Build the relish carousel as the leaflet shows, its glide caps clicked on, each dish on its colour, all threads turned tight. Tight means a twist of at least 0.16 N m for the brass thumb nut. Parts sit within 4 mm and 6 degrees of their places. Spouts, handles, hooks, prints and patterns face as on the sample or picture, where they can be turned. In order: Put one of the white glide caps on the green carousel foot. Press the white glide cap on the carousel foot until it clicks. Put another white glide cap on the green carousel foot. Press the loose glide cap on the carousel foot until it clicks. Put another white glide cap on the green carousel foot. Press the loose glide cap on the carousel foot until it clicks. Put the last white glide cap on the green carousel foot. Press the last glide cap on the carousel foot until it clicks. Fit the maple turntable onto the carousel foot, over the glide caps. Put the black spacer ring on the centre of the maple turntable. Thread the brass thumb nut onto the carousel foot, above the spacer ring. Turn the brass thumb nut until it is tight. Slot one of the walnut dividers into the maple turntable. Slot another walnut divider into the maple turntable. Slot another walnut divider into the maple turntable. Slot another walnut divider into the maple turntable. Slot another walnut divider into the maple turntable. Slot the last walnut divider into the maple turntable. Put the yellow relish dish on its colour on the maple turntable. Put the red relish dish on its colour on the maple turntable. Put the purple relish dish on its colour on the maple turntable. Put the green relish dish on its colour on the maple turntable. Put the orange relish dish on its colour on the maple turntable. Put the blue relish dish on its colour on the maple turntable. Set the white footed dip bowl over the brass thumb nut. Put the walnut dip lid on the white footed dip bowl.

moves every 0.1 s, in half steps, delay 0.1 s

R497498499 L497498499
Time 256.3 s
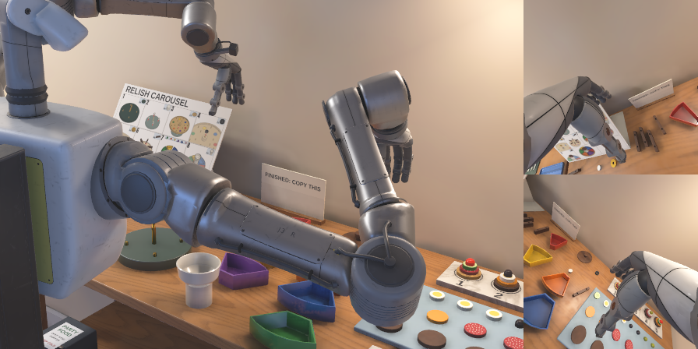C521 R561624568500600500542500591104t509490633i525612635m507613635r489613631e546621471 L480614668500600500458500409104t509510633i525388635m506387635r489387631e382552646

R497494499 L497494499
R497482499e501484502 L497482499e504488500
R495466498e501468502 L495468498e504472500
R495454498e501456502 L495454498e504462500
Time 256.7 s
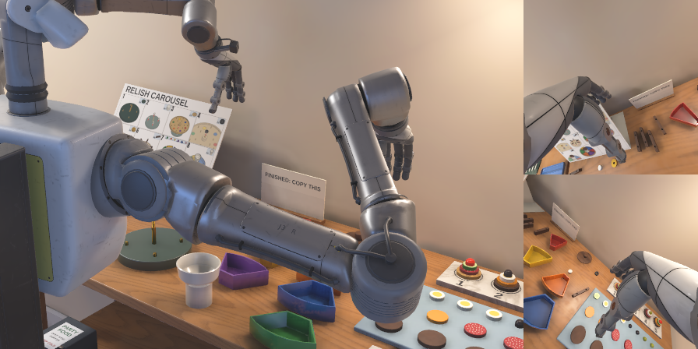C521 R561622568500600500542500591104t509490633i525612635m507613635r489613631e546620471 L481612668500600500458500409104t509510633i525388635m506387635r489387631e382551646

R495446498e503450503 L495446498e504458499
R497446499e503450503 L497446499e506458498
R497454499e501456502 L497454499e506462500
R497458499e501458502 L497460499e505464502
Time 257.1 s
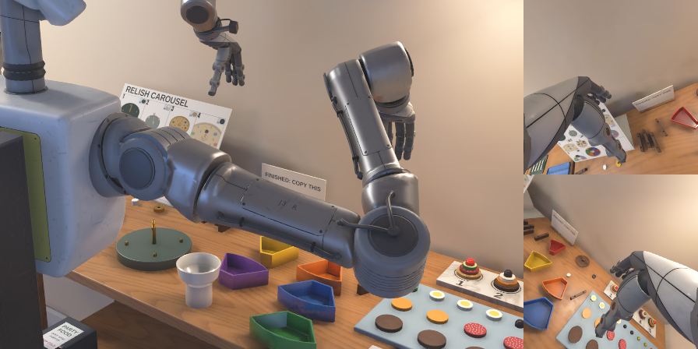C521 R561611568500600500542500591104t509490633i525612635m507613635r489613631e546610471 L480601668500600500458500409104t509510633i525388635m506387635r489387631e382542646

R497456499e501456502 L497458499e504462500
R497458499e501458502 L496458500e504462500
R497456497e501458502 L495456498e504462500
R495456498e501458502 L497458497e504462500
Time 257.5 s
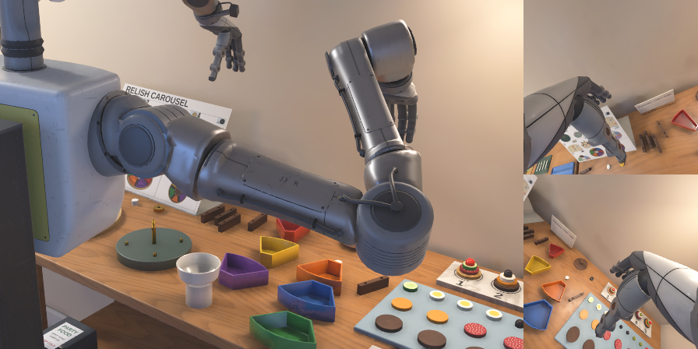C521 R561602568500600500542500591104t509490633i525612635m507613635r489613631e546601471 L480592668500600500458500409104t509510633i525388635m506387635r489387631e382533646

R496458500e501458502 L497458499e506462500
R497466499e500462500 L497466499e507466502
R497478499e497474499 L497478499e505476502
hold
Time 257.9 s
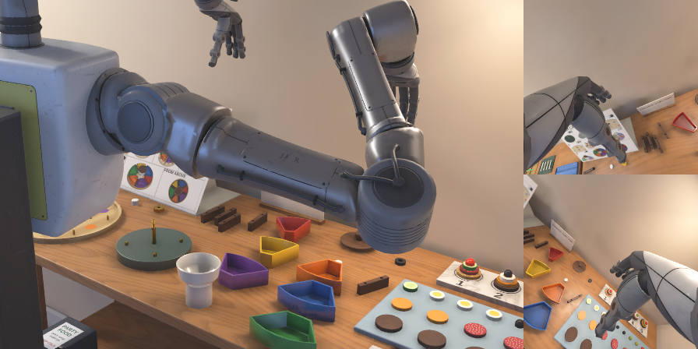C521 R561595568500600500542500591104t509490633i525612635m507613635r489613631e546592471 L480584668500600500458500409104t509510633i525388635m506387635r489387631e382524646

hold
hold
hold
hold
B500499496
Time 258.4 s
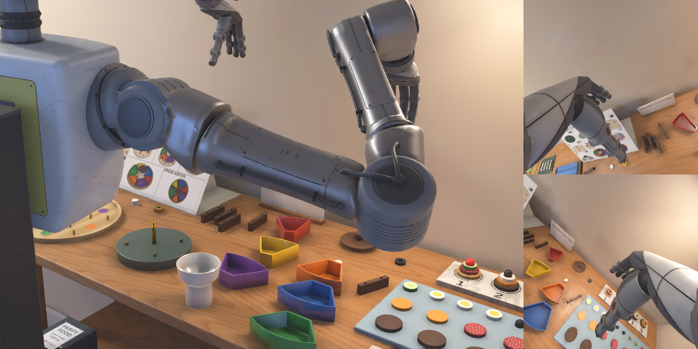C521 R561594568500600500542500591104t509490633i525612635m507613635r489613631e546591471 L481584668500600500458500409104t509510633i525388635m506387635r489387631e382522646

B498497483
B496495465
B495493451
B494492446
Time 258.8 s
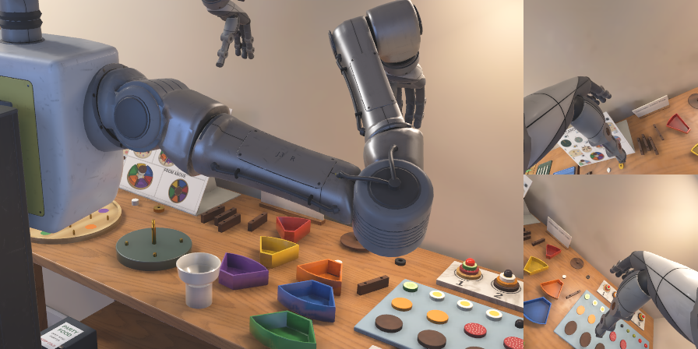C521 R563594560500600499546501589104t509490633i525612635m507613635r489613631e544591462 L488584664500600500454500411104t509510633i525388635m506387635r489387631e389522646

B494492449
B496493460
B498496479
hold
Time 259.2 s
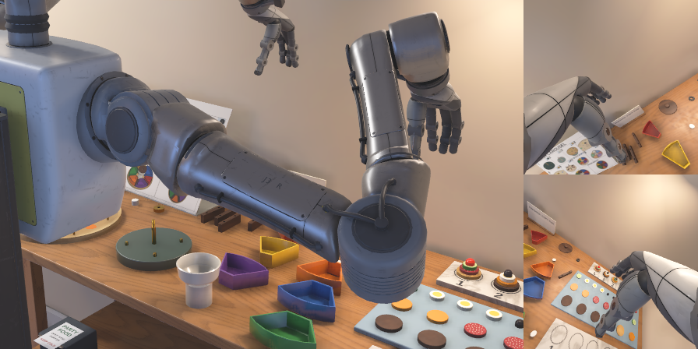C521 R570595530499600500559500581104t509490633i525612635m507613635r489613631e536591438 L511584643500600500441500419104t509510633i525388635m506387635r489387631e410522642

hold
hold
hold
L500496489
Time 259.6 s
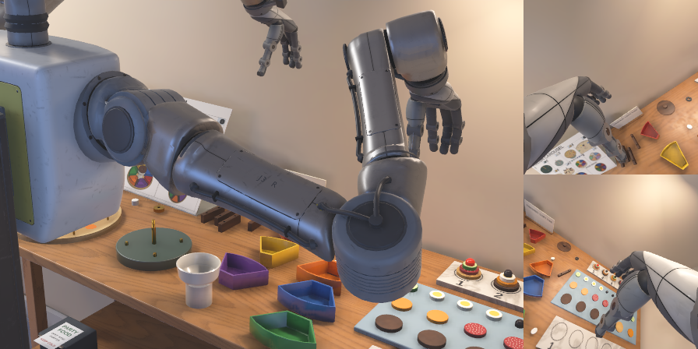C521 R569594530500600500560500580104t509490633i525612635m507613635r489613631e535591436 L511584644500600500441500420104t509510633i525388635m506387635r489387631e411522642

hold
hold
hold
hold
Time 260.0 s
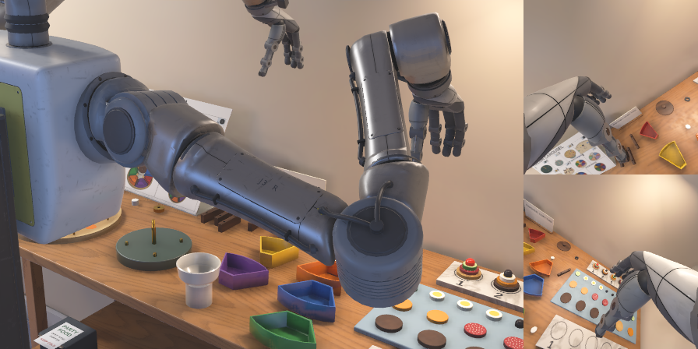C521 R570594528500600500560500580104t509490633i525612635m507613635r489613631e535591436 L512584642500600500440500420104t509510633i525388635m506387635r489387631e411522642

hold
L498498494499500498500
L502502484491498495500
L505510470480496488500
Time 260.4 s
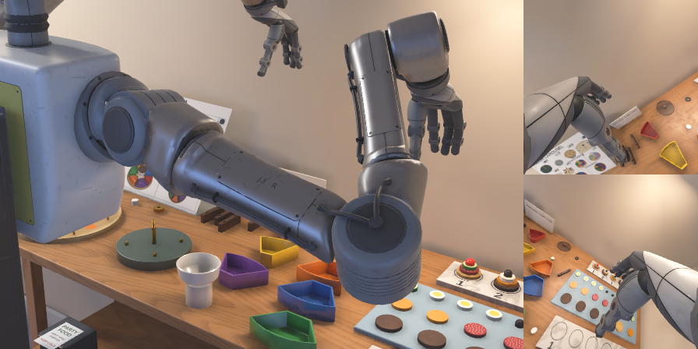C521 R570594529500600500560500580104t509490633i525612635m507613635r489613631e535591436 L512584643500600500440500420104t509510633i525388635m506387635r489387631e411522642

L510516455467494481500e495522515
L517516440453490473500e490526519
L519508424438484468500e486536525
L521496410423476463500e481550533
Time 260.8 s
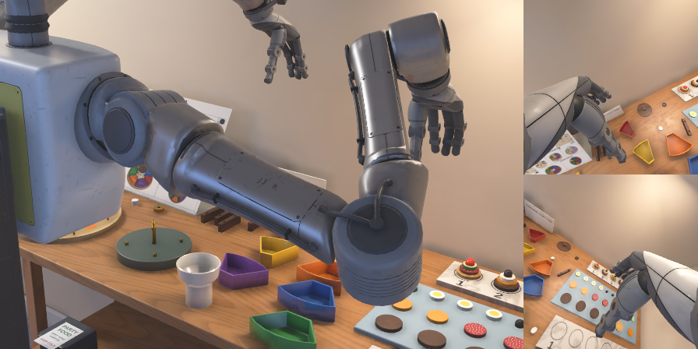C521 R570594529500600500560500580104t509490633i525612635m507613635r489613631e535591436 L516587633513596477444489418104t509510633i525388635m506387635r489387631e409526645

L519476407408468463500e473554536
L517454412393462463500e468560538
L513428428379454466500e461566539
L508406454364448472500e457574538
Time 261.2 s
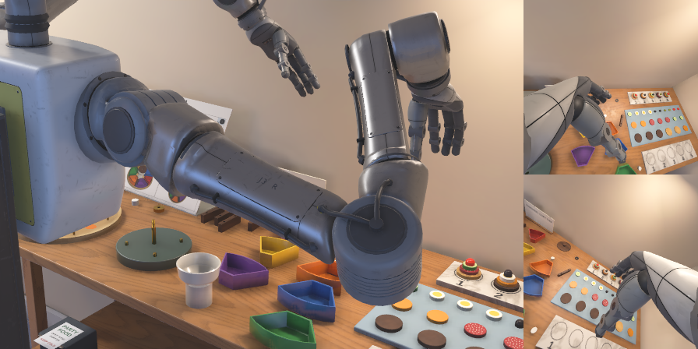C521 R570594529500600500560500580104t509490633i525612635m507613635r489613631e535591436 L522582611545558432454450426104t509510633i525388635m506387635r489387631e403536652

L500388489353446476500e454584537
L495376530340444481500e455586533
L488376569331444485500
L481392604324448490500
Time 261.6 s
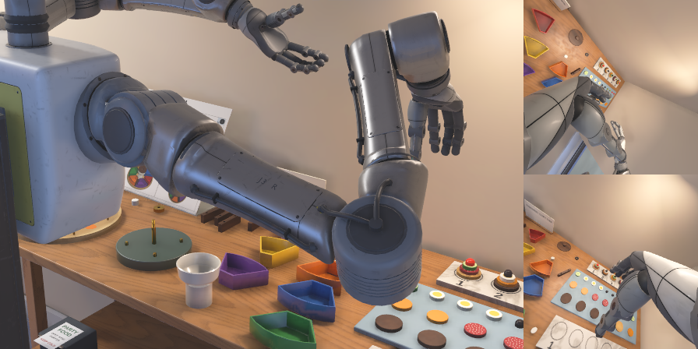C521 R570594529500600500560500580104t509490633i525612635m507613635r489613631e535591436 L525555608577472443460409490104t509510633i525388635m506387635r489387631e393549659

L470422636320450491500
L461468657320452495500
L450522662323452498500e464592508
L438572649329450503500e469590504
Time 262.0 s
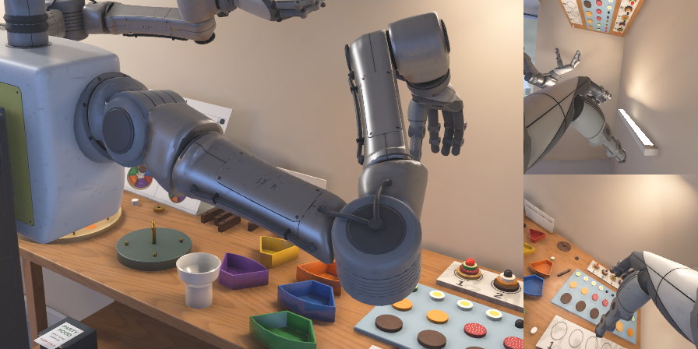C521 R570594529500600500560500580104t509490633i525612635m507613635r489613631e535591436 L520538639581454536444458571104t509510633i525388635m506387635r489387631e384565663

L430610624337450506500
L428632591348448508500
L430634557363448513500
L437626525380448517500
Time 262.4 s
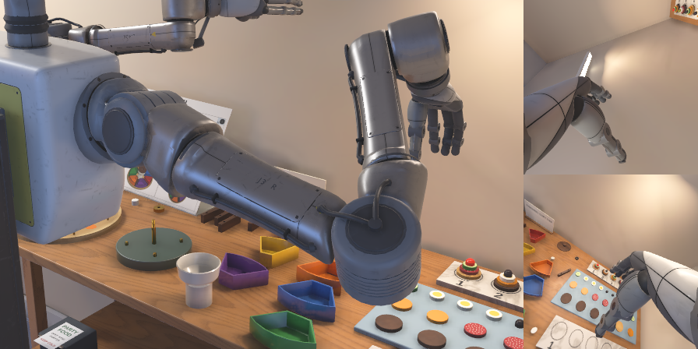C521 R570594529500600500560500580104t509490633i525612635m507613635r489613631e535591436 L506562668558534574419536547104t509510633i525388635m506387635r489387631e376581664

L441612502398450521500
L444596483413452524500
L446580476426456525500
L448566471440462523500
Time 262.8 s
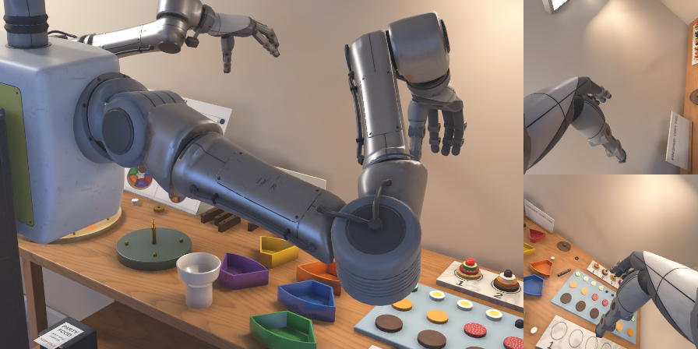C521 R570594529500600500560500580104t509490633i525612635m507613635r489613631e535591436 L493589669527587540409537483104t509510633i525388635m506387635r489387631e375587663

L452554470451466523500
L457540472461472522500
L465526477472480517500
L474518484483486511500
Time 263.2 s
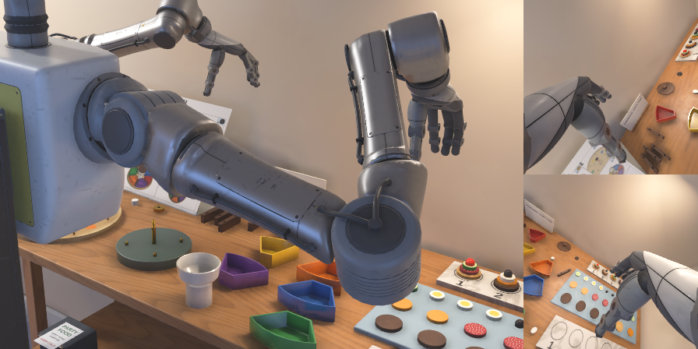C521 R570594529500600500560500580104t509490633i525612635m507613635r489613631e535591436 L482602661506599508413509451104t509510633i525388635m506387635r489387631e376589662

L484508491490492508500
L491502495
hold
hold
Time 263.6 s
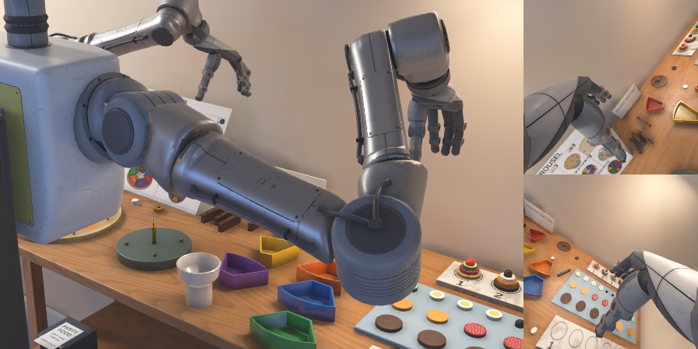C521 R570594529500600500560500580104t509490633i525612635m507613635r489613631e535591436 L479604659500600500417500445104t509510633i525388635m506387635r489387631e377589662

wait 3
L496496500
L494496500
hold
hold
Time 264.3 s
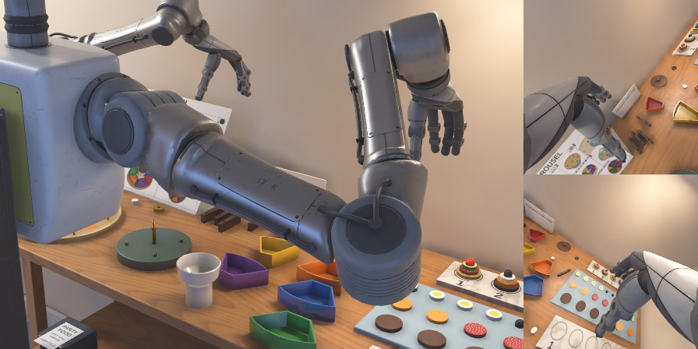C521 R570594529500600500560500580104t509490633i525612635m507613635r489613631e535591436 L479604659500600500417500445104t509510633i525388635m506387635r489387631e377588662

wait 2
Lr499511501
Lr499545493
Li501500500r500564468
Lr501555443
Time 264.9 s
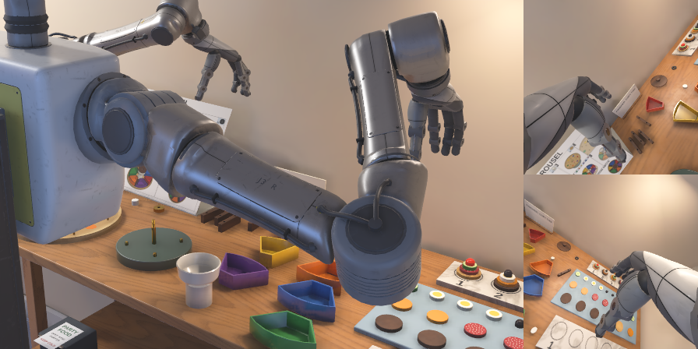C521 R570594529500600500560500580104t509490633i525612635m507613635r489613631e535591436 L478604659500600500417500445104t509510633i525388635m506387635r488416630e377589662

Lr502526449
hold
hold
L496500500t500498501i500501500r500500497
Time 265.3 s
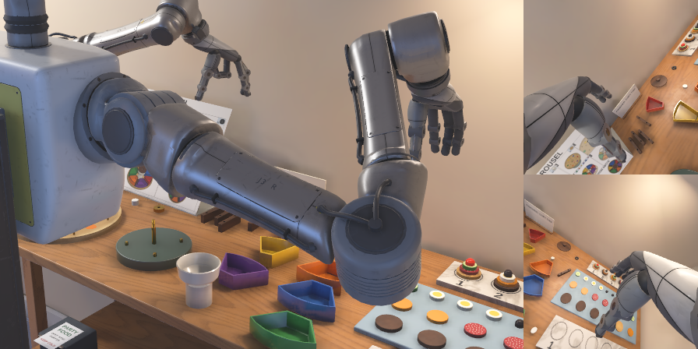C521 R570594529500600500560500580104t509490633i525612635m507613635r489613631e535591436 L478604659500600500417500445104t509510633i526388635m506387635r489457573e377589662

L483508507t501494501i500504501m500504500
L469518514t501491501i500508501m500507500
L456532524499502498500t502490500i500510500m500510500
L446546532t501493500i500511500m500511500
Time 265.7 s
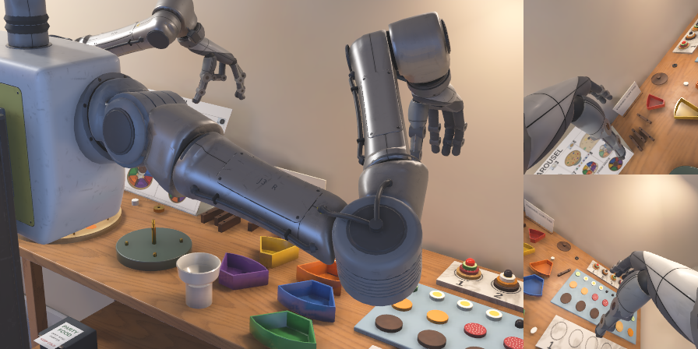C521 R570594529500600500560500580104t509490633i525612635m507613635r489613631e535591436 L475607661500600500416500445095t510504634i526394636m506392635r489457571e373590662

L442554533500502500500i500509499m500511500
L443556531500504500500t500498499i500509500m500511500
L443556531t501494500i500510500m500511500
L444556533t501491500i500511500m500511500
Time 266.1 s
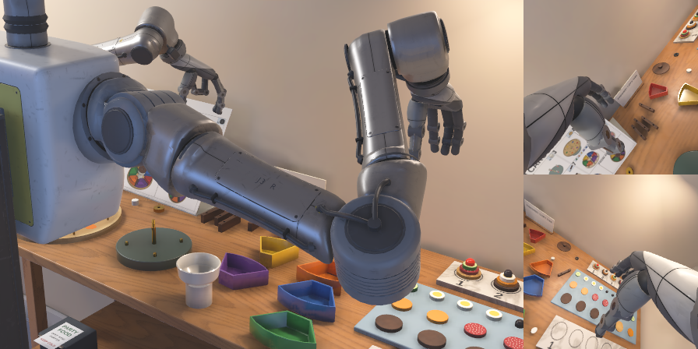C521 R570594529500600500560500580104t509490633i525612635m507613635r489613631e535591436 L463619668500600500415500447075t511498634i526407635m506406635r489457571e359596661

L446556532500502500500t502490500i500511500m500511500
L445556530t502491500i500511500m500511500
L445558530500502500500t502490500i500505500m500505500
L445558530t502490500i500505500m500505500
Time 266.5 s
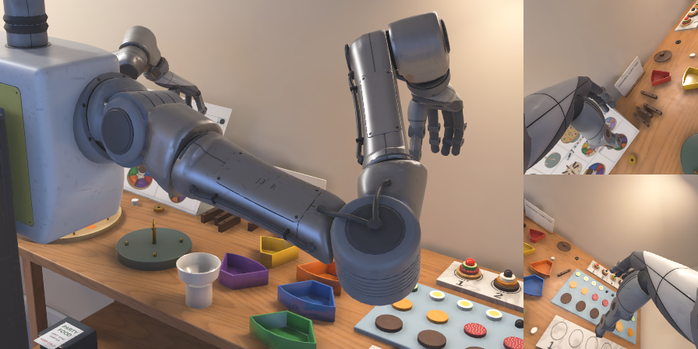C521 R570594529500600500560500580104t509490633i525612635m507613635r489613631e535591436 L452631675500600500414500448050t513486634i526420636m506420635r489457571e345601657

L448558531500502500500t500499500i500501500m500501500
L448556531t500494499i500506499m500506499r500500499
L447558529t500499500i500501500m500501500r501500500
L447560529502502499500t501495500r500500501
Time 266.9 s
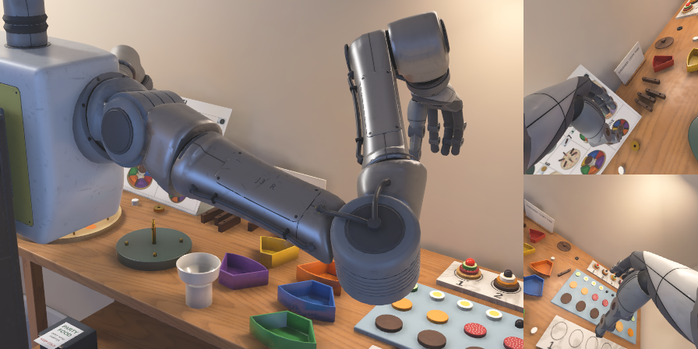C521 R570594529500600500560500580104t509490633i525612635m507613635r489613631e535591436 L441644682500600500414500449039t514479634i526425635m506424635r489457571e334604652

L449560529t500494500i500502500m500502500r500499500
L449560529500502500500t501485497i499507498m500507498r500500497
L451560528t500499500i500499500m501500500r500500499
L451562528500502500500m500497501r500500501
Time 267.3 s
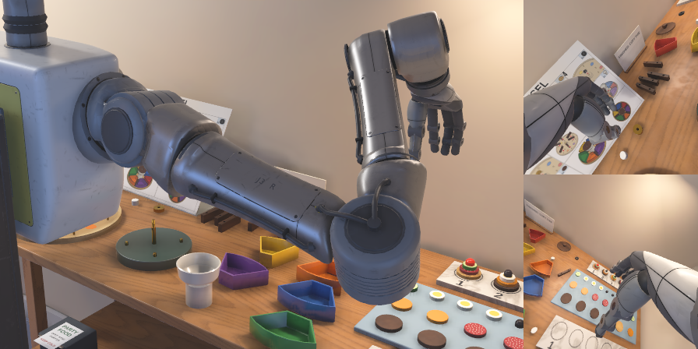C521 R570594529500600500560500580104t509490633i525612635m507613635r489613631e535591436 L430657688500600500413500451024t515469633i525429634m506428634r489456570e325606648

L453562527m500495501r500500502
L452564525
L456564524500502500500
L459562522
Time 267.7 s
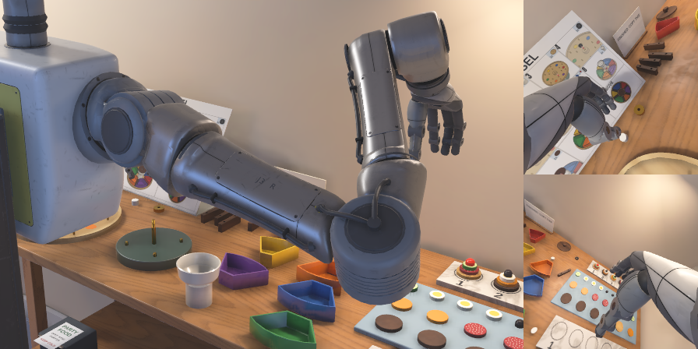C521 R570594529500600500560500580104t509490633i525612635m507613635r489613631e535591436 L420672694500600499412500452035t514475634i526424635m507424635r489456571e320609644

L472554515
L484540508502500499500
L492522501
hold
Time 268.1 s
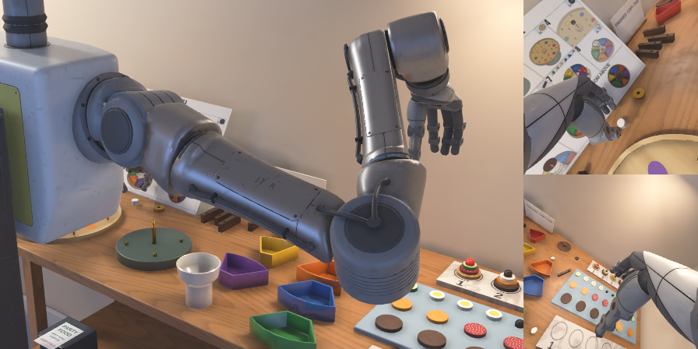C521 R570594529500600500560500580104t509490633i525612635m507613635r489613631e535591436 L415682698500600500412500453035t514475634i526424635m507423635r489457571e319612642

hold
hold
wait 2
L500498500
hold
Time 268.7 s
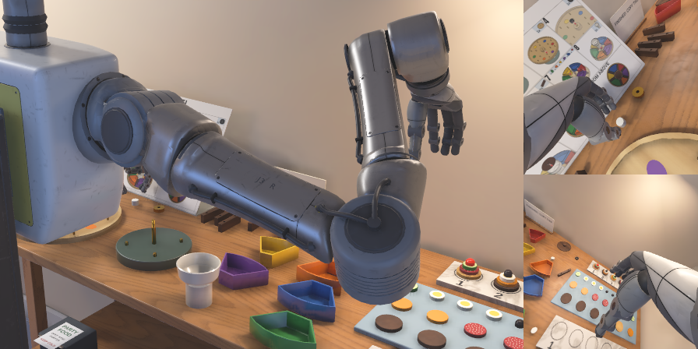C521 R570594529500600500560500580104t509490633i525612635m507613635r489613631e535591436 L415683698500600500412500453035t514475634i526424635m507423635r489457571e319612641

hold
L499498498
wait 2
L499508498
L501518497t500498500i500502500m500501500
L499526498t501495500i500505500m500504500
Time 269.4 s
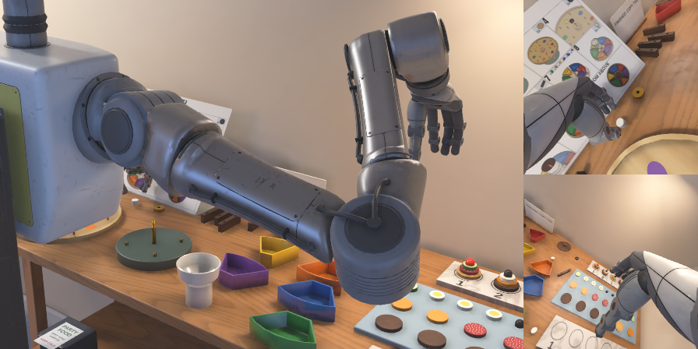C521 R570594529500600500560500580104t509490633i525612635m507613635r489613631e535591436 L416683698500600500412500453035t514475634i526424635m507423635r489457571e320613641

L499528498
L499524498t501496500i500505500m500504500
L499518498t501496500i500505500m500504500
L499510498m500504500
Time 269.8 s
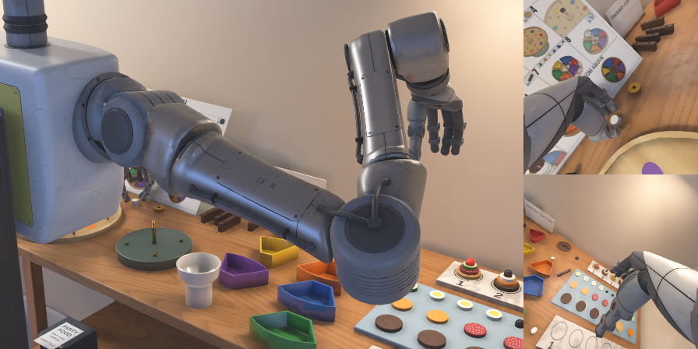C521 R570594529500600500560500580104t509490633i525612635m507613635r489613631e535591436 L416689697500600500412500453026t515470634i526429635m506427635r489457571e321616641

L497506499t500499500i500501500m500501500
Lt500494498i499503499m500503499r500500498
Lt500499500i500501500m500502500r499500500
Lt500497500i500502500m500502500r500500499
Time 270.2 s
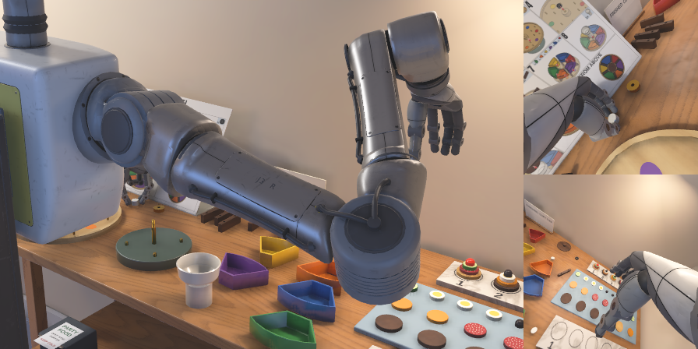C521 R570594529500600500560500580104t509490633i525612635m507613635r489613631e535591436 L416691697500600500412500453019t516467634i525432635m506430635r489456571e322617640

Lt500494499i500504499m500503499r500500498
L499496498t501489497i499506498m500505498r500500497
L500482496t500492498i499505499m500504499r500500497
L504468488t500493498r500500497
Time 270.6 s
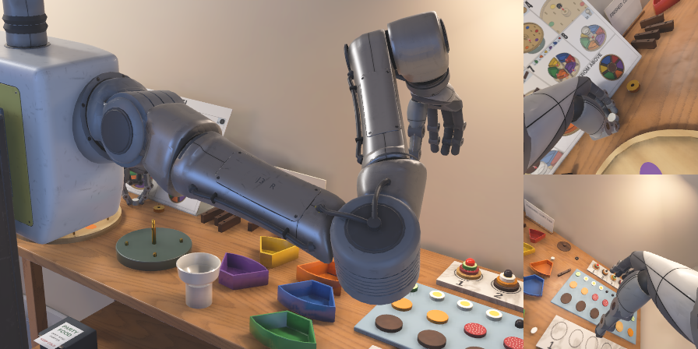C521 R570594529500600500560500580104t509490633i525612635m507613635r489613631e535591436 L416691697500600500412500453013t516463633i525435635m506434634r489456568e321617640

L514464458t500493498r500500497
L523466428t500493498i499505499m500504499r500499497
L531470410t500492498r500499497
L535472403t500490497i499506498m500505498r500499497
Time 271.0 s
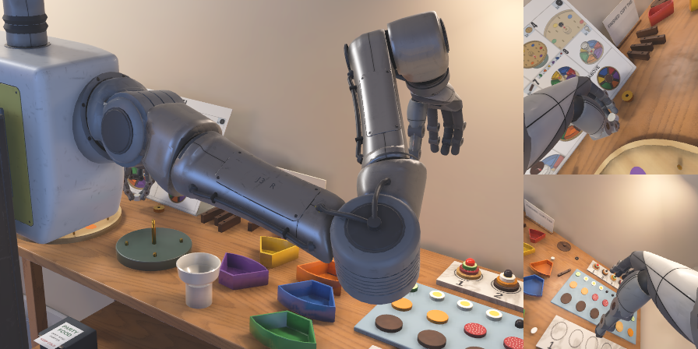C521 R570594529500600500560500580104t509490633i525612635m507613635r489613631e535591436 L420683687500600500412500452013t516463633i525435635m507434635r489456565e318618638

L536476400t500489497i499507498m500505498r500499497
L537478397t500488497
L538480399t500488496m500506498r500499498
L536484400t500488496r500499499e523534487
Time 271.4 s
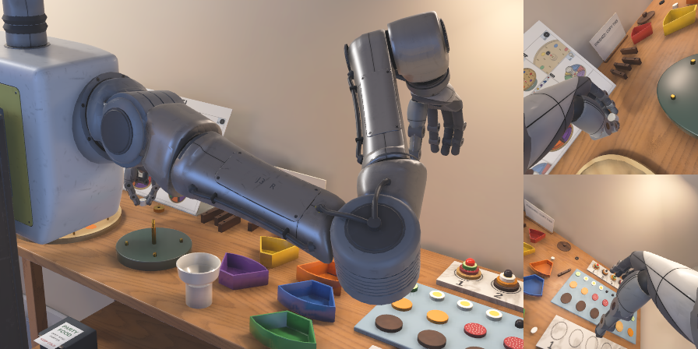C521 R570594529500600500560500580104t509490633i525612635m507613635r489613631e535591436 L427679668500600501412501452012t516463634i525436635m507434635r489455561e319624634

L534486405t500488496r500499499
L530492413t500488497
L522500436t500488497
L513506461t500488497
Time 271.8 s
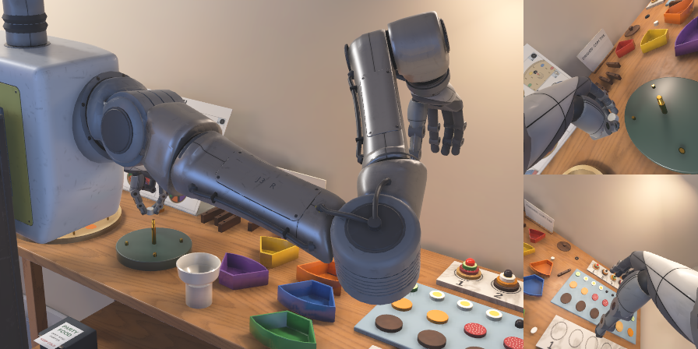C521 R570594529500600500560500580104t509490633i525612635m507613635r489613631e535591436 L435676648500600500412501452012t516463634i525436635m507434635r489454560e324632630

L503506481t500488496
Lt500489496m500505498
Lt500490496i499506498
Lt500490497
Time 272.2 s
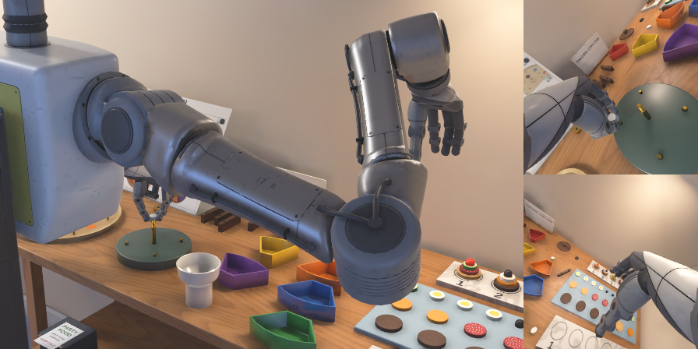C521 R570594529500600500560500580104t509490633i525612635m507613635r489613631e535591436 L437677642500600500412500452012t516463634i525436635m507434635r489454560e326635628

Lt500489497
Lt500488497
Lt500487496
Lt500488496m499506498
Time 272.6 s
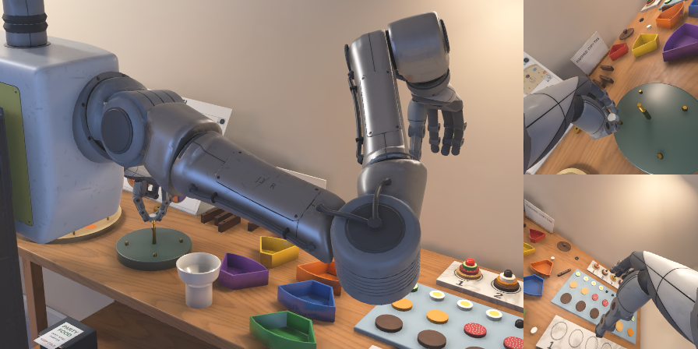C521 R570594529500600500560500580104t509490633i525612635m507613635r489613631e535591436 L436677642500600500412500453012t516463634i525436635m507434635r489454560e326635629

Lt500488496
Lt500488496
Lt500488496
Lt500488496
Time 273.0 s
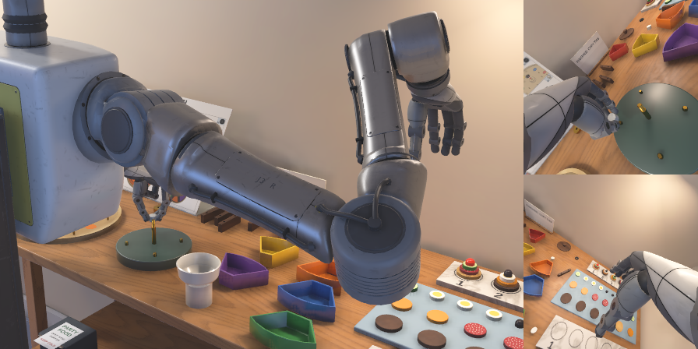C521 R570594529500600500560500580104t509490633i525612635m507613635r489613631e535591436 L436677642500600500412500453012t516463634i525436635m506435635r489454560e326635629

L497502499t500488496
L497504499t500488496
L497512499t500488496
L497524499t500488496
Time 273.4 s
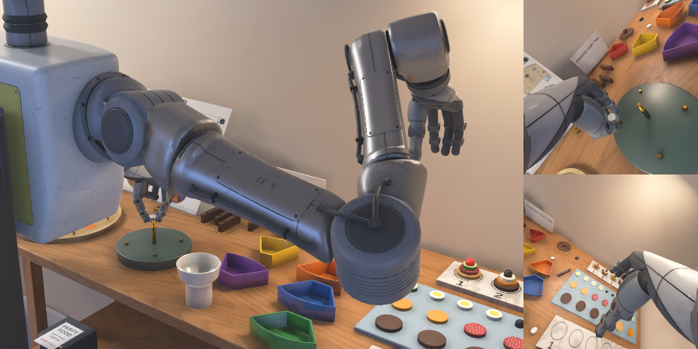C521 R570594529500600500560500580104t509490633i525612635m507613635r489613631e535591436 L436678642500600500412500453012t516463634i525436635m506435635r489454560e326635628

L497530499t500488496
L497526499t499488496
L497516499t499488496
L497508499t499488496
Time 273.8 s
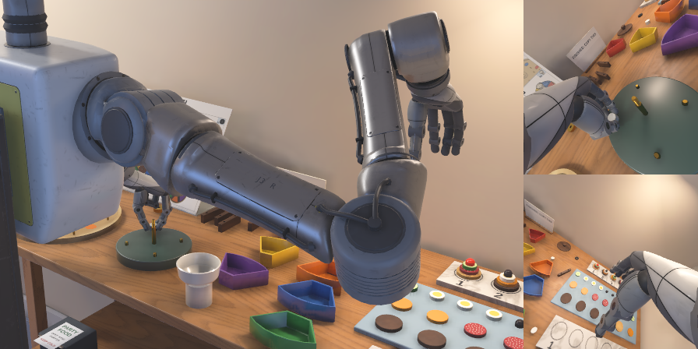C521 R570594529500600500560500580104t509490633i525612635m507613635r489613631e535591436 L436684642500600500412500453012t516463634i525436635m506435635r489454560e326638626

Lt499488496
Lt499488496
Lt499488496
Lt499494498i500503499m500503499
Lt500499500i500501500m500501500
Lt500501500i500499500m500499500
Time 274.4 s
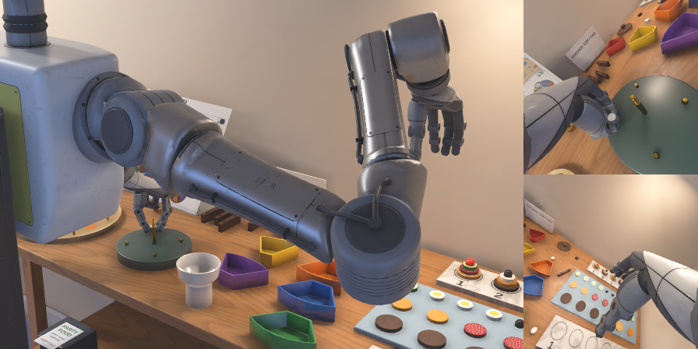C521 R570594529500600500560500580104t509490633i525612635m507613635r489613631e535591436 L436684642500600500412500453012t516464634i526436635m506435635r489454560e326638625

hold
Lt500501500i500499500m500499500
Li500499500m500499500
Lt500502500i500497500m500497500
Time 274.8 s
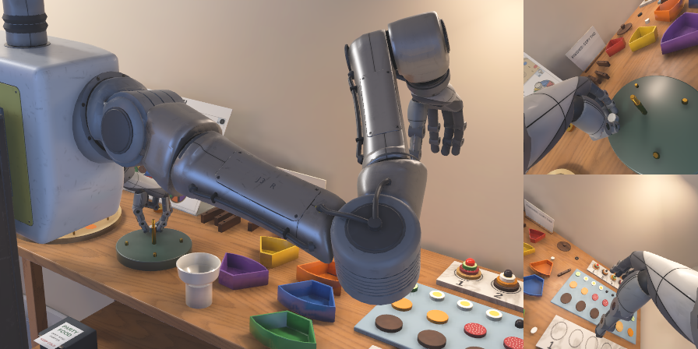C521 R570594529500600500560500580104t509490633i525612635m507613635r489613631e535591436 L436684642500600500412500453015t516465634i526434636m506433635r489454560e326638625

hold
Lr500501501
Lt500501500i500498500r500502505
L496488500t500502500i500498500m500499500r500501506
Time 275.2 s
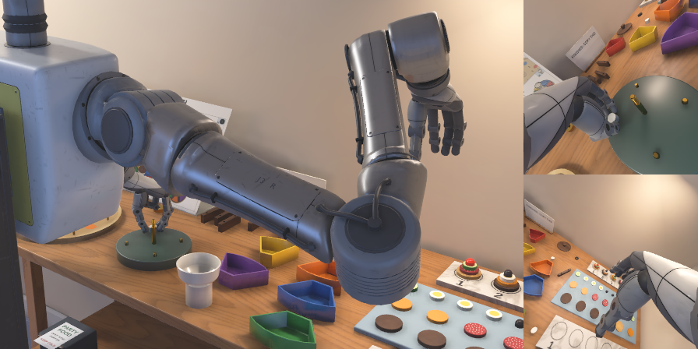C521 R570594529500600500560500580104t509490633i525612635m507613635r489613631e535591436 L436684642500600500412500453020t516467634i526431636m506430635r489454561e326638625

L494472500r500500507
L486470501t500502500m501499500r500501506
L472482500
L468498500r500501503
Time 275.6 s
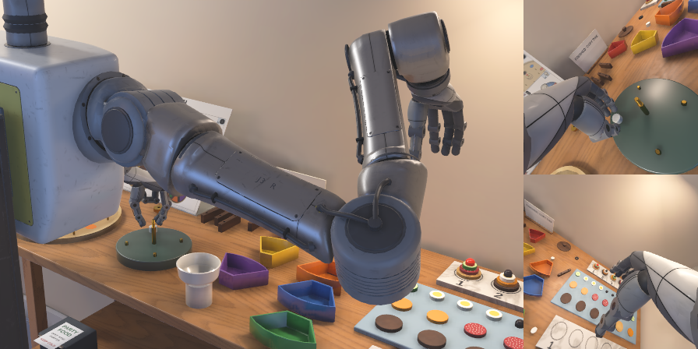C521 R570594529500600500560500580104t509490633i525612635m507613635r489613631e535591436 L435680642500600500412500453023t515469634i526430636m507429635r489456569e324636627

L480506499
L494510500
L500516500
L499518498
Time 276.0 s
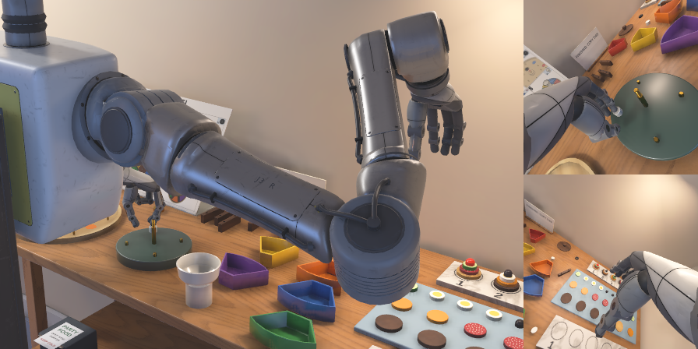C521 R570594529500600500560500580104t509490633i525612635m507613635r489613631e535591436 L432681643501600500412501453023t515469634i526431635m507429635r489456571e320635625

L495526498
L493532498i501496501
L492538497i501495502
L490540497i501494503
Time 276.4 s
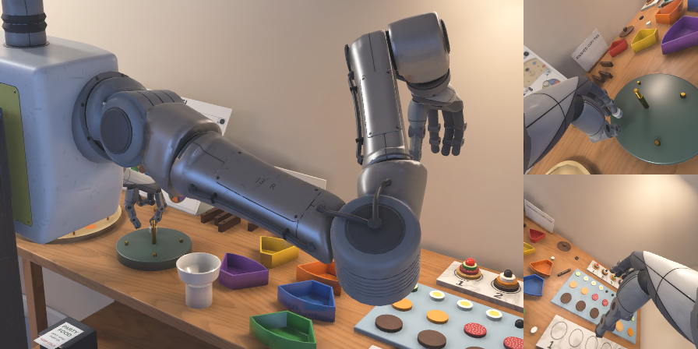C521 R570594528500600500560500580104t509490633i525612635m507613635r489613631e535591436 L432682643503600501412503453022t515469634i525433633m507429635r489456571e320636624

Li501492504
L488532498497500508500i502490504
L488520498i502489505
L488508498i502488504
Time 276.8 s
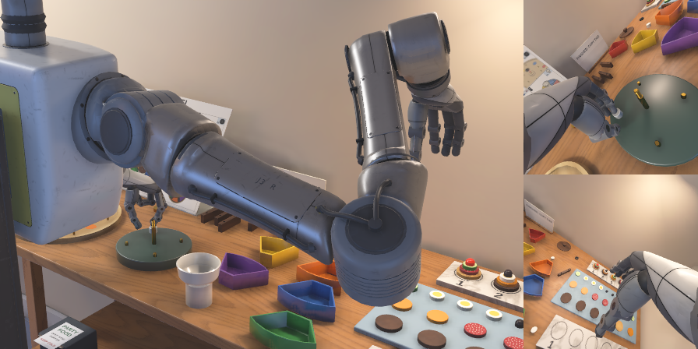C521 R570594528500600500560500580104t509490633i525612635m507613635r489613631e535591436 L432682643503600501412503453021t515469634i525434633m507429635r489456571e320636624

L493498498i502488504
L496490500
L497482499
L497482499i500501500
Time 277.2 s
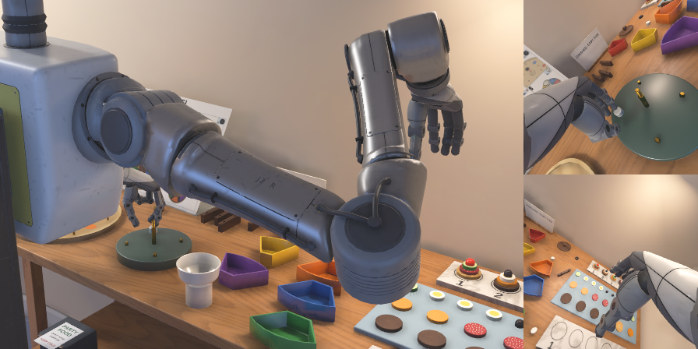C521 R570594529500600500560500580104t509490633i525612635m507613635r489613631e535591437 L431680643501600500412501453027t515469634i527422638m507429635r489456571e320635625

Li499506498
L497496499i499507498
hold
hold
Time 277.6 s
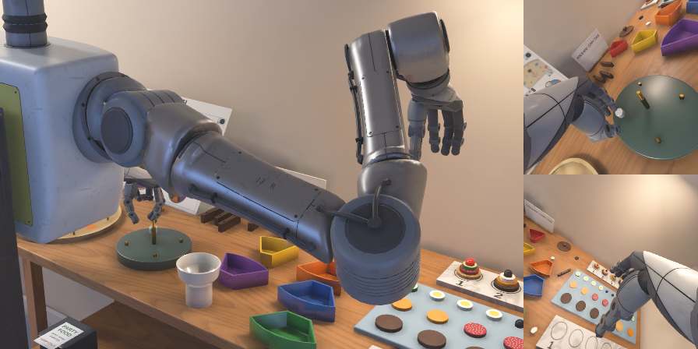C521 R570594529500600500560500580104t509490633i525612635m507613635r489613631e535591436 L431678642500600500412500453024t515469634i526428636m507429635r489456571e321634626

hold
Rr500491501
Rr499460495
Ri501500500r500434467
Rr500443446
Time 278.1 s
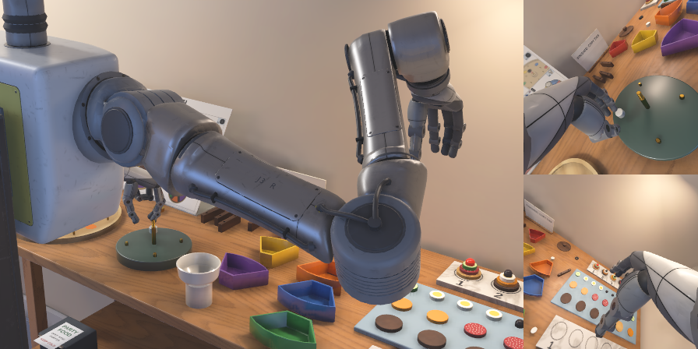C521 R570594529500600500560500580104t509490633i525612635m507613635r488587631e535591436 L431678642500600500412500453024t515469634i526429636m507429635r489456571e321634626

Rr502471450
hold
Rr501501490
Rr500500495
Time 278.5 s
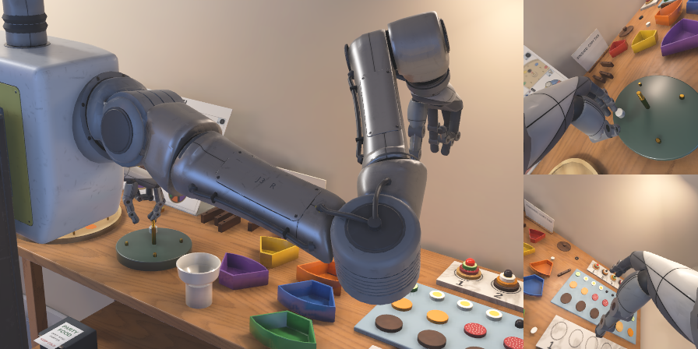C521 R570594529500600500560500580104t509490633i526612635m507613635r489543576e535591436 L431678642500600500412500453024t515469634i526429636m507429635r489456571e321634626

R496502506500498500500t501505501i500496501m500497500 L498492505
R492510518500492500500t501509501i500493501m500493500r500500498 L495482515500498500500
R487524537500484500500t502511500i500490500m500490500 L490472536500496500500
R483540556500478500500t502510500i500490500m500489500 L487462559500494500500
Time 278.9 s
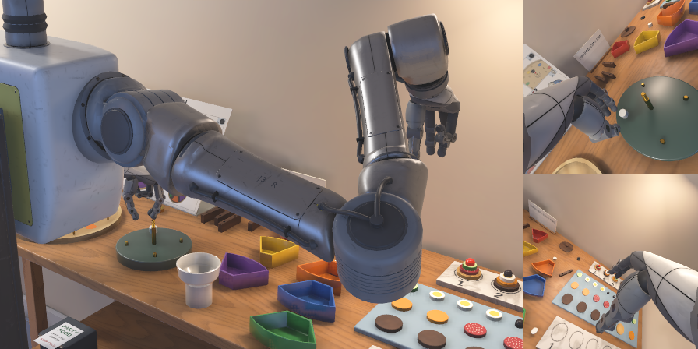C521 R569596532500600500556501583094t510497634i526606636m506608635r489543571e536591437 L431676645500600500412500452024t515469634i526429636m507429635r489456571e321633628

R479554566502472499500t502509500i500491499m500489500 L483456578500492500500
R478560571502470499500t502510500i500491500m500489500 L481452589500490500500
R479562573502470499500t502511500i500490500m500489500 L481454593500488500500
R479564573502470499500t502511500i500489500m500489500 L480456598500488500500e499446535
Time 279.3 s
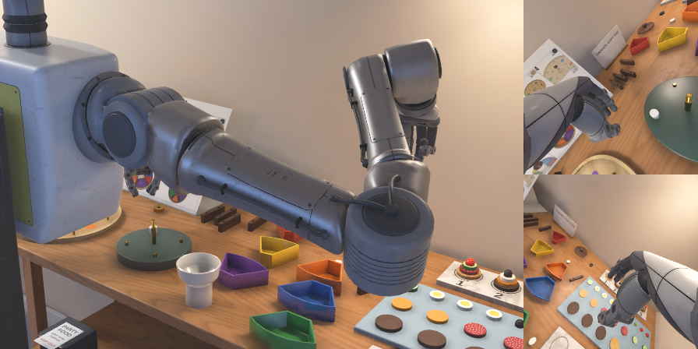C521 R565608546500600499538501592069t512509634i526594635m506594635r489544571e539591442 L428667662500600500416500446024t515469634i526429636m507429635r489456571e319623634

R477566572502470499500t502510500i500489500m500489500e521538554 L481460593500488500500
R478566571502470499500t502509500i500489500m500489500 L482466586502490499500
R478566571503470501500t499500500i500499500m500499500 L485480570502492499500
R478566571503470501500t500510499i499494499m500494499r500500498 L490492547502494499500
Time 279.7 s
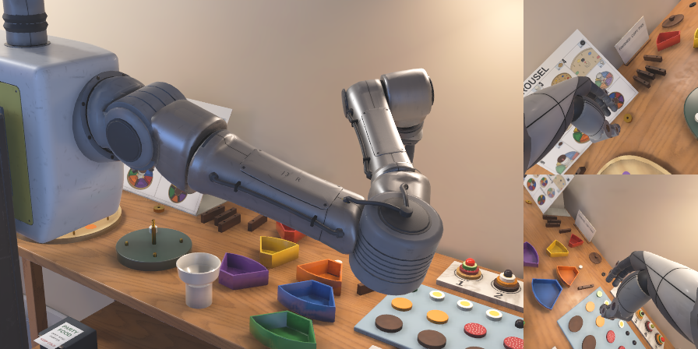C521 R561623562500600499517501599043t514521634i526581636m506581635r489544571e544597453 L425659682500600500420500440024t515469634i526429636m507429635r489456571e319613641

R478568571502470499500t500499500i500497500m500498500r500499500 L492500524
R478568571502470499500t501503500i500495500m500495500r500500501
R480568568502472499500t500504500i500498500m500498500r500500501
R480568568504472499500t501517497i499493499m500493498r500501498
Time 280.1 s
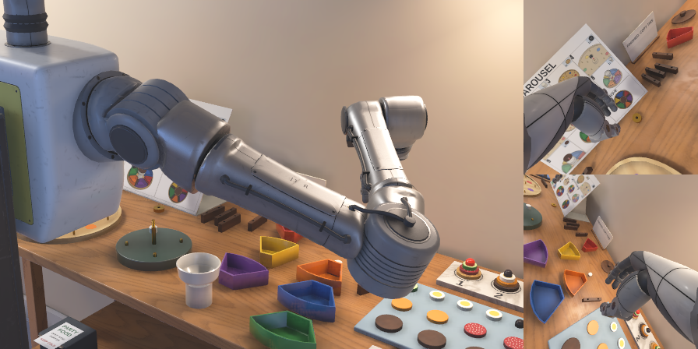C521 R557638577499600499495501600038t514523634i525577635m506577635r489543571e546607467 L424659687500600500421500438024t515469634i526429636m507429635r489456571e320612642

R480568570504472499500t500501500i501500500m501500500r499500500
R480568568502472499500i500501501r500500501
R480570568502472499500m500503501
R481572566502472499500i500501500
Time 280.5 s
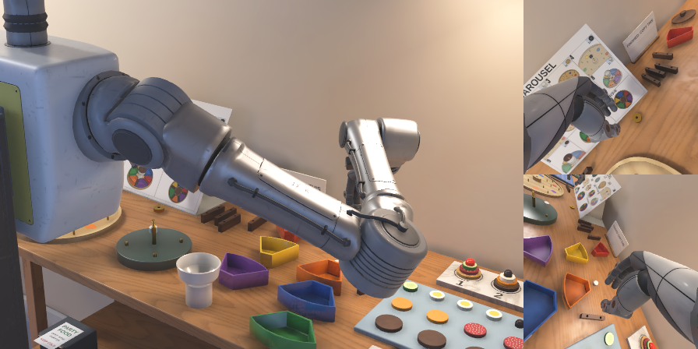C521 R554653592500600499474501597033t515527634i526576636m507576635r489543571e546616482 L424659687500600500421500438024t515469634i526429636m507429635r489456571e319612642

R482572563502474499500
R482572563502474499500
R483572560502474499500
R484570553502478499500
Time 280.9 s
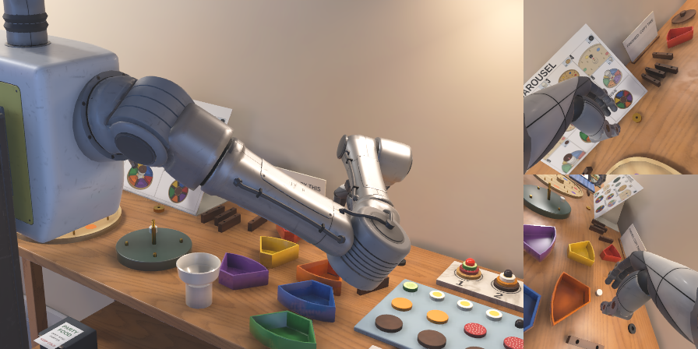C521 R550669607499600500455500589035t514525634i526576635m507577635r489544572e544623498 L423659687500600500421500438024t515469634i526429636m507429635r489456571e319612642

R486562542501482497500
R492546524501490497500 L499498498
R495528509500496500500
R498510501500498500500
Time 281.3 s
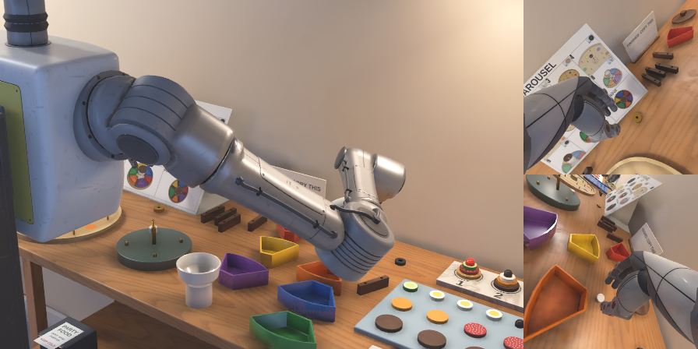C521 R548682615500600500446500584035t514525634i526576635m507577635r489544572e540626511 L423659687500600500421500438024t515469634i526429636m507429635r489456571e319612642

R499500498
hold
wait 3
R500496496 L500498496
hold
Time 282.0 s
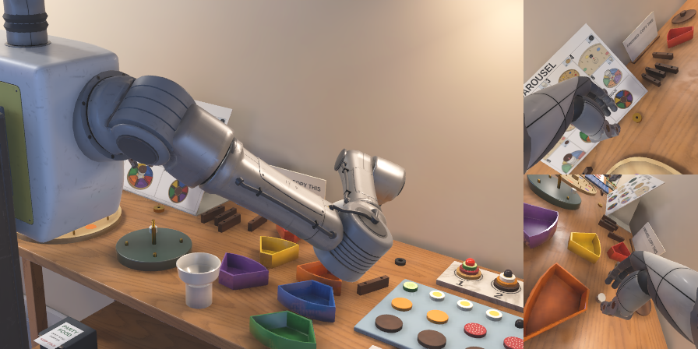C521 R548682615500600500445500583035t514525634i526576635m507577635r489544572e539627512 L423659687500600500421500438024t515469634i526429636m507429635r489456571e319612642

L501498497
R499498496
hold
R499500498
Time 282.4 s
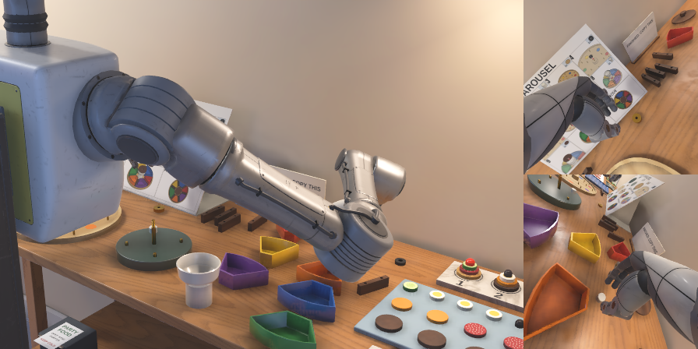C521 R548682614500600500445500583035t514525634i526576635m507577635r489544572e540627512 L424659687500600500421500438024t515469634i526429636m507429635r489456571e320612642

R499508498
R499516498t500501500i500498500m500499500
R499526498t501505500i500495500m500496500
R499530498502500499500
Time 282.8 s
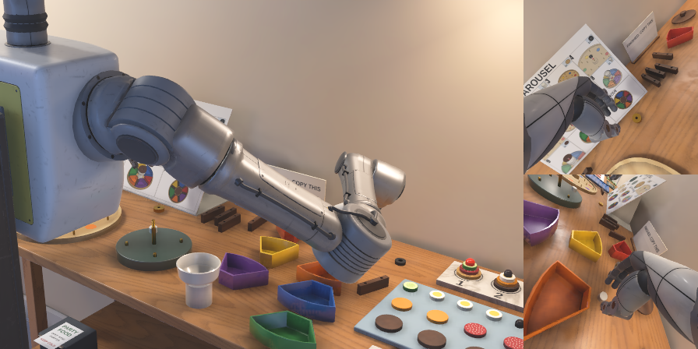C521 R548685615500600500445500583034t514525634i526575635m507576635r489544572e539627512 L424659687500600500421500438024t515469634i526429636m507429635r489456571e320612642

R499526498i500495500m500496500
R499520498t500503500i500495500m500495500
R499512498t500503500
R499506498i500498500m500496500
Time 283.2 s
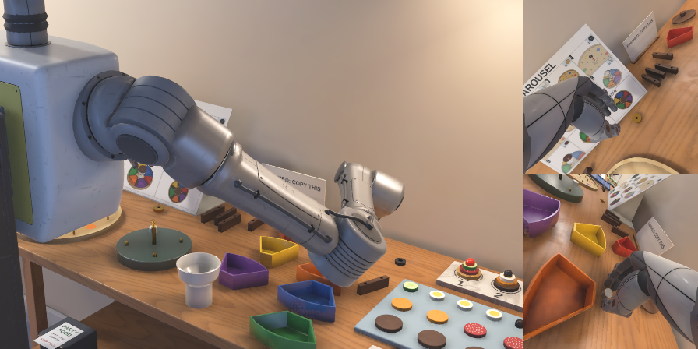C521 R548690615500600500445500583023t515530634i526569635m507570635r489544572e537630513 L424659687500600500421500438024t515469634i526429636m507429635r489456571e320612642

Rt500501500i500499500m500499500
Rt500505499i499497499m500498499r500500498
Rt500501500i500498500m500498500r500500499
Rt500503500i500497500m500496500
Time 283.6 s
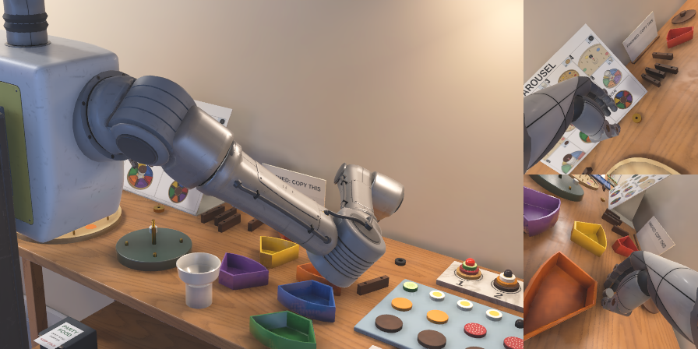C521 R548691615500600500445500583017t516534634i525566635m507567635r489544571e537630513 L424659687500600500421500438024t515469634i526429636m507429635r489456571e320612642

Rt500502501r500500501
hold
Rt500503499m500499499
Rt501508497i499497498m500497498r500500497
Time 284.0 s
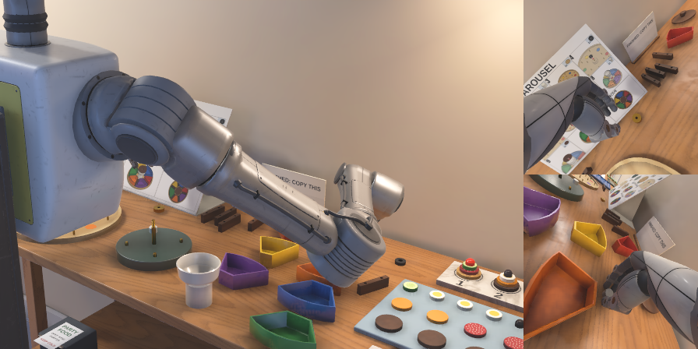C521 R548691615500600500445500583015t516534635i526565635m507565635r489544571e537630513 L424659687500600500421500438024t515469634i526429636m507429635r489456571e320612642

R499496498t501511496i499495498m500495498
R497480497t501510497m500495498r500500497
R491462499t500507498r500500497
R467446502t500506498i499496499m500496498r500500497 L499496496
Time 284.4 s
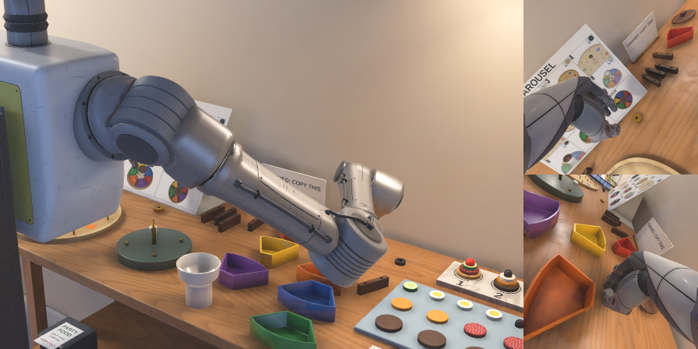C521 R548688615500600500445500583012t516536633i525564635m507565635r489544568e537629512 L424659687500600500421500438024t515469634i526429636m507429635r489456571e320612642

R438440507t500506498r500500497
R414448510t500508498r500501497
R398458514t500510498m500496499r500501497
R392468515t500511497i500496499m500495499r500501497
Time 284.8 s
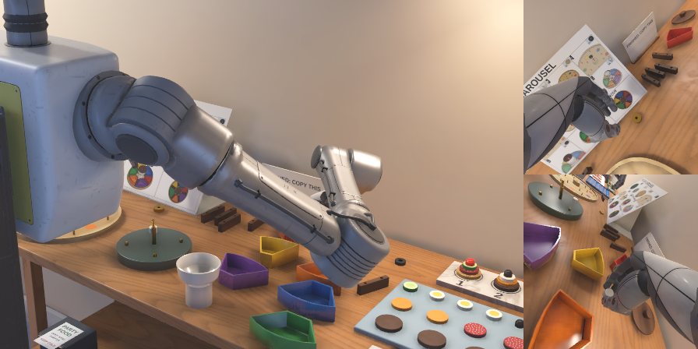C521 R533677617501600500445500584013t516535634i525564635m507565634r489544564e538629511 L424659687500600500421500438024t515469634i526429636m507429635r489456571e320612642

R392474515t500512496i500495498m500495498r500501497
R389480513t500512496i499493498m500492497e468530528
R389484513t500512496r500501498
R387488514t500512497r500501499
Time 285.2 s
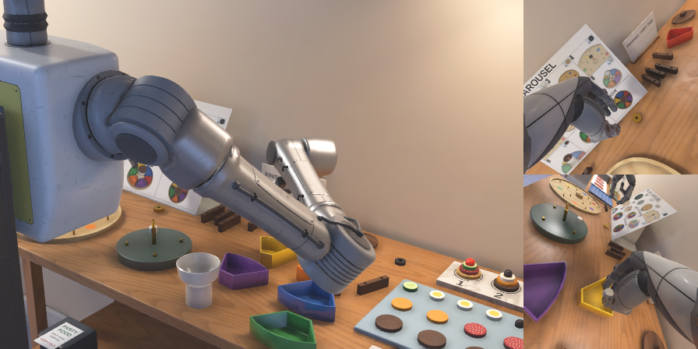C521 R510672621500600500445500584012t516536633i526563635m507565635r489545561e533634514 L424659687500600500421500438024t515469634i526429636m507429635r489456571e320612642

R388490516t500512496
R388492516t500512496
R389496513t500513496m499493497
R389502513t500513496i499495498
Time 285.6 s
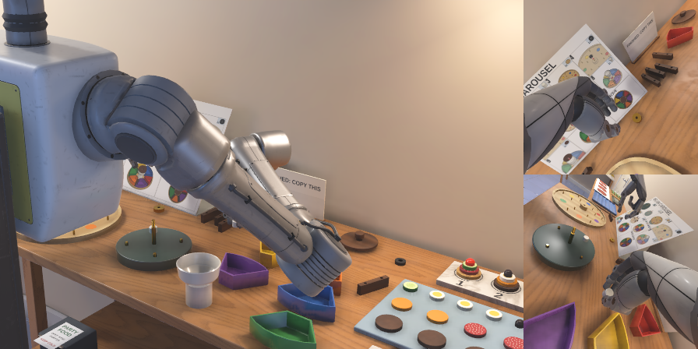C521 R485670625500600500445500584012t516536634i525563635m507565635r489546560e525640522 L424659687500600500421500438024t515469634i526429636m507429635r489456571e320612642

R389506513t500513496
R397512512t500510497i499496499m500494498
R409520510t500509498i499497500
R438526507t500508498m500495498
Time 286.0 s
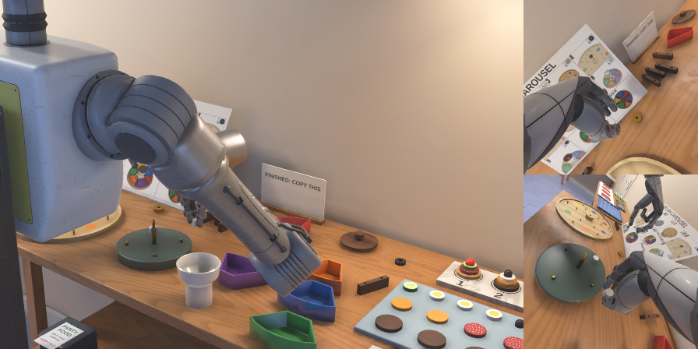C521 R462673628500600500445500584012t516536634i525563635m507565635r489546560e513646531 L424659687500600500421500438024t515469634i526429636m507429635r489456571e320612642

R465526503t500508498
R487514499t500508498
Rt500508498
Rt499507498i500497499
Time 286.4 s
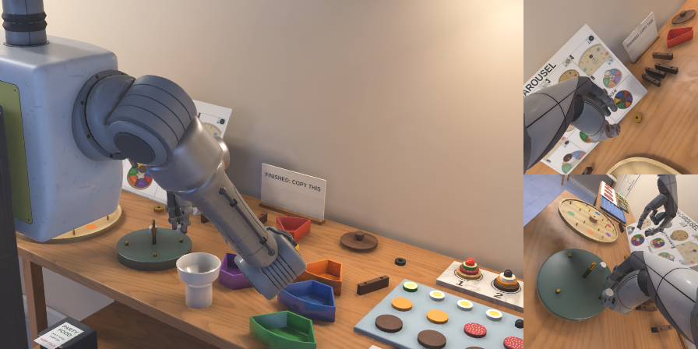C521 R455677629500600500445500584012t516535634i525563636m507565635r489546560e507649533 L424659687500600500421500438024t515469634i526429636m507429635r489456571e320612642

Rt499507498i500498499m500496498
R499500498t499507498
R497502499t499507498r500500501
R497506499t499507498
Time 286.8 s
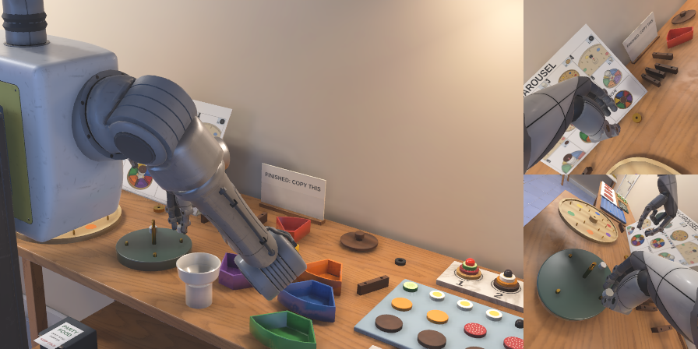C521 R455678629500600500445500583012t516535634i526563635m507565635r489546560e507649533 L424659687500600500421500438024t515469634i526429636m507429635r489456571e320612642

R499516498t499508498i499497499
R499524498t499508498
R501526497t499508498r500500499
R501522497t499508498
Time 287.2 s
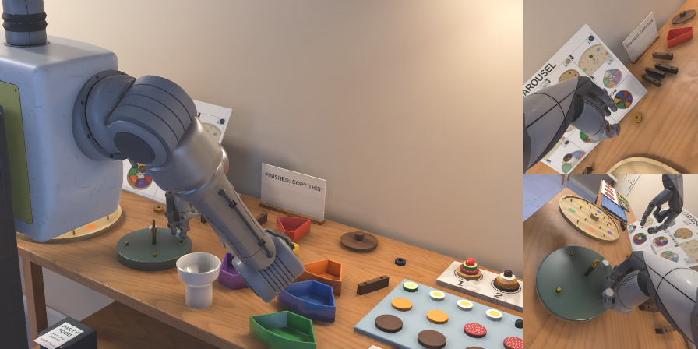C521 R455682629500600500445500583012t516535634i525563635m507565635r489546561e506650532 L424659687500600500421500438024t515469634i526429636m507429635r489456571e320612642

R501512497t499508498
Rt499509498m500495499
Rt500510497
Rt500510497
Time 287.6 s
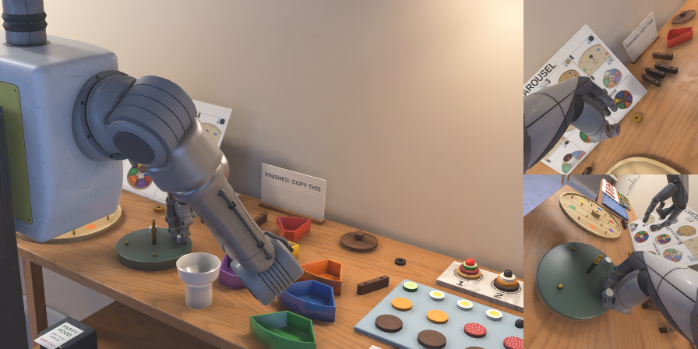C521 R455684629500600500445500583012t516535634i525563635m507564635r489546560e505651531 L424659687500600500421500438024t515469634i526429636m507429635r489456571e320612642

Rt500507497i500498499m500497498
Rt500502499i500499499m500499499
Rt500499500i500501500m500501500
hold
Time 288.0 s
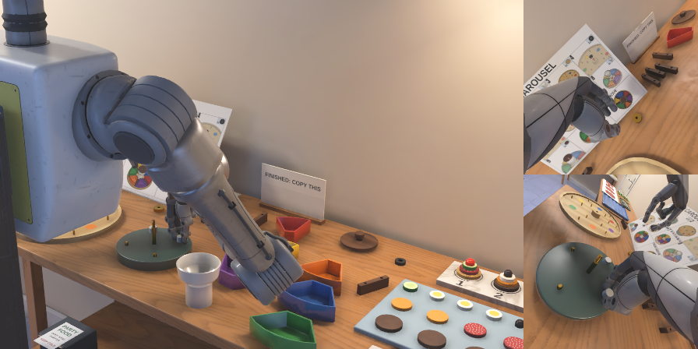C521 R455684629500600500445500583013t516534634i526563635m507565635r489546560e505651531 L424659687500600500421500438024t515469634i526429636m507429635r489456571e320612642

Rt500499500i500502500m500501500
Rm500502500
Rt500498500i500503500m500504500
Rt500497500i500503500
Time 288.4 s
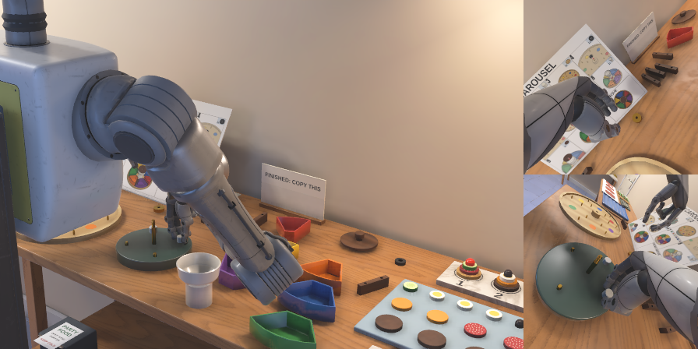C521 R455684629500600500445500583017t516532634i526565635m507566635r489546560e505651531 L424659687500600500421500438024t515469634i526429636m507429635r489456571e320612642

R501494497t500498500m500502500
R502480495i500504500m500502500r500499504
R508468493r500497506
R520476486r500497507
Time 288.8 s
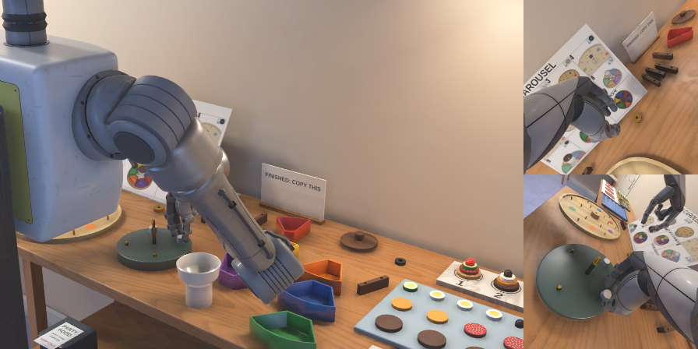C521 R455682629500600500445500583023t515530634i526569635m507570635r489546562e506650531 L424659687500600500421500438024t515469634i526429636m507429635r489456571e320612642

R529492480r500499506
R521504483r500500505
R508508493
R501512497r500500502
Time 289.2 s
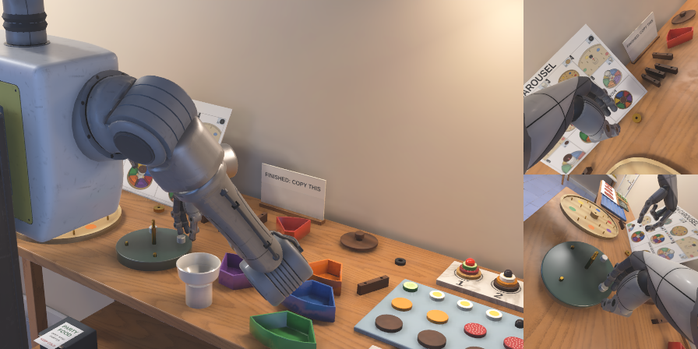C521 R460680626500600500445500583024t515530634i526570635m507570635r489544570e509649528 L424659687500600500421500438024t515469634i526429636m507429635r489456571e320612642

R499516498r500500501
R501520497i500501501
R502528495
R504534494
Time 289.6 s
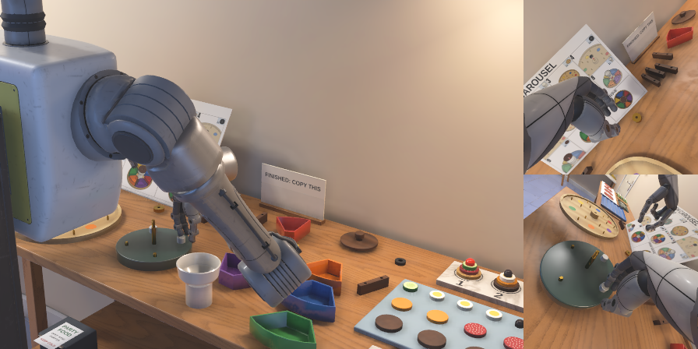C521 R459682627499600502445498583022t515530634i525567634m507570635r489544571e509650528 L423659687500600500421500438024t515469634i526429636m507429635r489456571e320612642

R504538494i501505502
Ri501507503
R508534493i501509504
R510524492i501510505
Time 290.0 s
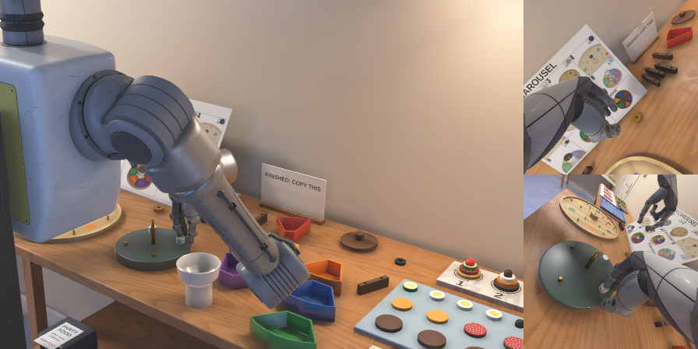C521 R459682627498600503445497583021t515530634i525565633m507570635r489544571e508650528 L423659686500600500421500438024t515469634i526429636m507429635r489456571e320612642

R510512492i501511505
R509502494i501511504
R505492496
R504484499i500509501
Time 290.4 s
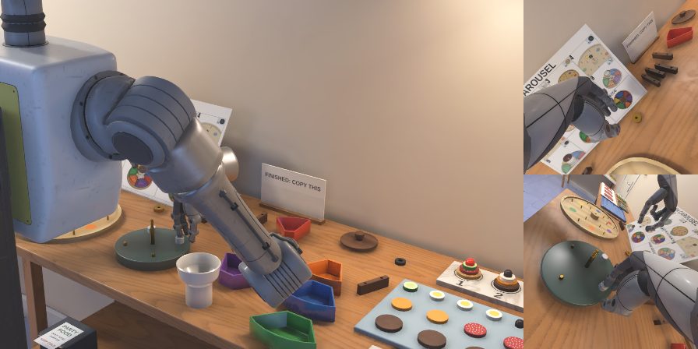C521 R460681626499600501445499583024t515530634i526571637m507570635r489544571e509650528 L424659687500600500421500438024t515469634i526429636m507429635r489456571e320612642

R499480498i500503500e497498510
R499484496i499495498
Ri499493498
hold
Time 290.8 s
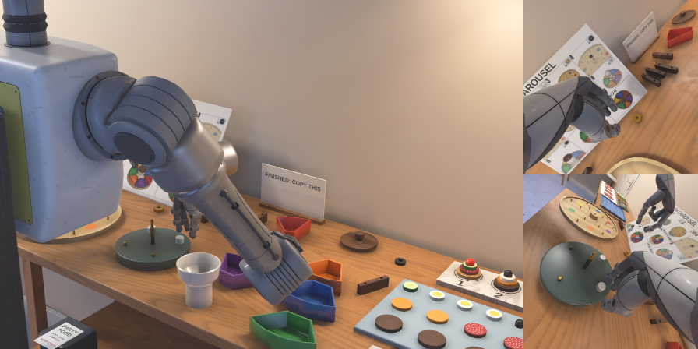C521 R460678627500600500445500583026t515530634i526575636m507570635r489544571e509650529 L424659687500600500421500438024t515469634i526429636m507429635r489456571e320612642

hold
hold
hold
R508488486500502500500t499496500i500504500m500505500
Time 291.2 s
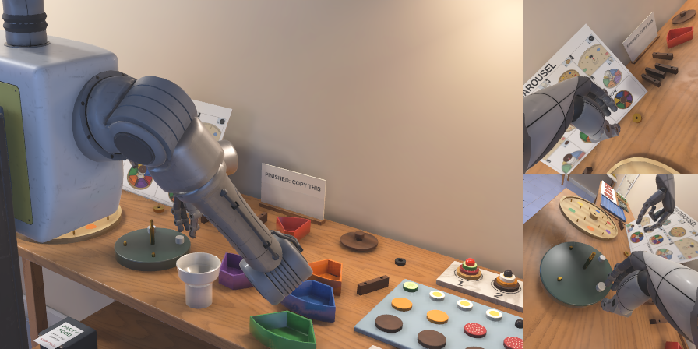C521 R460678627500600500445500583024t515530634i525571635m507570635r489544571e509649529 L424659687500600500421500438024t515469634i526429636m507429635r489456571e320612642

R521478470500504500500t499495500i500505500m500506500
R539476446500508500500
R555480427500510500500
R564486412500512500500
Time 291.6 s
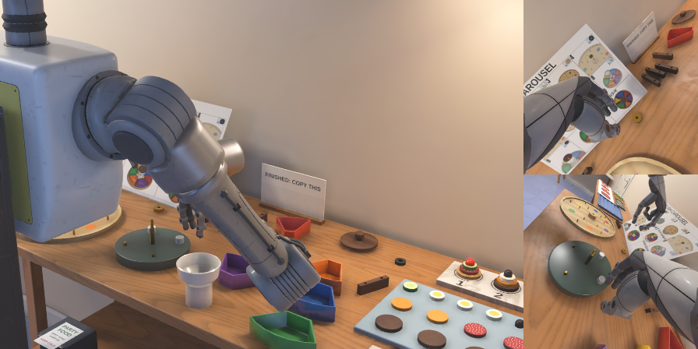C521 R466674619500600501449500586034t514526634i525576635m507576635r489544571e512650524 L424659687500600500421500438024t515469634i526429636m507429635r489456571e320612642

R569490406498514501500
R572492403498514501500
R572494403498514501500
R572496403498514501500
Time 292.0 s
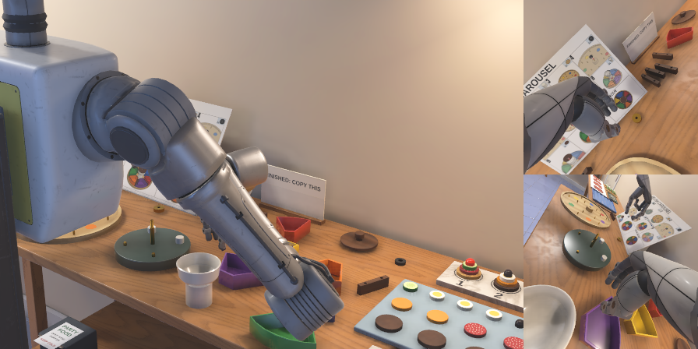C521 R480672599500600501457499590035t514525634i525576635m507576635r489544571e520649502 L424659687500600500421500438024t515469634i526429636m507429635r489456571e320612642

R573498402498514501500e519474383
R573500402500514500500
R572502403499514498500
R570504406497512499500
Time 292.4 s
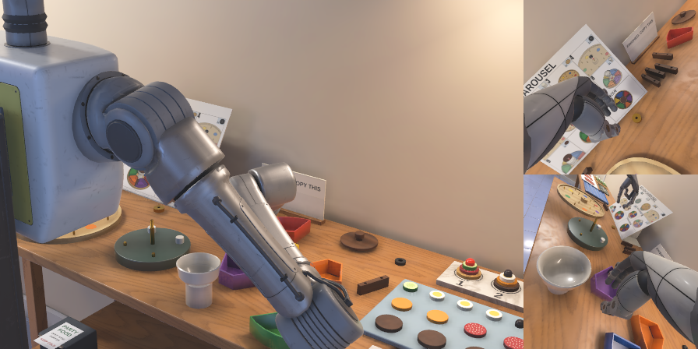C521 R496672579499600501467499594035t514525634i525576635m507576635r489544571e524643476 L424659687500600500421500438024t515469634i526429636m507429635r489456571e320612642

R570506406498512501500
R572506405498514501500
R570506404499514498500e487430396
R570508404499514498500e481428402
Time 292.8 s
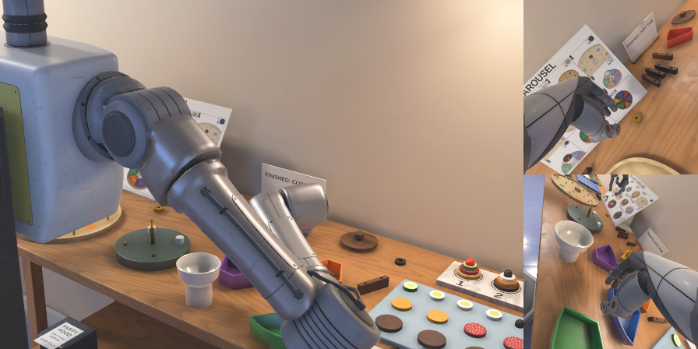C521 R511673559499600500477500597035t514525634i525576635m507576635r489544571e525629450 L424659687500600500421500438024t515469634i526429636m507429635r489456571e320612642

R570512406499514498500
R569514406500514500500
R569518406498514501500
R565522414497512499500
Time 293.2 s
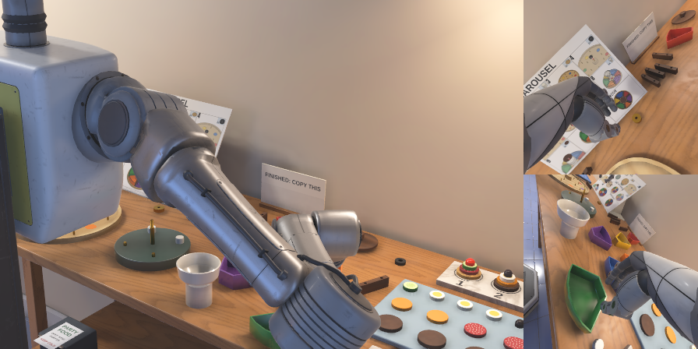C521 R526675538499600501487499599035t514525634i525576635m507576635r489544571e521612430 L424659687500600500421500438024t515469634i526429636m507429635r489456571e320612642

R556526424499512498500
R537528447499508498500
R520526469499504498500e488502492
R508514486
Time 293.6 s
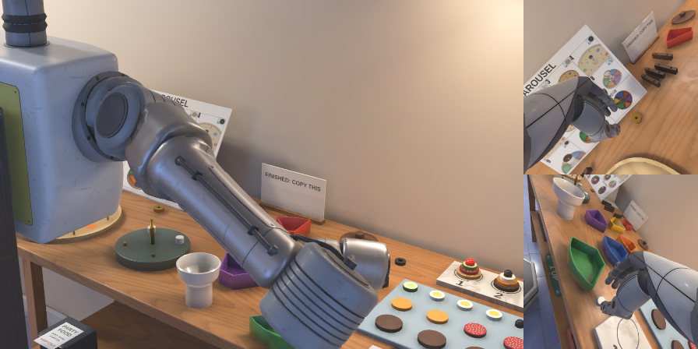C521 R537681525499600500494500600035t514525634i525576635m507576635r489544571e518600421 L424659686500600500421500438024t515469634i526429636m507429635r489456571e320612642

R500504496
hold
hold
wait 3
R496498501
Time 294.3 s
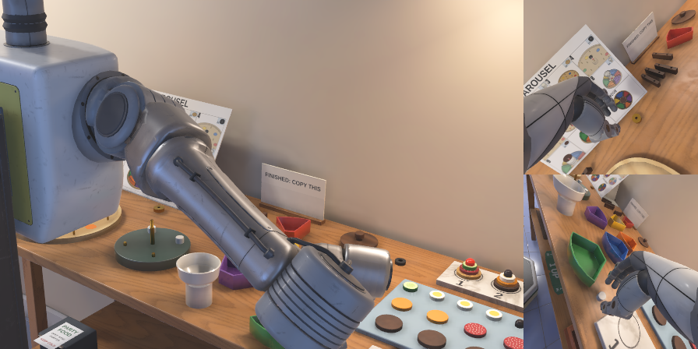C521 R538683524500600500494500600035t514525634i525576635m507576635r489544571e517601421 L424659687500600500421500438024t515469634i526429636m507429635r489456571e320612642

hold
hold
hold
R497508499
R498518501t500502500i500498500m500498500
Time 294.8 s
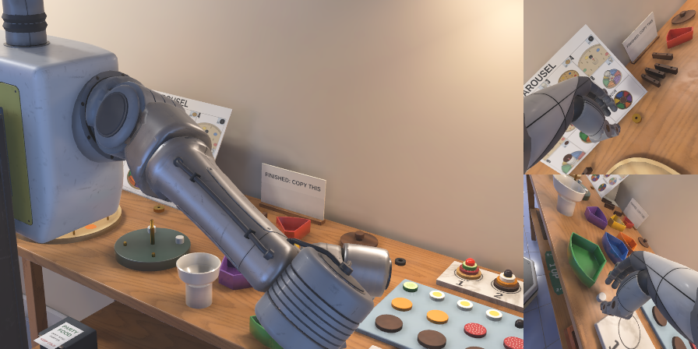C521 R538682524500600500494500600035t514525634i525576635m507576635r489544571e517601421 L424659687500600500421500438024t515469634i526429636m507429635r489456571e320612642

R500526500t501505500i500495500m500495500
R498528501
R498524501t501504500i500495500m500495500
R497520499t501504500i500495500m500495500
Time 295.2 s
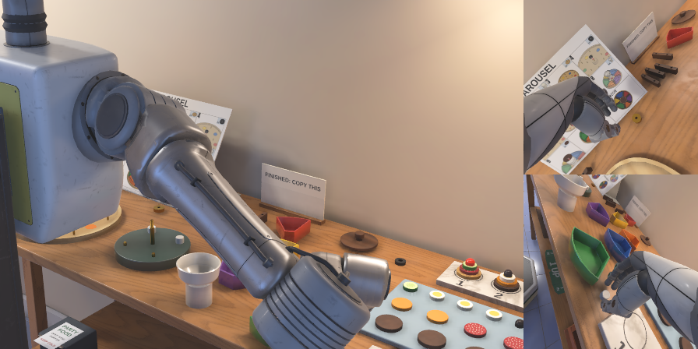C521 R538688524500600500494500600027t515529634i525572635m507572635r489544571e516605422 L424659687500600500421500438024t515469634i526429636m507429635r489456571e320612642

R499512498
R499506498t500503499m500498499
Rt500499500m500499500
Rt500502500i500496500m500496500
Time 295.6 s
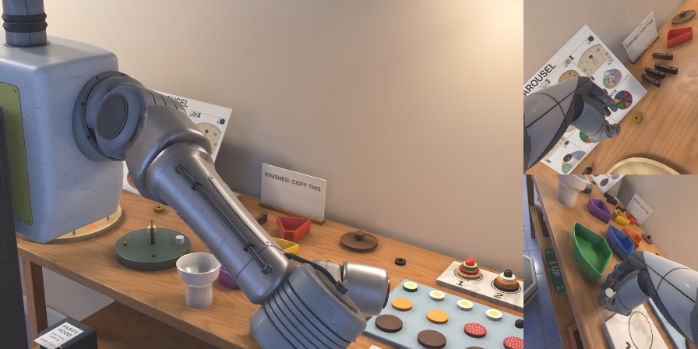C521 R538691524500600500494500600018t516533634i525567635m507568635r489544571e515607423 L424659687500600500421500438024t515469634i526429636m507429635r489456571e320612642

hold
Rt500503501
Rt500501500m500499500
Rt500505499i500498499m500497499r500500499
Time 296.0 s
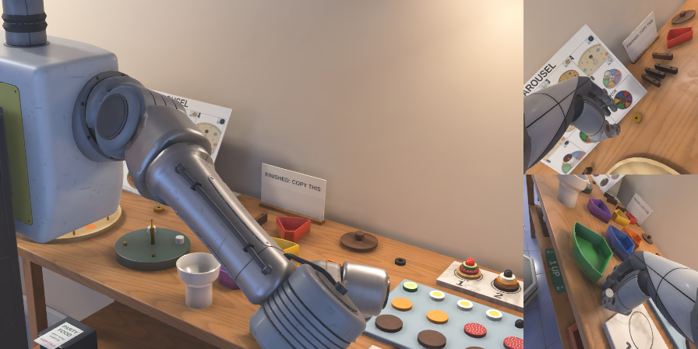C521 R538691524500600500494500600015t516533634i525564636m507565636r489544571e515608423 L424659687500600500421500438024t515469634i526429636m507429635r489456571e320612642

Rt501510496i499495498m500495497r500500497
R497496499t501511496
R497478499t501511497m500495498r500500497
R496458506t500507498i500497499m500496499r500500497
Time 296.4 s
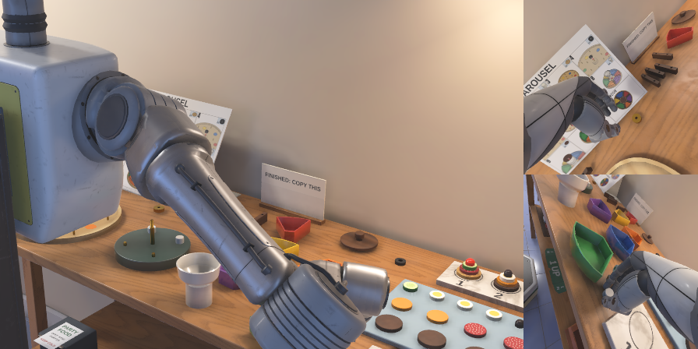C521 R537691524500600500494500600012t516535633i525563635m507564635r489544569e515607422 L424659687500600500421500438024t515469634i526429636m507429635r489456571e320612642

R483440528500496500500t500507498r500500497
R468428551500492500500t500507498r500500497
R458430573500488500500t500507498m499496498r500501497
R447442585500486500500t500508498r500501497
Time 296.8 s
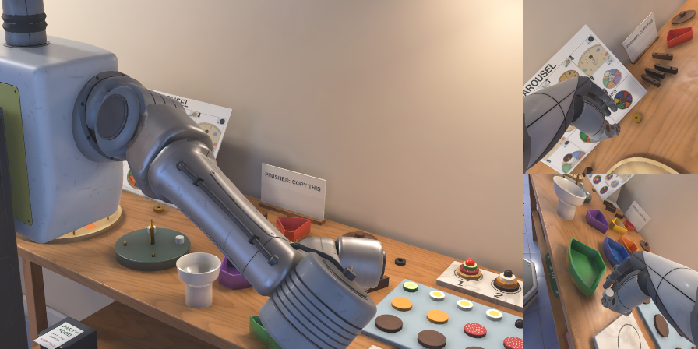C521 R534679530500600500491500600013t516535634i526563635m507564635r489544565e519604424 L424659686500600500421500438024t515469634i526429636m507429635r489456571e320612642

R441452592500484500500t500508498i499496499r500501497e540554570
R437458591501484502500t500508498r500501498e539560583
R433464591501484502500t500507498i499497499r500501498e537562593
R428466591501482502500t500509497i499496498r500501499e534562603
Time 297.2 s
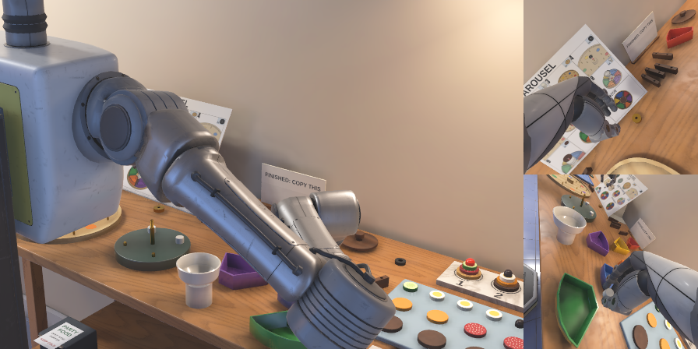C521 R522669549500600499480501598012t516535634i526563635m506564635r489545561e527614438 L424659687500600500421500438024t515469634i526429636m507429635r489456571e320612642

R426470589501482502500t500508498i499497499r500501499
R422474586502482499500t500509498i499496499
R419478583502482499500t500510497i499495499m500495498
R416480582501484502500t500509498i499496499
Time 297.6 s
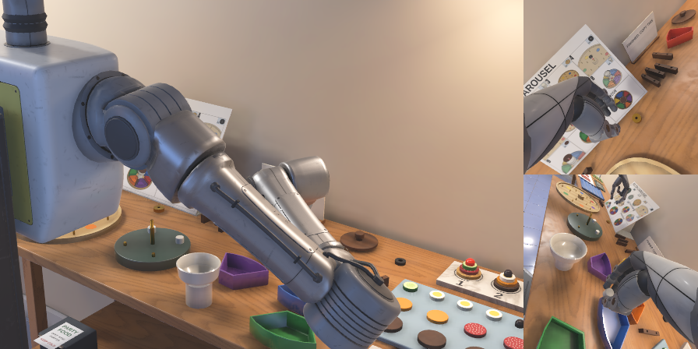C521 R507663569500600499468501595012t516535634i525564635m506564635r489546560e533627462 L424659687500600500421500438024t515469634i526429636m507429635r489456571e320612642

R415482579501484502500t500508498m500496499
R411484576503482501500t500509497i499495498m500495498
R408488573503482501500t500508498i500496499m500496499e477538623
R407492569501482502500t500508497m500496498e468532622
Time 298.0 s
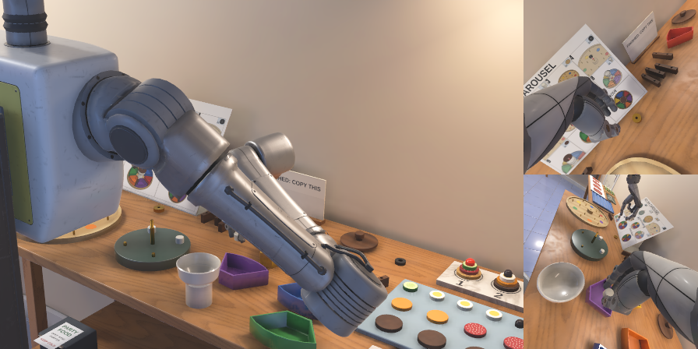C521 R488659587500600499456501590012t516535634i525563635m506564635r489546560e533636489 L424659687500600500421500438024t515469634i526429636m507429635r489456571e320612642

R402494567501482502500t500510497
R401496565503482501500t500511497i499495498m500495498
R401502560502482499500t500511497m500494498
R397506555500482500500t500512497i499493498m500493498
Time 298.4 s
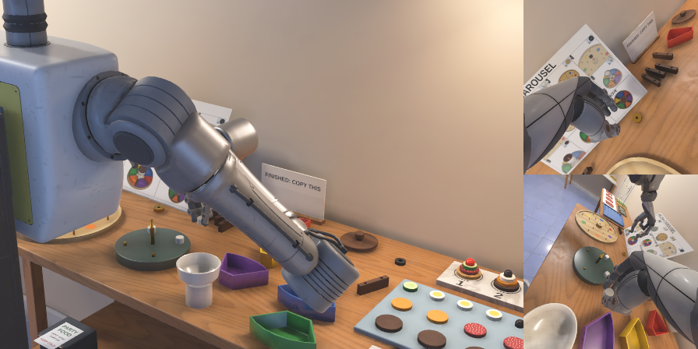C521 R468658602500600499444501583012t516536633i526563635m507564635r489546560e526642514 L424659687500600500421500438024t515469634i526429636m507429635r489456571e320612642

R396510552501484502500t500512496
R397516549503484501500t500512496m500493497
R397524545503484501500t500512496i498495498
R400534541503484503500t500511497m500494497e429514556
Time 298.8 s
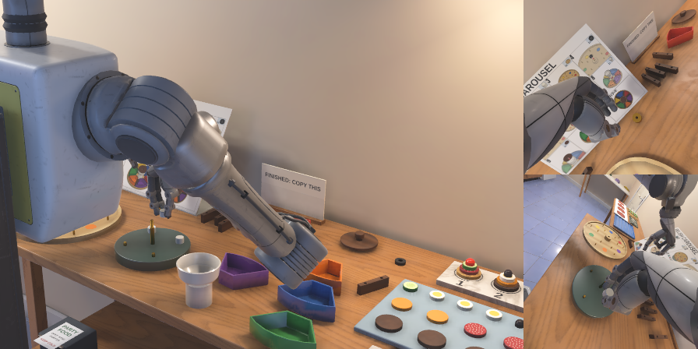C521 R445661614501600499434501575011t516536634i526562635m507564635r489546560e514643535 L424659687500600500421500438024t515469634i526429636m507429635r489456571e320612642

R412550532501486504500t500511497
R428560524501490502500t500512497
R458556512503494501500t500513496
R483544505t500513496
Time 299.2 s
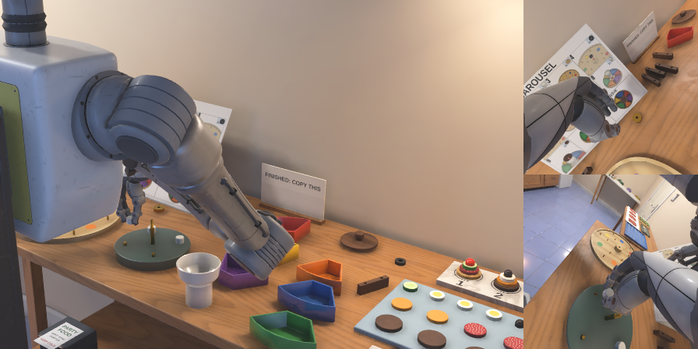C521 R426671622500600498426501567012t516535634i525563635m507564635r489546560e500646545 L423659687500600500421500438024t515469634i526429636m507429635r489456571e320612642

R497526499t500513496
Rt499508498i500497499m499496499
Rt499508498
Rt499508498
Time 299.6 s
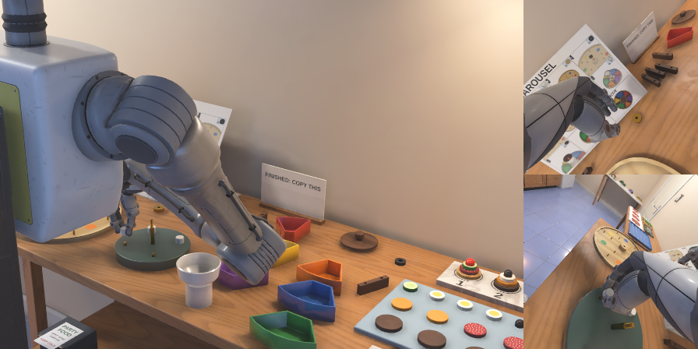C521 R423677623500600499425500567012t516535634i525563635m507564635r489546560e498648544 L424659687500600500421500438024t515469634i526429636m507429635r489456571e320612642

Rt499508498
Rt499508498
R503498497t499507498
R505498496t499507498
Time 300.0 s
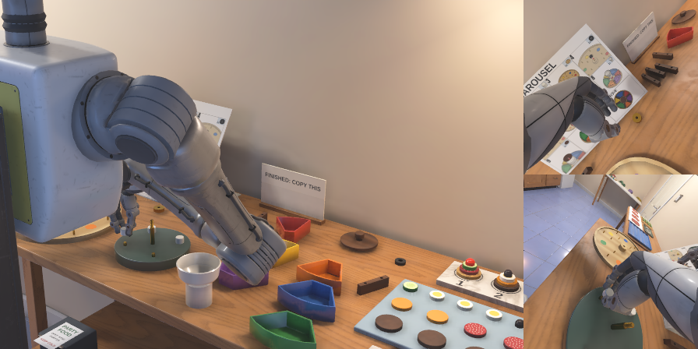C521 R423677623500600500425500567012t516535634i526563635m506564636r489546560e498648543 L424659687500600500421500438024t515469634i526429636m507429635r489456571e320612642

Rt499507498
Rt499507498
Rt499507498
Rt499507498
R499500496t499507498
R497504497t499507498
R497512499t499507498
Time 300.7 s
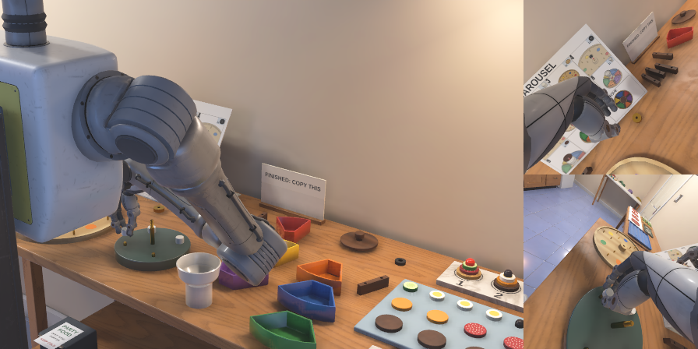C521 R424677623500600500426500567012t516535634i526563635m506564636r489546560e498648543 L424659687500600500421500438024t515469634i526429636m507429635r489456571e320612642

R499520498t499507498
R499524498t499507498
R501524497t498507498
R500518496t498507498r500500501
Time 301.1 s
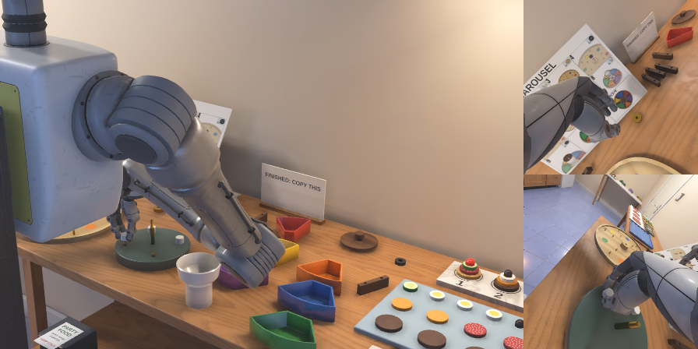C521 R423681623500600500425500567012t516535634i526563635m506564635r489546560e497649542 L424659687500600500421500438024t515469634i526429636m507429635r489456571e320612642

Rt498507498
Rt498507498
Rt498507498
Rt498507498
Rt499503499i499499500m500498499
Rt500499500i500499500m500499500
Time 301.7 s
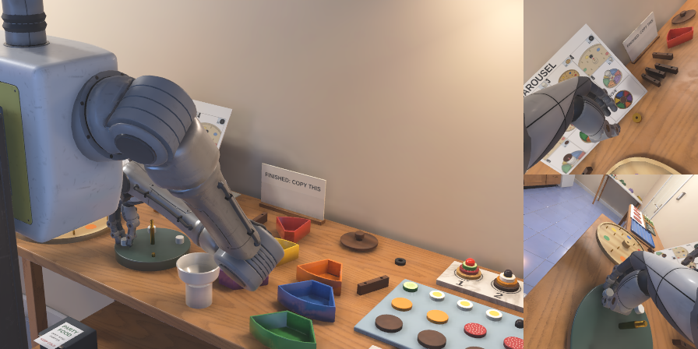C521 R423684623500600500425500567012t516535634i526563635m506564636r489546561e497650541 L424659687500600500421500438024t515469634i526429636m507429635r489456571e320612642

Ri500501500m500501500
hold
Rt500499500i500501500m500501500
Ri500502500m500501500
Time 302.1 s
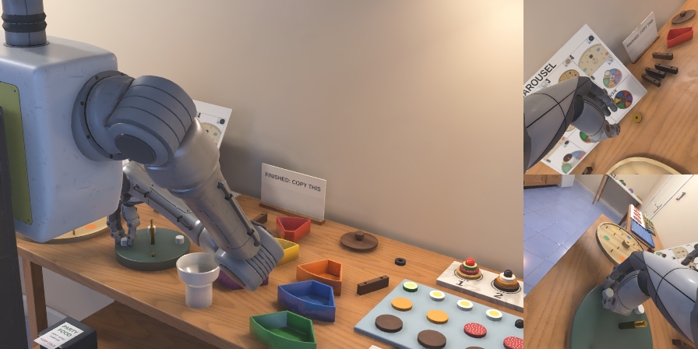C521 R423684623500600500426500567015t516534634i526564635m506565636r489546561e497650541 L424659687500600500421500438024t515469634i526429636m507429635r489456571e320612642

Rt500497500i500503500m500503500
Ri500503500
Rt500499500i500503500m500503500r500499502
Rr500498505
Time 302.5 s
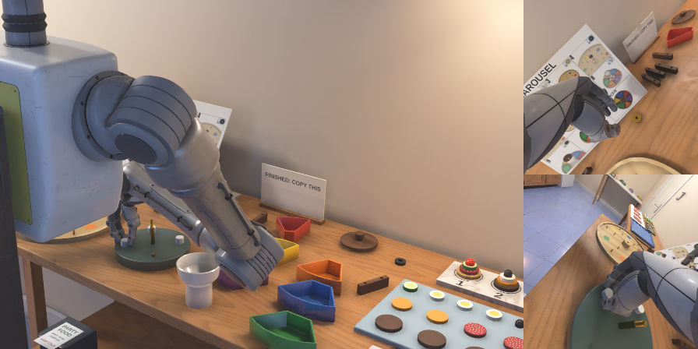C521 R423684623500600500426500567020t515531634i526567635m506568636r489546561e497650541 L424659687500600500421500438024t515469634i526429636m507429635r489456571e320612642

R501490497t500499500i500503500m500502499r500499506
R505472496t500499500r500499506
R515468494r500499505
R528484489r500499504
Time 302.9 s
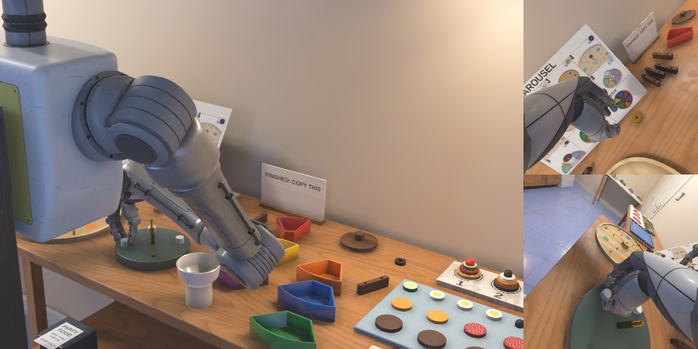C521 R424681623500600500426500567023t515531634i526570635m506570635r489545567e498649542 L424659687500600500421500438024t515469634i526429636m507429635r489456571e320612642

R528498489
R517506493
R505510496
R499516498
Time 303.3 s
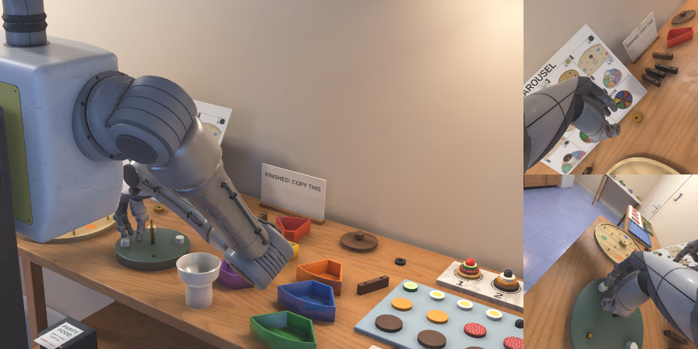C521 R428680622500600500426500567024t515531634i526571635m506571635r489544571e501649540 L424659687500600500421500438024t515469634i526429636m507429635r489456571e320612642

R499518498
R503524497
R504530494
R506534493499500496500i500504502
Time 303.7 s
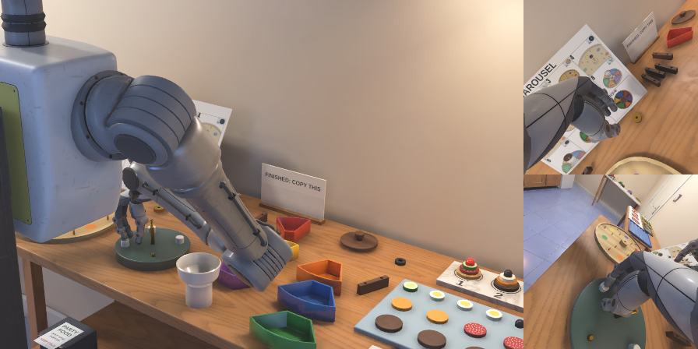C521 R428682622499600501425498567022t515531634i525568634m506571635r489544571e501649539 L423659687500600500421500438024t515469634i526429636m507429635r489456571e320612642

R506538493
Ri500506503
R510530492i501508504
R510518494i501509504
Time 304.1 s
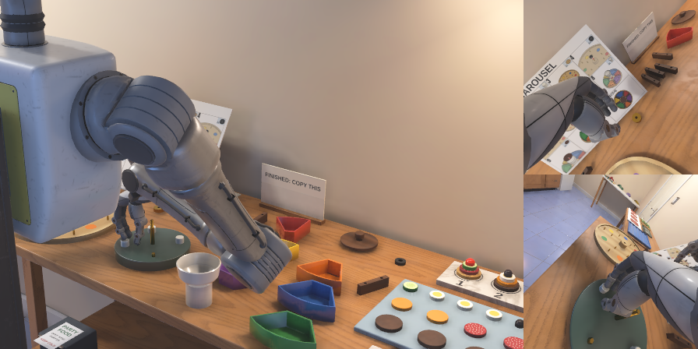C521 R427682623497600502425497566021t515531634i525566633m506571635r489544571e501649539 L423659686500600500421500438024t515469634i526429636m507429635r489456571e320612642

R509508494i501510504
R507496495i501510503
R505488496i501509503
R501480497
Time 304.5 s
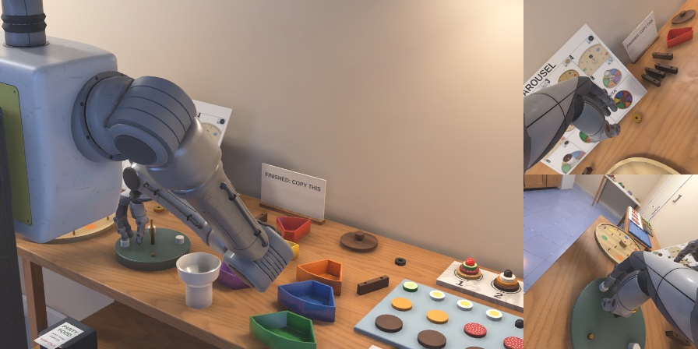C521 R428681622499600500425499566024t515531634i525571636m506571635r489544571e502649539 L424659687500600500421500438024t515469634i526429636m507429635r489456571e320612642

R499480496i500497499
Ri500494498
Ri499494498
R501498497
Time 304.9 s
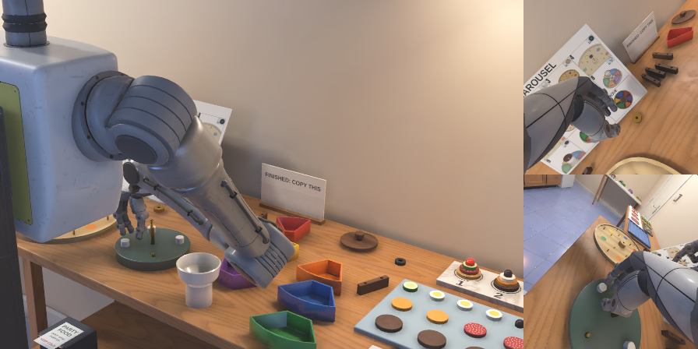C521 R428678622500600500425500567025t515530634i526574636m506571635r489544571e502648541 L424659687500600500421500438024t515469634i526429636m507429635r489456571e320612642

hold
Re515484511
Re546454529
R499498498e565428545
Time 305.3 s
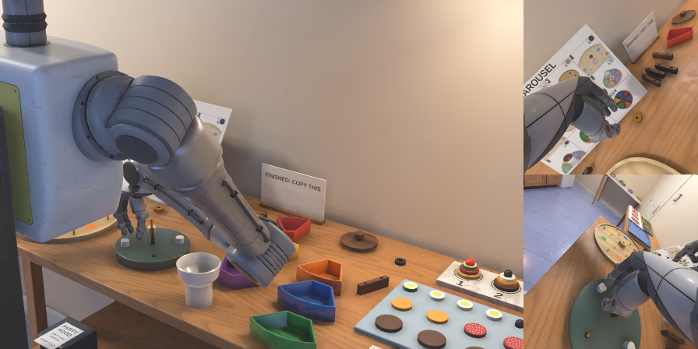C521 R428678622500600500425500567024t515530634i525571636m506571635r489544571e503647541 L424659687500600500421500438024t515469634i526429636m507429635r489456571e320612642

Re565414552
Re556410551
R500498496e546408551
Re537406550
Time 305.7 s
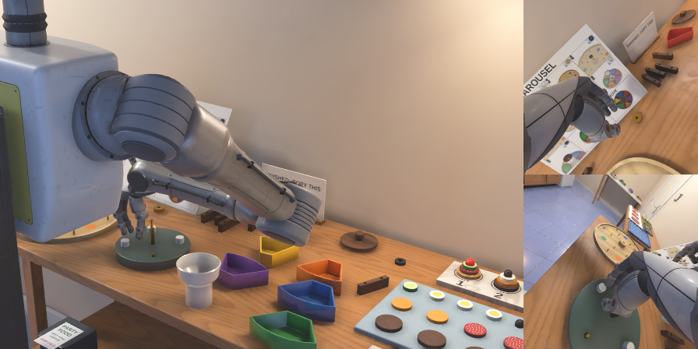C521 R428678622501600500425500567024t515530634i525571636m506571635r489544571e516630551 L424659687500600500421500438024t515469634i526429636m507429635r489456571e320612642

Re527404552
Re516406552
Re508422542
hold
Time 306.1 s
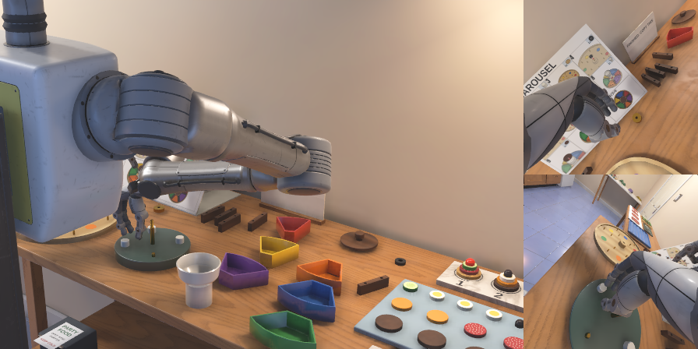C521 R428678622501600500425500567024t515530634i525571636m506571635r489544571e522610562 L424659687500600500421500438024t515469634i526429636m507429635r489456571e320612642

hold
hold
hold
R501496497t500499500i500501499m501501500
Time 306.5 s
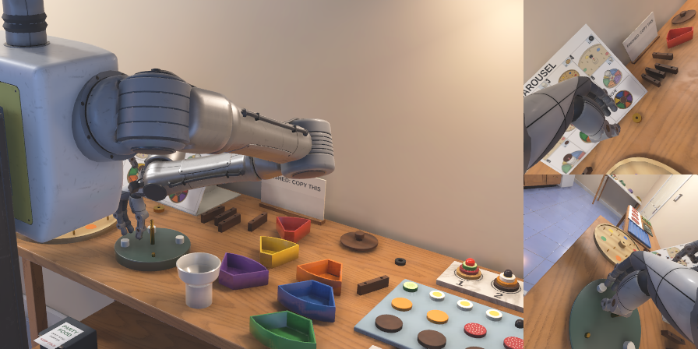C521 R428678622500600500425500567024t515530634i525571636m506571635r489544571e522606564 L424659687500600500421500438024t515469634i526429636m507429635r489456571e320612642

R505480496t499496500i500504500m501505500
R512458493500502500500t499494500i500506500m500506500
R533438485500510500500
R557426475500516500500e552450469
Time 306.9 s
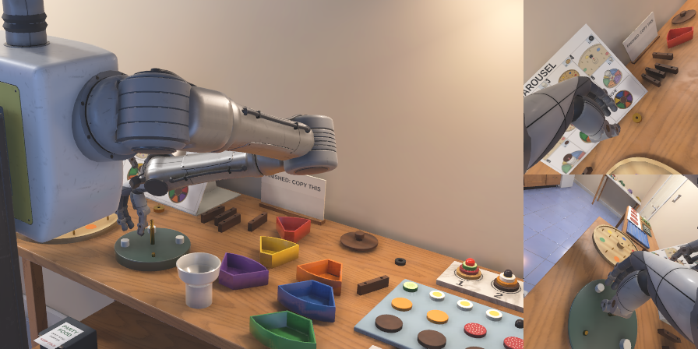C521 R430674622500600500426500567031t515527634i525574635m507575635r489544571e524603564 L424659687500600500421500438024t515469634i526429636m507429635r489456571e320612642

R582432463500522500500e567452446
R598444455500526500500e574460426
R607458449498530501500
R609466449498530501500
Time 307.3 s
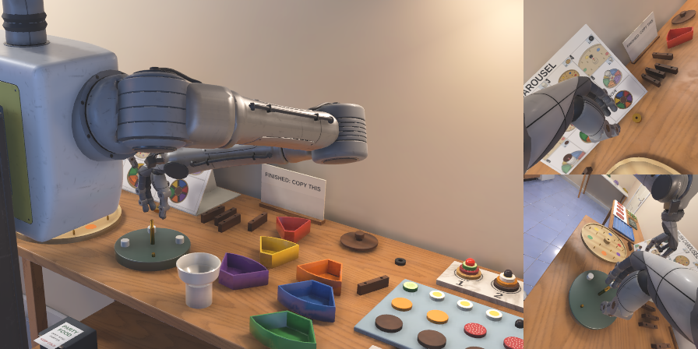C521 R446660615500600501437500578036t514525634i525577635m506577635r489544571e538594552 L424659687500600500421500438024t515469634i526429636m507429635r489456571e320612642

R610476446499530498500
R612480445499532498500
R613486443497534499500e546472383
R611490439498532501500e537468380
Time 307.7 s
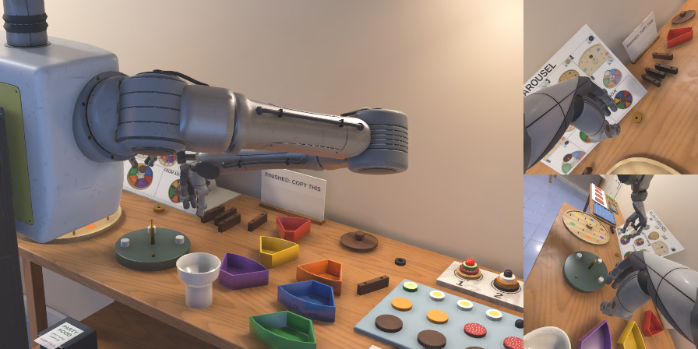C521 R469654604500600500457500590036t514524634i525577635m506577635r489544571e551590529 L424659687500600500421500438024t515469634i526429636m507429635r489456571e320612642

R609494438500532500500e528466379
R610496435499532498500e517470379
R607496434499532498500e508466383
R606498435499534498500
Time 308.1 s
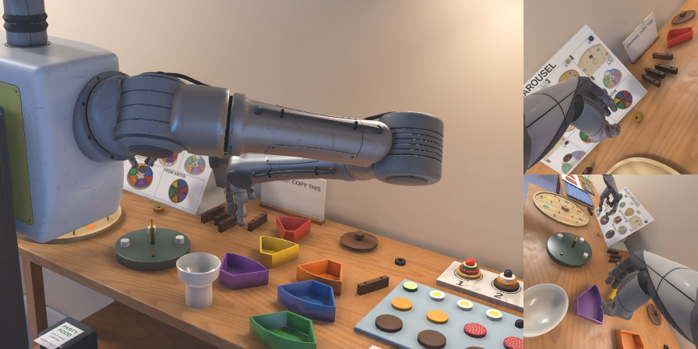C521 R493652591499600500480500598036t514524634i525577635m506577635r489544571e557583502 L424659687500600500421500438024t515469634i526429636m507429635r489456571e320612642

R605500433499534498500
R604504431498532501500
R601504430500532500500
R601506428499532498500
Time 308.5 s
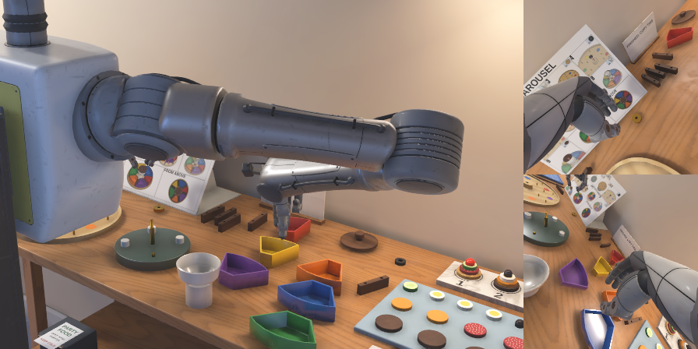C521 R516652577499600500505500600036t514524634i525577635m506577635r489544571e556575477 L424659687500600500421500438024t515469634i526429636m507429635r489456571e320612642

R600506426499534498500
R597506423500534500500
R596508422500532500500e470452441
R594510422499532498500e474454455
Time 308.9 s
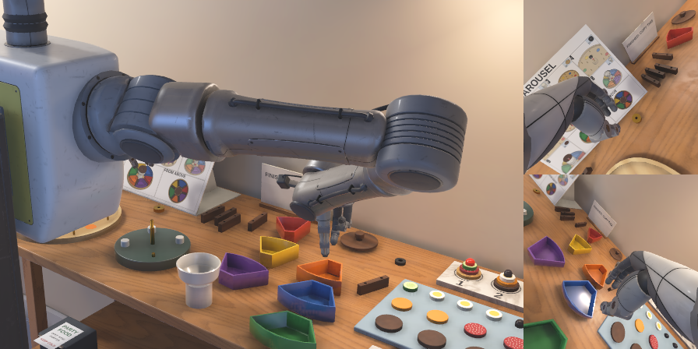C521 R538654561499600500529500596036t514524634i525577635m506577635r489544571e550565459 L424659687500600500421500438024t515469634i526429636m507429635r489456571e320612642

R594510422499534498500
R593510419500534500500
R590510417500532500500
R589512416499532498500
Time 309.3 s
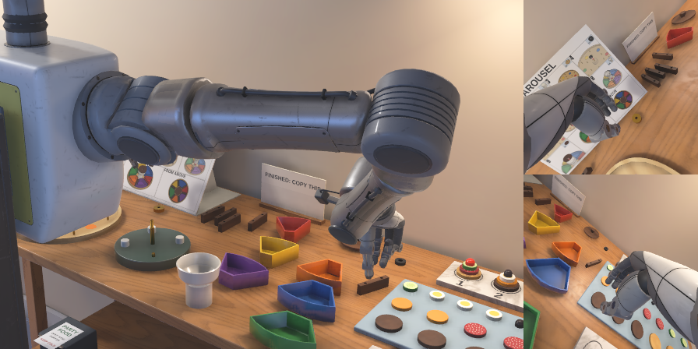C521 R558656544499600500552500586036t514524634i525577635m506577635r489544571e543556449 L424659687500600500421500438024t515469634i526429636m507429635r489456571e320612642

R589514414499534498500
R586514413500534500500
R583516411500532500500
R583516410499532498500
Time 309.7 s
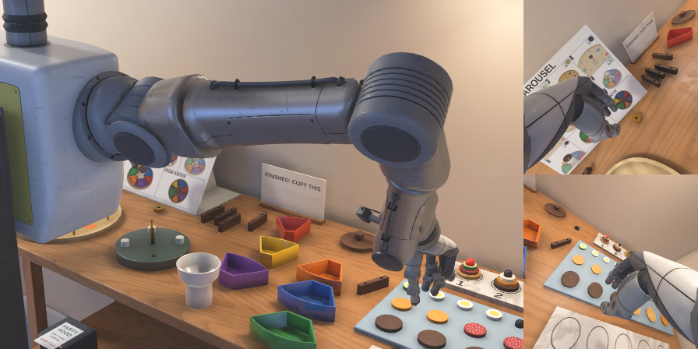C521 R578659526499600500571500570036t514524634i525577635m506577635r489544571e540551445 L424659687500600500421500438024t515469634i526429636m507429635r489456571e320612642

R580516408497534499500
R577516407499532498500
R577516405499532498500
R577518405500532500500
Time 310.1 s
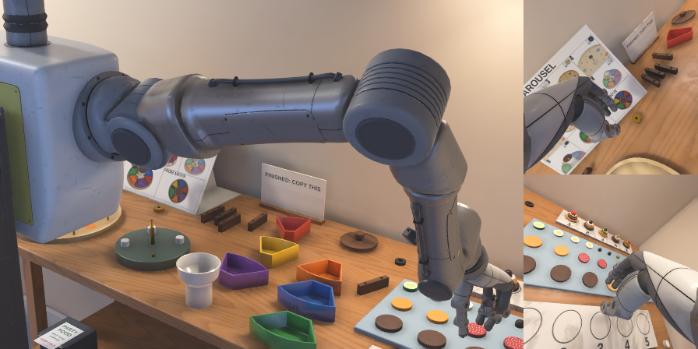C521 R596663506499600500586500551036t514524634i525577635m506577635r489544571e538550443 L424659687500600500421500438024t515469634i526429636m507429635r489456571e320612642

R574520404500532500500
R572520403499532498500
R571520401499532498500
R568522400499532498500
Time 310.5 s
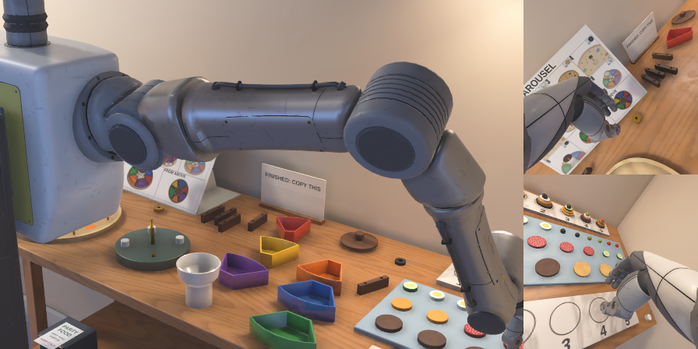C521 R613667486499600500596501530036t514524634i525577635m506577635r489544571e539554443 L424659686500600500421500438024t515469634i526429636m507429635r489456571e320612642

R566522399497532499500
R564524400497532499500
R565526402499532496500
R562530400499532496500
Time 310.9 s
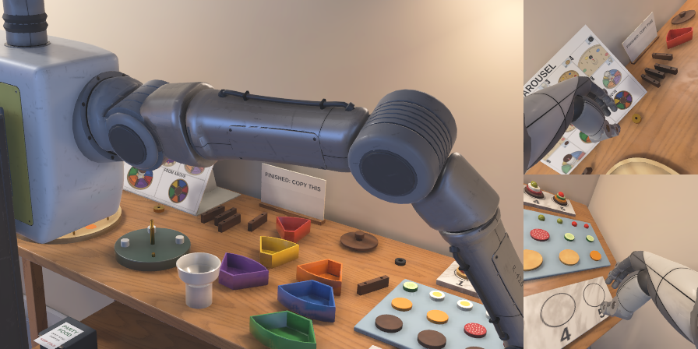C521 R628673464498600501600502506036t514524634i525577635m506577635r489544571e541563444 L424659686500600500421500438024t515469634i526429636m507429635r489456571e320612642

R555530405497528499500
R549530416497524499500e520572539
R536526443497518497500e514574529
R519524467497512497500e506558521
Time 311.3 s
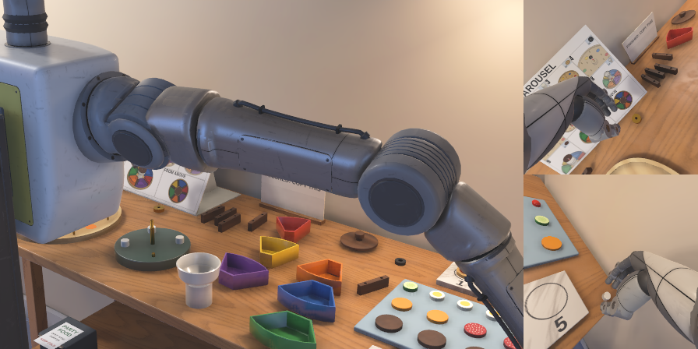C521 R641679444499600501599502485036t514524634i525577635m506577635r489544571e546576450 L424659686500600500421500438024t515469634i526429636m507429635r489456571e320612642

R505512485
R499502496
hold
hold
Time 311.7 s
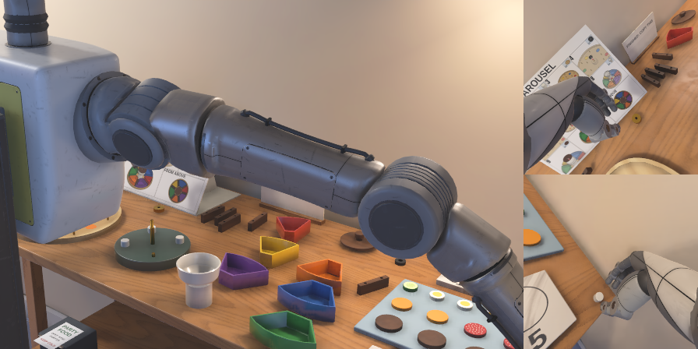C521 R644683439500600500598500480036t514524634i525577635m506577635r489544571e546584452 L424659686500600500421500438024t515469634i526429636m507429635r489456571e320612642

hold
hold
R494498500
R492498501
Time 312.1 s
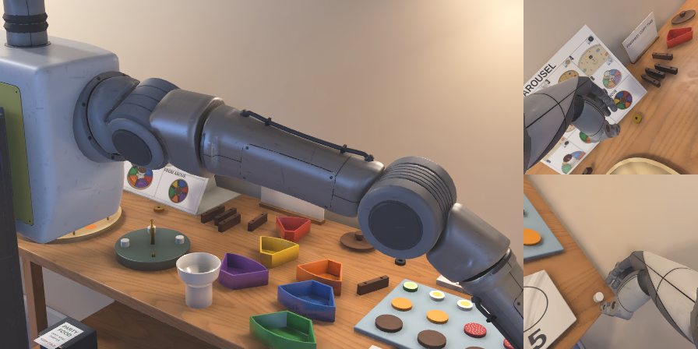C521 R644683439500600500598500480036t514524634i525577635m506577635r489544571e546584452 L424659686500600500421500438024t515469634i526429636m507429635r489456571e320612642

hold
hold
R496496501
hold
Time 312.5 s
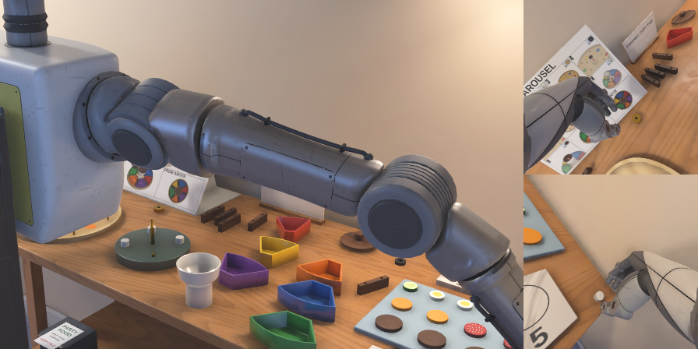C521 R643683439500600500598500480036t514524634i525577635m506577635r489544571e546583452 L424659686500600500421500438024t515469634i526429636m507429635r489456571e320612642

R496498501
R497506503
R497516508502502499500t500503500i500498500m500498500
R497524508t501505500i500495500m500496500
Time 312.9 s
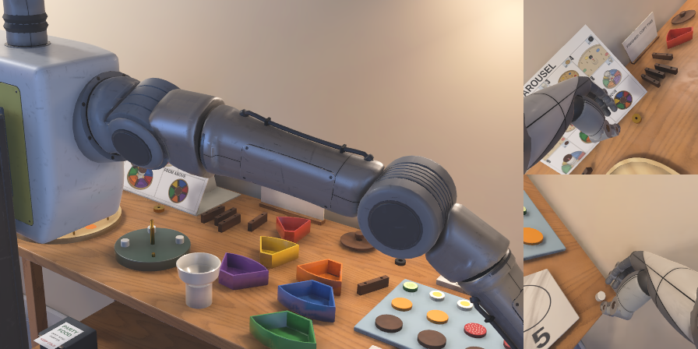C521 R643684440500600500598500480036t514525634i525577635m506577635r489544571e546584452 L424659686500600500421500438024t515469634i526429636m507429635r489456571e320612642

R497526503
R498520501t501504500i500495500m500496500
R496514501t501503500i500495500m500496500
R496508500t500503500m500496500
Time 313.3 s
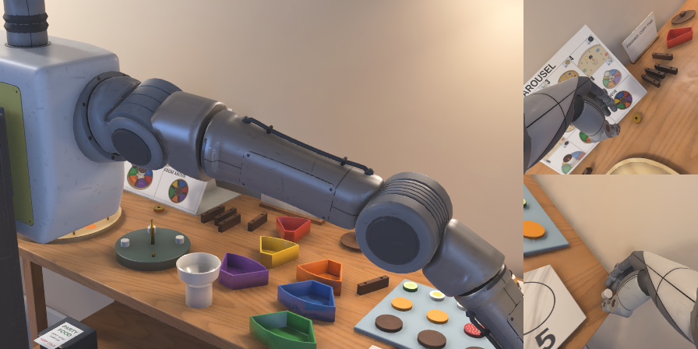C521 R643690441500600500598500479025t515530634i525571635m506572635r489544571e546590454 L424659686500600500421500438024t515469634i526429636m507429635r489456571e320612642

Rt500503500i500495500m500496500
R497498499t500503500i500495500m500496500
Rt501503500m500496500
Rt501504500m500496500
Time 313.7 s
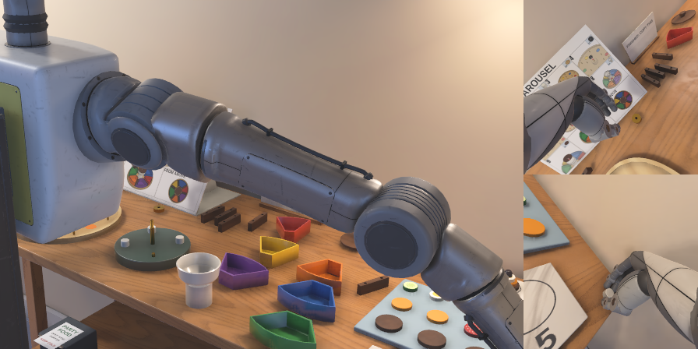C521 R643691441500600500598500479017t516533634i525565636m506567635r489544571e546592454 L424659686500600500421500438024t515469634i526429636m507429635r489456571e320612642

Rt500501500
Rt500504499i500497499m500499499
Rt501509497i499495498m500497498r500500497
Rt501514496i499493498m500495498
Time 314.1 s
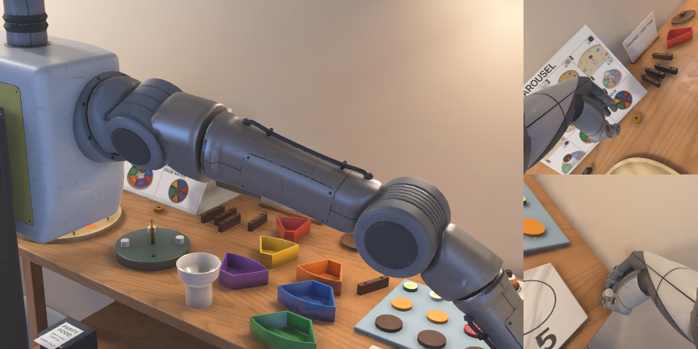C521 R643691441500600500598500479014t516534634i525563635m506566635r489544571e546592454 L424659686500600500421500438024t515469634i526429636m507429635r489456571e320612642

R496492500t501512496i499495498m500495498r500500497
R494474502t500508498i500496499r500500497
R492454512500498500500t500507498r500500497
R480444542500492500500t500507498r500500497
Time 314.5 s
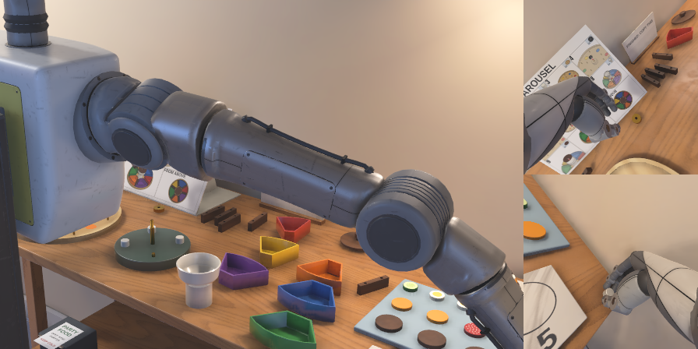C521 R643688442500600500598500479012t516536634i526563635m507566635r489544567e546589454 L424659686500600500421500438024t515469634i526429636m507429635r489456571e320612642

R466442571500488500500t500507498r500501497
R459450591500484500500t500509497i499495498r500501497
R453460600503482501500t500511497m500494498r500501497
R448468604503482501500t501512496i499494498r500501497
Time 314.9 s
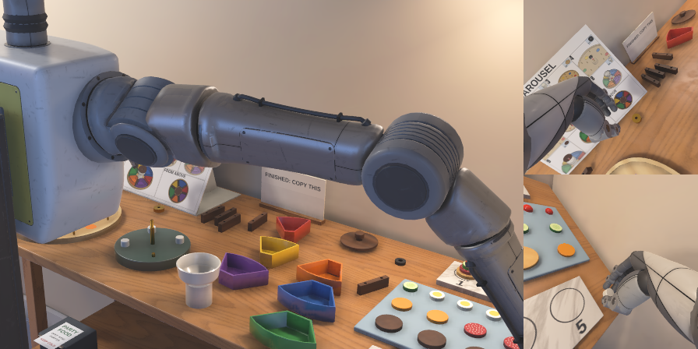C521 R636677458501600500599499489012t516536634i526562635m507565635r489545563e546570451 L424659687500600500421500438024t515469634i526429636m507429635r489456571e320612642

R448472604501482502500t501512496
R446476603501480502500t501512496m499493497r500501499
R443478602501480502500t501512497r500501499
R439482601501482502500t500512497i498494498e502478510
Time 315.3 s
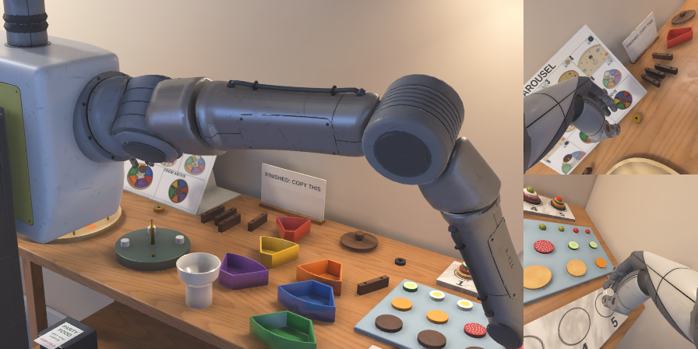C521 R626672480500600500600500503011t516536633i526562635m506565635r489546561e545559451 L424659687500600500421500438024t515469634i526429636m507429635r489456571e320612642

R438482600501482502500t500512497m500493497e503480512
R436482600502480499500t501512496e501486508
R434484599502480499500t500512496
R432486595501480502500t500512496
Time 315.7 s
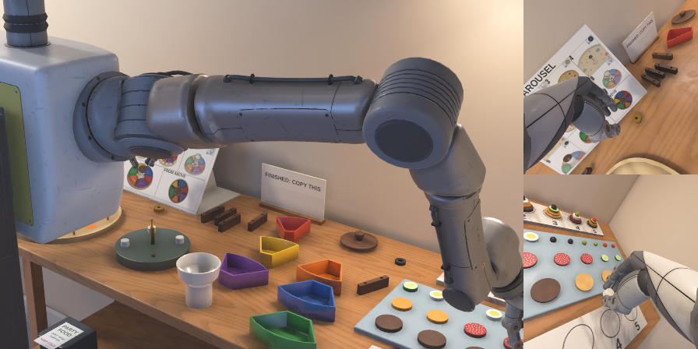C521 R613668502501600500599499517011t516536634i525562635m506565635r489546560e545554453 L424659687500600500421500438024t515469634i526429636m507429635r489456571e320612642

R430486594501480502500t500512496
R427488593501480502500t500512496
R424490592500480500500t500510497i499495498m500494497
R421490589500480500500t500512496i499494498m500493497e516504530
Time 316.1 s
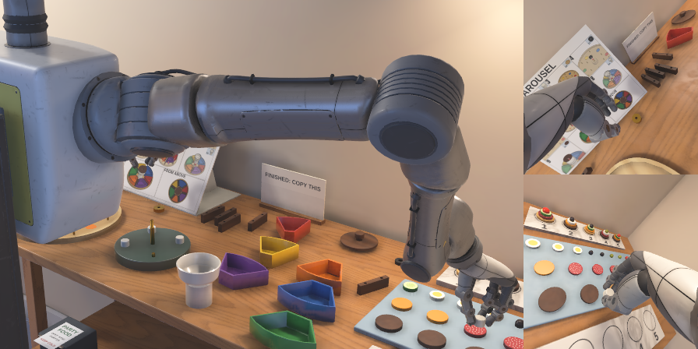C521 R598666523500600500595500531011t516536634i525562635m506565635r489546560e546554455 L424659687500600500421500438024t515469634i526429636m507429635r489456571e320612642

R420490585501480502500t500512496e517504538
R417490584501480502500t500512496
R414492583500480500500t500512496
R413492579502480499500t500510498i499495499m500494498
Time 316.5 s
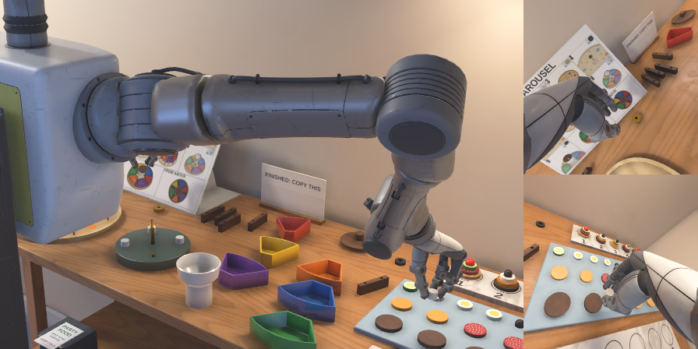C521 R580664542500600500589500545011t516536633i525562635m507565635r489546560e550555462 L424659687500600500421500438024t515469634i526429636m507429635r489456571e320612642

R411494576501480502500t500512497
R409496574501480502500t500512496i499494498m500493497e522512560
R406496573500480500500t500511496i499495498
R404494572500478500500t500508498i499496499m499494498
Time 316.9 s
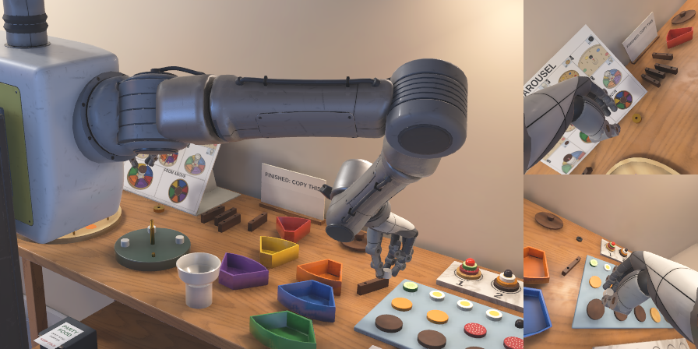C521 R561663558500600500582500558011t516536634i526562635m507565635r489546560e554558472 L424659687500600500421500438024t515469634i526429636m507429635r489456571e320612642

R402496567501478502500t500508498i499497499m499495498
R401498565501480502500t500511497i499495498m499494497e514524578
R399500561500480500500t500512496e513520587
R399498559500480500500t500512496e506524592
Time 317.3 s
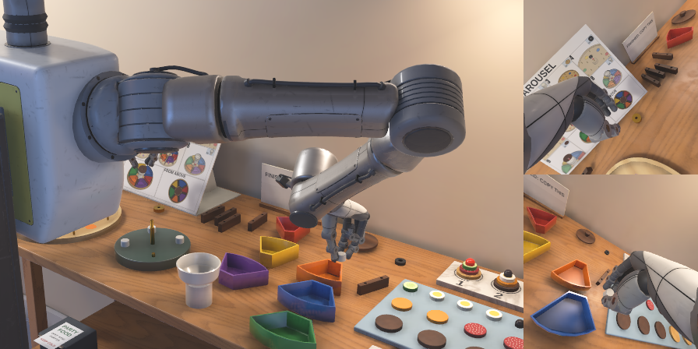C521 R540663573500600500572500570011t516535634i525562635m506565635r489546560e557563487 L424659687500600500421500438024t515469634i526429636m507429635r489456571e320612642

R397500555501480502500t500511497i499496499e501528590
R395500554501480502500t500511497e498532593
R393500551502480499500t500512496i499495498m500493497e491532602
R392502549502480499500t500510497i499495498m500494498e483534604
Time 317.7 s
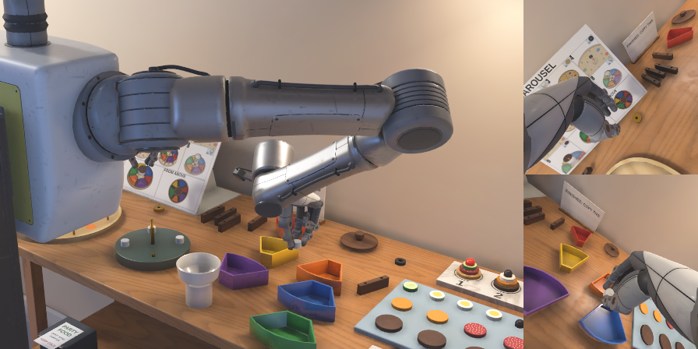C521 R518663586500600500561500579011t516536634i526562635m506565635r489546560e558569507 L424659687500600500421500438024t515469634i526429636m507429635r489456571e320612642

R391504545501480502500t500512496e474534605
R390504543501480502500t500512496m500493497e469532602
R391506539500480500500t500512496e461532603
R390506537500482500500t499510497m500494497e454532602
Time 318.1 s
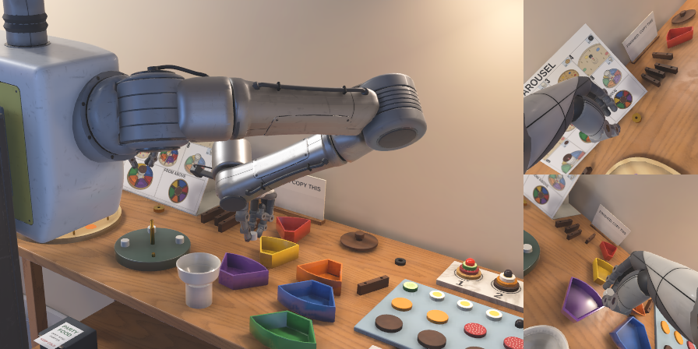C521 R495664596500600500548500588011t516536633i526562635m506565635r489546560e553576529 L424659687500600500421500438024t515469634i526429636m507429635r489456571e320612642

R388508533500482500500t500511497m500493497e448532598
R388510531500482500500t500512496e443536591
R387512529500482500500t499511497e436536588
R387516525501482502500t499511497e431534581
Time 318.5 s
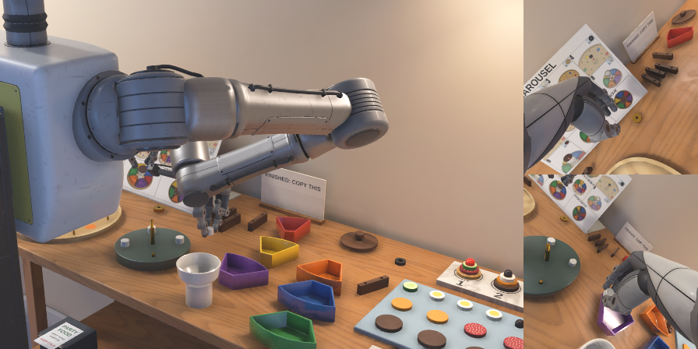C521 R470666604500600500536500593011t516536633i526562635m507565635r489546560e542584551 L424659687500600500421500438024t515469634i526429636m507429635r489456571e320612642

R391520523503482501500t499512496e428534573
R398526521502484499500t499512496e428538563
R412530515500486500500t499512496e435536549
R441530508501490502500t499512496
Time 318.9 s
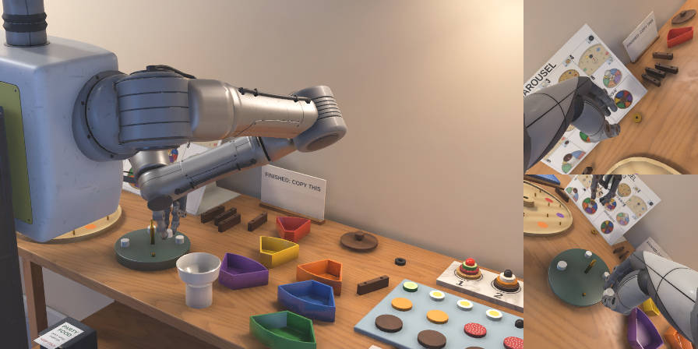C521 R447672610501600500524500597011t516536633i526562635m507565635r489546560e525592567 L424659687500600500421500438024t515469634i526429636m507429635r489456571e320612642

R468526502501494502500t499512496
R491514499t499511497
Rt499507498i499497499m500495498
Rt499507498
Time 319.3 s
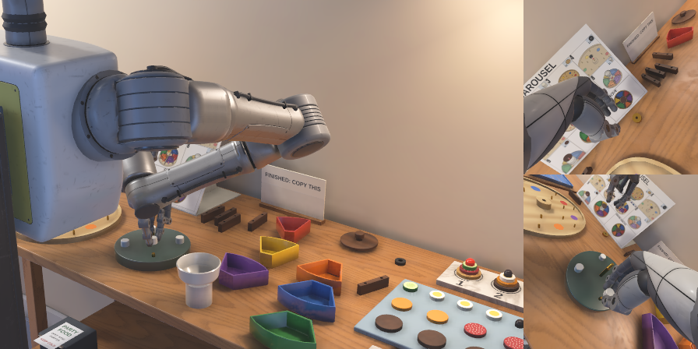C521 R441676611500600500520500598011t516536634i526562635m507565635r489546560e519597571 L424659687500600500421500438024t515469634i526429636m507429635r489456571e320612642

Rt499508498
Rt499508498
Rt499508498
R502498495t499508498
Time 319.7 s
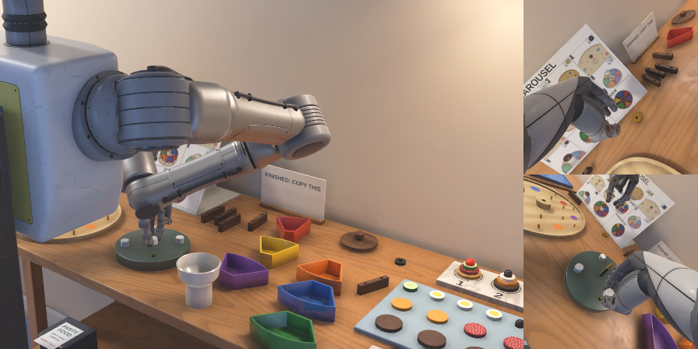C521 R441676611500600500520500598012t516535634i525562635m507565635r489546560e519597571 L424659687500600500421500438024t515469634i526429636m507429635r489456571e320612642

R504498494t499508497
Rt499509497
Rt499508497
Rt499508498
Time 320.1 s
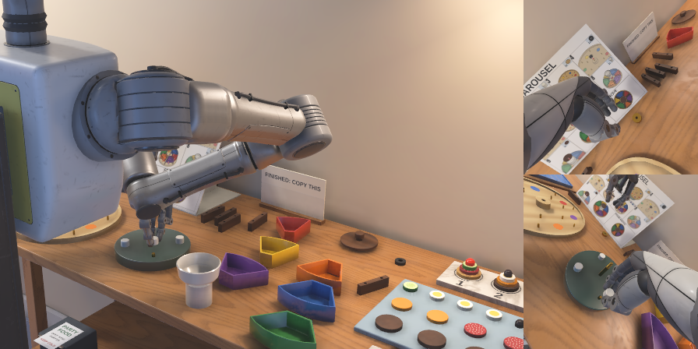C521 R442676610500600500520500598012t516535633i525562635m507565635r489546560e519597571 L424659687500600500421500438024t515469634i526429636m507429635r489456571e320612642

Rt499508498
R499500498t499508498
R496504500t499508498
R496516500t499508498
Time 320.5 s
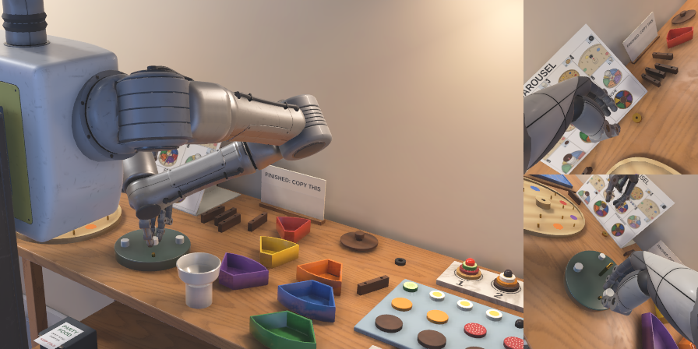C521 R442677611500600500520500598012t516535634i525562635m507565635r489546560e519597571 L424659687500600500421500438024t515469634i526429636m507429635r489456571e320612642

R497528499t499508498
R499532498t499508498e495518498
R501528497t499508498e495514498
R501516497t499509498e499510496
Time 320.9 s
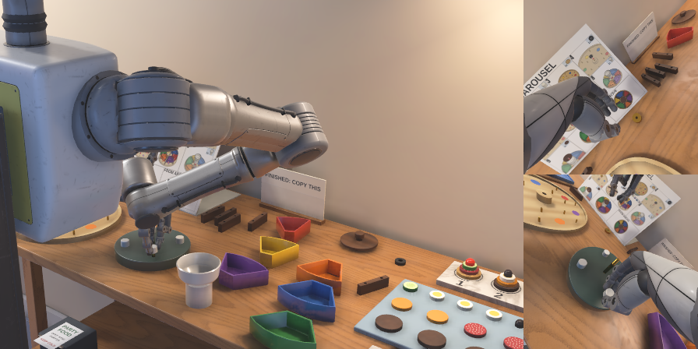C521 R441683611500600500520500598012t516535634i525562635m507565635r489546560e518601571 L424659687500600500421500438024t515469634i526429636m507429635r489456571e320612642

Rt499509498e499504498
Rt499509497
Rt499508497
Rt499508497
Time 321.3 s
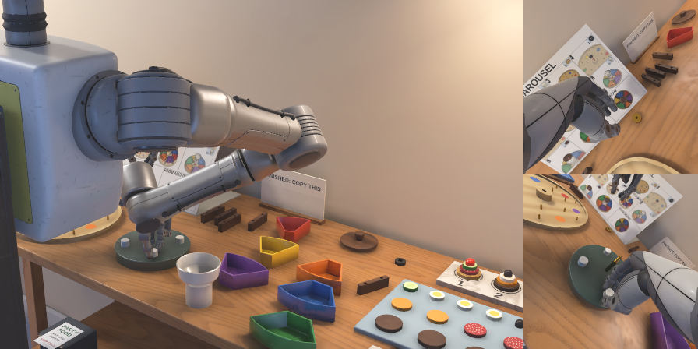C521 R441684611500600500520500598012t516535634i525562635m507565635r489546560e517602570 L424659687500600500421500438024t515469634i526429636m507429635r489456571e320612642

Rt499504499i500499499m500498499
Rt500500501i500501500m500501500
Rt500499500
Ri500501500m500501500
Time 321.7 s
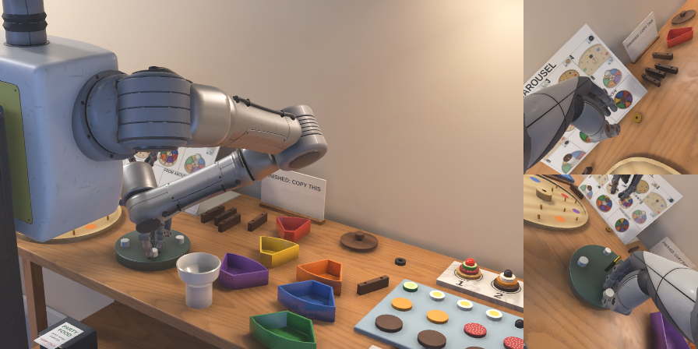C521 R441684611500600500520500598014t516534634i526563635m507566635r489546560e517602570 L424659687500600500421500438024t515469634i526429636m507429635r489456571e320612642

Rt500499500i500501500m500501500
Rt500499500i500502500m500502500
Rt500498500i500502500m500502500
Rt500500499m500501500r500499501
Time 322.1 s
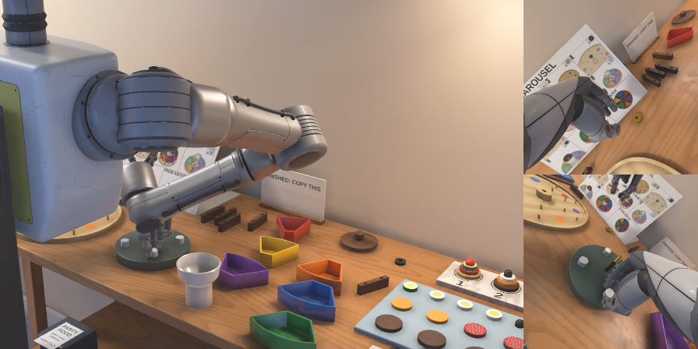C521 R441684611500600500520500598017t516533634i526565635m507568635r489546560e517602570 L424659687500600500421500438024t515469634i526429636m507429635r489456571e320612642

R500488496t500498500i500505500m500502500r500498505
R501470491r500499507
R505470481r500500507
R511486468i500502501m500501501r500499506e516492492
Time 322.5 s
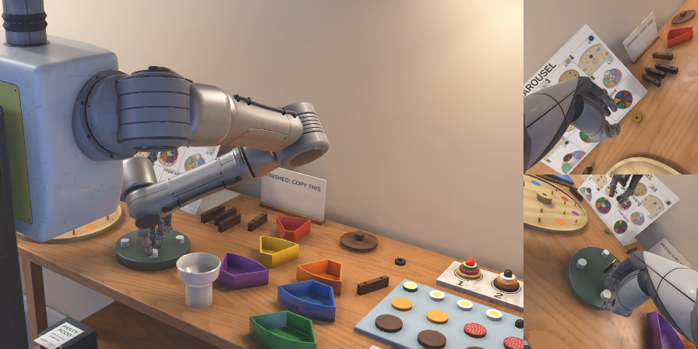C521 R441680610500600500520500598022t515531634i526569635m507570635r489545565e518601570 L424659687500600500421500438024t515469634i526429636m507429635r489456571e320612642

R509500468r500499504e512500491
R504506483r500499503e504506494
R502512495e501506497
R499516498
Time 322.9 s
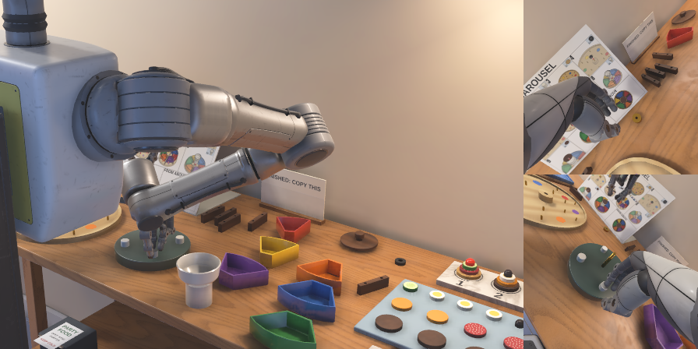C521 R443681605500600500520500598024t515531634i526571636m507571636r489544571e520600569 L424659687500600500421500438024t515469634i526429636m507429635r489456571e320612642

R501518497
R500526496498500501500
R502532495i501503501
R502536493i501504501
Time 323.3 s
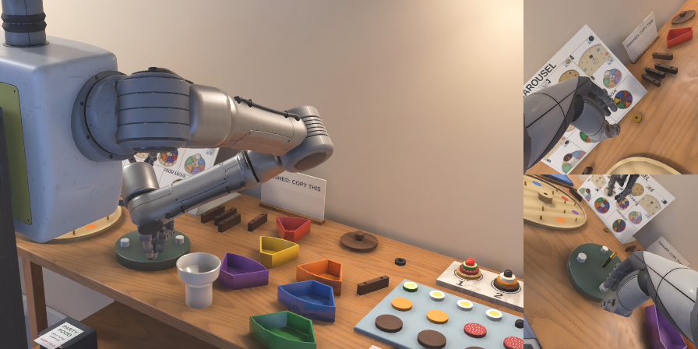C521 R442682606500600502520498598022t515531634i525567634m507571636r489544571e520602568 L424659687500600500421500438024t515469634i526429636m507429635r489456571e320612642

R503538490i501505502
Ri502507503
R502528488
R502516488i502508504e495498504
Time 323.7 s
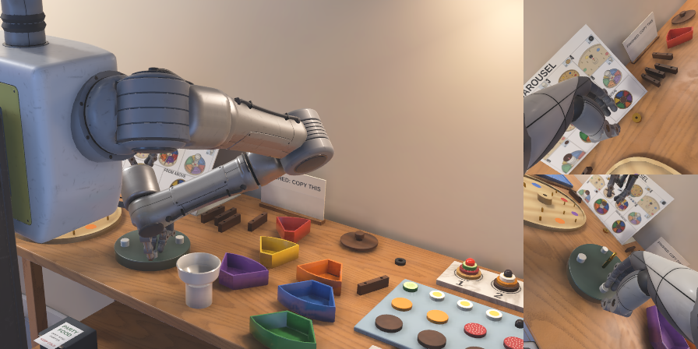C521 R443682607499600504521497598022t515531634i525567633m507571636r489544571e520603568 L424659687500600500421500438024t515469634i526429636m507429635r489456571e320612642

R500504489i502508504e497490508
R502494493i502508504e500486506
R500486496i501508503
R501480497i501506502
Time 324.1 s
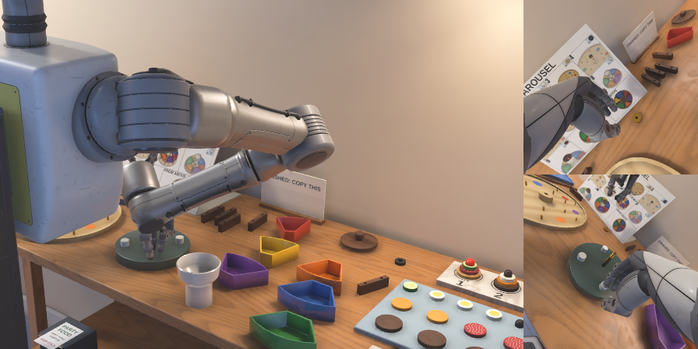C521 R443681606500600501521499598025t515531634i527574637m507571636r489544571e520601568 L424659687500600500421500438024t515469634i526429636m507429635r489456571e320612642

R500482496i499498499
R500490496i499495498
Ri499494498
hold
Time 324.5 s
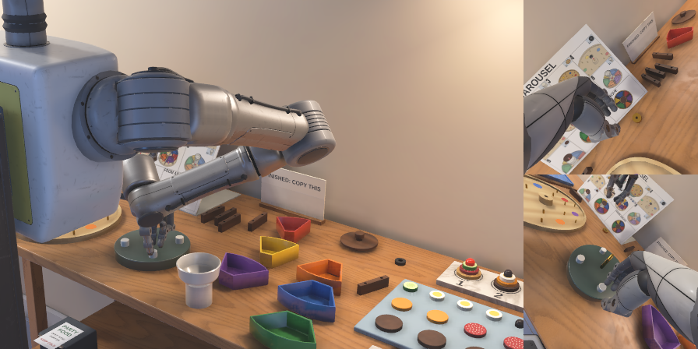C521 R443678605500600500520500598025t515531634i526573636m507571636r489544571e521599569 L424659687500600500421500438024t515469634i526429636m507429635r489456571e320612642

Lt500501501m500499500
R506488498 L491498495500496500500t499505500i500496500m500496500
R516472496500502500500 L474498489500490500500t499508500i500493500m500492500
R545460493500506500500e536460482 L450506481500482500500t498510500i500490500m500490500
R576454492502512499500e561446463 L427518473500474500500t498511500i500489500m500489500
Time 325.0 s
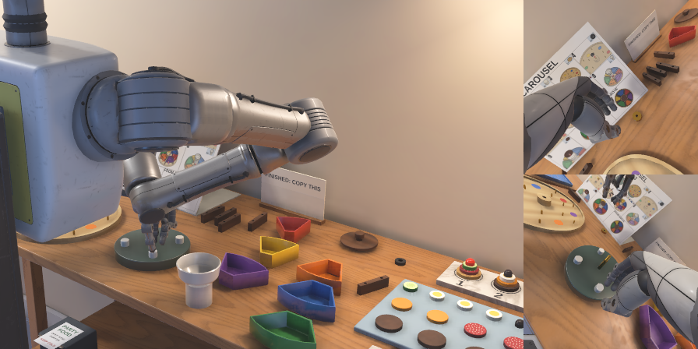C521 R444676605500600500521500598024t515531634i526571636m507571636r489544571e522597568 L421659686500600500424500436032t515473634i526425636m507425635r489456571e318612641

R601456488500514500500e574446441 L409528465500468500500t498511500i500489500m500489500
R615462487500516500500e578444426 L397536463501462502500t499507500
R622470489500518500500e575446417 L393542463501460502500
R625476490500518500500e565446414 L391546463501462502500
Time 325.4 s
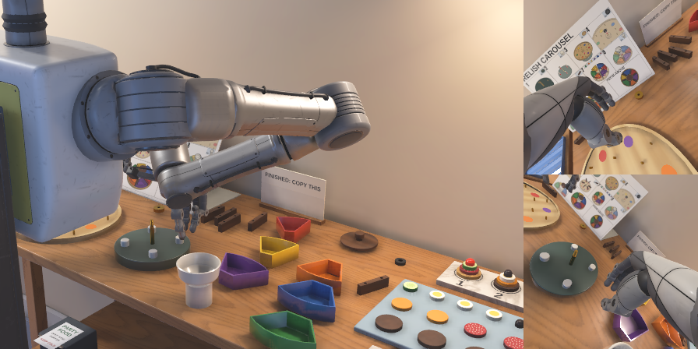C521 R464666604500600500530500595024t515531634i526571636m507571636r489544571e537586556 L403665680500600500440500420057t513486634i526412636m507412635r489456571e303613629

R624478488500518500500e557448411 L399548467499464503500
R624480488499518498500e548454410 L410546469499466503500
R627484489499518498500e540456411 L430542476500474500500
R625486490500518500500e534458416 L455534483501484502500
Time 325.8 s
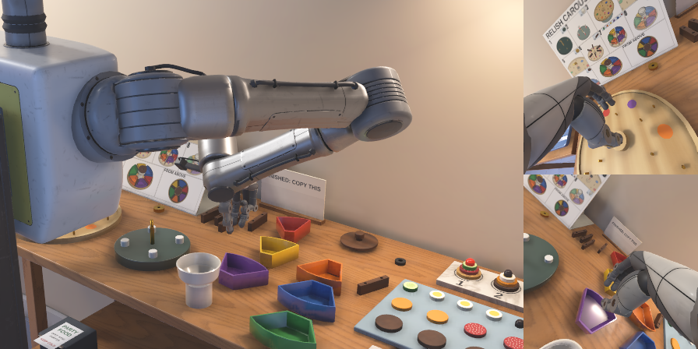C521 R491662602500600500543500590024t515531634i526571636m507571636r489544571e550575537 L381675673500600500464500407059t512487634i526411636m507411635r489456571e291615612

R627486489500518500500e525462417 L477522490501492502500
R627488489501518497500e520464425 L492508497
R624490488501518497500e513470435 L499502498
R624490488500518500500e509472441
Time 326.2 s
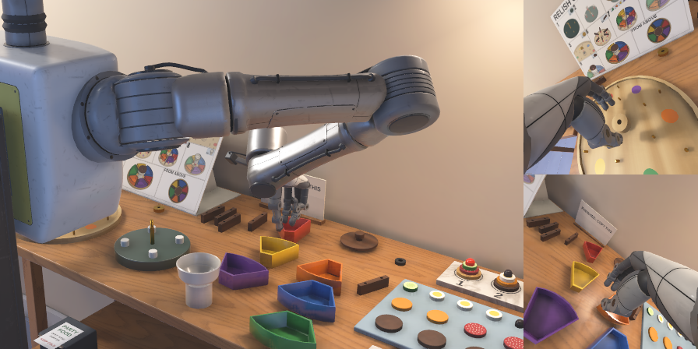C521 R518659600500600500555500584024t515531634i526571636m507571636r489544571e556566519 L375680671500600500471500404059t512487634i526411636m507411635r489456571e289617606

R625492490500518500500e507476448
R625494490501518497500e504484460
R620498489501516497500e502492467
R614500490500516500500e501494476
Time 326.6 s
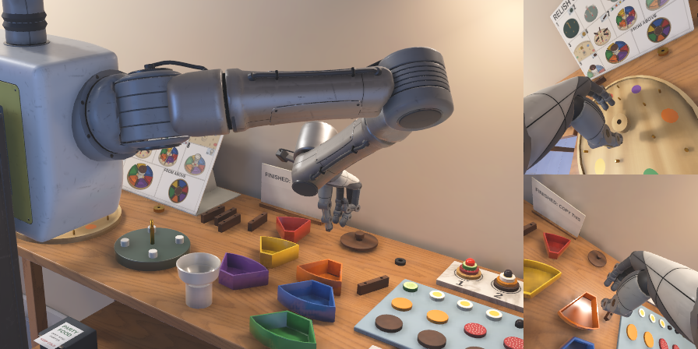C521 R546658598500600500565500576024t515531634i526571636m507571636r489544571e557561507 L375680671500600500471500404059t512487634i526411636m507411635r489456571e289617606

R591502490500514500500e501496487
R562506493501510497500e501502497
R535508495
hold
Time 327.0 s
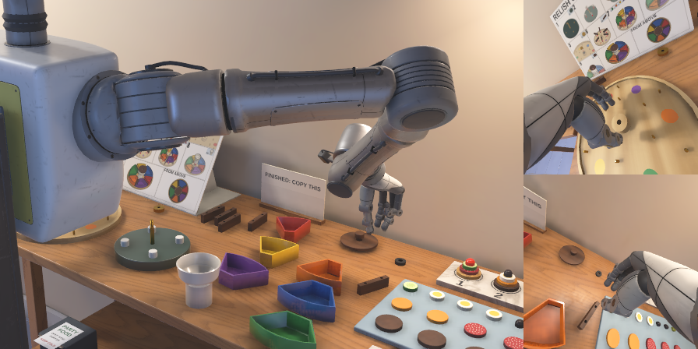C521 R566659596499600500572500569024t515531634i526571636m507571636r489544571e558560503 L375680671500600500471500404059t512487634i526411636m507411635r489456571e289617606

hold
hold
hold
hold
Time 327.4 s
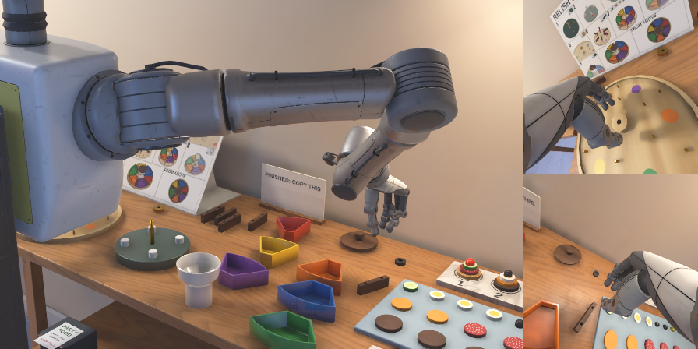C521 R567659596500600500573500569024t515531634i526571636m507571636r489544571e558561503 L375680671500600500471500404059t512487634i526411636m507411635r489456571e289617606

R497498499
hold
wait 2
L499508498
L497518499t501496500i500501500m500502500
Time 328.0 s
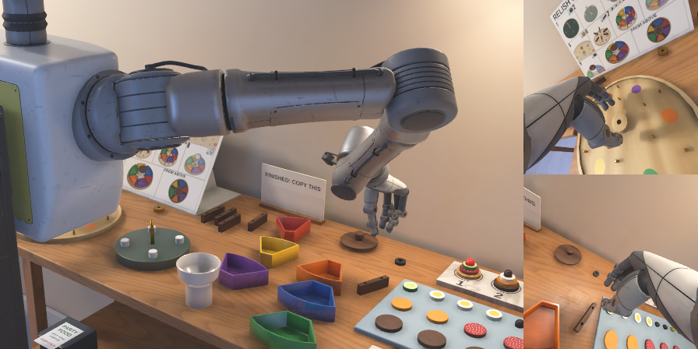C521 R567659596500600500573500569024t515531634i526571636m507571636r489544571e558561503 L375680671500600500471500404059t512487634i526411636m507411635r489456571e289617606

L497526499t501493500i500505500m500505500
L499528498i500508500m500509500
L501526497t501495500i500505500m500505500
L499520498t501496500i500506500m500505500
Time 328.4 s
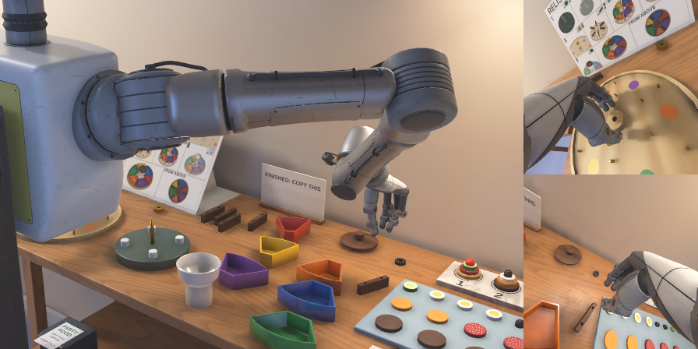C521 R567659596500600500573500569024t515531634i526571636m507571636r489544571e558561503 L375686671500600500471500404047t513481634i526417636m507417635r489456571e290620604

L499512498t501496500m500504500
L499506498t500495499i499505499m500504499
Lt500500499i500502500m500501500
Lt500498500i500505500m500503500
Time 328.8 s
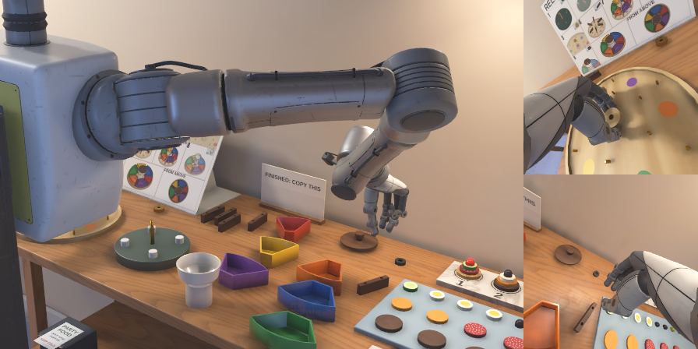C521 R567659596500600500573500569024t515531634i526571636m507571636r489544571e558561503 L374689671500600500471500404037t514476634i526422635m507422635r489456571e291623603

Lt500497500m500504500
Lt500497501i500505500m500505500
L499498498t500499500i499503499m500501500
Lt501487497i499508498m499505498r500500498
Lt502475493i498513496m499510496r500500497
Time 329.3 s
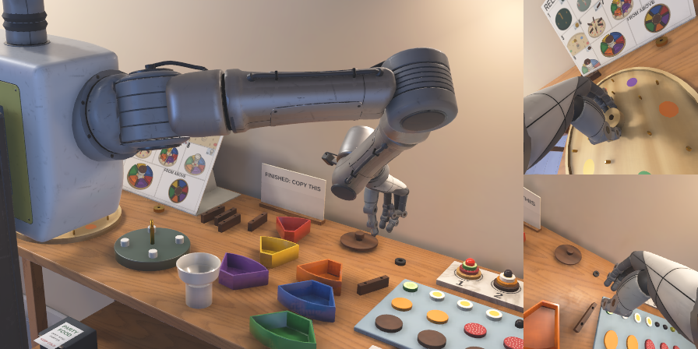C521 R567659596500600500573500569024t515531634i526571636m507571636r489544571e558561503 L375689672500600500471500404034t514476634i526425636m507425635r489456571e291623603

R499498496 L499496498t503471491i498516496m499513495r500500497
L499482498t502473492r500500497
L501464497t502472491i498517495m500513495r500500497
L508444493500504500500t502473492i498515496m500513496r500500497
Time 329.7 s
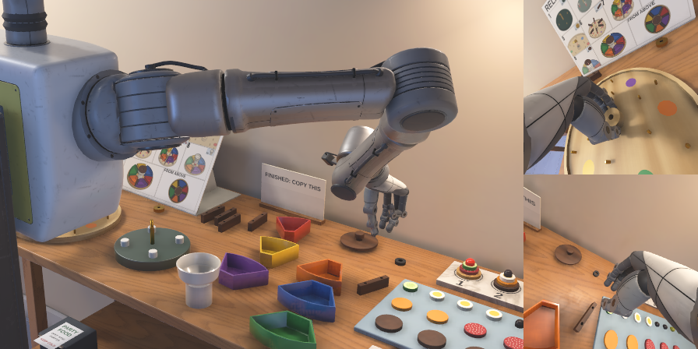C521 R567659596500600500573500569024t515531634i526571636m507571636r489544571e558561503 L374687671500600500471500404031t515473634i526427636m506426635r489456567e291622603

L516430487500512500500t502475492i498514496m500512496r500499497
L535430473500526500500t501477493i498513497m500511497r500499497
L552440462500536500500t501479494i498512497m500510497r500499497
L560450457500542500500t501480495i498511497m500509497r500499497e504460543
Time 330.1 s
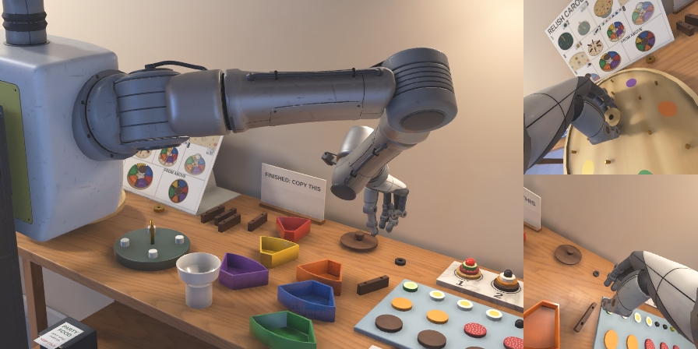C521 R567659596500600500573500569024t515531634i526571636m507571636r489544571e558561503 L380674668500600500459500409031t515473634i527427636m507426635r489455563e288614608

L563458454500546500500t501482495i498510497m500509497e510460548
L565464453499548498500t500483496m500508497r500499498
L565468453499546498500t500484496i498509498m500507497r500499499
L565470453499546498500t500485496
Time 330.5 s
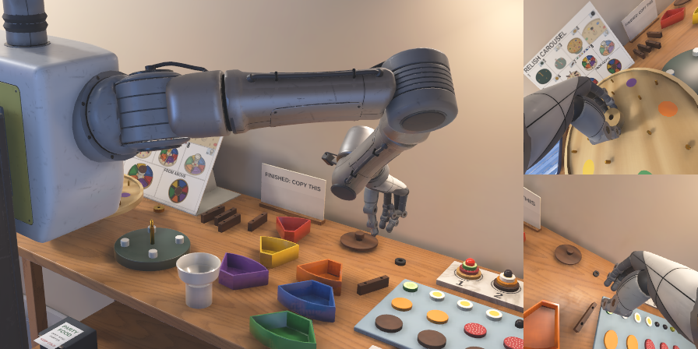C521 R567659596500600500573500569024t515531634i526571636m507571636r489544571e558561503 L394666658499600500431500428031t515474634i527427635m507426635r489454560e290606617

L563474454499546498500t500484496
L563476454497546499500t500484496
L565478453497548499500t500483496
L565480453499548498500t500482495i498510497
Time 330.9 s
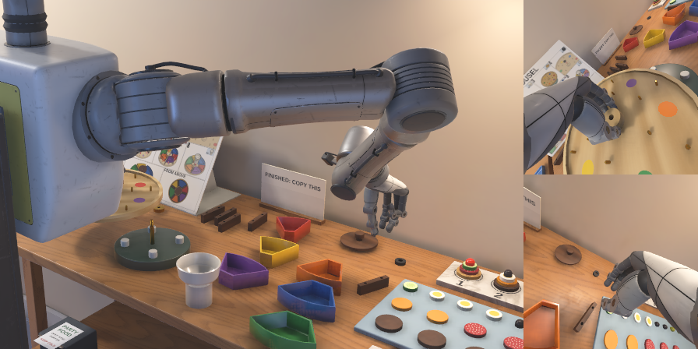C521 R567659596500600500573500569024t515531634i526571636m507571636r489544571e558561503 L407661649499600500411500455031t515474634i526427636m507426635r489454560e296604626

L565484453499546498500t500482495
L567486452499546498500t500482495
L567488452499546498500t500482495m500508497
L567492452499548498500t501481495i498511497
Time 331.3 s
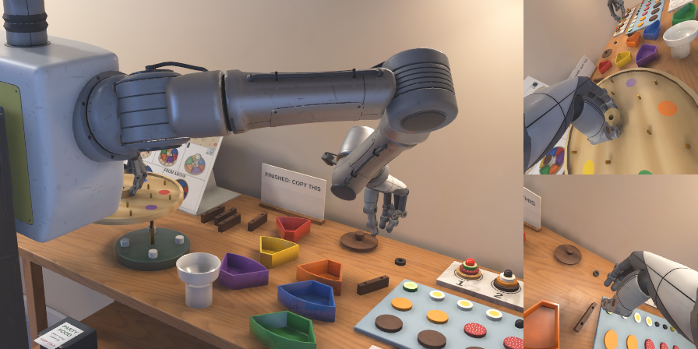C521 R567659596500600500573500569024t515531634i526571636m507571636r489544571e558561503 L421659639500600501401500488031t515474634i526427636m507426635r489454560e307605636

L564496455500546500500t501480494m500509497
L559502458498542501500t500480494
L552510462497536499500t500480494
L535516473499526498500t500480494
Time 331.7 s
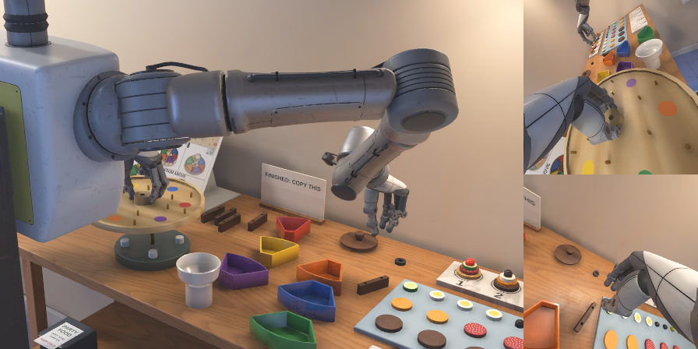C521 R567659596500600500573500569024t515531634i526571636m507571636r489544571e558561503 L435660630499600500402499520031t515474634i526427636m507426635r489454560e322607645

L519518484499514498500t500480494
L505510491t500479494
Lt500479494
Lt500479494
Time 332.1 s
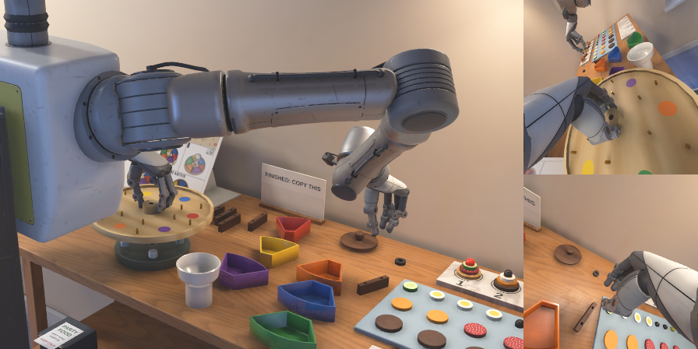C521 R567659596500600500573500569024t515531634i526571636m507571636r489544571e558561503 L439663627500600500404500529031t515473634i526427636m507426635r489454560e328611647

Lt500479494
L499498498500502500500t500479494
L501500497500504500500t500479494
L500502496500506500500t500479494
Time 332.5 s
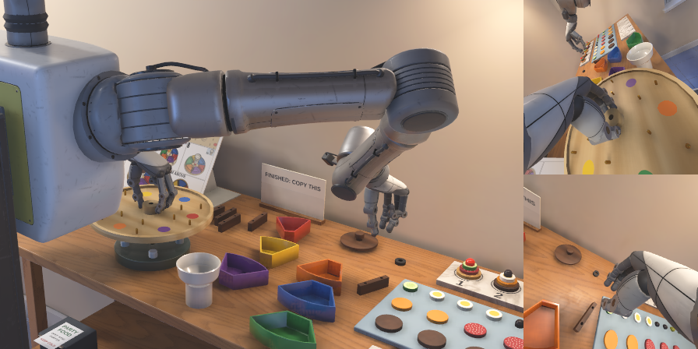C521 R567659596500600500573500569024t515531634i526571636m507571636r489544571e558561503 L439663627500600500405500530031t515473634i526427636m507426635r489454560e328611647

L499506496t500479494
L499512496t500479494
L499516498t500480494
L497520499t500480494
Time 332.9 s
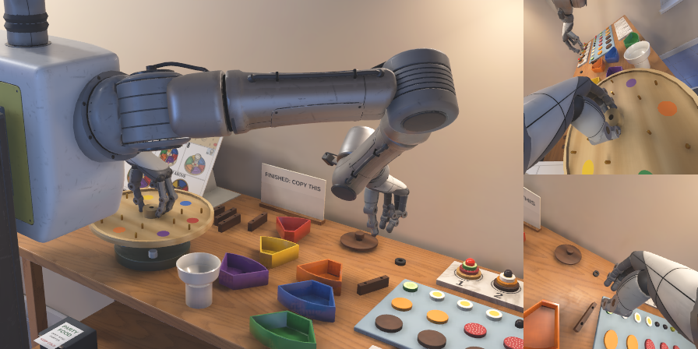C521 R567659596500600500573500569024t515531634i526571636m507571636r489544571e558561503 L439666627500600500405500532031t515473634i526427636m507426635r489454560e329611647

L497520499t500479494
L499518496t500479494
L499516498t500479494
L497512499t500479494
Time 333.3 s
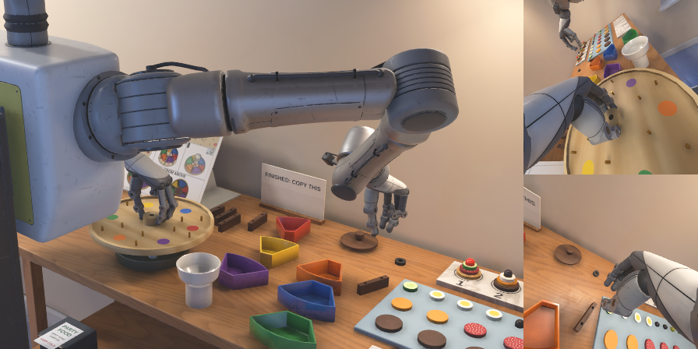C521 R567659596500600500573500569024t515531634i526571636m507571636r489544571e558561503 L439671627500600500405500532031t515473634i526427636m507426635r489454560e329614645

L497506499t500479494
Lt500479494
Lt499479494
Lt499479494
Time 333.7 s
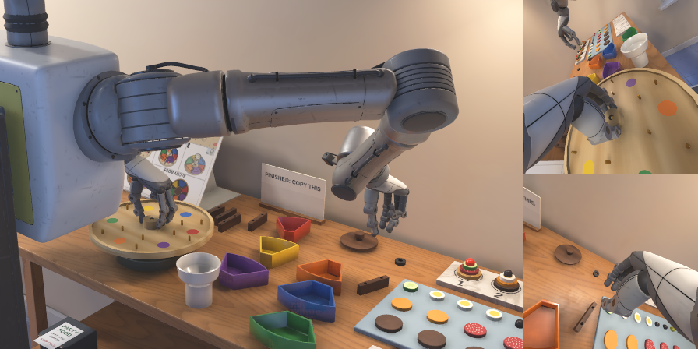C521 R567659596500600500573500569024t515531634i526571636m507571636r489544571e558561503 L439673627500600500405500532031t515473634i526427636m507426635r489454560e329615645

Lt499479494
L499508498t499479494
L499518498t499479494
L499524496t499479494
L497522499t499479494
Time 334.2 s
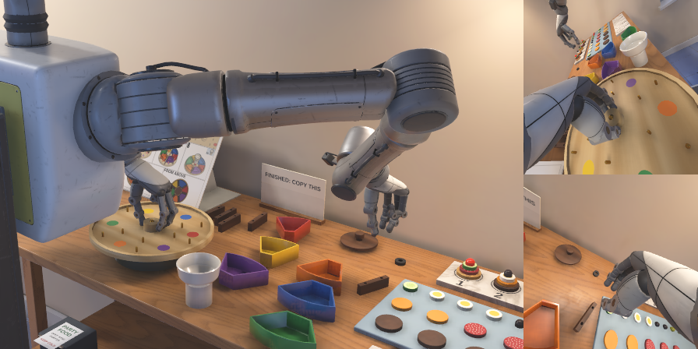C521 R567659596500600500573500569024t515531634i526571636m507571636r489544571e558561503 L439675627500600499405500532031t515473634i526427636m507426635r489454560e329617644

L497512499t499479494
Lt499479494
Lt499479494
Lt499479494
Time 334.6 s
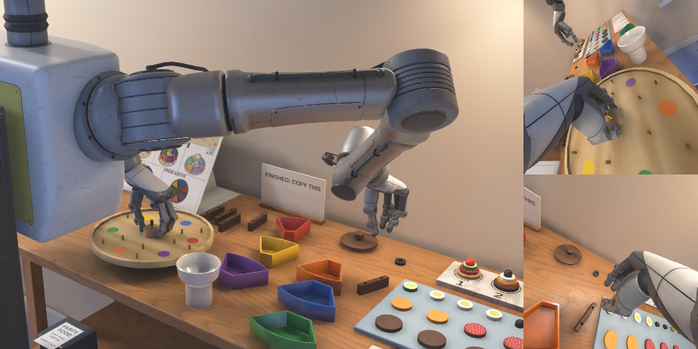C521 R567659596500600500573500569024t515531634i526571636m507571636r489544571e558561503 L439679627500600500405500532031t515473634i526427636m507426635r489454560e329618643

Lt499479494
Lt499479494
Lt499479494
Lt499479494
Lt499479494
Lt499479494
Lt499479494
Lt499479494
Rt500499501i500502501m500500499 Lt499479494
Rt498490502i498512502m499492494 Lt499479494
Rt496476502i497527502m499480475 Lt498479494
Rt495469500i495532500m500478458 Lt498479494
Rt495470498i495529497m502486459 Lt498479494
Rt497480497i494516496m502495473 Lt498479494
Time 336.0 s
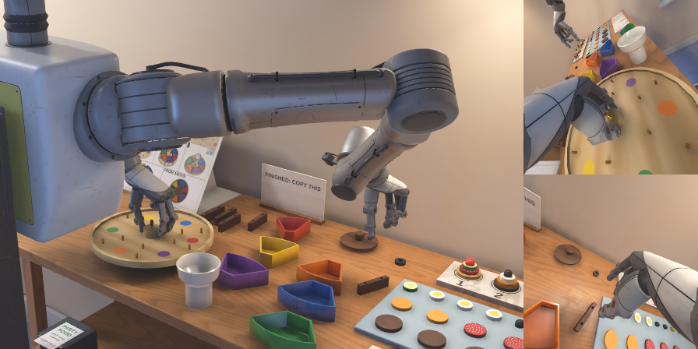C521 R567659596500600500573500569047t512510636i523596638m505551611r489544571e558561503 L439679627500600500405500532031t515473634i526427636m507426635r489454560e329618643

Ri495507497m500499489 Lt498479494
Rm500499494 Lt498479494
Rm500501495 Lt498479494
R501500504t501503501i500499500 L497500499t499489498i499506499m500505499
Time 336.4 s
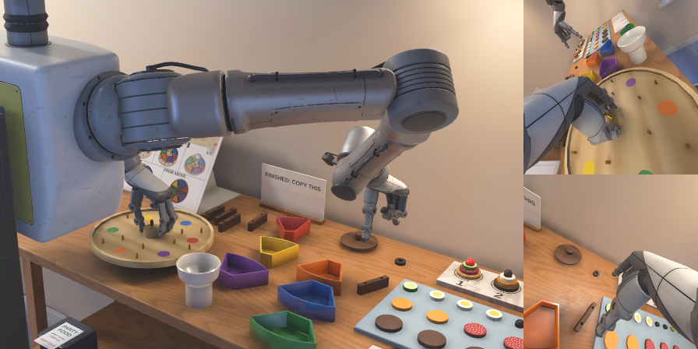C521 R567659596500600500573500569070t509490633i517608636m507546584r489544571e558561503 L439679627500600500405500532031t515473634i526427636m507426635r489454560e329618643

R510502513t501506501i500496500 Lt500499500i500501500m500501500
R515508522500498500500t502509501i500494500 Lt500501500i500499500m500499500
R518514525t502510500i500496499
R517518526500498500500t502509500i500499498 Lt500501500i500499500m500499500
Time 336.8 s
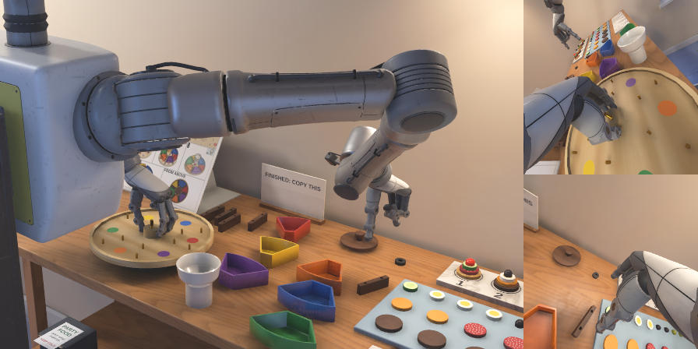C521 R569660599500600500572500569061t510496634i516599638m507547580r489544571e558562505 L439679627500600500405500532034t514475634i526426636m507425635r489454560e329618643

R518520525500498500500t502509498 Li500499500m500499500
R518522523500496500500t502509495i500497498 Lt499504500i500496500m500496500
R518522523t503510492i500493496e496518534 Li500496500
R516520524t503510490i500491493e495516536 L499490498t500502500
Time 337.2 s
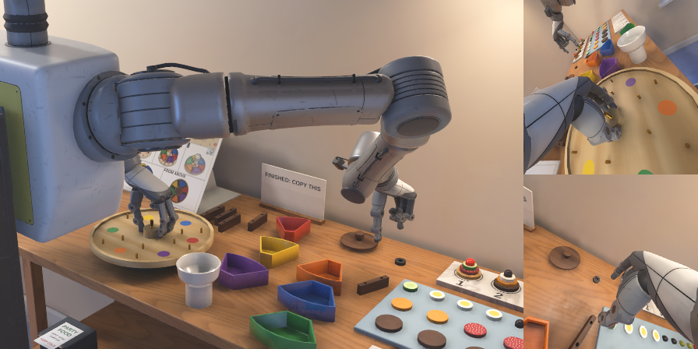C521 R573665604499600500571501571047t512508632i516597636m507547580r489544571e557566511 L439679627500600500405500532037t514476634i526424636m507423635r489454560e329618643

R516520524502498499500t503510492i500490490 L499476498t499504500i499495500m500496500r500502505
R518522523t502509496i500491492 L498460505500498500500i499495500m500496500
R515522522500496500500i500490495 L495448515500492500500r500501506
R515522522t499496503i500500501 L489446539500482500500r500501506
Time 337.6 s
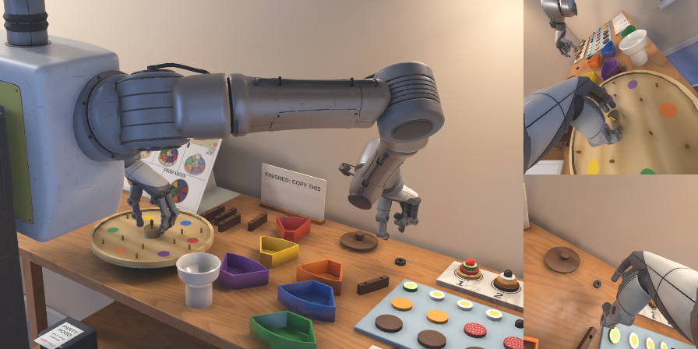C521 R577670610499600500570501572028t515521622i517584626m507547580r489544571e556569517 L439674627500600500405500532047t513481634i526418636m507418635r489455564e328616644

R515524522501498497500t499499503i500498501m500500498r500500498 L481450567500468500500r500501506
R515524522501498497500t499495500i500497499m499500500r500499500 L475456589500458500500
R515524522t500502498i500498498r500500501 L473466601500452500500
R514526520500498500500 L473476605502448499500
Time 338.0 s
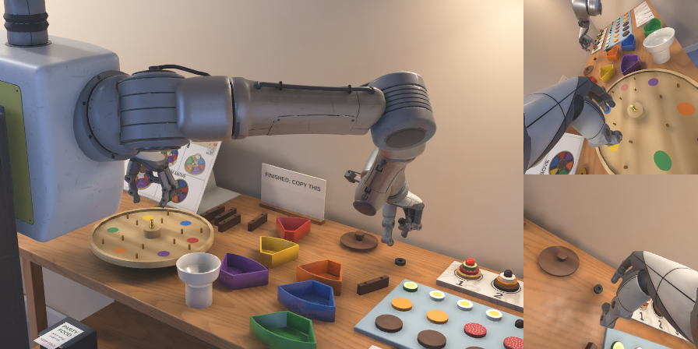C521 R581676615500600500568500573027t514520625i517580625m507547579r489544570e555574523 L435664641500600500401500510050t513482634i525416636m507417635r489456571e323608645

R514526520t500503499i500499500m500500501 L470484610502446499500
R514526518502498499500t500502499i500498500 L472488610502448499500
R510526513 L472490610503448501500
R507520506t500502500 L474494603503450501500
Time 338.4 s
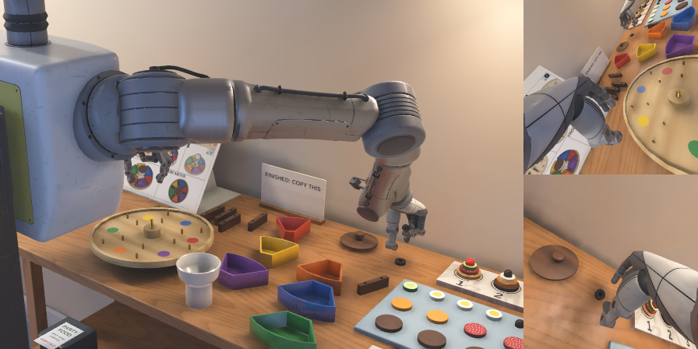C521 R584682620499600500567501574024t515522623i517578624m506547580r489544572e553580529 L430660665500600499404500472050t513482634i525416636m507417635r489456571e318606643

R503508501t500502500i500497499r500500499 L477498589502456499500
Rt500505499i501493498m500500497r500500497 L481500567503466501500
Rt500501500i500499500m501500500r500499500 L488500546503478501500
Ri500502500m500500501r500500501 L494500524503486501500
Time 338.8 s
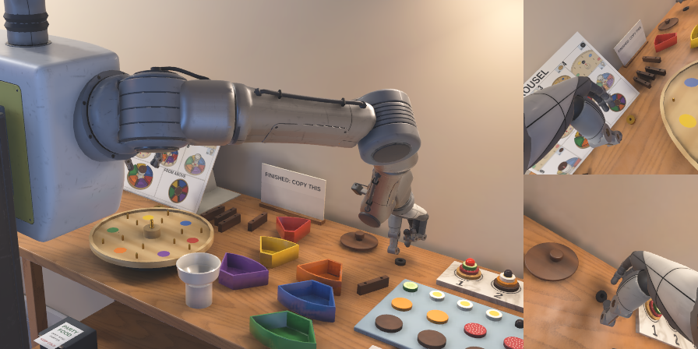C521 R585685621500600500567500574020t515524622i517575623m506547580r489544571e552583531 L425659684500600499418500443050t513482634i525416636m507417635r489456571e318607643

Rm500500502 L497498508
Ri500502500
L499498498
hold
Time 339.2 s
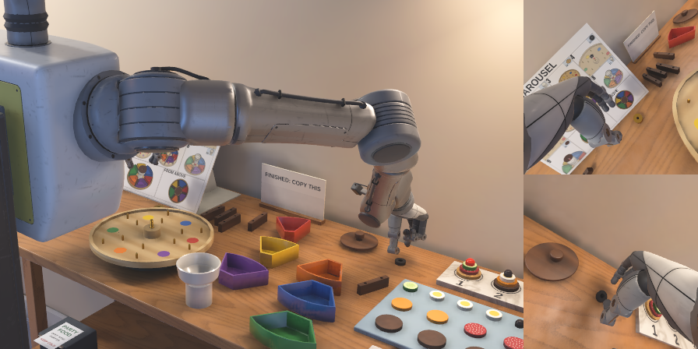C521 R585685621500600500567500574021t515524622i517577623m507547580r489544572e552583531 L424659688500600500421500438050t513482634i525416636m507417635r489456571e319608643

R499504498
R498514501500498500500e491510516
R496524501
R497528499
R499530496
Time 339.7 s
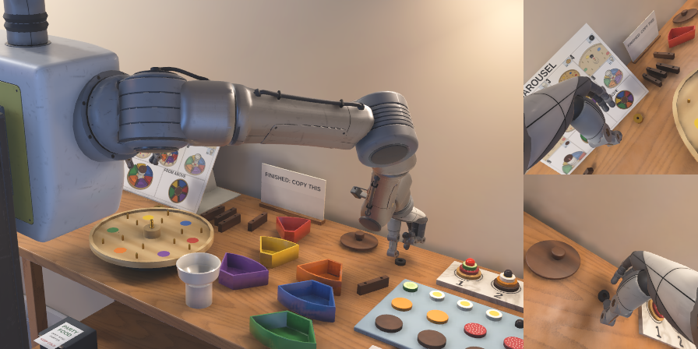C521 R585688622500600500566500575021t515524622i517577623m507547580r489544572e551585532 L424659688500600500421500438050t513482634i525416636m507417635r489456571e319608643

R499524498
R499518498
R499508498
Rt501504500i500497500
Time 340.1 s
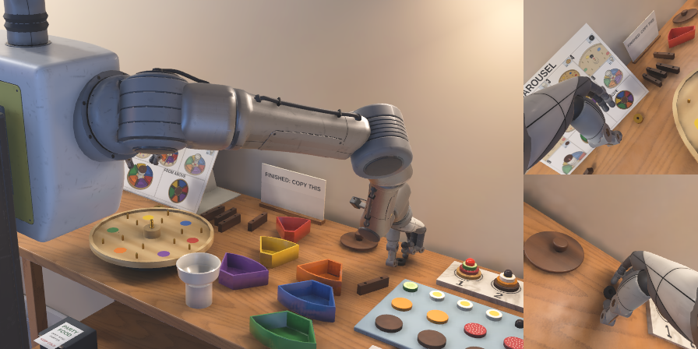C521 R585694622499600500566501575021t515524622i517577623m507547580r489544572e549590533 L424659688500600500421500438050t513482634i525416636m507417635r489456571e319608643

R499500496t501505500i500496501
Rt501505500
Rt501505500i501495500
Rt501505500i501495500
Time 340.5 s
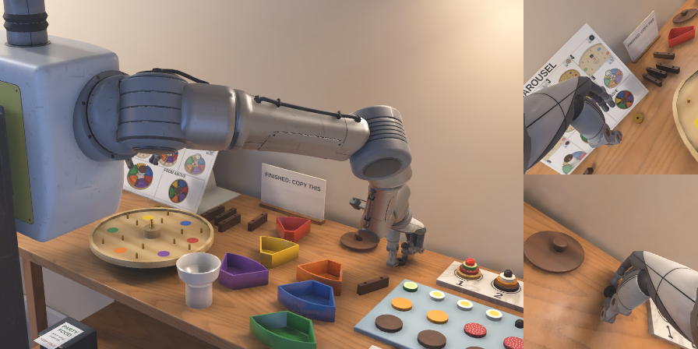C521 R585694622500600500566500575015t516529622i517574624m507547580r489544572e549591533 L424659688500600500421500438050t513482634i525416636m507417635r489456571e319608643

Rt501505500i501495500
Rt501505500i500495500
Rt500502499i500498499r500500499
Rt500504498i500496498m500500497r500500497
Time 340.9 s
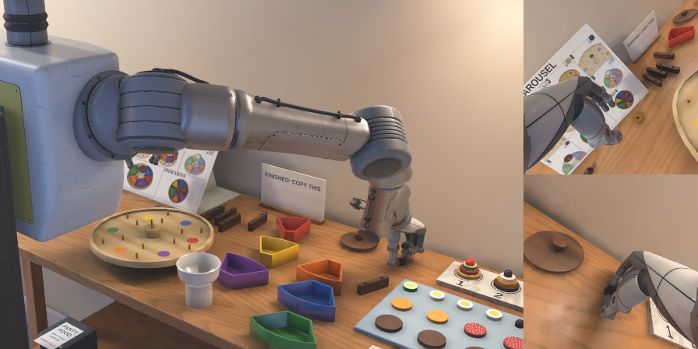C521 R585694622500600500566500575009t517533623i518570624m507547580r489544572e549591533 L424659688500600500421500438050t513482634i525416636m507417635r489456571e319608643

R499502496t500504498i501495498
R499496496t500505499m500500496r500500497
R499486496t500505499m500500497r500500497
R497476497t500505499m500500497r500500497
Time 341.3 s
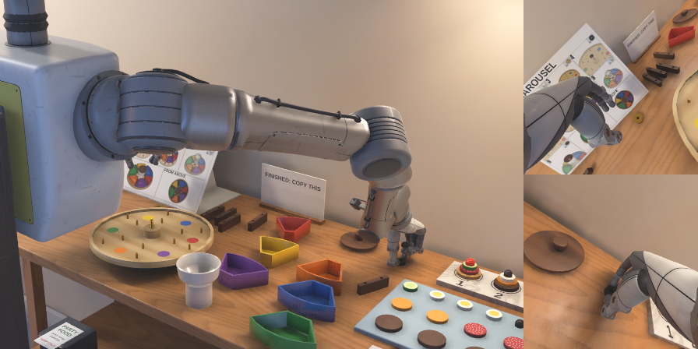C521 R585694622500600500566500575008t517533622i518569623m507547577r489544569e549591533 L424659688500600500421500438050t513482634i525416636m507417635r489456571e319608643

R490468497t500505499m500500497r500500497
R474460499500496500500
R449456501500494500500t500505499m500500497r500501497e509462494
R425454500500492500500e509458494
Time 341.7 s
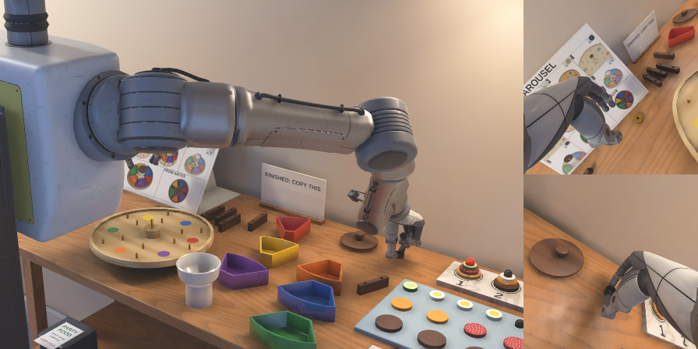C521 R583688622500600500566500576008t517534622i518570623m507547574r489544565e551586531 L424659688500600500421500438050t513482634i525416636m507417635r489456571e319608643

R403456499500490500500t500505499m500500497r500501498
R390460500500488500500
R384466500498488501500
R383468503499488503500e496476517
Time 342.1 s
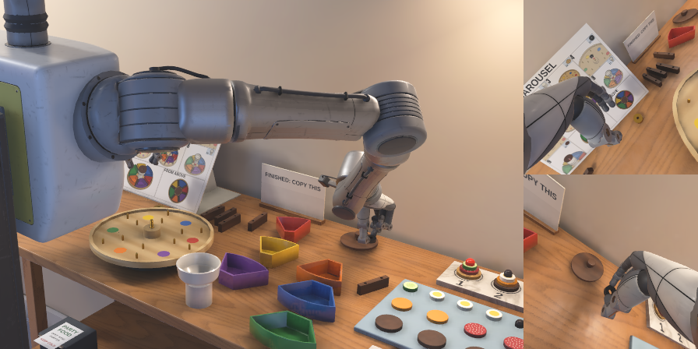C521 R564679622501600500560499580008t517534623i518570623m507547570r489545563e553578528 L424659688500600500421500438050t513482634i525416636m507417635r489456571e319609643

R383472503499488503500
R380476502498488501500
R380476502500488500500e488494535
R382476501500486500500
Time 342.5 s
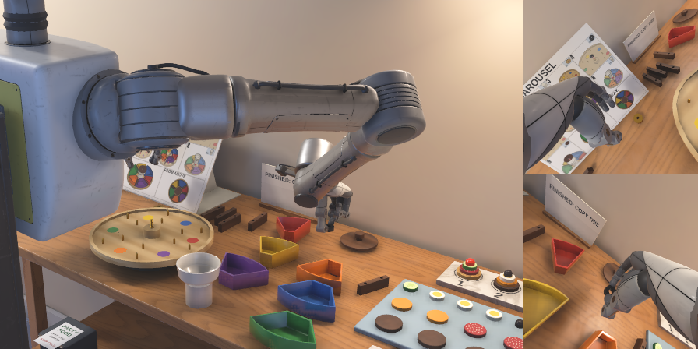C521 R538673623501600500553500585008t517534623i518570623m507547570r489545563e553575531 L424659688500600500421500438050t513482634i525416636m507417635r489456571e319608643

R382480499499486503500
R382480501499488503500e479500549
R382482501498488501500e471502558
R382484501500488500500e471506557
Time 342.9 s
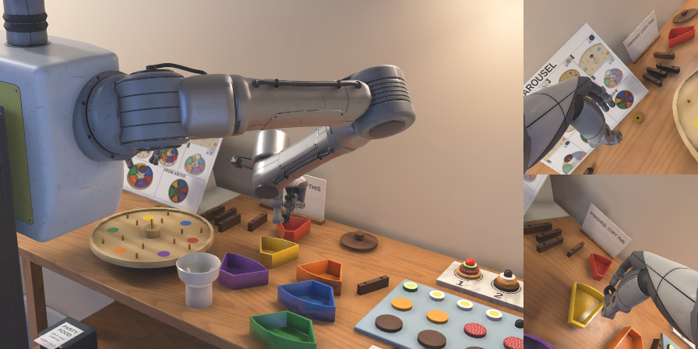C521 R513668624500600500545500589008t517534623i518570623m507547570r489545563e549574539 L424659688500600500421500438050t513482634i525416636m507417635r489456571e319609643

R382484501500488500500e466506561
R382488499498488501500e459510565
R382486501500488500500e455512565
R380490502501488502500e447514568
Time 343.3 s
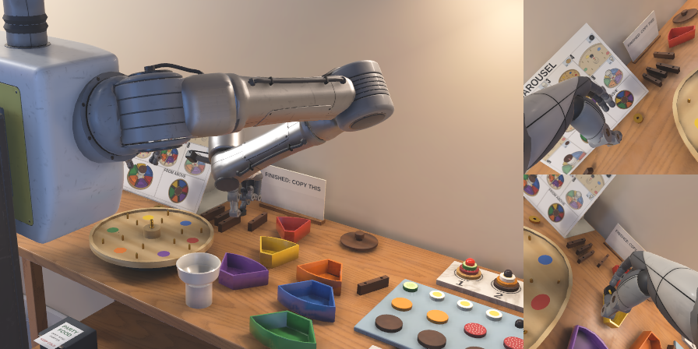C521 R488666625501600500537500593008t517534623i518570623m507547570r489545563e542576552 L424659688500600500421500438050t513482634i525416636m507417635r489456571e319609643

R382492501501486502500e441514568
R382494499500486500500e438518565
R383496498500488500500e431522564
R392502499501490502500e430520557
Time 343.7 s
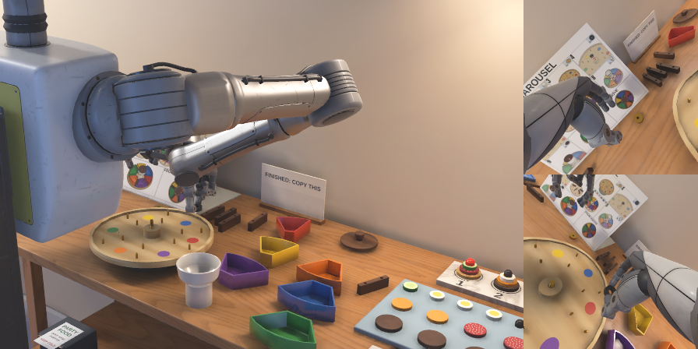C521 R462664625501600500528500596008t517534623i518570623m507547570r489545563e529579567 L424659688500600500421500438050t513482634i525416636m507417635r489456571e319609643

R406508501501490502500
R431512499500492500500
R456516498t500505498m500501499r500501499
R478514498501498502500
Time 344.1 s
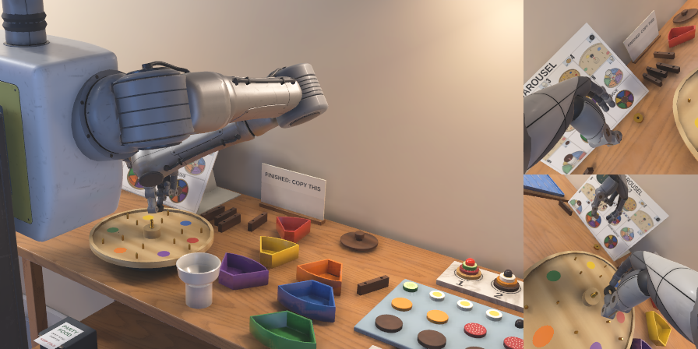C521 R441666626501600500521500598008t517534623i518570623m507547570r489545563e516584577 L424659688500600500421500438050t513482634i525416636m507417635r489456571e320609643

R492508497
hold
hold
hold
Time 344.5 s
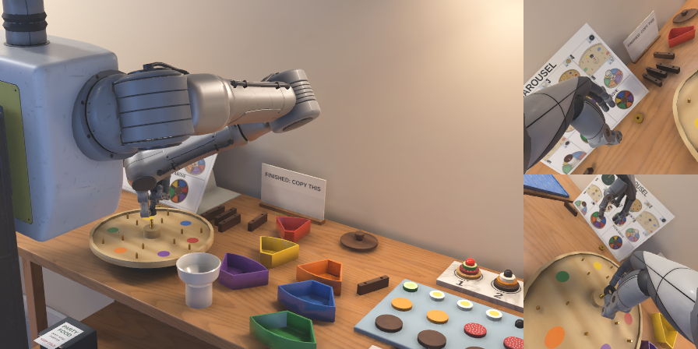C521 R438668626500600500520500598009t517534622i518570623m507548569r489546562e514586578 L424659688500600500421500438050t513482634i525416636m507417635r489456571e320609643

R501498497
hold
R503498497t500504499
R503498497t500504499
R503498497t500504499
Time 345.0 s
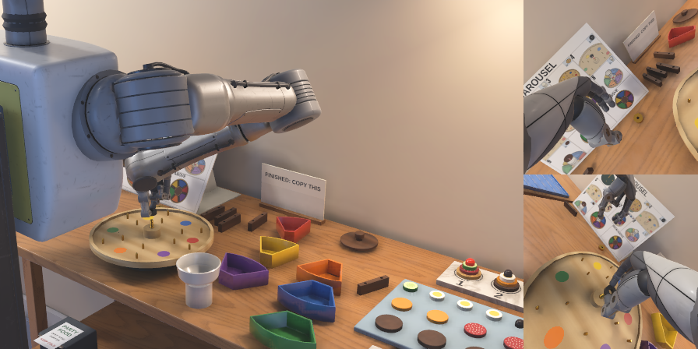C521 R439668626500600500520500598009t517534622i518570623m507548569r489546562e514586578 L424659688500600500421500438050t513482634i525416636m507417635r489456571e320609643

Rt500505499
Rt500505498
Rt500505498
R497502499t500505498
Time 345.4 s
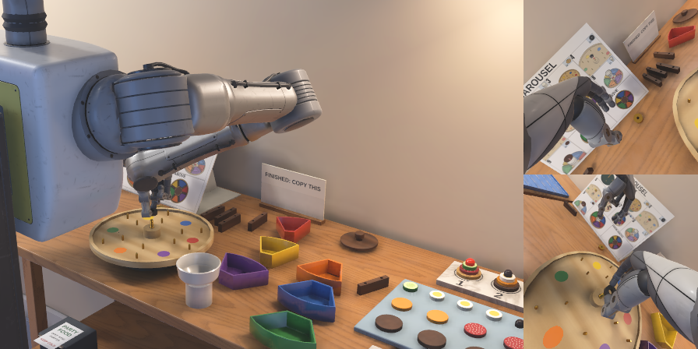C521 R439668626500600500520500598009t517534622i518570623m507548569r489546562e514586578 L424659688500600500421500438050t513482634i525416636m507417635r489456571e320609643

R496506501t500504499
R498512501t500504499
R499518498t500504499e494508502
R501520497t500504499
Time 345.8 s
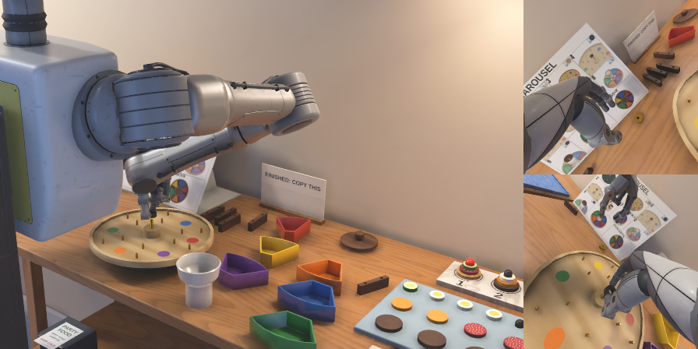C521 R438670627500600500520500598009t517534622i518570623m507548569r489546562e514587578 L424659688500600500421500438050t513482634i525416636m507417635r489456571e320609643

R501518497t500505499
R500518496t500505499
R500516496t500505499
R501514497t500505498
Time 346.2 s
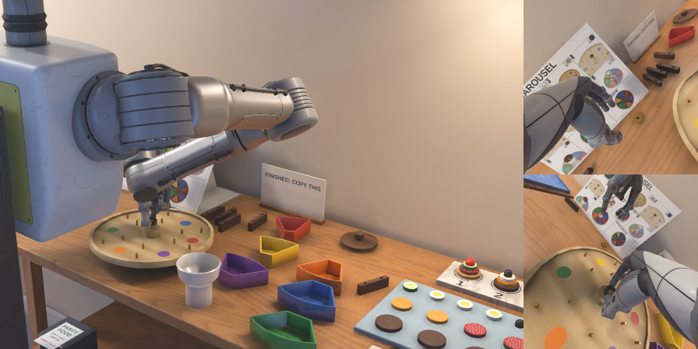C521 R438675626500600500520500598009t517534622i518570623m507548569r489546562e513590578 L424659688500600500421500438050t513482634i525416636m507417635r489456571e320609643

R499510498t500505498
R499506498t499505498
Rt499504499
Rt499504499
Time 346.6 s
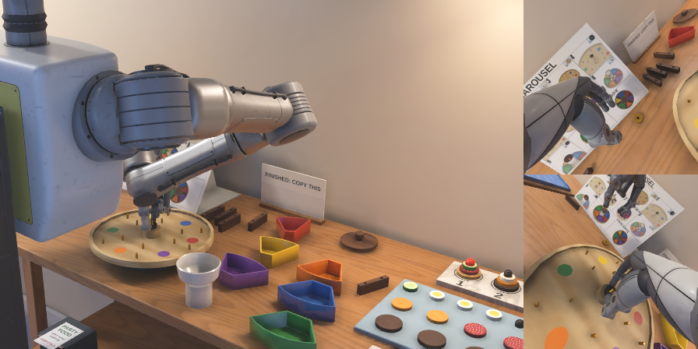C521 R438677627500600500520500598009t517534622i518570623m507548569r489546562e512592577 L424659688500600500421500438050t513482634i525416636m507417635r489456571e320609643

Rt499504499
R500498496t499503499i500496499 L500498496500502500500t500498500i500502500m500502500
Rt500501500i500499500 L505506496500508500500t500496500i500503500
Rt500499500i500501500 L509514496500518500500t500499500i500502500m500501500
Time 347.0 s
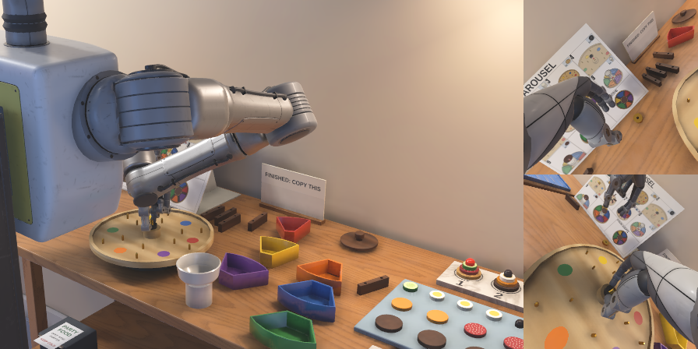C521 R438677627500600500520500598009t517534622i518570623m507548569r489546562e512592577 L424660688500600500421500439048t513482634i525417636m507417635r489456571e320609643

L517526495500532500500t500499500
Rt500499500i500501500 L524538495500542500500
Rt500499500i500501500 L529550493499554498500
Rt500497500i500503500 L529560493499560498500
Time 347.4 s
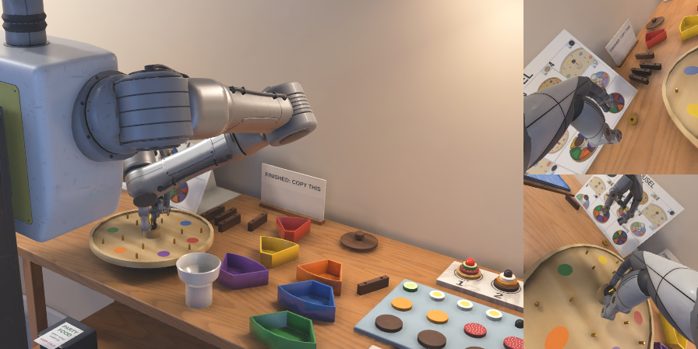C521 R438677626500600500520500598011t517532623i518571624m507548569r489546562e512592577 L428667687500600500408500462046t514480634i525418636m507418635r489456571e322608645

L528558493499554498500
R501496497i500501500m500499504r500499503 L523550493500544500500
R501482497t499496500i499503500m500500506r500499506 L515538494500530500500
R503468497i499502500m500499508r500498507 L509526494500516500500
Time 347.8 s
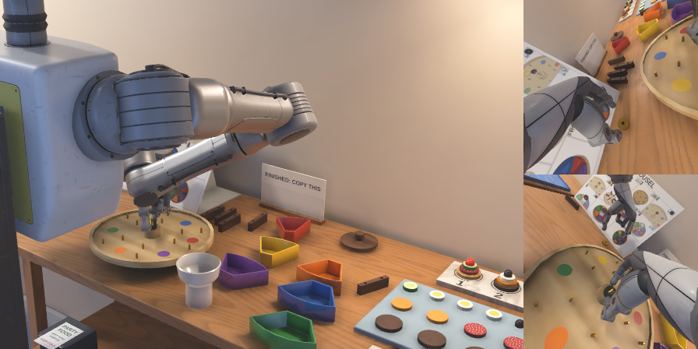C521 R439676627500600500520500598015t516529623i518574624m507547571r489545563e512592577 L433679686500600499400500498046t514480634i525418636m507418635r489456571e331607650

R522462491500502500500m500500506r500499506e519468495 L503512497502506499500
R548460485500506500500m500500505r500499504e537460484
R577462478500510500500e558458467
R597466475500514500500
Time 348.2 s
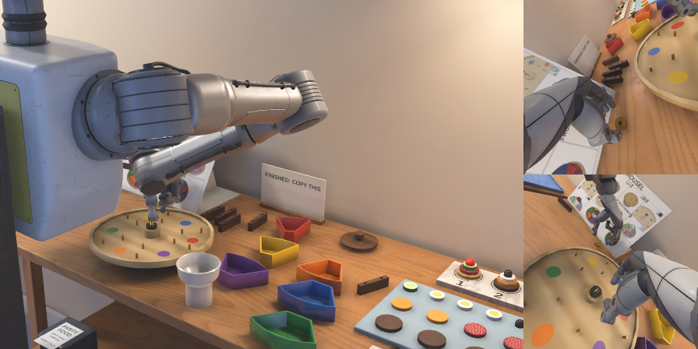C521 R445669625500600500523500597019t516526623i517576624m507547579r489544570e517586576 L434682686500600500400500503046t514480634i525418636m507418635r489456571e334609650

R609470472500516500500
R611474471499516498500e574464432
R611476471499514498500e565460431
R611478471499514498500e564464423
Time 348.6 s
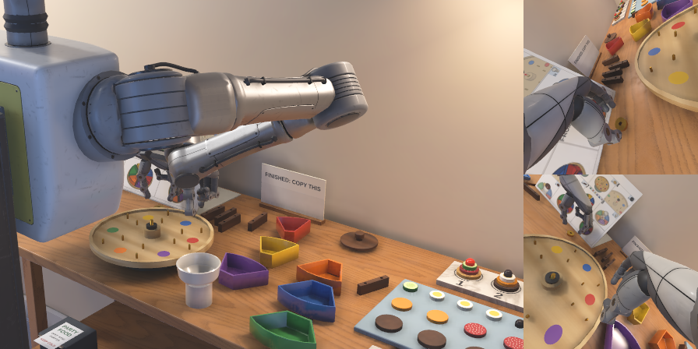C521 R469662619500600500534500594019t516526623i517576624m507547580r489544571e533579563 L434682686500600500400500503046t514480634i525418636m507418635r489456571e334609650

R611482471500516500500e557468422
R613482471500516500500e552468419
R614482473500516500500e545466418
R613484471500516500500
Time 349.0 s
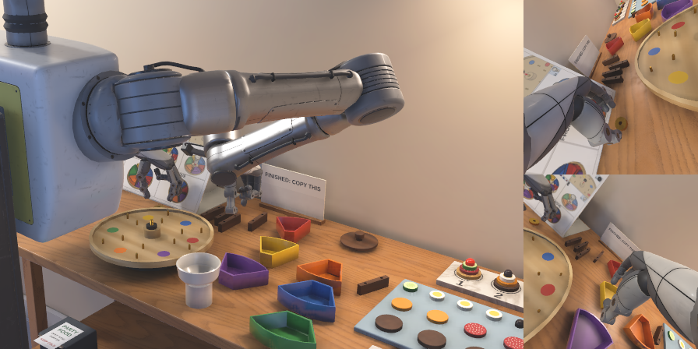C521 R493658614500600500544500590019t516526623i517576624m507547580r489544571e546571545 L434682686500600500400500503046t514480634i525418636m507418635r489456571e333609650

R613486471499516498500
R613488471499516498500e528474423
R613488471500516500500e522472425
R614488473500516500500e516474431
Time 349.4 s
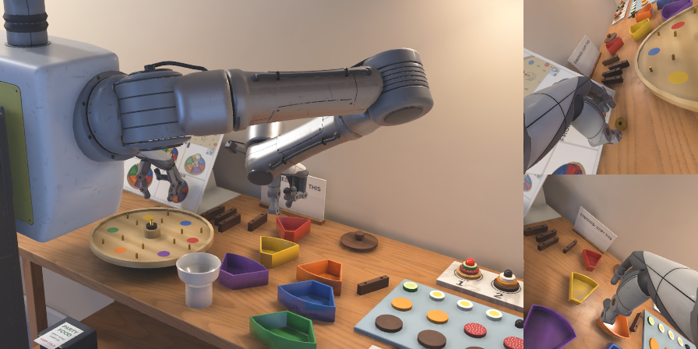C521 R518656608500600500555500584019t516526623i517576624m507547580r489544571e554565527 L434682686500600500400500503046t514480634i525418636m507418635r489456571e333609650

R613490471500516500500e512476437
R613494471499514498500
R614496473501516497500
R612500473502516499500
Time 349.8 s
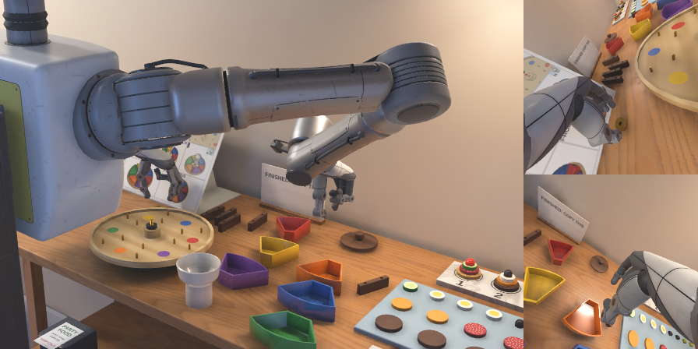C521 R543655602500600500564500577019t516526623i517576624m507547580r489544571e557560512 L434682686500600500400500503046t514480634i525418636m507418635r489456571e334609650

R604504474500514500500e502494467
R591512475499514498500e500498485
R564516483
R537518490501506497500
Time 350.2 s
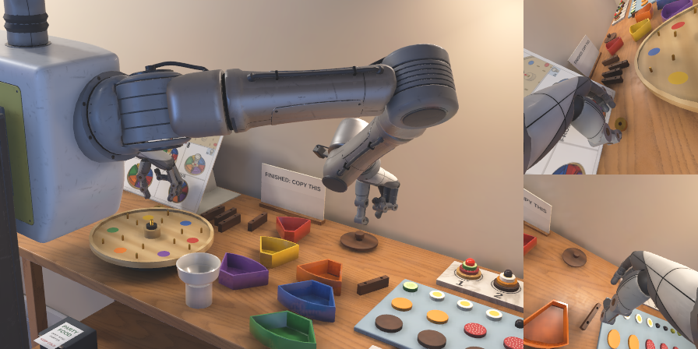C521 R564656597500600500572500570019t516526623i517576624m507547580r489544571e557559504 L434682686500600500400500503046t514480634i525418636m507418635r489456571e333609650

R515512494
hold
R497498497500500500500
hold
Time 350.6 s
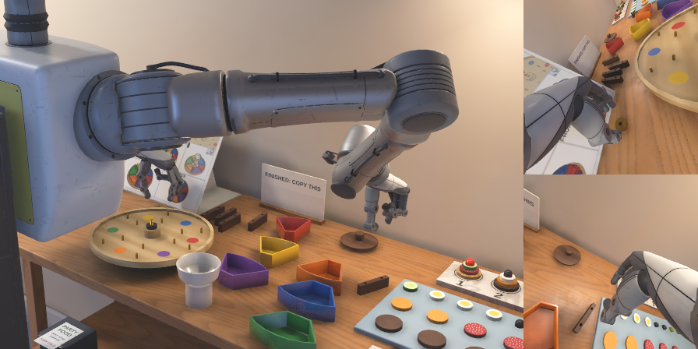C521 R567659596501600500573499569019t516526623i517576624m507547580r489544571e558561503 L434682686500600500400500503046t514480634i525418636m507418635r489456571e334609650

L499500498
L499508498
L497518499t500499500i500503500m500502500
L497526499t501495500i500506500m500505500
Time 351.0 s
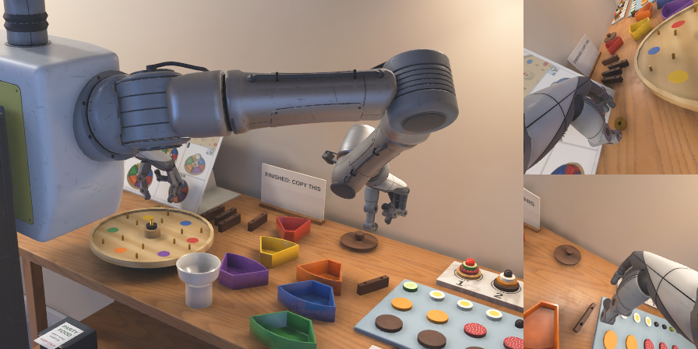C521 R567659596500600500573500569019t516526623i517576624m507547580r489544571e558561503 L434684686500600500400500503046t514480634i525418636m507418635r489456571e334609650

L497528499500502500500i500506500
L499526498i500506500m500505500
L499520496t501496500m500505500
L499512496
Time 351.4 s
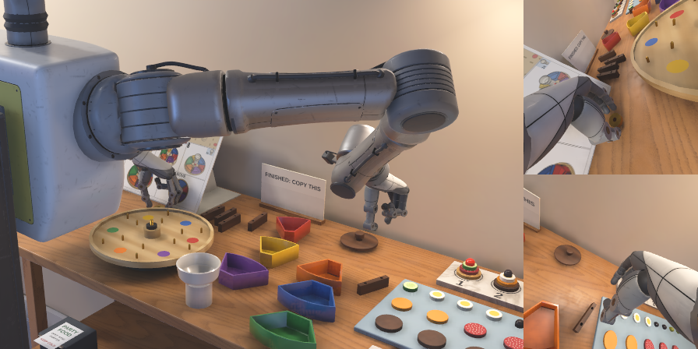C521 R567659596500600500573500569019t516526623i517576624m507547580r489544571e558561503 L434690687500600500400500504035t514475634i525425636m507424635r489456571e335612649

L497506499t501496500i500503499m500504500
Lt501496500i500506500m500505500
Li500505500m500505500
Lt501496500
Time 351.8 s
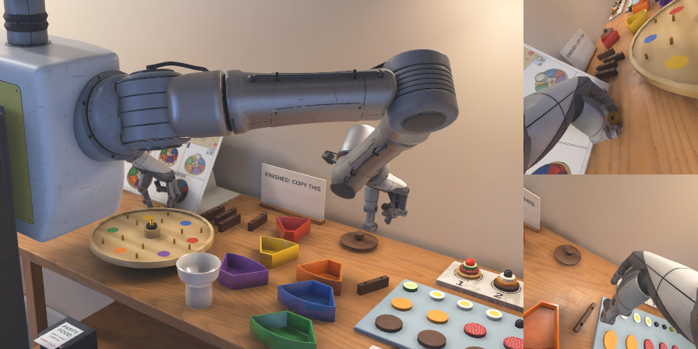C521 R567659596500600500573500569019t516526623i517576624m507547580r489544571e558561503 L434691687500600500400500503026t515471634i526430636m507429635r489456571e336613649

Lt500497499i500502499m500501499
Lt501490497i499504498m500503498r500500498
Lt501484495i499507497m500506497r500500497
Lt501483496i499508498m499507498r500500497
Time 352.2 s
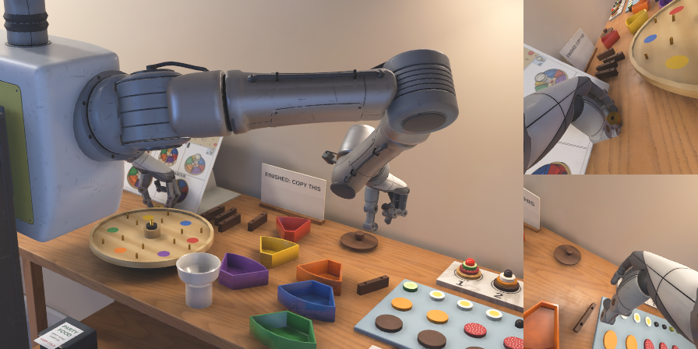C521 R567659596500600500573500569019t516526623i517576624m507547580r489544571e558561503 L434691687500600500400500504023t515470634i525431635m507430635r489456570e336613649

L499494496t501485496m499508497r500500497
L500478496t501485496r500500497
L501456491500498500500t501486496r500500497
L500436468500496500500t501485496r500499497
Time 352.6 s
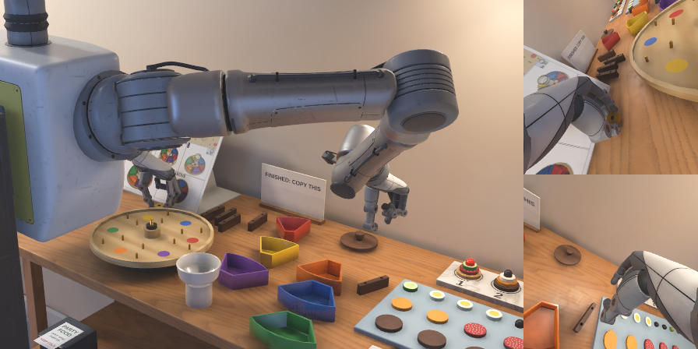C521 R567659596500600500573500569019t516526623i517576624m507547580r489544571e558561503 L434688686500600500400500503021t515469634i526431635m506431635r489456566e335613649

L502424439500492500500t501485496r500499497
L505428414500490500500t501485496r500499497
R499498498 L507440398500488500500t500485496r500499497
L506454388498486501500t500485496
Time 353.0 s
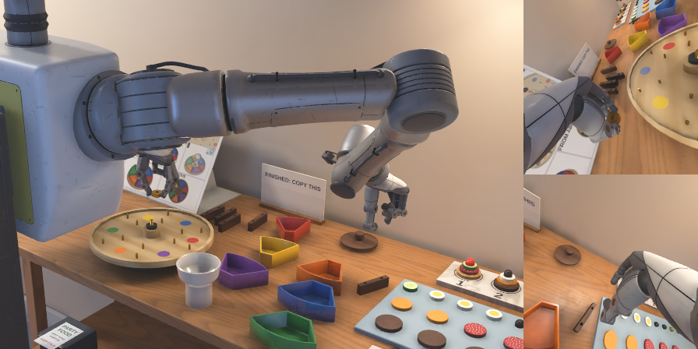C521 R567659596500600500573500569019t516526623i517576624m507547580r489544571e558561503 L435673672500600501400500497021t515469634i526432635m506431635r489455562e328608648

L507460386498486501500t500485496r500499498
L508466383498486501500t500485496r500499499
L508472383500486500500t500485496
L507480388500486500500t500485496
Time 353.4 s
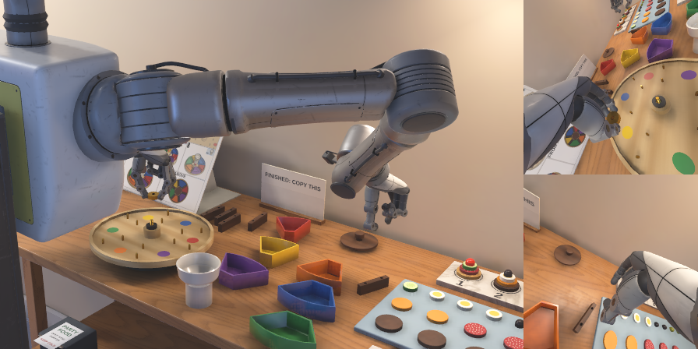C521 R567659596500600500573500569019t516526623i517576624m507547580r489544571e558561503 L437665645500600501401500485021t515469634i526432635m506431635r489454560e323616642

L508486394498488501500t500485496
L505496421498492501500t500485496
L504504449500494500500t500485496
L501506474t500485496
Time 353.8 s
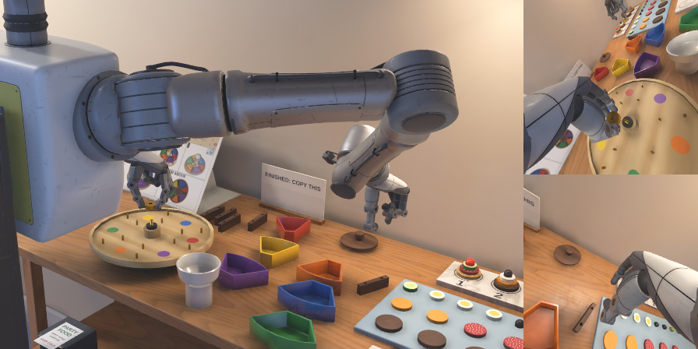C521 R567659596500600500573500569019t516526623i517576624m507547580r489544571e558561503 L438663628500600500402500478021t515469634i526432635m506431635r489454560e327625637

L499502492498500501500t500485496
L497500499t500485496
Lt500485496
Lt500485496
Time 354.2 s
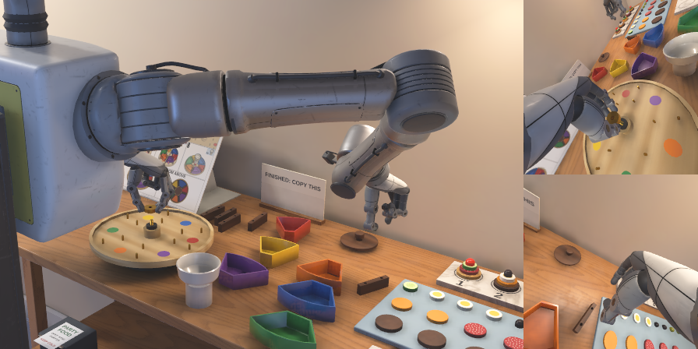C521 R567659596500600500573500569019t516526623i517576624m507547580r489544571e558561503 L438664627499600500403499477021t515469634i526432635m506431635r489454560e328628636

L500502500t500485496
L503506501t500485496
L502516499t500485496
L499524498t499485496
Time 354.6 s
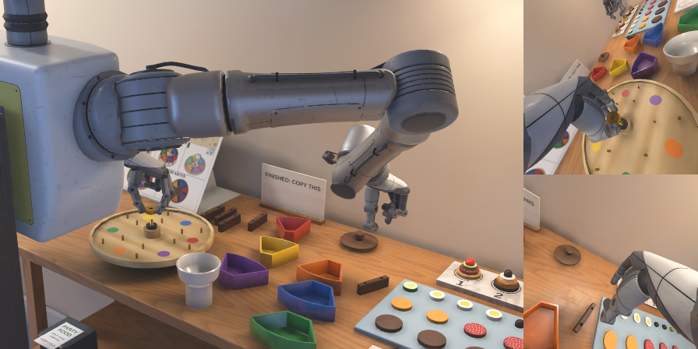C521 R567659596500600500573500569019t516526623i517576624m507547580r489544571e558561503 L439665627499600500403499477021t515469634i526432635m506431635r489454560e328628636

L497526499t499485496i498508498
L497522499t499485496
L499512498t499485496
Lt499485496i499509497m500507498
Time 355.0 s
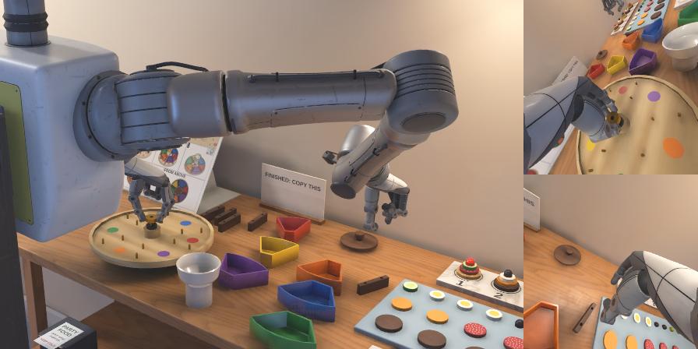C521 R567659596500600500573500569019t516526623i517576624m507547580r489544571e558561503 L439671627499600499403499477022t515469634i525432636m506431635r489454560e327630634

Lt499485496i499508497
Lt499485496
L497500499500504500500t499486496i499507498m500506498
L497500499500524500500t499486496
L497500499500550500500t499486496
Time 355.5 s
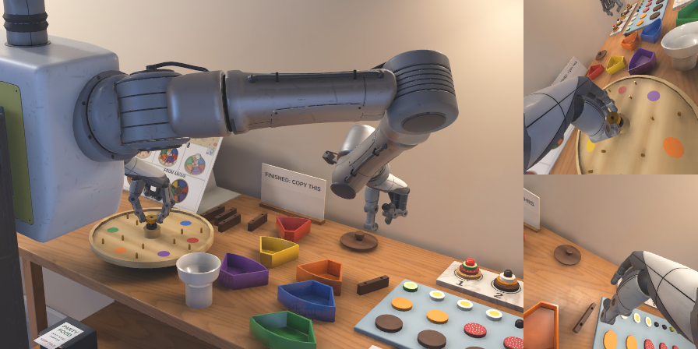C521 R567659596500600500573500569019t516526623i517576624m507547580r489544571e558561503 L439671627499600500402499481022t515469634i525432635m506431635r489454560e327630634

R497498499 L497500499500578500500t499487496m500505498
L497500499500600500500t498487496
L498500501498608501500t498487496i499506498
L499500503498608501500t498486496e578414566
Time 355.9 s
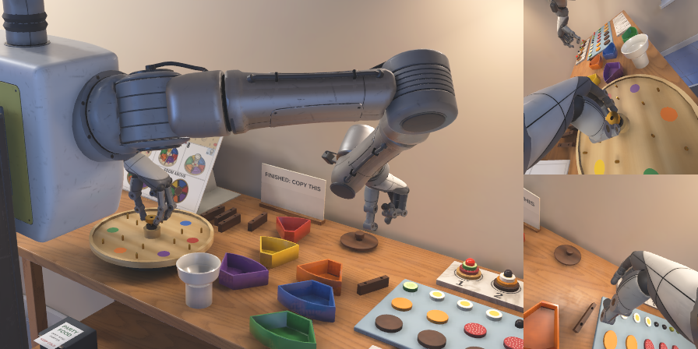C521 R567659596501600500573500569019t516526623i517576624m507547580r489544571e558561503 L439671627499600502409499541021t515469634i525432635m506431635r489454560e329612647

L499500503498608501500t498486496i499507498
L498498501498610501500t498487497m500506498
L500498500498610501500t498487497
L500500500498612501500t498487497
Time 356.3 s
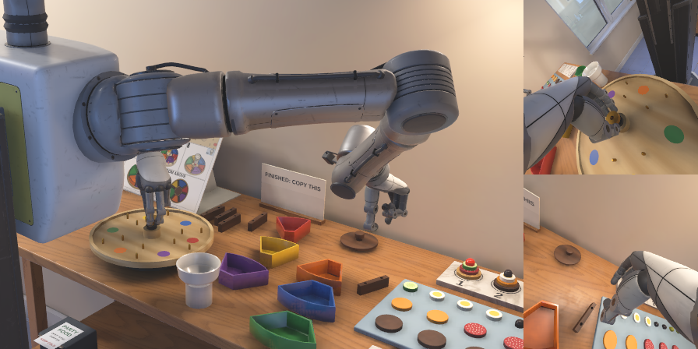C521 R567659596500600500573500569019t516526623i517576624m507547580r489544571e558561503 L439671627501600502466499594022t515469633i526431635m507431635r489454560e346599658

L499500498499612503500t498487497
L499500498501610504500t498487497
L499500498501610502500t498487496
L499500498501610502500t498487496e597492496
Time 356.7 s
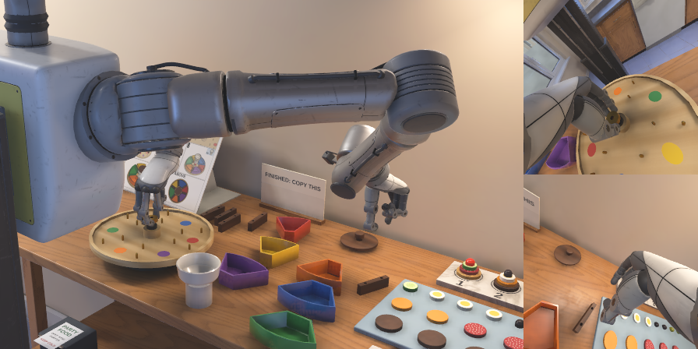C521 R567659596500600500573500569019t516526623i517576624m507547580r489544571e558561503 L439671627501600500545499589022t515469634i526432635m507431635r489454560e368599660

L499500498503610501500t498487496e597472496
L499500498503610501500t498487496e596442499
L499500498503610501500t497487496e595424497
L499498498503612501500t497487496e581434492
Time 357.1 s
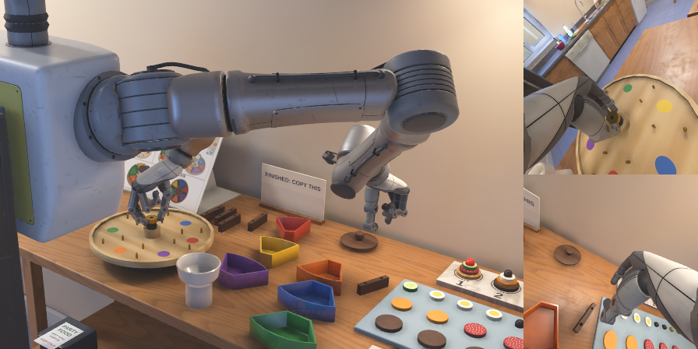C521 R567659596500600500573500569019t516526623i517576624m507547580r489544571e558561503 L439671627501600500596499529021t515469634i526432635m507431635r489454560e387592660

L499498498503610501500t497487497e572440487
L497500499502608499500t497487497e554444490
L497500499500590500500t497487497e545446489
L497498499501566502500t497487496
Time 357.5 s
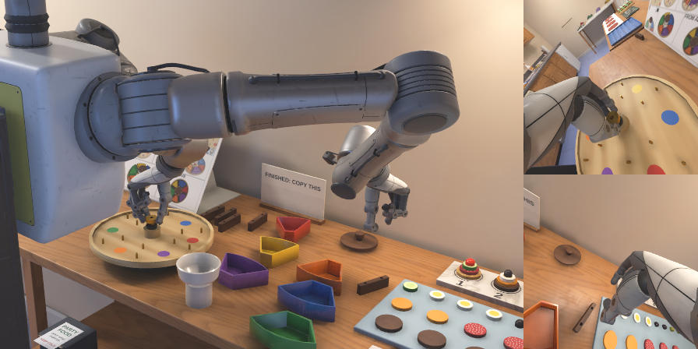C521 R567659596500600500573500569019t516526623i517576624m507547580r489544571e558561503 L439671627501600500588499452022t515469634i526432635m507431635r489454560e401578658

L497498499500536500500t497487496
L497500499500514500500t497487496
Lt497487496
Lt497487496
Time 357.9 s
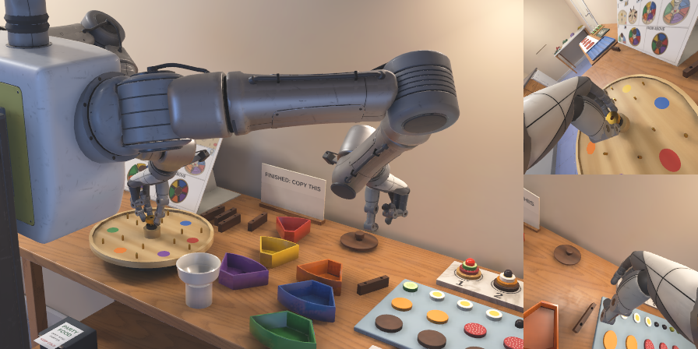C521 R567659596500600500573500569019t516526623i517576624m507547580r489544571e558561503 L439671627500600500574500433022t515469634i526432635m507431635r489454560e404574657

Lt498490497i499506498m500505498
Lt499497499i500502499m500502499
Lt500501500i500499500m500499500
hold
Lt500501500i500499500m500499500
Lt500501500i500499500m500499500
Lt500502500i500498500m500498500
Li500498500m500498500
L498498501500496500500t500502500i500498500m500498500
L498498501500474500500t500503500i500496500m500497500r500502505
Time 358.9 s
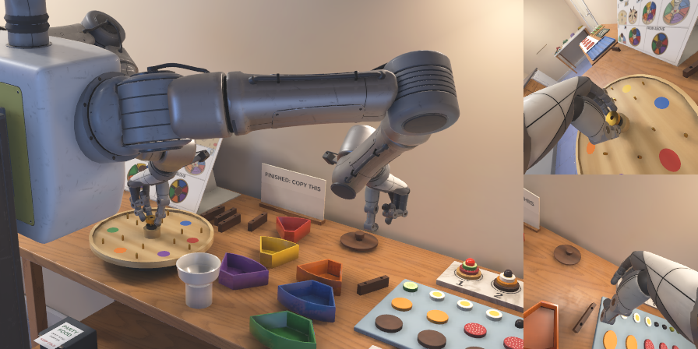C521 R567659596500600500573500569019t516526623i517576624m507547580r489544571e558561503 L439671627500600500574500433028t515472634i526428635m507427635r489454560e405574657

L497500499501448497500i500496500m500497500r500501506
L497500499501422497500r500500507e489506504
L498500501500402500500r500501506
L498500501498392501500
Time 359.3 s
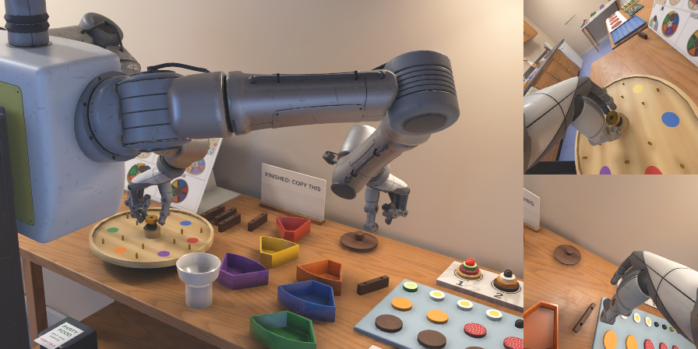C521 R567659596500600500573500569019t516526623i517576624m507547580r489544571e558561503 L439671627501600501596499472034t514475634i526424635m507424635r489455567e403575658

L496500500497390499500r500502503
L496500500497390499500e446508517
L496500500499390498500r500500501
L497498499500392500500
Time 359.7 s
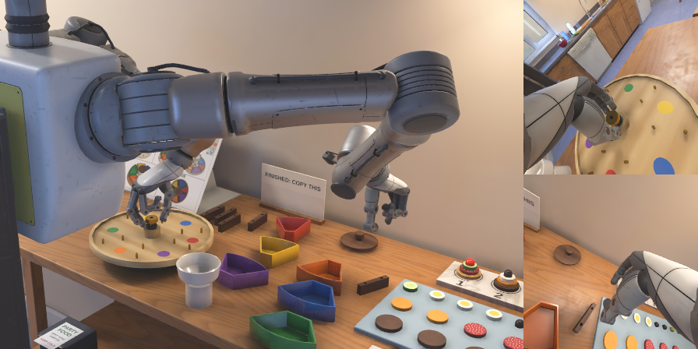C521 R567659596500600500573500569019t516526623i517576624m507547580r489544571e558561502 L439672627501600501580499560035t514475634i526424635m507424635r489457571e391578662

L496498501497392499500e415506514
L496500501497390499500
L496500501499390498500e407492509
L496500500499390498500
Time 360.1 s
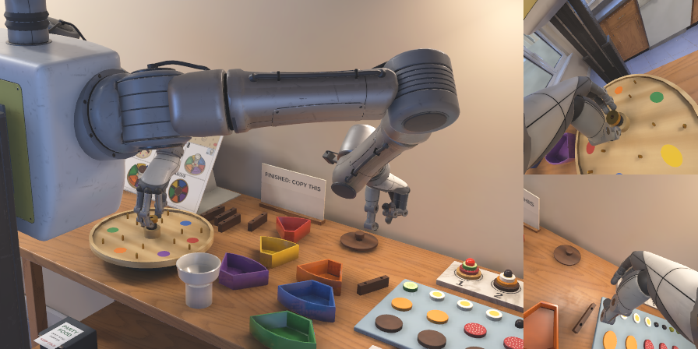C521 R567659596500600500573500569019t516526623i517576624m507547580r489544571e558561503 L439672627499600501522499598035t514475634i526424635m507424635r489456571e377578664

L496498500499392498500
L496498500501402497500e423482496
L496500500501412497500
L497500497500418496500e434506490
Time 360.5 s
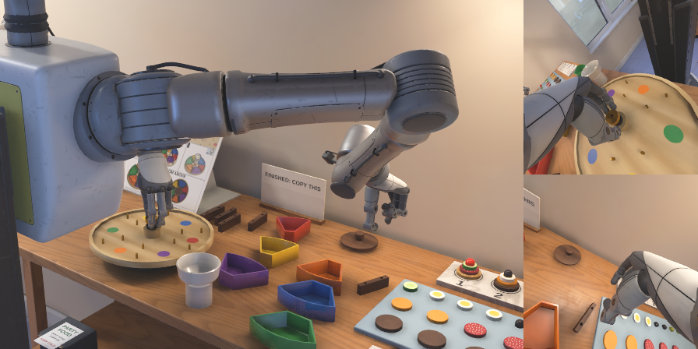C521 R567659596500600500573500569019t516526623i517576624m507547580r489544571e558561503 L439672627498600501449498586035t514475634i526424635m507424635r489456571e359574664

L496500495499422496500e413552480
L497498493499424496500
L496498495501416497500
L498498494503402497500
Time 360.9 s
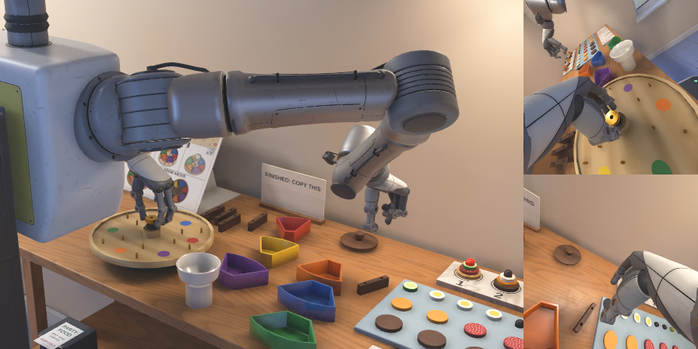C521 R567659596500600500573500569019t516526623i517576624m507547580r489544571e558561503 L439672627498600499410498543035t514475634i526424635m507424635r489456571e342583660

L499500496503392497500
L499498498503388497500
L500496500503400497500t500498500i500503500m500503500
L499498498504420499500t500497500i500505500m500504500
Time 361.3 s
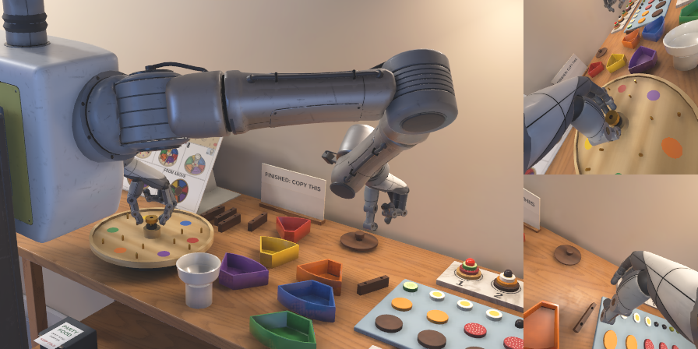C521 R567659596500600500573500569019t516526623i517576624m507547580r489544571e558561503 L438672627499600498406498467035t514475634i526424635m507424635r489456571e330611648

L499498498504448499500m500504500
L499498498504476499500t500497500i500505500m500504500
L499498498503508501500m500504500
L497498497503538501500t500501500e488456524
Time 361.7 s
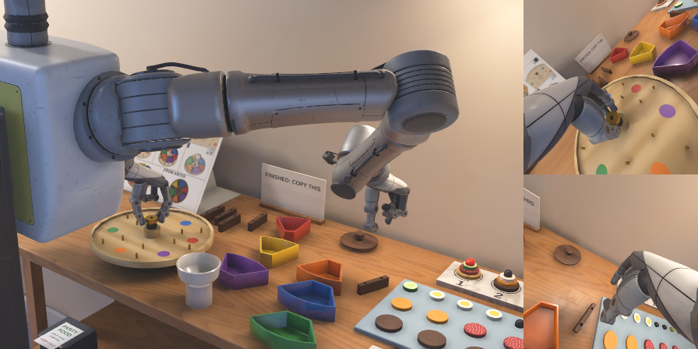C521 R567659596500600500573500569019t516526623i517576624m507547580r489544571e558561503 L439672627500600499420500439026t515472634i526430635m507429635r489456571e334626641

L497498499502566499500t500498500m500500499
L497500499500590500500t500492498i499504498m500502498r500500497
L497498497498606501500t501486497i499507498m500505498
L497496497497610499500t501487497r500500497e537352567
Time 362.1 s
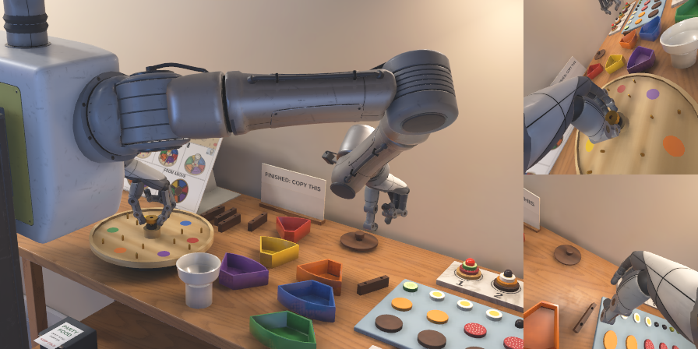C521 R567659596500600500573500569019t516526623i517576624m507547580r489544571e558561503 L439672627499600501401499489023t515470633i526431635m507430634r489456570e330612648

L497496499497602499500t500488497i499507498m500507498r500500497
L498494501497588499500t500488497m500508498r500500497
L498494501498580501500t500488497r500500497e604382541
L499496503500576500500t500488497r500499497
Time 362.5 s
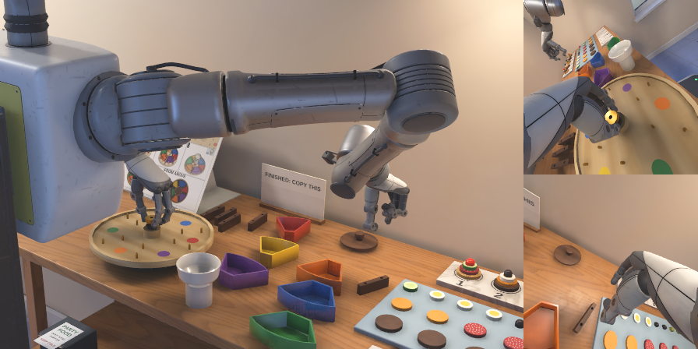C521 R567659596500600500573500569019t516526623i517576624m507547580r489544571e558561503 L439672627500600501418499557021t516468633i526432635m507430635r489456566e342583660

L501496502500576500500t500489497i499507498m500509497r500499497e572476515
L500494500498580501500t500489497r500499497
L499496498498590501500t500489497i498508498r500499497
L499496498499602503500t500489497
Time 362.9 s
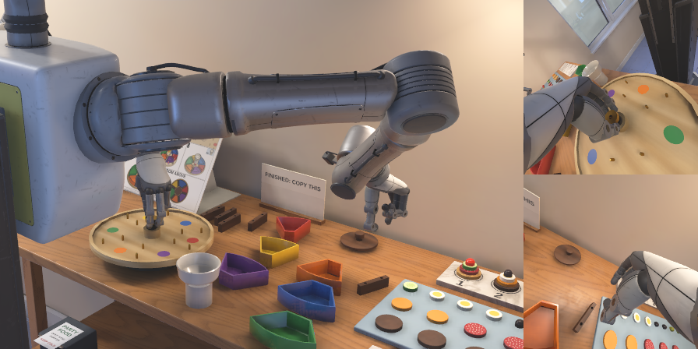C521 R567659596500600500573500569019t516526623i517576624m507547580r489544571e558561503 L439672627501600501463499593021t516468633i526431635m507430635r489455562e357575664

L499496498501610502500t500489497r500499499e605516500
L499496498501612502500t500489497i499507498r500499499
L499496498501612502500t500489497
L500496500501612502500t500488497e597504485
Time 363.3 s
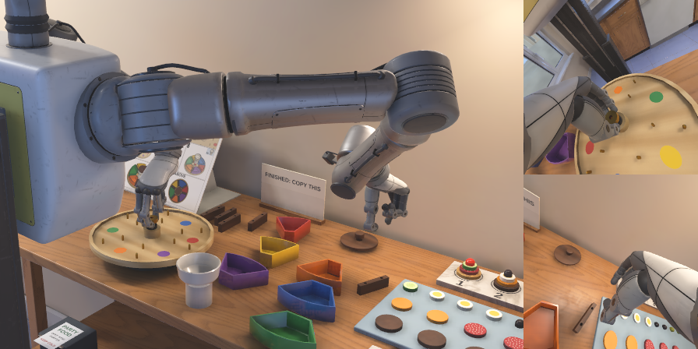C521 R567659596500600500573500569019t516526623i517576624m507547580r489544571e558561503 L439672627501600500540499592021t515469633i526432635m507430635r489454560e376579664

L499496498503612501500t500488497
L499496498503612501500t500488497e583494480
L499496498503610501500t500488496e578480480
L499496498503610501500t500488496e568472482
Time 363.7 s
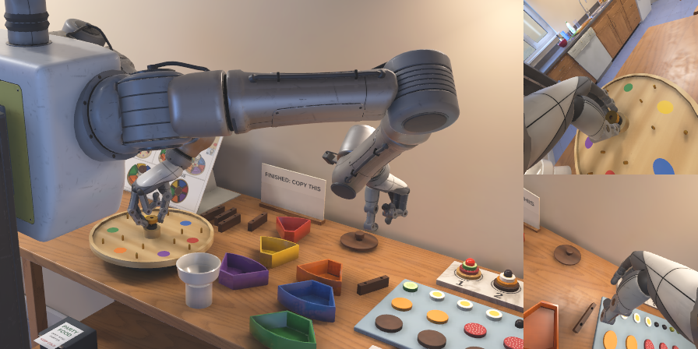C521 R567659596500600500573500569019t516526623i517576624m507547580r489544571e558561503 L439672627501600500594499533021t515469634i526432635m507431635r489454560e393579661

L499496498501612502500t500488496
L499496498501610502500t500488497e538482487
L499496498502594499500t500488497
L497496499502574499500t500488497m499509496
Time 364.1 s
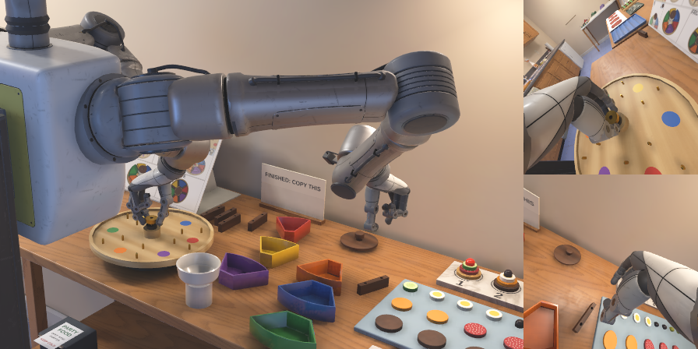C521 R567659596500600500573500569019t516526623i517576624m507547580r489544571e558561502 L439672627500600500590499456021t515469633i526432635m507430635r489454560e404574657

L497496499502544499500t500488497i499506499
Lt500487497
L497496499500504500500t500489497i499504499m500507497
Lt499492498i499503499m500506497
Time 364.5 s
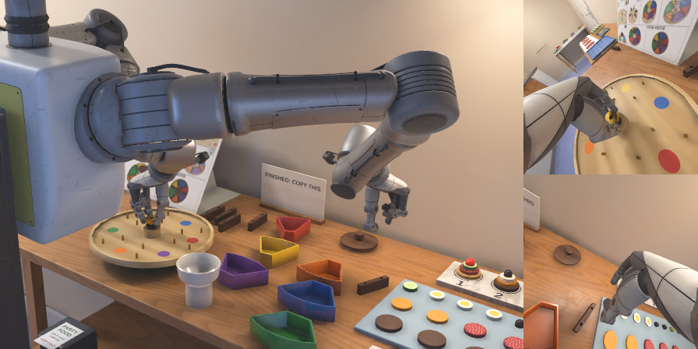C521 R567659596500600500573500569019t516526623i517576624m507547580r489544571e558561503 L439672627501600500575500433021t515469634i526432636m506431635r489454560e406573657

Lt499493498
Lt499493498
Lt499492498
L497496499t499492498
L497494499t499492498
Lt499492498
Lt499491498
Lt499490497i499505498m500507497
Lt499488497m500508497
Lt499493498i500503499m500505498
Lt500499500i500501500m500501500
Lt500501500i500499500m500499500
Lt500501500
Lt500501500i500499500m500499499
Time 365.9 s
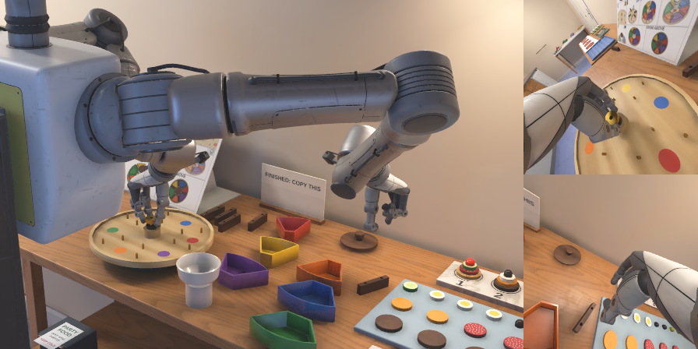C521 R567659596500600500573500569019t516526623i517576624m507547580r489544571e558561503 L439672627501600500574500433024t515470634i526431635m506429635r489454560e406572657

Lt500501500i500499500
Lt500502500i500498500m500498500
hold
L496498500500490500500t500503500i500497500m500498500r500501501
L496498500500466500500i500495500m500497500r500502505
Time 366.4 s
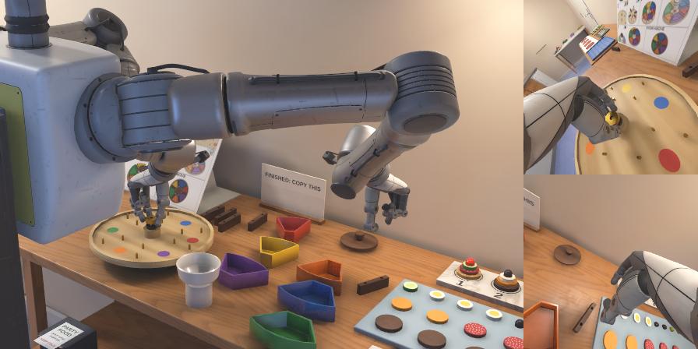C521 R567659596500600500573500569019t516526623i517576624m507547580r489544571e558561503 L439672627500600500575500434028t515473634i526429635m506427635r489454560e406572657

L497500499499440498500r500501507
L497500499499416498500m501498500r500500507
L497500499500398500500r500501506
L498498501500392500500r500501504
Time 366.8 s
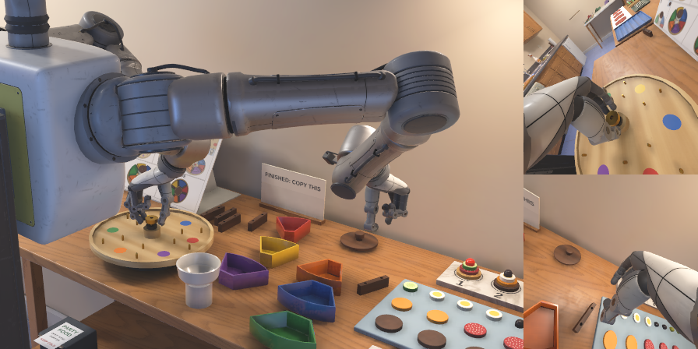C521 R567659596500600500573500569019t516526623i517576624m507547580r489544571e558561503 L439672627501600500597499478034t515474634i526424635m506424635r489455567e404574658

L496498501498390501500r500501503e452512515
L496498501497390499500
L496500500499390498500e436506517
L496502500499390498500
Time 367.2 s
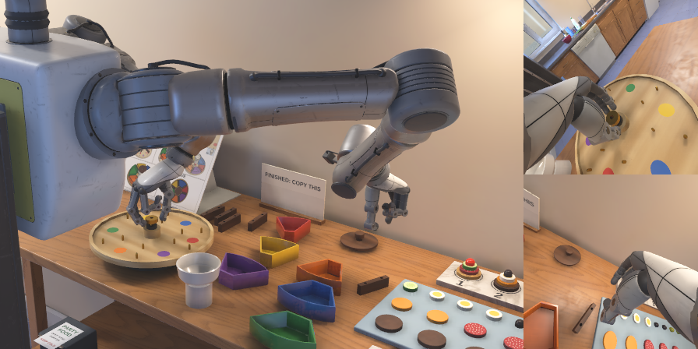C521 R567659596500600500573500569019t516526623i517576624m507547580r489544571e558560503 L439672627500600501583499556034t515474634i526424635m507424635r489456571e394577661

L497498499499392498500e418500515
L496498500497390499500
L496498500497390499500e404494508
L494498500499390498500
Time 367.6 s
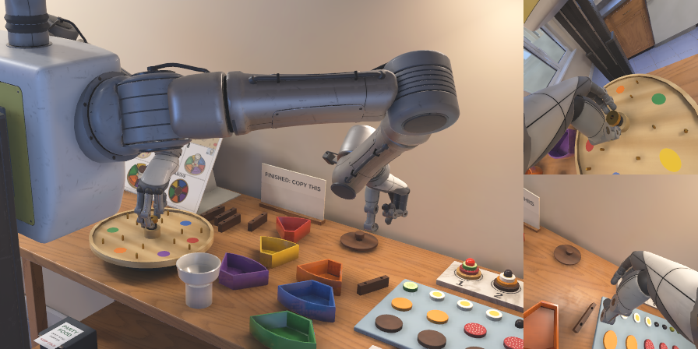C521 R567659596500600500573500569019t516526623i517576624m507547580r489544571e558561503 L439672627499600501516499599034t515474634i526424635m507424635r489456571e376577664

L496500500501396497500e416482499
L496500500501408497500
L496500500501416497500
L497500497499422496500
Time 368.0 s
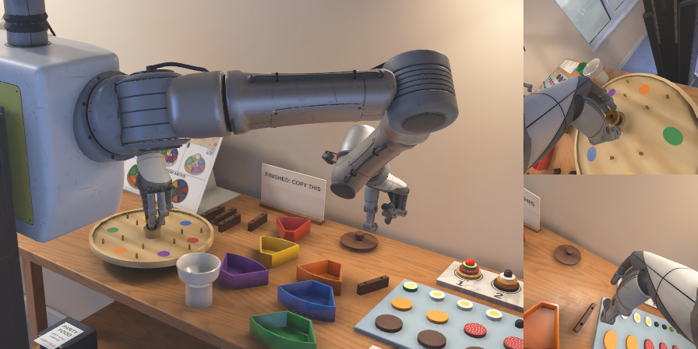C521 R567659596500600500573500569019t516526623i517576624m507547580r489544571e558561503 L439672628498600502445498584034t515474634i526424635m507424635r489456571e359572664

L497498493499428496500e418554483
L497498493499430496500e405596471
L496500495501424497500e404620458
L496500495503408497500
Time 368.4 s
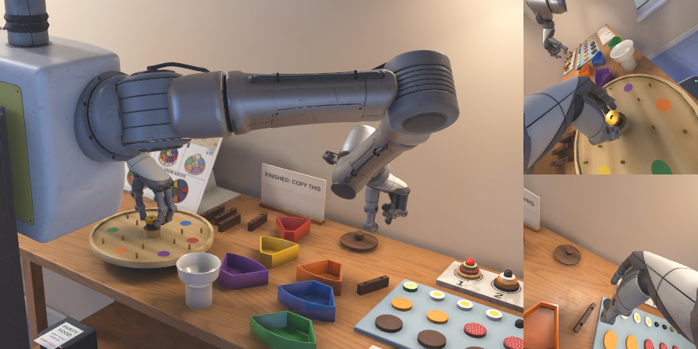C521 R567659596500600500573500569019t516526623i517576624m507547580r489544571e558561503 L439672627498600499410498543034t515474634i526424635m507424635r489456571e343581661

L497500497503394497500
L499498498503390497500e476636439
L501496497503398497500t500498500i500503500m500502500
L501496497504418499500t501496500i500505500m500504500
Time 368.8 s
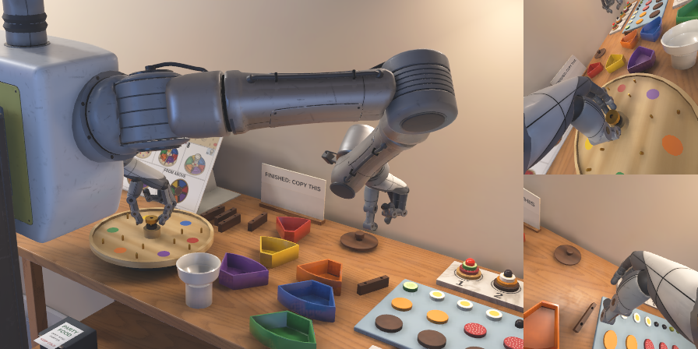C521 R567659596500600500573500569019t516526623i517576624m507547580r489544571e558561503 L438672627499600498405498469034t515474634i526424635m507424635r489456571e330609649

L499498498504444499500
L499498496504474499500i500505500m500504500
L499498496502504499500t500501500i500504500m500504500
L499498498503534501500t500499500i500501500m500499500e489460521
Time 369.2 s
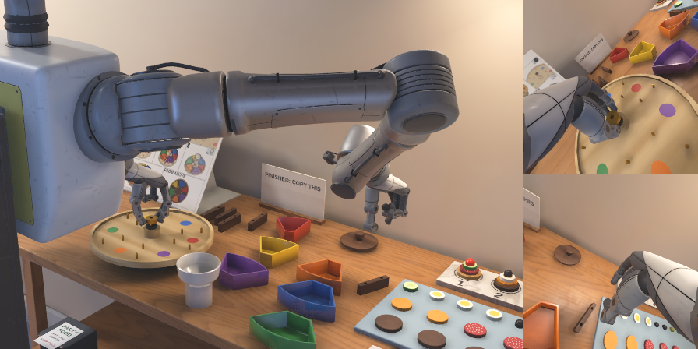C521 R567659596500600500573500569019t516526623i517576624m507547580r489544571e558561503 L438672627500600499420500440026t515471634i526429635m507429635r489456571e334624642

L499498498501564502500t500494499i499502499m500501499r500500499
L497500499500590500500t501488497i499505498m500503498r500500497
L497498499499604498500t501486496i499507498m500506498
L497498499497610499500t500488497r500500497e534358564
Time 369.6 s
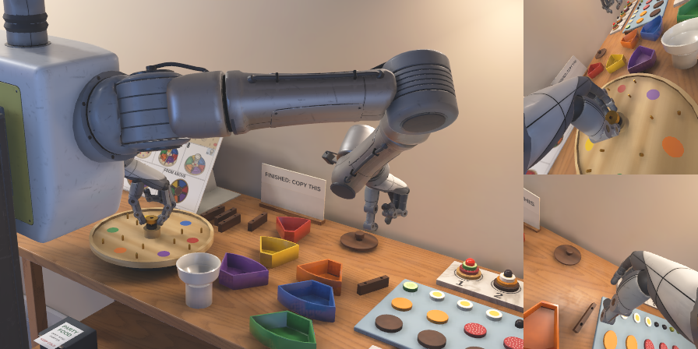C521 R567659596500600500573500569019t516526623i517576624m507547580r489544571e558561503 L439672627499600501401499487022t516469633i526430635m507430634r489456569e331611648

L497498499497604499500t500488497i499508498m500506499r500500497
L498496501497586499500t500488497r500500497
L498496501498574501500t500488497r500500497
L498496501501572502500t500488497r500499497
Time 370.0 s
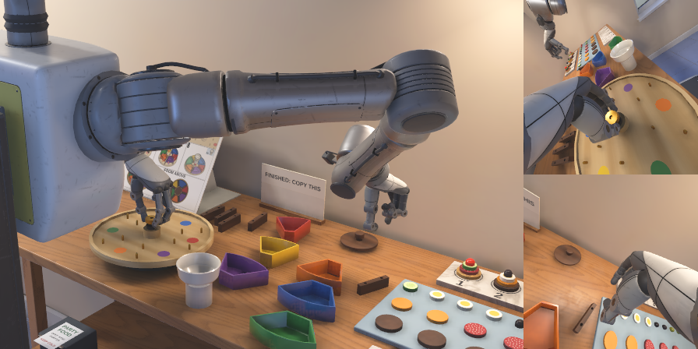C521 R567659596500600500573500569019t516526623i517576624m507547580r489544571e558561503 L439672627500600500416500555022t516468633i526430635m507430634r489456566e341583660

L499496503501572502500t500488497r500499497e582454517
L498496501500574500500t500488497r500499497
L497496499498580501500t500489497
L497498499499594503500t500489497r500499498
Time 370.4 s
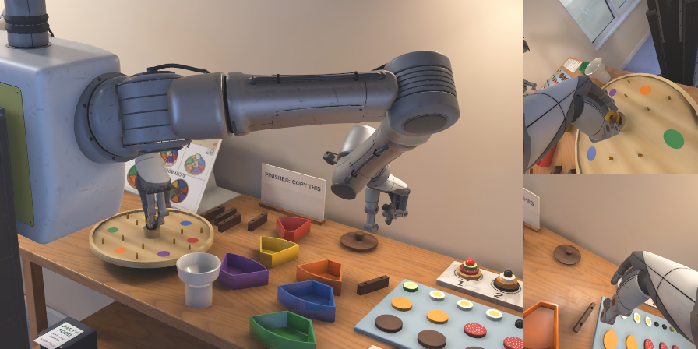C521 R567659596500600500573500569019t516526623i517576624m507547580r489544571e558561503 L439672627501600501456499590022t516468633i526430635m507430635r489455562e357572664

L499498498501606502500t500489497e591526501
L499496498501612502500t500489497m499507497r500498499
L499496498501612502500t500489497e604510491
L499498498501612502500t500489497
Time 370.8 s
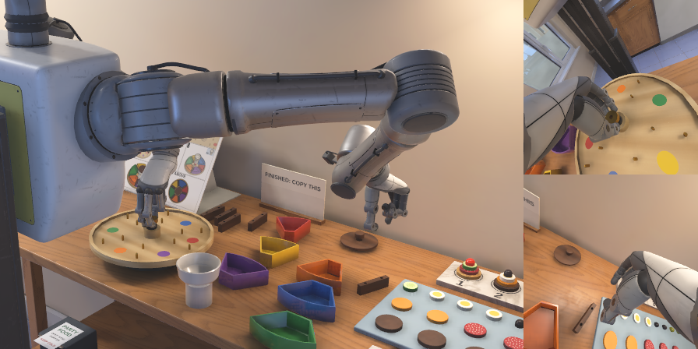C521 R567659596500600500573500569019t516526623i517576624m507547580r489544571e558561503 L439672627501600501531499595021t516468633i526430635m506430635r489454560e374577664

L497498499501612502500t500489497m500506498e597496484
L497496499503610501500t500489497
L497496499503610501500t500488497
L497498497503610501500t500488497e569488479
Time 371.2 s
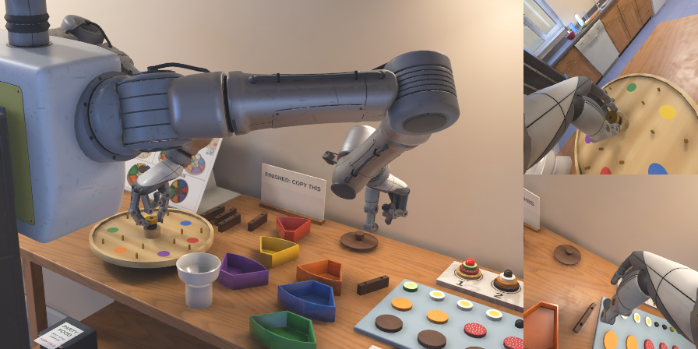C521 R567659596500600500573500569019t516526623i517576624m507547580r489544571e558561503 L439672627501600500590499543021t516468634i526431635m506431635r489453560e392577661

L497498499503612501500t500488497e567476478
L497498499503612501500t499488497
L497496499502602499500t499488496
L497496499500582500500t499488496e520484492
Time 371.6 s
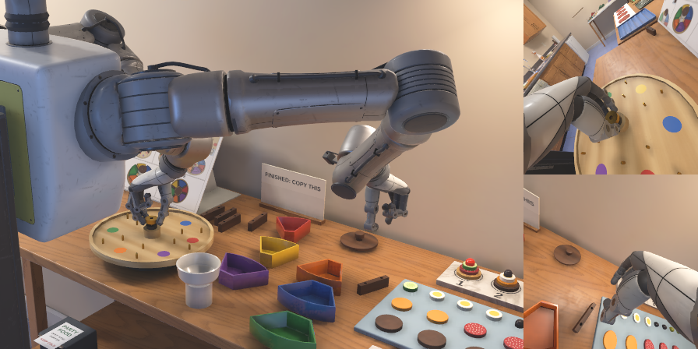C521 R567659596500600500573500569019t516526623i517576624m507547580r489544571e558561503 L439672627501600500593499463021t515468634i526431635m506431635r489453560e404573657

L496498500500558500500t499488497
L496496500502530499500t499488497
Lt499487497
Lt499487496i499506498m501504498
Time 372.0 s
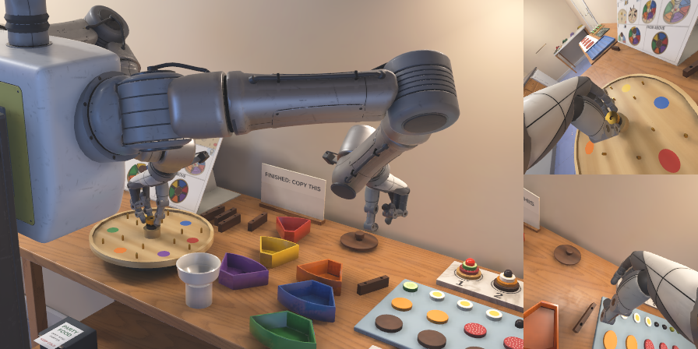C521 R567659596500600500573500569019t516526623i517576624m507547580r489544571e558561503 L439672627501600500574499433021t515469634i526431635m506431634r489453560e407571656

Lt499487496
Lt499492498i499504499m500503499
Lt500499500i500501500m499501500
Lt500501500i500499500m499500500
L497498499m500499500
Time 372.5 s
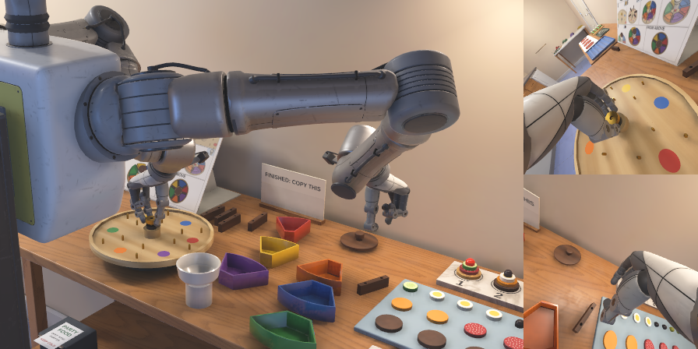C521 R567659596500600500573500569019t516526623i517576624m507547580r489544571e558561503 L439672627501600500574499433024t515470634i526430635m506430635r489453560e407571656

Lt500501500i500499500
Li500499500m500498500
Lt500502500i500498500m500498500
hold
Lt500501500i500498500r500501502
Lm500499500r500502505
L497498499500490500500t500502500i499496500m501496500r500501506
L497498499500468500500r500501506
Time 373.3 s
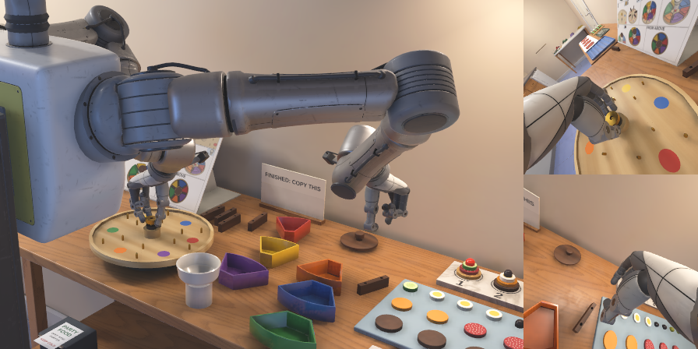C521 R567659596500600500573500569019t516526623i517576624m507547580r489544571e558561503 L439672627501600500574499433029t515472634i526427635m506428635r489454562e407571656

L496498500500440500500r500501505
L496500501500414500500i500499500r500502504
L498500501498398501500r500501503
L497500499497392499500r500501502
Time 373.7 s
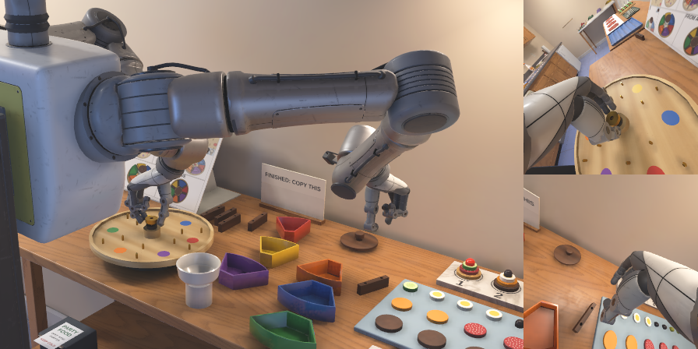C521 R567659596500600500573500569019t516526623i517576624m507547580r489544571e558561503 L439672627501600501595500469034t515474634i525424635m507424635r489456569e405573657

L496498500499390498500e451508517
L496498500500390500500
L498498501500390500500
L497498499497392499500e423506517
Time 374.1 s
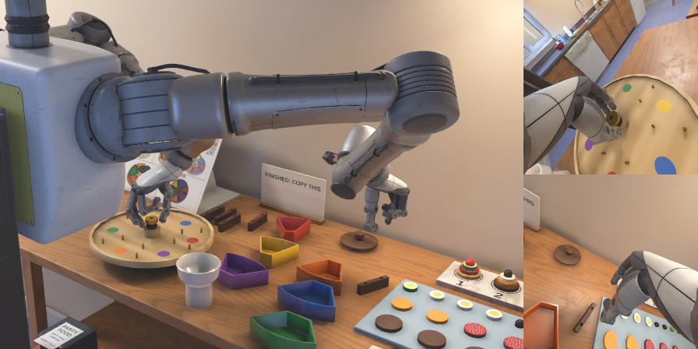C521 R567659596500600500573500569019t516526623i517576624m507547580r489544571e558561503 L439672627500600501588499548034t515474634i525424635m507424635r489457571e395575661

L496498500499392498500
L496500501499390498500e408498512
L496500500499390498500
L496498500499390496500e409482503
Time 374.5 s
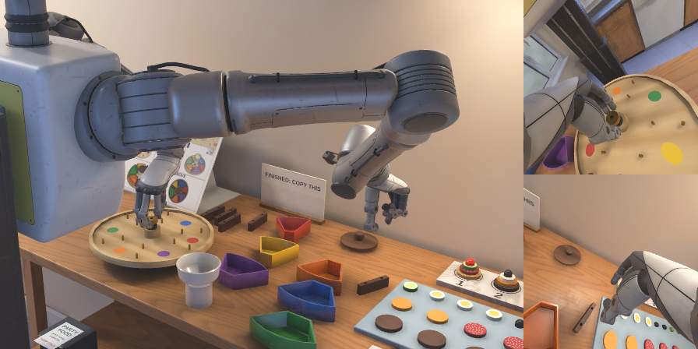C521 R567659596500600500573500569019t516526623i517576624m507547580r489544571e558561503 L439672627499600502526499597034t515474634i525424635m507424635r489457571e377575664

L496500500499398496500
L496498501501412497500
L497500499501426497500e463464498
L499500496501432497500
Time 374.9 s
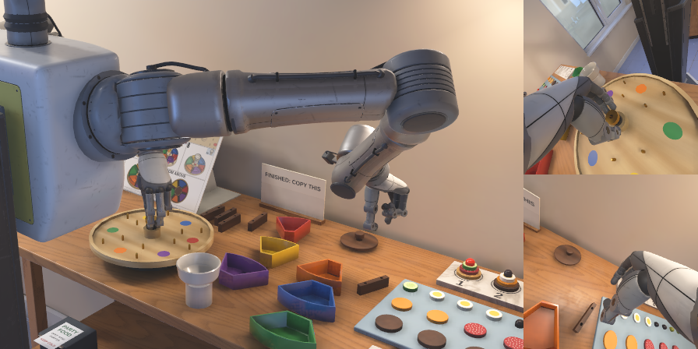C521 R567659596500600500573500569019t516526623i517576624m507547580r489544571e558561503 L438672627498600501453498588034t515474634i525424635m507424635r489457571e361570664

Re500502504 L500498494499438496500e439528492
L496496491499440496500
L493498494499440498500
L496498495501434497500
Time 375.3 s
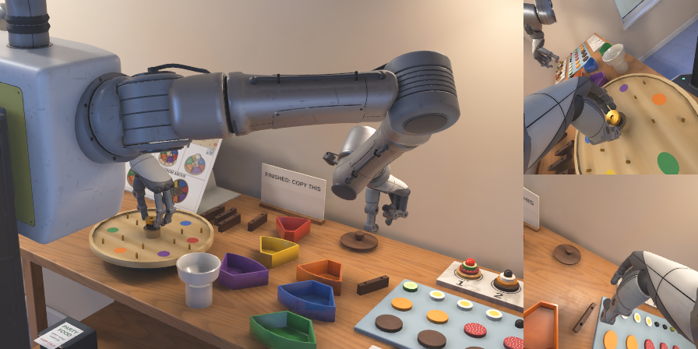C521 R567659596500600500573500569019t516526623i517576624m507547580r489544571e558561503 L439672627498600500418498557034t515474634i525424635m507424635r489457571e348574662

L499502496503416497500
L499500498503400497500
L499498498503392497500
L499496496503398497500t500498500i500502500m500502500
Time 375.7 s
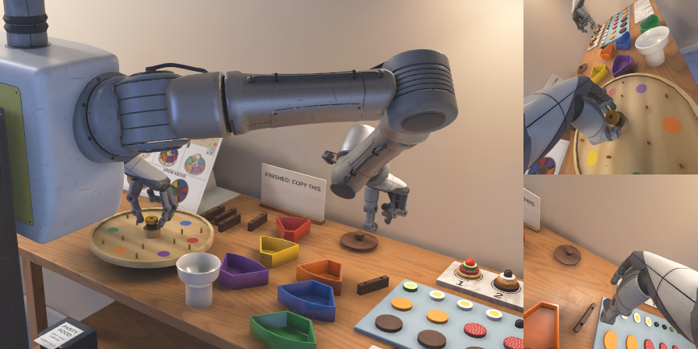C521 R567659596500600500573500569019t516526623i517576624m507547580r489544571e558561503 L438672627498600499401498490034t515474634i525424635m507424635r489457571e331607650

L499496496503416497500t501496500i500504500m500504500
L501498497504440499500i500504500
L501498497502470499500t501497500i500504500m500504500
L499498498502502499500t500497500i500504500m500504500
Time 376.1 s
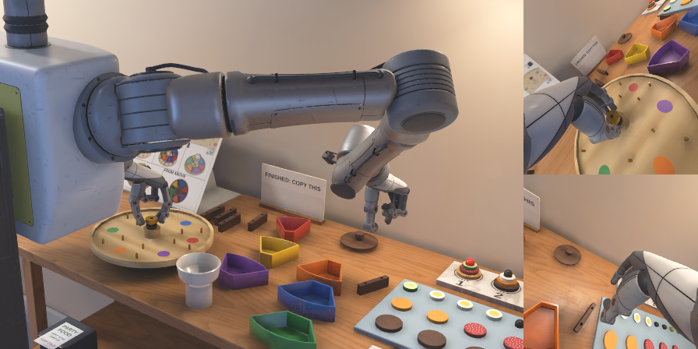C521 R567659596500600500573500569019t516526623i517576624m507547580r489544571e558561503 L438672627500600499419499442028t515471634i525427635m507427635r489457571e334621644

L499498496502532499500i500504500m500504500e487460516
L497498497503560501500i500501500m500501500
L497500499502586499500t500492498i499503499m500503499r500499497
L497500499500602500500t501486496i499506498m499506497r500500497
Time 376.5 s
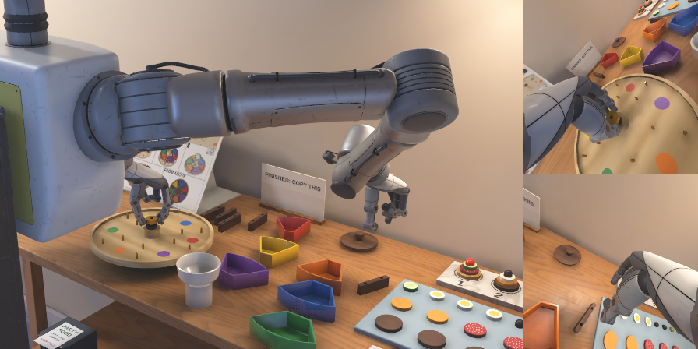C521 R567659596500600500573500569019t516526623i517576624m507547580r489544571e558561503 L439672627499600500409499459024t515470634i526430636m507429635r489457571e332615647

L497498499498608501500t501486496r500500497
L500496500497602499500t501486496i499508498m500507497r500500497e567354562
L500494500497582499500t501486497r500500497
L499494498497564499500t501486496r500500497
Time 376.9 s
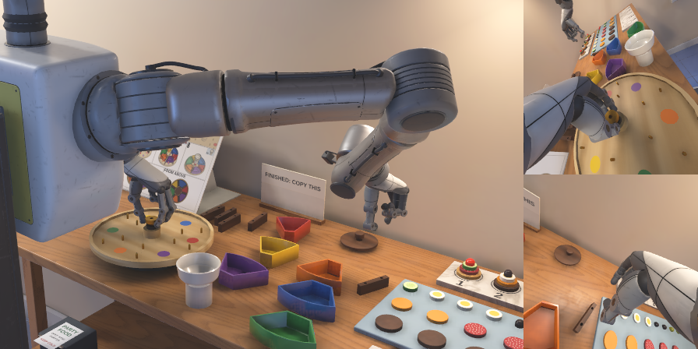C521 R567659596501600500573500569019t516526623i517576624m507547580r489544571e558561503 L438673627499600501405499533022t515468634i525430635m506430634r489456567e337589658

Re500500504 L499496498498560501500t500486496m500506498r500499497e605390527
L499496503501560502500t500486496r500499497e595426517
L498496501503564501500t500486496r500499497e559486509
L499496496500568500500t500488497i499509497m500507498r500499497
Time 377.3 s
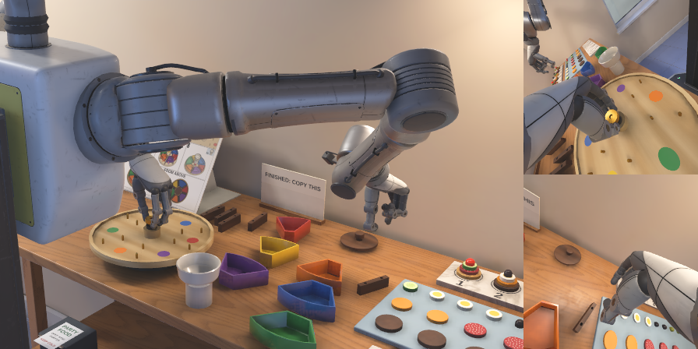C521 R567659596500600500573500569019t516526623i517576624m507547580r489544571e558560503 L438672627500600501430499571021t516467633i525429636m507430635r489456563e355568664

L497496497498576501500t500489497i499510497
L497496497499590503500t500489497r500499499
L499496496499604503500t500489497i499509498r500499499e586528501
L499496496501610502500t499490497i499508498m500506498e597518496
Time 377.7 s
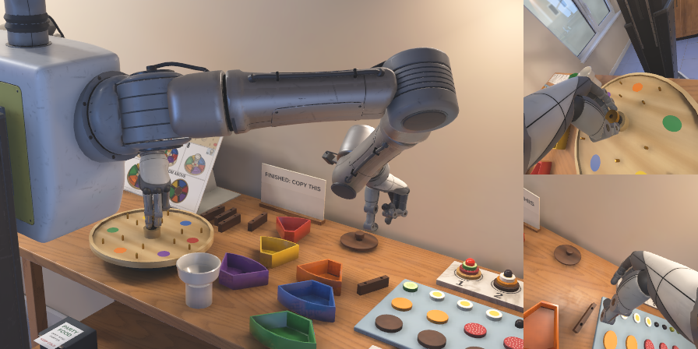C521 R567659596500600500573500569019t516526623i517576624m507547580r489544571e558560503 L439672627500600501479499598021t516467634i526429635m507430635r489454561e365573664

L497496497501610502500t500488497e600510491
L495496498501610502500t500487497i499508498m500506498
L496496500501610502500t500486496e590502484
L496498500503610501500t500486496i499507498m500505498e587496481
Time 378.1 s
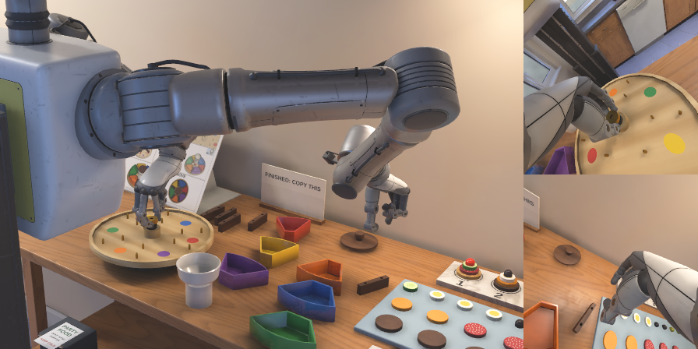C521 R567659596500600500573500569019t516526623i517576624m507547580r489544571e558560503 L439672627501600500557500582021t515469634i526431635m507431635r489454560e384576663

L496498500503608501500t500487496i499506498m500504498
L496498500503608501500t500488497e564488481
L496498500502610499500t500488496e559474481
L496496501502608499500t500487496e551470482
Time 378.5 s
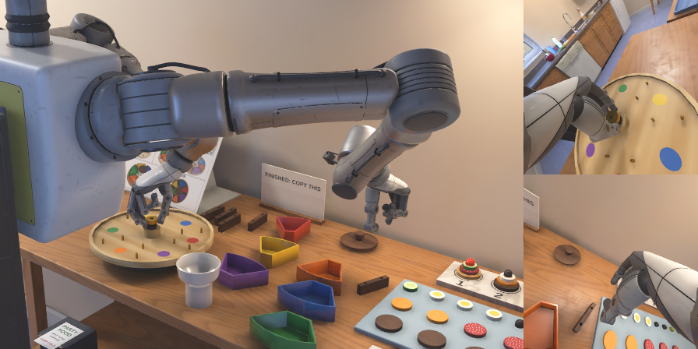C521 R567659596500600500573500569019t516526623i517576624m507547580r489544571e558560503 L439672627501600500599499514021t515469634i526431635m507431635r489454560e400575659

L496496501502602499500t500486496
L496496501503584501500t500486496i499507498m500505498
L498496501500560500500t500485496
L498496501500530500500t500485496
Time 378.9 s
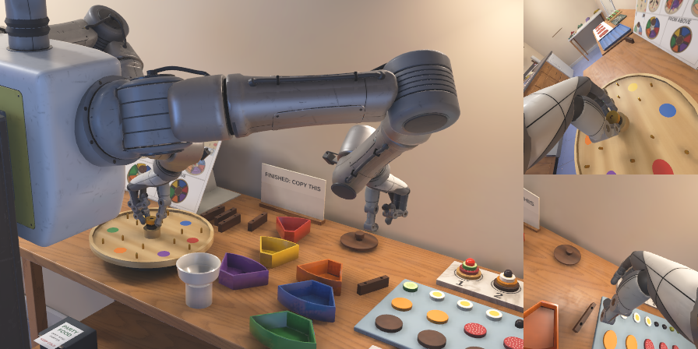C521 R567659596500600500573500569019t516526623i517576624m507547580r489544571e558561503 L439672627501600500583499444021t515469634i526431635m507432635r489454560e407571656

Lt500485496
Lt500485496
Lt500485496
Lt500490498i499504499m500503499
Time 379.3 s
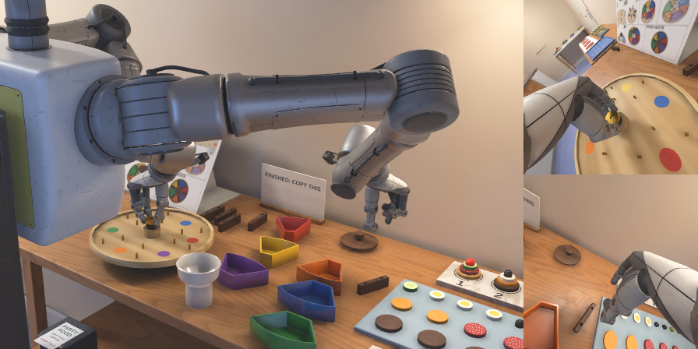C521 R567659596500600500573500569019t516526623i517576624m507547580r489544571e558561503 L439672626500600500574500433021t515469634i526431635m507431635r489454560e408570656

Lt500498500i500501500m500501500
Lt500501500i500499500m500499500
hold
Lt500500499i500499500m500499500
Lt500500499i500499500m500499500
Lt500502500i500498500m500498500
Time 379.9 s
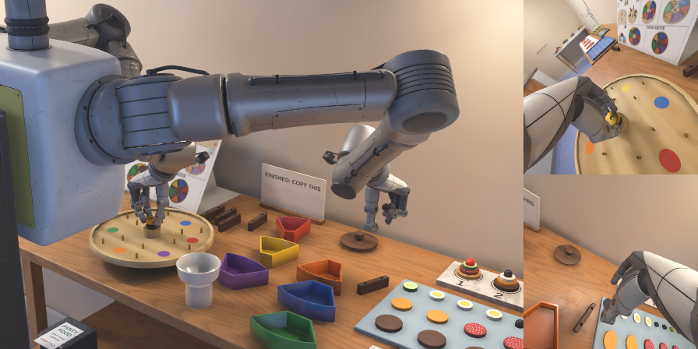C521 R567659596500600500573500569019t516526623i517576624m507547580r489544571e558561503 L439672627500600500574500433025t515471634i526429635m507430635r489454560e408570656

Li500498500m500497499
L496500500500492500500t500502500i500498500
L496500500500470500500t500502500i500497500m500496500r500502504
L497500499499444498500i500497500r500501506
L497498499499418498500r500501507
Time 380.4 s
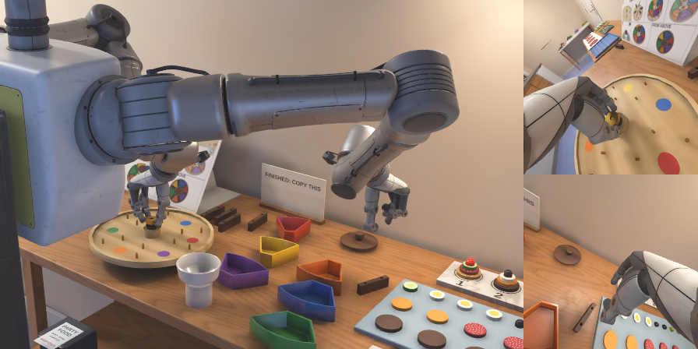C521 R567659596500600500573500569019t516526623i517576624m507547580r489544571e558561503 L439672627500600500580500441031t515473634i526427635m507426634r489454561e408570656

L497498499500398500500t500501500r500501506
L497500499500392500500i500499500r500501505
L496498501500390500500r500501504e456514515
L496498500497390499500
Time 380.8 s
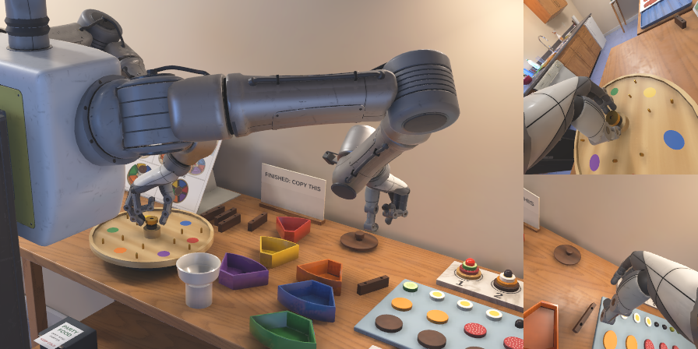C521 R567659596500600500573500569019t516526623i517576624m507547580r489544571e558561503 L439672627501600501600499506034t515474634i526424635m507424635r489456569e402574658

L497498499497392499500e436504519
L496500500497392499500
L496500500499390498500
L496500501499390498500e411496514
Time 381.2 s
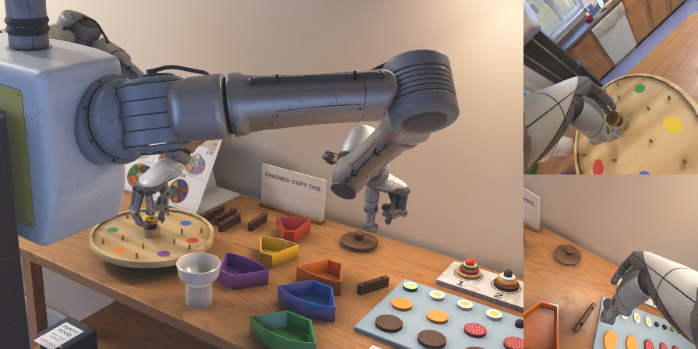C521 R567659596500600500573500569019t516526623i517576624m507547580r489544571e558561503 L439672627500600501564499577034t514474634i526424635m507424635r489456571e388574662

L496498500499390498500
L496498500499390498500
L495500498499396498500e419482502
L496500500499416498500
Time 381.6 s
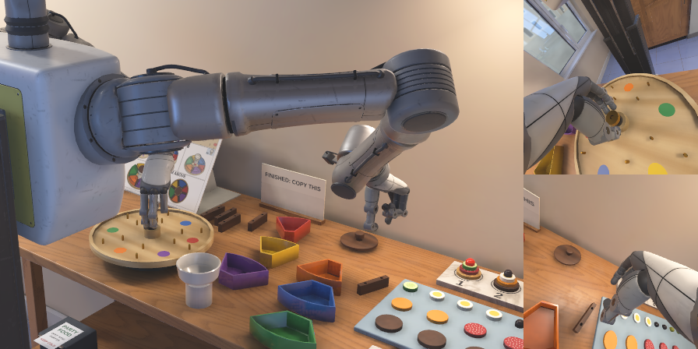C521 R567659596500600500573500569019t516526623i517576624m507547580r489544571e558561503 L439672627499600502487498599034t514475634i526424635m507424635r489456571e368572665

L497498499499432498500e469470497
L497500499501438497500e484456498
L499498496501442497500e475484497
L498496490499448496500e433544494
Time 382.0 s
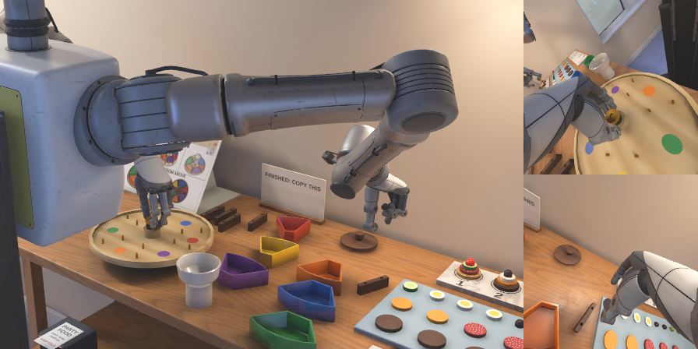C521 R567659596500600500573500569019t516526623i517576624m507547580r489544571e558561503 L438673628498600501436498577034t514475634i526424635m507424635r489456571e361565664

L494498491499452496500e411588486
L492500497501450497500e412598479
L497500497501444497500
L499500496501426497500
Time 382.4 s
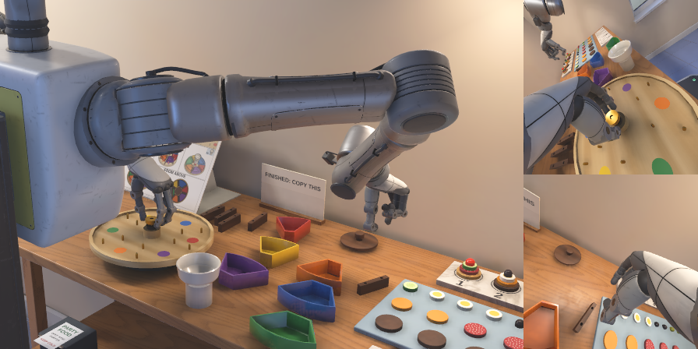C521 R567659596500600500573500569019t516526623i517576624m507547580r489544571e558561503 L438672627498600500412498548034t514475634i526424635m507424635r489456571e345578661

L499502496501408497500
L499498496503396497500
L499496498503396497500t500499500i500502500m500501500e496624452
L499498498504410499500t501496500i500505500m500504500
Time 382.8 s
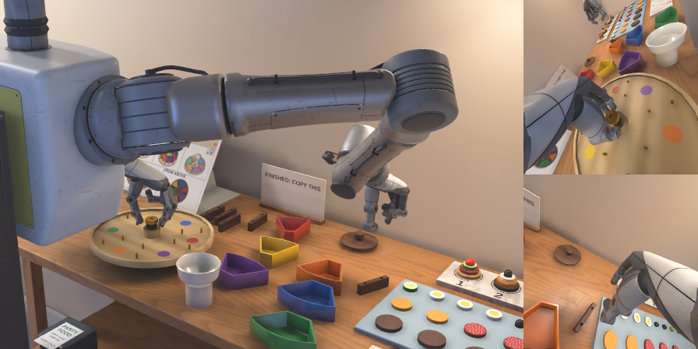C521 R567659596500600500573500569019t516526623i517576624m507547580r489544571e558561503 L438672627499600499401498486034t514475634i526424635m507424635r489456571e332604652

L501498497504432499500
L501498497502462499500i500505500m500504500
L499498498502492499500t500497501i500504500m500504501
L497498497503524501500
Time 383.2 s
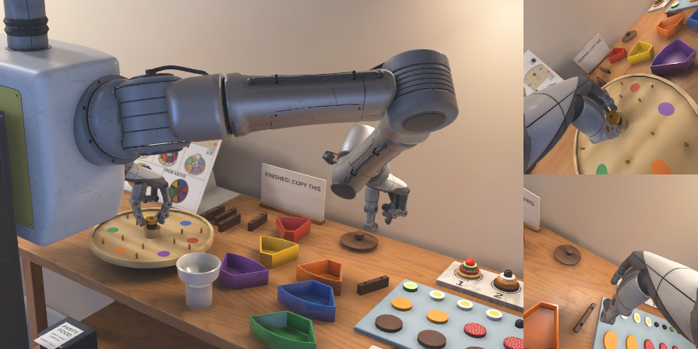C521 R567659596500600500573500569019t516526623i517576624m507547580r489544571e558561503 L439672627500600499421499439026t515471634i526428635m507428635r489456571e335620646

L497498497503550501500t500501500i500501500m500499500e482440524
L497500499500578500500t500495498i499504498m500502498r500500499
L497500497498600501500t501490497i499507498m500505497r500500497
L497498499497606499500t501487497i499508498m500507498
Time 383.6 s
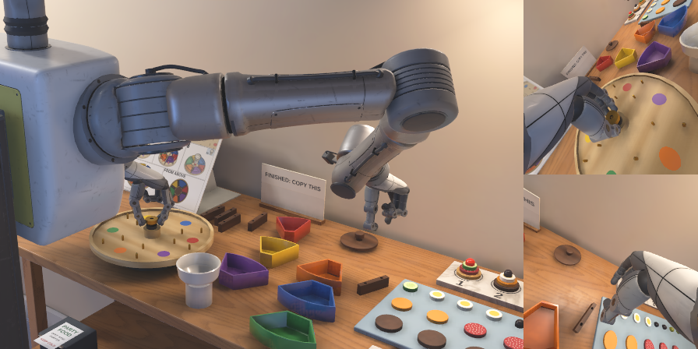C521 R567659596500600500573500569019t516526623i517576624m507547580r489544571e558561503 L438672627499600500405499469025t515470634i526430636m507429635r489456571e332610650

L497496499497602499500t501487497r500500497e554362554
L497494499499582498500t501487496i499508498m499508498r500500497
L500494500499562498500t501487496r500500497
L499496498497552499500t501487496r500500497
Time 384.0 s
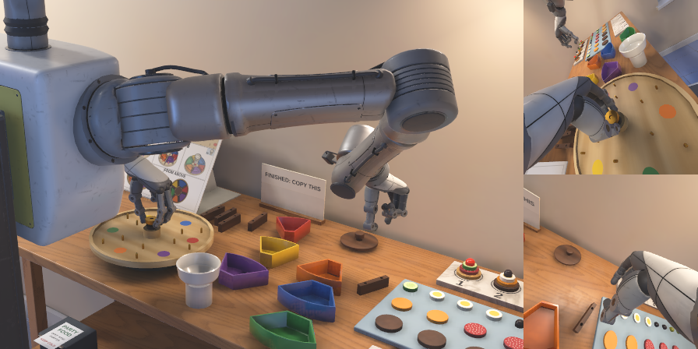C521 R567659596500600500573500569019t516526623i517576624m507547580r489544571e558561503 L438673627499600501408499539021t515468634i526431635m507430635r489456567e340584660

L497496499498548501500t501486496r500499497
L499496503501548502500t501486496r500499497e604410513
L499496503503552501500t500487496r500499497e567468506
L499496498501558502500t500488497e529524504
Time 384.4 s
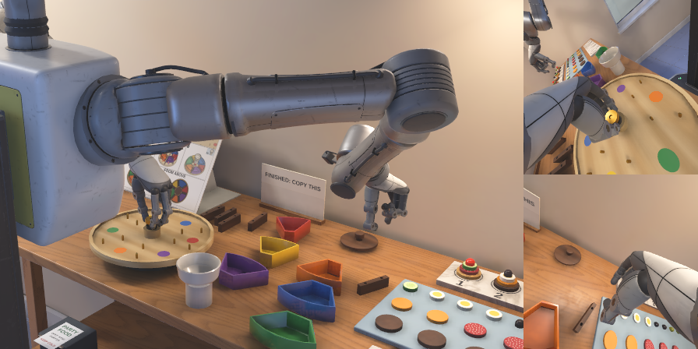C521 R567659596500600500573500569019t516526623i517576624m507547580r489544571e558561503 L438673627500600500428500570021t516468633i526431635m506430635r489456563e358565664

L499496498499562503500t500488497r500499498
L497496499498572501500t500487497
L499496498500592500500t500487497r500498499e563530503
L499496498501606502500t500488497
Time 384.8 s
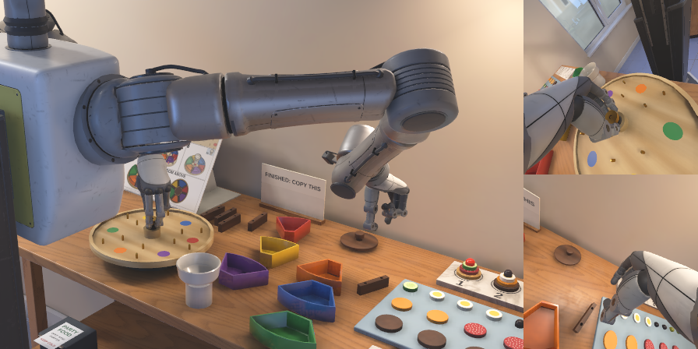C521 R567659596500600500573500569019t516526623i517576624m507547580r489544571e558561503 L438673627500600500467500594021t516468634i526431635m506430636r489454561e364570664

L499496498501610502500t500489497e597520494
L499496498501612502500t500489497i498507498m501507497
L499496496503612501500t499489497e601504484
L499496496503612501500t499490497i499506498m500506497
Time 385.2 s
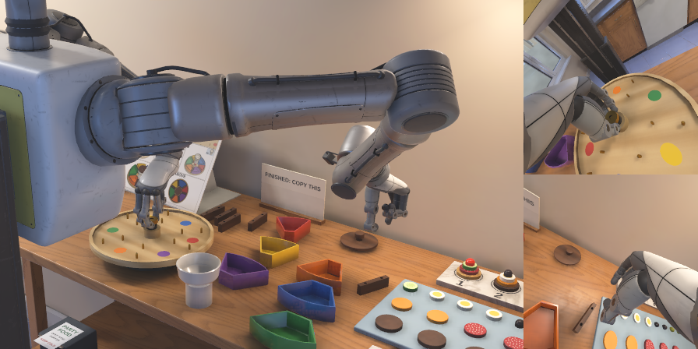C521 R567659596500600500573500569019t516526623i517576624m507547580r489544571e558561503 L439673627501600500544499590021t515468634i526432635m506430635r489453560e382575664

L499496498503610501500t499490497m500505498e586500477
L497496499503610501500t499489497
L497496499503612501500t500488497e563490480
L497496497503612501500t500486496i499507498m500507497
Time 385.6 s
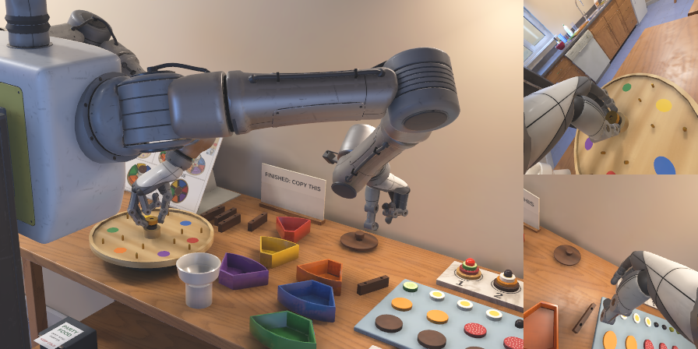C521 R567659596500600500573500569019t516526623i517576624m507547580r489544571e558560503 L439673627501600500596499530022t515469634i526432635m507431635r489453560e398574660

L497496497503612501500t500486496e551476482
L497498499502600499500t500486496
L497496497502580499500t500486497e525482488
L497496497502552499500t500486496
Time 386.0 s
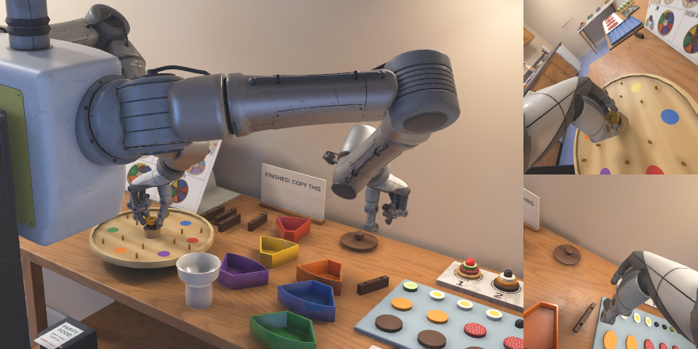C521 R567659596500600500573500569019t516526623i517576624m507547580r489544571e558561503 L439673627501600500588499453021t515469634i526433635m507431635r489453560e408570656

L497496497500524500500t500486496
Lt500486496i498506499
Lt500487497m500506498
Lt500487497
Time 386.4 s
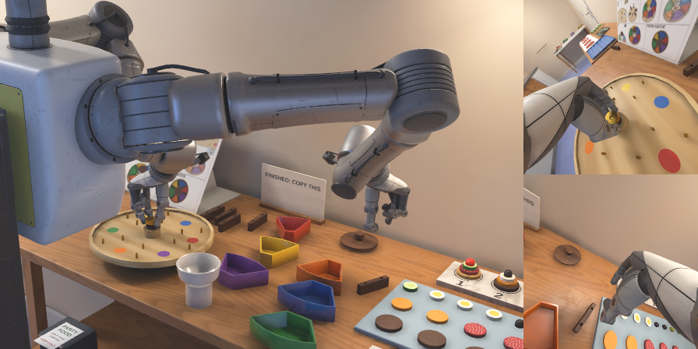C521 R567659596500600500573500569019t516526623i517576624m507547580r489544571e558561503 L439673627500600499575499433021t515469634i526432635m507431635r489453560e409568655

Lt500493499i500503499m500503499
Lt500500499i501500500m500500499
Lt500501500
L497498499i500499500m500499500
L497498499t500501500
Li499498499m500498500
Lt500502500i500497500m500497500
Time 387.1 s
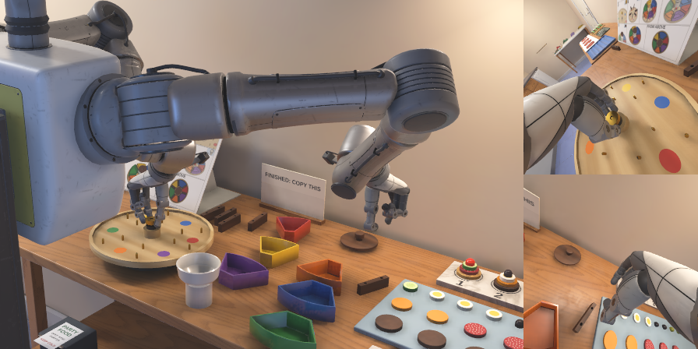C521 R567659596500600500573500569019t516526623i517576624m507547580r489544571e558561503 L439672627500600500575499433026t515472634i527431636m507429635r489453560e409568655

Li500497500
Li500497500r500501502
Lt500499500r500502505
L497498499500488500500t500502500i499496500m499497500r500501506
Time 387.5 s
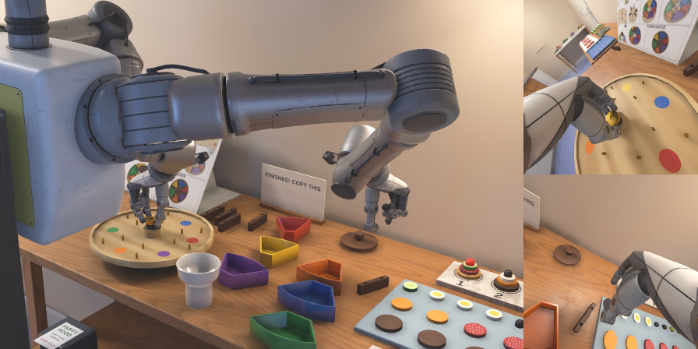C521 R567659596500600500573500569019t516526623i517576624m507547580r489544571e558561503 L439672627501600500575499433030t515473634i526427635m507426635r489454561e409568655

L497498499500466500500r500501506
L498500501500442500500r500501505
L496500501500418500500r500502504
L496500500500404500500r500501503
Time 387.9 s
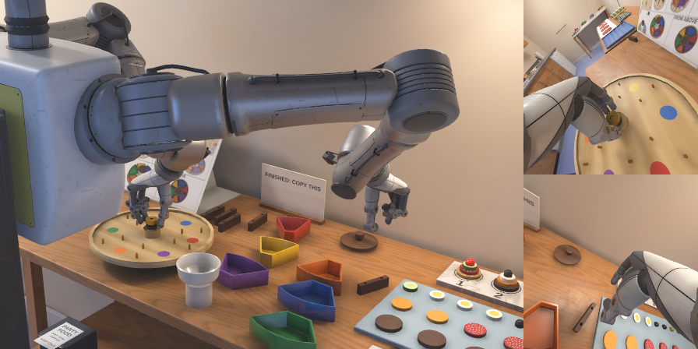C521 R567659596500600500573500569019t516526623i517576624m507547580r489544571e558561503 L439672627501600500592499460035t514475634i525424636m506424635r489456569e408569656

L496498500500402500500
Re500502504 L497498499499402498500r500500501e461510515
L498498501499400498500
L496498501497400499500
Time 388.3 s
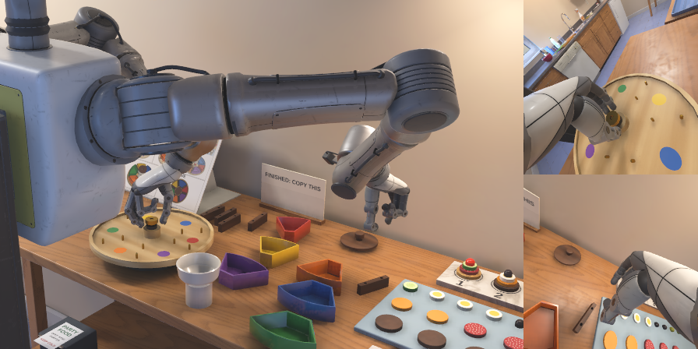C521 R567659596500600500573500569019t516526623i517576624m507547580r489544571e558561503 L439672627501600501595499532035t514475634i525424636m506424635r489456571e401572659

L496498501497402499500e434508517
Re500504506 L496500500500402500500
L496500500500400500500e428500513
L496500500499410498500t501496500i500504500m500503500
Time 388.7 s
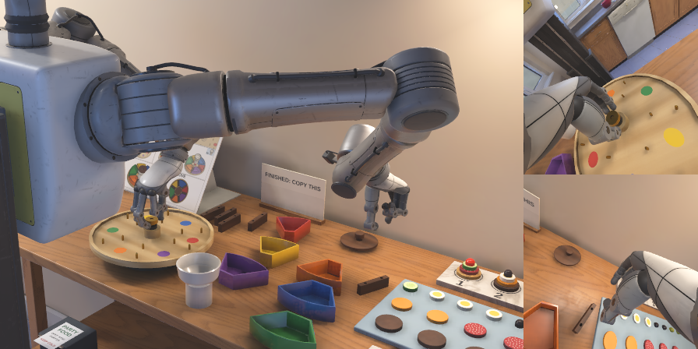C521 R567659596500600500573500569019t516526623i517576624m507547580r489544571e558560503 L439673627499600501548499588035t514475634i525424636m506424635r489456571e387573663

L496496501499428496500t501495500i500505500m500505500
L496500500499454498500t501495500i500505500e461496505
L496500500499480498500t501496500i500505500m500505500
L497498499499508498500t500499500i500501500m501500500
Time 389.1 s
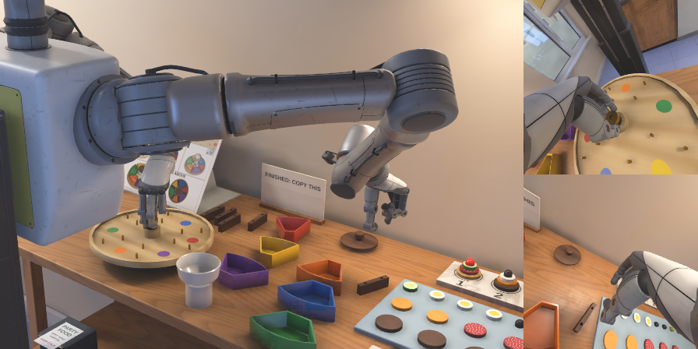C521 R567659596500600500573500569019t516526623i517576624m507547580r489544571e558561503 L439672627500600501504499600026t515471634i525429636m506428635r489456571e374572664

L499498498500534500500t500495499i500502499m500501499r500500499
L499500498500560500500t501489497i499505498m500504498r500500497e558508494
L499500496500582500500t501485496i499507498m500507498
L497498499500596500500t501486496i499507498m500505498r500500497
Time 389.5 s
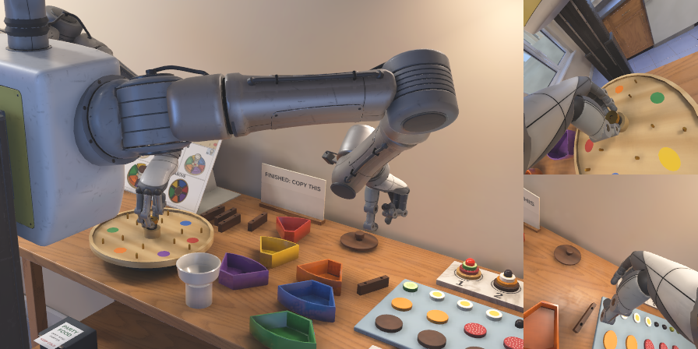C521 R567659596500600500573500569019t516526623i517576624m507547580r489544571e558561503 L439672627501600500535499594023t515469634i525430635m507430634r489456569e379572664

L497498499503600501500t501486496i499508498m500506498r500500497e581502483
L497498497503600501500t501486496r500500497
L497498497503600501500t501486496r500500497e572492480
L496498500501600502500t501486496r500499497
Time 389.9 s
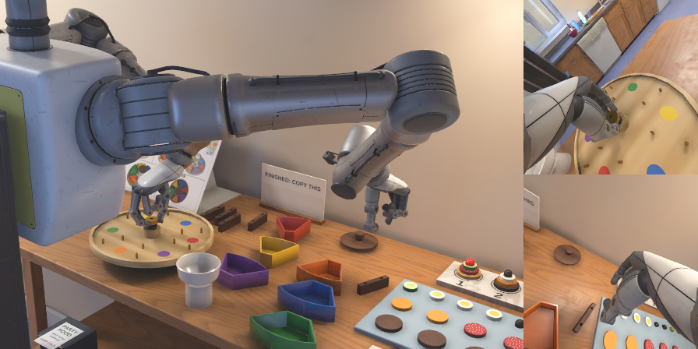C521 R567659596500600500573500569019t516526623i517576624m507547580r489544571e558561503 L439672627501600500589499546021t515468634i525430635m507431634r489456566e395573661

L497498499503600501500t501485496m500505499r500499497
Re501502508 L497498499502600499500t501485496r500499497e545490482
L496498500502600499500t501485496
L496500500500590500500t501485496r500499498
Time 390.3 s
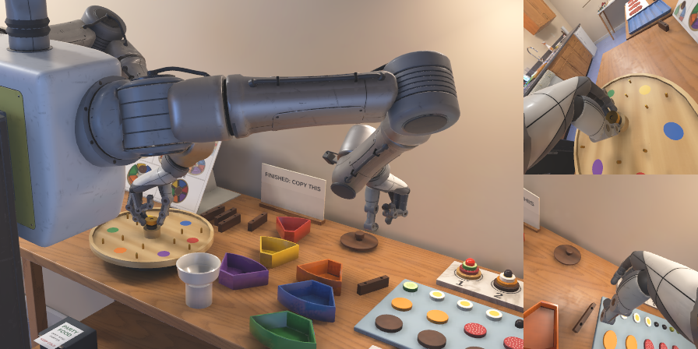C521 R567658596500600500573500569019t516526623i517576624m507547580r489544571e558561502 L439672627501600500597499474022t515469634i525431635m507431635r489455562e405571657

L496498500500572500500t501485496
L496498500502548499500t500485496r500498499
L496498500502522499500t500485496
Lt500485496
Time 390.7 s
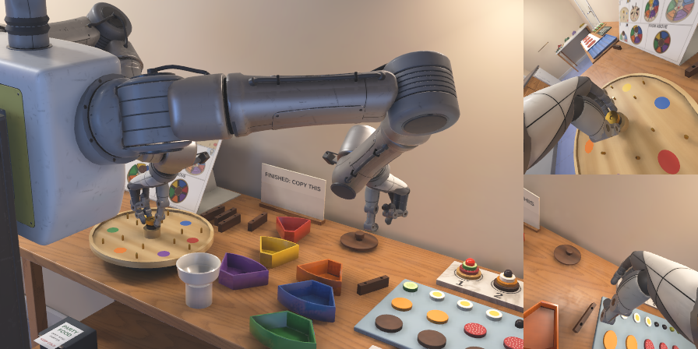C521 R567659596500600500573500569019t516526623i517576624m507547580r489544571e558561503 L439672627500600500575500433022t515469634i525431635m507431635r489454560e409569656

Lt500485496
Lt500485496
Lt500492498i500504499m500502499
Lt500499500i500500501m500501500
Lt500501500i500499500m500499500
hold
L497500499t500500499i500499500m500498500
Lt500500499i500498500
Lt500502500i500497500m500497500
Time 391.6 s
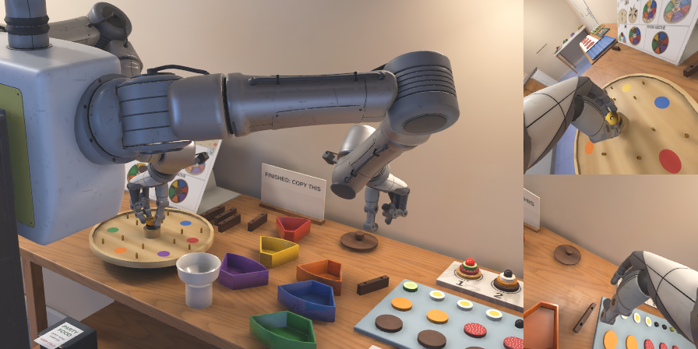C521 R567659596500600500573500569019t516526623i517576624m507547580r489544571e558561503 L439672627501600500574500433026t515471634i525429636m507429635r489453560e409569656

Li500498500m500498500
L497498499500488500500t500503500i500497500m500497500
L497498499500466500500i500497500m500497500r500502504
L497498499499440498500t500502500m500497500r500501505
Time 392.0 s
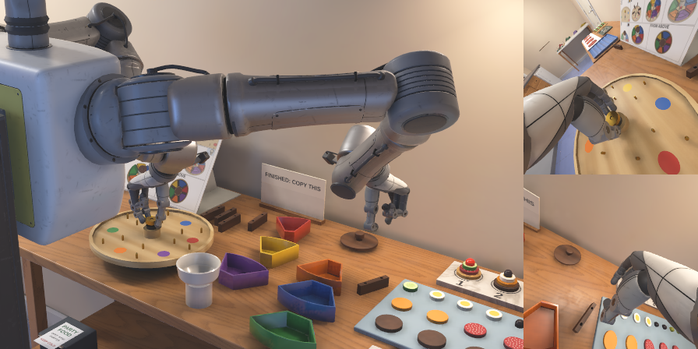C521 R567659596500600500573500569019t516526623i517576624m507547580r489544571e558561503 L439672627500600500579500439031t515474634i525426635m507426635r489453560e409569656

L496500501499418498500r500501506
Re500502504 L496500501500406500500r500501506e476510509
L498498501498402501500r500501505
L497498499498400501500r500502504
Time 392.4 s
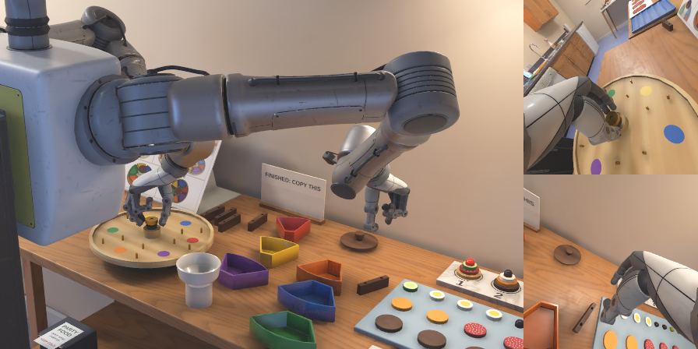C521 R567659596500600500573500569019t516526623i517576624m507547580r489544571e558561503 L439673627501600501600499496035t514475634i525424635m507424635r489455568e405571657

L497498499499402498500e451508517
L496500500499402498500
L496498501499400498500r500500501
L496498501497400499500e426502518
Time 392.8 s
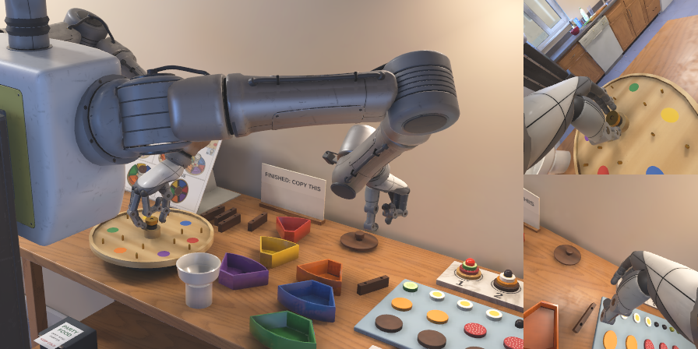C521 R567659596500600500573500569019t516526623i517576624m507547580r489544571e558561503 L439673627500600501577499564035t514475634i525424635m507424635r489457571e395573661

Re499500509 L496498501497400499500
L496498500500410500500t500497500i500503500m500503500
L496498500499428498500t501495500i500505500m500504500
L496502500499454498500m500504500
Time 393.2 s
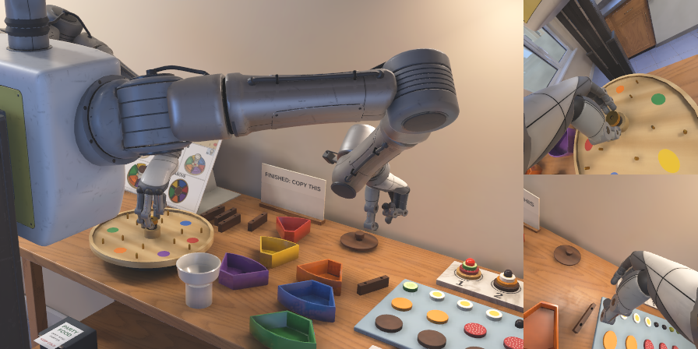C521 R567659596500600500573500569019t516526623i517576624m507547580r489544571e558561503 L439672627499600501518499598032t515474634i525426635m507425635r489456571e379572664

L497498499499480498500t501496500i500505500m500505500
L497500499499508498500t500497500
L498500501500534500500t500500501
L498500501500560500500t500496499r500500499e554506496
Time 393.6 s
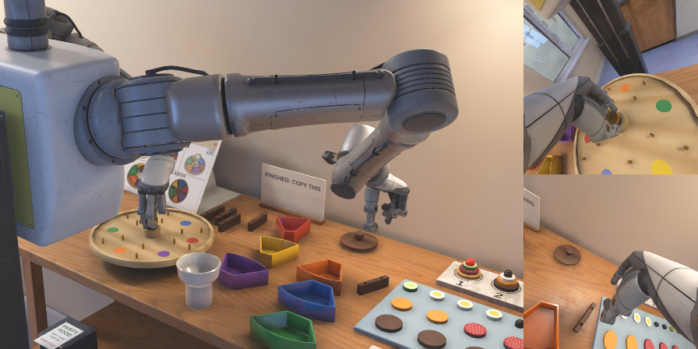C521 R567659596500600500573500569019t516526623i517576624m507547580r489544571e558561503 L438672627500600501510499599024t515470634i526430636m507429635r489456571e374572664

L499500498500582500500t501490497i499505498m500505498r500500497
L499500498500594500500t501485495i499507497m500506497e581504488
L497498499502598499500t501486496i499507498m500506497r500500497
L497498499503600501500t501486496i499508498m500508497r500500497
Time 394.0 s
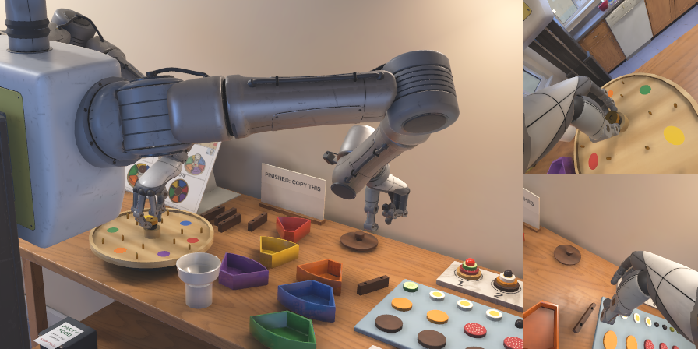C521 R567659596500600500573500569019t516526623i517576624m507547580r489544571e558561503 L439673627501600500566499575022t516468634i525431635m507430635r489456569e387573663

L497498499503600501500t501486497r500500497e573498478
L497498497503600501500t501486496r500500497
L497498499502600499500t501485496r500499497
L497498499502600499500t501485496r500499497e545490482
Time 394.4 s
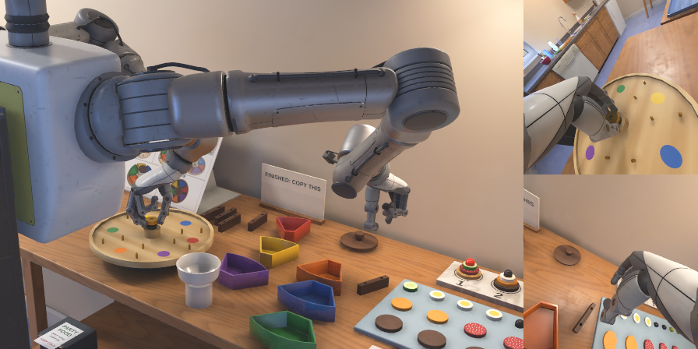C521 R567659596500600500573500569019t516526623i517576624m507547580r489544571e558560503 L439673627501600500599499511021t515469634i526432635m507430635r489456565e401573659

L497498499502600499500t501485496r500499497
L497498499502588499500t501485496r500499497
L495498498500570500500t501485496
L495498498500546500500t501485496r500499499
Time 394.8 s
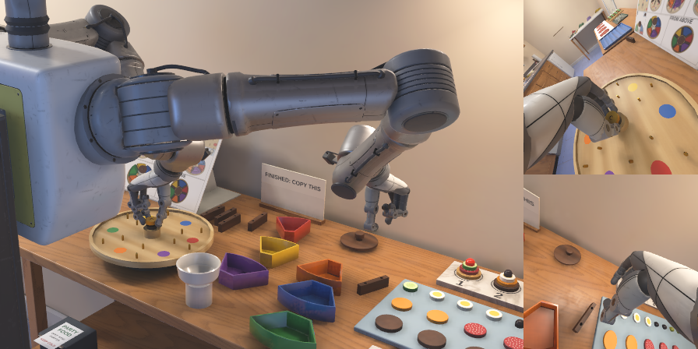C521 R567659596500600500573500569019t516526623i517576624m507547580r489544571e558561503 L439673627501600500583499445021t515468634i526432635m507430635r489455561e408570656

L497498499500520500500t501486496m500507498r500499499
Lt501486496i499506498
Lt501486496
Lt501486496
Lt501487496
L496498500t500487496
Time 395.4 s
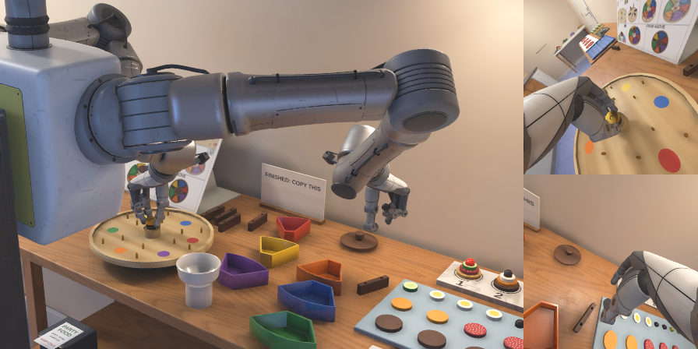C521 R567659596500600500573500569019t516526623i517576624m507547580r489544571e558561503 L439673627500600500575499433021t515468634i526432635m507430635r489454560e408570656

L496500500t500487496
Lt501486496
Lt501485496
Lt501485496
Lt501485496
Lt500489497i499505499m499505498
Lt500496499i500502499m500502499
Lt500501500i500499500m500499500
hold
Lt500501500i500499500m500499500
Li500499500m500499500
Lt500502500i500497500m500497500
Lt499504500i500496500m500496500
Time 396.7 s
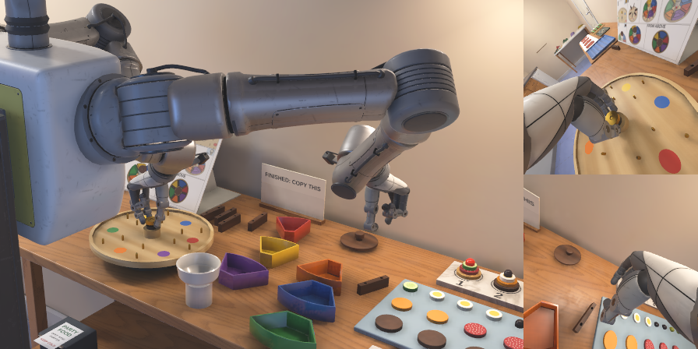C521 R567659596500600500573500569019t516526623i517576624m507547580r489544571e558561503 L439673627501600500575499434026t515471634i526430635m507429635r489454560e408570656

hold
Lt500502500i500498500m500498500r500501503
Li500498500r500502506
Lr500503507
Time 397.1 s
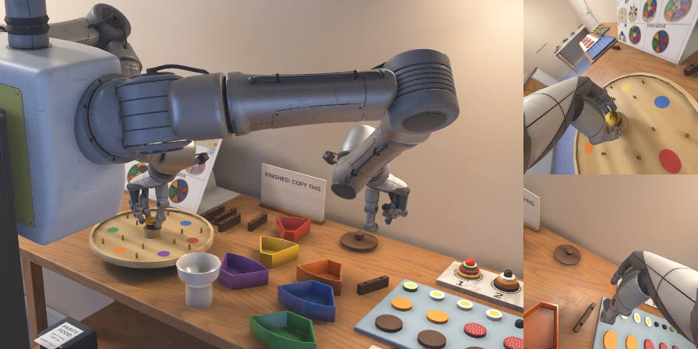C521 R567659596500600500573500569019t516526623i517576624m507547580r489544571e558561503 L439673627501600500575499434033t514475634i526426635m507425635r489454562e408570656

Lr500502507
Lr500501505
Lr500500504
L497498499502498499500i500499500m500499500
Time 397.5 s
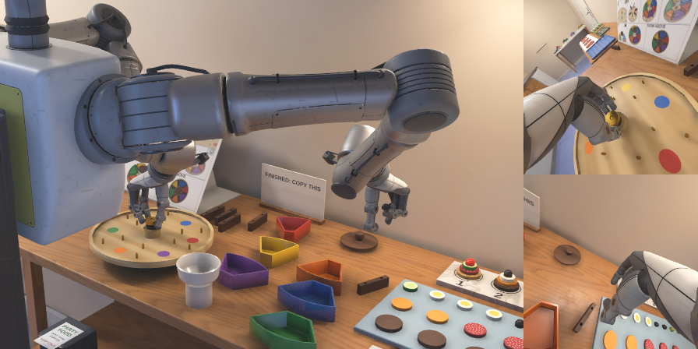C521 R567659596500600500573500569019t516526623i517576624m507547580r489544571e558561503 L439673627501600500575499434034t514475634i526425635m507425635r489457570e408570656

L497498499502478499500
L500496500500452500500
L498496501500426500500
L498498501500408500500e480508510
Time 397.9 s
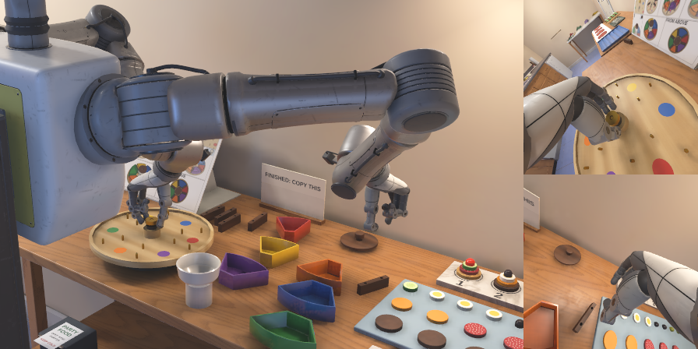C521 R567659596500600500573500569019t516526623i517576624m507547580r489544571e558561503 L439672627501600500589500454034t514475634i526424635m507424635r489457571e408570656

L497500499499400498500
L497498499499398498500
L496498500498398501500e453512516
L496500501497400499500t500499500m500502500
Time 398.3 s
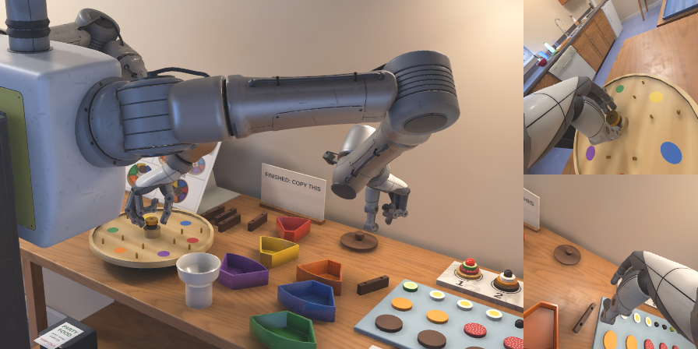C521 R567659596500600500573500569019t516526623i517576624m507547580r489544571e558561503 L439672627501600502597499526035t514475634i526424635m507424635r489457571e401573659

L496500501499416498500t501496500i499504500m500505500
L496500500499438498500e458502512
L497498499498466501500t501496500m500505500
L497498499498492501500t500497500i500504500m500504500
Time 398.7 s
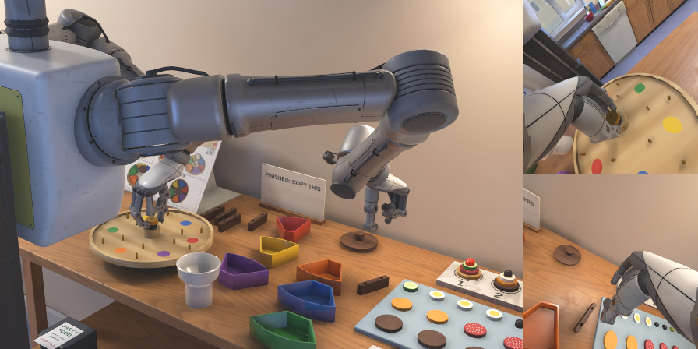C521 R567659596500600500573500569019t516526623i517576624m507547580r489544571e558561503 L439673627500600501568499573027t515471634i525427635m507428635r489457571e391574662

L498496501500518500500t500497500m500499500
L497500499500538500500t500497500i500504500m500500499
L497500499500558500500t500495499i500501500m500504499
L497500499500574500500t501485496i499505498m499510497r500500497e552498484
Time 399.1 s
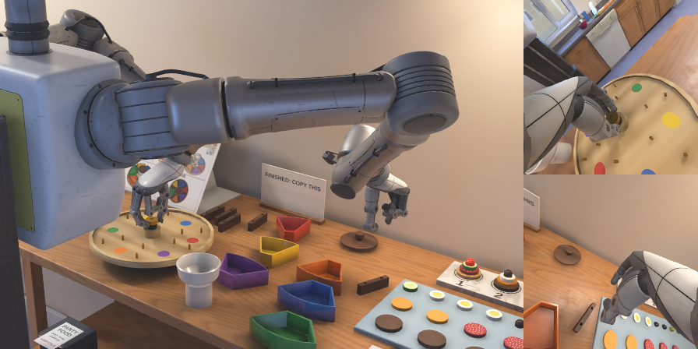C521 R567659596500600500573500569019t516526623i517576624m507547580r489544571e557561502 L439672627500600501580499560024t515469634i525430635m507428635r489457571e393574661

L499500496500584500500t502476491i499510496m499513495
L499500496502584499500t502477492i499509497r500500497
L497498497502584499500t502478493i499510497m500511496r500500497e543494483
L496498500500584500500t501483495i499510498m500508498r500500497
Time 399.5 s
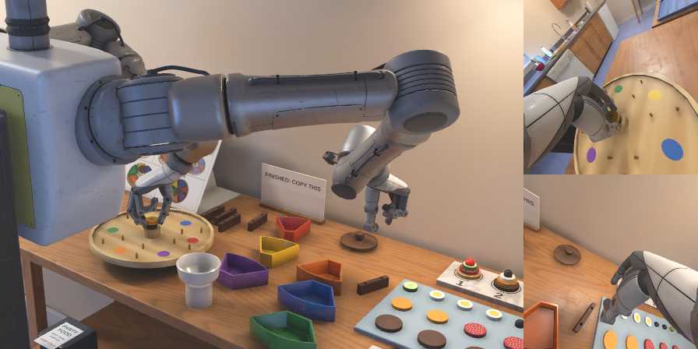C521 R567659596500600500573500569019t516526623i517576624m507547580r489544571e558561503 L439673627501600500600499504020t516467633i526429635m506432634r489457568e402573658

L496498501500582500500t501481494i498511497m501509497r500500497
L496498501502580499500t501481494i498512497m501508497r500499497
L496500501502568499500t501483495i498510497m501507497r500499497
L497498503502552499500t500484495r500499497
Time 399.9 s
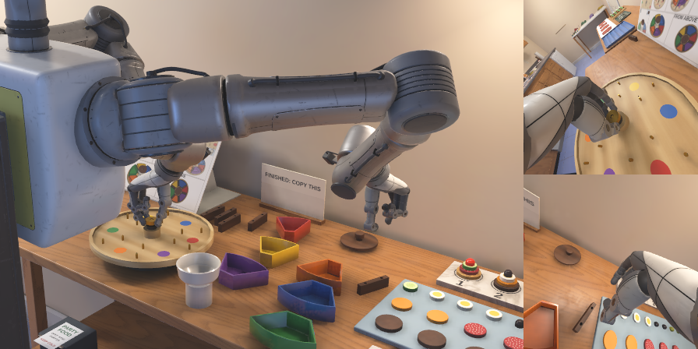C521 R567659596500600500573500569019t516526623i517576624m507547580r489544571e558561503 L439672626501600500585499447020t516467634i526429635m506433635r489456564e407571656

L498498507502530499500t500485495i499510497m501504498r500499497
Lt500486496m501501500
L503498507t500487496i499509498r500499499
Lt500486496m501500500r500498499
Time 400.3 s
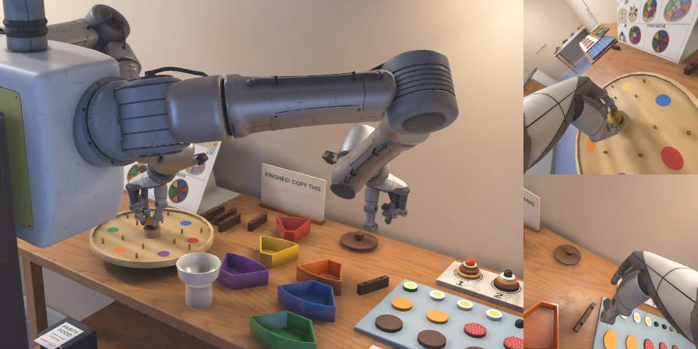C521 R567659596500600500573500569019t516526623i517576624m507547580r489544571e557561503 L438673626500600500574500433019t516467634i526429635m506436634r489455561e408570656

Lt500490497i499506498r500499499
Lt500497499i500502499r500501500
Lt500501500i500500499m500500499
Lm500499500
Lt500501500i500499500
L502498506m500498500
Lt500503500i500497500m501495500
Lt499504500i500496500m501493500
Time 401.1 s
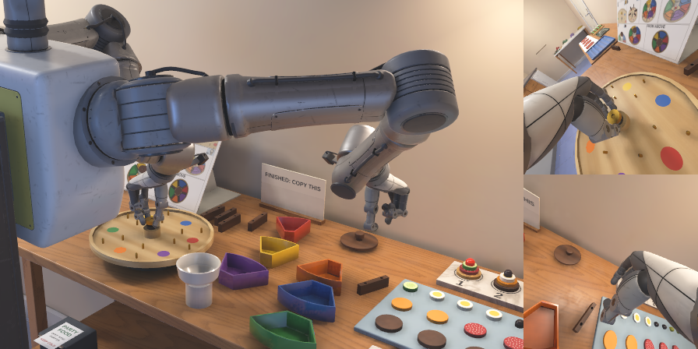C521 R567659596500600500573500569019t516526623i517576624m507547580r489544571e558561503 L438673626500600500574500433022t515470634i526427635m505435634r489455561e408570656

Li500497500m501494500
Lt500501500i500499500
Li500501500r500500502
Lt500501500m500497500r500501506
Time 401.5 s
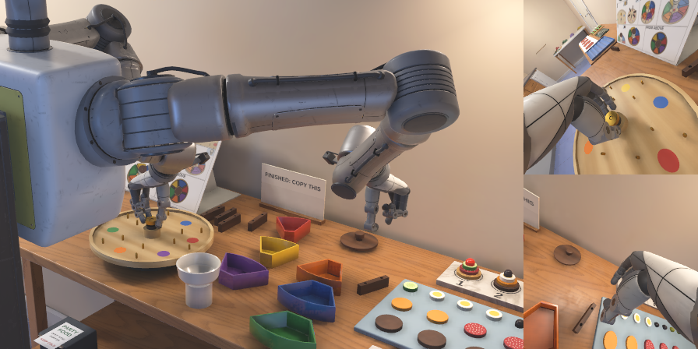C521 R568659596500600500573500569019t516526623i517576624m507547580r489544571e558561503 L439673627501600500574500433031t515473634i526424635m506428634r489455561e408570656

Lm501497501
Lr500501506
Lr500500505
L497500499500496500500t500501500i500499500m500499500r500500504
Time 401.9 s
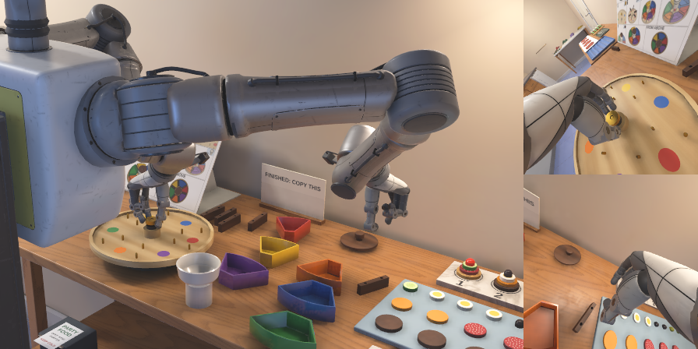C521 R567659596500600500573500569019t516526623i517576624m507547580r489544571e558561503 L439672627501600500574500433033t515474634i526425635m506425635r489456567e408570656

L497500499500478500500
L496500501500458500500r500500501e501502502
L496500501498434501500
L498498501500416500500
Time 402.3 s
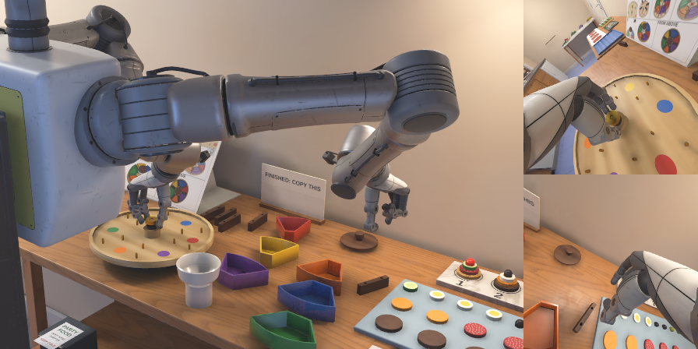C521 R567659596500600500573500569019t516526623i517576624m507547580r489544571e558561503 L439673627501600500584500446034t515474634i526424635m507424635r489456571e408570656

L498498501499410498500
L498498501499410498500
L497498499498408501500e461508515
L496500500498408501500
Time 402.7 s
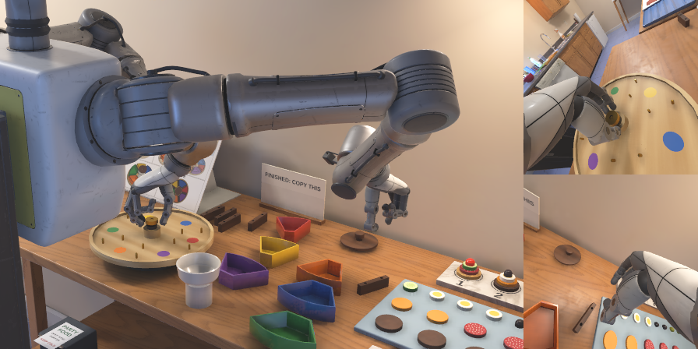C521 R567659596500600500573500569019t516526623i517576624m507547580r489544571e558561503 L439673627501600501600499507034t515474634i526424635m507424635r489456571e402573658

L497498499500408500500
L498498501499412498500m500501500e444504516
L496500501499426498500t501497500i500503500m500504500
L496498501497444499500
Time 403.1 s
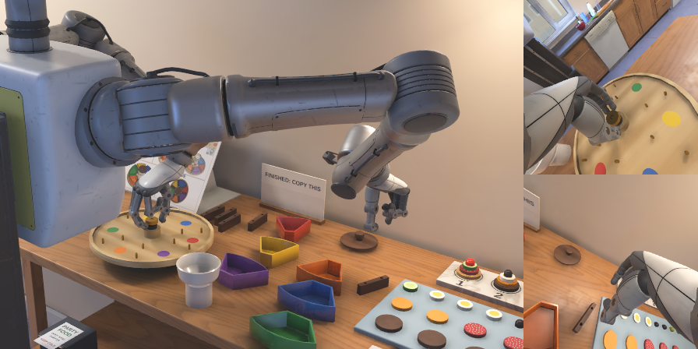C521 R567659596500600500573500569019t516526623i517576624m507547580r489544571e557561503 L439673627500600501573499568034t514474634i526424635m507424635r489456571e392574662

L496498500498470501500m500504500
L497498499500494500500t500498500i500503500m500504500
L497498499499518498500t500498501i500503501m500504501
L497500499499538498500t500498501i500503501m500503500
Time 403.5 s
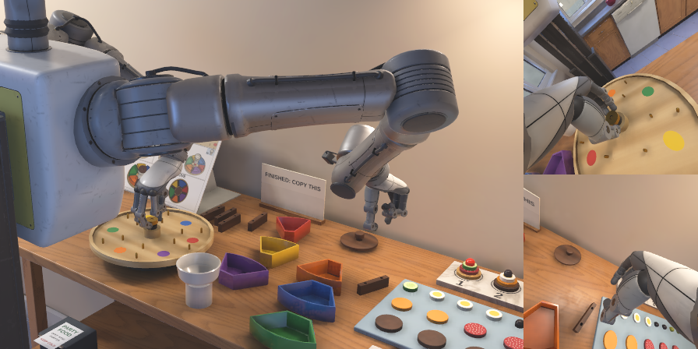C521 R567659596500600500573500569019t516526623i517576624m507547580r489544571e558561503 L439673627500600501553500585027t515471634i526427635m506429635r489456571e386574663

L499500498500560500500t500500501i500504501m500499500e551498488
L499500498502576499500t501492498i499503499m500505498r500500499
L497498499502582499500t501484495i499506497m500508496r500500497
L497498499502582499500t502481494i498508496m500510496e552494484
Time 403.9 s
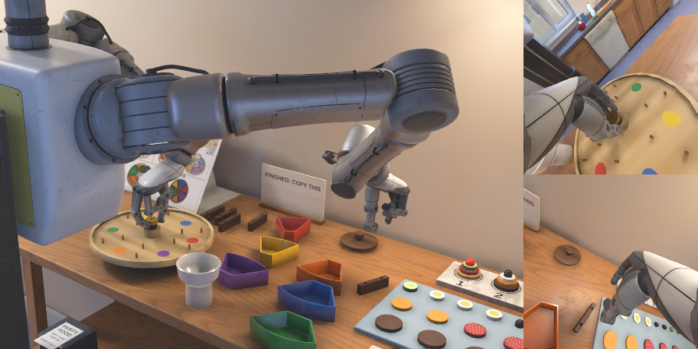C521 R567659596500600500573500569019t516526623i517576624m507547580r489544571e558561503 L439673627501600500583499556024t515470634i526430636m506430635r489456571e394574661

L498498501503582501500t501488497i499507498m500506498r500500497
L496498501503582501500t501486496i499508498m500507498r500500497
L494498502500582500500t501483494i499510497m501509496r500500497
L496498501500580500500t501482494i499512497m500511496r500500497e528486489
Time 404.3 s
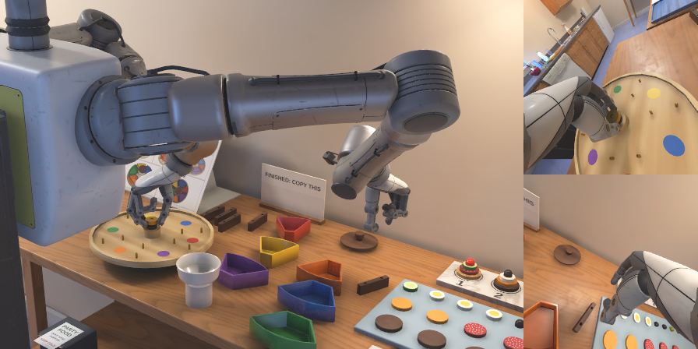C521 R567659596500600500573500569019t516526623i517576624m507547580r489544571e558561503 L439673626501600500600499499021t516468634i525429635m506432635r489456567e403573658

L497498503502568499500t501483495i499511497m500508497r500499497
L500498504502552499500t500483495m500506498r500499497
L500498504502528499500t500484496m501504499r500499497
Lt500485496r500499498
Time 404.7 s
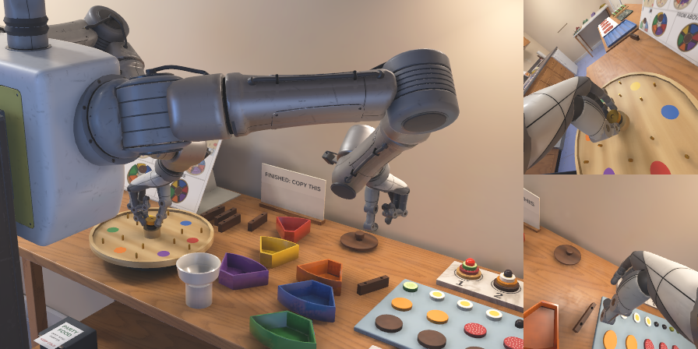C521 R567659596500600500573500569019t516526623i517576624m507547580r489544571e558561503 L439673626500600499587499451019t516468633i526429635m505435634r489455563e408571656

Lt500486496i498511497r500499498
Lt500487496i498510497m501503498r500499499
Lt500491497i499507498m501502499
Lt500497500i500502500m500501500
Lt500500501i501500500m500500501r500501501
Lt500501500i500499500m500499500
hold
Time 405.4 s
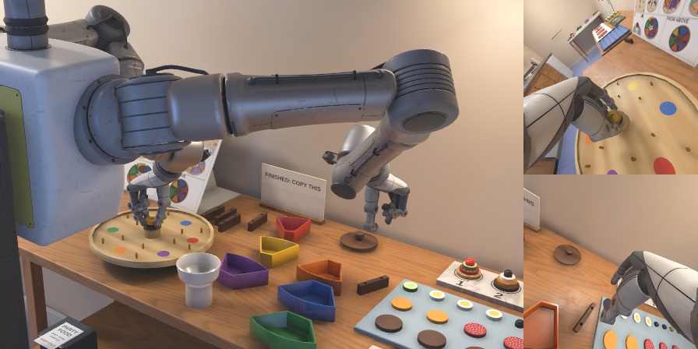C521 R567659596500600500573500569019t516526623i517576624m507547580r489544571e558561503 L439673626500600500585500448023t515470634i526427636m505434635r489455561e408571656

Li500499500m500498500
Lt500502500i500497500m500496500
Lt499505500i500496500m501492500r500501503
Lm501490500r500501506
Lt500503500i499500500m502492500r500501506
Lm501497500r500501506
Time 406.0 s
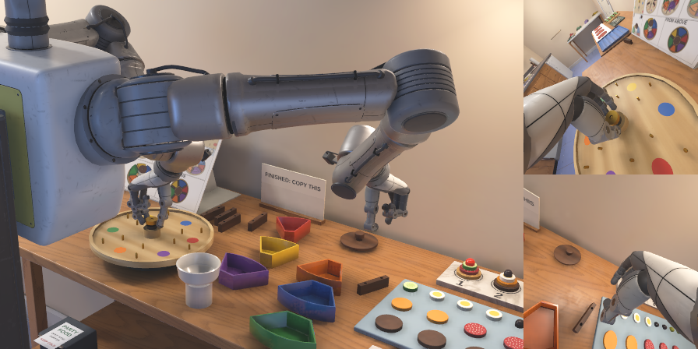C521 R567659596500600500573500569019t516526623i517576624m507547580r489544571e558561503 L439673627500600500585500447033t515474634i526424636m505426635r489456564e408571656

Lm501501500r500500504
Lr500500503
hold
Lr500500501
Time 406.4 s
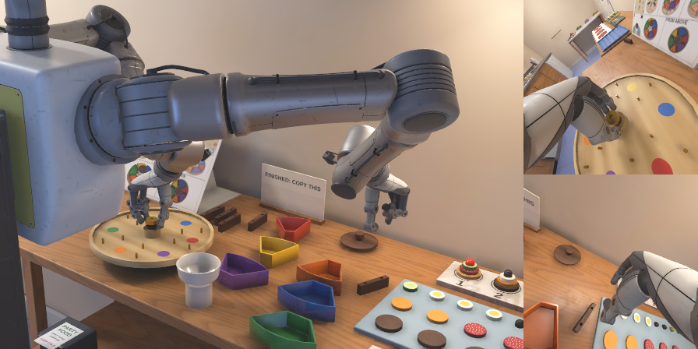C521 R567659596500600500573500569019t516526623i517576624m507547580r489544571e558561503 L439673627501600500585500448034t514475634i525425636m507424635r489456571e408571656

L496500500500498500500i500499500
L496498500500480500500
L497498499500458500500
L498498501500434500500
L498500501499418498500
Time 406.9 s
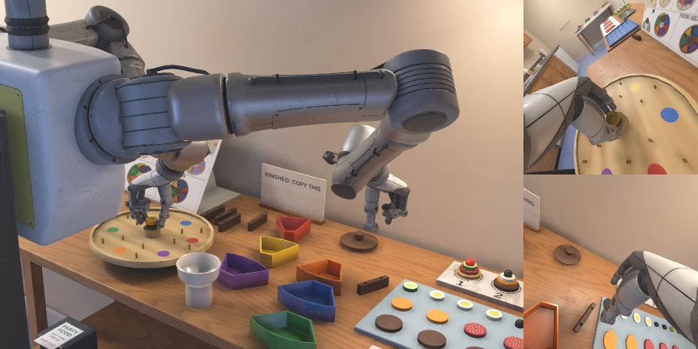C521 R567659596500600500573500569019t516526623i517576624m507547580r489544571e558561503 L439672627500600500592500461035t514475634i525424636m507424635r489456571e407571656

L498500501499410498500
L496498500498408501500e461508515
L496498500498408501500
L498498501500410500500
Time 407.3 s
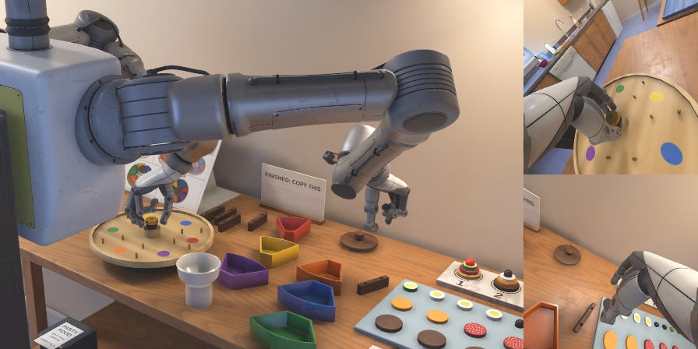C521 R567659596500600500573500569019t516526623i517576624m507547580r489544571e558561503 L439673627501600500597499525035t514475634i525424636m507424635r489456571e400574659

L498498501500410500500e443504514
L496500500499412498500t500499500i500502500m500501500
L496500500499426498500t501496500i500505500m500504500
L496502500497444499500i500505500e458500508
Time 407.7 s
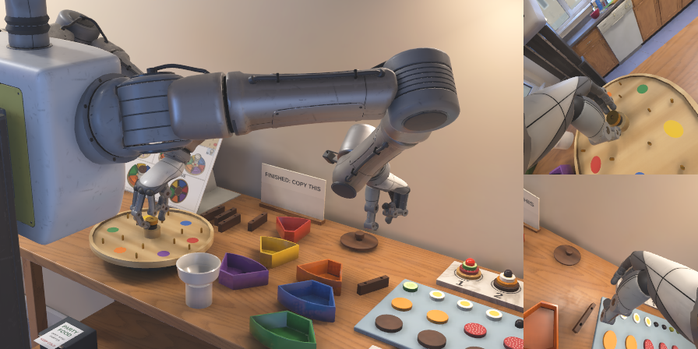C521 R567658596500600500573500569019t516526623i517576624m507547580r489544571e558560503 L439672627500600501560499580034t514475634i525424636m507424635r489456571e388574662

L498498501499468498500t501496501i500506500m500504501
L497498499499494498500t500497501m500504501
L497498499500518500500t501496500i500501500m500504500
L497500499500538500500t500497499i500503499m500502499
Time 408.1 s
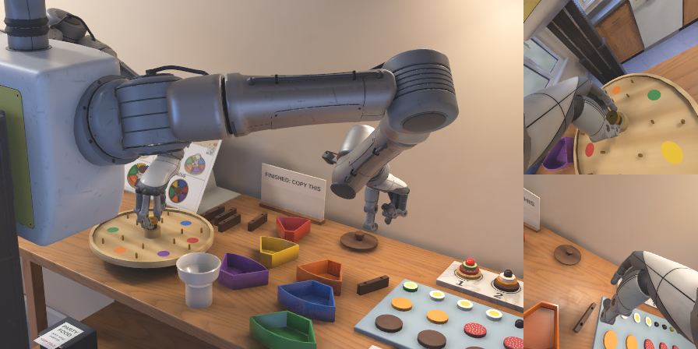C521 R567659596500600500573500569019t516526623i517576624m507547580r489544571e558561503 L439673627500600500538500593025t515470635i526429636m507428636r489456571e382574664

L500500500500560500500t501491497i499505498m500503498r500500497
L499498498500576500500t501491497i499506498m500504498e561506487
L499498498502582499500t501490497r500500497
L499498496502584499500t501485496i499508498m500506498r500500497e562498482
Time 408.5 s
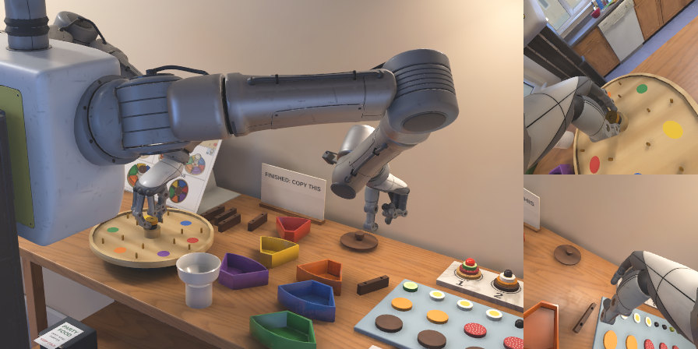C521 R567659596500600500573500569019t516526623i517576624m507547580r489544571e558561503 L439673627500600500571500570023t515469634i525430635m507430635r489456569e390575662

L497498499500584500500t500489497m500504498r500500497
L496498501500584500500t500487496i499511497m500504498r500500497e550492485
L494498502502582499500t500486496i499512497m500505498r500499497
L496498500502580499500t501484495m501507497r500499497
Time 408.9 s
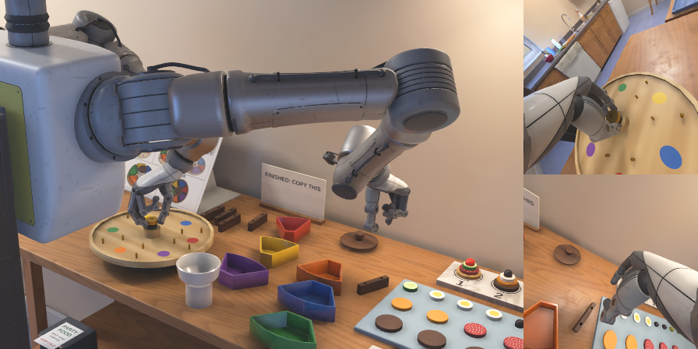C521 R567659596500600500573500569019t516526623i517576624m507547580r489544571e558561503 L439673627501600499599499516022t516468634i525430636m506430635r489456565e401574659

L497498497503568501500t501482495m500508497r500499497
L497498497502552499500t501483495m500506498r500499497
L498498501500528500500t500484495
Lt500485496m501504499r500499499
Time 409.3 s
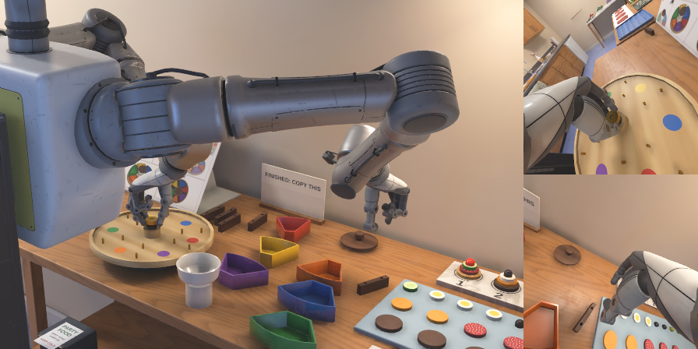C521 R567659596500600500573500569019t516526623i517576624m507547580r489544571e557561503 L439673627501600500594499466020t516467633i526430636m506432634r489455562e406572657

Lt500487496i498510497m501503499r500499499
Lt500488497
Lt499489497i498509497
Rt499497503i500505505m500500505 Lt499488497
Rt497488509i502516511m499501522 Lt499488497
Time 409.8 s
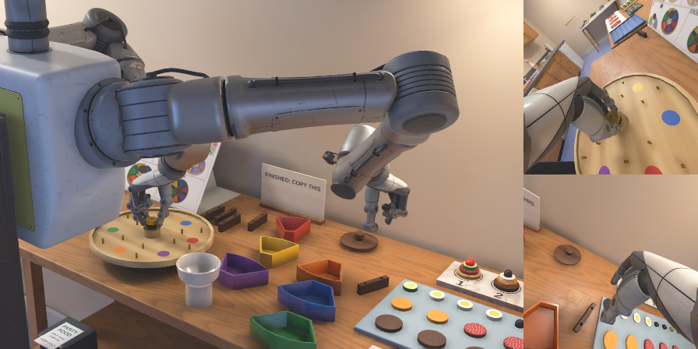C521 R567659596500600500573500569019t516526623i517576624m507547580r489544571e557561503 L439673627500600499593500463020t516468634i526430636m506432635r489454560e406572657

Rt495474512i505528512m498523545 Lt499488497
Rt494470507i505526506m500557548 Lt499488497m501503499
Rt496476501i506518500m501561532 Lt499488497
Ri505509498 Lt499488496
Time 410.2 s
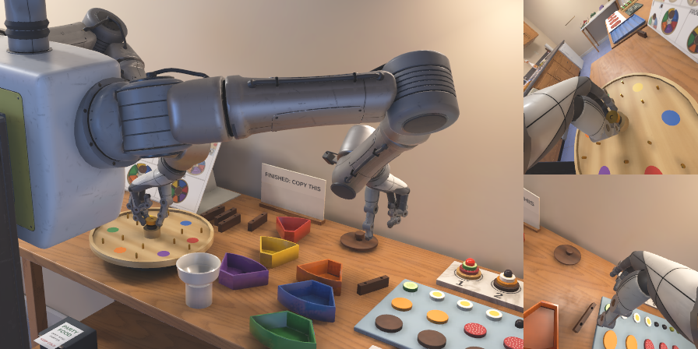C521 R567659596500600500573500569079t510499635i522606636m505582632r489544571e557561503 L439673627500600499593500463020t516468634i526430635m506432635r489454560e406572657

Rt499494499m501518500 Lt499488496
Lt499488496
Rt500502501i500499501m500499500 Lt499489497
R497502499500492500500t501507501i500493501m500494500 Lt499495499i499504499m500501500
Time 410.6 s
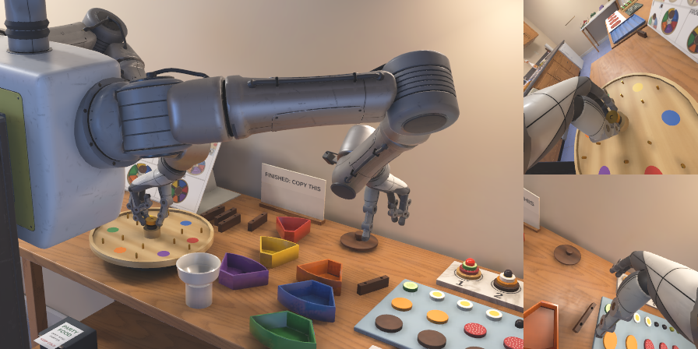C521 R567659596500600500573500569104t509489633i526612635m507612635r489544571e557561503 L439673627500600499593500463020t516468633i526430635m506432635r489454560e406572657

R495506498500482500500t502511501i500490501m500491501 Lt500500501i500499500m500499500
R495512493500466500500i500488500m500490500 Lt500501500
R494520490500450500500i500490499m500489500 Li500499500m500499500
R493528488500438500500i500490500m500489500 Lt500501499i500499500m500499500
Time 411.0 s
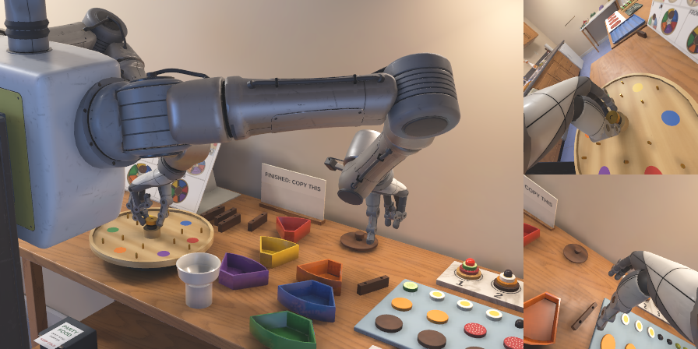C521 R567661596500600500559500581083t510501636i526600636m507601636r489544571e558562501 L439673627500600499593500463024t515469634i526429636m505430635r489454560e406572657

R490530487500430500500t500502498i500490500m500489500 Lt500501500i500498500m500498500
R490532487501428502500t501505499i500489500m500489500 Lt500503500i500497500m500497500
R493532488501428502500t501509500i500489500m500489500 Lt500501500i500499500m501499500
R491532488501432502500t502510500i500489500m500489500 L496488500t499503500i500496500m501496500r500501501
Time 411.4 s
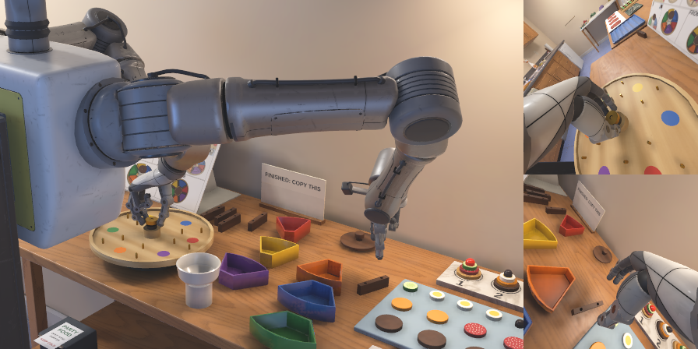C521 R566668593500600500511500599066t511505634i526587635m507587635r489544571e558563499 L439672627500600500593500463028t515471634i526426636m505427635r489454560e406572657

R491532488500434500500t502511500i500489500m500489500e498510550 L496474500t500503500i500497500r500502505
R491532488500440500500t502511500i500495500m500495500e498522550 L497466508502488499500r500502508
R493534488498446501500t502511500i500495500m500495500 L495464519500472500500r500502508
R495528493500458500500t502511500i500497500m500496500 L494468535500452500500r500501506
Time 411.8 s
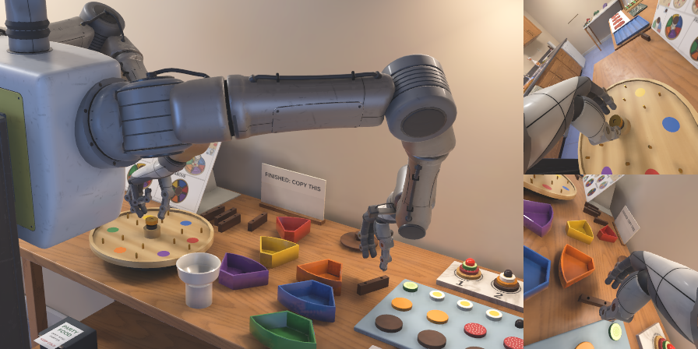C521 R564676591500600500465500594042t513518634i526576635m507576636r489544571e557564507 L439667628501600500595500469034t515474634i526423636m506424635r489456566e405569657

R496524495500474500500t499500500i500498500m500498500 L491474549500432500500t500501501
R497514497500488500500t500504499i500496499m500495499r500500499 L490480558500422500500r500500502
R496504500t500501500i500499500m500499500r500500501 L490482562500418500500e454496514
R496498500500500500500t501504500e500510504 L490484562500416500500e453496512
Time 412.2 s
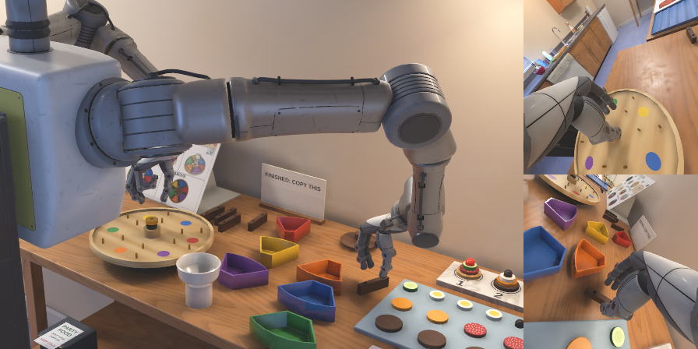C521 R564681590500600500449500586032t514524634i526572635m507572635r489544570e557568512 L438662639500600500598500519035t514475634i526423636m506424635r489457571e395565660

Rt500503500r500500501 L492486561500416500500e452500510
Rt500501500i500499500m500500499 L491490559499416498500e454504509
R497496499500500500500t500499500i500501500m500501500 L490490562499416498500e452502508
Rt500502500i500501500 L490492562500416500500e455506507
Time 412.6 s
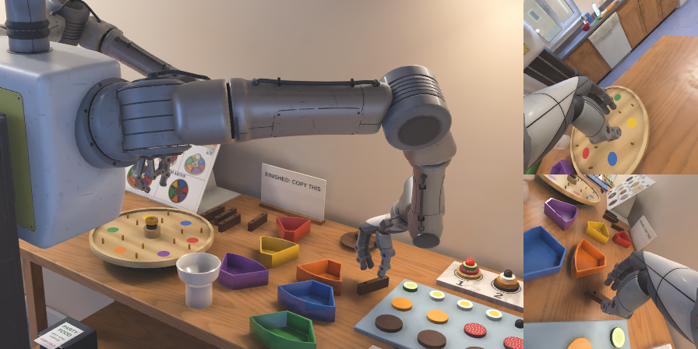C521 R564681590500600500449500586029t515527634i526572635m507572635r489544572e557569512 L437660652500600500567500574035t514475635i526423636m506424635r489457571e384564663

Rt500503500i500499500m500499500r500500499 L490492562500416500500e453510506
Rt500507499i500496499m500497499r500500497 L490492562499416498500e453510506
Rt500500501i500501500m500501500r500500499 L490494562499416498500e451504502
Ri500501500m500501500r500500501 L490494562502416499500e451500500
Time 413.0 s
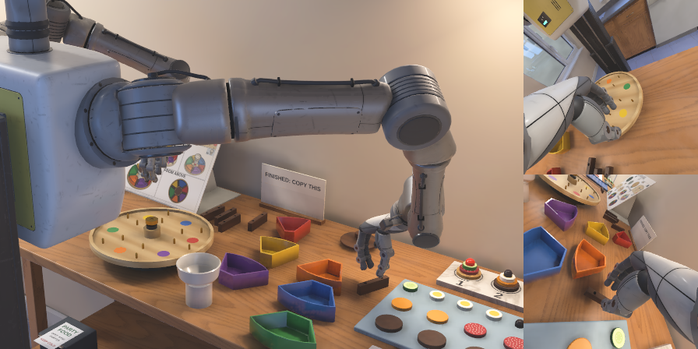C521 R564680590500600500449500586023t515531633i526570635m507571635r489544570e557569512 L435658666500600500510500599035t514475635i526423636m506424635r489457571e373565664

Rt500498501 L489494560502416499500e453502501
L491496559499416498500e454496497
R499498498 L491498559499416498500e458496497
L492498561502416499500e457494495
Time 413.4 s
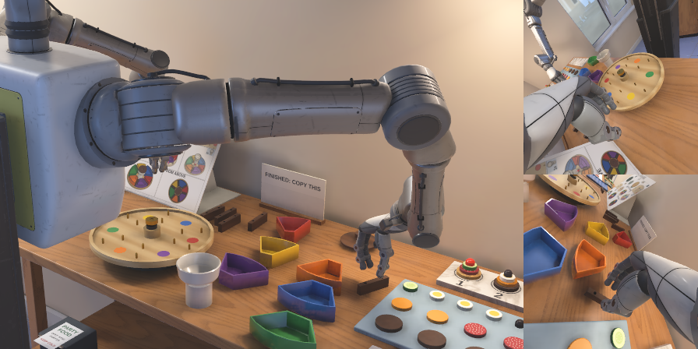C521 R564680590500600500449500586027t515529635i526572635m507572635r489544571e557569512 L434657680500600499449501586035t514475635i526423636m506424635r489457571e361564664

L491500559502418499500e466490496
L493502554502424499500e467492493
L493504548502432499500e473500496
L494506535502448499500
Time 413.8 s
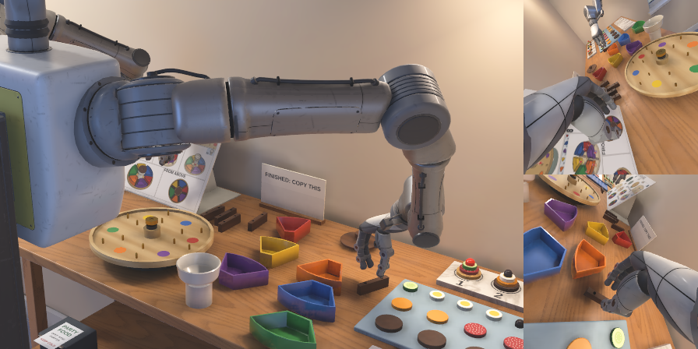C521 R564680590500600500449500586027t515529635i526572635m507572635r489544571e557569512 L432658693500600499409500542035t514475635i526423636m506424635r489457571e352561663

L497508520502466499500
L499506509502482499500
L500502500502494499500
hold
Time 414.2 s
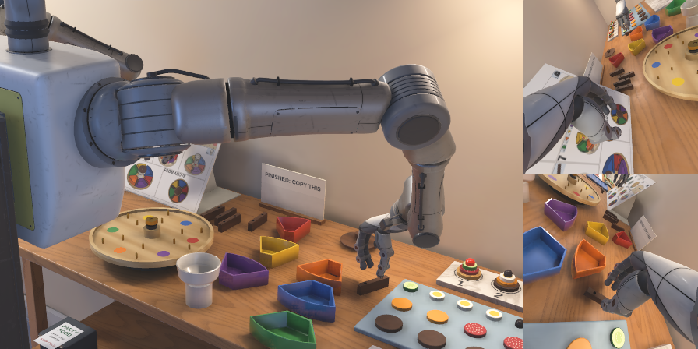C521 R564680590500600500449500586027t515529635i526572635m507572635r489544571e557569512 L431660698500600499402500520035t514475635i526423636m506424635r489457571e350560662

L499498496
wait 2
R497498499
R496498500 L500500496
hold
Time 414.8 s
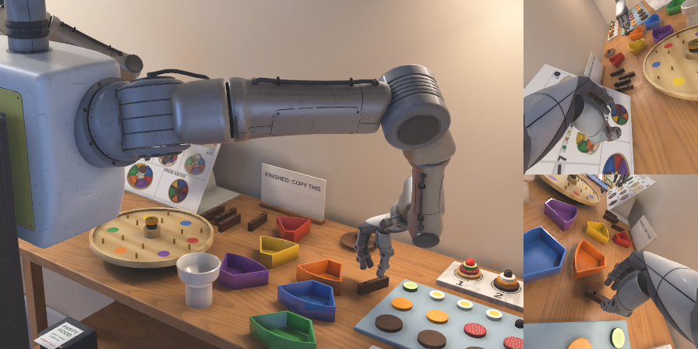C521 R564680590500600500449500586027t515529635i526572635m507572635r489544571e557569512 L432659697500600500402500520035t514475635i526423636m506424635r489457571e350560662

L499498496
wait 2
R501508497500498500500
R506520498
R504528499500498500500
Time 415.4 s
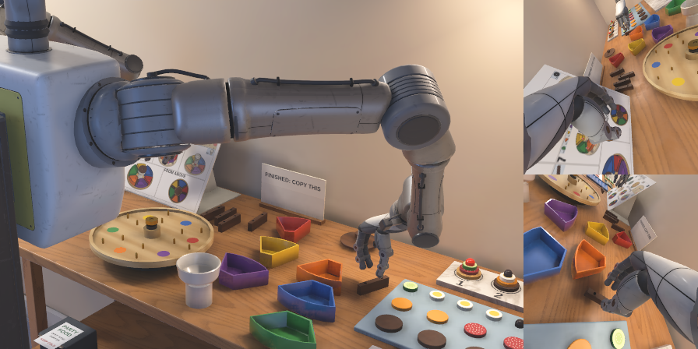C521 R564681590500600500448500586027t515529635i526572635m507572635r489544571e557570512 L432660697500600500402500521035t514475635i526423636m506424635r489457571e350560662

R502530499500498500500t501503500i500499500m500499500
R499526498t501506500i500495500m500496500
R499520498t501506500
R497512497t501505500i500495500m500496500
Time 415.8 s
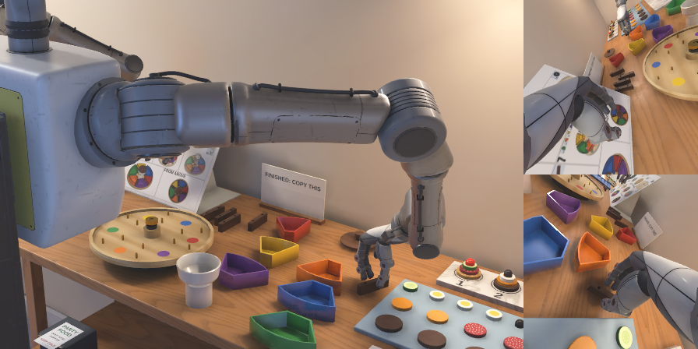C521 R565687590500600500447500585023t515531634i526571635m507571635r489544571e557575514 L432660697500600500402500521035t514475635i526423636m506424635r489457571e350560662

R497506499t501504500i500495500m500496500
Rt501505500i500495500m500496500
Ri500495500m500496500
Rt501504500i500495500m500496500
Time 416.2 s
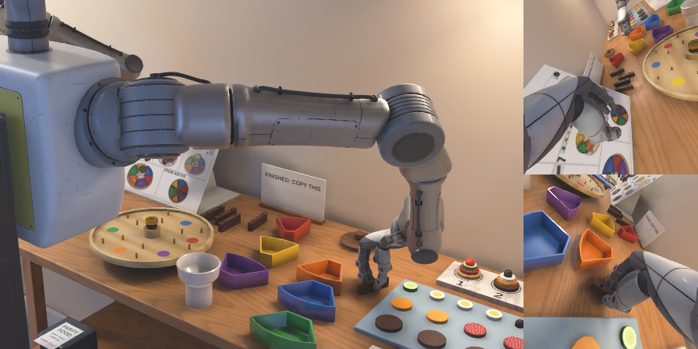C521 R565690590500600500447500585012t516537635i526564635m507566635r489544571e557577515 L432660697500600500402500521035t514475635i526423636m506424635r489457571e350560662

Rt500500499i499500500m500496501
Rt501505498i499498499m500500499
Rt501509497i499496498m500498498r500500498
Rt501514496i499494498m500497497r500500497
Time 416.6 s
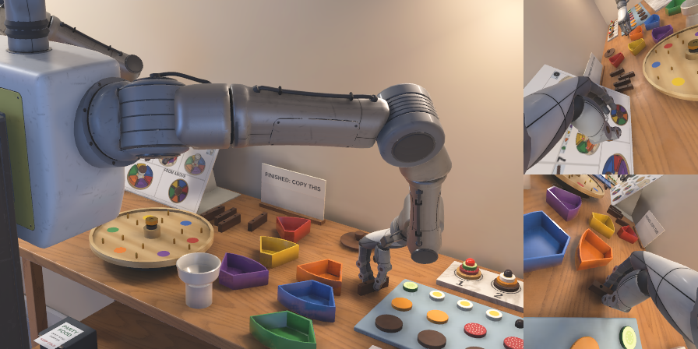C521 R565690590500600500447500585010t516537634i525563636m507563636r489544571e557577515 L432660697500600500402500521035t514475635i526423636m506424635r489457571e350560662

R499494498t501512497i499494498m500495498r500500497
R499480498t501511497r500500497
R495460498t501511497i499493498r500500497
R485440500t501511497r500500497e503462486
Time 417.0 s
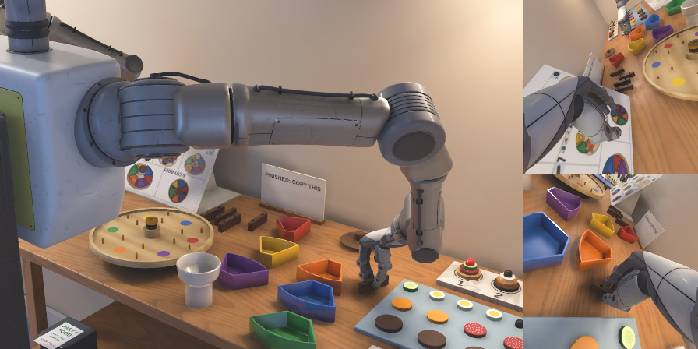C521 R565688590500600500447500585008t517540634i526563636m507564635r489544568e557576514 L432660697500600500402500521035t514475635i526423636m506424635r489457571e350560662

R471430503t501511497r500500497
R441430508500502500500t501511496r500501497
R413436515t501511496r500501497
R397448517500502500500t501511496r500501497
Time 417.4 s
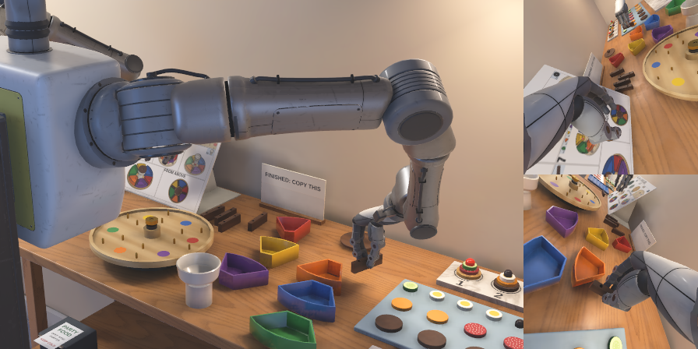C521 R558675591500600500448500585008t517539634i526563636m507564635r489544564e557565510 L432660697500600500402500521035t514475635i526423636m506424635r489457571e350560662

R391456519501502502500t501511497
R389464518499502503500t501511497r500501498
R389470518499502503500t501511497
R387476519501502502500t501511496r500502499
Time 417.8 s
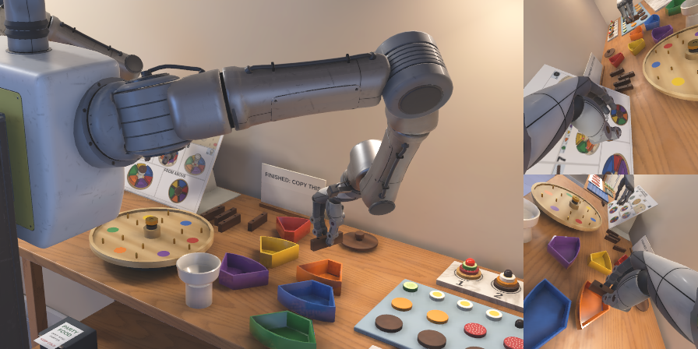C521 R535665596500600500449500586008t517539634i526563636m507564635r489545561e556556512 L432660697500600500402500521035t514475635i526423636m506424635r489457571e350560662

R385478519501502502500t501511496
R387480519500504500500t501511496
R385484519t501511497
R385486519t500511497
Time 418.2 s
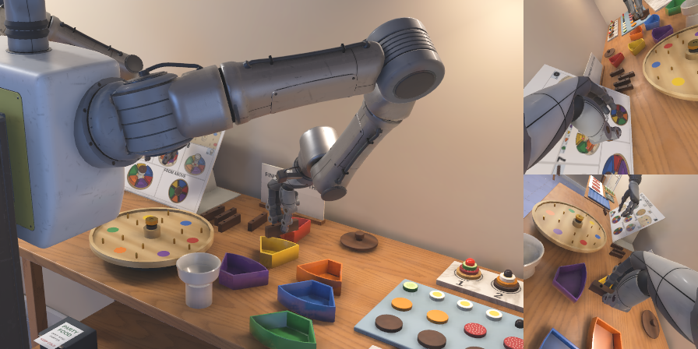C521 R511661600500600500452500587007t517539634i526563636m507564635r489547560e554552520 L432660697500600500402500521035t514475635i526423636m506424635r489457571e350560662

R385488519501502502500t500511497
R384490517501504502500t500511497
R386494517t500511496
R387496519502502499500t500511496
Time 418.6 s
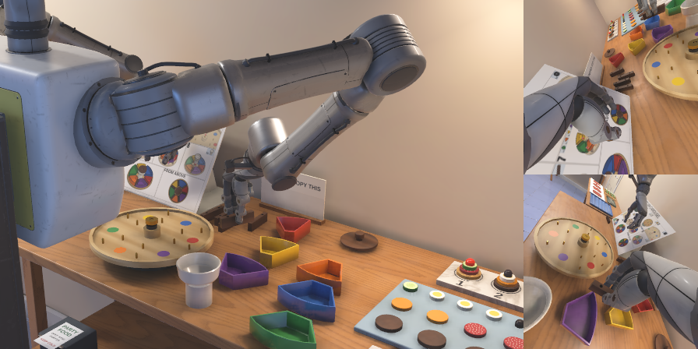C521 R486658605500600499453500588008t517539634i526563636m507564635r489547560e549554535 L432660697500600500402500521035t514475635i526423636m506424635r489457571e350560662

R385498519502504499500t500511496
R384500517t500511497e444524593
R384502517501502502500t500511497
R386504517501502502500t500511497
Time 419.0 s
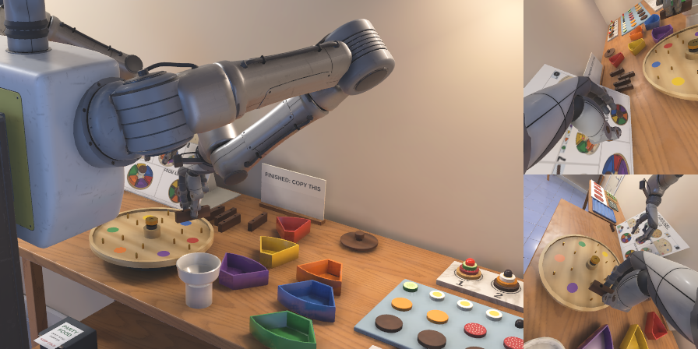C521 R461658609500600499455501589008t517539634i526563636m507564635r489547560e539559555 L432660697500600500402500521035t514475635i526423636m506424635r489457571e350560662

R388508516t500511497e421532583
R389514518502504499500t500511496e412534582
R389520518t500511496e413538575
R398530514503502501500t500511496e417546563
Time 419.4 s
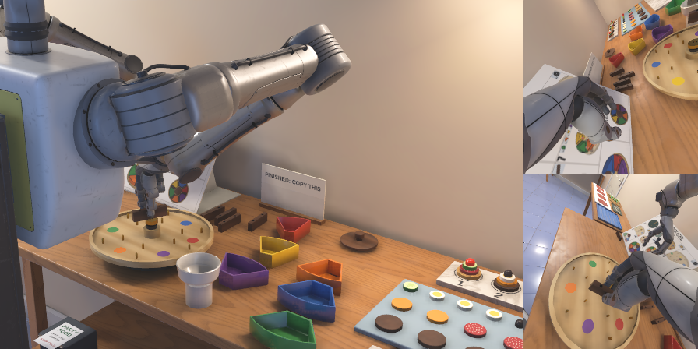C521 R437661614500600499457501590008t517539634i526563636m507564635r489547560e522565573 L432660697500600500402500521035t514475635i526423636m506424635r489457571e350560662

R413540513503502501500t500511497e426556546
R443540507t500511497
R473534502t500511497
R493520498t500511497
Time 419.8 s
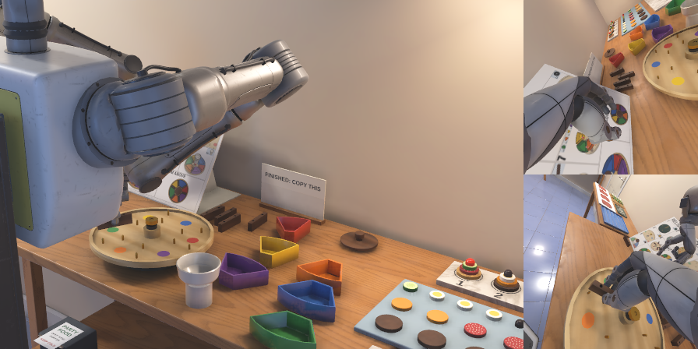C521 R418669617500600500459500591008t517539634i526563636m507564635r489547560e506575584 L431660697500600499402500521035t514475635i526423636m506424635r489457571e350560662

Rt500511497
Rt500511496
Rt500511496
R500498496500502500500t500511496
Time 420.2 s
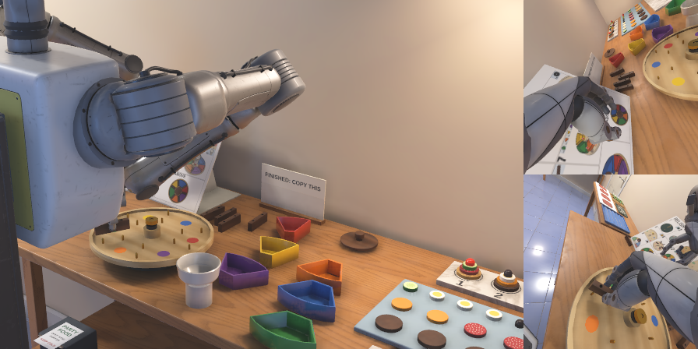C521 R417671618500600500458500591008t517539635i526563636m507564635r489547560e506579584 L432660697500600500402500521035t514475635i526423636m506424635r489457571e350560662

R502502495500506500500t500511497
R503506492500510500500t500511497
R502508493500508500500t500511497
R500512496t500511497
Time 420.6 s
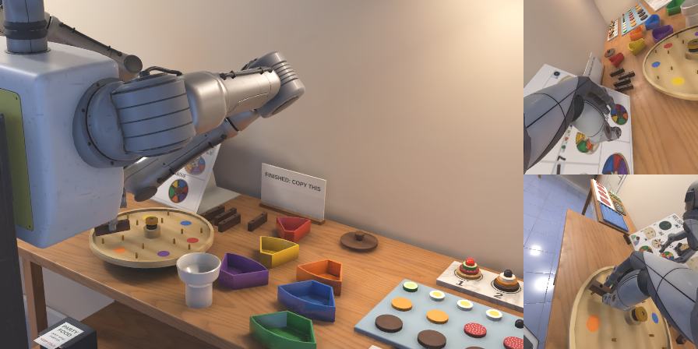C521 R417672617500600500462500593008t517539634i526563636m507564635r489547560e506580584 L431660697500600499402500521035t514475635i526423636m506424635r489457571e350560662

R501516497t500511496
R500518496t500511496
R501516497t500511496e496512500
R501514497t500511497
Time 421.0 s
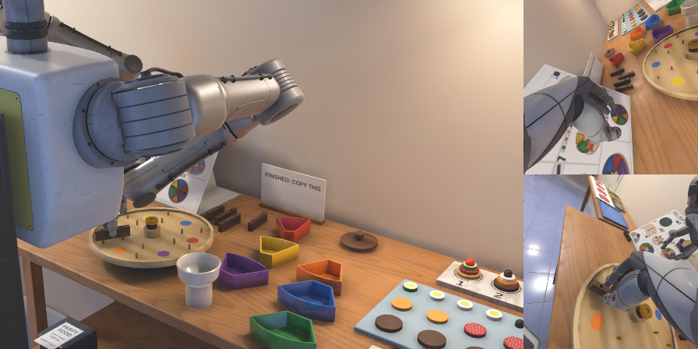C521 R417676617500600500463500593008t517539634i526563636m507564635r489547560e505584584 L432660697500600500402500521035t514475635i526423636m506424635r489457571e350560662

R501508497t500511497i499494498
Rt500511497
Rt500511497
Rt500511497
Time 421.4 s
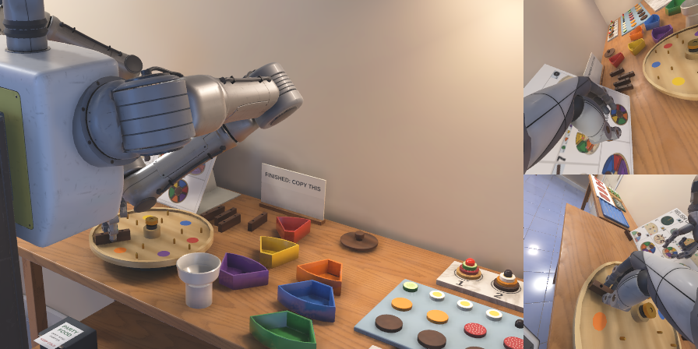C521 R418678617500600500463500593008t517539634i526563636m507564635r489547560e505585584 L432660697500600500402500521035t514475635i526423636m506424635r489457571e350560662

Rt500511497
Rt500511496
R501500497t500511496
Rt500511496
Rt500511497
Rt500511497
Rt500511497
Rt500511497
Rt500511497 Le498514501
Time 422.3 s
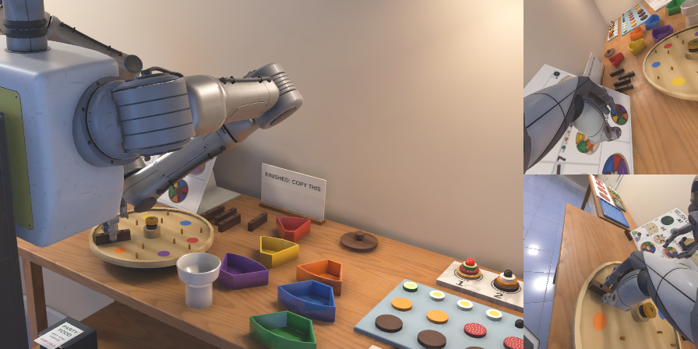C521 R418678617500600500463500593008t517539635i526563636m507564635r489547560e505585584 L432660697500600500402500521035t514475635i526423636m506424635r489457571e350560662

Rt500511497 Le485530500
Rt500511496 Le477548501
R501500497t500511496 Le471554496
Rt500511496 Le473560498
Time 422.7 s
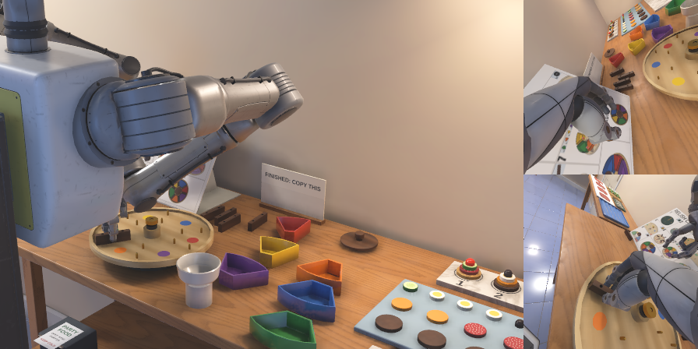C521 R418678617500600500463500593008t517539635i526562636m507564635r489547560e505585584 L432660697500600499402500521035t514475635i526423636m506424635r489457571e346564662

Rt500511497e500498500 Le476560494
Rt500511497 Le477562492
Rt500511497 Le484564493
Rt500511497 Le488566492
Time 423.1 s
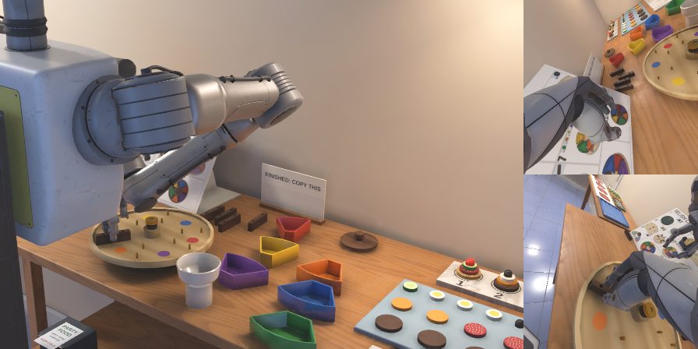C521 R418678617500600500463500593008t517539635i526562636m507564635r489547560e505585584 L431659697500600499402500520035t514475635i526423636m506424635r489457571e340576660

Rt500511496 Le492570490
Rt500511496 Le496568489
Rt500511496 Le502548493
Rt500511497
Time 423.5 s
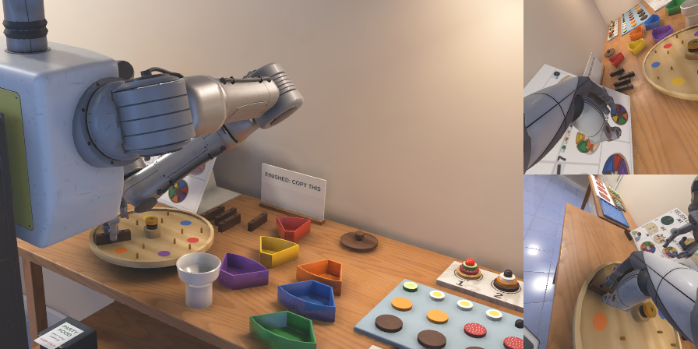C521 R418678617500600500463500593008t517539634i526562636m507564635r489547560e505585584 L431660697500600499402500521035t514475635i526423636m506424635r489457571e337590658

Rt500511497
Rt500511497
Rt500511497
Rt500508498i499496499m499497499 L497498499500498500500t501497500i500503500m501502500
Rt500502500i500499500m500499500 L488496503500490500500i500502500m501500500
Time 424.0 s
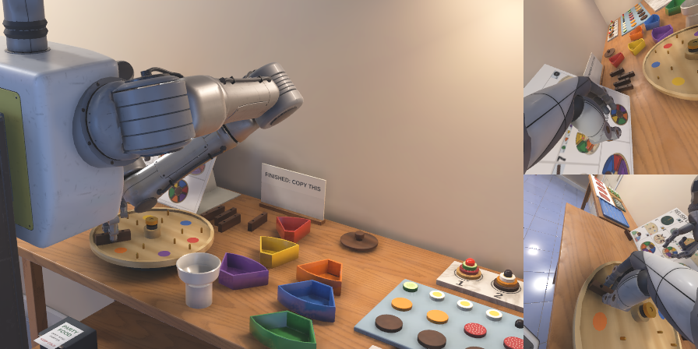C521 R418678617500600500463500593008t517539635i526562636m507564635r489547560e505585584 L431660697500600500402500520035t514475635i526423636m506424635r489457571e336592657

Rt500499500i500501500m500501500 L474496510500480500500t501491498i499505499m500503499r500500499
L456504519502468499500t500498500i500502500m500501500r500500501
Ri500501500m500501500 L437514527502454499500t500497500i500503500r500500501
Rt500499500i500501500m500501500 L420524538501438502500t500493498i500504499m500503499r500500498
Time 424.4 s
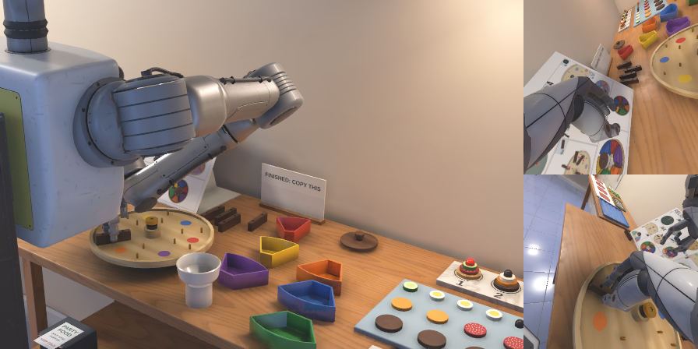C521 R418678617500600500463500593011t516537635i526564636m507565635r489547560e505585584 L424661701500600500400500502026t515469634i526427635m507426635r489457571e331590656

Rt500497500i500503500m500503500 L408530545501430502500t500501500i500501500m500500501r500499500
L402534547502426499500t499503500i500499500m500501500r500500501
R500494496i500501500m500501500r500499502 L402536545502426499500m500500501r500500501
R500480496t500497500i500503500m500503500r500497506 L405540544502426499500
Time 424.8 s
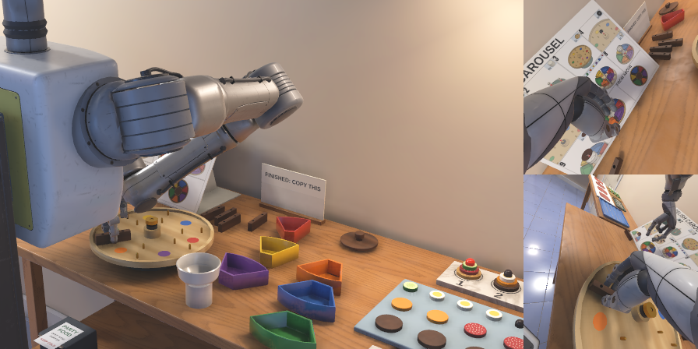C521 R418678617500600500463500593016t516535635i526566636m507568635r489547560e505585584 L404668711500600499413500452026t515469634i526428635m507427635r489456572e318588649

R506466498500502500500t499496499i500504499m500504500r500497507 L410542544503430501500
R526454494500506500500m500503500r500498507 L420540538503440501500
R550450491500512500500i500503500r500499505e538454483 L436534529503452501500
R580452486500518500500r500500504e560448468 L460528518503466501500
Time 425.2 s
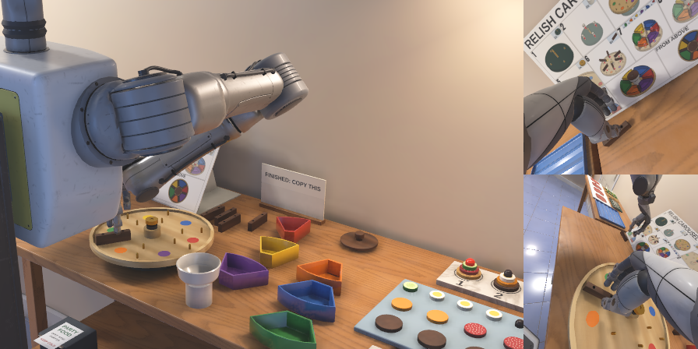C521 R421670616500600500466500594023t515531634i526570635m507571635r489544568e508580583 L386676720500600499444500417027t515471634i526428635m507427635r489457571e310595643

R605458482500522500500e575456456 L476522509503480501500
R617466480499526498500e581462443 L490512502501490502500
R619470481499528498500e578466435 L498500501
R619476481499528498500e575468430
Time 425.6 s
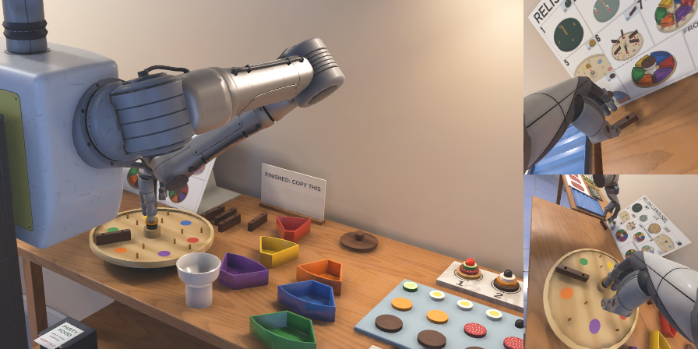C521 R444662613500600500483500599024t515531634i526571636m507571635r489544571e523571573 L382680723500600500456500410027t515471634i526428635m507427635r489457571e310601641

R619478481500526500500e569468424
R619482481500528500500
R621484480499528498500
R621486480499528498500e551476416
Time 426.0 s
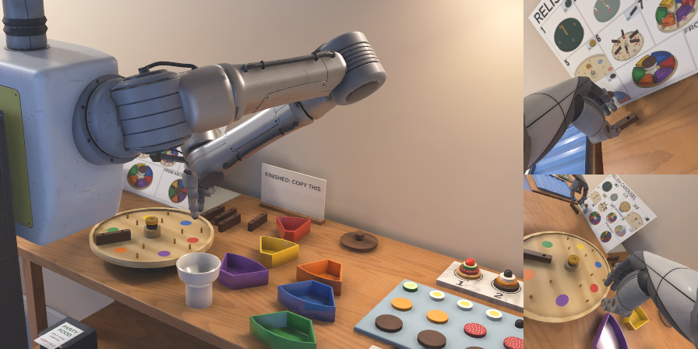C521 R469658610499600500504500600024t515531634i526571636m507571635r489544571e539565556 L382680723500600500456500410027t515471634i526428635m507427635r489457571e310600641

R621486480499528498500e544470416
R619488481499528498500e537472419
R619488481500528500500e531476419
R621490480500528500500e525480421
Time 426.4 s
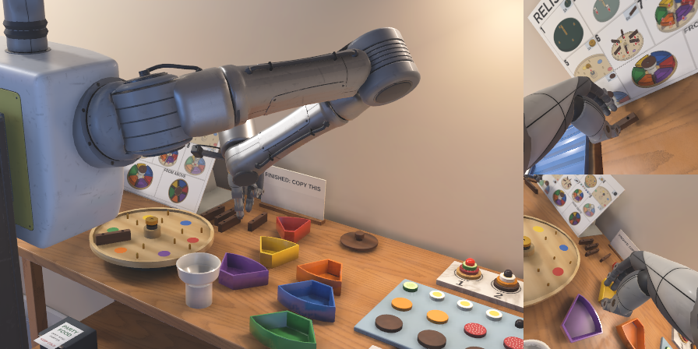C521 R495655606500600500525500597024t515531634i526571636m507571635r489544571e550559537 L382680723500600500456500410027t515471634i526428635m507427635r489457571e310601641

R621492480499528498500e521480427
R621494480499528498500e517480433
R622494482501528497500e513482439
R621496480501528497500e507488448
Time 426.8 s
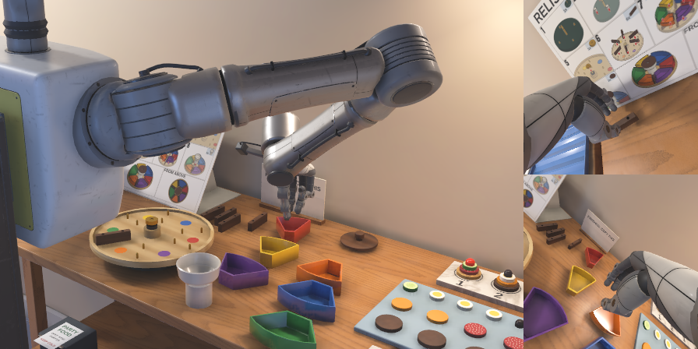C521 R522653602500600500544500590024t515531634i526571636m507571635r489544571e554555520 L382680723500600500456500410027t515471634i526428635m507427635r489457571e310601641

R621498480500528500500e506492455
R621502480500528500500e505496459
R619506481499528498500e503500475
R611512482499526498500e502506484
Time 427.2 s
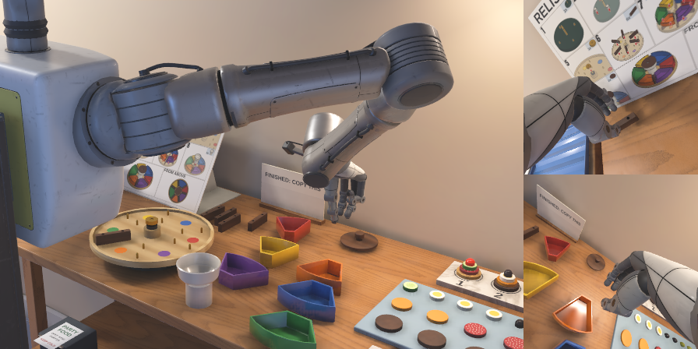C521 R548654598499600500562501579024t515531634i526571636m507571635r489544571e556553509 L382681723500600500456500410027t515471634i526428635m507427635r489457571e310601641

R595514484501522497500e502510495
R566520487501516497500
R538520492
R516512496500504500500 L499498496
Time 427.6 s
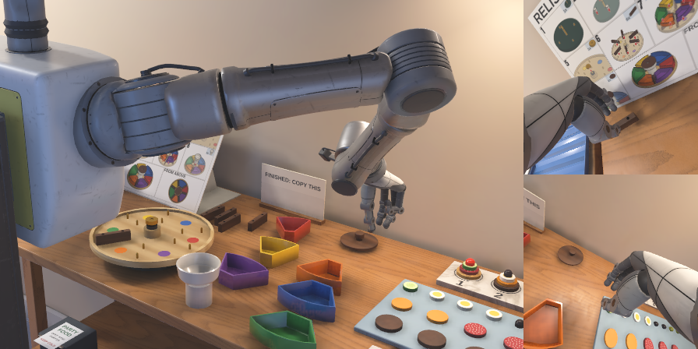C521 R566658596500600500572500569024t515531634i526571636m507571635r489544571e556554506 L382680723500600500456500410027t515471634i526428635m507427635r489457571e310601641

hold
hold
hold
hold
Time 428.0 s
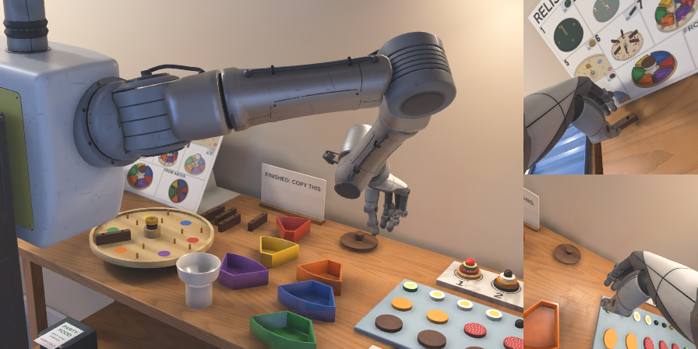C521 R567659596500600500573500568024t515531634i526571636m507571635r489544571e557556506 L382680723500600500456500410027t515471634i526428635m507427635r489457571e310601641

hold
L501496497
hold
L501496497
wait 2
L499500498
L499508498
L499518498
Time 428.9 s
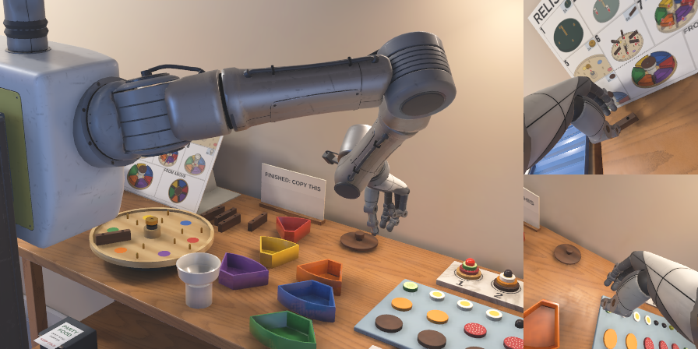C521 R567659596500600500573500568024t515531634i526571636m507571635r489544571e557556506 L382681723500600500456500410027t515471634i526428635m507427635r489457571e310601641

L499526498499502498500
L499530496t500499500i500501500m500502500
L497528497t501495500i500505500m500505500
L499522496m500505500
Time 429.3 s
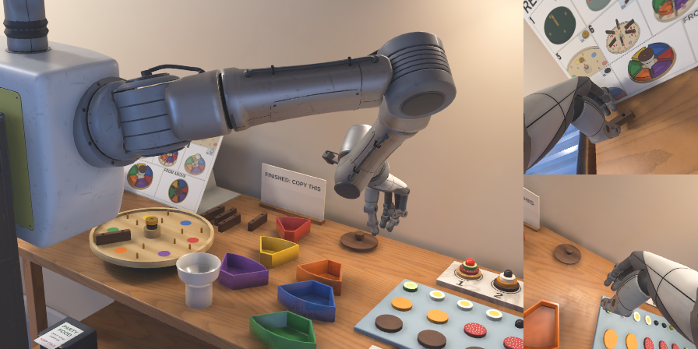C521 R567659596500600500573500568024t515531634i526571636m507571635r489544571e557556506 L382687723501600499455500411026t515471634i526428635m507428635r489457571e311604641

L499512498i500505500m500505500
L499504498t500497500i500505500m500505500
Lt500497500i500505500m500505500
Li500505500m500506500
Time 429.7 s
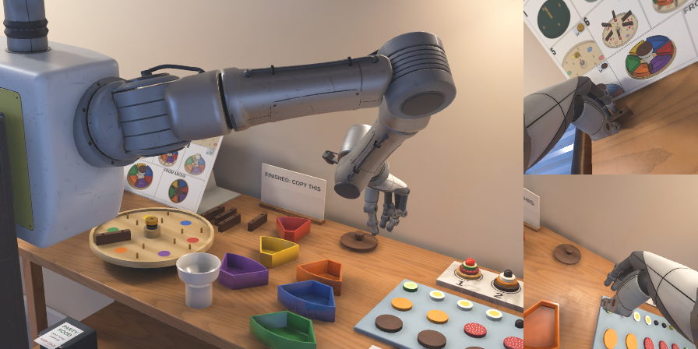C521 R567659596500600500573500568024t515531634i526571636m507571635r489544571e557556506 L382689723500600500455500411014t516465634i526435635m507435636r489457571e312607640

Lt500497501i500505500
Lt500499501
Lt500496499i499501499m500501499
Lt501491497i499502499m500503498r500500497
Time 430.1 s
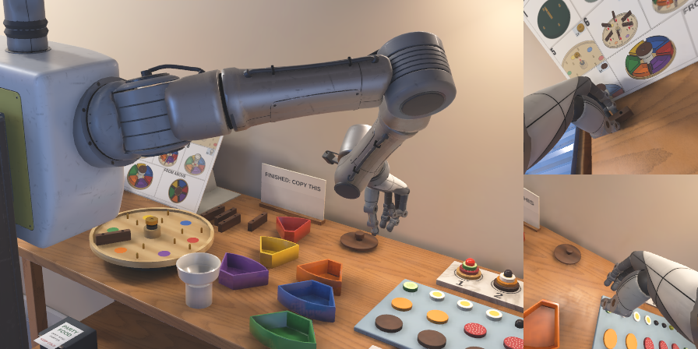C521 R567659596500600500573500568024t515531634i526571636m507571635r489544571e557556506 L382689723501600500455500411010t516465635i526439636m507439636r489457571e312607640

L499500498t501488495i499503498m499504497
L500496496t501490496i499505498r500500497
L502480493t501489497i499507498m499507498r500500497
L506462487t501490497r500500497
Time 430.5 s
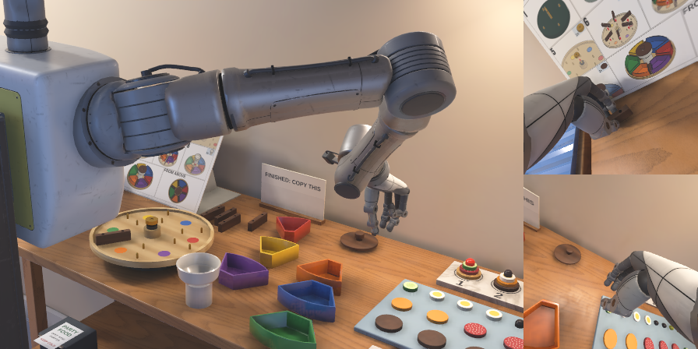C521 R567659596500600500573500568024t515531634i526571636m507571635r489544571e557556506 L382689723501600500455500411008t516463633i526438635m506439635r489456568e312607640

L521452460500506500500t501489497m500506498r500500497
L538454427500512500500t501488497r500499497
L548458408500514500500t501488497r500499497
L553466400500514500500t501488497r500499497
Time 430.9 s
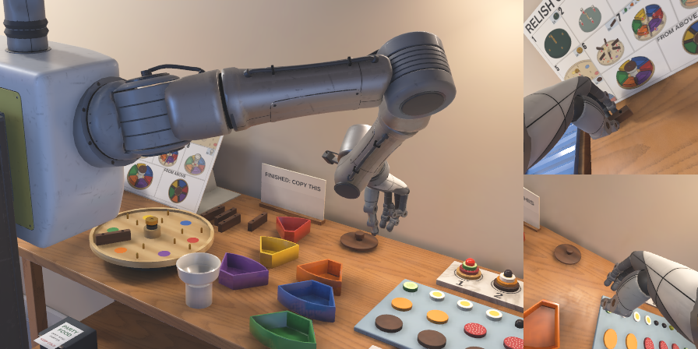C521 R567659596500600500573500568024t515531634i526571636m507571635r489544571e557556506 L387680712500600500450500413007t516463634i526439635m507440636r489456564e308602639

L554472397500516500500t501488496
L556478396500516500500t500488496r500499498e495496498
L555480395498516501500t500488496e503504501
L555480395498516501500t500489497r500499499e506516500
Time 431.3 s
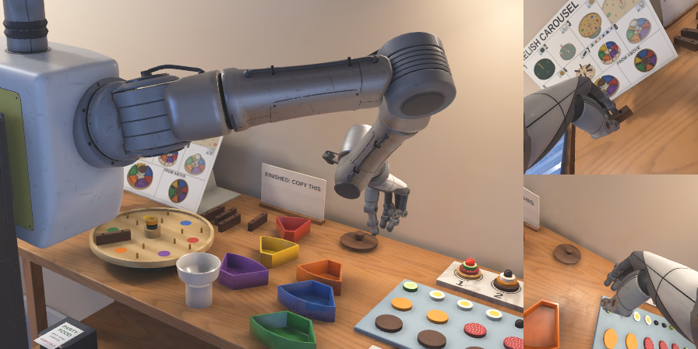C521 R567659596500600500573500568024t515531634i526571636m507571635r489544571e557556506 L399674691500600501441501419007t516463634i526439636m507440636r489455561e304600637

L555482395497518499500t500489497r500499499e511522500
L557484394497518499500t500489496e517526504
L557488394498516501500t500488496e524538506
L556490396500516500500t500488496e531544507
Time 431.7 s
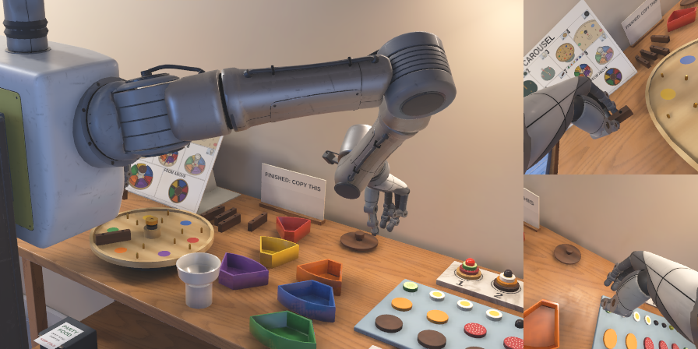C521 R567659596500600500573500568024t515531634i526571636m507571635r489544571e557556506 L411671668500600500432500427007t516463634i526439635m507440635r489454560e306605636

L554492402499516498500t500488497
L547496411498514501500t500488497
L536502432498510501500t500488497
L521506455500508500500t500488496
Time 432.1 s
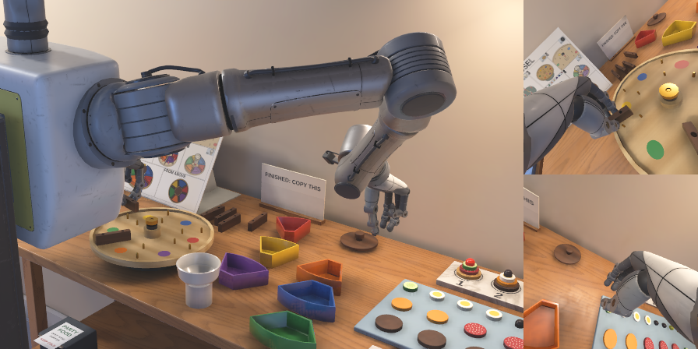C521 R567659596500600500573500568024t515531634i526571636m507571635r489544571e557556506 L422670648500600501424500435007t516463634i526439635m507440635r489454560e313615637

L508506477t500488496
Lt500488496
L497500499497500499500t500489496
Lt500489496
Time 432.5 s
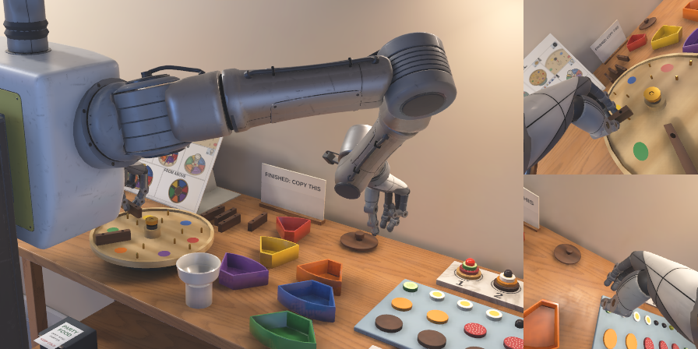C521 R567659596500600500573500568024t515531634i526571636m507571635r489544571e557556506 L424671644500600500423500437007t516463634i526439635m507440635r489454560e315619636

Lt500488496
Lt500488497
L499498498t500488497
Lt500488497
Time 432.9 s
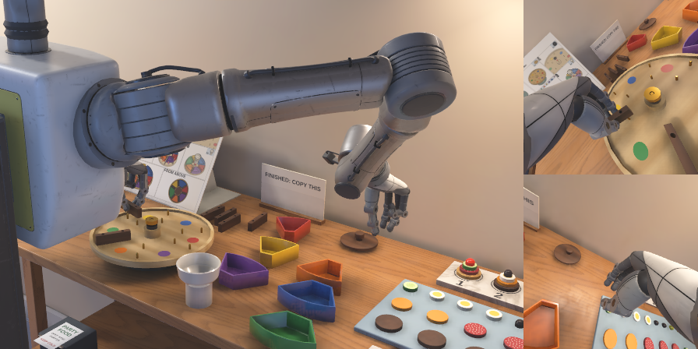C521 R567659596500600500573500568024t515531634i526571636m507571635r489544571e557556506 L424671644500600500423500437008t516463634i526439635m507440635r489454560e315619636

Lt500488496
L497500499t500488496
Lt500488496
Lt499489496
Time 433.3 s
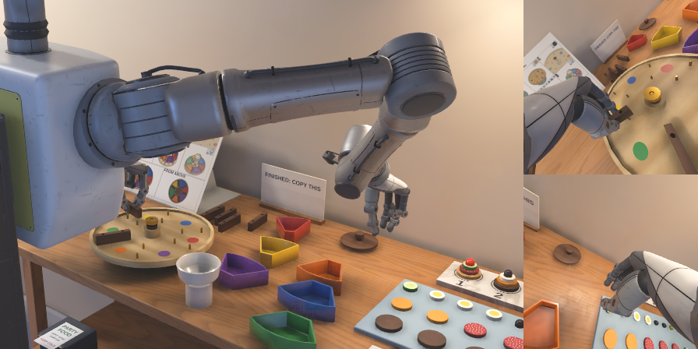C521 R567659596500600500573500568024t515531634i526571636m507571635r489544571e557556506 L424671644500600500423500437007t516463634i526439635m507440635r489454560e315619636

Lt499489496
L500500500t499488496m500505498
L501502502t499488497i499505498
L501508502t499488497
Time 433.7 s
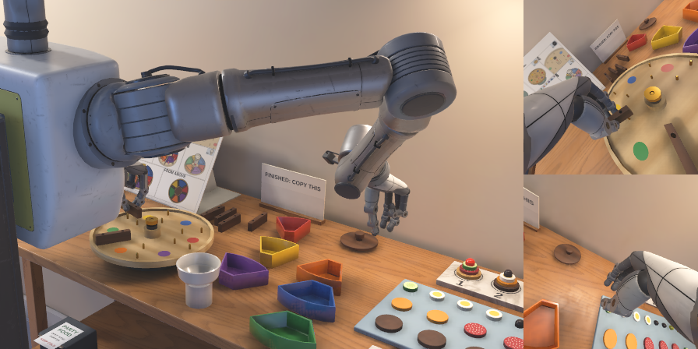C521 R567659596500600500573500568024t515531634i526571636m507571635r489544571e557556506 L424671645500600500423500437008t516463634i526439635m507440635r489454560e315619636

L500512500t499488497
L499514498t499488496
L499516498502502499500t499488496
L499518498t499488496
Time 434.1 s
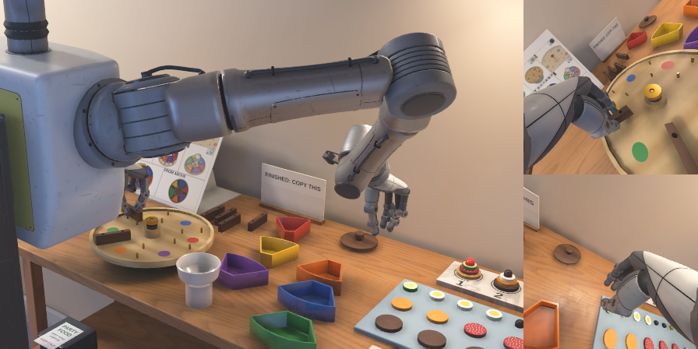C521 R567659596500600500573500568024t515531634i526571636m507571635r489544571e557556506 L424674645500600500423500437007t516463634i526439635m507439636r489454560e315620636

L499516498500500500500t499489496
L499512498t499489496
L497506499t499489496
Lt499488497
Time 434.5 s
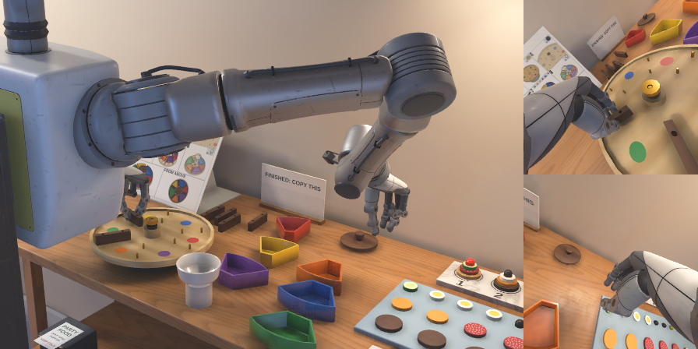C521 R567659596500600500573500568024t515531634i526571636m507571635r489544571e556556506 L424677645500600500422500437008t516463634i526439635m507439636r489454560e316622634

Lt499489497
Lt499489497
Lt499494498i499503499m500503499
Lt500500499i500501500m500501500
Lt500501500i500499500m500499500
hold
Lt500501500i500499500m500499500
Li500498500m500498500
L499498498t500502500i500497500m500497500
Li500498500
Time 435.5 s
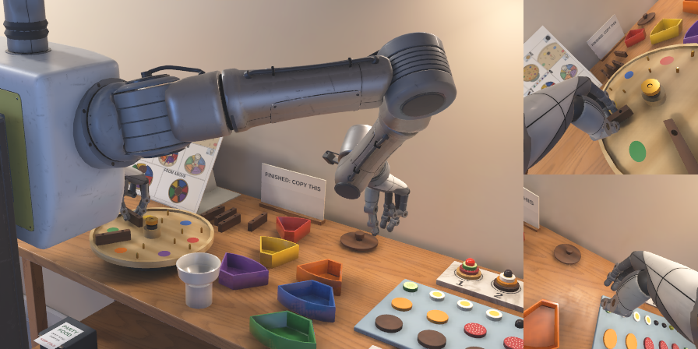C521 R567659596500600500573500568024t515531634i526571636m507571635r489544571e556556506 L424678645500600500422500437012t516465634i526437636m507437636r489454560e315622634

Lt500501500i500497500m500496500r500502504
Lt500499500r500503507
L499490498t500502500i500496500m500496499r500503507
L499476498t499503500i500496500m500496499r500501506
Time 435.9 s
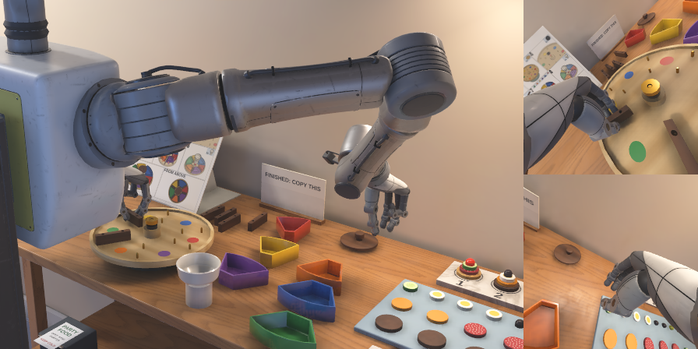C521 R567659596500600500573500568024t515531634i526571636m507571635r489544571e556556506 L424677645500600500422500437017t516466634i526433635m507433636r489456565e315622634

L507462502500504500500t500502500i500497500m500498500r500500505
L521454505500512500500i500499500
L550456513500524500500
L579468521500536500500e568468557
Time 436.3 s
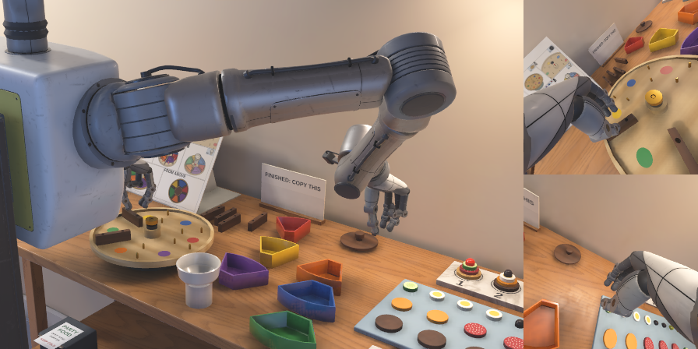C521 R567659596500600500573500568024t515531634i526571636m507571635r489544571e556556506 L428670646500600500419500442022t515468634i526430635m507430636r489457571e317619638

L600484525500546500500
L610496530500552500500
L613504531500552500500
L612508529499552498500
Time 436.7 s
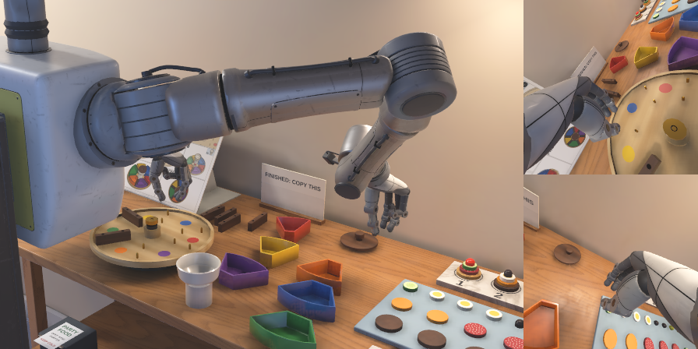C521 R567659596500600500573500568024t515531634i526571636m507571635r489544571e557556506 L453668653499600500403499478022t516468634i526430635m507430636r489457571e340611652

L610514528499552498500
L610518530501552497500
L611522532501552497500
L609526532501552497500
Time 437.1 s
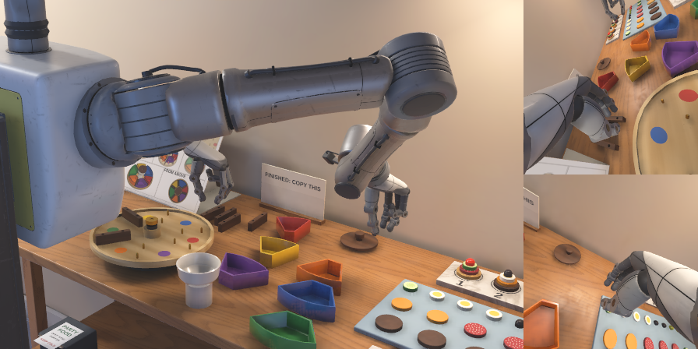C521 R567659596500600500573500568024t515531634i526571636m507571635r489544571e557556506 L474671659499600500401499512021t516468634i526430635m507430636r489457571e359607658

L602526529501548497500
L589526523502540499500
L568524514502532499500
L542522507501522497500
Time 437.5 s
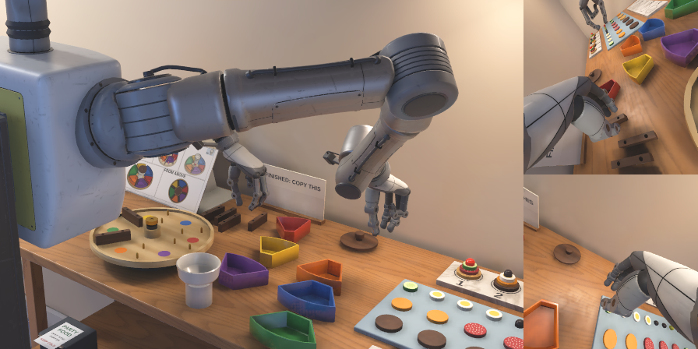C521 R567659596500600500573500568024t515531634i526571636m507571635r489544571e557556506 L495678665499600500410499544021t516468634i526430635m507430636r489457571e389604657

L519514505501512497500
hold
L497498499
hold
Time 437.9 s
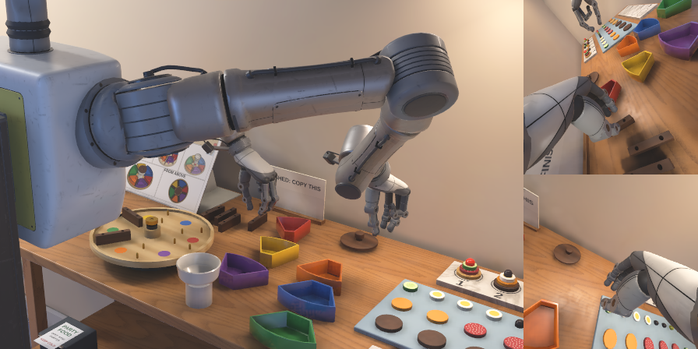C521 R567659595500600500573500568024t515531634i526571636m507571635r489544571e557556506 L500680666500600500414500551021t516468634i526430635m507430636r489457571e399606653

L497498499
hold
hold
R497498499 L496498500
hold
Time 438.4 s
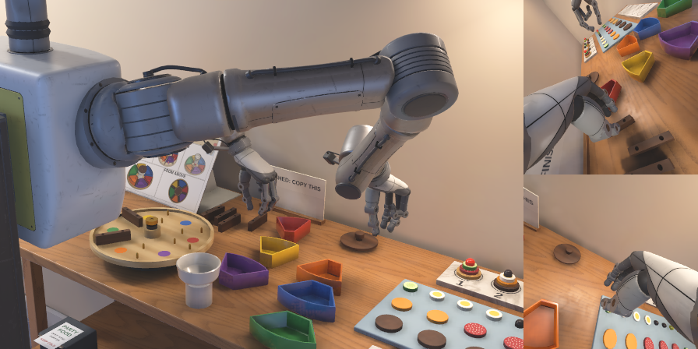C521 R567659595500600500573500568024t515531634i526571636m507571635r489544571e557556506 L500680666500600500414500551021t516468634i526430635m507430636r489457571e399606653

hold
hold
L495506498
L495518498
L497526497498502501500
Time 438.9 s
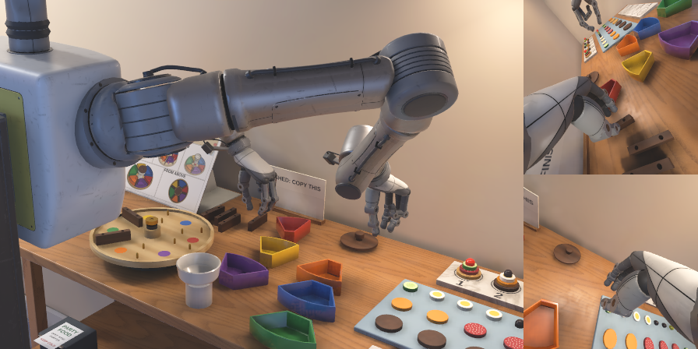C521 R567659595500600500573500568024t515531634i526571636m507571635r489544571e557556506 L499681666500600500414500551021t516468634i526430635m507430636r489457571e399607653

L497530497i500502500m500503500
L497526497500500500500t501496501i500505500m500505500
L496520500
L497510499t500498500i500501500m500501499
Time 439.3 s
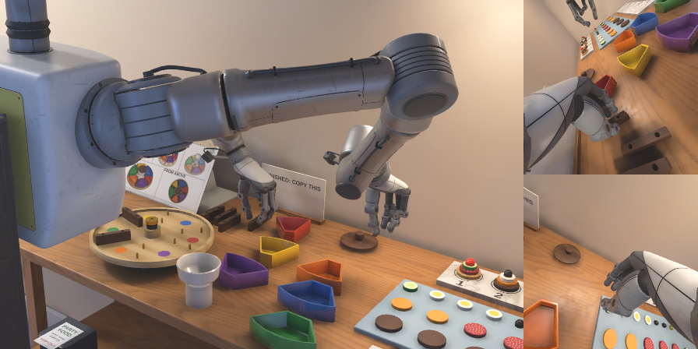C521 R568659595500600500573500568024t515531634i526571636m507571635r489544571e557556506 L499687665500600499414500551019t516468634i526432636m507433636r489457571e401610650

L497504497t500495498i499503499m499504498
Lt500498500i500502500m500502500
L496500500t501496500i500505500m500504500
Lt500502501m500499501
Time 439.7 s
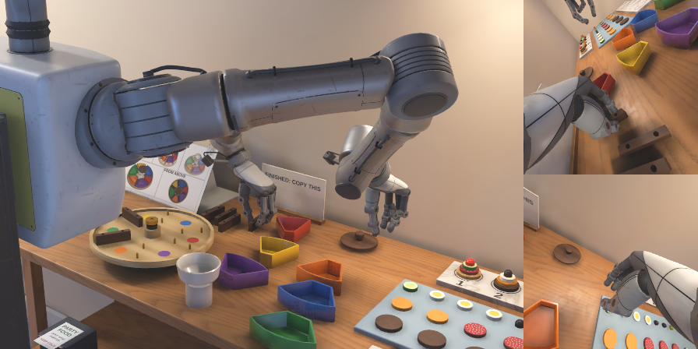C521 R567659595500600500573500568024t515531634i526571636m507571635r489544571e557556506 L499689665500600500414500551011t516463634i525436635m507437635r489457571e402611650

Lt500498499i500500499m500501499
Lt501494498i499501499m500502499r500500499
Lt501488496i499503498m500505498r500500497
Lt501489497
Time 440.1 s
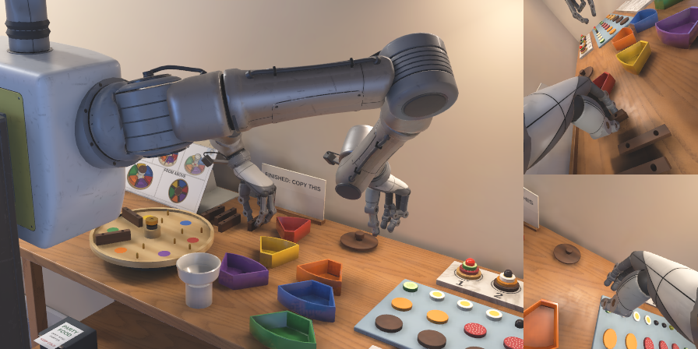C521 R567659595500600500573500568024t515531634i526571636m507571635r489544571e557556506 L499689666500600500414500551010t516463634i526437635m507437635r489457571e402611650

L497494497t501490497i499505498r500500497
L497478497t501491497r500500497
L494460496500502500500t500491497i499505499m499505498r500500497
L478442483500512500500t500491497r500500497
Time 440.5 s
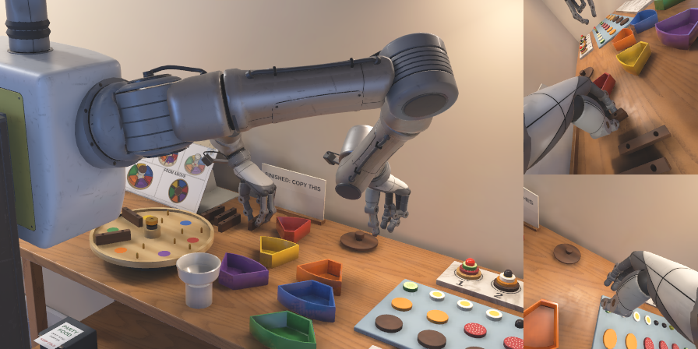C521 R567659595500600500573500568024t515531634i526571636m507571635r489544571e557556506 L499688665500600500414500551008t517461634i525437635m507437635r489457567e401611650

L456432466500524500500t500491497r500499497e460466529
L437438449500536500500t500491497r500499497e451468528
L424450437498544501500t500491497r500499497e450478522
L418464429498548501500t500491497r500499498e450486515
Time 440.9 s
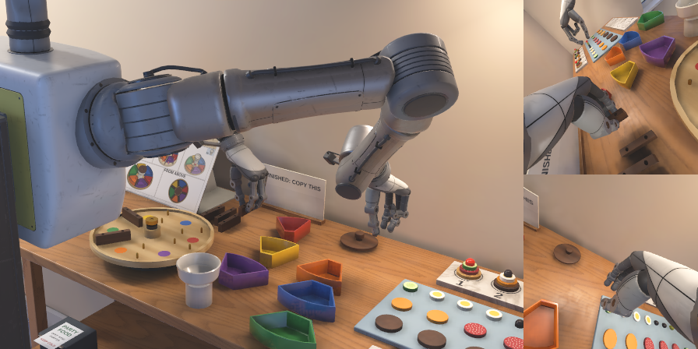C521 R567659595500600500573500568024t515531634i526571636m507571635r489544571e557556506 L492675659500600501423499564008t517461634i525437635m506438635r489456563e391604656

L415472426498552501500t500491497r500499498e453490512
L412480425498554501500t500491497r500499499e461494509
L413488427496552501500t500491497r500498499e466494507
L422496432497546503500t500491497
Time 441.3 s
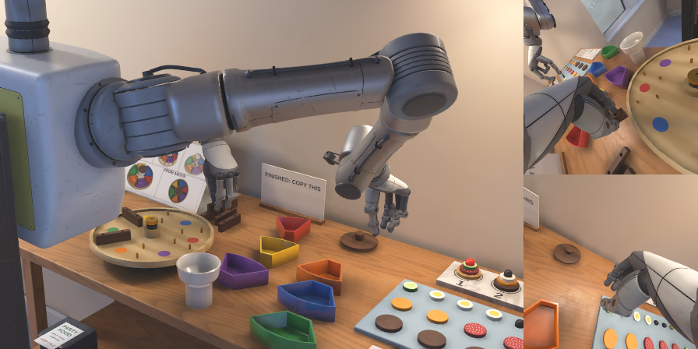C521 R567659595500600500573501568024t515531634i526571636m507571635r489544571e557556506 L474669644501600501452499588008t517462634i525437635m506438635r489455561e379601660

L432502441499540503500t500491497
L451508457498530501500t500491497
L471512475498518501500t500491497
L485510489499508503500t500491497
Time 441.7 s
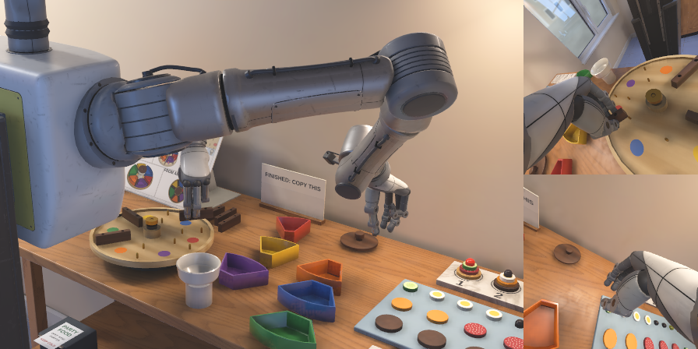C521 R567659595500600500573500568024t515531634i526571636m507571635r489544571e557556506 L460669631501600501479499598008t517462633i525437635m506438635r489453560e373601660

L493504494498504501500t500491497
L497500497498502501500t500491497
L497498499t499491497
Lt499491497
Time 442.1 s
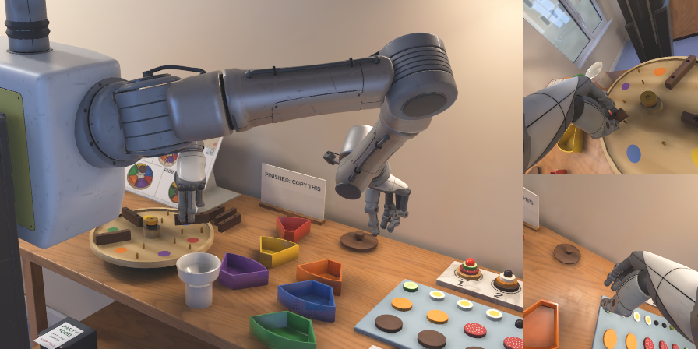C521 R567659596500600500573500568024t515531634i526571636m507571635r489544571e557556506 L459671630500600500483500599008t517462633i525437635m506438635r489453560e373602660

L496502501500504500500t499491497
L496506501500508500500t499491497
L498510501t499491497
L497514499t499491497m500504498
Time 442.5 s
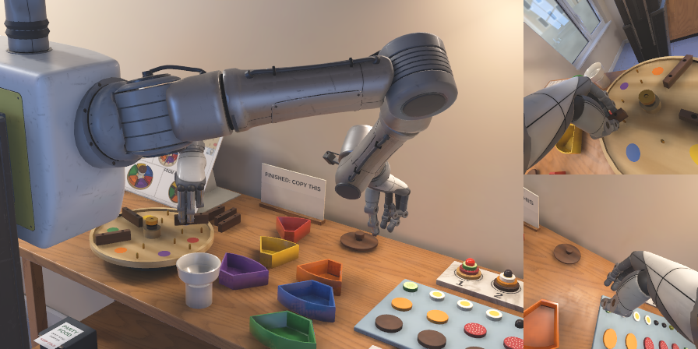C521 R567659595500600500573500568024t515531634i526571636m507571635r489544571e557556506 L458672630500600500486500599008t517462633i525437635m506438635r489453560e374602660

L497518499t499491497
L497518499t499491497
L497516499t499491497
L497514499t499491497
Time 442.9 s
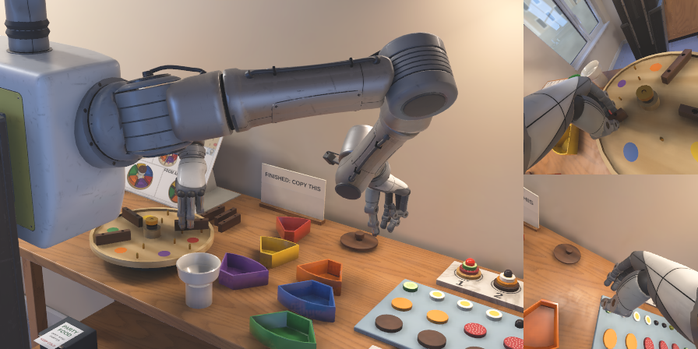C521 R567659595500600500573500568024t515531634i526571636m507571635r489544571e557556506 L459675630500600500487500599008t517462633i525437635m507438635r489453560e375604659

L497510499t499491498
Lt499491498
Lt499491498
Lt499491497
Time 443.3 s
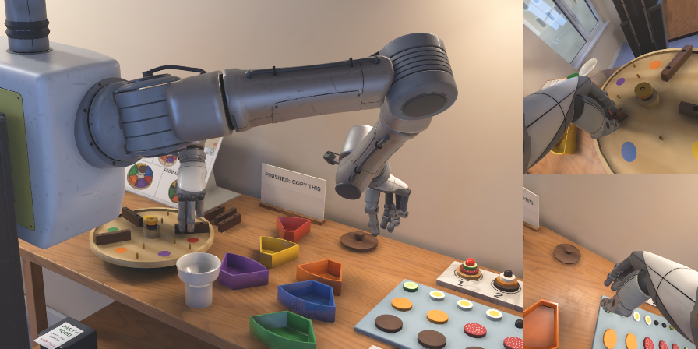C521 R567659595500600500573500568024t515531634i526571636m507571635r489544571e557556506 L459677630500600500487500599008t517462634i525437635m507438634r489453560e375606659

Lt499491497
Lt499491497
L496498500t499493498i500503499m500503499
Lt500498500i500501500m500501500
Lt500501500i500499500m500499500
L497498499
Lt500501500i500499500
Lt500501500i500499500m500499500
L497496499
L497484499t499504500i500495500m500495500
L498470501500498500500t500501500i500498500m500498500r500502504
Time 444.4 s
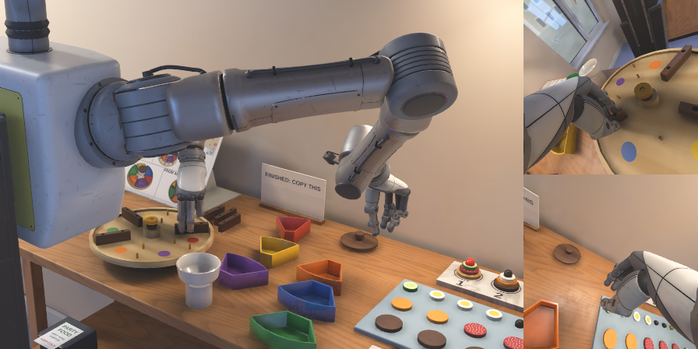C521 R567659595500600500573500568024t515531634i526571636m507571635r489544571e557556506 L458677630500600500487500599012t516464634i526435635m507436635r489453560e375605659

L502464506500488500500t499504500i500495500m500495500r500501505
L507468512500474500500t499507500i500494500m500493500r500501506
L512476519500458500500t498510500i500491500m500490500r500501506e479484506
L515482526502446499500t498512500i500489500m500489500r500501505
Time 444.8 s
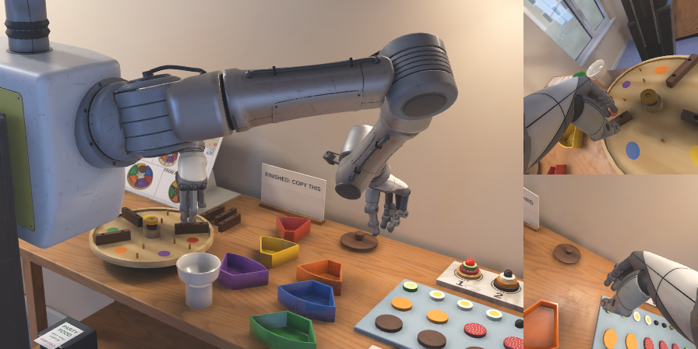C521 R567659595500600500573500568024t515531634i526571636m507571635r489544571e557556506 L460671632499600500477500597022t515468634i526430635m507431635r489454565e372602660

L519486531502438499500t498511500i500489500m500489501r500502504
L521492531499436498500t498511500i500489500m500489501
L521496531499436498500t498511500i500489500m500488500r500501502
L519498531501434497500t498512500i500489500m500488500
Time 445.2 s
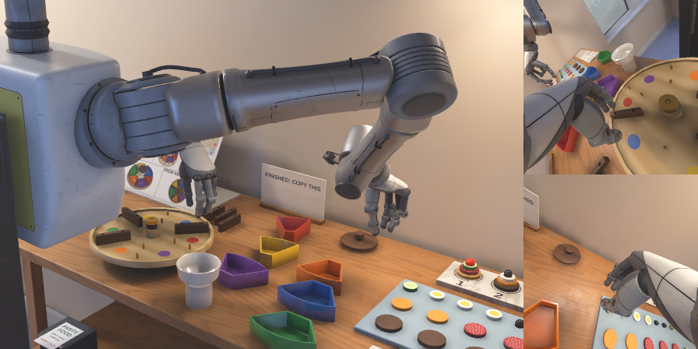C521 R567659595500600500573500568024t515531634i526571636m507571635r489544571e557556506 L464668638499600500438500579049t513482634i526417635m507417636r489456570e366600661

L519498531502434499500t498512500i500488500m500489500
L521500531502434499500t498511500i500489500m500489500
L520504529502434499500t498511500i500489500m500489500
L520506529501434497500t499508500i500491500m500491500
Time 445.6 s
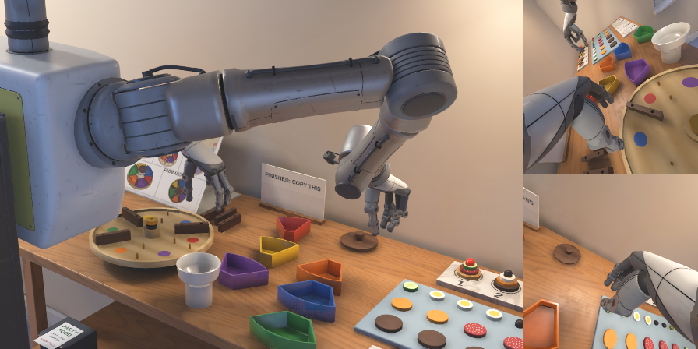C521 R567659595500600500573500568024t515531634i526571636m507571635r489544571e557556506 L469668645499600500408499540078t511496634i526402636m507402636r489457572e360603660

L521506531501436497500
L521508531502436499500
L520510529503436501500
L520512529504436499500
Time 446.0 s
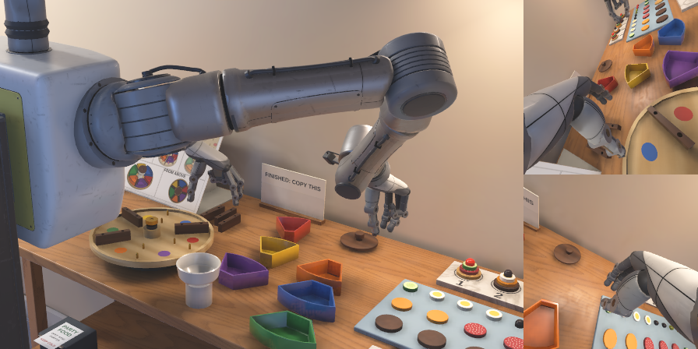C521 R567659595500600500573500568024t515531634i526571636m507571635r489544571e557556506 L473669652499600499400499493095t510504634i526393636m507394636r489457572e360613656

L520512529504436499500
L518514529503438501500
L517516528503442501500
L517520526502444499500
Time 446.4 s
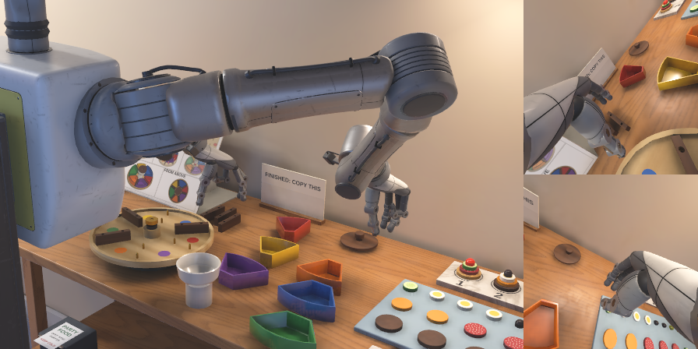C521 R567659595500600500573500568024t515531634i526571636m507571635r489544571e557556506 L478672659500600499414499449095t510504634i526393636m507394636r489457572e367625650

L516524524502448499500
L512526521503454501500
L508528514503466501500e539518480
L505526507503480501500
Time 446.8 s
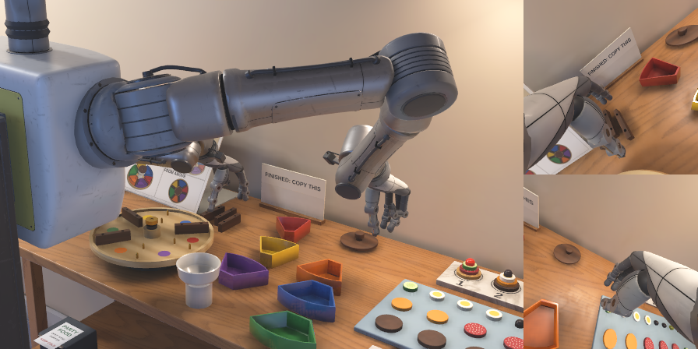C521 R567659595500600500573500568024t515531634i526571636m507571635r489544571e557556506 L482676664500600499439499421095t510504634i526393636m507394636r489457572e377633644

L501516502
hold
hold
hold
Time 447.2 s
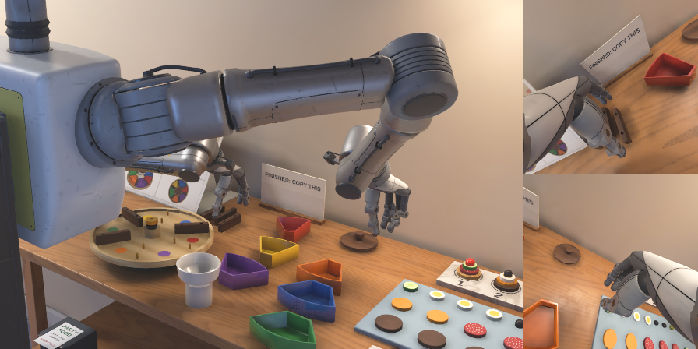C521 R567659595500600500573500568024t515531634i526571636m507571635r489544571e557556506 L483680665499600500446500416095t510504634i526393636m507394636r489457572e380634642

L496508501e503492492
L496518501i500501500m500501500e503496490
L498526501499498498500t501497500i500504500m500504500e505504490
L497530499t501494500i500504500
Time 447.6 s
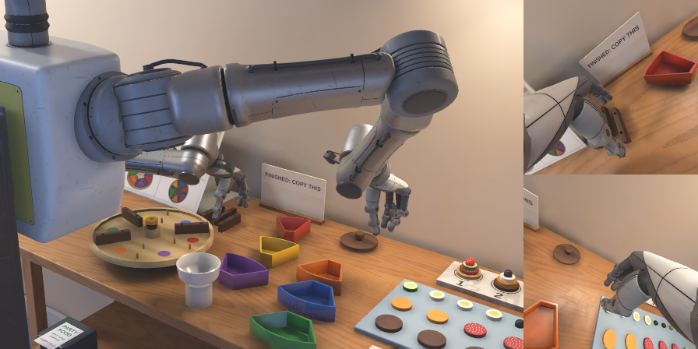C521 R568659595500600500573500568024t515531634i526571636m507571635r489544571e557555506 L483683665499600500446500416094t510504634i526394636m507394636r489457572e380633641

L497524499t501492500i500504500m500504500
L497520499t500498500i500504500m500504500
L497510499t500498500i500504500m500504500
L497504499t500502500i500499500m500500499
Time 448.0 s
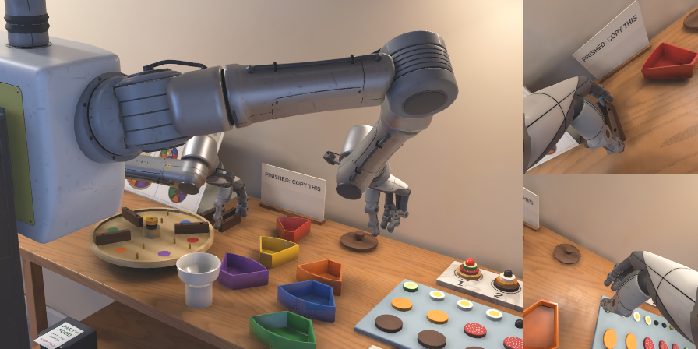C521 R567659595500600500573500568024t515531634i526571636m507571635r489544571e557555506 L483688665500600500447500415082t511498634i526399636m507399636r489457572e380636639

Lt500496500i500501500m500501500r500500499
Lt500502500m500501500r500500499
Lt500498499i500504499m500504500r499500500
Lt500498500i500504500m500505500r500500501
Li500505500m500505500
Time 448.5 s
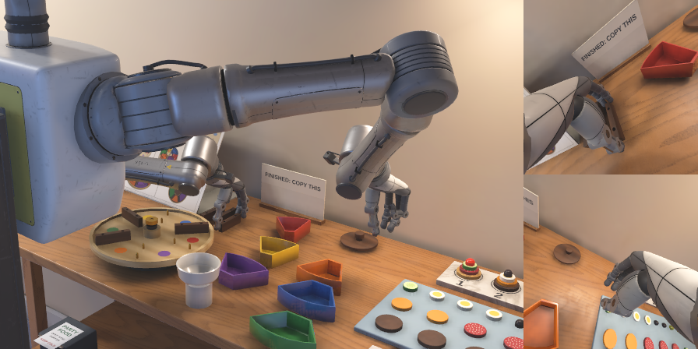C521 R567659595500600500573500568024t515531634i526571636m507571635r489544571e557555506 L483689665500600500447500415080t511498634i525402635m507402635r489457571e380636638

Lt500499500i500502500m500501500
Lt500494500i500503500m500501500r500500499
Lt500489500i500504500m500503499r500500497
L497496499t500487500i499505500m500505499
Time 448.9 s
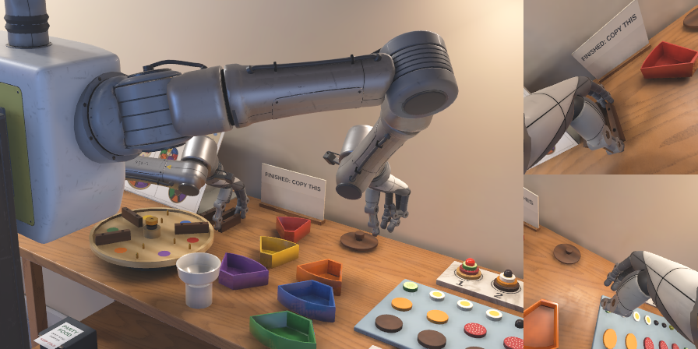C521 R567659595500600500573500568024t515531634i526571636m507571635r489544571e557555506 L483689665500600500447500415076t511497634i526404635m507404635r489457572e380636638

L499480496t500489500i499506500r500500497
L503466486t500488500i499509500m500506500r500500497
L514468458t500488500r500500497
L525478432t500488500i499510500r500500497
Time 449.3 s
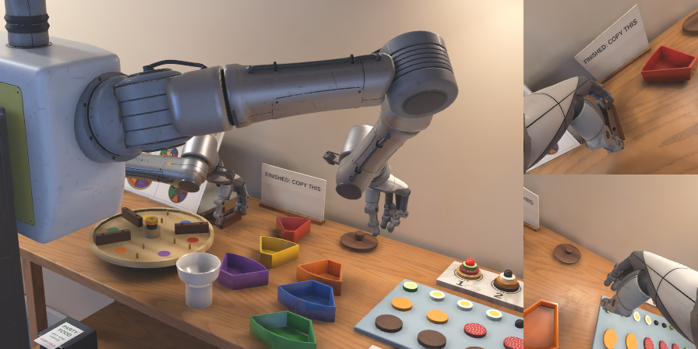C521 R567659595500600500573500568024t515531634i526571636m507571635r489544571e557555506 L483685664500600500447500415073t511494634i526404635m506407635r489456568e380636639

L524488435t500488500m501501500r500500497
L518494452t500488500i498510500r500499497e526504490
L508498476t500488500r500499497
Lt500488500r500499497
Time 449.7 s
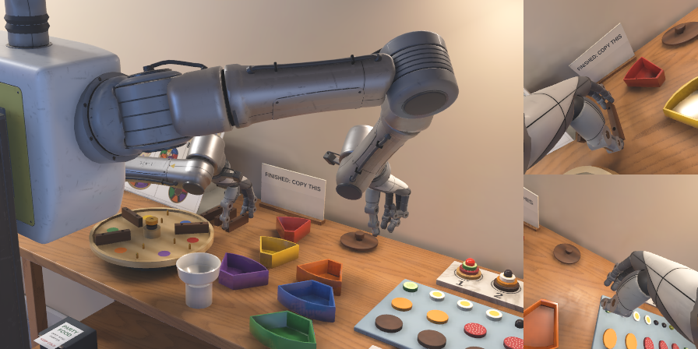C521 R568659595500600500573500568024t515531634i526571636m507571635r489544571e557555506 L488683652500600500447500415071t511494634i527404635m506409635r489456564e385638636

L496500500500502500500t500488500r500499498
Lt500488500
L497500499500500500500t500488500r500498499
L497512499500496500500t500488500
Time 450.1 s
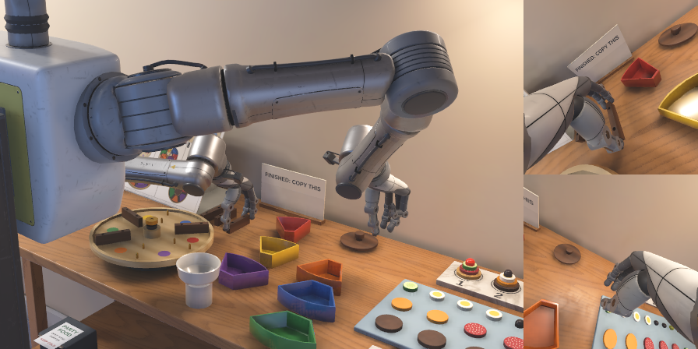C521 R567659596500600500573500568024t515531634i526571636m507571635r489544571e557555506 L489683651500600500446500416071t511494634i527404635m506409635r489455561e386638636

L495526498500494500500t500488500
L495530498t500488500
L496522500t500488500
L497512499t500488500
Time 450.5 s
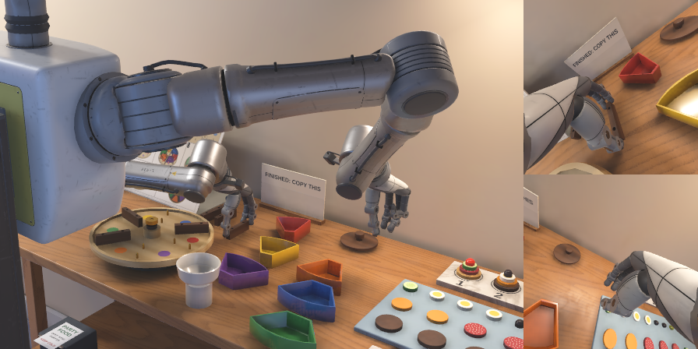C521 R567659595500600500573500568024t515531634i526571636m507571635r489544571e557555506 L488688651500600500449500414071t511494634i527404635m506409635r489453560e386640633

Lt500488500
Lt500488500
Lt500488500m501500500
Lt500491500i498508500
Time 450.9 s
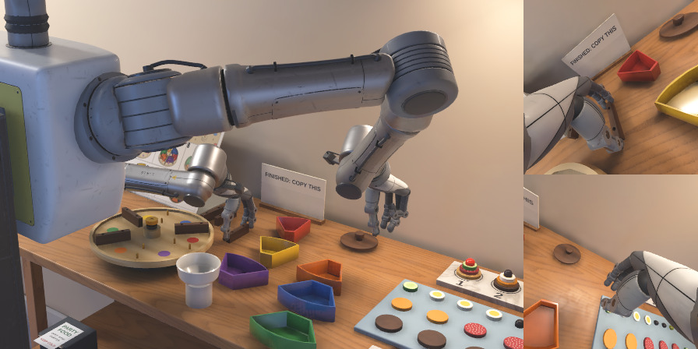C521 R567659595500600500573500568024t515531634i526571636m507571635r489544571e557555506 L488689651500600500449500414071t511494634i527404635m506409635r489453560e386640633

Lt500497500i499503500
Lt500501500i500499500m500499500
hold
Lt500501500i500499500
Lt500501500i500499500m500498500
Lt500503500i500497500m500496500
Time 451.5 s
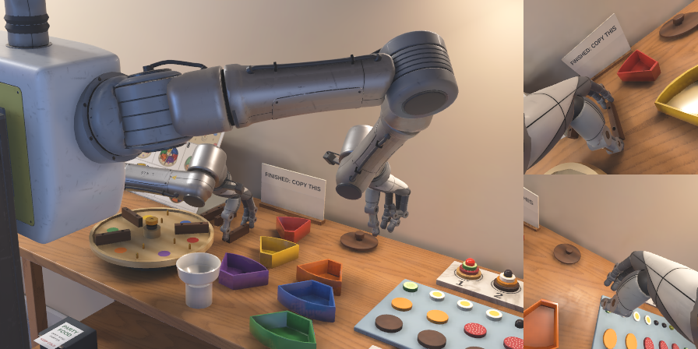C521 R567659595500600500573500568024t515531634i526571636m507571635r489544571e557555506 L488689651500600500449500414074t511496634i527402635m506408635r489453560e386640633

Lt499504500i500496500m500496500
Lt500503500i500498500m500495500r500501502
Lt500501500i499500500m500495500r500502505
L496496500i499500500m500495500r500501506
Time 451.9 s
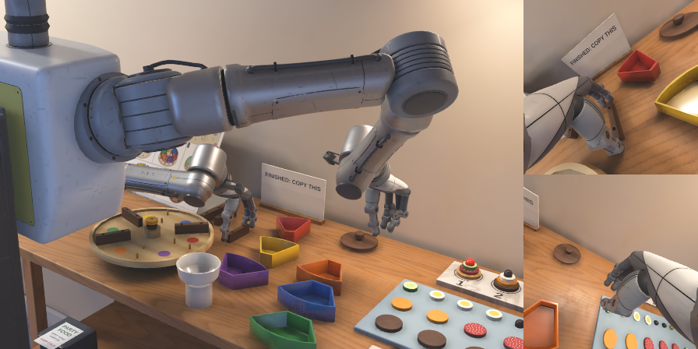C521 R567659595500600500573500568024t515531634i526571636m507571635r489544571e557555506 L488689651500600500449500414082t510499634i527398635m506404635r489453561e386640633

L496482500t500501500i499498500m500495500r500501506
L497468499t500498500i499504500m500502500r500502507
L500462500500504500500t501495500i500508500m500507500
L498464501500514500500t501491500i500511500m500511500r500501503
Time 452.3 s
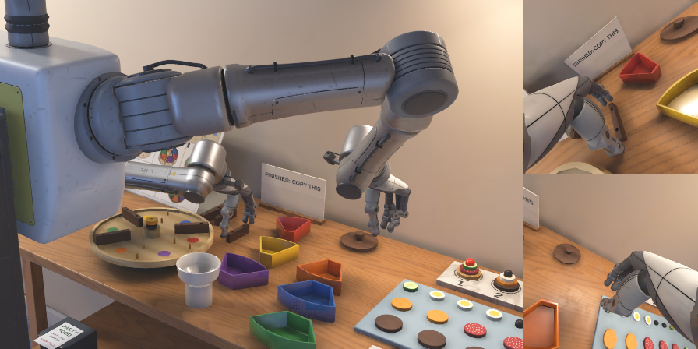C521 R567659595500600500573500568024t515531634i526571636m507571635r489544571e557555506 L488686651500600500449500414085t510500634i526398635m506399635r489456568e386640634

L497472499500536500500t502490500i500511500m500512500e479470534
L496484500500556500500t502489500i500511500m500512500e464458546
L496492501500574500500t502489500i500511500m500511500
L496494501499584498500t502489500i500511500m500511500
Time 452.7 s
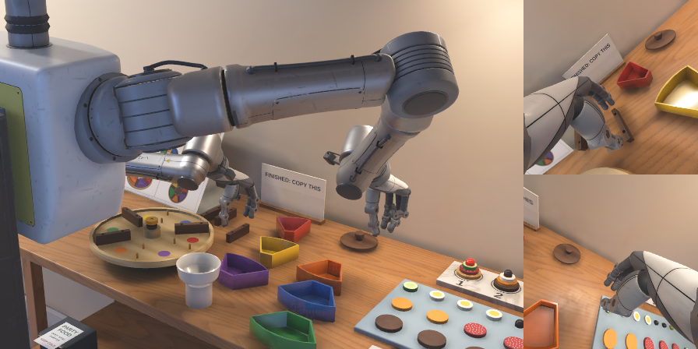C521 R567659595500600500573500568024t515531634i526571636m507571635r489544571e557555506 L488680650499600501429500429059t512489634i526413635m506413635r489457571e381634640

L496496501497586499500t502490500i500511500m500511500
L498496501497588499500t501491500i500504500m500504500
L498498501497588499500t501493500i500504500m500504500
L497498503497586499500t500498500i500502500
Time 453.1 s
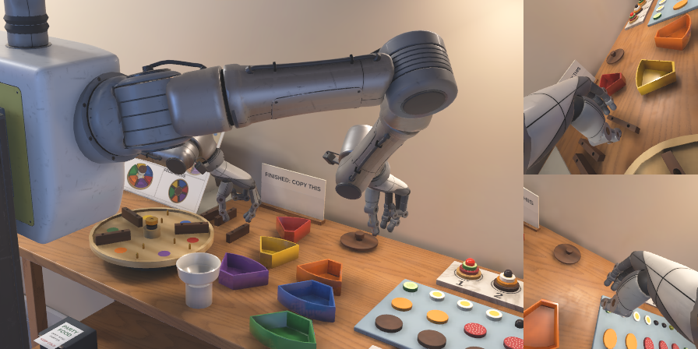C521 R567659595500600500573500568024t515531634i526571636m507571635r489544571e557555506 L488680651499600501401499485034t514476634i526425635m506426635r489457571e376620651

L497498503497580499500t500497500
L499498503497572499500t500497500m500502500r500500499
L500496500497556499500t500500501m501500500r500499500
L499496496497538499500t500499500m500501500r500499500
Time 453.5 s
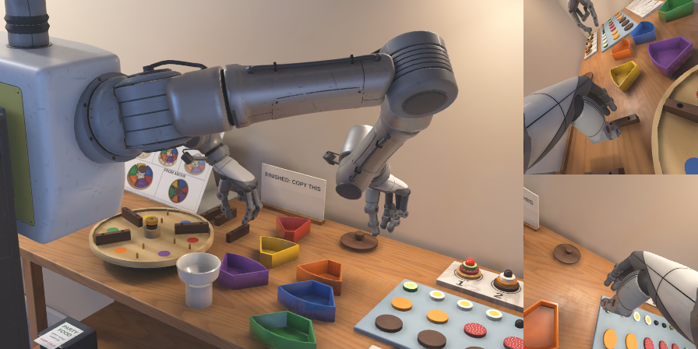C521 R567659595500600500573500568024t515531634i526571636m507571635r489544571e557555506 L488681651500600501410499543028t515472634i526427635m506427635r489457571e383602658

L497496497500518500500m500499500r500500501
hold
L497498499
hold
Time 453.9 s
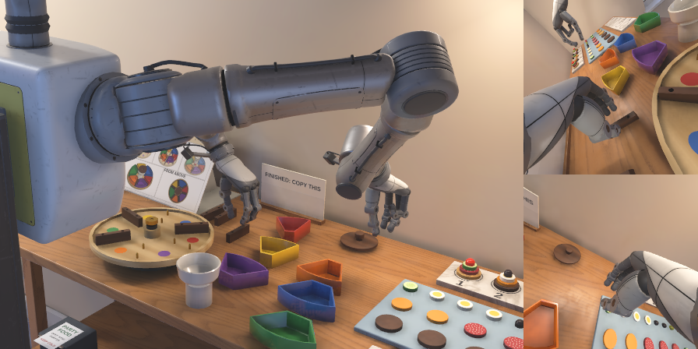C521 R567659595500600500573500568024t515531634i526571636m507571635r489544571e557555506 L488680651500600500418500558028t515471634i526427635m507427635r489456572e387602658

L497500499
L499508496500502500500
L500518496498504501500
L499528496498504501500
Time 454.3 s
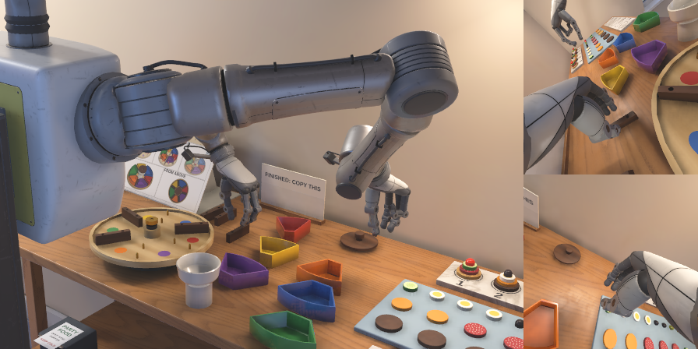C521 R567659595500600500573500568024t515531634i526571636m507571635r489544571e557555506 L489682651500600500419500559028t515471634i526427635m507427635r489456572e387602657

L497530499t500499500i500501500m500501500
L497526499t501496500i500504500m500505500
L497520499
L496512500t501496500i500504500m500505500
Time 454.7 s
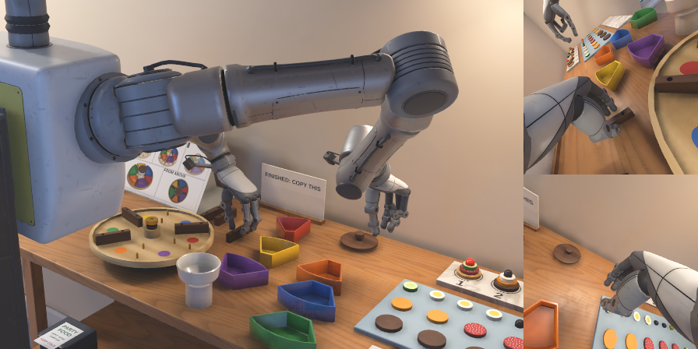C521 R567659595500600500573500568024t515531634i526571636m507571635r489544571e557555506 L489688651500600499420500560023t515469634i526429635m507430635r489456572e389606655

L497506499t501497500i500504500m500505500
Lt500497500i500504500m500505500
Lt500497500i500504500m500505500
Lt501497500i500504500m500505500
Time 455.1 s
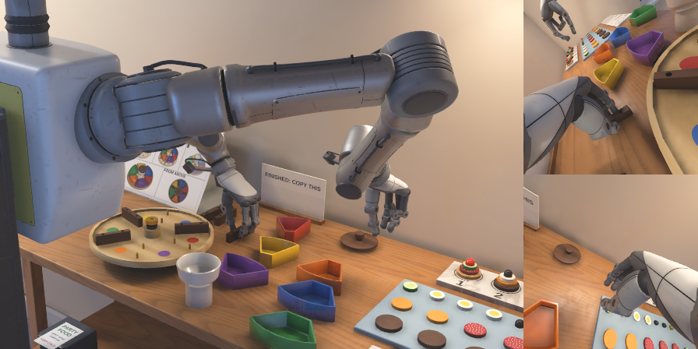C521 R567659595500600500573500568024t515531634i526571636m507571635r489544571e557555506 L489690651500600499420500560014t516465634i526434635m507436635r489456572e390608654

Lt501497500i500504500
Lt500501500i500505500m501500500
Lt500497499i500501500m500501499r500500499
Lt501492498i499501499m500503498r500500497
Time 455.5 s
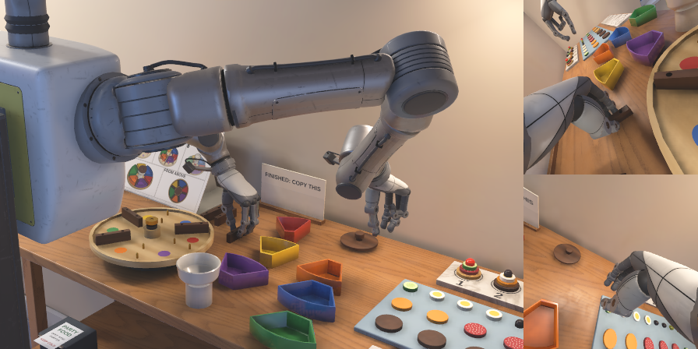C521 R567659595500600500573500568024t515531634i526571636m507571635r489544571e557555506 L489690651500600499420500560010t516465634i526438636m507438636r489456572e390608654

L497494499t501487496i499502498m499505497
L497476499t501489497r500500497
L493454498t501490497i499505498m500506498r500500497e494470513
L476428499500494500500t500491497m500506498r500500497
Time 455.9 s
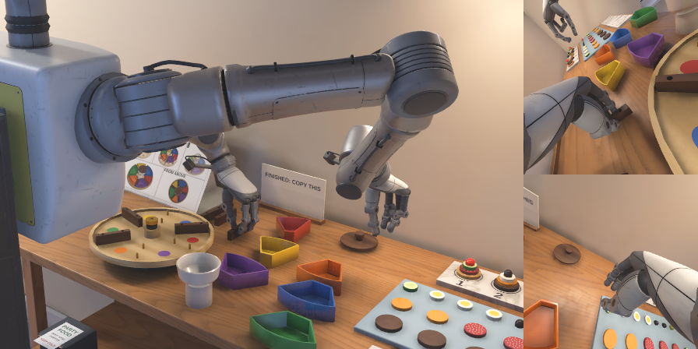C521 R567659595500600500573500568024t515531634i526571636m507571635r489544571e557555506 L489687651500600499420500560008t517462634i525437635m507438635r489456568e389607655

L452412499500488500500t500491497r500500497
L424416498500480500500t500491497r500500497
L398438497500472500500t500490497r500499497
L382464495498468501500t500490497r500499497
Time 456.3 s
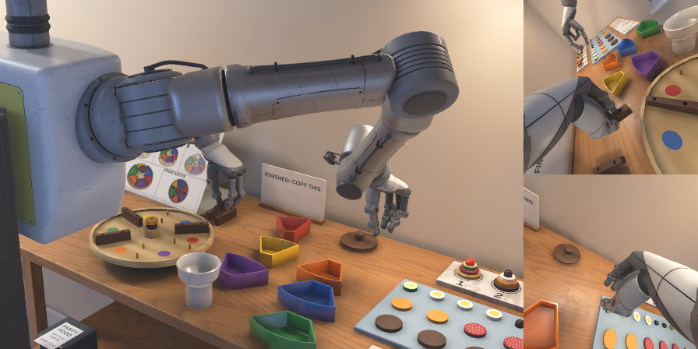C521 R567659595500600500573501568024t515531634i526571636m507571635r489544571e557555506 L477670650500600501413500550008t517462634i525437635m507439635r489456565e376595661

L376484495498466501500t500490497r500499497
L380504496498466501500t500490497r500499498
L393516495498470501500t500490497r500499498
L423522496498480501500t500490497r500498499
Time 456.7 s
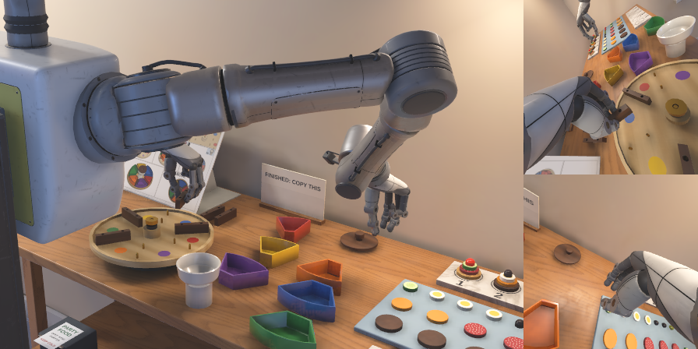C521 R567659595500600500573500568024t515531634i526571636m507571635r489544571e557555506 L452667650500600500404500527008t517462634i525437635m507439635r489455561e347591660

L452522497500488500500t500490497
L478516498500494500500t500490497
Lt500490497
L499500498t500490497
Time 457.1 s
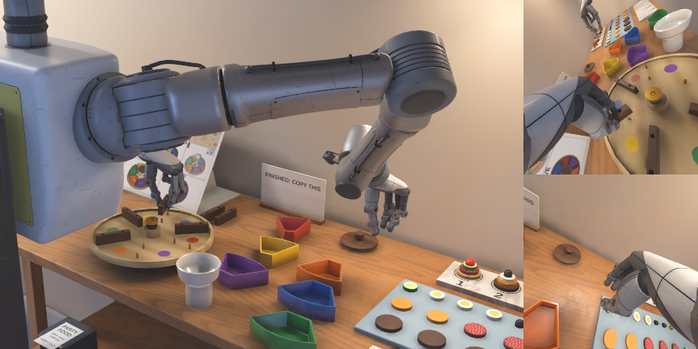C521 R567659596500600500573500568024t515531634i526571636m507571635r489544571e557555506 L443671650500600500402500519008t517462634i525437635m507439635r489453560e335593656

Lt500490497
Lt499490497
L497502499500506500500t499490497
L496506500500512500500t499490497
L496510500t499490497
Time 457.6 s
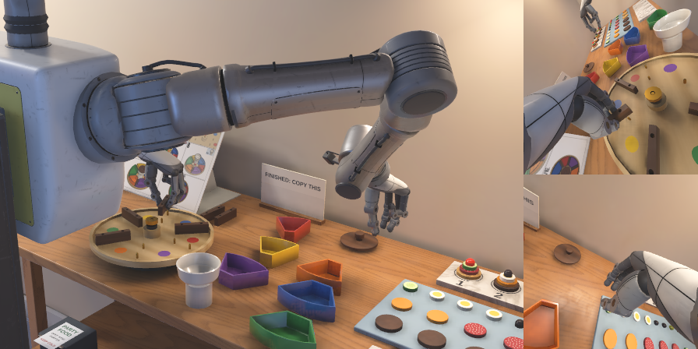C521 R567659596500600500573500568024t515531634i526571636m507571635r489544571e557555506 L443671650500600500402500521008t517462634i525437635m507439635r489453560e336593657

L498512501t499490497
L499516498t499490497
L499518496t499490497
L499516496t499490497
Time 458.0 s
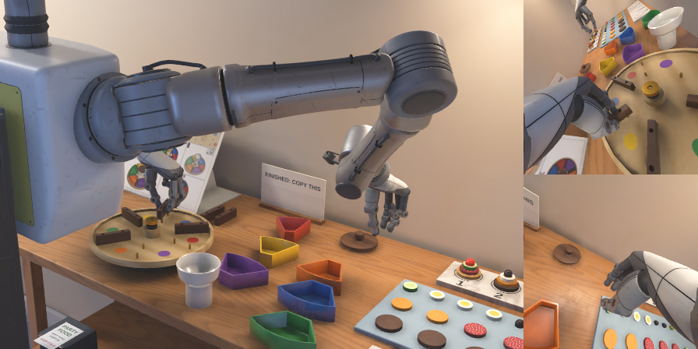C521 R567659596500600500573500568024t515531634i526571636m507571635r489544571e557555506 L443675650500600500403500525008t517462634i525437635m507439635r489453560e337593657

L497514499t499490497
L497510499t499490497
Lt499490497
Lt499490497
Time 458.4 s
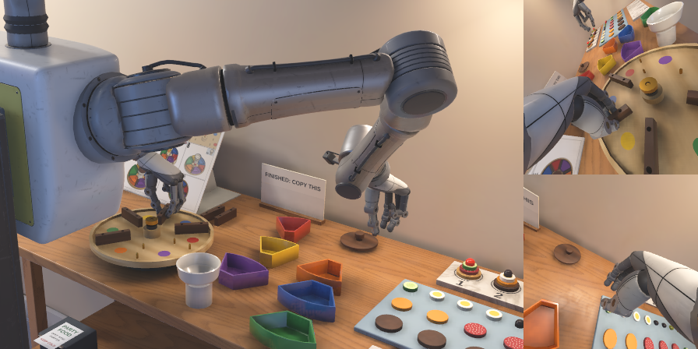C521 R567659595500600500573500568024t515531634i526571636m507571635r489544571e557555506 L443678650500600500403500525008t517462634i525437635m507439635r489453560e337595656

Lt499490497
Lt499490497
L499498498500504500500t498490497
L501496497500506500500t498490497i500504499
Lt498490497
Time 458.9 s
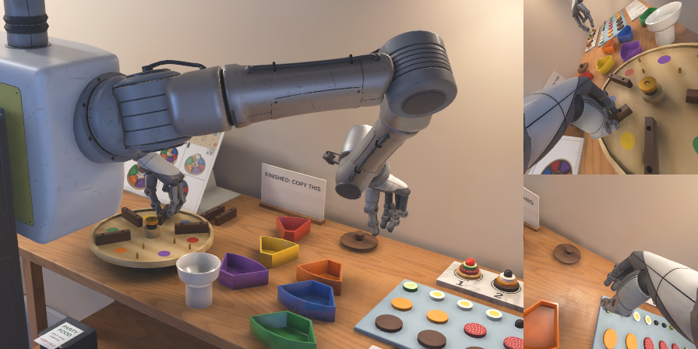C521 R567659596500600500573500568024t515531634i526571636m507571635r489544571e557555506 L443678650500600500404500526008t517462634i525437635m507439635r489453560e337595657

L501496497t498490497
Lt498490497
Lt498490497
Lt498490497
Lt498490497
Lt499495499i499502500m500503499
Lt500500499i499500500m500501500
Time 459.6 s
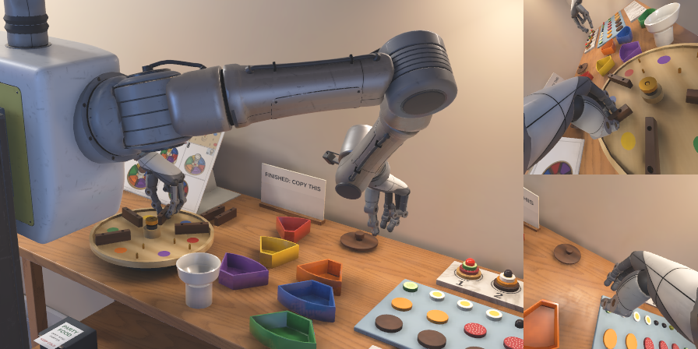C521 R567659596500600500573500568024t515531634i526571636m507571635r489544571e557555506 L444677650500600500404500527009t516463634i525437635m507438636r489453560e338595657

Lt500501500i500499500m500499500
hold
Lt500501500i501499500m500499500
Li500498500m500498500
Lt500501500
hold
L499490498t500503500i500497500m500495500r500501503
L499476498t499505500i500495500m500493500r500501506
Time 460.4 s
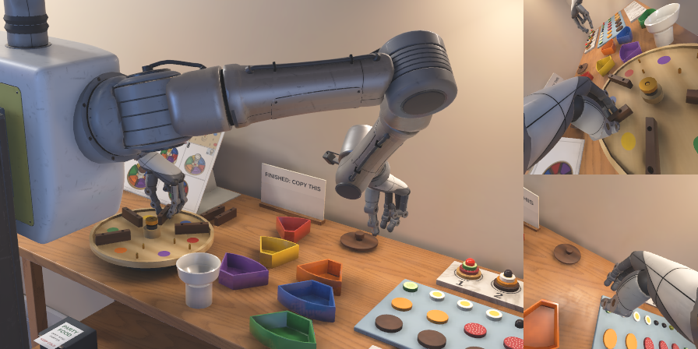C521 R567659596500600500573500568024t515531634i526571636m507571635r489544571e557555506 L443677650500600499404500527014t516465634i526434635m507436635r489453560e338594657

L509464505500502500500t499503500i500497500m500496500
L524458516500508500500i500498500m500498500r500501506
L549464532500514500500r500502505
L575480550501522502500r500502504
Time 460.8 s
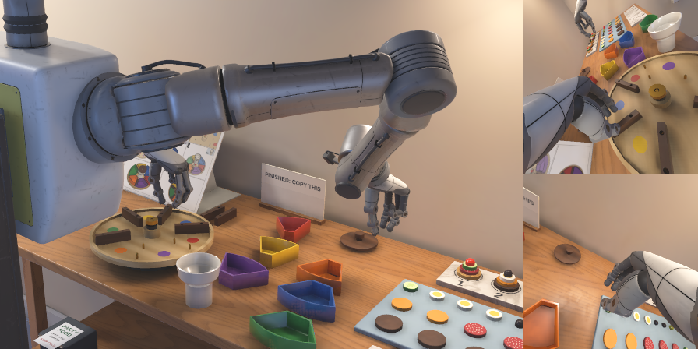C521 R567659595500600500573500568024t515531634i526571636m507571635r489544571e557555506 L449669654500600500405500532022t515469634i526430635m507430635r489455569e344589660

L594498560501526502500
L600510562500528500500r500500501
L590524555502526499500r500500501
L577538547502522499500
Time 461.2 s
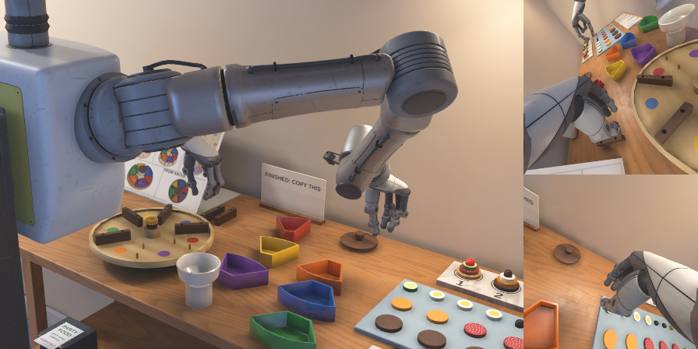C521 R568659596500600500573500568024t515531634i526571636m507571635r489544571e557555506 L467671665499600499413500549022t515469634i526430635m507430635r489456571e363590662

L554542535502516499500e598540481
L529540519502510499500e564530481
L507528508e534520489
L498514501
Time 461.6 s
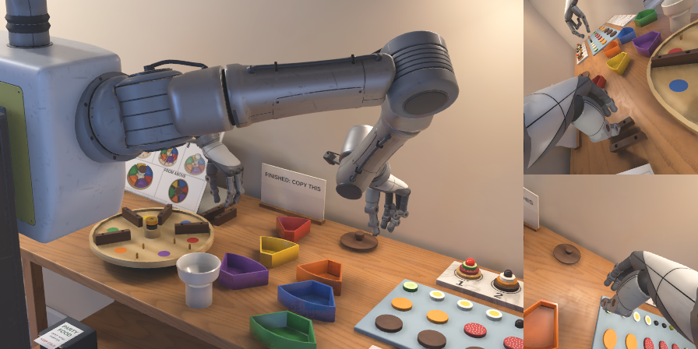C521 R568659595500600500573500568024t515531634i526571636m507571635r489544571e557555506 L478680672499600499418500558022t515469634i526430635m507430635r489456571e382598659

hold
hold
hold
L496508501
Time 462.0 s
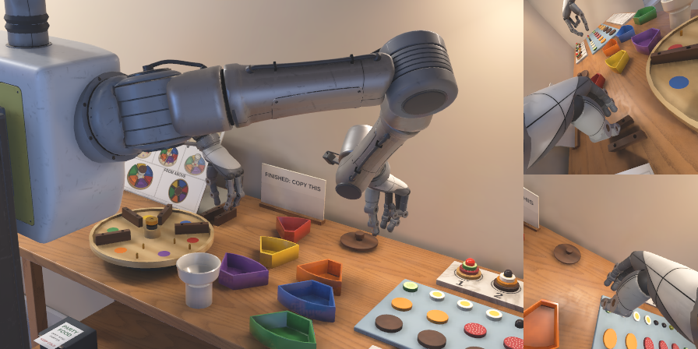C521 R567659595500600500573500568024t515531634i526571636m507571635r489544571e557555506 L478681672499600500418499558022t515469634i526430635m507430635r489456571e383599659

L496518501501502497500
L497526499
L497530499t500499500i500501500m500502500
L497526499t501496500i500504500m500505500
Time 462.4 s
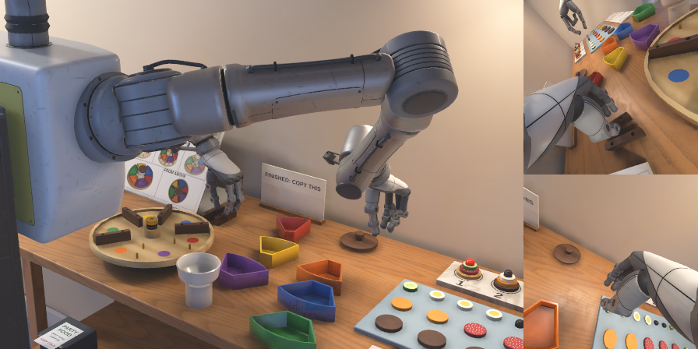C521 R567659595500600500573500568024t515531634i526571636m507571635r489544571e557555506 L478685672500600500419500558022t515469634i526430635m507430635r489456571e384602658

L497520499
L497510499i500504500
L497504497t500498500i500501500m500502499
L497500499t500494498i499503499m499504498r500500498
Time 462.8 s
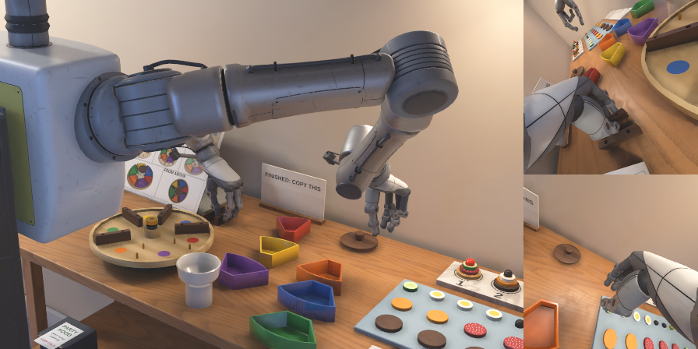C521 R567659595500600500573500568024t515531634i526571636m507571635r489544571e557555506 L478689672500600500419500558014t516465634i526435635m507435635r489456571e385605657

Lt500499500i500502500m500503500r500501500
Lt500498501i500504501m500504501r500500501
Lt499501500i500499500m500499500r500500501
Lt500495499i499501499m500500499r500499499
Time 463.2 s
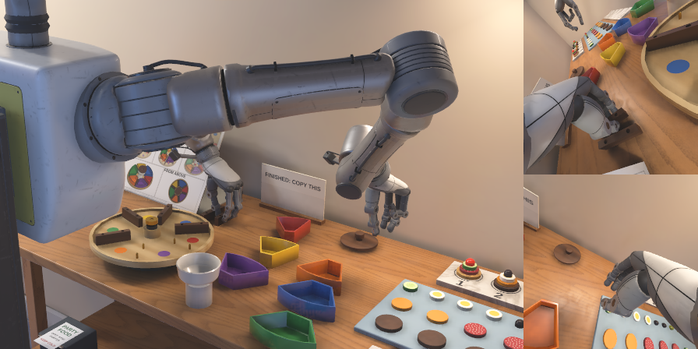C521 R567659595500600500573500568024t515531634i526571636m507571635r489544571e557555506 L478689672500600500419500558010t516464634i526437636m507438636r489457571e385605656

Lt501490497i499502498m499502498r500500497
Lt501491497i499504498m500504498r500500497
L497496497t500491497i500505498m500506498r500500497
L497482497t500492498i499506499r500500497
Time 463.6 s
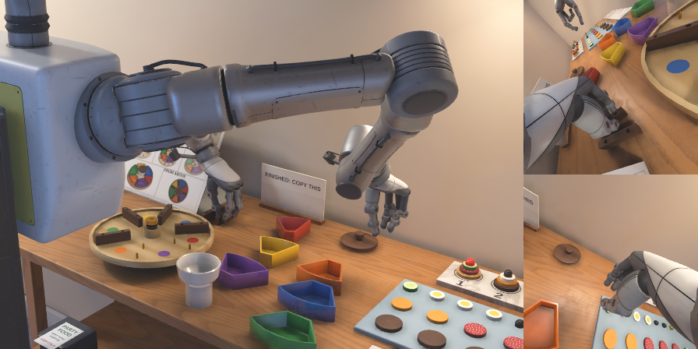C521 R567659595500600500573500568024t515531634i526571636m507571635r489544571e557555506 L478689672500600500419500558008t517461633i525436635m507437635r489456569e385605656

L497464497500498500500t500492498r500500497
L496446489500494500500t500492498i499505499r500500497e484466515
L492436480500486500500t500491497m499504498r500499497e467452519
L484438459500468500500t500491497r500499497e449448522
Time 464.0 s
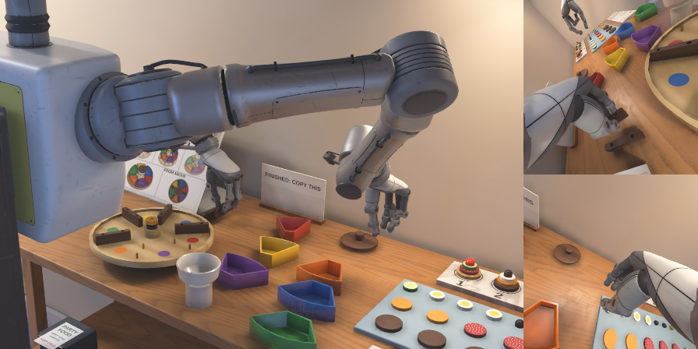C521 R567659596500600500573500568024t515531634i526571636m507571635r489544571e557555506 L478681671500600501417500556008t517462634i525437635m507438635r489456565e382601659

L478444438500452500500t500491497r500499497e432450518
L474456424498446501500t500491497r500499497e429486506
L474466418497444499500t500491497e429542489
L475476415499442498500t500491497r500499499e439580477
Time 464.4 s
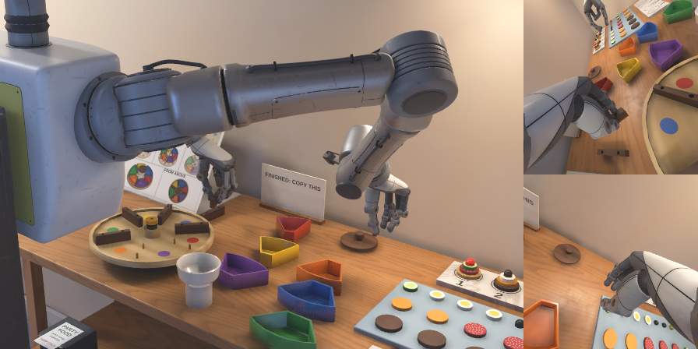C521 R567659595500600500573500568024t515531634i526571636m507571635r489544571e557555506 L473670658499600501403499524008t517462634i525437635m506438635r489455561e368591662

L474478411499434498500t500491497r500499499
L474482405499428498500t500491497
L473486403499426498500t500491497
L471494404500426500500t500491497
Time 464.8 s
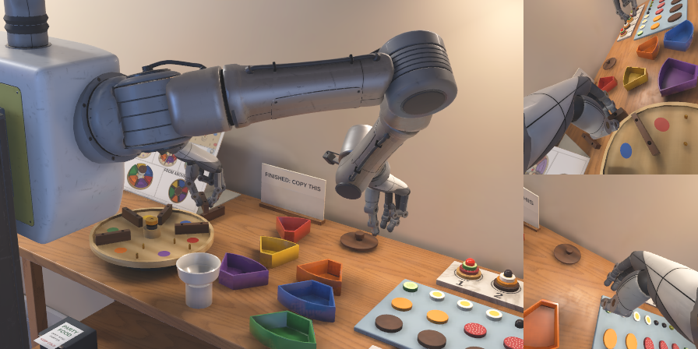C521 R567659595500600500573501568024t515531634i526571636m507571635r489544571e557555506 L468666638500600500403500476008t517462634i525437635m506438635r489454560e357610656

L472502406501426502500t500491497
L474510411501430502500t500491497
L476516423501440502500t500491497
L480524439501456502500t500491497e547562445
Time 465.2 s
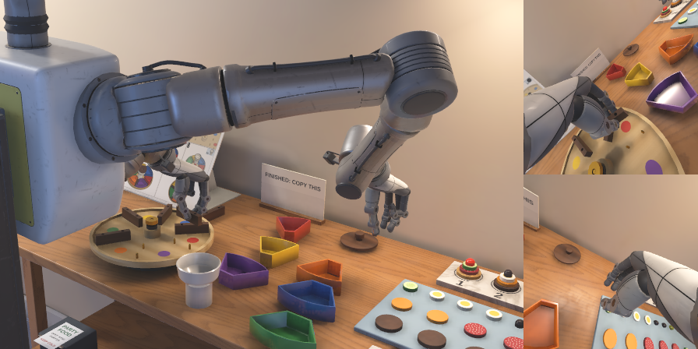C521 R567659595500600500573500568024t515531634i526571636m507571635r489544571e557555506 L462666617502600500431501427008t517462633i525437635m506438635r489454560e367636640

L485530463500472504500t500491497
L491528482500486504500t500491497
Lt500491497
L497504497501498502500t499491498i500504499
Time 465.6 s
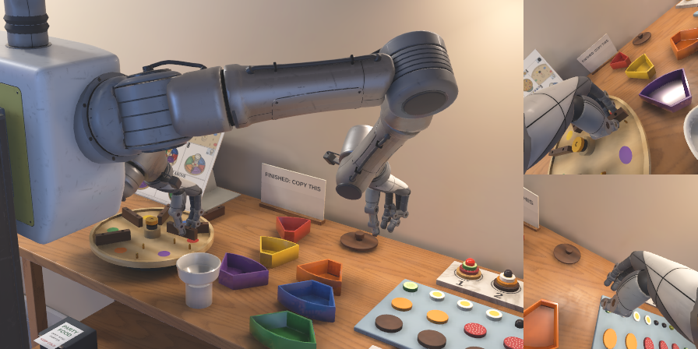C521 R567659595500600500573500568024t515531634i526571636m507571635r489544571e557555506 L460671612501600500442500419008t517462633i525437635m506438635r489454560e370641635

Lt499491498
Lt499491497
L497500499500502500500t500490497m500505499
L497502499500508500500t500490497
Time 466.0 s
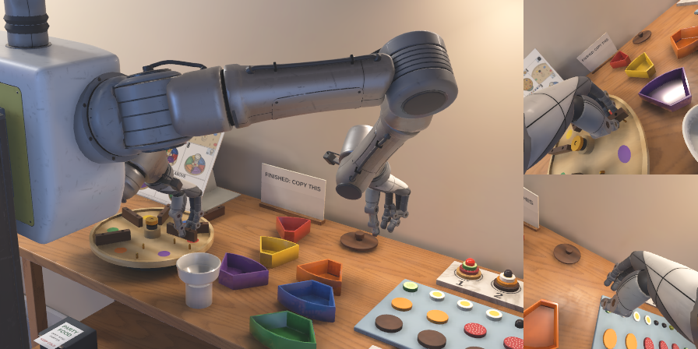C521 R567659595500600500573500568024t515531634i526571636m507571635r489544571e557555506 L460671612500600500442500419008t517461634i526437635m506438635r489454560e371642634

L497506499500512500500t499490497i499505498m500505498
L497510499t499490497
L497514499t499490497
L497518499t499490497
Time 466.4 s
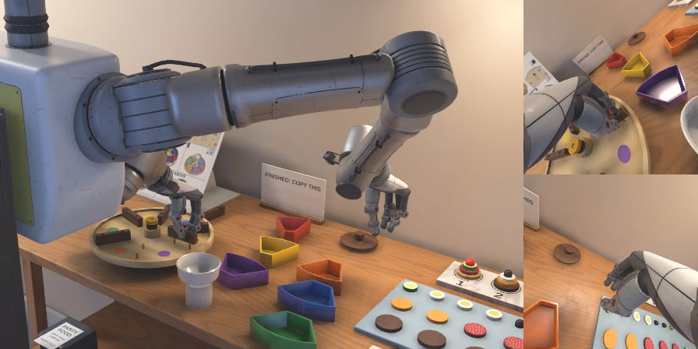C521 R567659595500600500573500568024t515531634i526571636m507571635r489544571e557555506 L460673612500600500437500422008t517461634i526437635m507438635r489454560e369641635

L497518499t499490497
L497516499t499490497
L496514500t499490497
L497508499t500490497
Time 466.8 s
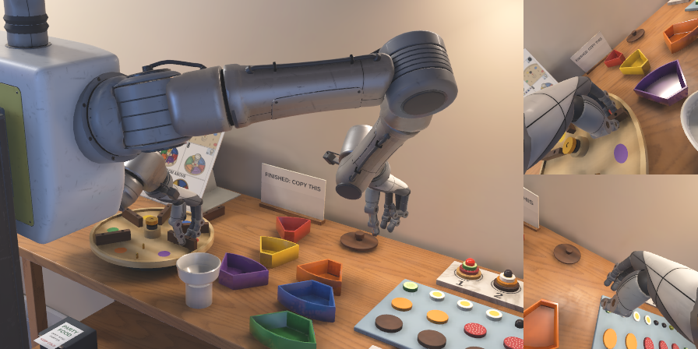C521 R567659595500600500573500568024t515531634i526571636m507571635r489544571e557555506 L460677612500600500438500422008t517462634i526437635m507438635r489454560e368642634

Lt499490497
Lt500490497
L497500499t500489497
Lt500489497e504484516
Lt499489497e517454543
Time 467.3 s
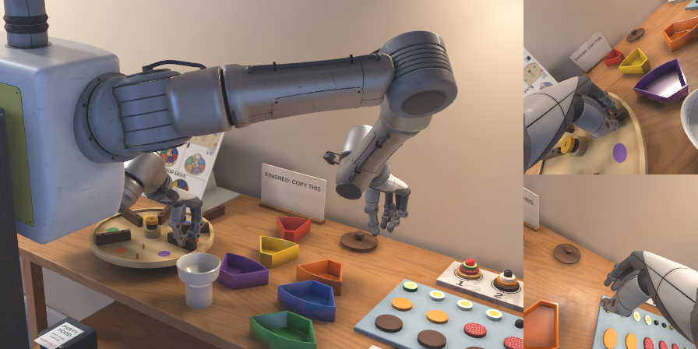C521 R567659595500600500573500568024t515531634i526571636m507571635r489544571e557555506 L460678612500600500438500422008t517461634i526437635m507438635r489454560e368643634

Lt499490497e528432560
Lt499490497e536422563
Lt499490497e540418557
Lt499490497e544416552
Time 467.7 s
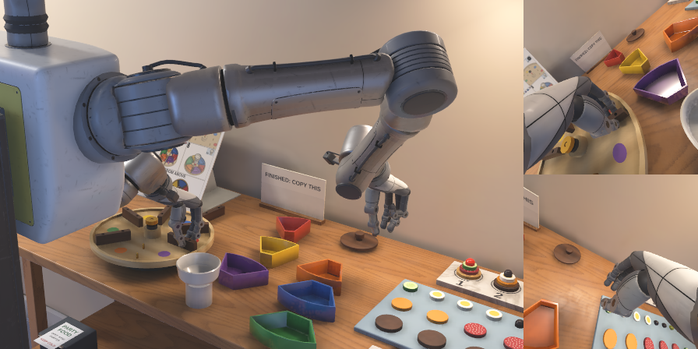C521 R567659595500600500573500568024t515531634i526571636m507571635r489544571e557555506 L460678612500600501438501422008t517461634i526437635m507438635r489454560e373630644

Lt499489496e547414544
Lt499490496e550414539
Lt499490497e553414531
Lt499490497e542434520
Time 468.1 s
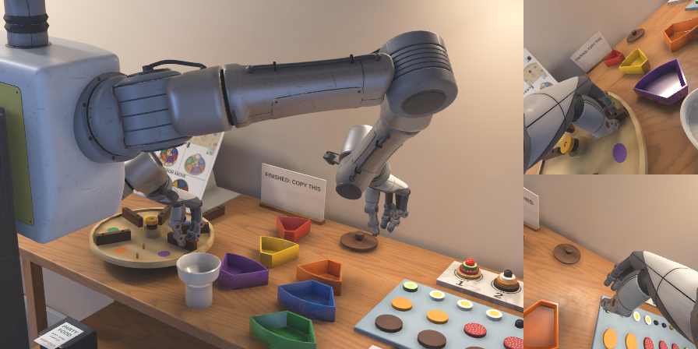C521 R567659595500600500573500568024t515531634i526571636m507571635r489544571e557555506 L460678612501600501438501422008t517461634i526437635m507438635r489454560e383613654

Lt499489497i499504499
Lt499489497
Lt499489497
Lt499490497
Lt499491497m500504499
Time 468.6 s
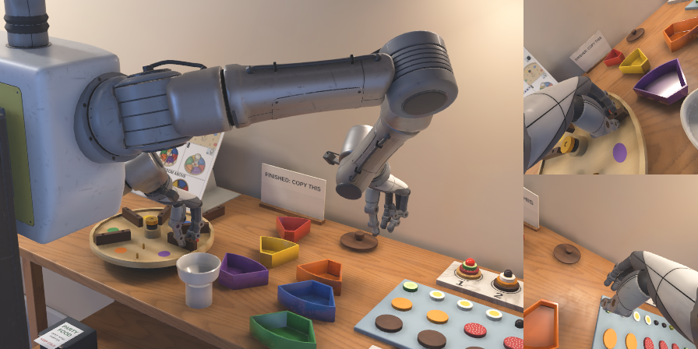C521 R567659595500600500573500568024t515531634i526571636m507571635r489544571e557555506 L460678612500600500438500422008t517461634i525437635m507438635r489454560e388604656

Lt500496499i500502500m500502500
Lt500501500i500499500m500500499
Lm500499500
Lt500501500i500499500
Li500499500m500499500
Lt500501500i500498500m500498500
Lt500501500
L498496501i500500499m500499500
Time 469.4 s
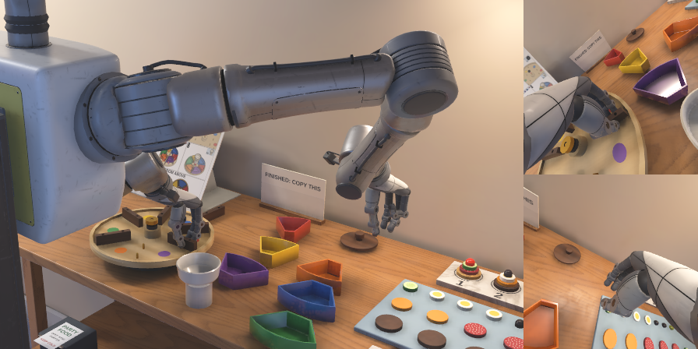C521 R567659595500600500573500568024t515531634i526571636m507571635r489544571e557555506 L460678612500600500438500422012t516464634i526434635m507435635r489454560e388604656

L498484501t499504500i500497500m500496500r500501503
L498470501t500501500i500499500m500499500r500501506
L498458512500510500500t499503500i500497500m500496500r500502506e489456517
L501452530500522500500i500498500r500501506e472434526
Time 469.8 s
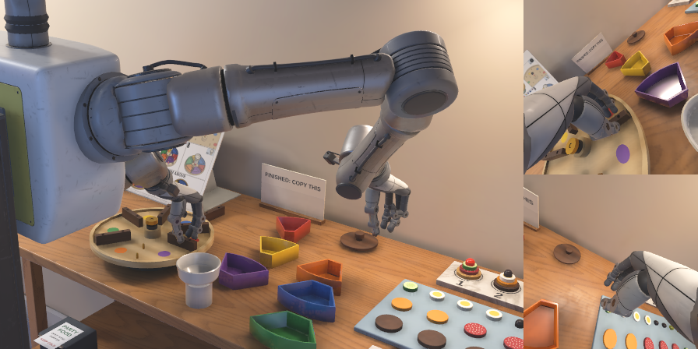C521 R567659595500600500573500568024t515531634i526571636m507571635r489544571e557555506 L461674612500600500437500423017t516466634i526432635m507433635r489455564e388603657

L506460558500542500500t500502500r500501505e440412534
L509476584498560501500r500501504e416402533
L510492608497576499500t500501500r500501503e408402523
L513506620497584499500e428408513
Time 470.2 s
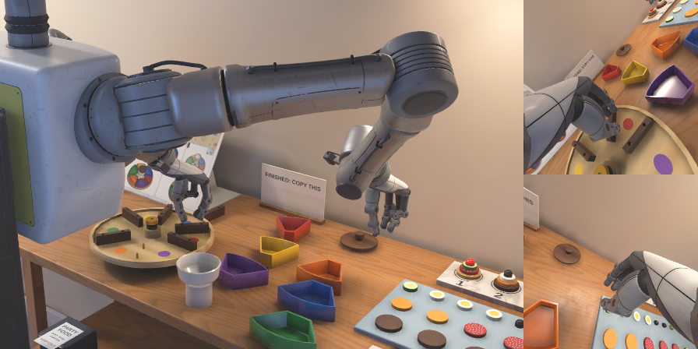C521 R567659595500600500573500568024t515531634i526571636m507571635r489544571e557555506 L463667626499600500414499449021t516468634i526431635m507430635r489456570e377586663

L511514622499588498500e475418508
L513520622499588498500
L515526621499584498500
L516528618499580496500
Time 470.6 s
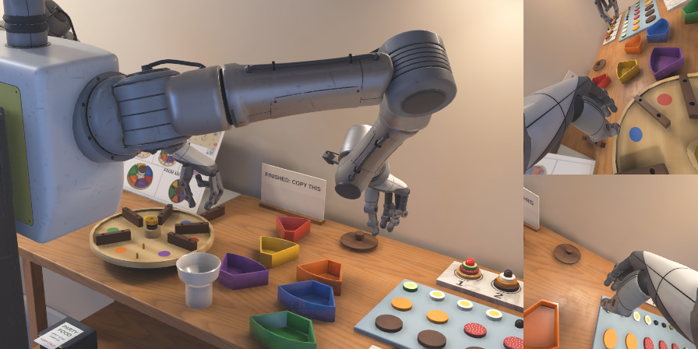C521 R567659595500600500573500568024t515531634i526571636m507571635r489544571e557555506 L466671652499600500401499512022t515468634i526431635m507430635r489457571e372567664

L516526606499572498500e609508483
L511524584500560500500e582552485
Re500504506 L502526555501542502500e551568488
L498522533500526500500e526562490
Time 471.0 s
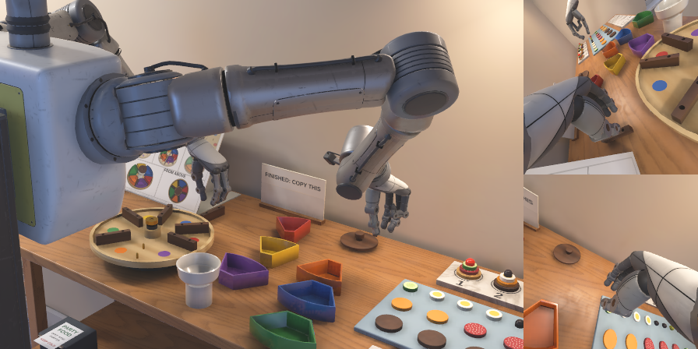C521 R568659596500600500573501568024t515531634i526571636m507571635r489544571e557555506 L469678672500600500419500558022t515468634i526431635m507430635r489457571e392567662

L498512516500512500500e517544493
hold
hold
hold
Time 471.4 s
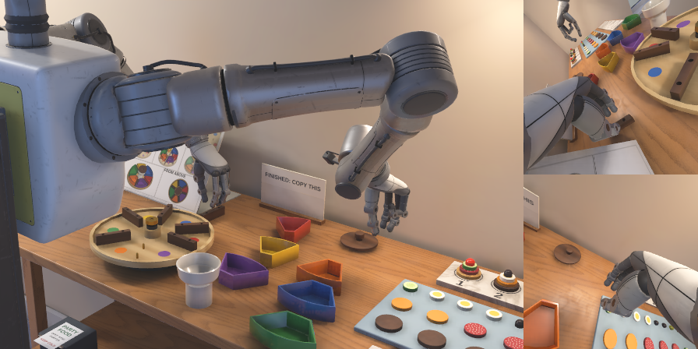C521 R567659596500600500573500568024t515531634i526571636m507571635r489544571e557555506 L469680676500600500424500565022t515468634i526431635m507430635r489457571e395575661

L497508497
L497520497
L497528497502500499500e499542496
L497530497t500499500i500501500m500501500e497550497
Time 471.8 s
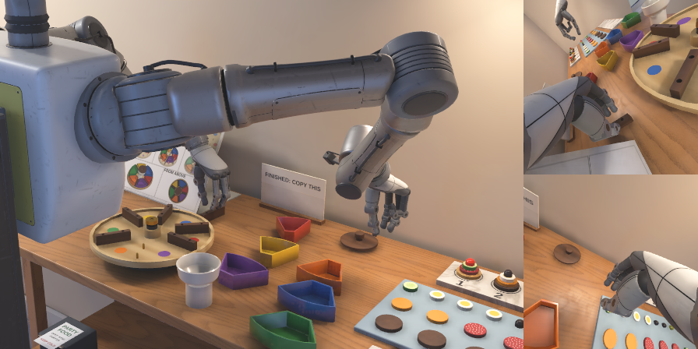C521 R567659595500600500573500568024t515531634i526571636m507571635r489544571e557555506 L469683675500600500424500565022t515468634i526431635m507430635r489457571e395577660

L497526499t501496500i500504500m500505500e500542494
L497520499e504538494
L497512497t500499500i499500500m500501500e500530496
L497506497t500494499i500502500m500502499r500500499e503522497
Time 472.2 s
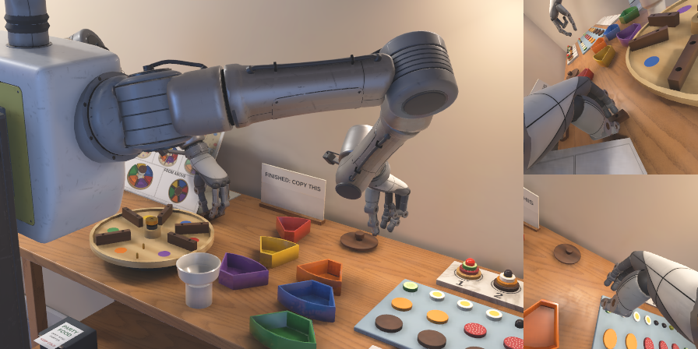C521 R567659596500600500573500568024t515531634i526571636m507571635r489544571e557555506 L469689676500600500424500564014t516465634i526434635m507435635r489457571e394584660

Lt500499500m500501500r500499500e503516497
Lt500497500i500502500m500502500
Lt500501500m500500501r500500501
Lt500498500i500501500m500501500
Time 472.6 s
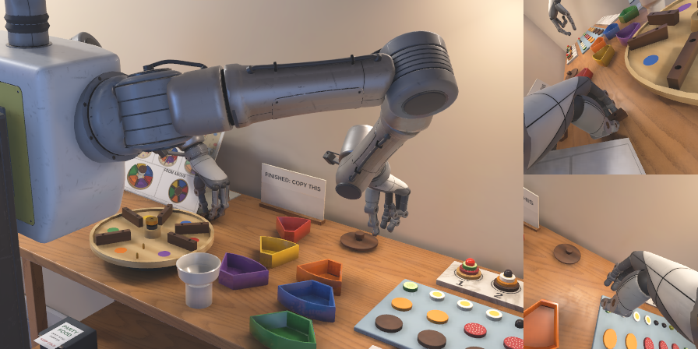C521 R567659595500600500573500568024t515531634i526571636m507571635r489544571e557555506 L469690675500600500424500564011t516463634i525435635m507435635r489456571e393586660

Lt500494498i500504499m499503499r500500498
Lt501489497i499506499m499505498r500500497
Lt501490497i499505498r500500497
L497494499t500491497i499505498m500505498r500500497
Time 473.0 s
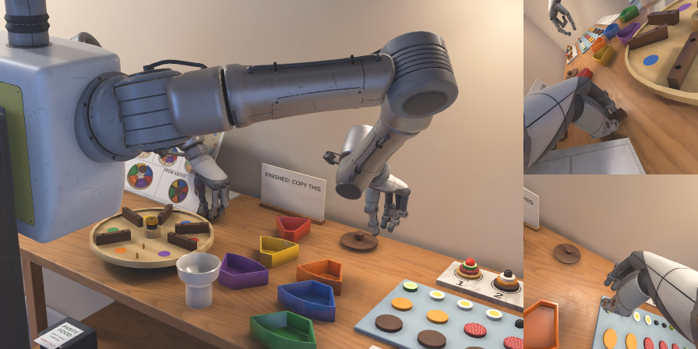C521 R567659595500600500573500568024t515531634i526571636m507571635r489544571e557555506 L469690675500600500424500564008t517461634i525436635m506436635r489456569e393586660

L497480499t500491497r500500497
L497462497t500491497r500500497
L493444488500498500500t500491497r500500497
L487436473500494500500t500491497r500499497
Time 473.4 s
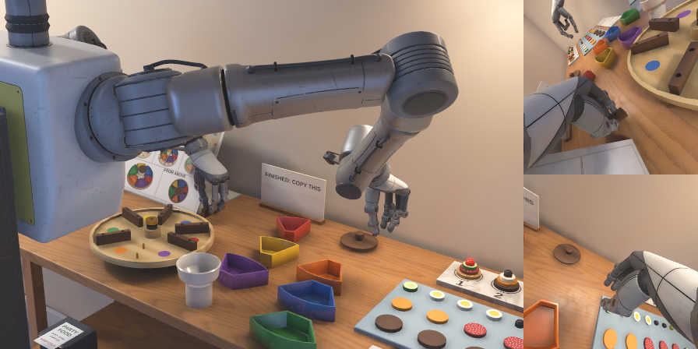C521 R567659596500600500573500568024t515531634i526571636m507571635r489544571e557555506 L469684675500600501423500564008t517461633i525436635m507437635r489456566e392583661

L475434447500488500500t500491497r500499497
L464436424498484501500t500491497r500499497
L456444410497482499500t500491497
L456454405497480499500t500491498r500499498
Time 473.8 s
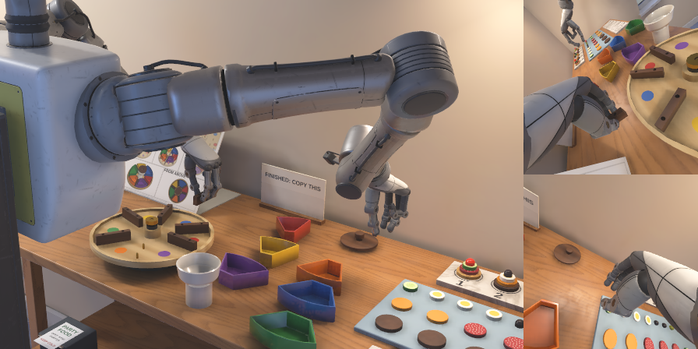C521 R567659595500600500573501568024t515531634i526571636m507571635r489544571e557555506 L463671663500600501418499557008t517461633i525436635m507437635r489455562e382567664

L455464402498480501500t500491498
L454468400498480501500t500491497r499498499
L453474398498478501500t500491497
L453480398500478500500t500491497
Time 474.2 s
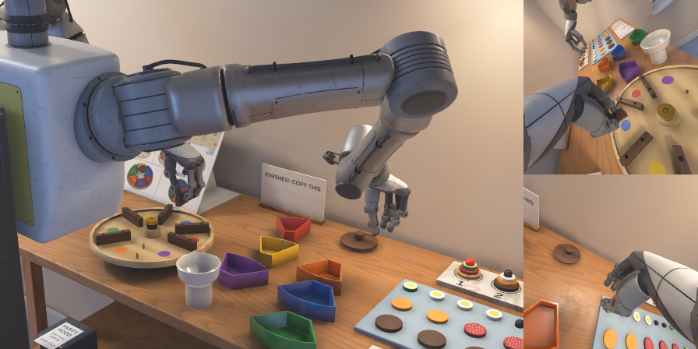C521 R567659595500600500573500568024t515531634i526571636m507571635r489544571e557555506 L454663642500600501410500543008t517461634i525436635m507437635r489454560e370556664

L453486396500480500500t500491497
L451492397498480501500t499491497
L453500398498480501500t499491497
L454512400498480501500t499491497
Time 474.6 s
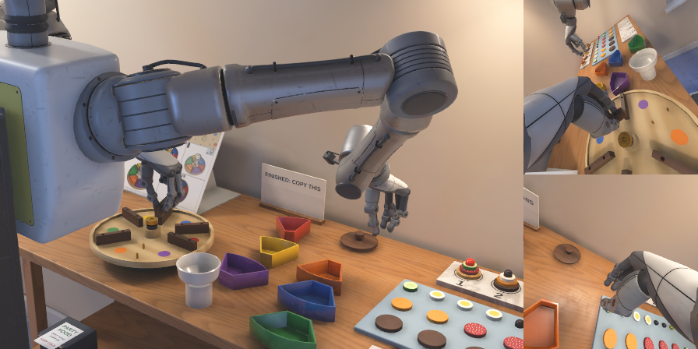C521 R567659595500600500573500568024t515531634i526571636m507571635r489544571e557555506 L444661620500600501404500528008t517461634i525436635m507437635r488453560e365553663

L458528409500482500500t499491497
L466540425500484500500t499491497
L477542453500490500500t499491497
L489536478t499491497e508550499
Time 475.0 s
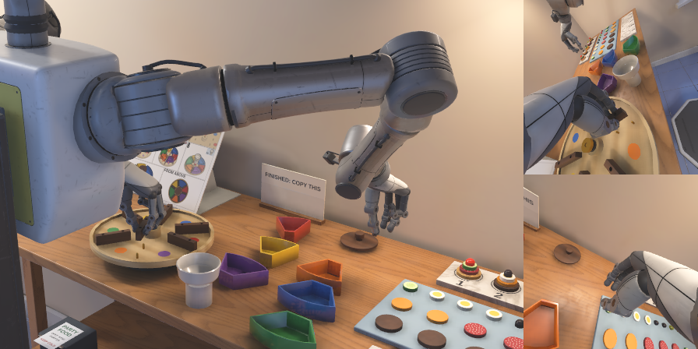C521 R567659595500600500573500568024t515531634i526571636m507571635r489544571e557555506 L436667602500600500401500515008t517461634i525436635m507437635r488453560e366568665

L495522493t499491497e506520500
Lt499491497e504506499
Lt499491497
Lt499491497
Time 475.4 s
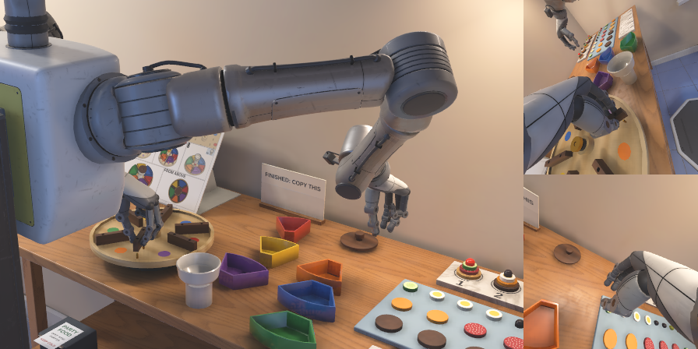C521 R567659596500600500573500568024t515531634i526571636m507571635r489544571e557555506 L436672600500600500401499514008t517461634i525436635m507437635r488453560e367575664

Lt499491497
L496502500499506498500t499491497
L496506500499510498500t499491497
L496510500500508500500t499491497
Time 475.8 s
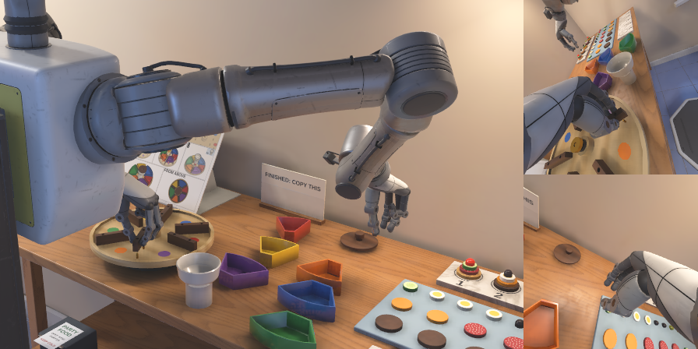C521 R567659595500600500573500568024t515531634i526571636m507571635r489544571e557555506 L435672601500600500401500517008t517461634i525436635m507437635r488453560e366574664

L497512499t499491497
L497516499t498491497
L497518499t498491497e504510500
L497516499t498491497
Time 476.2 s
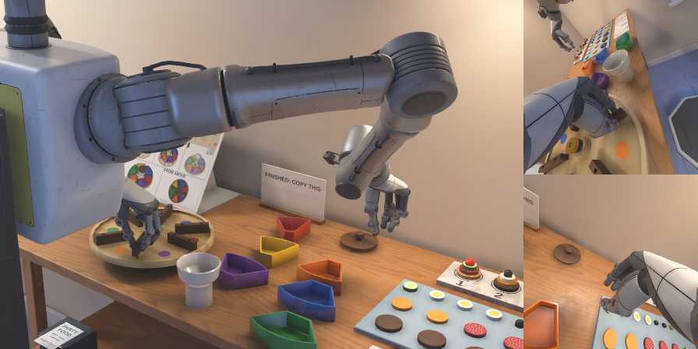C521 R567659595500600500573500568024t515531634i526571636m507571635r489544571e557555506 L435675601500600500402500520008t517461634i525436635m507437635r488453560e366576664

L497514499t498491497
L499510498t498491497
Lt498491497
L497500499t498491497
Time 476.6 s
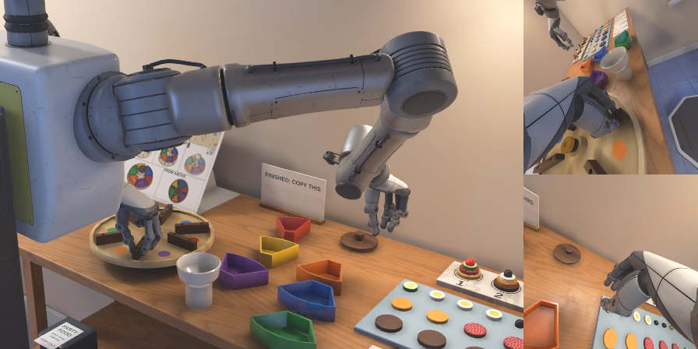C521 R567659595500600500573500568024t515531634i526571636m507571635r489544571e557555506 L435678601500600500402500520008t517461634i525437635m507437635r488453560e367578664

Lt498491497
R496498500t500497500i500502500m500502500 Lt498493498i500504499m500503499
R483496505502496499500t499494500i500505500m500506500 Lt499498500i500501500m500501500
R470494512502494499500t499491500i500508500m500509500 Lt500501500i500499500m500499500
R461498515499494498500t498490500i500510500m500510500
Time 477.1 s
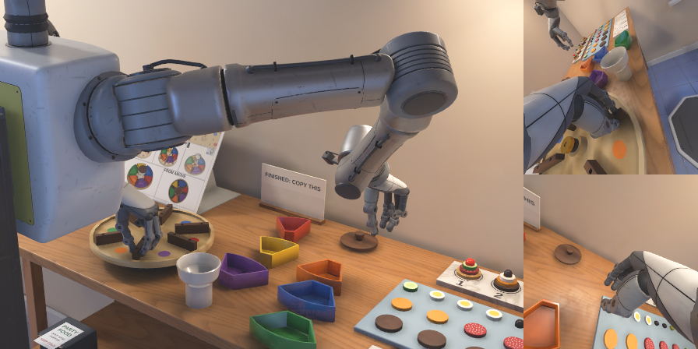C521 R566659596500600500572500569028t515528634i526573636m507573635r489544571e557556506 L435678601500600500402500520008t517461634i526436635m507437635r488453560e367579664

R456502519499492498500t498489500i500511500m500511500 Lt500501500i500499500m500499500
R454506520500492500500t498489500i500511500m500511500e497506531 Li500499500m500499500
R453508518500492500500t498489500i500511500m500511500e496506534 Lt500501500
R453508518500490500500t498489500i500511500m500511500
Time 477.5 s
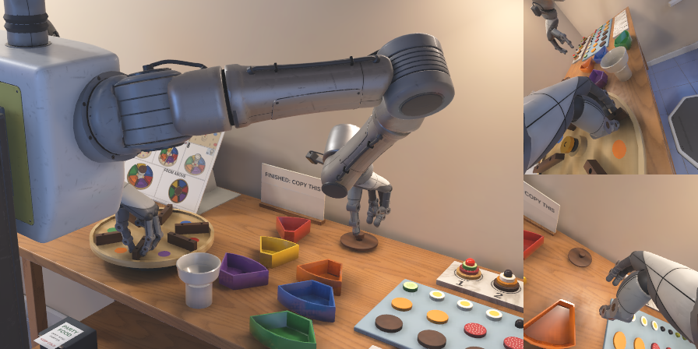C521 R558660600501600500568500573054t513516634i526586636m507586635r489544571e557557511 L435678601500600500402500520012t516463634i526435635m507435635r488453560e367579664

R455508518500490500500t498489500i500511500m500511500 L499496498t500501500i500499500m500499500r500501502
R455508518500492500500t498488500i499511500m500511500 L499482498t499505500i500495500m500495500r500502505
R455510518501492502500t498488500i499511500m500511500 L499466503t499506500r501503507
R455510518501492502500t498491500i499507500m500510500 L497454519500494500500m500496500r501502507
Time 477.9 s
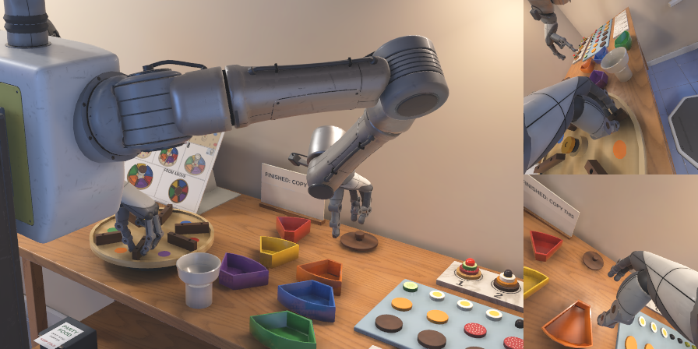C521 R548662604501600500563500577082t511502634i526600636m507600635r489544571e556559516 L435676601500600500402500520015t516464634i526433635m507434635r488454562e367578664

R455510518500492500500i500506500m500506500e492514535 L493448542500486500500r501501506
R455512518500492500500e492512535 L488450573500474500500e442434495
R455512518500492500500e492514533 L485458598500466500500e427438490
R455510518502492499500e492516533 L483466614500462500500r500500501e422448483
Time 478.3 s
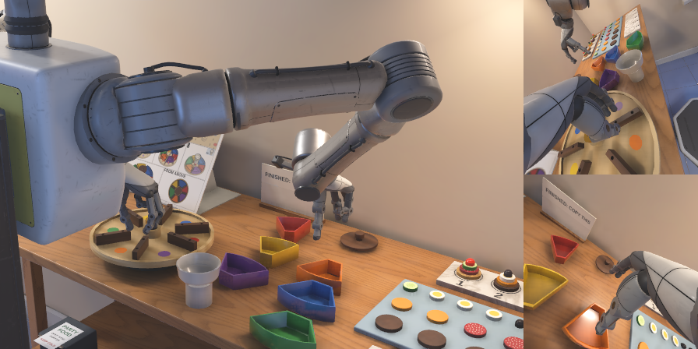C521 R539665608500600500559500581101t509493634i525610636m507609635r489544571e555562522 L434666610500600500400500509023t515469634i526429635m507430635r490456570e359566664

R455512518502490499500 L477474616500460500500e428456481
R457512517500490500500 L473478618502458499500e436464480
R457514517500492500500 L473482616502458499500e438480479
R457514517500492500500 L468484616502458499500e442492478
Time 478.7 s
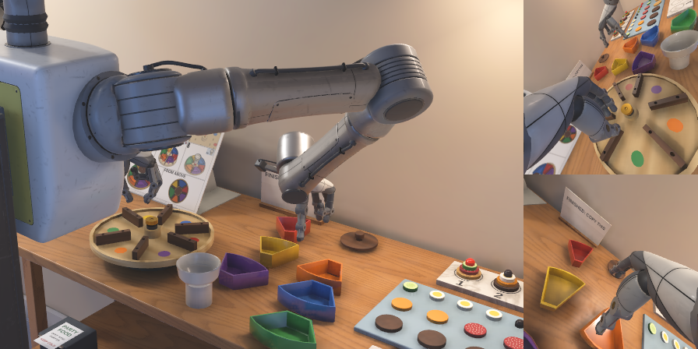C521 R529667613501600500553500585100t509493634i525610636m507609635r489544571e553565529 L430660635500600500402500479023t515469634i526429635m507430635r490456571e342556660

R457512517500492500500 L462486616502458499500e442498478
R457512517500492500500 L458490613502458499500e454498482
R457514517500492500500 L456492612501458502500e471498486
R459518516503492501500 L453494611501458502500e479494489
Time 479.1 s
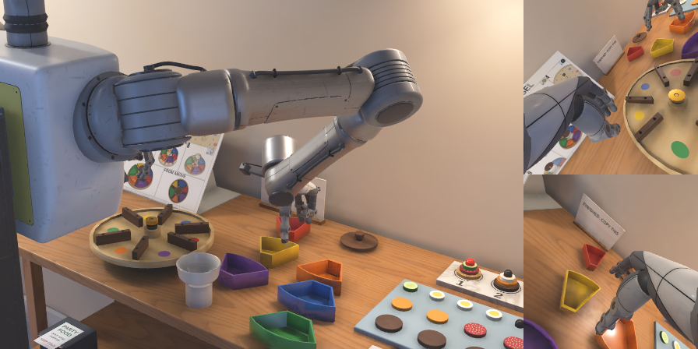C521 R520671617501600500548500588100t509493634i525610636m507609635r489544571e551568536 L422658661501600499413500450023t515469634i526429635m507430635r490456571e329554655

R461520515503492501500 L450496608502458499500e484494491
R468520512500494500500 L447496607502458499500e491496495
R476518509500496500500 L444500604503460501500e495498498
R486510503 L445502595503462501500e503502501
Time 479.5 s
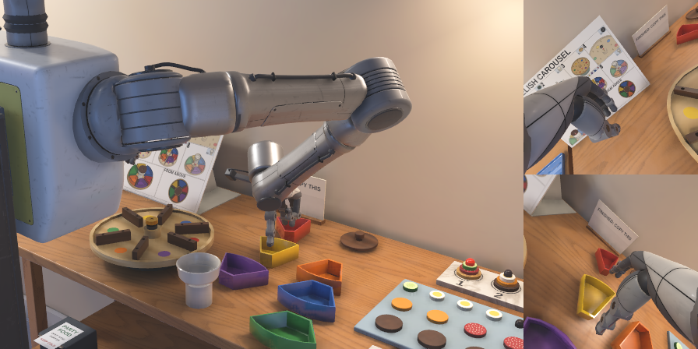C521 R512675621501600500543500590100t509493634i525610636m507609635r489544571e548573542 L411657685501600499433500426023t515469634i526429635m507430635r490456571e324553652

R495502498500498500500 L449506582503468501500e506504504
L462508558503476501500
L476508533503484501500
L488506513
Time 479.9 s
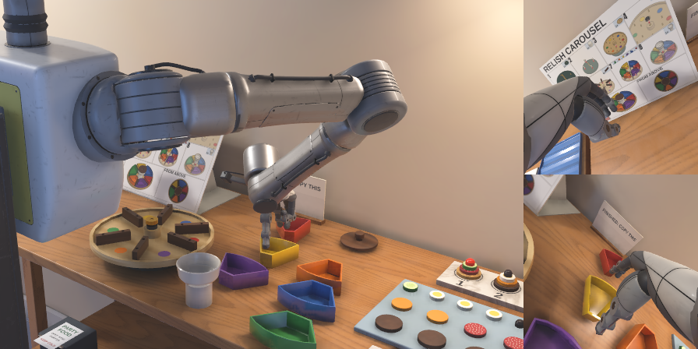C521 R510676622501600500542500591100t509493634i525610636m507609635r489544571e547574543 L401658703501600499452500412023t515469634i526429635m507430635r490456571e324553652

L497500503
hold
hold
hold
hold
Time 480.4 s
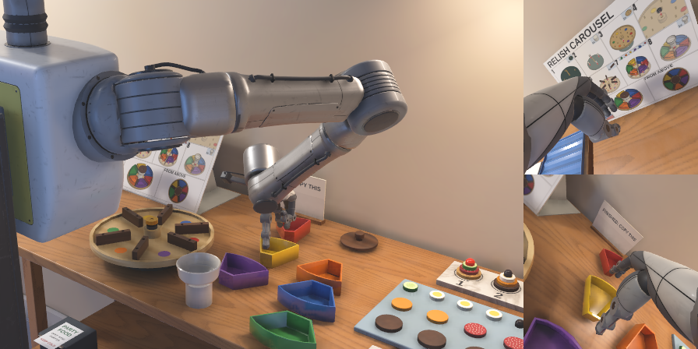C521 R510677621501600500542500591100t509493634i525610636m507609635r489544571e547574543 L399659706501600500455501411023t515469634i526429635m507430635r490456571e324554652

L502498495
L504498494
hold
hold
hold
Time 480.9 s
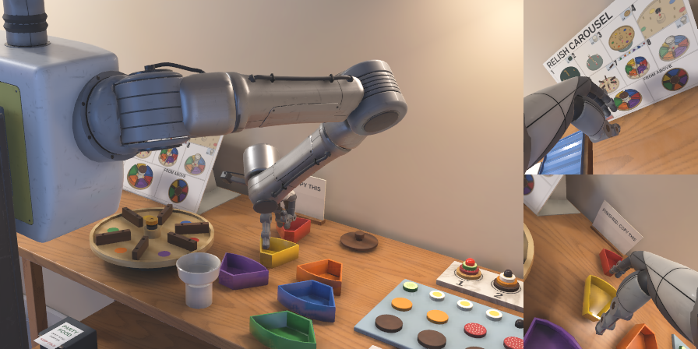C521 R510677621501600500542500591100t509493634i525610636m507609635r489544571e547574543 L399659705501600500455501411023t515469634i526429635m507430635r490456571e324554652

R501510497
R501522497501500502500i500501500m500498500
R501530497t501504500i500497500m500495500
R501532497i500494500
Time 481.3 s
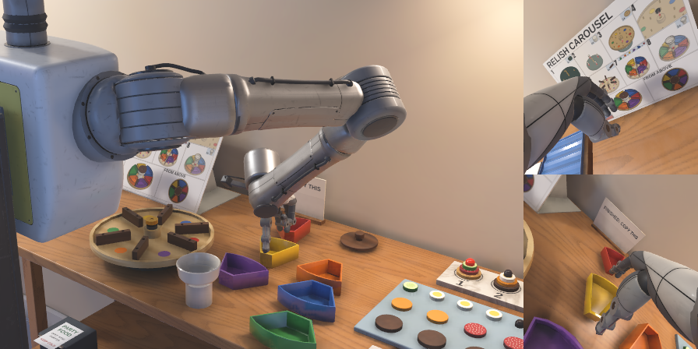C521 R510680622500600500542500591100t509493634i525610636m507609635r489544571e547577543 L399659705501600500455501411023t515469634i526429635m507430635r490456571e324554652

R501530497i500492500m500495500
R499522498t500503500m500496500
R499514498t501503500i500501499
R499506498t501505500i500499499m500496500
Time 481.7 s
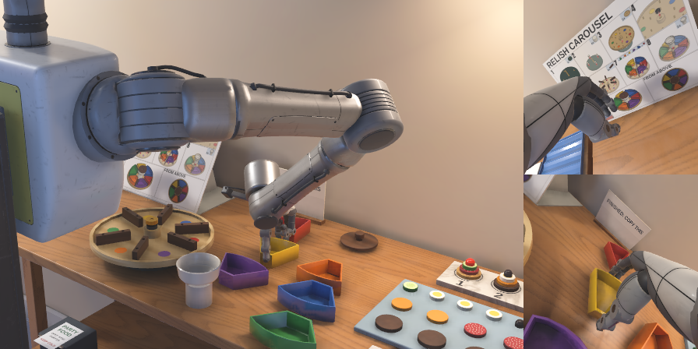C521 R510686622500600500542500591087t510498634i525601636m507602635r489544571e546582543 L399659705501600500455501411023t515469634i526429635m507430635r490456571e324554652

Rt501503500i500498500m500495500
R500500496t501503500i500496500m500495500
Rt500498500i500496500m499500500
Rm500501500
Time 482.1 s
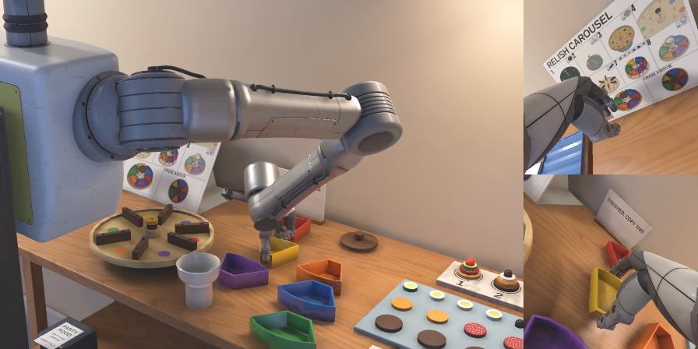C521 R510687622500600500542500591082t510501634i525599636m507599635r489544571e546583543 L399659705501600500455501411023t515469634i526429635m507430635r490456571e324554652

Rt500506501i501500500m500498500
Rt501513501i500498501m500494500r500500497
Rt501517501i500495501m500492500
R501494497t500514500i499492500r500500497
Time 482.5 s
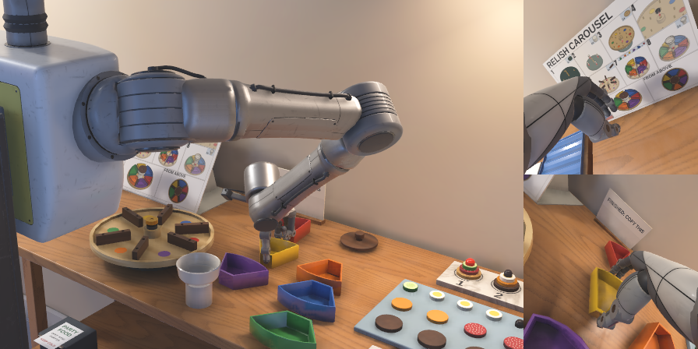C521 R510687622500600500542500591081t511502634i526599636m507599635r489544570e546584543 L399659705501600500455501411023t515469634i526429635m507430635r490456571e324554652

R499478498t500513500m500492499r500500497e501480504
R496458500t500513500i499493500r500500497e502462506
R477434507500494500500t500514500r500500497e500448511
R456420513500488500500t500514501r500500497e492438523
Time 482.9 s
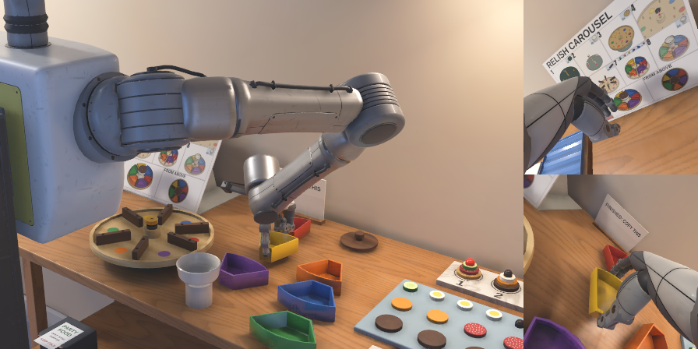C521 R510681622500600500541500591080t511501634i525598636m507598635r489544566e547580543 L400659705501600500455500411023t515469634i526429635m507430635r490456571e324554652

R429426521500482500500t500514501r500501497e479444540
R411438531500478500500t500514501r500501497e467458554 Le509502505
R400456535500476500500t500514501e458474562
R394466537500474500500t500514501r500501498e451480567
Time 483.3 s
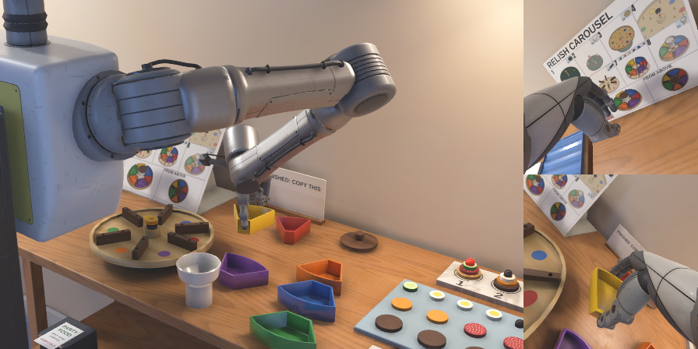C521 R493667628500600500528500596080t511501634i525598636m507598635r489545562e543569551 L399659705501600500455501411023t515469634i526429635m507430635r490456571e324554652

R392474536500472500500t500514500e448486565
R392480536500472500500t500514500r500501499e444490565
R394486535501472502500t499514500r499501499e439496563
R392490536503472501500t499514501e432496563
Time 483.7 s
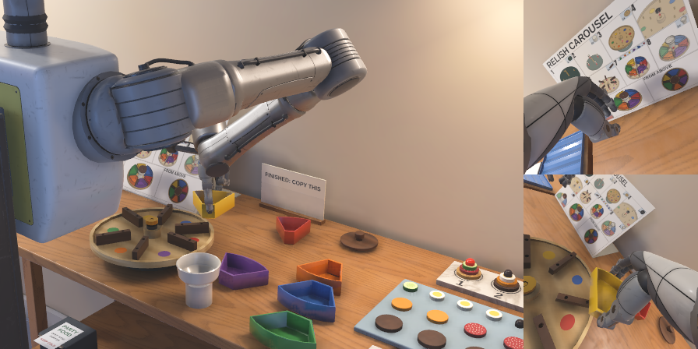C521 R470662637500600500508500600080t511502634i525598636m507598635r489546561e532565565 L399659705501600500455501411023t515469634i526429635m507430635r490456571e324554652

R390496537502472499500t499514501
R392500536502472499500t499514501
R399504533501474502500t499514500i500494501e430516547
R409508531501476502500t499514500e431514542
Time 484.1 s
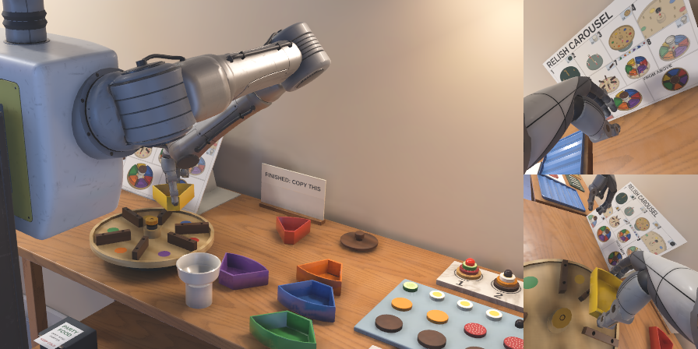C521 R446662645501600500487500599080t511502634i525598636m507598635r488546560e517565578 L399659705501600500455501411023t515469634i526429635m507430635r490456571e324554653

R433510522503482501500t499514500e450512530
R459508512503490501500t499514500m500493500e471516518
R484506502t499514500i499494500e486514508
Rt499514500
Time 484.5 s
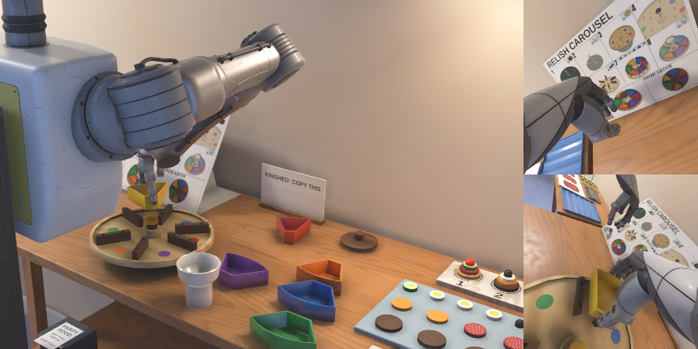C521 R433665650500600500476500597080t511502634i526598636m507598635r488546560e505567585 L399659705501600500455501411023t515469634i526429635m507430635r490456571e324554652

R501498497t499514500
Rt499514500
Rt499514501
Rt499514501
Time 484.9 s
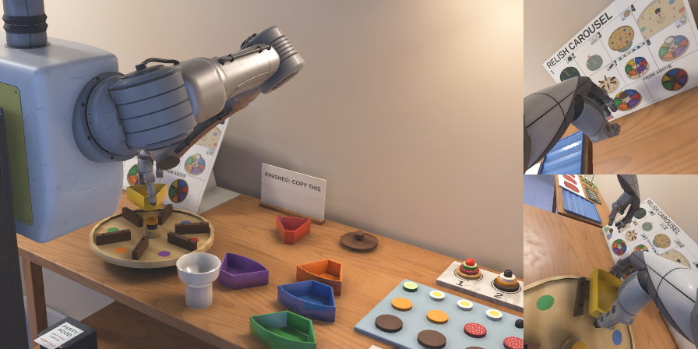C521 R433665650500600500476500597080t511502634i526598636m507598635r488546560e505568585 L400659705501600500455501411023t515469634i526429635m507430635r490456571e324554652

R501498497500498500500t499514501
R499502496500496500500t499514500
R497506497t499514500
R497512497t499514500
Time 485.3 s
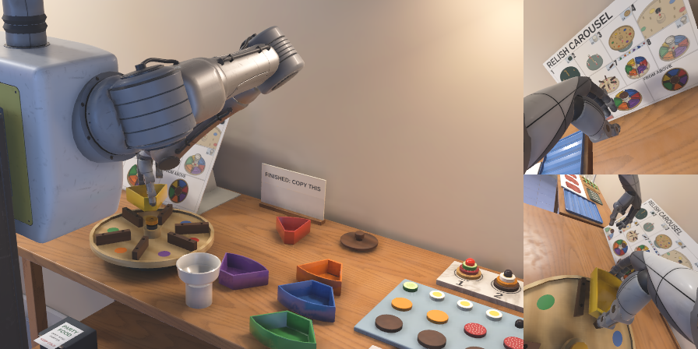C521 R433666650500600500474500597080t511502634i526598636m507598635r488546560e505568585 L399659705501600500455501411023t515469634i526429635m507430635r490456571e324554652

R500516496t499514500
R502518493t499514500
R503520490t499514500
R503520490t499514500
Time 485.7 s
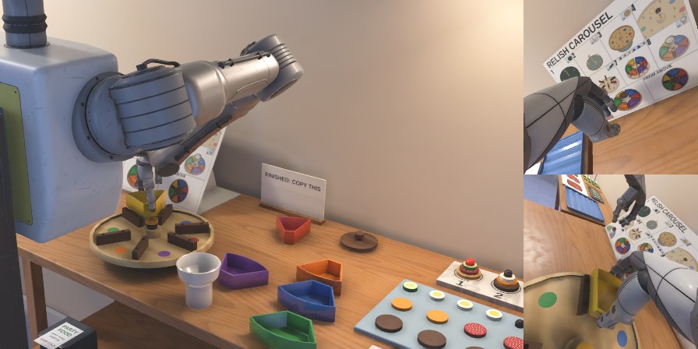C521 R433670649500600500474500597080t511502634i526598636m507598635r488546560e505572585 L399659705501600500455501411023t515469634i526429635m507430635r490456571e324554652

R502518493t498514501
R499514496t498514501
R499510498t498514500
Rt498514500
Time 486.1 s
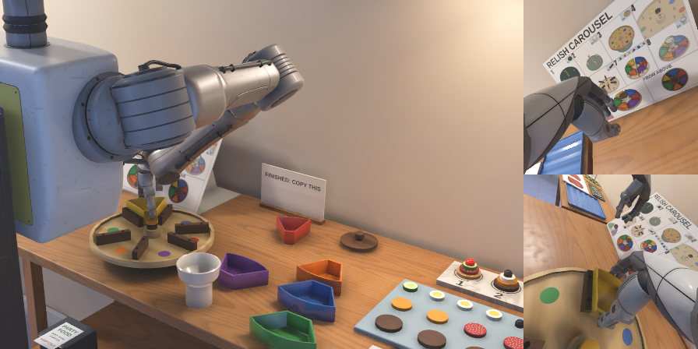C521 R433674649500600500474500597080t511502634i526598636m507598635r488546560e505576585 L400659705501600500455501411023t515469634i526429635m507430635r490456571e324554652

Rt498514500
Rt498514500
Rt498514500
Rt498514500
Rt498514500 Le491522499
Rt498514500 Le479538495
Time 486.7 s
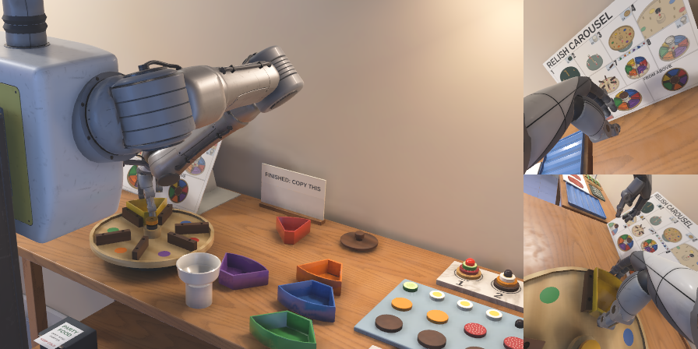C521 R433674649500600500474500597080t511502634i526598636m507598635r488546560e505577585 L399659705501600500455501411023t515469634i526429635m507430635r490456571e324554652

Rt498514500 Le478540494
Rt498514500 Le483540494
Rt498514500 L502498495500500500500e485542495
Rt498514500 Le483542494
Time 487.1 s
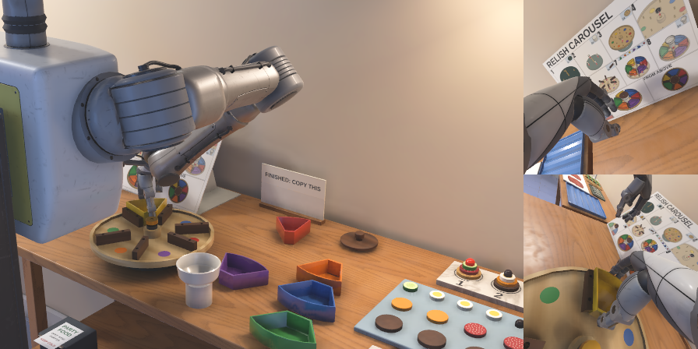C521 R433675649500600500474500597080t511502634i526598636m507598635r488546560e505577584 L399659705501600500455500411023t515469634i526429635m507430635r490456571e319561650

Rt498514501 Le484546493
Rt498514501 Le486546492
Rt498514500e498502501 Le486546492
Rt498514500 Le488548492
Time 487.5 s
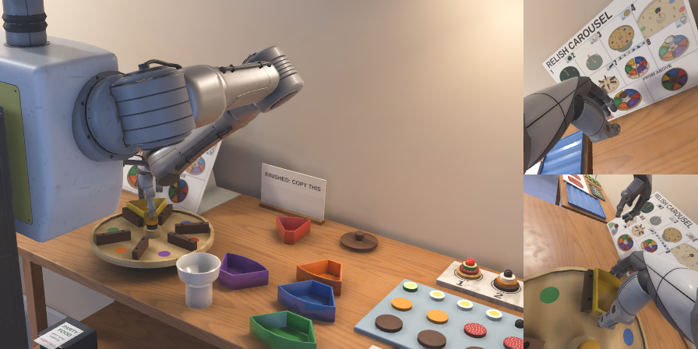C521 R433675649500600500474500597080t511502634i526598636m507598635r488546560e505577584 L399659705501600500455500411023t515469634i526429635m507430635r490456571e314570648

Rt498514500 Le490552491
Rt498514500 Le489552489
Rt498514500 Le490560487
Rt498514500 Le494548490
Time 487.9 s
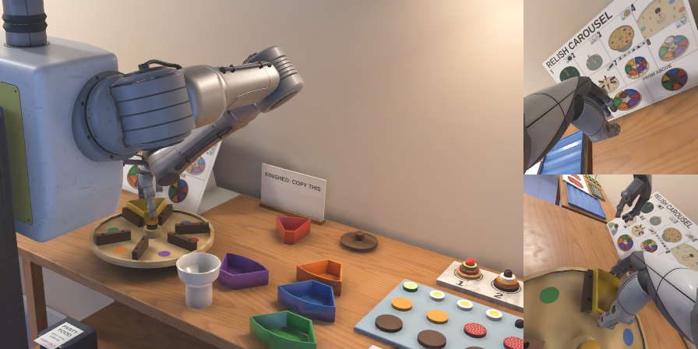C521 R433674649500600500474500597080t511502634i526598636m507598635r488546560e505577584 L400659705501600500455500411023t515469634i526429635m507430635r490456571e311580646

Rt498514500
Rt498514500
Rt498514500
Rt497514500
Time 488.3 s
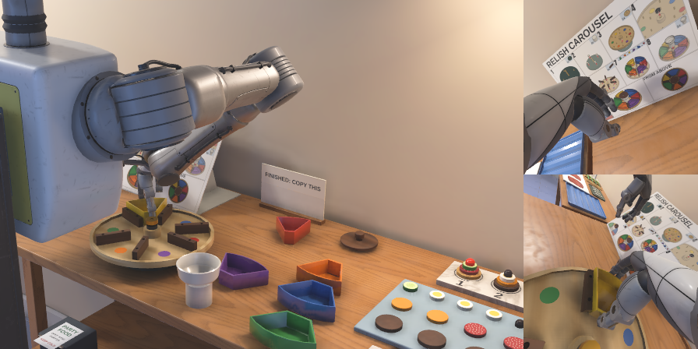C521 R433674649500600500474500597080t511502634i526598636m507598635r488546560e505577584 L399659705501600500455500411023t515469634i526429635m507430635r490456571e310585644

Rt498512501i500495501m500494500
Rt499505500i500498500m500497500
Rt500499500i499500500m500501500
Ri500501500
Rm500501500
Rt500499500i500501500m500501500
Rt500498500i500502500m500503500
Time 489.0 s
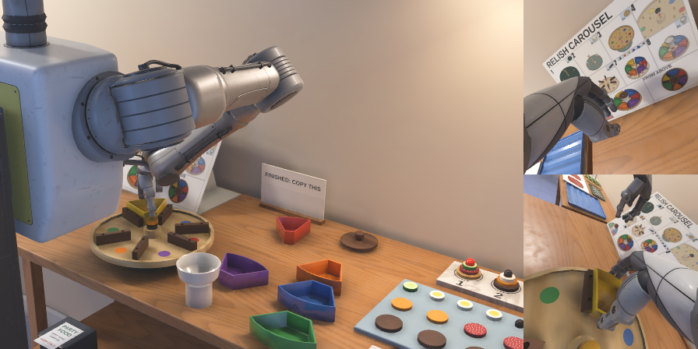C521 R433674649500600500474500597084t510500634i526600636m507600636r488546560e505577584 L400659705501600500455500411023t515469634i526429635m507430635r490456571e310585644

Rm500502500
Ri500502500m500503500r500499502
Rt500501500r500499506
Ri500501500m500501500r500499507
Rr501499506
Rr501499505 Lt500502500i500498500m500498500
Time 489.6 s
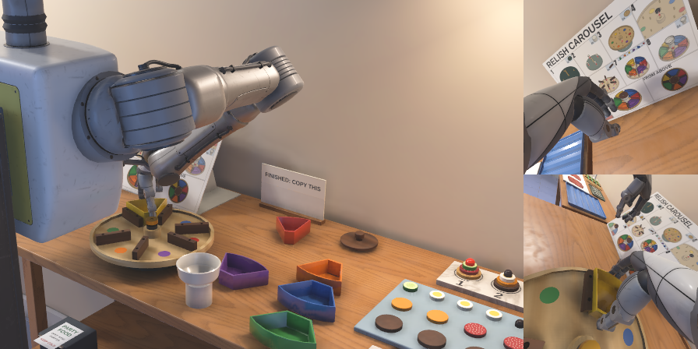C521 R433674649500600500474500597088t510499634i526602636m507603636r488545565e505577584 L400659705501600500455500411023t515469634i526429635m507430635r490456571e310585644

Rr501498504 L508486493t499505500i500495500m500494500
Rt500499500i500502499m500501499r500499503 L519472488500498500500t499509500i500492500m500491500
R500486496t500497500i500503500m500503500 L545468478500496500500t498511500i500490500m500489500
R502470495i500503500e499470503 L571472468501494502500t498511500i500489500m500489500
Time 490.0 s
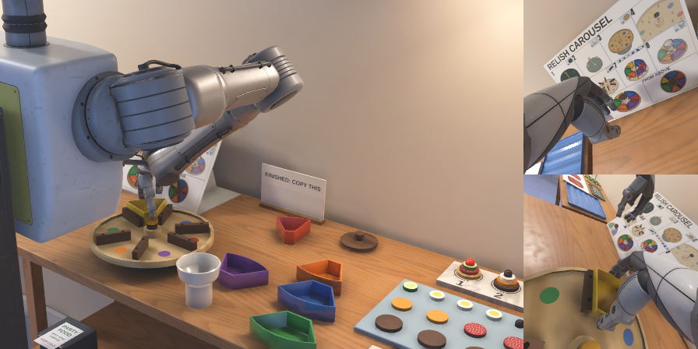C521 R433674649500600500474500597088t510499634i526603635m507604635r489543571e505577584 L402656704501600500456500410036t514475634i526423635m507423635r490456571e312585646

R516458492500502500500e508460499 L589480459501494502500t498511500i500489500m500489500
R537452484500506500500e527454487 L595488456500494500500t498511500i500489500m500489500
R564454473500512500500e549458472 L595496456500494500500t498511500i500489500m500489500
R588458461500518500500e564458460 L595500456500494500500t498511500i500489500m500489500
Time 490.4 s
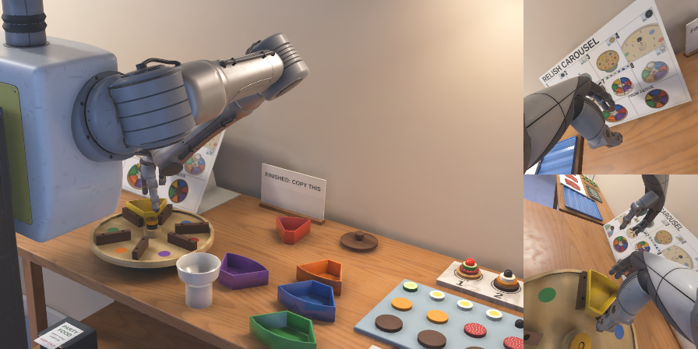C521 R437667647500600500476500597093t510496634i526606636m507606636r489544571e508570583 L418653697501600500460500408060t512487634i526411635m507411635r490456571e322592650

R602466453500522500500 L595502456500494500500t498511500i500489500m500489500
R608470453500524500500 L595504456502494499500t498511500i500489500m500489500
R608480451498522501500e568476439 L592508455501494502500t498510499i500490500m500490500
R608482453497522499500 L593508457501494502500
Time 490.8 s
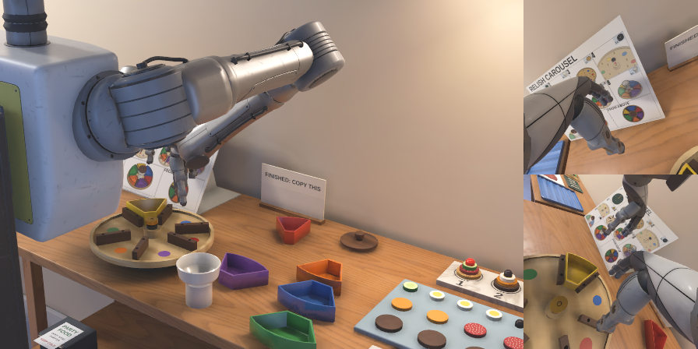C521 R457659639500600501491499600093t510496634i526606636m507606636r489544571e525563572 L439654688501600500464500407088t510501634i526397635m507397635r490456571e340602655

R608484453497524499500 L593510457500494500500
R610486451499524498500e561484425 L593512457502494499500t500501500
R610486451499522498500e554482423 L593512457502494499500e602526497
R610488452500522500500e547482423 L593512457500494500500e602520492
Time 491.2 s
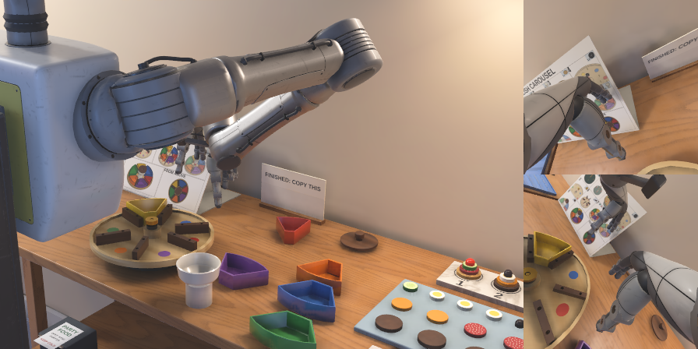C521 R481656629500600501509499600093t510496634i526606636m507606636r489544571e539559556 L459657679500600500469500405101t509507633i526390635m507390635r490456571e361610656

R608490453498524501500e543484423 L591514458500494500500e601518484
R608492453497524499500e538486423 L591516458500494500500e601518478
R610494452499524498500e532488423 L589518459502494499500e600516471
R608494451500522500500e528488424 L589518459502494499500e599514468
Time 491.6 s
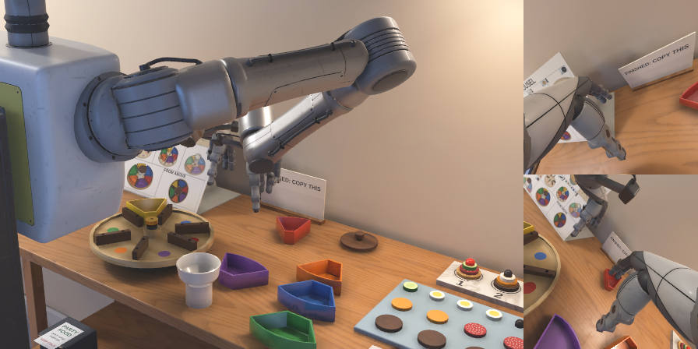C521 R505653619500600500526500597093t510496634i526606636m507606636r489544571e549555538 L479660671499600500474499404101t509507633i526390635m507390635r490456571e383614653

R607494454500522500500e523488427 L589520459502494499500e599510461
R607496454499524498500e518492431 L589522459499494498500e597506458
R607496454499524498500e515492434 L589524459499494498500e597504451
R607498454499524498500e511494440 L585528460502494499500e594502444
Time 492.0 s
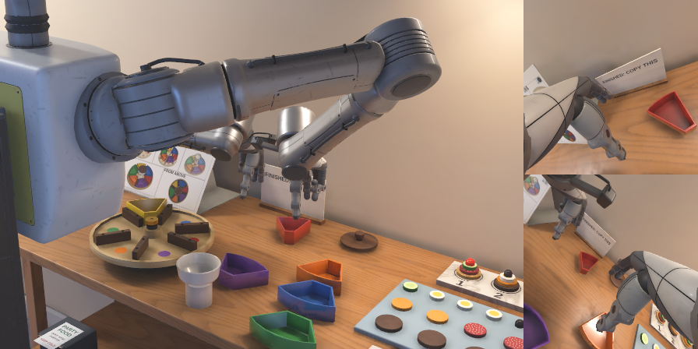C521 R528653609500600501542500591093t510496634i526606636m507606636r489544571e554553521 L499665662499600500478500402101t509507634i526390635m507390635r490456571e404616645

R607500454499522498500e509494445 L582530463502494499500e589500437
R607502456500522500500e506498450 L577534466501496497500e584498435
R605504456500524500500e504500460 L554534474501496497500
R605506455499524498500 L531530486
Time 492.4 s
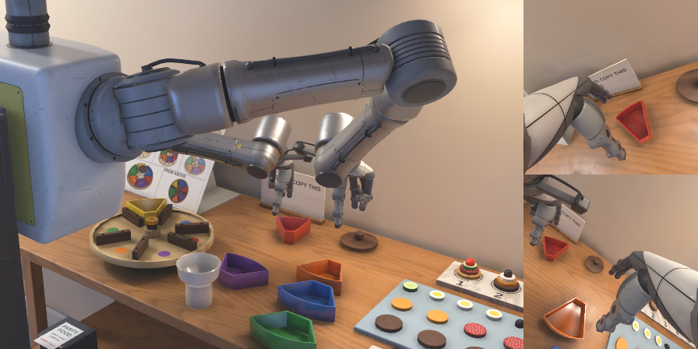C521 R552653599499600501557500582093t510496634i526606636m507606636r489544571e556551507 L518672654499600500482500402101t509507634i526390635m507390635r490456571e423616632

R597510458499522498500 L511520496
R586514462499520498500
R563518473499514498500
R538520483499508498500 L496498500
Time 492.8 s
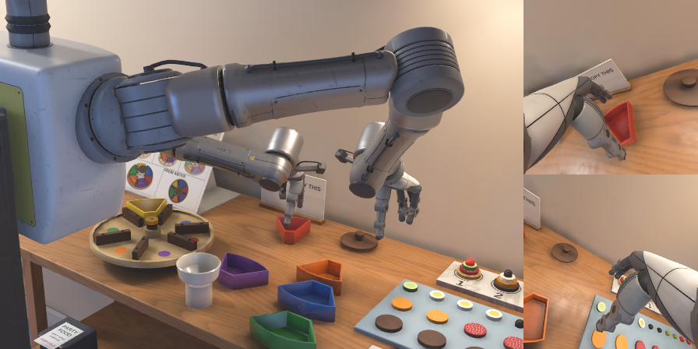C521 R574656590499600500570500572093t510496634i526606636m507606636r489544571e557553499 L523677652499600500483500401101t509507634i526390635m507390635r490456571e428617627

R516514492
hold
hold
R496498500500502500500
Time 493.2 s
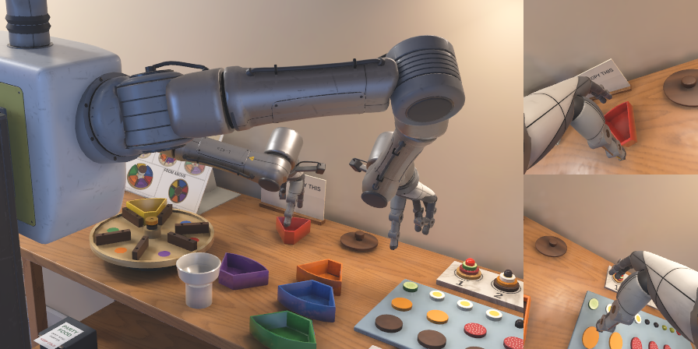C521 R580659588500600500572500569093t510496634i526606636m507606636r489544571e557555498 L523677652500600500483500401101t509507634i526390635m507390635r490456571e428617627

R497498499
hold
hold
hold
R496496500
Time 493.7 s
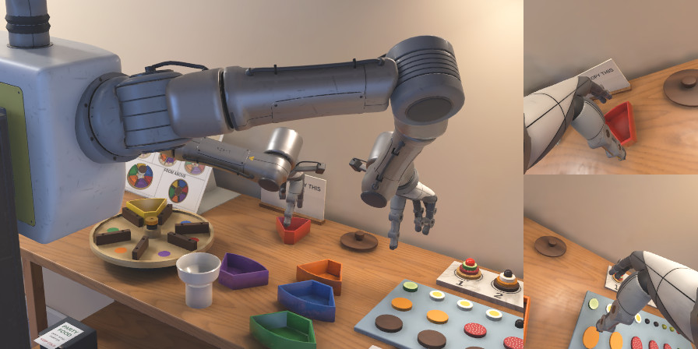C521 R580659588500600500573500569093t510496634i526606636m507606636r489544571e557555499 L523677652500600500483500401101t509507634i526390635m507390635r490456571e428617627

R492494501e499494509 L494496500
hold
L494498500
hold
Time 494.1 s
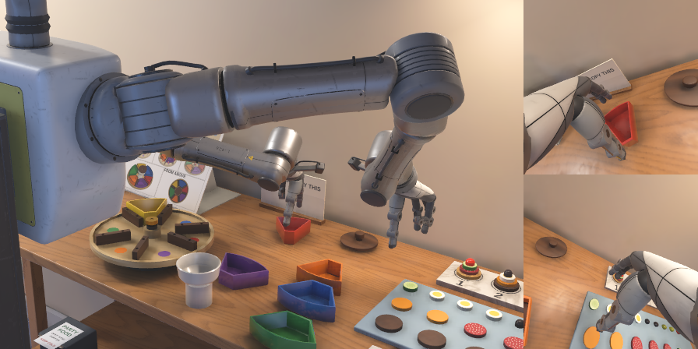C521 R579659588500600500573500569093t510496634i526606636m507606636r489544571e557554499 L522677652500600500483500401101t509507634i526390635m507390635r490456571e428617627

hold
L496508500
L496518501t500498500i500502500m500502500
L496528501t501494500i500506500m500505500
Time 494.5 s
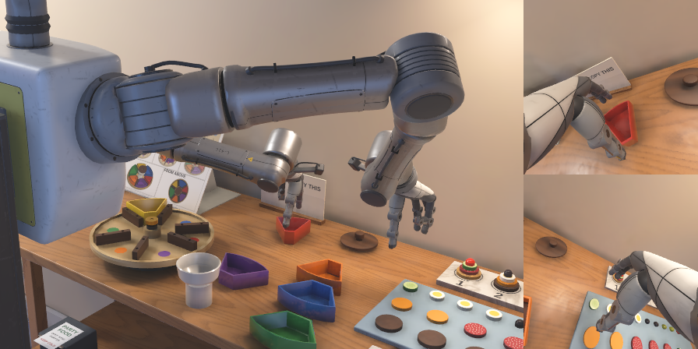C521 R579659588500600500573500569093t510496634i526606636m507606636r489544571e557554499 L522679652500600500483500401100t509507634i526391635m507390635r490456571e428618627

L498532501
L496528500t501495500i500505500m500505500
L496520500t500499500i500501500m500501500
L496514500t500494501i500503501m500503500r500500499
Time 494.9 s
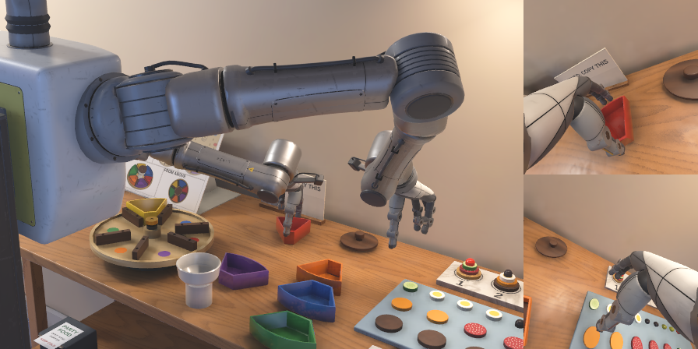C521 R579659588500600500573500569093t510496634i526606636m507606636r489544571e557554499 L522685652499600500483500401088t510501634i526397635m507396635r490456571e428620625

L497506497499500498500t500489501i500506501m500506500r500500497
Lt501485501i500508501m500508500
Lt500486500i500507500r500500497
Lt500487500i499507500r500500497
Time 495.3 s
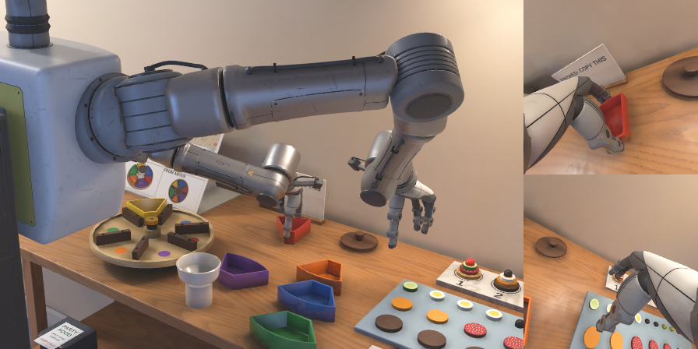C521 R579659588500600500573500569093t510496634i526606636m507606636r489544571e557554499 L522686652500600500483500401081t511497634i526400636m507399635r490456568e428621624

L496494500t500486500i499508500m500506500r500500497
L495478498500502500500t500487500r500500497
L490460495500506500500t500487500r500500497
L468450485500522500500t500487500r500499497e456488552
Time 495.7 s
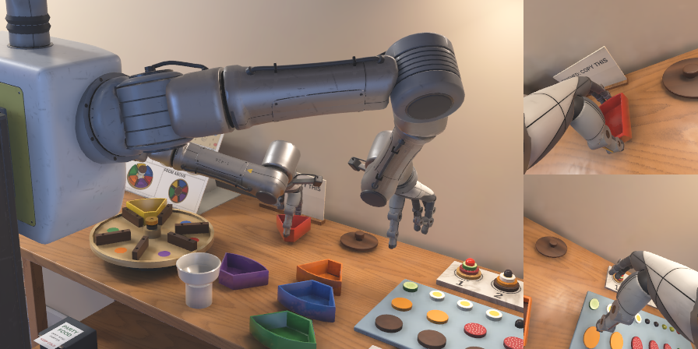C521 R579659588500600500573500569093t510496634i526606636m507606636r489544571e557554499 L522684652500600500482500402080t511496634i526400635m507400635r490456565e428621625

L442446473500542500500t500486500r500499497
L418446461500560500500t500486500
L404448454498570501500t500486500r499499498
L398452448498576501500t500486500e373472576
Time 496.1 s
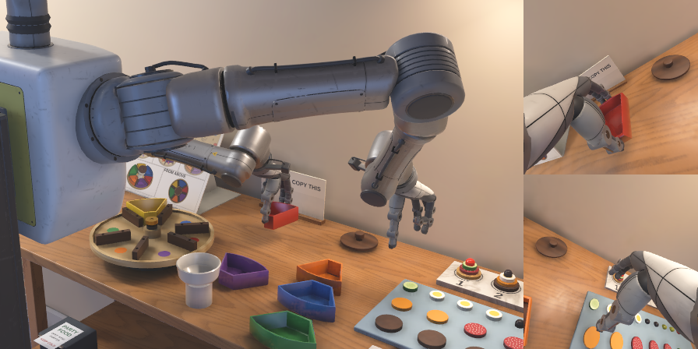C521 R579659588500600500573500569093t510496634i526606636m507606636r489544571e557554499 L509673646501600501450501413080t511496634i526400635m507400635r490455561e411620639

L397458446498580501500t500486500r499498499e376458568
L395464447499580503500t500486500e383450557
L395468447497580503500t500486500r500499500e387446546
L395474447496580501500t500486500e392438538
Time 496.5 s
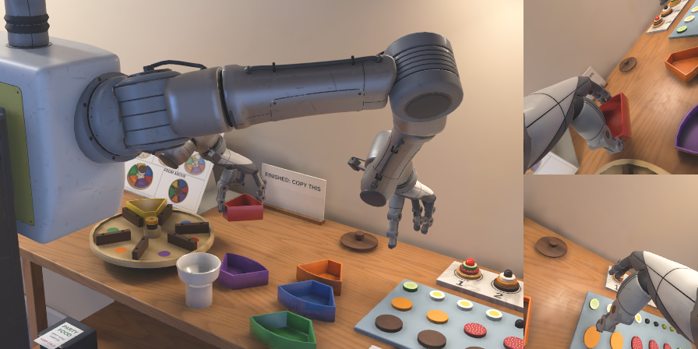C521 R579659588500600500573500569093t510496634i526606636m507606636r489544571e557554499 L487664634500600502411501455080t511496634i526400635m507400635r489453560e384612654

L398482448496578501500t500486500e400432531
L409492454496568501500t500486500e424434521
L425502463498556501500t500486500e446442515
L449514475498538501500t500486500e469464508
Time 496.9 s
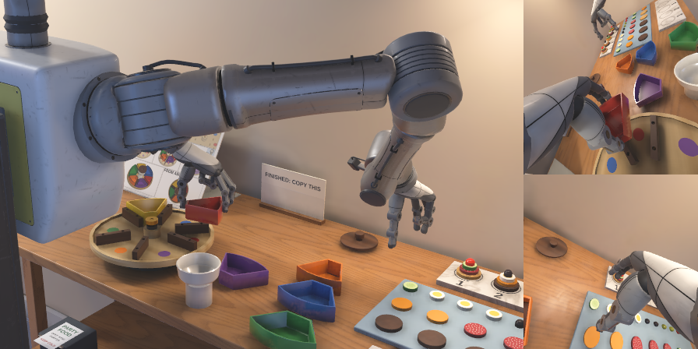C521 R579659588500600500573500569093t510496634i526606636m507606636r489544571e557554499 L467662624500600501400500506080t511496634i526400635m507400635r489453560e363600660

L471520486496522501500t500486500e486488501
L486514492496510501500t500486500
L495504498498504501500t500486500
R497498499 L497500499t500486500
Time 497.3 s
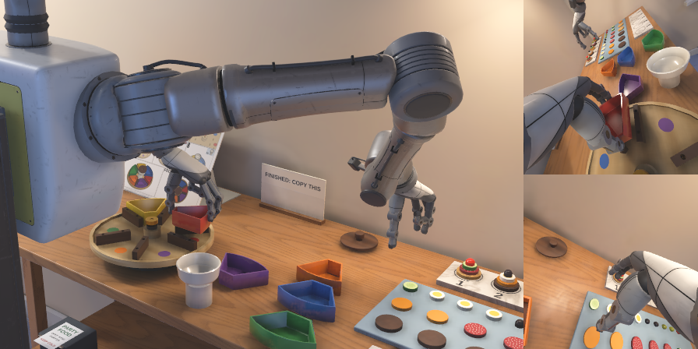C521 R579659588500600500573500569093t510496634i526606636m507606636r489544571e557554499 L462665621500600500402500521080t511496634i526400635m507400635r489453560e358596661

Lt500486500
Lt500486500
Lt499486500
L498500501t499486500
L499504503t499486500
L497508503t499486500
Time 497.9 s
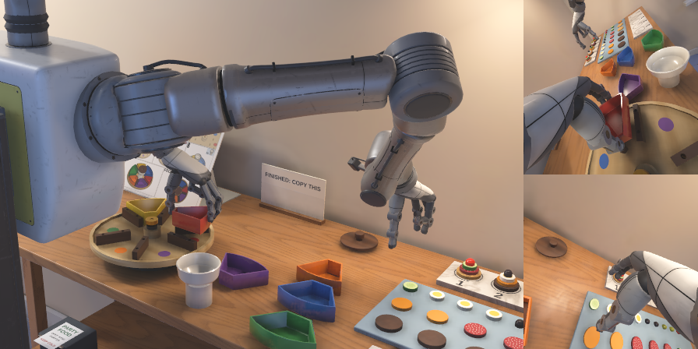C521 R579659588500600500573500569093t510496634i526606636m507606636r489544571e557554499 L462665622500600500402500522080t511496634i526400635m507400635r489453560e358596661

L496514501t499486500
L496518500t499486500
L493520498t499486500
L491520499t499486500
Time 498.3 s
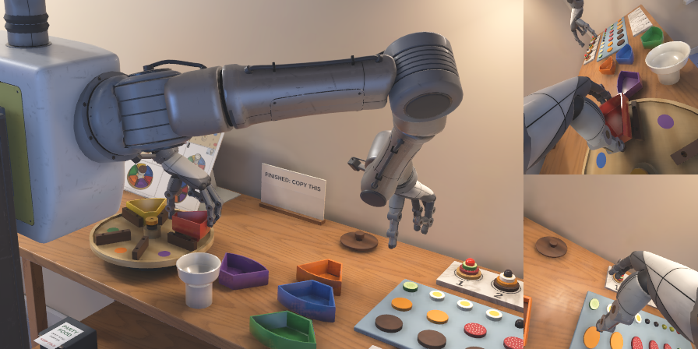C521 R579659588500600500573500569093t510496634i526606636m507606636r489544571e557554499 L462669622500600499402500522080t511496634i526400635m507400635r489453560e358598660

L493522498t499486500
L496520500t499486500
L497516499t499486500
L497510499t499486500
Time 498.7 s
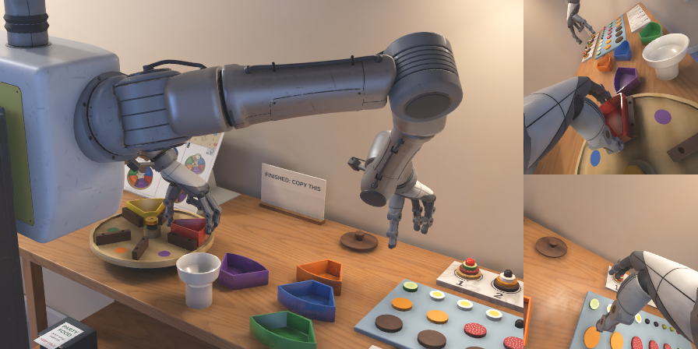C521 R579659588500600500573500569093t510496634i526606636m507606636r489544571e557554499 L461674622500600500402500522080t511496634i526400635m507400635r489453560e357601659

Lt499486500
Lt499486500
Lt499486500
Lt499486500
Lt500493500i500504500m500503500
Lt500499500i500500501m500501500
Lt500501500i500499500m500499500
hold
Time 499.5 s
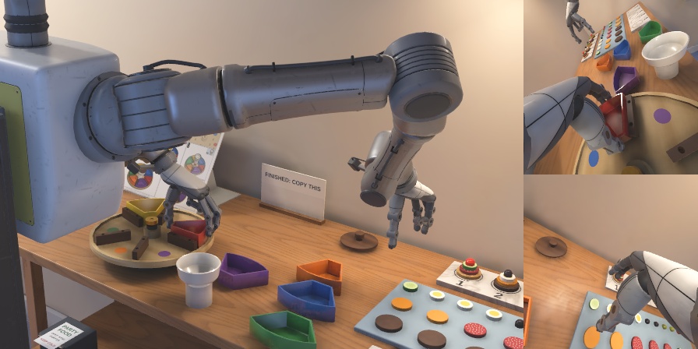C521 R579659588500600500573500569093t510496634i526606636m507606636r489544571e557554499 L461675622500600500402500522082t511497634i526399636m507399635r489453560e357602659

Lt500501500i500499500m500499500
Lt500501500m500498500
Lt500501500i500498500
Li500499500
L497490499t499504500i500497500m500497500r500502505
L497476499r501503507
L504466494500494500500t499504500r501503507
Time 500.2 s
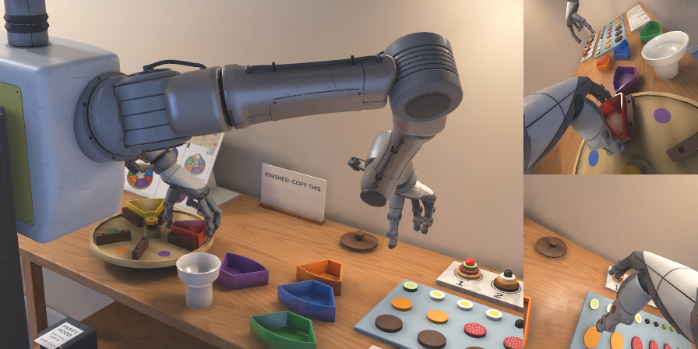C521 R579659588500600500573500569093t510496634i526606636m507606636r489544571e557554499 L461674622500600500402500522088t510500634i526396636m507396635r489454561e357602659

L514460486500484500500t499505500i500496500m499496500r500501506
L527464475502470499500
L544474459502452499500r500500503e557562482
L559486447500436500500
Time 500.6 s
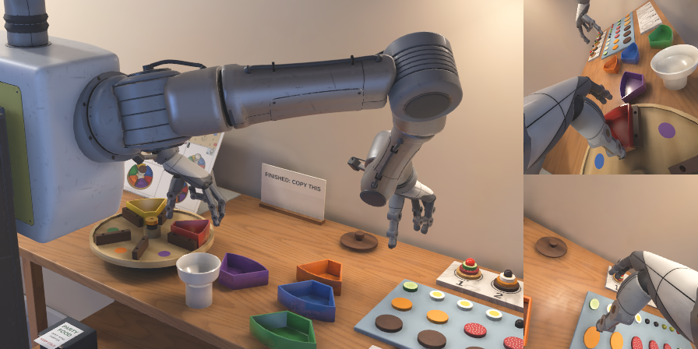C521 R579659588500600500573500569093t510496634i526606636m507606636r489544571e557554499 L464667620500600500400500510099t509507634i526391636m507392635r489456570e359603658

L568496439500426500500
L571510435502422499500
L572520437502424499500e637590412
L564526443502432499500e621572409
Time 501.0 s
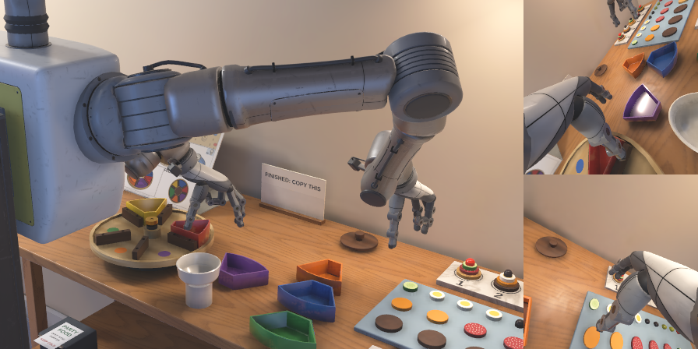C521 R579659588500600500573500569093t510496634i526606636m507606636r489544571e557555499 L478666608500600499409499459100t509507634i526391636m506391635r489456571e381624648

L548534453504444500500e594556416
L532538466504460500500e562540433
L516534481502478499500
L505526491500490500500
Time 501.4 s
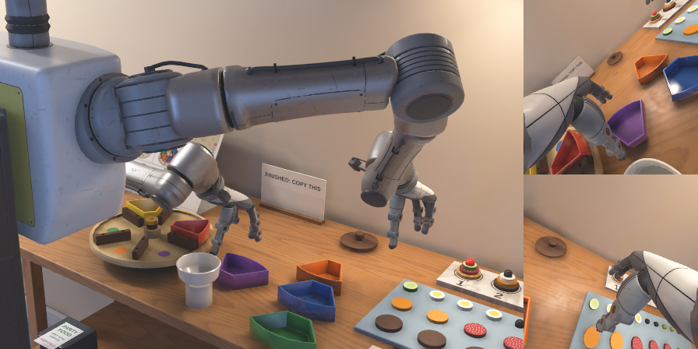C521 R579659588500600500573500569093t510496634i526606636m507606636r489544571e557554499 L490673598500600500434500425100t509507634i526391636m506391635r489456571e401636631

hold
hold
hold
L500510500501502497500
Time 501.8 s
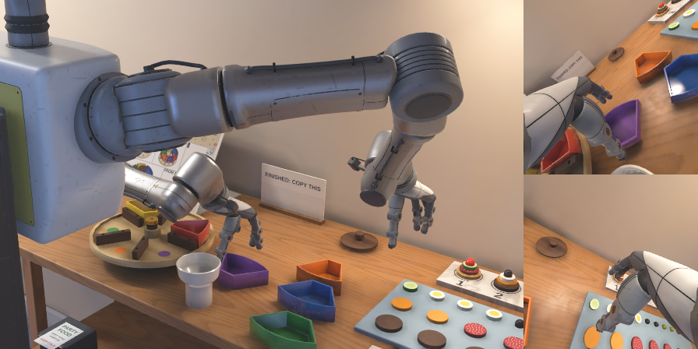C521 R579659588500600500573500569093t510496634i526606636m507606636r489544571e557554500 L491677597499600500437500422100t509507634i526391636m506391635r489456571e403638628

L498522501t500499500i499501500m500502500
L498530501t501496500i499504500m500505500
L498532501i500504500
L497530499t501496500i500504500m500505500
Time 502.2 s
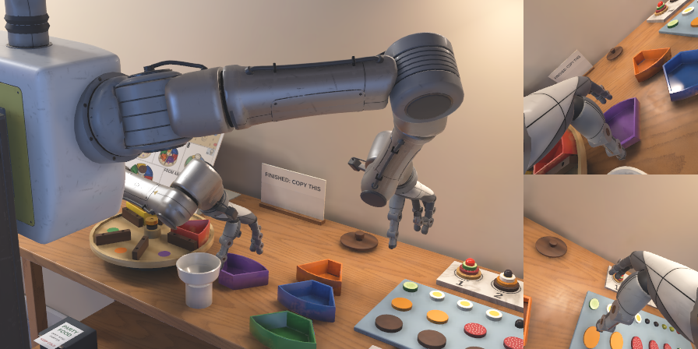C521 R579659588500600500573500569093t510496634i526606636m507606636r489544571e557554499 L491681597500600501436501423097t509506634i525392636m506393635r489456571e401640627

L497524499t501496500i500504500m501504500e497502499
L497514499t501496500i500504500
L496506501t500497500i500501500m500502500
Lt500492501i500502500m500504500r500500498
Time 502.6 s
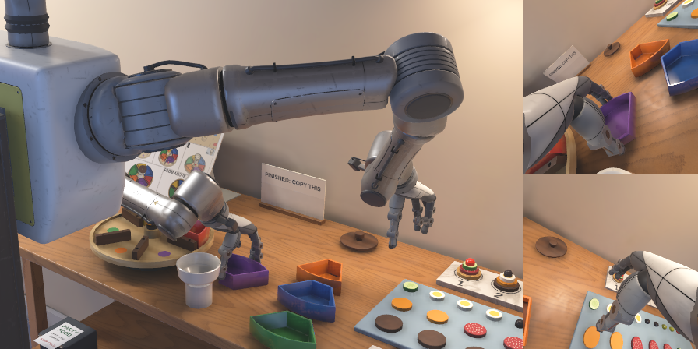C521 R579659588500600500573500569093t510496634i526606636m507606636r489544571e557554499 L491686597500600500436501423086t510500634i525398636m507398635r489456571e400641626

Lt500487501i500504501m500506500r500500497
Lt500487501i500505501m500506500r500500497
L497496499t500487500i500506500m500508499r500500497
L497480499t500488500r500500497
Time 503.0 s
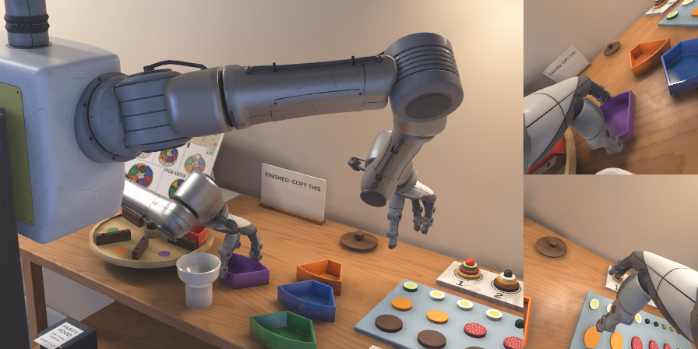C521 R579659588500600500573500569093t510496634i526606636m507606636r489544571e557554500 L491687597500600500436501423081t511497635i526400636m507400635r489456568e400641626

L497458499t500488500r500500497
L496434500500504500500t500487500m500508500r500500497
L489416500500512500500t500487500r500499497e510468531
L473406502500530500500t500487500r500499497e490452556
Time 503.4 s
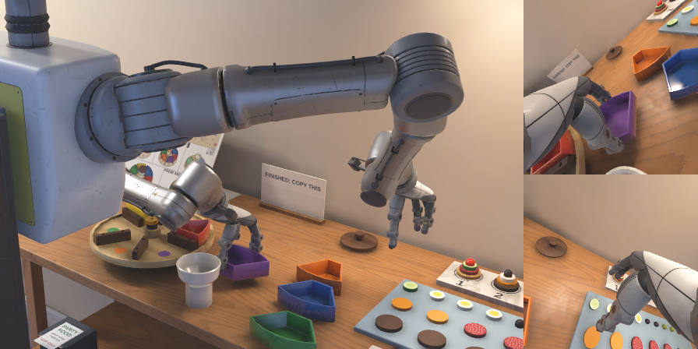C521 R579659588500600500573500569093t510496634i526606636m507606636r489544571e557554499 L491679597501600500436501423080t511497634i526401636m507401635r490456565e401639628

L460406507500550500500t500487501e465438574
L448426510500566500500t500487501r500499498e438430582
L442448510500576500500t500487501
L440468511501578502500t500487500r499499499
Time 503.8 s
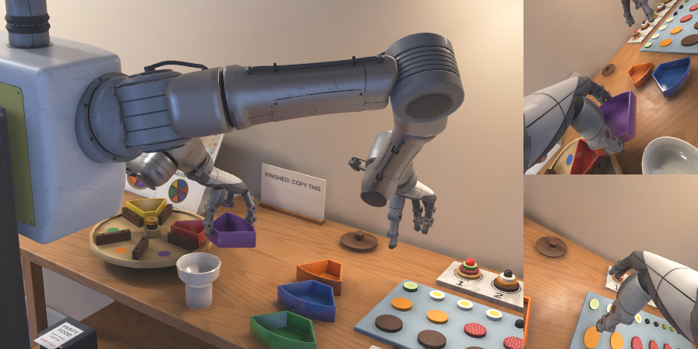C521 R579659588500600500573500569093t510496634i526606636m507606636r489544571e557554500 L484661599501600501414501449080t511497634i526401636m507401635r489455562e394627642

L442480510501580502500t500487500m499507500r499499499
L441490508498580501500t500487500
L441496508498578501500t500487500e423406550
L440504511498578501500t500487501e440394543
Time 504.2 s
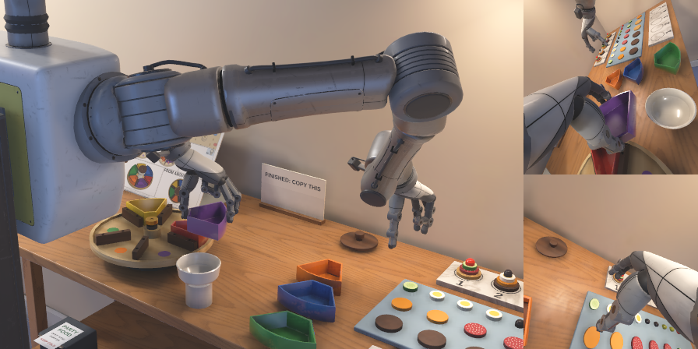C521 R579659588500600500573500569093t510496634i526606636m507606636r489544571e557554499 L472656601500600502400500506080t511497634i526400636m507400635r489454560e376612655

L440510513498580501500t500487501
L442514510498578501500t500488501
L442518512498576501500t500487500
L446522510498572501500t500487500
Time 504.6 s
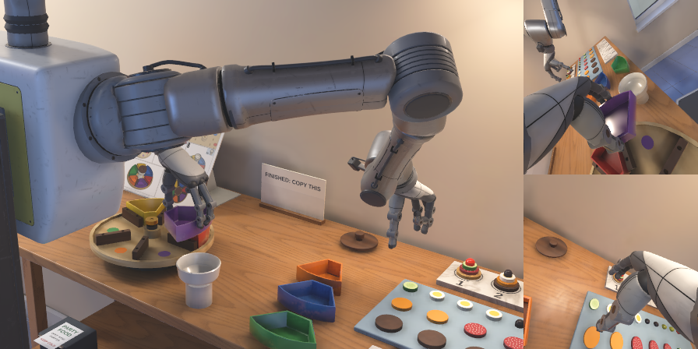C521 R579659588500600500573500569093t510496634i526606636m507606636r489544571e557555499 L460659602501600502420500560080t511497635i526400636m507400635r488454560e367589663

L452524510498564501500t500487500
L466522507499546503500t500488500
L477518502499530503500t500488500
L487510501t500488500
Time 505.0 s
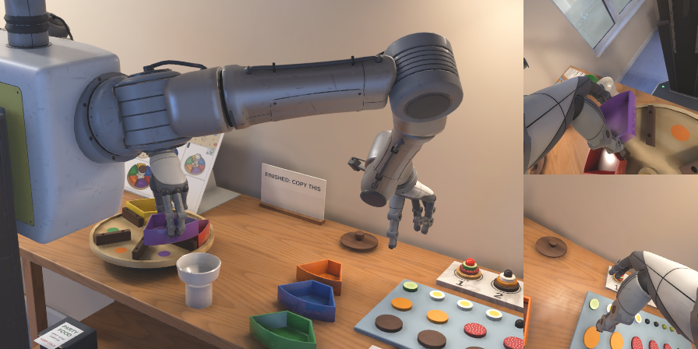C521 R579659588500600500573500569093t510496634i526606636m507606636r489544571e557555499 L450664605501600500457500590080t511497634i526400636m507400635r488454560e372574664

L494502500500504500500t500487501
Lt499487501
L497498499501500502500t499487501
Lt499487500
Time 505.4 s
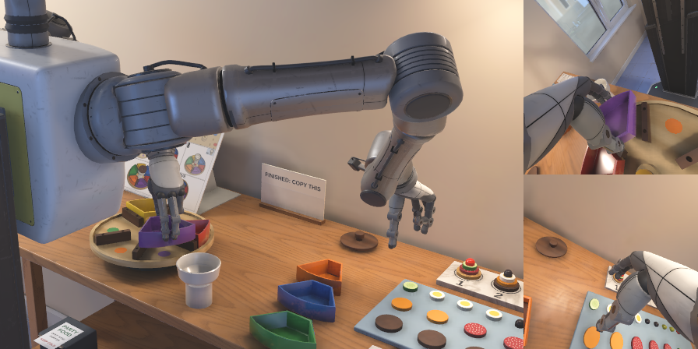C521 R579659588500600500573500569093t510496634i526606636m507606636r489544571e557554499 L449665605501600500461500592080t511497635i526400636m507400635r488454560e373574664

Lt499487500
Lt499487500m500508500
Lt499488500
L496500500t499488500
L491504499t499487500
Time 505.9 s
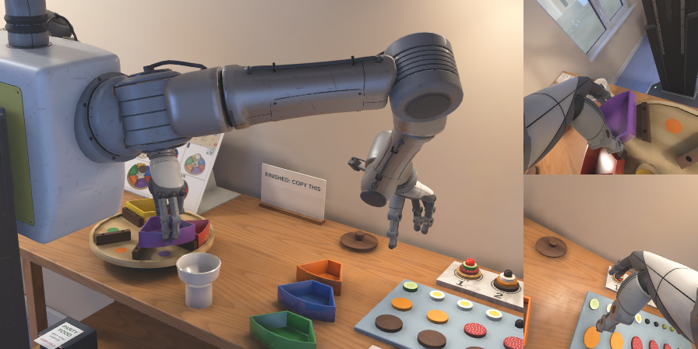C521 R579659588500600500573500569093t510496634i526606636m507606636r489544571e557555499 L449665605500600500461500592080t511497634i526400636m507401636r488454560e373574664

L491508499t499487500i499505501m500507499
L495510498t499487500
L496514500t499487500
L494520502t499488500
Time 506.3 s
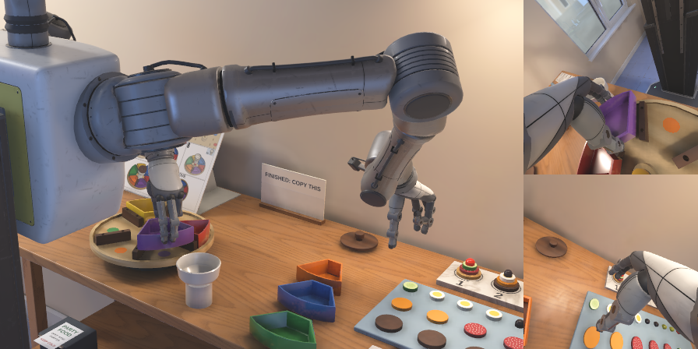C521 R579659588500600500573500569093t510496634i526606636m507606636r489544571e557555499 L448667605500600500461500592080t511497634i525400636m507401635r488454560e373575664

L495522504t499488500
L497520503t499487500
L496518501t499487500
L497516499t499487500
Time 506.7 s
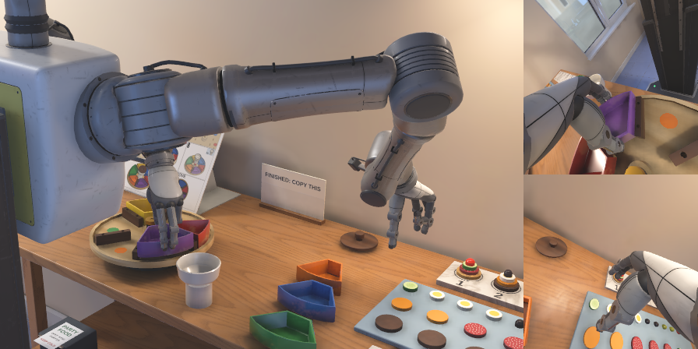C521 R579659588500600500573500569093t510496634i526606636m507606636r489544571e557555499 L448672606500600500461500592080t511497634i525400636m507401635r488454560e373578664

L497510499t499487500
Lt499487500
Lt499487500
Lt499487500
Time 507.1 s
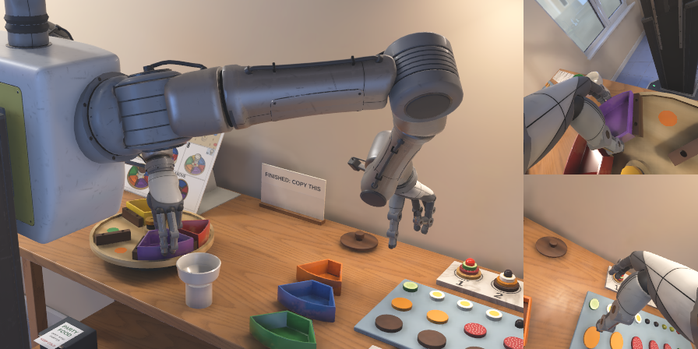C521 R579659588500600500573500569093t510496634i526606636m507606636r489544571e557554499 L448675606500600500461500592080t511497634i525400636m507401635r488454560e373580664

Lt499487500
Lt499487500
Lt498487500
L497500499t498487500
Lt498487500
Lt498487500
Lt498487500
Lt498487500
Lt498487500
Re503524492 Lt498487500
Re506542476 Lt498487500
Re505550470 L499500498t498487500
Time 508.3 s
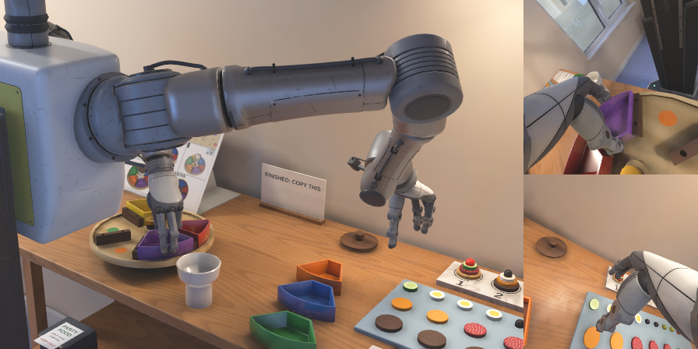C521 R579659588500600500573500569093t510496634i526606636m507606636r489544571e557556498 L448675606500600500461500592080t511497634i525400636m507401635r488454560e373580664

Re504554471 Lt498487500i500505500
Re502554473 Lt498487500
Re502554478 Lt498487500
Re498556479 Lt498487500e504500500
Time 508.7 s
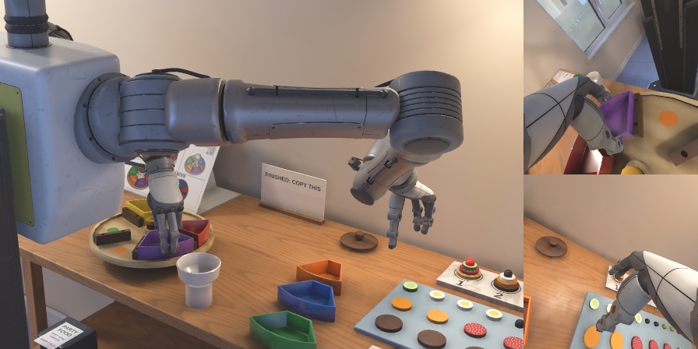C521 R579659588499600500573501569093t510496634i526606636m507606636r489544571e558567491 L448675606500600500461500592080t511497634i525401636m507401635r488454560e373580664

Re496560480 Lt498487500m500507500
Re495562481 Lt498487500
R498498501502500499500e493560481 Lt498487500
Re490568487 Lt498487500
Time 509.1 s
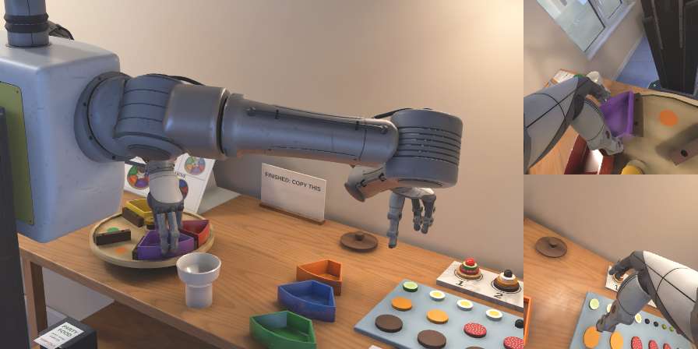C521 R579659588500600500573501569093t510496634i526606636m507606636r489544571e557579486 L448675606500600500461500592080t511497634i526401636m507401635r488454560e373580664

Re488570492 Lt498487501
Re484576493 Lt498487501
Re481578495 Lt498487500
Re478580498 Lt498487500
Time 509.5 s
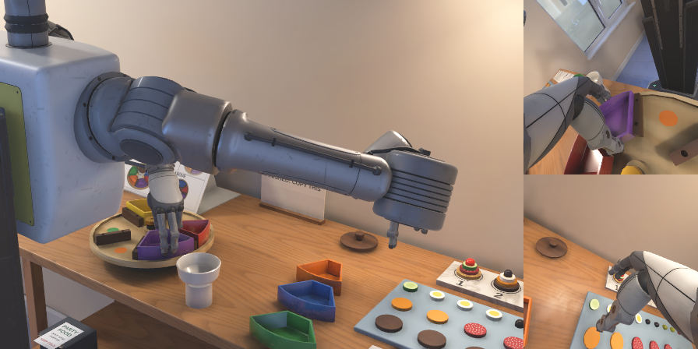C521 R579659588499600500572500569093t510496634i526606636m507606636r489544571e555593482 L448675606500600500461500592080t511497634i526401636m507401635r488454560e373580664

R497496499e478572504 Lt498487500
Re487542505 Lt498487500
Lt498487500
Lt498487500
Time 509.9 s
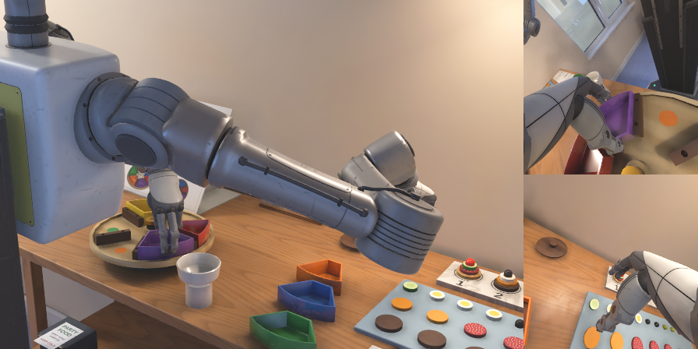C521 R579659588499600500572500569093t510496634i526606636m507606636r489544571e550606481 L448675606500600500461500592080t511497634i526401636m507401635r488454560e373580664

Lt498487500
Lt498488500
R492496497500492500500t499496500i500504500m500504500 Lt499494500i500502500m500503500
R484494491500482500500 Lt500500501i500499500m500500501
R473496481500464500500 Lt500501500m500499500
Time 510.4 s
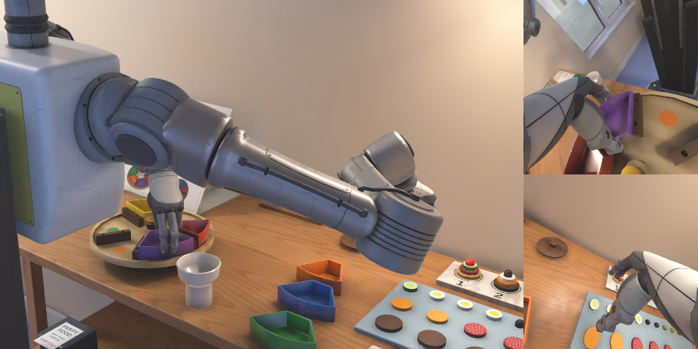C521 R579659588500600500571500570095t510495634i526607636m507607636r489544571e551606481 L448675606500600500461500592081t511497634i526401636m507401635r488454560e373580664

R462498470500444500500 Li500499500m500499500
R450502461500428500500 Lt500501500i500499500m500499500
R444506455500418500500 Lt500501500i500498500m500498500
R441510454500414500500 L497500499t500501500
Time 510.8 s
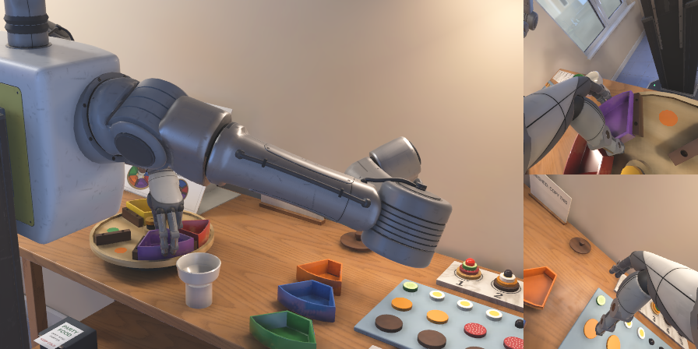C521 R571659583500600500539500592102t509492633i526610636m507610636r489544571e551598471 L448675606500600500461500592084t510499634i526399636m507399635r488454560e373580664

R439508455501412502500 Li500499500m500498500r500501502
R439510455499412503500 L496490500t500503500i500497500m500496500r500501505
R439510455499412503500 L496472500r501501506
R438510456499410503500 L491458510499492498500r501501506
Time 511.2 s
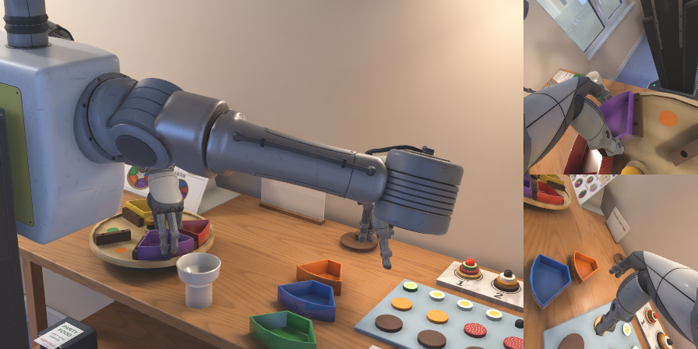C521 R559662573501600500476501597102t509492633i526610636m507610636r489544571e552584467 L448674606500600500461500592088t510501634i526397636m507396635r489455562e373580664

R437510454499410503500 L484452526499482498500t500501500r500501505
R437512454499410503500 L471452552500466500500r500501505
R438514456499410503500 L458458579500448500500
R438514456498410501500 L448466598500436500500
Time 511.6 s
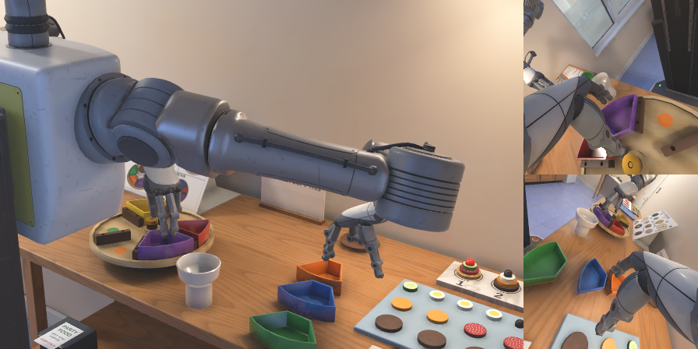C521 R547665563501600501422501562102t509492633i526610636m507610636r489544571e553585469 L445665612501600500448500586092t510503634i526395636m507394635r489456569e363573664

R438514456496410501500 L445474607500430500500
R439514453496410501500 L442482611500426500500
R439516455498410501500e505520541 L442486611500426500500
R439520455497410499500 L444488610500426500500
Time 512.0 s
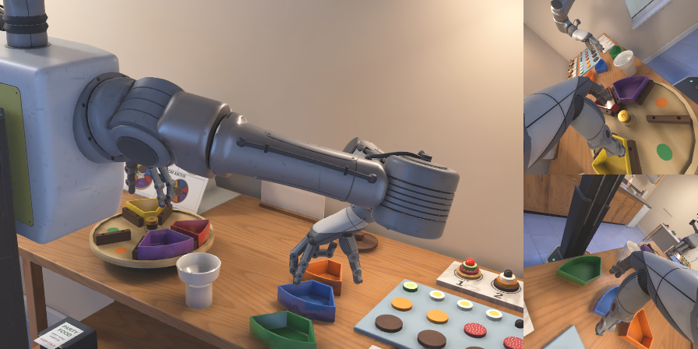C521 R534668554501600501400501500102t509492633i526610636m507610636r489544571e554590475 L434659635500600500413500549093t510503634i526395636m507394635r489456571e336568659

R441520454497410499500 L444492610500426500500
R444520455496418500500 L443496613502426499500
R450520461498426501500 L443496613502426499500
R462518470498442501500 L443498613502426499500
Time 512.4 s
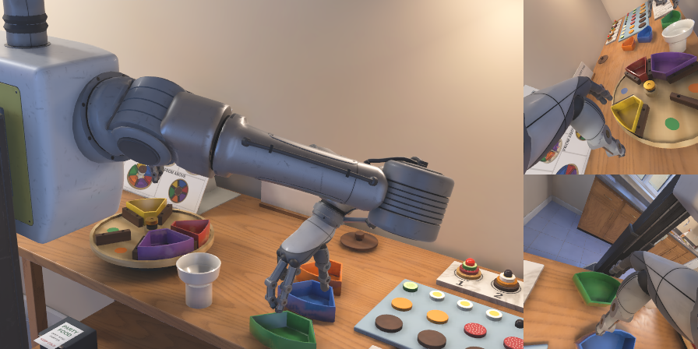C521 R522673544501600501420501440102t509492633i526610636m507610636r489544571e554595482 L422657659500600499400500496093t510503634i526395636m507394635r489456571e318568651

R475516480497462499500 L445500612502424499500
R485512489497480499500 L447502611503424501500e484520491
L447506611503426501500e497518499
L452506603502432499500
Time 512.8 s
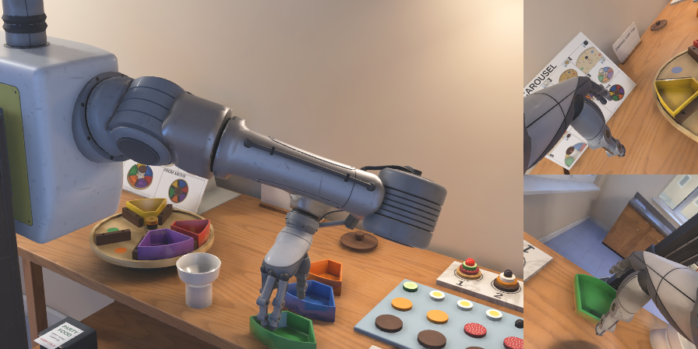C521 R516676540501600500442500418102t509492633i526610636m507610636r489544571e553600486 L410657683500600499417500444093t510503634i526395636m507394635r489456571e311571646

L457508588502442499500
L467512564501456502500
L480512542501470502500
L491510521503482501500
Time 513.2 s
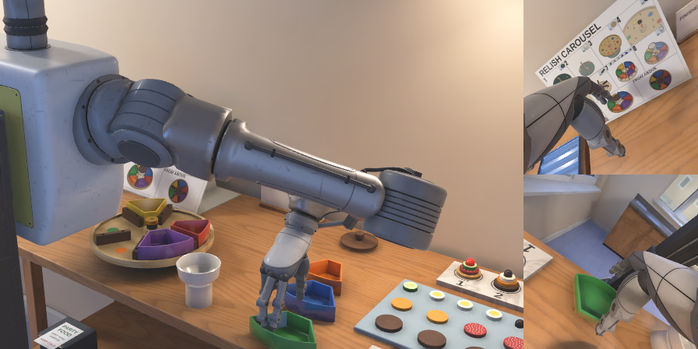C521 R516676540501600499443500418102t509492633i526610636m507610636r489544571e553600486 L401658702501600499448500414093t510503634i526395636m507394635r489456571e311574646

hold
L499500498
hold
hold
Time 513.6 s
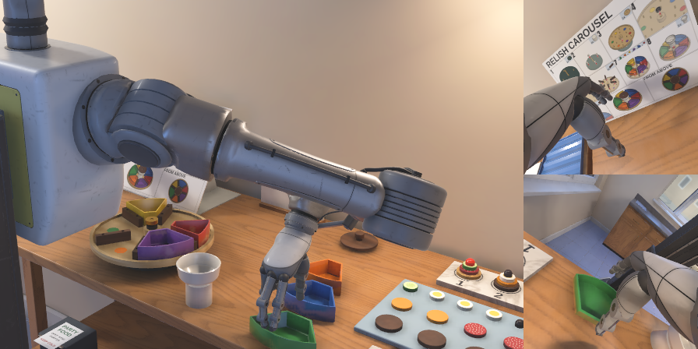C521 R516676540501600499443500418102t509492633i526610636m507610636r489544571e553600486 L399660705501600500455500411093t510503634i526395636m507394635r489456571e312576647

hold
R501500497
R503502497 L503498497
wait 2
R499500498
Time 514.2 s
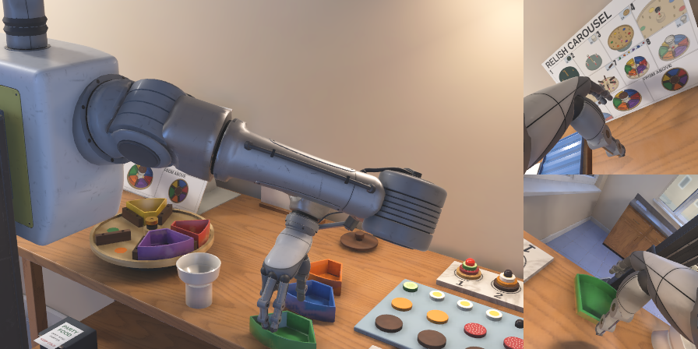C521 R516677540501600499443500418102t509492633i526610636m507610636r489544571e553600486 L400660705500600500455500411093t510503634i526395636m507394635r489456571e312577647

R499510498503498501500
R500520500t500503500m500499500
R503528501t501506500i500496500m500496500
R503532501i500493500
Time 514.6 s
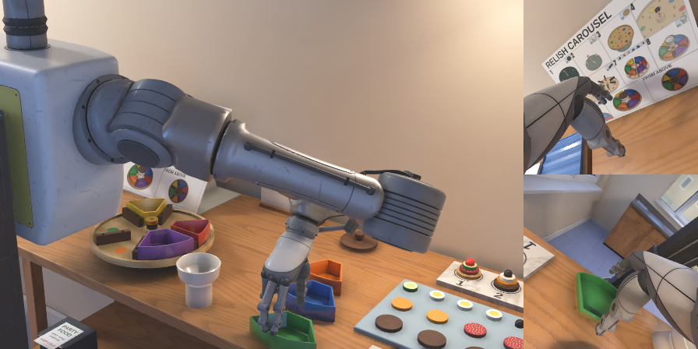C521 R516679540500600500443500418101t509493634i526610636m507610636r489544571e553602486 L400660705500600500455500411093t510503634i526395636m507394635r489456571e312577647

R499530498t501505500i500497500m500496500
R499522498t501504500i500497499m500496500
R499514498i500497499m500495499
R499506498t500504501i500500499m500499500
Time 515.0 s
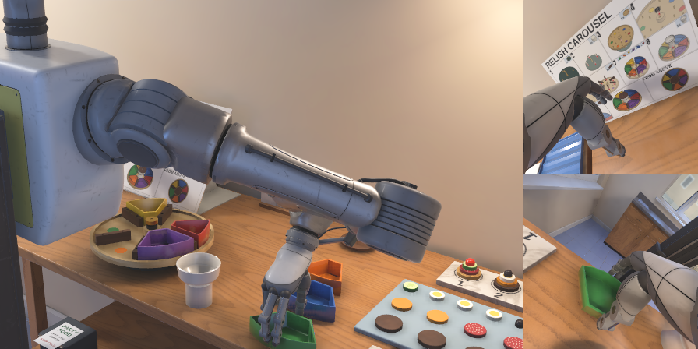C521 R516685540500600500443500418089t510499634i526604636m507605636r489544571e552606486 L400660705500600500455500411093t510503634i526395636m507394635r489456571e312577647

R499502498t500510501i500498501m500496500r500500499
Rt501503500i500496500r500500501
Rt500498499i500494500m500495500
Rt499500500i500499500m500498500r500500501
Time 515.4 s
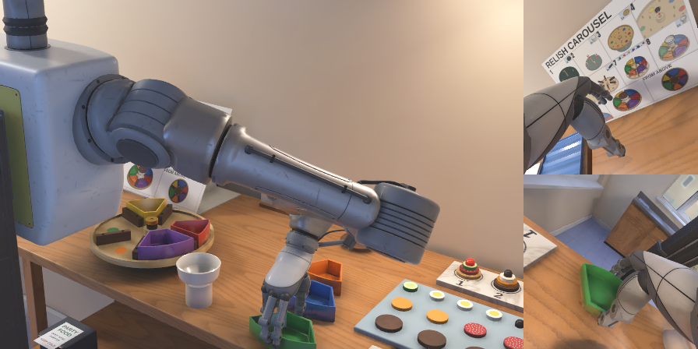C521 R516686540500600500443500418082t511504634i526602636m507602635r489544571e552606486 L400660705500600500455500411093t510503634i526395636m507394635r489456571e312577647

Rt500509501i500499501m500498500r500500498
Rt501517501i500498501m500497500r500500497
Rt501516501i499494501m500496500r500500497
R499496496t500514500i499492501m500493500r500500497
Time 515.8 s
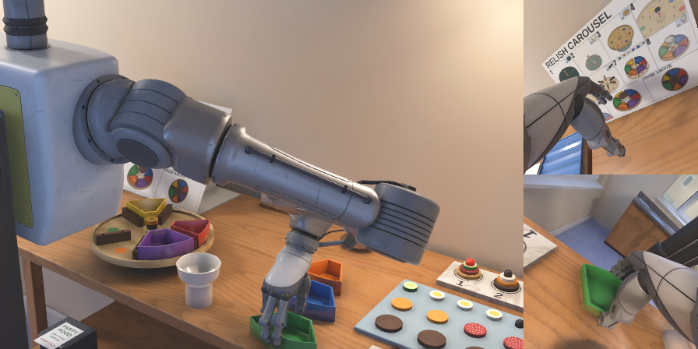C521 R516686540500600500443500418081t511504634i526601636m507601635r489544570e552606486 L400660705500600500455500411093t510503634i526395636m507394635r489456571e312577647

R499480496t500513500r500500497
R497458499t500513500r500500497
R487432511500504500500t500513500r500500497
R471414524501510502500t500514500r500501497
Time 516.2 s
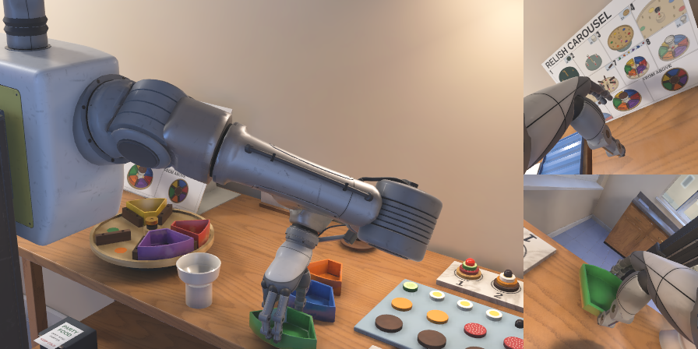C521 R516682540500600501443501418080t511504634i526601636m507601635r489544566e552604486 L400660705500600500455500411093t510503634i526395636m507394635r489456571e312577647

R451414541501516502500t500514500r500501497
R438424555500520500500t500514500r500501497e506484558
R427436565498524501500t500514500r500501497
R422448569499526503500t500514500
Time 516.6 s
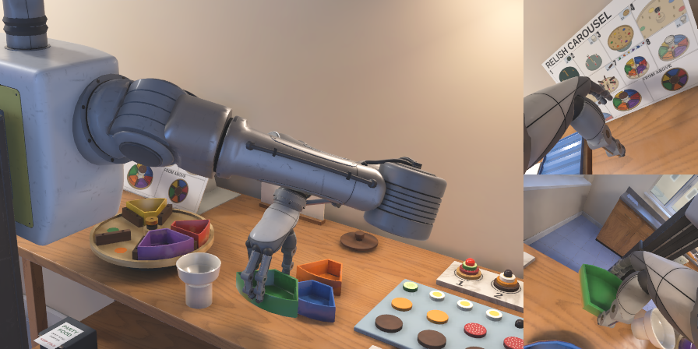C521 R507665549500600501435501424080t511504634i526601636m507601635r489545563e554598493 L400660705500600500455500411093t510503634i526395636m507394635r489456571e313576647

R418458571501528502500t500514500r500501499
R416464572501528502500t500514500r500501499
R413470573501530502500t500514500
R413474575501530502500t500514500
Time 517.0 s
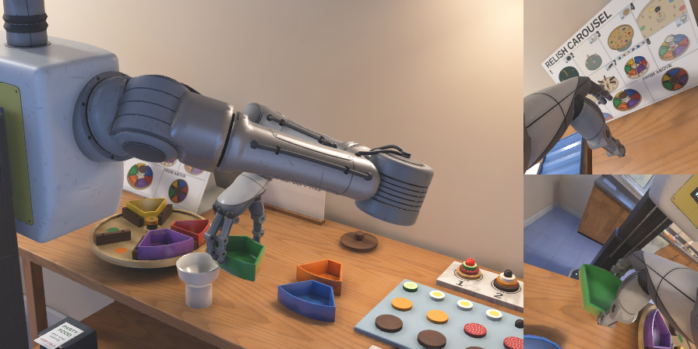C521 R490656564500600500421500439080t511504634i526601636m507601635r489546561e553601510 L400660705500600500455500411093t510503634i526395636m507394635r489456571e313576647

R412478577503530501500t500514500
R411482576503530501500t500514500
R413486575503530501500t500514500
R413490575503528501500t500514500
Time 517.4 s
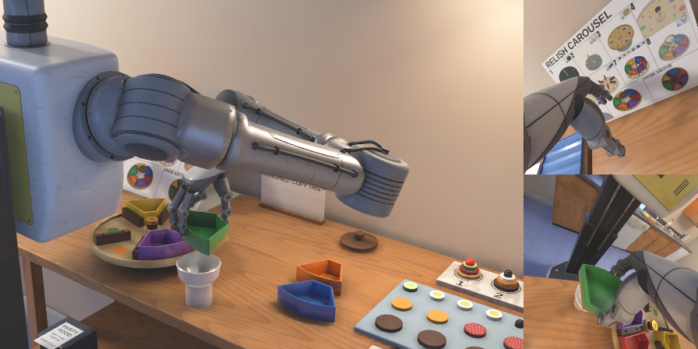C521 R471651581501600500410501457080t511504634i526601636m507601635r489546560e547606528 L400660705500600500455500411093t510503634i526395636m507394635r489456571e313576647

R412492577503530503500t500514500
R412496577503530503500t500514500
R413500575503530501500t500514500
R411502576503530501500t500514500i500493500
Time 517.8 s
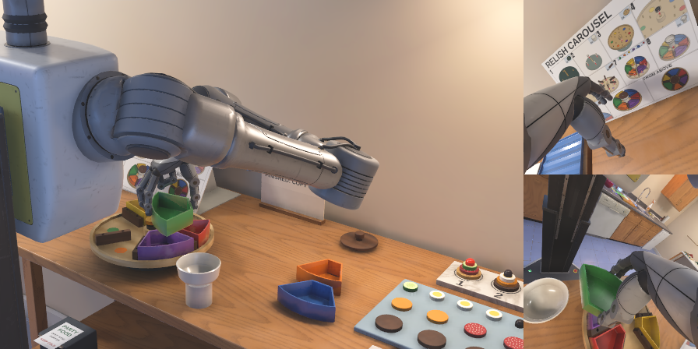C521 R453650598500600500403500478080t511504634i526601636m507601635r489546560e536610545 L400660705500600500455500411093t510503634i526395636m507394635r489456571e313576647

R411506576503530501500t500514500
R414512577503530501500t500514500
R415518574503528501500t500514500
R415524574503528503500t500514500
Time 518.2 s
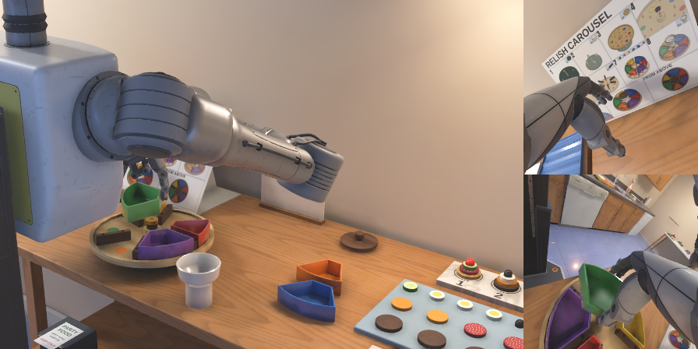C521 R434652615501600499400501499080t511504634i526601636m507601635r489546560e522614560 L400660705500600500455500411093t510503634i526395636m507394635r489456571e313576647

R422534565504526500500t500514500
R436542555504522500500t500514500
R458542536504516500500t500514500
R479536517t500514500
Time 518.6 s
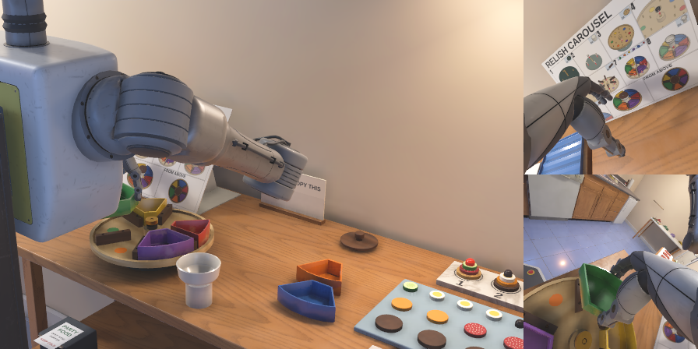C521 R418659629500600499402501518080t511504634i526601635m507601635r489546560e507618569 L400660706500600500455500411093t510503634i526395636m507394635r489456571e313576647

R493522503503502501500t500514500
Rt500514500
Rt500514500
Rt500514500
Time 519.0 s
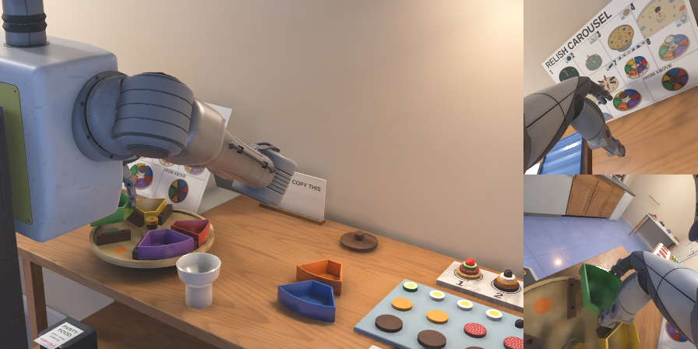C521 R415664632500600500402500521080t511504634i526601635m507601635r489546560e503621569 L400660705500600500455500411093t510503634i526395636m507394635r489456571e313576647

Rt500514500
R501500497501502502500t500514500
R506504498501504502500t500514500
R506512498t500514500
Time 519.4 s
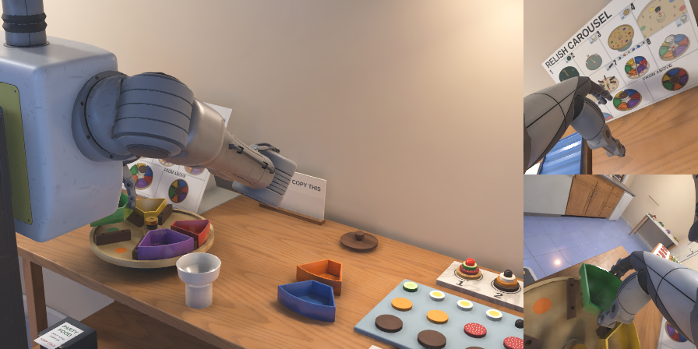C521 R415665632500600500402500522080t511504634i526601635m507601635r489546560e504622569 L400660705501600500455500411093t510503634i526395636m507394635r489456571e313576647

R504518499t500514500
R503520497t501514500i499493501
R505520496t501514500
R505520496t501514500
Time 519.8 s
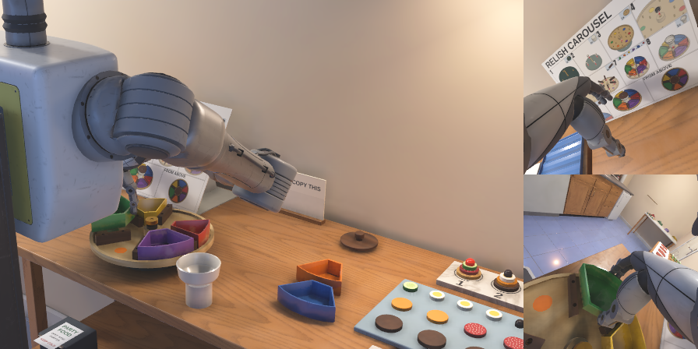C521 R416669632499600500403499523080t511504634i526601636m507601635r489546560e503624567 L400660705500600500455500411093t510503634i526395636m507394635r489456571e313576647

R505520496t501514500
R503516497t501514500
R501512497t501514500
R500506496t501514500
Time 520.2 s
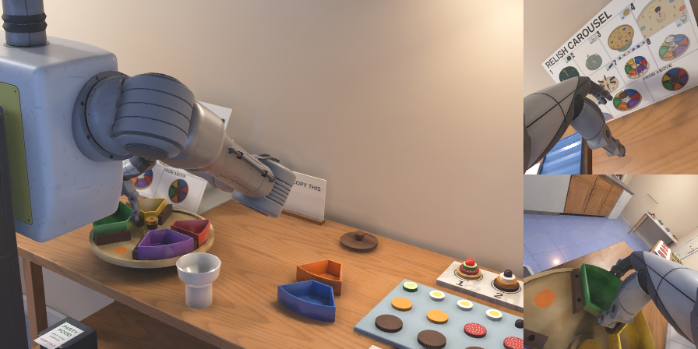C521 R417673632499600500403499523080t511505634i526601636m507601635r489546560e503626566 L400660705500600500455500411093t510503634i526395636m507394635r489456571e313576647

Rt501514500
Rt501514500
Rt501514500
Rt500510500i499495500m500495499
Rt500503500i500498500m500498500
Rt500499500i500501500m500501500
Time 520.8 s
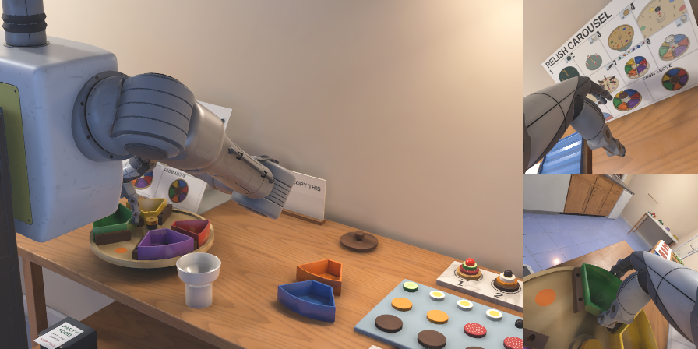C521 R417674632499600500403499523080t511504634i526601636m507601635r489546560e503626565 L400660705500600500455500411093t510503634i526395636m507394635r489456571e313576647

R499498498
Ri500501500m500501500
Rt500499500i500501500m500501500
R501496497m500501500
R501484497t499497500i500503500m500503500
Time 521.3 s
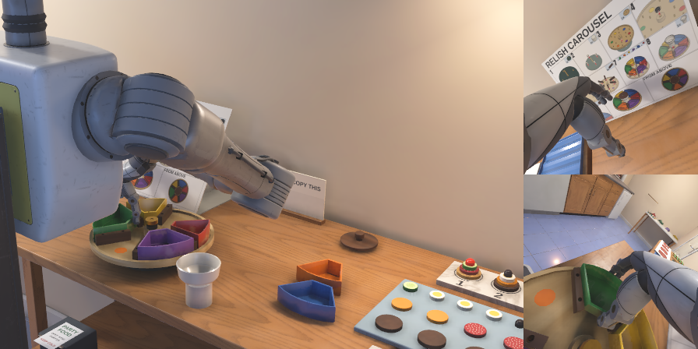C521 R417674632499600500403499523084t511502634i526603636m507603635r489546560e503626566 L400660705501600500455500411093t510503634i526395636m507394635r489456571e313576647

R502468495t500498500i500501500m500501500r500499502
R511450489500496500500t499496500i500503500m500503500r500498505
R528440483500492500500i500501500r500497507
R556444467500484500500t500497500r500498507
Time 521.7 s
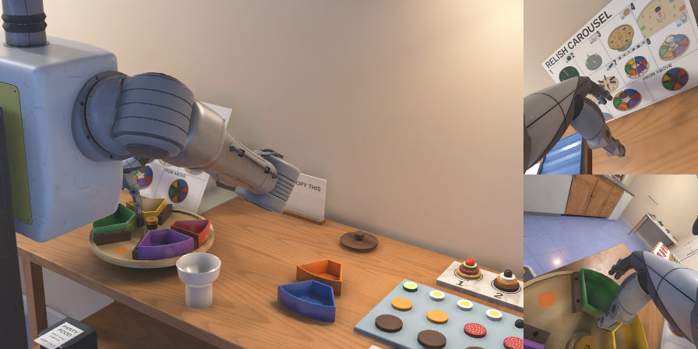C521 R418667631499600501402499521090t510499634i526606636m507605635r489545563e505623566 L400660705501600500455500411093t510503634i526395636m507394635r489456571e313576647

R582454453499476498500r500499506
R598466444499470498500
R602478443500468500500t500499500
R604488442498468501500r500500501
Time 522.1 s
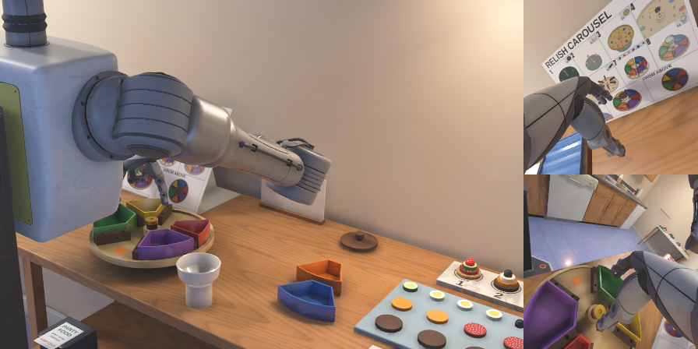C521 R436658621500600502400500503093t510497634i526606636m507606635r489543570e519616561 L400660705501600500455500411093t510503634i526395636m507394635r489456571e313576647

R606496441497468499500
R605500439497468499500
R605504439497468499500
R606508441497468499500
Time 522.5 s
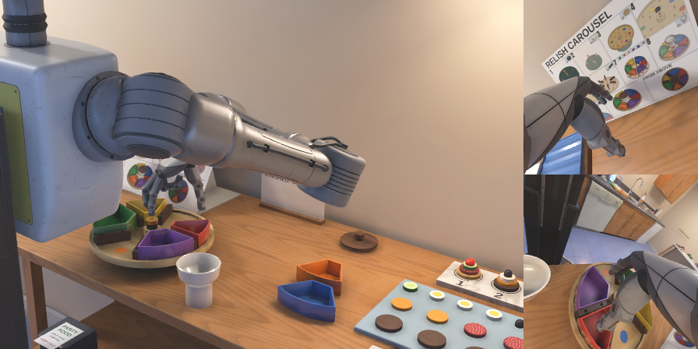C521 R458657609499600502402500480094t510496634i526606636m507606635r489543571e533611549 L400660705501600500455500411093t510503634i526395636m507394635r489456571e313576647

R608510441497468499500
R608514441497468499500
R606516441499468498500
R604518442499468498500
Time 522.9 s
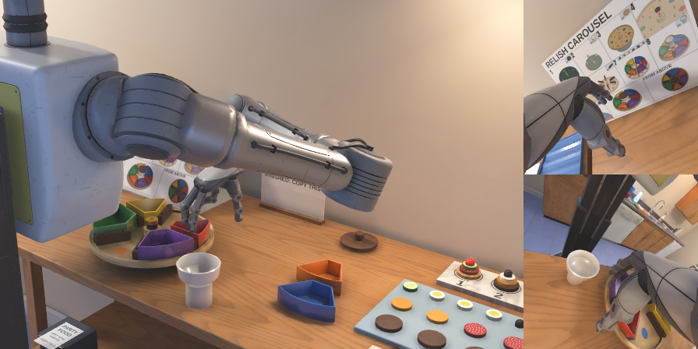C521 R481660597499600501410500457094t510496634i526606636m507606635r489543571e543607536 L400660705501600500455500411093t510503634i526395636m507394635r489456571e313576647

R603520440497468499500
R603524440497468499500
R604526442499468498500
R604530442499468498500e518484459
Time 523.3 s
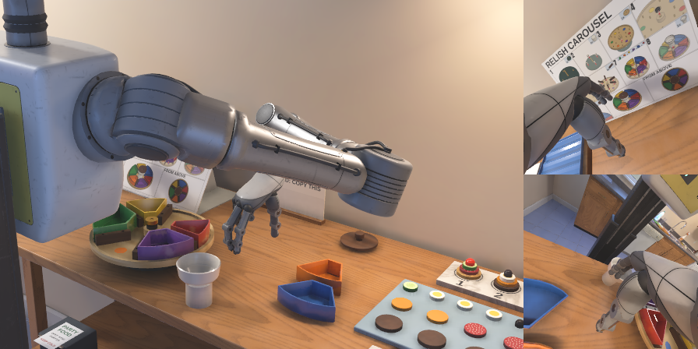C521 R503664585499600501422500437094t510496634i526606636m507606635r489543571e549604524 L400660705501600500455500411093t510503634i526395636m507394635r489456571e313576647

R602534443499470498500e515486462
R591536447499474498500
R579538454499476498500
R556536467499482498500
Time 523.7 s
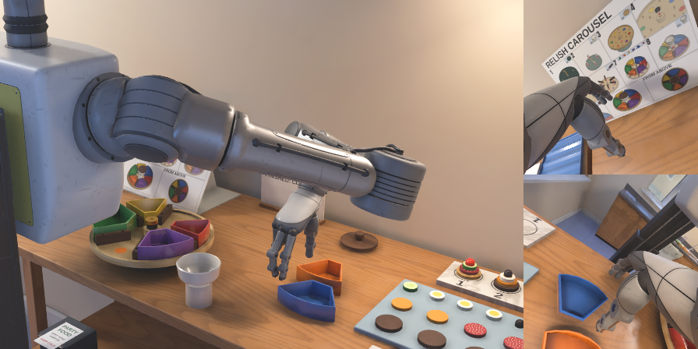C521 R523672574499600501437500423094t510496634i526606636m507606635r489543571e552602514 L400660705500600500455500411093t510503634i526395636m507394635r489456571e312576647

R533532481499490498500
R513518490
hold
R499500496499500498500
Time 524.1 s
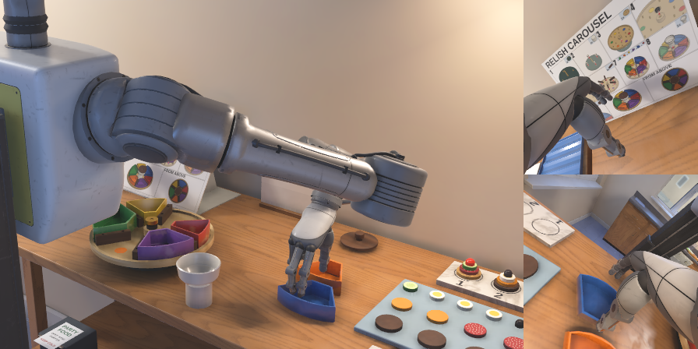C521 R529677571499600501442500419094t510496634i526606636m507606635r489543571e552603511 L400660705500600500455500411093t510503634i526395636m507394635r489456571e312576647

hold
R499500498
R503508501500498500500
R505520502499498498500
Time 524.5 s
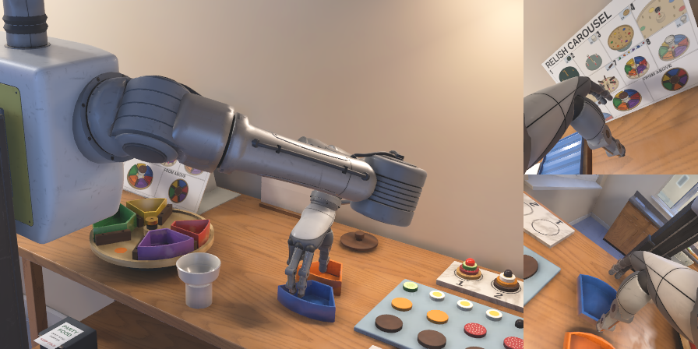C521 R529677571500600501442500419094t510496634i526606636m507606635r489543571e552603511 L400660705500600500455500411093t510503634i526395636m507394635r489456571e312576647

R503530501
R502532499i499499500m499499500
R501528497500500500500t501504500i499495500m499495500
R500526496
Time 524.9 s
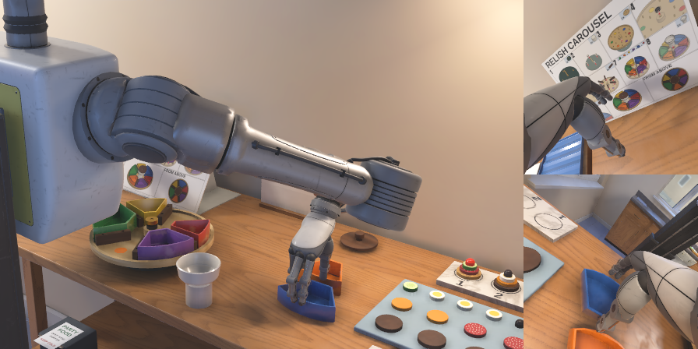C521 R530682572501600501443501418094t510495634i526605636m507606635r489543571e551606513 L400660705501600500455500411093t510503634i526395636m507394635r489456571e313576647

R501528497i500497500m500496500
R502526499t501508501i500498500m500497500
Ri500496500m500495500
Rt501508501
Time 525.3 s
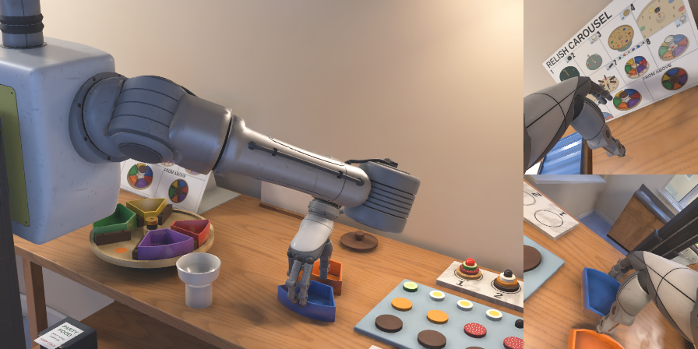C521 R530683572503600504443505418090t509494633i525601636m506601635r489543571e551607512 L399660705501600500455501411093t510503634i526395636m507394635r489456571e313577647

Rt501508501i500501500m501500500
R500524496t501508501m500502500
hold
Rt501508501m500501500
hold
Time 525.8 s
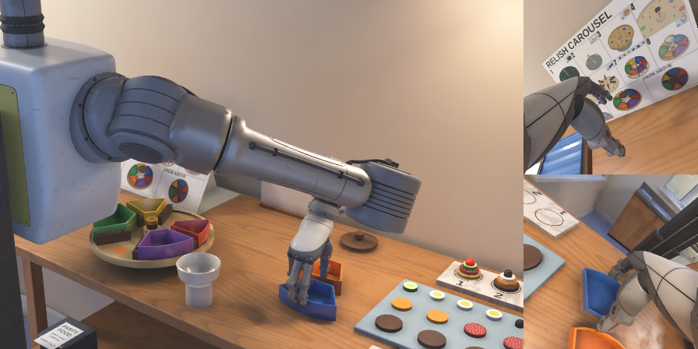C521 R530683572504600505443507418088t510496633i525601636m507600635r489543571e551606511 L400660705501600500455501411093t510503634i526395636m507394635r489456571e313577647

hold
Rt500504501
Rt501509501i500498500m500497500
Rt501514502i500495501m500495500r500501497
Rt501520502i500493501m500493500r500500497
Rt501520501i500494500m500494499r500500497
Rt501520502i500496500r500500497
Rt501520501i500497499m500496499r500500497
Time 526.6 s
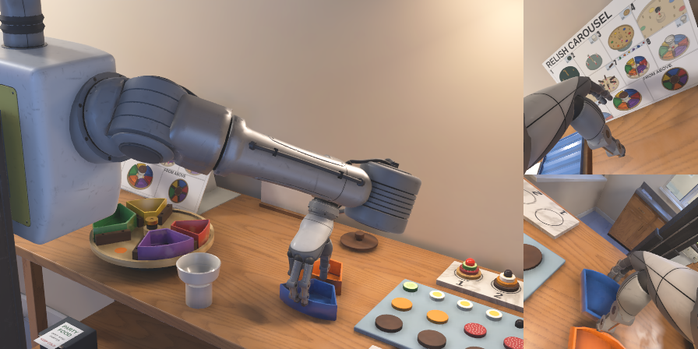C521 R530683572504600505443507418081t510497633i525595636m507594635r489543568e551606511 L400660705501600500455501411093t510503634i526395636m507394635r489456571e313577647

Rt501519501i500496500m500495500r500500497
Rt501514500i500495500m500494500r500501497
R500520496t500511500i500496500m500495500r500501497
R500504494t500508500i500497500m500497500r500501497
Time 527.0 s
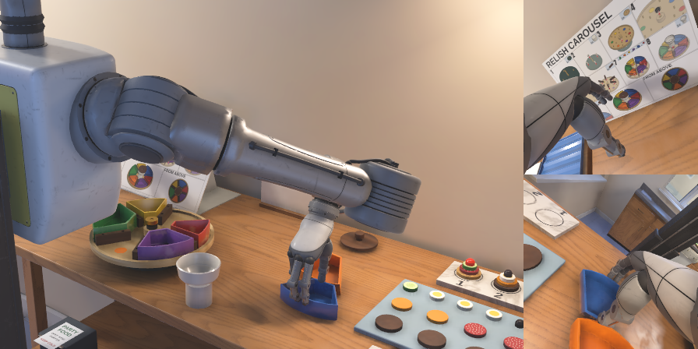C521 R530683572504600505443506418071t511506634i526593636m507593635r489544564e551606512 L400660705501600500455501411093t510503634i526395636m507394635r489456571e313577647

R499484496t500506500i500499500m500498500r500501498
R493454503491508506500t500505500m500499500r500501500
R483430511495522504500t500503500i500501500m500502500r500500502
R463428527496544501500t499496500i500504500m500505500r500499506
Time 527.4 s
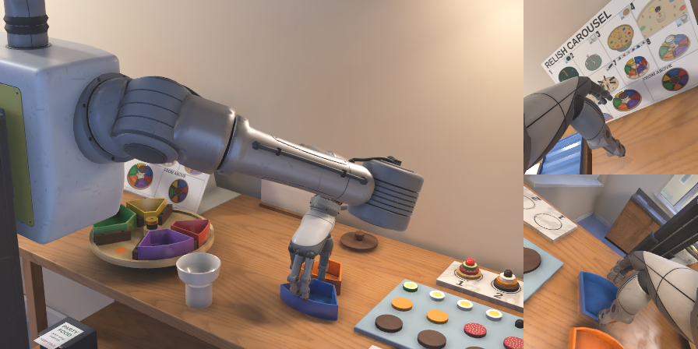C521 R530679572501600501441502419065t512510634i526592636m507591635r489545562e551605513 L400660706500600500455500411093t510503634i526395636m507394635r489456571e313576647

R448438544498564501500r500499506e504478511
R461462537501550502500r500499506e501490508
R484486515501522502500r500499505e500498504
hold
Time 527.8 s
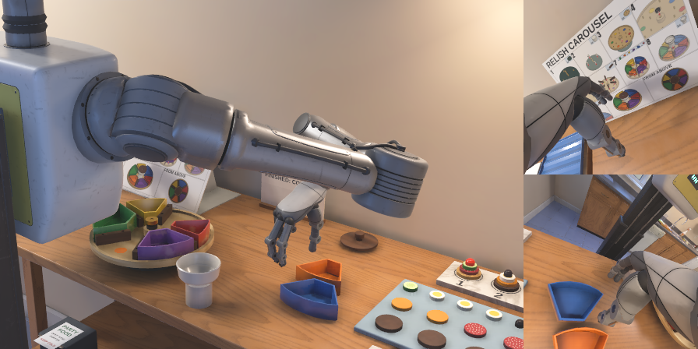C521 R521667580501600500416501445072t511507634i526596636m507596635r489544568e553600513 L400660705501600500455500411093t510503634i526395636m507394635r489456571e312576647

hold
R509498507500498500500t500497500i500502500m500502500
R521500522500494500500t499494500i500506500m500506500
R535514540500488500500t499491499i500509499m500509500
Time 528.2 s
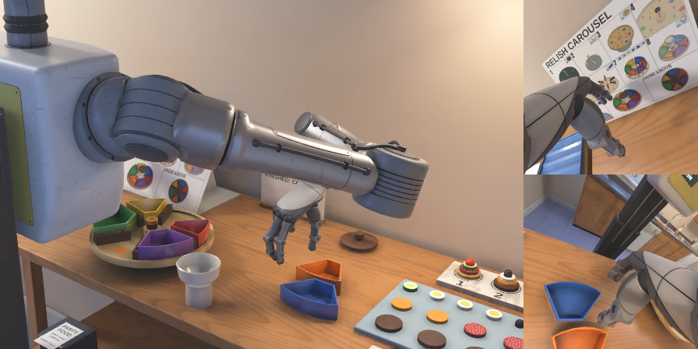C521 R522666581501600500416500446074t511506634i526596636m507596635r489543571e552600514 L400660705500600500455500411093t510503634i526395636m507394635r489456571e312576647

R548528552500484500500t499491499i500509499m500509500
R553536559502484499500t499494500i500506500
R552536555502484499500
R537530539502486499500
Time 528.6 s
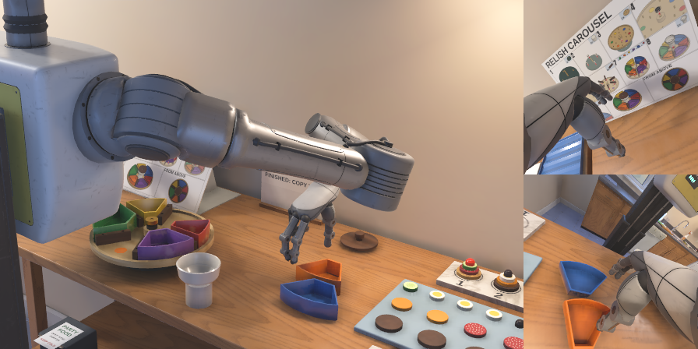C521 R531672591500600499421499438094t510496633i526607635m507606635r489543571e548602526 L400660706500600500455500411093t510503634i526395636m507394635r489456571e313576647

R525518525502492499500
R513510510501496497500
hold
hold
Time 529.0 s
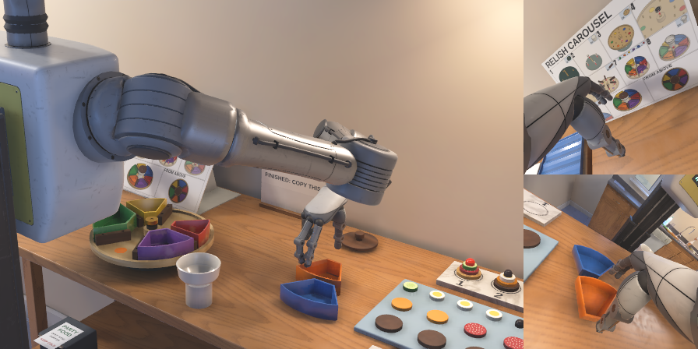C521 R537676598499600499426499433095t510495634i526607636m507607635r489543571e544604535 L400660705500600500455500411093t510503634i526395636m507394635r489456571e312576647

hold
R501510497502500499500
R501520497
R501530497
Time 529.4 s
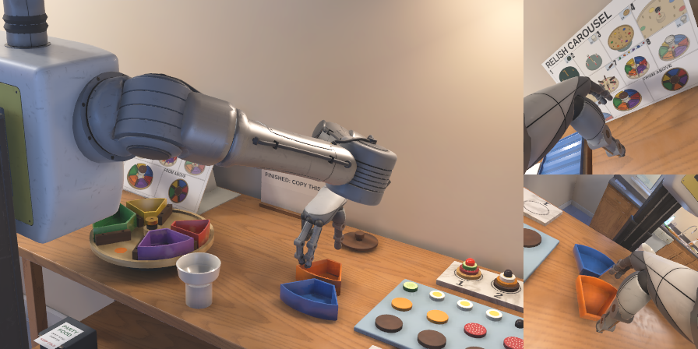C521 R537677598500600500426500433095t510495634i526607636m507607635r489543571e544605536 L400660705500600500455500411093t510503634i526395636m507394635r489456571e312576647

R499534498t500501500i500499500m500498500
R499532498t501504500i500496500m500495500
R501522497m500495500
R500512496502500499500t501504500i500496500m500496500
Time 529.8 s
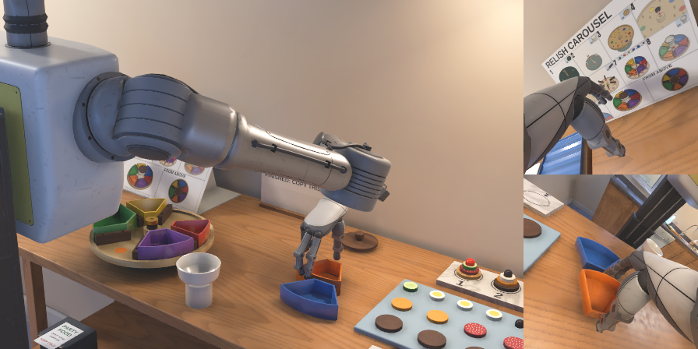C521 R537684598500600500426500433092t510497634i526606636m507605635r489543571e542608537 L400660705500600500455500411093t510503634i526395636m507394635r489456571e312576647

R499506496t501504500i500497500m500499500
Rt501504500i500497500
Rt501504500i500497500
Rt501504500i500497500
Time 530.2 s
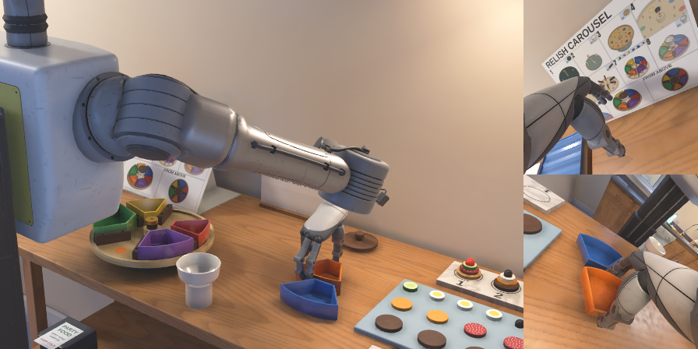C521 R537686598500600501426501433082t511503634i526601636m507603635r489543571e541609537 L400660705500600500455500411093t510503634i526395636m507394635r489456571e312576647

Rt500502500i499500500m500498500
Rt500508500i500497500m500495500r500501498
Rt500513500i499494500m500492500r500500497
Rt500514500r500500497
R499496498t500516500i499492501m500490500r500500497
R499480498t500516500i500492501r500500497
R499460496t500516500r500500497e511476500
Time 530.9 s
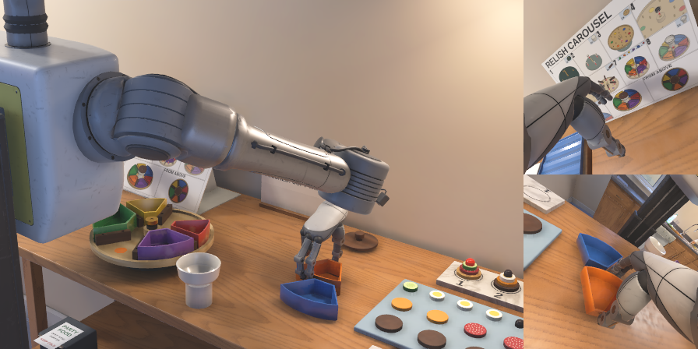C521 R537686598500600501426501433080t511504634i525600635m507601635r489543568e541609537 L400660705500600500455500411093t510503634i526395636m507394635r489456571e312576647

R490440495t500516500r500500497
R474426499t500516500r500501497e519454499
R445426502t500516500r500501497e517450504
R416432505t500516500r500501497e508462510
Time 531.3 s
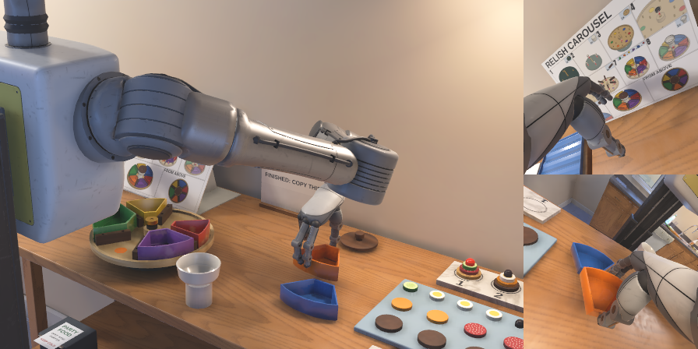C521 R535675599501600501426501433080t511504634i526599636m507601635r489544564e545602535 L400660705500600500455500411093t510503634i526395636m507394635r489456571e312576647

R397446506t500516500e499482513
R389458507t500516500r500501498e491494525
R387466508t500516500
R385472509t500516500r500502499
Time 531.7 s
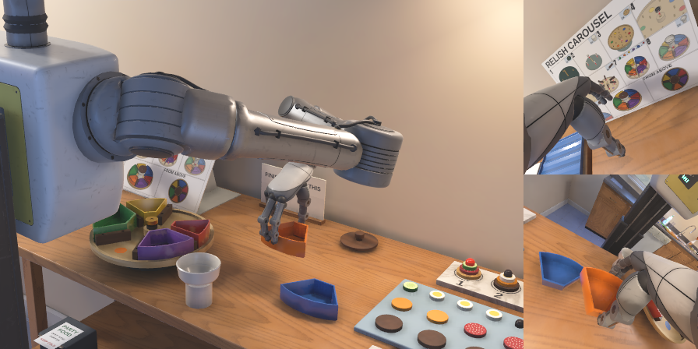C521 R514663600501600501426502433080t511504634i526599636m507601635r489545561e546597537 L400660705500600500455500411093t510503634i526395636m507394635r489456571e312576647

R385480509t500516500
R383484507t500516500
R383486507501502502500t500516500
R383488507t500516500e461510554
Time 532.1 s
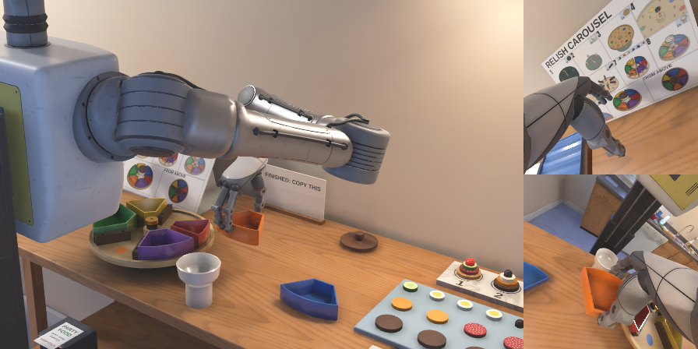C521 R490659603501600501426501433080t511504634i526599636m507601635r489547560e542599545 L400660705500600500455500411093t510503634i526395636m507394635r489456571e312576647

R383492507t500516500e457510555
R383496507t500516500
R383500509t500516500
R383500509t500516500
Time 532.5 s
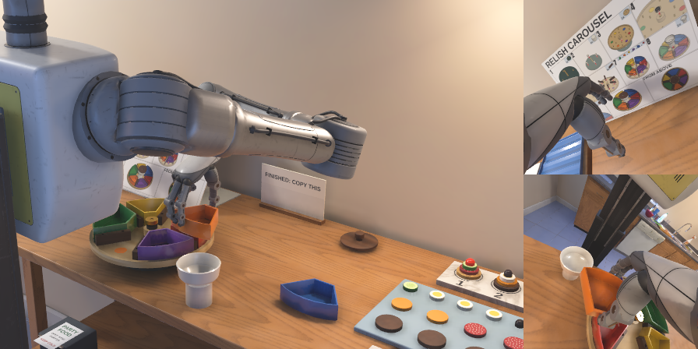C521 R464657605501600501426501433080t511504634i526599636m507601635r489547560e533601556 L400660705500600500455500411093t510503634i526395636m507394635r489456571e313576647

R384504507t500516500
R384510507t500516500
R391518506t500516500
R403522506501502502500t500516500
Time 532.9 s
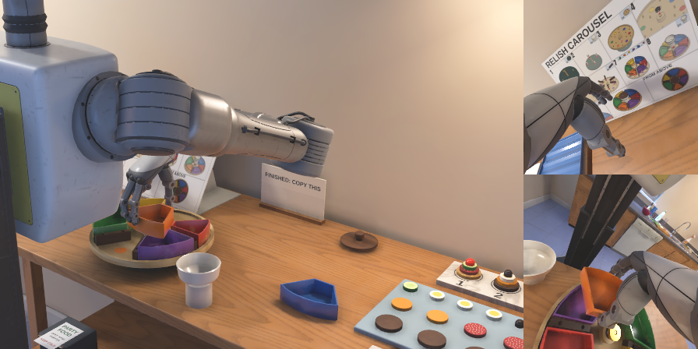C521 R439659607501600500426501433080t511504634i526599636m507601635r489547560e518605568 L400660705500600500455500411093t510503634i526395636m507394635r489456571e313576647

R433526505t500516500
R462526502t500516500e467512515
R484516498t500516500
Rt500516500
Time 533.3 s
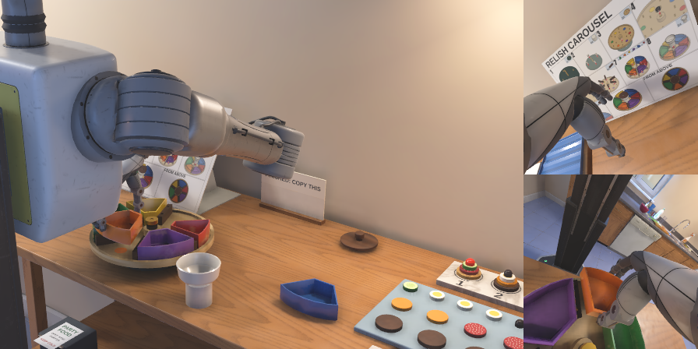C521 R424665609501600500425501434080t511504634i526599636m507601635r489547560e507609574 L400660705501600500455500411093t510503634i526395636m507394635r489456571e313576647

R501498497t500516500
Rt500516500
Rt500516500
R499502498t500516500
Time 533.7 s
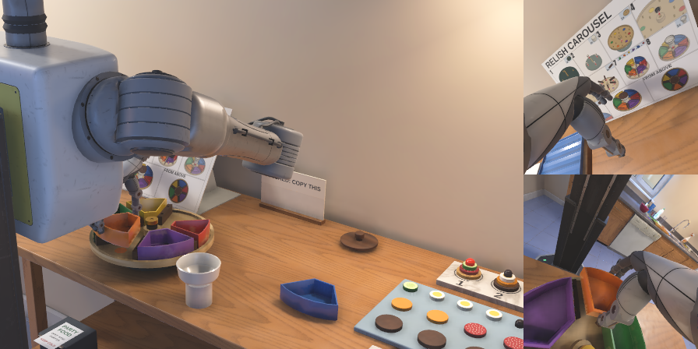C521 R423665609500600501425501434080t511504634i526599636m507601635r489547560e507610574 L400660705500600500455500411093t510503634i526395636m507394635r489456571e313576647

R499504498500498500500t500516500
R499508498t500516500
R501512497t500516500
R502516499t500516500
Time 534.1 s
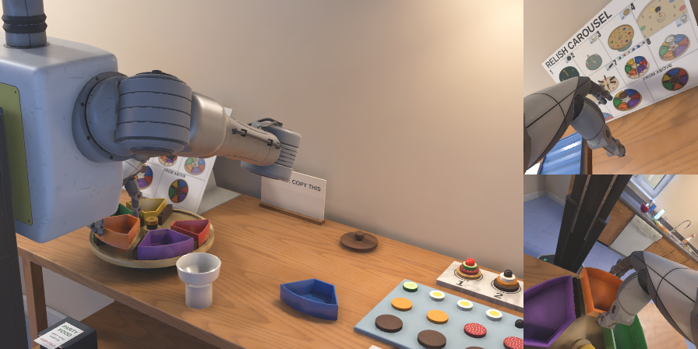C521 R423667609500600501426501433080t511504634i526599636m507601635r489547560e506610574 L400660705500600500455500411093t510503634i526395636m507394635r489456571e313576647

R503520501t500516500
R503520501t500516500
R502518499t500516500
R502516499t500516500
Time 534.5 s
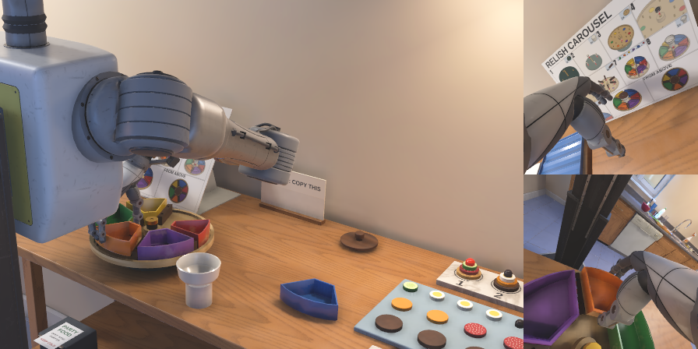C521 R423672610500600500426500433080t511504634i526599636m507601635r489547560e505612573 L400660705500600500455500411093t510503634i526395636m507394635r489456571e313576647

R501514497t500516500
Rt500516500
R501500497t500516500
Rt500516500
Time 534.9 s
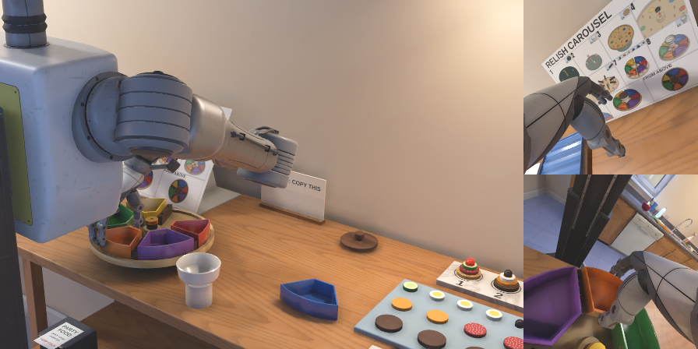C521 R423674610500600500426500433080t511504634i526599636m507601635r489547560e505614573 L400660705501600500455500411093t510503634i526395636m507394635r489456571e313576647

Rt500516500
Rt500512500i499495500m499493500
Rt500504500i500498500m500498500
Rt500499500i500501500m500501500
hold
Ri500501500m500501500
Rt500499500i500501500m500501500
Rt500498500i500502500m500503500
Ri500502500m500502500
Rt500497500m500501500r500499502
Rm500499500r500498506
R501496497i500501500m499500500r500497507
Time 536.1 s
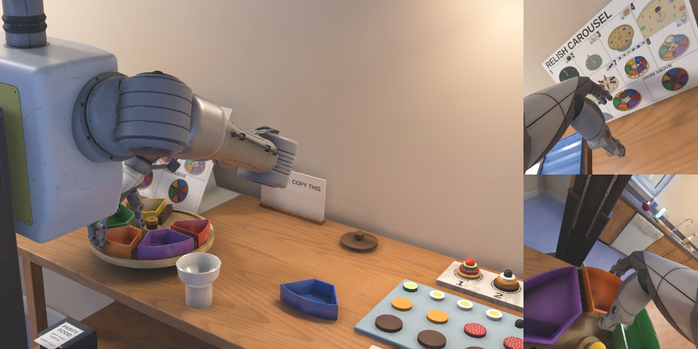C521 R424674610500600501426501433087t510500634i526603636m507604635r489547561e505614573 L400660705501600500455500411093t510503634i526395636m507394635r489456571e313576647

R501482497t500498500i500503500m500501500r500498507
R504466494t500499500i499502500m500501500r500499505
R523454489500498500500t499496500i499504500m500504500r500500504
R548450481500496500500t499495500i500504500m500505500r500500502
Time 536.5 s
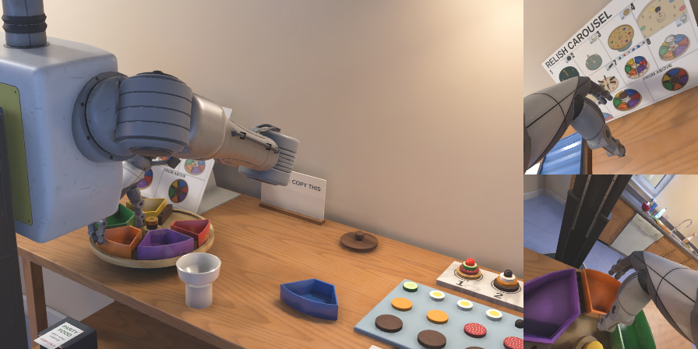C521 R424671610500600501426501433091t510497634i526605636m507605635r489544569e506612573 L400660705501600500455500411093t510503634i526395636m507394635r489456571e313576647

R581460470500496500500i500504500
R605472461500494500500
R618484456498492501500
R621490457498492501500e577478438
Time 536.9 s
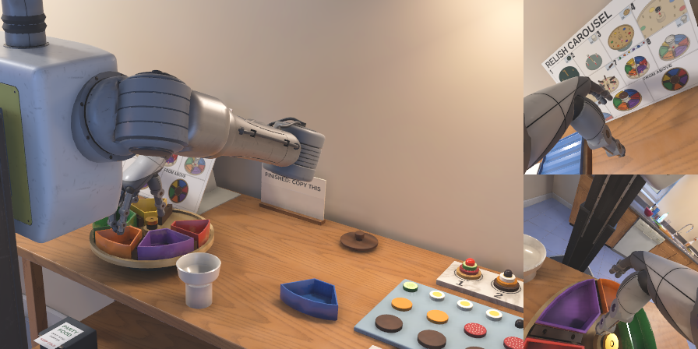C521 R440663605500600502428501431101t509492633i526610635m507610635r489544571e520608566 L400660705501600500455500411093t510503634i526395636m507394635r489456571e313576647

R619496458497492499500e569476436
R619502458497492499500e564478434
R618506456497492499500
R621508457499494498500
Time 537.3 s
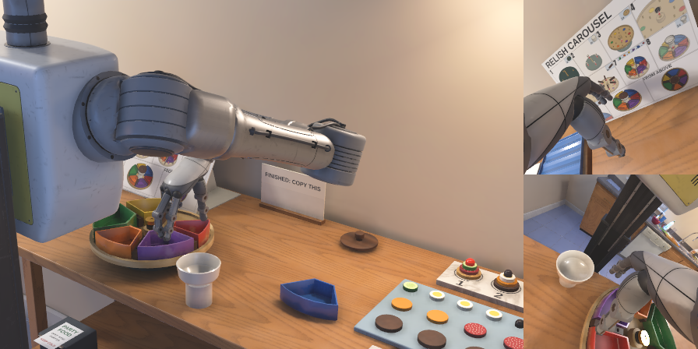C521 R465661596499600501432500427101t509492634i526610636m507610635r489544571e536603551 L400660705501600500455500411093t510503634i526395636m507394635r489456571e313576647

R619508458499494498500
R620512455497492499500
R619516458497492499500
R619520458499492498500
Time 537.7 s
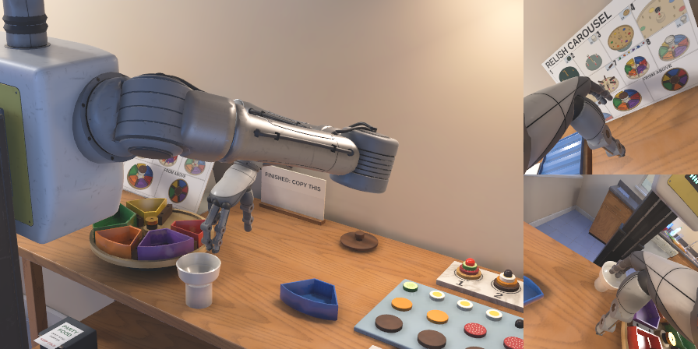C521 R491663587500600501436500423101t509492634i525610636m507610635r489544571e546599535 L400660705501600500455500411093t510503634i526395636m507394635r489456571e312576647

R619522458499492498500e525480443
R614526457499492498500
R609532459499492498500
R598538464499494498500
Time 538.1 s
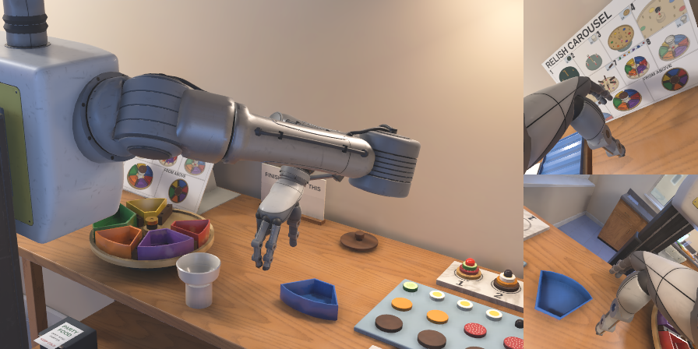C521 R516668578499600500440500420101t509492634i525610636m507610635r489544571e552596522 L400660705501600500455500411093t510503634i526395636m507394635r489456571e312576647

R570536475499496498500
R539532485
R516520492
hold
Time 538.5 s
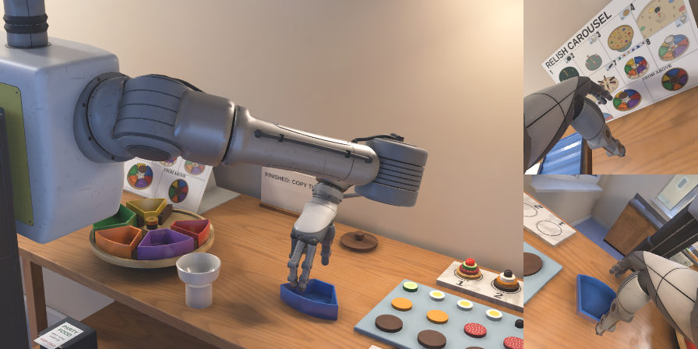C521 R531676573499600500443500418101t509492634i525610636m507610635r489544571e553597516 L400660705500600500455500411093t510503634i526395636m507394635r489456571e312576647

R499500498
hold
R501500497
R499510498
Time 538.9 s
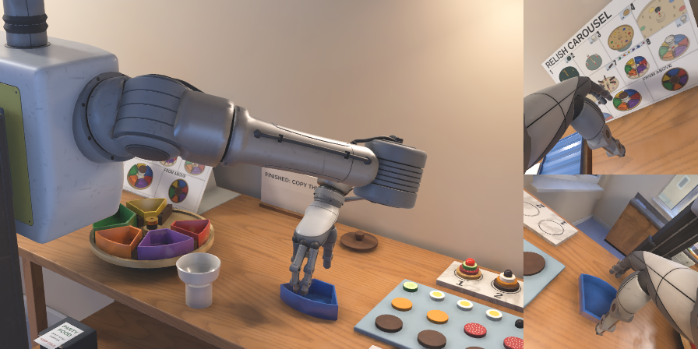C521 R531677573500600500443500418101t509492634i525610636m507610635r489544571e553598516 L400660705501600500455500411093t510503634i526395636m507394635r489456571e312576647

R497520499t500502500i500499500m500498500
R498530501t501506500i500495500m500495500
R500534500m500495500
R501530497t501505500i500496500m500495500
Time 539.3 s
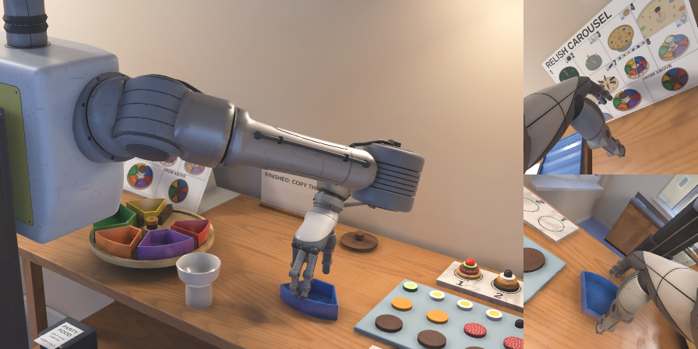C521 R531681573500600500443500418097t509495634i525608636m507608635r489544571e552600517 L400660705500600500455500411093t510503634i526395636m507394635r489456571e313576647

R499522496t501504500i500496500m500496500
R499514496i500499500m500499500
R499506498t500508501i500497500m500497500r500500499
Rt500503500i500499500m500497500r500500501
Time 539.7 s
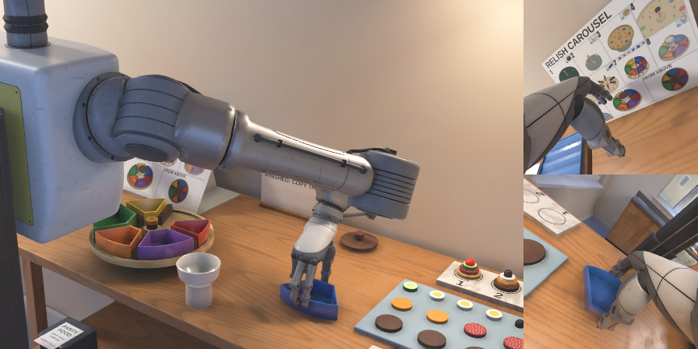C521 R531686573500600500443500418086t510501634i525602636m507602635r489544571e551603517 L400660705500600500455500411093t510503634i526395636m507394635r489456571e312576647

Rt500501500i500496500m500495500
Rt500501500i501500500m500499500r500500501
Rt500508500i500498500m500497500r500500498
Rt501515501i500496501m500495500r500500497
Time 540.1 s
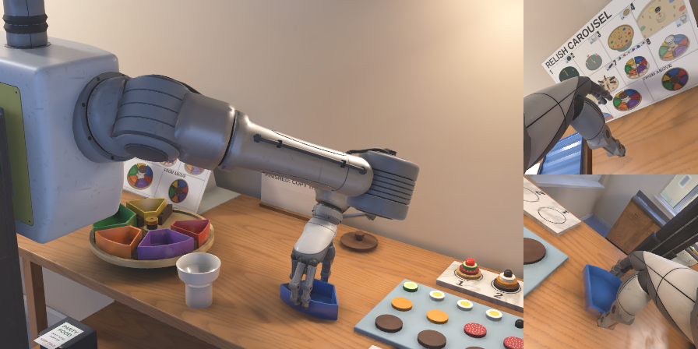C521 R531687573500600500443500418083t511502634i526601636m507601635r489544572e551604517 L400660705500600500455500411093t510503634i526395636m507394635r489456571e312576647

R501496497t501516501i499494501m500494500r500500497
R499482498501502502500t501516500i499492501m500492500r500500497
R493464503501508502500t500514500m500491500r500500497
R479456517500526500500t500514499r500500497
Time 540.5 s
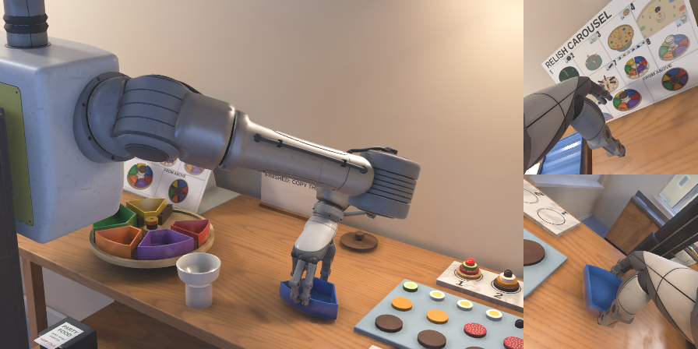C521 R531684574500600500442500419080t511505634i526601636m507601635r489544568e551603517 L400660705500600500455500411093t510503634i526395636m507394635r489456571e312576647

R463454532500546500500t500514499r500500497e503484507
R450456543500562500500t500515500r500501497e502488506
R444458550500572500500t500515500i500493500r500501497e503494501
R441464553501576502500t500515500r500501497e502500495
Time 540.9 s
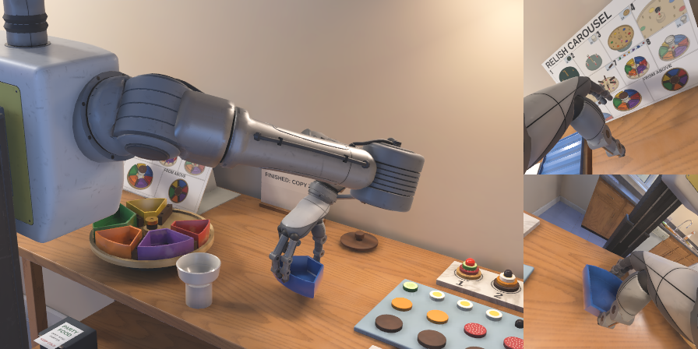C521 R523675581501600500417500445080t511504634i526600636m507600636r489544564e552599517 L400660705500600500455500411093t510503634i526395636m507394635r489456571e313576647

R439466554501576502500t500515500e501502491
R439466552501578502500t500515500r500501498e501502487
R439468554503578501500t500515500e501502487
R439472554503578501500t500515500r500502499e501504491
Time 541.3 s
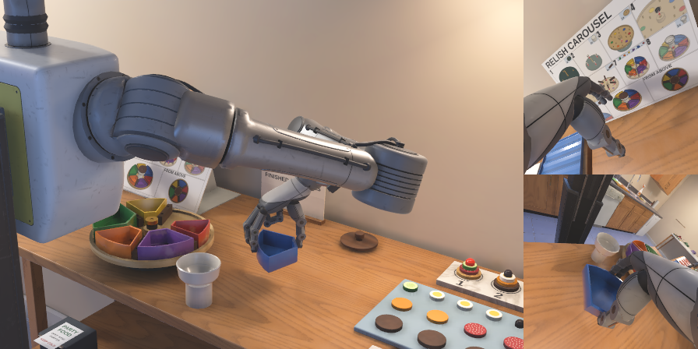C521 R510668593501600499400501499080t511504634i526600636m507600636r489545561e552599515 L400660705500600500455500411093t510503634i526395636m507394635r489456571e312576647

R439474552503576501500t500515500
R439476552503576501500t500515500
R439476552503578501500t500515500
R437478553503578501500t500515500
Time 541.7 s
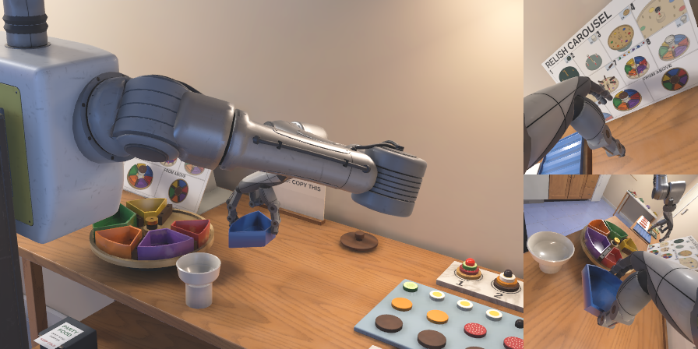C521 R497663605501600498415502553080t511504634i526600636m507600636r489547560e552600514 L400660705500600500455500411093t510503634i526395636m507394635r489456571e312576647

R437478553504576500500t500515500e465574527
R436480555504576500500t500515500
R438482555504576500500t500515500
R438484555504578500500t500515500
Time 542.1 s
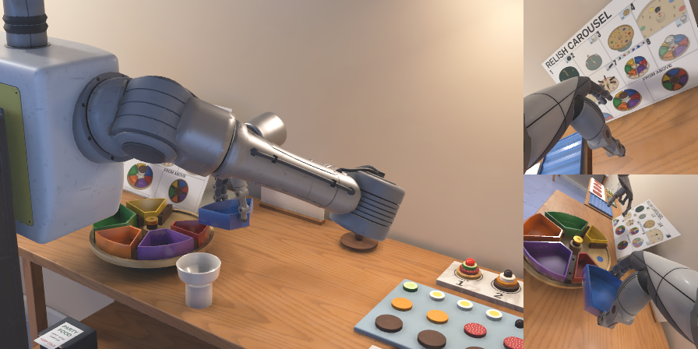C521 R484659617500600499457501590080t511504634i526600636m507600636r489547560e546614520 L400660705500600500455500411093t510503634i526395636m507394635r489456571e312576647

R438486555502578499500t500515500
R437490553502578499500t500515500
R438492555502578499500t500515500
R438498555501576497500t500515500
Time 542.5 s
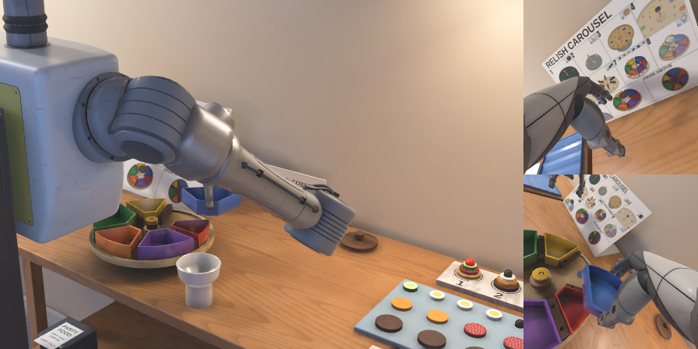C521 R471657630499600499513501599080t511504634i526600636m507600636r489547560e528630537 L400660705500600500455500411093t510503634i526395636m507394635r489456571e313576647

R439504552501574497500t500515500e388514598
R445514545501568497500t500515500e412488588
R454522537501558497500t500516500e435472575
R470530522501538497500t500516500e462472551
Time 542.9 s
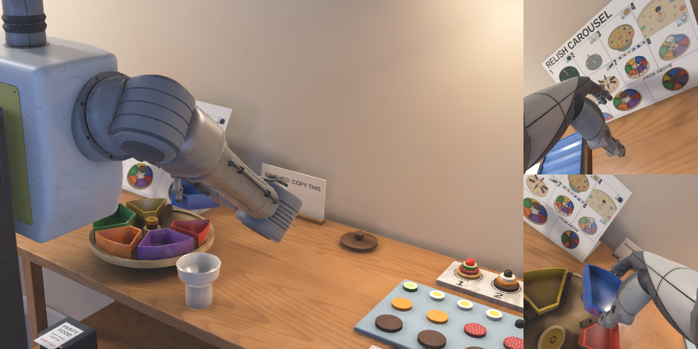C521 R459660641499600500561501579080t511504634i526600636m507600636r489547560e506633557 L400660706500600500455500411093t510503634i526395636m507394635r489456571e313576647

R485528510502518499500t500515500e488478529
R496516501502506499500t500515500m499492499e499488513
Rt500515500
Rt500516500
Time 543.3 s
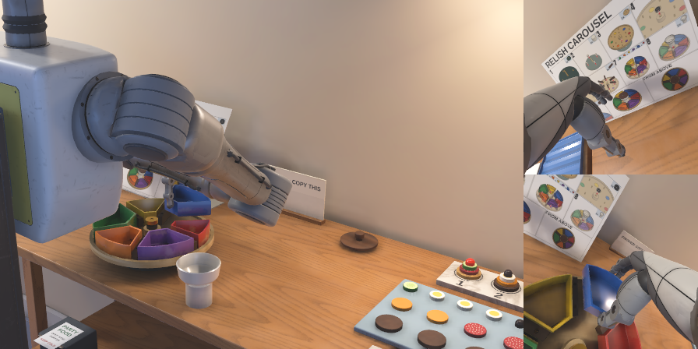C521 R456665644500600500571500570080t511504634i526600636m507600635r489547560e502629564 L400660705500600500455500411093t510503634i526395636m507394635r489456571e313576647

Rt500516500
Rt500516500
Rt500516500
R499498496500502500500t500516500
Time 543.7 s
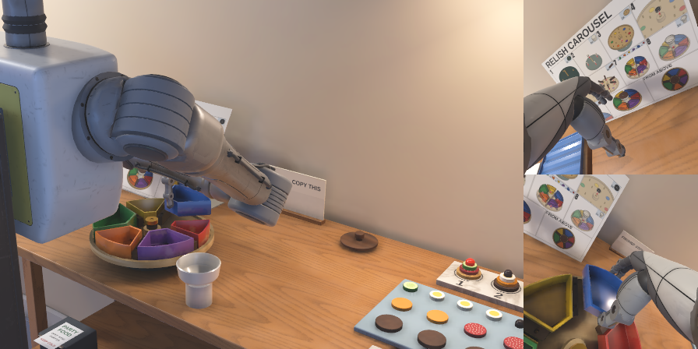C521 R456665644500600500571500570080t511504634i526600636m507600635r489547560e502629564 L400660705501600500455500411093t510503634i526395636m507394635r489456571e313576647

R497502497500504500500t500516500
R497506497t500515500
R499512496t500515500
R500516496t500516500
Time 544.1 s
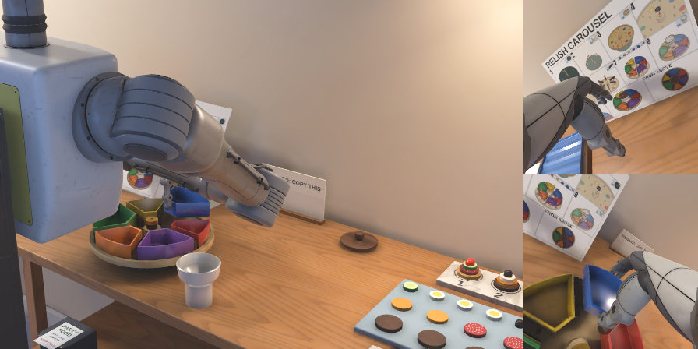C521 R456666644500600500572500569080t511504634i526600636m507600635r489547560e500630564 L400660705501600500455500411093t510503634i526395636m507394635r489456571e313576647

R498518494t500516500
R497520493t500516500
R497520493t500516500m500492500
R498518494t500516500
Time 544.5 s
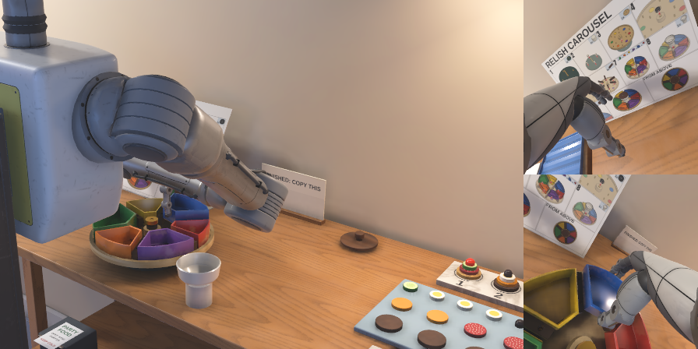C521 R455671643500600500572500569080t511504634i526600636m507600635r489547560e500632563 L400660705500600500455500411093t510503634i526395636m507394635r489456571e313576647

R499514496t500516500
R501508497t500515500
R501502497t500515500
Rt500515500
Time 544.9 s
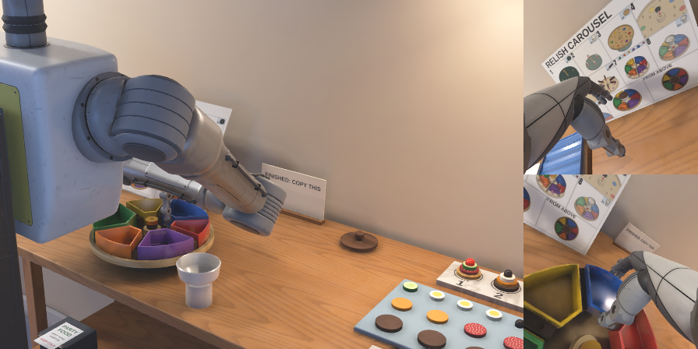C521 R455674643500600500572500569080t511504634i526600636m507600635r489547560e499633562 L400660705500600500455500411093t510503634i526395636m507394635r489456571e313576647

Rt500516500
Rt500516500
Rt500516500
Rt500515500
Rt500515500
Rt500516500
Rt500516500
Rt500516500
Rt499515500m500492499
Rt500512500i499495500m500494499
Rt500504500i500498500m500498500
Rt500499500i500501500m500501500
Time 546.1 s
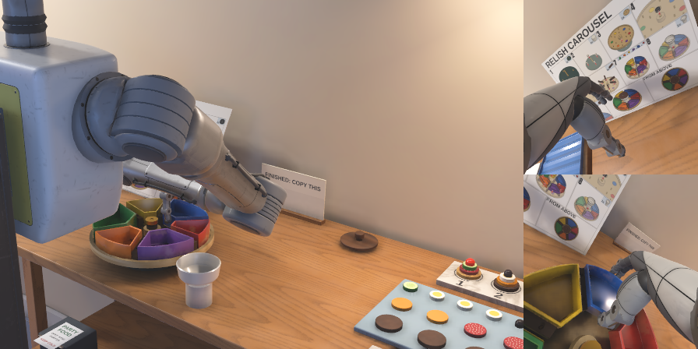C521 R455674643500600500572500569080t511504634i526600635m507600635r489547560e499633562 L400660705500600500455500411093t510503634i526395636m507394635r489456571e313576647

hold
Rt500499500i500501500m500501500
Ri500501500m500501500
Rt500498500i500503500m500503500
hold
Rt500498500i500501500m500501500r500499501
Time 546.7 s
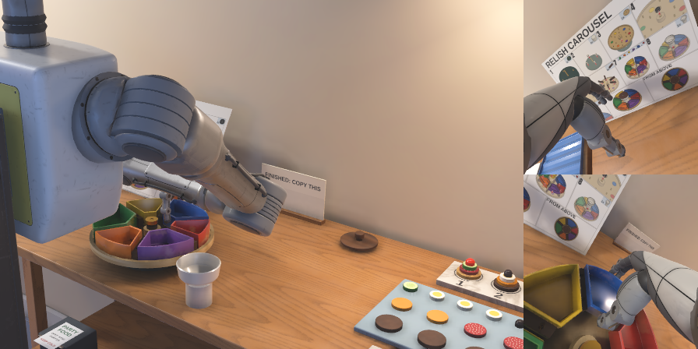C521 R455674643500600500572500569086t511501634i526604635m507603635r489547560e499633562 L400660705501600500455500411093t510503634i526395636m507394635r489456571e313576647

Rt500498500i500499500m500499500r500498505
R500494496t500498500i500499500m499500500r500497507
R500482496t499497500i500502500m500502500r500497507
R500468496t500499500i500501500m500501500r500499506e508484510
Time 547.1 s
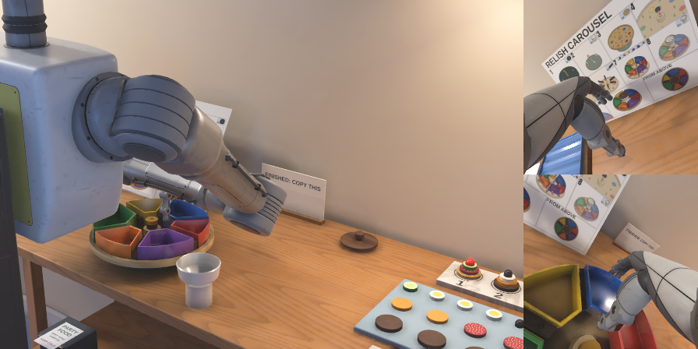C521 R455674643500600500572500569089t510499634i526604635m507604635r489544566e499633562 L400660705501600500455500411093t510503634i526395636m507394635r489456571e313576647

R502454484500490500500t499496500i500504500m500504500
R509448468500476500500t499494500i499502501m500506500e554464496
R514452443500456500500t499493499i499506500m500507500r500500501e592450477
R520462419500438500500i500505499m500505500e611452450
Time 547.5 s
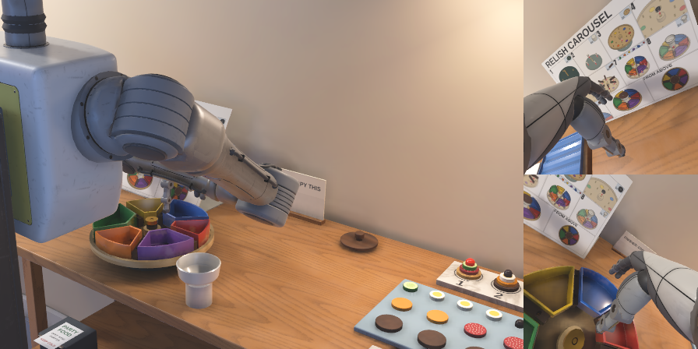C521 R456664638500600501563499578100t509493634i526608636m507609635r489544570e505629562 L400660706501600500455500411093t510503634i526395636m507394635r489456571e313576647

R523472401498424501500e618460424
R526480391498416501500t500499500e619456404
R525490389498414501500e612446392
R525496387496414501500e602436387
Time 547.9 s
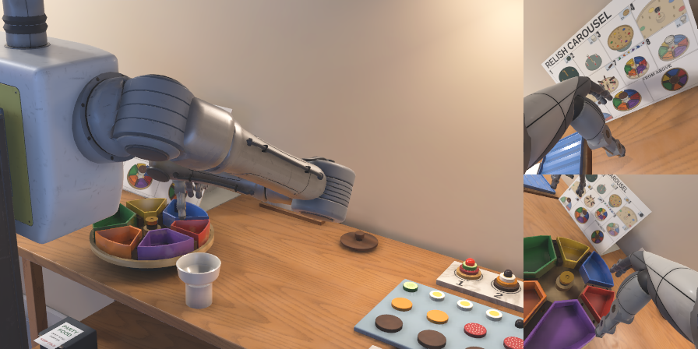C521 R461659618501600501511499599104t509489633i526613635m507612635r489544571e530619547 L400660705501600500455500411093t510503634i526395636m507394635r489456571e313576647

R525500387497412503500e589424388
R525504389499412503500e577410395
R524508392499414503500
R523510394498418501500
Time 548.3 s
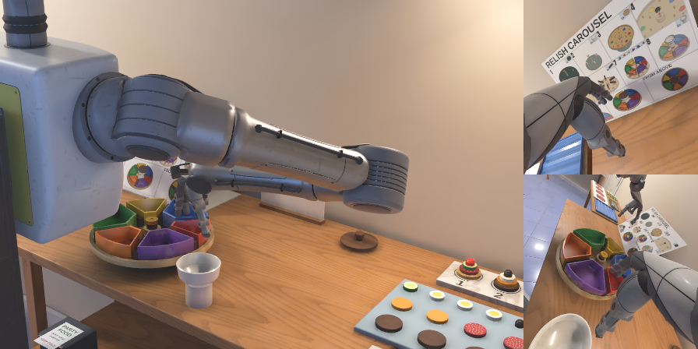C521 R466659594501600501449500586104t509490633i526613635m507613635r489544571e549604523 L400660705501600500455500411093t510503634i526395636m507394635r489456571e313576647

R522512408496428501500
R518514426497442503500
R513516450499460503500
R508516467498476501500
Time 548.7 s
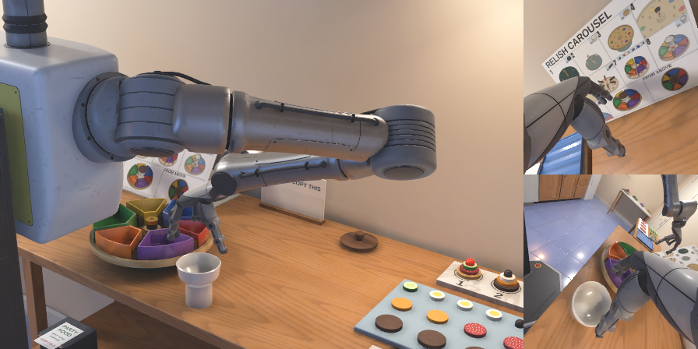C521 R470662577500600501415499552104t509490633i526613635m507613635r489544571e556584513 L400660705501600500455500411093t510503634i526395636m507394635r489456571e313576647

R505510481498488501500
R502502493498496501500
hold
hold
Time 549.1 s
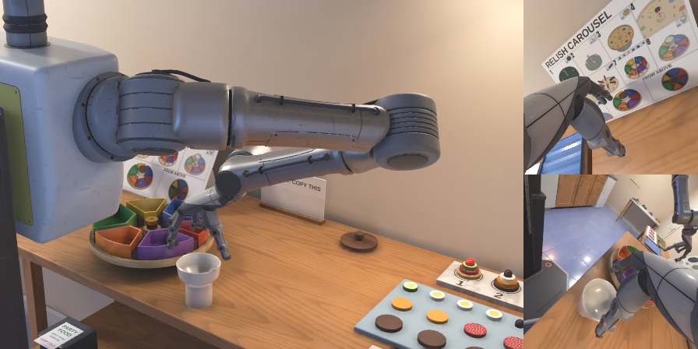C521 R471664574499600500411499545104t509490633i526613635m507613635r489544571e557580513 L400660705500600500455500411093t510503634i526395636m507394635r489456571e313576647

hold
hold
R500500496
R500502496
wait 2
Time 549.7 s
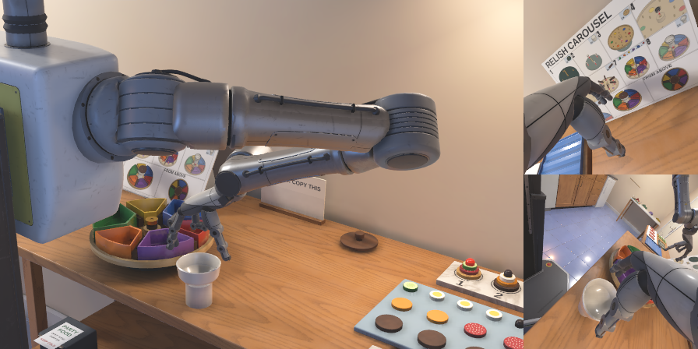C521 R471664574500600500411500545104t509490633i526613635m507613635r489544571e557580513 L400660705500600500455500411093t510503634i526395636m507394635r489456571e313576647

hold
R499508498
R501520497t500502501i500495501m500498500
R500530496t501505501i500492501m500495500
R500532496501498497500m500495500
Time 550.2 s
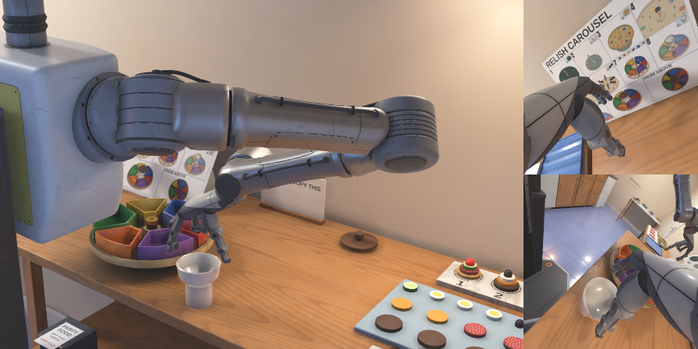C521 R471666574500600500411500545104t509490633i526612635m507612635r489544571e556581513 L400660705500600500455500411093t510503634i526395636m507394635r489456571e313576647

R501528497m500495500
R501522497500500500500m500496500
R499514496
R499508496t499497500m500499500
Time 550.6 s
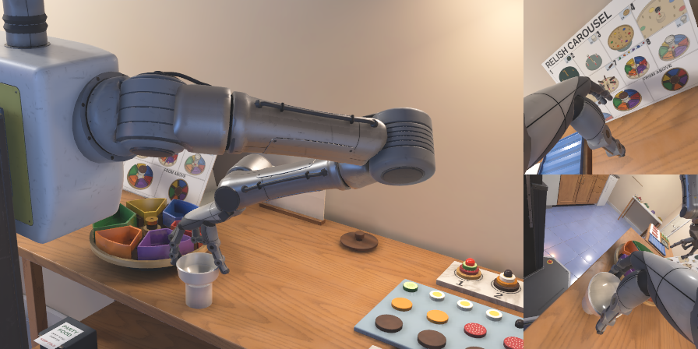C521 R471673574500600500411500545095t509494634i526605636m507606635r489544571e556586514 L400660705500600500455500411093t510503634i526395636m507394635r489456571e313576647

Rt499502500i499497500m500498500r500500499
Rt500509502i499493501m500493500r500500497
Rt500511502i499493500
Rt500498499i500499500m500499500r500500502
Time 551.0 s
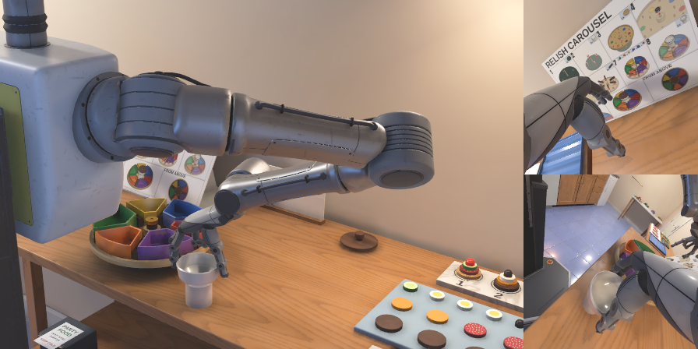C521 R471674574500600500411500545090t510496635i525602636m507603635r489544570e556587514 L400660705500600500455500411093t510503634i526395636m507394635r489456571e313576647

Rt499498499i500501500m500499500r500500503
Rt499505501i500497501m500495500r500500501
Rt500514503i500494501m500492500r500500497
Rt500517502i500492501m500491500
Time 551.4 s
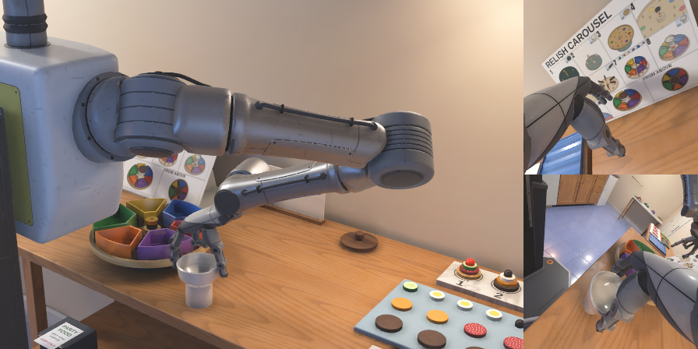C521 R471674574500600500411500545088t510496634i525601636m507600635r489544571e556587514 L400660705500600500455500411093t510503634i526395636m507394635r489456571e313576647

R501496497t500516501i500493500m500491499r500500497
R501482497t500515501r500500497
R498460501t499513501i499492500m500490499r500500497
R490434513t499513501r500500497
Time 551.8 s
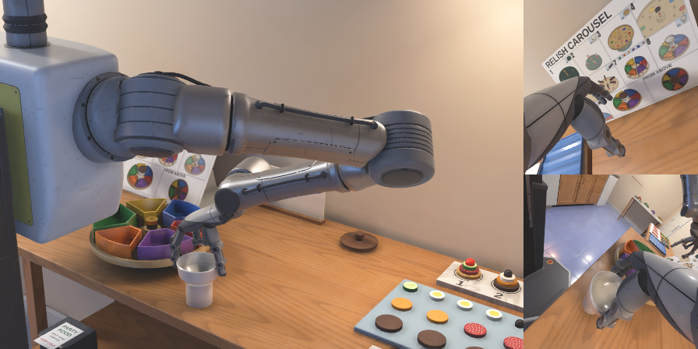C521 R471672574500600500411500545083t510500635i526599636m507599635r489544567e556586513 L400660705500600500455500411093t510503634i526395636m507394635r489456571e313576647

R481414527t499513501r500501497e499432541
R468412549t499513501r500501497e490434566
R455422567t499513502r500501497e480444587
R449436578t499513502i499494501r500501498e472452597
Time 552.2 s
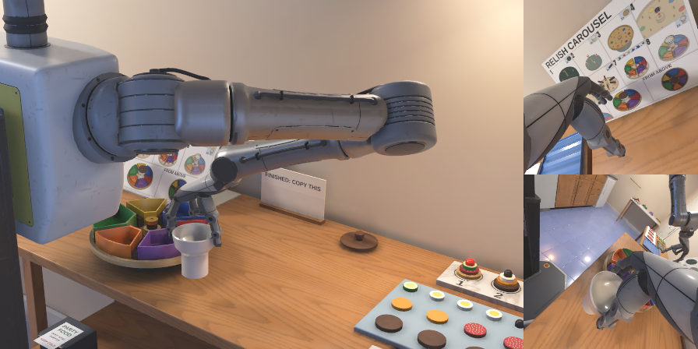C521 R467656580500600500411500545083t510499635i526599636m507598635r489544563e555575521 L400660705500600500455500411093t510503634i526395636m507394635r489456571e313576647

R447448583t499514502e461462599
R444458588t499514501m500492499r500502499e453470600
R441468590t499514501e448478598
R440476592t499514501e444486593
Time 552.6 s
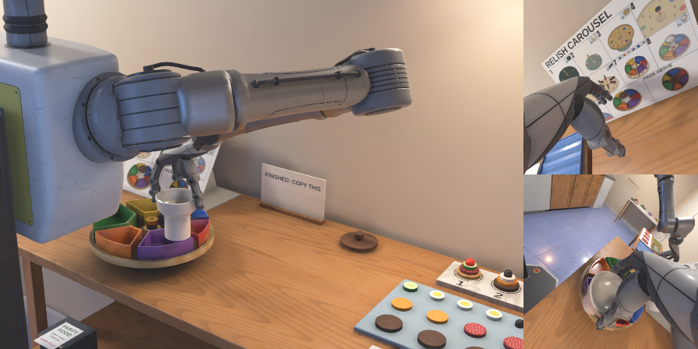C521 R456645599500600499411501545084t510499635i525599636m507598635r489546561e548566542 L400660706500600500455500411093t510503634i526395636m507394635r489456571e313576647

R441486592t499513501e436492589
R446502588t499513501e440504577
R451514577t499513501e441514568
R467522552t499513501
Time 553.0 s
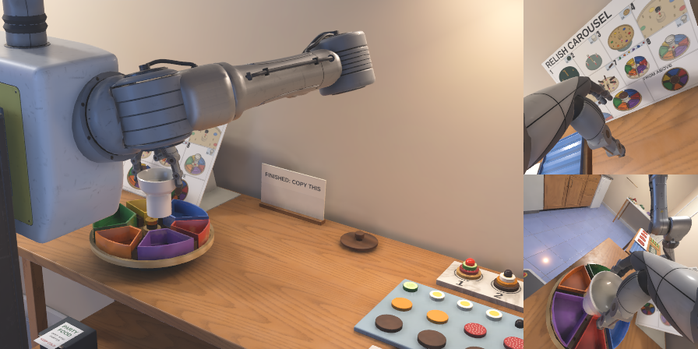C521 R443643619500600499411501545083t510499635i525599636m507598635r489547560e534564562 L400660706500600500455500411093t510503634i526395636m507394635r489456571e313576647

R484524526t499513501
R498520505t499513501
Rt498512501
Rt498512501
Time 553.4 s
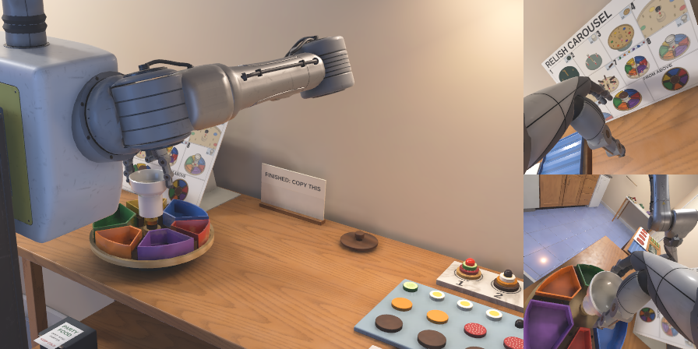C521 R438648627500600499411501545083t510500635i525599636m507598635r489547560e528568568 L400660705500600500455500411093t510503634i526395636m507394635r489456571e313576647

Rt498512501
Rt498512501
R499500496t498512501
R500504496t498512501
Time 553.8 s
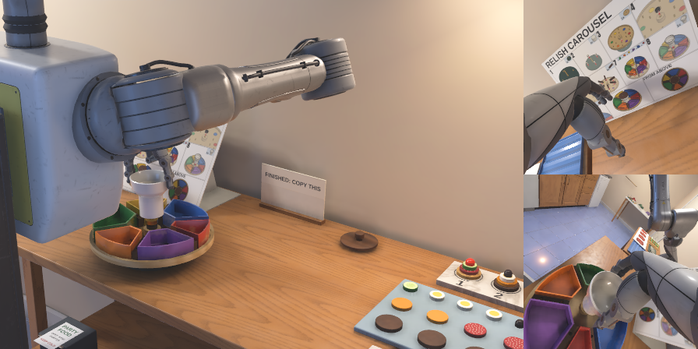C521 R438648627500600500411500545083t510500635i525599636m507598635r489547560e529568568 L400660705501600500455500411093t510503634i526395636m507394635r489456571e313576647

R502510495t498513501
R500514496t498513501
R500520496t498512501
R500526496t498512501
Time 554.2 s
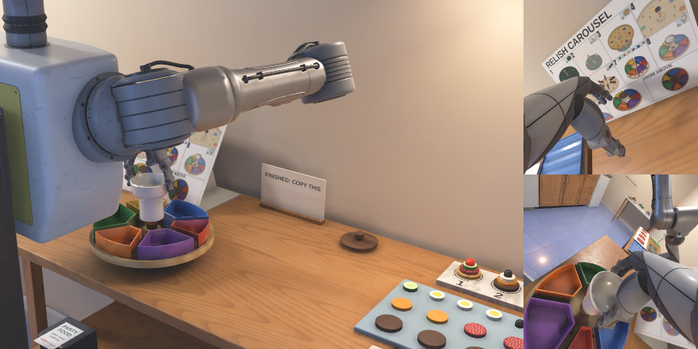C521 R438650627500600500411500545083t510500635i525599636m507598635r489547560e529570568 L400660705500600500455500411093t510503634i526395636m507394635r489456571e313576647

R500528496t498512501
R500526496t498513501
R501524497t498513501
R500522496t498512501
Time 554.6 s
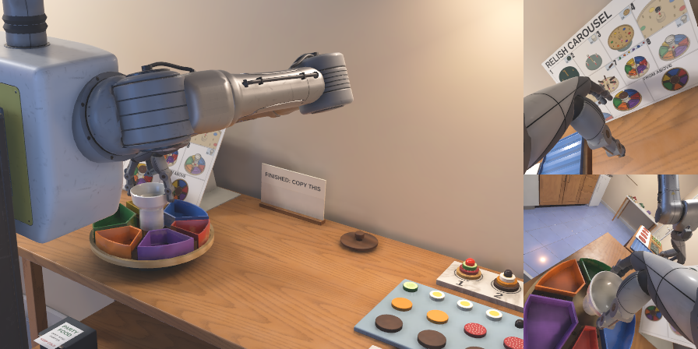C521 R438657627500600500411500545083t510500635i525599636m507598635r489547560e528575568 L400660705501600500455500411093t510503634i526395636m507394635r489456571e313576647

R499520496t498512501
R499514498t498512501
R500508496t498512501
Rt498512501
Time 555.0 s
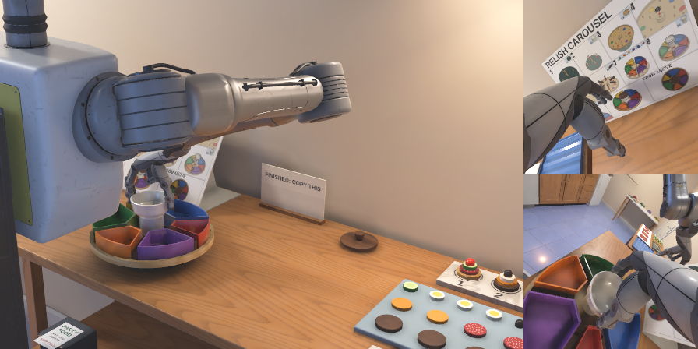C521 R438661627500600500411500545083t510500635i525599636m507598635r489547560e528579568 L400660705500600500455500411093t510503634i526395636m507394635r489456571e313576647

R500498496t498513501m500492500
Rt497513501
Rt498510501i500495500m500494500
Rt499503501i500498500m500498500
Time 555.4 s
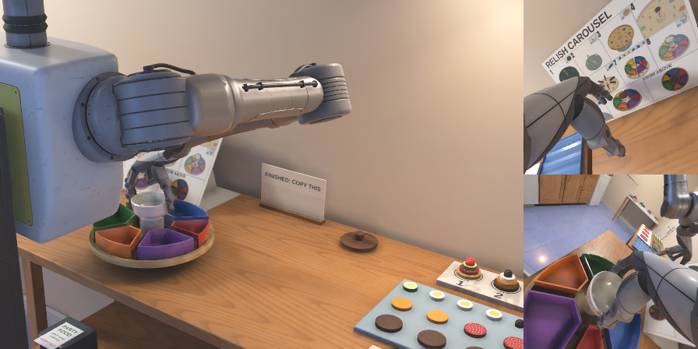C521 R438662627500600500411500545083t510500635i525599636m507598635r489547560e528580568 L400660705500600500455500411093t510503634i526395636m507394635r489456571e313576647

Rt500499500i500501500m500500499
Rm500501500
Rt500501500i500501500m500501500
Rt500500501i500501500m500501500
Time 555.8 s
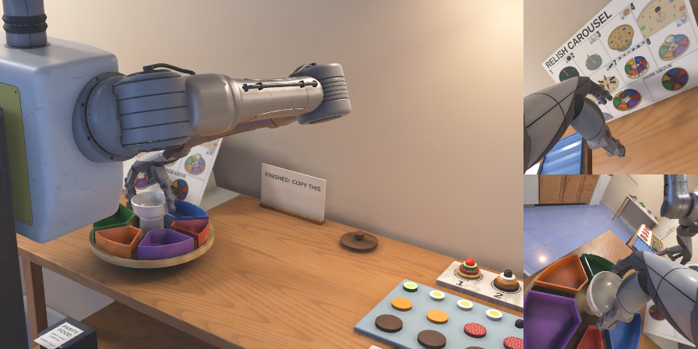C521 R438662627500600500411500545087t510497634i526600636m507600635r489547560e528580568 L400660705500600500455500411093t510503634i526395636m507394635r489456571e313576647

R501496497i500502500m500501500
R500484496t499497500i500506501m500505500r500499501
R500468496t500497499i500500499m500498500r500497511
R513454499500504500500t500497499i500495499m500493500
R533446502500510500500t500498499m500489500
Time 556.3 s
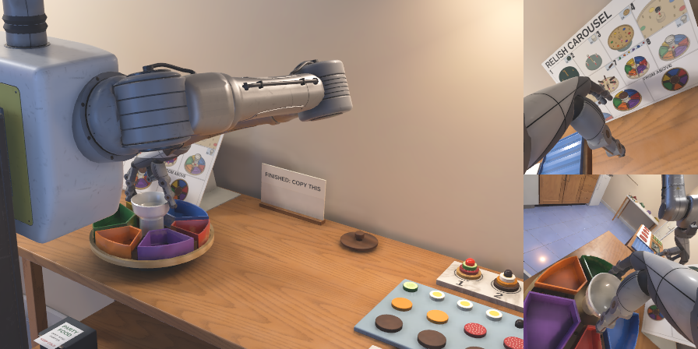C521 R439659627500600500411500545093t509494634i526605637m507603635r489545563e528577568 L400660705501600500455500411093t510503634i526395636m507394635r489456571e313576647

R566452504500520500500i500494499m500503500e534460467
R596468510500528500500t500499500i500492500e546472452
R612486512500532500500i500490500e547490445
R615500513500534500500i500489500e544506442
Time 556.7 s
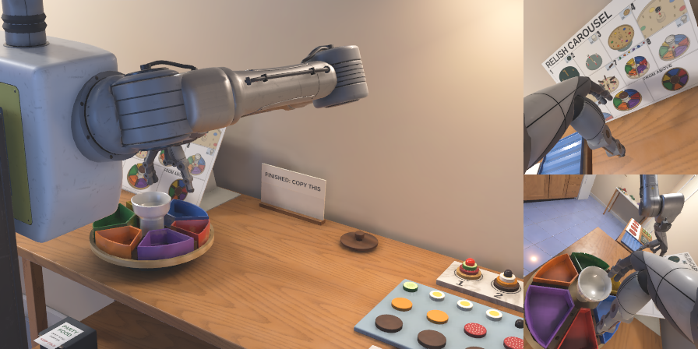C521 R452649629500600500418500557089t509492633i526595635m507600635r489544571e536570560 L400660705501600500455500411093t510503634i526395636m507394635r489456571e313576647

R615508515502536499500i500489500e538508444
R613514514502536499500i500489500e532512451
R613516514500534500500t500505501i499500500m500497500e527514453
R615522513500534500500t500513502i499499500m500493500r500500497
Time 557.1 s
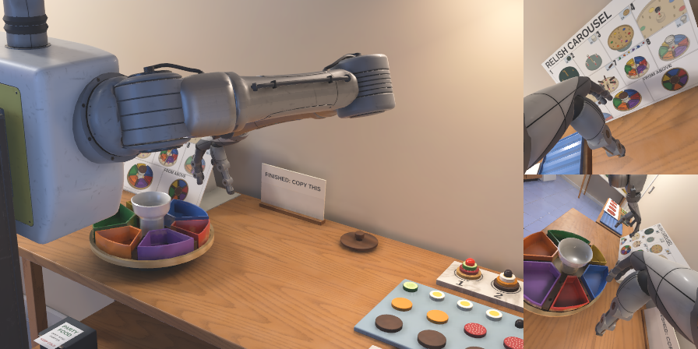C521 R476651632500600500435500576084t509492634i526581635m507602635r489544571e545571548 L400660705500600500455500411093t510503634i526395636m507394635r489456571e312576647

R615524515502534499500t500502500i500498500m500497500r500499500
R614530511502534499500t500501499m500496500r500500501
R613528514501534497500t500501498i501496500m500495500r500500502
R613530514499534498500t501507499m500491500
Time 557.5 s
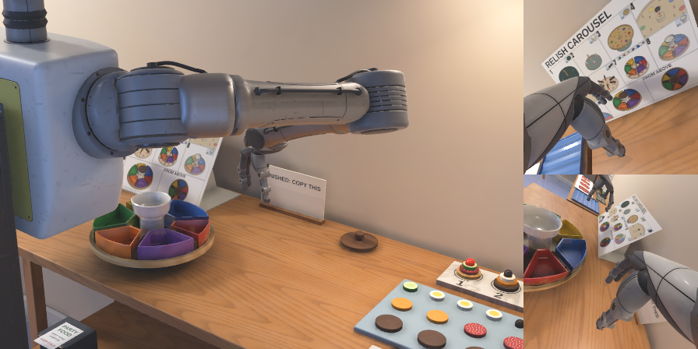C521 R501656636499600500456499590074t510498635i525579635m507598635r489543571e549576538 L400660705500600500455500411093t510503634i526395636m507394635r489456571e313576647

R611532514500534500500t502510500i500499500m500489500
R610532513502534499500t502511500m500489500
R610534513501534497500t502511500m500489500e499524498
R610536513501534497500t502511500m500495500
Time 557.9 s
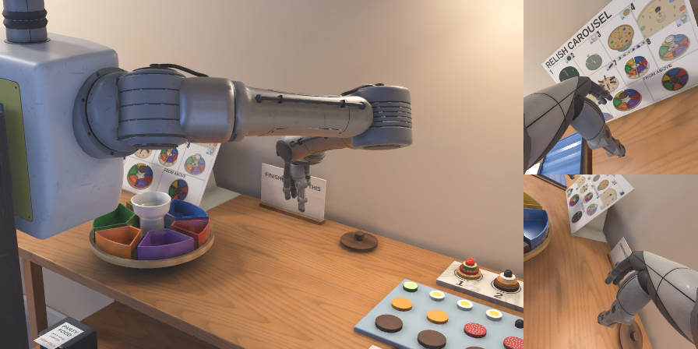C521 R525663639499600500480500598057t512508634i526577635m507586635r489544571e551581534 L400660705501600500455500411093t510503634i526395636m507394635r489456571e313576647

R609536515502532499500t502511500m500495500
R606538514502532499500t501507500m500499500
R597538511501530497500t500505499i500496499m500495499r500500499
R585536509501526497500t500499500i500499500m500499500r500499500
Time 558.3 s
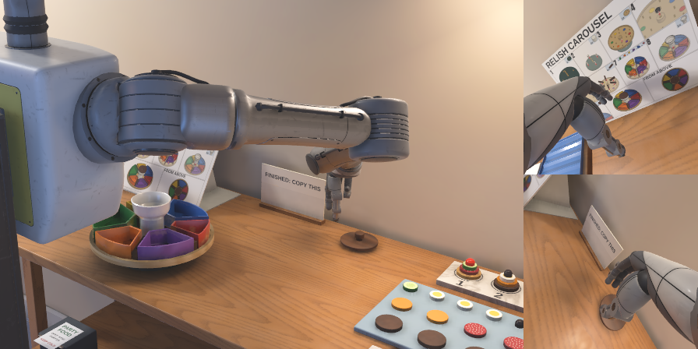C521 R549671643499600500505500600041t514520634i526577635m507579635r489544571e550587535 L400660705500600500455500411093t510503634i526395636m507394635r489456571e312576647

R559528509501518497500t500502500m500499500r500499500
R536522505501512497500i500501500r500500501
R513512501t501509499i499497499m500496499r500501498
R504502499t500501500i500501500m500500501r500501500
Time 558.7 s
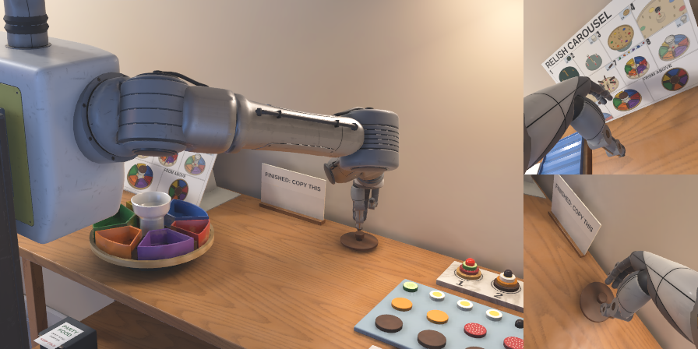C521 R564678645500600500519500598038t514522634i526576635m507577635r489543571e547593539 L400660705500600500455500411093t510503634i526395636m507394635r489456571e312576647

Rt500502500i500500501m500499500
Rt500498501i501503501m500502501
Ri500501500m500501500
hold
R497498497
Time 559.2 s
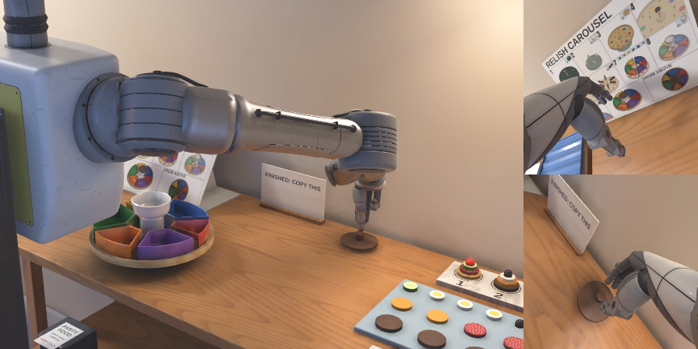C521 R564679645500600500520499598035t514525634i526576636m507576635r489544571e546593539 L400660705500600500455500411093t510503634i526395636m507394635r489456571e312576647

hold
hold
hold
R497506497
R496516495t500502500i500499500m500498500
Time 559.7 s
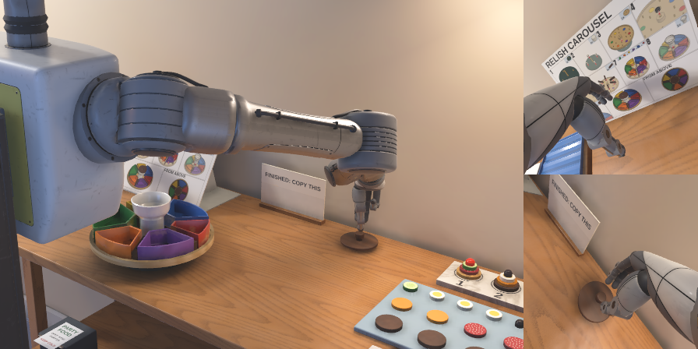C521 R564679645500600500520499598036t514525634i525576635m507577635r489544571e546593539 L400660705501600500455500411093t510503634i526395636m507394635r489456571e312576647

R496522495t501505500i500496500m500495500
R499526496500502500500m500495500
R499524496t501504500i500496500m500495500
R499518496t501504500i500496500m500495500
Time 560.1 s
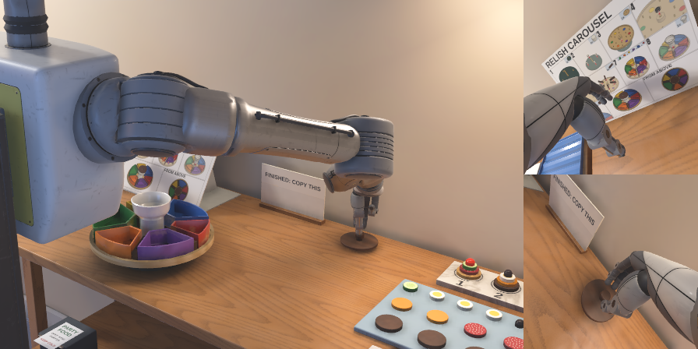C521 R563683645500600500520500598028t515528634i525573635m507573635r489544571e545597540 L400660705500600500455500411093t510503634i526395636m507394635r489456571e312576647

R499510496i500496500
R500504496500500500500t500503499i500499500m500498499
Rt501509498i500496499m500496498r500500498
R499498496t501514496i499493498m500493497r500500497
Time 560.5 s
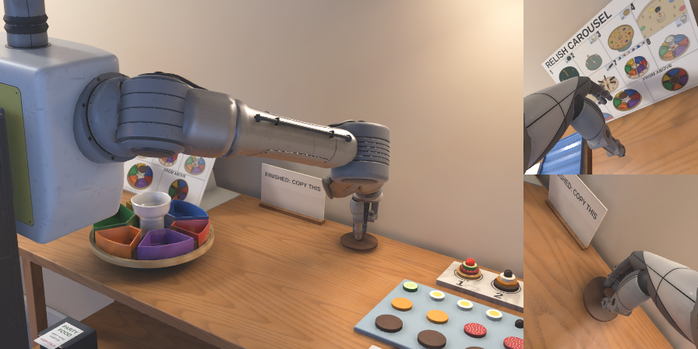C521 R563686645500600500521500598020t516532634i525569635m507568635r489544571e544599540 L400660705501600500455500411093t510503634i526395636m507394635r489456571e312576647

Rt501515496i499492498m500492497r500500497
R499494496t501513496m500491497r500500497
R496478495t500511497i499496499m499492498r500500497e503482507
R489458494t500508498i500498499m499494498r500500497
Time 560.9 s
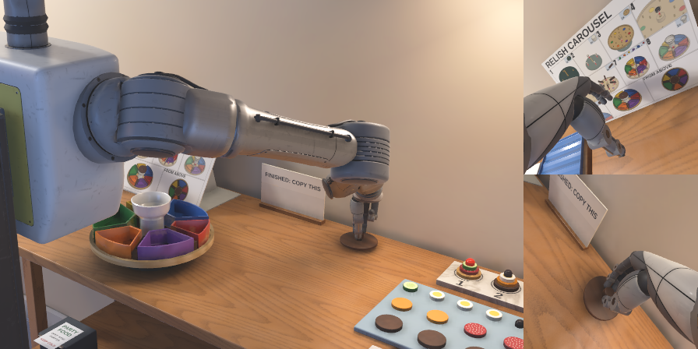C521 R563686645500600500521500598015t516536633i525566634m507567635r489544568e544598540 L400660705500600500455500411093t510503634i526395636m507394635r489456571e312576647

R461438489t500508498r500500497
R430432485t500508498r500501497
R405434483t500510497i499497499m500493497r500501497
R394442481t500512496r500501497
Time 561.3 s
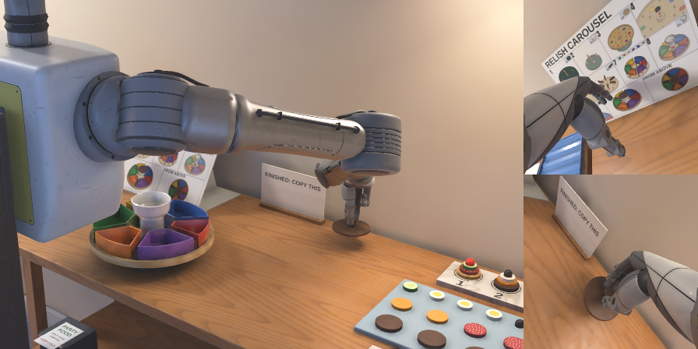C521 R555675644501600500521499598015t516535634i526566634m506567635r489544564e548592535 L400660705500600500455500411093t510503634i526395636m507394635r489456571e312576647

R389450479t500514495i499496499m500492496
R387454480t500513496r500501498e501490504
R385458481t500513496i499495499m500491496e498490512
R383460481t500513496r500501499
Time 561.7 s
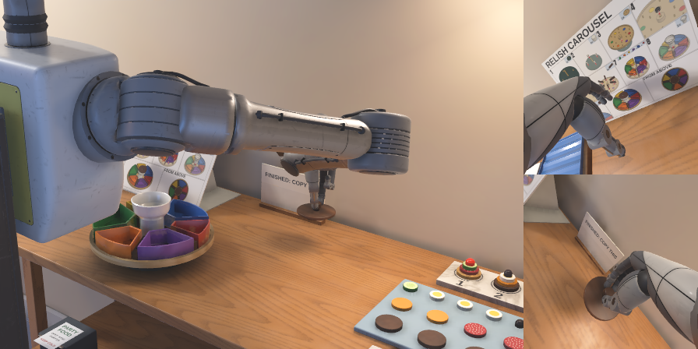C521 R532664640501600501521499598014t516536633i525566634m506567635r489545561e550590531 L400660705501600500455500411093t510503634i526395636m507394635r489456571e312576647

R382462480t500513496
R382462480t500513496
R382466480t500513496
R382468480t499513496e477500550
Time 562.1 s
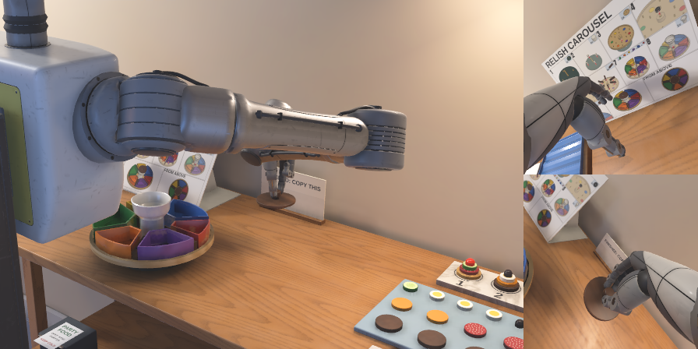C521 R508656636501600501521499598014t516536633i525566635m506567635r489546560e549590535 L400660705500600500455500411093t510503634i526395636m507394635r489456571e312576647

R382470480t499513496e473496556
R382470480t499513496
R382472480t499513496
R382476480t499513496
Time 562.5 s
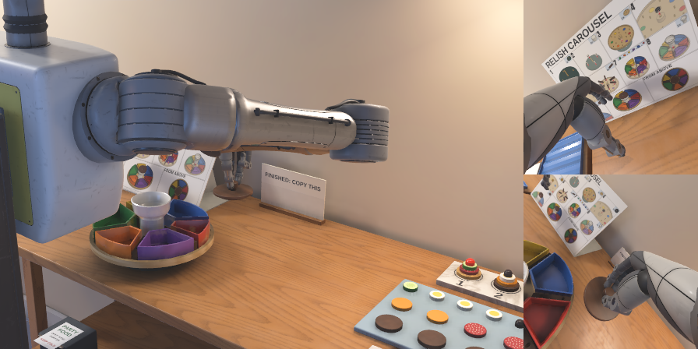C521 R482649633501600501521499598014t516536633i525566635m506567635r489546560e543591547 L400660705500600500455500411093t510503634i526395636m507394635r489456571e313576647

R381478480t499513496
R382482480t499513496e438510572
R386490478t499513496e431508570
R395496479t499513496i500495499e430512562
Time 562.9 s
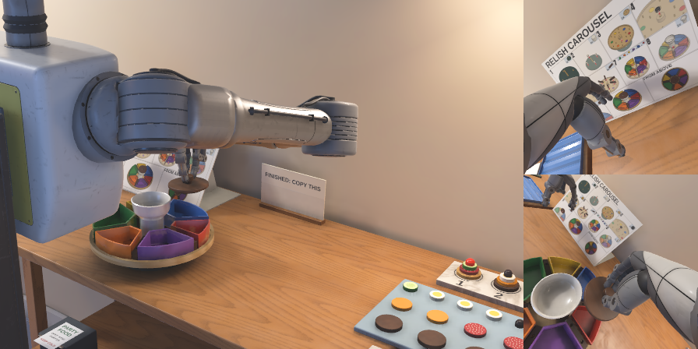C521 R457645629500600500521499598014t516536633i525566635m506567635r489546560e531594562 L400660705500600500455500411093t510503634i526395636m507394635r489456571e313576647

R423506485t499513496e444516543
R453516490t498513496
R480512493t498513496
Rt498508498i499499499m500493498
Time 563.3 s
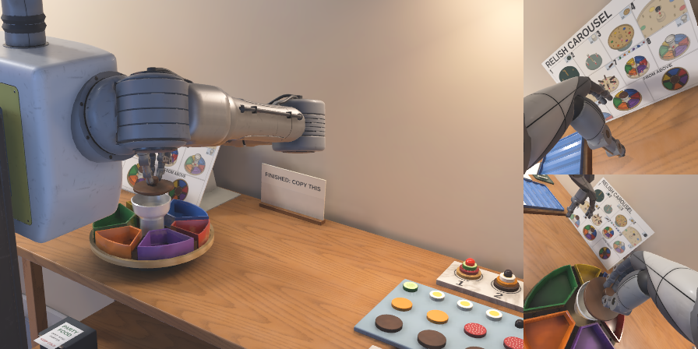C521 R439646626501600500521500598014t516536633i526565635m506567635r489546560e518597572 L400660705501600500455500411093t510503634i526395636m507394635r489456571e313576647

Rt498508498
Rt498508498
Rt498509497
Rt498509497
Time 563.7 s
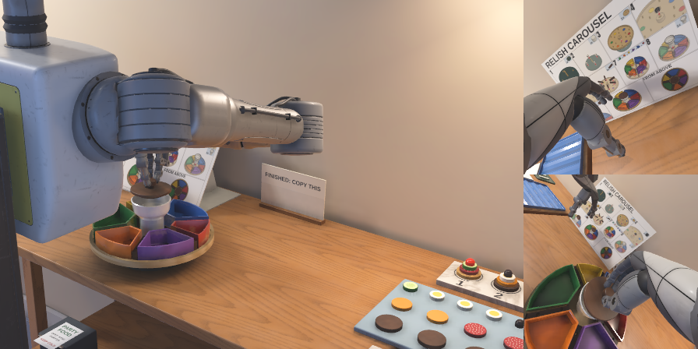C521 R439647626500600500521500598015t516535634i525566634m506567635r489546560e518598572 L400660705500600500455500411093t510503634i526395636m507394635r489456571e313576647

R501498497t498509497
Rt497508498m500493497
R503498497t497508498
Rt497508498
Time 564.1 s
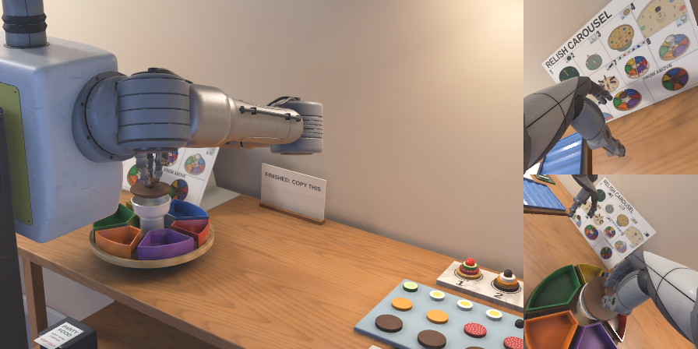C521 R439647626500600500521500598015t516535633i525566634m506567635r489546560e518598572 L400660705500600500455500411093t510503634i526395636m507394635r489456571e313576647

Rt497509497
Rt497509497
R499500498t497509497
R497502499t497509497
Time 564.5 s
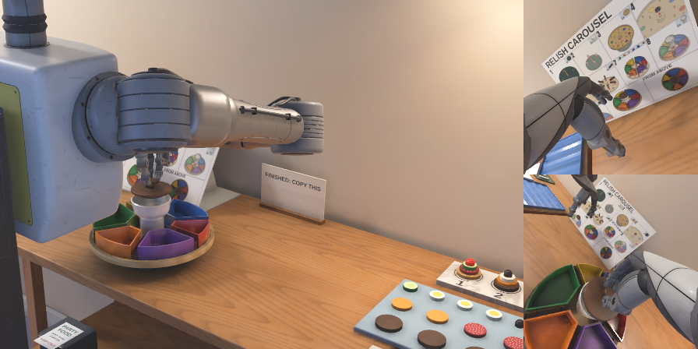C521 R439647626500600500521500598015t516535634i525566634m507567635r489546560e518598572 L400660705501600500455500411093t510503634i526395636m507394635r489456571e313576647

R497508499t497509498i500498500
R499516498t497509498
R499518496t497509498
R500516496t497509497
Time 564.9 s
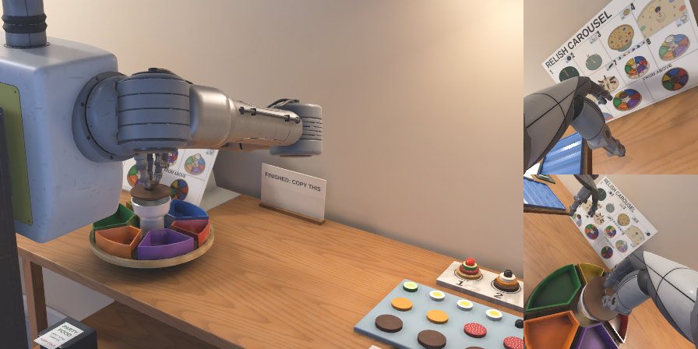C521 R438649627500600500521500598015t516535634i525566635m507567635r489546560e518599572 L400660705501600500455500411093t510503634i526395636m507394635r489456571e313576647

R501514497t497509497
R501510497t497509497
R500506496t497509497
Rt497509497
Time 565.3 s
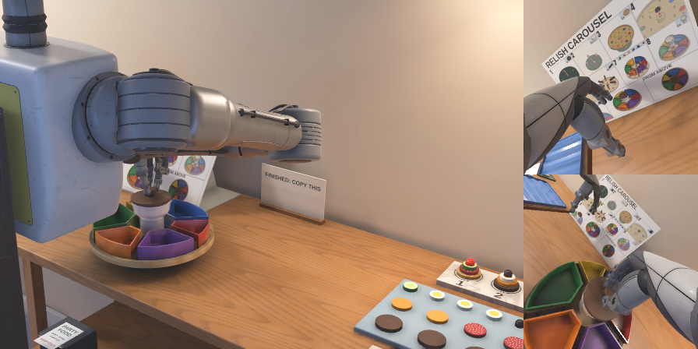C521 R438653626500600500521500598015t516535634i525566635m507567635r489546560e517601571 L400660705500600500455500411093t510503634i526395636m507394635r489456571e313576647

Rt497509497
Rt496509497
Rt496509497
Rt498505499i500499500m500497499
Rt500501500i500501500m500500501
Rt500499500m500501500
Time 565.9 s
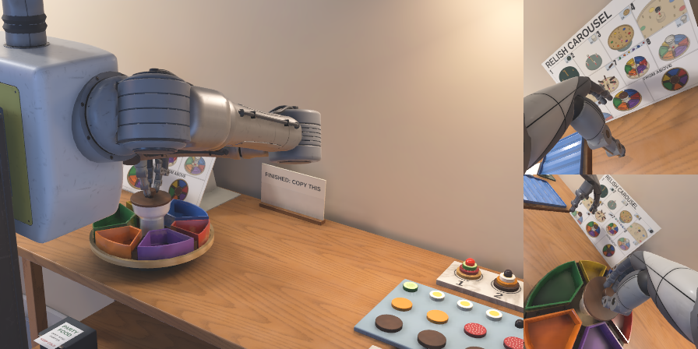C521 R438653626500600500521500598015t516535634i526566635m507567635r489546560e517602571 L400660705500600500455500411093t510503634i526395636m507394635r489456571e313576647

Ri500501500
Rt500499500i500501500m500501499
hold
R501490497t500497500i500503500m500503500
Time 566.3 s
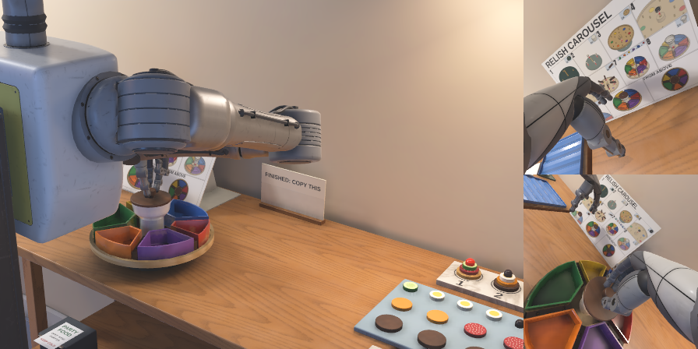C521 R438653626500600500521500598018t516533634i526567635m507569635r489546560e517602571 L400660705501600500455500411093t510503634i526395636m507394635r489456571e313576647

R501476497t499494500i500506500m500506500r500499503
R506464504t499497500i500504500m500503500r500498505
R516460513t499495500i500506500m500505500r500497507e512466504
R527464524t499493500i500508500m500507500r500499506
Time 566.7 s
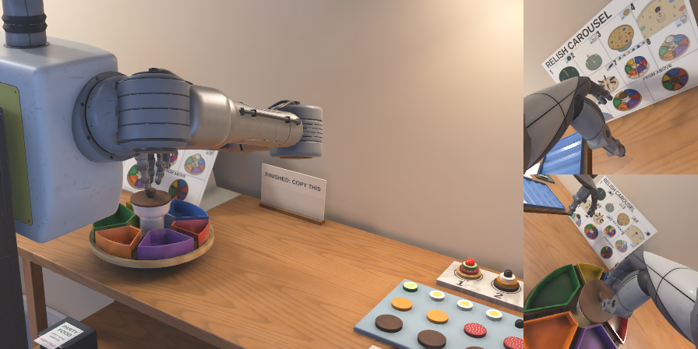C521 R439648627500600500521500598028t515529634i526572635m507573635r489545564e518599571 L400660705501600500455500411093t510503634i526395636m507394635r489456571e313576647

R534470532t498490500i500510500m500510500r500499505
R540478536t498488500i500511500m500511500r500500504
R541482538t498488500i500511500m500511500
R541486538t498488500i500511500m500511500
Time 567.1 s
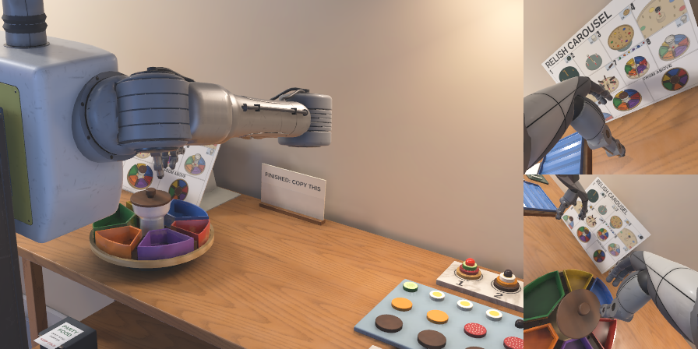C521 R447642635500600500521500598050t513517634i526584635m507585635r489543570e522593570 L400660705500600500455500411093t510503634i526395636m507394635r489456571e313576647

R541488538t498489500i500512500m500511500e516484492
R541490538t498489500i500511500m500511500e511482496
R541492538501500502500t498490499i500511500m500510500e512486493
R541492538m500507500e509490494
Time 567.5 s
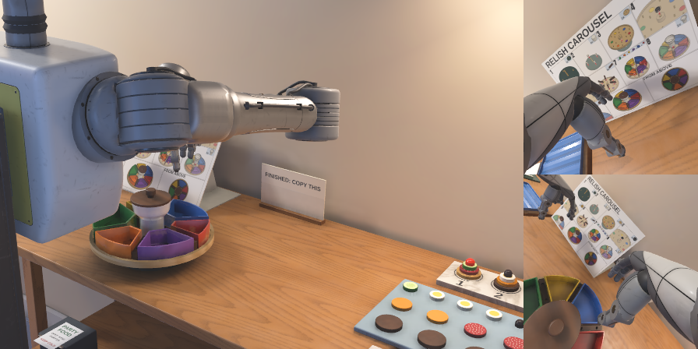C521 R455640644500600500520500598078t511504634i526598635m507598635r489543571e525589569 L400660705501600500455500411093t510503634i526395636m507394635r489456571e313576647

R541492538t499496500e506490498
R541494538t500499500
R541496538
R541498538
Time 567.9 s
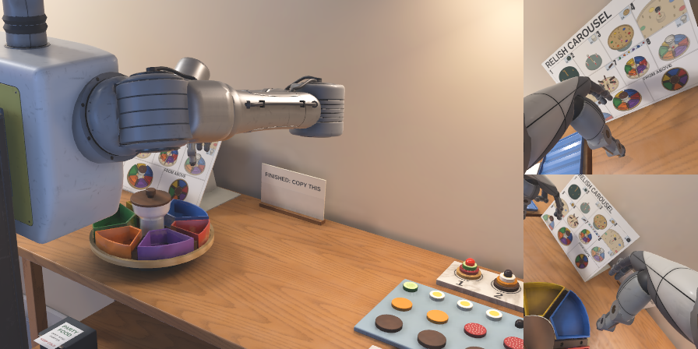C521 R464639653499600499520501598089t510498634i526604635m507603635r489543571e527587568 L400660705500600500455500411093t510503634i526395636m507394635r489456571e313576647

R542498537
R541500538
R541502538e494494507
R537506535e492498507
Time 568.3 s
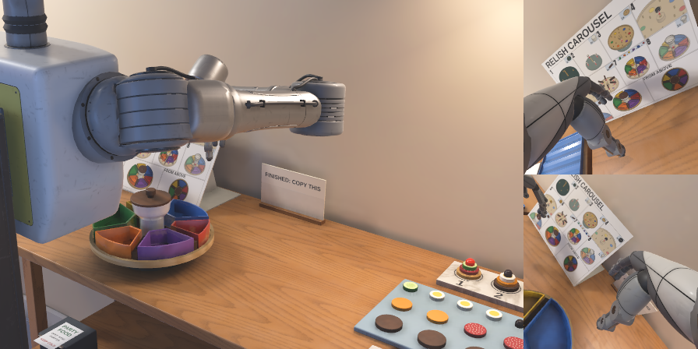C521 R473640662499600499520501598088t510499633i526604635m507603635r489543571e527586568 L400660705500600500455500411093t510503634i526395636m507394635r489456571e312576647

R530510527e493502505
R519510516
hold
R503498497
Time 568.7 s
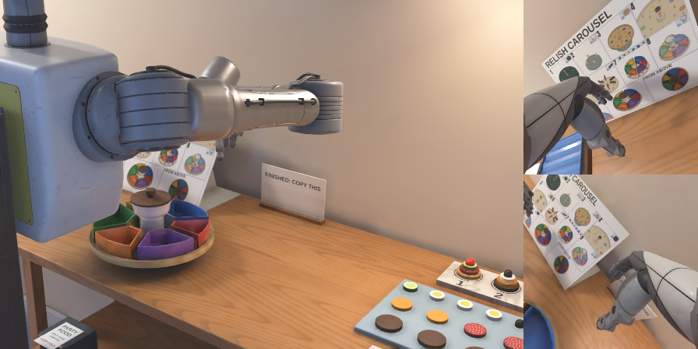C521 R479642668499600499520501598088t510499633i526604635m507603635r489543571e526586569 L400660705500600500455500411093t510503634i526395636m507394635r489456571e312576647

hold
hold
hold
hold
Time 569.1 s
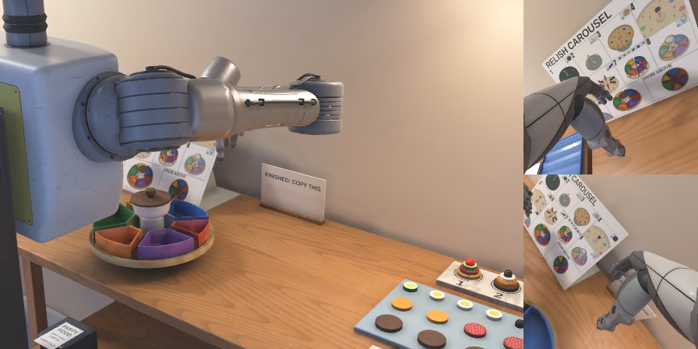C521 R479642668499600500520500598088t510499633i526604635m507603635r489543571e526586569 L400660705500600500455500411093t510503634i526395636m507394635r489456571e312576647

hold
hold
hold
hold
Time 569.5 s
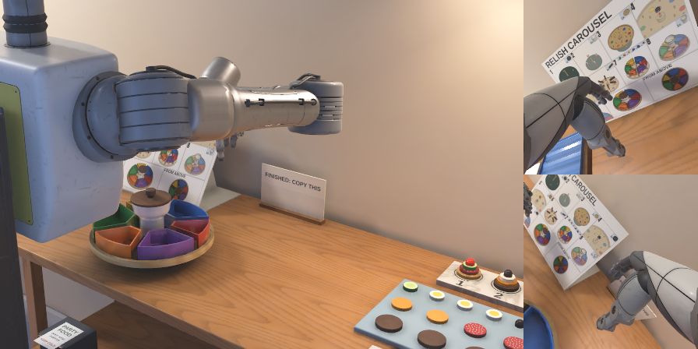C521 R479642668499600500520500598088t510499633i526604635m507603635r489543571e526586569 L400660705501600500455500411093t510503634i526395636m507394635r489456571e313576647

hold
hold
hold
hold
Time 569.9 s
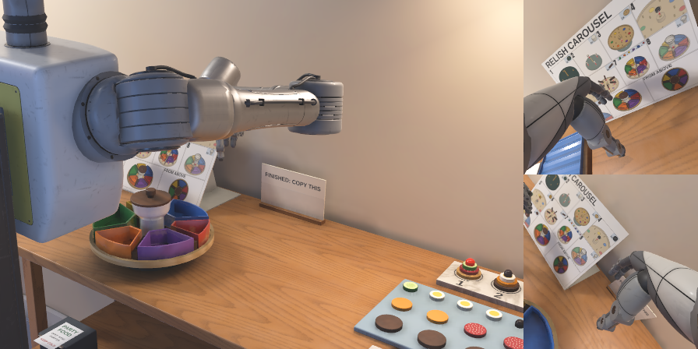C521 R479642668499600500520500598088t510499633i526604635m507603635r489543571e526586569 L400660705501600500455500411093t510503634i526395636m507394635r489456571e313576647

done
